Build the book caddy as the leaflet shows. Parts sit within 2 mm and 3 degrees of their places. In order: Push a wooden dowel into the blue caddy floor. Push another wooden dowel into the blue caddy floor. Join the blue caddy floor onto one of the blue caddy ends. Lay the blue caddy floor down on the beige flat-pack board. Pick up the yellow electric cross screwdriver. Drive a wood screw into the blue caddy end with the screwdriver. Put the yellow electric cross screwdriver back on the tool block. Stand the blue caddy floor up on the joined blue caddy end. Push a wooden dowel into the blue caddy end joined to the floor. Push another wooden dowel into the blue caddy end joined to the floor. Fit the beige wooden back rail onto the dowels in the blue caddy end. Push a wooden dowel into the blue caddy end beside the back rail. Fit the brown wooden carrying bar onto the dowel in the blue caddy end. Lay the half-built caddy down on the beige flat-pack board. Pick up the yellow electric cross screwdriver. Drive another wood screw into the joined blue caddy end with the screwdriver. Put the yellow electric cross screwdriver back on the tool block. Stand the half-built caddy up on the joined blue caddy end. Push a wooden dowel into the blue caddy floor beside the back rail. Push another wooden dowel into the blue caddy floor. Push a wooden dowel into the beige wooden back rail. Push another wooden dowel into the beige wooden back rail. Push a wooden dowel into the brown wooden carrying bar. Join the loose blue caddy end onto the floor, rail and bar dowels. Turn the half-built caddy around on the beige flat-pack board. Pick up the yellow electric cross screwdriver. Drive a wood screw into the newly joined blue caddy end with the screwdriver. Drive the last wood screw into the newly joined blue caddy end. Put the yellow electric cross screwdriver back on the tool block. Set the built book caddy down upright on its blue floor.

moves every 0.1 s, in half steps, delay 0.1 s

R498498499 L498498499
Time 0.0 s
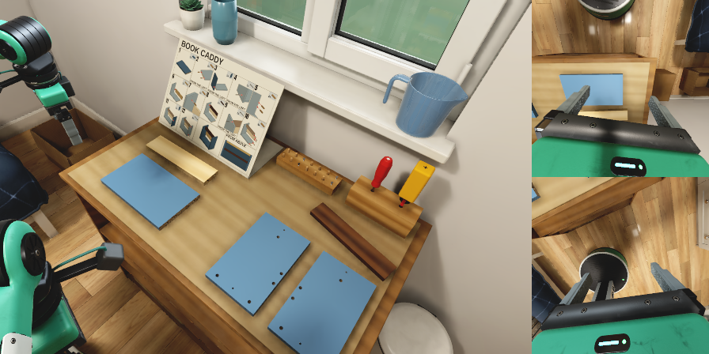C548 R442624281499600500567500426110e468582193 L387631398499600499433500574110e298589418

R498492499 L498492499
R498478499e501482503 L498478499e503482499
R498462499e501466503 L498462499e503468499
R496454498e503460504 L496454498e503462499
R496456498e503460504 L496456498e503460499
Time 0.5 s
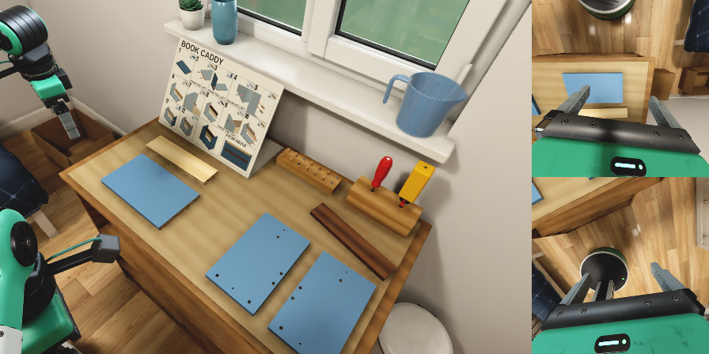C548 R442618281499600500567500426110e467578193 L388625398499600499433500574110e299585418

R498464499e501460503 L498464499e503460499
R498478499e501472503 L498478499e502472501
hold
hold
hold
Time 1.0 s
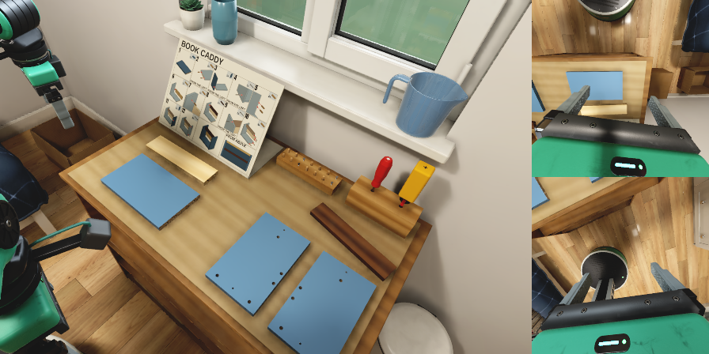C548 R442612281499600500567500426110e468570193 L387619398499600499433500574110e298577418

hold
hold
B501498501
B504493505
B508486511
B512478517
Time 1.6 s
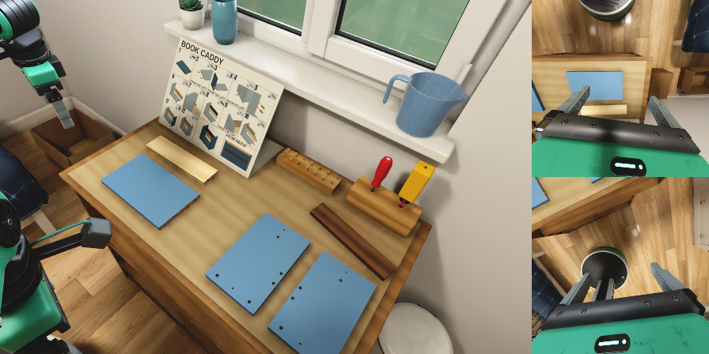C548 R442611281499600500567500426110e469570193 L387618398500600499433500574110e299577417

B516470521
B520463526
B523458531
B526453535
B529448538
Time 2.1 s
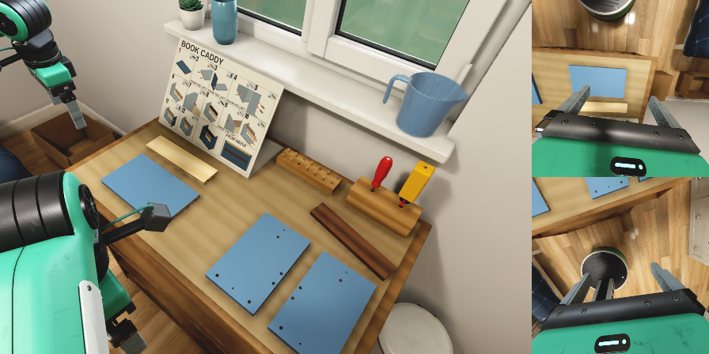C548 R459612286499600500574500432110e493570201 L394618398499600499426500568110e304577409

L501498498 B531445541
B532442543
B533440544
B534440545
B534441545
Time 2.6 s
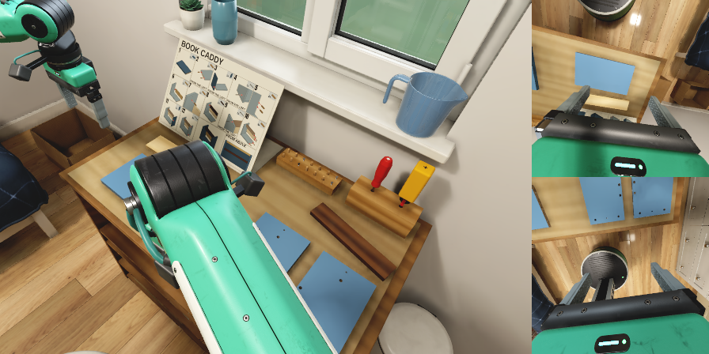C548 R487612297499600500583500445110e534570219 L405618398500600499417500555110e314577394

R497498501 B534441544
B532443541
B530447539
B527451536
B525456533
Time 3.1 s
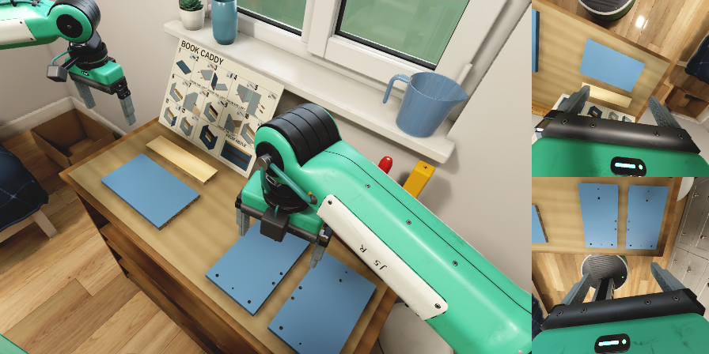C548 R515612314499600499591501459110e573570245 L417618400499600499409500541110e327577382

B522461529
B518467524
B513474519
B510482514
B506489508
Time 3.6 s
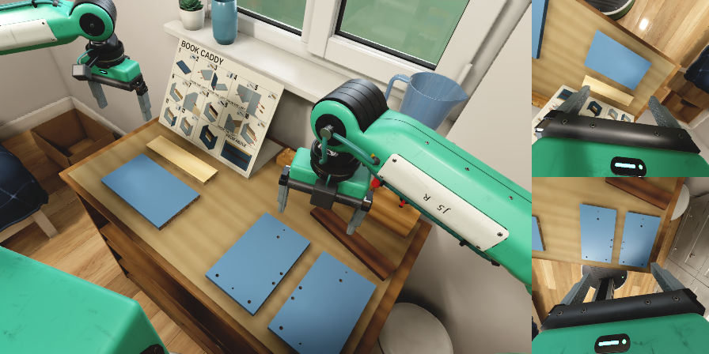C548 R530612327499600499595501469110e595570264 L424619402500600499405500531110e336577375

hold
hold
hold
hold
hold
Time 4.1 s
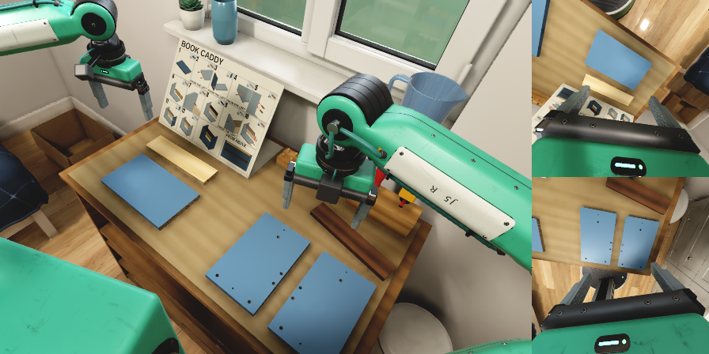C548 R531612329500600499596500470110e598570267 L424618402500600499405500530110e338577374

hold
hold
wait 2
R495500497499502502500
R486502497499504506500
R474504498498506513500
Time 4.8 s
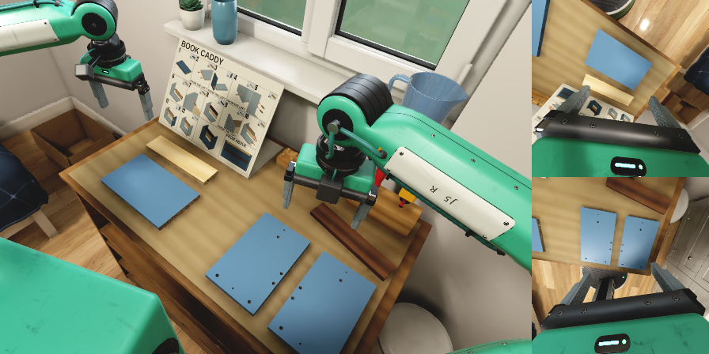C548 R531612329499600499595501470110e598570267 L424618403500600499405500530110e338577374

R462506496497508519500
R451506495494512526500e499504506
R440506494491516531500e499502506
R428502495490520538500e498508508
R420496495486526542500e500514509
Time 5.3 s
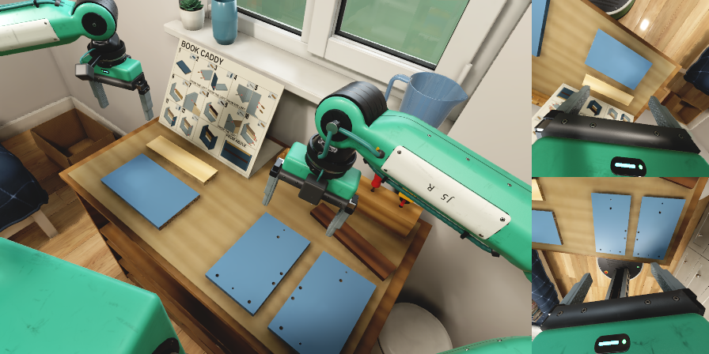C548 R520614328479598495590518460110e598572268 L424618403500600499405500530110e338577374

R414488497481530546500e499514511
R411478500477536551500e496516512
R406468504470542554500e500518509
R409458512462546557500e498518513
R415448522454550560500e498518513
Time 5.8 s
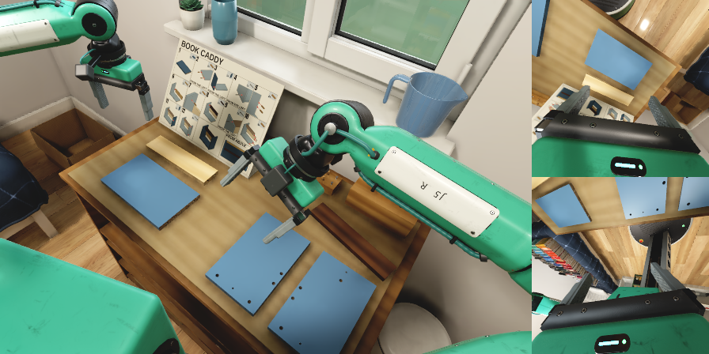C548 R496609329437577490559539429110e598575271 L424618403500600499405500530110e338577374

R425442534447554561500e498524513
R437436549440558562500e498528513
R454438564433560562500e500528509
R475446581426562561500e498526508 Le504500502
R495462594420564561500e500526509
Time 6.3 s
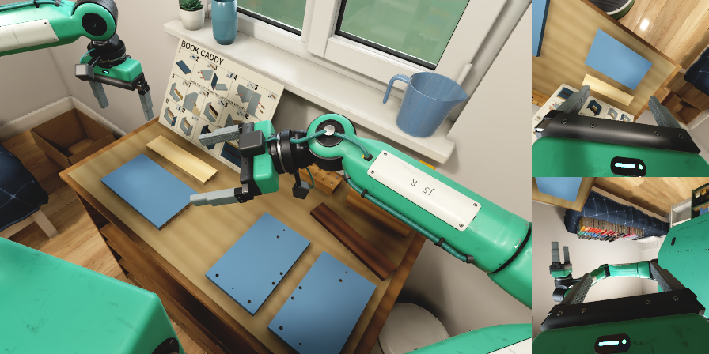C548 R477594340404529505496506400110e597581274 L424618403500600499405500530110e338577374

R513484603414566560500e497528510
R531508607409566560500e497530510
R543526607409564557500
R545538597409562552500
R544544585413560548500
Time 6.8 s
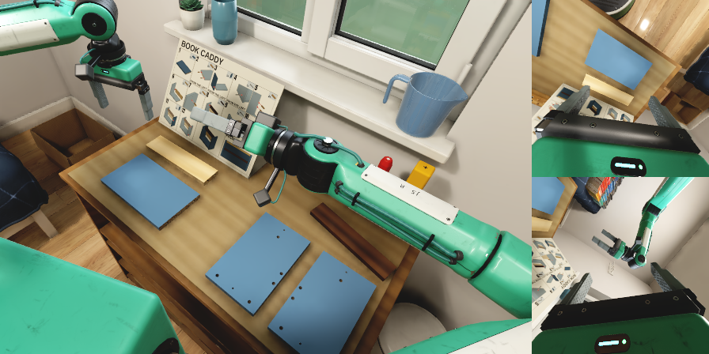C548 R482592368415502553465423447110e597587277 L424618403500600499405500530110e338577374

R542554568416558543500e487494534
R540570549417556536500e486488536
R538582526418556530500e487488534
R536590505419554524500e487488534
R533594483421552519500
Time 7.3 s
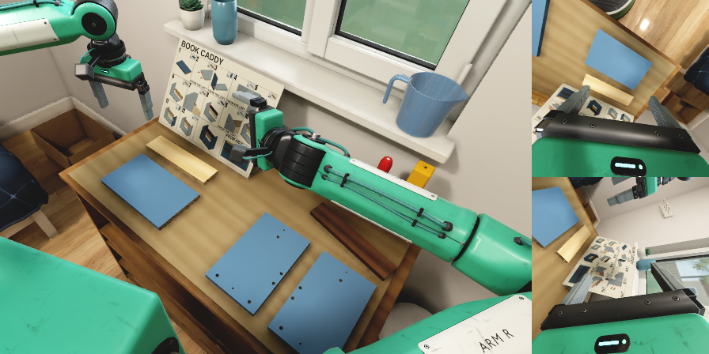C548 R493610385448533579495407536110e594585284 L424618403500600499405500530110e338576374

R531590464424550513500
R526580448428546509500
R523572436434542502500
R520560429438538498500
R519548427443534494500
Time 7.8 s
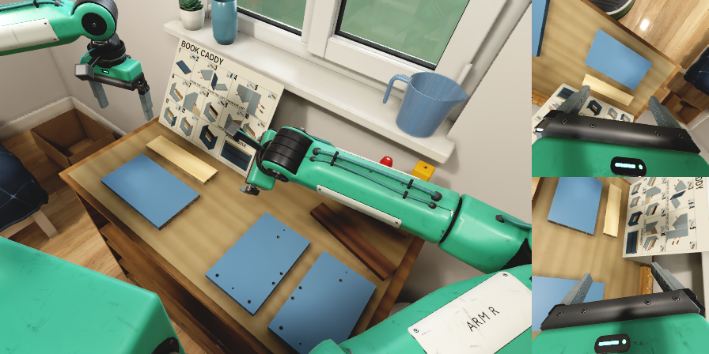C548 R502634375475579556532452582110e591582291 L424618403500600499405500530110e338577374

R517536426448530492500
R515526427455526491500
R514516433460522491500
R512510441466518492500
R509506451473514491500
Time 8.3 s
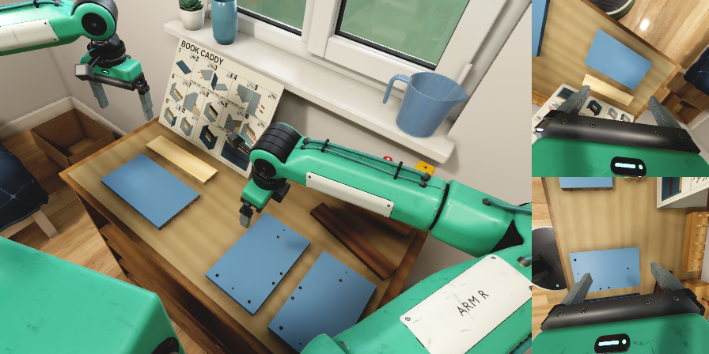C548 R506643355492598518553488584110e588580296 L424618403500600499405500530110e338577374

R506502461478510491500
R505498471483506494500
R502498483490504497500
R500498491
hold
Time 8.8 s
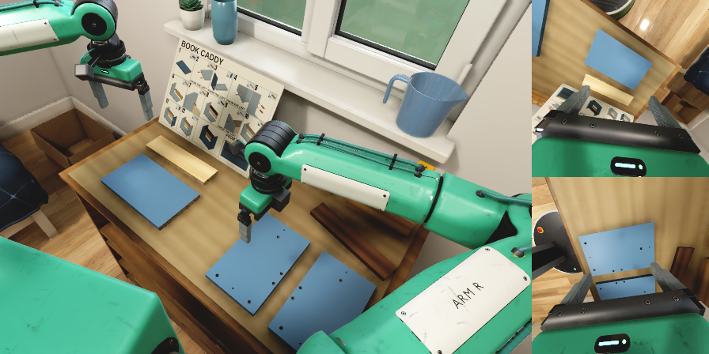C548 R508644346500600500561500580110e587578298 L424618403500600499405500530110e338577374

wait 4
R499498497
hold
hold
R501526498
R501556498501500498490e495526509
R499578497e495534511 Le504502502
R501584498e493540510
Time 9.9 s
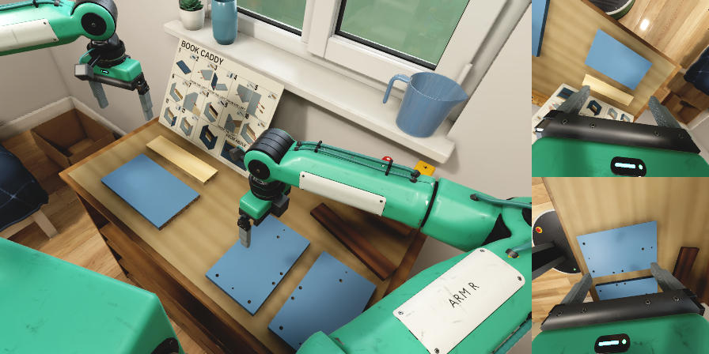C548 R508650346500600500561500580100e587581299 L424618403500600499405500530110e338577374

R502574496
R500554496
R499528497
hold
hold
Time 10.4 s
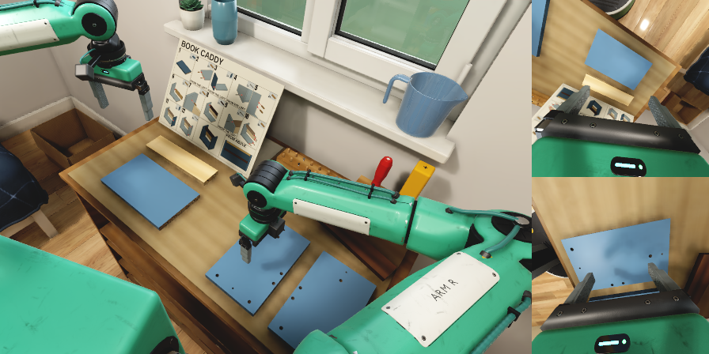C548 R509667346500600500561500580100e586589300 L424619403500600499405500530110e338576374

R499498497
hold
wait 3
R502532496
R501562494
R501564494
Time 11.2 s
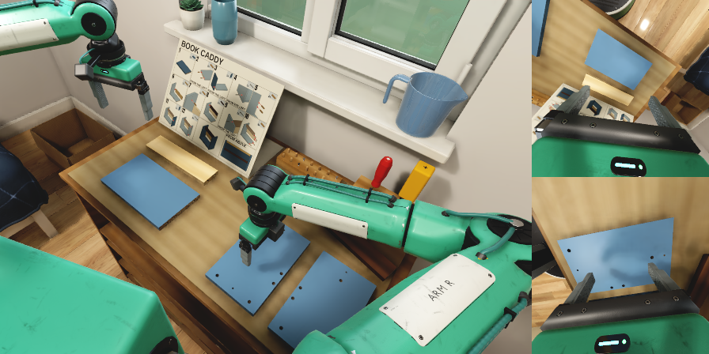C548 R509672345501600500561500579100e585591300 L424618403500600499405500530110e338576374

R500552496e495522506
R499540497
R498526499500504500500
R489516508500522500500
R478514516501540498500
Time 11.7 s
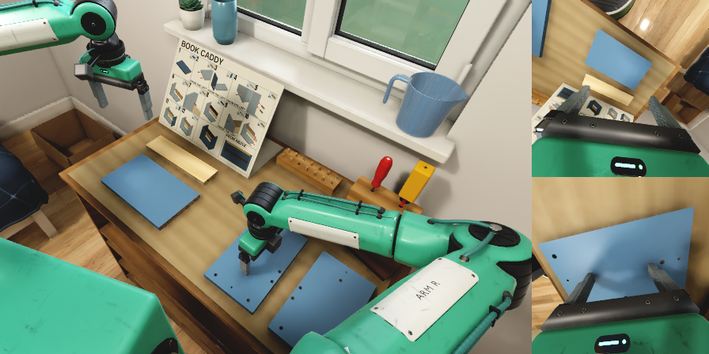C548 R508682345499600499563501578100e584597301 L424618402500600499405500530110e338577374

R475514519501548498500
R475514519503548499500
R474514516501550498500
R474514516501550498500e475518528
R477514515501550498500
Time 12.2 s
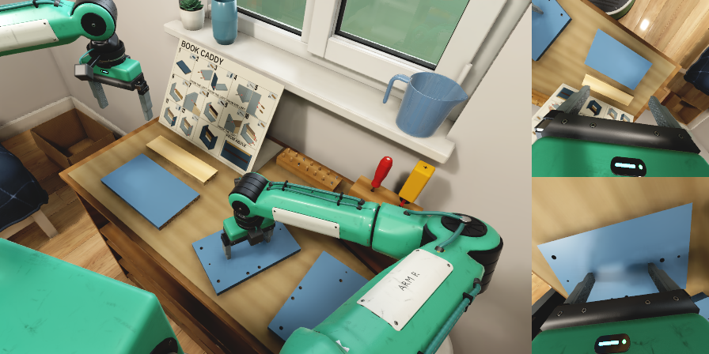C548 R500682352500600500590500543100e579602308 L424618403500600499405500530110e338577374

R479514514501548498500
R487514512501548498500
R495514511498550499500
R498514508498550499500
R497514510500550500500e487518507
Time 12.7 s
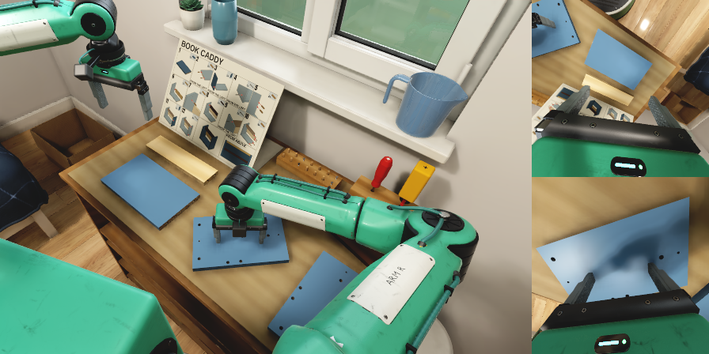C548 R495682357500600499600500498100e574605312 L424618403500600499405500530110e338577374

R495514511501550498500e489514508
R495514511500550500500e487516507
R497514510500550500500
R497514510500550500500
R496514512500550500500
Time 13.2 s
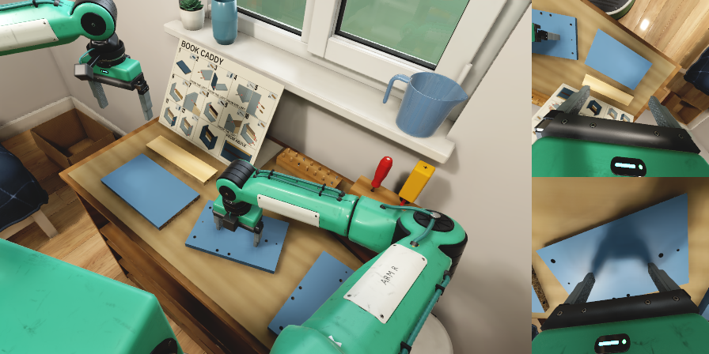C548 R494682360500600499589500454100e571608314 L424618403500600499405500530110e338577374

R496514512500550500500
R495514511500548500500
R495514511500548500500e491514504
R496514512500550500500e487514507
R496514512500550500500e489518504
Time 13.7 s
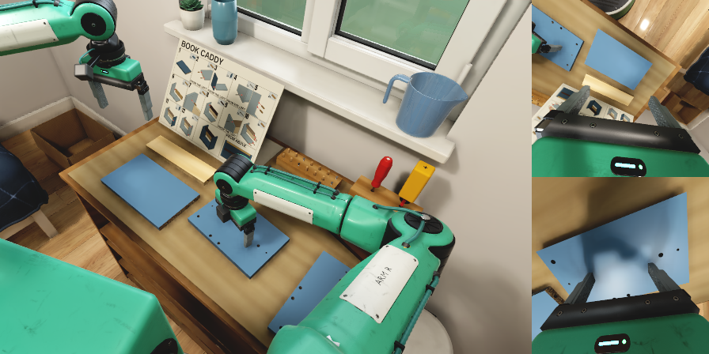C548 R492682365500600499559499419100e569611315 L424618403500600499405500530110e338577374

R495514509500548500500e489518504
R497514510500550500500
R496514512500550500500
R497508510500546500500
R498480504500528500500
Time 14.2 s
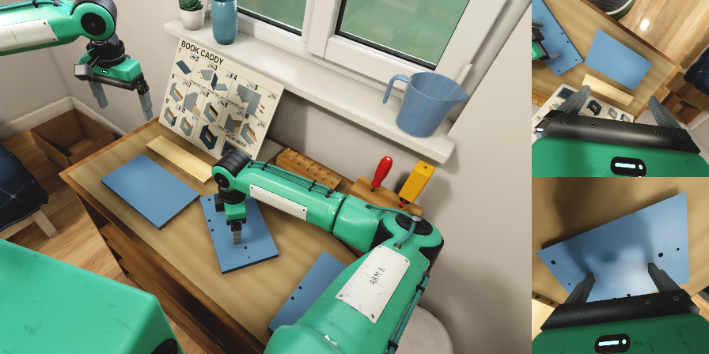C548 R490682369500600499517499401100e566614317 L424618403500600499405500530110e338577374

R500446500500510500500
R498420499e507462508
R500422496e507458508
R501452498
R501484498
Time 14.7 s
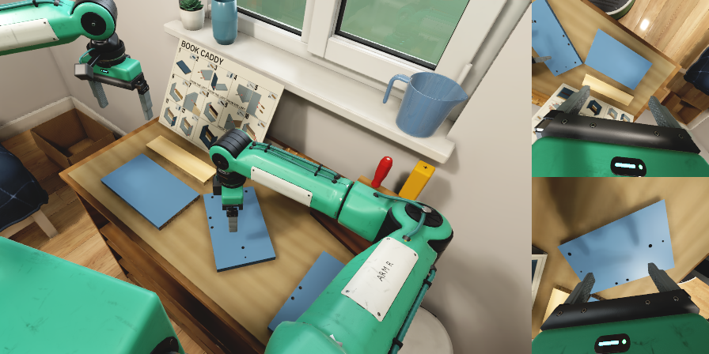C548 R490667369500600500508500400100e567608318 L424618403500600499405500530110e338576374

hold
hold
hold
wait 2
L503528495500506500500
L502562492500512500500
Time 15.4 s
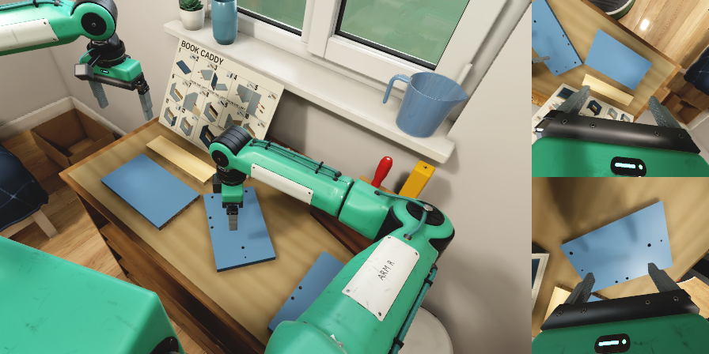C548 R490666369500600499508499400100e567607318 L424618403500600499405500530110e338576374

L503588490500518500500
L504602488501522498490
L505608487503522499500
L505608487502522501500e506544501
L505602487500522500500e504538500
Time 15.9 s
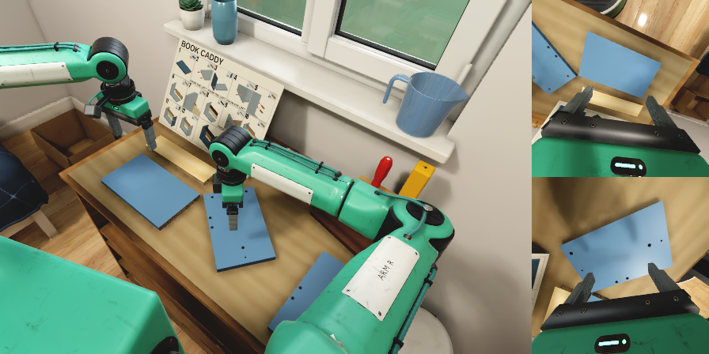C548 R490666369500600499508499400100e567608318 L425643401500600499411500546100e337588374

L505594487501520498500e507540499
L503576490503516499500e507534499
L502556492502512501500
L501530494500506500500
hold
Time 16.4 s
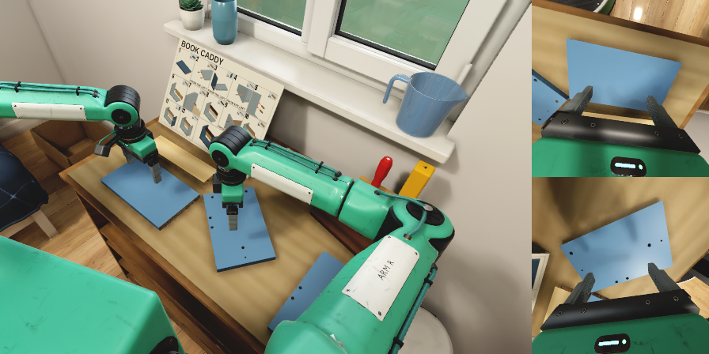C548 R490666369500600499508499400100e567607318 L426666398500600500420500560100e338597374

hold
hold
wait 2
L501496498
hold
hold
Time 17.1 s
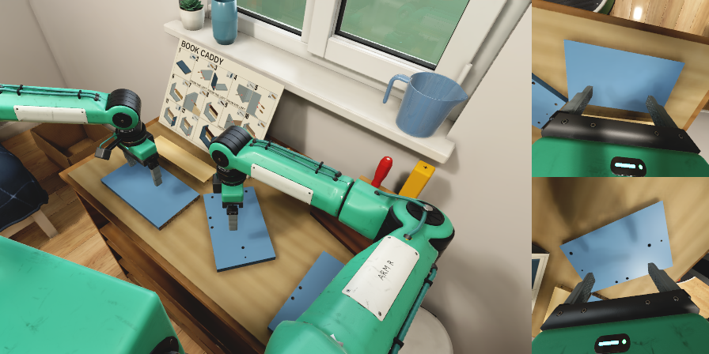C548 R490667369500600499508499400100e567607318 L426667398500600500420500560100e338598373

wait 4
L501530498
L500560500
L498562499
L498550499
L501538498
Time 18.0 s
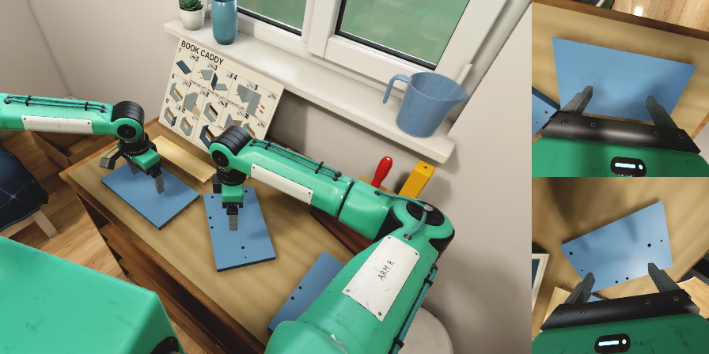C548 R490667369500600499508499400100e567608318 L426677398500600500420500560100e339602373

L498526495500502500500
L484512478502516501500
L465512458500528500500e469494486
L455512448500534500500
L455512446499536502500
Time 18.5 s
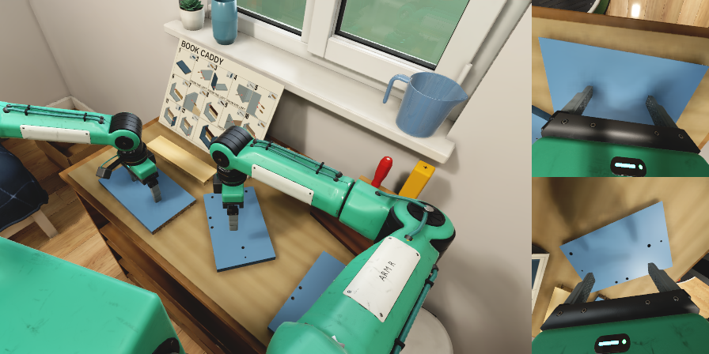C548 R490667369500600499508499400100e567608318 L423682394501600500427500568100e336603371

L455512446499536502500
L455512446499536502500
L455512446499538502500
L458508450499534502500
L471478468499522502500
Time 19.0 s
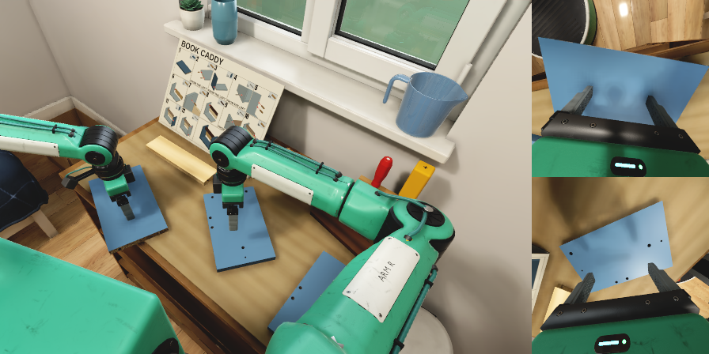C548 R490667369500600499508499400100e567608318 L413682381501600500454501589100e325601365

L489444486e487472495
L500422496e493464501
L502422496e491466500
L499452497
L499482497
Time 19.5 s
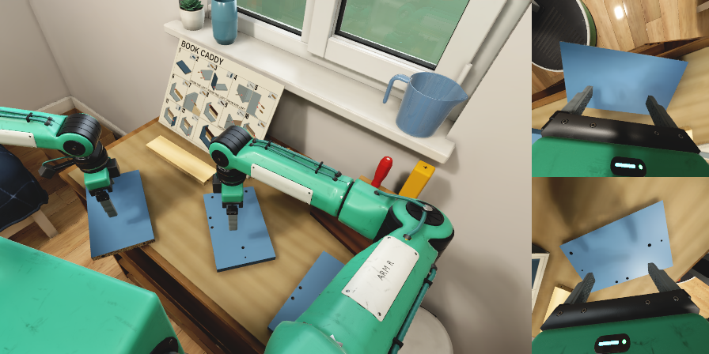C548 R490667369500600499508499400100e567608318 L409668377501600500463501593100e319594362

hold
hold
hold
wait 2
L487498498524496479460
L476494495546494458460
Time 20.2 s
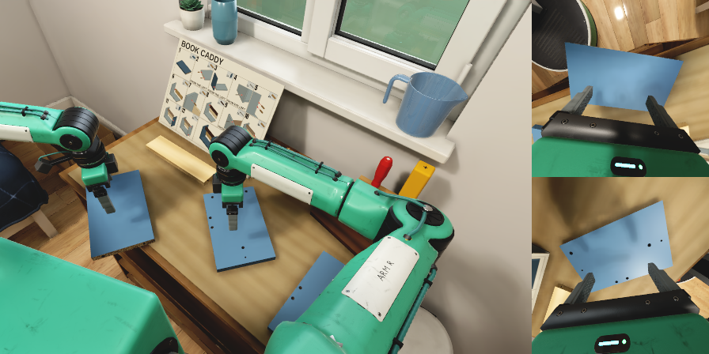C548 R490666369500600499508499400100e567608318 L409666377501600499463501593100e319594362

L464488486552496450460
L463488484551498452472
L463492484548502459500
L464494482543504468500
L467496481540508478500
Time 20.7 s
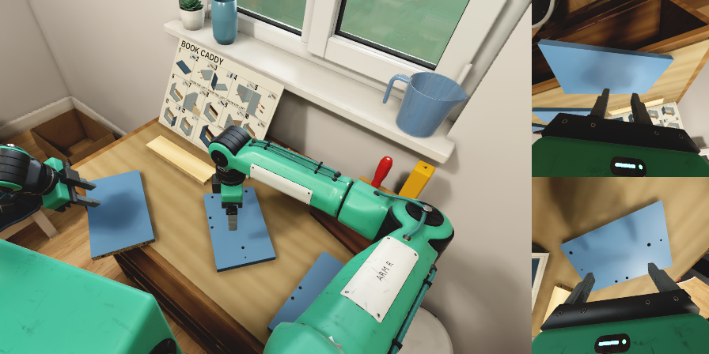C548 R490666369500600499508499400100e567608318 L400664374538582543455476586040e294592331

L470500480539510486500
L471504481538510492500
L476508481538512497500
L478512482540514500500
L479516483547514504500
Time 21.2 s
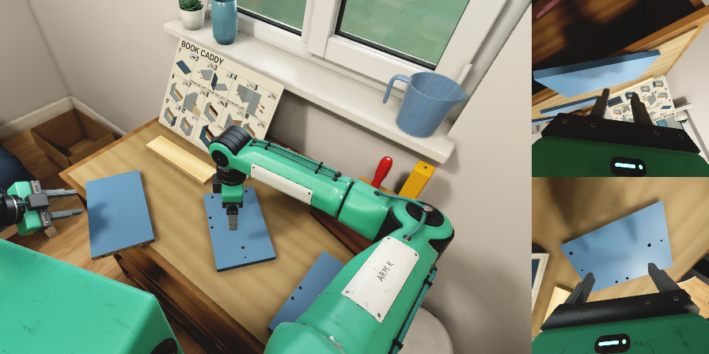C548 R490666369500600499508499400100e567608318 L392665370552557564458452577040e287586316

L485518481553516506500
L492520480555520507500
L496524480557524506500
L501528480559528507500
L508530479558534509500e525546544
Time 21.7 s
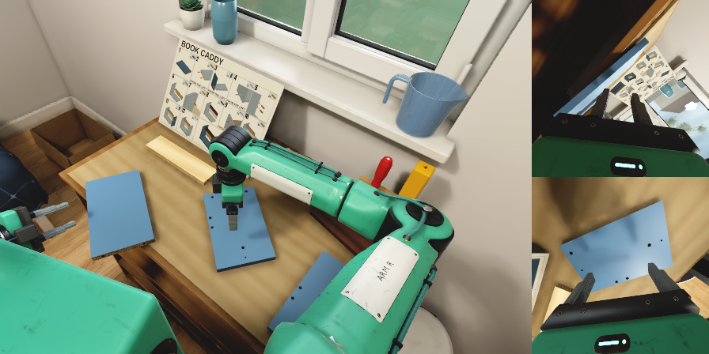C548 R490667369500600499508499400100e567608318 L387672365561526575473418551040e288593320

L513532478555542510500e523540539
L517532479552546513500e522536531
L516536477546548514500e520528528
L516532481539546515500e518518527
L508520488523528512500
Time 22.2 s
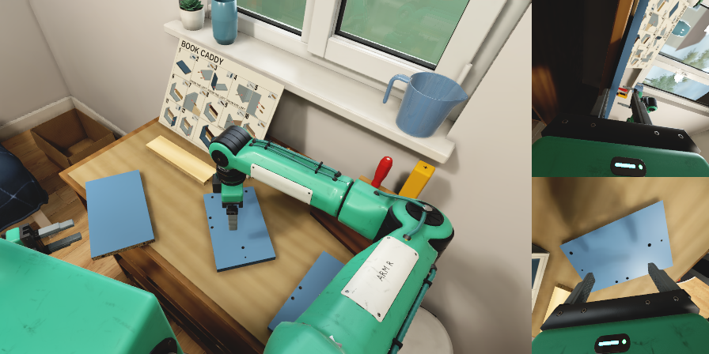C548 R490666369500600499508499400100e567608318 L390681360586500551494401510040e294603329

hold
L502498496
hold
hold
hold
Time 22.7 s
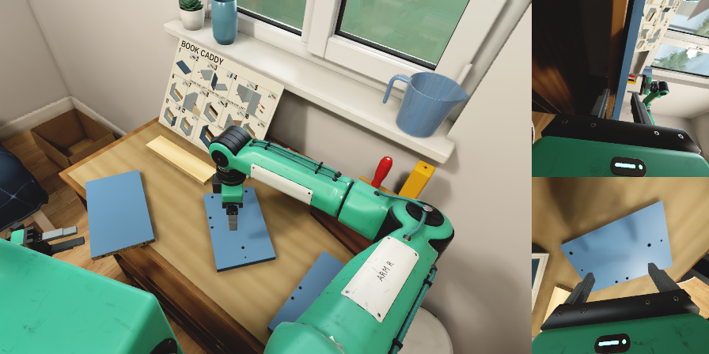C548 R490667369500600499508499400100e567608318 L392684359591500541500400500040e295604331

hold
L501498498500502500500
hold
L501498498500500500500
hold
L504496500
L517494506
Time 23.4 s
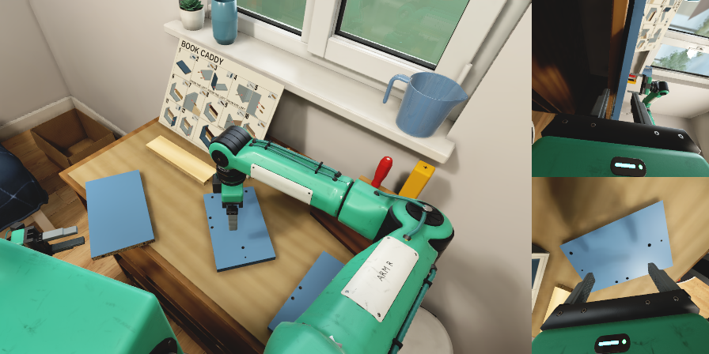C548 R490667369500600499508499400100e567608318 L392684359592500540500400500040e295604331

L532494512
L540496514
L544496515
L544496515
L542498514
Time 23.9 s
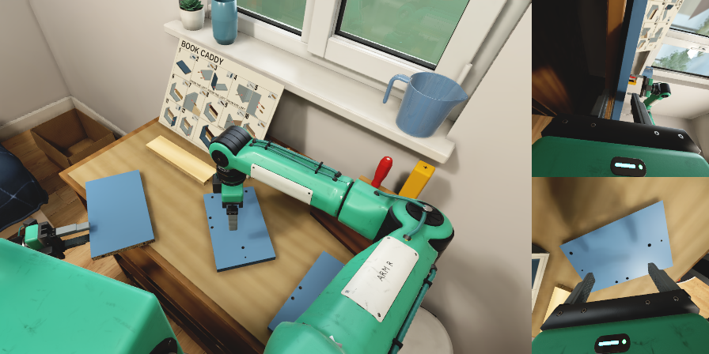C548 R490667369500600499508499400100e567608318 L400683363592500540500400500040e298607334

L525498508
hold
hold
L501498498500498500460
hold
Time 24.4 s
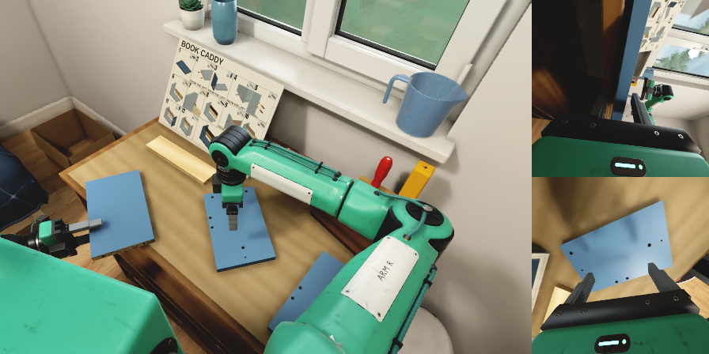C548 R490667369500600499508499400100e567608318 L405683365592500540500400500040e300609337

L501498498
hold
hold
hold
hold
hold
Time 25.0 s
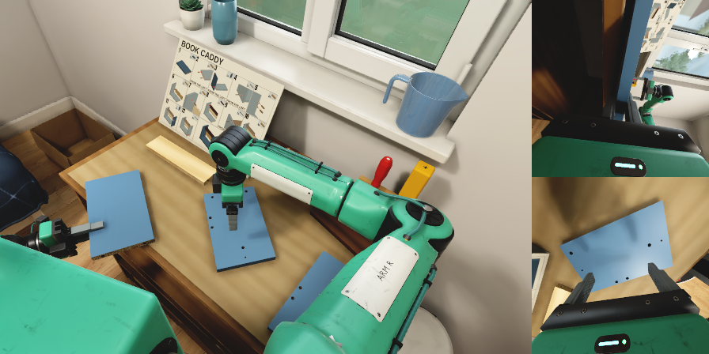C548 R490667369500600499508499400100e567608318 L405683365591500541500400501016e300609337

hold
hold
R529498514503484499500 L501472498
R555500532506468496500 L501446498504502500500
R573500541507458495500 L509426496524504505500
R579500547508452493500 L515416492544504511500
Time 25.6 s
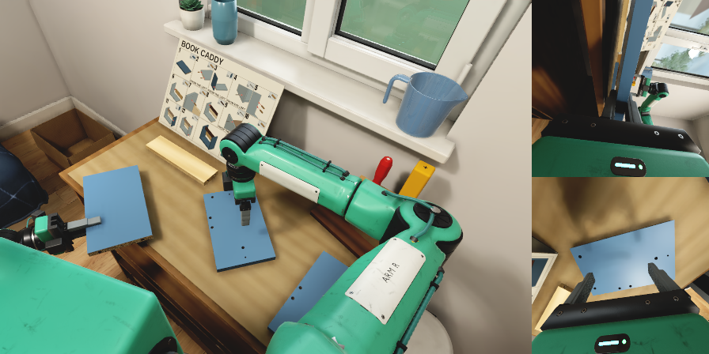C548 R498667374501600502524502403100e569606317 L405676365592501540502400498016e298605334

R582500550508450493500e522478484 L516416490552506513500
R581500548508448493460e518478487 L516422490556506513500
R580498549508448493460 L518430491559504512500
R580500549508448493460 L518436491559504512500
R580500549508450493460 L518444491558504514500
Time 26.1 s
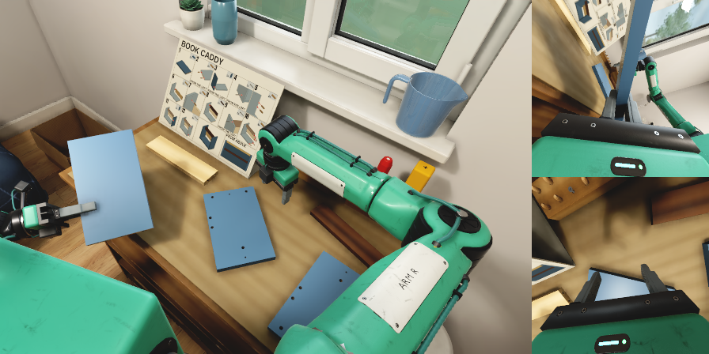C548 R520667388504599511567505426064e575601312 L410656363594496534514415450016e292597328

R580500549509450491464 L517448493556504513500
R580498549507450490500 L515454492557504511500
R580498549507448490500e504490497 L514460494557502511500
R579498549508450493500e503492499 L514464494557502511500
R575500547508454493500e499498502 L514466494558502509500
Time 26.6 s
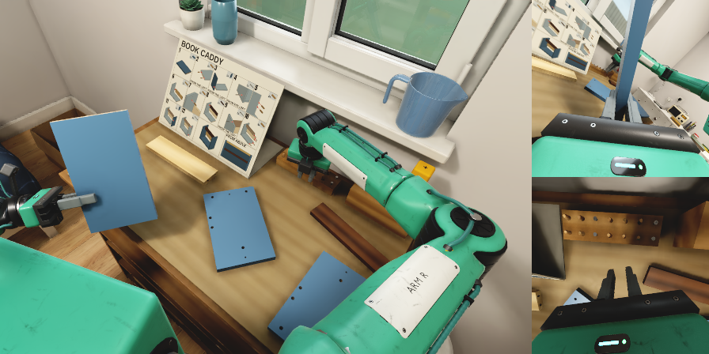C548 R541668403504598520594503466020e578599309 L414644361596493528522456413016e290593325

R565498540508460493500 L514470494558502509500
R549496531505468494500 L513474496558500509500
R528498516504482496500 L512476495558500509500
L510478494556500508500
R502498496 L510480494557500506500
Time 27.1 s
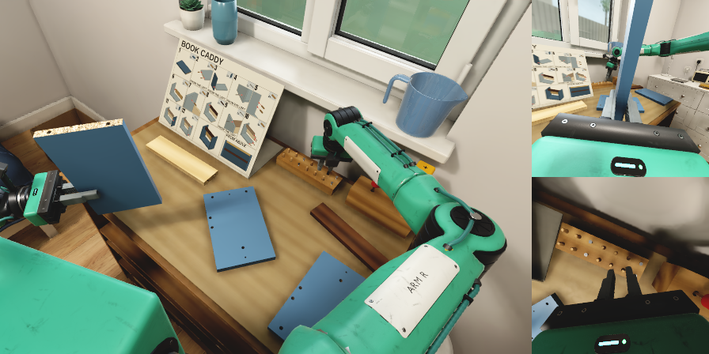C548 R554668412502597526600500493020e578599310 L418637360597491521522511403016e290592324

L512482495557500506500
L511484496555498506500
L509486496555498506500
L509488496557498506500e504498513
R499498497 L509488496557500506500
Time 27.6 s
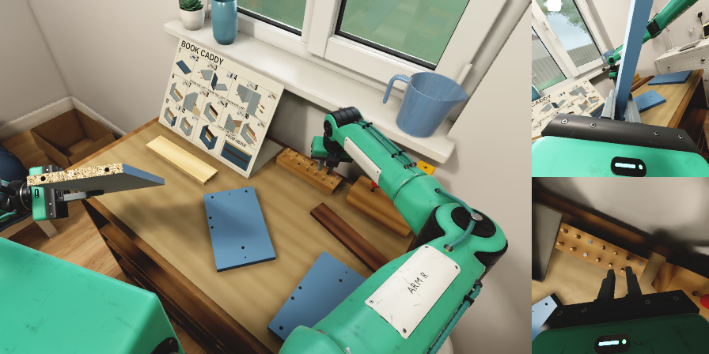C548 R554668412502597526600500493020e578599309 L420634359598489517520562424016e291593325

L508490497555500506500
L506492496555498506500
L506492496556498504500
L506492496556498504500
L506492496556498504500
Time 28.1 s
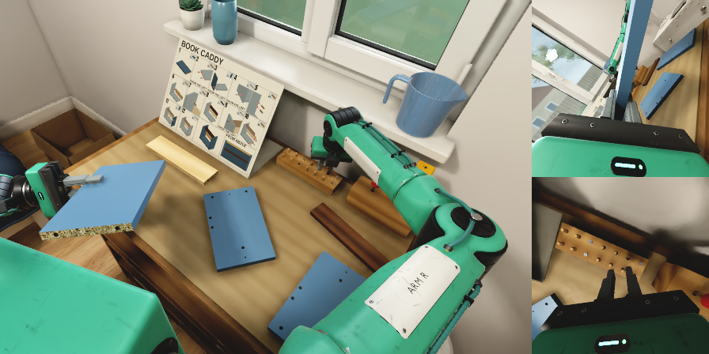C548 R554668412502597526600500493020e578599309 L422632359599489511514594469016e291593327

L506492496556498504500
L506494496556498504500
L506494496556498504500
L506494496556498504500
L506494496555498503500
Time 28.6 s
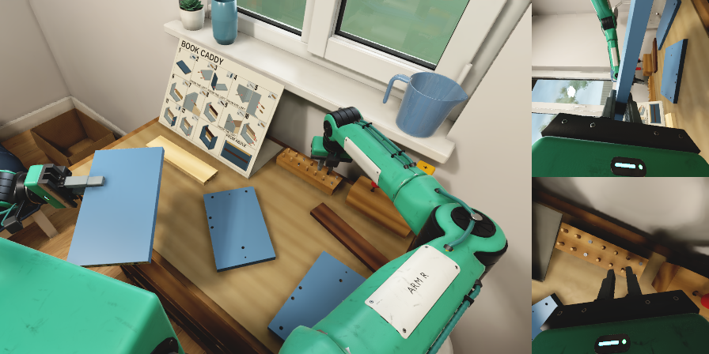C548 R554668412502597526600500493020e578599309 L424631359599491507507597524016e292594328

L506494496555500501500
L508494497557500502500
L510496498556498504500
L513496497556498504500
L514496498557500502500
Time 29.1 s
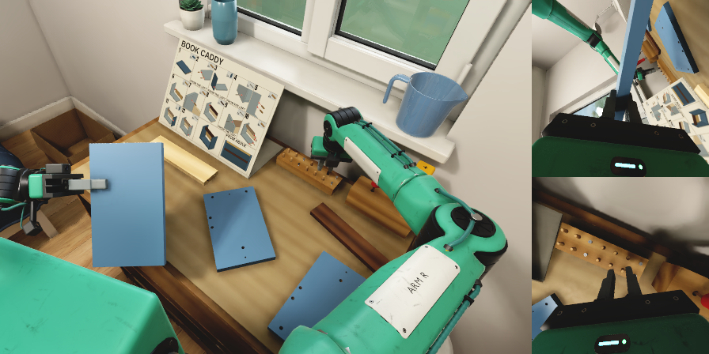C548 R554668412502597526600500493020e578599309 L426631359600493504502570572016e292595328

L516498499557500502500
L521502499556498504500e511510519
L527504500556498504500
L535510502556500504500
L538520501549500505500
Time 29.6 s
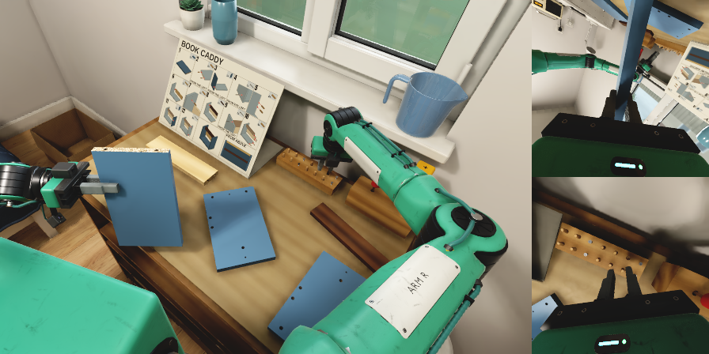C548 R554668412502597526600500493020e578599309 L432632359600497502498521598016e295598332

L526534502530500502500
L510544498513500500500
L502536496
L500522496
L499510497
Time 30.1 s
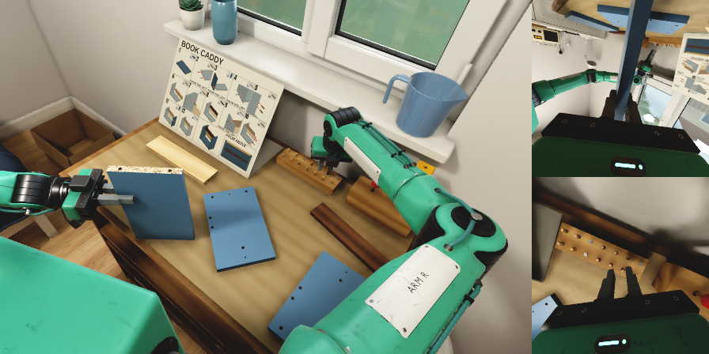C548 R554668412502597526600500493020e578599309 L437641360600499502498500600016e299606337

hold
L500510500
hold
hold
hold
hold
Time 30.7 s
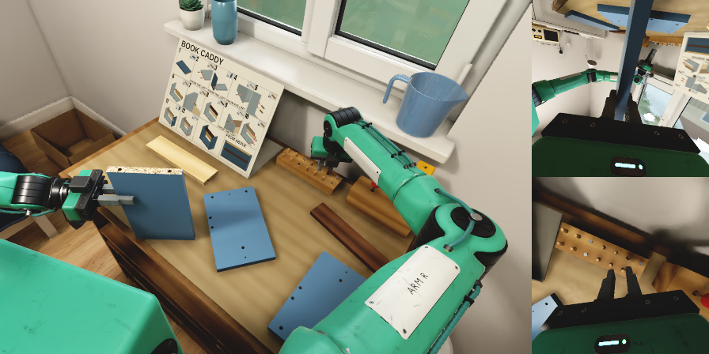C548 R554668412502597526600500493020e578599309 L437642360600498502498500600016e299606337

hold
R500498500500490500500 L500504500
R500498500500482500500 L500500500
R499498497500488500500 L501498498
R500498496500496500500
L499498497
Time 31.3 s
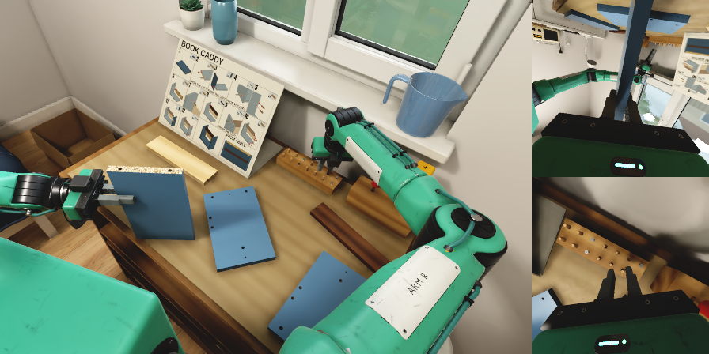C548 R554668412500597526600500501020e578599309 L437642360600498502498501600016e299606337

R501498498
hold
hold
hold
hold
hold
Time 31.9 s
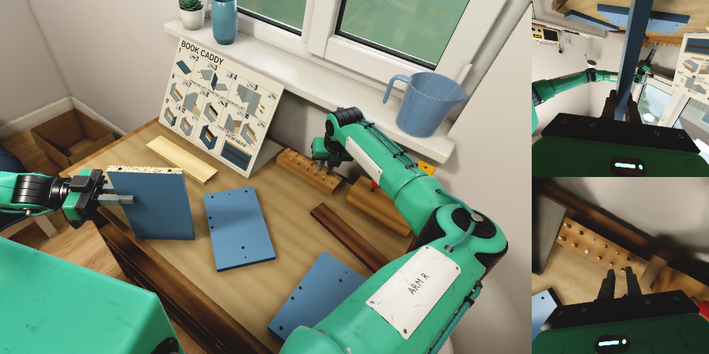C548 R554668412500597526600500502020e578599309 L436642360600499502498501600016e299606337

R501502498
R502520496
R504538497
R504540497
R501530498
R499514497
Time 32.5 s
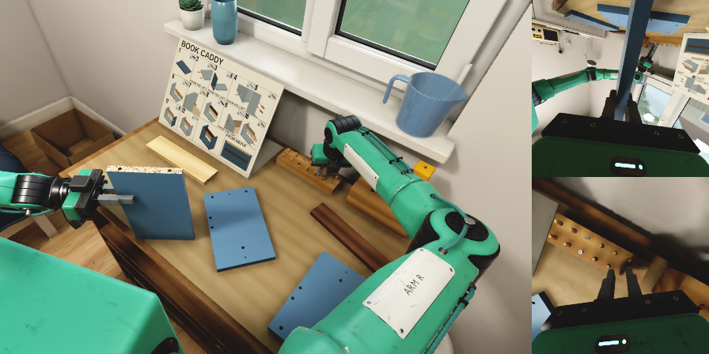C548 R555674412500597526600500502020e577603309 L436641360600499502498501600016e299606337

hold
hold
R501498498500500500480
hold
hold
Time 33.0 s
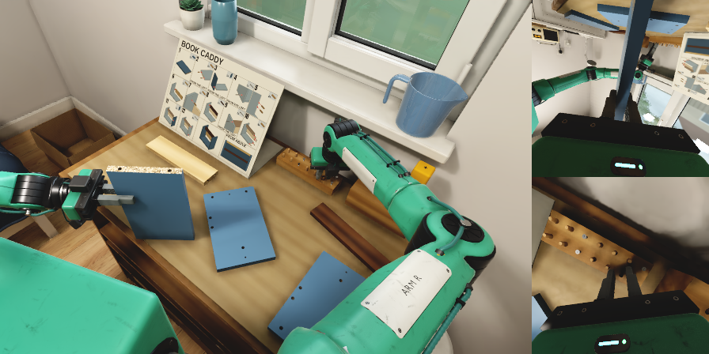C548 R555677412500597526600500502014e577604309 L436641360600499502498501600016e299606337

hold
hold
hold
hold
R501478498
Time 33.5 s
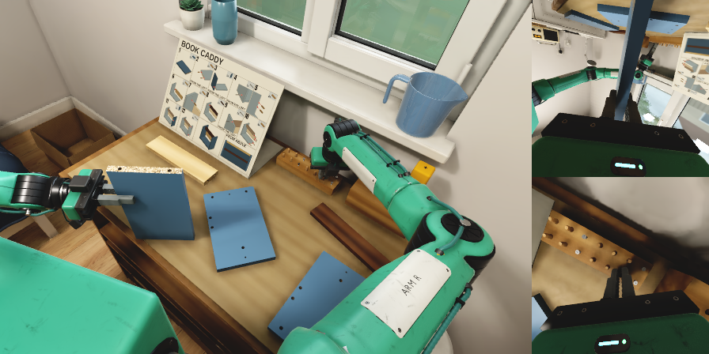C548 R555677412500597526600500502006e577604309 L436641360600499502498501600016e299606337

R501458498
R501448498e504470504
R496448496e504474500
R472440488e505474498
R446432479
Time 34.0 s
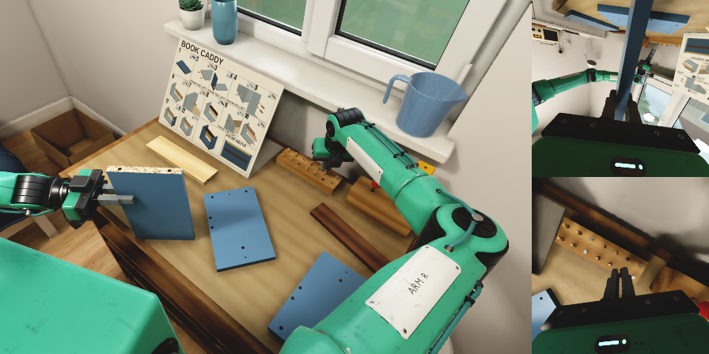C548 R554667412500597526600500502006e578599309 L436642360600499502498501600016e299606337

R425422471
R414416466
R409420463
R404424463499500502500e489466517
R401430461e486464520 Le503500504
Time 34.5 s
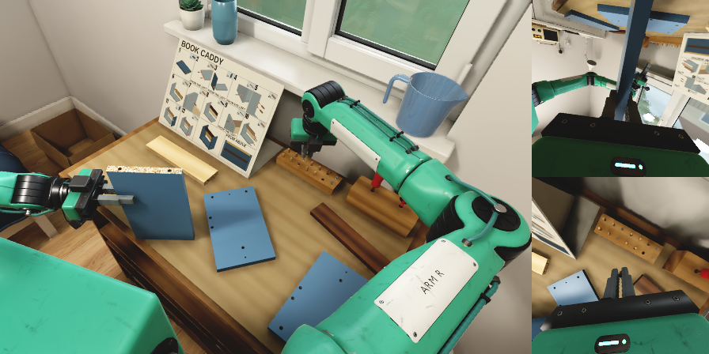C548 R535646404500597526600499502006e580590309 L436641360600499502498501600016e299606337

R402432459e484468523
R398436458e478472527
R396440457e469472534
R395444456e467468535
R395446456
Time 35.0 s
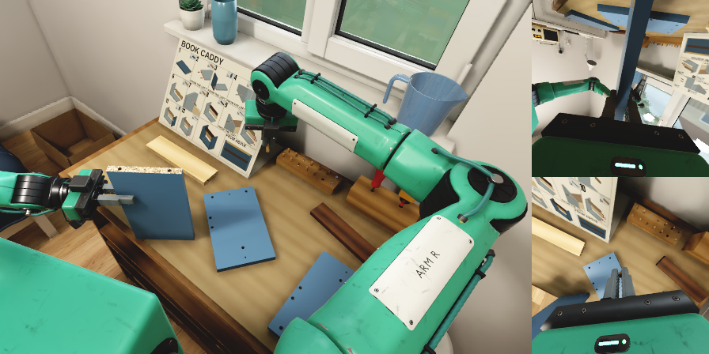C548 R507628393500597526600500501006e574581315 L436642360600499502498501600016e299606337

R394448453501500503500
R394452453
R392454452
R392458452e432464546
R390460451e427460544
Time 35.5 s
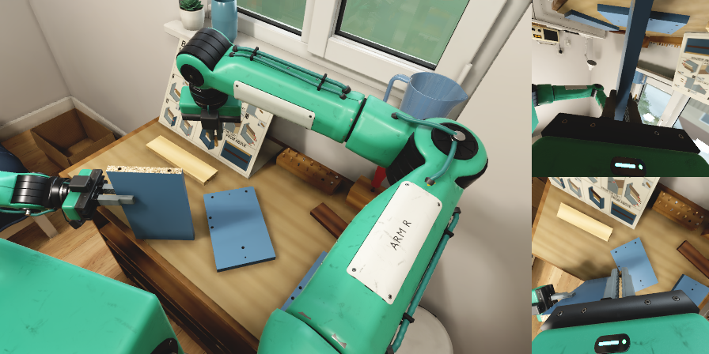C548 R478615380500597526600500501006e561572326 L436642360600499502498501600016e299606337

R390464451
R389470449
R391476450
R398488453
R412502460
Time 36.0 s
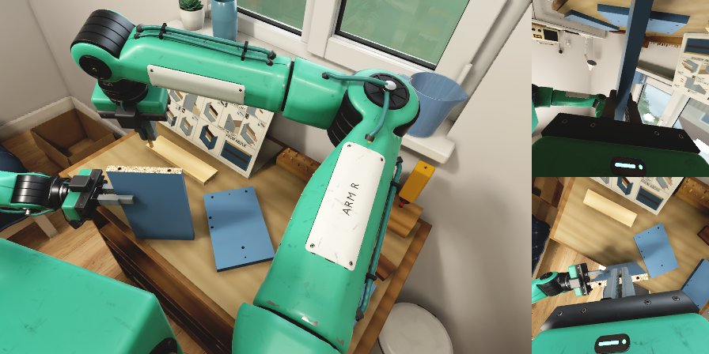C548 R447606367500597526600500501006e538563338 L436642360600499502498501600016e299606337

R444526474
R478542487500498500500
R496528494
R502508496
hold
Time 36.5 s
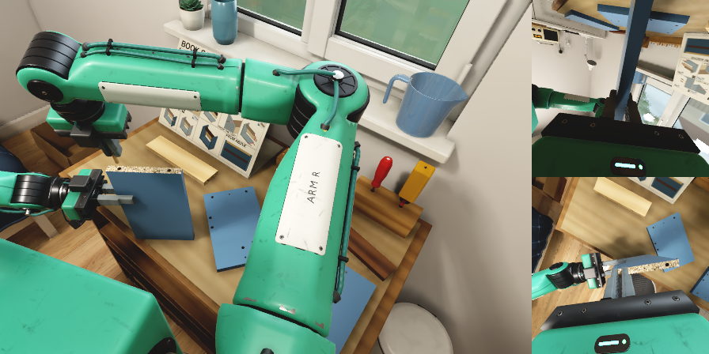C548 R434612362500597526600500502006e526565342 L436642360600499502498501600016e299606337

hold
hold
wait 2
R504498497
hold
hold
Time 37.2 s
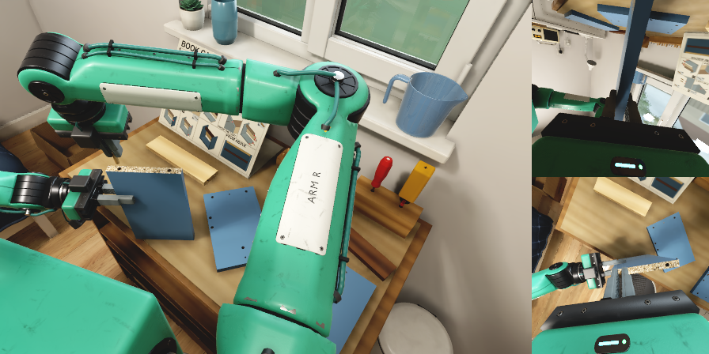C548 R434612361500597526600500502006e526565342 L436642360600499502498501600016e299606337

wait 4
R501504494
R500510491
R502510492e500500500
R502506496
R502508496
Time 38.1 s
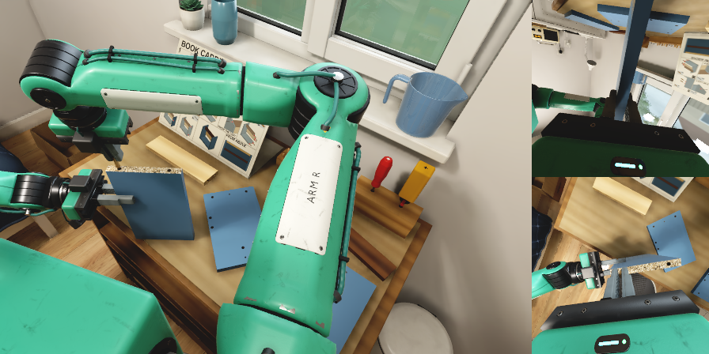C548 R434614361500597526600499502006e526565342 L436642360600499502498501600016e299606337

R502514496
R501510498
hold
hold
hold
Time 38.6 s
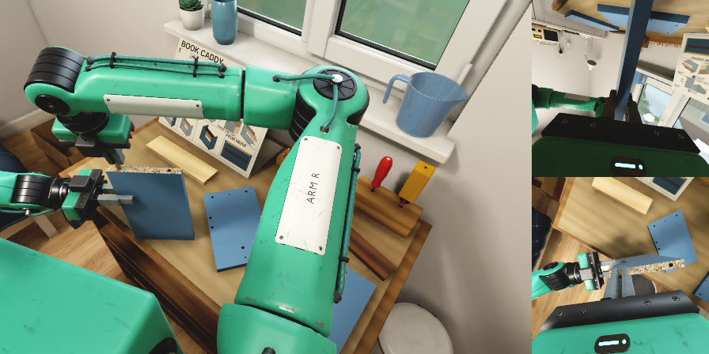C548 R434617361500597526600500502006e526566342 L436642360600499502498501600016e299606337

R500498496500500500510
hold
hold
hold
R502494496497500501500
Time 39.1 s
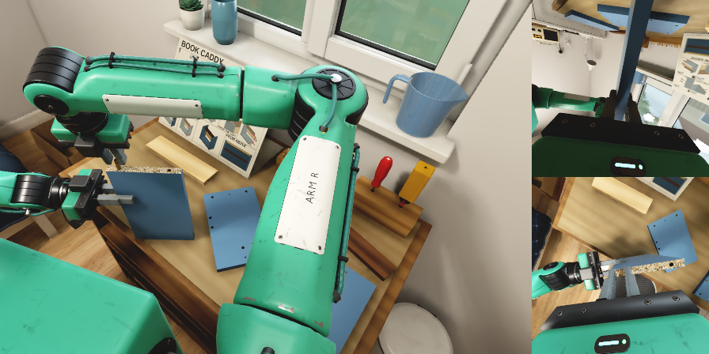C548 R434617361500597526600499502016e526566342 L436642360600499502498501600016e299606337

R503482495491500500500
R503474495482500500500
R502482492469500500500
R503494490460500500484
R502500492473500500500
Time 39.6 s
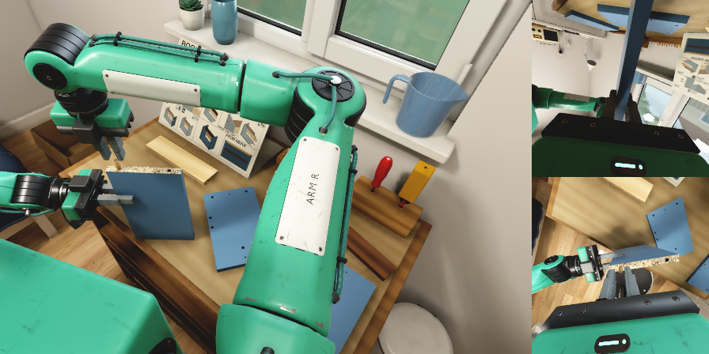C548 R434613360500600508600500502015e526567343 L436642360600499502498501600016e299606337

hold
hold
R502500496
R503514499
R503528499
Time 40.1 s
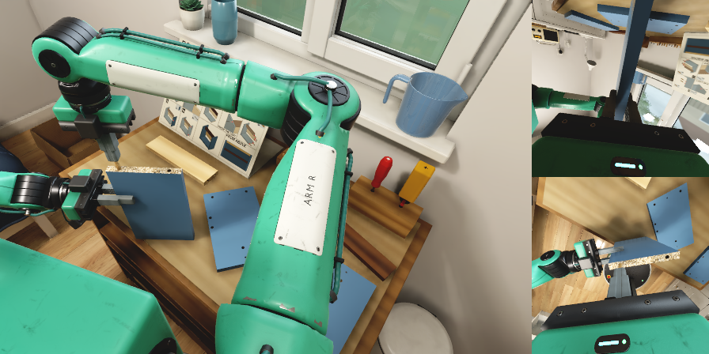C548 R434614359500600500600500502000e524569343 L436642360600499502498501600016e299606337

R501530498
R501534498
R501538498
R503538499
R502540496
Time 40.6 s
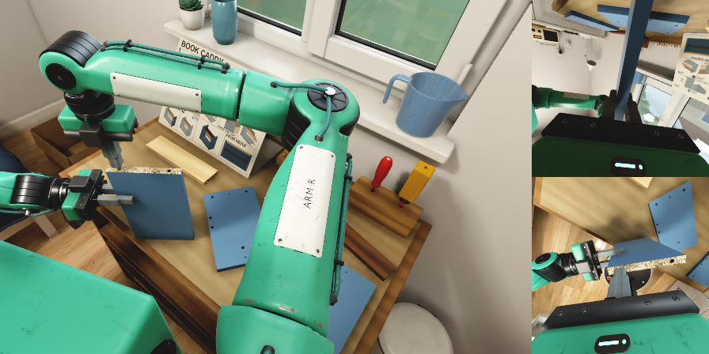C548 R434618359500600500600500502000e525572344 L436642360600499502498500600016e299606337

R502540496
R504538497
hold
hold
hold
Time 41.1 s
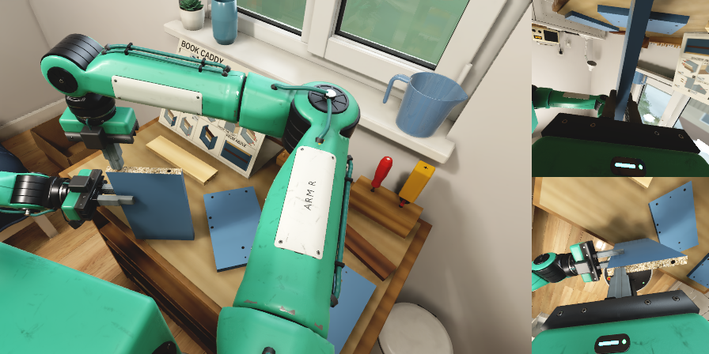C548 R434619359500600501600500502000e525573344 L436642360600499502498500600016e299606337

R503500499
R506464501e499476497
R528440512502500501500e519460489
R556442522506500501500e542468483
R584474538509498500500
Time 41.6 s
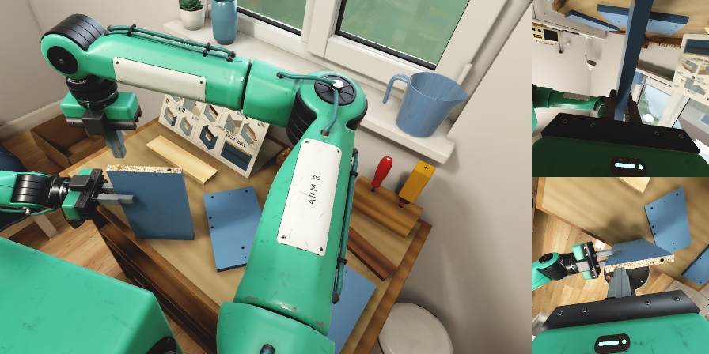C548 R438611362500600501600500502000e527568343 L436642360600499502498501600016e299606337

R604506552509498500520
R610528558509500500500
R609538555509500500500
R606546551507500499500
R604550548507500499500
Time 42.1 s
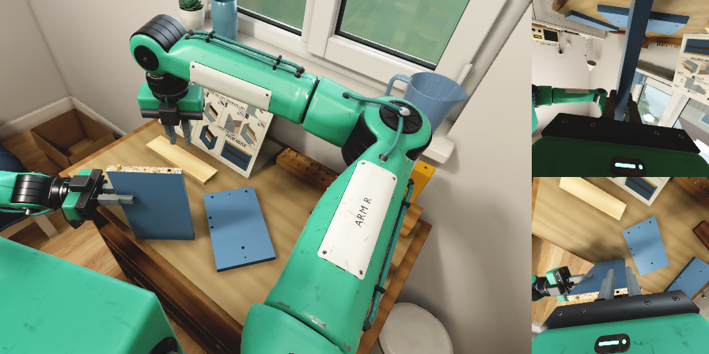C548 R466616376500600509600500503020e548572335 L436642360600499502498501600016e299606337

R604554548509500500500e562532462
R604556548509500500500e555530463
R603558545507502499500e547534465
R601560544507502499500e542534465
R601560544507500499500
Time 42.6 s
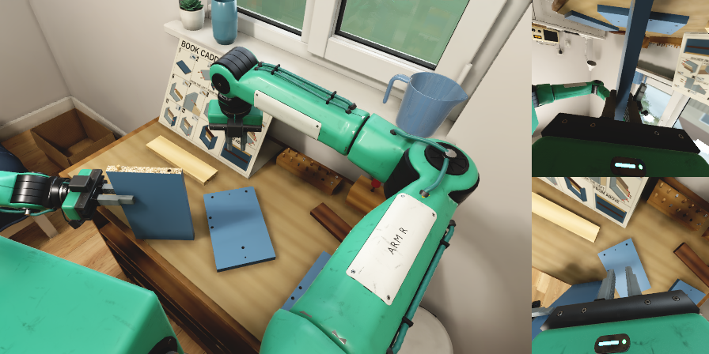C548 R494632390500599515600500502020e564581324 L436642360600499502498501600016e299606337

R601560544507500499500
R601560544507500499500
R600562541507500499500
R600562541
R600562541504502500500e509526487
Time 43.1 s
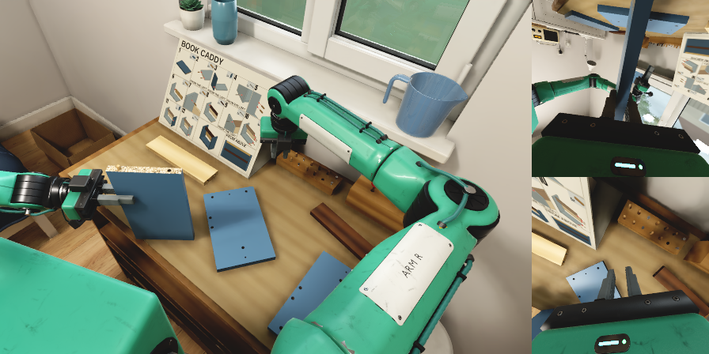C548 R521649403500598521600500502020e573591316 L436642360600499502498501600016e299606337

R594560541506500501500
R588554538507500499500
R582550532
R572544530504502500500
R542526519
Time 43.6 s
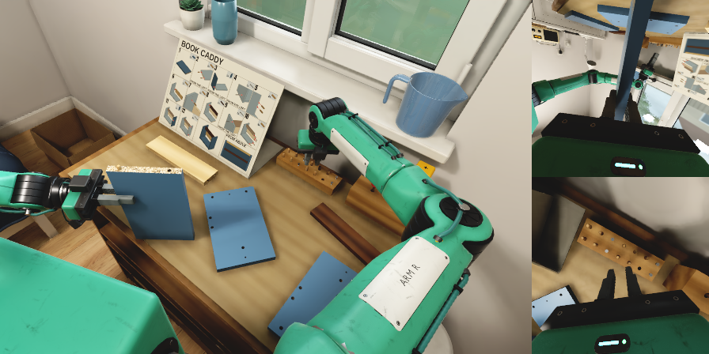C548 R546665414500597524600500502020e575598313 L436642360600499502498501600016e299606337

R513506505
hold
hold
hold
hold
R496498498
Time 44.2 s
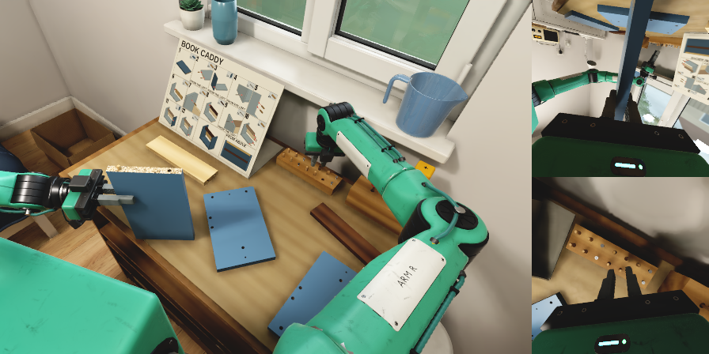C548 R550668416500597525600500501020e574600313 L436642360600499502498501600016e299606337

hold
R496498498
hold
hold
hold
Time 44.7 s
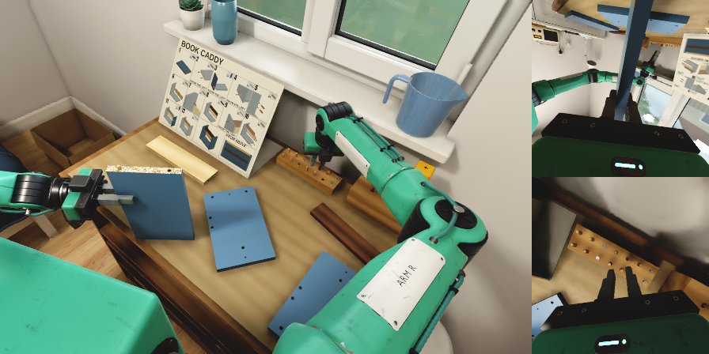C548 R549668416500597525600500501020e574600314 L436641360600499502498501600016e299606337

hold
hold
hold
R501520498
R503542499
R503544499e489514508
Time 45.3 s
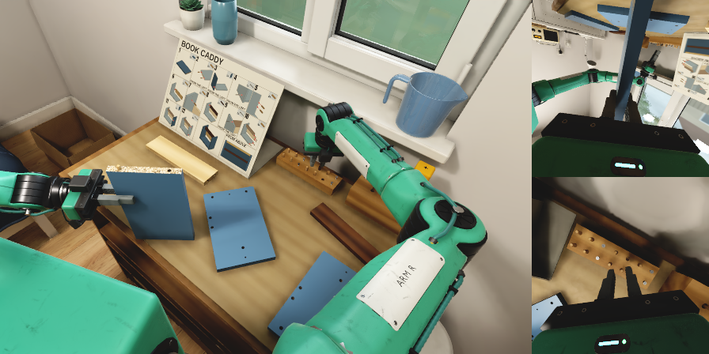C548 R549669416500597525600500501020e574601314 L436641360600499502498501600016e299606337

R501530498e491508509
R501512498e494508504
R502504496
hold
R501498498500500500480
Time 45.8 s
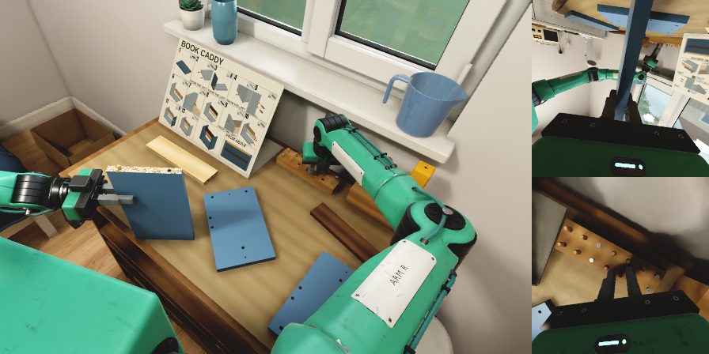C548 R549677416500597525600500501020e572604314 L436641360600499502498501600016e299606337

hold
hold
hold
hold
hold
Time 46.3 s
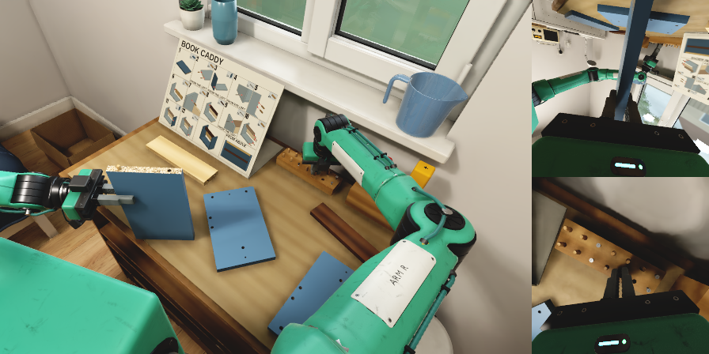C548 R549677416500597525600500501006e572604314 L436641360600499502498501600016e299606337

hold
hold
R502498496
hold
hold
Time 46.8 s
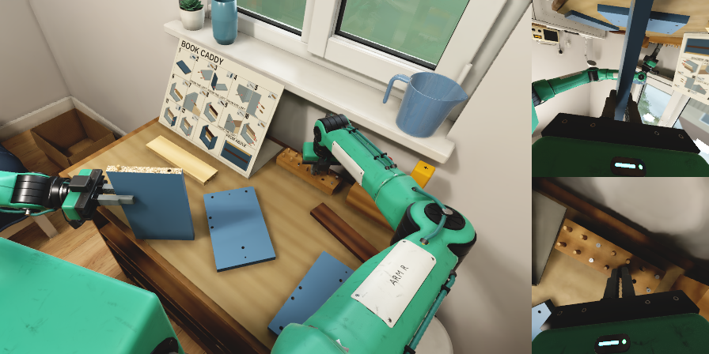C548 R549677416500597525600500501006e572604314 L436641360600499502498501600016e299606337

hold
hold
hold
R501478498
R501458498
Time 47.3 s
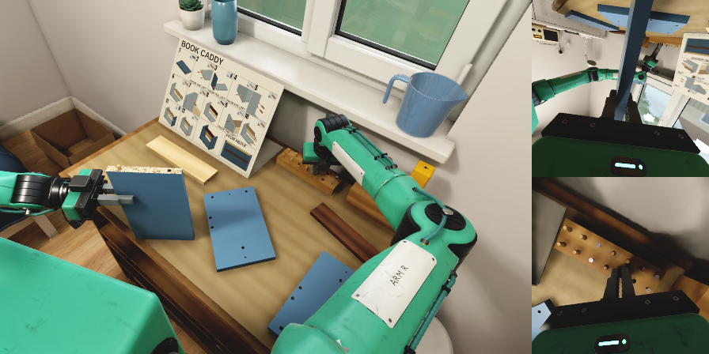C548 R549676416500597525600500501006e572604314 L436641360600499502498501600016e299606337

R499448497
R494448495
R478440487
R457432474
R441424461e513462491
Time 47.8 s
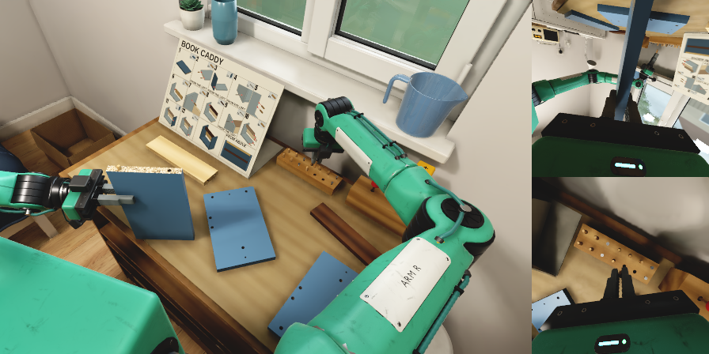C548 R546662414500597526600500501006e575598313 L436641360600499502498501600016e299606337

R430418456e510460494
R425420453e504462500
R423424452
R420426451
R417428451
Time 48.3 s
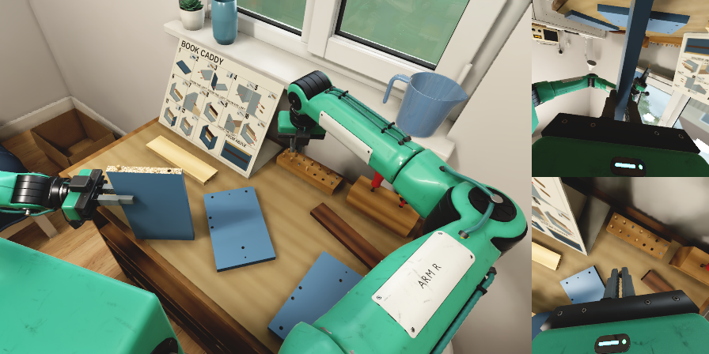C548 R527640402500597526600499501006e578588311 L436641360600499502498501600016e299606337

R415432451
R413436447e484466519
R413438447e480464521
R411440446e473464527
R410444443
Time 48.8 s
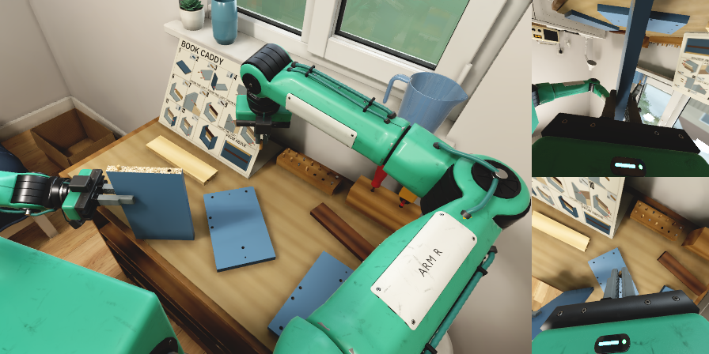C548 R503623388500597526600499501006e575579315 L436641360600499502498501600016e299606337

R407446444
R408452442
R406456442
R404462441e447466538
R404470441e443468538
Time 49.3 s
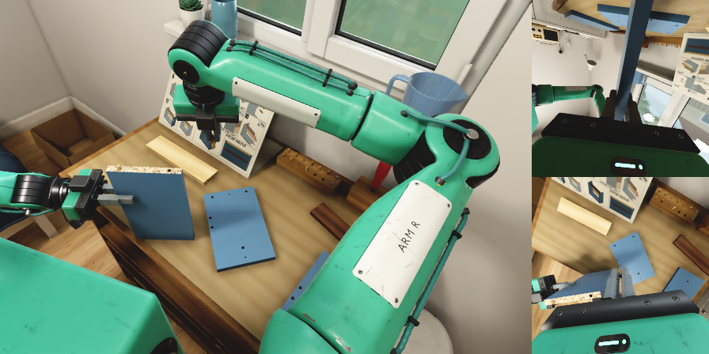C548 R478610373501597525600499501006e564570324 L436641360600499502498501600016e299606337

R416484444e444478535
R430498451501500503500
R457522469
R482540487
R496530494
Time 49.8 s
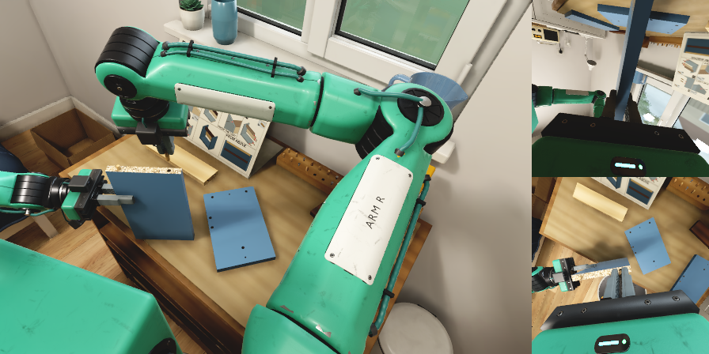C548 R459610361500597526600499501006e551565332 L436641360600499502498501600016e299606337

hold
hold
hold
hold
hold
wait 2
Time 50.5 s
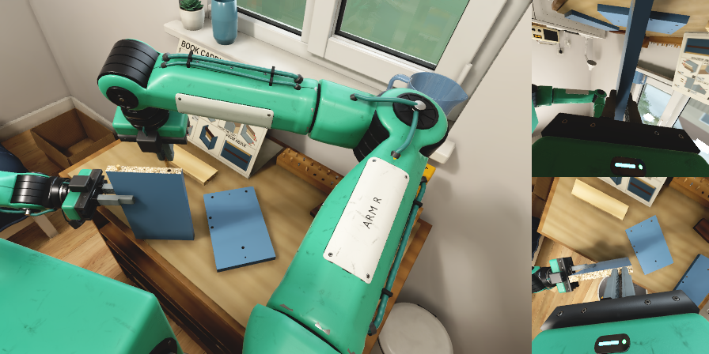C548 R459613361500597526600500501006e550567333 L436641360600499502498501600016e299606337

R501504498
R503508499
R503510499
R502512496
R502512496
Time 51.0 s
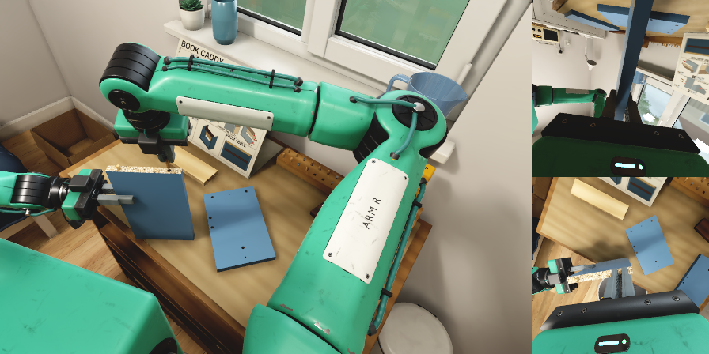C548 R459614361500597526600500501006e550568333 L436641360600499502498501600016e299606337

R501510498500500500510
hold
hold
hold
R502496496
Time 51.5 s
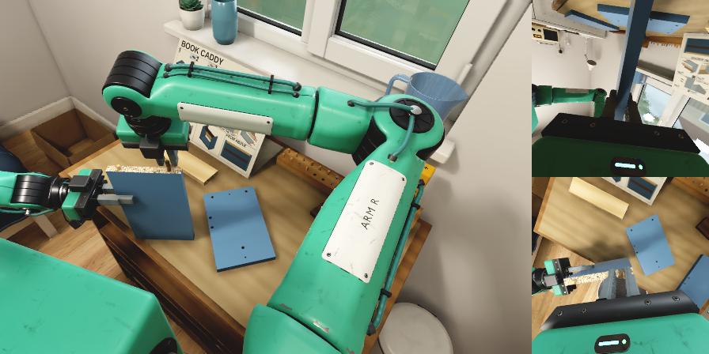C548 R459617361500597526600500501016e550570333 L436641360600499502498501600016e299606337

R501484494491500500500
R501472494482500500500
R502480492469500500500
R501494489460498500484
R500500491473498500500
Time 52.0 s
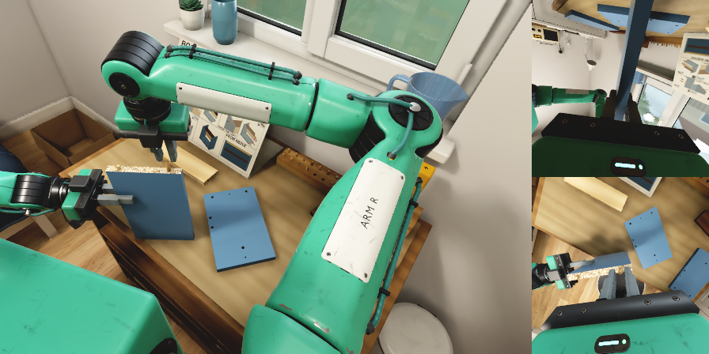C548 R459613360500599512600500501016e549569334 L436641360600499502498501600016e299606337

R500500496491500500500
hold
R502502496
R504516497
R503528499
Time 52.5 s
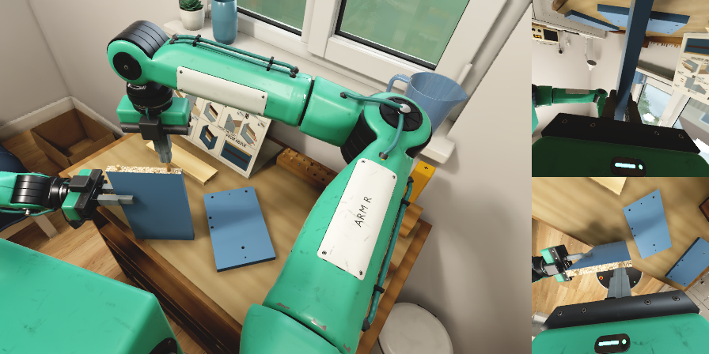C548 R459613360500600500600500502000e547571335 L436641360600499502498501600016e299606337

R501530498
R502534496
R502536496e502516501
R504540500e502516501
R504540500
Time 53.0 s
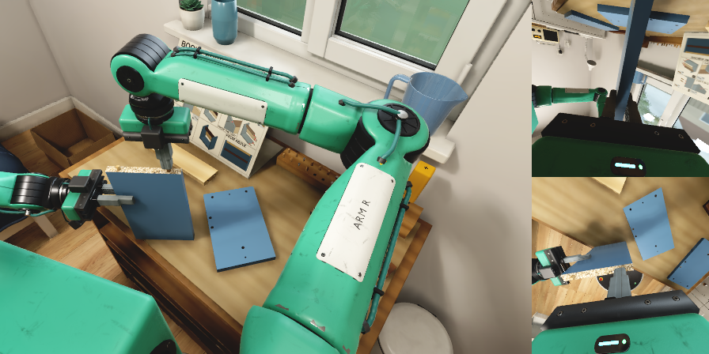C548 R459618359500600500600500502000e548573335 L436641360600499502498500600016e299606337

R505544498
R505540498
hold
R502500501500500500510 L502498501496500498500
R500500500500500500505
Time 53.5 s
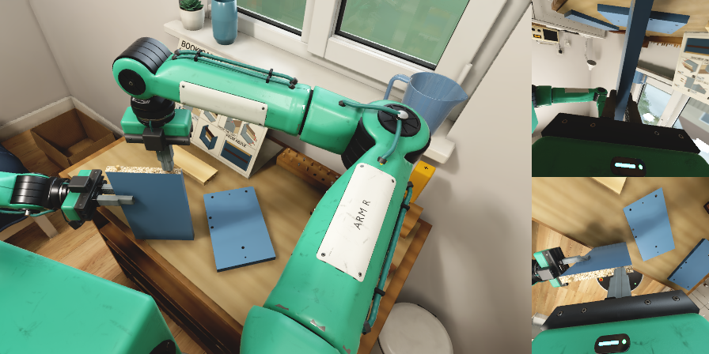C548 R459619360500600500600500502000e548574335 L436641360600498502498501600016e299606337

hold
L503498495501500498500
hold
hold
hold
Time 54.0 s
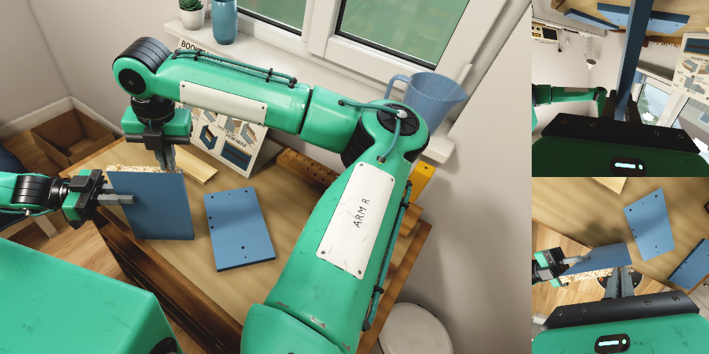C548 R459619360500600500600500502004e548574335 L436641360600498503497501600016e299606337

hold
hold
R506464496502498501500
R518432500504496504500
R552450517515484510500
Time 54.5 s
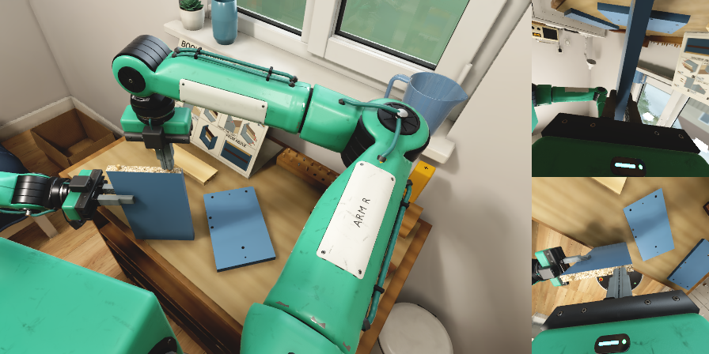C548 R459616360500600501600500503000e548572335 L436641360600498502498502600016e299606337

R587490537528470516540 L501496498
R602526547533464519540 L503474499
R599550548535464515540 L503452499496500500500
R587570541536466514540e590572411 L504452500479498496500
R576582536537468512540 L507464504459496493500
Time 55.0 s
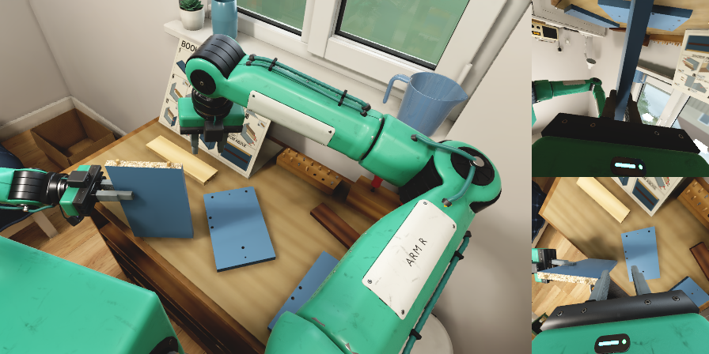C548 R480616370483596522595510529048e571581318 L437637360600499502498503600016e298604336

R571590533535470511531 L512476508447496494500
R565596531534472508500 L515482510443496494500
R561596526532474507500 L517484511444496492500
R554592523528478507500 L515484510444496492500
R545578518524482505500e517538448 L516486513444498492500
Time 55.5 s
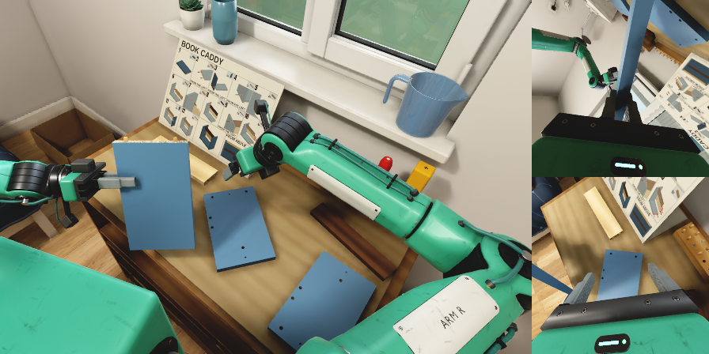C548 R499641380464583543582506558100e587601295 L440631363600496507496549587016e300603338

R532560512519486503500 L518488513444498492500
R517532506 L519490516444498492500
R506510501 L521490517444498492500
R499498497502500501500 L523492516444498492500
L525494517444498492500e521510524
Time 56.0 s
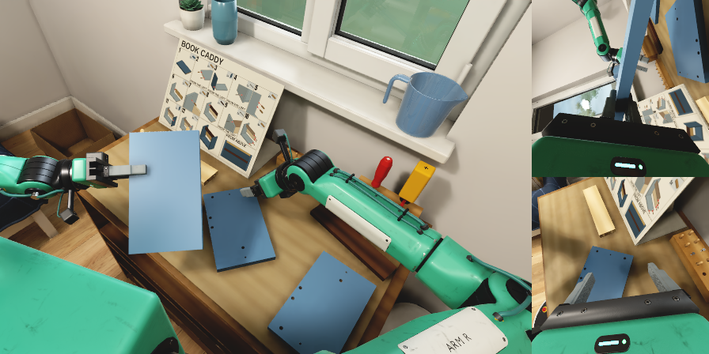C548 R506654383457575549575500566100e590607286 L445628368599494512499588548016e303606343

L525496517442498491500e525508526
L527498518443498489500
L529502519445498490500
L530504520445498490500
L530506520443498489500
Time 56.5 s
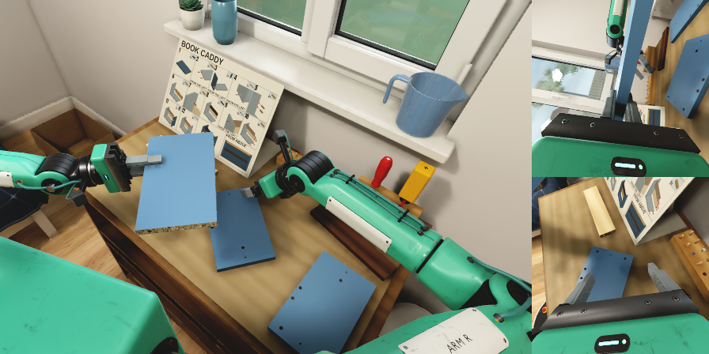C548 R506655383456575550575500566100e590607286 L452629374598494517507600495016e309609349

L530508520443500489500
L532508521445500490500
L534512522445498490500
L534516522443498489500
L532518521443498489500
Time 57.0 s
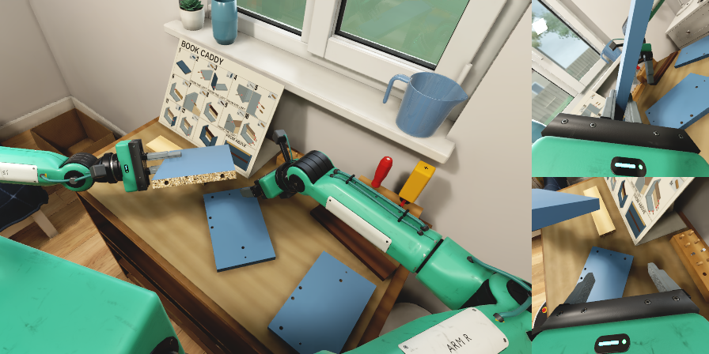C548 R506654383456575550575500566100e590607286 L460632381598496521516582444016e318616354

L532522521445498488500e537520521
L535526520444498487500
L536528518444498487500
L534532517445496488500
L532538516445496488500
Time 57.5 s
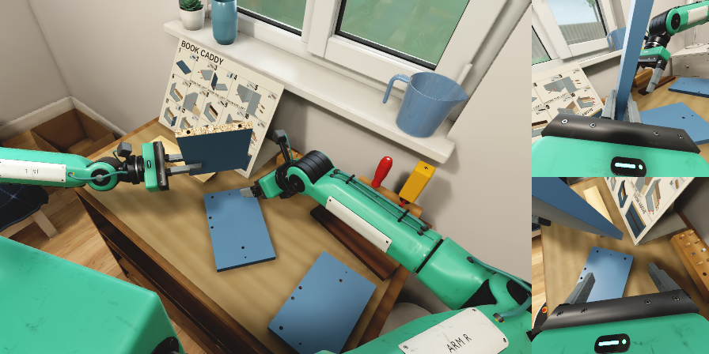C548 R506654383456575550575500566100e590607286 L470640388597498525524538411016e327622359

L528542516447496489500
L518548509466498492500
L509546500485500495500
L502526496
hold
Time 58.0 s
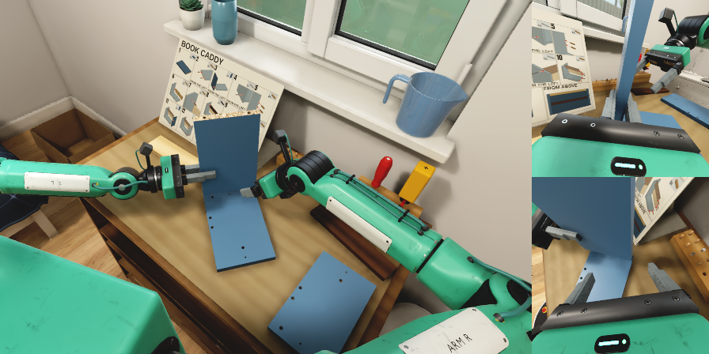C548 R506654383456575550575500566100e590607286 L476653392596501527527500404016e335632358

hold
hold
hold
R498498499
hold
R498498499
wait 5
L500498504
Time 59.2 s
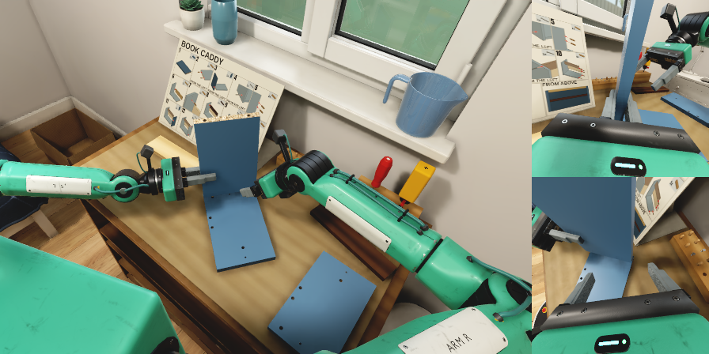C548 R506654383456575550575500566100e590607286 L476654392596501527527499404016e335633358

L500504509502500501500
L500506504
L498508499501500498500
L499510497
L499512497
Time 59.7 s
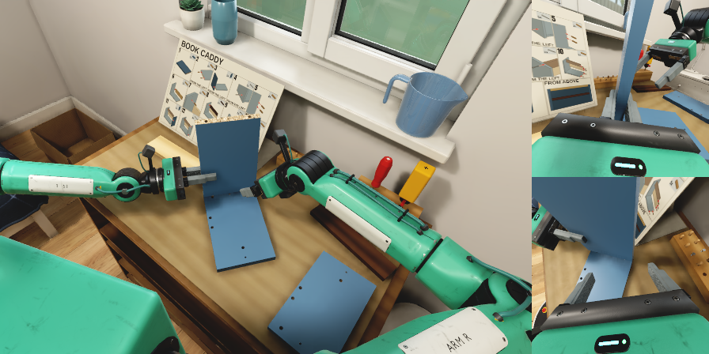C548 R506655383456575550575500566100e590607286 L476656393596502527527500404016e336632359

L500512496
L500512496
hold
hold
hold
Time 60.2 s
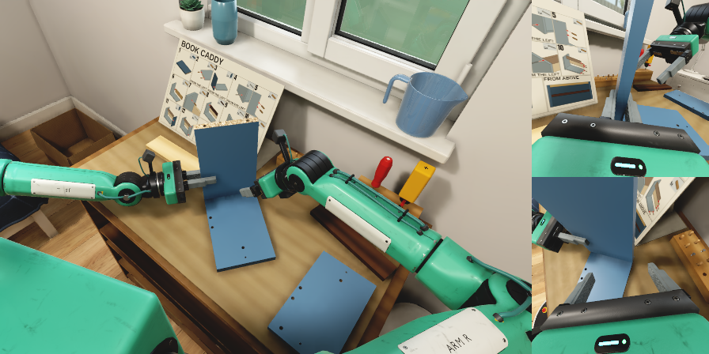C548 R506654383456575550575500566100e590607286 L476659393596500527527500404016e337632359

R498498499
hold
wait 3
R498492499498502499500
R494466499491506495500
R487434500482510491500
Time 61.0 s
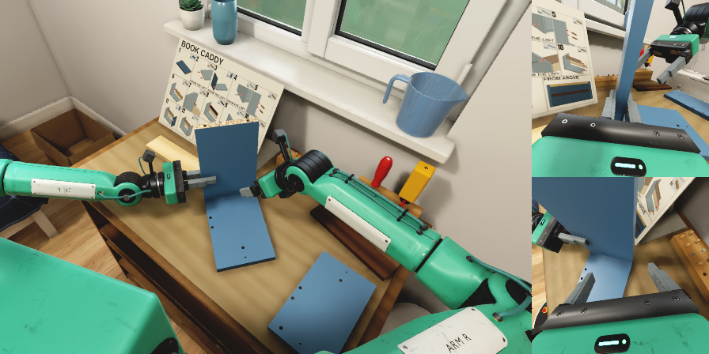C548 R506654383457575550576500566100e590607286 L476659393596500527527500404016e337632359

R479408503473516486500
R475394505470520485460e468428582
R474388507466522483460e458414588
R470392510464524482460
R464396518462526481460
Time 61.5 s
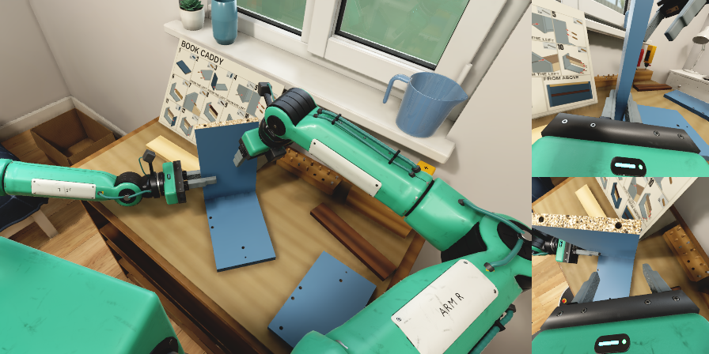C548 R501630385474590535585505552070e583591304 L476659393596500527527500404016e337632359

R455406527462526481460
R442434536462524478468
R437468540463522479500
R458506526478514487500
R486536506e472508520
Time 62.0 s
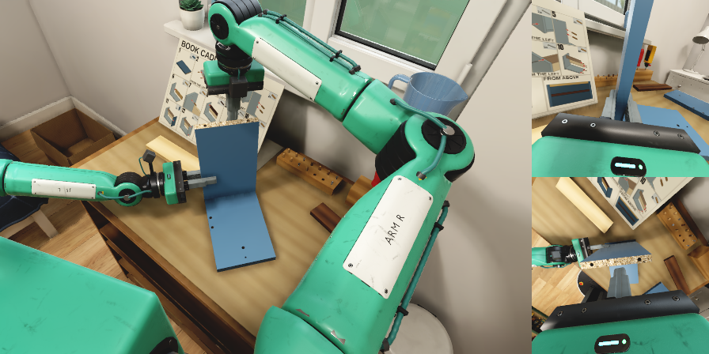C548 R487610393497600503595502530000e556572330 L476659393596500528528500404016e337632359

R504540497
R506532496
R501526498
R499528497
R501534498
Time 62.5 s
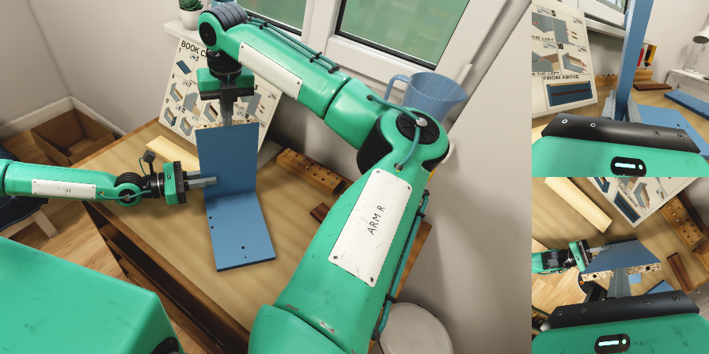C548 R485617394500600501596500528000e553574332 L476660393596500527527500404016e337632360

R501536498
R499540497
R499544497
R499546497
hold
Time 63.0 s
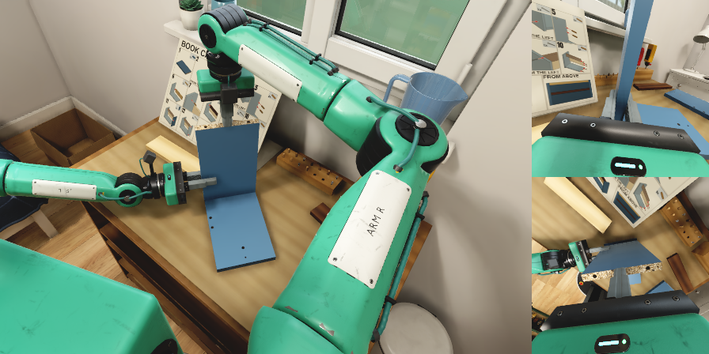C548 R485617394500600501596500528000e553575332 L476660393596501528528500404016e337632360

hold
hold
L500496496
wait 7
R497508496 L500498496499500502514
R502472496
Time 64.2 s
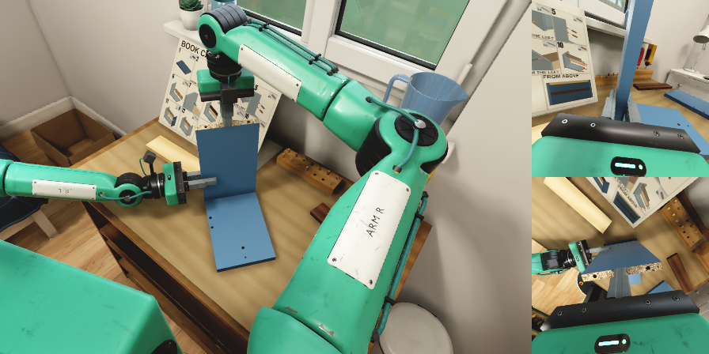C548 R485617394500600501596500528000e553575332 L476660393596501528528500404016e337632360

R514440494502508501500e510468489
R539424486504518502500e524458479 L501492494
R575446480505528503500 L509482496
R607472480506536501540 L517472502
R623492479506536501540 L522466505
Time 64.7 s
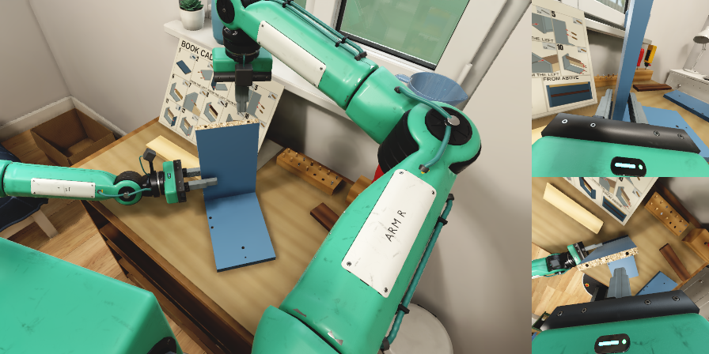C548 R497604392499600503599500512000e559568327 L476658393596502528528500404030e337633359

R621504478505534498540e571506435 L521464502501500498500
R617512476505530498540e564508436 L520462501
R619514477505528498526e560514434 L517464502501500498470e513504505
R618522479505526498500e552518437 L510478498e510504503
R617526481506526496500 L504492497e506504501
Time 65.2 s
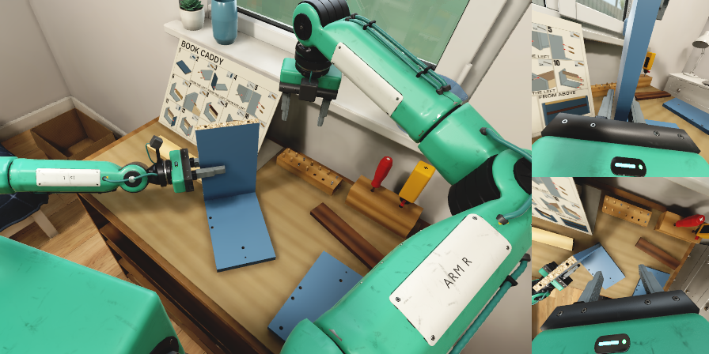C548 R530607387502600509598500481066e579570309 L482649395596501527527500404016e340634360

R615526480506524496500
R616528478506524496500
R617530481506524496500
R616532482506524496500e526516448
R615532482506522496500e523512451
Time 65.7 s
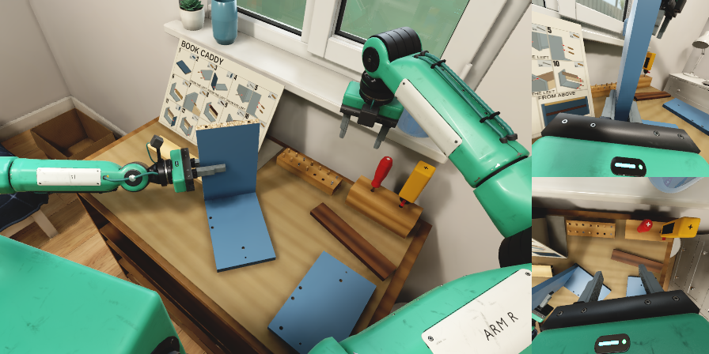C548 R563615383507599513591499459066e591576291 L482649395596501527527500404016e340634360

R615532482506522496500
R609532483506522496500
R602530484506520496500
R589526487506518496500
R575522489504514496500
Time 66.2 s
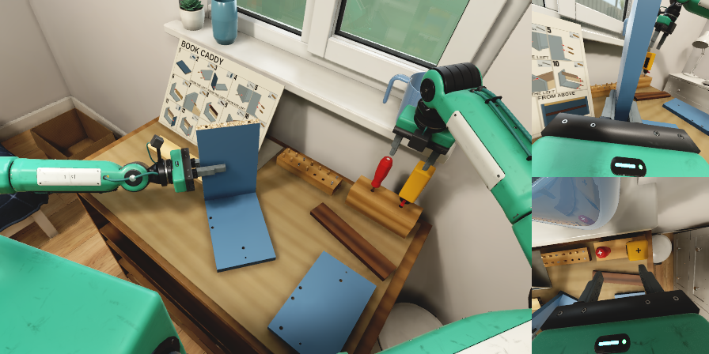C548 R593624379512598517581500441066e596580278 L482649395596501527527500404016e340634360

R539512493504508497500
R511500496
hold
hold
hold
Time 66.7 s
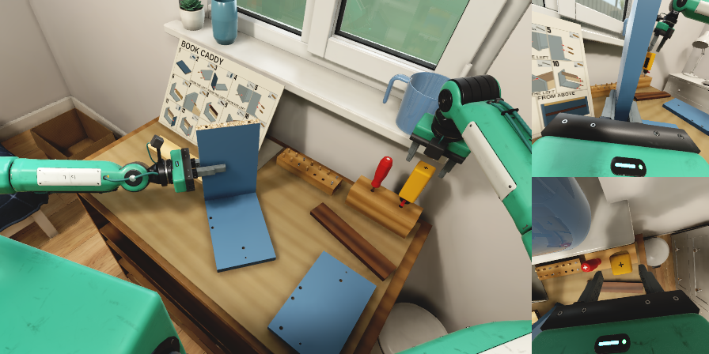C548 R601627378514597518578500437066e597582275 L482649395596501527527500404016e340634360

hold
R496498498
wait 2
L499470497
L499448497496500498500
L502442492478500491500
R496496498 L505456482456500485500
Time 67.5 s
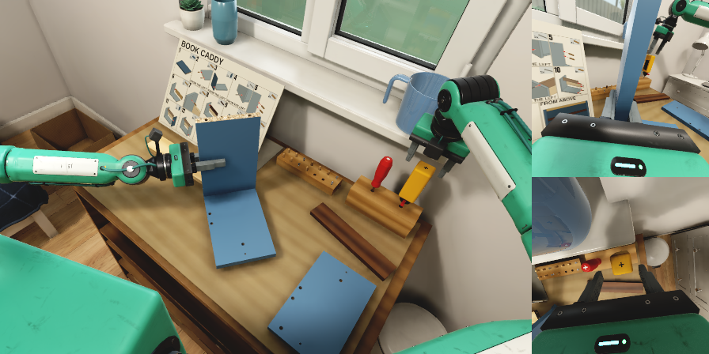C548 R601627378514597518578500437066e597582275 L482643395596502527527497404016e339628363

Re498492508 L505466476445500484500e504504500
L506472474444498483500e504496504
L505476471444498483500
L506476470442500482500
L508478466442500482500
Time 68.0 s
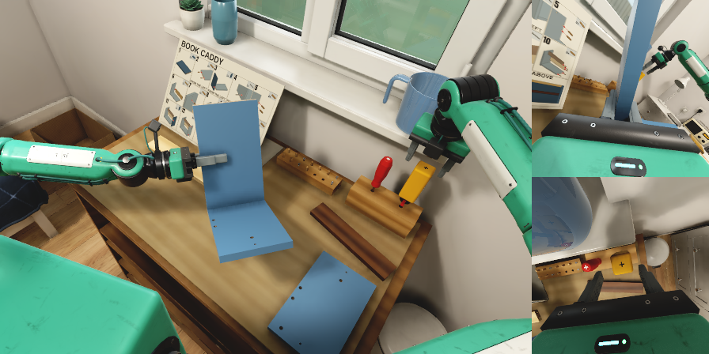C548 R601627378514597518578500437066e597581275 L484636389596502528524446419016e340624366

L509480464445500481500
L510482462445500481500
L509484460442500482500
L509484460442500482500
L510486458443502480500
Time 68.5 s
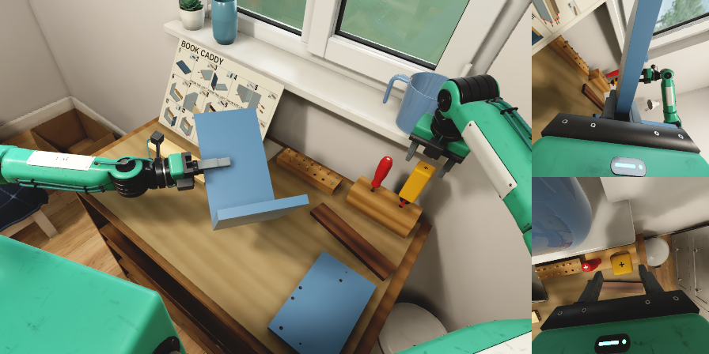C548 R601627378514597518578500437066e597581275 L487633379596501528513410459016e342628365

L509490455443500480500
L509492455442500482500
L509494455442502482500
L508498457445502481500e517544475
L508500457445500481500e520550470
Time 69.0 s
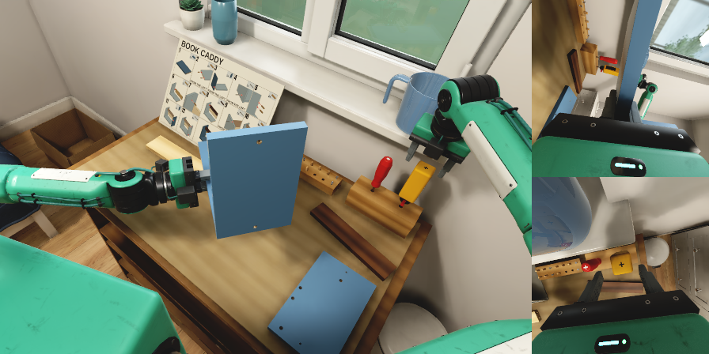C548 R601627378514597518578500437066e597581275 L490632368596501527497401513016e345639359

L508502457445500481500e520556461
L508504457445500481500e519560454
L507506459445502481500e520560447
L506510461445502484500e517558444
L507512463446502482500
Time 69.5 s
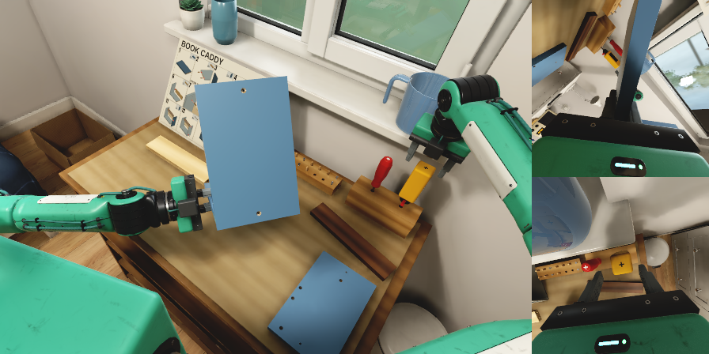C548 R601627378514597518578500437066e597581275 L493635357596500527482423562016e350653349

L506512465446500482500
L505514467446500482500
L505516469446502482500
L503518472448502483500
L503520477450502484500
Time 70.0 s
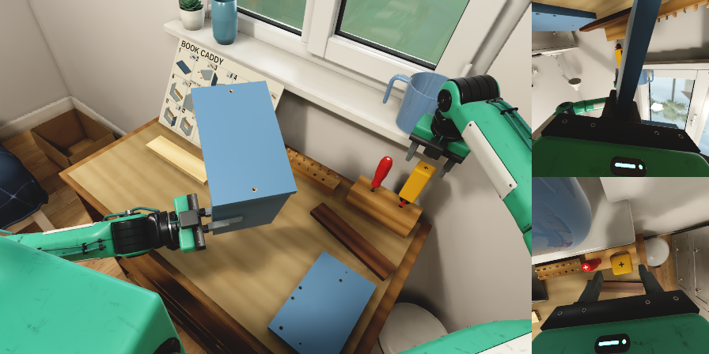C548 R601627378514597518578500437066e597581275 L496640348596499527473471592016e354668330

L504526479454502484500
L500536487474500489500
L499542493495500497500
L497534496
L496522498
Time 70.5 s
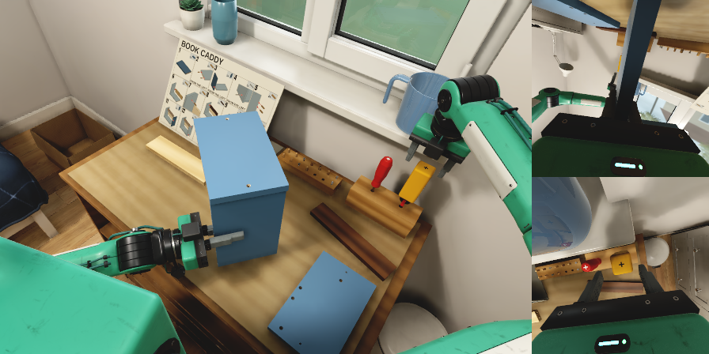C548 R601627378514597518578500437066e597581276 L497650345596499528472501596016e356675315

L496510498
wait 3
L498494499
hold
L497496501
hold
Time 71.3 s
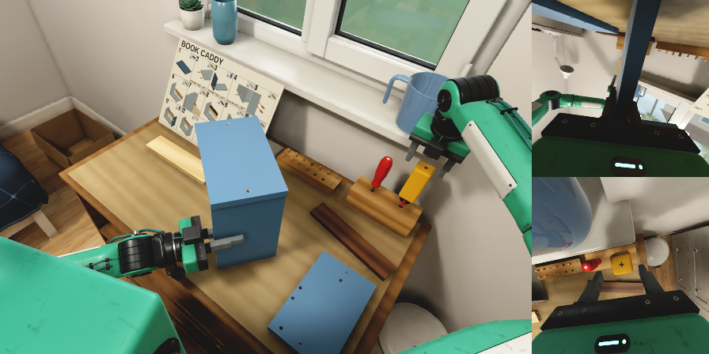C548 R601627378514597518578500437066e597581276 L496653345596499527473500596016e355675314

hold
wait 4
R511510510500498500500
R524524519500496500500
R517536515
R504540504
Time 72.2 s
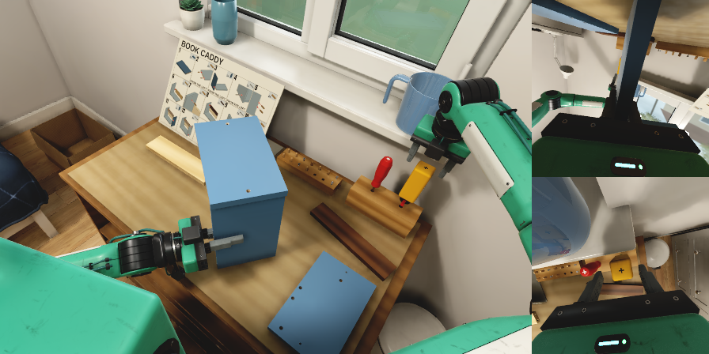C548 R604630380514597518579501438066e596582278 L496653345596499527473500596016e355675314

R496542498
R497542496
R496544498 L496494498
R496542498
R496524498
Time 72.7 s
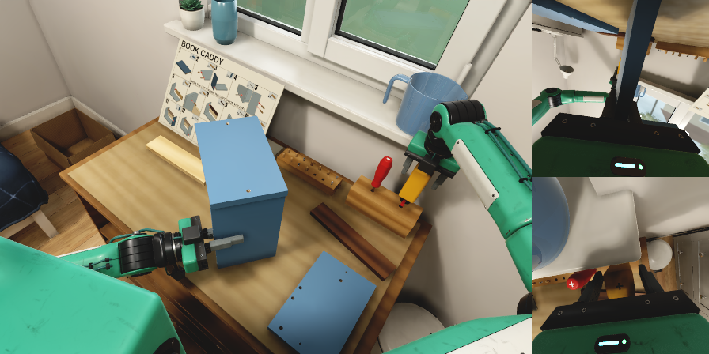C548 R604642381514597518579500439066e596587278 L496653345596499527473500596016e355675314

hold
hold
R496496498500500500460
R498498499500500500460
R498498499500500500460
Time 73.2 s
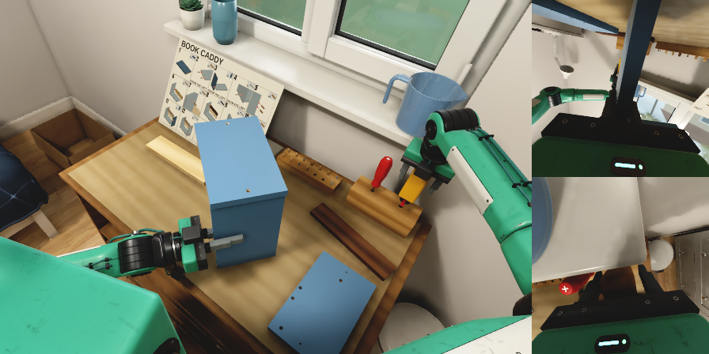C548 R604646381514597518579501439054e596588278 L496653345596499527473500596016e355675314

R496496498500500500460
R497496496500500500490
R497496496500500500490
R499496497500500500490
hold
hold
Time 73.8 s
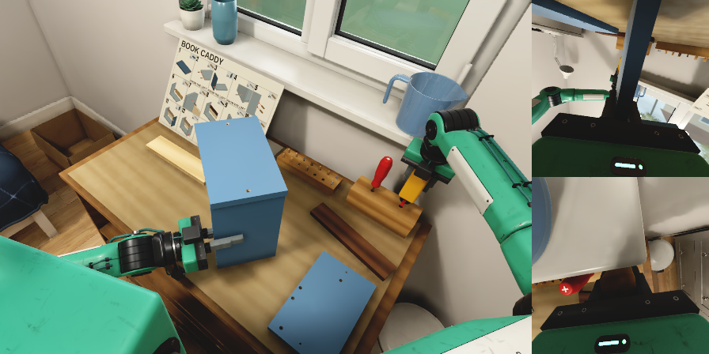C548 R604646381513597519579501439042e596588278 L496653345596499527473500596016e355675314

R496496498
hold
hold
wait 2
R496468498
R496442498e499478506
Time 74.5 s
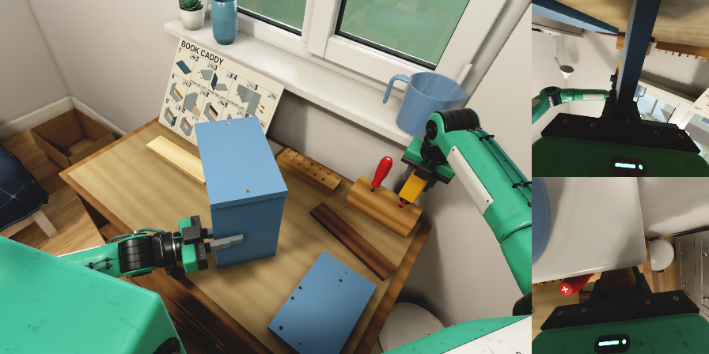C548 R604646381513597518579501439042e596588278 L496653345596499527473500596016e355675314

R497426496e500468504
R497426496e499474506
R496428498
R492432498498500499500
R458438494486500502500
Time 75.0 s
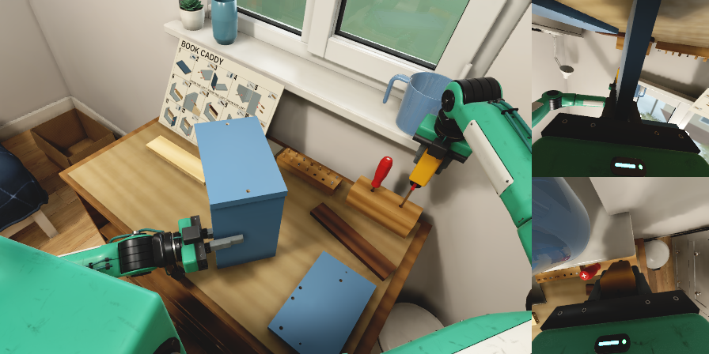C548 R604628381514597518579500439042e596582278 L496653345596499527473500596016e355675314

R420446493473502504500
R396460506471504503500e469476574
R388476522479502503500e465478574
R393492543
R404504561502500501500
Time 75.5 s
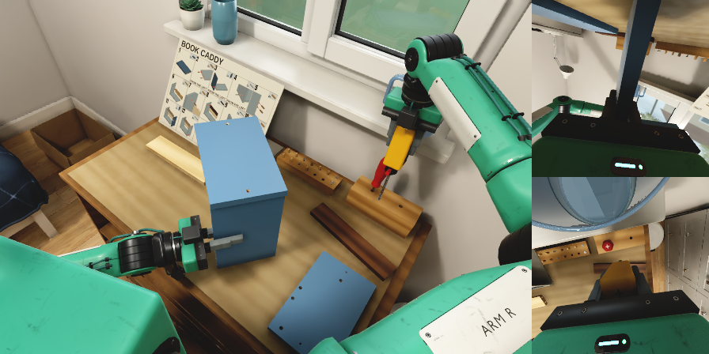C548 R582618384511599499578490439042e590576292 L496653345596499527473500596016e355675314

R414516578512500499500
R425528583520498496500
R439536577522498496500e469516543
R454540564522498496500
R473546540517498497500
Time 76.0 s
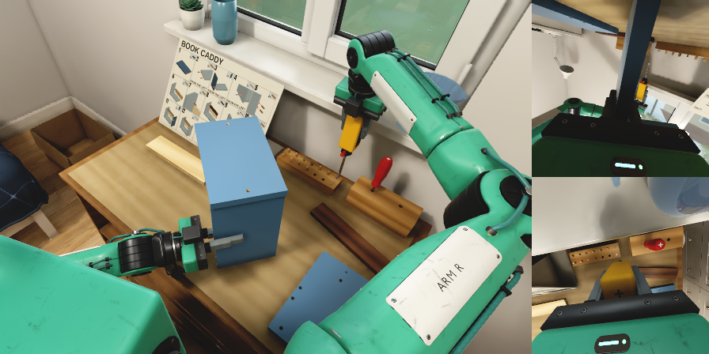C548 R562626405513598512579497438042e580578308 L496653345596499527473500596016e355675314

R487546518510498498500
R496528504
hold
hold
R497494496
hold
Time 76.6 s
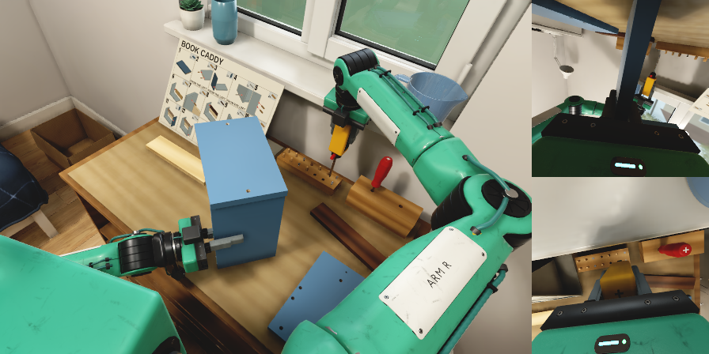C548 R559634409514597518579500439042e579583310 L496653345596499527473500596016e355675314

hold
hold
R500494496
hold
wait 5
R506498492
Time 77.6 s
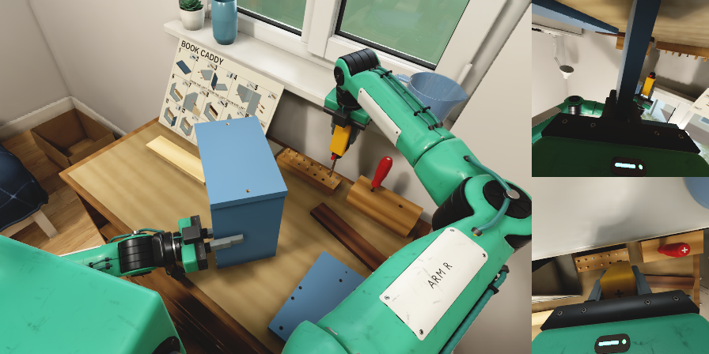C548 R560634409514597518579500439042e579583310 L496653345596499527473500596016e355675314

R515500488499502502500
R513502488
R503504495
R496508498
R496512498
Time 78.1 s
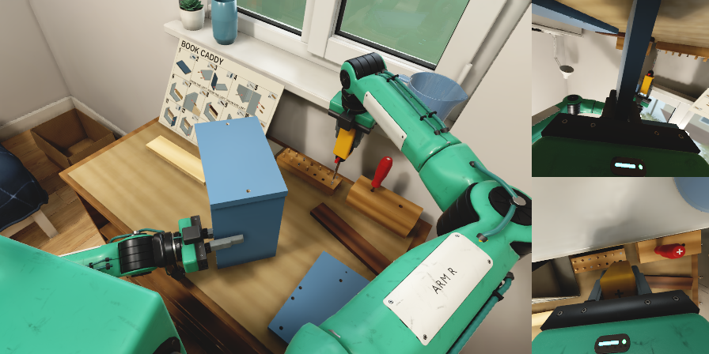C548 R562636407513598518579501438042e580584308 L496653345596499527473500596016e355675314

R496514498
R497512496
R497512496
hold
hold
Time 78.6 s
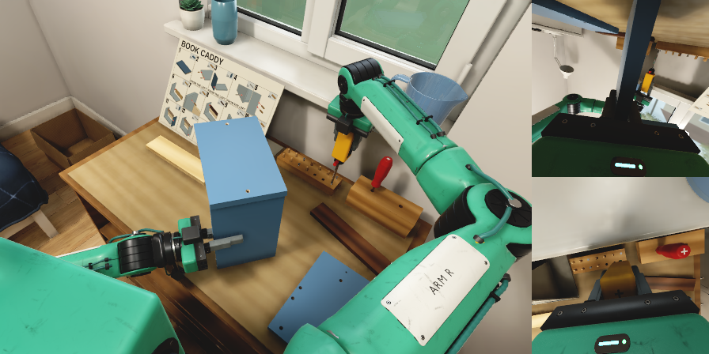C548 R562638407513597518579500439042e580586308 L496653345596499527473500596016e355675314

hold
hold
R499488497
R499468497
R498448499e497474505
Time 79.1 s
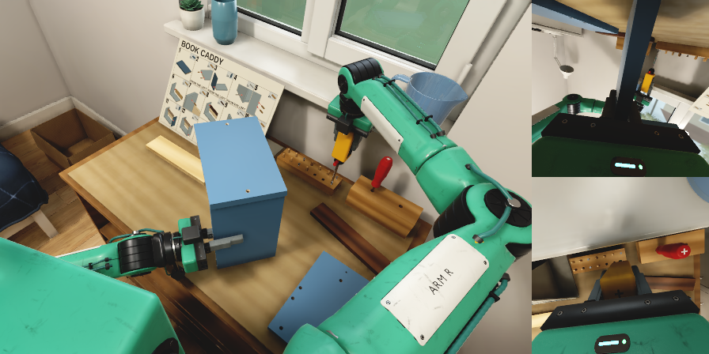C548 R562638407513598517579500438042e580586308 L496653345596499527473500596016e355675314

R496442498e496472504
R496444496e496474504
R497452496 Le502502505
R498466499
hold
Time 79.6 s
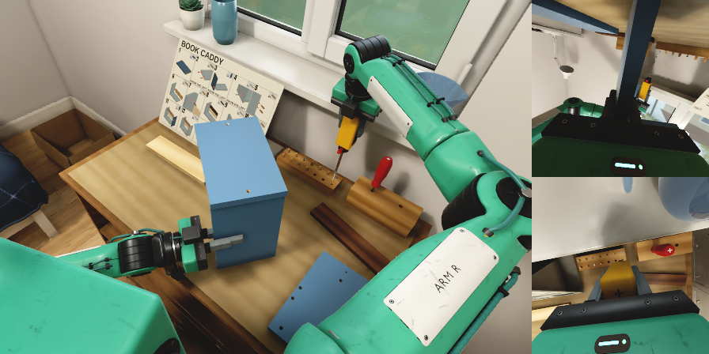C548 R562625407513598518579500438042e580579308 L496653345596499527473500596016e355675315

hold
hold
R496494498
hold
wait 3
R478464478
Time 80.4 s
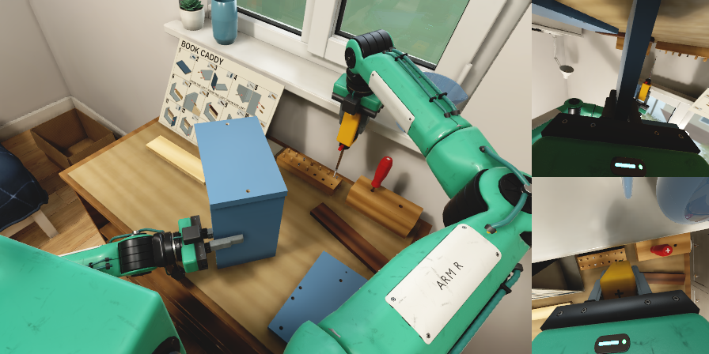C548 R562624407513598518579500438042e580578308 L496653345596499527473500596016e355675314

R459430457501498498500
R449410445 L497494496504500497500
R447408442
R444408443
R442408442498500499500
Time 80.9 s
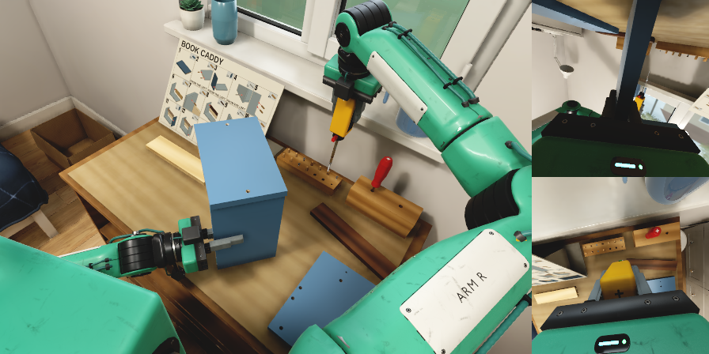C548 R551605395514597518579500439042e583572304 L496653345596499528472501596016e355675314

R438408442499500497500
R436408441e492448494
R434410440e489426486
R430412438500498500500e485412481
R426414438e479404476
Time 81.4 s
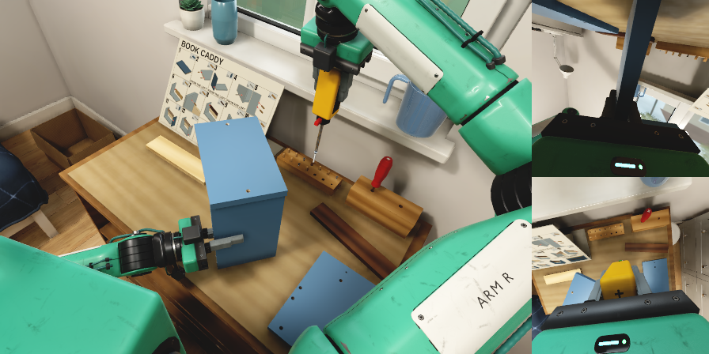C548 R535582380515597518580499439042e582558301 L496653345596499527473501596016e355675314

R424420437e472412479
R421426435501500498500e468416479
R416434435e467428486
R411448433e467444495
R407462431499500502500e463438488
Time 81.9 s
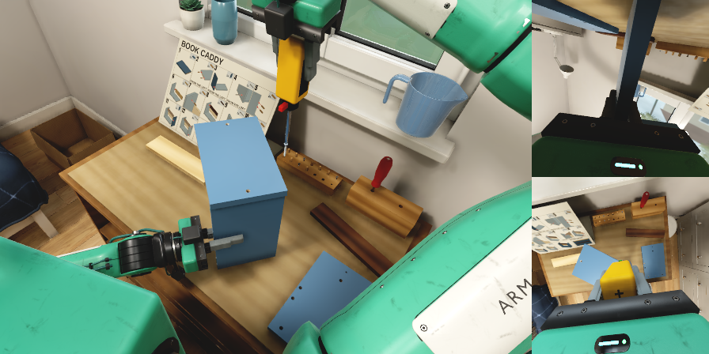C548 R514563363516597519580498440042e575535295 L496653345596499527473501596016e355675314

R413482436498502504500e465446489
R425502444498502504500e476470499
R451526464498500504500e489494508
R477538484498500504500e503508508
R492528494
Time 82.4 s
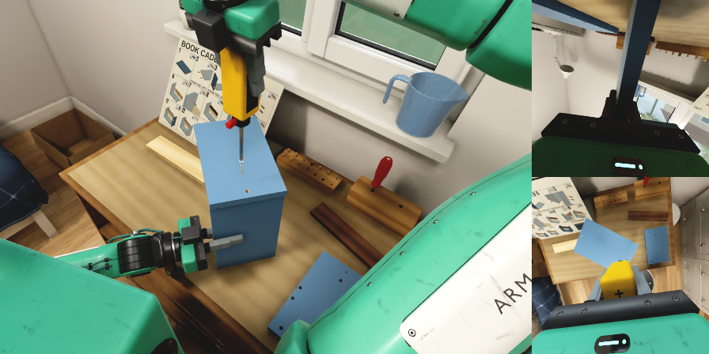C548 R497564349514597518580499439042e567524293 L496653345596499527473501596016e355675314

hold
hold
hold
hold
R499496497
hold
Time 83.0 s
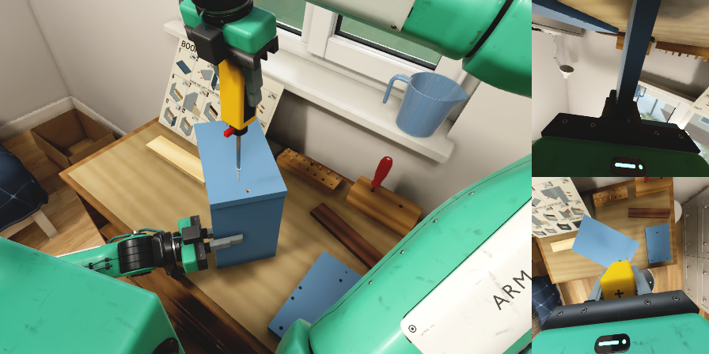C548 R496567349514598517579500439042e568525294 L496653345596499528472501596016e355675314

hold
hold
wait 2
R507500490
R514504485502502501500
R520506483 L499496497504500497500
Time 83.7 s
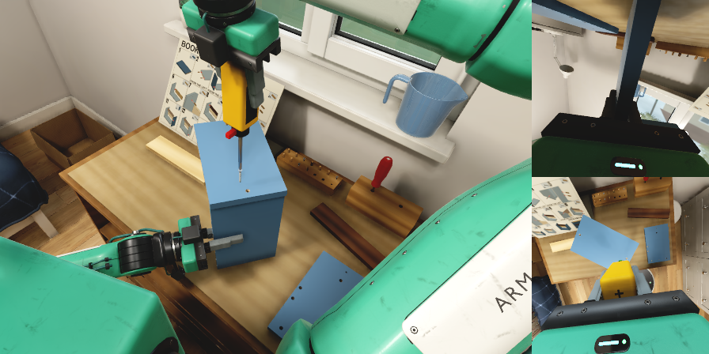C548 R498568348514598517579500439042e569526293 L496653345596499528472501596016e355675314

R517504484
R510504489
R502504496
R498506499
R500506500
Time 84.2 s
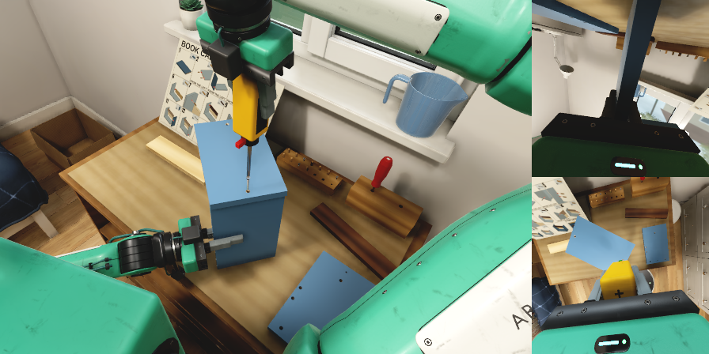C548 R501570346513597518579501439042e573528290 L496653345596499527473500596016e355675314

R502508501
R501508498
R499508497
R497506496
R497502496
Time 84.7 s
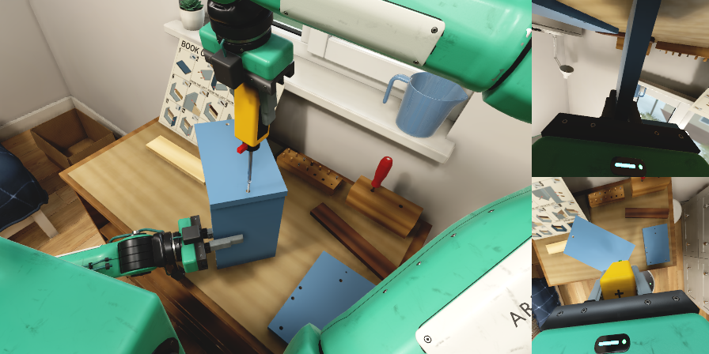C548 R502573347513597518579501439042e573530291 L496653345596499527473500596016e355675314

hold
hold
hold
R496498498
R496508498
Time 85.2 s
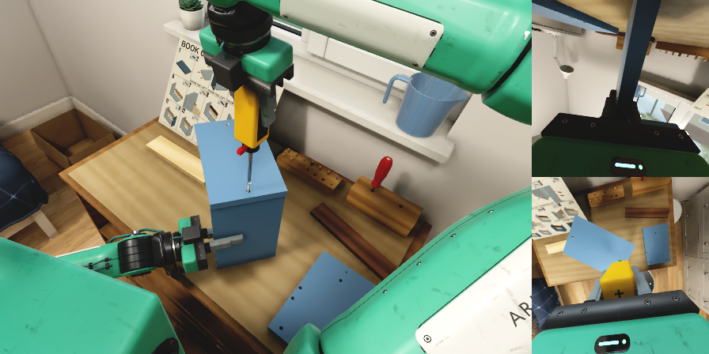C548 R501574346513597518579501439042e574530291 L496653345596499527473500596016e355675314

R497518496
R499520497
R499524497
R498526499
hold
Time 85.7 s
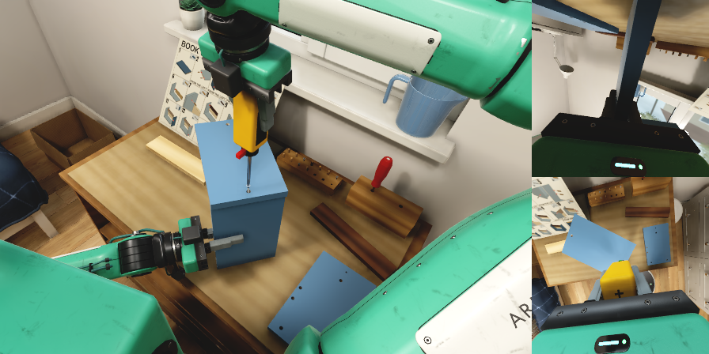C548 R501575346513597519579501439042e574531291 L496653345596499528472500596016e355675314

R501528503
hold
hold
R500528500
hold
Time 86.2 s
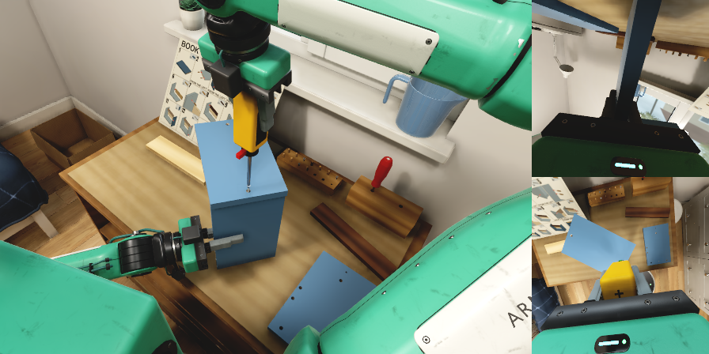C548 R501576346513597518579501439042e574531292 L496653345596498528472501596016e355675314

hold
R500528500
hold
hold
hold
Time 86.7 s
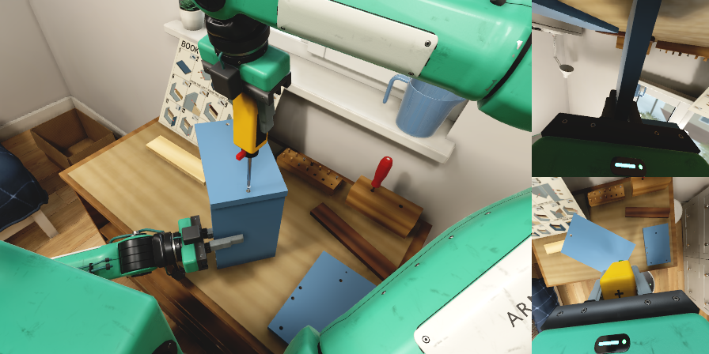C548 R501576346514597518579500439042e574531292 L496653345596498528472501596016e355675314

R500526500
R500526500
hold
hold
R499526502
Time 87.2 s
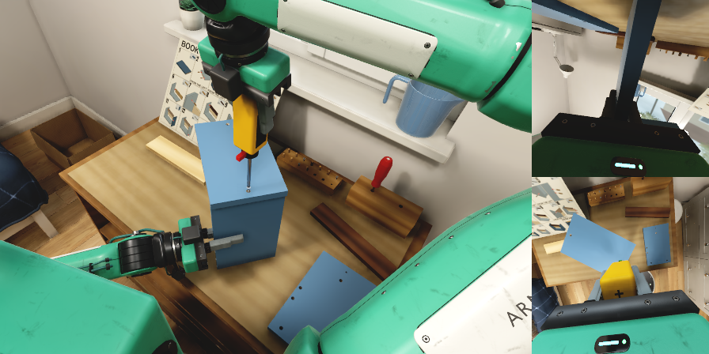C548 R501577346514597518579500439042e574532292 L496653345596498527473501596016e355675314

hold
hold
R502524501
R502524501
R500524500
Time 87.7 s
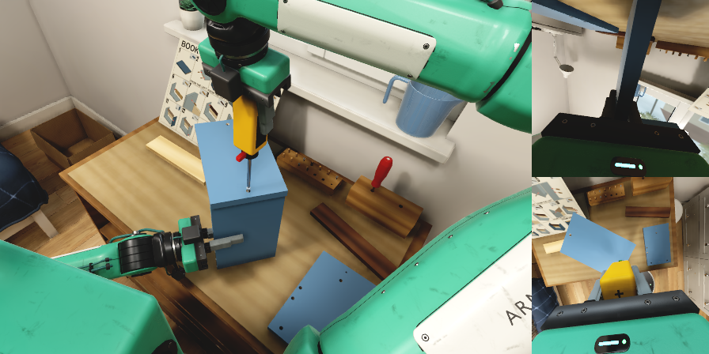C548 R501577346513597518579500439042e574532292 L496653345596498527473501596016e355675314

R500524500
R500524500
hold
R500524500
hold
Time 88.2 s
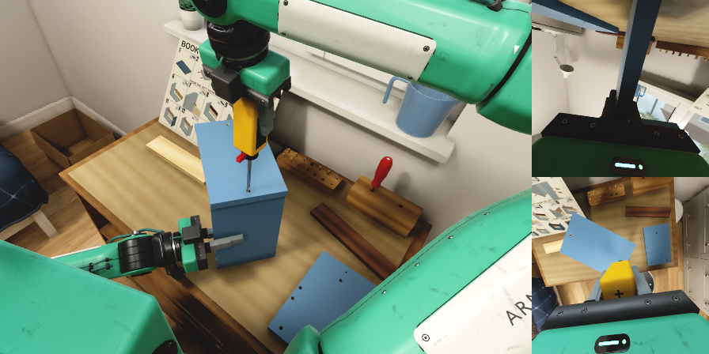C548 R501578346513597518579500439042e574532292 L496653345596498527473501596016e355675314

hold
R500524500
hold
hold
hold
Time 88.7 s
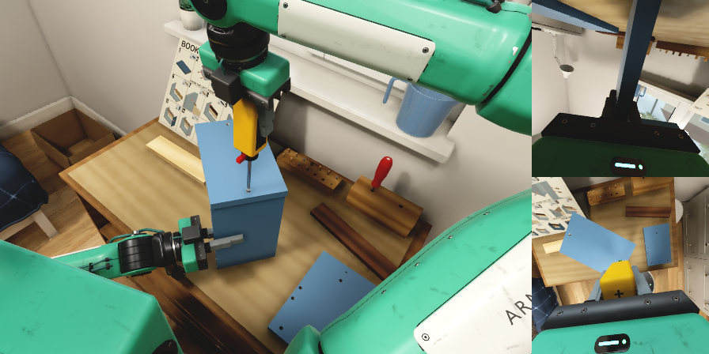C548 R501578346513597518580500439042e574532292 L496653345596498527473501596016e355675314

R500522500
R500522500e501504503
R500522500e501504503
R500522500e503506504
hold
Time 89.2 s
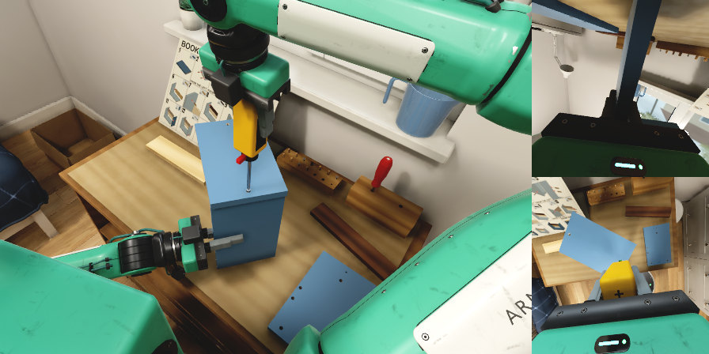C548 R501579346513597518580500440042e574532292 L496653345596498527473501596016e355675314

R500522500
hold
hold
hold
R500522500
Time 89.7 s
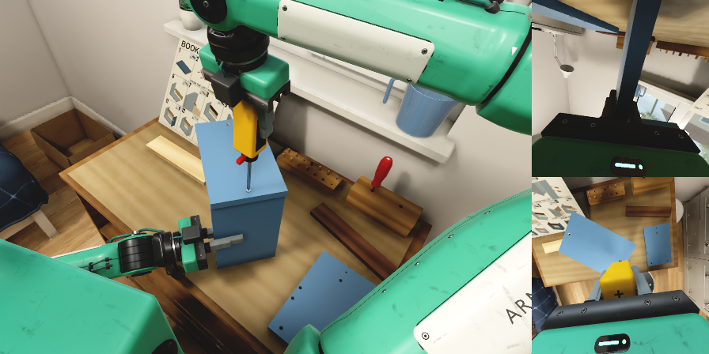C548 R501579346513597518580500440042e574532292 L496653345596498527473501596016e355675314

hold
hold
hold
R500520500
R500520500
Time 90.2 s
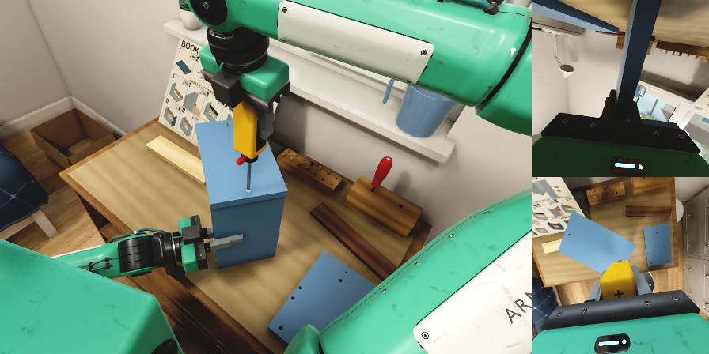C548 R501580346513597518580500440042e574532292 L496653345596498527473501596016e355675315

R500520500
R500520500
R500522500
hold
hold
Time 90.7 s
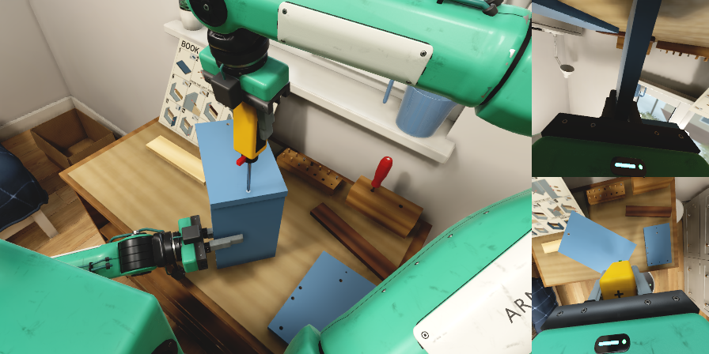C548 R501580346513597518580500440042e574532292 L496653345596498527473501596016e355675315

hold
R500522500
hold
hold
R502524501
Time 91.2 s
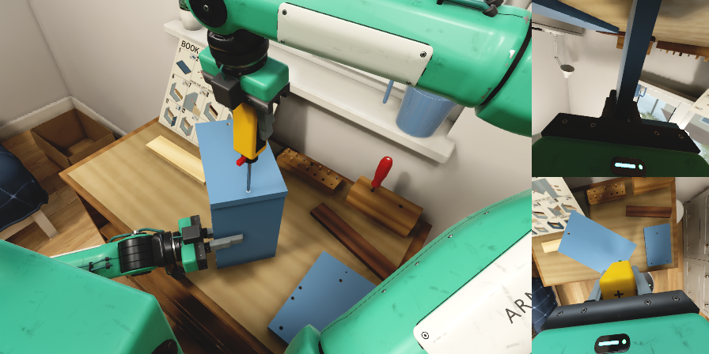C548 R501580346513597518580500440042e574532292 L496653345596498527473501596016e355675315

hold
hold
R500524500
hold
R500526500
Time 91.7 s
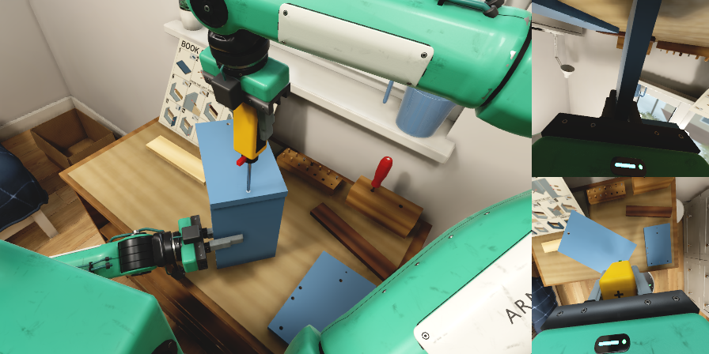C548 R501580346513597518580500440042e575532292 L496653345596498527473500596016e355674315

hold
hold
hold
R502528501
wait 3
R501530503
hold
hold
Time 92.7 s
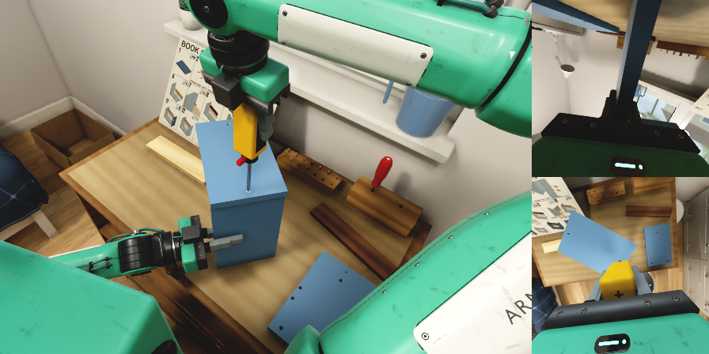C548 R501580346513597518580500440042e575532292 L496653345596498527473501596016e355674315

hold
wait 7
R500530500
hold
hold
R502532501
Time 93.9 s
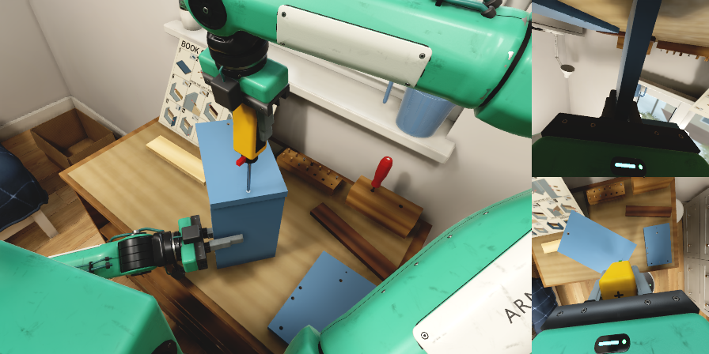C548 R501580346514597518580500440042e574532292 L496653345596498527473500596016e355674315

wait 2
R501532503
hold
R502534501
R502534501
hold
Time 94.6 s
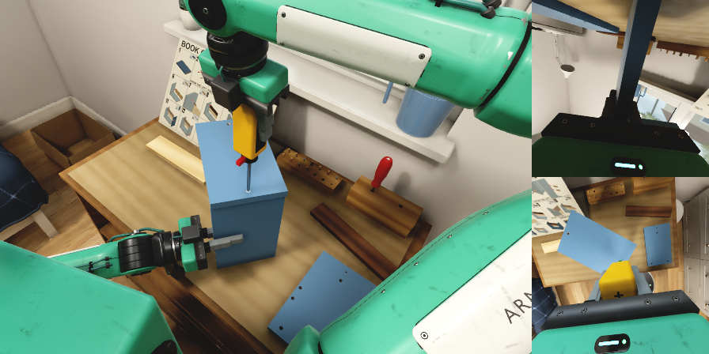C548 R501581346513597518580500440042e575532292 L496653345596498527473501596016e355674315

hold
R501534503
hold
hold
R502534501
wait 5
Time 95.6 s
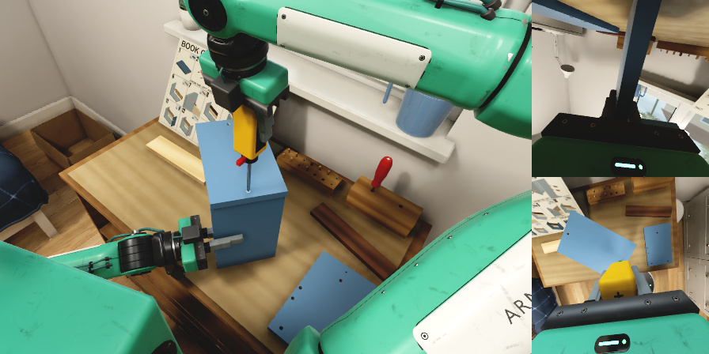C548 R501581346513597518580500440042e575533292 L496653345596498527473500596016e355674315

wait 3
R500512500
R498490499
R499468497
R496454494
R496466491
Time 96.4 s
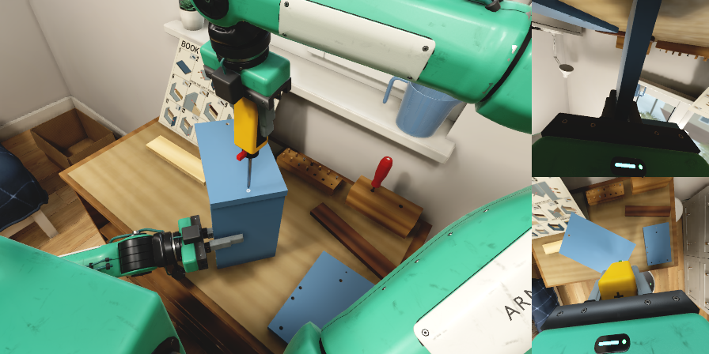C548 R501577346513598518579500439042e574532292 L496653345596498528472501596016e355675314

hold
hold
hold
hold
hold
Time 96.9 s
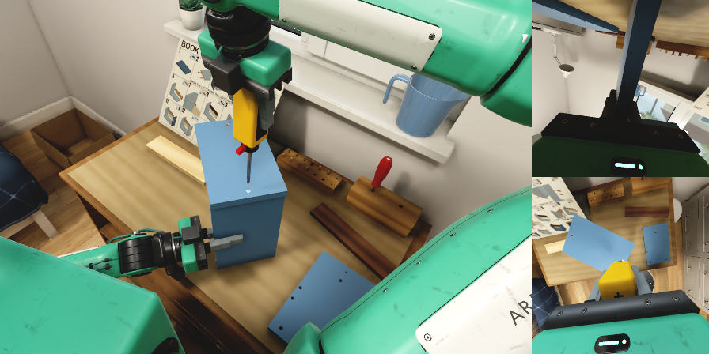C548 R501575346513597518579501439042e574530291 L496653345596498528472501596016e355675314

R496500498
hold
hold
hold
hold
hold
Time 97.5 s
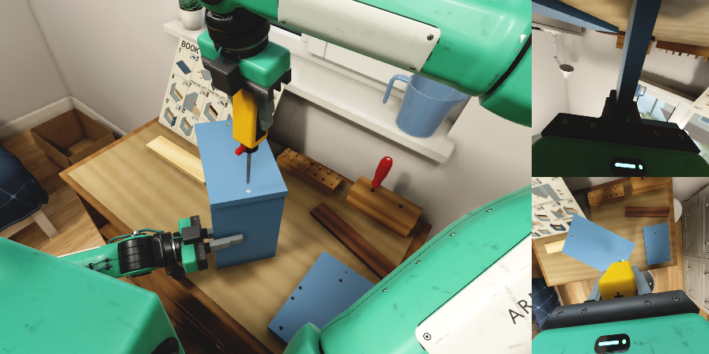C548 R501575346513597518579501439042e574530291 L496653345596498528472501596016e355675314

hold
R533490505e515508483
R568482516e530520468
R596484524498500499500e539532463
R607494527e540538464
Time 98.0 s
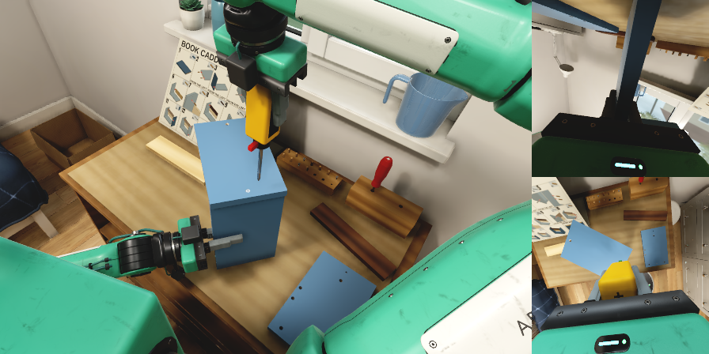C548 R508573348513598518579501439042e577532288 L496653345596498528472501596016e355675314

R610504531e539538463
R608514530
R606524529
R605532531 L498492499
R602540529501498498500 L498472499
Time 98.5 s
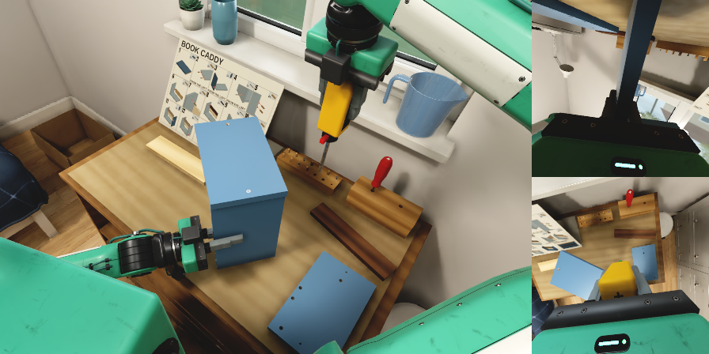C548 R538576357513598517579500439042e588544278 L496653345596498528472500596016e355675314

R599544530e519534480 L497448501507500499500
R597546529e514528485 L495444506527500505500
R596550528501500498500 L493452514546500510500
R593554529 L491460522556500513500
R589556532 L491466527556500513500
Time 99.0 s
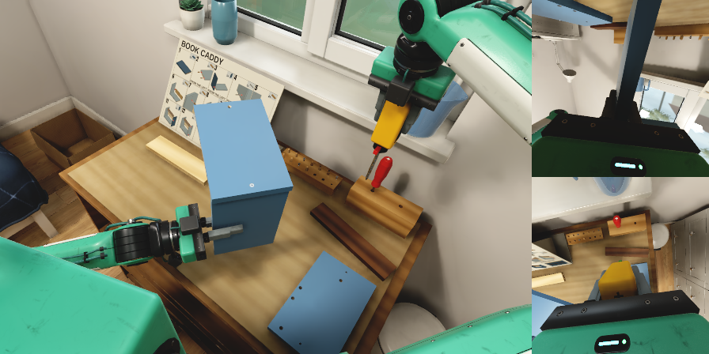C548 R566590366513598517580500439042e593554272 L496643347596500527473482595016e355671324

R586560534 L490468529556498513500
R583564535e503524513 L487470529556498513500
R578570537 L486474531556500513500
R568572539 L487476534554500514500
R555572537503498499500 L488478537554500514500
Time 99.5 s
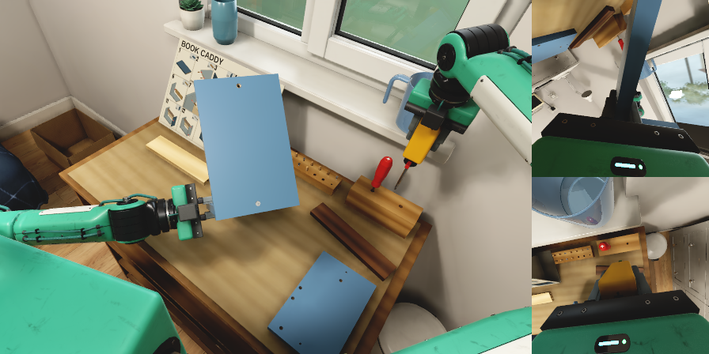C548 R591608375513598517579500439042e595562274 L493636355596500527481432570016e350658343

R544568533 L488478537555500512500
R525560522e495518524 L486482536555500512500
R506548510 L486484536552500513500
R498524504 L486486538550500512500
R496504500501500498500 L486488538553500511500
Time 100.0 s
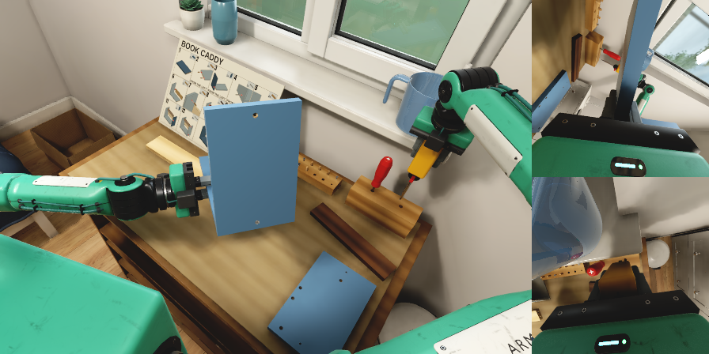C548 R602627383513598518580500440042e595569280 L491633366596502526496403524016e346641358

L486494538553500511500
R495494497 L486494536550500512500
L488496537550500512500
L488498537551500510500
L487502534551500510500
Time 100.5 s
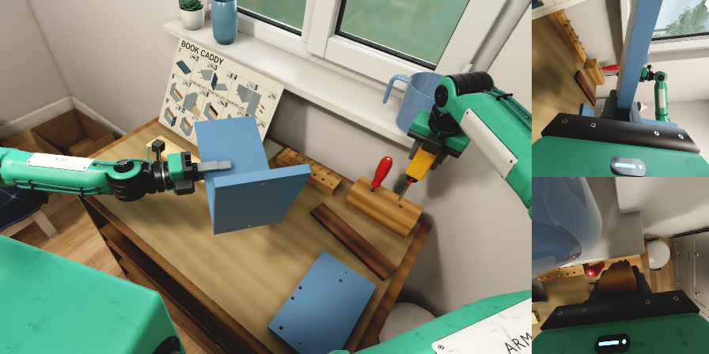C548 R601628383514597518580500440042e595569280 L487632376596503526511405470016e342628365

L488502532548500511500e496472512
R496494498 L489504530550500512500e497476510
L489506530551500510500e497494501
L489510526549500509500e497506496
L490506524551500510500e497508496
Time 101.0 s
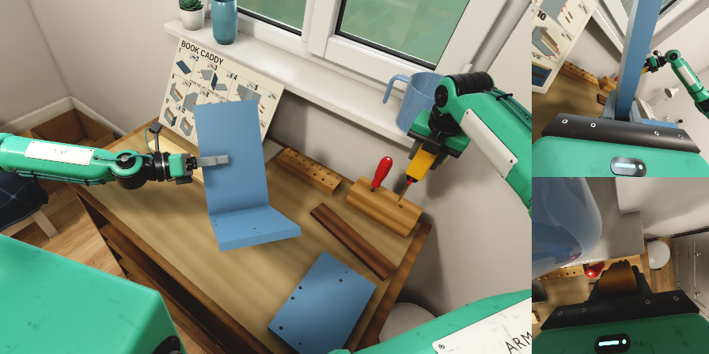C548 R602628383513597518580500440042e595569280 L485635386596503527523437426016e340620368

L492508521551500510500e500510496
L493510519549500509500e501514494
L495514515549500509500e502520492
L495518511546502507500e503526490
L496530504527502505500e503544481
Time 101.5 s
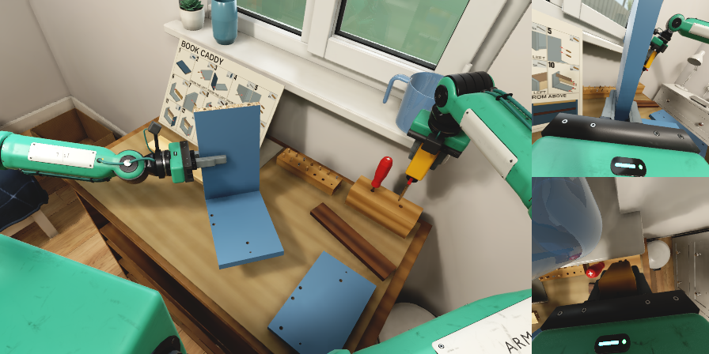C548 R601628383514597518580500440042e595569280 L483640393596502528528488405016e340620368

L498538499507500499500e503558472
L497532496e505554473
L497518496e504538479
L497506496e503520490
Le504512496
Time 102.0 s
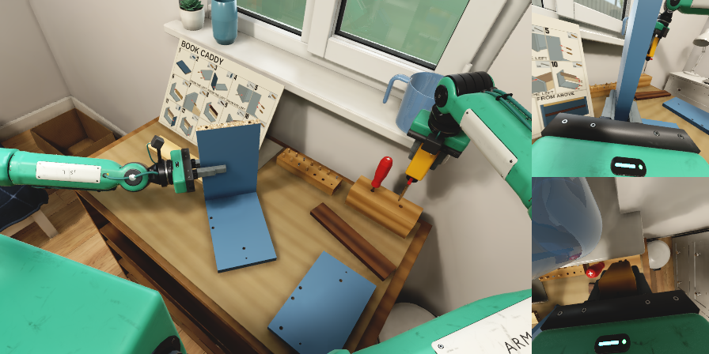C548 R601628383514597518580500440042e595569280 L482649394596502528528500404016e340630363

Le504508497
Le504506497
Le504508497
Le504508497
Le504508497
R496492498 Le504506497
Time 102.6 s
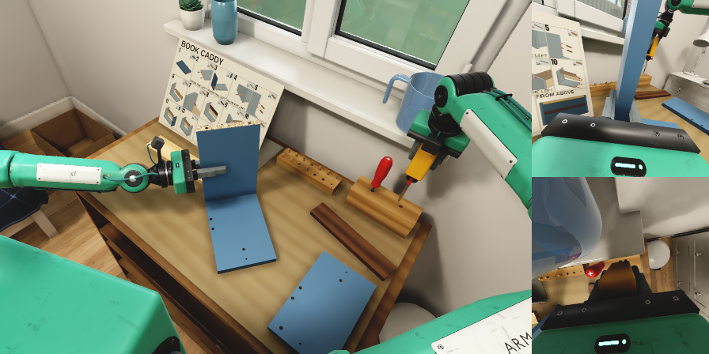C548 R601628383514597518580500440042e594569280 L482650394596502528528500404016e340630362

R496492498 Le504506497
R496492498 Le504508497
Le504508497
Le504508497
Le504506497
Le503506499
Le503506499
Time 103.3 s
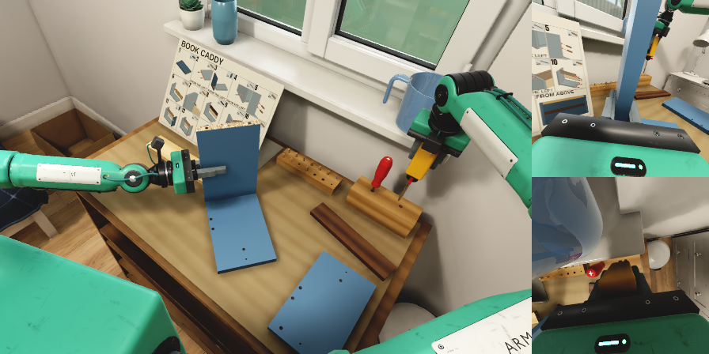C548 R601628383514597518580500440042e594569280 L482650394596502528528500404016e340630362

Le504506497
Le504506497
L500494496e504508497
Le504508497
Le504506497
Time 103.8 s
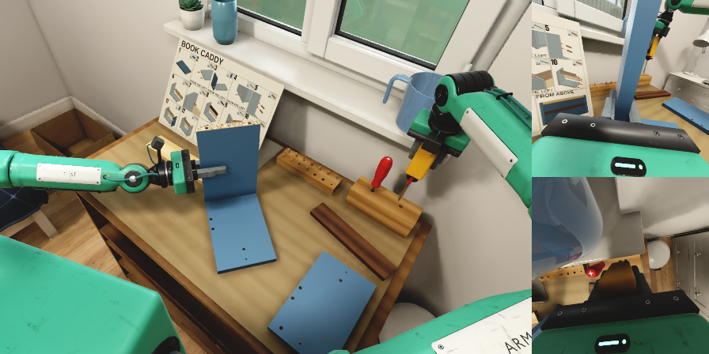C548 R601628383514597518580500440042e594569280 L482650394596502527527500404016e340630362

Le503506499
Le503506499
Le504506497
Le504506497
Le503506499
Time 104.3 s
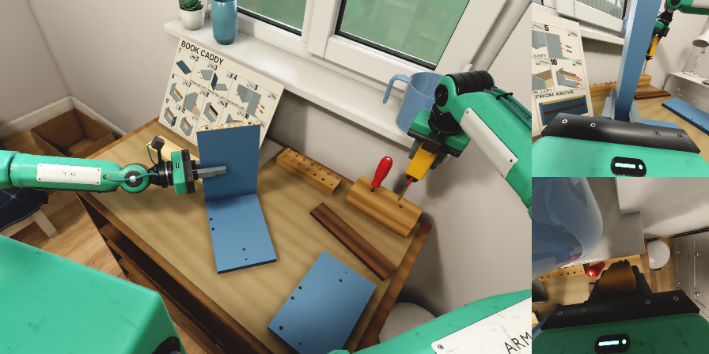C548 R601628383514597518580500440042e594569280 L482650394596502527527500404016e340630362

Le503506499
R499496497 Le503504499
R505500494 Le504504497
R510506489 Le504506497
R510506489 Le504506497
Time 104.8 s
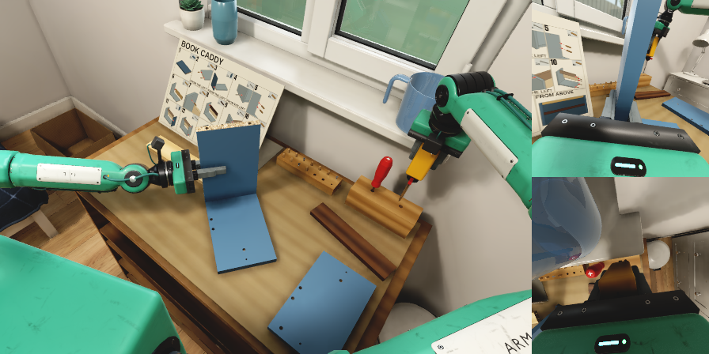C548 R602628383514597518580500440042e595569280 L482650394596502527527500404016e340630362

R506508492 Le503506499
R502512496500500500500 Le503506499
R498520499 Le503506499
R496526498 Le504506497
R497534496 Le504506497
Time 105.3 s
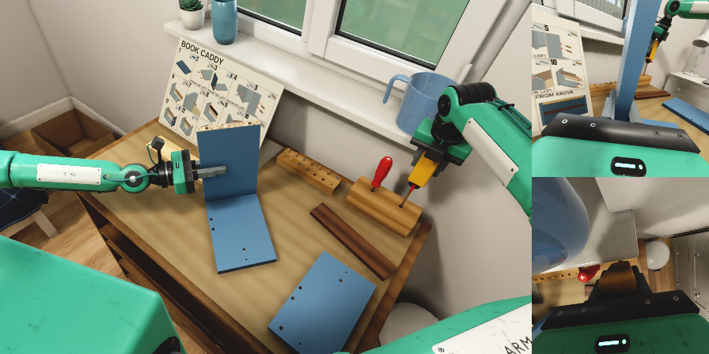C548 R604633382513597518580500440042e595571279 L482650394596502527527500404016e340630362

R496538498 Le504506497
R496542498 Le503504499
R496544498 Le503504499
R497532496 Le503506499
Le504506497
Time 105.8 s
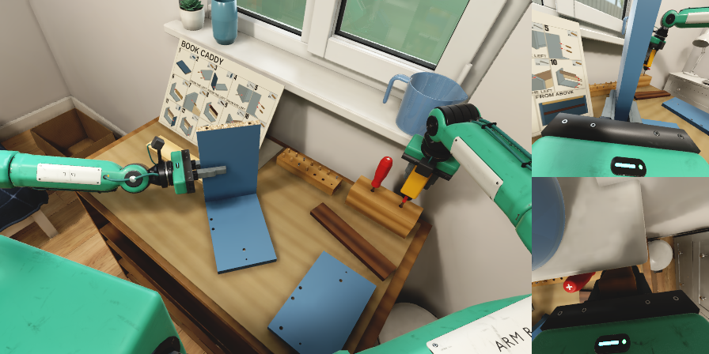C548 R604646382513597518580500440042e595576280 L482649394596502527527500404016e340630362

Le501504498
R496494498 Le503506499
Le503506499
Le504506497
Le504504497
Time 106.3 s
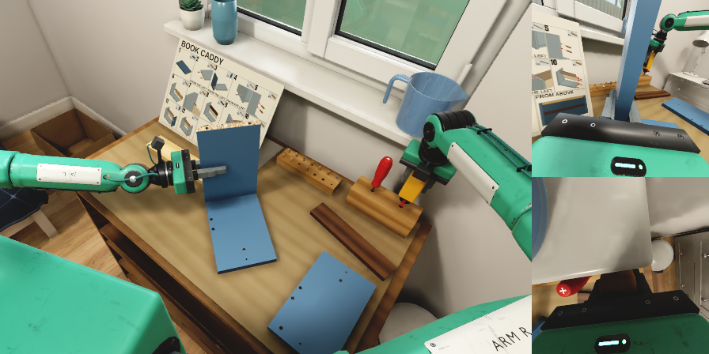C548 R604648381513597518580500440042e595576280 L482649394596501527527500404016e340630362

Le503504499
Le503504499
Le503506499
Le503506499
Le503504499
Le504504497
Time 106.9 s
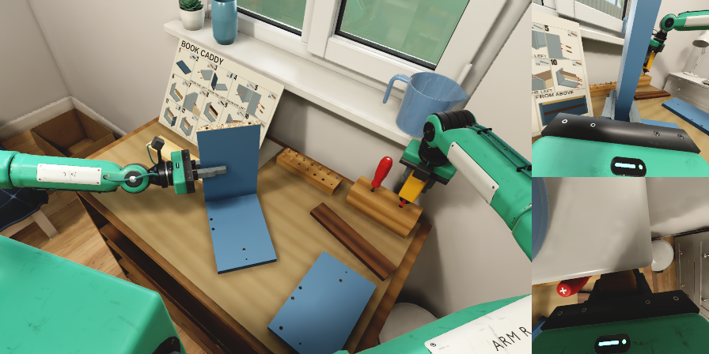C548 R604648381513597518580500440042e595576280 L482649394596501527527500404016e340630363

Le504506497
Le503506499
Le503504499
Le503504499
Le503504499
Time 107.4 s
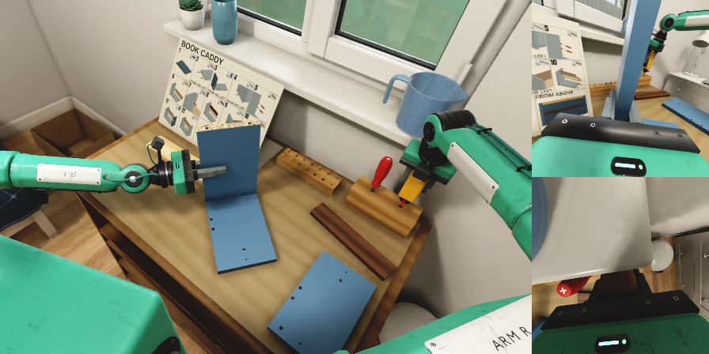C548 R604648381513597518580500440042e595576280 L482649394596501527527500404016e340630362

Le503504499
Le503504499
R498496499500500500520 L499498497499500502524e503504499
Le503504499
L497498496
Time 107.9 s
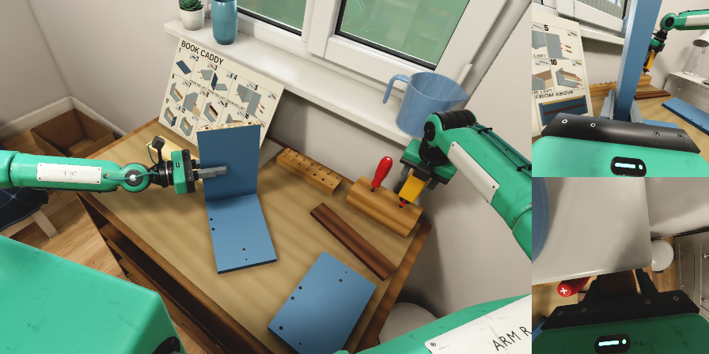C548 R604647382513597518580500440062e595576280 L483649394596502527527499404030e340630362

hold
hold
L499498497
R496492498 L493498496
R496462498 L463496488
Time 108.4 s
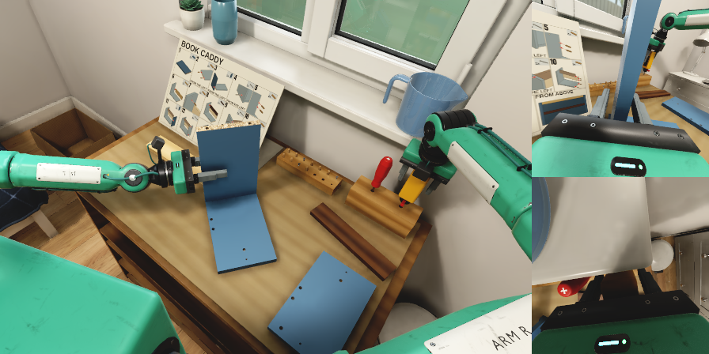C548 R604647382513598518580500440062e595576280 L482650394596502527527499404040e340630362

R499430497 L432496479
R497414496 L416496476
R491414500 L414498475
R473426509500496496500e492470512 L419498475
R450438520503492490500e489468517 L420496476
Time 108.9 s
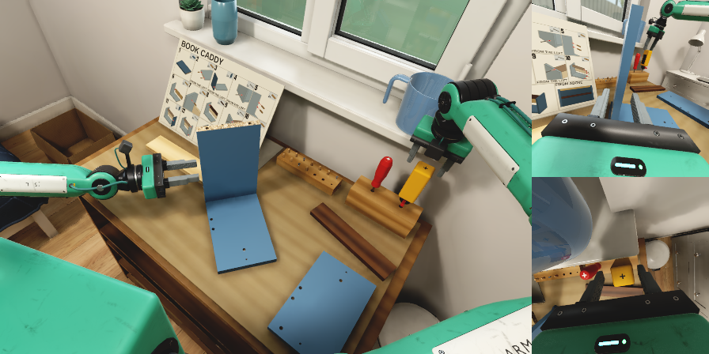C548 R603629382513597518580500440062e595571279 L463649388596502528528500404040e325629353

R423462533504482488500e486476529 L418498476
R405490546503472490460e480490548 L422498476
R401516553501466494460e477504560 L454498486
R405536555500466500468e475510559 L487498495
R414552555501470503500e472518564
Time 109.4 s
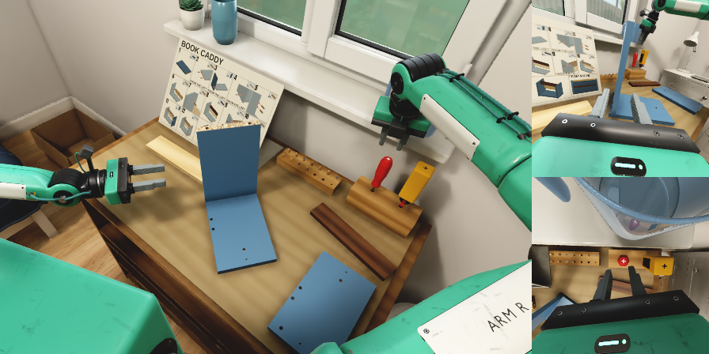C548 R580625393516596524592494460021e591567288 L446649383596502527527500404040e310615346

R419560553501476503500e469524565
R423566551501478503500e467532566
R428572549501480503500e464536562
R434578547500484504500 L499498497
R439578545500486504500
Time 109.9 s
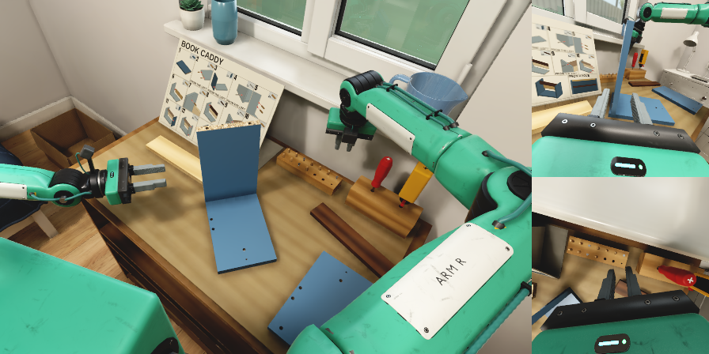C548 R559644408508596526598497481019e582573304 L446649383596502527527499404040e310615346

R445576542501486503500
R450574537501488503500
R453568535501490503500e455540549
R460560531501492503500
R478534518
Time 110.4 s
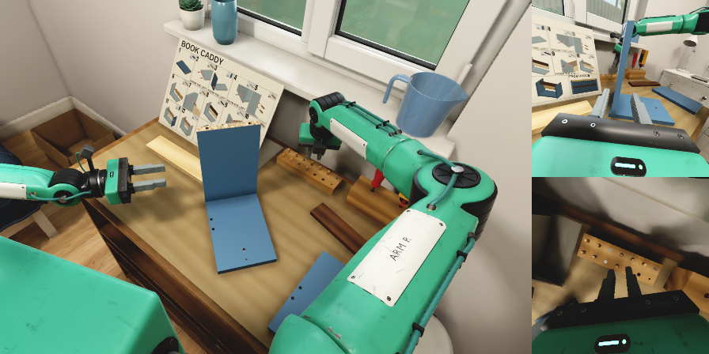C548 R545664419502596526600500492019e571585318 L446649383596502527527499404040e310615346

R494510504500498500500
hold
hold
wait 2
R504498497
L504500497
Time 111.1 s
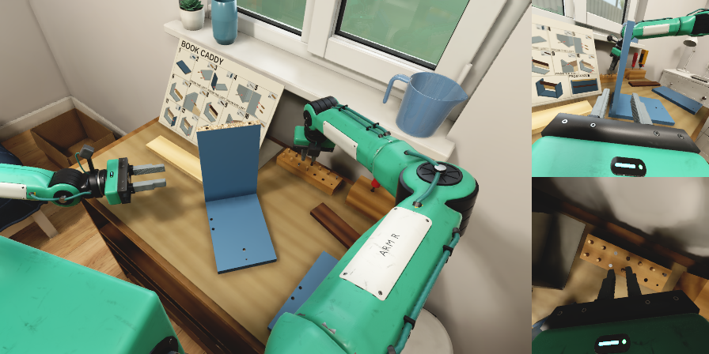C548 R543668421501597526600500494019e568588321 L446649383596502527527499404040e310615346

hold
hold
hold
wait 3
R504520497
R504542497
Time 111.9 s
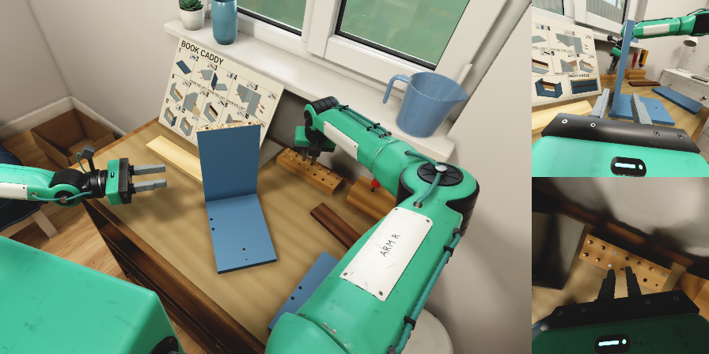C548 R543668421501596526600500494019e568588321 L447649383596502527527499404040e310615347

R502544496
R499532497
R499516497
hold
hold
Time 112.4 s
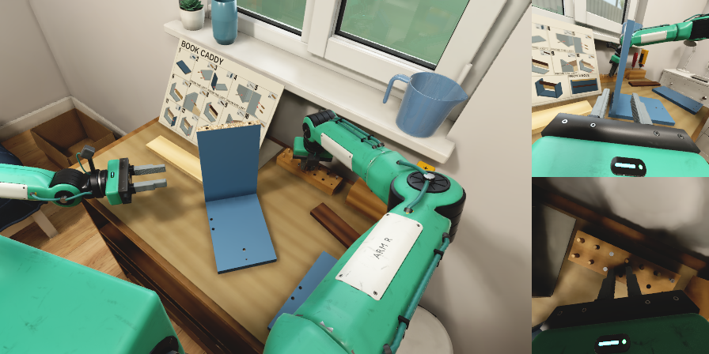C548 R544677421501597526600500494019e567594321 L447649383596502527527499404040e310615347

R501496498500500500480
hold
hold
hold
hold
hold
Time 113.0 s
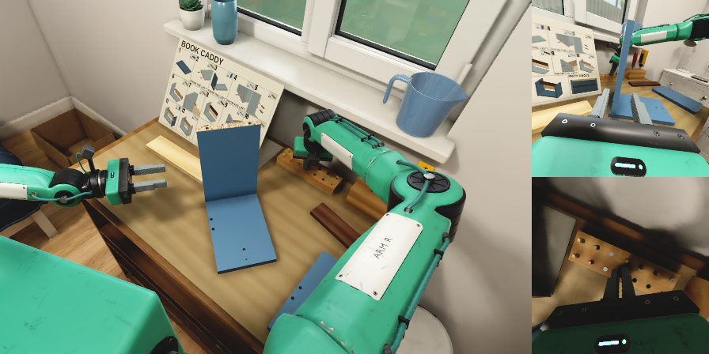C548 R544677421501597526600500494006e567594322 L446649383596502527527499404040e310615347

R499498497
hold
R499488497
R501468498
R501452498e503472499
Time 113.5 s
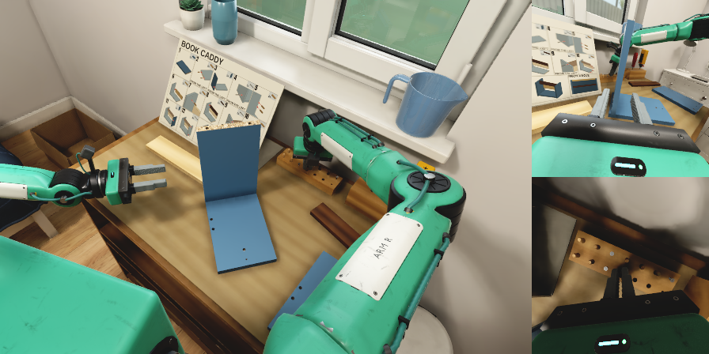C548 R543676421501597526600500494006e567593321 L447649383596502527527499404040e310615347

R502450496
R490450484502496501500
R470452462505488503500
R447452440507482504500
R432460421506480505500e539474457 Le503502504
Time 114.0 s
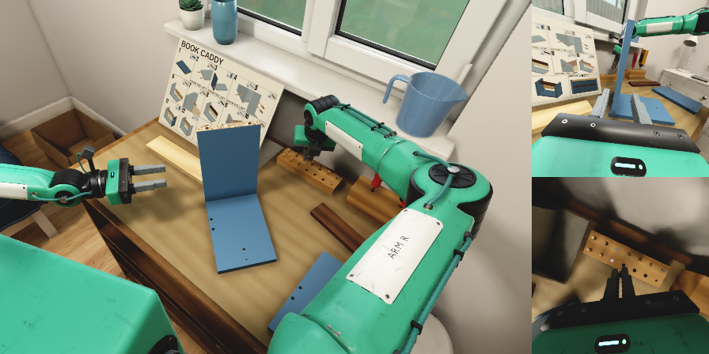C548 R541663417500596528600501498006e572586317 L447650383596502527527499404040e310615347

R420470415504480504500e531478464
R410482417502482501500e518484478 Le502504501
R403490422502484501500e502486496
R398498426500486500500
R395500433498488499500
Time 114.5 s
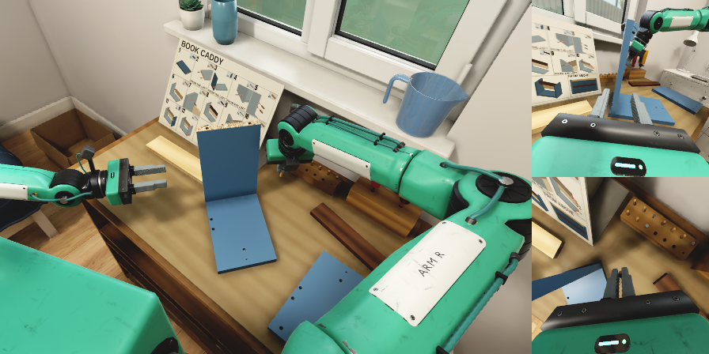C548 R518656395493595532599503515006e579579309 L447650383596502527527499404040e310616346

R391510441496490498500
R388520446496490498500
R388528450495490497500e450512555
R398534458495492497500e439516559
R414540466495494497500e443526550
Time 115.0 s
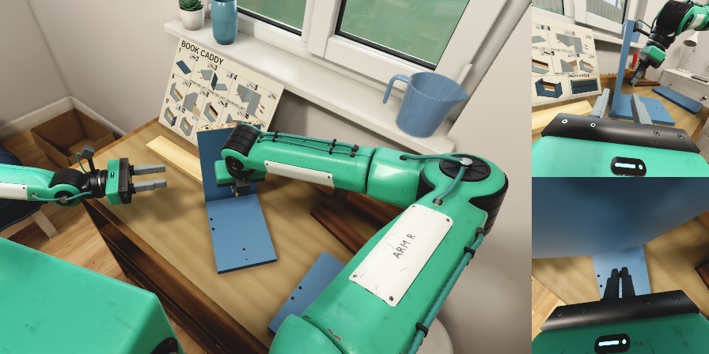C548 R489660380492596528597501525006e570581319 L447649383596502527527499404040e310615347

R437548473496496498500e454532537
R467550486e471534521
R488542492e487528509
R497520496
hold
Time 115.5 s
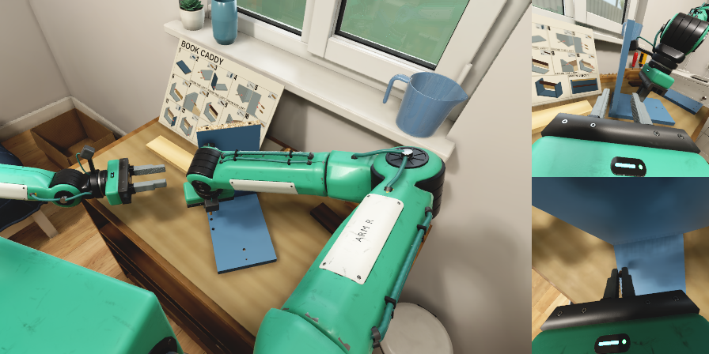C548 R475673374493596525596500528006e560588328 L446650383596502527527499404040e310616346

hold
hold
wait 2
R503504495
R505512491
R504512493
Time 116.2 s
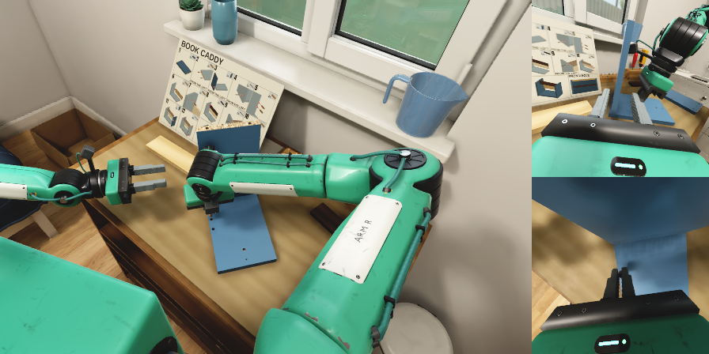C548 R475674373493596526596500528006e560589328 L446649383596502527527499404040e310616346

R502508496
R501510498
R501512498500500500510
R501508498
hold
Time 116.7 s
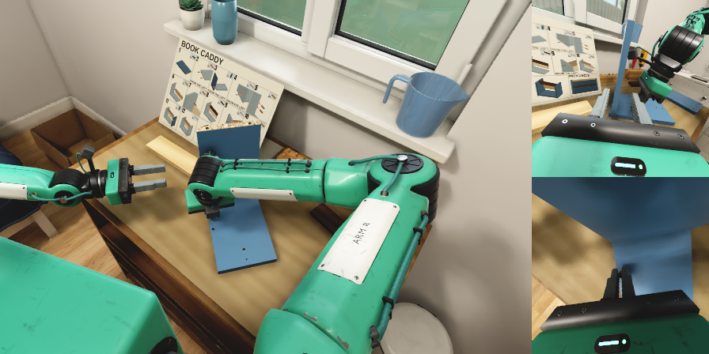C548 R475677373493596525596500528015e560591328 L446649383596502527527499404040e310616346

hold
R502496496498500499500
R502484496492500498500
R502472496482500495500
R501480494471500492500
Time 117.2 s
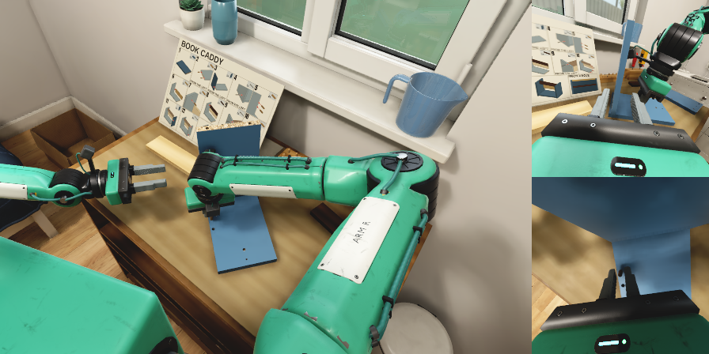C548 R475676373494598521596500528016e559590328 L446649383596502527527499404040e310616346

R502494492462500490484
R501500494474500494500
R500498496490500497500
R502498496
R501500498
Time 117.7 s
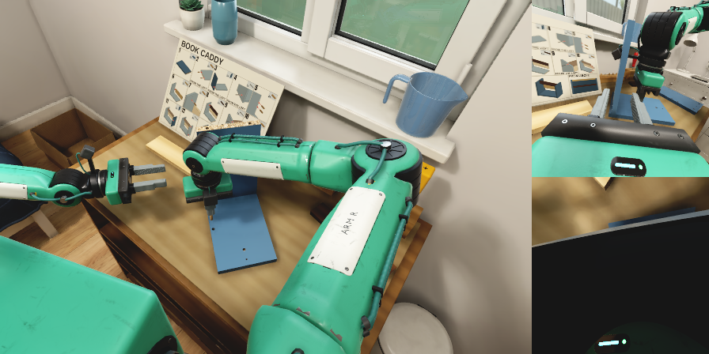C548 R475674372500600500596500528000e553588332 L446649383596502527527499404040e310616346

R501512498e494502504
R501524498
R501524498
R502526496
R504528497
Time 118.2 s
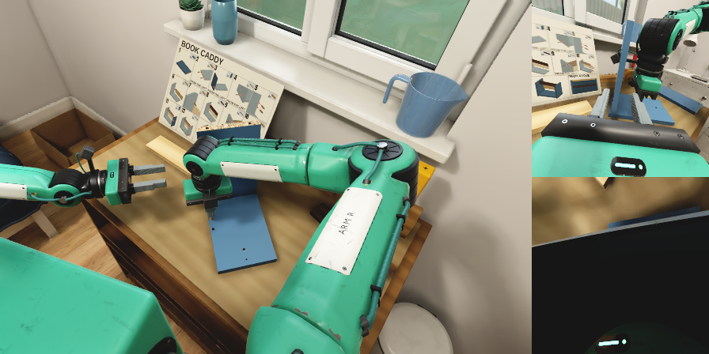C548 R475677372500600501596500528000e552589333 L446649383596502527527499404040e310615347

R504528497
R504528497
hold
R504530497
hold
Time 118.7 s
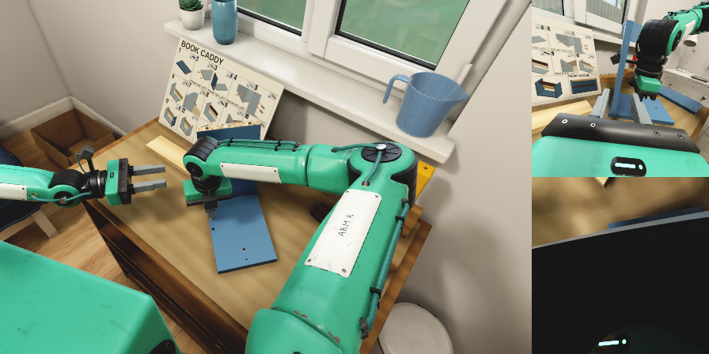C548 R475677372500600501596500528000e552590333 L446649383596502527527499404040e310615347

R504524496
R506494496
R513462497500500500500
R540440500506500505500
R572438505512502508500e572462451
R593454511512504511500e578472439
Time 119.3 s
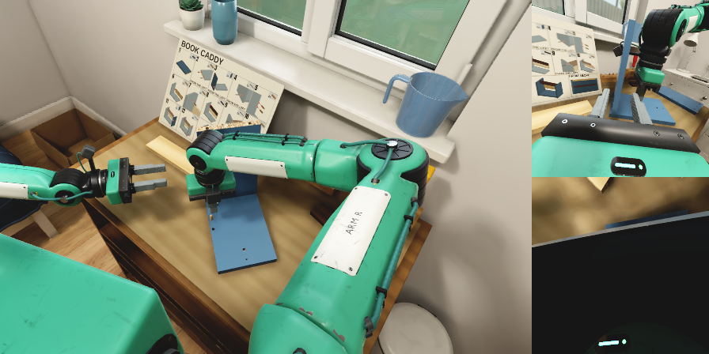C548 R479671373498600502596501528000e557586330 L446650384596502527527499404040e310616347

R600464524512506511520e577488431
R603474536514508512500e566500435
R600482546514508512500e556502438
R597490556515512510500e541506454
R590496566513516509500e525516468
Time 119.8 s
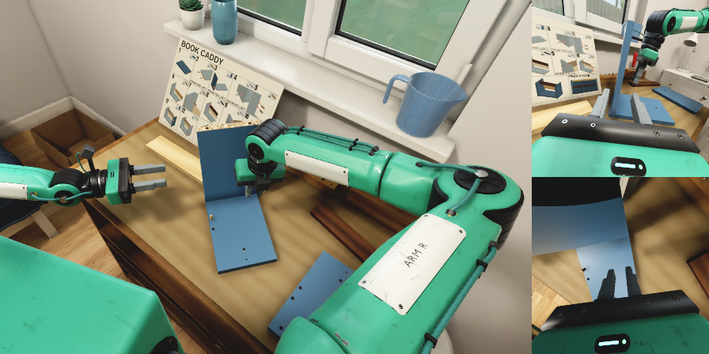C548 R505662381488598515597509523020e577582312 L446649383596502527527499404040e310615346

R582502577512520504500e506512492
R570506587510522498500e487510518
R552510596505522494500e464512545 Le504500502
R539512600503522490500e447516561
R528514599501518489500e433514571 Le505498503
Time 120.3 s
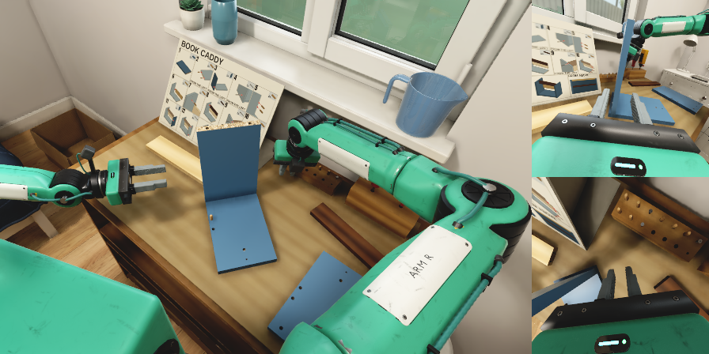C548 R526663404490596526599509505020e577586312 L447649383596502527527499404040e310616346

R520516593499514488500
R512510582500512491500
R506514564499508493500
R503504535500504496500
hold
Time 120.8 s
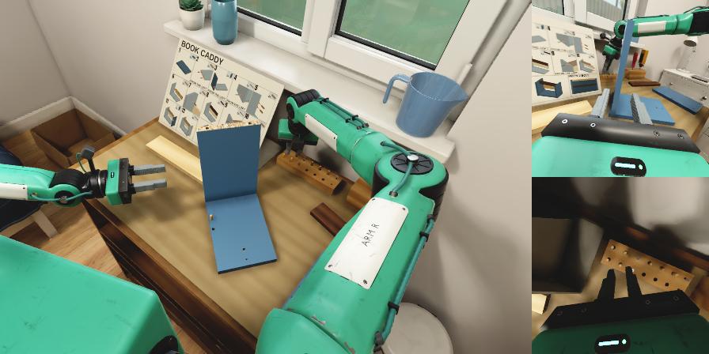C548 R532667428501597526600501493020e559590328 L447649383596502527527499404040e310616346

hold
R499498497
hold
hold
hold
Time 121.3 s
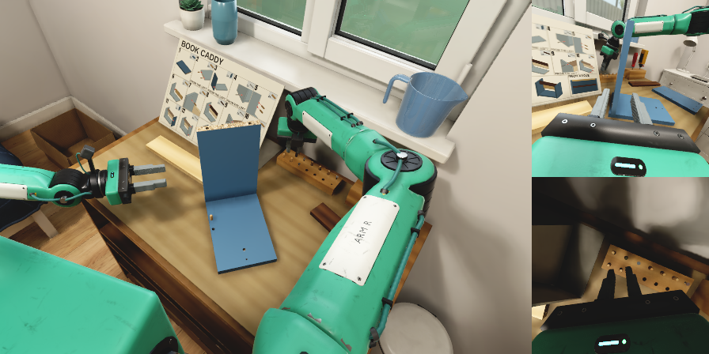C548 R532668430502597526600500492020e558591329 L446649383596502527527499404040e310616346

R499498497
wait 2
R501520498
R501542498
R499544497
R501530498
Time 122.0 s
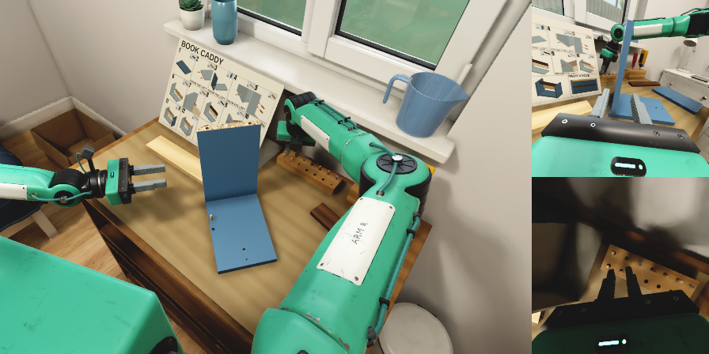C548 R532672430502597526600500492020e557594330 L446649383596502527527499404040e310616346

R501514498e490508506
Re493500505
hold
R501496498501500498480
hold
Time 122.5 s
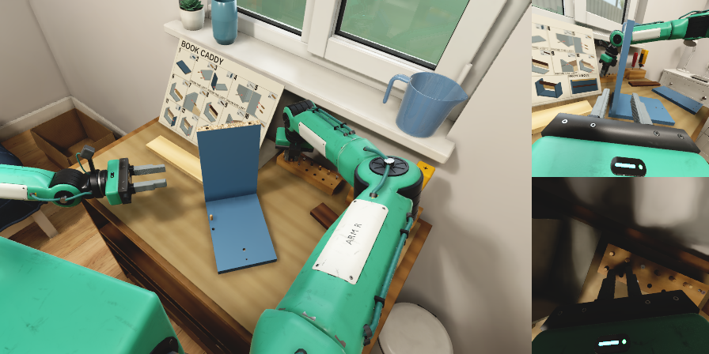C548 R531677430502597526600500492020e555595330 L446649383596502527527499404040e310616346

hold
hold
hold
hold
R500478496
R500456496
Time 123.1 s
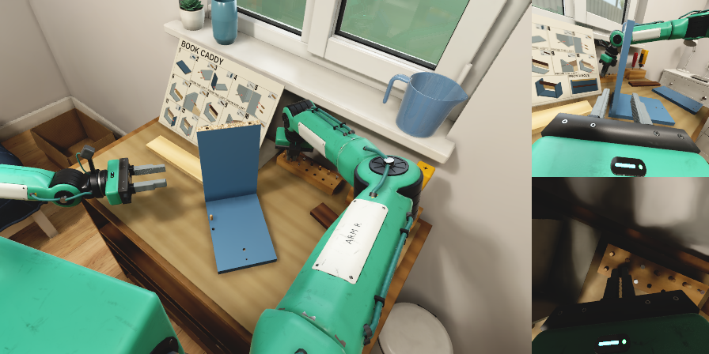C548 R531677430502596526600500492006e555595330 L446649383596502527527499404040e310616346

R501448498
R501452494501500503500
R497452471504492506500
R492452445507484508500e563474451
R488454418510480512500e576470433 Le504500502
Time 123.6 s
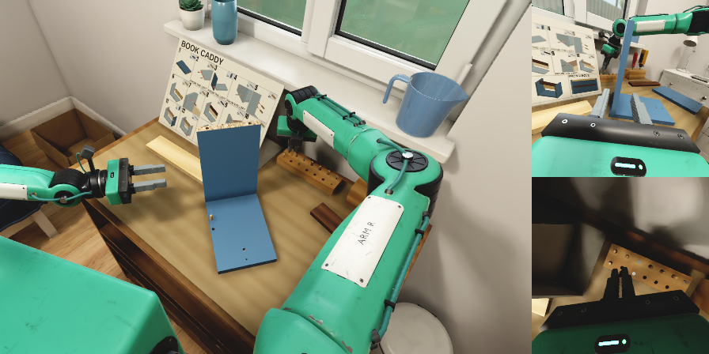C548 R531665427500596527600502494006e561589327 L446649383596502527527499404040e310616346

R479460400510478512500
R465468395507480508500
R453480398504482504500
R439490404501484503500e531490462 Le504500504
R427496409500486500500e514490480
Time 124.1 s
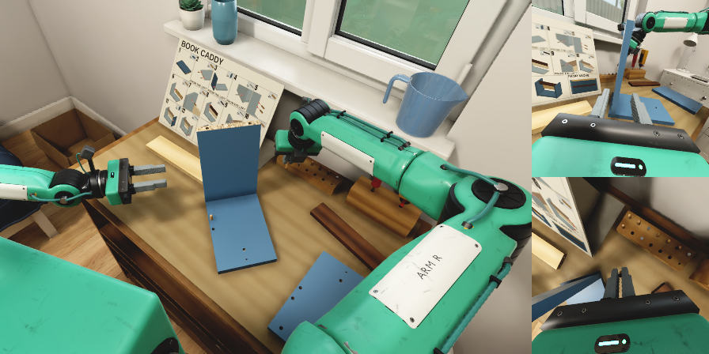C548 R524655402487593534599509513006e580583308 L447649383596502527527499404040e310616346

R419502417499490497500e501494498
R412510422497492496500e487500518
R407518431496492496500e473502536
R406524437494492495500e463506546
R408532442495494493500e457516554
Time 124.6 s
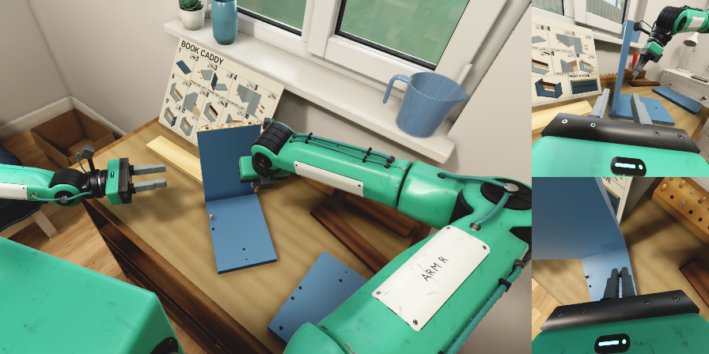C548 R501657380487594532597506522006e580581309 L447649383596502527527499404040e310616346

R409538445495496493500e449518557
R421538453495496493500
R437542461494498495500
R462548474
R484546487498498499500 L502498496
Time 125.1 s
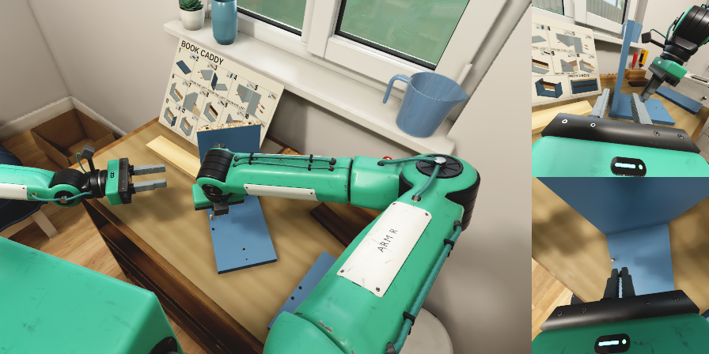C548 R479667367492596526597501526006e567586323 L446649383596502527527499404040e310616346

R496528494
R499508497
hold
hold
hold
hold
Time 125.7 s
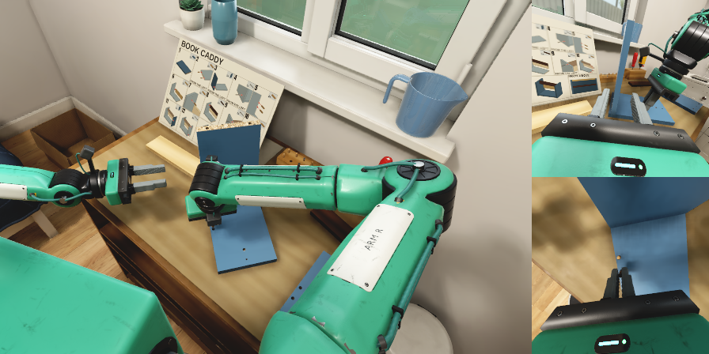C548 R477674366492597525596501527006e564591324 L446649383596502527527499404040e310616346

hold
R502502496
R502508496
R502510496
R501510498
R501512498
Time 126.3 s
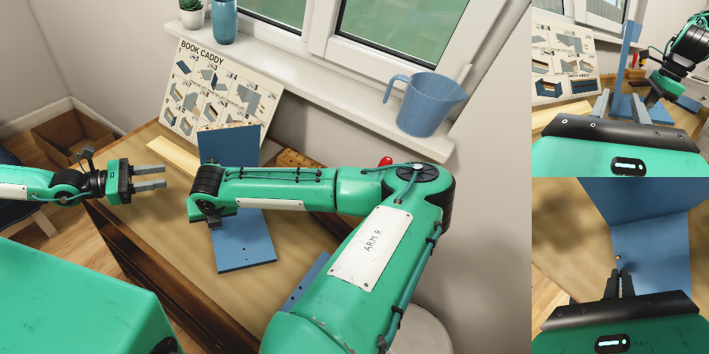C548 R477676365492597525596501527006e564592324 L446649383596502527527499404040e310616346

R501510498501500498510
R502504496
R502502496
hold
R501496498499500502500
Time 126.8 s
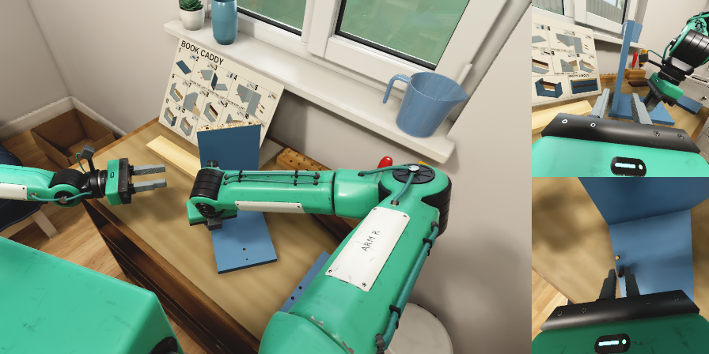C548 R477678365493597525596500527016e564593325 L446649383596502527527499404040e310616346

R499482497492500498500
R500472496482500495500e486468515
R503480495471502492500e476474521
R504494493462502490484e467488526
R501500494474500494500
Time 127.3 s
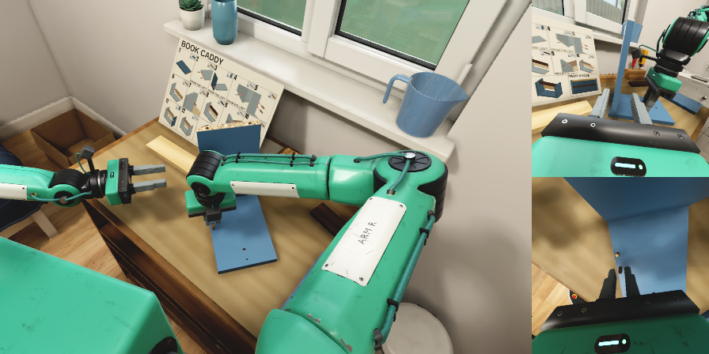C548 R477674365498600509597500526016e561589327 L446649383596502527527499404040e310616346

hold
hold
R502500496500500500500
R501512498
R501524498
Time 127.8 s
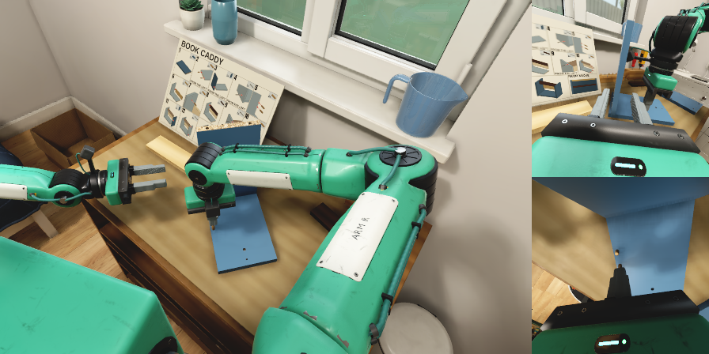C548 R478675364500600500596500526000e558588329 L446649383596502527527499404040e310616346

R501524498
R501524498
R502528496
R504528497
hold
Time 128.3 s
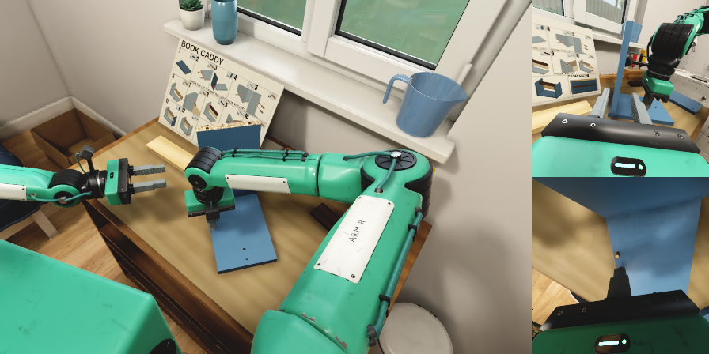C548 R477677364500600501596500526000e557591330 L446649383596502527527500404040e310616346

hold
hold
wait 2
R504494497 L491510536500498518500
R508462502502500501500 L482522571502496537500
R532438516509496505500e537460476 L479522577505496547500
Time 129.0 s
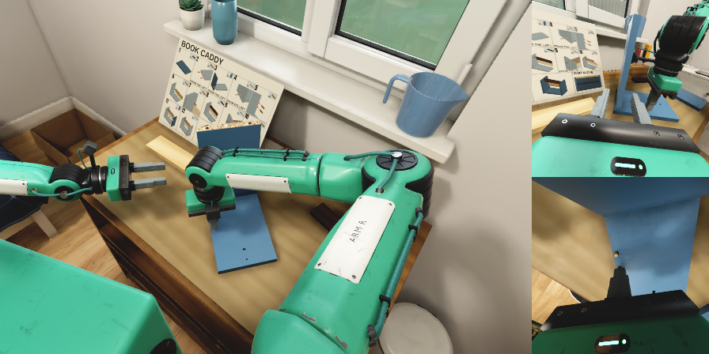C548 R478676364500600500596500526000e557591329 L445652389595511528528502404040e310615347

R560438528516492508500e557458457 L481518564511500555500
R580452541520492510500 L484518555513502558500e517494520
R592468553524494510520 L489516548514504556500e526494529
R595482561528494512500 L491518540514508556500e533490537
R592488566528494512500 L491514536517510556540e541484543
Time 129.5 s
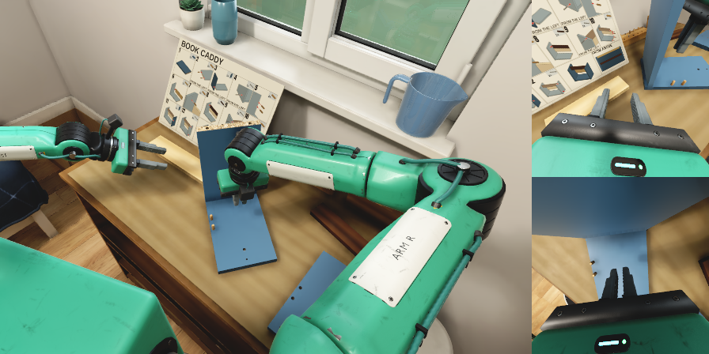C548 R496664376491598518595503532019e572583317 L440657405579554530519525405040e313611352

R589496572529498510500 L494514530517510556540e548484547
R585500576531500509500 L496512530517512556536e555482550
R571504585529502508500 L496512530517514556500e562480551
R560506595526504506500 L496512530516514557500
R544508603521506504500 L497512528514514556500
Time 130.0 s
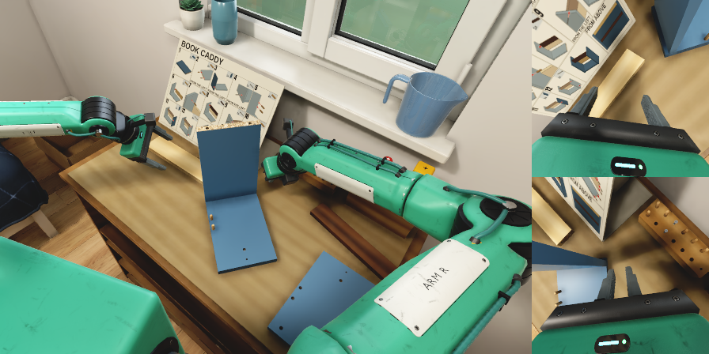C548 R518664398482589542594503534020e583587305 L439661414546582533489542410082e325605364

R529508607516506504500 L499510529512514555500
R515510604513506502500e455520554 L499510529510512556500
R509510598509506500500 L502510528510510556500
R503506587507506499500 L504510527507510557500e601474540
R500504567 L504508527506508559500
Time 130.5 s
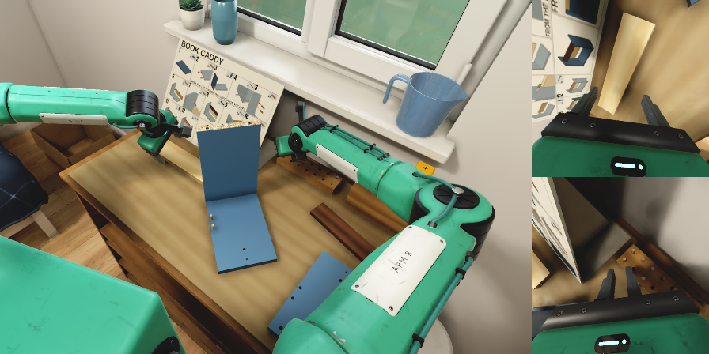C548 R525667427482583554595501530020e574593315 L439665423503592538457535417082e347600377

R497502537503502499500 L508508524504504558500
L512508520502502557500
L514508516500498558500
L516506513497496555500
L512502504497496532500
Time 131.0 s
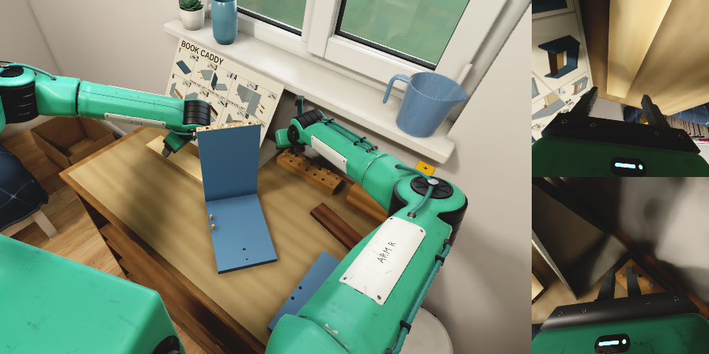C548 R526667434483582555596500528020e568596321 L442668429454580539442507419082e378596384

R496498498 L503500499499498511500
hold
hold
hold
hold
hold
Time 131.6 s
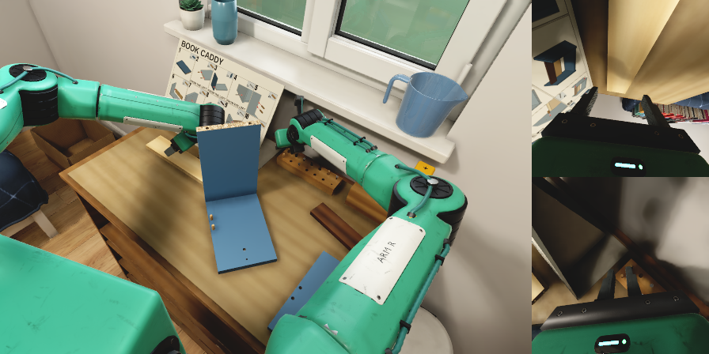C548 R525667434483582555596500528020e568596321 L443668430446576537443500418082e389596383

L499498497
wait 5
L496498498
hold
hold
hold
L487518509
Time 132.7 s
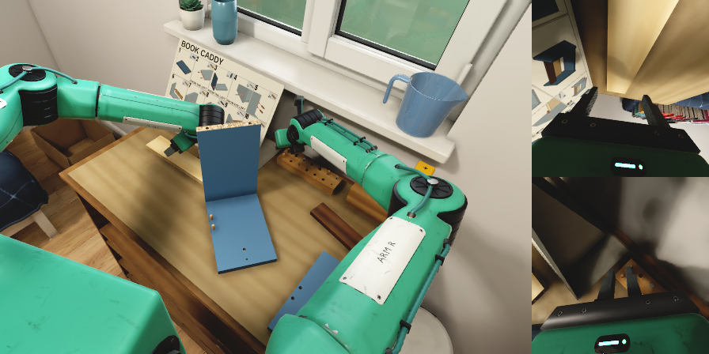C548 R525667434483582555596500528020e568596321 L443668430446576537443500418082e388596383

L475536519
L470542520500502500500
L472536520
L474532516
L478528513
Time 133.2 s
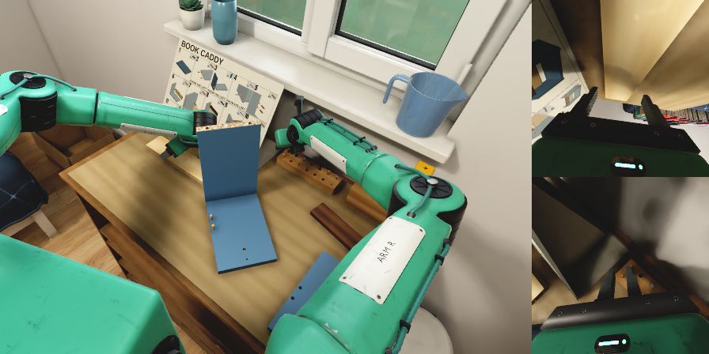C548 R525667434483582555596500528020e568596321 L436678435447576538442500418082e386600383

L479526514
L480524512
L487514507
hold
hold
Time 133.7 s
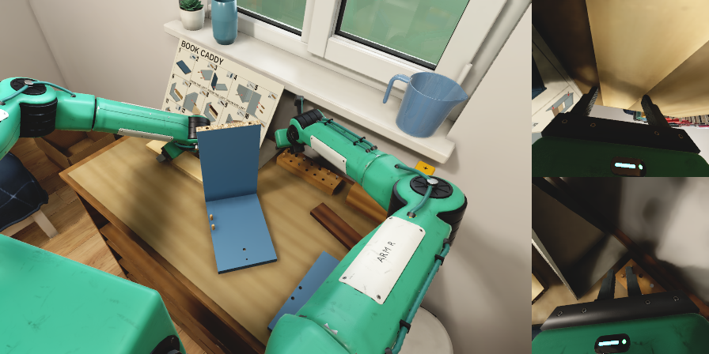C548 R525667434483582555596500528020e568596321 L432684438447576538442500418082e384604382

L500498496500500500460
L499498497500500500460
L499498497500500500460
L498498499500500500490
L498498499500500500490
L498498499500500500490
hold
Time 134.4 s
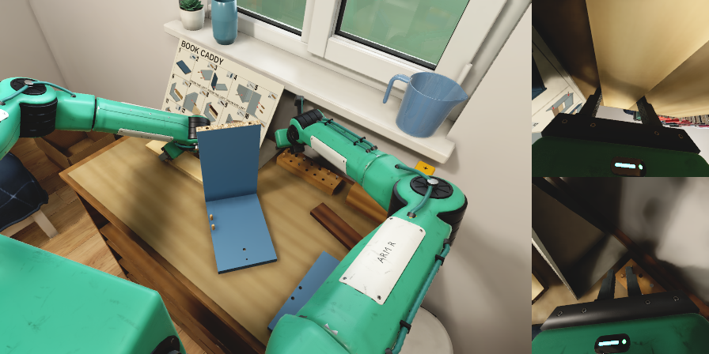C548 R525667434483582555596500528020e568596321 L432684438447576538442500418064e384604382

hold
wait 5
L499470497
L499442497501500498500
L497426492502498492500
L492426480502498483500
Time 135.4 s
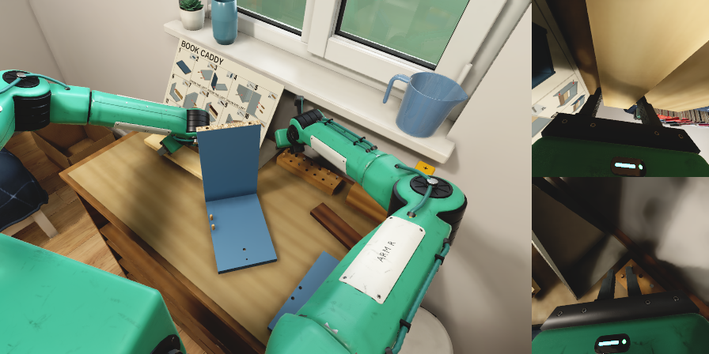C548 R525667434483582555596500528020e568596321 L432676438448576538442501418064e383600383

L488420465501496467500
L484416452501492453500
L485414441500490446500
L490420430497488445500
L501426422494486445500
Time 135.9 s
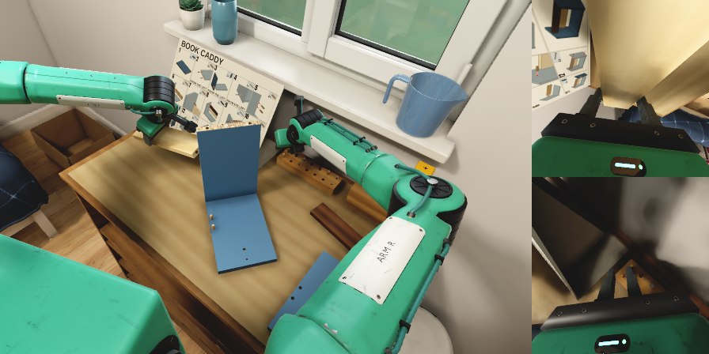C548 R525667434483582555596500528020e568596321 L429654426477590537452523415064e357590381

L510434413491484446500
L523442406489484445500
L535450399487482446500
L550462393486480448500
L564474391485480450500
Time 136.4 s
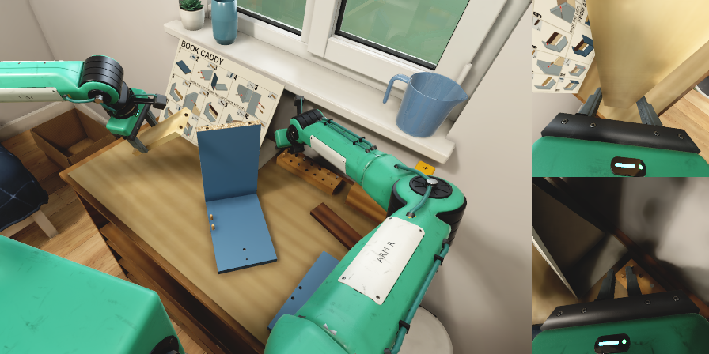C548 R525667434484582555596500528020e568596321 L435638401519594530481533408064e334590372

L577486396482480451500
L587496403481480453500e518540505
L595510414480480454500
L603522424480480454500
L603534442480482456500
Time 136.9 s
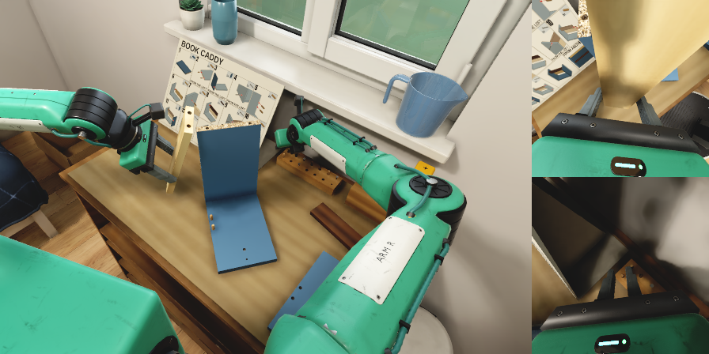C548 R525667434484582555596500528020e567596321 L458637376553582523512519403064e336600372

L598542462480484459500
L578548479485488468500e538580488
L553550489488492478500e525562486
L527550496493496487500e508546484
L508548497498498495500e501534485
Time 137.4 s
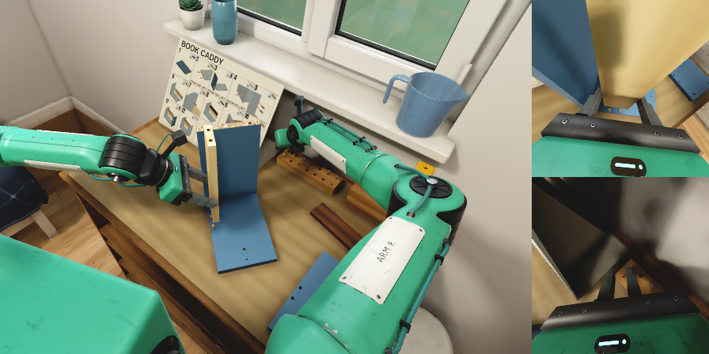C548 R525667434483582555596500528020e567596321 L478650369572567519526499403064e348621371

L501528498
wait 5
L499498497
hold
hold
L487500498498498499500
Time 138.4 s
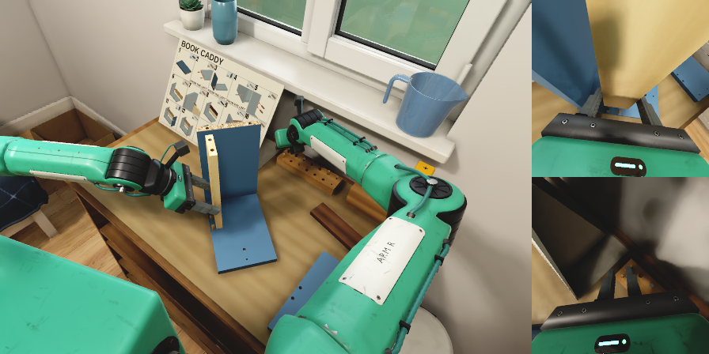C548 R525667434483582555596500528020e568596321 L479655369573566519527499404064e348626368

L476502499497496501500
L480506499
L492508498
L500510500
L501512498
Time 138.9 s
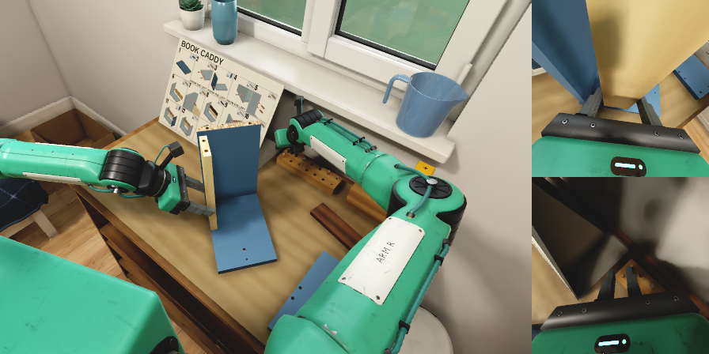C548 R525667434484582555596500528020e568596321 L475657369572567520528498404064e344626367

L499512497
L499514497
L498520499
L500524500
hold
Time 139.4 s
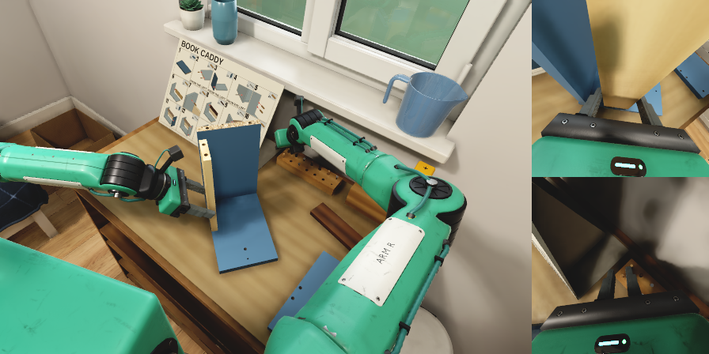C548 R525667434484582555596500528020e567596321 L475659369573565520528499404064e344628366

hold
L496510498496498503514
L495500497
L497492496
L496486494499500502500e503484508
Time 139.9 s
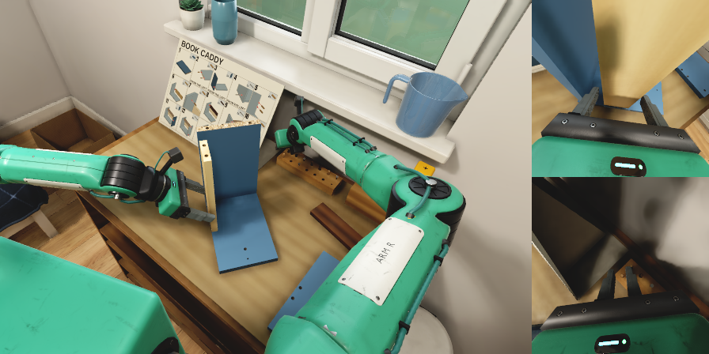C548 R525668434483582555596500528020e567596321 L475660369573566520528498404078e343628365

L482458491500500504500e491466513
L469426491498500508500e486444520
L462410492495500524500
L463404493493502541500
L470402494491504549500
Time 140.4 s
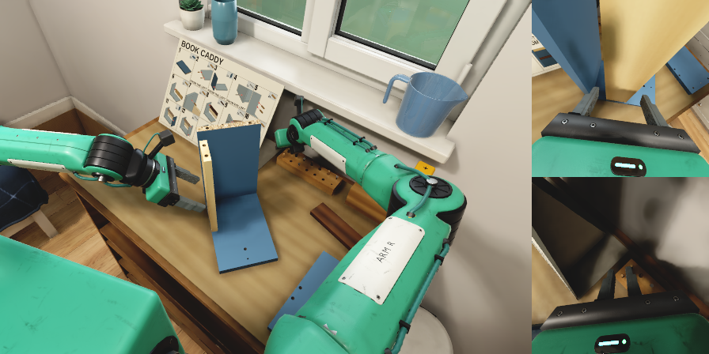C548 R525667434484582555596500528020e568596321 L469646367566573519529499404078e342616370

L480400495490504551500
L495402497489500553500
L511408501487498552500e607396536
L531416505486498546500
L544430506486498542500
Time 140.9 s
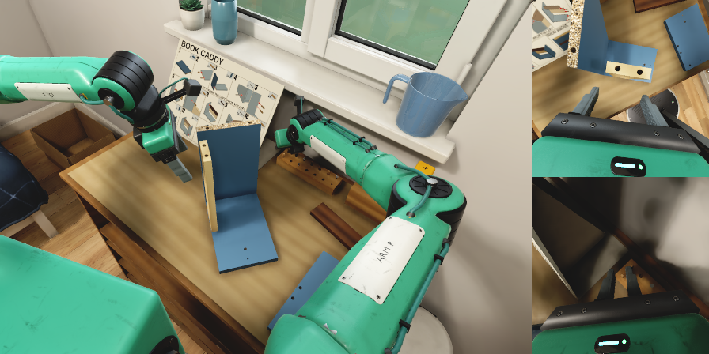C548 R525667434483582555596500528020e567595321 L465620367526596509527502404078e364588383

L544450506489498535500e605434501
L538466505492498525460e577434494
L521482504496500512460e541460494
L504494500499500502460
hold
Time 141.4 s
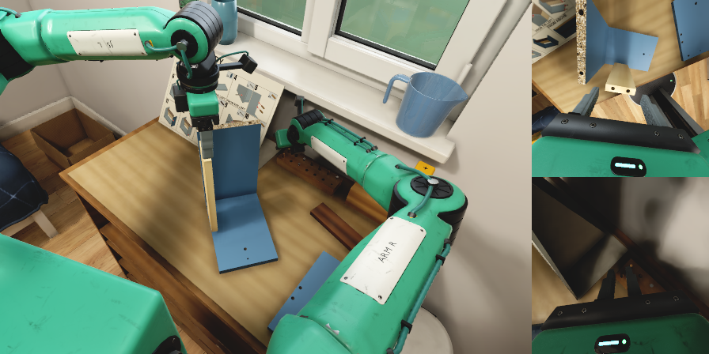C548 R525667434483582555596500528020e568596321 L476608369498600499528500404078e387570384

hold
L498498499500500500460
L499498497500500500460
L499498497500500500465
hold
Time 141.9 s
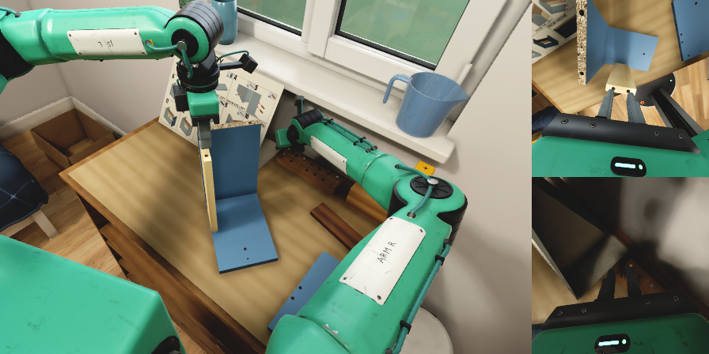C548 R525667434483582555596500528020e568596321 L476608369499600499528499404014e387570384

hold
L498502499
L498520499
L498536499
L498534499
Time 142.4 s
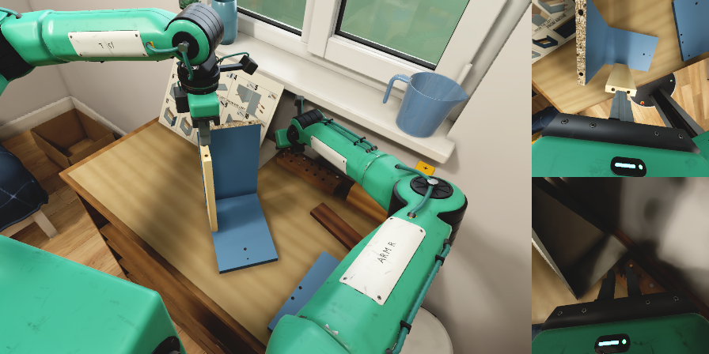C548 R525667434483582555596500528020e568596321 L476610369499600499528499404000e387572384

L496524498
L497520496
L498528499
L497536501
L497546501
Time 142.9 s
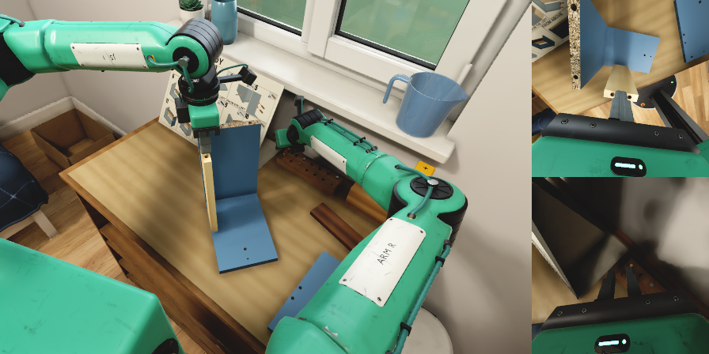C548 R525667434484582555596500528020e567596321 L476614369500600500528500404000e386574384

L497564501
L496580500
L496578500
R501504503 L500502504500500500510
L502502505500500500505
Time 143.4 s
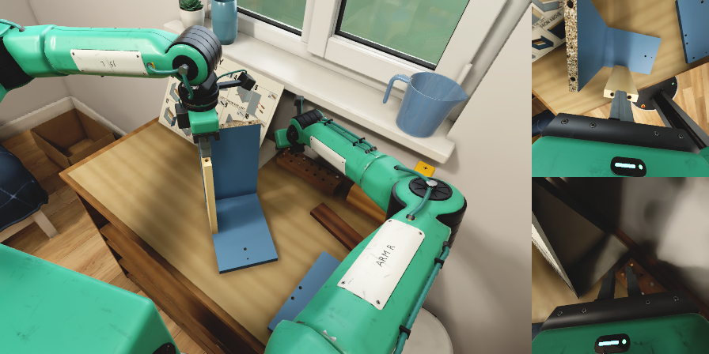C548 R525667433484582556596500528020e567596321 L476617369501600500528500404000e386576384

hold
hold
hold
hold
hold
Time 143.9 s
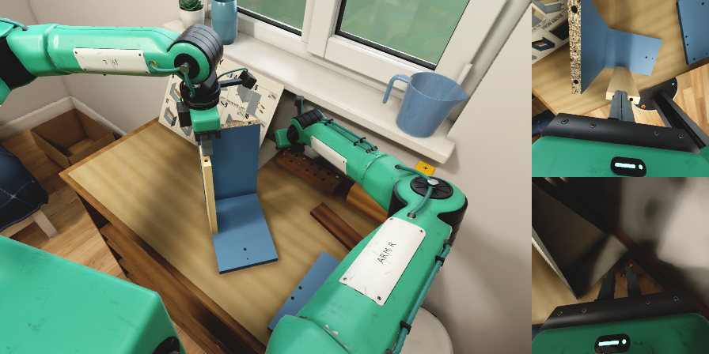C548 R525667434483582555596500528020e568596321 L476617370501600500528500404000e386576384

hold
hold
L496466494
L496434491e500454496
L497444492e500456496
L498478495
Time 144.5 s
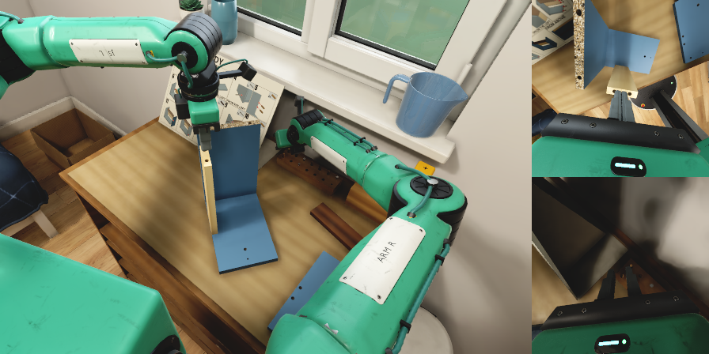C548 R525668434483582555596500528020e568596321 L476610370501600500528500404000e386571384

hold
hold
hold
hold
hold
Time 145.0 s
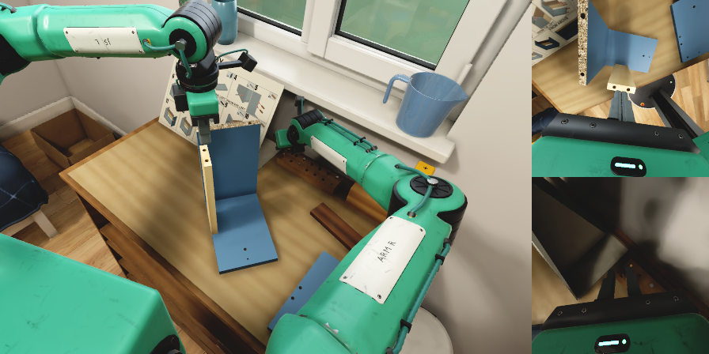C548 R525668434483582555596500528020e568595321 L476608369500600500528500404000e386568383

hold
R498498499
hold
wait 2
R496520498
R496540500
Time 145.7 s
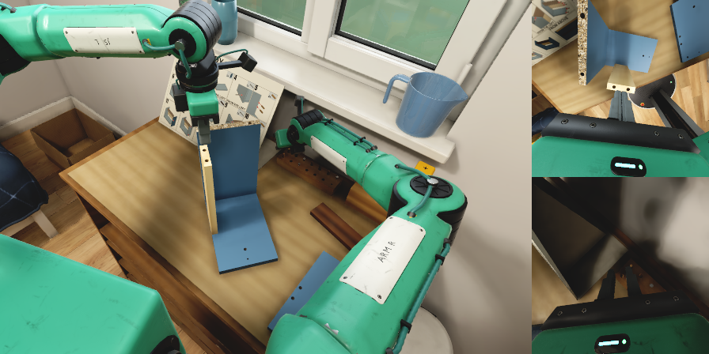C548 R525668434483582555596500528020e568595321 L476608369501600500528500404000e386568383

R496542500
R498528499
R499514497
hold
hold
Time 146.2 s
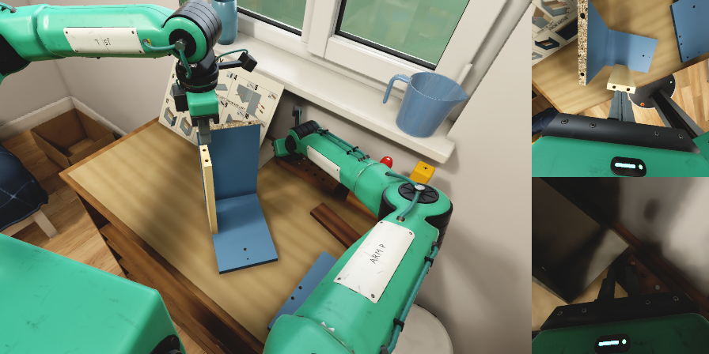C548 R525676434483582555596500528020e565601322 L476608369501600500528500404000e386568383

R499498497500500500480
hold
hold
hold
hold
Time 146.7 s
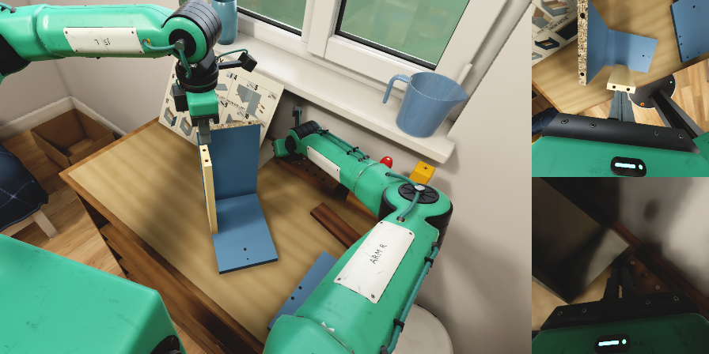C548 R525676434483582555596500528006e565601322 L476608369501600500528500404000e386568383

hold
hold
hold
R496498498
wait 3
R497478496
R497458496
R498448499e504472502
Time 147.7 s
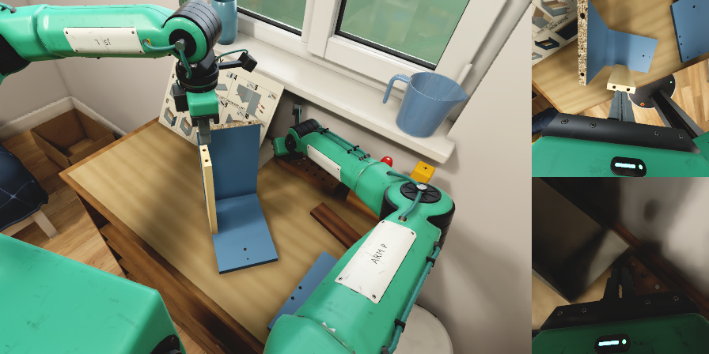C548 R525674434483582555596500528006e566600321 L476608369500600500528500404000e386568383

R498448495
R496450464502500501500
R494452432501498503500
R489458402501498503500
R482464385503498504500e558476433
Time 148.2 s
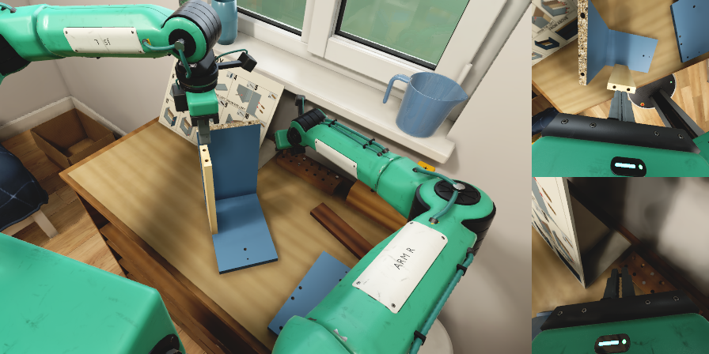C548 R524660424482581556596501529006e573592316 L476608369501600500528500404000e386568383

R474476379e551482434
R467484378e543492437
R460496379e536500442
R457502380
R452510382
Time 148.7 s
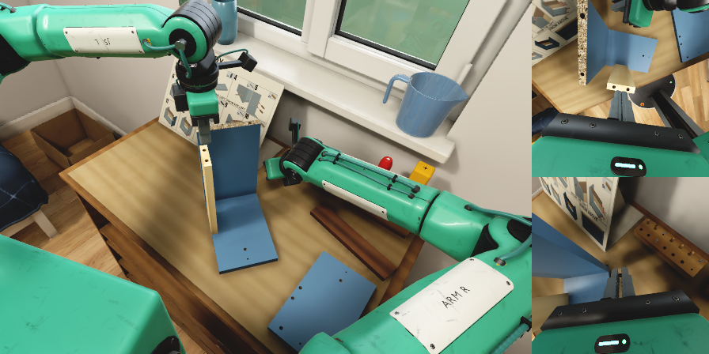C548 R516656392481580557596502529006e588588297 L476608369501600500528500404000e386568383

R447516384498500499500
R445524387496500498500e508522479
R445530392e502528487
R450536403496500498500e499536493
R459542421e491542500
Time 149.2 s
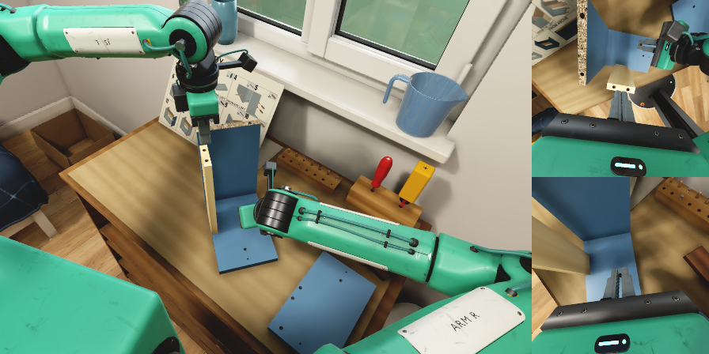C548 R503662361482581556596501529006e592594288 L476608369500600500528500404000e386568383

R472550450499500497500e491542504
R485552477e490536506
R496532491
hold
hold
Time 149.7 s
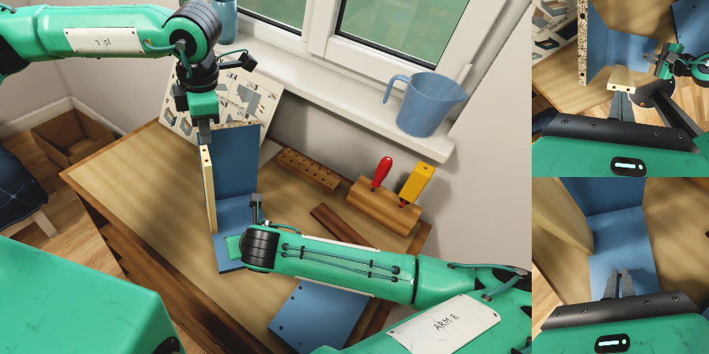C548 R499673352483582555596500529006e590604288 L476608369500600500528500404000e386569383

R498498499
hold
hold
R497498501
hold
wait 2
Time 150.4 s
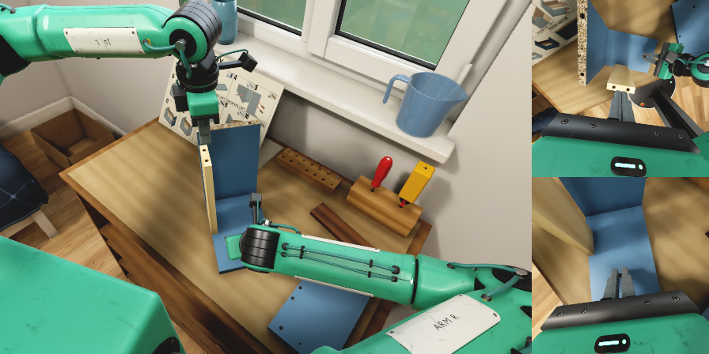C548 R499673352483582555596500529006e590604288 L476608369500600500528500404000e386569383

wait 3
R497504496
R498510495
R498508495
R497506496
R498510499
R498514499500500500510
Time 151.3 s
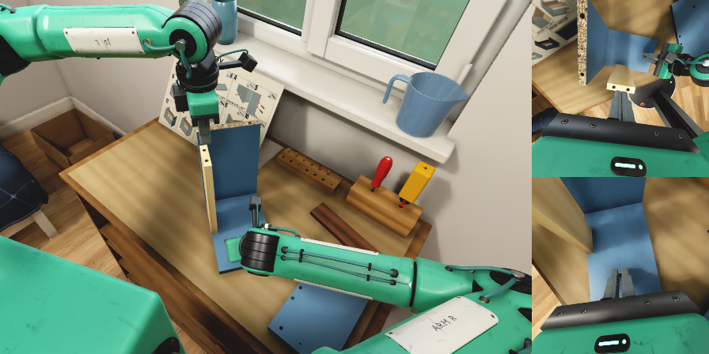C548 R498675351483582555596500529006e590605287 L476608369500600500528500404000e386569383

hold
hold
R498498499
R498496499498500499500
R498484499492500498500
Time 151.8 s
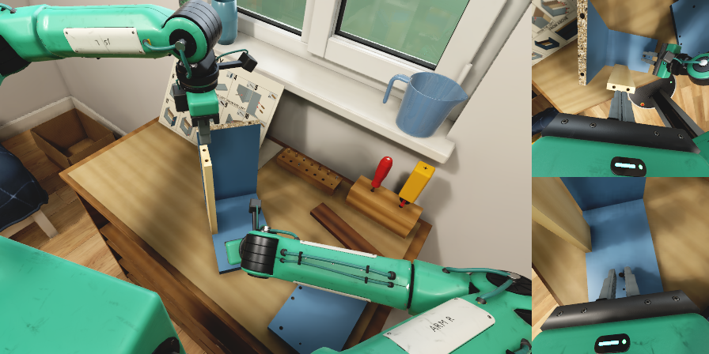C548 R498677351483582555596500529016e590606287 L476608369500600500528500404000e386569383

R498474499484500496500
R499482497471500490500
R497496496462500487500
R499500497455502486500
R499500497454502488500e465462565
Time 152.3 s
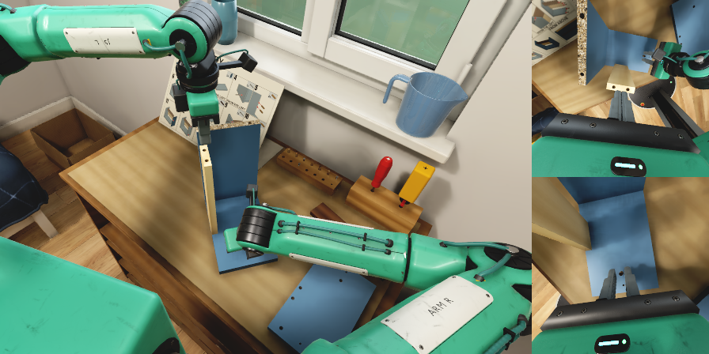C548 R499674351489592537596500529016e587599296 L476608369500600500528500404000e386569383

R498498495454500488500
R498498495459500488484
R497498496475500492500
R497498496490500497500
hold
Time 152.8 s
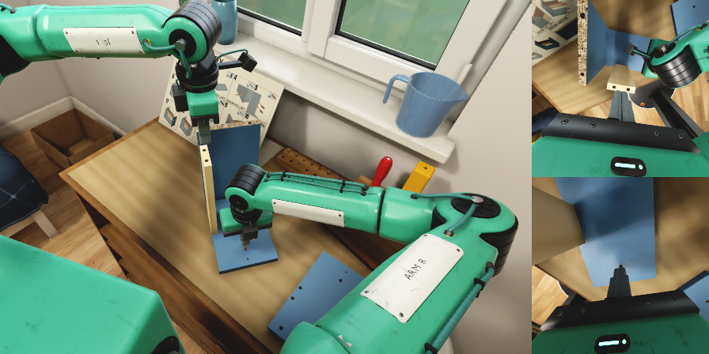C548 R499674350499600501596500528000e578592310 L476608369501600500528500404000e386568383

R499500497
R498512499
R498524499
R499526497
R501524498
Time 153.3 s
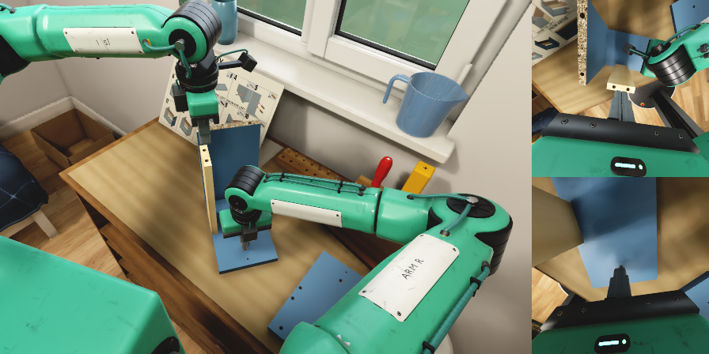C548 R499676350499600500596501528000e578593311 L476608369501600500528500404000e386568383

R501526498
R501528498
hold
R500528496
hold
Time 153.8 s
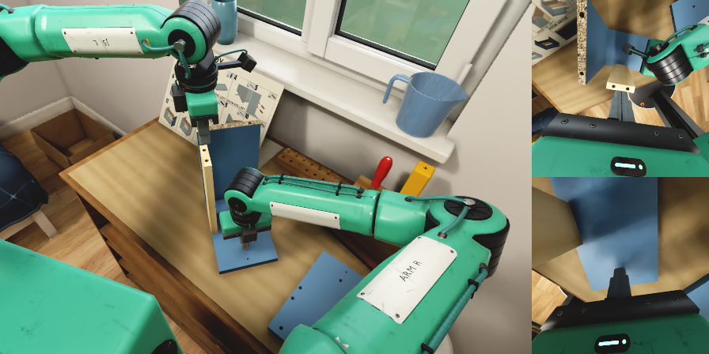C548 R499677351500600501596500528000e577594311 L476608369501600500528500404000e386569383

hold
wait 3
R502492496 L475514505504498484500
R506458496498506499500e506472496 L451532509509496469500
R519438503501526494500 L436542511513494457500
R536442505500544491500 L437546509515494452500
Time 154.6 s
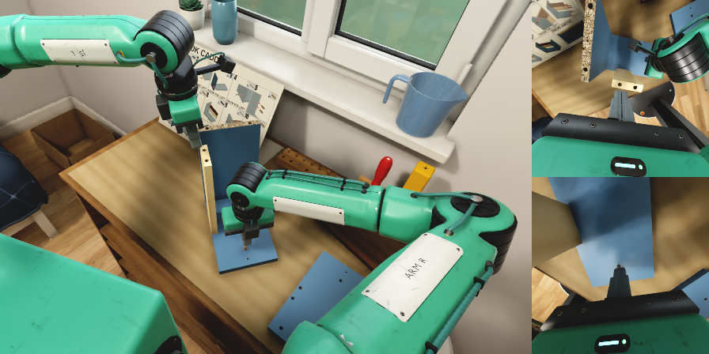C548 R500672351500600500597500524000e578592310 L470613371516599505530500405000e375573384

R550458507499552488500 L454552511516496450500
R556470513499554488500 L472556515516498450540
R558478514501554489500 L485558521518498451500
R558484514502554487500 L493558523519500449500
R555486514500554487500 L499554520517502448500
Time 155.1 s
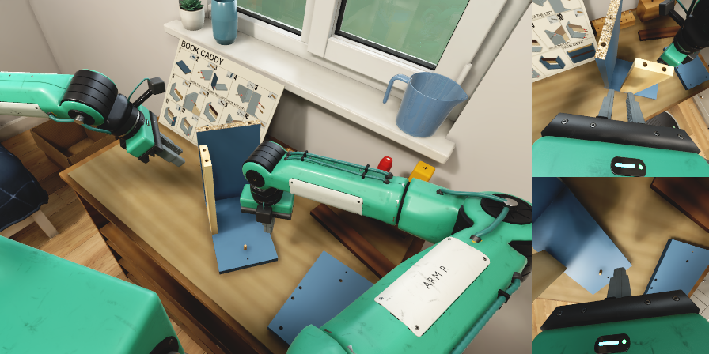C548 R514663354510599497596489475000e582586305 L460628375558578521534500406034e340594375

R555488514500554487540e502486496 L503552521517502448500e430576440
R555492516503554486540e502484501 L506550523517502448500
R553496515503552486540 L506548523516504450500
R550500516503552486540 L507544521516504450500
R545500518504550484500 L510540521514504449500
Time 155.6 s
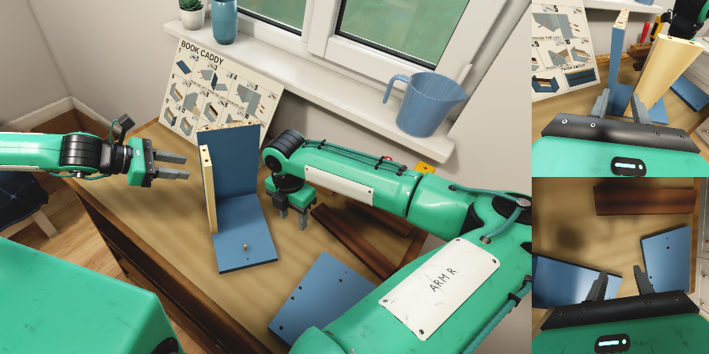C548 R529661359520597490569479431058e584583303 L461642382588538529531500405040e322616358

R542502519504550484500 L509540518514504451500
R540504518502552483500 L506536519514504454500
R539506520503552481500e485500521 L503524513509502469500e516566454
R535506520504550479500e481500524 Le513530478
R532506521504550479500e479504528 Le507516490
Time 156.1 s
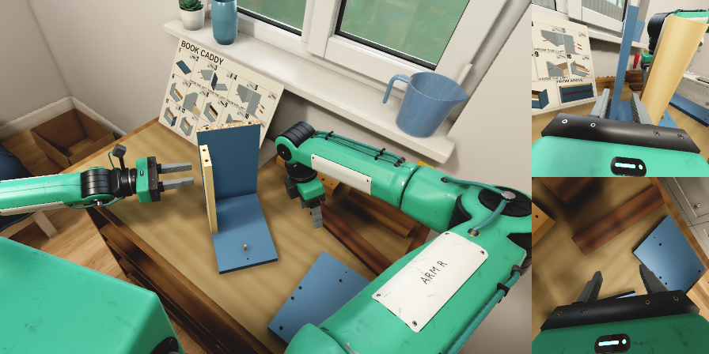C548 R541662365529594480523473407069e582584306 L463650386596501528528499404040e323642340

R529508523504550479500 Le507516490
R526508524505550478500 Le506514492
R523508525505550476500 Le506512492
R520508526506550474500 Le506512492
R520508528505548473500 Le506512492
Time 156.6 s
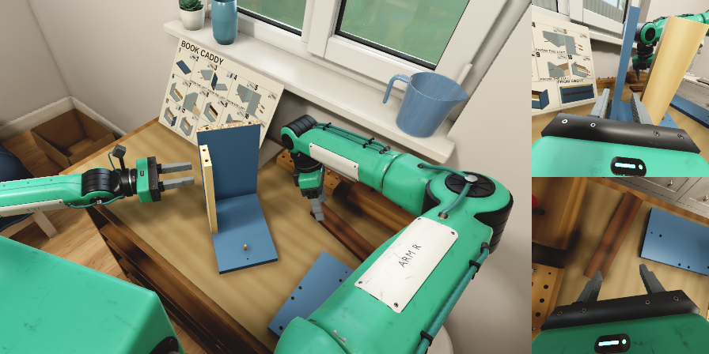C548 R548665372536587468471477407069e575586314 L463650387596501528528499404040e323642340

R517510529505546473500 Le506512492
R513510531505546471500 Le506512492
R512510533506544470500 Le506512492
R511510532505542471500 Le506512492
R506506519503526481500 Le506512492
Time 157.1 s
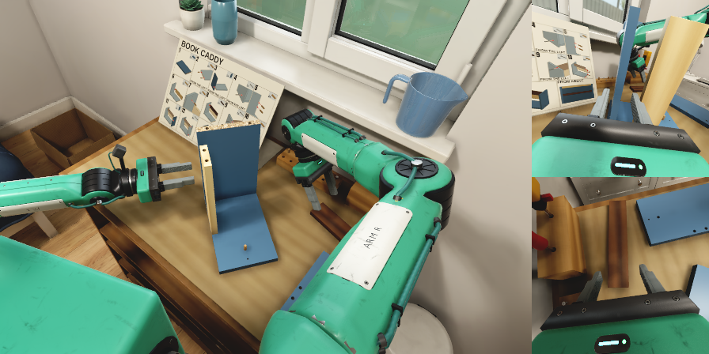C548 R552668381541578454430495429069e563590325 L463650387596501528528499404040e323642340

R502500505502508492500 Le505512494
Le505512494
Le505512494
L501500498e506512492
hold
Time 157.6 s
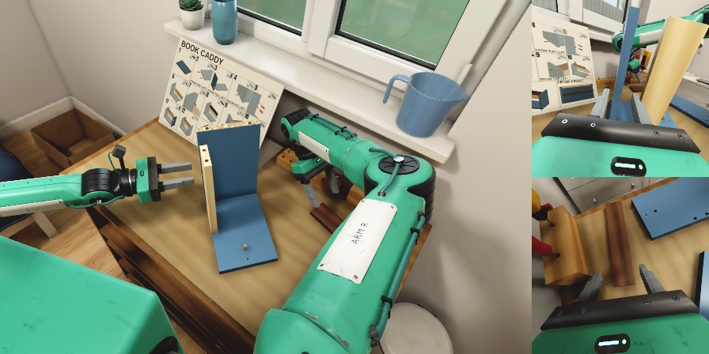C548 R553669383542576451424500435069e559592328 L463650387596501528528499404040e323642340

R502498496
hold
hold
R501500498
hold
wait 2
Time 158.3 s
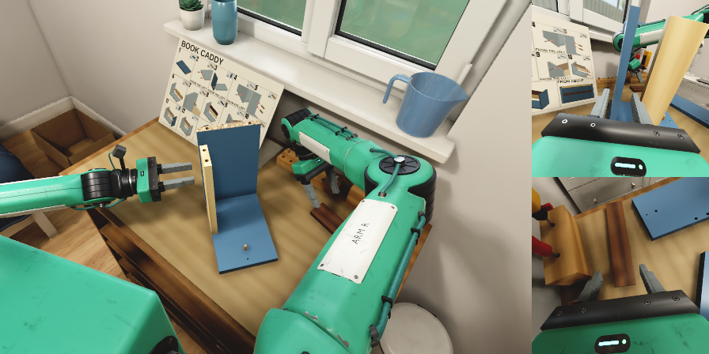C548 R553669383542576451424500435069e559592328 L463650387596501528528499404040e323643339

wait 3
R509516487
R518536473
R520542470
R518538473
R516532477
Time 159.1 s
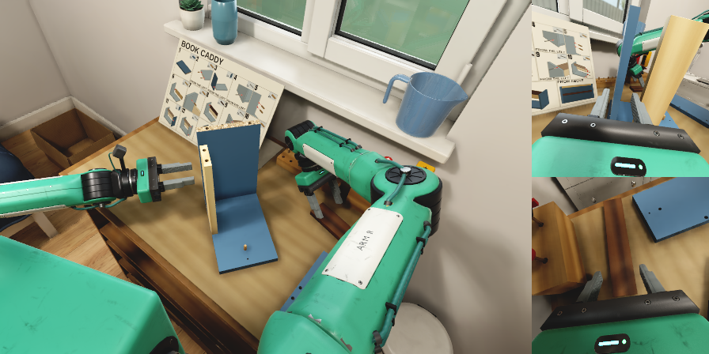C548 R556676378542576451424500435069e562595326 L463650387596501528528499404040e323643339

R515528479
R514526480
R514524480
R509514487
hold
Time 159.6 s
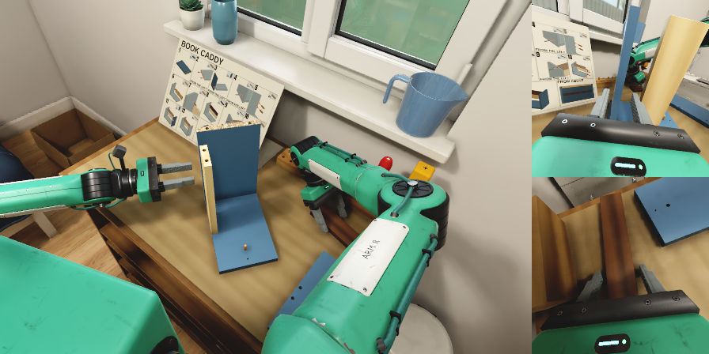C548 R561684373542576451424500435069e565600322 L463650387596501528528499404040e323643339

hold
R498498499500500500460
R499498497500500500460
R499498497500500500460
R501498498500500500490
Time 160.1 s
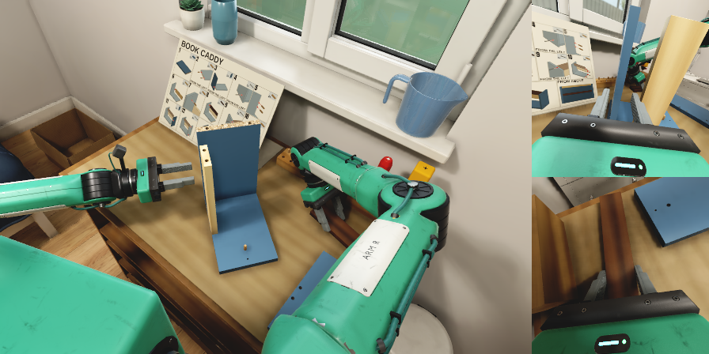C548 R560684373542576451424500435051e565600322 L463650387596501528528499404040e323643339

R501498498500500500490
R501498498500500500490
hold
hold
hold
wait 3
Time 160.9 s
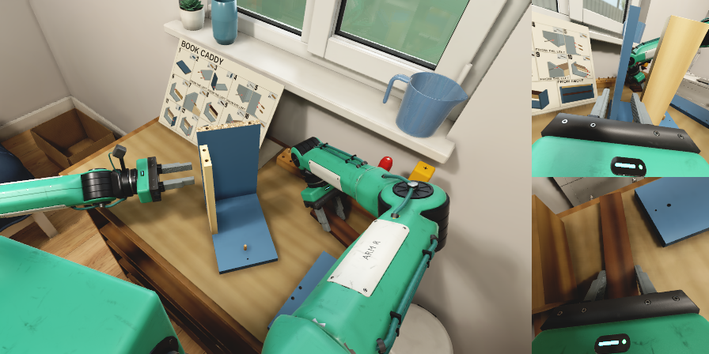C548 R561684373542576451424500435051e565600322 L463650387596501528528499404040e323643339

hold
R499498497500500500518
hold
hold
hold
hold
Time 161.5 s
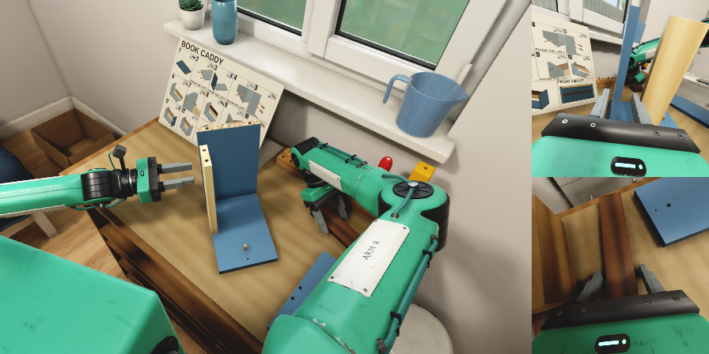C548 R561684373542576451424500435069e565600322 L463650387596501528528499404040e323643339

hold
R495486506e490492511
R485464517e485480517
R477448524
R476442526501496503500
R484454519504484513500
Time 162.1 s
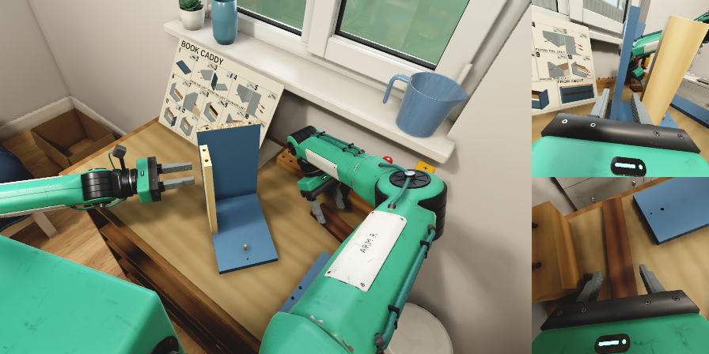C548 R557676377542576451425500434069e563596324 L463650387596501528528499404040e323643339

R495472511508468524500
R504486502508458529500
R504492500508452529500
R506490501509450527500e539480462
R507490499510450525500
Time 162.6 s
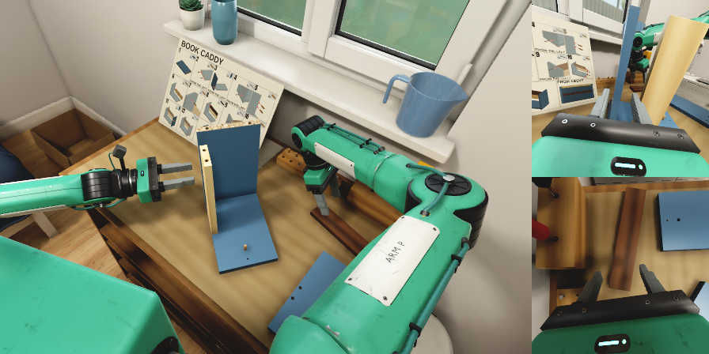C548 R556670380537588471454491412069e571590318 L463650387596501528528499404040e323643339

R506490496510450521500
R507492495509448518500
R509492496507446517500
R508492493508446515500e531492457
R509492491507446513500e530492454
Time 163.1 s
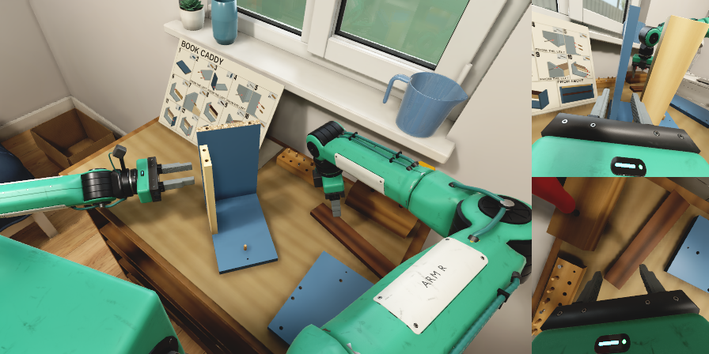C548 R558668379528596495503494400069e582587305 L463650387596501528528499404040e323643339

R511492488508446511500e530496450
R513494488508446511500e530498450
R513494487509444509500e527500446
R512494486510444507500e526504444
R513492484511446505500e523500445
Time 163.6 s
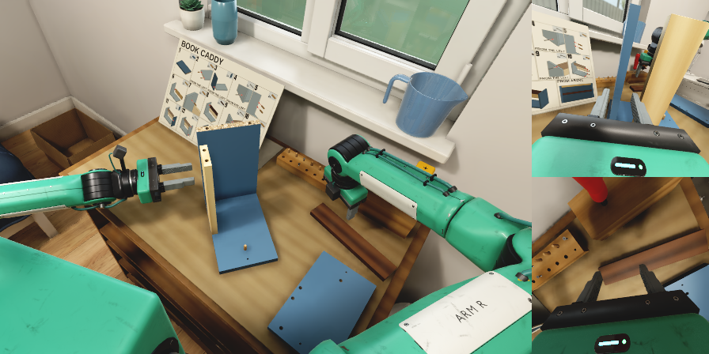C548 R561667377515598515554505416069e591585290 L463650387596501528528499404040e323644339

R514498480510446503500e521504446
R517496479513444502500e520502443
R516498477513444502500e518500442
R517498475513446500500
R518498473515446501500
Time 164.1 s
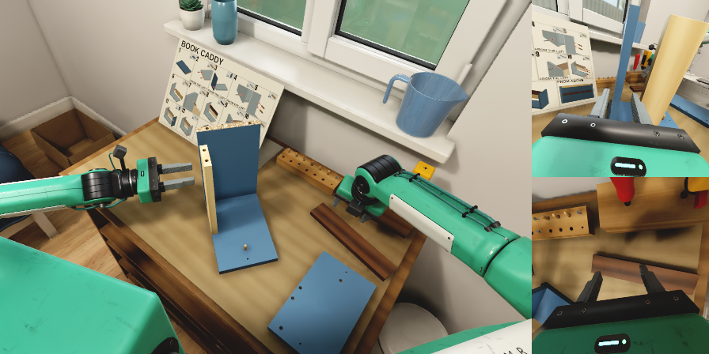C548 R566666371500595530588514455069e597585274 L463650386596501528528499404040e323643339

R521500472516446499500
R522500471517446497500
R521500468519446498500
R520500465520446496500
R523502463521446495500
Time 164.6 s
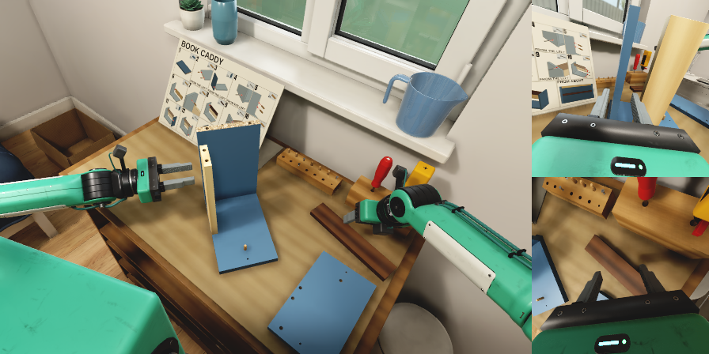C548 R572667364482589541598517507069e600587257 L463650386596501528528499404040e323643339

R525504459522448496500
R526504457524450497500
R527504455527450496500
R529504452530450495500
R522502462522462496500
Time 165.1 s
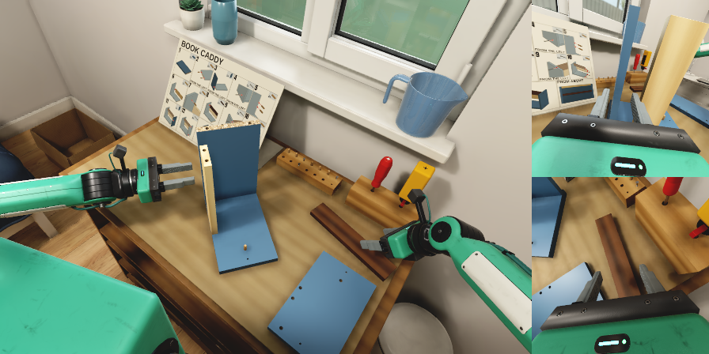C548 R579668352463580548584506555069e601589241 L463650386596501528528499404040e324643339

R509500482511482496500
R500498496503494499500
hold
hold
hold
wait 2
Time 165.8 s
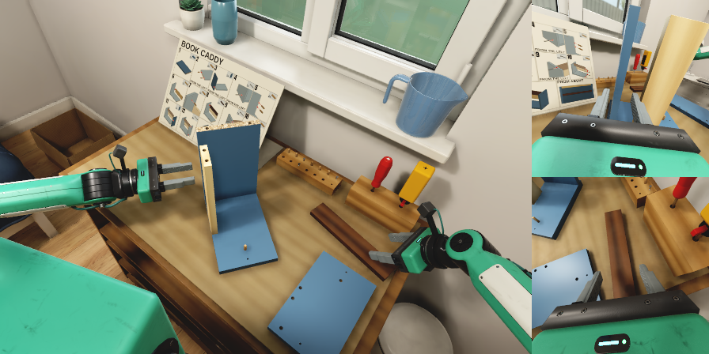C548 R582668349458576549576500565069e600589237 L463650386596501528528499404040e324643339

hold
R496498498
R494498499
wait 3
R486514511
R475532523e503508542
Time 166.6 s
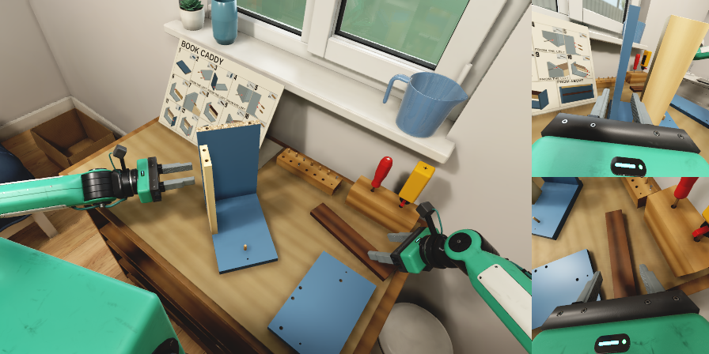C548 R581669349458576549576500565069e600590237 L463650386596501528528499404040e324643339

R470538528500498500500
R473534527
R478532521
R482526518
R483526516
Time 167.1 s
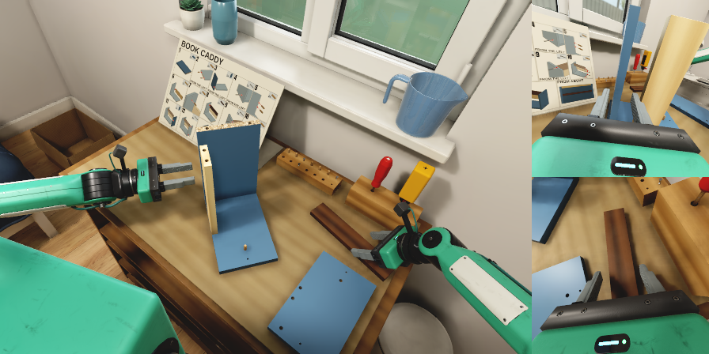C548 R574679356457576548575501566069e601593247 L463650386596501528528499404040e324643339

R483524516
R489514508
hold
hold
R498496499501500498460
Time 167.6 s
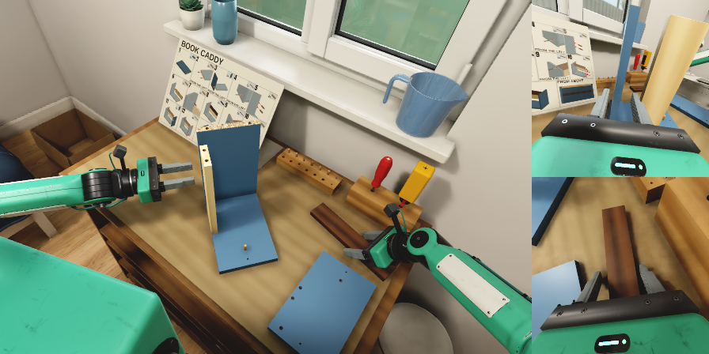C548 R572683359457576548575501566069e600595252 L463650387596501528528499404040e323643339

R498496499501500498460
R498498499500500500460
R498498499500500500490
R498498499500500500490
R498498499500500500490
hold
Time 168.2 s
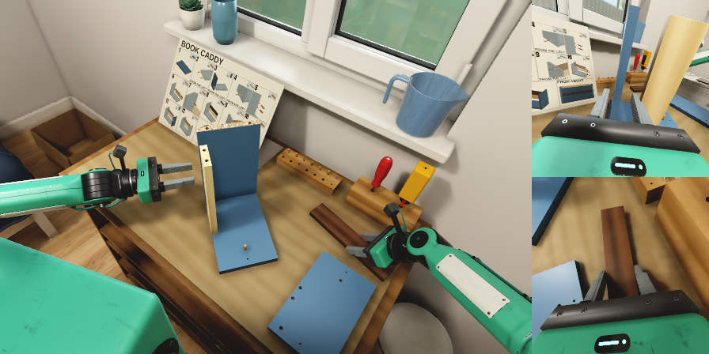C548 R572683359458576549575500566051e600595251 L463650386596501528528499404040e323643339

hold
hold
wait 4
R498470499
R498442499499502502500
R492428498495504502500
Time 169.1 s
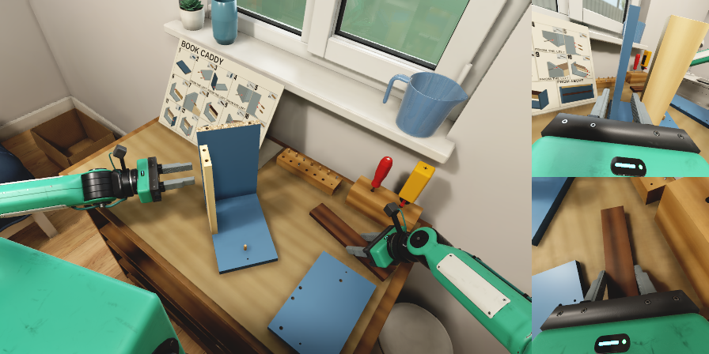C548 R572681359458576548575500566051e600595251 L463650387596501528528499404040e323643339

R482424495488510505500
R465418494476520512500
R448412492465526516500e503466508
R437412491462530517500e502466519
R431416490461534519500
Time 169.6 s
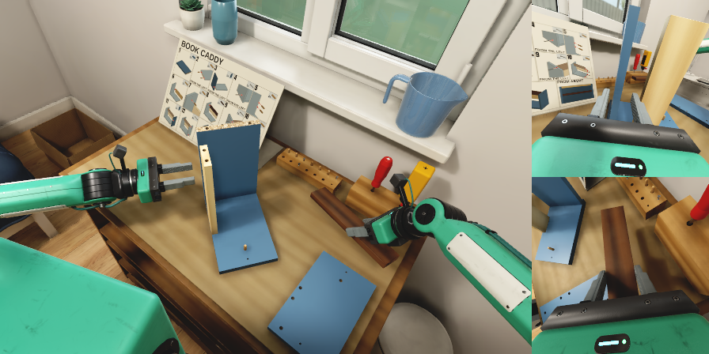C548 R565660357458581540583517553051e601587248 L463650386596501528528499404040e324643339

R428424488461536519500
R424428486460536518500
R423434488460536518500
R425442489461536519500e495476545
R425450489462536517500e494474542
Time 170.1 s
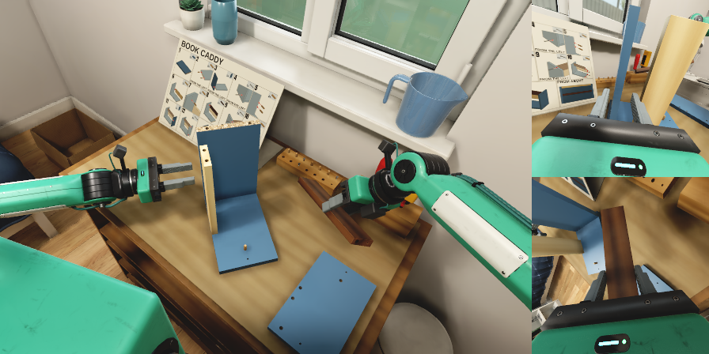C548 R546640354455587522590543511051e601580255 L463650386596501528528499404040e324643339

R423456488461536516500e493474546
R425462489461536516500
R429466489461536516500
R434476489461536516500 L499498497
R436482490460536513500
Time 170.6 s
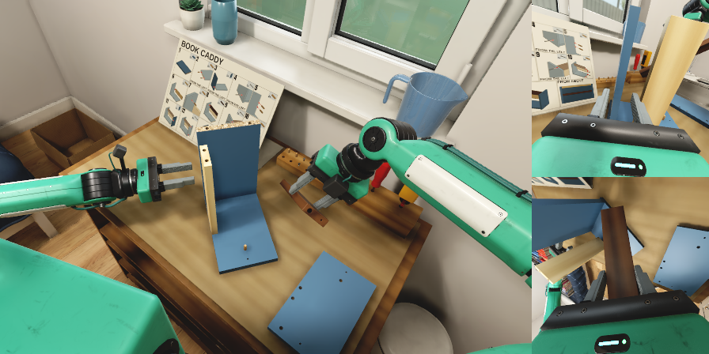C548 R526630351448585506578550463051e599574267 L463650387596501528528499404040e323644340

R437488491458536512500
R442492491458534512500
R446496491458532512500e489492539
R451500491458532512500e487492538
R455506491456532511500
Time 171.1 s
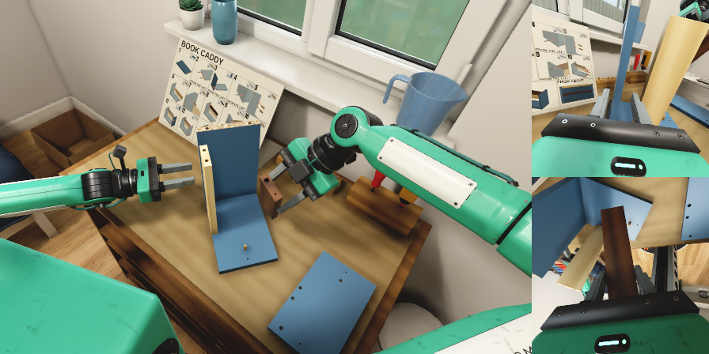C548 R510627349439578491554534423051e595571278 L463650387596501528528499404040e323643339

R462510492456530511500
R472516493459526511500
R479524492466520510500
R487536494479512505500
R495542497
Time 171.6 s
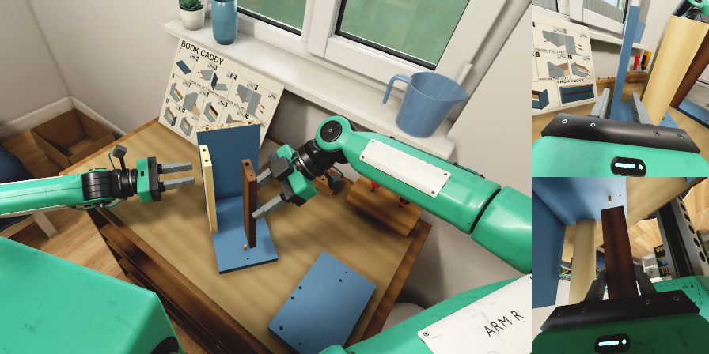C548 R501631347428566479530503405051e593574285 L463650387596501528528499404040e323643339

R498526499
R499508497
hold
hold
hold
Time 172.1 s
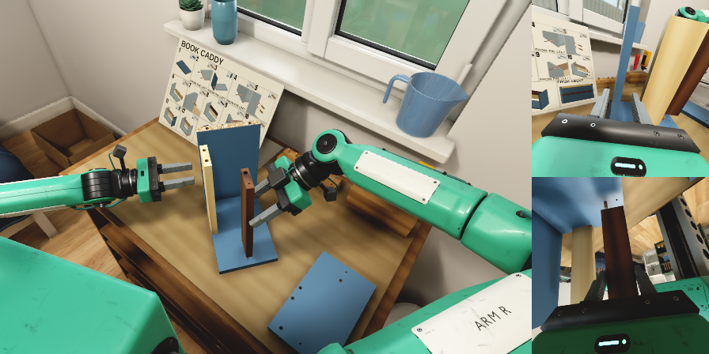C548 R500637347427565479528500404051e593577286 L463650386596501528528499404040e323643339

hold
R501496498
R503496499
hold
R499498497499500502500
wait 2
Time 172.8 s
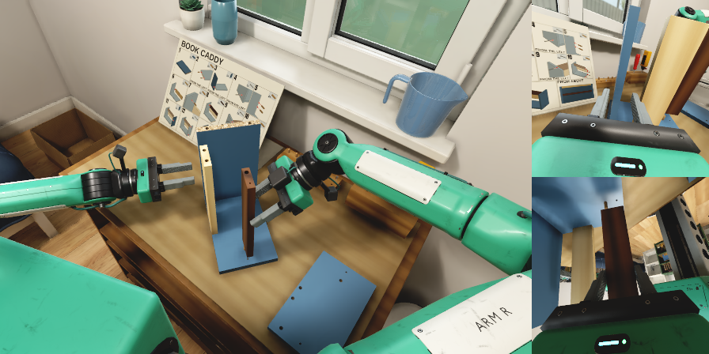C548 R500637347427565478528500404051e593577286 L463650386596501528528499404040e323643339

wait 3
R500504500502500501500
R500508500501500503500
R501510498e496504507
R499510497e496502507
R499510497e496504507
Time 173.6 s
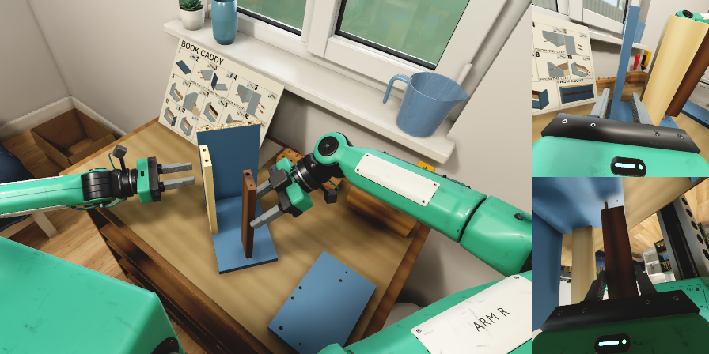C548 R500639347426564478528500404051e593578286 L463650386596501528528499404040e323644339

R499510497
R499512497
R499514497
R500516500
R500518500
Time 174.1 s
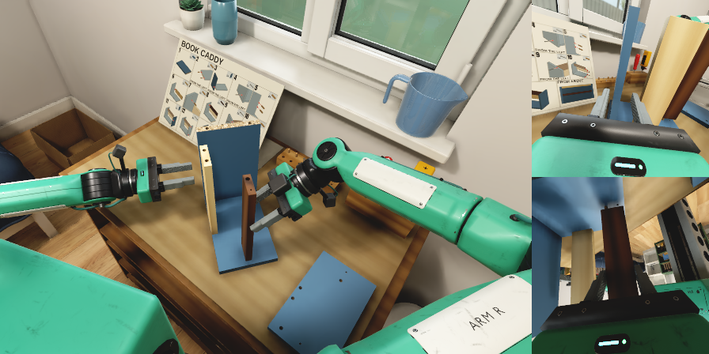C548 R500642347426563478528501404051e593579287 L463650386596501528528499404040e323644340

R498516499
R499514497
hold
R500512500501500498500
hold
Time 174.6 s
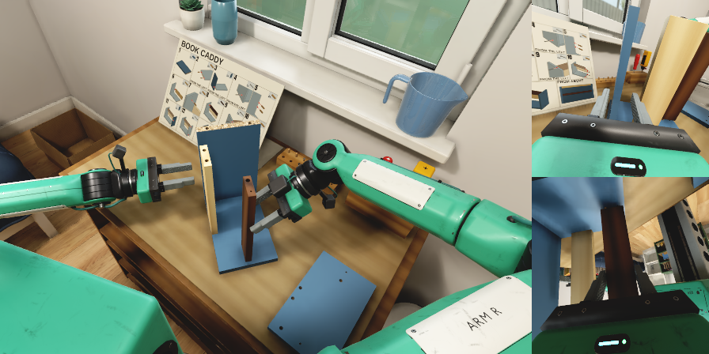C548 R500643347425563478529500404051e593580287 L463650386596501528528499404040e323644340

R499512497503500499514
R500506496
R500492496
R500488496501500498500
R502488496
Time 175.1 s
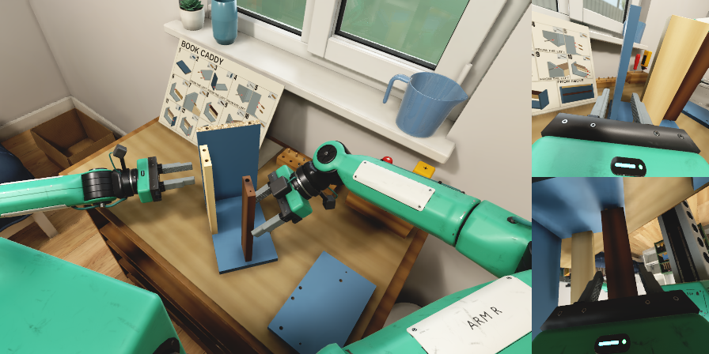C548 R501643347426563478529501404065e593580287 L463650387596501528528499404040e323644340

R517460502502500496500
R532430507502500492500
R536420509505498476500e497440492
R531424509510496458500e487418504
R521434508512496450500e481416511
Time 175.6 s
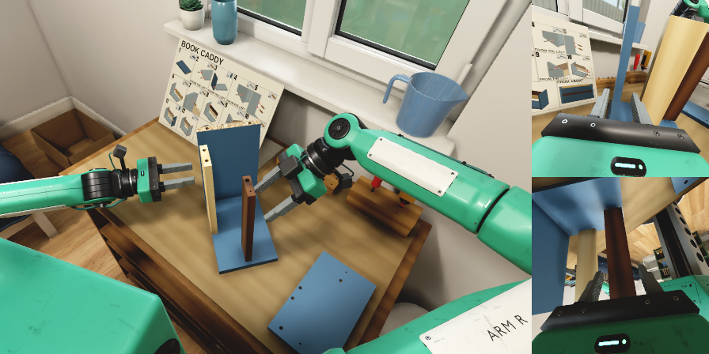C548 R507629348435573480530500405065e593572284 L463650386596501528528499404040e323644340

R511444505512498450500e473420518
R499452502514498451500
R488454501515500452500
R471454499517502453500
R458458499515502456500
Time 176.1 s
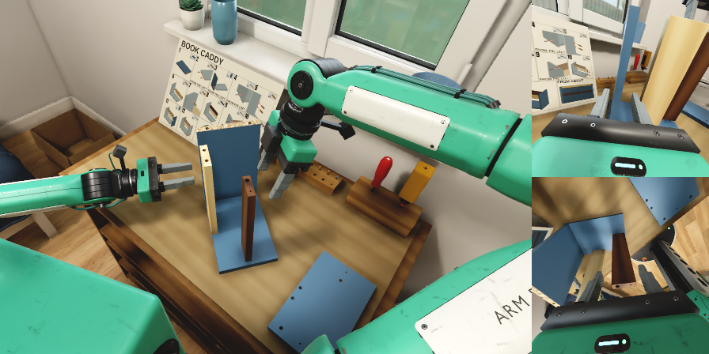C548 R508615350476597491530499405065e586550288 L463650386596501528528499404040e323644340

R453464499514502464500
R459472497510502476460e444440532
R475484496506502487460
R493496496502500496460
R502500496500500500464
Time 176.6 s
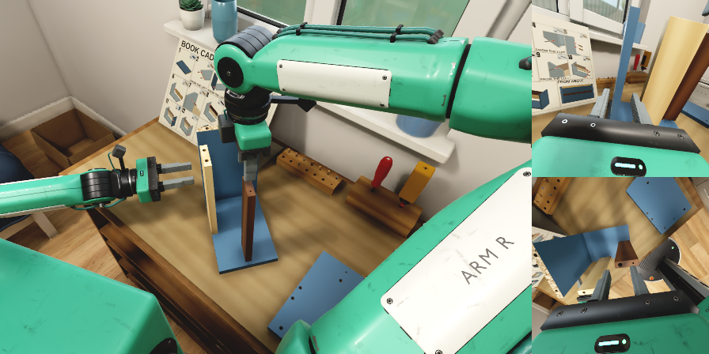C548 R498608350501600501529501404026e571532296 L463650387596501528528499404040e323644340

hold
hold
hold
hold
hold
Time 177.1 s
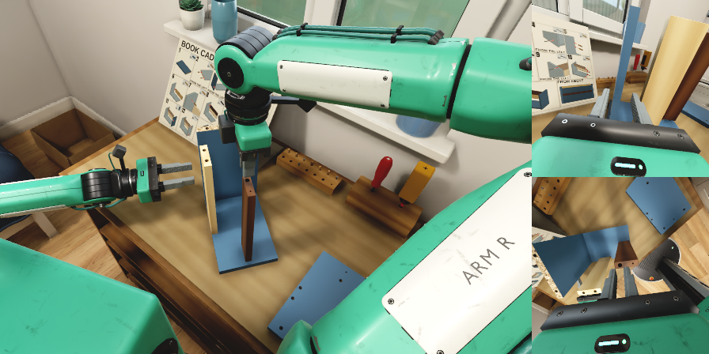C548 R499608350501600501529501404002e571532296 L463650386596501528528499404040e323644340

hold
R501502498
R499522497
R499542497
R501542498
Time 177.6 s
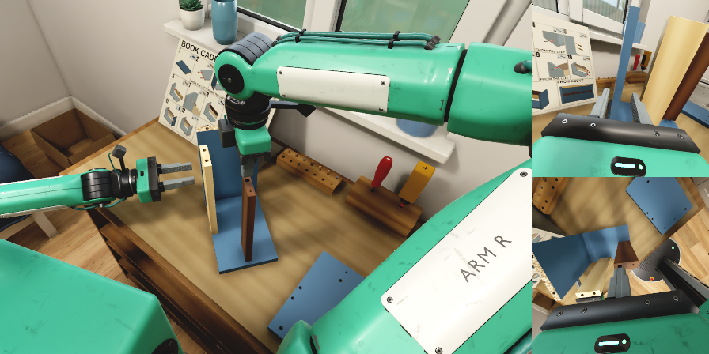C548 R499611349501600501529501404000e571533297 L463650386596501528528499404040e323644340

R501530498
R499524497
R502532496
R503536499
R503534499
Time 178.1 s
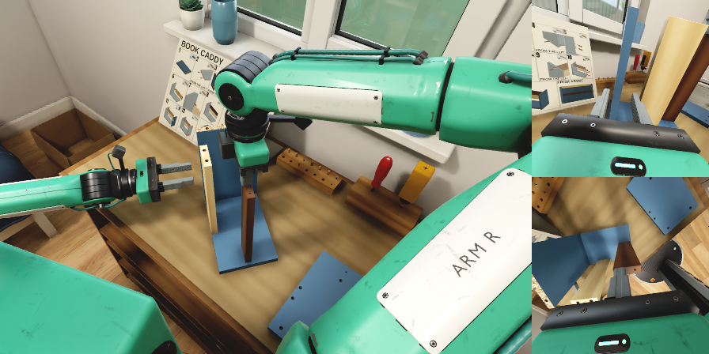C548 R499617350501600501529501404000e572536299 L463650386596501528528499404040e323644340

R502536496
R502538496
R504538497
hold
hold
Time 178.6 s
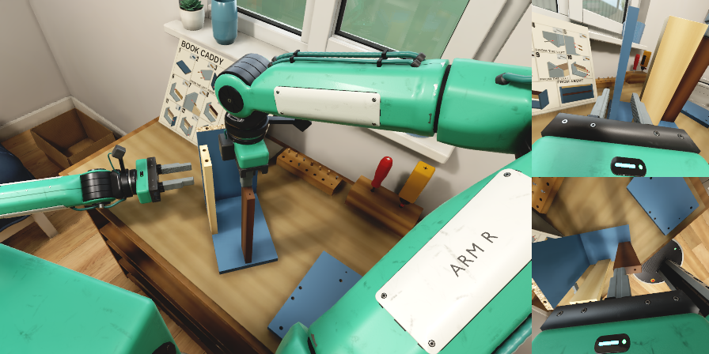C548 R498617350501600501529501404000e572536300 L463650386596501528528500404040e324644340

hold
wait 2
R502500496e499496497
R505462498499498502500e499484484
R517430502503492499500e507478468
R538422504506484496500e516484459 L498492495
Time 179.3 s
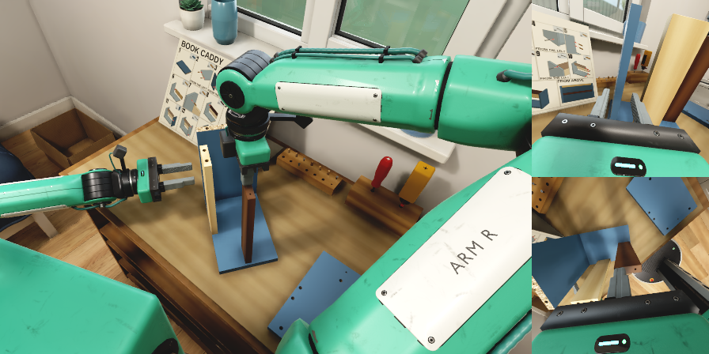C548 R499615350500600500529500404000e572535298 L463651387596501528528499404040e323644340

R574448513508476493500e534506454
R608480525509472491540e547526452
R625504532506474492540e548538453 L503502499
R625514532506476492540e544544457
R620520529505478491540e537542463
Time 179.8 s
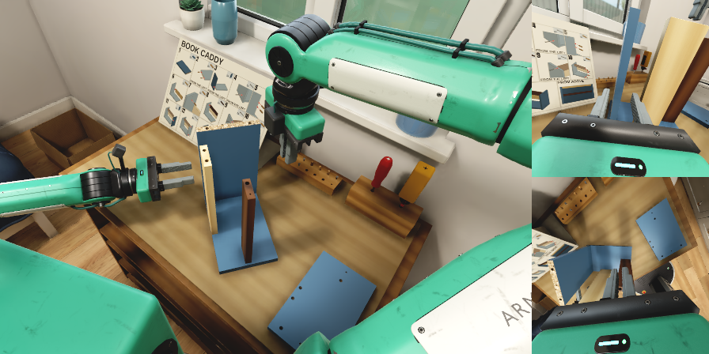C548 R521604356505600507549504413018e581538285 L463650387596501528528499404040e323644340

R618526528505480491526e531540469
R617530530504480493500e527538473
R617532530504482493500
R617534530504484493500
R617534530504484493500
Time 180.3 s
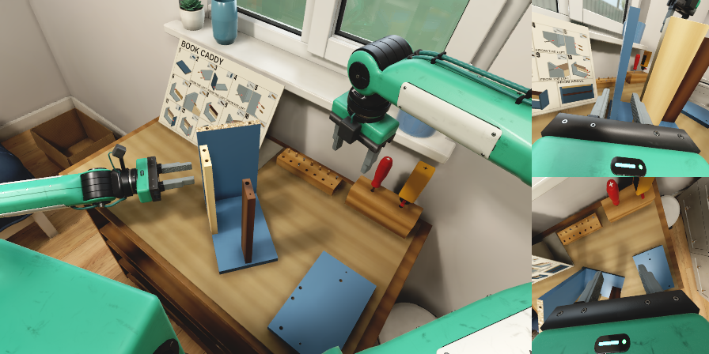C548 R554612365508599512565504424065e590549275 L463650387596501528528499404040e323644340

R615534529504484493500e512528495
R615534529504486493500e506520501
R609532528504486493500
R601532526504488493500
R593528524503490495500
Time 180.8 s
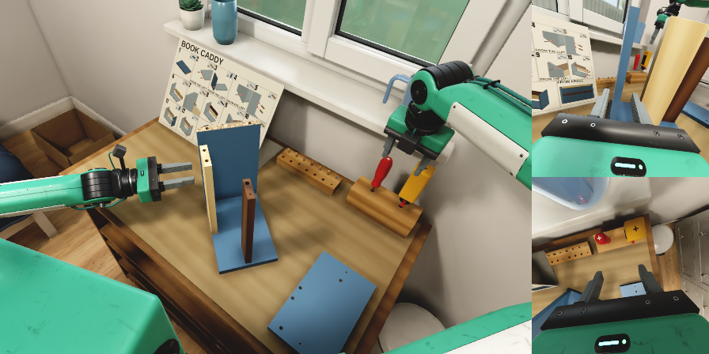C548 R585622373511598516576502435065e594557273 L463650387596501528528499404040e323644340

R577522521503490495500
R543510513
hold
hold
hold
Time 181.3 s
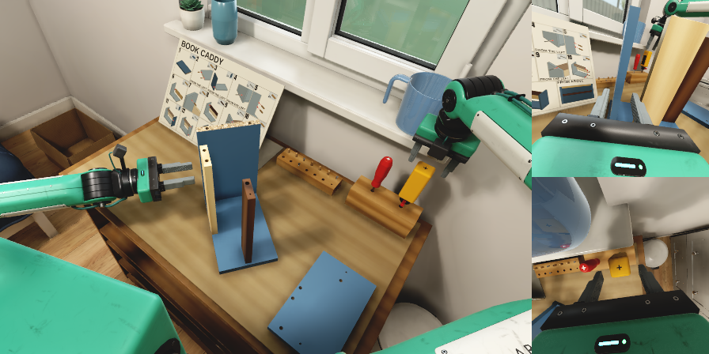C548 R602627378513597518580500440065e594562275 L463650387596501528528499404040e323644340

hold
hold
hold
R496498498
hold
hold
R498498499
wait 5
L515494505501500498500
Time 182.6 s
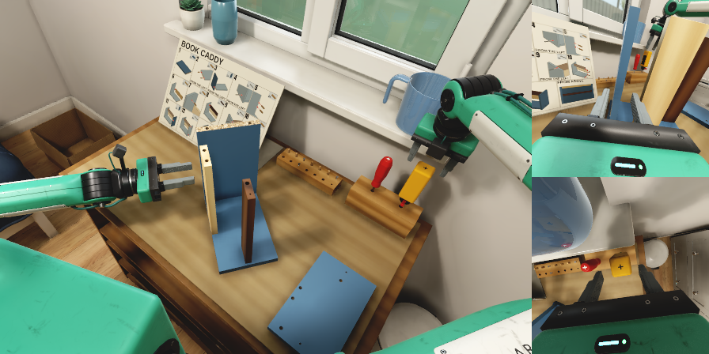C548 R602627378514597519580500440065e594562275 L463650387596501528528499404040e323644340

L533490514
L543492517
L545496514
L546498512
L545498509
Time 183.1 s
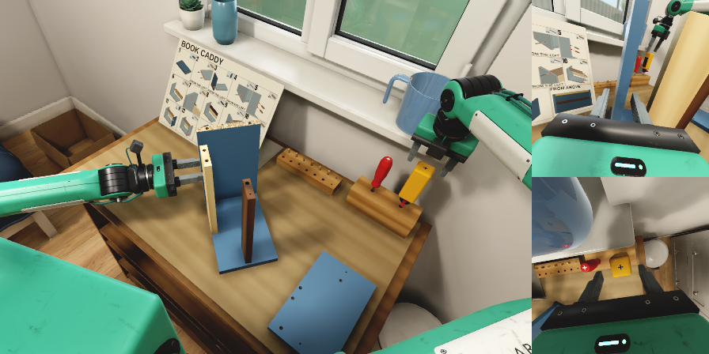C548 R602627378514597519580500440065e594562275 L473649391596500528528500404040e331646345

L545498509e548518515
L542498510e547518513
L526498506
hold
hold
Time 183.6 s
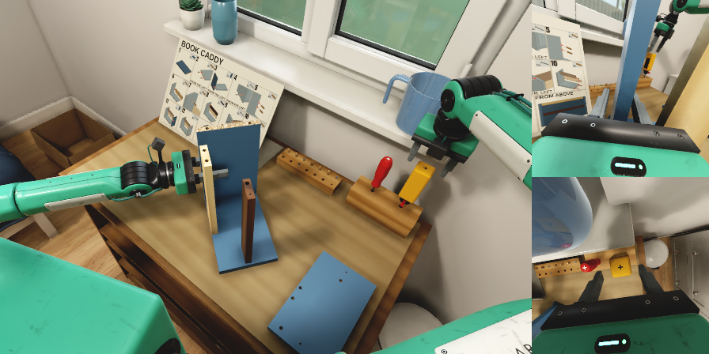C548 R602627378513597519580500440065e594562275 L483649393596500528528500404040e342650349

L496498498502500501460
hold
hold
hold
hold
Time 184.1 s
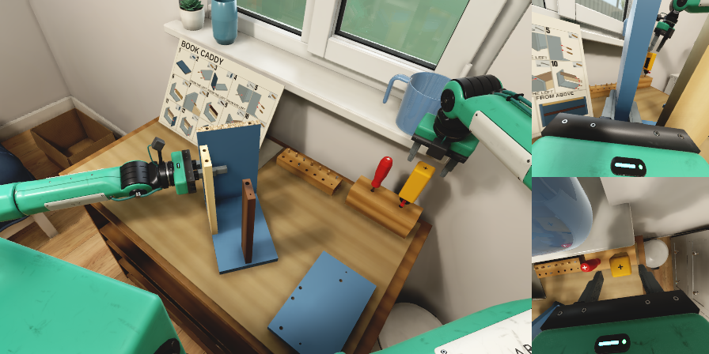C548 R602627378514597519580500440065e594562275 L483649393596500528528500404016e342650349

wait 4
L496474498500500500500
L497450496496500498500
L501438489478500491500
L504444479454500481500
L506456474442500477500e522542469
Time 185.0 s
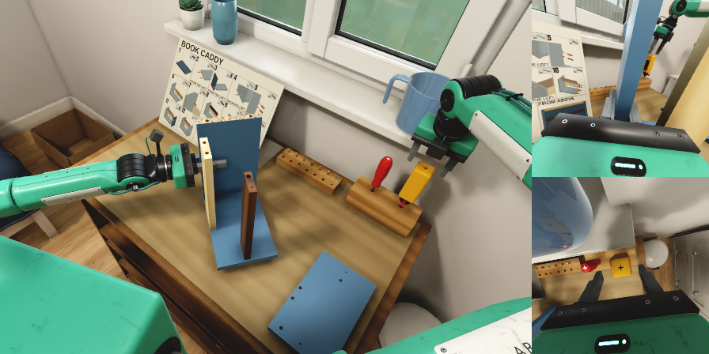C548 R602627378513597519580500440065e594562275 L483642393596502528528495404016e342649349

L506466474441498479500e530550459
L505474471440498481500e533552456
L505474471441498479500
L506478470439500478500
L507480468439500478500
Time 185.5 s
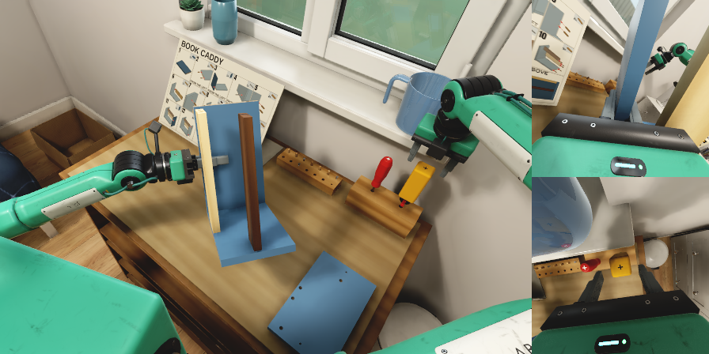C548 R602627378513597519580500440065e594562275 L485635386596502528524443421017e350662339

L508482466441498479500
L507484463440498481500e552548437
L507486463440500481500e550540440
L507486463439500478500e551536438
L507488463439500478500
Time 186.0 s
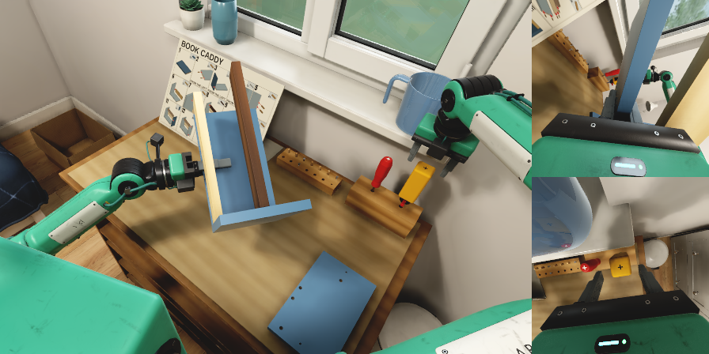C548 R602627378513597519580500440065e594562275 L488632377596502528512408463017e363675323

L507490463441500479500
L508494462442500482500
L509494460442500482500
L508496462441498479500
L508498462441498479500e553510421
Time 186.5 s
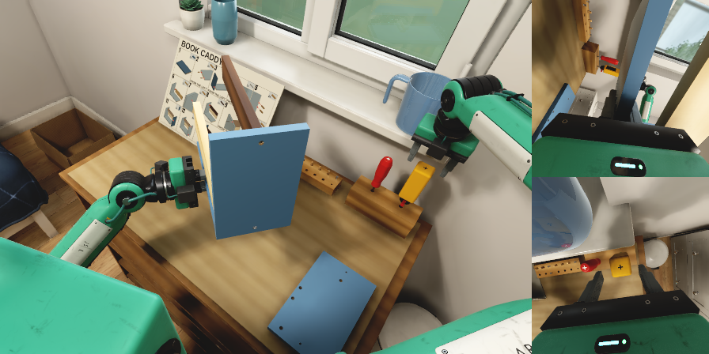C548 R602627378513597519580500440065e594562275 L491631367596501527497402517017e378682303

L509502460442500482500e549506424
L509504460445500481500
L508506462446500482500e533498434
L509508460448500483500e525494441
L509510460453502483500e525492437
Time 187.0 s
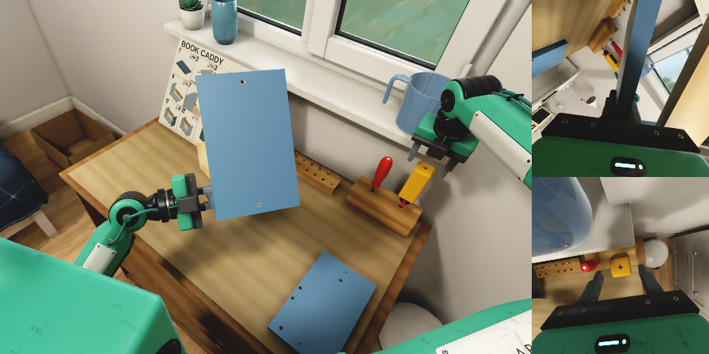C548 R602627378513597519580500440065e594562276 L494634357596501528481429568016e392683280

L508514462454502481500e503496454
L507518463453500483500e489496463
L506522465454500486500e488496465
L506526465456502485500e485496468
L505534467460502486500e478498473
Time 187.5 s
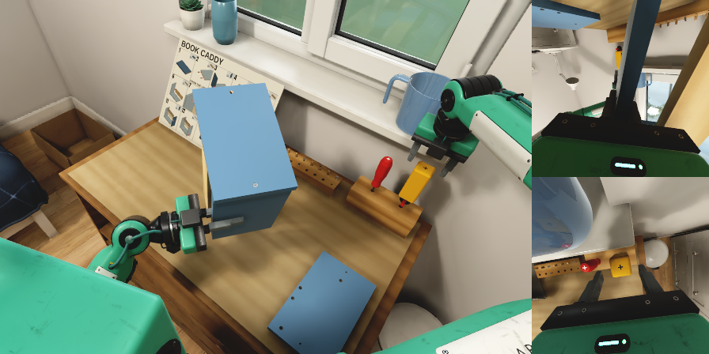C548 R602627378514597519580500440065e594561276 L496640348596500528472476593016e395681264

L502542479477502493500e470500489
L500544491e466504505
L496532498507500499500e471506512
L496522498e478506512
Le488504510
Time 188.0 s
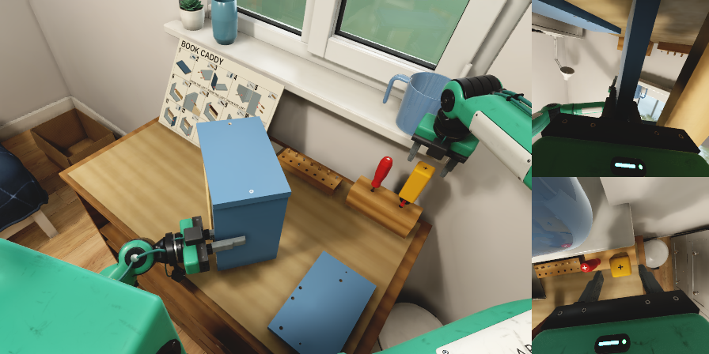C548 R602627378514597519580500440065e594562276 L497652343596500528472500596016e388681260

L499500497e495502509
L498498499504500502500e502502505
Le502502505
Le502502505
Le503500504
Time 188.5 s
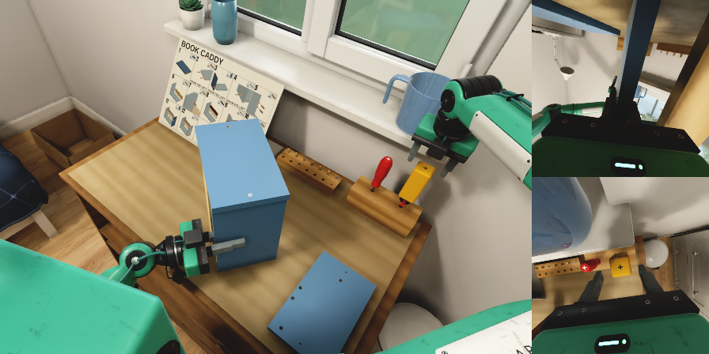C548 R602627378513597519580500440065e594562276 L497653343596499528472499596016e387681260

Le503500504
Le503500504
Le503502504
Le503502504
Le503502504
Le500500504
Le500500504
Le503500504
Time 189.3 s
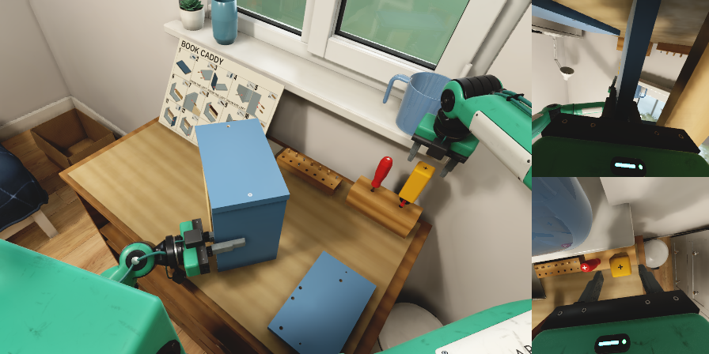C548 R602627378514597519580500440065e594562276 L497653343596499528472499596016e387681260

Le503502504
Le502502505
Le500502504
L498496499506500501500
hold
R501504503
R509518513 L496500498504500502500
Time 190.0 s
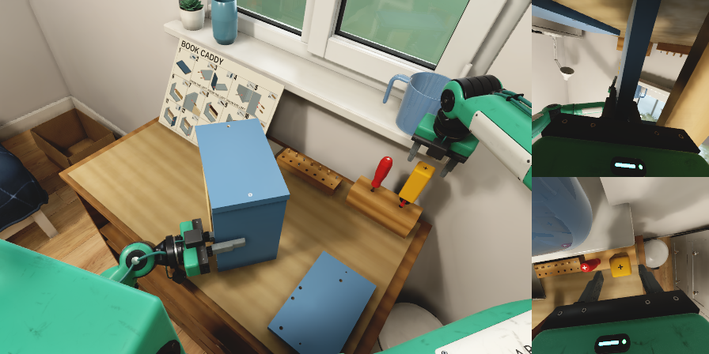C548 R602627378514597519580500440065e594562276 L497653343596499528472499596016e387681261

R512530517 L498506499497500501520
R506538510 L498506499
R501542503 L498504499499500502500
R498542499
R496542498e499512511
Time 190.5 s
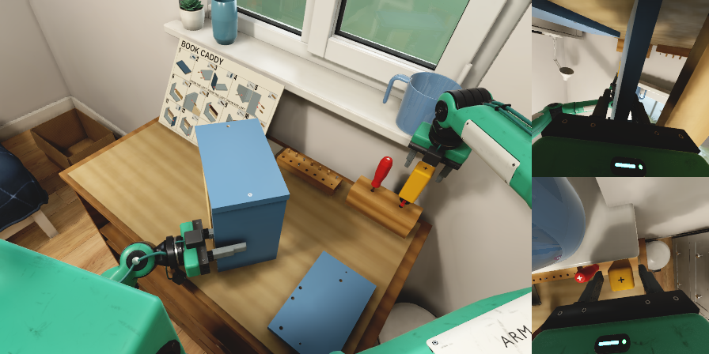C548 R604636381513597518580500440065e594565280 L497654343596500528472500596036e387681260

R497542496
R496534498
R498518499
hold
hold
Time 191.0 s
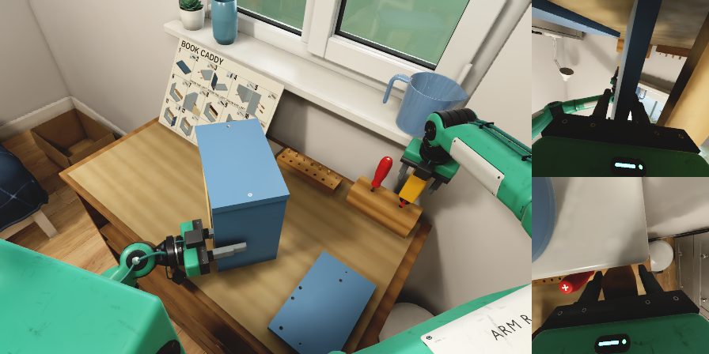C548 R604646381514597519580500440065e594569281 L497654343596500528472500596036e387681260

R496496498500498500460
R496496498500500500460
R498496499500500500460
R498496499500500500490
R498496499500500500490
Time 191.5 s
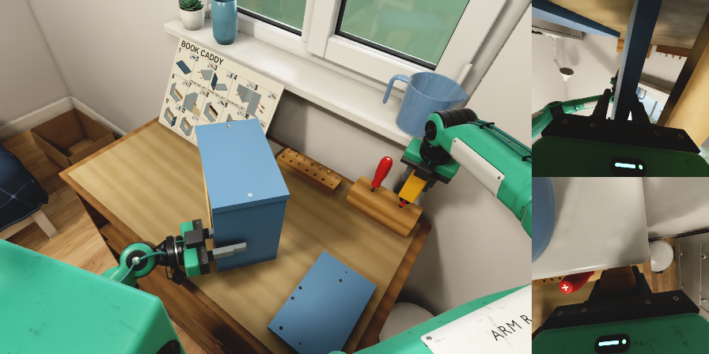C548 R604646381513597519580501440041e594569281 L497654343596500528472500596036e387681260

R496496498500500500490
hold
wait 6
R497494496
hold
hold
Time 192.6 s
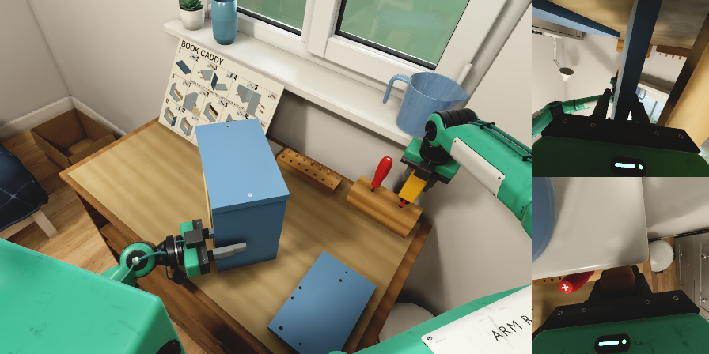C548 R604646381513597519580501440042e594569281 L497654343596500528472500596036e387681260

R496466498
R496440498
R496428498
R497428496e496472496
R496428498
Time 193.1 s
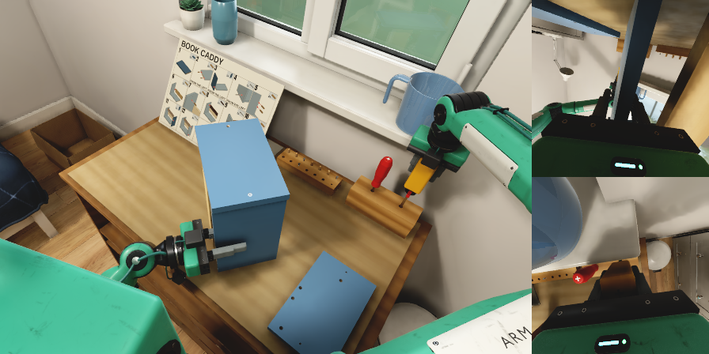C548 R604635381513597519580501440042e594566279 L497654343596500528472500596036e387681260

R490430497498500499500
R458436494486502502500
R420444493472504506500
R394454507475504505500e464462562
R385466525482504504500e460466567
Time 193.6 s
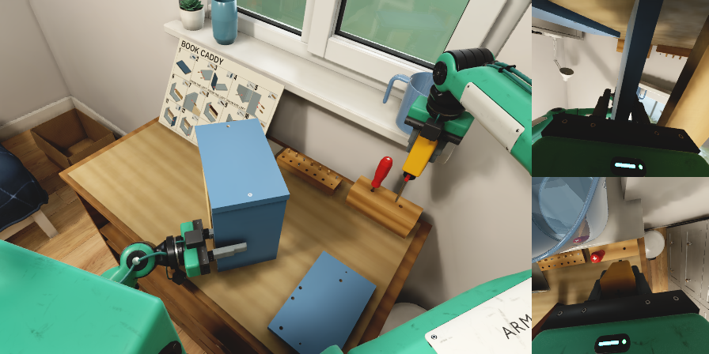C548 R593619380511599506579495439042e591558283 L498654343596500528472500596036e387681260

R385480541489502504500e456478574
R391490557e451486580
R400500570500500500500
R404504579505500498500
R407512583508498497500e440508579
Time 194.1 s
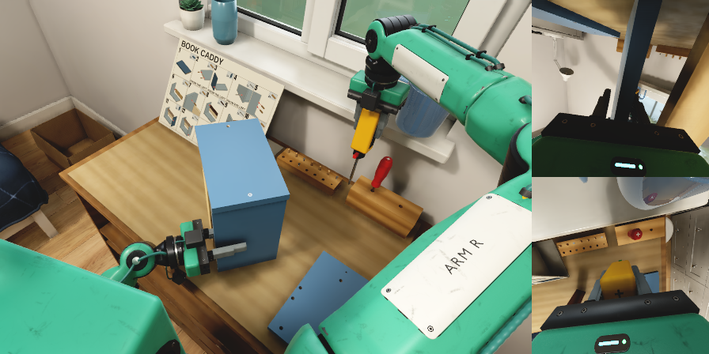C548 R564616395509600499579492439042e578552302 L497654343596500528472500596036e387681260

R413516584510498498500e434510577
R417522588514498498500e434518574
R422528588518498496500e436528569
R431532579518496496500e442528558
R444538566518496496500e452528547
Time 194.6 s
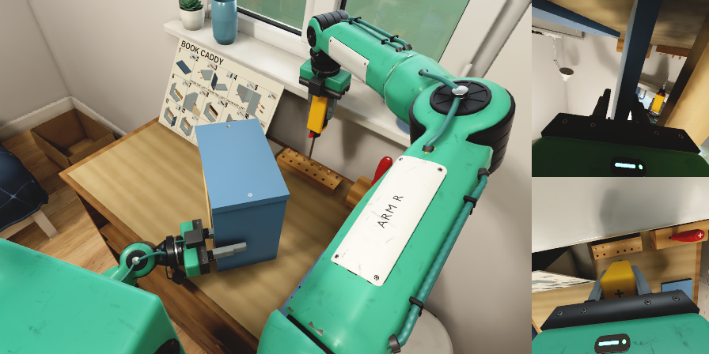C548 R541623419512599511580497439042e561556322 L497654343596500528472500596036e388681260

R465544543513498497500e469530531
R483546521508500497500e484530519
R496528507e494520508
Re498510504
hold
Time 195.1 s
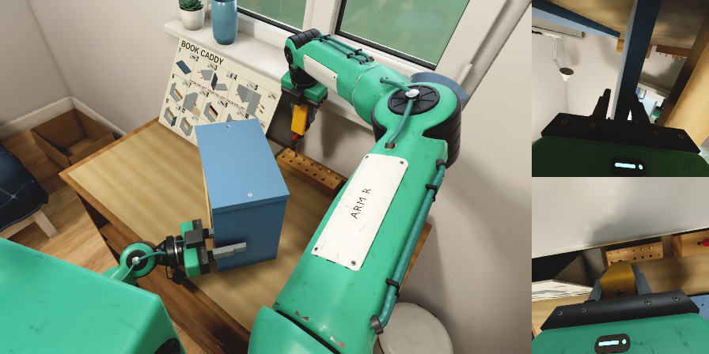C548 R535634427514597518580500440042e553563330 L497654343596500528472500596036e388681260

hold
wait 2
R499496497
R500496496
R499496497
hold
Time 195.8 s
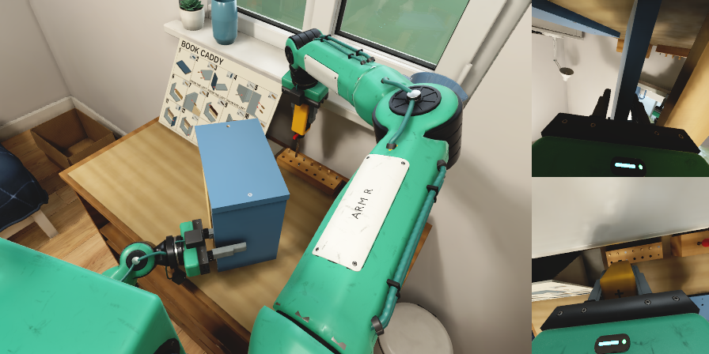C548 R535634427514597518580500440042e554563329 L497654343596500528472500596036e387681260

hold
hold
R499496497
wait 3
R504496493
R510498489499500502500
R513500488
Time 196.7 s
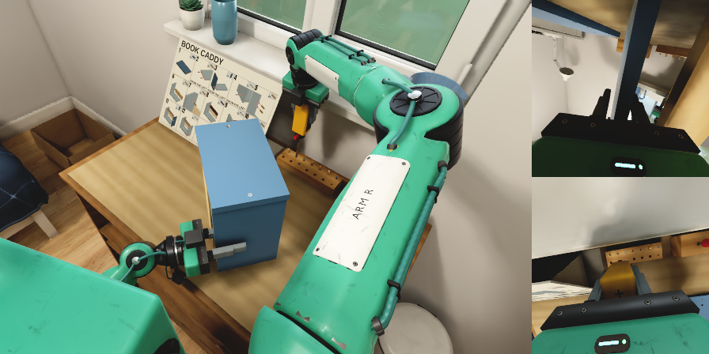C548 R536634427514597518580500440042e554563329 L497654343596500528472500596036e387681260

R511500488499500502500
R506502492
R502504496
R496508498
R496512498
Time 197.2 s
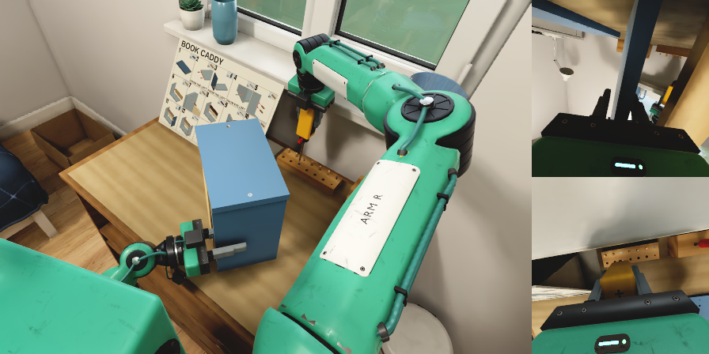C548 R538636425512598518580501440042e557564328 L497654343596500528472500596036e387681260

R496514498e494510508
R499512497e495506506
R497512496e495506506
hold
hold
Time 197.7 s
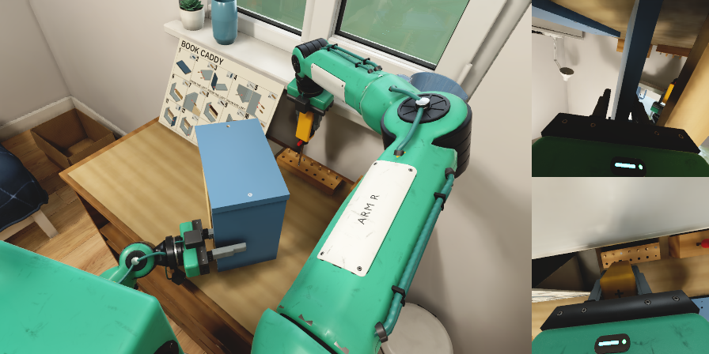C548 R538638425513597518580501440042e556564328 L497654343596500528472500596036e387681260

hold
hold
R499508497500500500500
hold
R499496497
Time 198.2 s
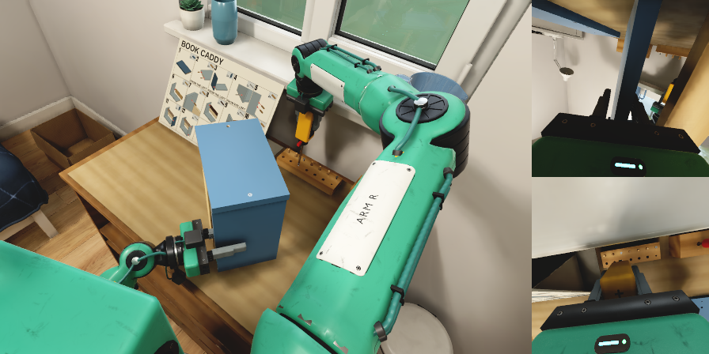C548 R538638425512598518580501440042e556565328 L497654343596500528472500596036e387681260

R499476497
R498454499
R496442498
R497444496
R499448497
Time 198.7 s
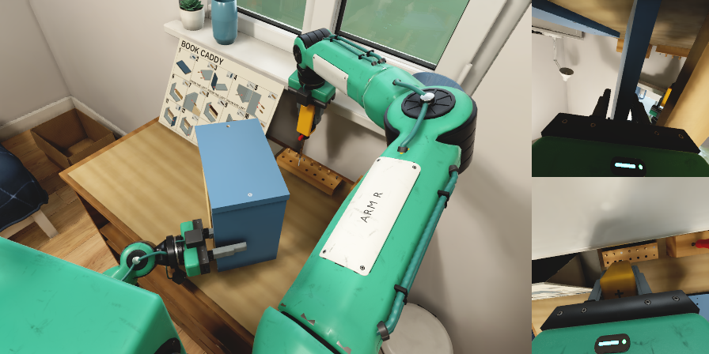C548 R538631425512598517580501440042e556562327 L497654343596500528472500596036e388681260

R498460499e491482500
R496480498
hold
hold
hold
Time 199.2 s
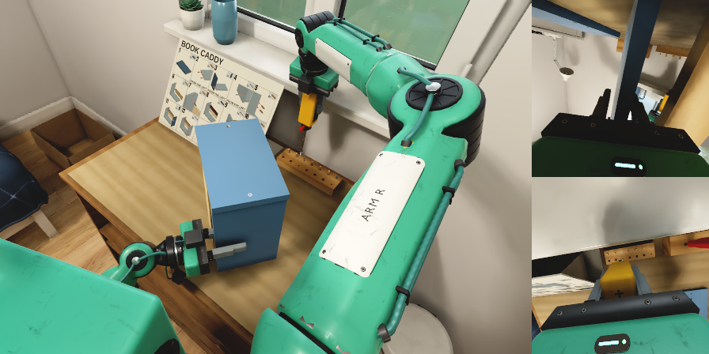C548 R538624425512598517580500440042e556558326 L497654343596500528472500596036e388681260

hold
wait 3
R479458487 L497498496500500500464
R463418477501500498500
R452394467504500497500e493440483
R446394464504500497500e489438481 L496498498
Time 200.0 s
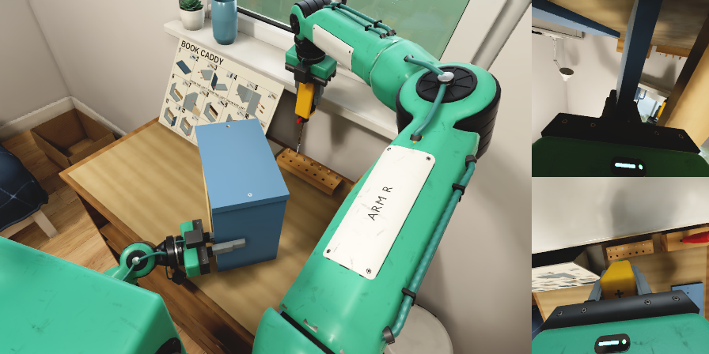C548 R533613422513597518580500440042e556553325 L497654343596500528472500596016e388681259

R446392464502500496500e482440482
R445392463502500496500e479444483
R444390460502500496500e478444482
R442390460502500496500e474444480 L498498499
R438396455502500496500e471448481
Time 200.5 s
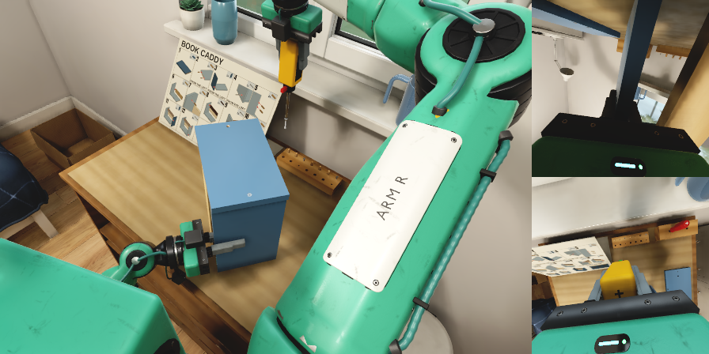C548 R519584412516596521580499440042e552536318 L497654343596500528472500596016e387681260

R434402453e470450480
R426412447e470452480
R419426443e471458483
R414454443498500504500e473470491
R418484450495500509500e479484498
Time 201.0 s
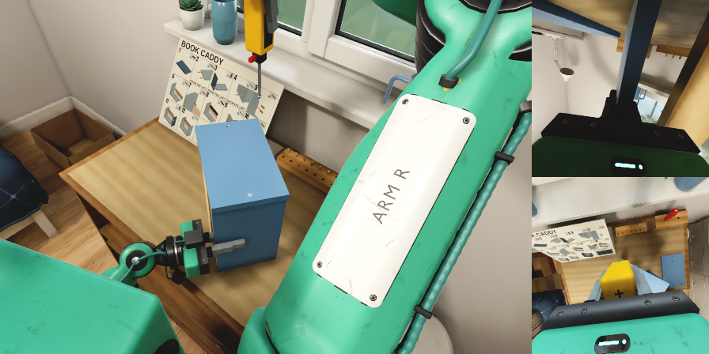C548 R500561398517596521580499440042e545522312 L497654343596500528472500596016e387681260

R445518468494500508500
R472538484495500506500
R492530494
hold
hold
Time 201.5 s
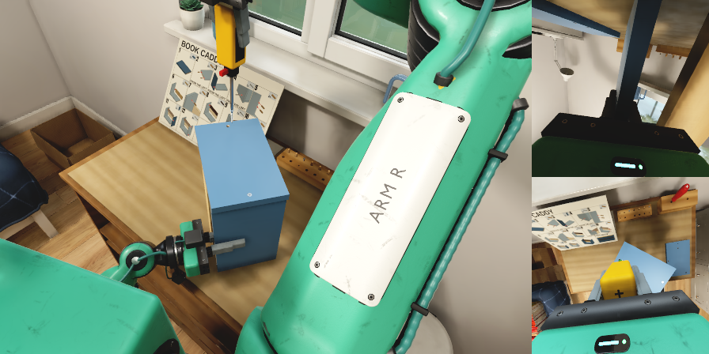C548 R490567392512598517580501440042e543521313 L497654343596500528472500596016e387681260

hold
hold
hold
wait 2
R484502505
R472508511
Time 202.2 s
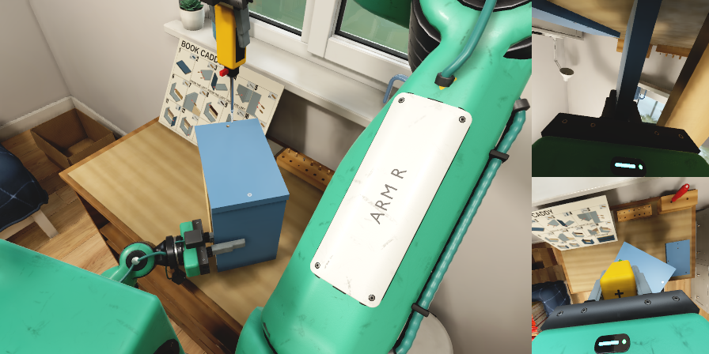C548 R490566392512598518580501440042e544521313 L497654343596500528472500596016e387681260

R479508507501500498500
R493506501
R501506498
R503508499
R500508500
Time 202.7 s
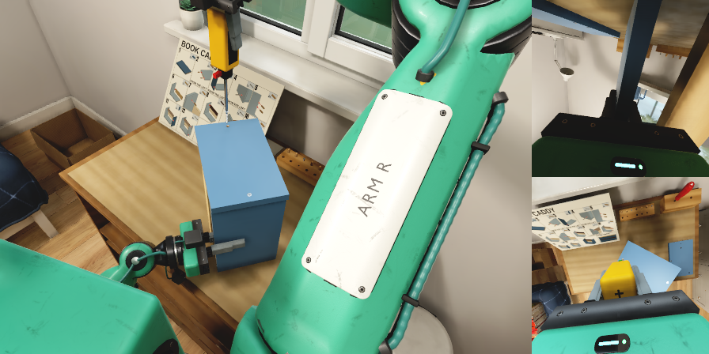C548 R487569394513598518580500440042e541523315 L497654343596500528472500596016e387681260

R500508500
R499508497
R497506496e497500501
R497502496e496498500
hold
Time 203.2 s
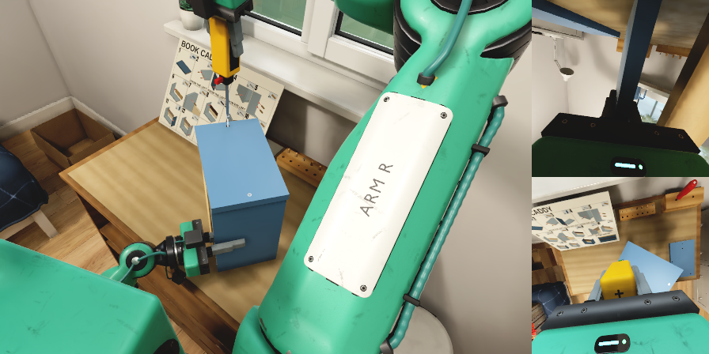C548 R487573394513598518580500440042e542523316 L497654343596500528472500596016e387681260

hold
hold
hold
R499508497
R499518497
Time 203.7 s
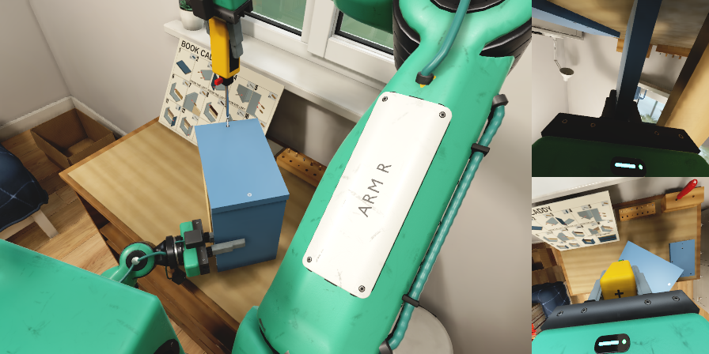C548 R487573394513598518580500440042e541523315 L497654343596500528472500596016e387681260

R498522499
R498518499
R498518499
R500520500
hold
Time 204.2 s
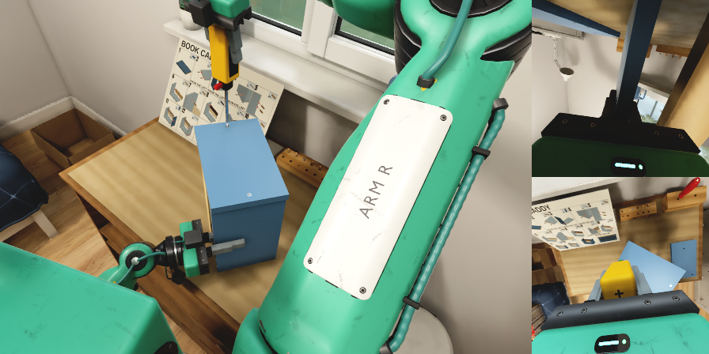C548 R487575394513597519580501441042e542524316 L497654343596500528472500596016e387681260

hold
R500520500
hold
R500520500
hold
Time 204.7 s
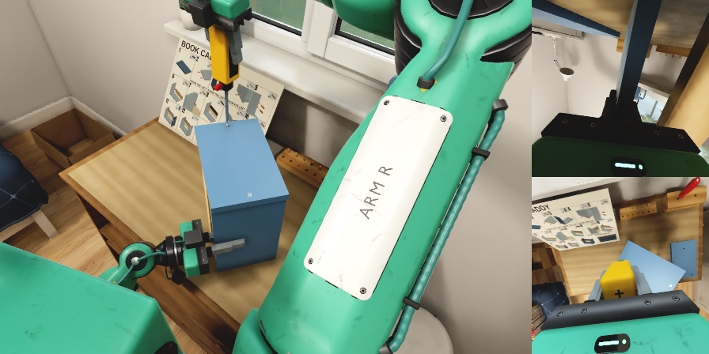C548 R487576394513597518580501441042e542525316 L497654343596500528472500596016e387681260

R499520502
hold
R500520500
hold
hold
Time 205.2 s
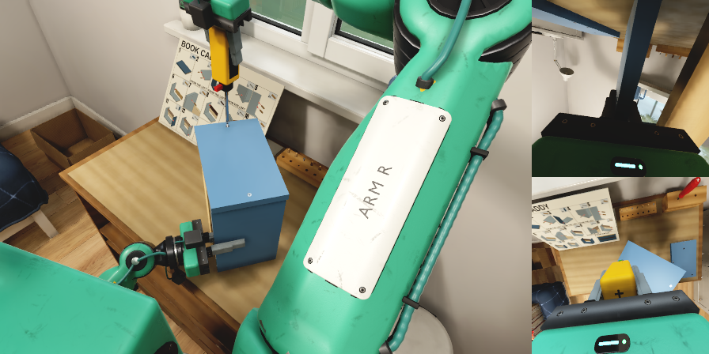C548 R487576394513597518581500441042e542525316 L497654343596500528472500596016e387681260

R499520502
hold
hold
hold
R500518500
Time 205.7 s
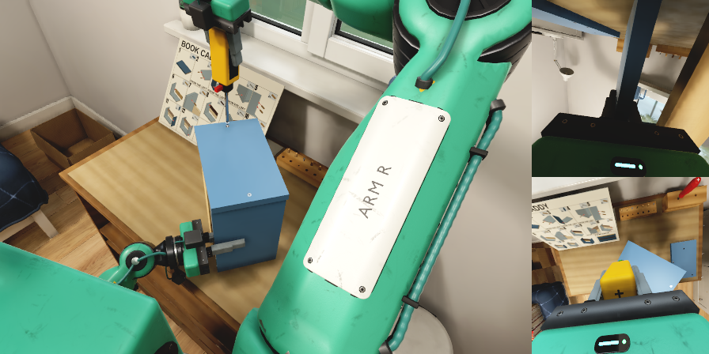C548 R487577394513597518581500441042e542525316 L497654343596500528472500596016e387681260

R500520500
hold
hold
hold
R500520500
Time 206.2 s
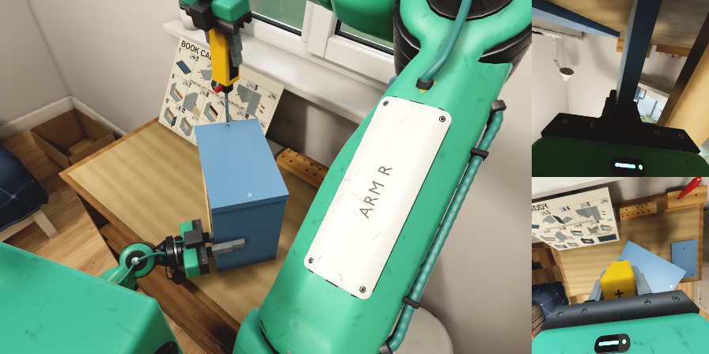C548 R487577394513597518581500441042e543525316 L497654343596500528472500596016e387681260

hold
hold
R499520502
hold
R500520500
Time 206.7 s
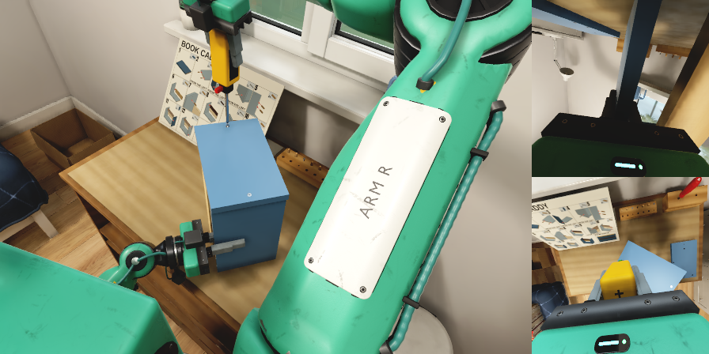C548 R487577394513597518581500441042e543525316 L497654343596500528472500596016e387681260

R500520500
hold
R500520500
R500520500
hold
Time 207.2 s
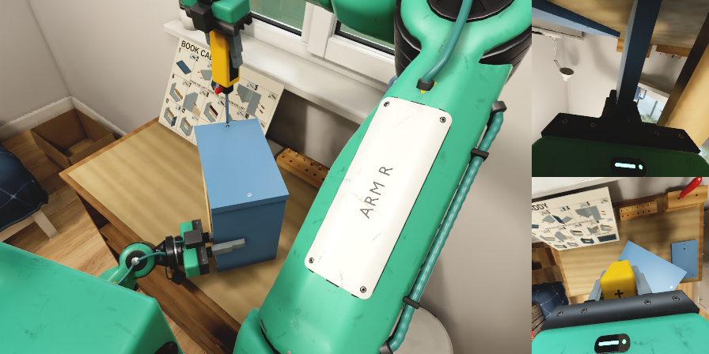C548 R487578394513597518581500441042e543525316 L497654343596500528472500596016e387681260

R499520502
hold
R500520500
R500520500
hold
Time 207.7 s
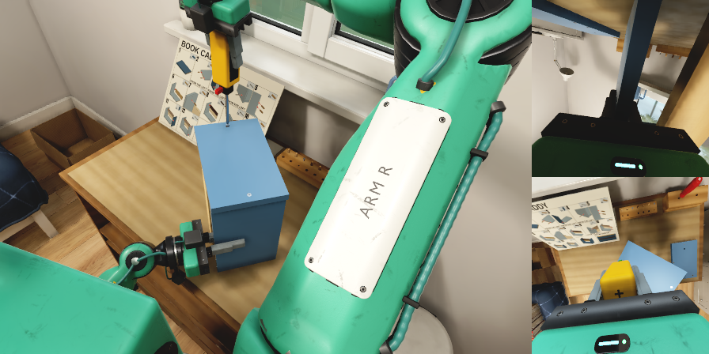C548 R487578394513597518581500441042e543526317 L497654343596500528472500596016e387681260

R499522502
hold
hold
R500522500
hold
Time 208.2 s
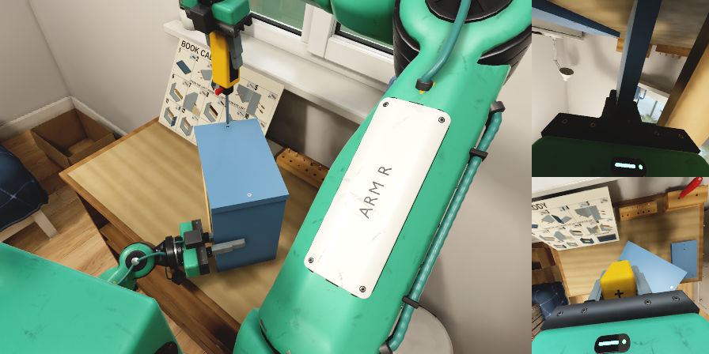C548 R487578394513597518581500441042e543526317 L497654343596500528472500596016e387681260

hold
hold
R499522502
hold
R500522500
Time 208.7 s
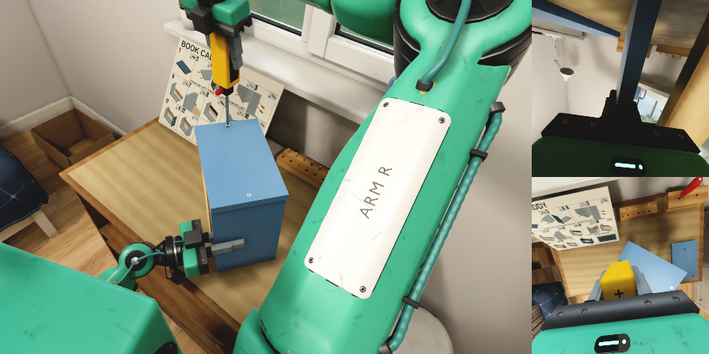C548 R487578394513597518581500441042e543526317 L497654343596500528472500596016e387681260

R500522500
hold
hold
R500522500
R500524500
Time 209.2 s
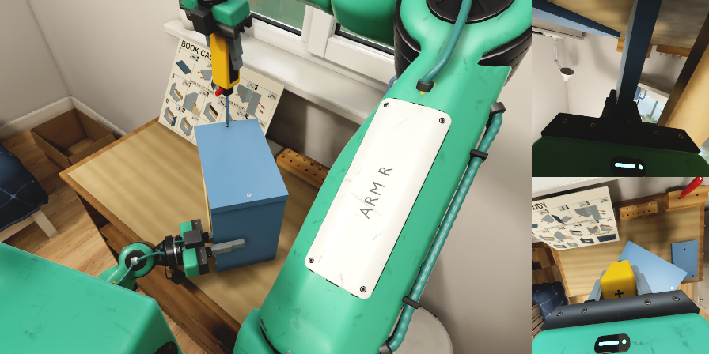C548 R487579394513597518581500441042e543526317 L497654343596500528472500596016e387681260

hold
R499524502
hold
hold
R500524500
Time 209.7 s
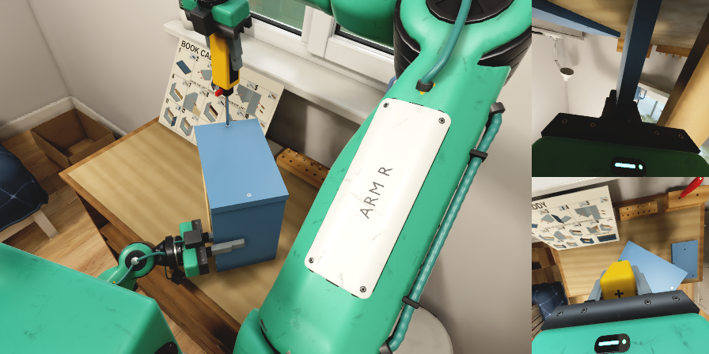C548 R487579394513597518581500441042e543526317 L497654343596500528472500596016e387681260

R500524500
hold
hold
R499524502
hold
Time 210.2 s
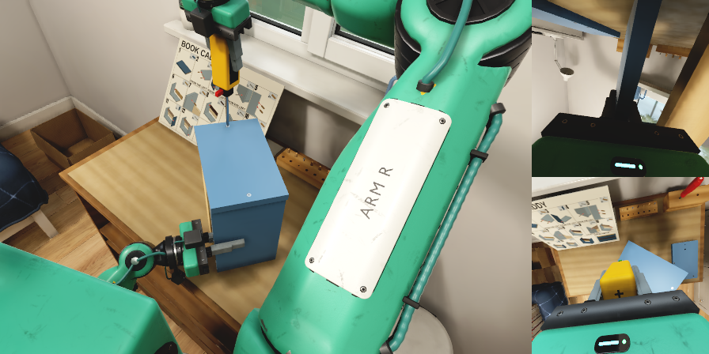C548 R487579394513597518581500441042e543526317 L497654343596500528472500596016e387681260

R500524500
hold
R500524500
R499524502
hold
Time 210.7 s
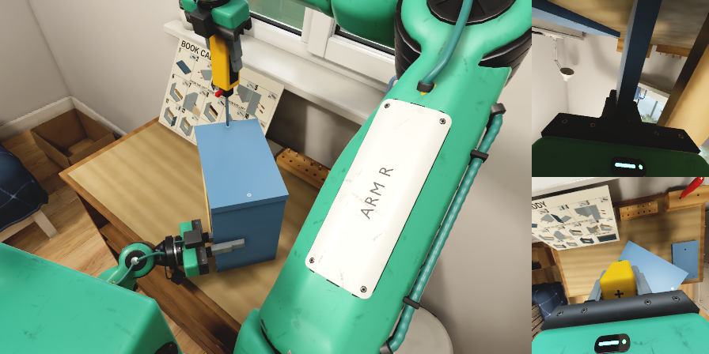C548 R487580394513597519581500442042e543526317 L497654343596500528472500596016e387681260

R502526501
R502526501
hold
hold
hold
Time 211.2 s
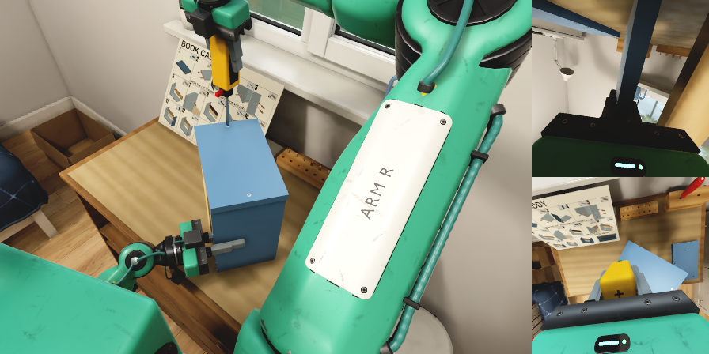C548 R487580394513597519581500442042e544526317 L497654343596500528472500596016e387681260

hold
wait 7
R499520502
R498492499e492492498
R504462496e494482490
R535446484496504500500e513482478
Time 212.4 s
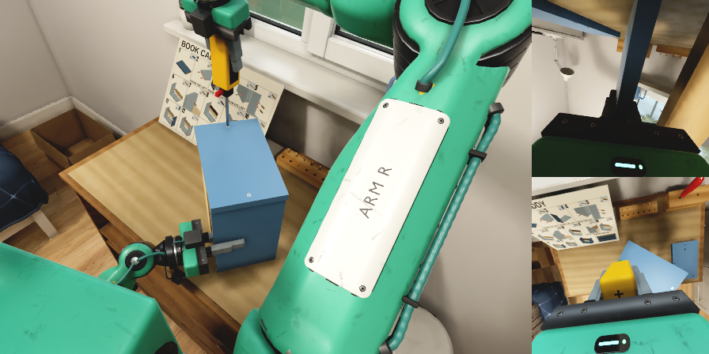C548 R487579394513598518581500441042e543526317 L497654343596500528472500596016e387681260

R571450471492504498500e536490469 L499494497
R598472466491504500500e555502463 L499474497
R614490465491504500500e565512459 L498450499504500500500
R619508468491502500500e567520460 L495438511527500505500
R618518470492502498500e567526460 L487438522551500510500
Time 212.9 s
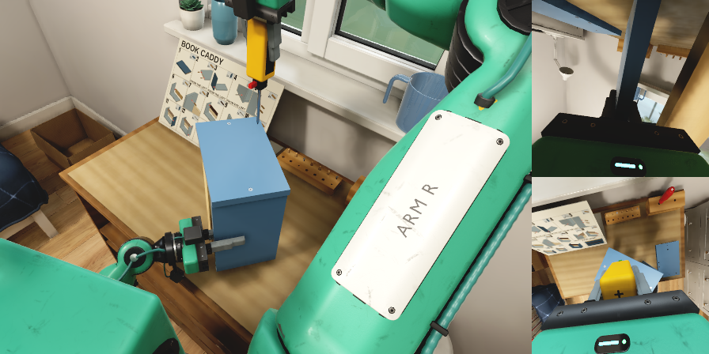C548 R507571388513599511578496438042e554524307 L497650343596502528472502596016e391680259

R615528473495502497500e565530459 L480446530562500511500
R609534474496502498500e562534457 L477458533561500513500
R609540474e557536457 L477462533561500513500
R609542474e555538458 L478462536561500513500
R608544476e552540459 L474466538560500515500
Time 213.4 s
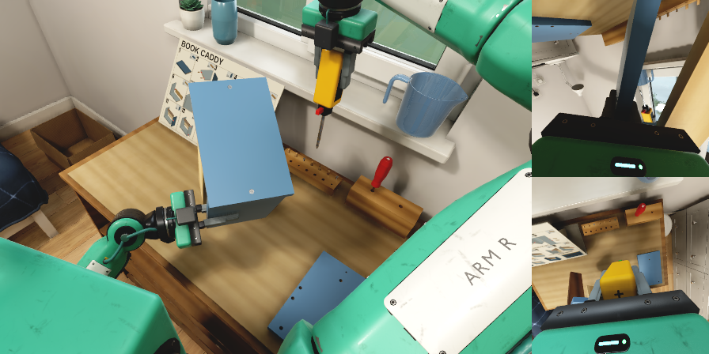C548 R540580381514599506578493437042e572533295 L493638351596501528476452584016e384684279

R607546480e547542461 L472468542558500514500
R605552483503500499500e541544463 L471470544555500512500
R605554488505498498500e538544465 L470474546555500512500
R601558490505498498500e532544471 L470476546555500512500
R598562496506498501500e527544478 L469478547555498512500
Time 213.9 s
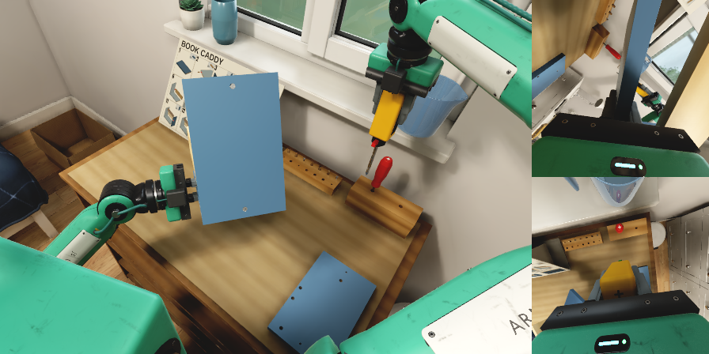C548 R570595377514599508578494438042e586544283 L486631363596500527488411545016e368681306

R594568505506498501500e522546487 L469482549554498514500
R588572513507498499500e517544497 L469486549554500514500
R573572519510498498500e512540508 L468488551552500513500
R557568524509498500500e505536516 L468490551550498512500
R536562518507498499500e503532521 L468492551550498512500
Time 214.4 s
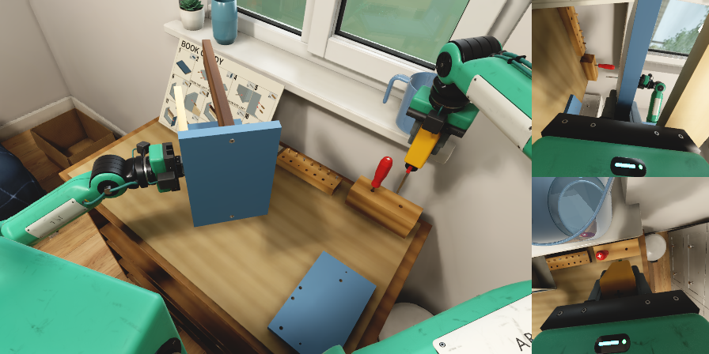C548 R596615380513598515579499439042e592556279 L479627377596500527503401490016e348666330

R513552509e501524516 L468494551550500512500
R501528503 L468498551550500512500
L470502550550498512500
L471506548550498512500
L469508547550500512500
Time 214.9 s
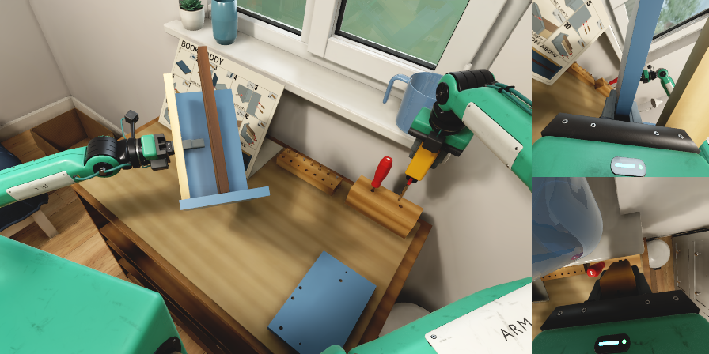C548 R601627383513598518580500440042e593562281 L471628391596500527517422440016e331645346

L469512547551500514500
L472516546549498514500
L474520543550500512500e495450524
L475524541550500512500e499462520
L478530536547500513500e505484512
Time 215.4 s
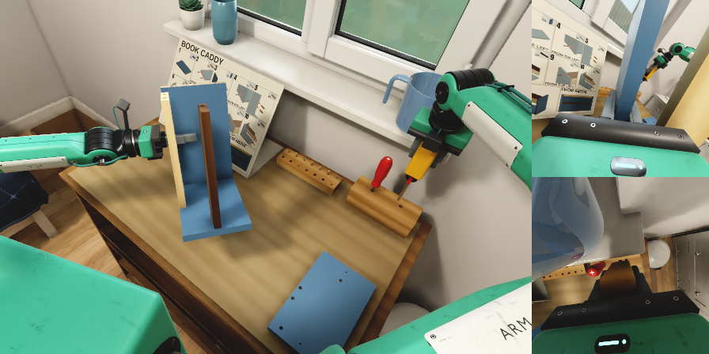C548 R601627383513598518580500440042e593561281 L463634404596500528526468409017e324623356

L482536531540498509500e508500506
L489542517522500505500
R497496496 L496542504
L499534497495500497500
L500524496
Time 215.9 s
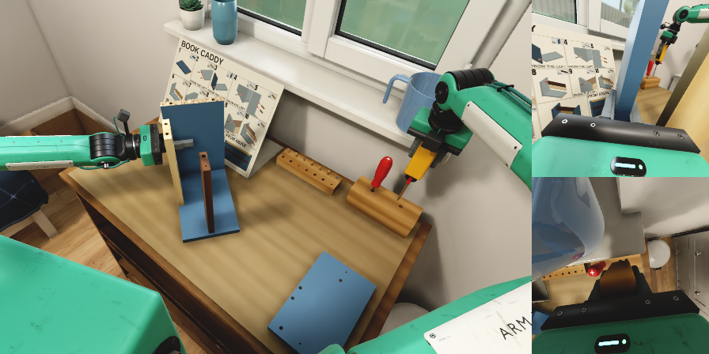C548 R601627383513598518580500440042e593561281 L459645412596500528528501404016e325622358

hold
L497508496
hold
hold
hold
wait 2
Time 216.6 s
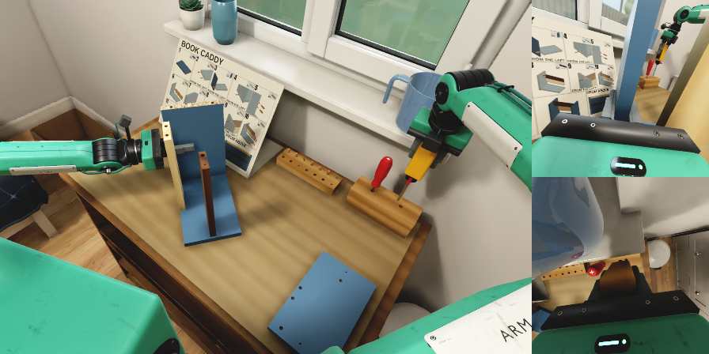C548 R601627383513598518580501440042e592562281 L459648412596499528528500404016e326624358

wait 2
R504498496
R511504492
R514506489
R512506490498500499500
R505510494
R499516497
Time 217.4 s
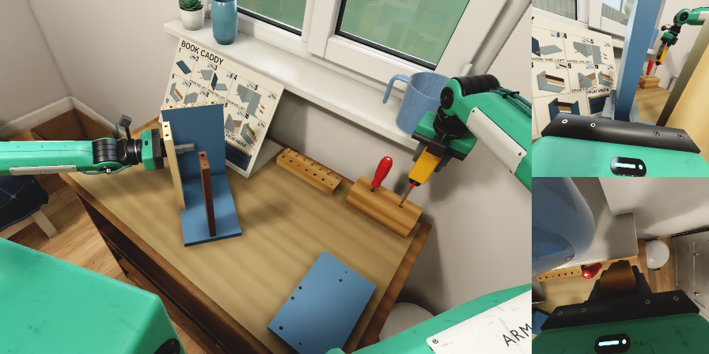C548 R604629382513598517580500440042e593563280 L459648412596499528528500404016e326624358

R498524499
R499532497
R498538499
R496542498e498514513
R498542499e497512514
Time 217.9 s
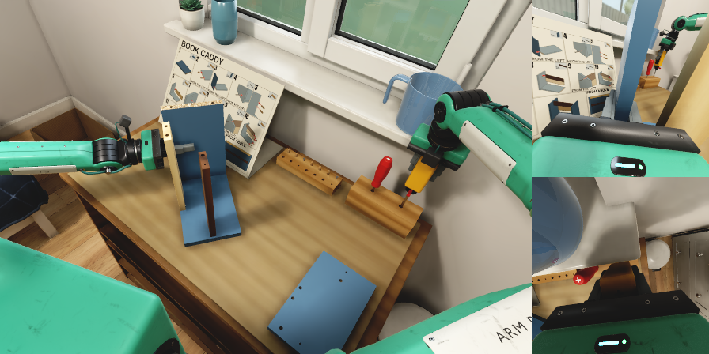C548 R604638381513598517580500440042e594566281 L459648412596499528528500404016e326624358

R497540496e498514513
R499522497
R498504499
L497506496499500502500
hold
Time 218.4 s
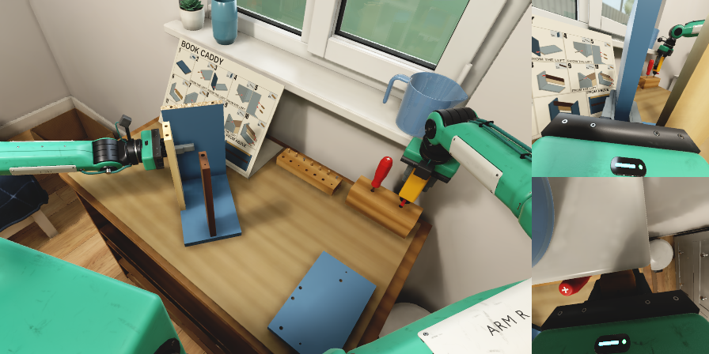C548 R604647381513598517580500440042e594569282 L459648412596499528528500404016e326624358

hold
hold
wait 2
R499496497500500500520 L496510498501500503520
hold
hold
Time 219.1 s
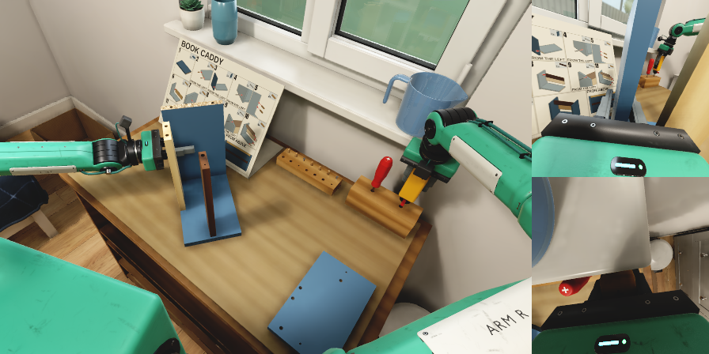C548 R604647381513598517580500440052e594569282 L459649412596500528528500404036e326624358

L499500497
hold
hold
R496480498
R496444498
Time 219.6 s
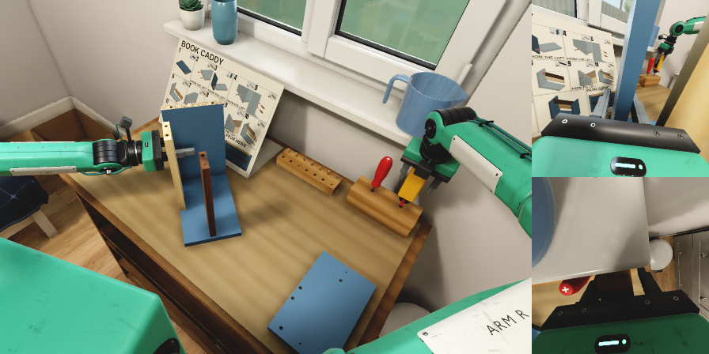C548 R604646381513598517580500440062e594569282 L459649411596500528528500404036e326624358

R499416497
R499408497e495468497
R479418505503500499500e491464504
R445432519504500496500
R418456535506500492500
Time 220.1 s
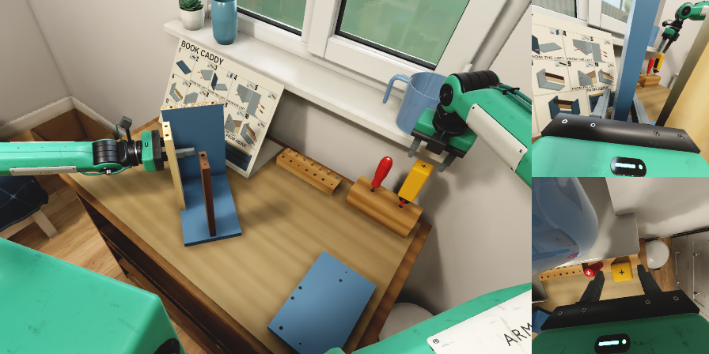C548 R601625382514597518580500440062e593562280 L459649411596500528528500404036e326624358

R402482547509498491500
R398510556508496493460e471488557
R401532560510494494460e466492568
R412552559510492494466
R426570557509490496500
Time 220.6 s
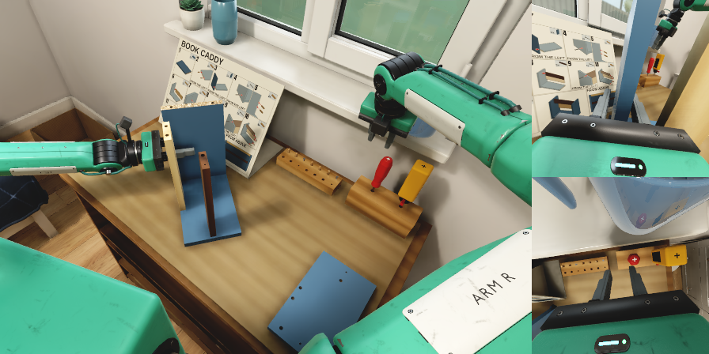C548 R575627397520594527582499442022e586557292 L459649412596500528528500404036e326624358

R443586556509490496500
R458596553508490497500e470548563
R471602548508492497500e469548558
R481602542508492497500e471558553
R487594534505494498500e474558543
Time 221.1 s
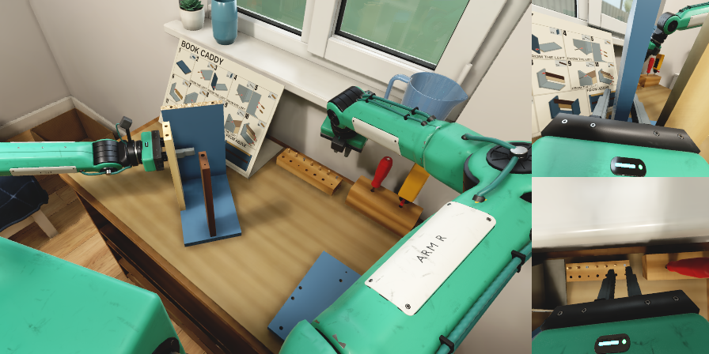C548 R562652412521591535586500449020e578567308 L459649412596500528528500404036e326624358

R493582528503494499500e474554538
R495554518503496499500e480538526
R499522506
R501502498
hold
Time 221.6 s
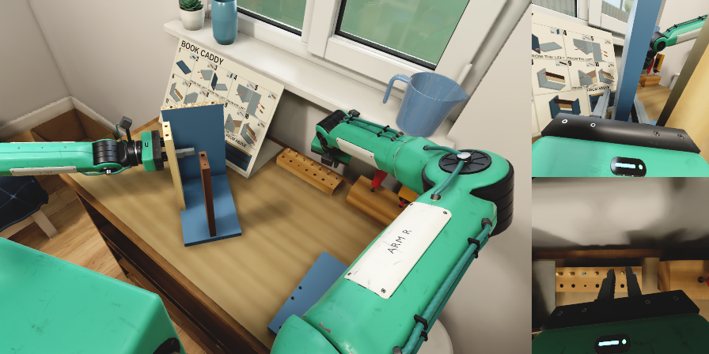C548 R560668417520591537588500452020e573578316 L459649412596500528528500404036e326624358

hold
R501498498
hold
R501498498 L501498498
hold
R501498498
L501500498
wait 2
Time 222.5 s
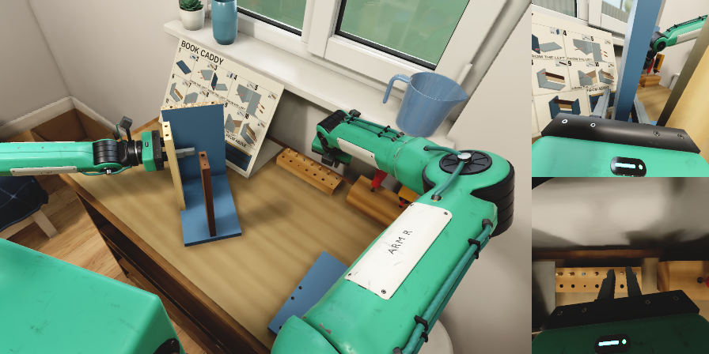C548 R561668417520591537588500452020e573578316 L459649412596500528528500404036e326624358

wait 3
R499518497
R497538496
R499542497
R498530499
R496514498
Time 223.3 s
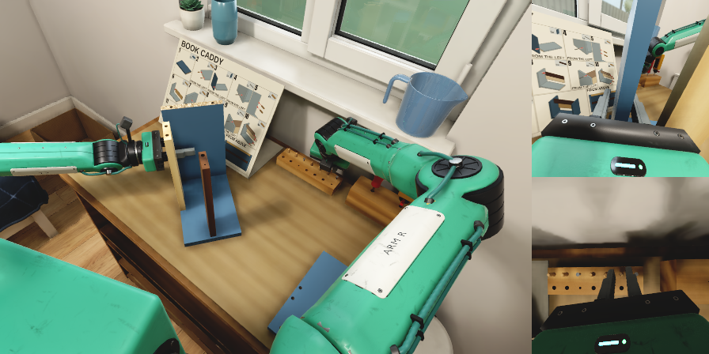C548 R561674417520591537588500452020e572582317 L459650412596500528528500404036e326625358

R499502497
hold
R501498498500500500480
hold
hold
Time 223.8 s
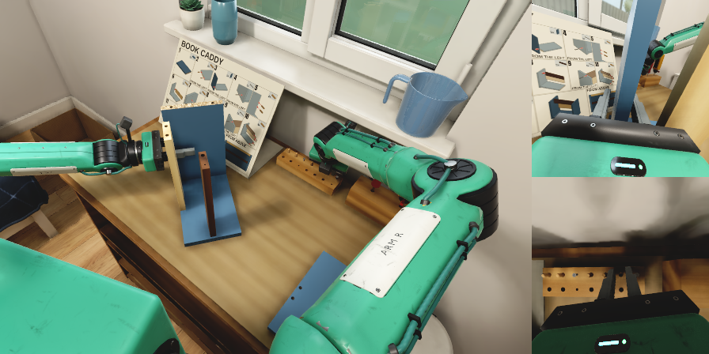C548 R560677417520591537588500452010e572583318 L459649412596500528528500404036e326625358

hold
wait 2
R499478497
R499456497e501476498
R499448497
R495448497
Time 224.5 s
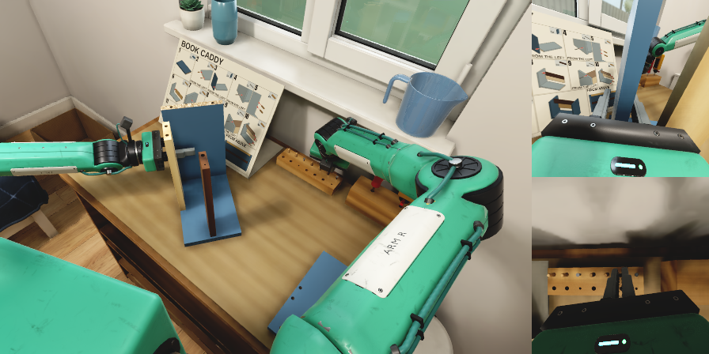C548 R560672417520591537588500452006e573580317 L459649412596500528528500404036e326624358

R473438495500494500500
R447426494499490502500e498458495
R428416493499488502500e490452502 L499496497
R417412492499486502500e487454504
R411412493499486502500e484458505
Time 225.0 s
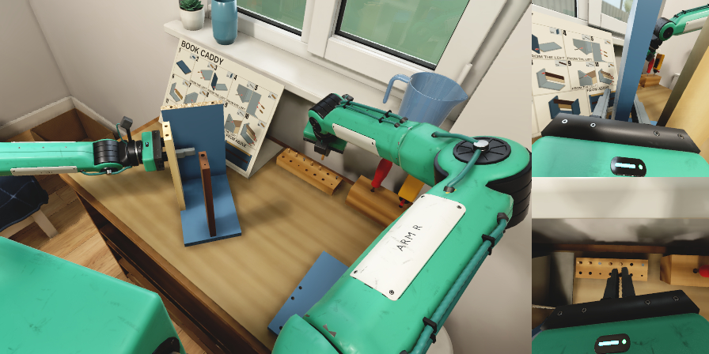C548 R550654416517591538591501458006e573569315 L459649412596500528528500404036e326624358

R409414494499484502500e479460510
R405418493499484502500e476462512
R403420492499484502500e470460516
R403424493499484502500e466464519
R398426493499482502500e462468521
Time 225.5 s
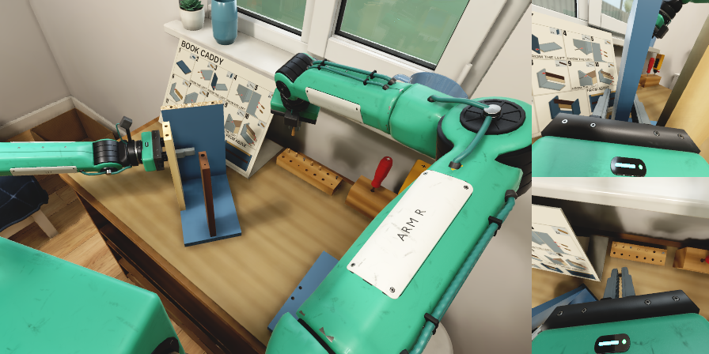C548 R525631415510591540596502472006e567557317 L459649412596500528528500404036e326624358

R396432493499482502500e459472524
R392434492501482503500e454470524
R390438492501480503500e451474527
R388442491500480500500e445476528
R388450491500478500500e442482531
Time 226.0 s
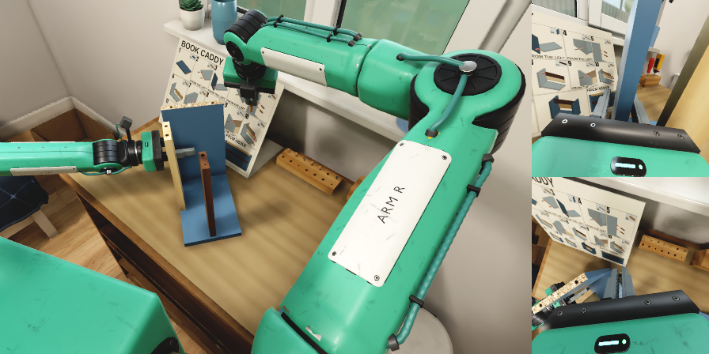C548 R496613413502591541599503489006e556547322 L459649412596500528528500404036e326624358

R383456492502476501500e440484530
R381464492502474501500e436488530
R382472490503472499500
R391488490504470497500
R411504491504472497500
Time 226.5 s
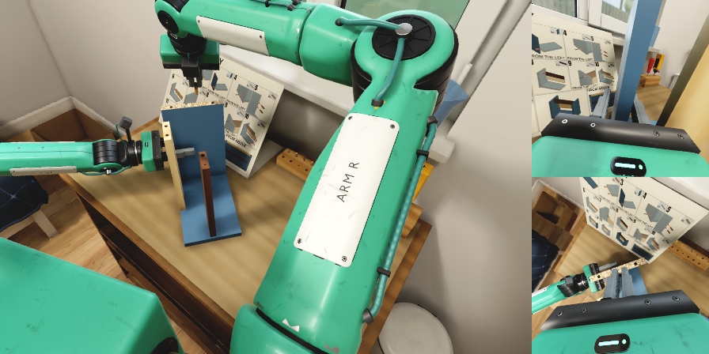C548 R463602411493591541599502513006e539542330 L459649412596500528528500404036e326624358

R445528493503480499500
R479540496502490501500e488520514
R495528497500496500500
R500508496500498500500
hold
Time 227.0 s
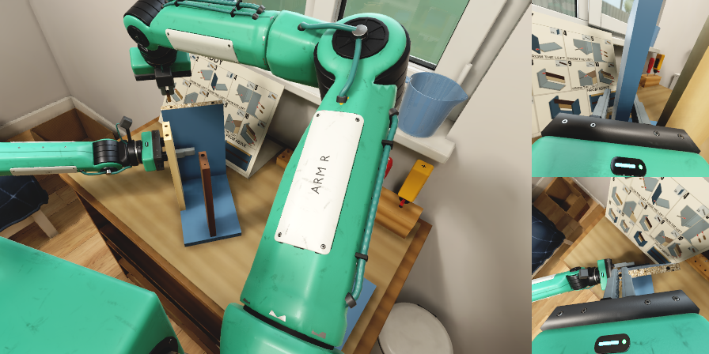C548 R450608410488591541596500528006e531546335 L459649412596500528528500404036e326624358

hold
hold
hold
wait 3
R505504494
R509508491
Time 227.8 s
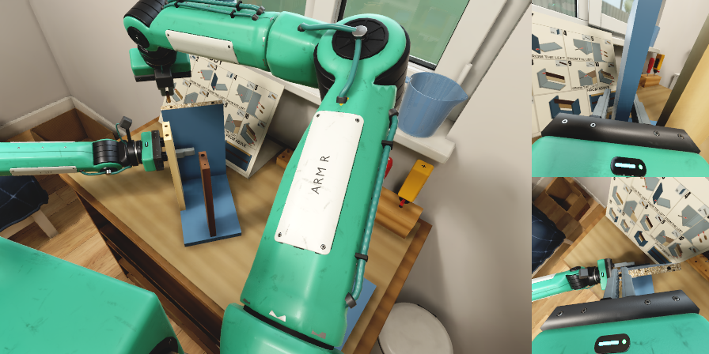C548 R450609410488591541596500528006e532546335 L459649412596500528528500404036e326624358

R508508493
R504506497
R501510498
R499514497500500500510
hold
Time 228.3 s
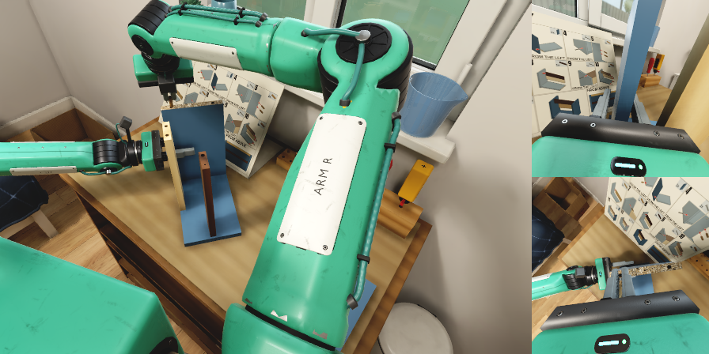C548 R451612409488591541596500528006e533547335 L459649412596500528528500404036e326624358

R502502496
hold
R502496496
R502484496493500496500
R502472496483500494500
R502480496471500492500
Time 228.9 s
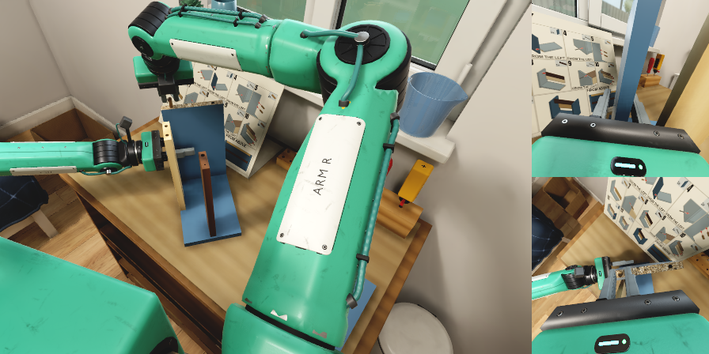C548 R451611409489592538596500528016e532548335 L459649412596500528528500404036e326624358

R504496493461500489500
R502502492454500488500
R502500492457502487484
R502498492475500492500
hold
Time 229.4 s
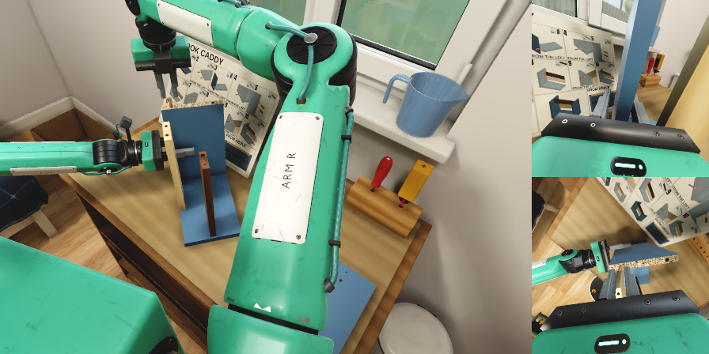C548 R451609408498600504596501528010e518552340 L459649412596500528528500404036e326624358

R504496496500500500500
R504500497
R501514498e495506502
R501528498e496510504
R501530498
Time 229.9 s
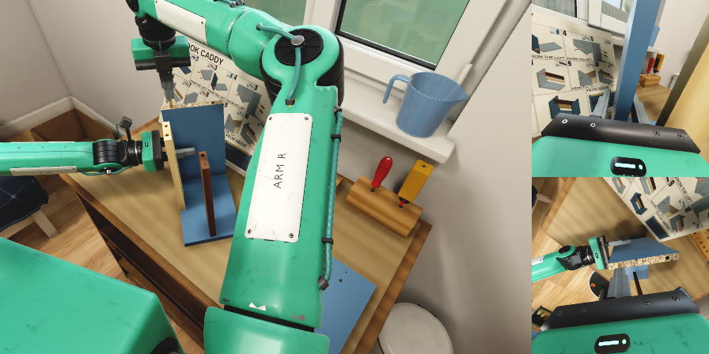C548 R451611408499600500596500529000e516553341 L459649412596500528528500404036e326624358

R501534498
R501538498
R503540499
R503544499
R503546499
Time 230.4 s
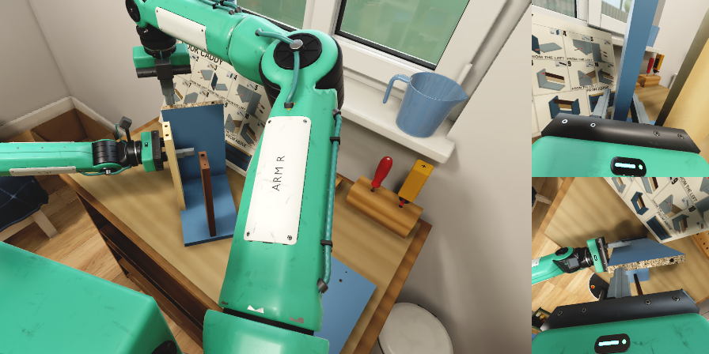C548 R451614408499600501596500528000e516554342 L459649411596500528528500404036e326624358

R501544498
hold
hold
R501502498
R505466498498502499500e496482494
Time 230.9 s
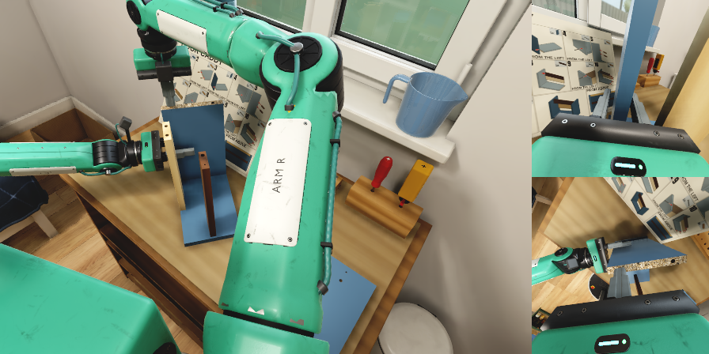C548 R451615408499600501596500528000e517555342 L459649411596500528528500404036e327624358

R530442499504510500500e519464485
R559438494512518499500e547460477
R593468493516524499500e575472471
R615502498516528499520e588486468
R623526504514528498500
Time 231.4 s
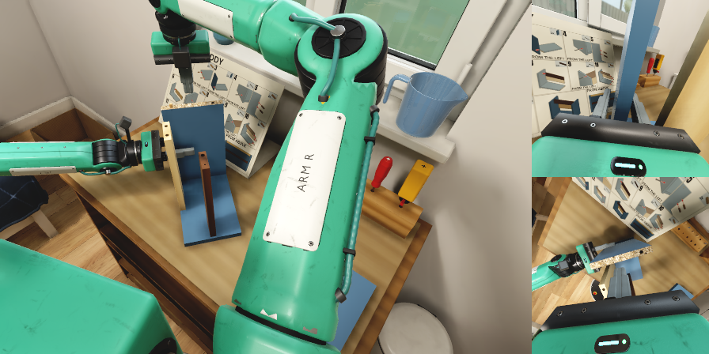C548 R466606408501600509599498514000e527547336 L459649411596500528528500404036e326624358

R618538506514526498500
R613550508514526498500e573518472
R610556508513524497500e562522475
R607562509513522497500e556528479
R604568512512520499500e549534482
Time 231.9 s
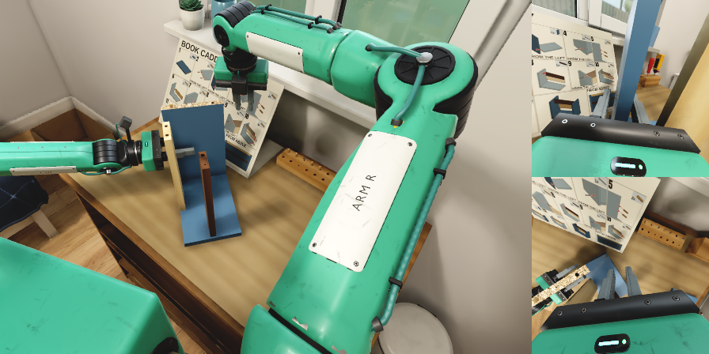C548 R498619411506598521599496489020e549550328 L459649412596500528528500404036e326624358

R600574515512520499500
R597576516513520497500
R595578516513520497500
R593578516512518499500e526544493
R593580516510518498500e521544495
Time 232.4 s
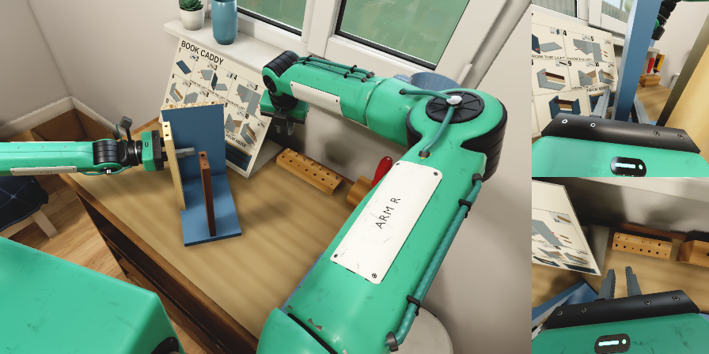C548 R525640416512595530595497469020e562560323 L459649412596500528528500404036e326624358

R591580515510516498500e516548499
R585580514510516498500e514552498
R581574512510514498500
R573564510510512498500
R559550507508510497500
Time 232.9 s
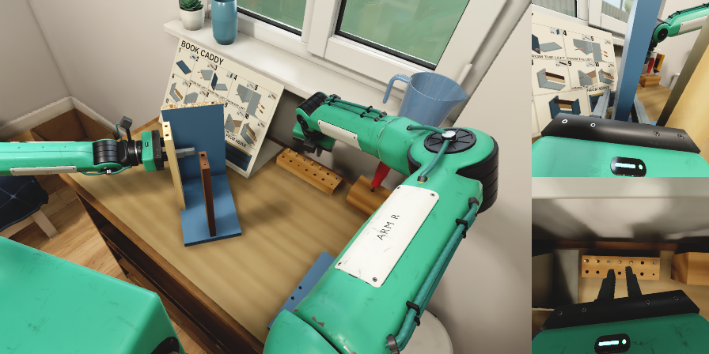C548 R548662421518592535590499456020e567573321 L459649412596500528528500404036e326624358

R534528504505506498500
hold
hold
hold
hold
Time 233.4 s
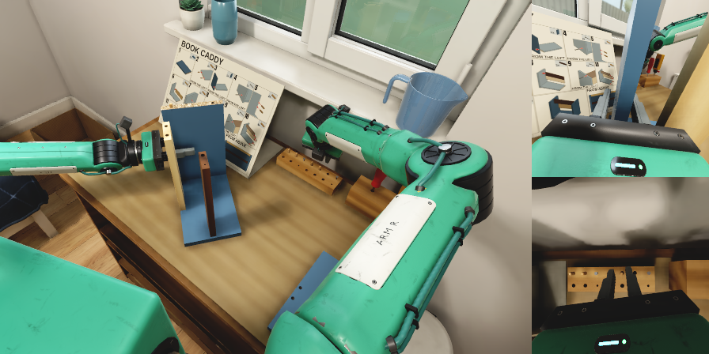C548 R554668422520590538588500452020e569578321 L459649412596500528528500404036e326624358

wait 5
R499520497
R498540499e487524512
R498542499e487526513
R498530499e490524511
R500516496e492516507
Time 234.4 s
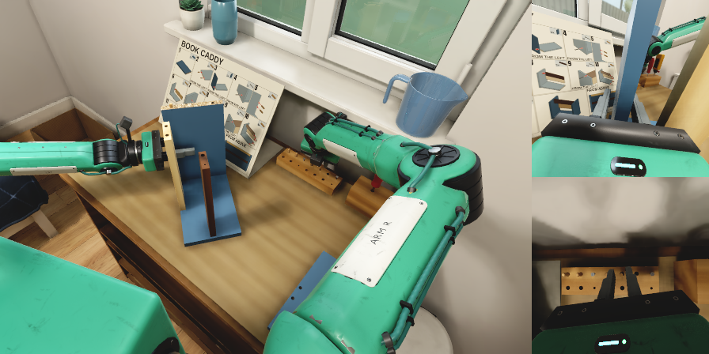C548 R554674422520590538588500452020e567581322 L459649412596500528528500404036e326624358

hold
R499498497
R501496498500500500480
R501498498
hold
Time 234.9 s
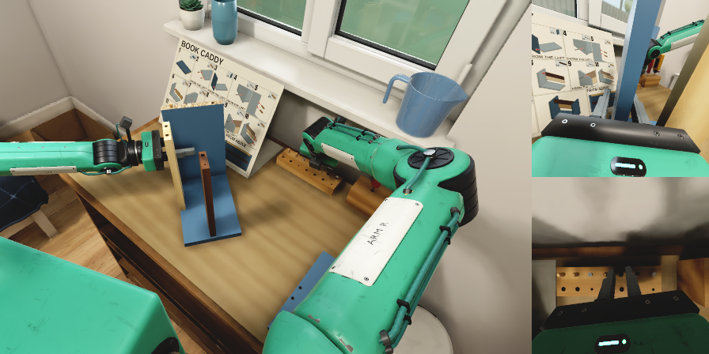C548 R554677422520590538588500452010e567583322 L459649412596500528528500404036e326624358

hold
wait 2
R499478497
R499458497
R501448498
R497448496e502476496
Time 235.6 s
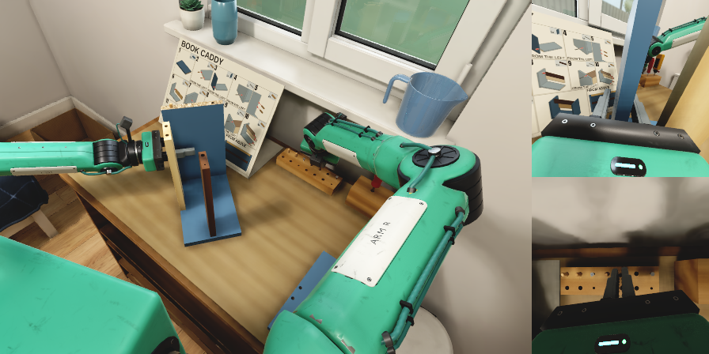C548 R554672422520590538588500452006e568580322 L459649412596500528528500404036e326624358

R475434496500494500500e499464497
R454420494500488500500e496456498
R437410493500486500500e494454499
R428402493497484501500e489452499
R423402493497482501500e486454502
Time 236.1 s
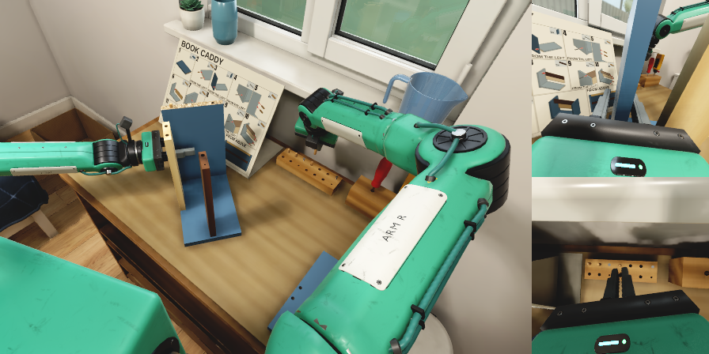C548 R545653421518590539591500459006e569569319 L459649412596500528528500404036e326624358

R420406493498480499500e480452504
R417408492500480500500e477454506
R412410492500478500500e473458509
R410412493500478500500
R405416493500476500500
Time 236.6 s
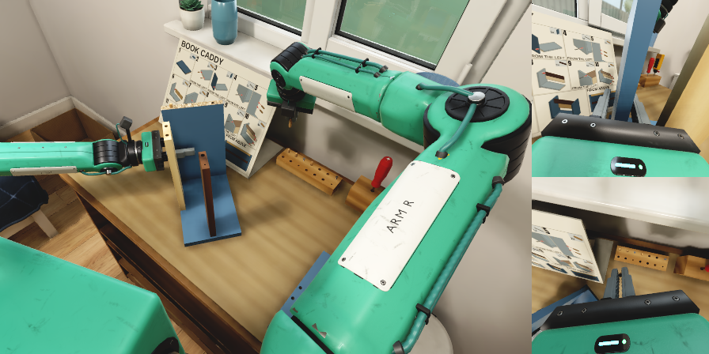C548 R523628419510591541597499477006e564555319 L459649412596500528528500404036e326624358

R402422491498474499500
R397428491499472502500e459472520
R392436492499470502500e456476520
R388446491500466500500e454486524
R394468492502462501500e460500527
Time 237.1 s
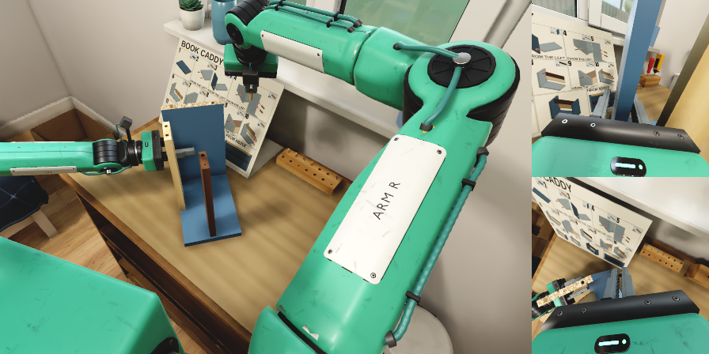C548 R495607417500591541600499502006e554546323 L459649412596500528528500404036e326624358

R409490494503464504500e470510525
R443520494501476503500
R476538495
R495530497502496501500
hold
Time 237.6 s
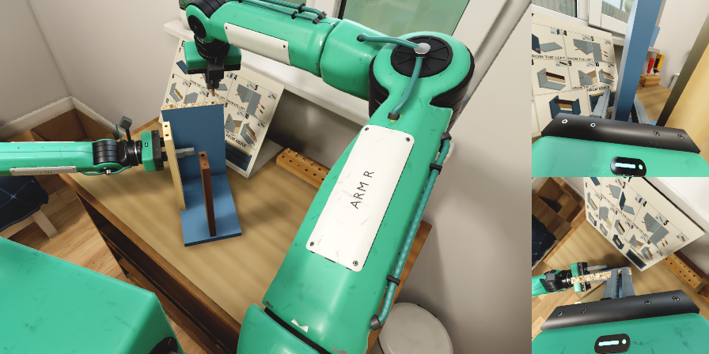C548 R475607416489591541596500527006e547548328 L459649412596500528528500404036e326624358

hold
hold
hold
hold
hold
R500504496
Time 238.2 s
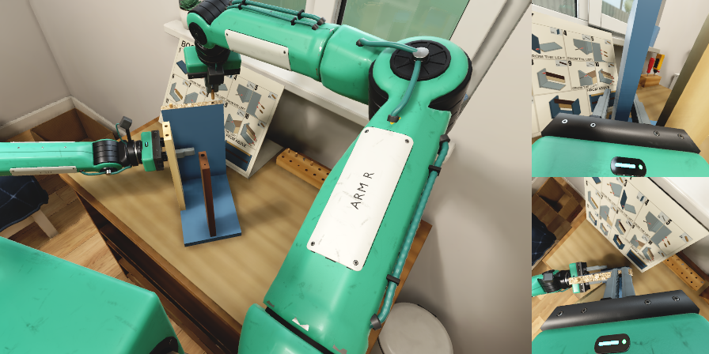C548 R475609416488590541596500528006e547549329 L459649412596500528528500404036e326624358

R498508495
R500510496
R499510497
R501510498
R502510496500500500510
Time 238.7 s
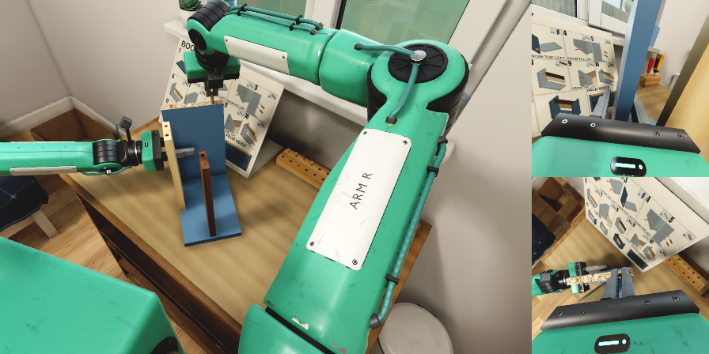C548 R474612416488590541596500528006e547550329 L459649412596500528528500404036e326624358

hold
hold
hold
R501496498498500499500
R502484496492500498500
R502472496484500496500
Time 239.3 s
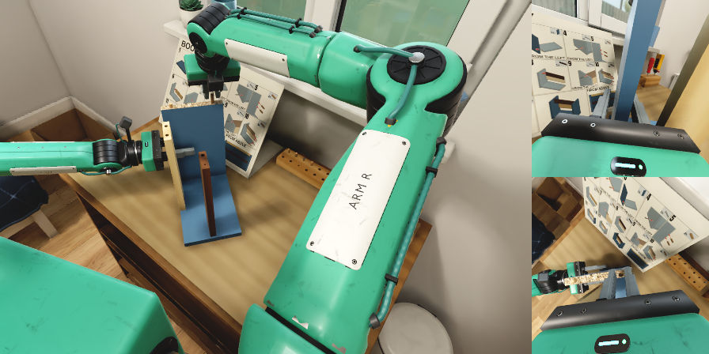C548 R474613416488591540596500528016e547550329 L459649412596500528528500404036e326624358

R503480495471502492500
R502496492459500488500
R501502494455500486500e423514537
R503500495459500488484
R502498492474500494500
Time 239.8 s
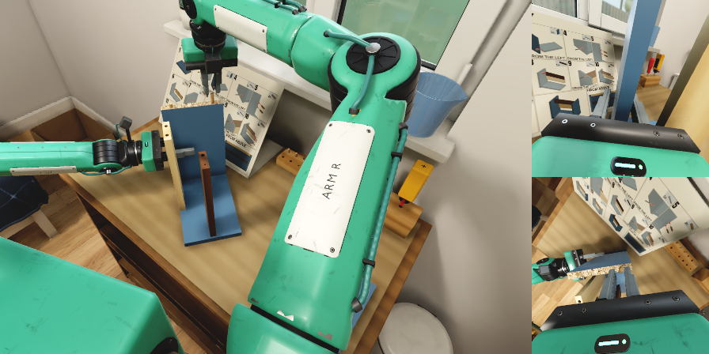C548 R475610415496599512596500528016e534551336 L459649412596500528528500404036e326624358

hold
hold
R504500497
R501514498
R501528498
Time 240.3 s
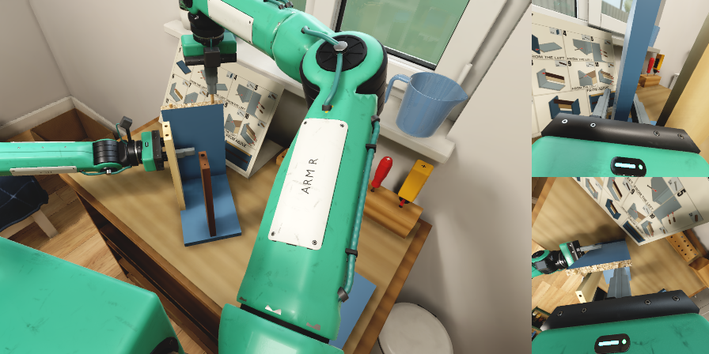C548 R475610415499600500596501528000e529553338 L459649412596500528528500404036e326624358

R501532498
R501536498
R499540497e495516506
R500542496
R500544496
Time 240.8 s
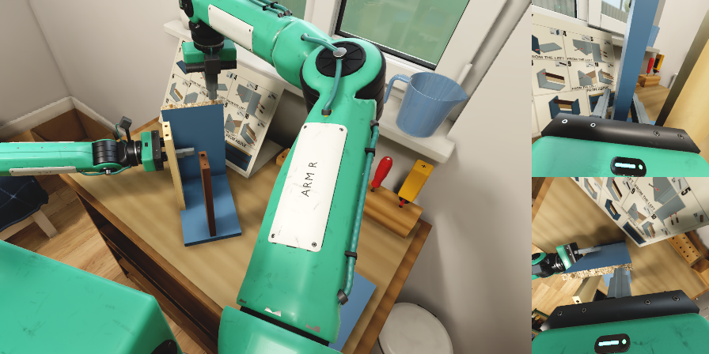C548 R475614415499600501596500528000e529554339 L459649411596500528528500404036e326624358

R501548498
R501546498
hold
hold
R502542496
hold
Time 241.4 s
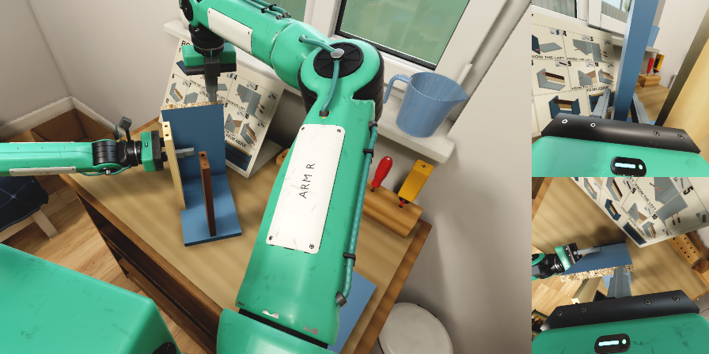C548 R475615415499600502596500528000e529555339 L459649411596500528528500404036e327624358

R502520496
R502484496
R519456498499506497500
R545440500503518495500e506466487
R573470501510528494500
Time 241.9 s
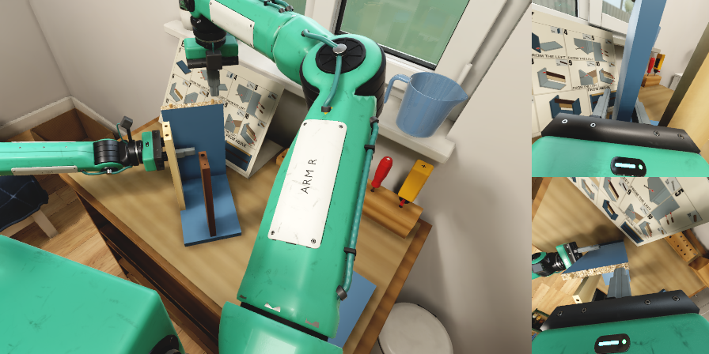C548 R477610416501600501597499525000e529554338 L459650412596500528528500404036e326624358

R598518509515534492500
R608556516519536494520
R603572518520534496500e558522482
R596580515520530496500e551526483
R590582512520528496500e547534488
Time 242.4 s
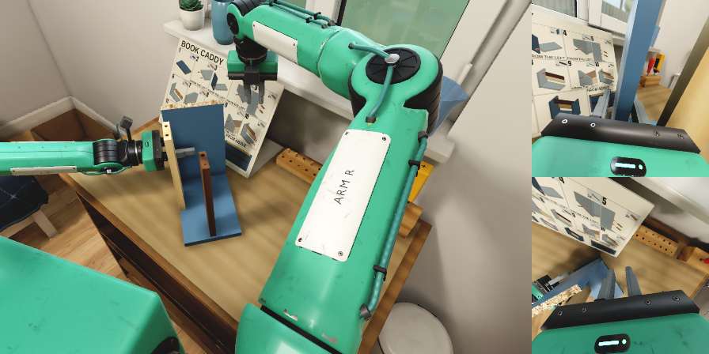C548 R503620420508599514599493492020e543553332 L459649412596500528528500404036e326624358

R589584511519526498500e540538491
R590588512516524499500
R589590511516522499500
R587590510518522500500
R583588508518520500500e527548491
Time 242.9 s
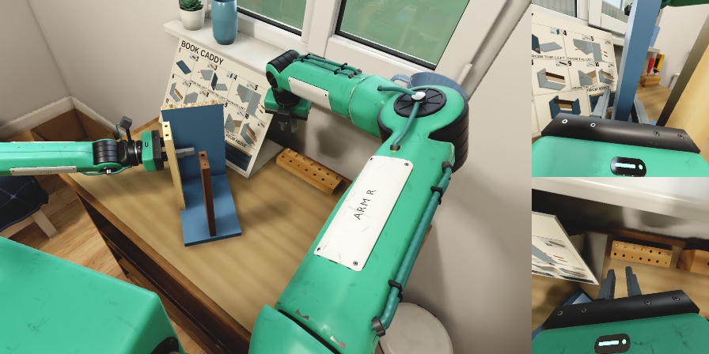C548 R528645424515595527595494468020e556563328 L459649412596500528528500404036e326624358

R579584508516518499500
R571576506514516498500
R563568505512514499500
R547546501509510500500
R521520497
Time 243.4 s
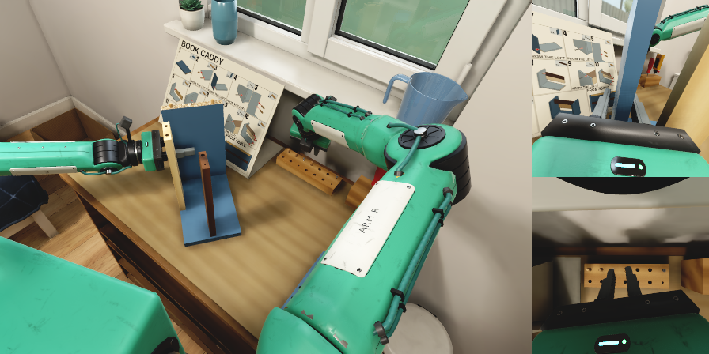C548 R547666426520591536588499453020e562576326 L459649412596500528528500404036e326624358

hold
hold
hold
hold
hold
hold
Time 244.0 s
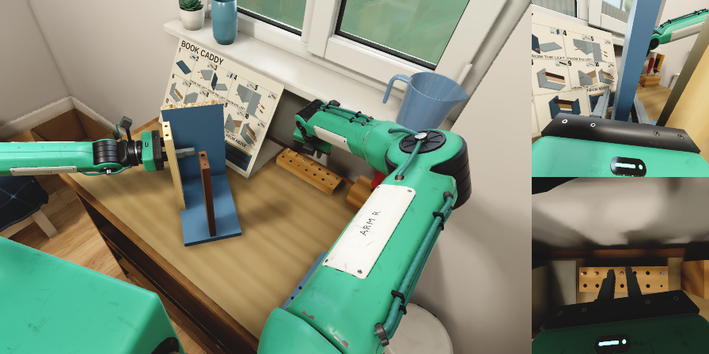C548 R549668426520591537588500452020e563577325 L459649412596500528528500404036e326624358

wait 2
R499520497e488510510
R497540496
R497542496
R501532498
R501516498
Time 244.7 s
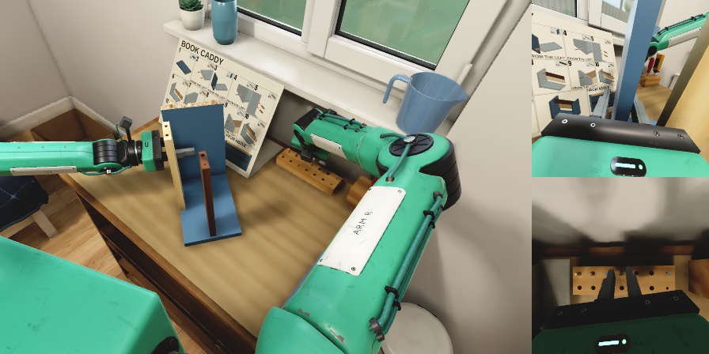C548 R548675426520591537588500452020e561581327 L459649412596500528528500404036e326624358

hold
hold
R499496497500502500480
hold
R501498498502500501500
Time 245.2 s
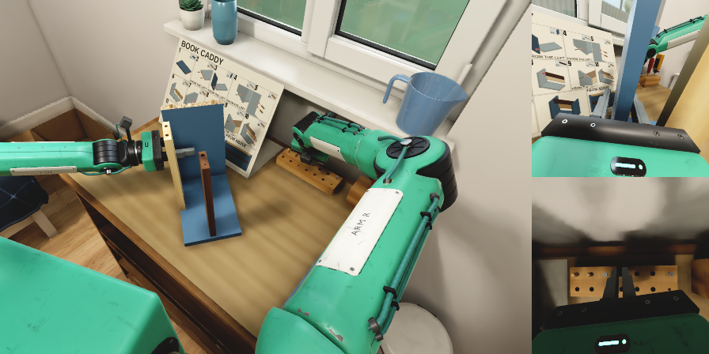C548 R548677426521591537588500452006e561582327 L459649412596500528528500404036e326624358

hold
hold
hold
R499478497
R499458497
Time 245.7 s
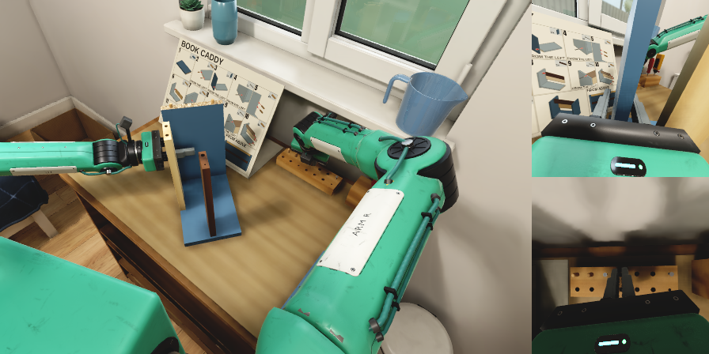C548 R548676426520590538588500452006e561582327 L459649412596500528528500404036e326624358

R501448498
R496448496e502474496
R471434490500494500500e500458496
R442424482500488500500e499448493
R427416477500486500500
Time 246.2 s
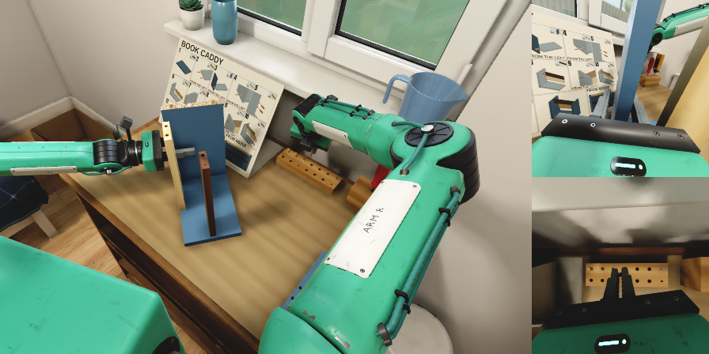C548 R544661425519590539589501455006e563573325 L459649412596500528528500404036e326624358

R423416475499486502500
R421418474499486502500
R420420473500486500500e486452497
R418420472500484500500e481448497
R416424471499484502500
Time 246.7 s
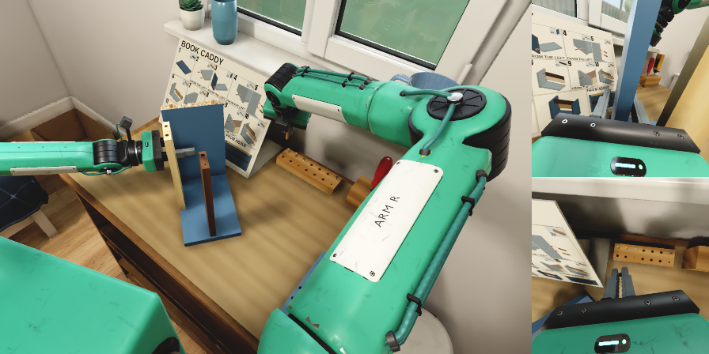C548 R522638418514590541594501467006e562558322 L459649412596500528528500404036e326624358

R412426469499484502500
R412428467500484500500
R410432466500482500500e471460503
R408434465500482500500e470460503
R404438463500480500500e469466504
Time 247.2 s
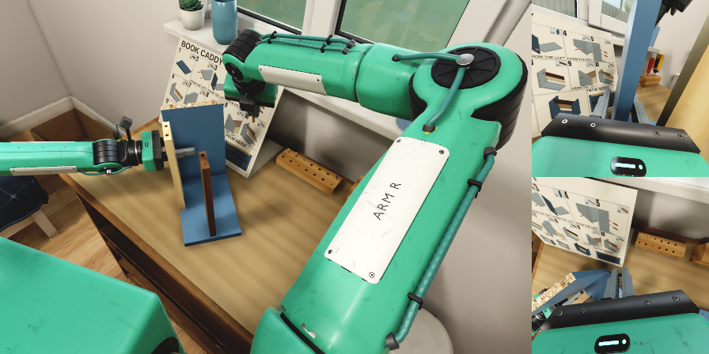C548 R498619410506590542599501483006e557546321 L459649412596500528528500404036e326624358

R405444461499480502500e468472506
R404446460501480503500e464474509
R400452459502476501500e461476511
R398460458500472500500e460480513
R399470456500472500500
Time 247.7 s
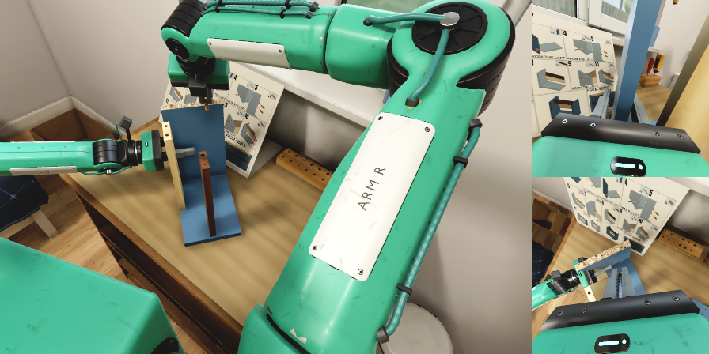C548 R471605399497590543600501504006e547537322 L459649412596500528528500404036e326624358

R406488459500468500500
R423506466498468499500
R456528480498480499500
R483540489500492500500
R498528495
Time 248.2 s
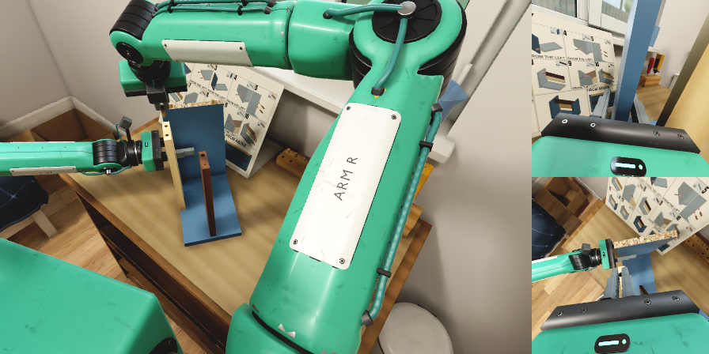C548 R451606391488591541596500527006e538536327 L459649412596500528528500404036e326624358

Re496502503
R502498496500500500500
hold
hold
hold
hold
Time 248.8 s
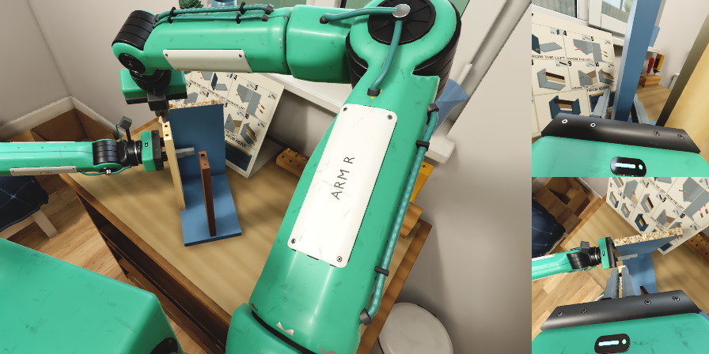C548 R451609391488591541596500528006e538537327 L459649412596500528528500404036e326624358

hold
R503504499
R504510500
R503512499
R501510498
R501510498
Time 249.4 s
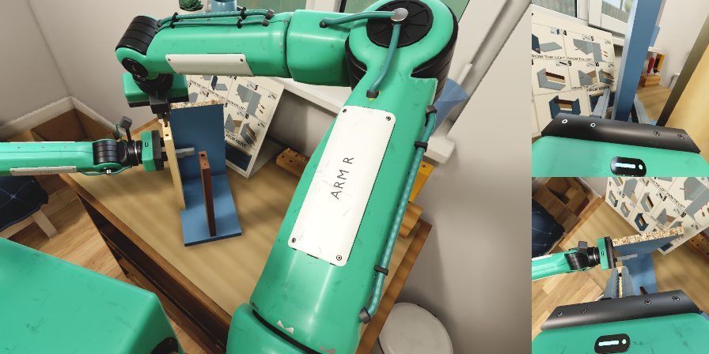C548 R451611391488591541596500528006e538539328 L459649412596500528528500404036e326624358

R502510496500500500510
R502506496
hold
hold
R502496496
R502484496494500499500
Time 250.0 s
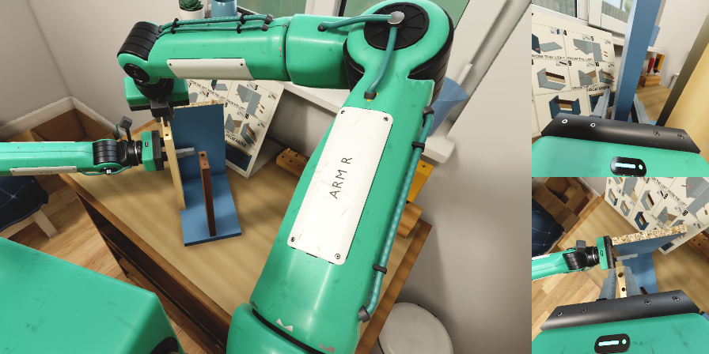C548 R451613391488591540596500528016e538540329 L459649412596500528528500404036e326624358

R502472496485500495500
R502480496471500492500
R501494494459500488500
R504502493454500488500
R504500493459500488484e450522528
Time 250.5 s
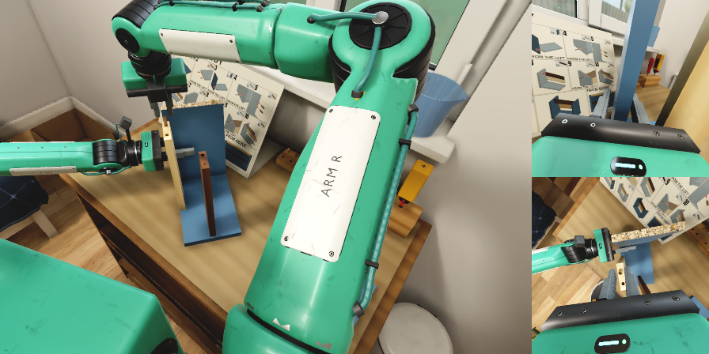C548 R452609391494598520596500528016e533541332 L459649412596500528528500404036e326624358

R504500493475500492500e464512518
R501498494492500498500
hold
R504500497
R501514498
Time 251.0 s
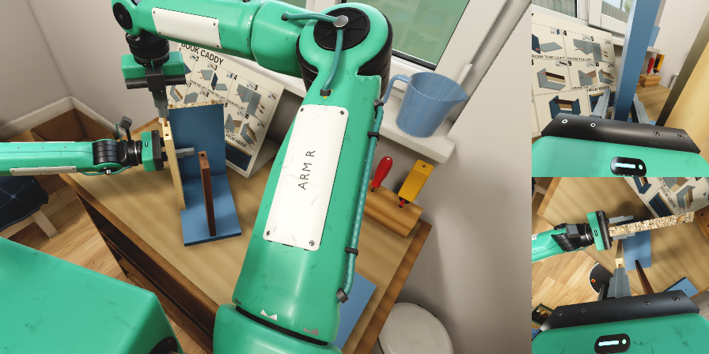C548 R452610390499600500596501528000e527544335 L459649412596500528528500404036e326624358

R501528498
R501532498
R501536498
R501540498
R503542499
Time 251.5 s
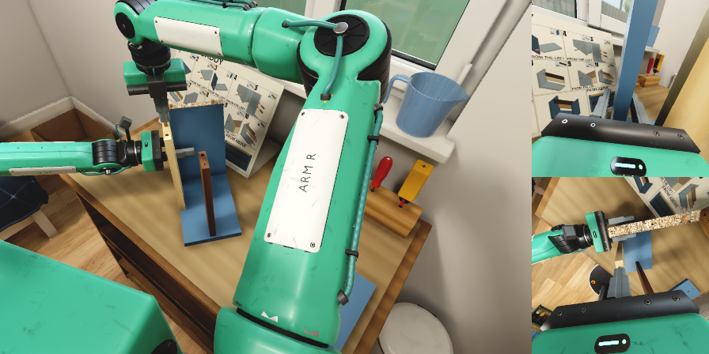C548 R452613390499600501596501528000e527546336 L459649411596500528528500404036e326624358

R503544499
R503546499e494516508
R503546499e494516508
hold
hold
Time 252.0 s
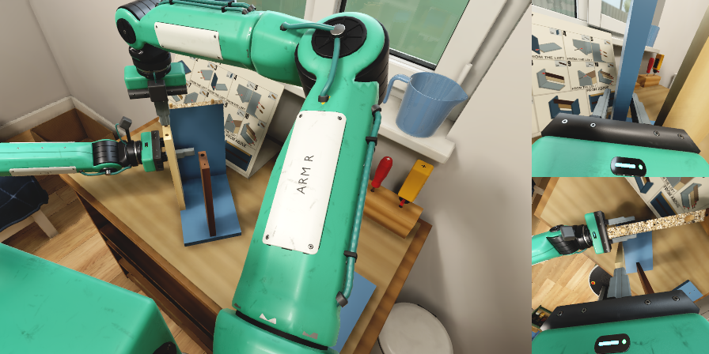C548 R451615390499600501596501528000e527547336 L459649411596500528528500404036e327624358

R504506497
R505472498
R520446505504504500500
R540440509512508499500e524468479
R572476521516510499500e546482476
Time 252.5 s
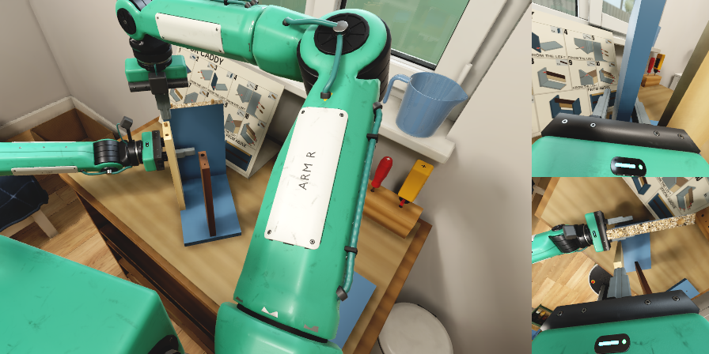C548 R453610392499600501596500527000e528545335 L459650412596500528528500404036e326624358

R596514537520512501520e563504478
R603542545519512503500e565520481
R598552545520510501500
R592558540518510500500
R588560538518510500500
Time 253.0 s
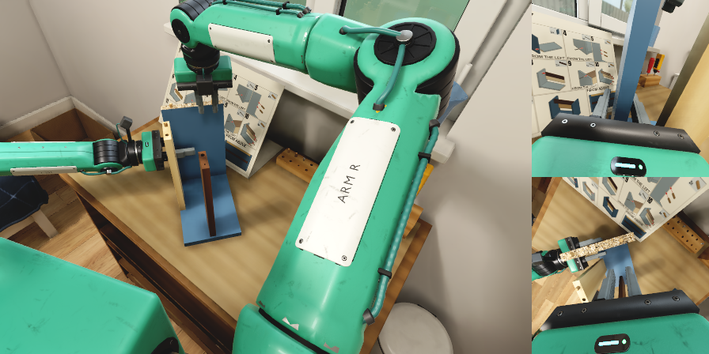C548 R477615402499598518599498517020e544545329 L459649412596500528528500404036e326624358

R588564540517508502500
R587566541517508502500e540542491
R585568541518510500500e533540492
R581570539518508500500e530544495
R580572541517508502500e527548496
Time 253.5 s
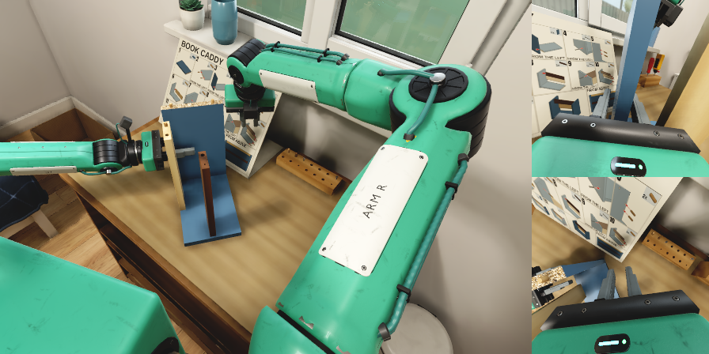C548 R500633414501594534600497507020e556556326 L459649412596500528528500404036e326624358

R579570542517508502500
R579572542517508502500
R577572543517508502500
R571570542517508502500
R565564540517508502500e501554507
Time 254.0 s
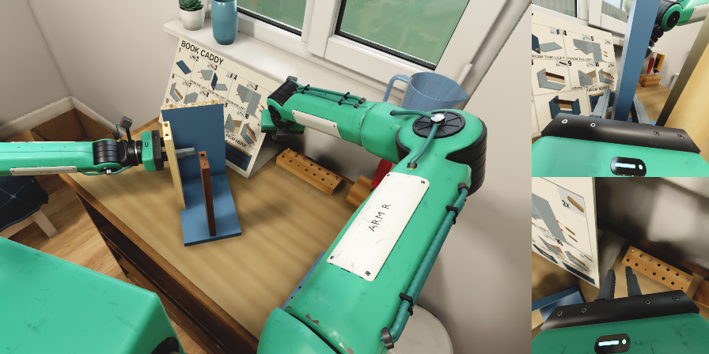C548 R522653426502588548600498499020e563570324 L459649412596500528528500404036e326624358

R561556535515508501500
R548544529513506500500
R528526516
hold
hold
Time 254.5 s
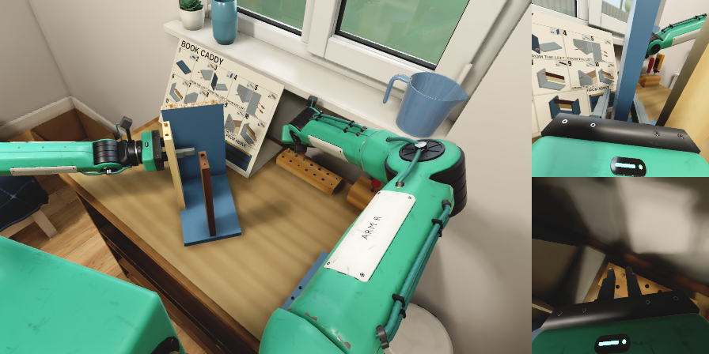C548 R536668435504582557600500493020e564582325 L459649412596500528528500404036e326624358

hold
hold
hold
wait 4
R500520500
R500542500
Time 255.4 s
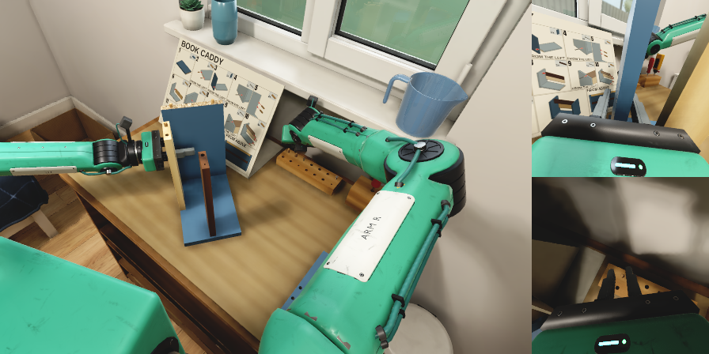C548 R536667435504582557600500493020e563582325 L459649412596500528528500404036e326624358

R499544497
R499530497e490522506
R500514496e489508508
Re493502505
R501498498
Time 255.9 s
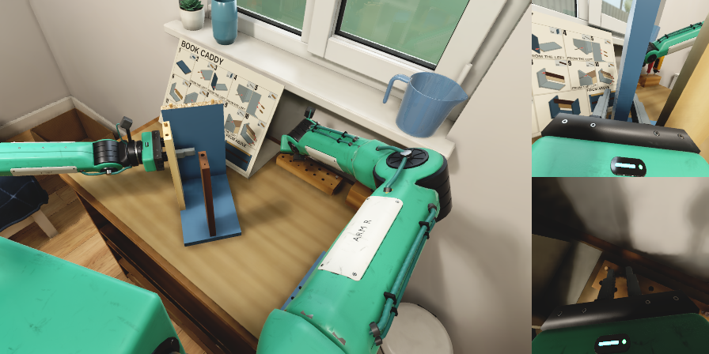C548 R536677436504582557600500493020e561587327 L459649412596500528528500404036e326624358

R501502498500500500480
hold
hold
hold
hold
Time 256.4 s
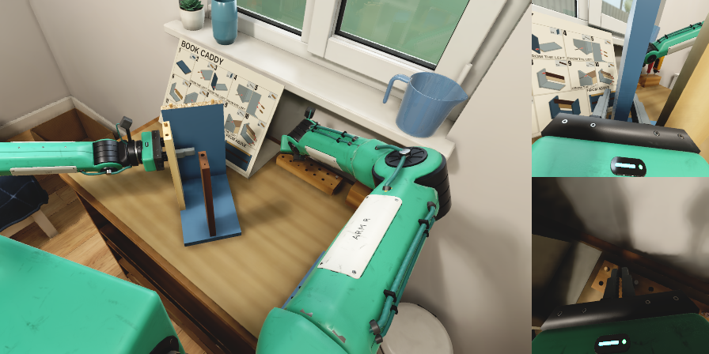C548 R536677436504582557600500493006e561587327 L459649412596500528528500404036e326624358

hold
R500476496
R500456496
R499448497
R496450496
R478440487499498502500e506464492
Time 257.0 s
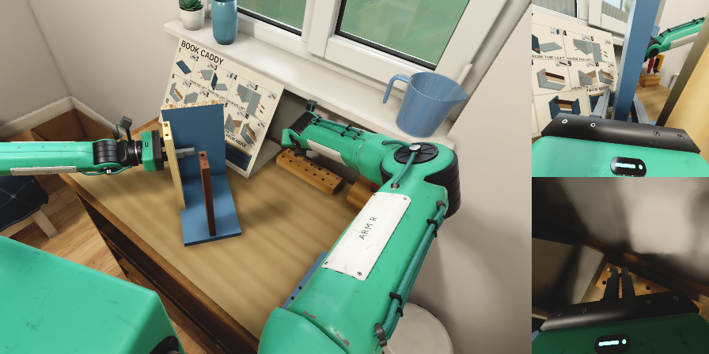C548 R536669436504582558600500493006e563583326 L459649412596500528528500404036e326624358

R457428474499496502500e507452490
R440416463500494500500e505444489
R429410458498492499500e501440489
R423412452498492499500e498444490
R421414451498492499500e496448491
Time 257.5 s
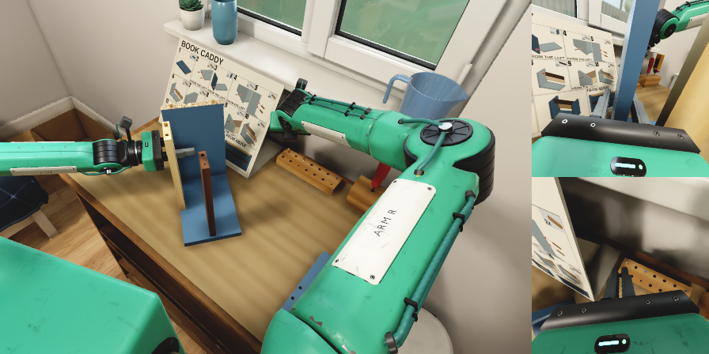C548 R523649428501582557600500498006e565568322 L459649412596500528528500404036e326624358

R420420451497492501500e490448493
R416422449499492502500e485448495
R413424445500492500500e481452497
R412428444498492499500e479454498
R410432443497492501500e475456501
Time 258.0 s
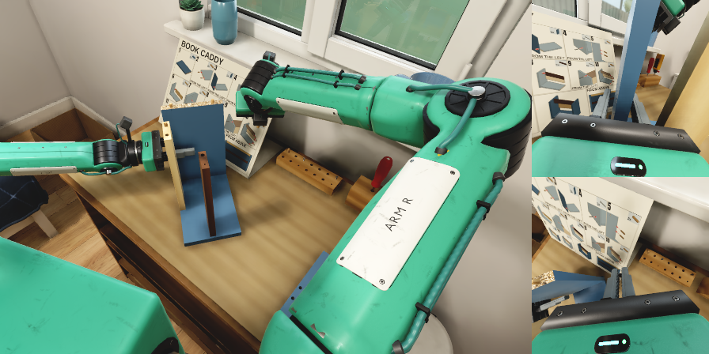C548 R501627415497582557600499505006e563553319 L459649412596500528528500404036e326624358

R411436442499490502500e472456502
R407438440499490502500
R408442438500490500500
R405448436500488500500e462464505
R405456436502486501500e459464506
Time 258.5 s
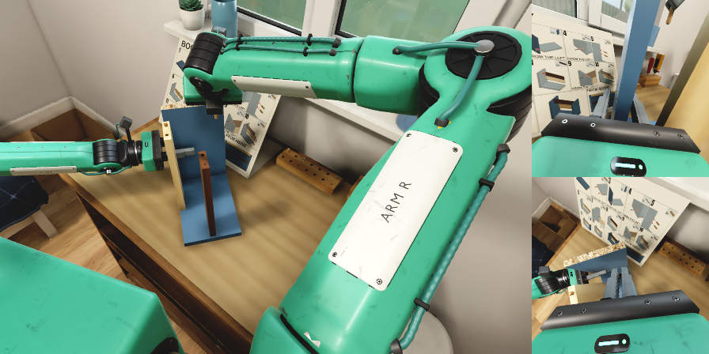C548 R476610398492583556599500514006e555540319 L459649412596500528528500404036e326624358

R410470439501484503500e462474510
R422488445499484502500
R453516465500488500500
R481536484502494501500
R495528493
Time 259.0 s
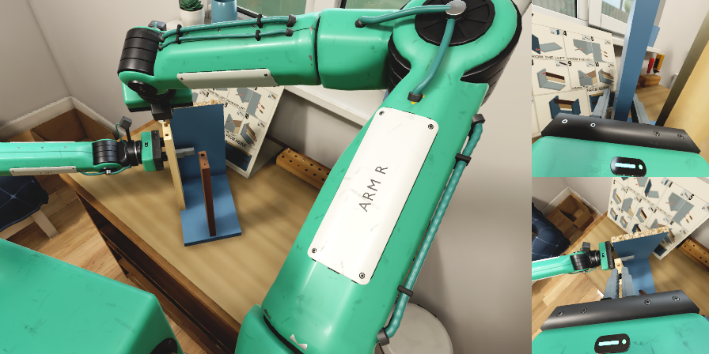C548 R454605384485582555596499527006e545534322 L459649412596500528528500404036e326624358

hold
hold
hold
hold
hold
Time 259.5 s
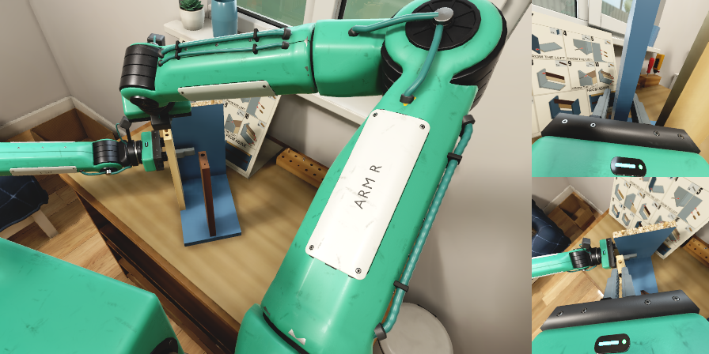C548 R453609383484582555596500528006e545536323 L459649412596500528528500404036e326624358

hold
R501504498
R501508498
R501510498
R501510498
R502510496
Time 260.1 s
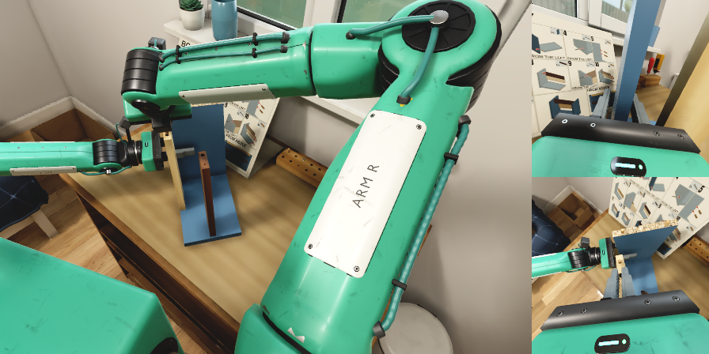C548 R453611384484582555596500527006e545537324 L459649412596500528528500404036e326624358

R502510496500498500510
hold
R502500496500500500500
hold
R499496497
R501484498492500498500e493488496
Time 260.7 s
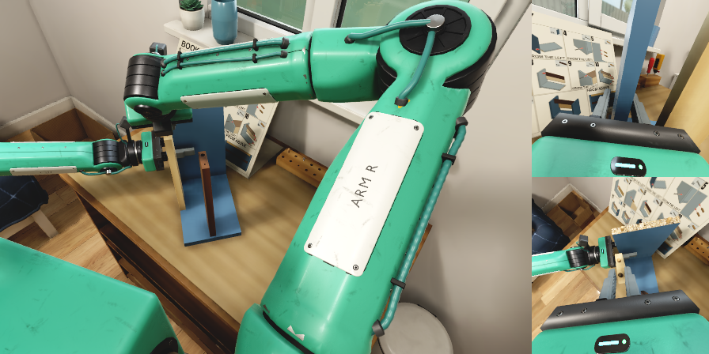C548 R454613384484582555596500528016e545538324 L459649412596500528528500404036e326624358

R504472497484500496500
R502480496472502493500
R503496495461502489500
R502504496455500486500
R502502496455500486500
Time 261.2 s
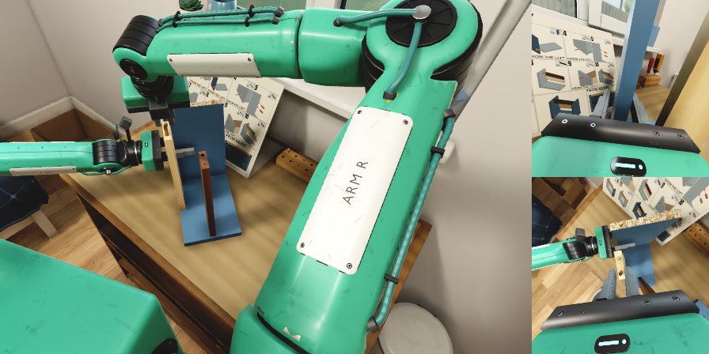C548 R454609383491594533596500527016e541537325 L459649412596500528528500404036e326624358

R502500492454500488500
R502498492458500490484
R503500495474500494500
R503498495
R503498495
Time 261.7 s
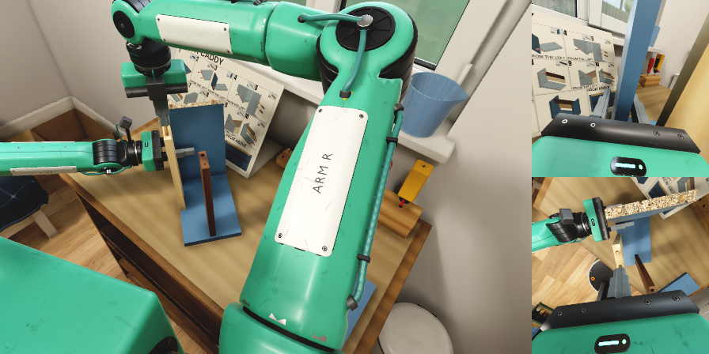C548 R454610383499600499596501528000e532542333 L459649412596500528528500404036e326624358

R502500496
R501514498
R501528498e496510507
R501532498
R501536498
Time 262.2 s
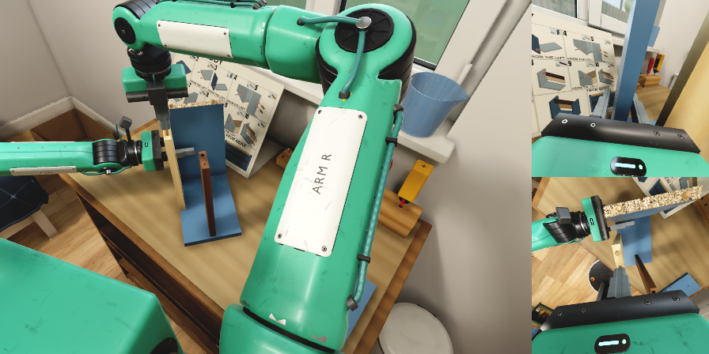C548 R454612382499600500596501527000e532543333 L459649412596500528528500404036e326624358

R503540499
R503540499
R504544497
R504546497
R504544497
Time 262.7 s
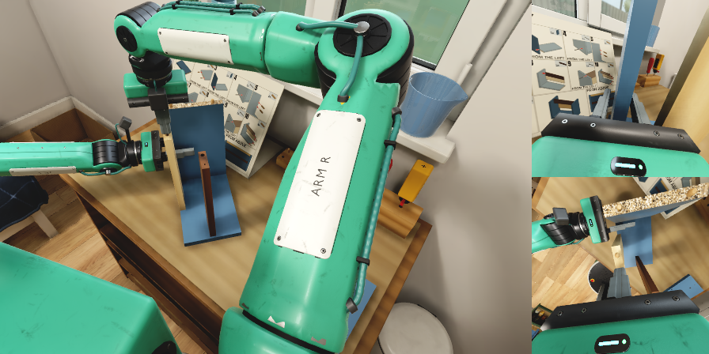C548 R454615383499600501596501527000e532545334 L459649411596500528528500404036e326624358

hold
hold
R504506497
R506472501500498500500e499484493
R520444510511498501500
R538436517521500504500
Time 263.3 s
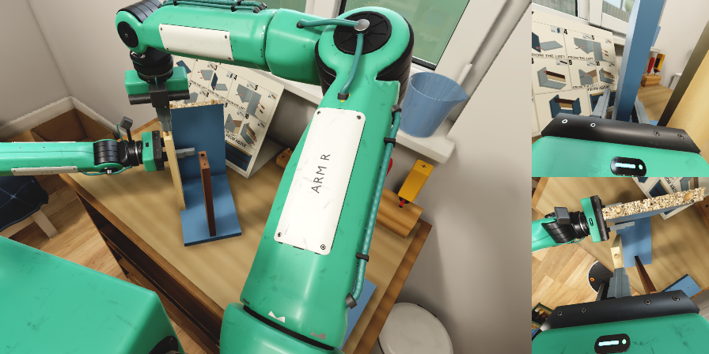C548 R455612384499600501596501528000e532544333 L459650412596500528528500404036e326624358

R564474532526500506500
R588514551530500506520e573516472
R595544557528500507500e573530474
R590552552523500507500e570538477
R586558548520500505500e560546483
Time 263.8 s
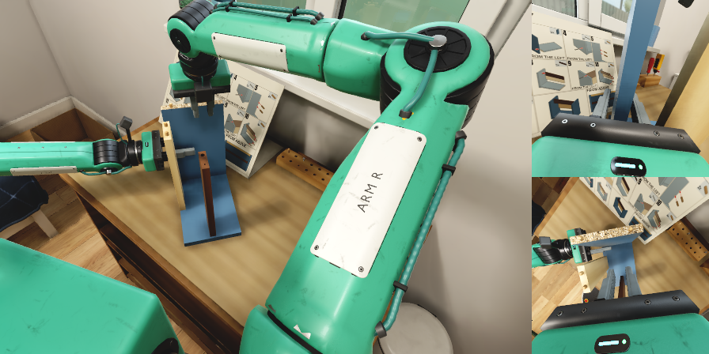C548 R475613396493596525596500528020e548543325 L459649412596500528528500404036e326624358

R585560545518500505500e552550486
R584564547516500504500e547554488
R580566549516500504500e538556492
R578570550514500503500e531560496
R575568551513500505500e526560497
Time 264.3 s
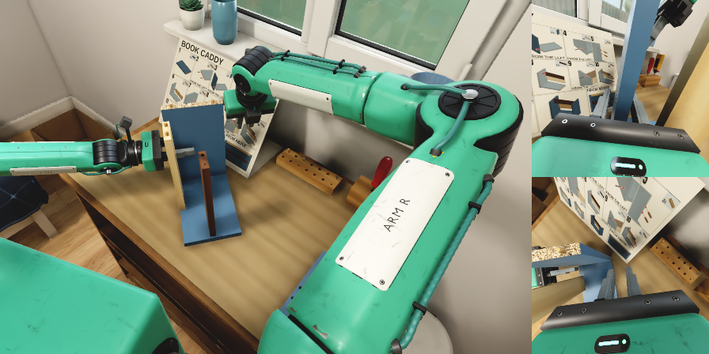C548 R497631410489591540596500528020e562556321 L459649412596500528528500404036e326624358

R572570552512500504500e517560502
R570570553513500502500e511562505
R568572557512502504500e504568511
R565572557512502504500e495566515
R558570554510500503500
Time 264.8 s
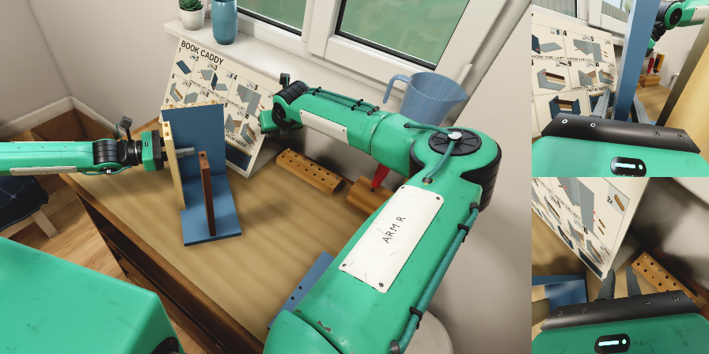C548 R516651426486586549596500528020e567573321 L459649412596500528528500404036e326624358

R553562551508500502500
R547556548508500502500
R541550543508500502500
R521530524
R505508507
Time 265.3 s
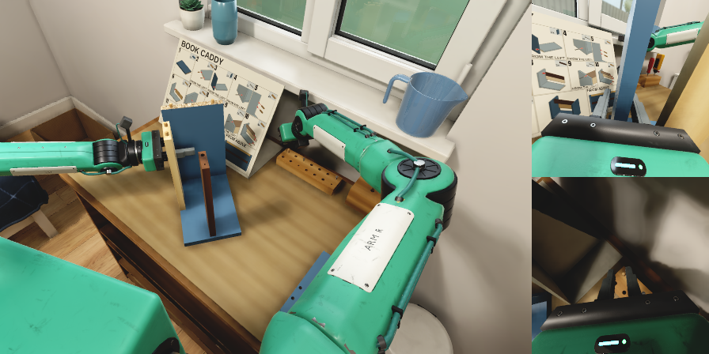C548 R529667440484582555596500528020e564590325 L459649412596500528528500404036e326624358

hold
hold
hold
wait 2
R497496496
hold
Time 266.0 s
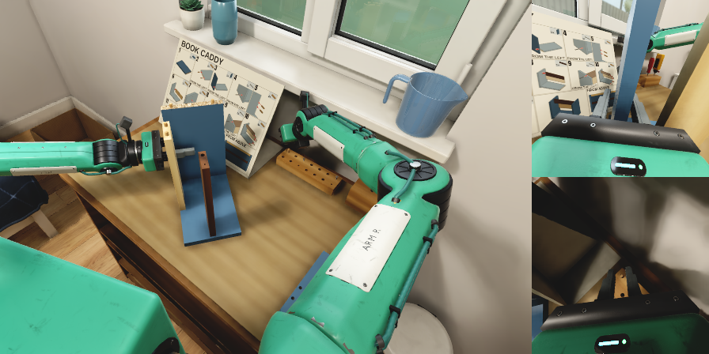C548 R529668440484582555596500528020e563592325 L459649412596500528528500404036e326624358

hold
hold
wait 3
R501520498
R501540498e485526508
R499542497e484528510
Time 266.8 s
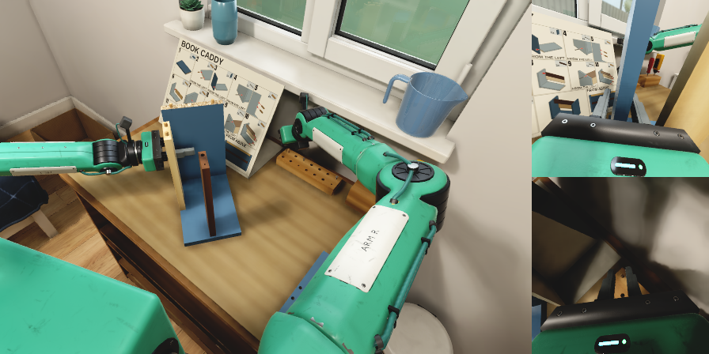C548 R529671440484582555596500528020e563593325 L459649412596500528528500404036e326624358

R501528498e487524507
R500516496e491516504
hold
hold
R502498496500500500480
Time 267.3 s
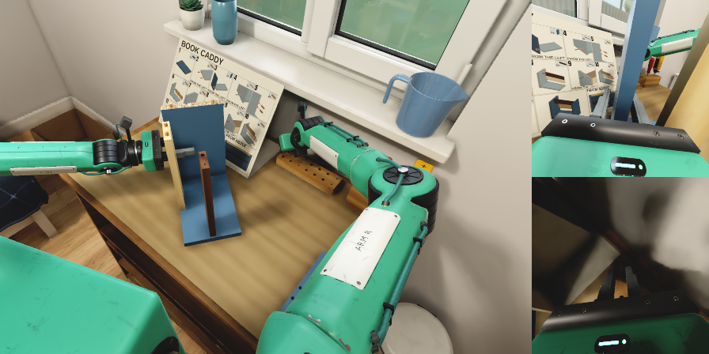C548 R529676440484582555596500528020e561596326 L459649412596500528528500404036e326624358

hold
R501498498
hold
R499498497
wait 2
R499478497
R499458497
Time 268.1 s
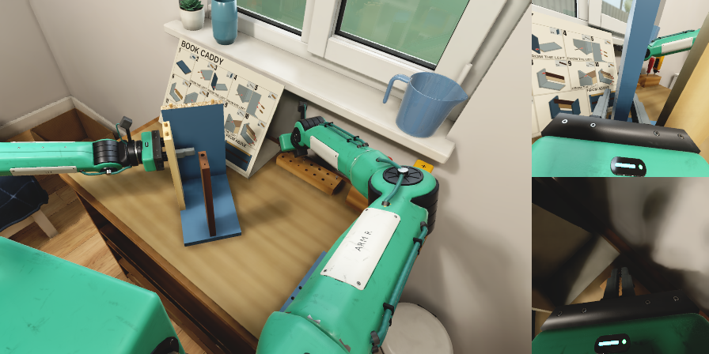C548 R529676440484582555596500528006e561596326 L459649412596500528528500404036e326624358

R501446498
R496448494
R485440481e512458495
R471430465
R458416450
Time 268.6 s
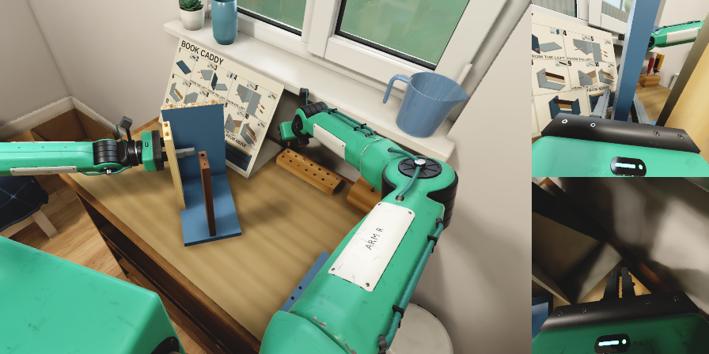C548 R528663439484582555596500528006e564588324 L459649412596500528528500404036e326624358

R450412439
R448412434e519434476
R447416433498500499500e515436474
R444418429e509440478
R443422426e507444477
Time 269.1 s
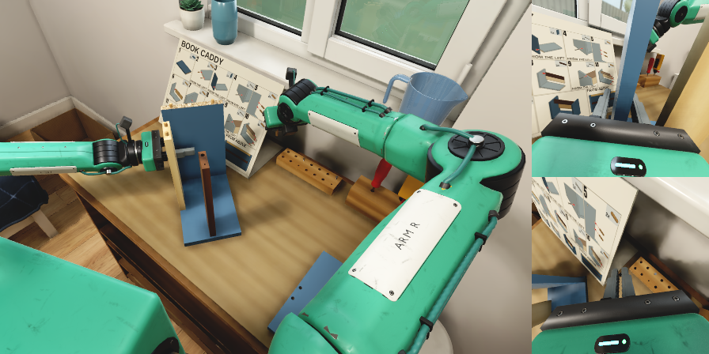C548 R515640423485582555596499528006e571569317 L459649412596500528528500404036e326624358

R441424426e504450479
R440426423e502452479
R439428422497498501500e498454481
R437432421e495454484
R436436418e494458486
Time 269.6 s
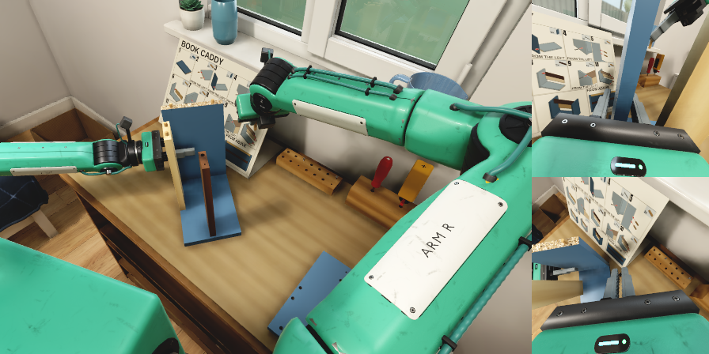C548 R499620402485582555596499528006e573554309 L459649412596500528528500404036e326624358

R435440416e488456487
R434446413e485454490
R434454413e481458493
R439470418499500502500e480466499
R447488431501500503500e482478504
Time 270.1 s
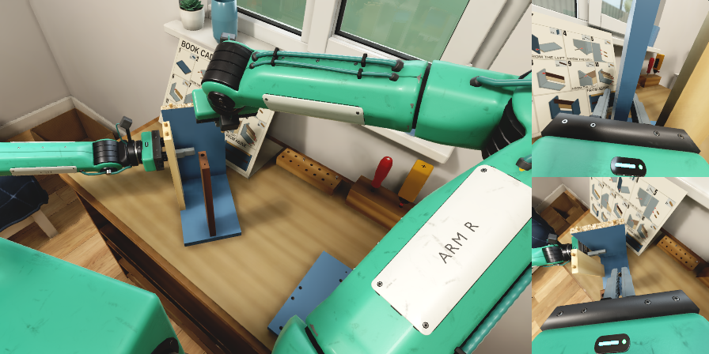C548 R482605379485583554596499528006e570541305 L459649412596500528528500404036e326624358

R468516457
R488536480
R498528495
hold
hold
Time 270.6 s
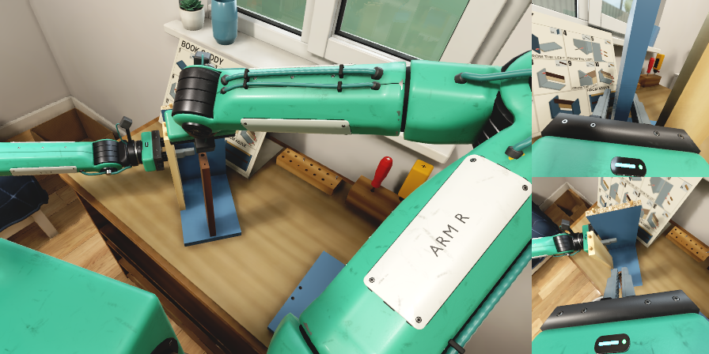C548 R475609369484582555596500528006e567540308 L459649412596500528528500404036e326624358

R500498496
hold
hold
R503500499
R503500499
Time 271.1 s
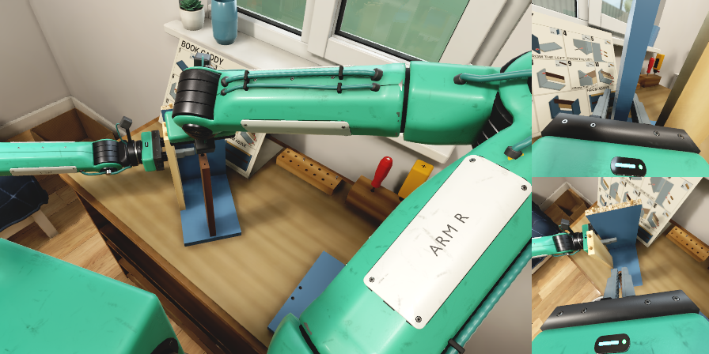C548 R475609369484582555596500528006e567540308 L459649412596500528528500404036e326624358

hold
hold
R502498496
hold
hold
hold
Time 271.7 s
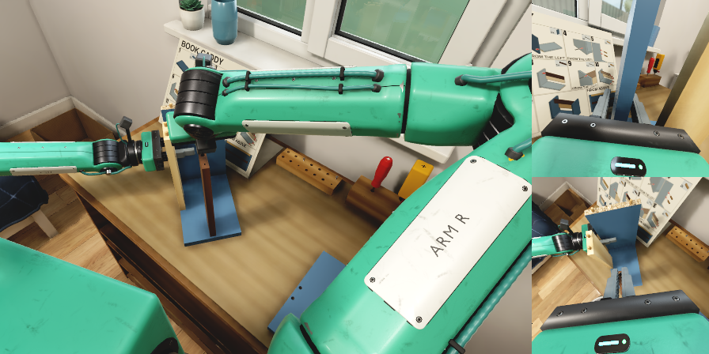C548 R475609369484582555596500528006e568540308 L459649412596500528528500404036e326624358

hold
hold
R499498497
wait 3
R500502496
R498504495
R498508495
R499510497
R501510498
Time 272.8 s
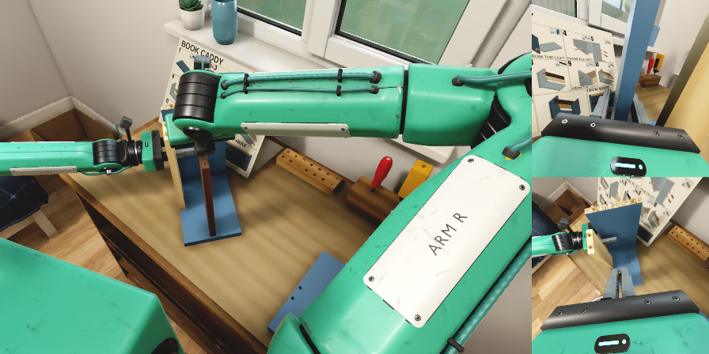C548 R475610369484582555596500528006e567541308 L459649412596500528528500404036e326624358

R501510498500502500510
hold
hold
hold
hold
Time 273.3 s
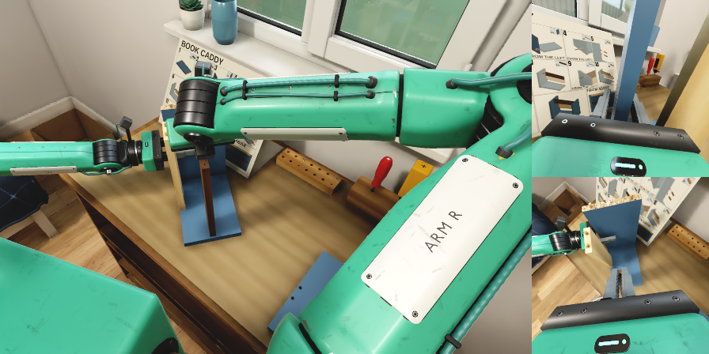C548 R475612369484582555596500527006e567542309 L459649412596500528528500404036e326624358

R500500496
hold
hold
R501496498
R501484498494500499500
R501472498485500495500
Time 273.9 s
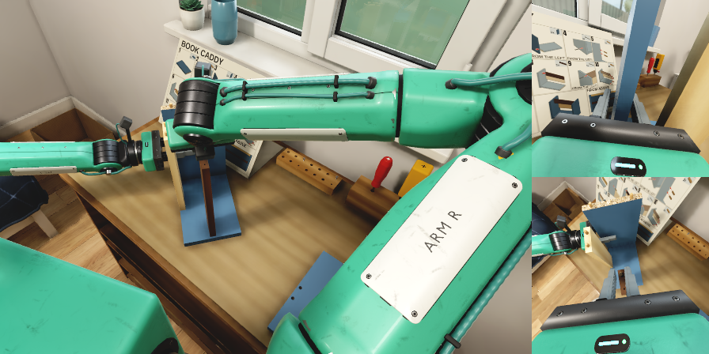C548 R475612369484582555596500527016e567542309 L459649412596500528528500404036e326624358

R500480496471500492500e476476508
R500496496461500489500
R502502496457500487500
R503502495454500488500
R501502494454500488500
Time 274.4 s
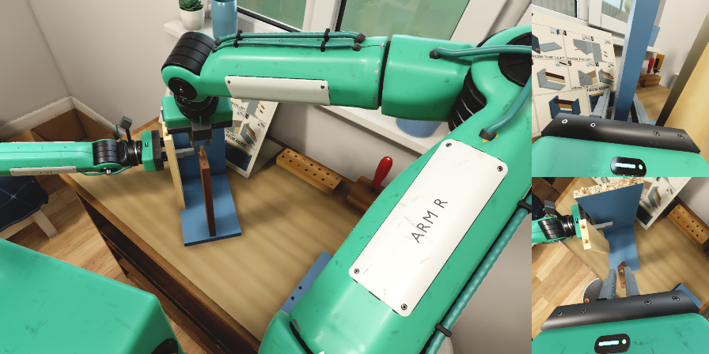C548 R475609369492595529596500527016e561538313 L459649412596500528528500404036e326624358

R501500494459500488484
R501498494474500494500
hold
hold
R502500496
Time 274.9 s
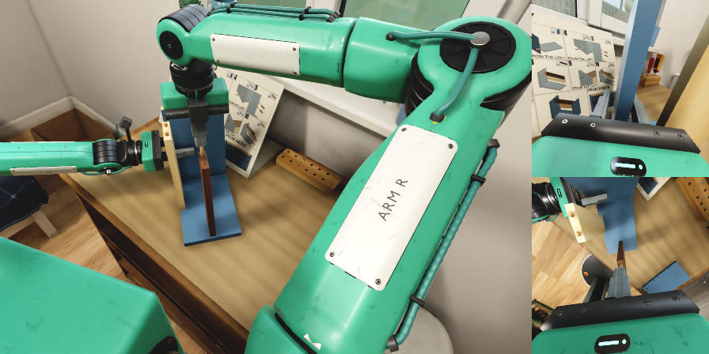C548 R475609368499600500596501527000e553540320 L459649412596500528528500404036e326624358

R501514498
R501528498e496508507
R501532498
R502534496
R504538497
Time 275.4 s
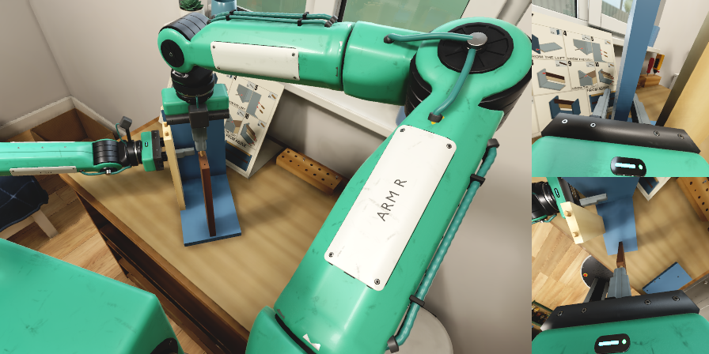C548 R475613368499600501596501527000e553540320 L459649412596500528528500404036e326624358

R504540497498500499500
R502542496
R504546497
hold
hold
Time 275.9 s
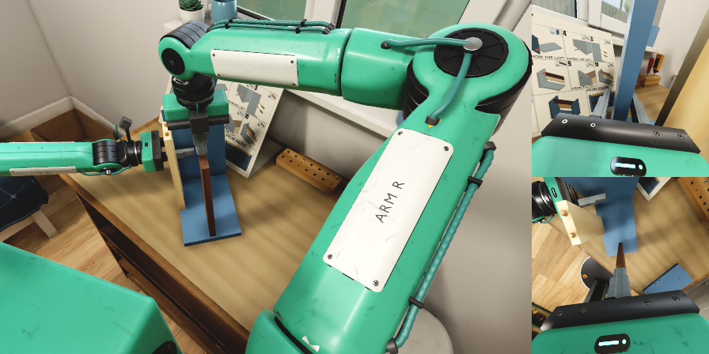C548 R475615368499600502596500527000e553542321 L459649411596500528528500404036e326624358

hold
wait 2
R504500497 L502500501500500500464
R505466494498498499500e501484489
R521444481500490500500e518478473
R542448461500480500500e542486461 L499492493
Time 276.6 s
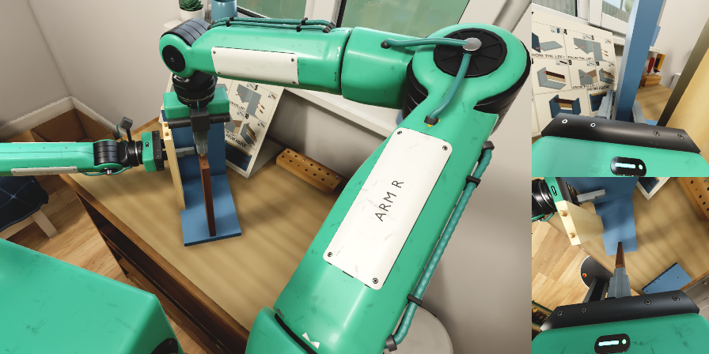C548 R475613368500600500596500528000e553541320 L459650412596500528528500404016e326624358

R571490444500476500500e567510451
R588532437497474501540e581530442
R592556437498476499540
R587566439500478500540
R582570440500480500540
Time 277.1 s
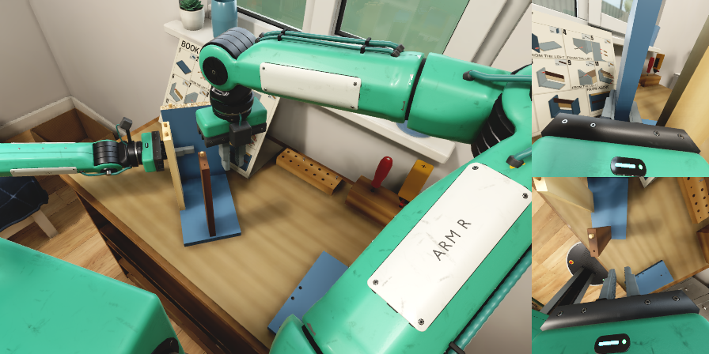C548 R494614355500600500588501548027e571544306 L459650411596500528528500404016e326624358

R582574440500482500540e562550435
R579578441501482498533
R579578441501482498500
R578578443498484499500
R576580442498484499500
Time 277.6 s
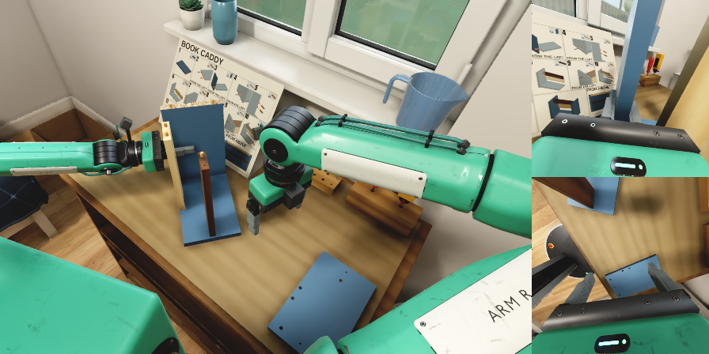C548 R516635339499600500578501563099e590559286 L459650411596500528528500404016e326624358

R574580441501484498500e537550413
R575578439501484498500e530546410
R573574440501484498500e524544409
R568570445500484500500e515552413
R559562449500486500500e509550420
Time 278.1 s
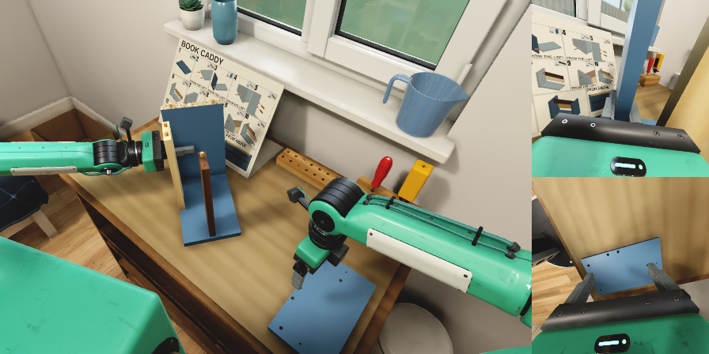C548 R537657324499600500567501574099e600573261 L459650411596500527527501404016e326624358

R550550458501490498500e503534437
R529528474e499514470
Re498508495 L498496499
R498498499498500499500
hold
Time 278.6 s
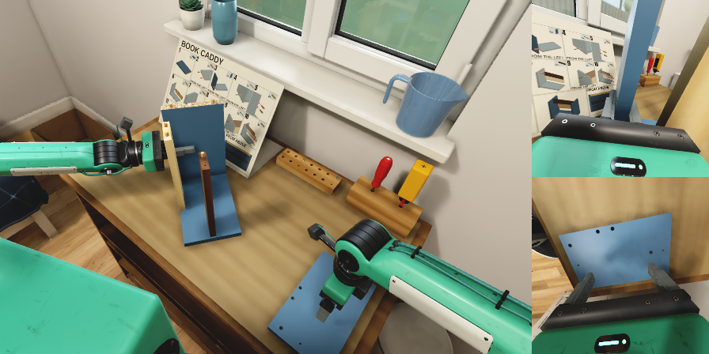C548 R547668315499600500561500579099e601581246 L459650411596500528528501404016e326624358

hold
hold
hold
hold
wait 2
R496530500
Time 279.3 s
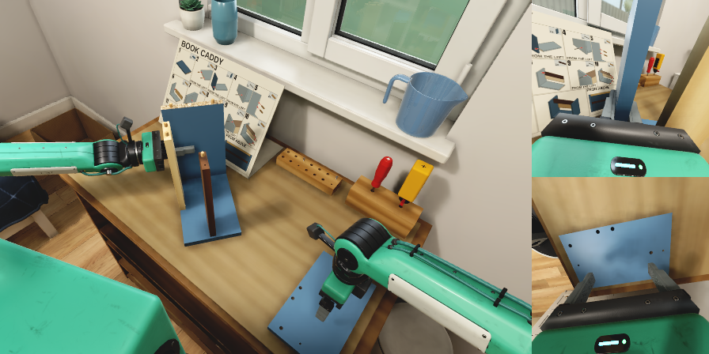C548 R547668315499600499561501579099e601581246 L459650412596500528528500404016e326624358

R490560502
R488564501e499526533 Le504500500
R492552503
R496538498
R495524502502496501500
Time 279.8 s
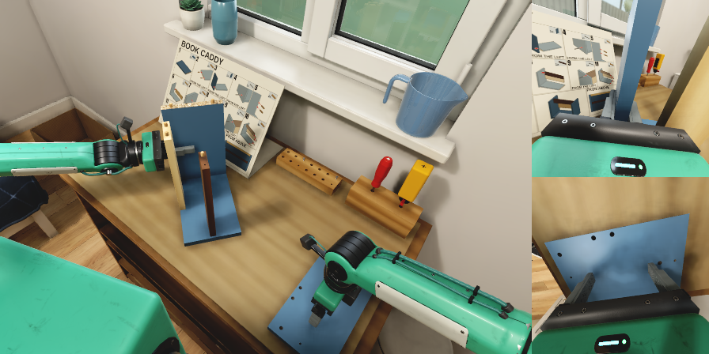C548 R546680316499600499561501579099e601586253 L459650412596500528528500404016e326624357

R484512523502484501500
R473514545500472500500
R469514558501466498500
R469514558502464501500
R469514556502466501500
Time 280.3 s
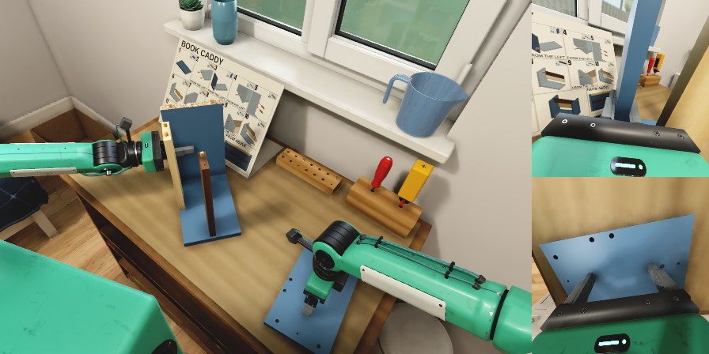C548 R541682325499600499546501589099e599586266 L459650412596500528528500404016e326625357

R469514554501466498500
R468512555501464498500e476498580
R469512558502464501500 Le502494505
R469512556500464500500
R469512554500464500500
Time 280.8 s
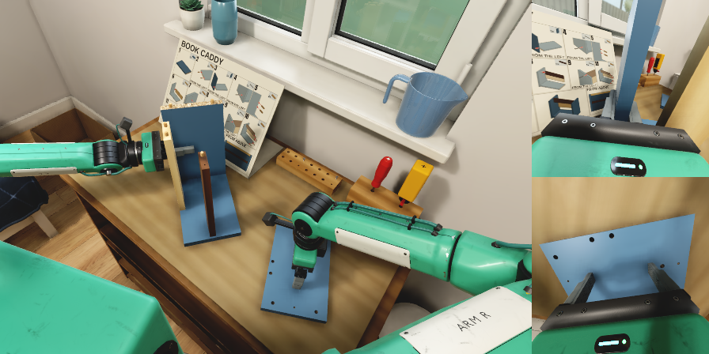C548 R532682342499600499514501599099e593585286 L459650412596500528528500404016e326625358

R469512554500466500500
R472506551500468500500
R483478529500480500500
R495444506
R499418497
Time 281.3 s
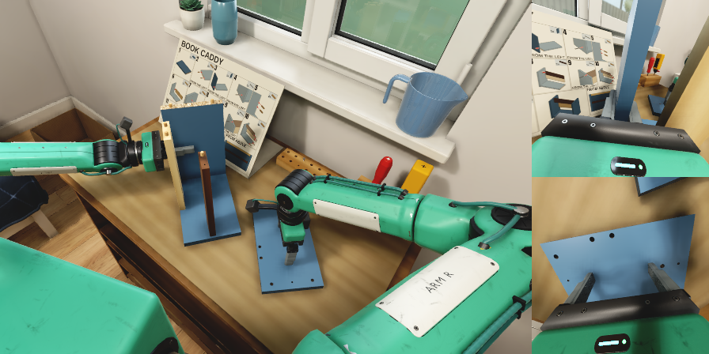C548 R524681355500600499486501599099e586584300 L459650412596500528528500404016e326624358

R500420496
R499452497
hold
hold
R501498498
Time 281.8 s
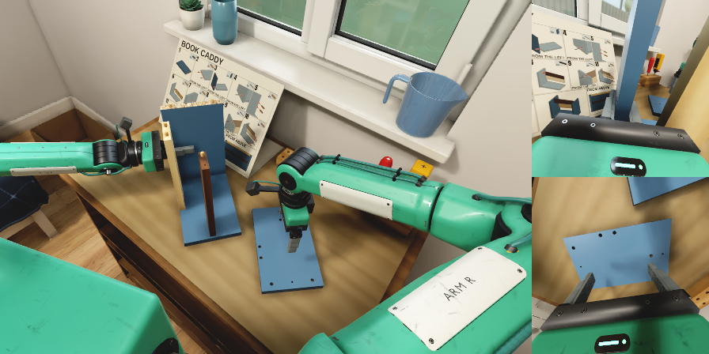C548 R524666355500600499486501599099e588578296 L459650412596500528528500404016e326624358

hold
hold
hold
hold
hold
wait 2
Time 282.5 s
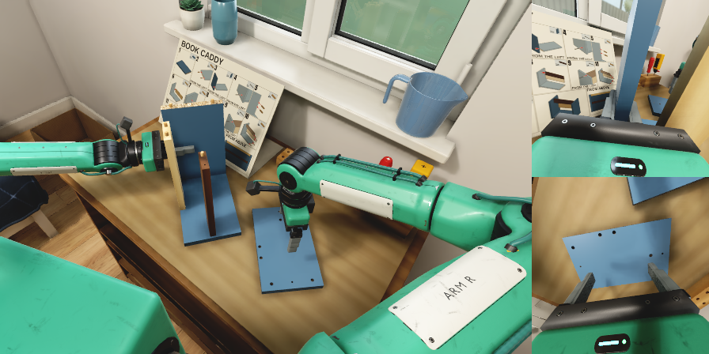C548 R524666355500600499486501599099e588578296 L459650412596500528528500404016e326624358

R518496478505510512500e523502455 L501470498
R538492456510524525500e550510397 L502446496496500498500
R551488443512532533500e555518364 L510436485476500490500
R554488442512536538500 L520440474453502483500
R555488445511538537500 L525454468443504480500
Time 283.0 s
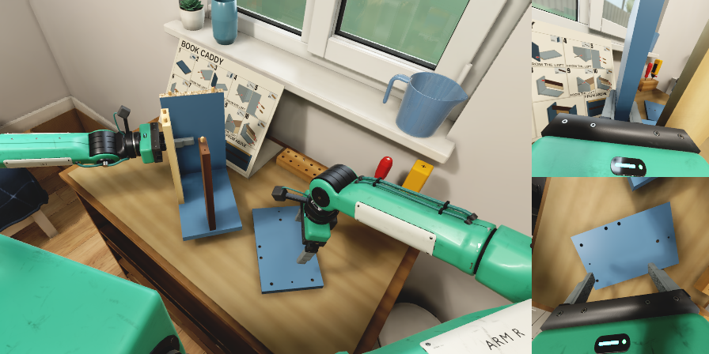C548 R532665346481598508505493600099e596580278 L460641410596501528528490404016e325620358

R553488448511536537500 L526458466443502480500
R553486448510536538500 L529462461440502481500e513524502
R555484445510536538500 L531462455438504480500
R558484442508536538500 L536464451439504478500
R557484444509534536500 L540464446439502478500
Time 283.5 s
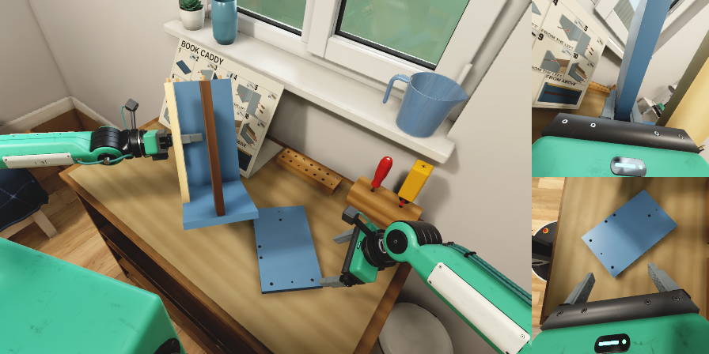C548 R548661332454584528542493590099e600586236 L469631400597500524519439423017e327622359

R548488453509528531500 L542468443440504481500e552616455
R539490463507520526500 L542466443440504481500e565608452
R522494479504510515500 L543466441442504482500e575604448
R505496494500504504500 L545474438441504484500e584598444
L547476438439502483500e590588442
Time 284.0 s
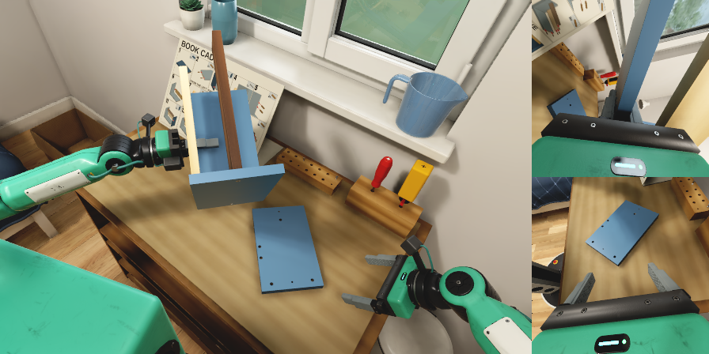C548 R559659323443570543560500580099e595586213 L481625385598500522507406467017e342652347

L548480437439502483500
L548484432441504484500
L549486430441504484500
L549492430440504485500e596552421
L549496430440504485500e593542417
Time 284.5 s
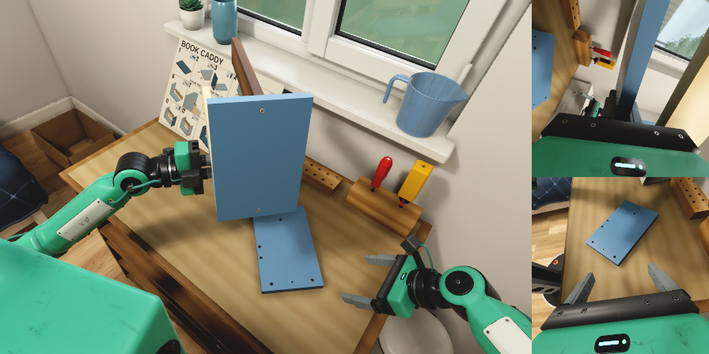C548 R559659323443570543560500580099e595586213 L496622368598500520495402521016e369673328

R496498498 L548500432442504486500e591534409
L549502430446504486500e583524407
L548506432446504486500
L545512433445504488500
L544516435447504489500e558500406
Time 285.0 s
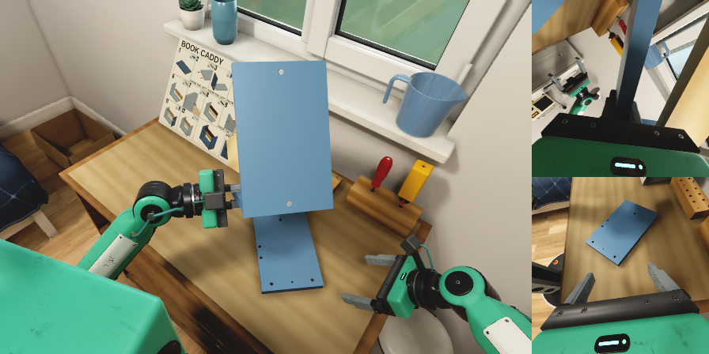C548 R558659323443570543560500580099e595586213 L510625350598500518487431572016e394682301

L543518437447504489500e532498437
L540522442449504490500e505500471
L537528445449504490500e493500487
L532534449450504493500e487502494
L528538454454502493500e487502495
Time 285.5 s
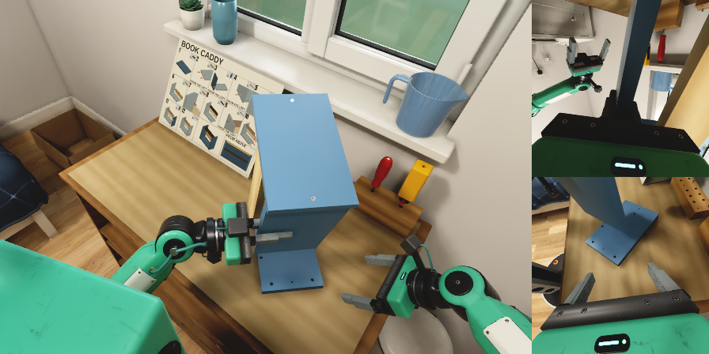C548 R558659323443570543560500580099e595586214 L522634335599501515485482597016e402682283

L518542469471502495500e486502488
L506542483490502497500e484504492
L498524495
hold
L497496501503500499500
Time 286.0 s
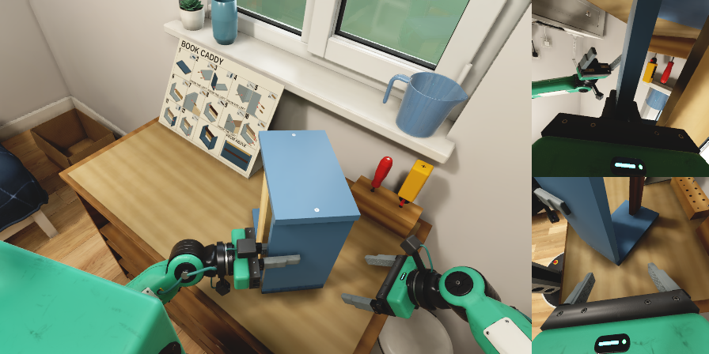C548 R558659323443570543560500580099e595586214 L526644329599501513486504599016e399683279

hold
hold
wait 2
R496496500
hold
hold
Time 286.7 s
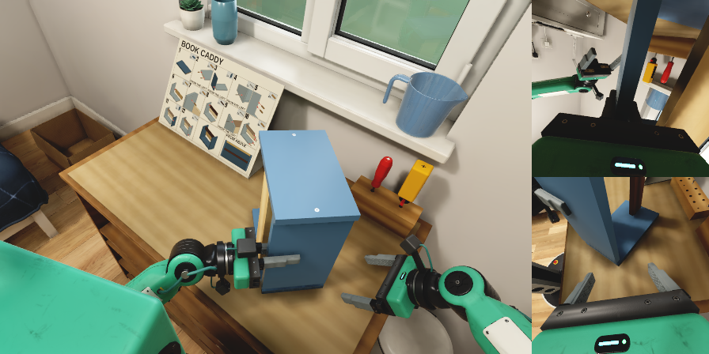C548 R558659323443570543560500580099e595586214 L526644329599501513486503599016e399683280

hold
R496498498
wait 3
L495492502506500496500e501500503
L494488504510500494500e498500504
L495488506e501500503
L493494505511500496500e501500503
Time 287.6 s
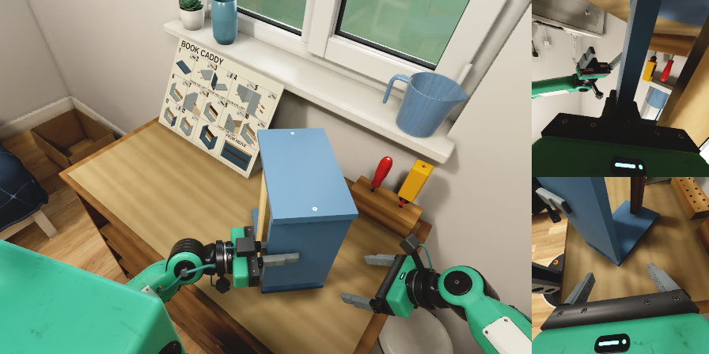C548 R558659323443570543560500580099e595586214 L525643330599499514487502599016e399683279

L494496504512500499500e500500504
hold
hold
L498492499508500497500
hold
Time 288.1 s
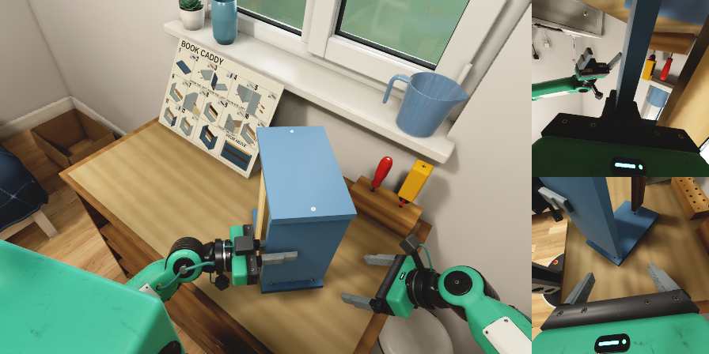C548 R558659323443570543560500580099e595586214 L525644331599499514486499599016e399683278

hold
hold
hold
L495492497
L495490497
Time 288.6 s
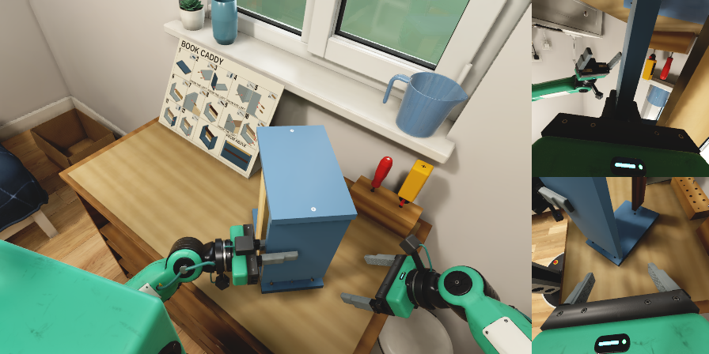C548 R558659323443570543560500580099e595586214 L525644331599499513487499599016e399683279

Le500500504
L496492498e500500504
Le498500508
Le498500508
Le498500508
L497494496507500499500e499502511
Le499502511
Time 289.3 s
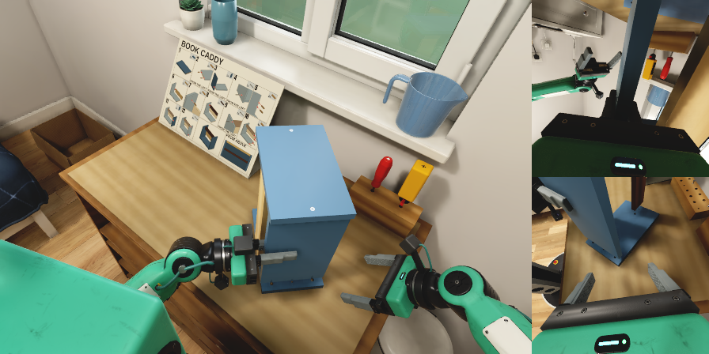C548 R558659323443570543560500580099e595586214 L524643331599499513487499599016e399682278

Le500500509
Le498500508
Le498500508
L498492499e500500509
Le499502511
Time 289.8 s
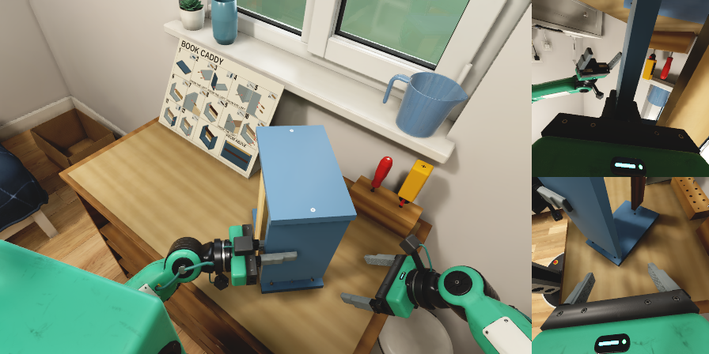C548 R558659323443570543560500580099e595586214 L524644331599499513487498599016e399683278

Le497502510
Le498502508
Le498500508
Le498500508
L496494498e498500508
L499498497504500496500e496502507
L500500496e496502507
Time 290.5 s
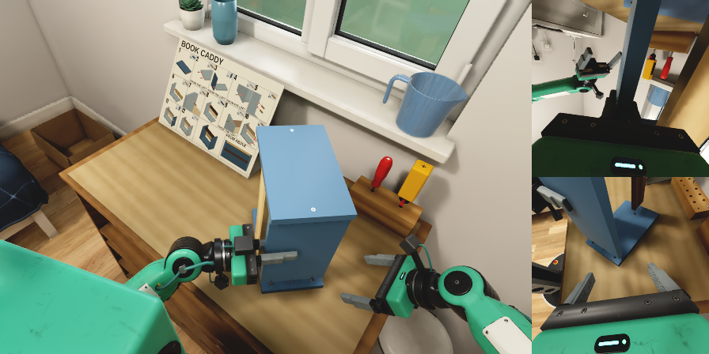C548 R558659323443570543560500580099e595586214 L524643331599499513487498599016e399682278

L500500496e498502508
Le500500509
L498492499505500498500e499500511
L496492498e497500510
Le497500510
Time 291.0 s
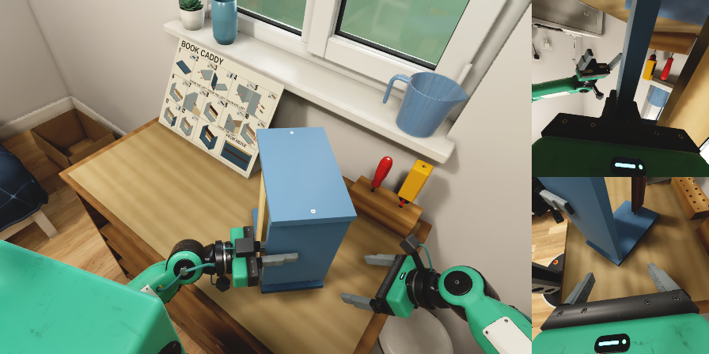C548 R558659323443570543560500580099e595586214 L525644331599498513487499599016e399683278

Le498500508
Le500502509
Le500502509
Le499500511
Le499500511
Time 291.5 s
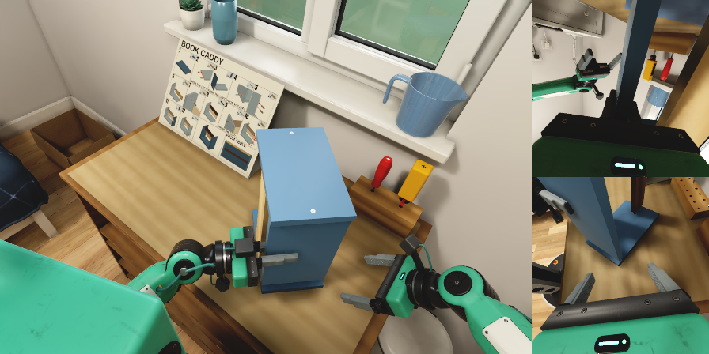C548 R558659323443570543560500580099e595586214 L525645331599498513487499599016e398683278

Le499500511
Le500500509
Le500500509
Le500500509
Le499500511
Le499500511
Le500502509
Le500502509
L498496499e497500510
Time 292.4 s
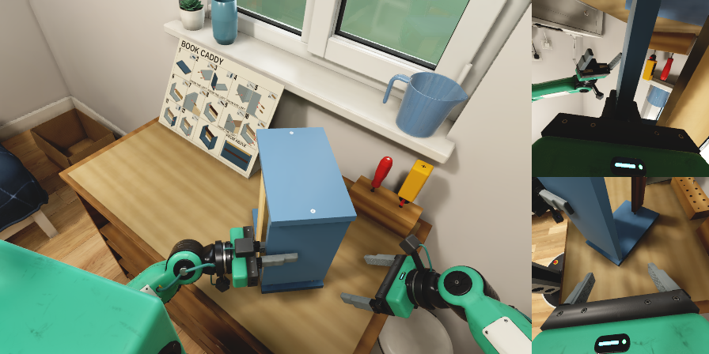C548 R558659323443570543560500580099e595586214 L525645331599498513487499599016e398683278

L499498497e495500511
L497500496e495502511
L496500498e495502511
L496502498e494502513
L496504498e491502513
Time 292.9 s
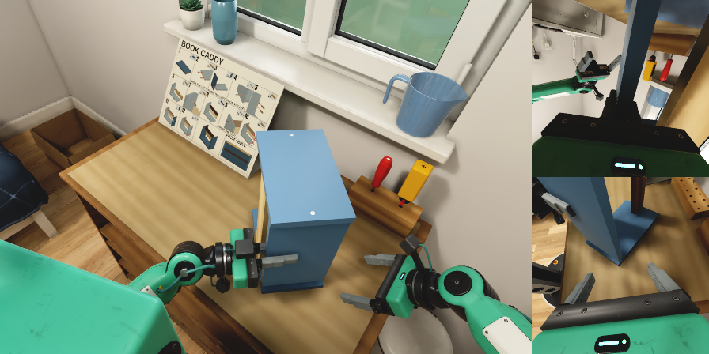C548 R558659323443570543560500580099e595586214 L525646331599498514486499599016e398683278

L498510499e491502513
L498512499e492502512
Le492502512
Le493502510
Le493502510
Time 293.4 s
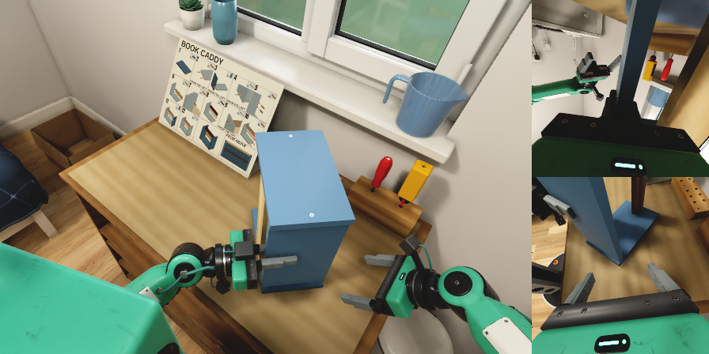C548 R558659323443570543560500580099e595586214 L525646330599498513486498599016e397683279

Le493502510
Le493502510
Le493502510
Le493502510
Le493502510
Le493502510
Le493502510
Le493502510
Le493502510
Le493500510
Le493500510
Le493502510
R496484500496502498500 L497512501499500502520e493502510
R489452499489508495500 Le493502510
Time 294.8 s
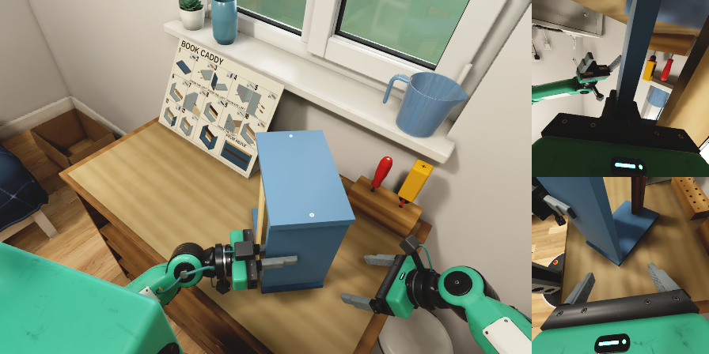C548 R558659323443570543560500580099e595586214 L525647330599497513487499599016e397683279

R482420495480514490500 L498504499
R476398495476518486500 L497496496
R472388497472522484460 L497494496
R469386500471526483460
R466388505469530482460
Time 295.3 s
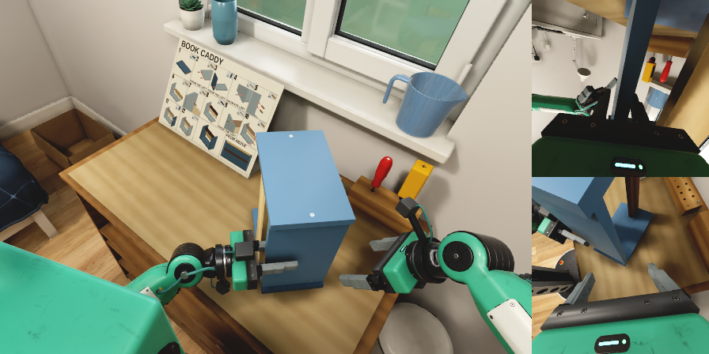C548 R554637322457583535571507570096e595585213 L525648330599498513486499599036e396683280

R459392511469534482460
R447398520469536482460e524460626
R436412533468538479465e518436655
R426430541468540479500
R414454546472538484500
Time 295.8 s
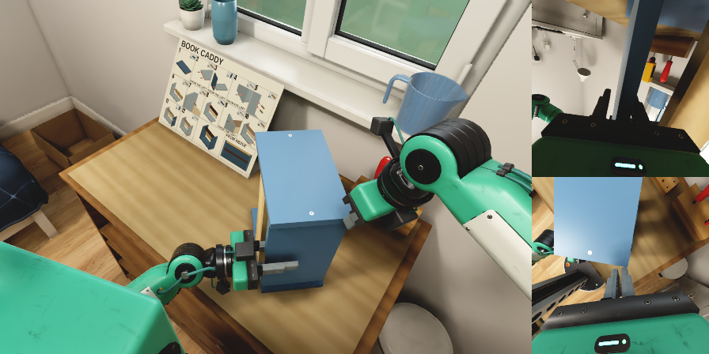C548 R542610327484597518591508541000e601576242 L525648330599498514486499599036e396683280

R415474544478532487500
R428490536483524489500
R447496525488516492500e470464581
R472498511495508497500
hold
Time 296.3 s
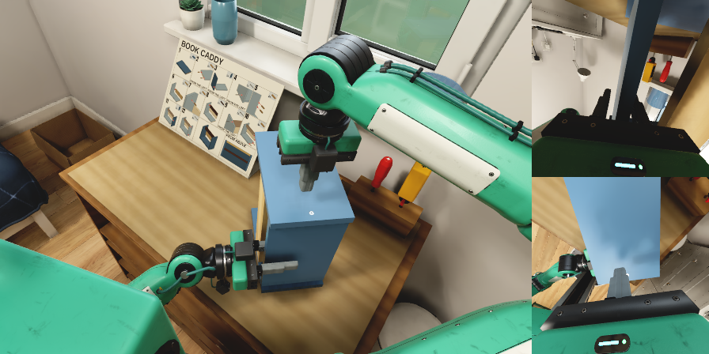C548 R523603337500600501599500514000e593561278 L525648331599498513487499599036e396683279

hold
hold
hold
hold
L497498501
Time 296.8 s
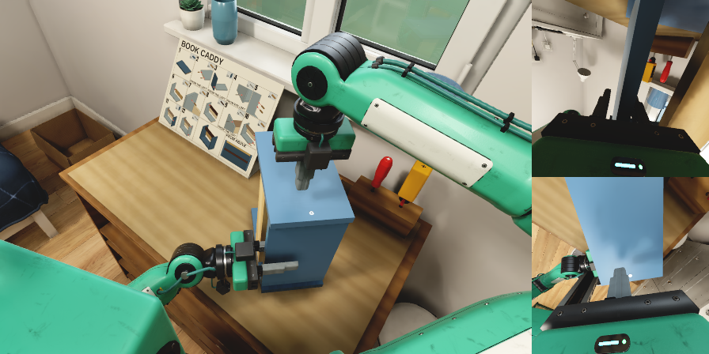C548 R522603338499600500599501513000e593560279 L525648330599498513487499599036e396683279

hold
hold
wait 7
R500526500
R502552501
R500550500 L499500497
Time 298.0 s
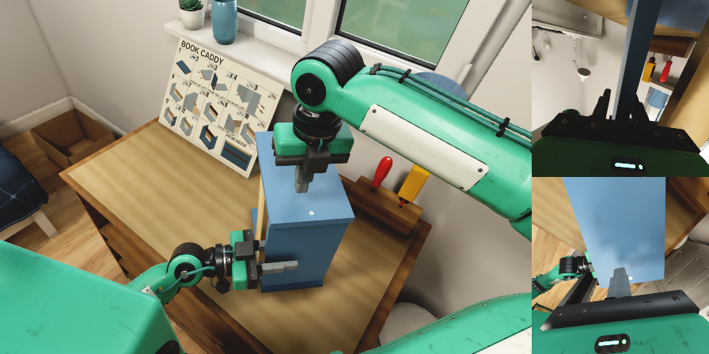C548 R523607338499600500599501513000e593561279 L525648331599498513487499599036e396683280

R499532497
R496524498
R496530498
R498554499
R500572500
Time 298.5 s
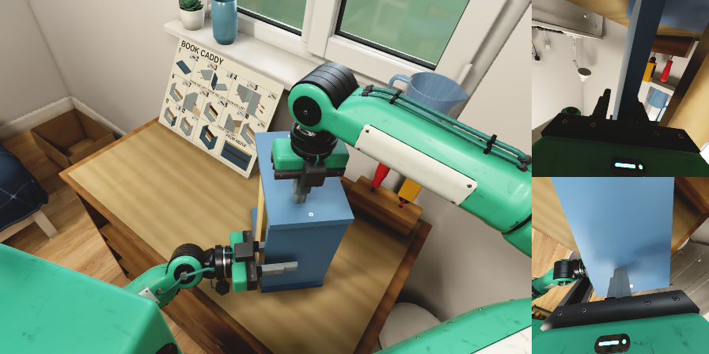C548 R523613338500600501599500514000e594565279 L525648330599498513487499599036e396683280

R498572499
R502502505500500500510
R501502503500500500505
hold
hold
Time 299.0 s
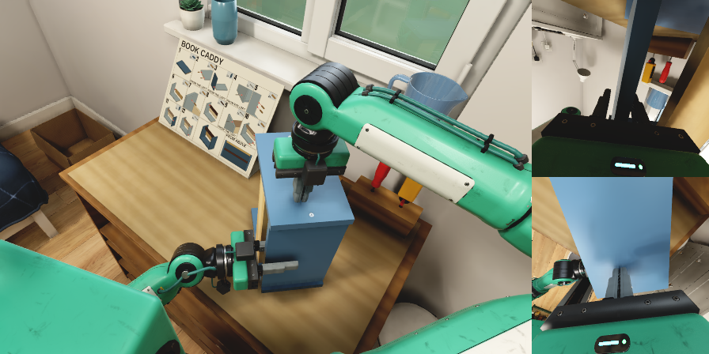C548 R523613339500600500599500514001e594565280 L525648331599498514486499599036e396683280

R497502496
R497500496
R496498498
hold
R498496499
R494488521
R485478553
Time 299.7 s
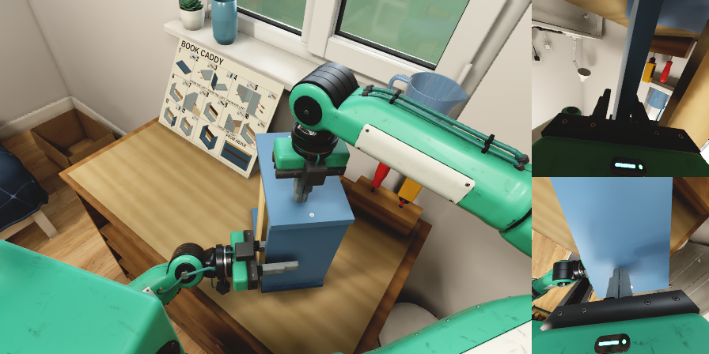C548 R523613339500600501599500513000e594565280 L525648330599498513487499599036e396683279

R478480579
R476490591e463486573
R480504580e467490562
R485514557
R491522531
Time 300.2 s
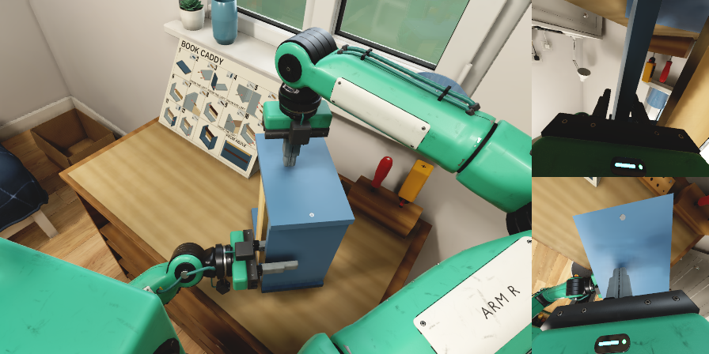C548 R518611360500600500599500514000e586562296 L525648331599498514486499599036e396683280

R497528510
R498538499
R498562499
R498570499
R499572497
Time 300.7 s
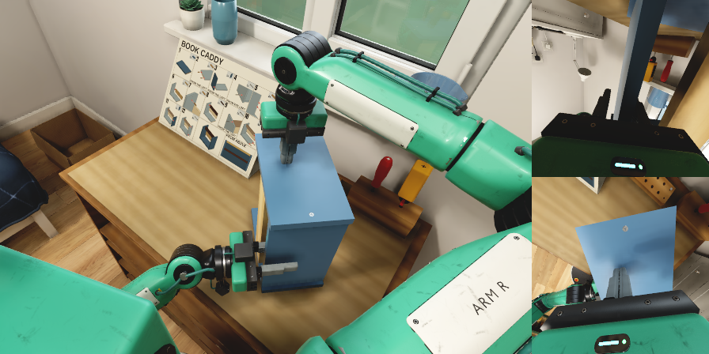C548 R518613363500600503599499513000e584564299 L525647330599498513487499599036e396682280

R502504505500500500500 L502502505
hold
hold
hold
hold
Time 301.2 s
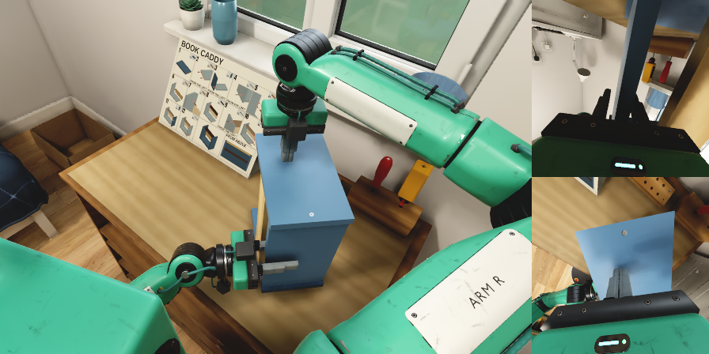C548 R518613364500600502599499514000e584564299 L525648331599498514486499599036e396683280

R497504496
R497502496
R497500496
R496498498
R502492479
R507480445
R511476416500500500500e530490441
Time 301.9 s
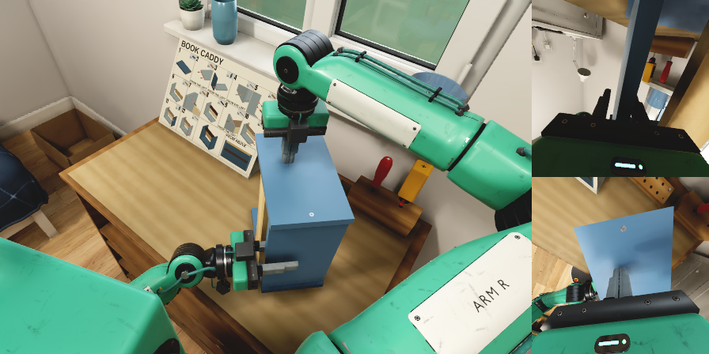C548 R519612361500600502599499513000e585564298 L525648331599498513487499599036e396683279

R513486399e534494428
R511500407
R508514430
R505524460
R500530482
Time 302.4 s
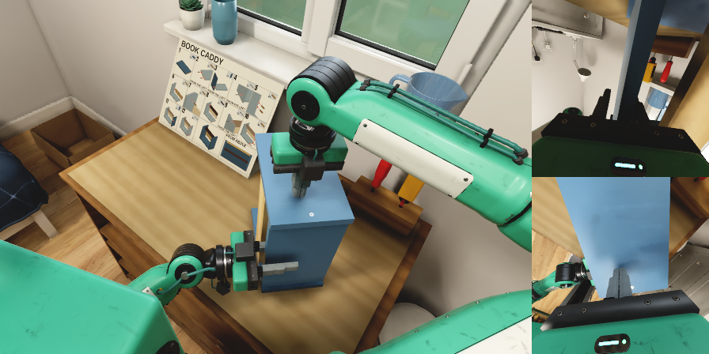C548 R523612339500600503599499514000e593564281 L525648330599498513487499599036e396682280

R498538495
R497562496
R499574497
R503502504500500500500
hold
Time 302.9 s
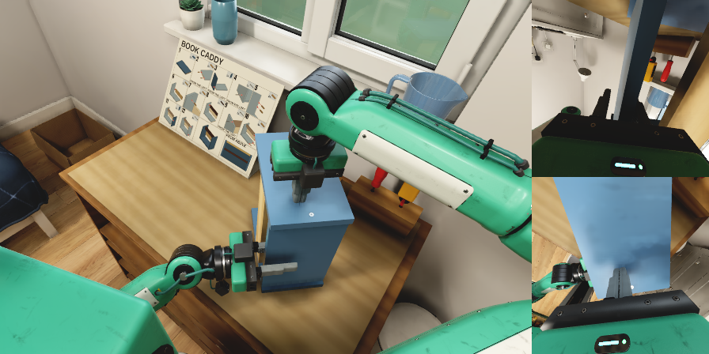C548 R523613338501600503599498513000e594566279 L525648330599498513487499599036e396682280

hold
hold
hold
hold
R496500498
hold
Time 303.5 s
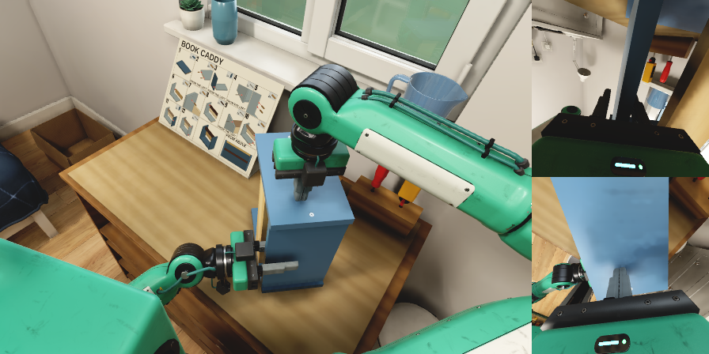C548 R524613340501600505599499513000e594566279 L525648330599498513487499599036e396682280

R495496506
R489484535
R482476567e477482555
R476484588e467480571
R475496590
R481510569
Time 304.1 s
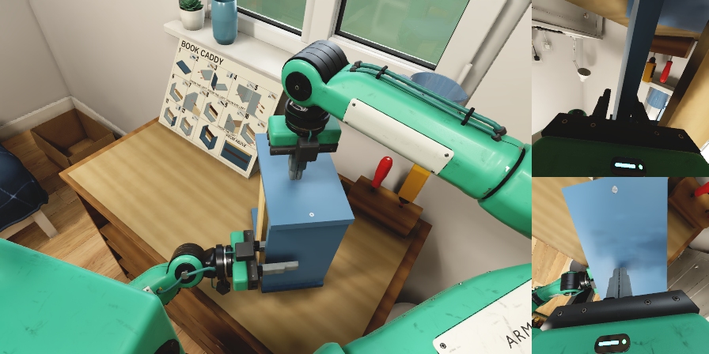C548 R521610352501600504599499513000e589563290 L525648330599498514486499599036e396682280

R490518542
R495526518
R496532503
R496552498
R498572499
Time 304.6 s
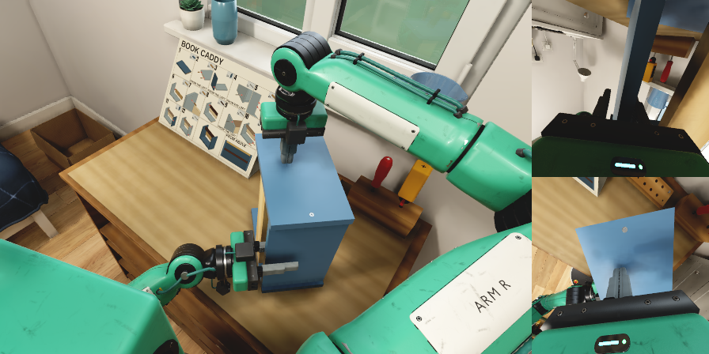C548 R518613363501600505599498513000e585565298 L525648330599498513487499599036e396682280

R498576499
R501504507500500500500
hold
hold
L496492494
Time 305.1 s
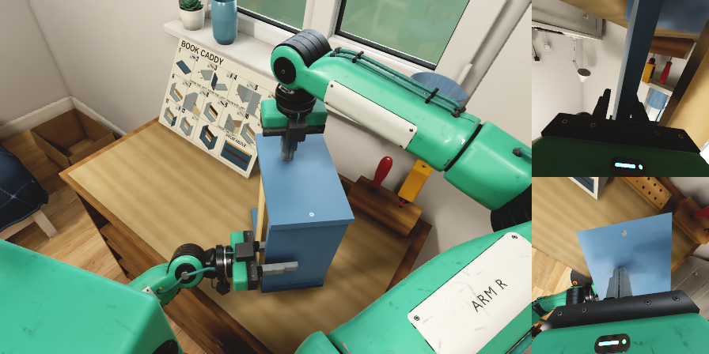C548 R519613365501600505599498514000e585565299 L525649331599499514486499599036e396682280

R496504494
R496502494
R497502496
R497500496
hold
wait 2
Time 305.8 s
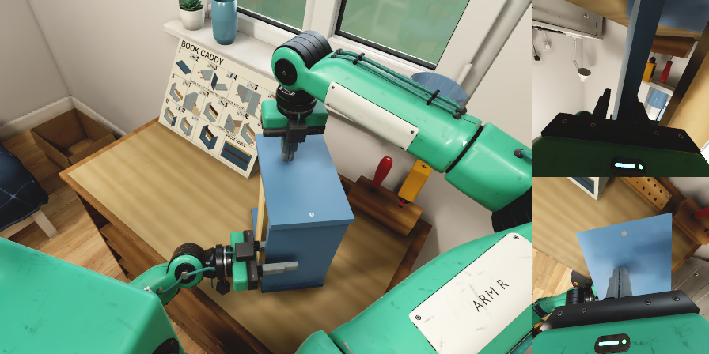C548 R519613365501600506599498513000e585565299 L525648330599498513487499599036e396682280

R500464487499498502500
R505434471500494504500e512474472
R525438446506480514500
R548462423511468523540
R563486411514462525540
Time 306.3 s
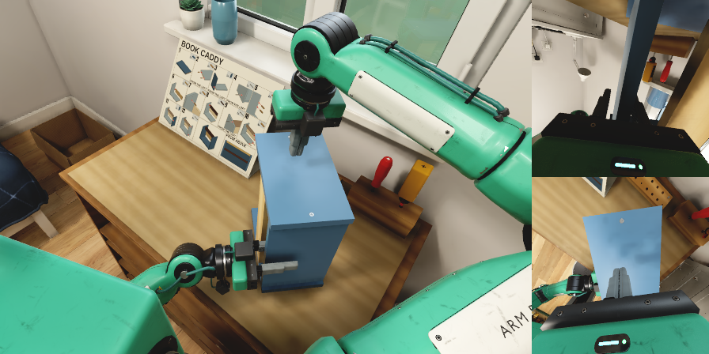C548 R523603357493599509597505524000e589563291 L525648330599498513487499599036e395681280

R566502410518462527540
R562522413522464527540
R558538420526466524540
R555558431529468519533
R551576443529470517500
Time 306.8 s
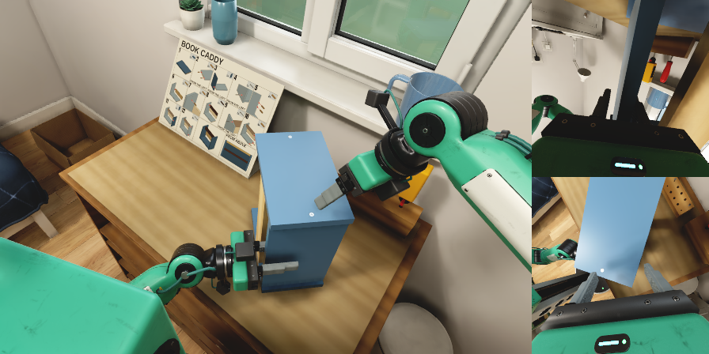C548 R540608334464591522580518557096e601578246 L525648330599498513487499599036e395681280

R543592459529476514500
R539600472529480510500
R534606481526484506500
R530608486522488505500
R528606489519490503500
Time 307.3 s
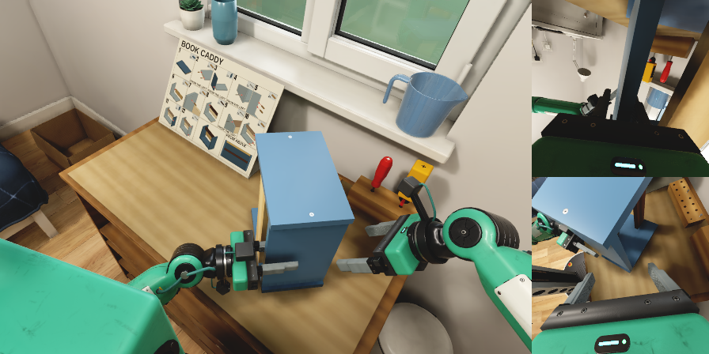C548 R552635325448578535565510576099e596582217 L525648330599498513487499599036e395681280

R526600493517492502500
R521588495513494500500
R516574495511494501500
R508540497
R501512498503500499500
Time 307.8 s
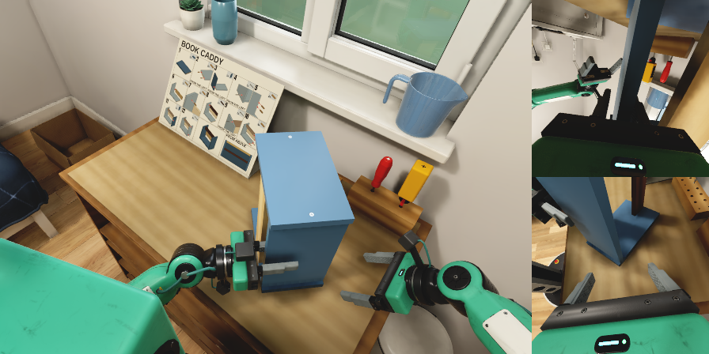C548 R558659324443571541560501580099e596583216 L525648330599498513487499599036e395681280

hold
hold
hold
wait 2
R518482527490516497500 L498498499500500500464
R539466556482534495500
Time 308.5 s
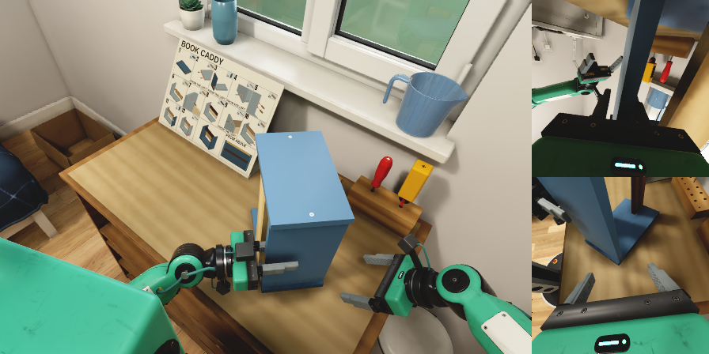C548 R558660324444571542560500580099e596583217 L525648330599498513487499599036e395681280

R549458567478544495500
R551458568476550495466
R552458566475554496500
R549460563477554497500 L497496496
R546462559479554498500 L497474496
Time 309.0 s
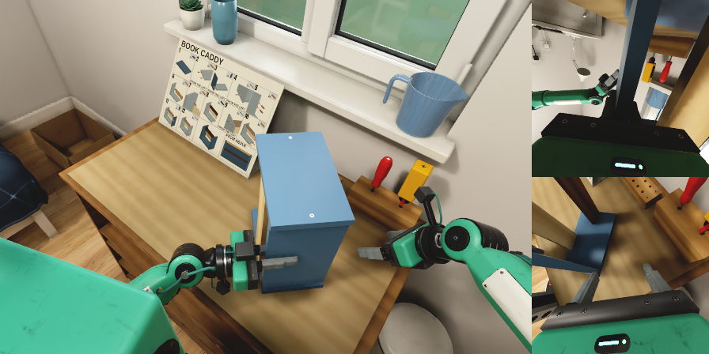C548 R571650341465582544587511548072e599585227 L525648331599498514486500599016e395681279

R545462558479556498500 L496450500506500501500
R544460556479556496500 L490434511526500502500e518498527
R545458556479556496500e505492579 L482432522550498503500e493502568
R545460558479556496500e502488584 L476444530563498505500e479504586
R545458561482556495500 L472452533567498505500e471502593
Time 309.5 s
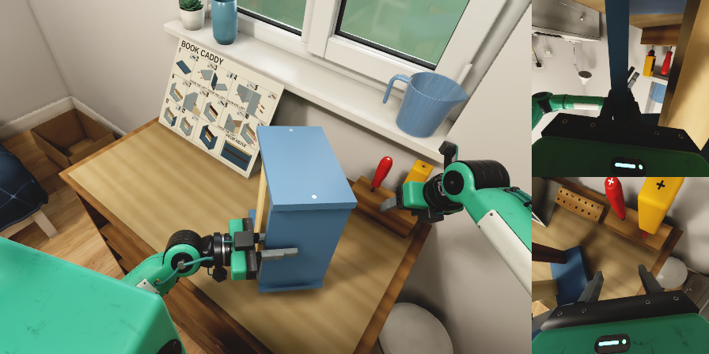C548 R585640358489592538599514496065e601585245 L524639333599502514487486598022e399681282

R548458560482554495500 L472458533568500507500
R549456558481552493500 L471462535568500507500
R543460553484546492500 L471468539566498506500
R532466543488538492500 L469472540566498506500e452480599
R516480522494522495500 L467474539565498508500e447474601
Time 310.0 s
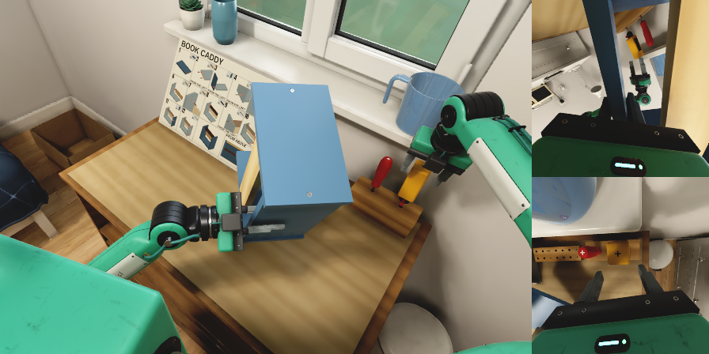C548 R599629375509597521585503447065e598581271 L517630343599503516490434574024e390680306

R503490504 L467478539563498507500e450470591
L468480542563498507500e457474568
L468484542563500507500e457470563
L466486546563498509500e454468560
R496498498 L465490547563498509500e455468554
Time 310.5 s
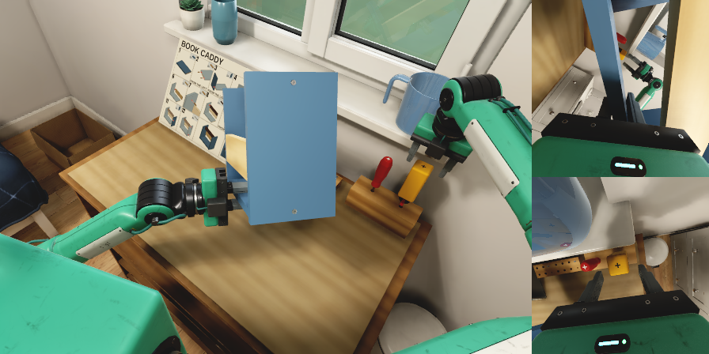C548 R601627378513598517579500439065e597580276 L508626354598504518499404526024e377672328

L468492546563498509500e457468545
L468494546563498509500e455466545
L467496544563500509500e455466540
L467498544563500509500e454464537
L467504544562498511500e454464533
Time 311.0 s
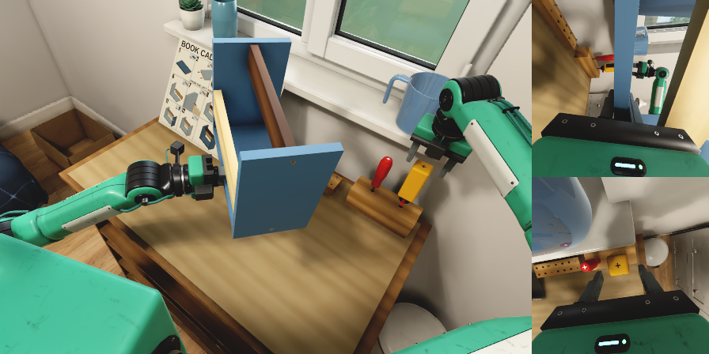C548 R601627378513598517580500439065e597580276 L500626367598504521510405471017e363664340

L468508546557498511500e458466526
L468510546554498509500e463472520
L469510543552498508500e466470519
L471514539552498508500e470472516
L473516540550498507500e472476511
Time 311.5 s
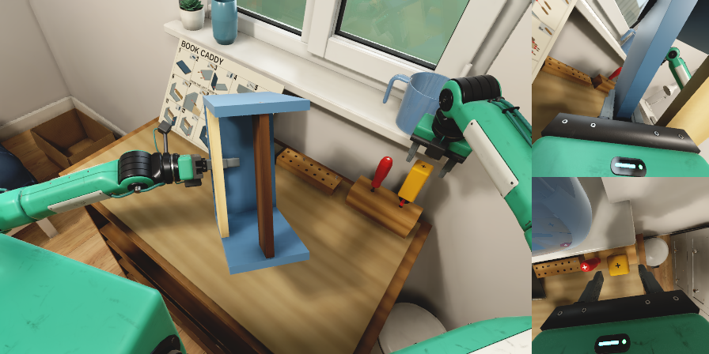C548 R601627378513598517580500440065e597580276 L491631380597504524521439423020e351654348

L474522538545498509500e478484504
L473524536545498509500e479484505
L476530530545498509500e482486504
L478536529541498507500e488492501
L487540516523498503500e496502496
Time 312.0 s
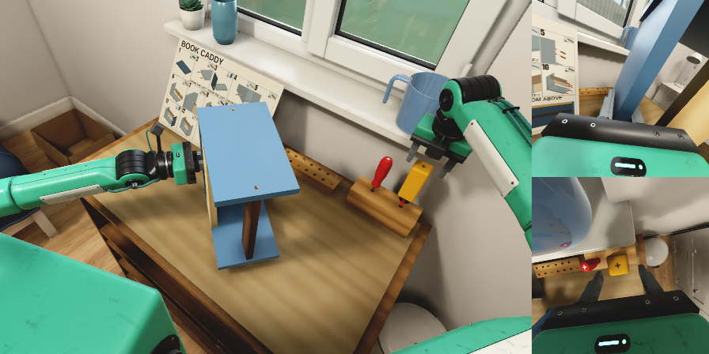C548 R601627378513598517580500440065e597580276 L485639391596502527527490404021e343648350

L493546505e502510492
L498536495e505508494
L499522497497500501500e503502499
L497510496e503498504
L497506496e503498504
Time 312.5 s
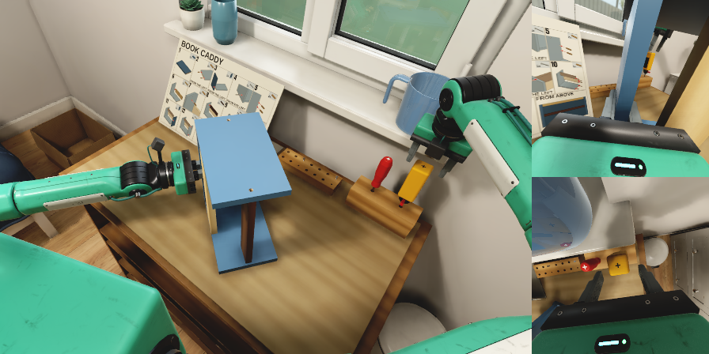C548 R601627378513598517580500440065e597580276 L483649393596500528528501404016e342649348

L499502497502500501500e502496505
Le501496507
L497502496
hold
hold
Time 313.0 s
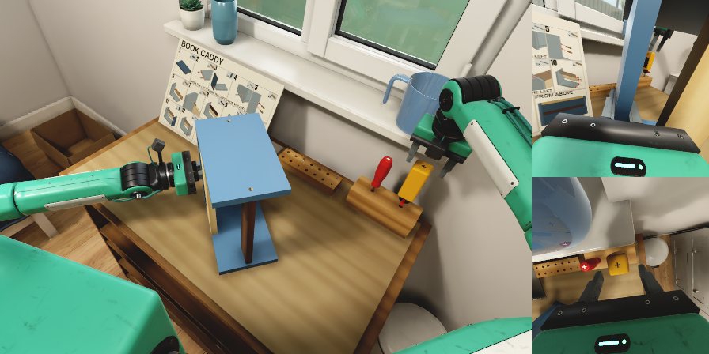C548 R601627378513598517580500439065e597580276 L483649393596500528528500404016e342649348

hold
hold
hold
R501496498
hold
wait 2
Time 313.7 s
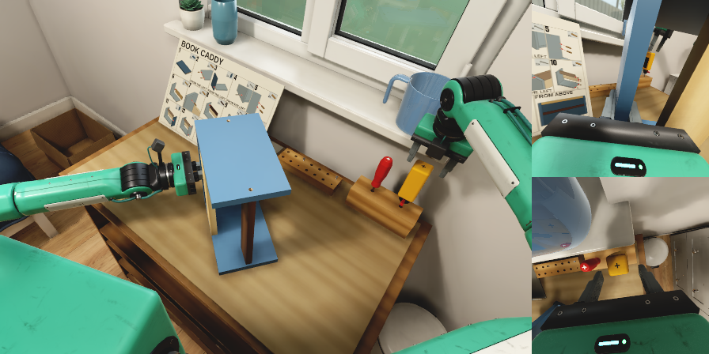C548 R602627378513598517580500439065e597580276 L483649393596500528528500404016e342649348

hold
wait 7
R504512513500498500500 L498504499
R511526528 L498508499500500504520
R509538522
R501540507
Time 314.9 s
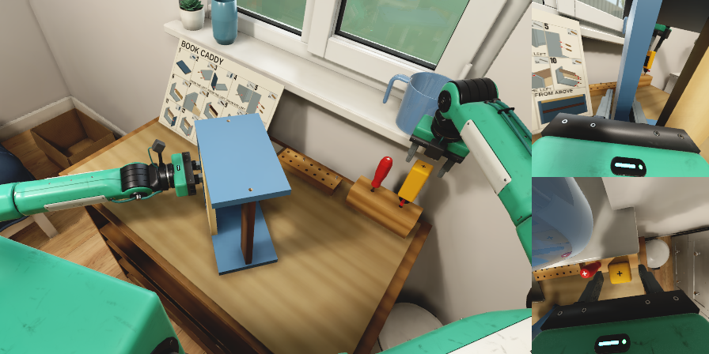C548 R603631382513598517580500440065e596581279 L483651393596502528528500404036e342649348

R499542497
R498542495
R499544497
R498540499
R498524499
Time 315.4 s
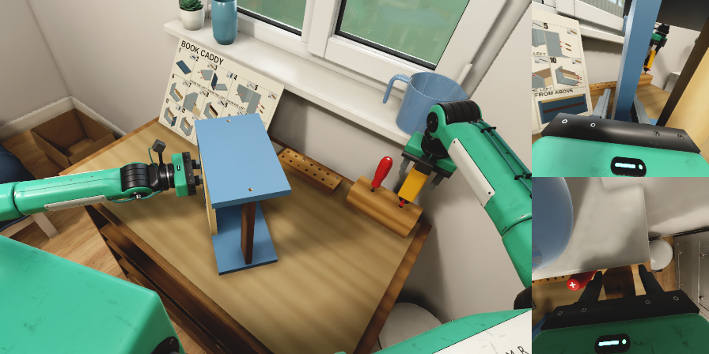C548 R604644382513598517580500440065e596586279 L483651393596502528528501404036e342649348

hold
R496496498
R496496498500498500460
R498498499500498500460
R498498499500500500460
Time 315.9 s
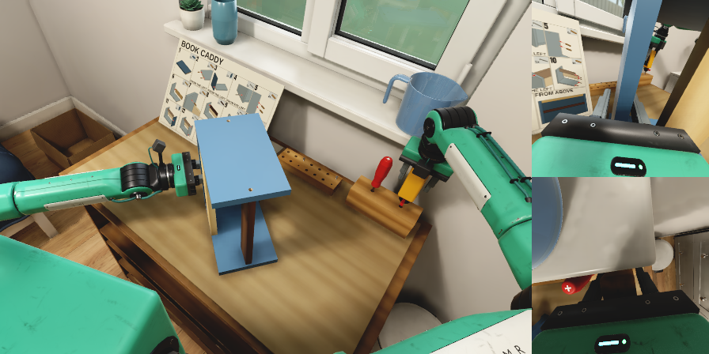C548 R603646382513598518581500441045e596587280 L483651393596502528528501404036e342648348

R496498500500500500490
R496496500502500501490
R496498500502500501490
hold
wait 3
R496470500e499488506
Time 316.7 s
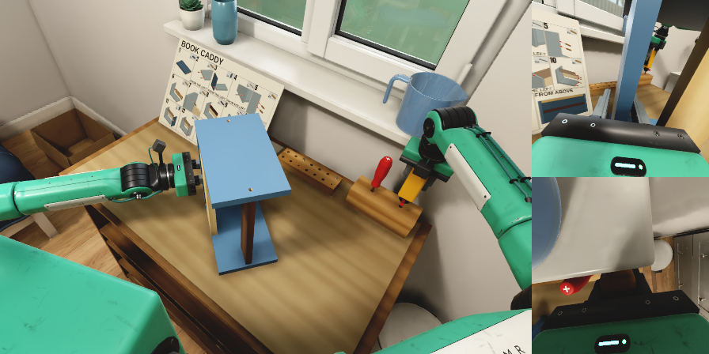C548 R604646382514598517580499441042e595587280 L483651393596502528528501404036e342648349

R496442500e500476504
R496426500e500474504
R494426499e498478504
R496426500e498480504
R490428497499500502500e496476507
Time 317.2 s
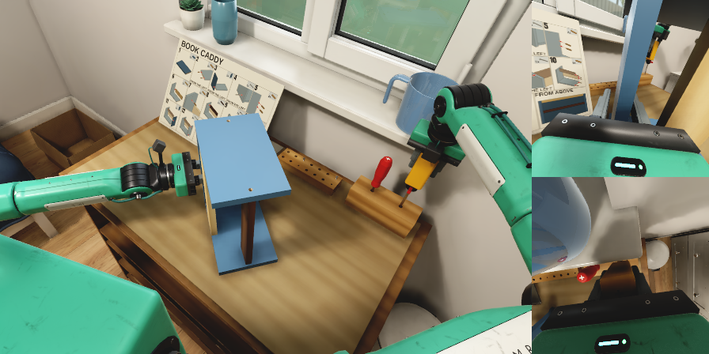C548 R604632382514598517581499441042e596582280 L483651393596502528528501404036e342649348

R461432489488502505500
R425434485476504508500
R397448500477502506500
R385464523485502504500
R387478546e462484575
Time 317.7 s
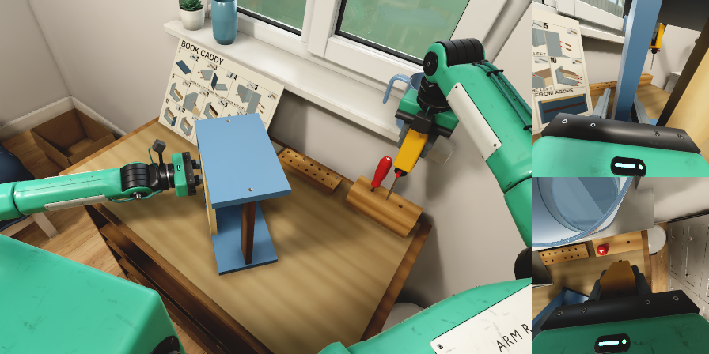C548 R587617381509600503580495440042e593576287 L483651393596502528528501404036e342648348

R395488561500500500500e457484577
R402496574505500498500
R407502583509500496500
R414512586512500495500
R419518589514500494500
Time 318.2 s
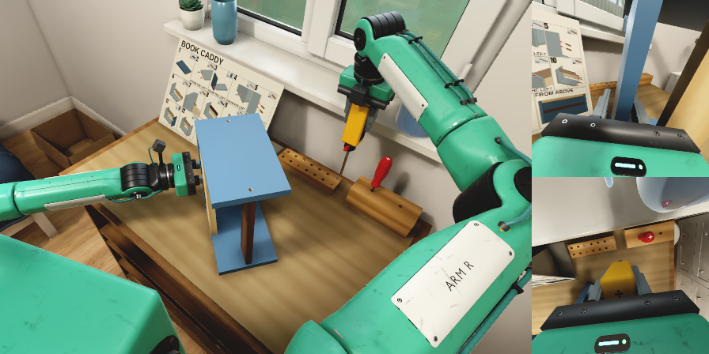C548 R560616401511599506579495439042e581573307 L483651393596502528528500404036e342649348

R426528593514498494500e432510573
R432534591517498493500e432514569
R442538585517498493500e434520561
R454542573514500494500e437520549
R473546549511500496500
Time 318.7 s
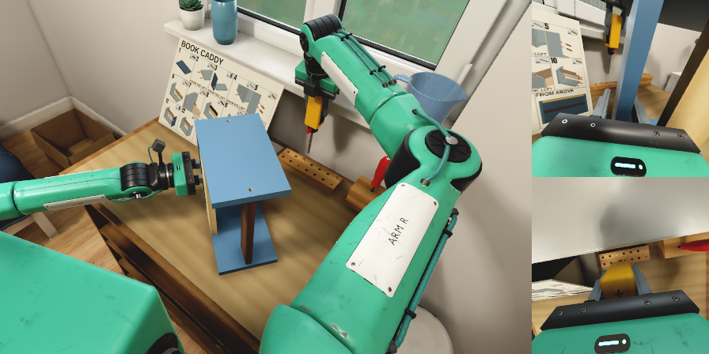C548 R541626426516597519580499439042e563577325 L483651393596502528528500404036e342648348

R487544525
R499526506503500499500
R501508498503500499500
hold
hold
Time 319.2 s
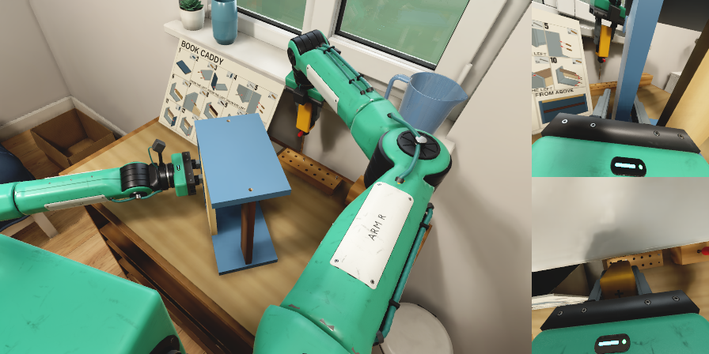C548 R538634431517596523579500439042e557581330 L483651393596502528528500404036e342649349

hold
hold
hold
R502496496
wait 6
R509496491499500502500
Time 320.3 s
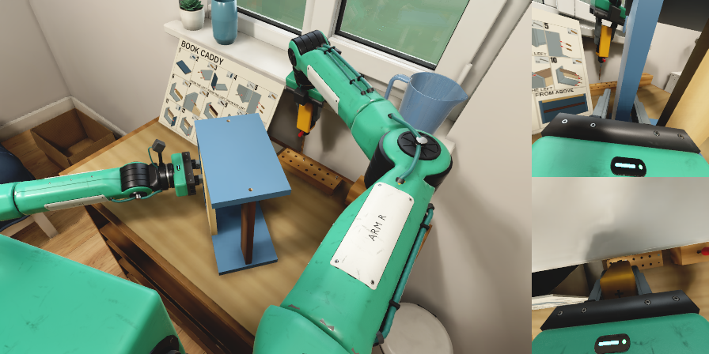C548 R539634431517596523579500439042e557581330 L483651393596502528528500404036e342649349

R519498485
R515502488497500501500
R505504494
R496508498
R499512497
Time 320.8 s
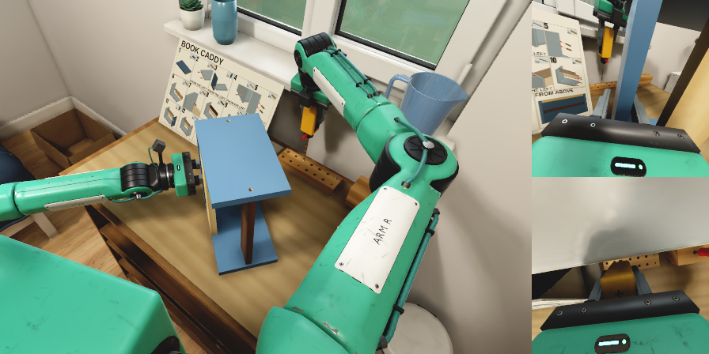C548 R541635429516596521580500439042e559582328 L483651393596502528528500404036e342649349

R501514498
R501514498
hold
hold
hold
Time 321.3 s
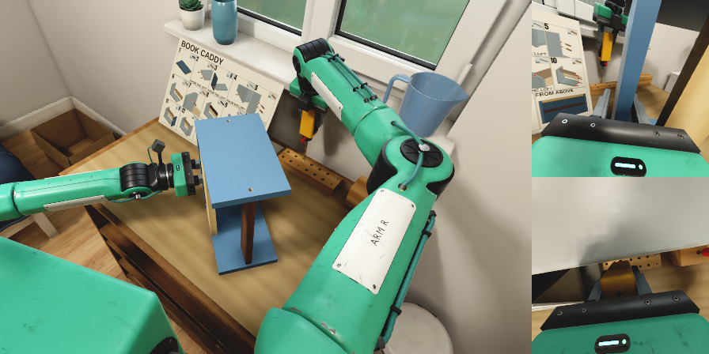C548 R541638430517596522580500439042e559584329 L483651393596502528528501404036e342649349

R502506496
hold
hold
hold
R499504497
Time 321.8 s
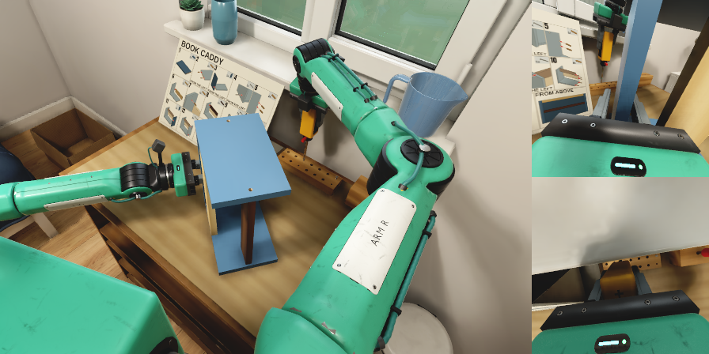C548 R541638430517596522580500439042e559584329 L483651393596502528528500404036e342649349

R499486497
R500466496
R498448495
R497444492e496474503
R496446494e495470502
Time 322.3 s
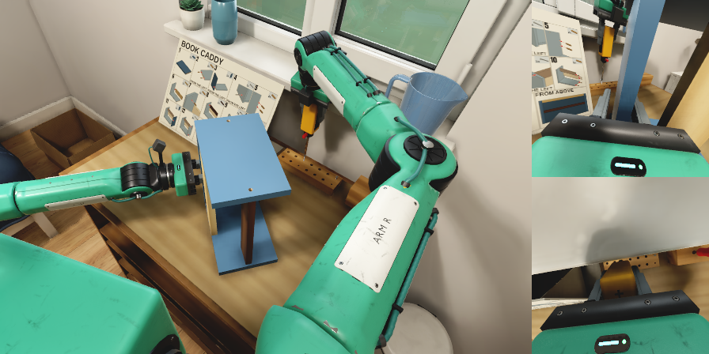C548 R541633429516596521579500439042e559581328 L483651393596502528528500404036e342649349

R496450496
R497470496
hold
hold
R499496497
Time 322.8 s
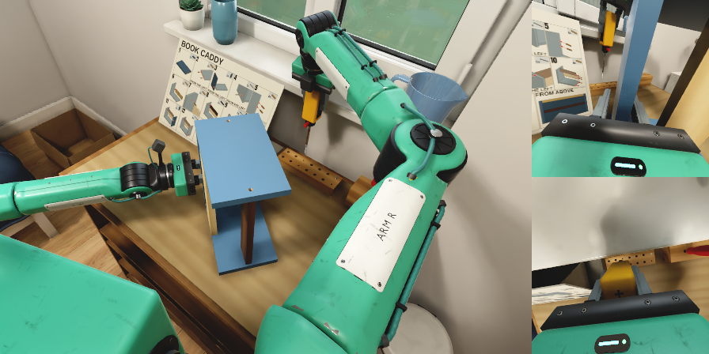C548 R541624429516596521579500439042e559576328 L483651393596502528528500404036e342649349

hold
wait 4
R485460486 L499498497502500501464
R471422474502500501500
R462400469
R458400468e493450496
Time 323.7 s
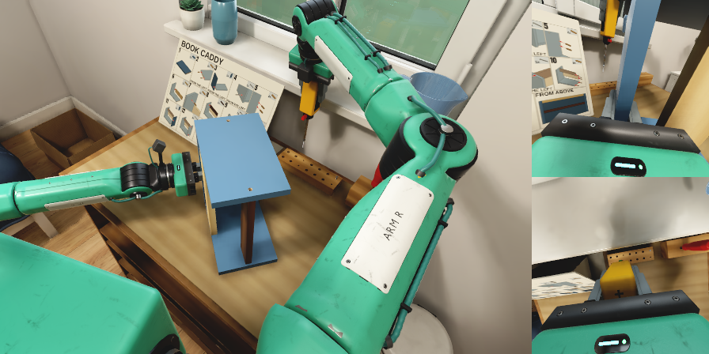C548 R537613426516596522580500439042e560573327 L483651393596502528528501404016e342649349

R454398466
R454396463
R450396461
R447398462
R444402460e476446499
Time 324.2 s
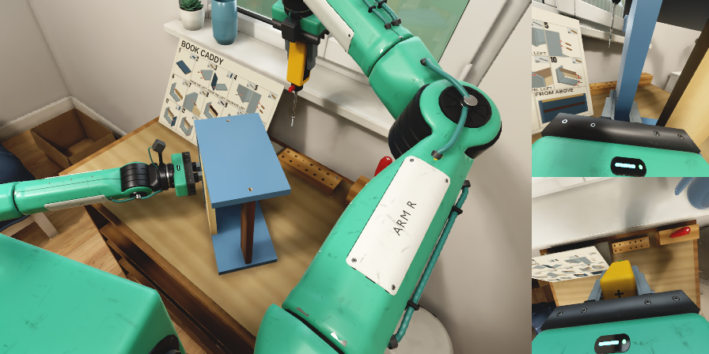C548 R524586417516596522580500439042e559559326 L483651393596502528528500404016e342649349

R443404458
R438408453e473444495
R431418450499500502500e470432489
R425428444498500504500e469424482
R418442441496500504500e465430480
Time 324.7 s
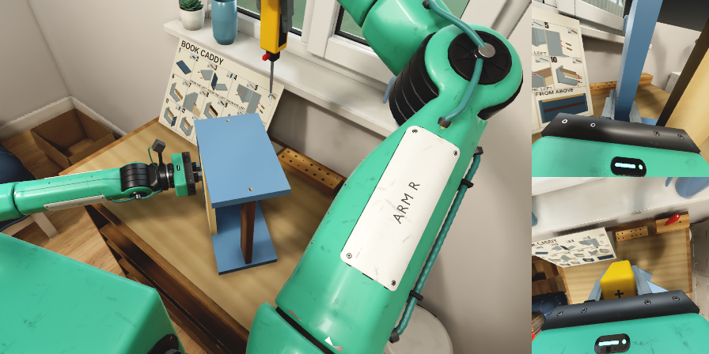C548 R507563404516596521580501439042e552543323 L483651393596502528528500404016e342649348

R422468441496500504500e471448486
R433494446494500504500e483474494
R457520465494500504500e496502504
R481536484e505518507
R496528494e506516505
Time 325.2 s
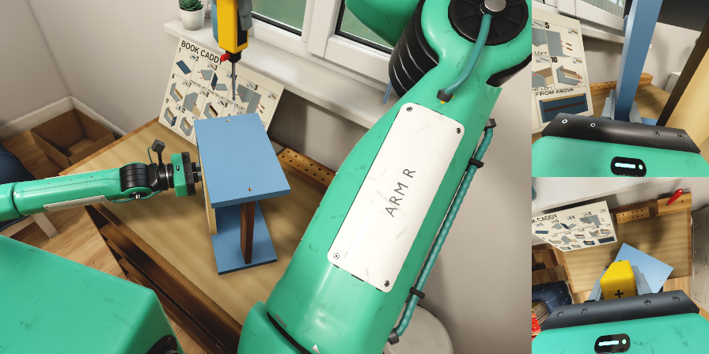C548 R490560392513598517579500439042e547531320 L483651393596502528528500404016e342649348

Re503508504
hold
hold
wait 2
L502496496
L504496497502500501500
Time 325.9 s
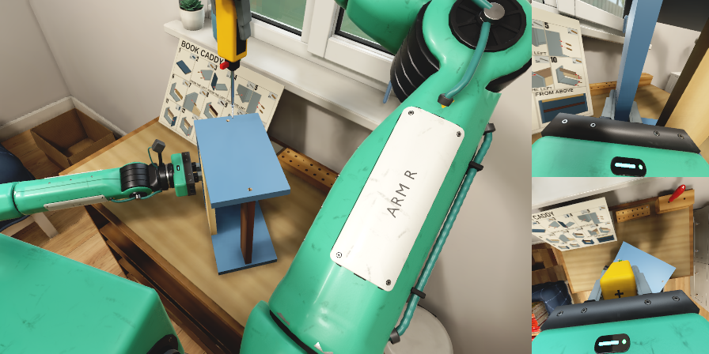C548 R490563392513598517579500439042e548533320 L483651393596502528528500404016e342648348

hold
hold
hold
hold
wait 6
R487502503
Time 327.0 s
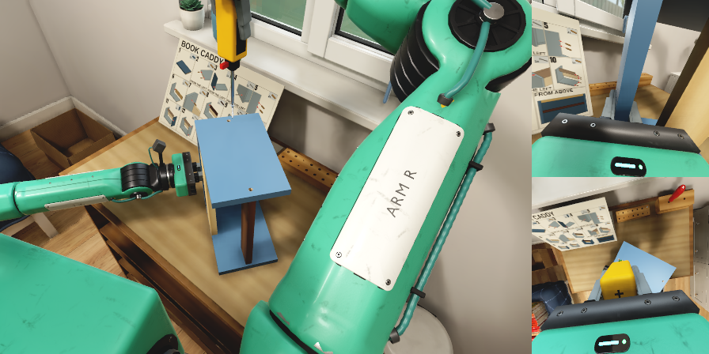C548 R490563392513598517579500439042e548533320 L483651393596502528528500404016e343649348

R476506508
R481506506
R496502500
R504504496502500501500
R504508497
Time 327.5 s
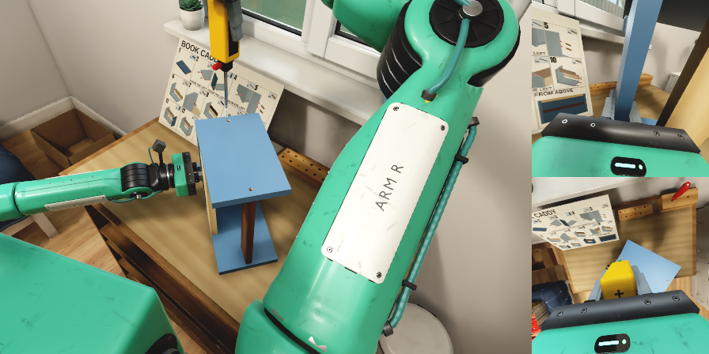C548 R487565394513598517579500439042e545534323 L483651393596502528528500404016e343649348

R503508499
R503508499
R502508496
R500506496
R500502496
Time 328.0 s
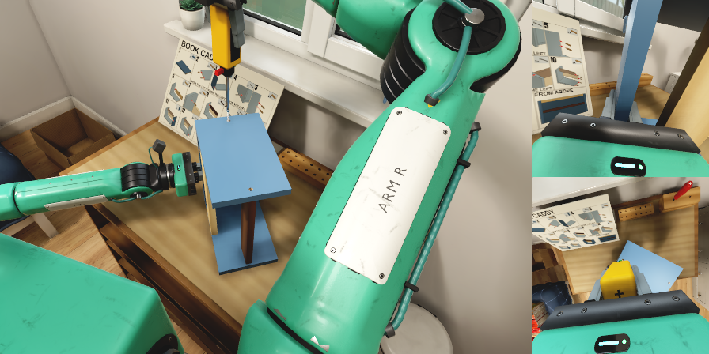C548 R488568394512598517579501439042e547535323 L483651393596502528528500404016e343649348

hold
hold
hold
hold
hold
hold
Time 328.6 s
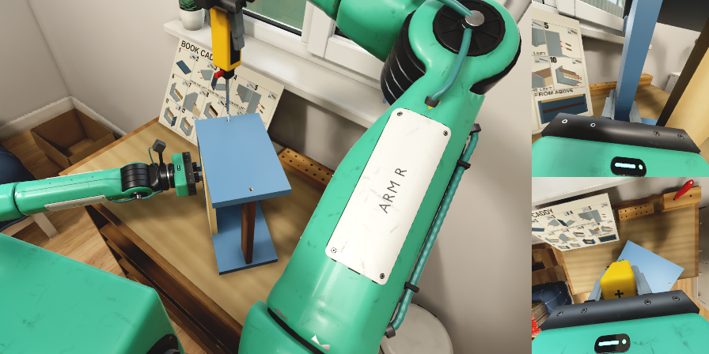C548 R488569394512598517579501439042e547536323 L483651393596502528528500404016e343649348

R501496494
hold
hold
hold
hold
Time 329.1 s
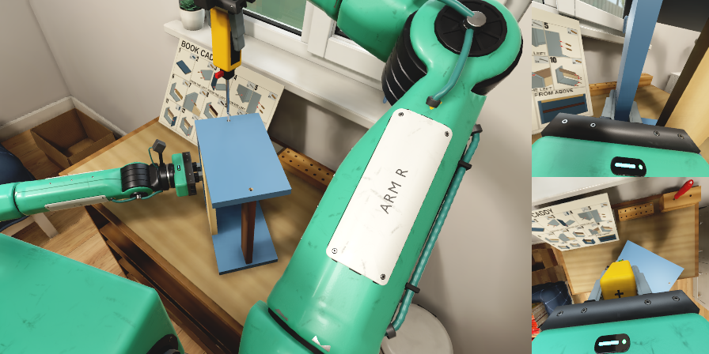C548 R488569394512598517579501439042e547536323 L483651393596502528528500404016e343649348

R499506497
R500518496
R500522496e504508502
R500518496
R499520497
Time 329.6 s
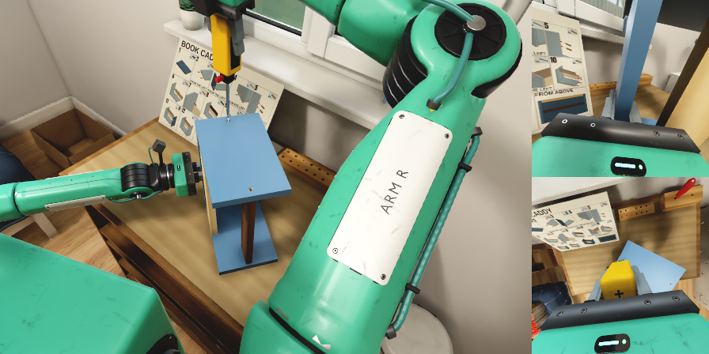C548 R488571394512598518579501439042e548536323 L483651393596501528528500404016e343649348

hold
hold
hold
R501520498
R501522498
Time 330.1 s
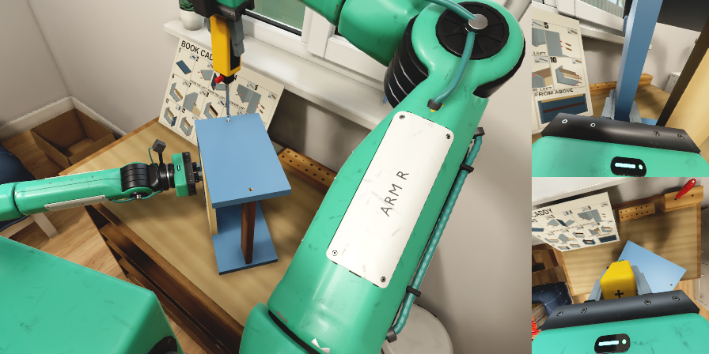C548 R488571394513597518579501439042e548536323 L483651393596502528528500404016e343649349

hold
R501520498497500501500
R501520498
R501520498
R501520498
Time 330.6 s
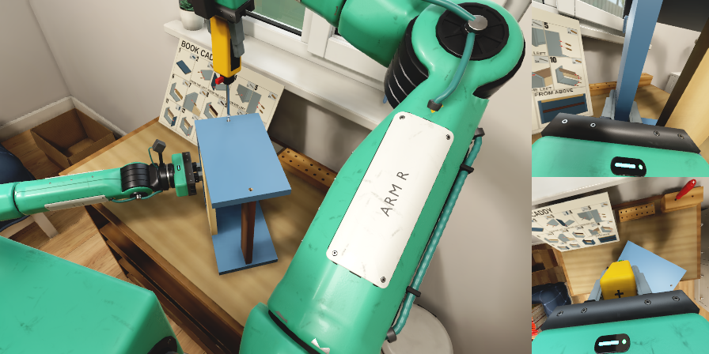C548 R488572394513597519580501440042e548537323 L483651393596502528528500404016e343649349

hold
R501520498
hold
hold
R501520498
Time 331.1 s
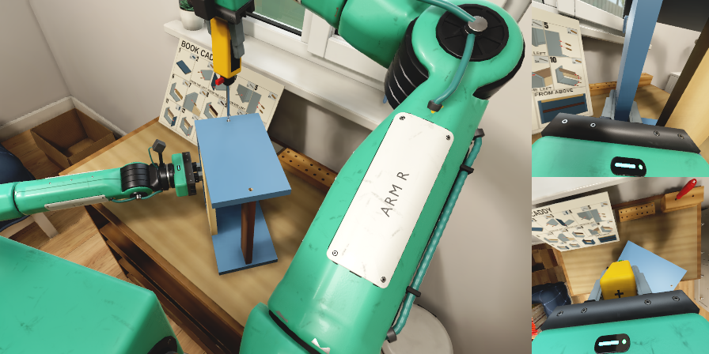C548 R488572394513597519580501440042e548537323 L483651393596502528528500404016e343649349

hold
hold
hold
R501518498
R499518497
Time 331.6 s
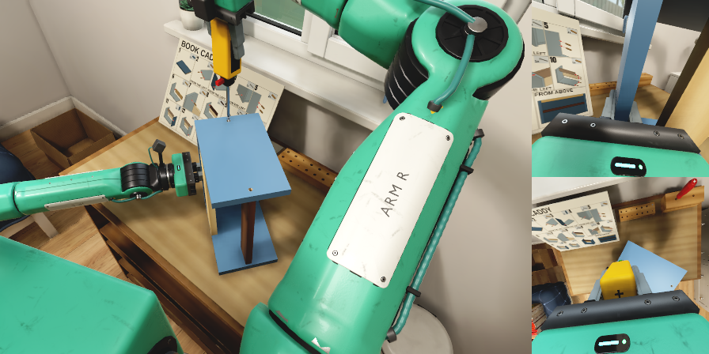C548 R488573394513597518580501440042e548537323 L483651393596502528528500404016e343648349

R499518497
R501518498
R501518498
R501518498
R501520498
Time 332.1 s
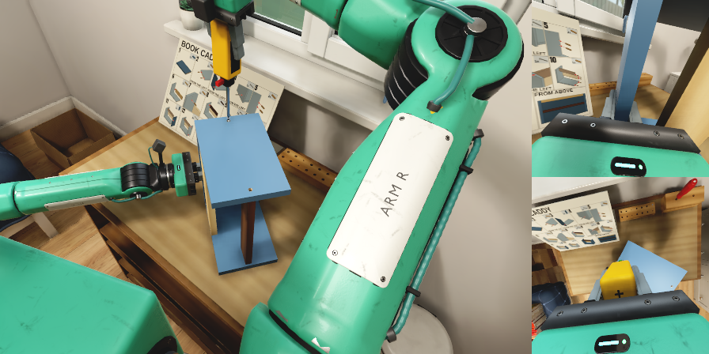C548 R488573394513597518580501440042e548537323 L483651393596502528528500404016e343648349

hold
hold
hold
R501520498
hold
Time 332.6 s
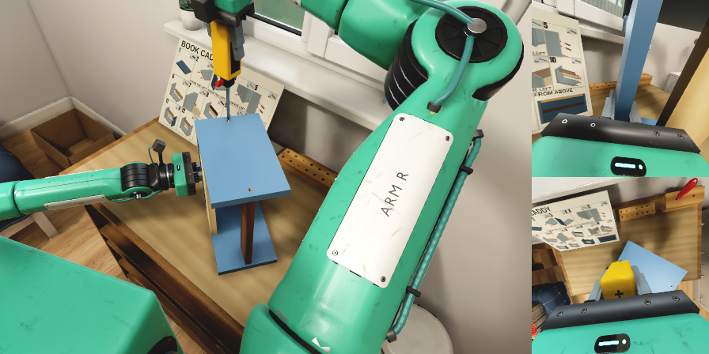C548 R488574394513597518580501440042e548537323 L483651393596502527527500404016e343648349

hold
R501520498
hold
R501520498
hold
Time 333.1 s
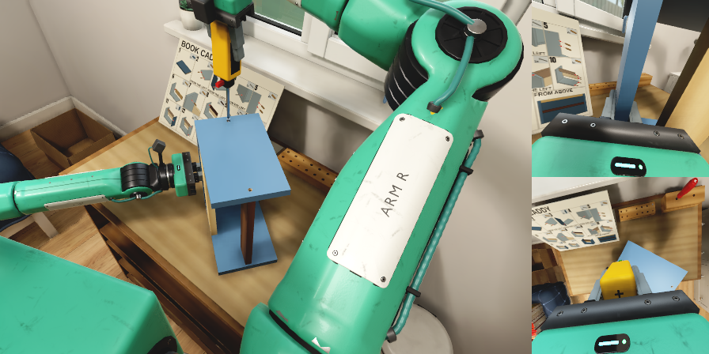C548 R488574394513597518580501440042e549538323 L483651393596502528528500404016e343648349

R501520498
hold
R501520498
R501520498
hold
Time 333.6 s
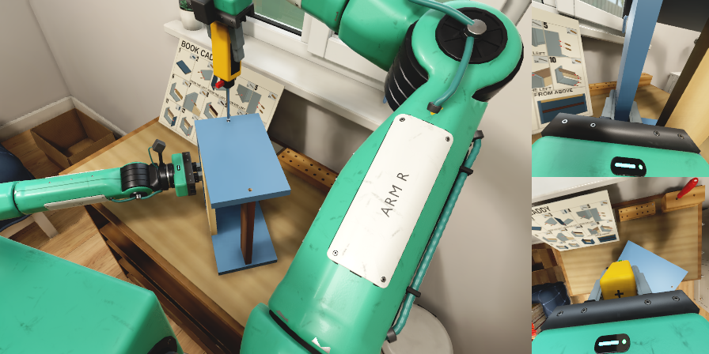C548 R488574394513597518580501440042e549538323 L483651393596502528528500404016e343648349

R501522498
hold
hold
hold
R501522498
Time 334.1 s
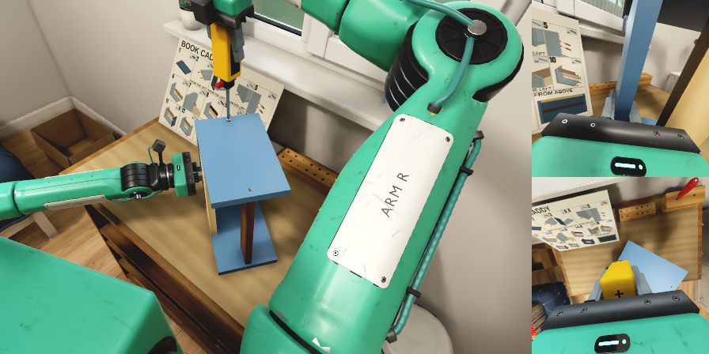C548 R488574393513597519580501440042e549538323 L483651393596502527527500404016e343648349

hold
hold
R501522498
hold
R501522498
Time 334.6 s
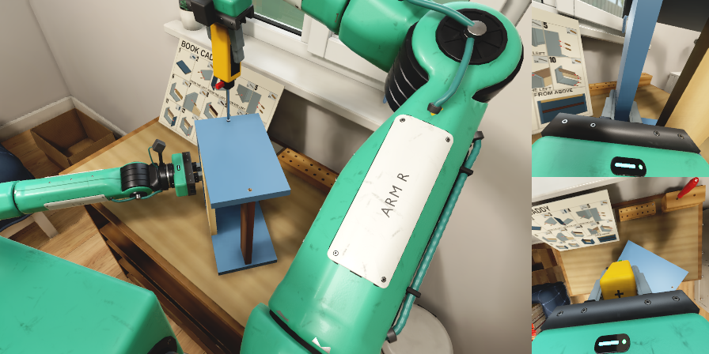C548 R488575393513597519580501440042e549538323 L483651393596502527527500404016e343648349

hold
hold
R500524500
hold
hold
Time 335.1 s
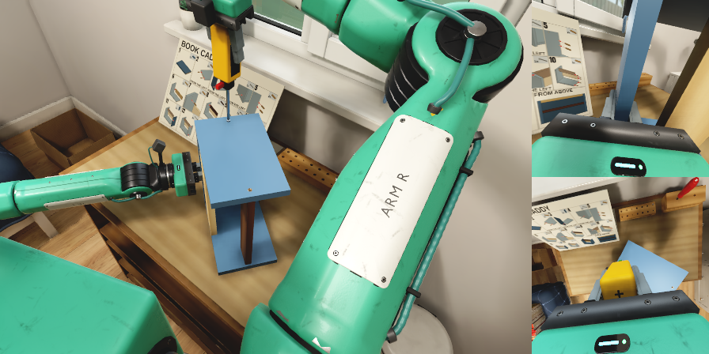C548 R488575393513597519580501440042e549538323 L483651393596502527527500404016e343648349

R503524499
hold
hold
R501524498
hold
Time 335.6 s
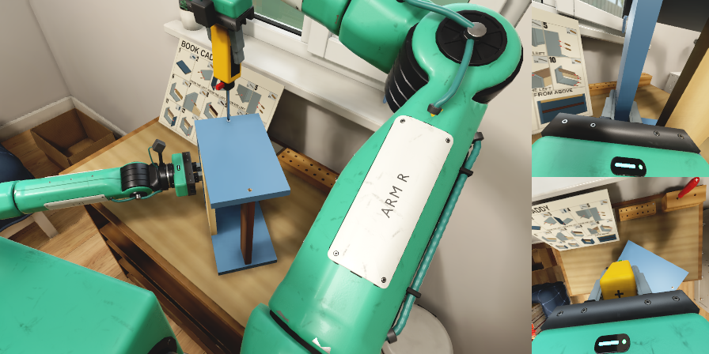C548 R488575393512597518580501440042e549538323 L483651393596502527527500404016e343648349

hold
R502524501
hold
R501524498
R501526498
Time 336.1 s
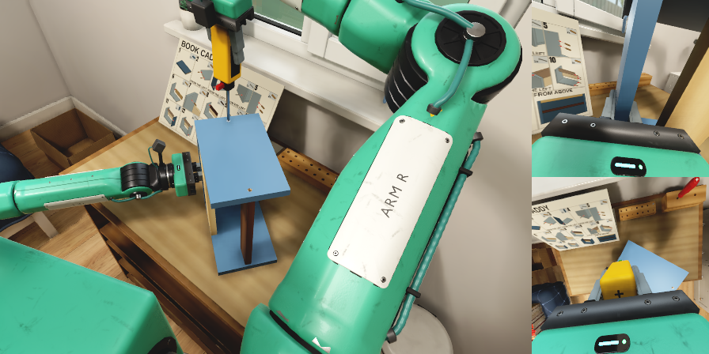C548 R488575394513598518580501440042e549538323 L483651393596502527527500404016e343648349

hold
hold
hold
hold
hold
hold
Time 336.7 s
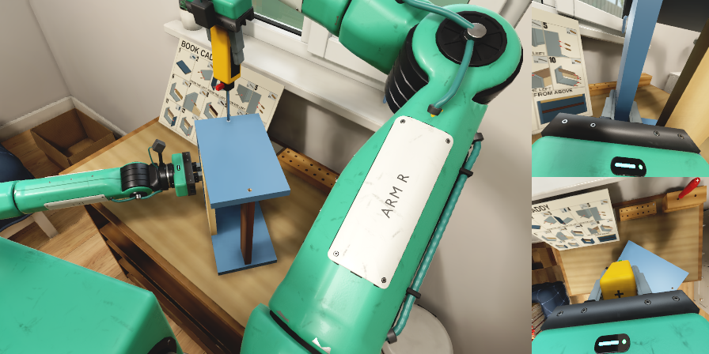C548 R487576393513597519581501441042e549539323 L483651393596501527527500404016e343648349

hold
hold
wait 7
R503522499
R502494496
R506464496
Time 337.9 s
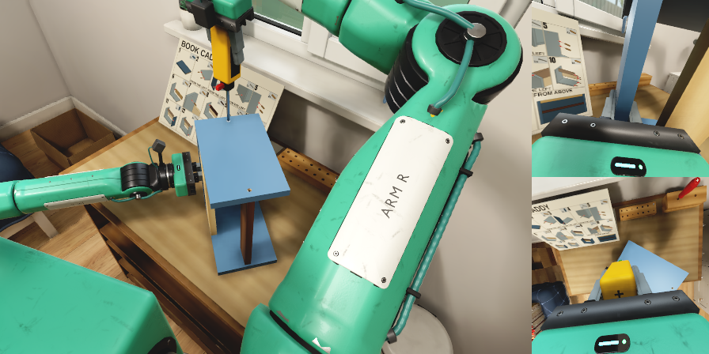C548 R487576393513597519581501441042e549539323 L483651393596501527527500404016e343648349

R534446499502500496500e503478486 L501498498
R567450505507498495500e522482475
R598478514507500495500e540502473
R615510525504500496500e549522478
R616538527502500496500e549534482
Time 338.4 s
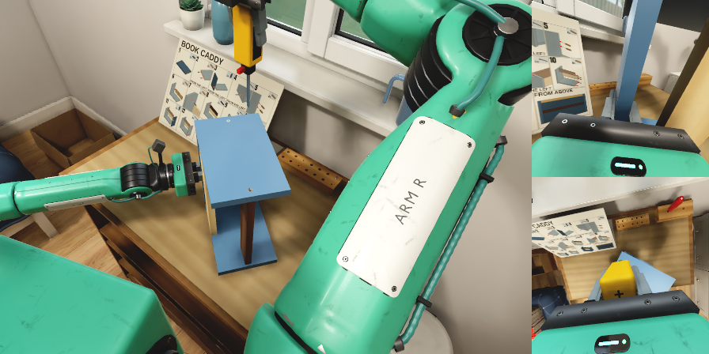C548 R501567396515597521580500440042e554536318 L483651393596501528528500404016e343649349

R608556525502500496500e549542482
R598566523e546546485
R592574522503500499500e542550488
R587582519e537552489
R580588518e530552493
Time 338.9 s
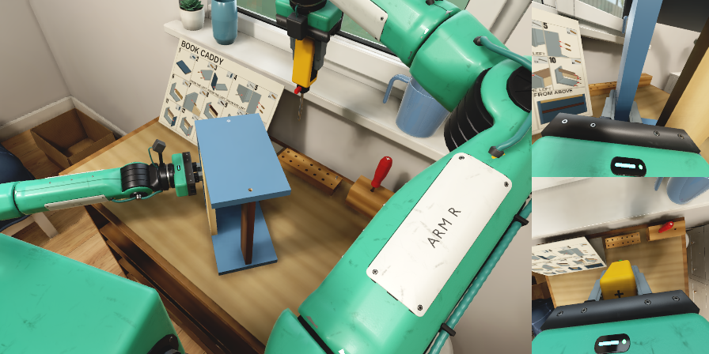C548 R530584404517596522580500440042e567547313 L483651393596501528528500404016e342648349

R577592516e527552496
R572594516500500500500e521550497
R569596515
R564596515500502500500
R556592513
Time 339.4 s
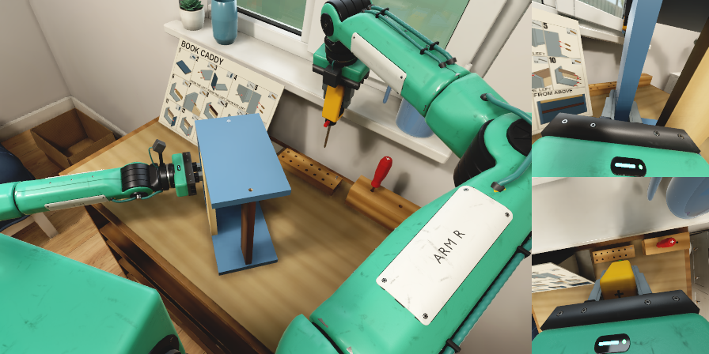C548 R551610410517596522580500440042e575561311 L483651393596501528528500404016e342649349

R546582510499500502500
R530570506e499538511
R516558504e496524507
R504530500
R499506497
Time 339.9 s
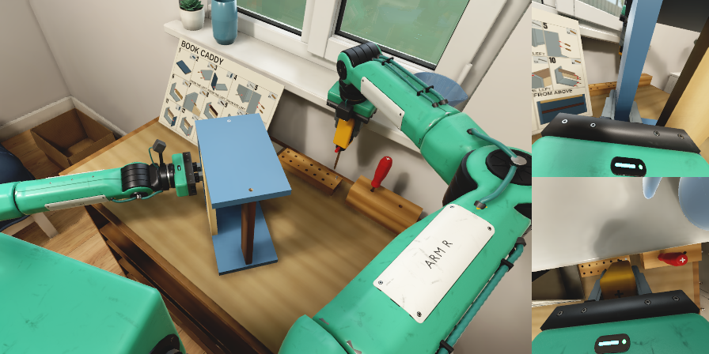C548 R562633413516596521580500439042e577572311 L483651393596501528528500404016e342649349

hold
hold
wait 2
R498496499
hold
R496496498
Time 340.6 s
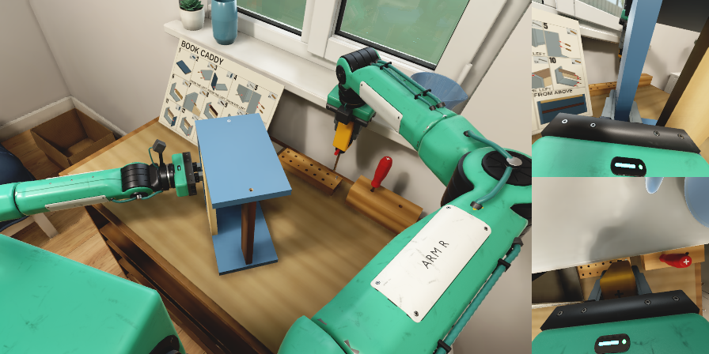C548 R562634413516596521580500439042e577573312 L483651393596501528528500404016e343649348

hold
hold
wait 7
R510498489501500498500
R518500482
R514504485
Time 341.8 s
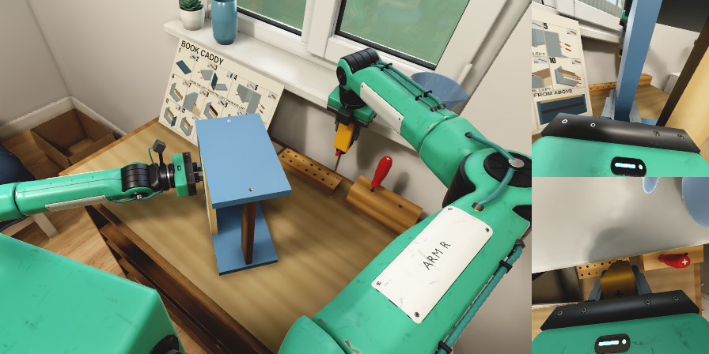C548 R564635412517596522580500439042e577573311 L483651393596501528528500404016e343649348

R504506493
R499508497
R498510499
R498514499
R498512499
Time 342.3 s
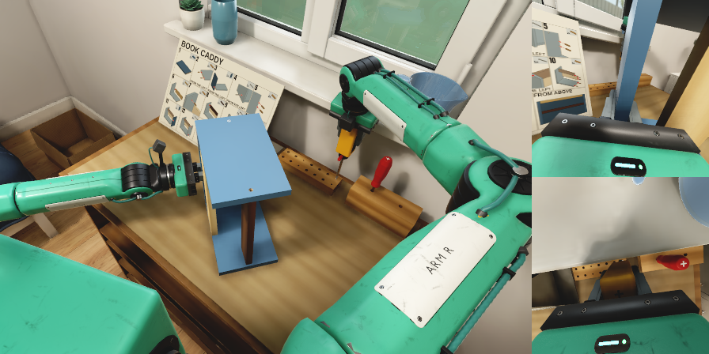C548 R565638411517596522580500439042e579574310 L483651393596501528528500404016e343649348

R499510497
hold
hold
hold
hold
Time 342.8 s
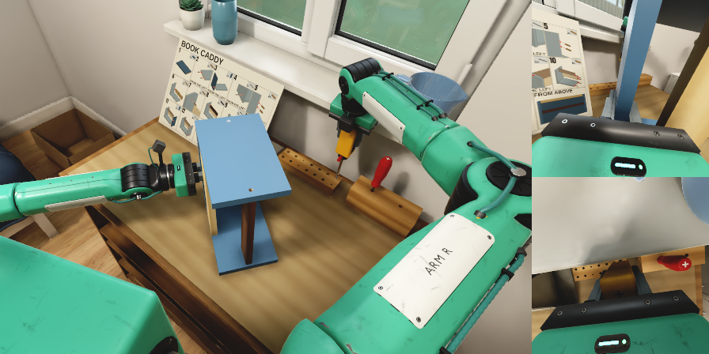C548 R565639411517596522580500440042e579575310 L483651393596501528528500404016e343649348

hold
R498486495
R498466495
R497448496
R496446496
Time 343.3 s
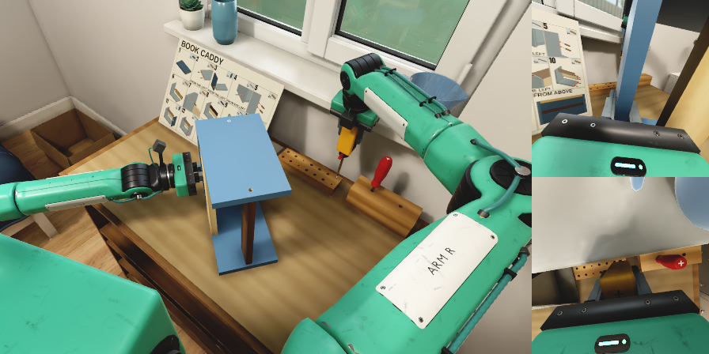C548 R565635411516596522580500439042e579574309 L483651393596501528528500404016e342649349

R496448494e496472500
R497450496e494474504
R497466496
hold
hold
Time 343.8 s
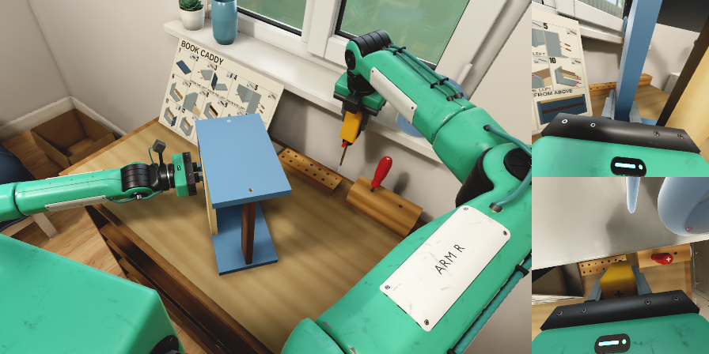C548 R564624410516596522580500440042e579568308 L483651393596501528528500404016e343649348

hold
hold
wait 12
R477466479
R455434460501500498500
R441414448
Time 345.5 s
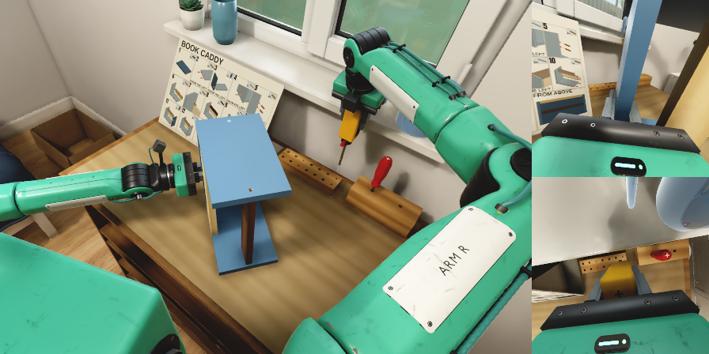C548 R562620408517596522580500439042e579567307 L483651393596501527527500404016e343649348

R437410443499498497500e502456483
R438406442e499454484
R435404438e496454485
R436406436498500499500e492450485
R436406436
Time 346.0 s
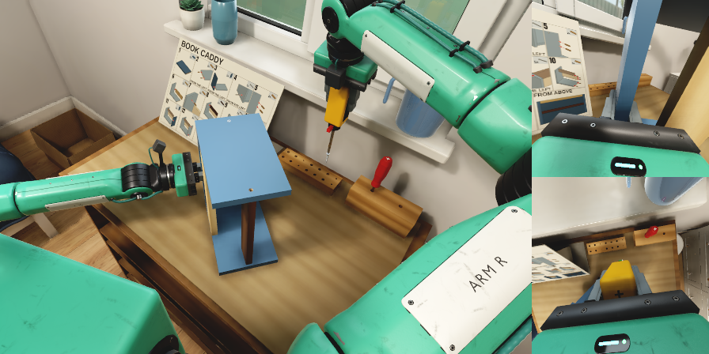C548 R545596392519596522580498440042e581555301 L483651393596501528528500404016e343649348

R434406435498498499500
R434410435
R433414433497500501500
R430416429e479450492
R425422426e476440486
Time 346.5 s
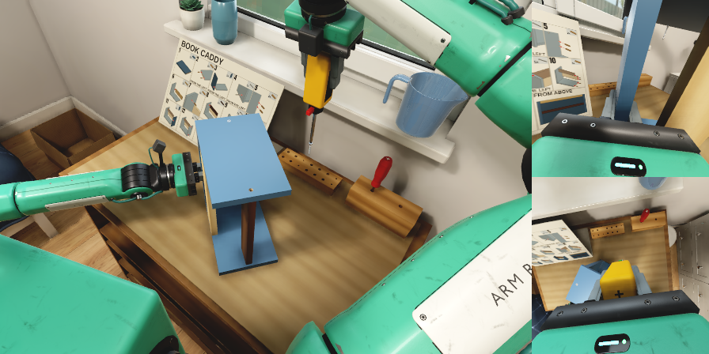C548 R528573375519596520580497441042e578543297 L483651393596501528528500404016e343649348

R421428422499500502500e471430477
R415440419496500504500e471440481
R414456418496500504500e473456491
R415478424496502507500e479470498
R423498434495502509500e483480503
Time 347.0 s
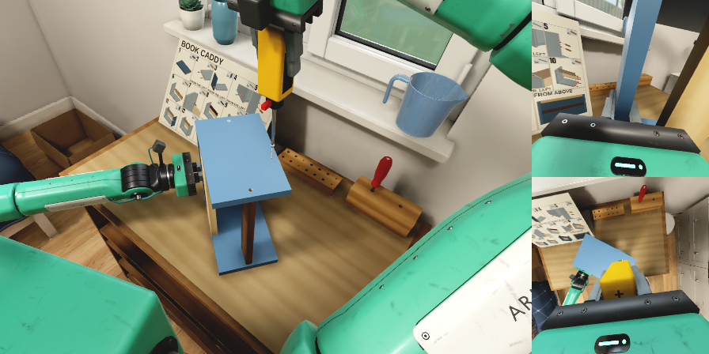C548 R507558354517597519580498440042e572527292 L483651393596501528528500404016e343649348

R448522456496502507500
R474536476
R492526489498500504500
R497508496
hold
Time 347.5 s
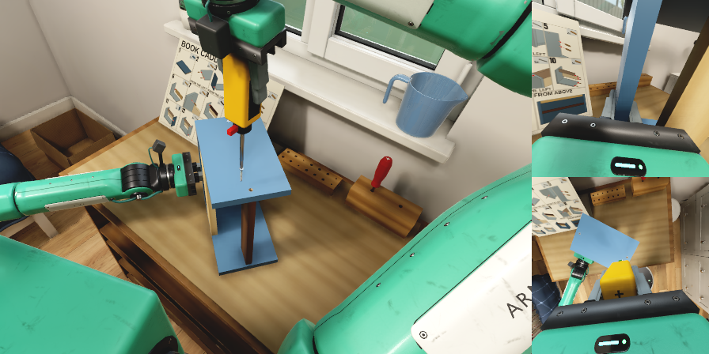C548 R498564346512598516579500439042e570526292 L483651393596501528528500404016e343649348

hold
hold
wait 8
R507498490501500498500
R516500486
R519500485
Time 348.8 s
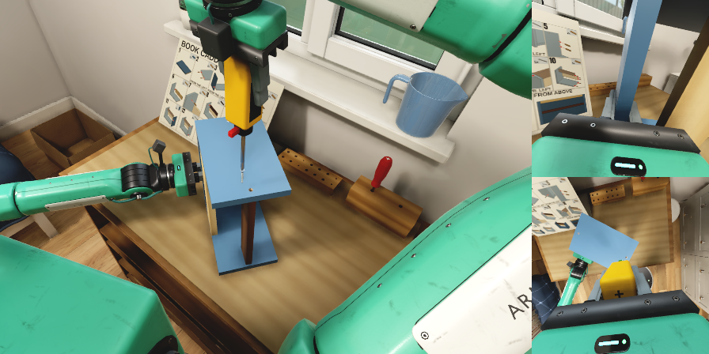C548 R499564345513598516580500439042e571526292 L483651393596501528528500404016e343649348

R518500487
R511502492501500498500
R502502496
R498506499
R500508500
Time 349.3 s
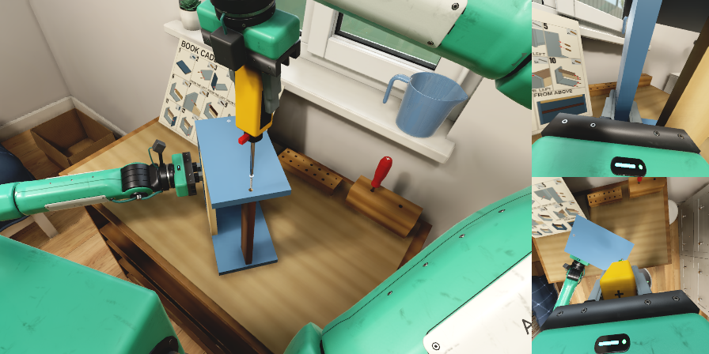C548 R502566343513598517580500439042e574528289 L483651393596501528528500404016e343649349

R504508500
R503508499
R499510497
R497512496
hold
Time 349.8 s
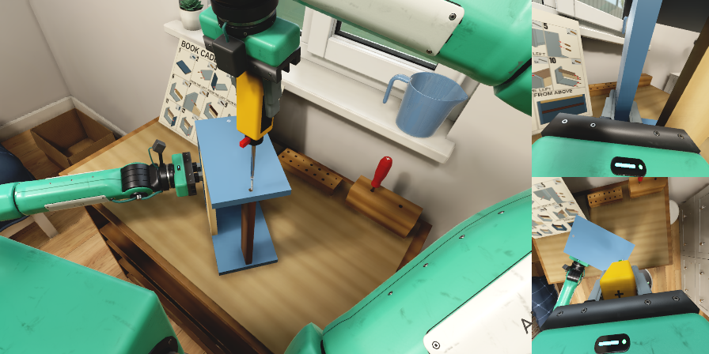C548 R502568344513598518580500439042e574529290 L483651393596501528528500404016e343649349

hold
hold
hold
R499488497
R498476495
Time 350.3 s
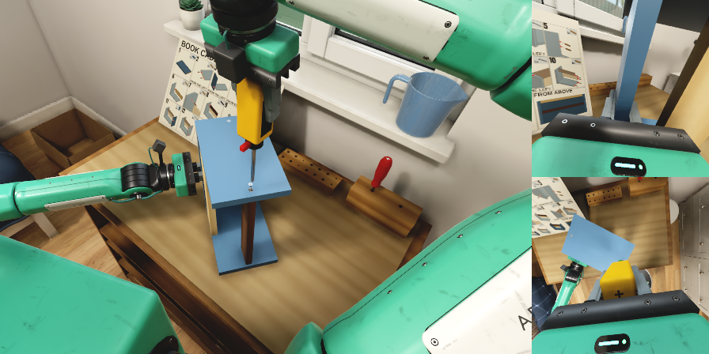C548 R503570344513598517580499439042e575530290 L483651393596501528528500404016e343649349

R498472495
R496474498
R481482506e484486510
R469492513499500502500e477484520
R475498510
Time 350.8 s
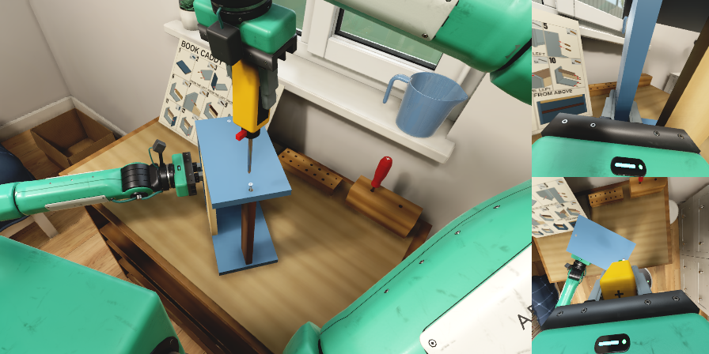C548 R500564345513598517580500439042e572527290 L483651393596501528528500404016e343649349

hold
R501496498502500501500
R502496496
hold
hold
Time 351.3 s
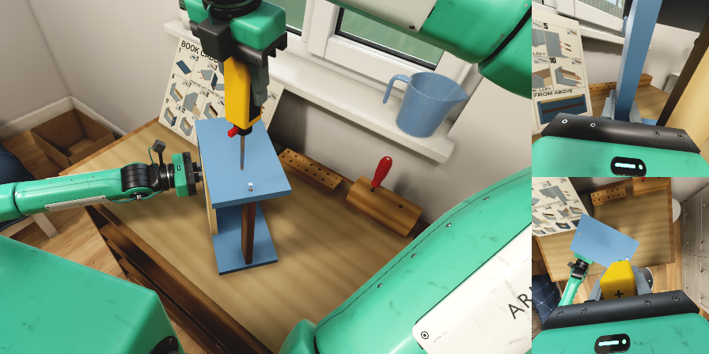C548 R498565346512598517580500439042e570526292 L483651393596501528528500404016e343649348

hold
hold
hold
hold
hold
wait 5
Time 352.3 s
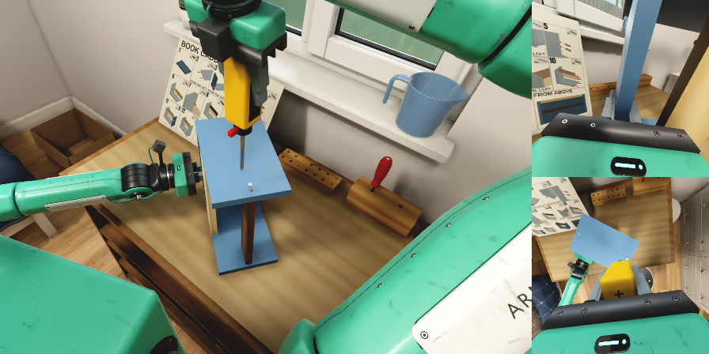C548 R498565346512598517580500439042e570526292 L483651393596501528528500404016e343649348

hold
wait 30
R499506497
R498514499
R498510499
hold
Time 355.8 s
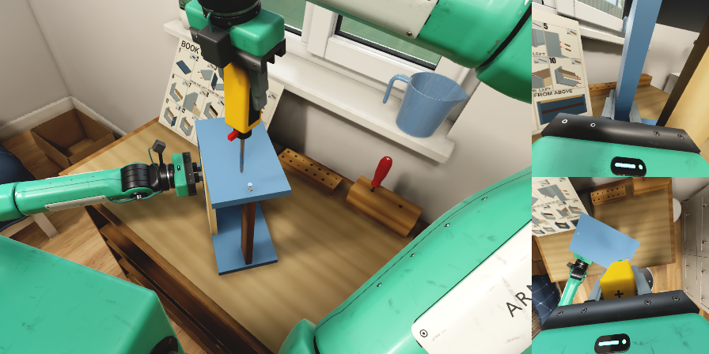C548 R498567346512598517580500439042e571527293 L483651393596501528528500404016e343649349

hold
hold
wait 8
R507500490
R516504486
R519504485
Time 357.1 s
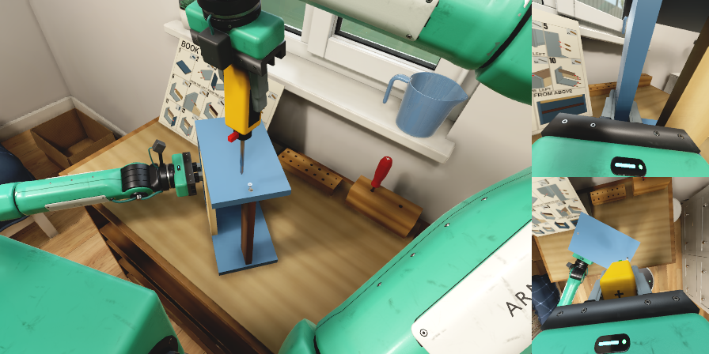C548 R498567346513598517580500439042e571527292 L483651393596501528528500404016e343649348

R515504488
R509504491
R503506495
R499506497
R499508497
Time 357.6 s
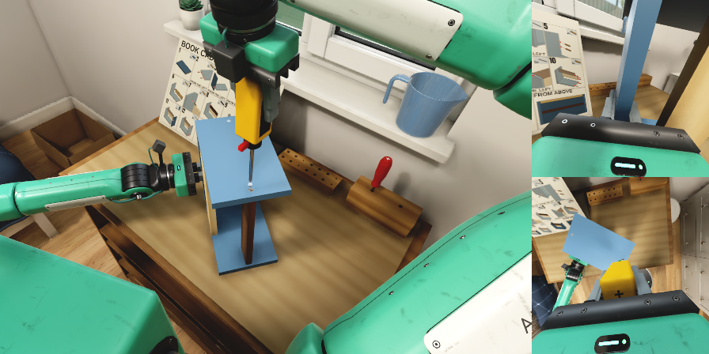C548 R502570344512598517580500439042e575530290 L483651393596501528528500404016e343649348

R499508497
R499508497
R499510497
R499512497
R501516498
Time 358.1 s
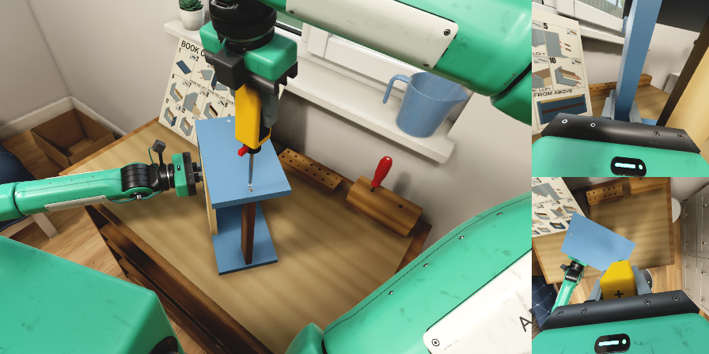C548 R502572344513598517580500439042e575531290 L483651393596501528528500404016e343649349

R501522498
hold
R500522500
hold
hold
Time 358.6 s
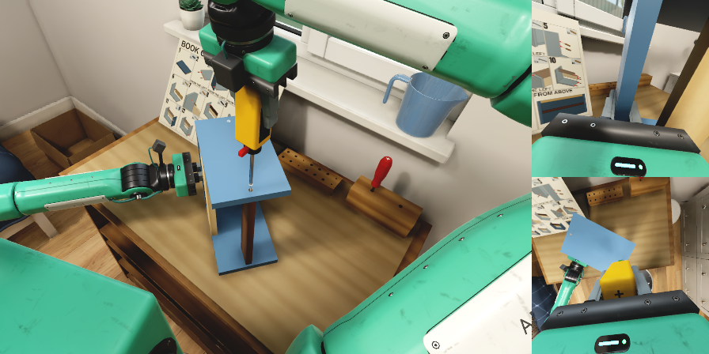C548 R502572343513597518580500440042e575531290 L483651393596501528528500404016e343648349

hold
hold
hold
hold
hold
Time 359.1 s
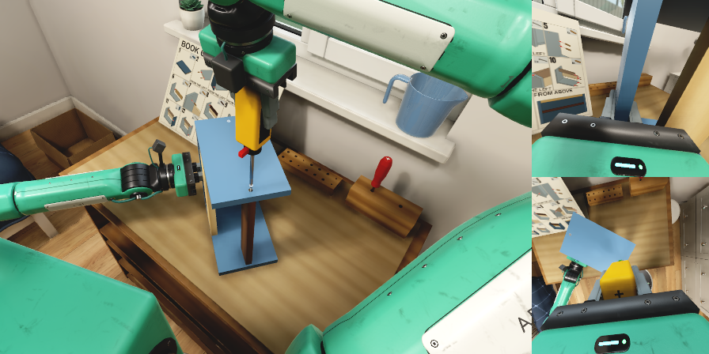C548 R502572344513598518580500440042e575531290 L483651393596501528528500404016e343649349

hold
hold
hold
hold
hold
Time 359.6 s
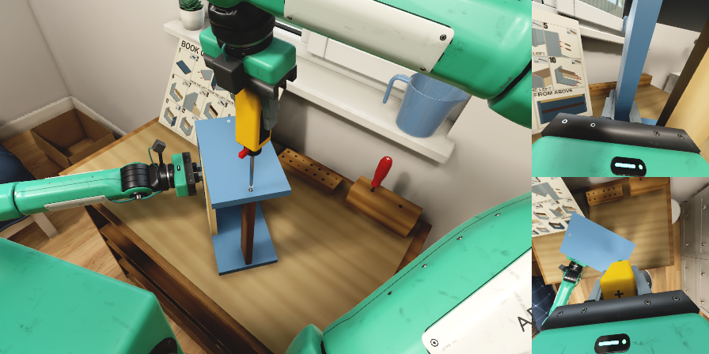C548 R502573344513598517580500440042e575531290 L483651393596501528528500404016e343649349

R499514497
R499516497
R498516499
R498516499
R498516499
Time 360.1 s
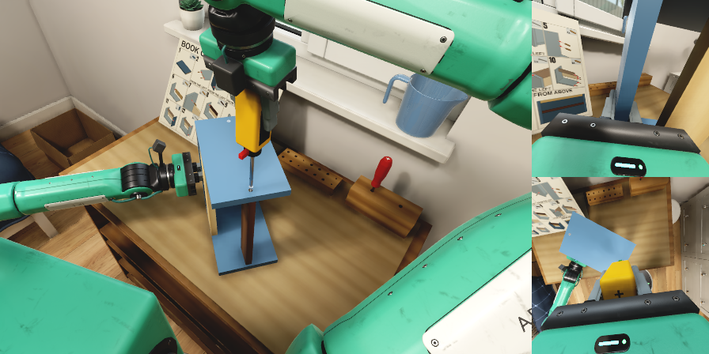C548 R502573343513598518580500440042e575531290 L483651393596501528528500404016e343648349

hold
R498516499
hold
R498516499
hold
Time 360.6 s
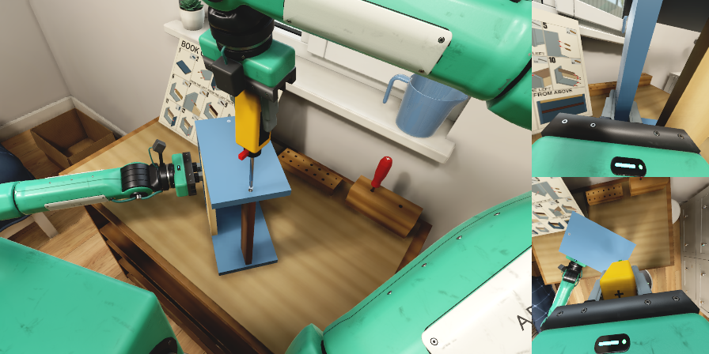C548 R502574344514598517580500440042e575531291 L483651393596502527527500404016e343648349

R501516498
hold
R498516499
R498516499
hold
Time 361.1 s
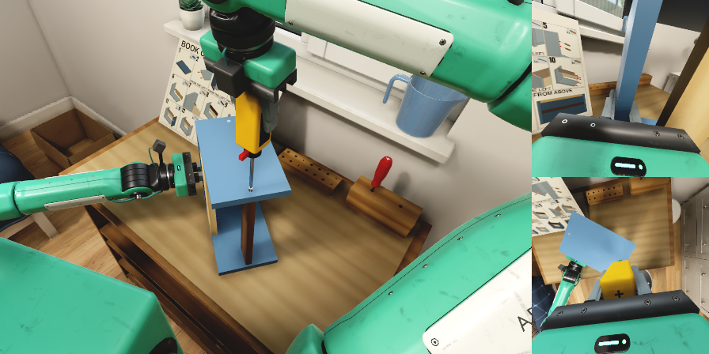C548 R502574343513598517580500440042e575532291 L483651393596502527527500404016e343648349

hold
R498518499
hold
hold
hold
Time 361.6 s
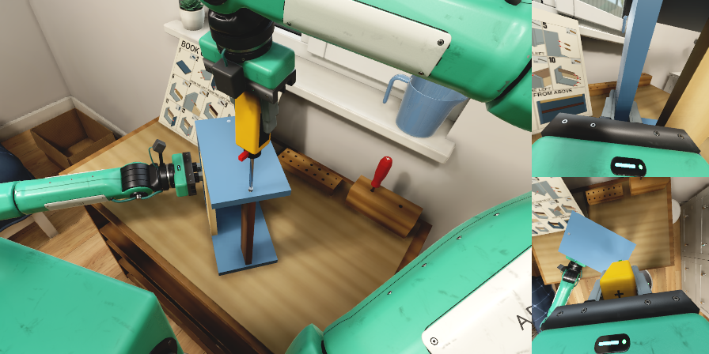C548 R502574343513598517580500440042e575532291 L483651393596502527527500404016e343648349

R501518498
hold
hold
R498518499
hold
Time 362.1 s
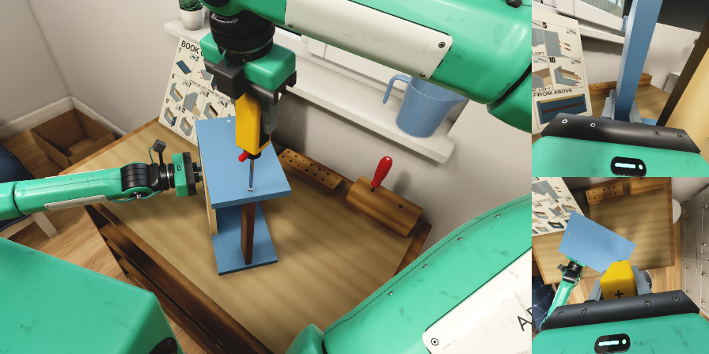C548 R502575343513598518580500440042e576532291 L483651393596502527527500404016e343648349

hold
R500518500
hold
hold
R498518499
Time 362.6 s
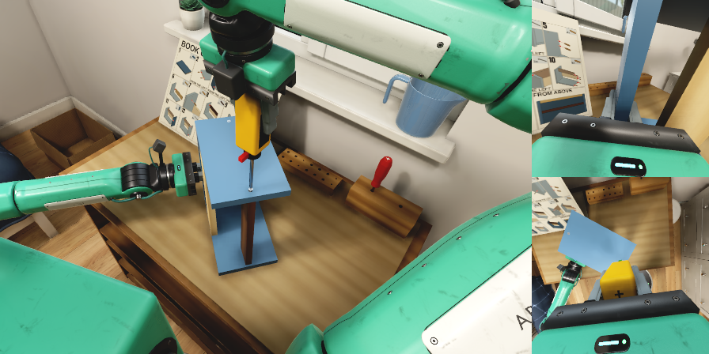C548 R502575344513598517580500440042e576532291 L483651393596502527527500404016e343648349

hold
R498518499
R501520498
hold
hold
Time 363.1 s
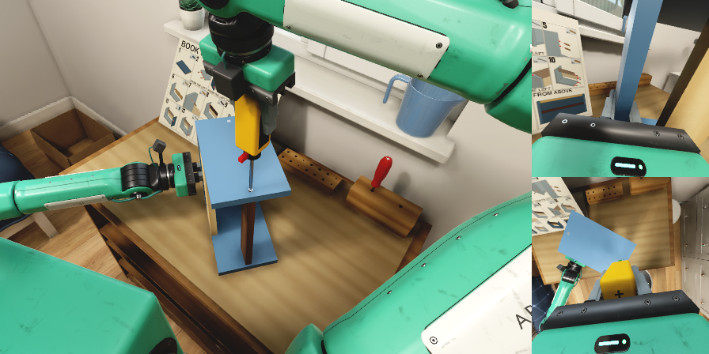C548 R502575343513598517580500440042e576532291 L483651393596502527527500404016e343648349

R500520500
hold
hold
R498520499
hold
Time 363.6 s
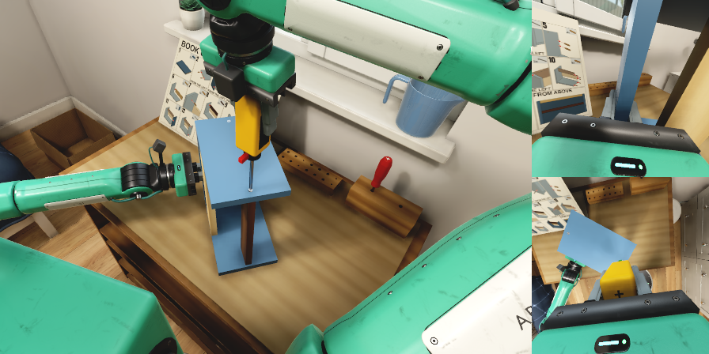C548 R502575343513598517580500441042e576532291 L483651393596502527527500404016e343648349

R500520500
hold
R501520498
hold
R500520500
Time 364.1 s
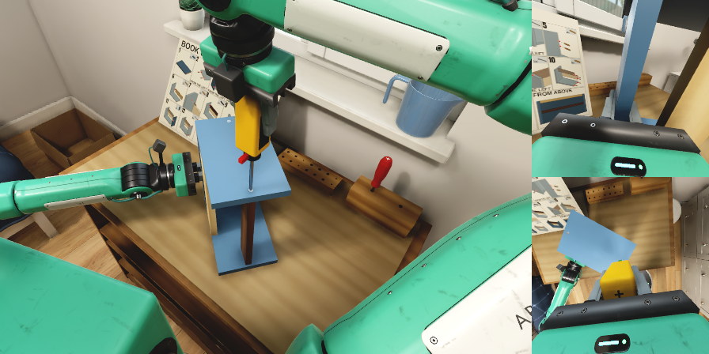C548 R502576343513598517580500441042e576532291 L483651393596502527527500404016e343648349

R500522500
hold
hold
hold
R500524500
hold
hold
R500526500
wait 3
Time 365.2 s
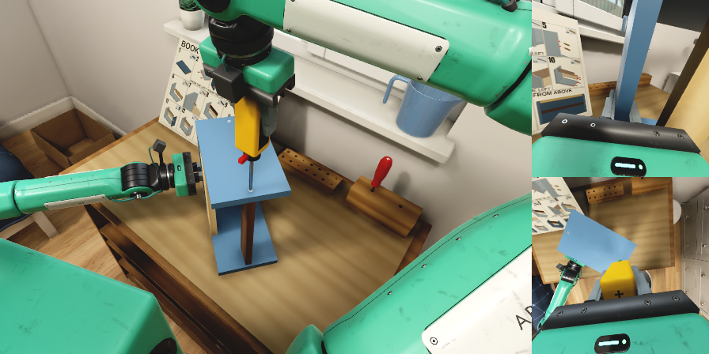C548 R502576343513598518581500441042e576532291 L483651393596502527527500404016e343648349

R500528500
hold
hold
R502530501
hold
hold
R500532500
hold
hold
R502532501
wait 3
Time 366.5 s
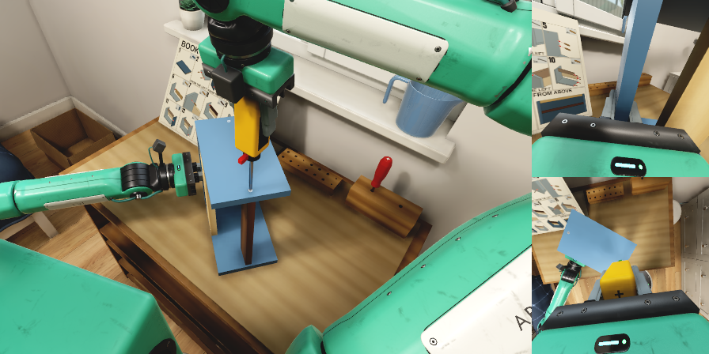C548 R502576343513597518581500441042e576532291 L483651393596502527527500404016e343648349

hold
hold
hold
hold
hold
hold
R502534501
hold
R502536501
hold
hold
hold
R502538501
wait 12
R501516498e503502499
R501494498e498494495
R499470497e496488496
R496454494e494484495
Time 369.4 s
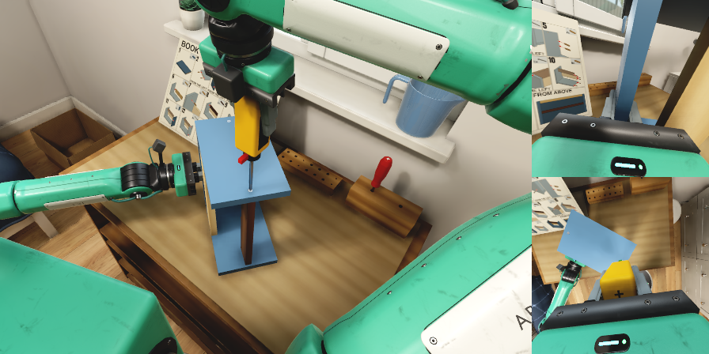C548 R502575344513598517580500440042e575532290 L483651393596502527527500404016e342648349

R496464494
R498488495
hold
R499498497
hold
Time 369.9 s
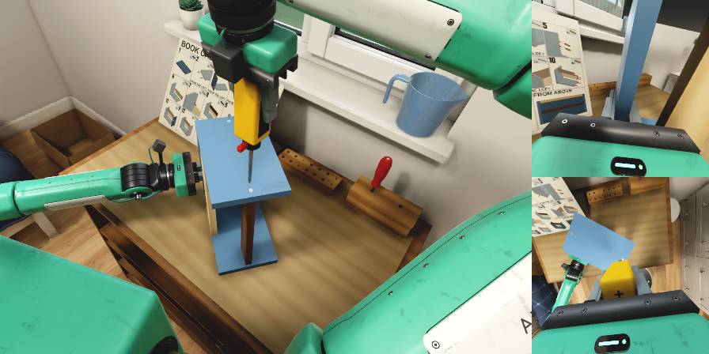C548 R502569343512598517580500439042e575529289 L483651393596502527527500404016e343648349

hold
hold
R499500497
hold
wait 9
R532492507
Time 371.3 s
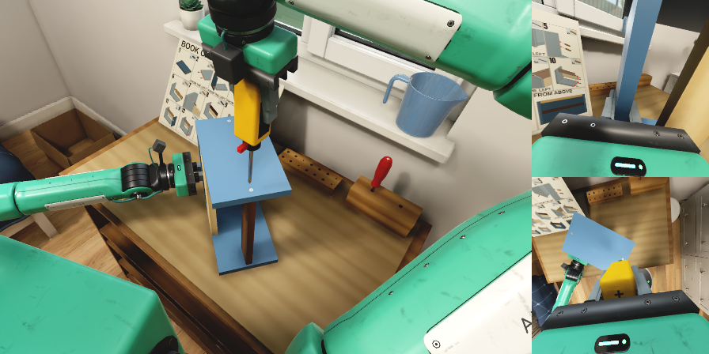C548 R502570343512598517580500439042e575529289 L483651393596501528528500404016e343649349

R570488517
R597492524
R610500531499500497500e539538463
R612510532e536538464
R608520530e534542468
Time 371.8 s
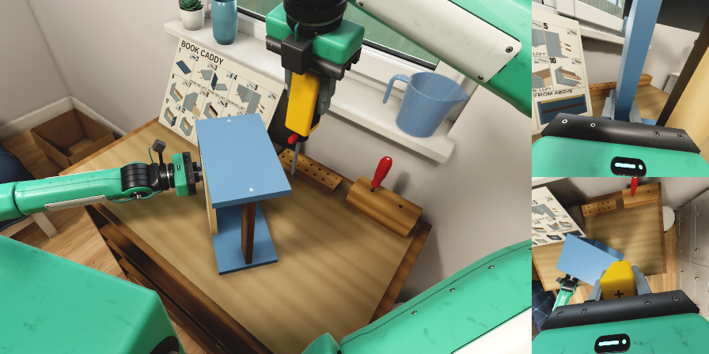C548 R524569350513598516580500440042e583537282 L483651393596501528528500404016e342649349

R606530529e531546473
R604538530e528544476
R603544532e523542480
R598548532e519540485
R596554533e514536489
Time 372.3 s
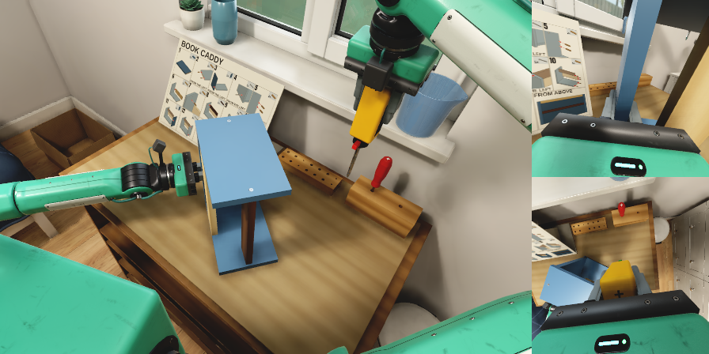C548 R553580359512598516580500440042e591549274 L483651393596501528528500404016e343648349

R593556533
R590558534
R588560535
R584564538
R580568541e500524522
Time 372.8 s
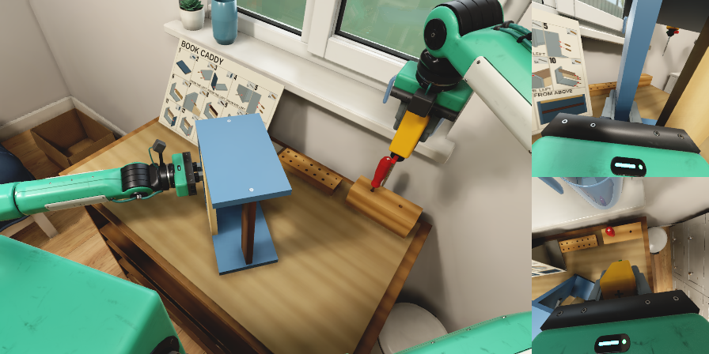C548 R579597369512598516580500440042e595559272 L483651393596501528528500404016e343649349

R578572541e497522528
R571572542e496526530
R559570539e495526533
R546564534e493524537
R527558522e495524529
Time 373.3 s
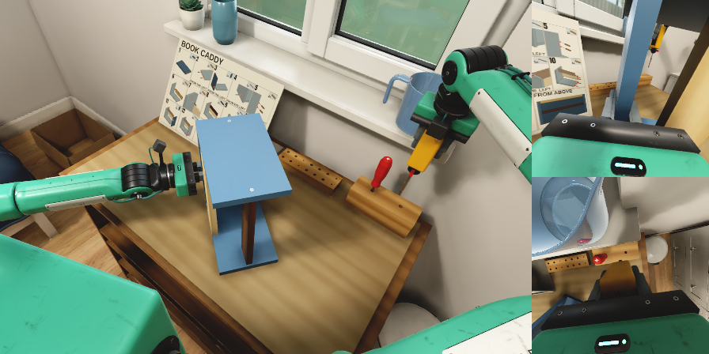C548 R598618380512598516580500439042e595566278 L483651393596501528528500404016e343649348

R510550512e496520521
R498528504
hold
R496494498
hold
hold
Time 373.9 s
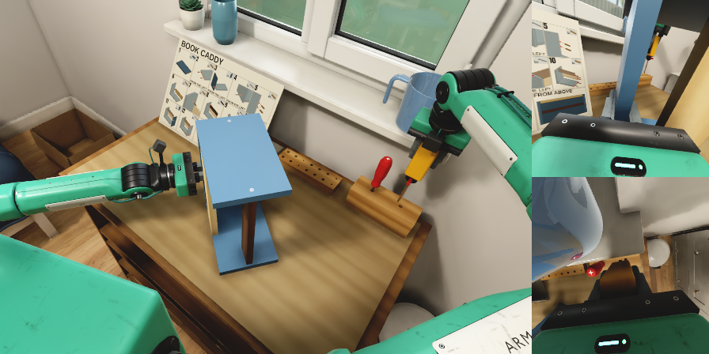C548 R601627383513598517580500440042e594570281 L483651393596501528528500404016e343649348

hold
R496494500
hold
hold
R496494498
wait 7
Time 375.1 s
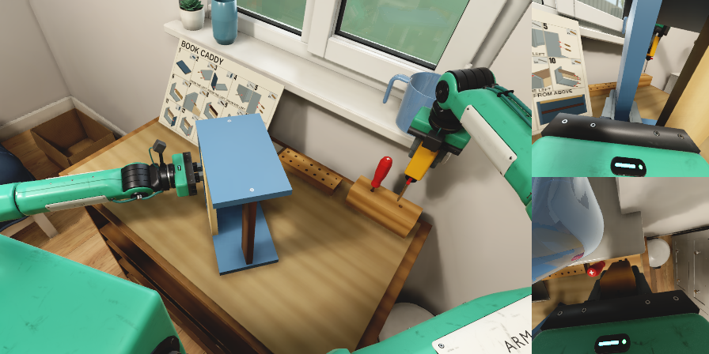C548 R601627383512598517580500440042e594570281 L484650393596501528528500404016e343649348

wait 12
R503498495
R509502491
R513504488502498501500
R512506490
R505510494
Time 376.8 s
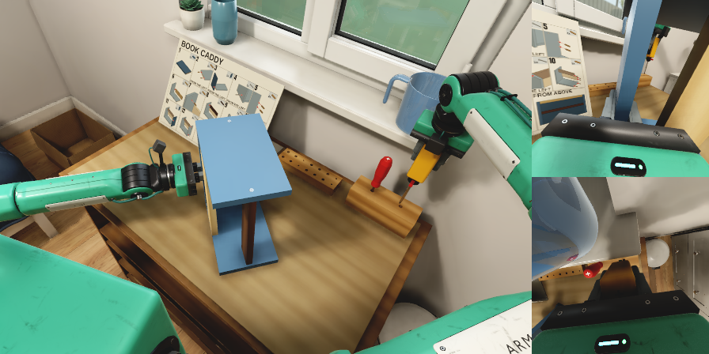C548 R603628382512598517580501440042e595571279 L483650393596501528528500404016e343649348

R499514497
R496522498
R496530498
R496538498
R496542498
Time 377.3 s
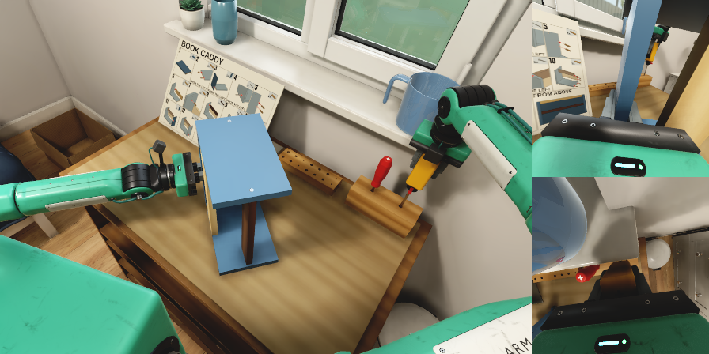C548 R604635381512598517580501440042e595574279 L483650393596501528528500404016e343649348

R496542498e497512514
R498538499e497512510
R496522498e497506510
R496504498
hold
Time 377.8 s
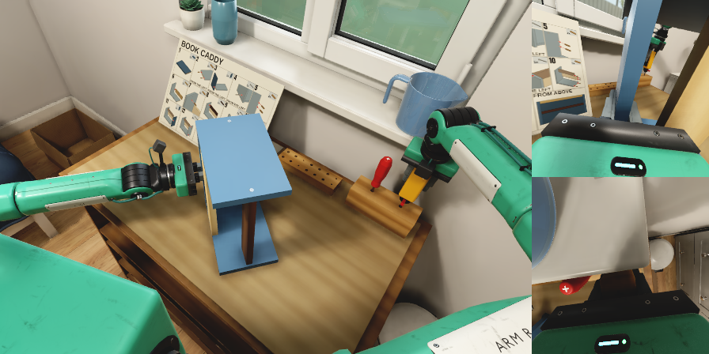C548 R604646381512598517580501440042e595577280 L483651393596501528528500404016e343649348

hold
hold
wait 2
R496498498501500498520 L498476499
L497454496497500501500
R497496496500500500500 L500446491480504495500e499480520
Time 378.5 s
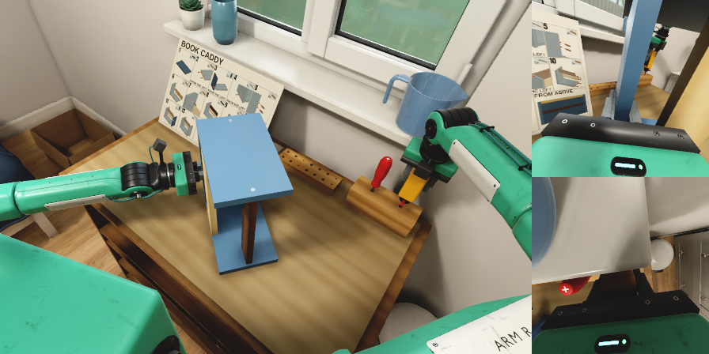C548 R604647382512598517580500440056e595577280 L483649393596504528528501404016e343649348

R497488496 L503456481457508487500e500476522
R499458497 L505474476445510486500e499472524
R497426496 L505476476440508485500e499472524
R497410496 L504482475438506485500
R491408495 L505486473437504484500
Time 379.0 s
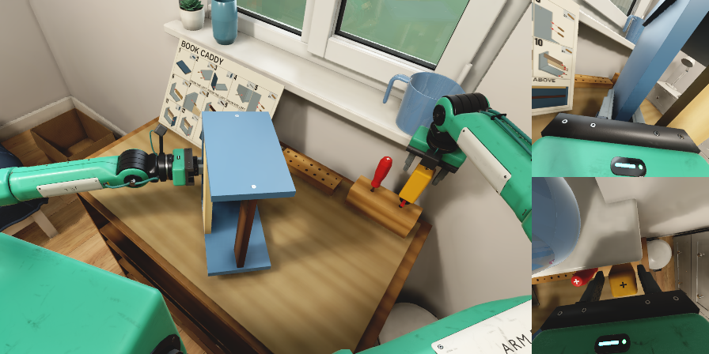C548 R604636382512598517580501440062e595574279 L485643388598508520521464409023e341642354

R464414491496492500500 L505494473437504486500e503486513
R433422486493482501500 L506498470439502487500e504488511
R408428483493480501500 L505504469442500486500e506500501
R393434482493480501493 L506510461438502485500e508518488
R386442481493480501500 L508516457438502485500e512534477
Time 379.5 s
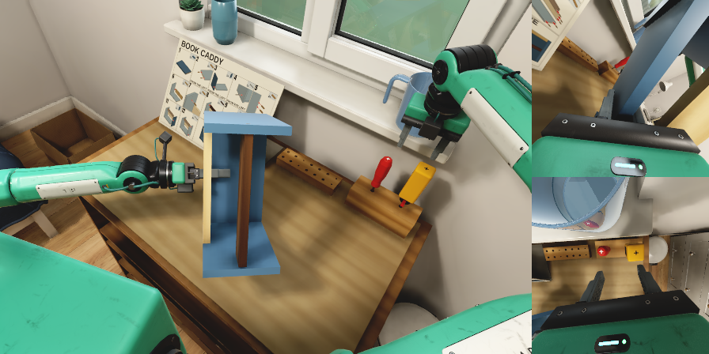C548 R589615379510598515587499450060e595566278 L487645381599506514513420442023e342642354

R384446482492482503500 L513524453442498486500e516548463
R383450484494482504500 L517538444443498485500e520556452
R381456483495482502500 L519546436445498484500e520550452
R379458482495482502500 L516546441455498486500e516534468
R378462483495482502500 L514536451467498490500
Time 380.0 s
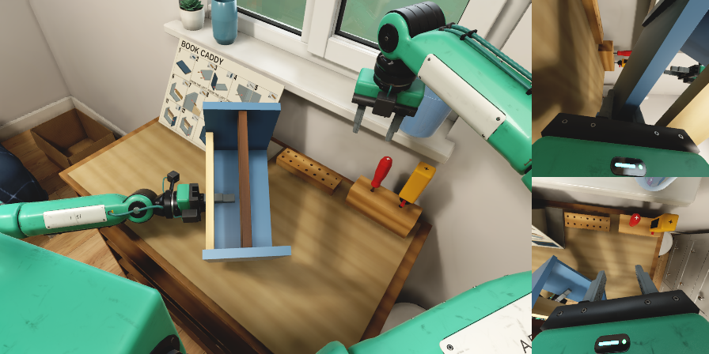C548 R558601374507599510594497467055e591558283 L491657368599501513503401489022e346656342

R378466483495482502500e470470546 L507516472e509504500
R376470484494482504500e466468550 L504496488493500496500e504498504
R375476482494480504500e461472554 L500486496e504500500
R375482482495478502500e458476557 Le504504496
R376488480494474504500e453482562 Le504496504
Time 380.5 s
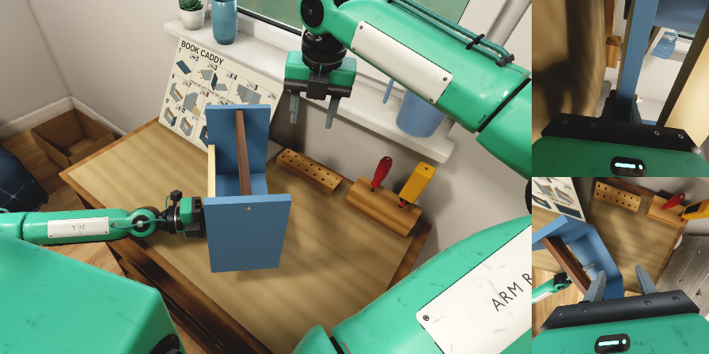C548 R525594370504600506599497485055e583550294 L492663364599501514500400501016e347658340

R378496481492472503500e452488563
R391508485494472504500e454496560
R411520486494472504500e461504550
R444532487496480504500e477514533
R472538493498490504500
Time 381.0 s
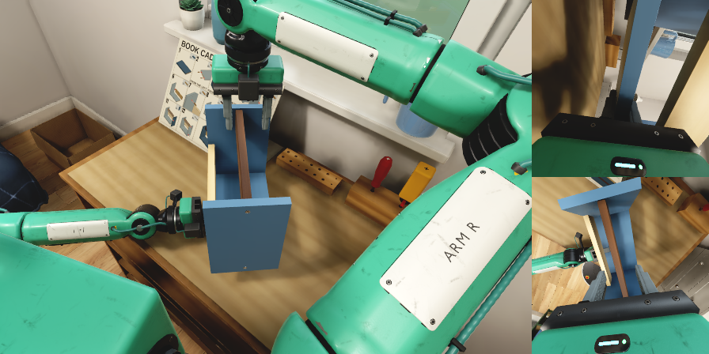C548 R496596365501600500599499510055e571547309 L492662364599500514500400501016e347658340

R493526496499496502500
R499508497500498500500
hold
hold
hold
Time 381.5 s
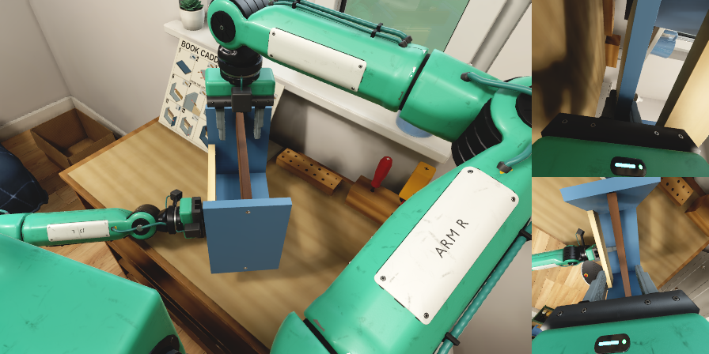C548 R494601365500600499599500514055e570549312 L492662364599500514500400501016e347659339

hold
R502498496
hold
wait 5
R503520495
R505540494500502500500
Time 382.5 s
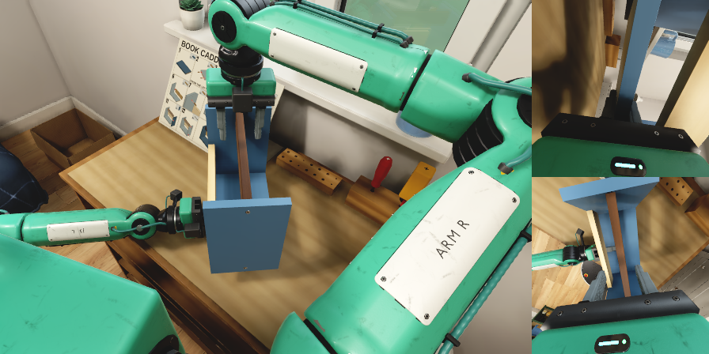C548 R495601365500600499599500513055e570550312 L492662364599500514500400501016e347659339

R506548496
R503546499
R499550497
R500546496e501520507
R500528496
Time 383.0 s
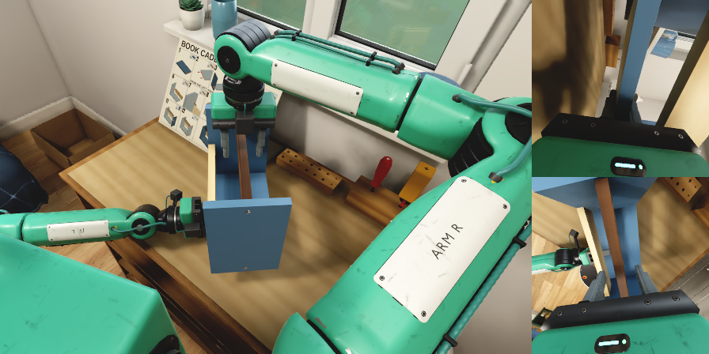C548 R496614365500600499599500513055e572556313 L492662364599500514500400501016e347659339

hold
hold
R498496499500500500460
R498498499500500500460
R497498496501500498460
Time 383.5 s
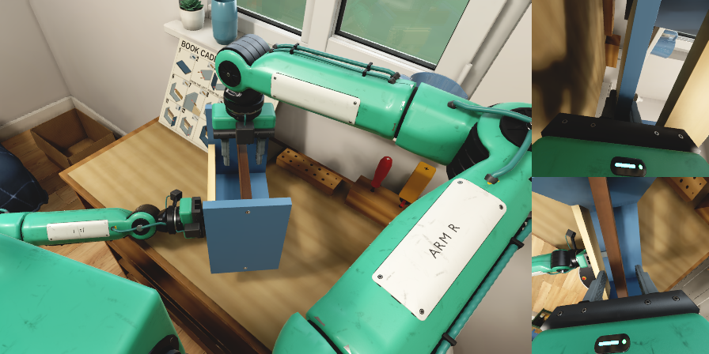C548 R496618365500600499599500513049e572557313 L492662364599500514500400501016e347658339

R497498496503500499473
hold
L500490496
hold
R501498498501500498500
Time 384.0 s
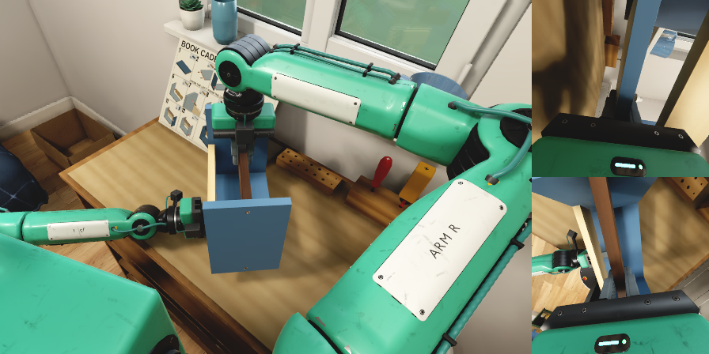C548 R496618365499600499599501513015e572558313 L492662364599500514500400501016e347658340

hold
hold
hold
L498492495503500499524
hold
L499500493
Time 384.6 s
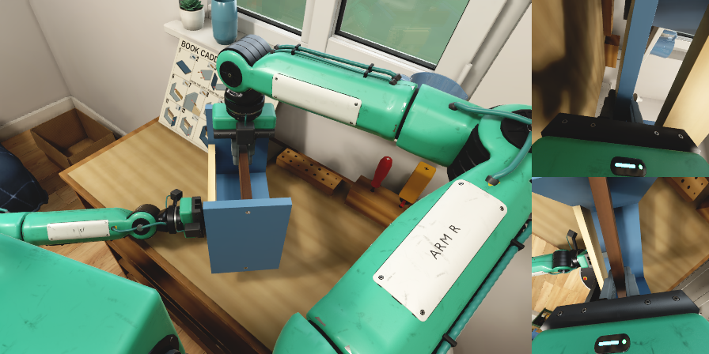C548 R496618365499600500599501512015e573558313 L492661364599500514500400500030e347659339

hold
hold
hold
L480500495
L445500490
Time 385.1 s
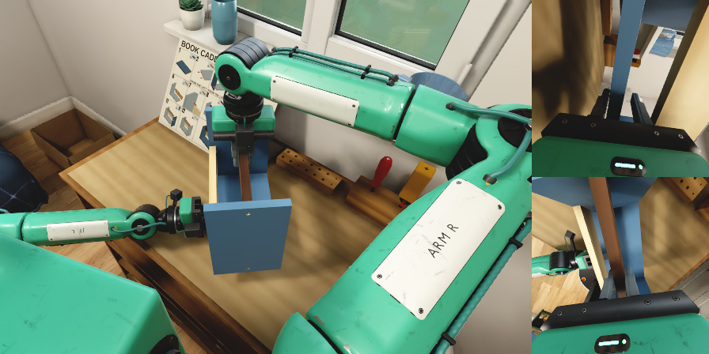C548 R496619365500600500599500513015e572558313 L492662364599499514499400499040e347659339

R497488496 L417498487
L412496485
L413490485
L420480486
R499506497 L426464487
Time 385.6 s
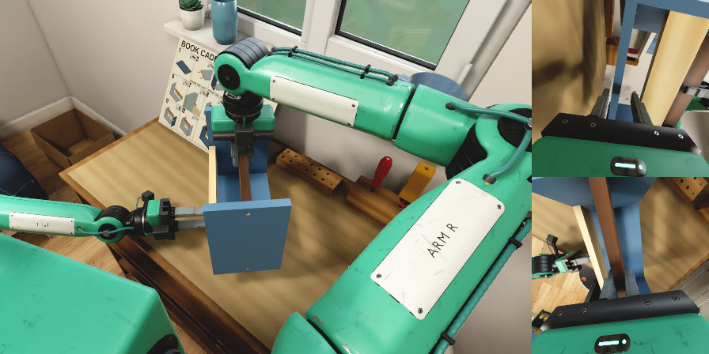C548 R496619365500600500599500513015e572558313 L472661361599500514500400500040e328641346

R499540497 L432448488500502500500
R500562496 L453452492
R502562496 L480476495
R501548498e495520511
R499526497
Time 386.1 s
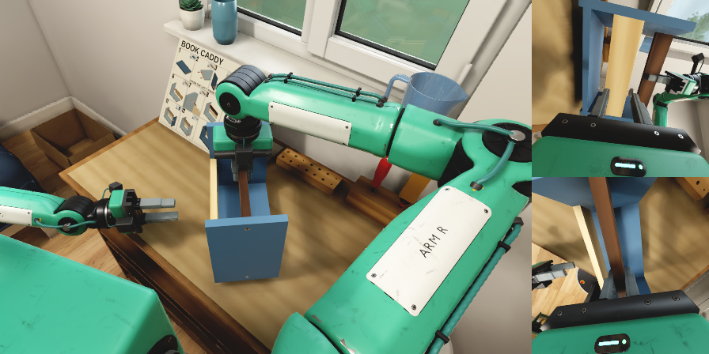C548 R496632365500600500599500513015e573565314 L457652359599500514500400500040e315626345

R500512496
R500512496 L500496496
R500514496
R498516495
hold
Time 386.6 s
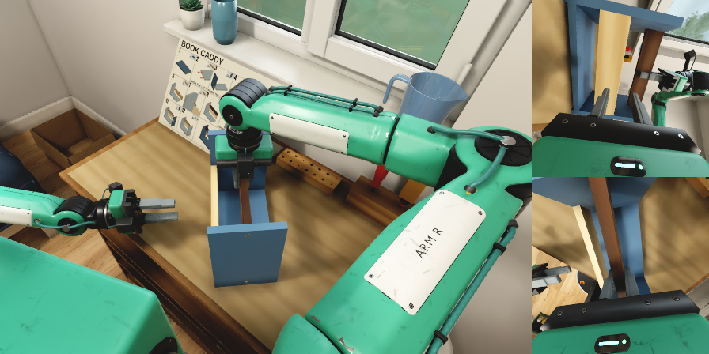C548 R496637365499600500599501512015e573567315 L458652359599500513500400500040e315626345

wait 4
L500498500
hold
L498498499
hold
hold
R500508496499500497534
R503502495
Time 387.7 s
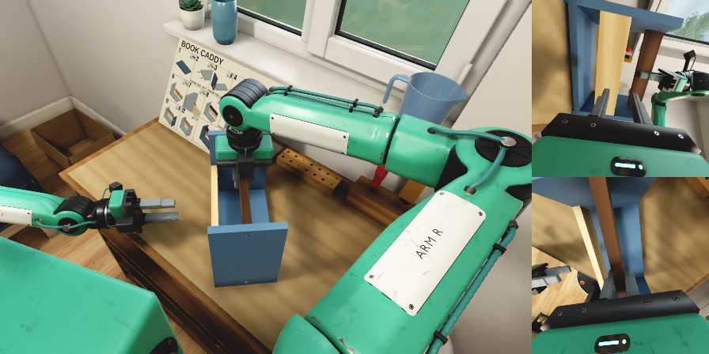C548 R496637365499600500599501512015e573567315 L458652359599500513500400500040e315626345

R503500495
R501492494
R500460496
R502424496
R502408496e496454489
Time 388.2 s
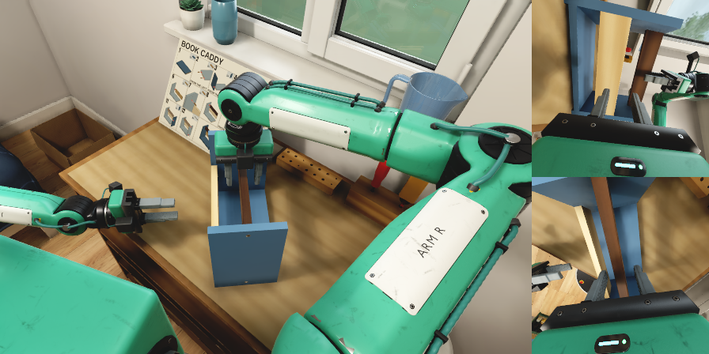C548 R496631365500600500599500512049e573566314 L457652359599500513500400500040e315626345

R499408497
R499408497
R499414497
R501448498
R501484498
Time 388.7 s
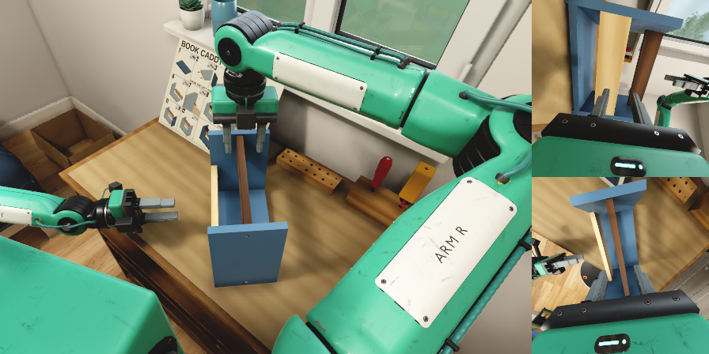C548 R497607365500600500599500512049e572554311 L457652359599500513500400500040e315626345

hold
hold
hold
R500498496
hold
hold
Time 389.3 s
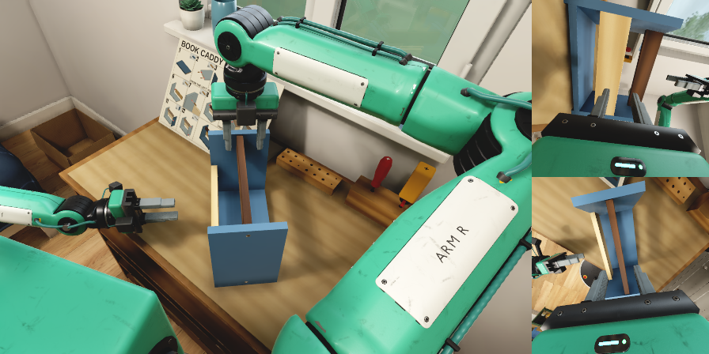C548 R497607365500600499599500513049e572553311 L457652359599500513500400500040e315626345

hold
hold
hold
hold
hold
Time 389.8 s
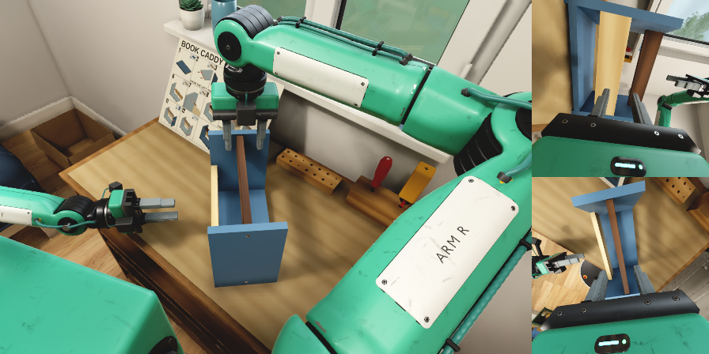C548 R497607364500600499599500512049e572553311 L457652359599500513500400500040e315626345

hold
hold
hold
hold
hold
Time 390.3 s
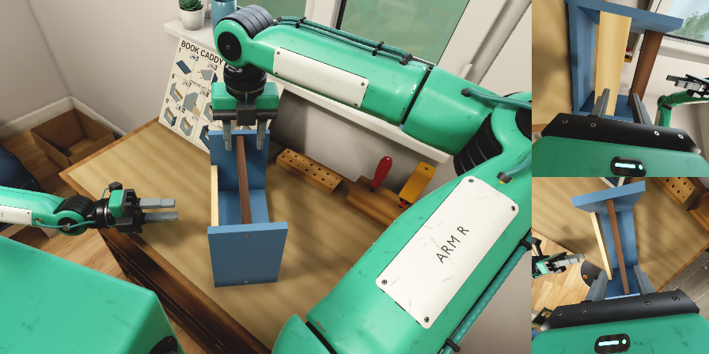C548 R497607364500600499599500512049e572553311 L457652359599500513500400500040e315626345

done
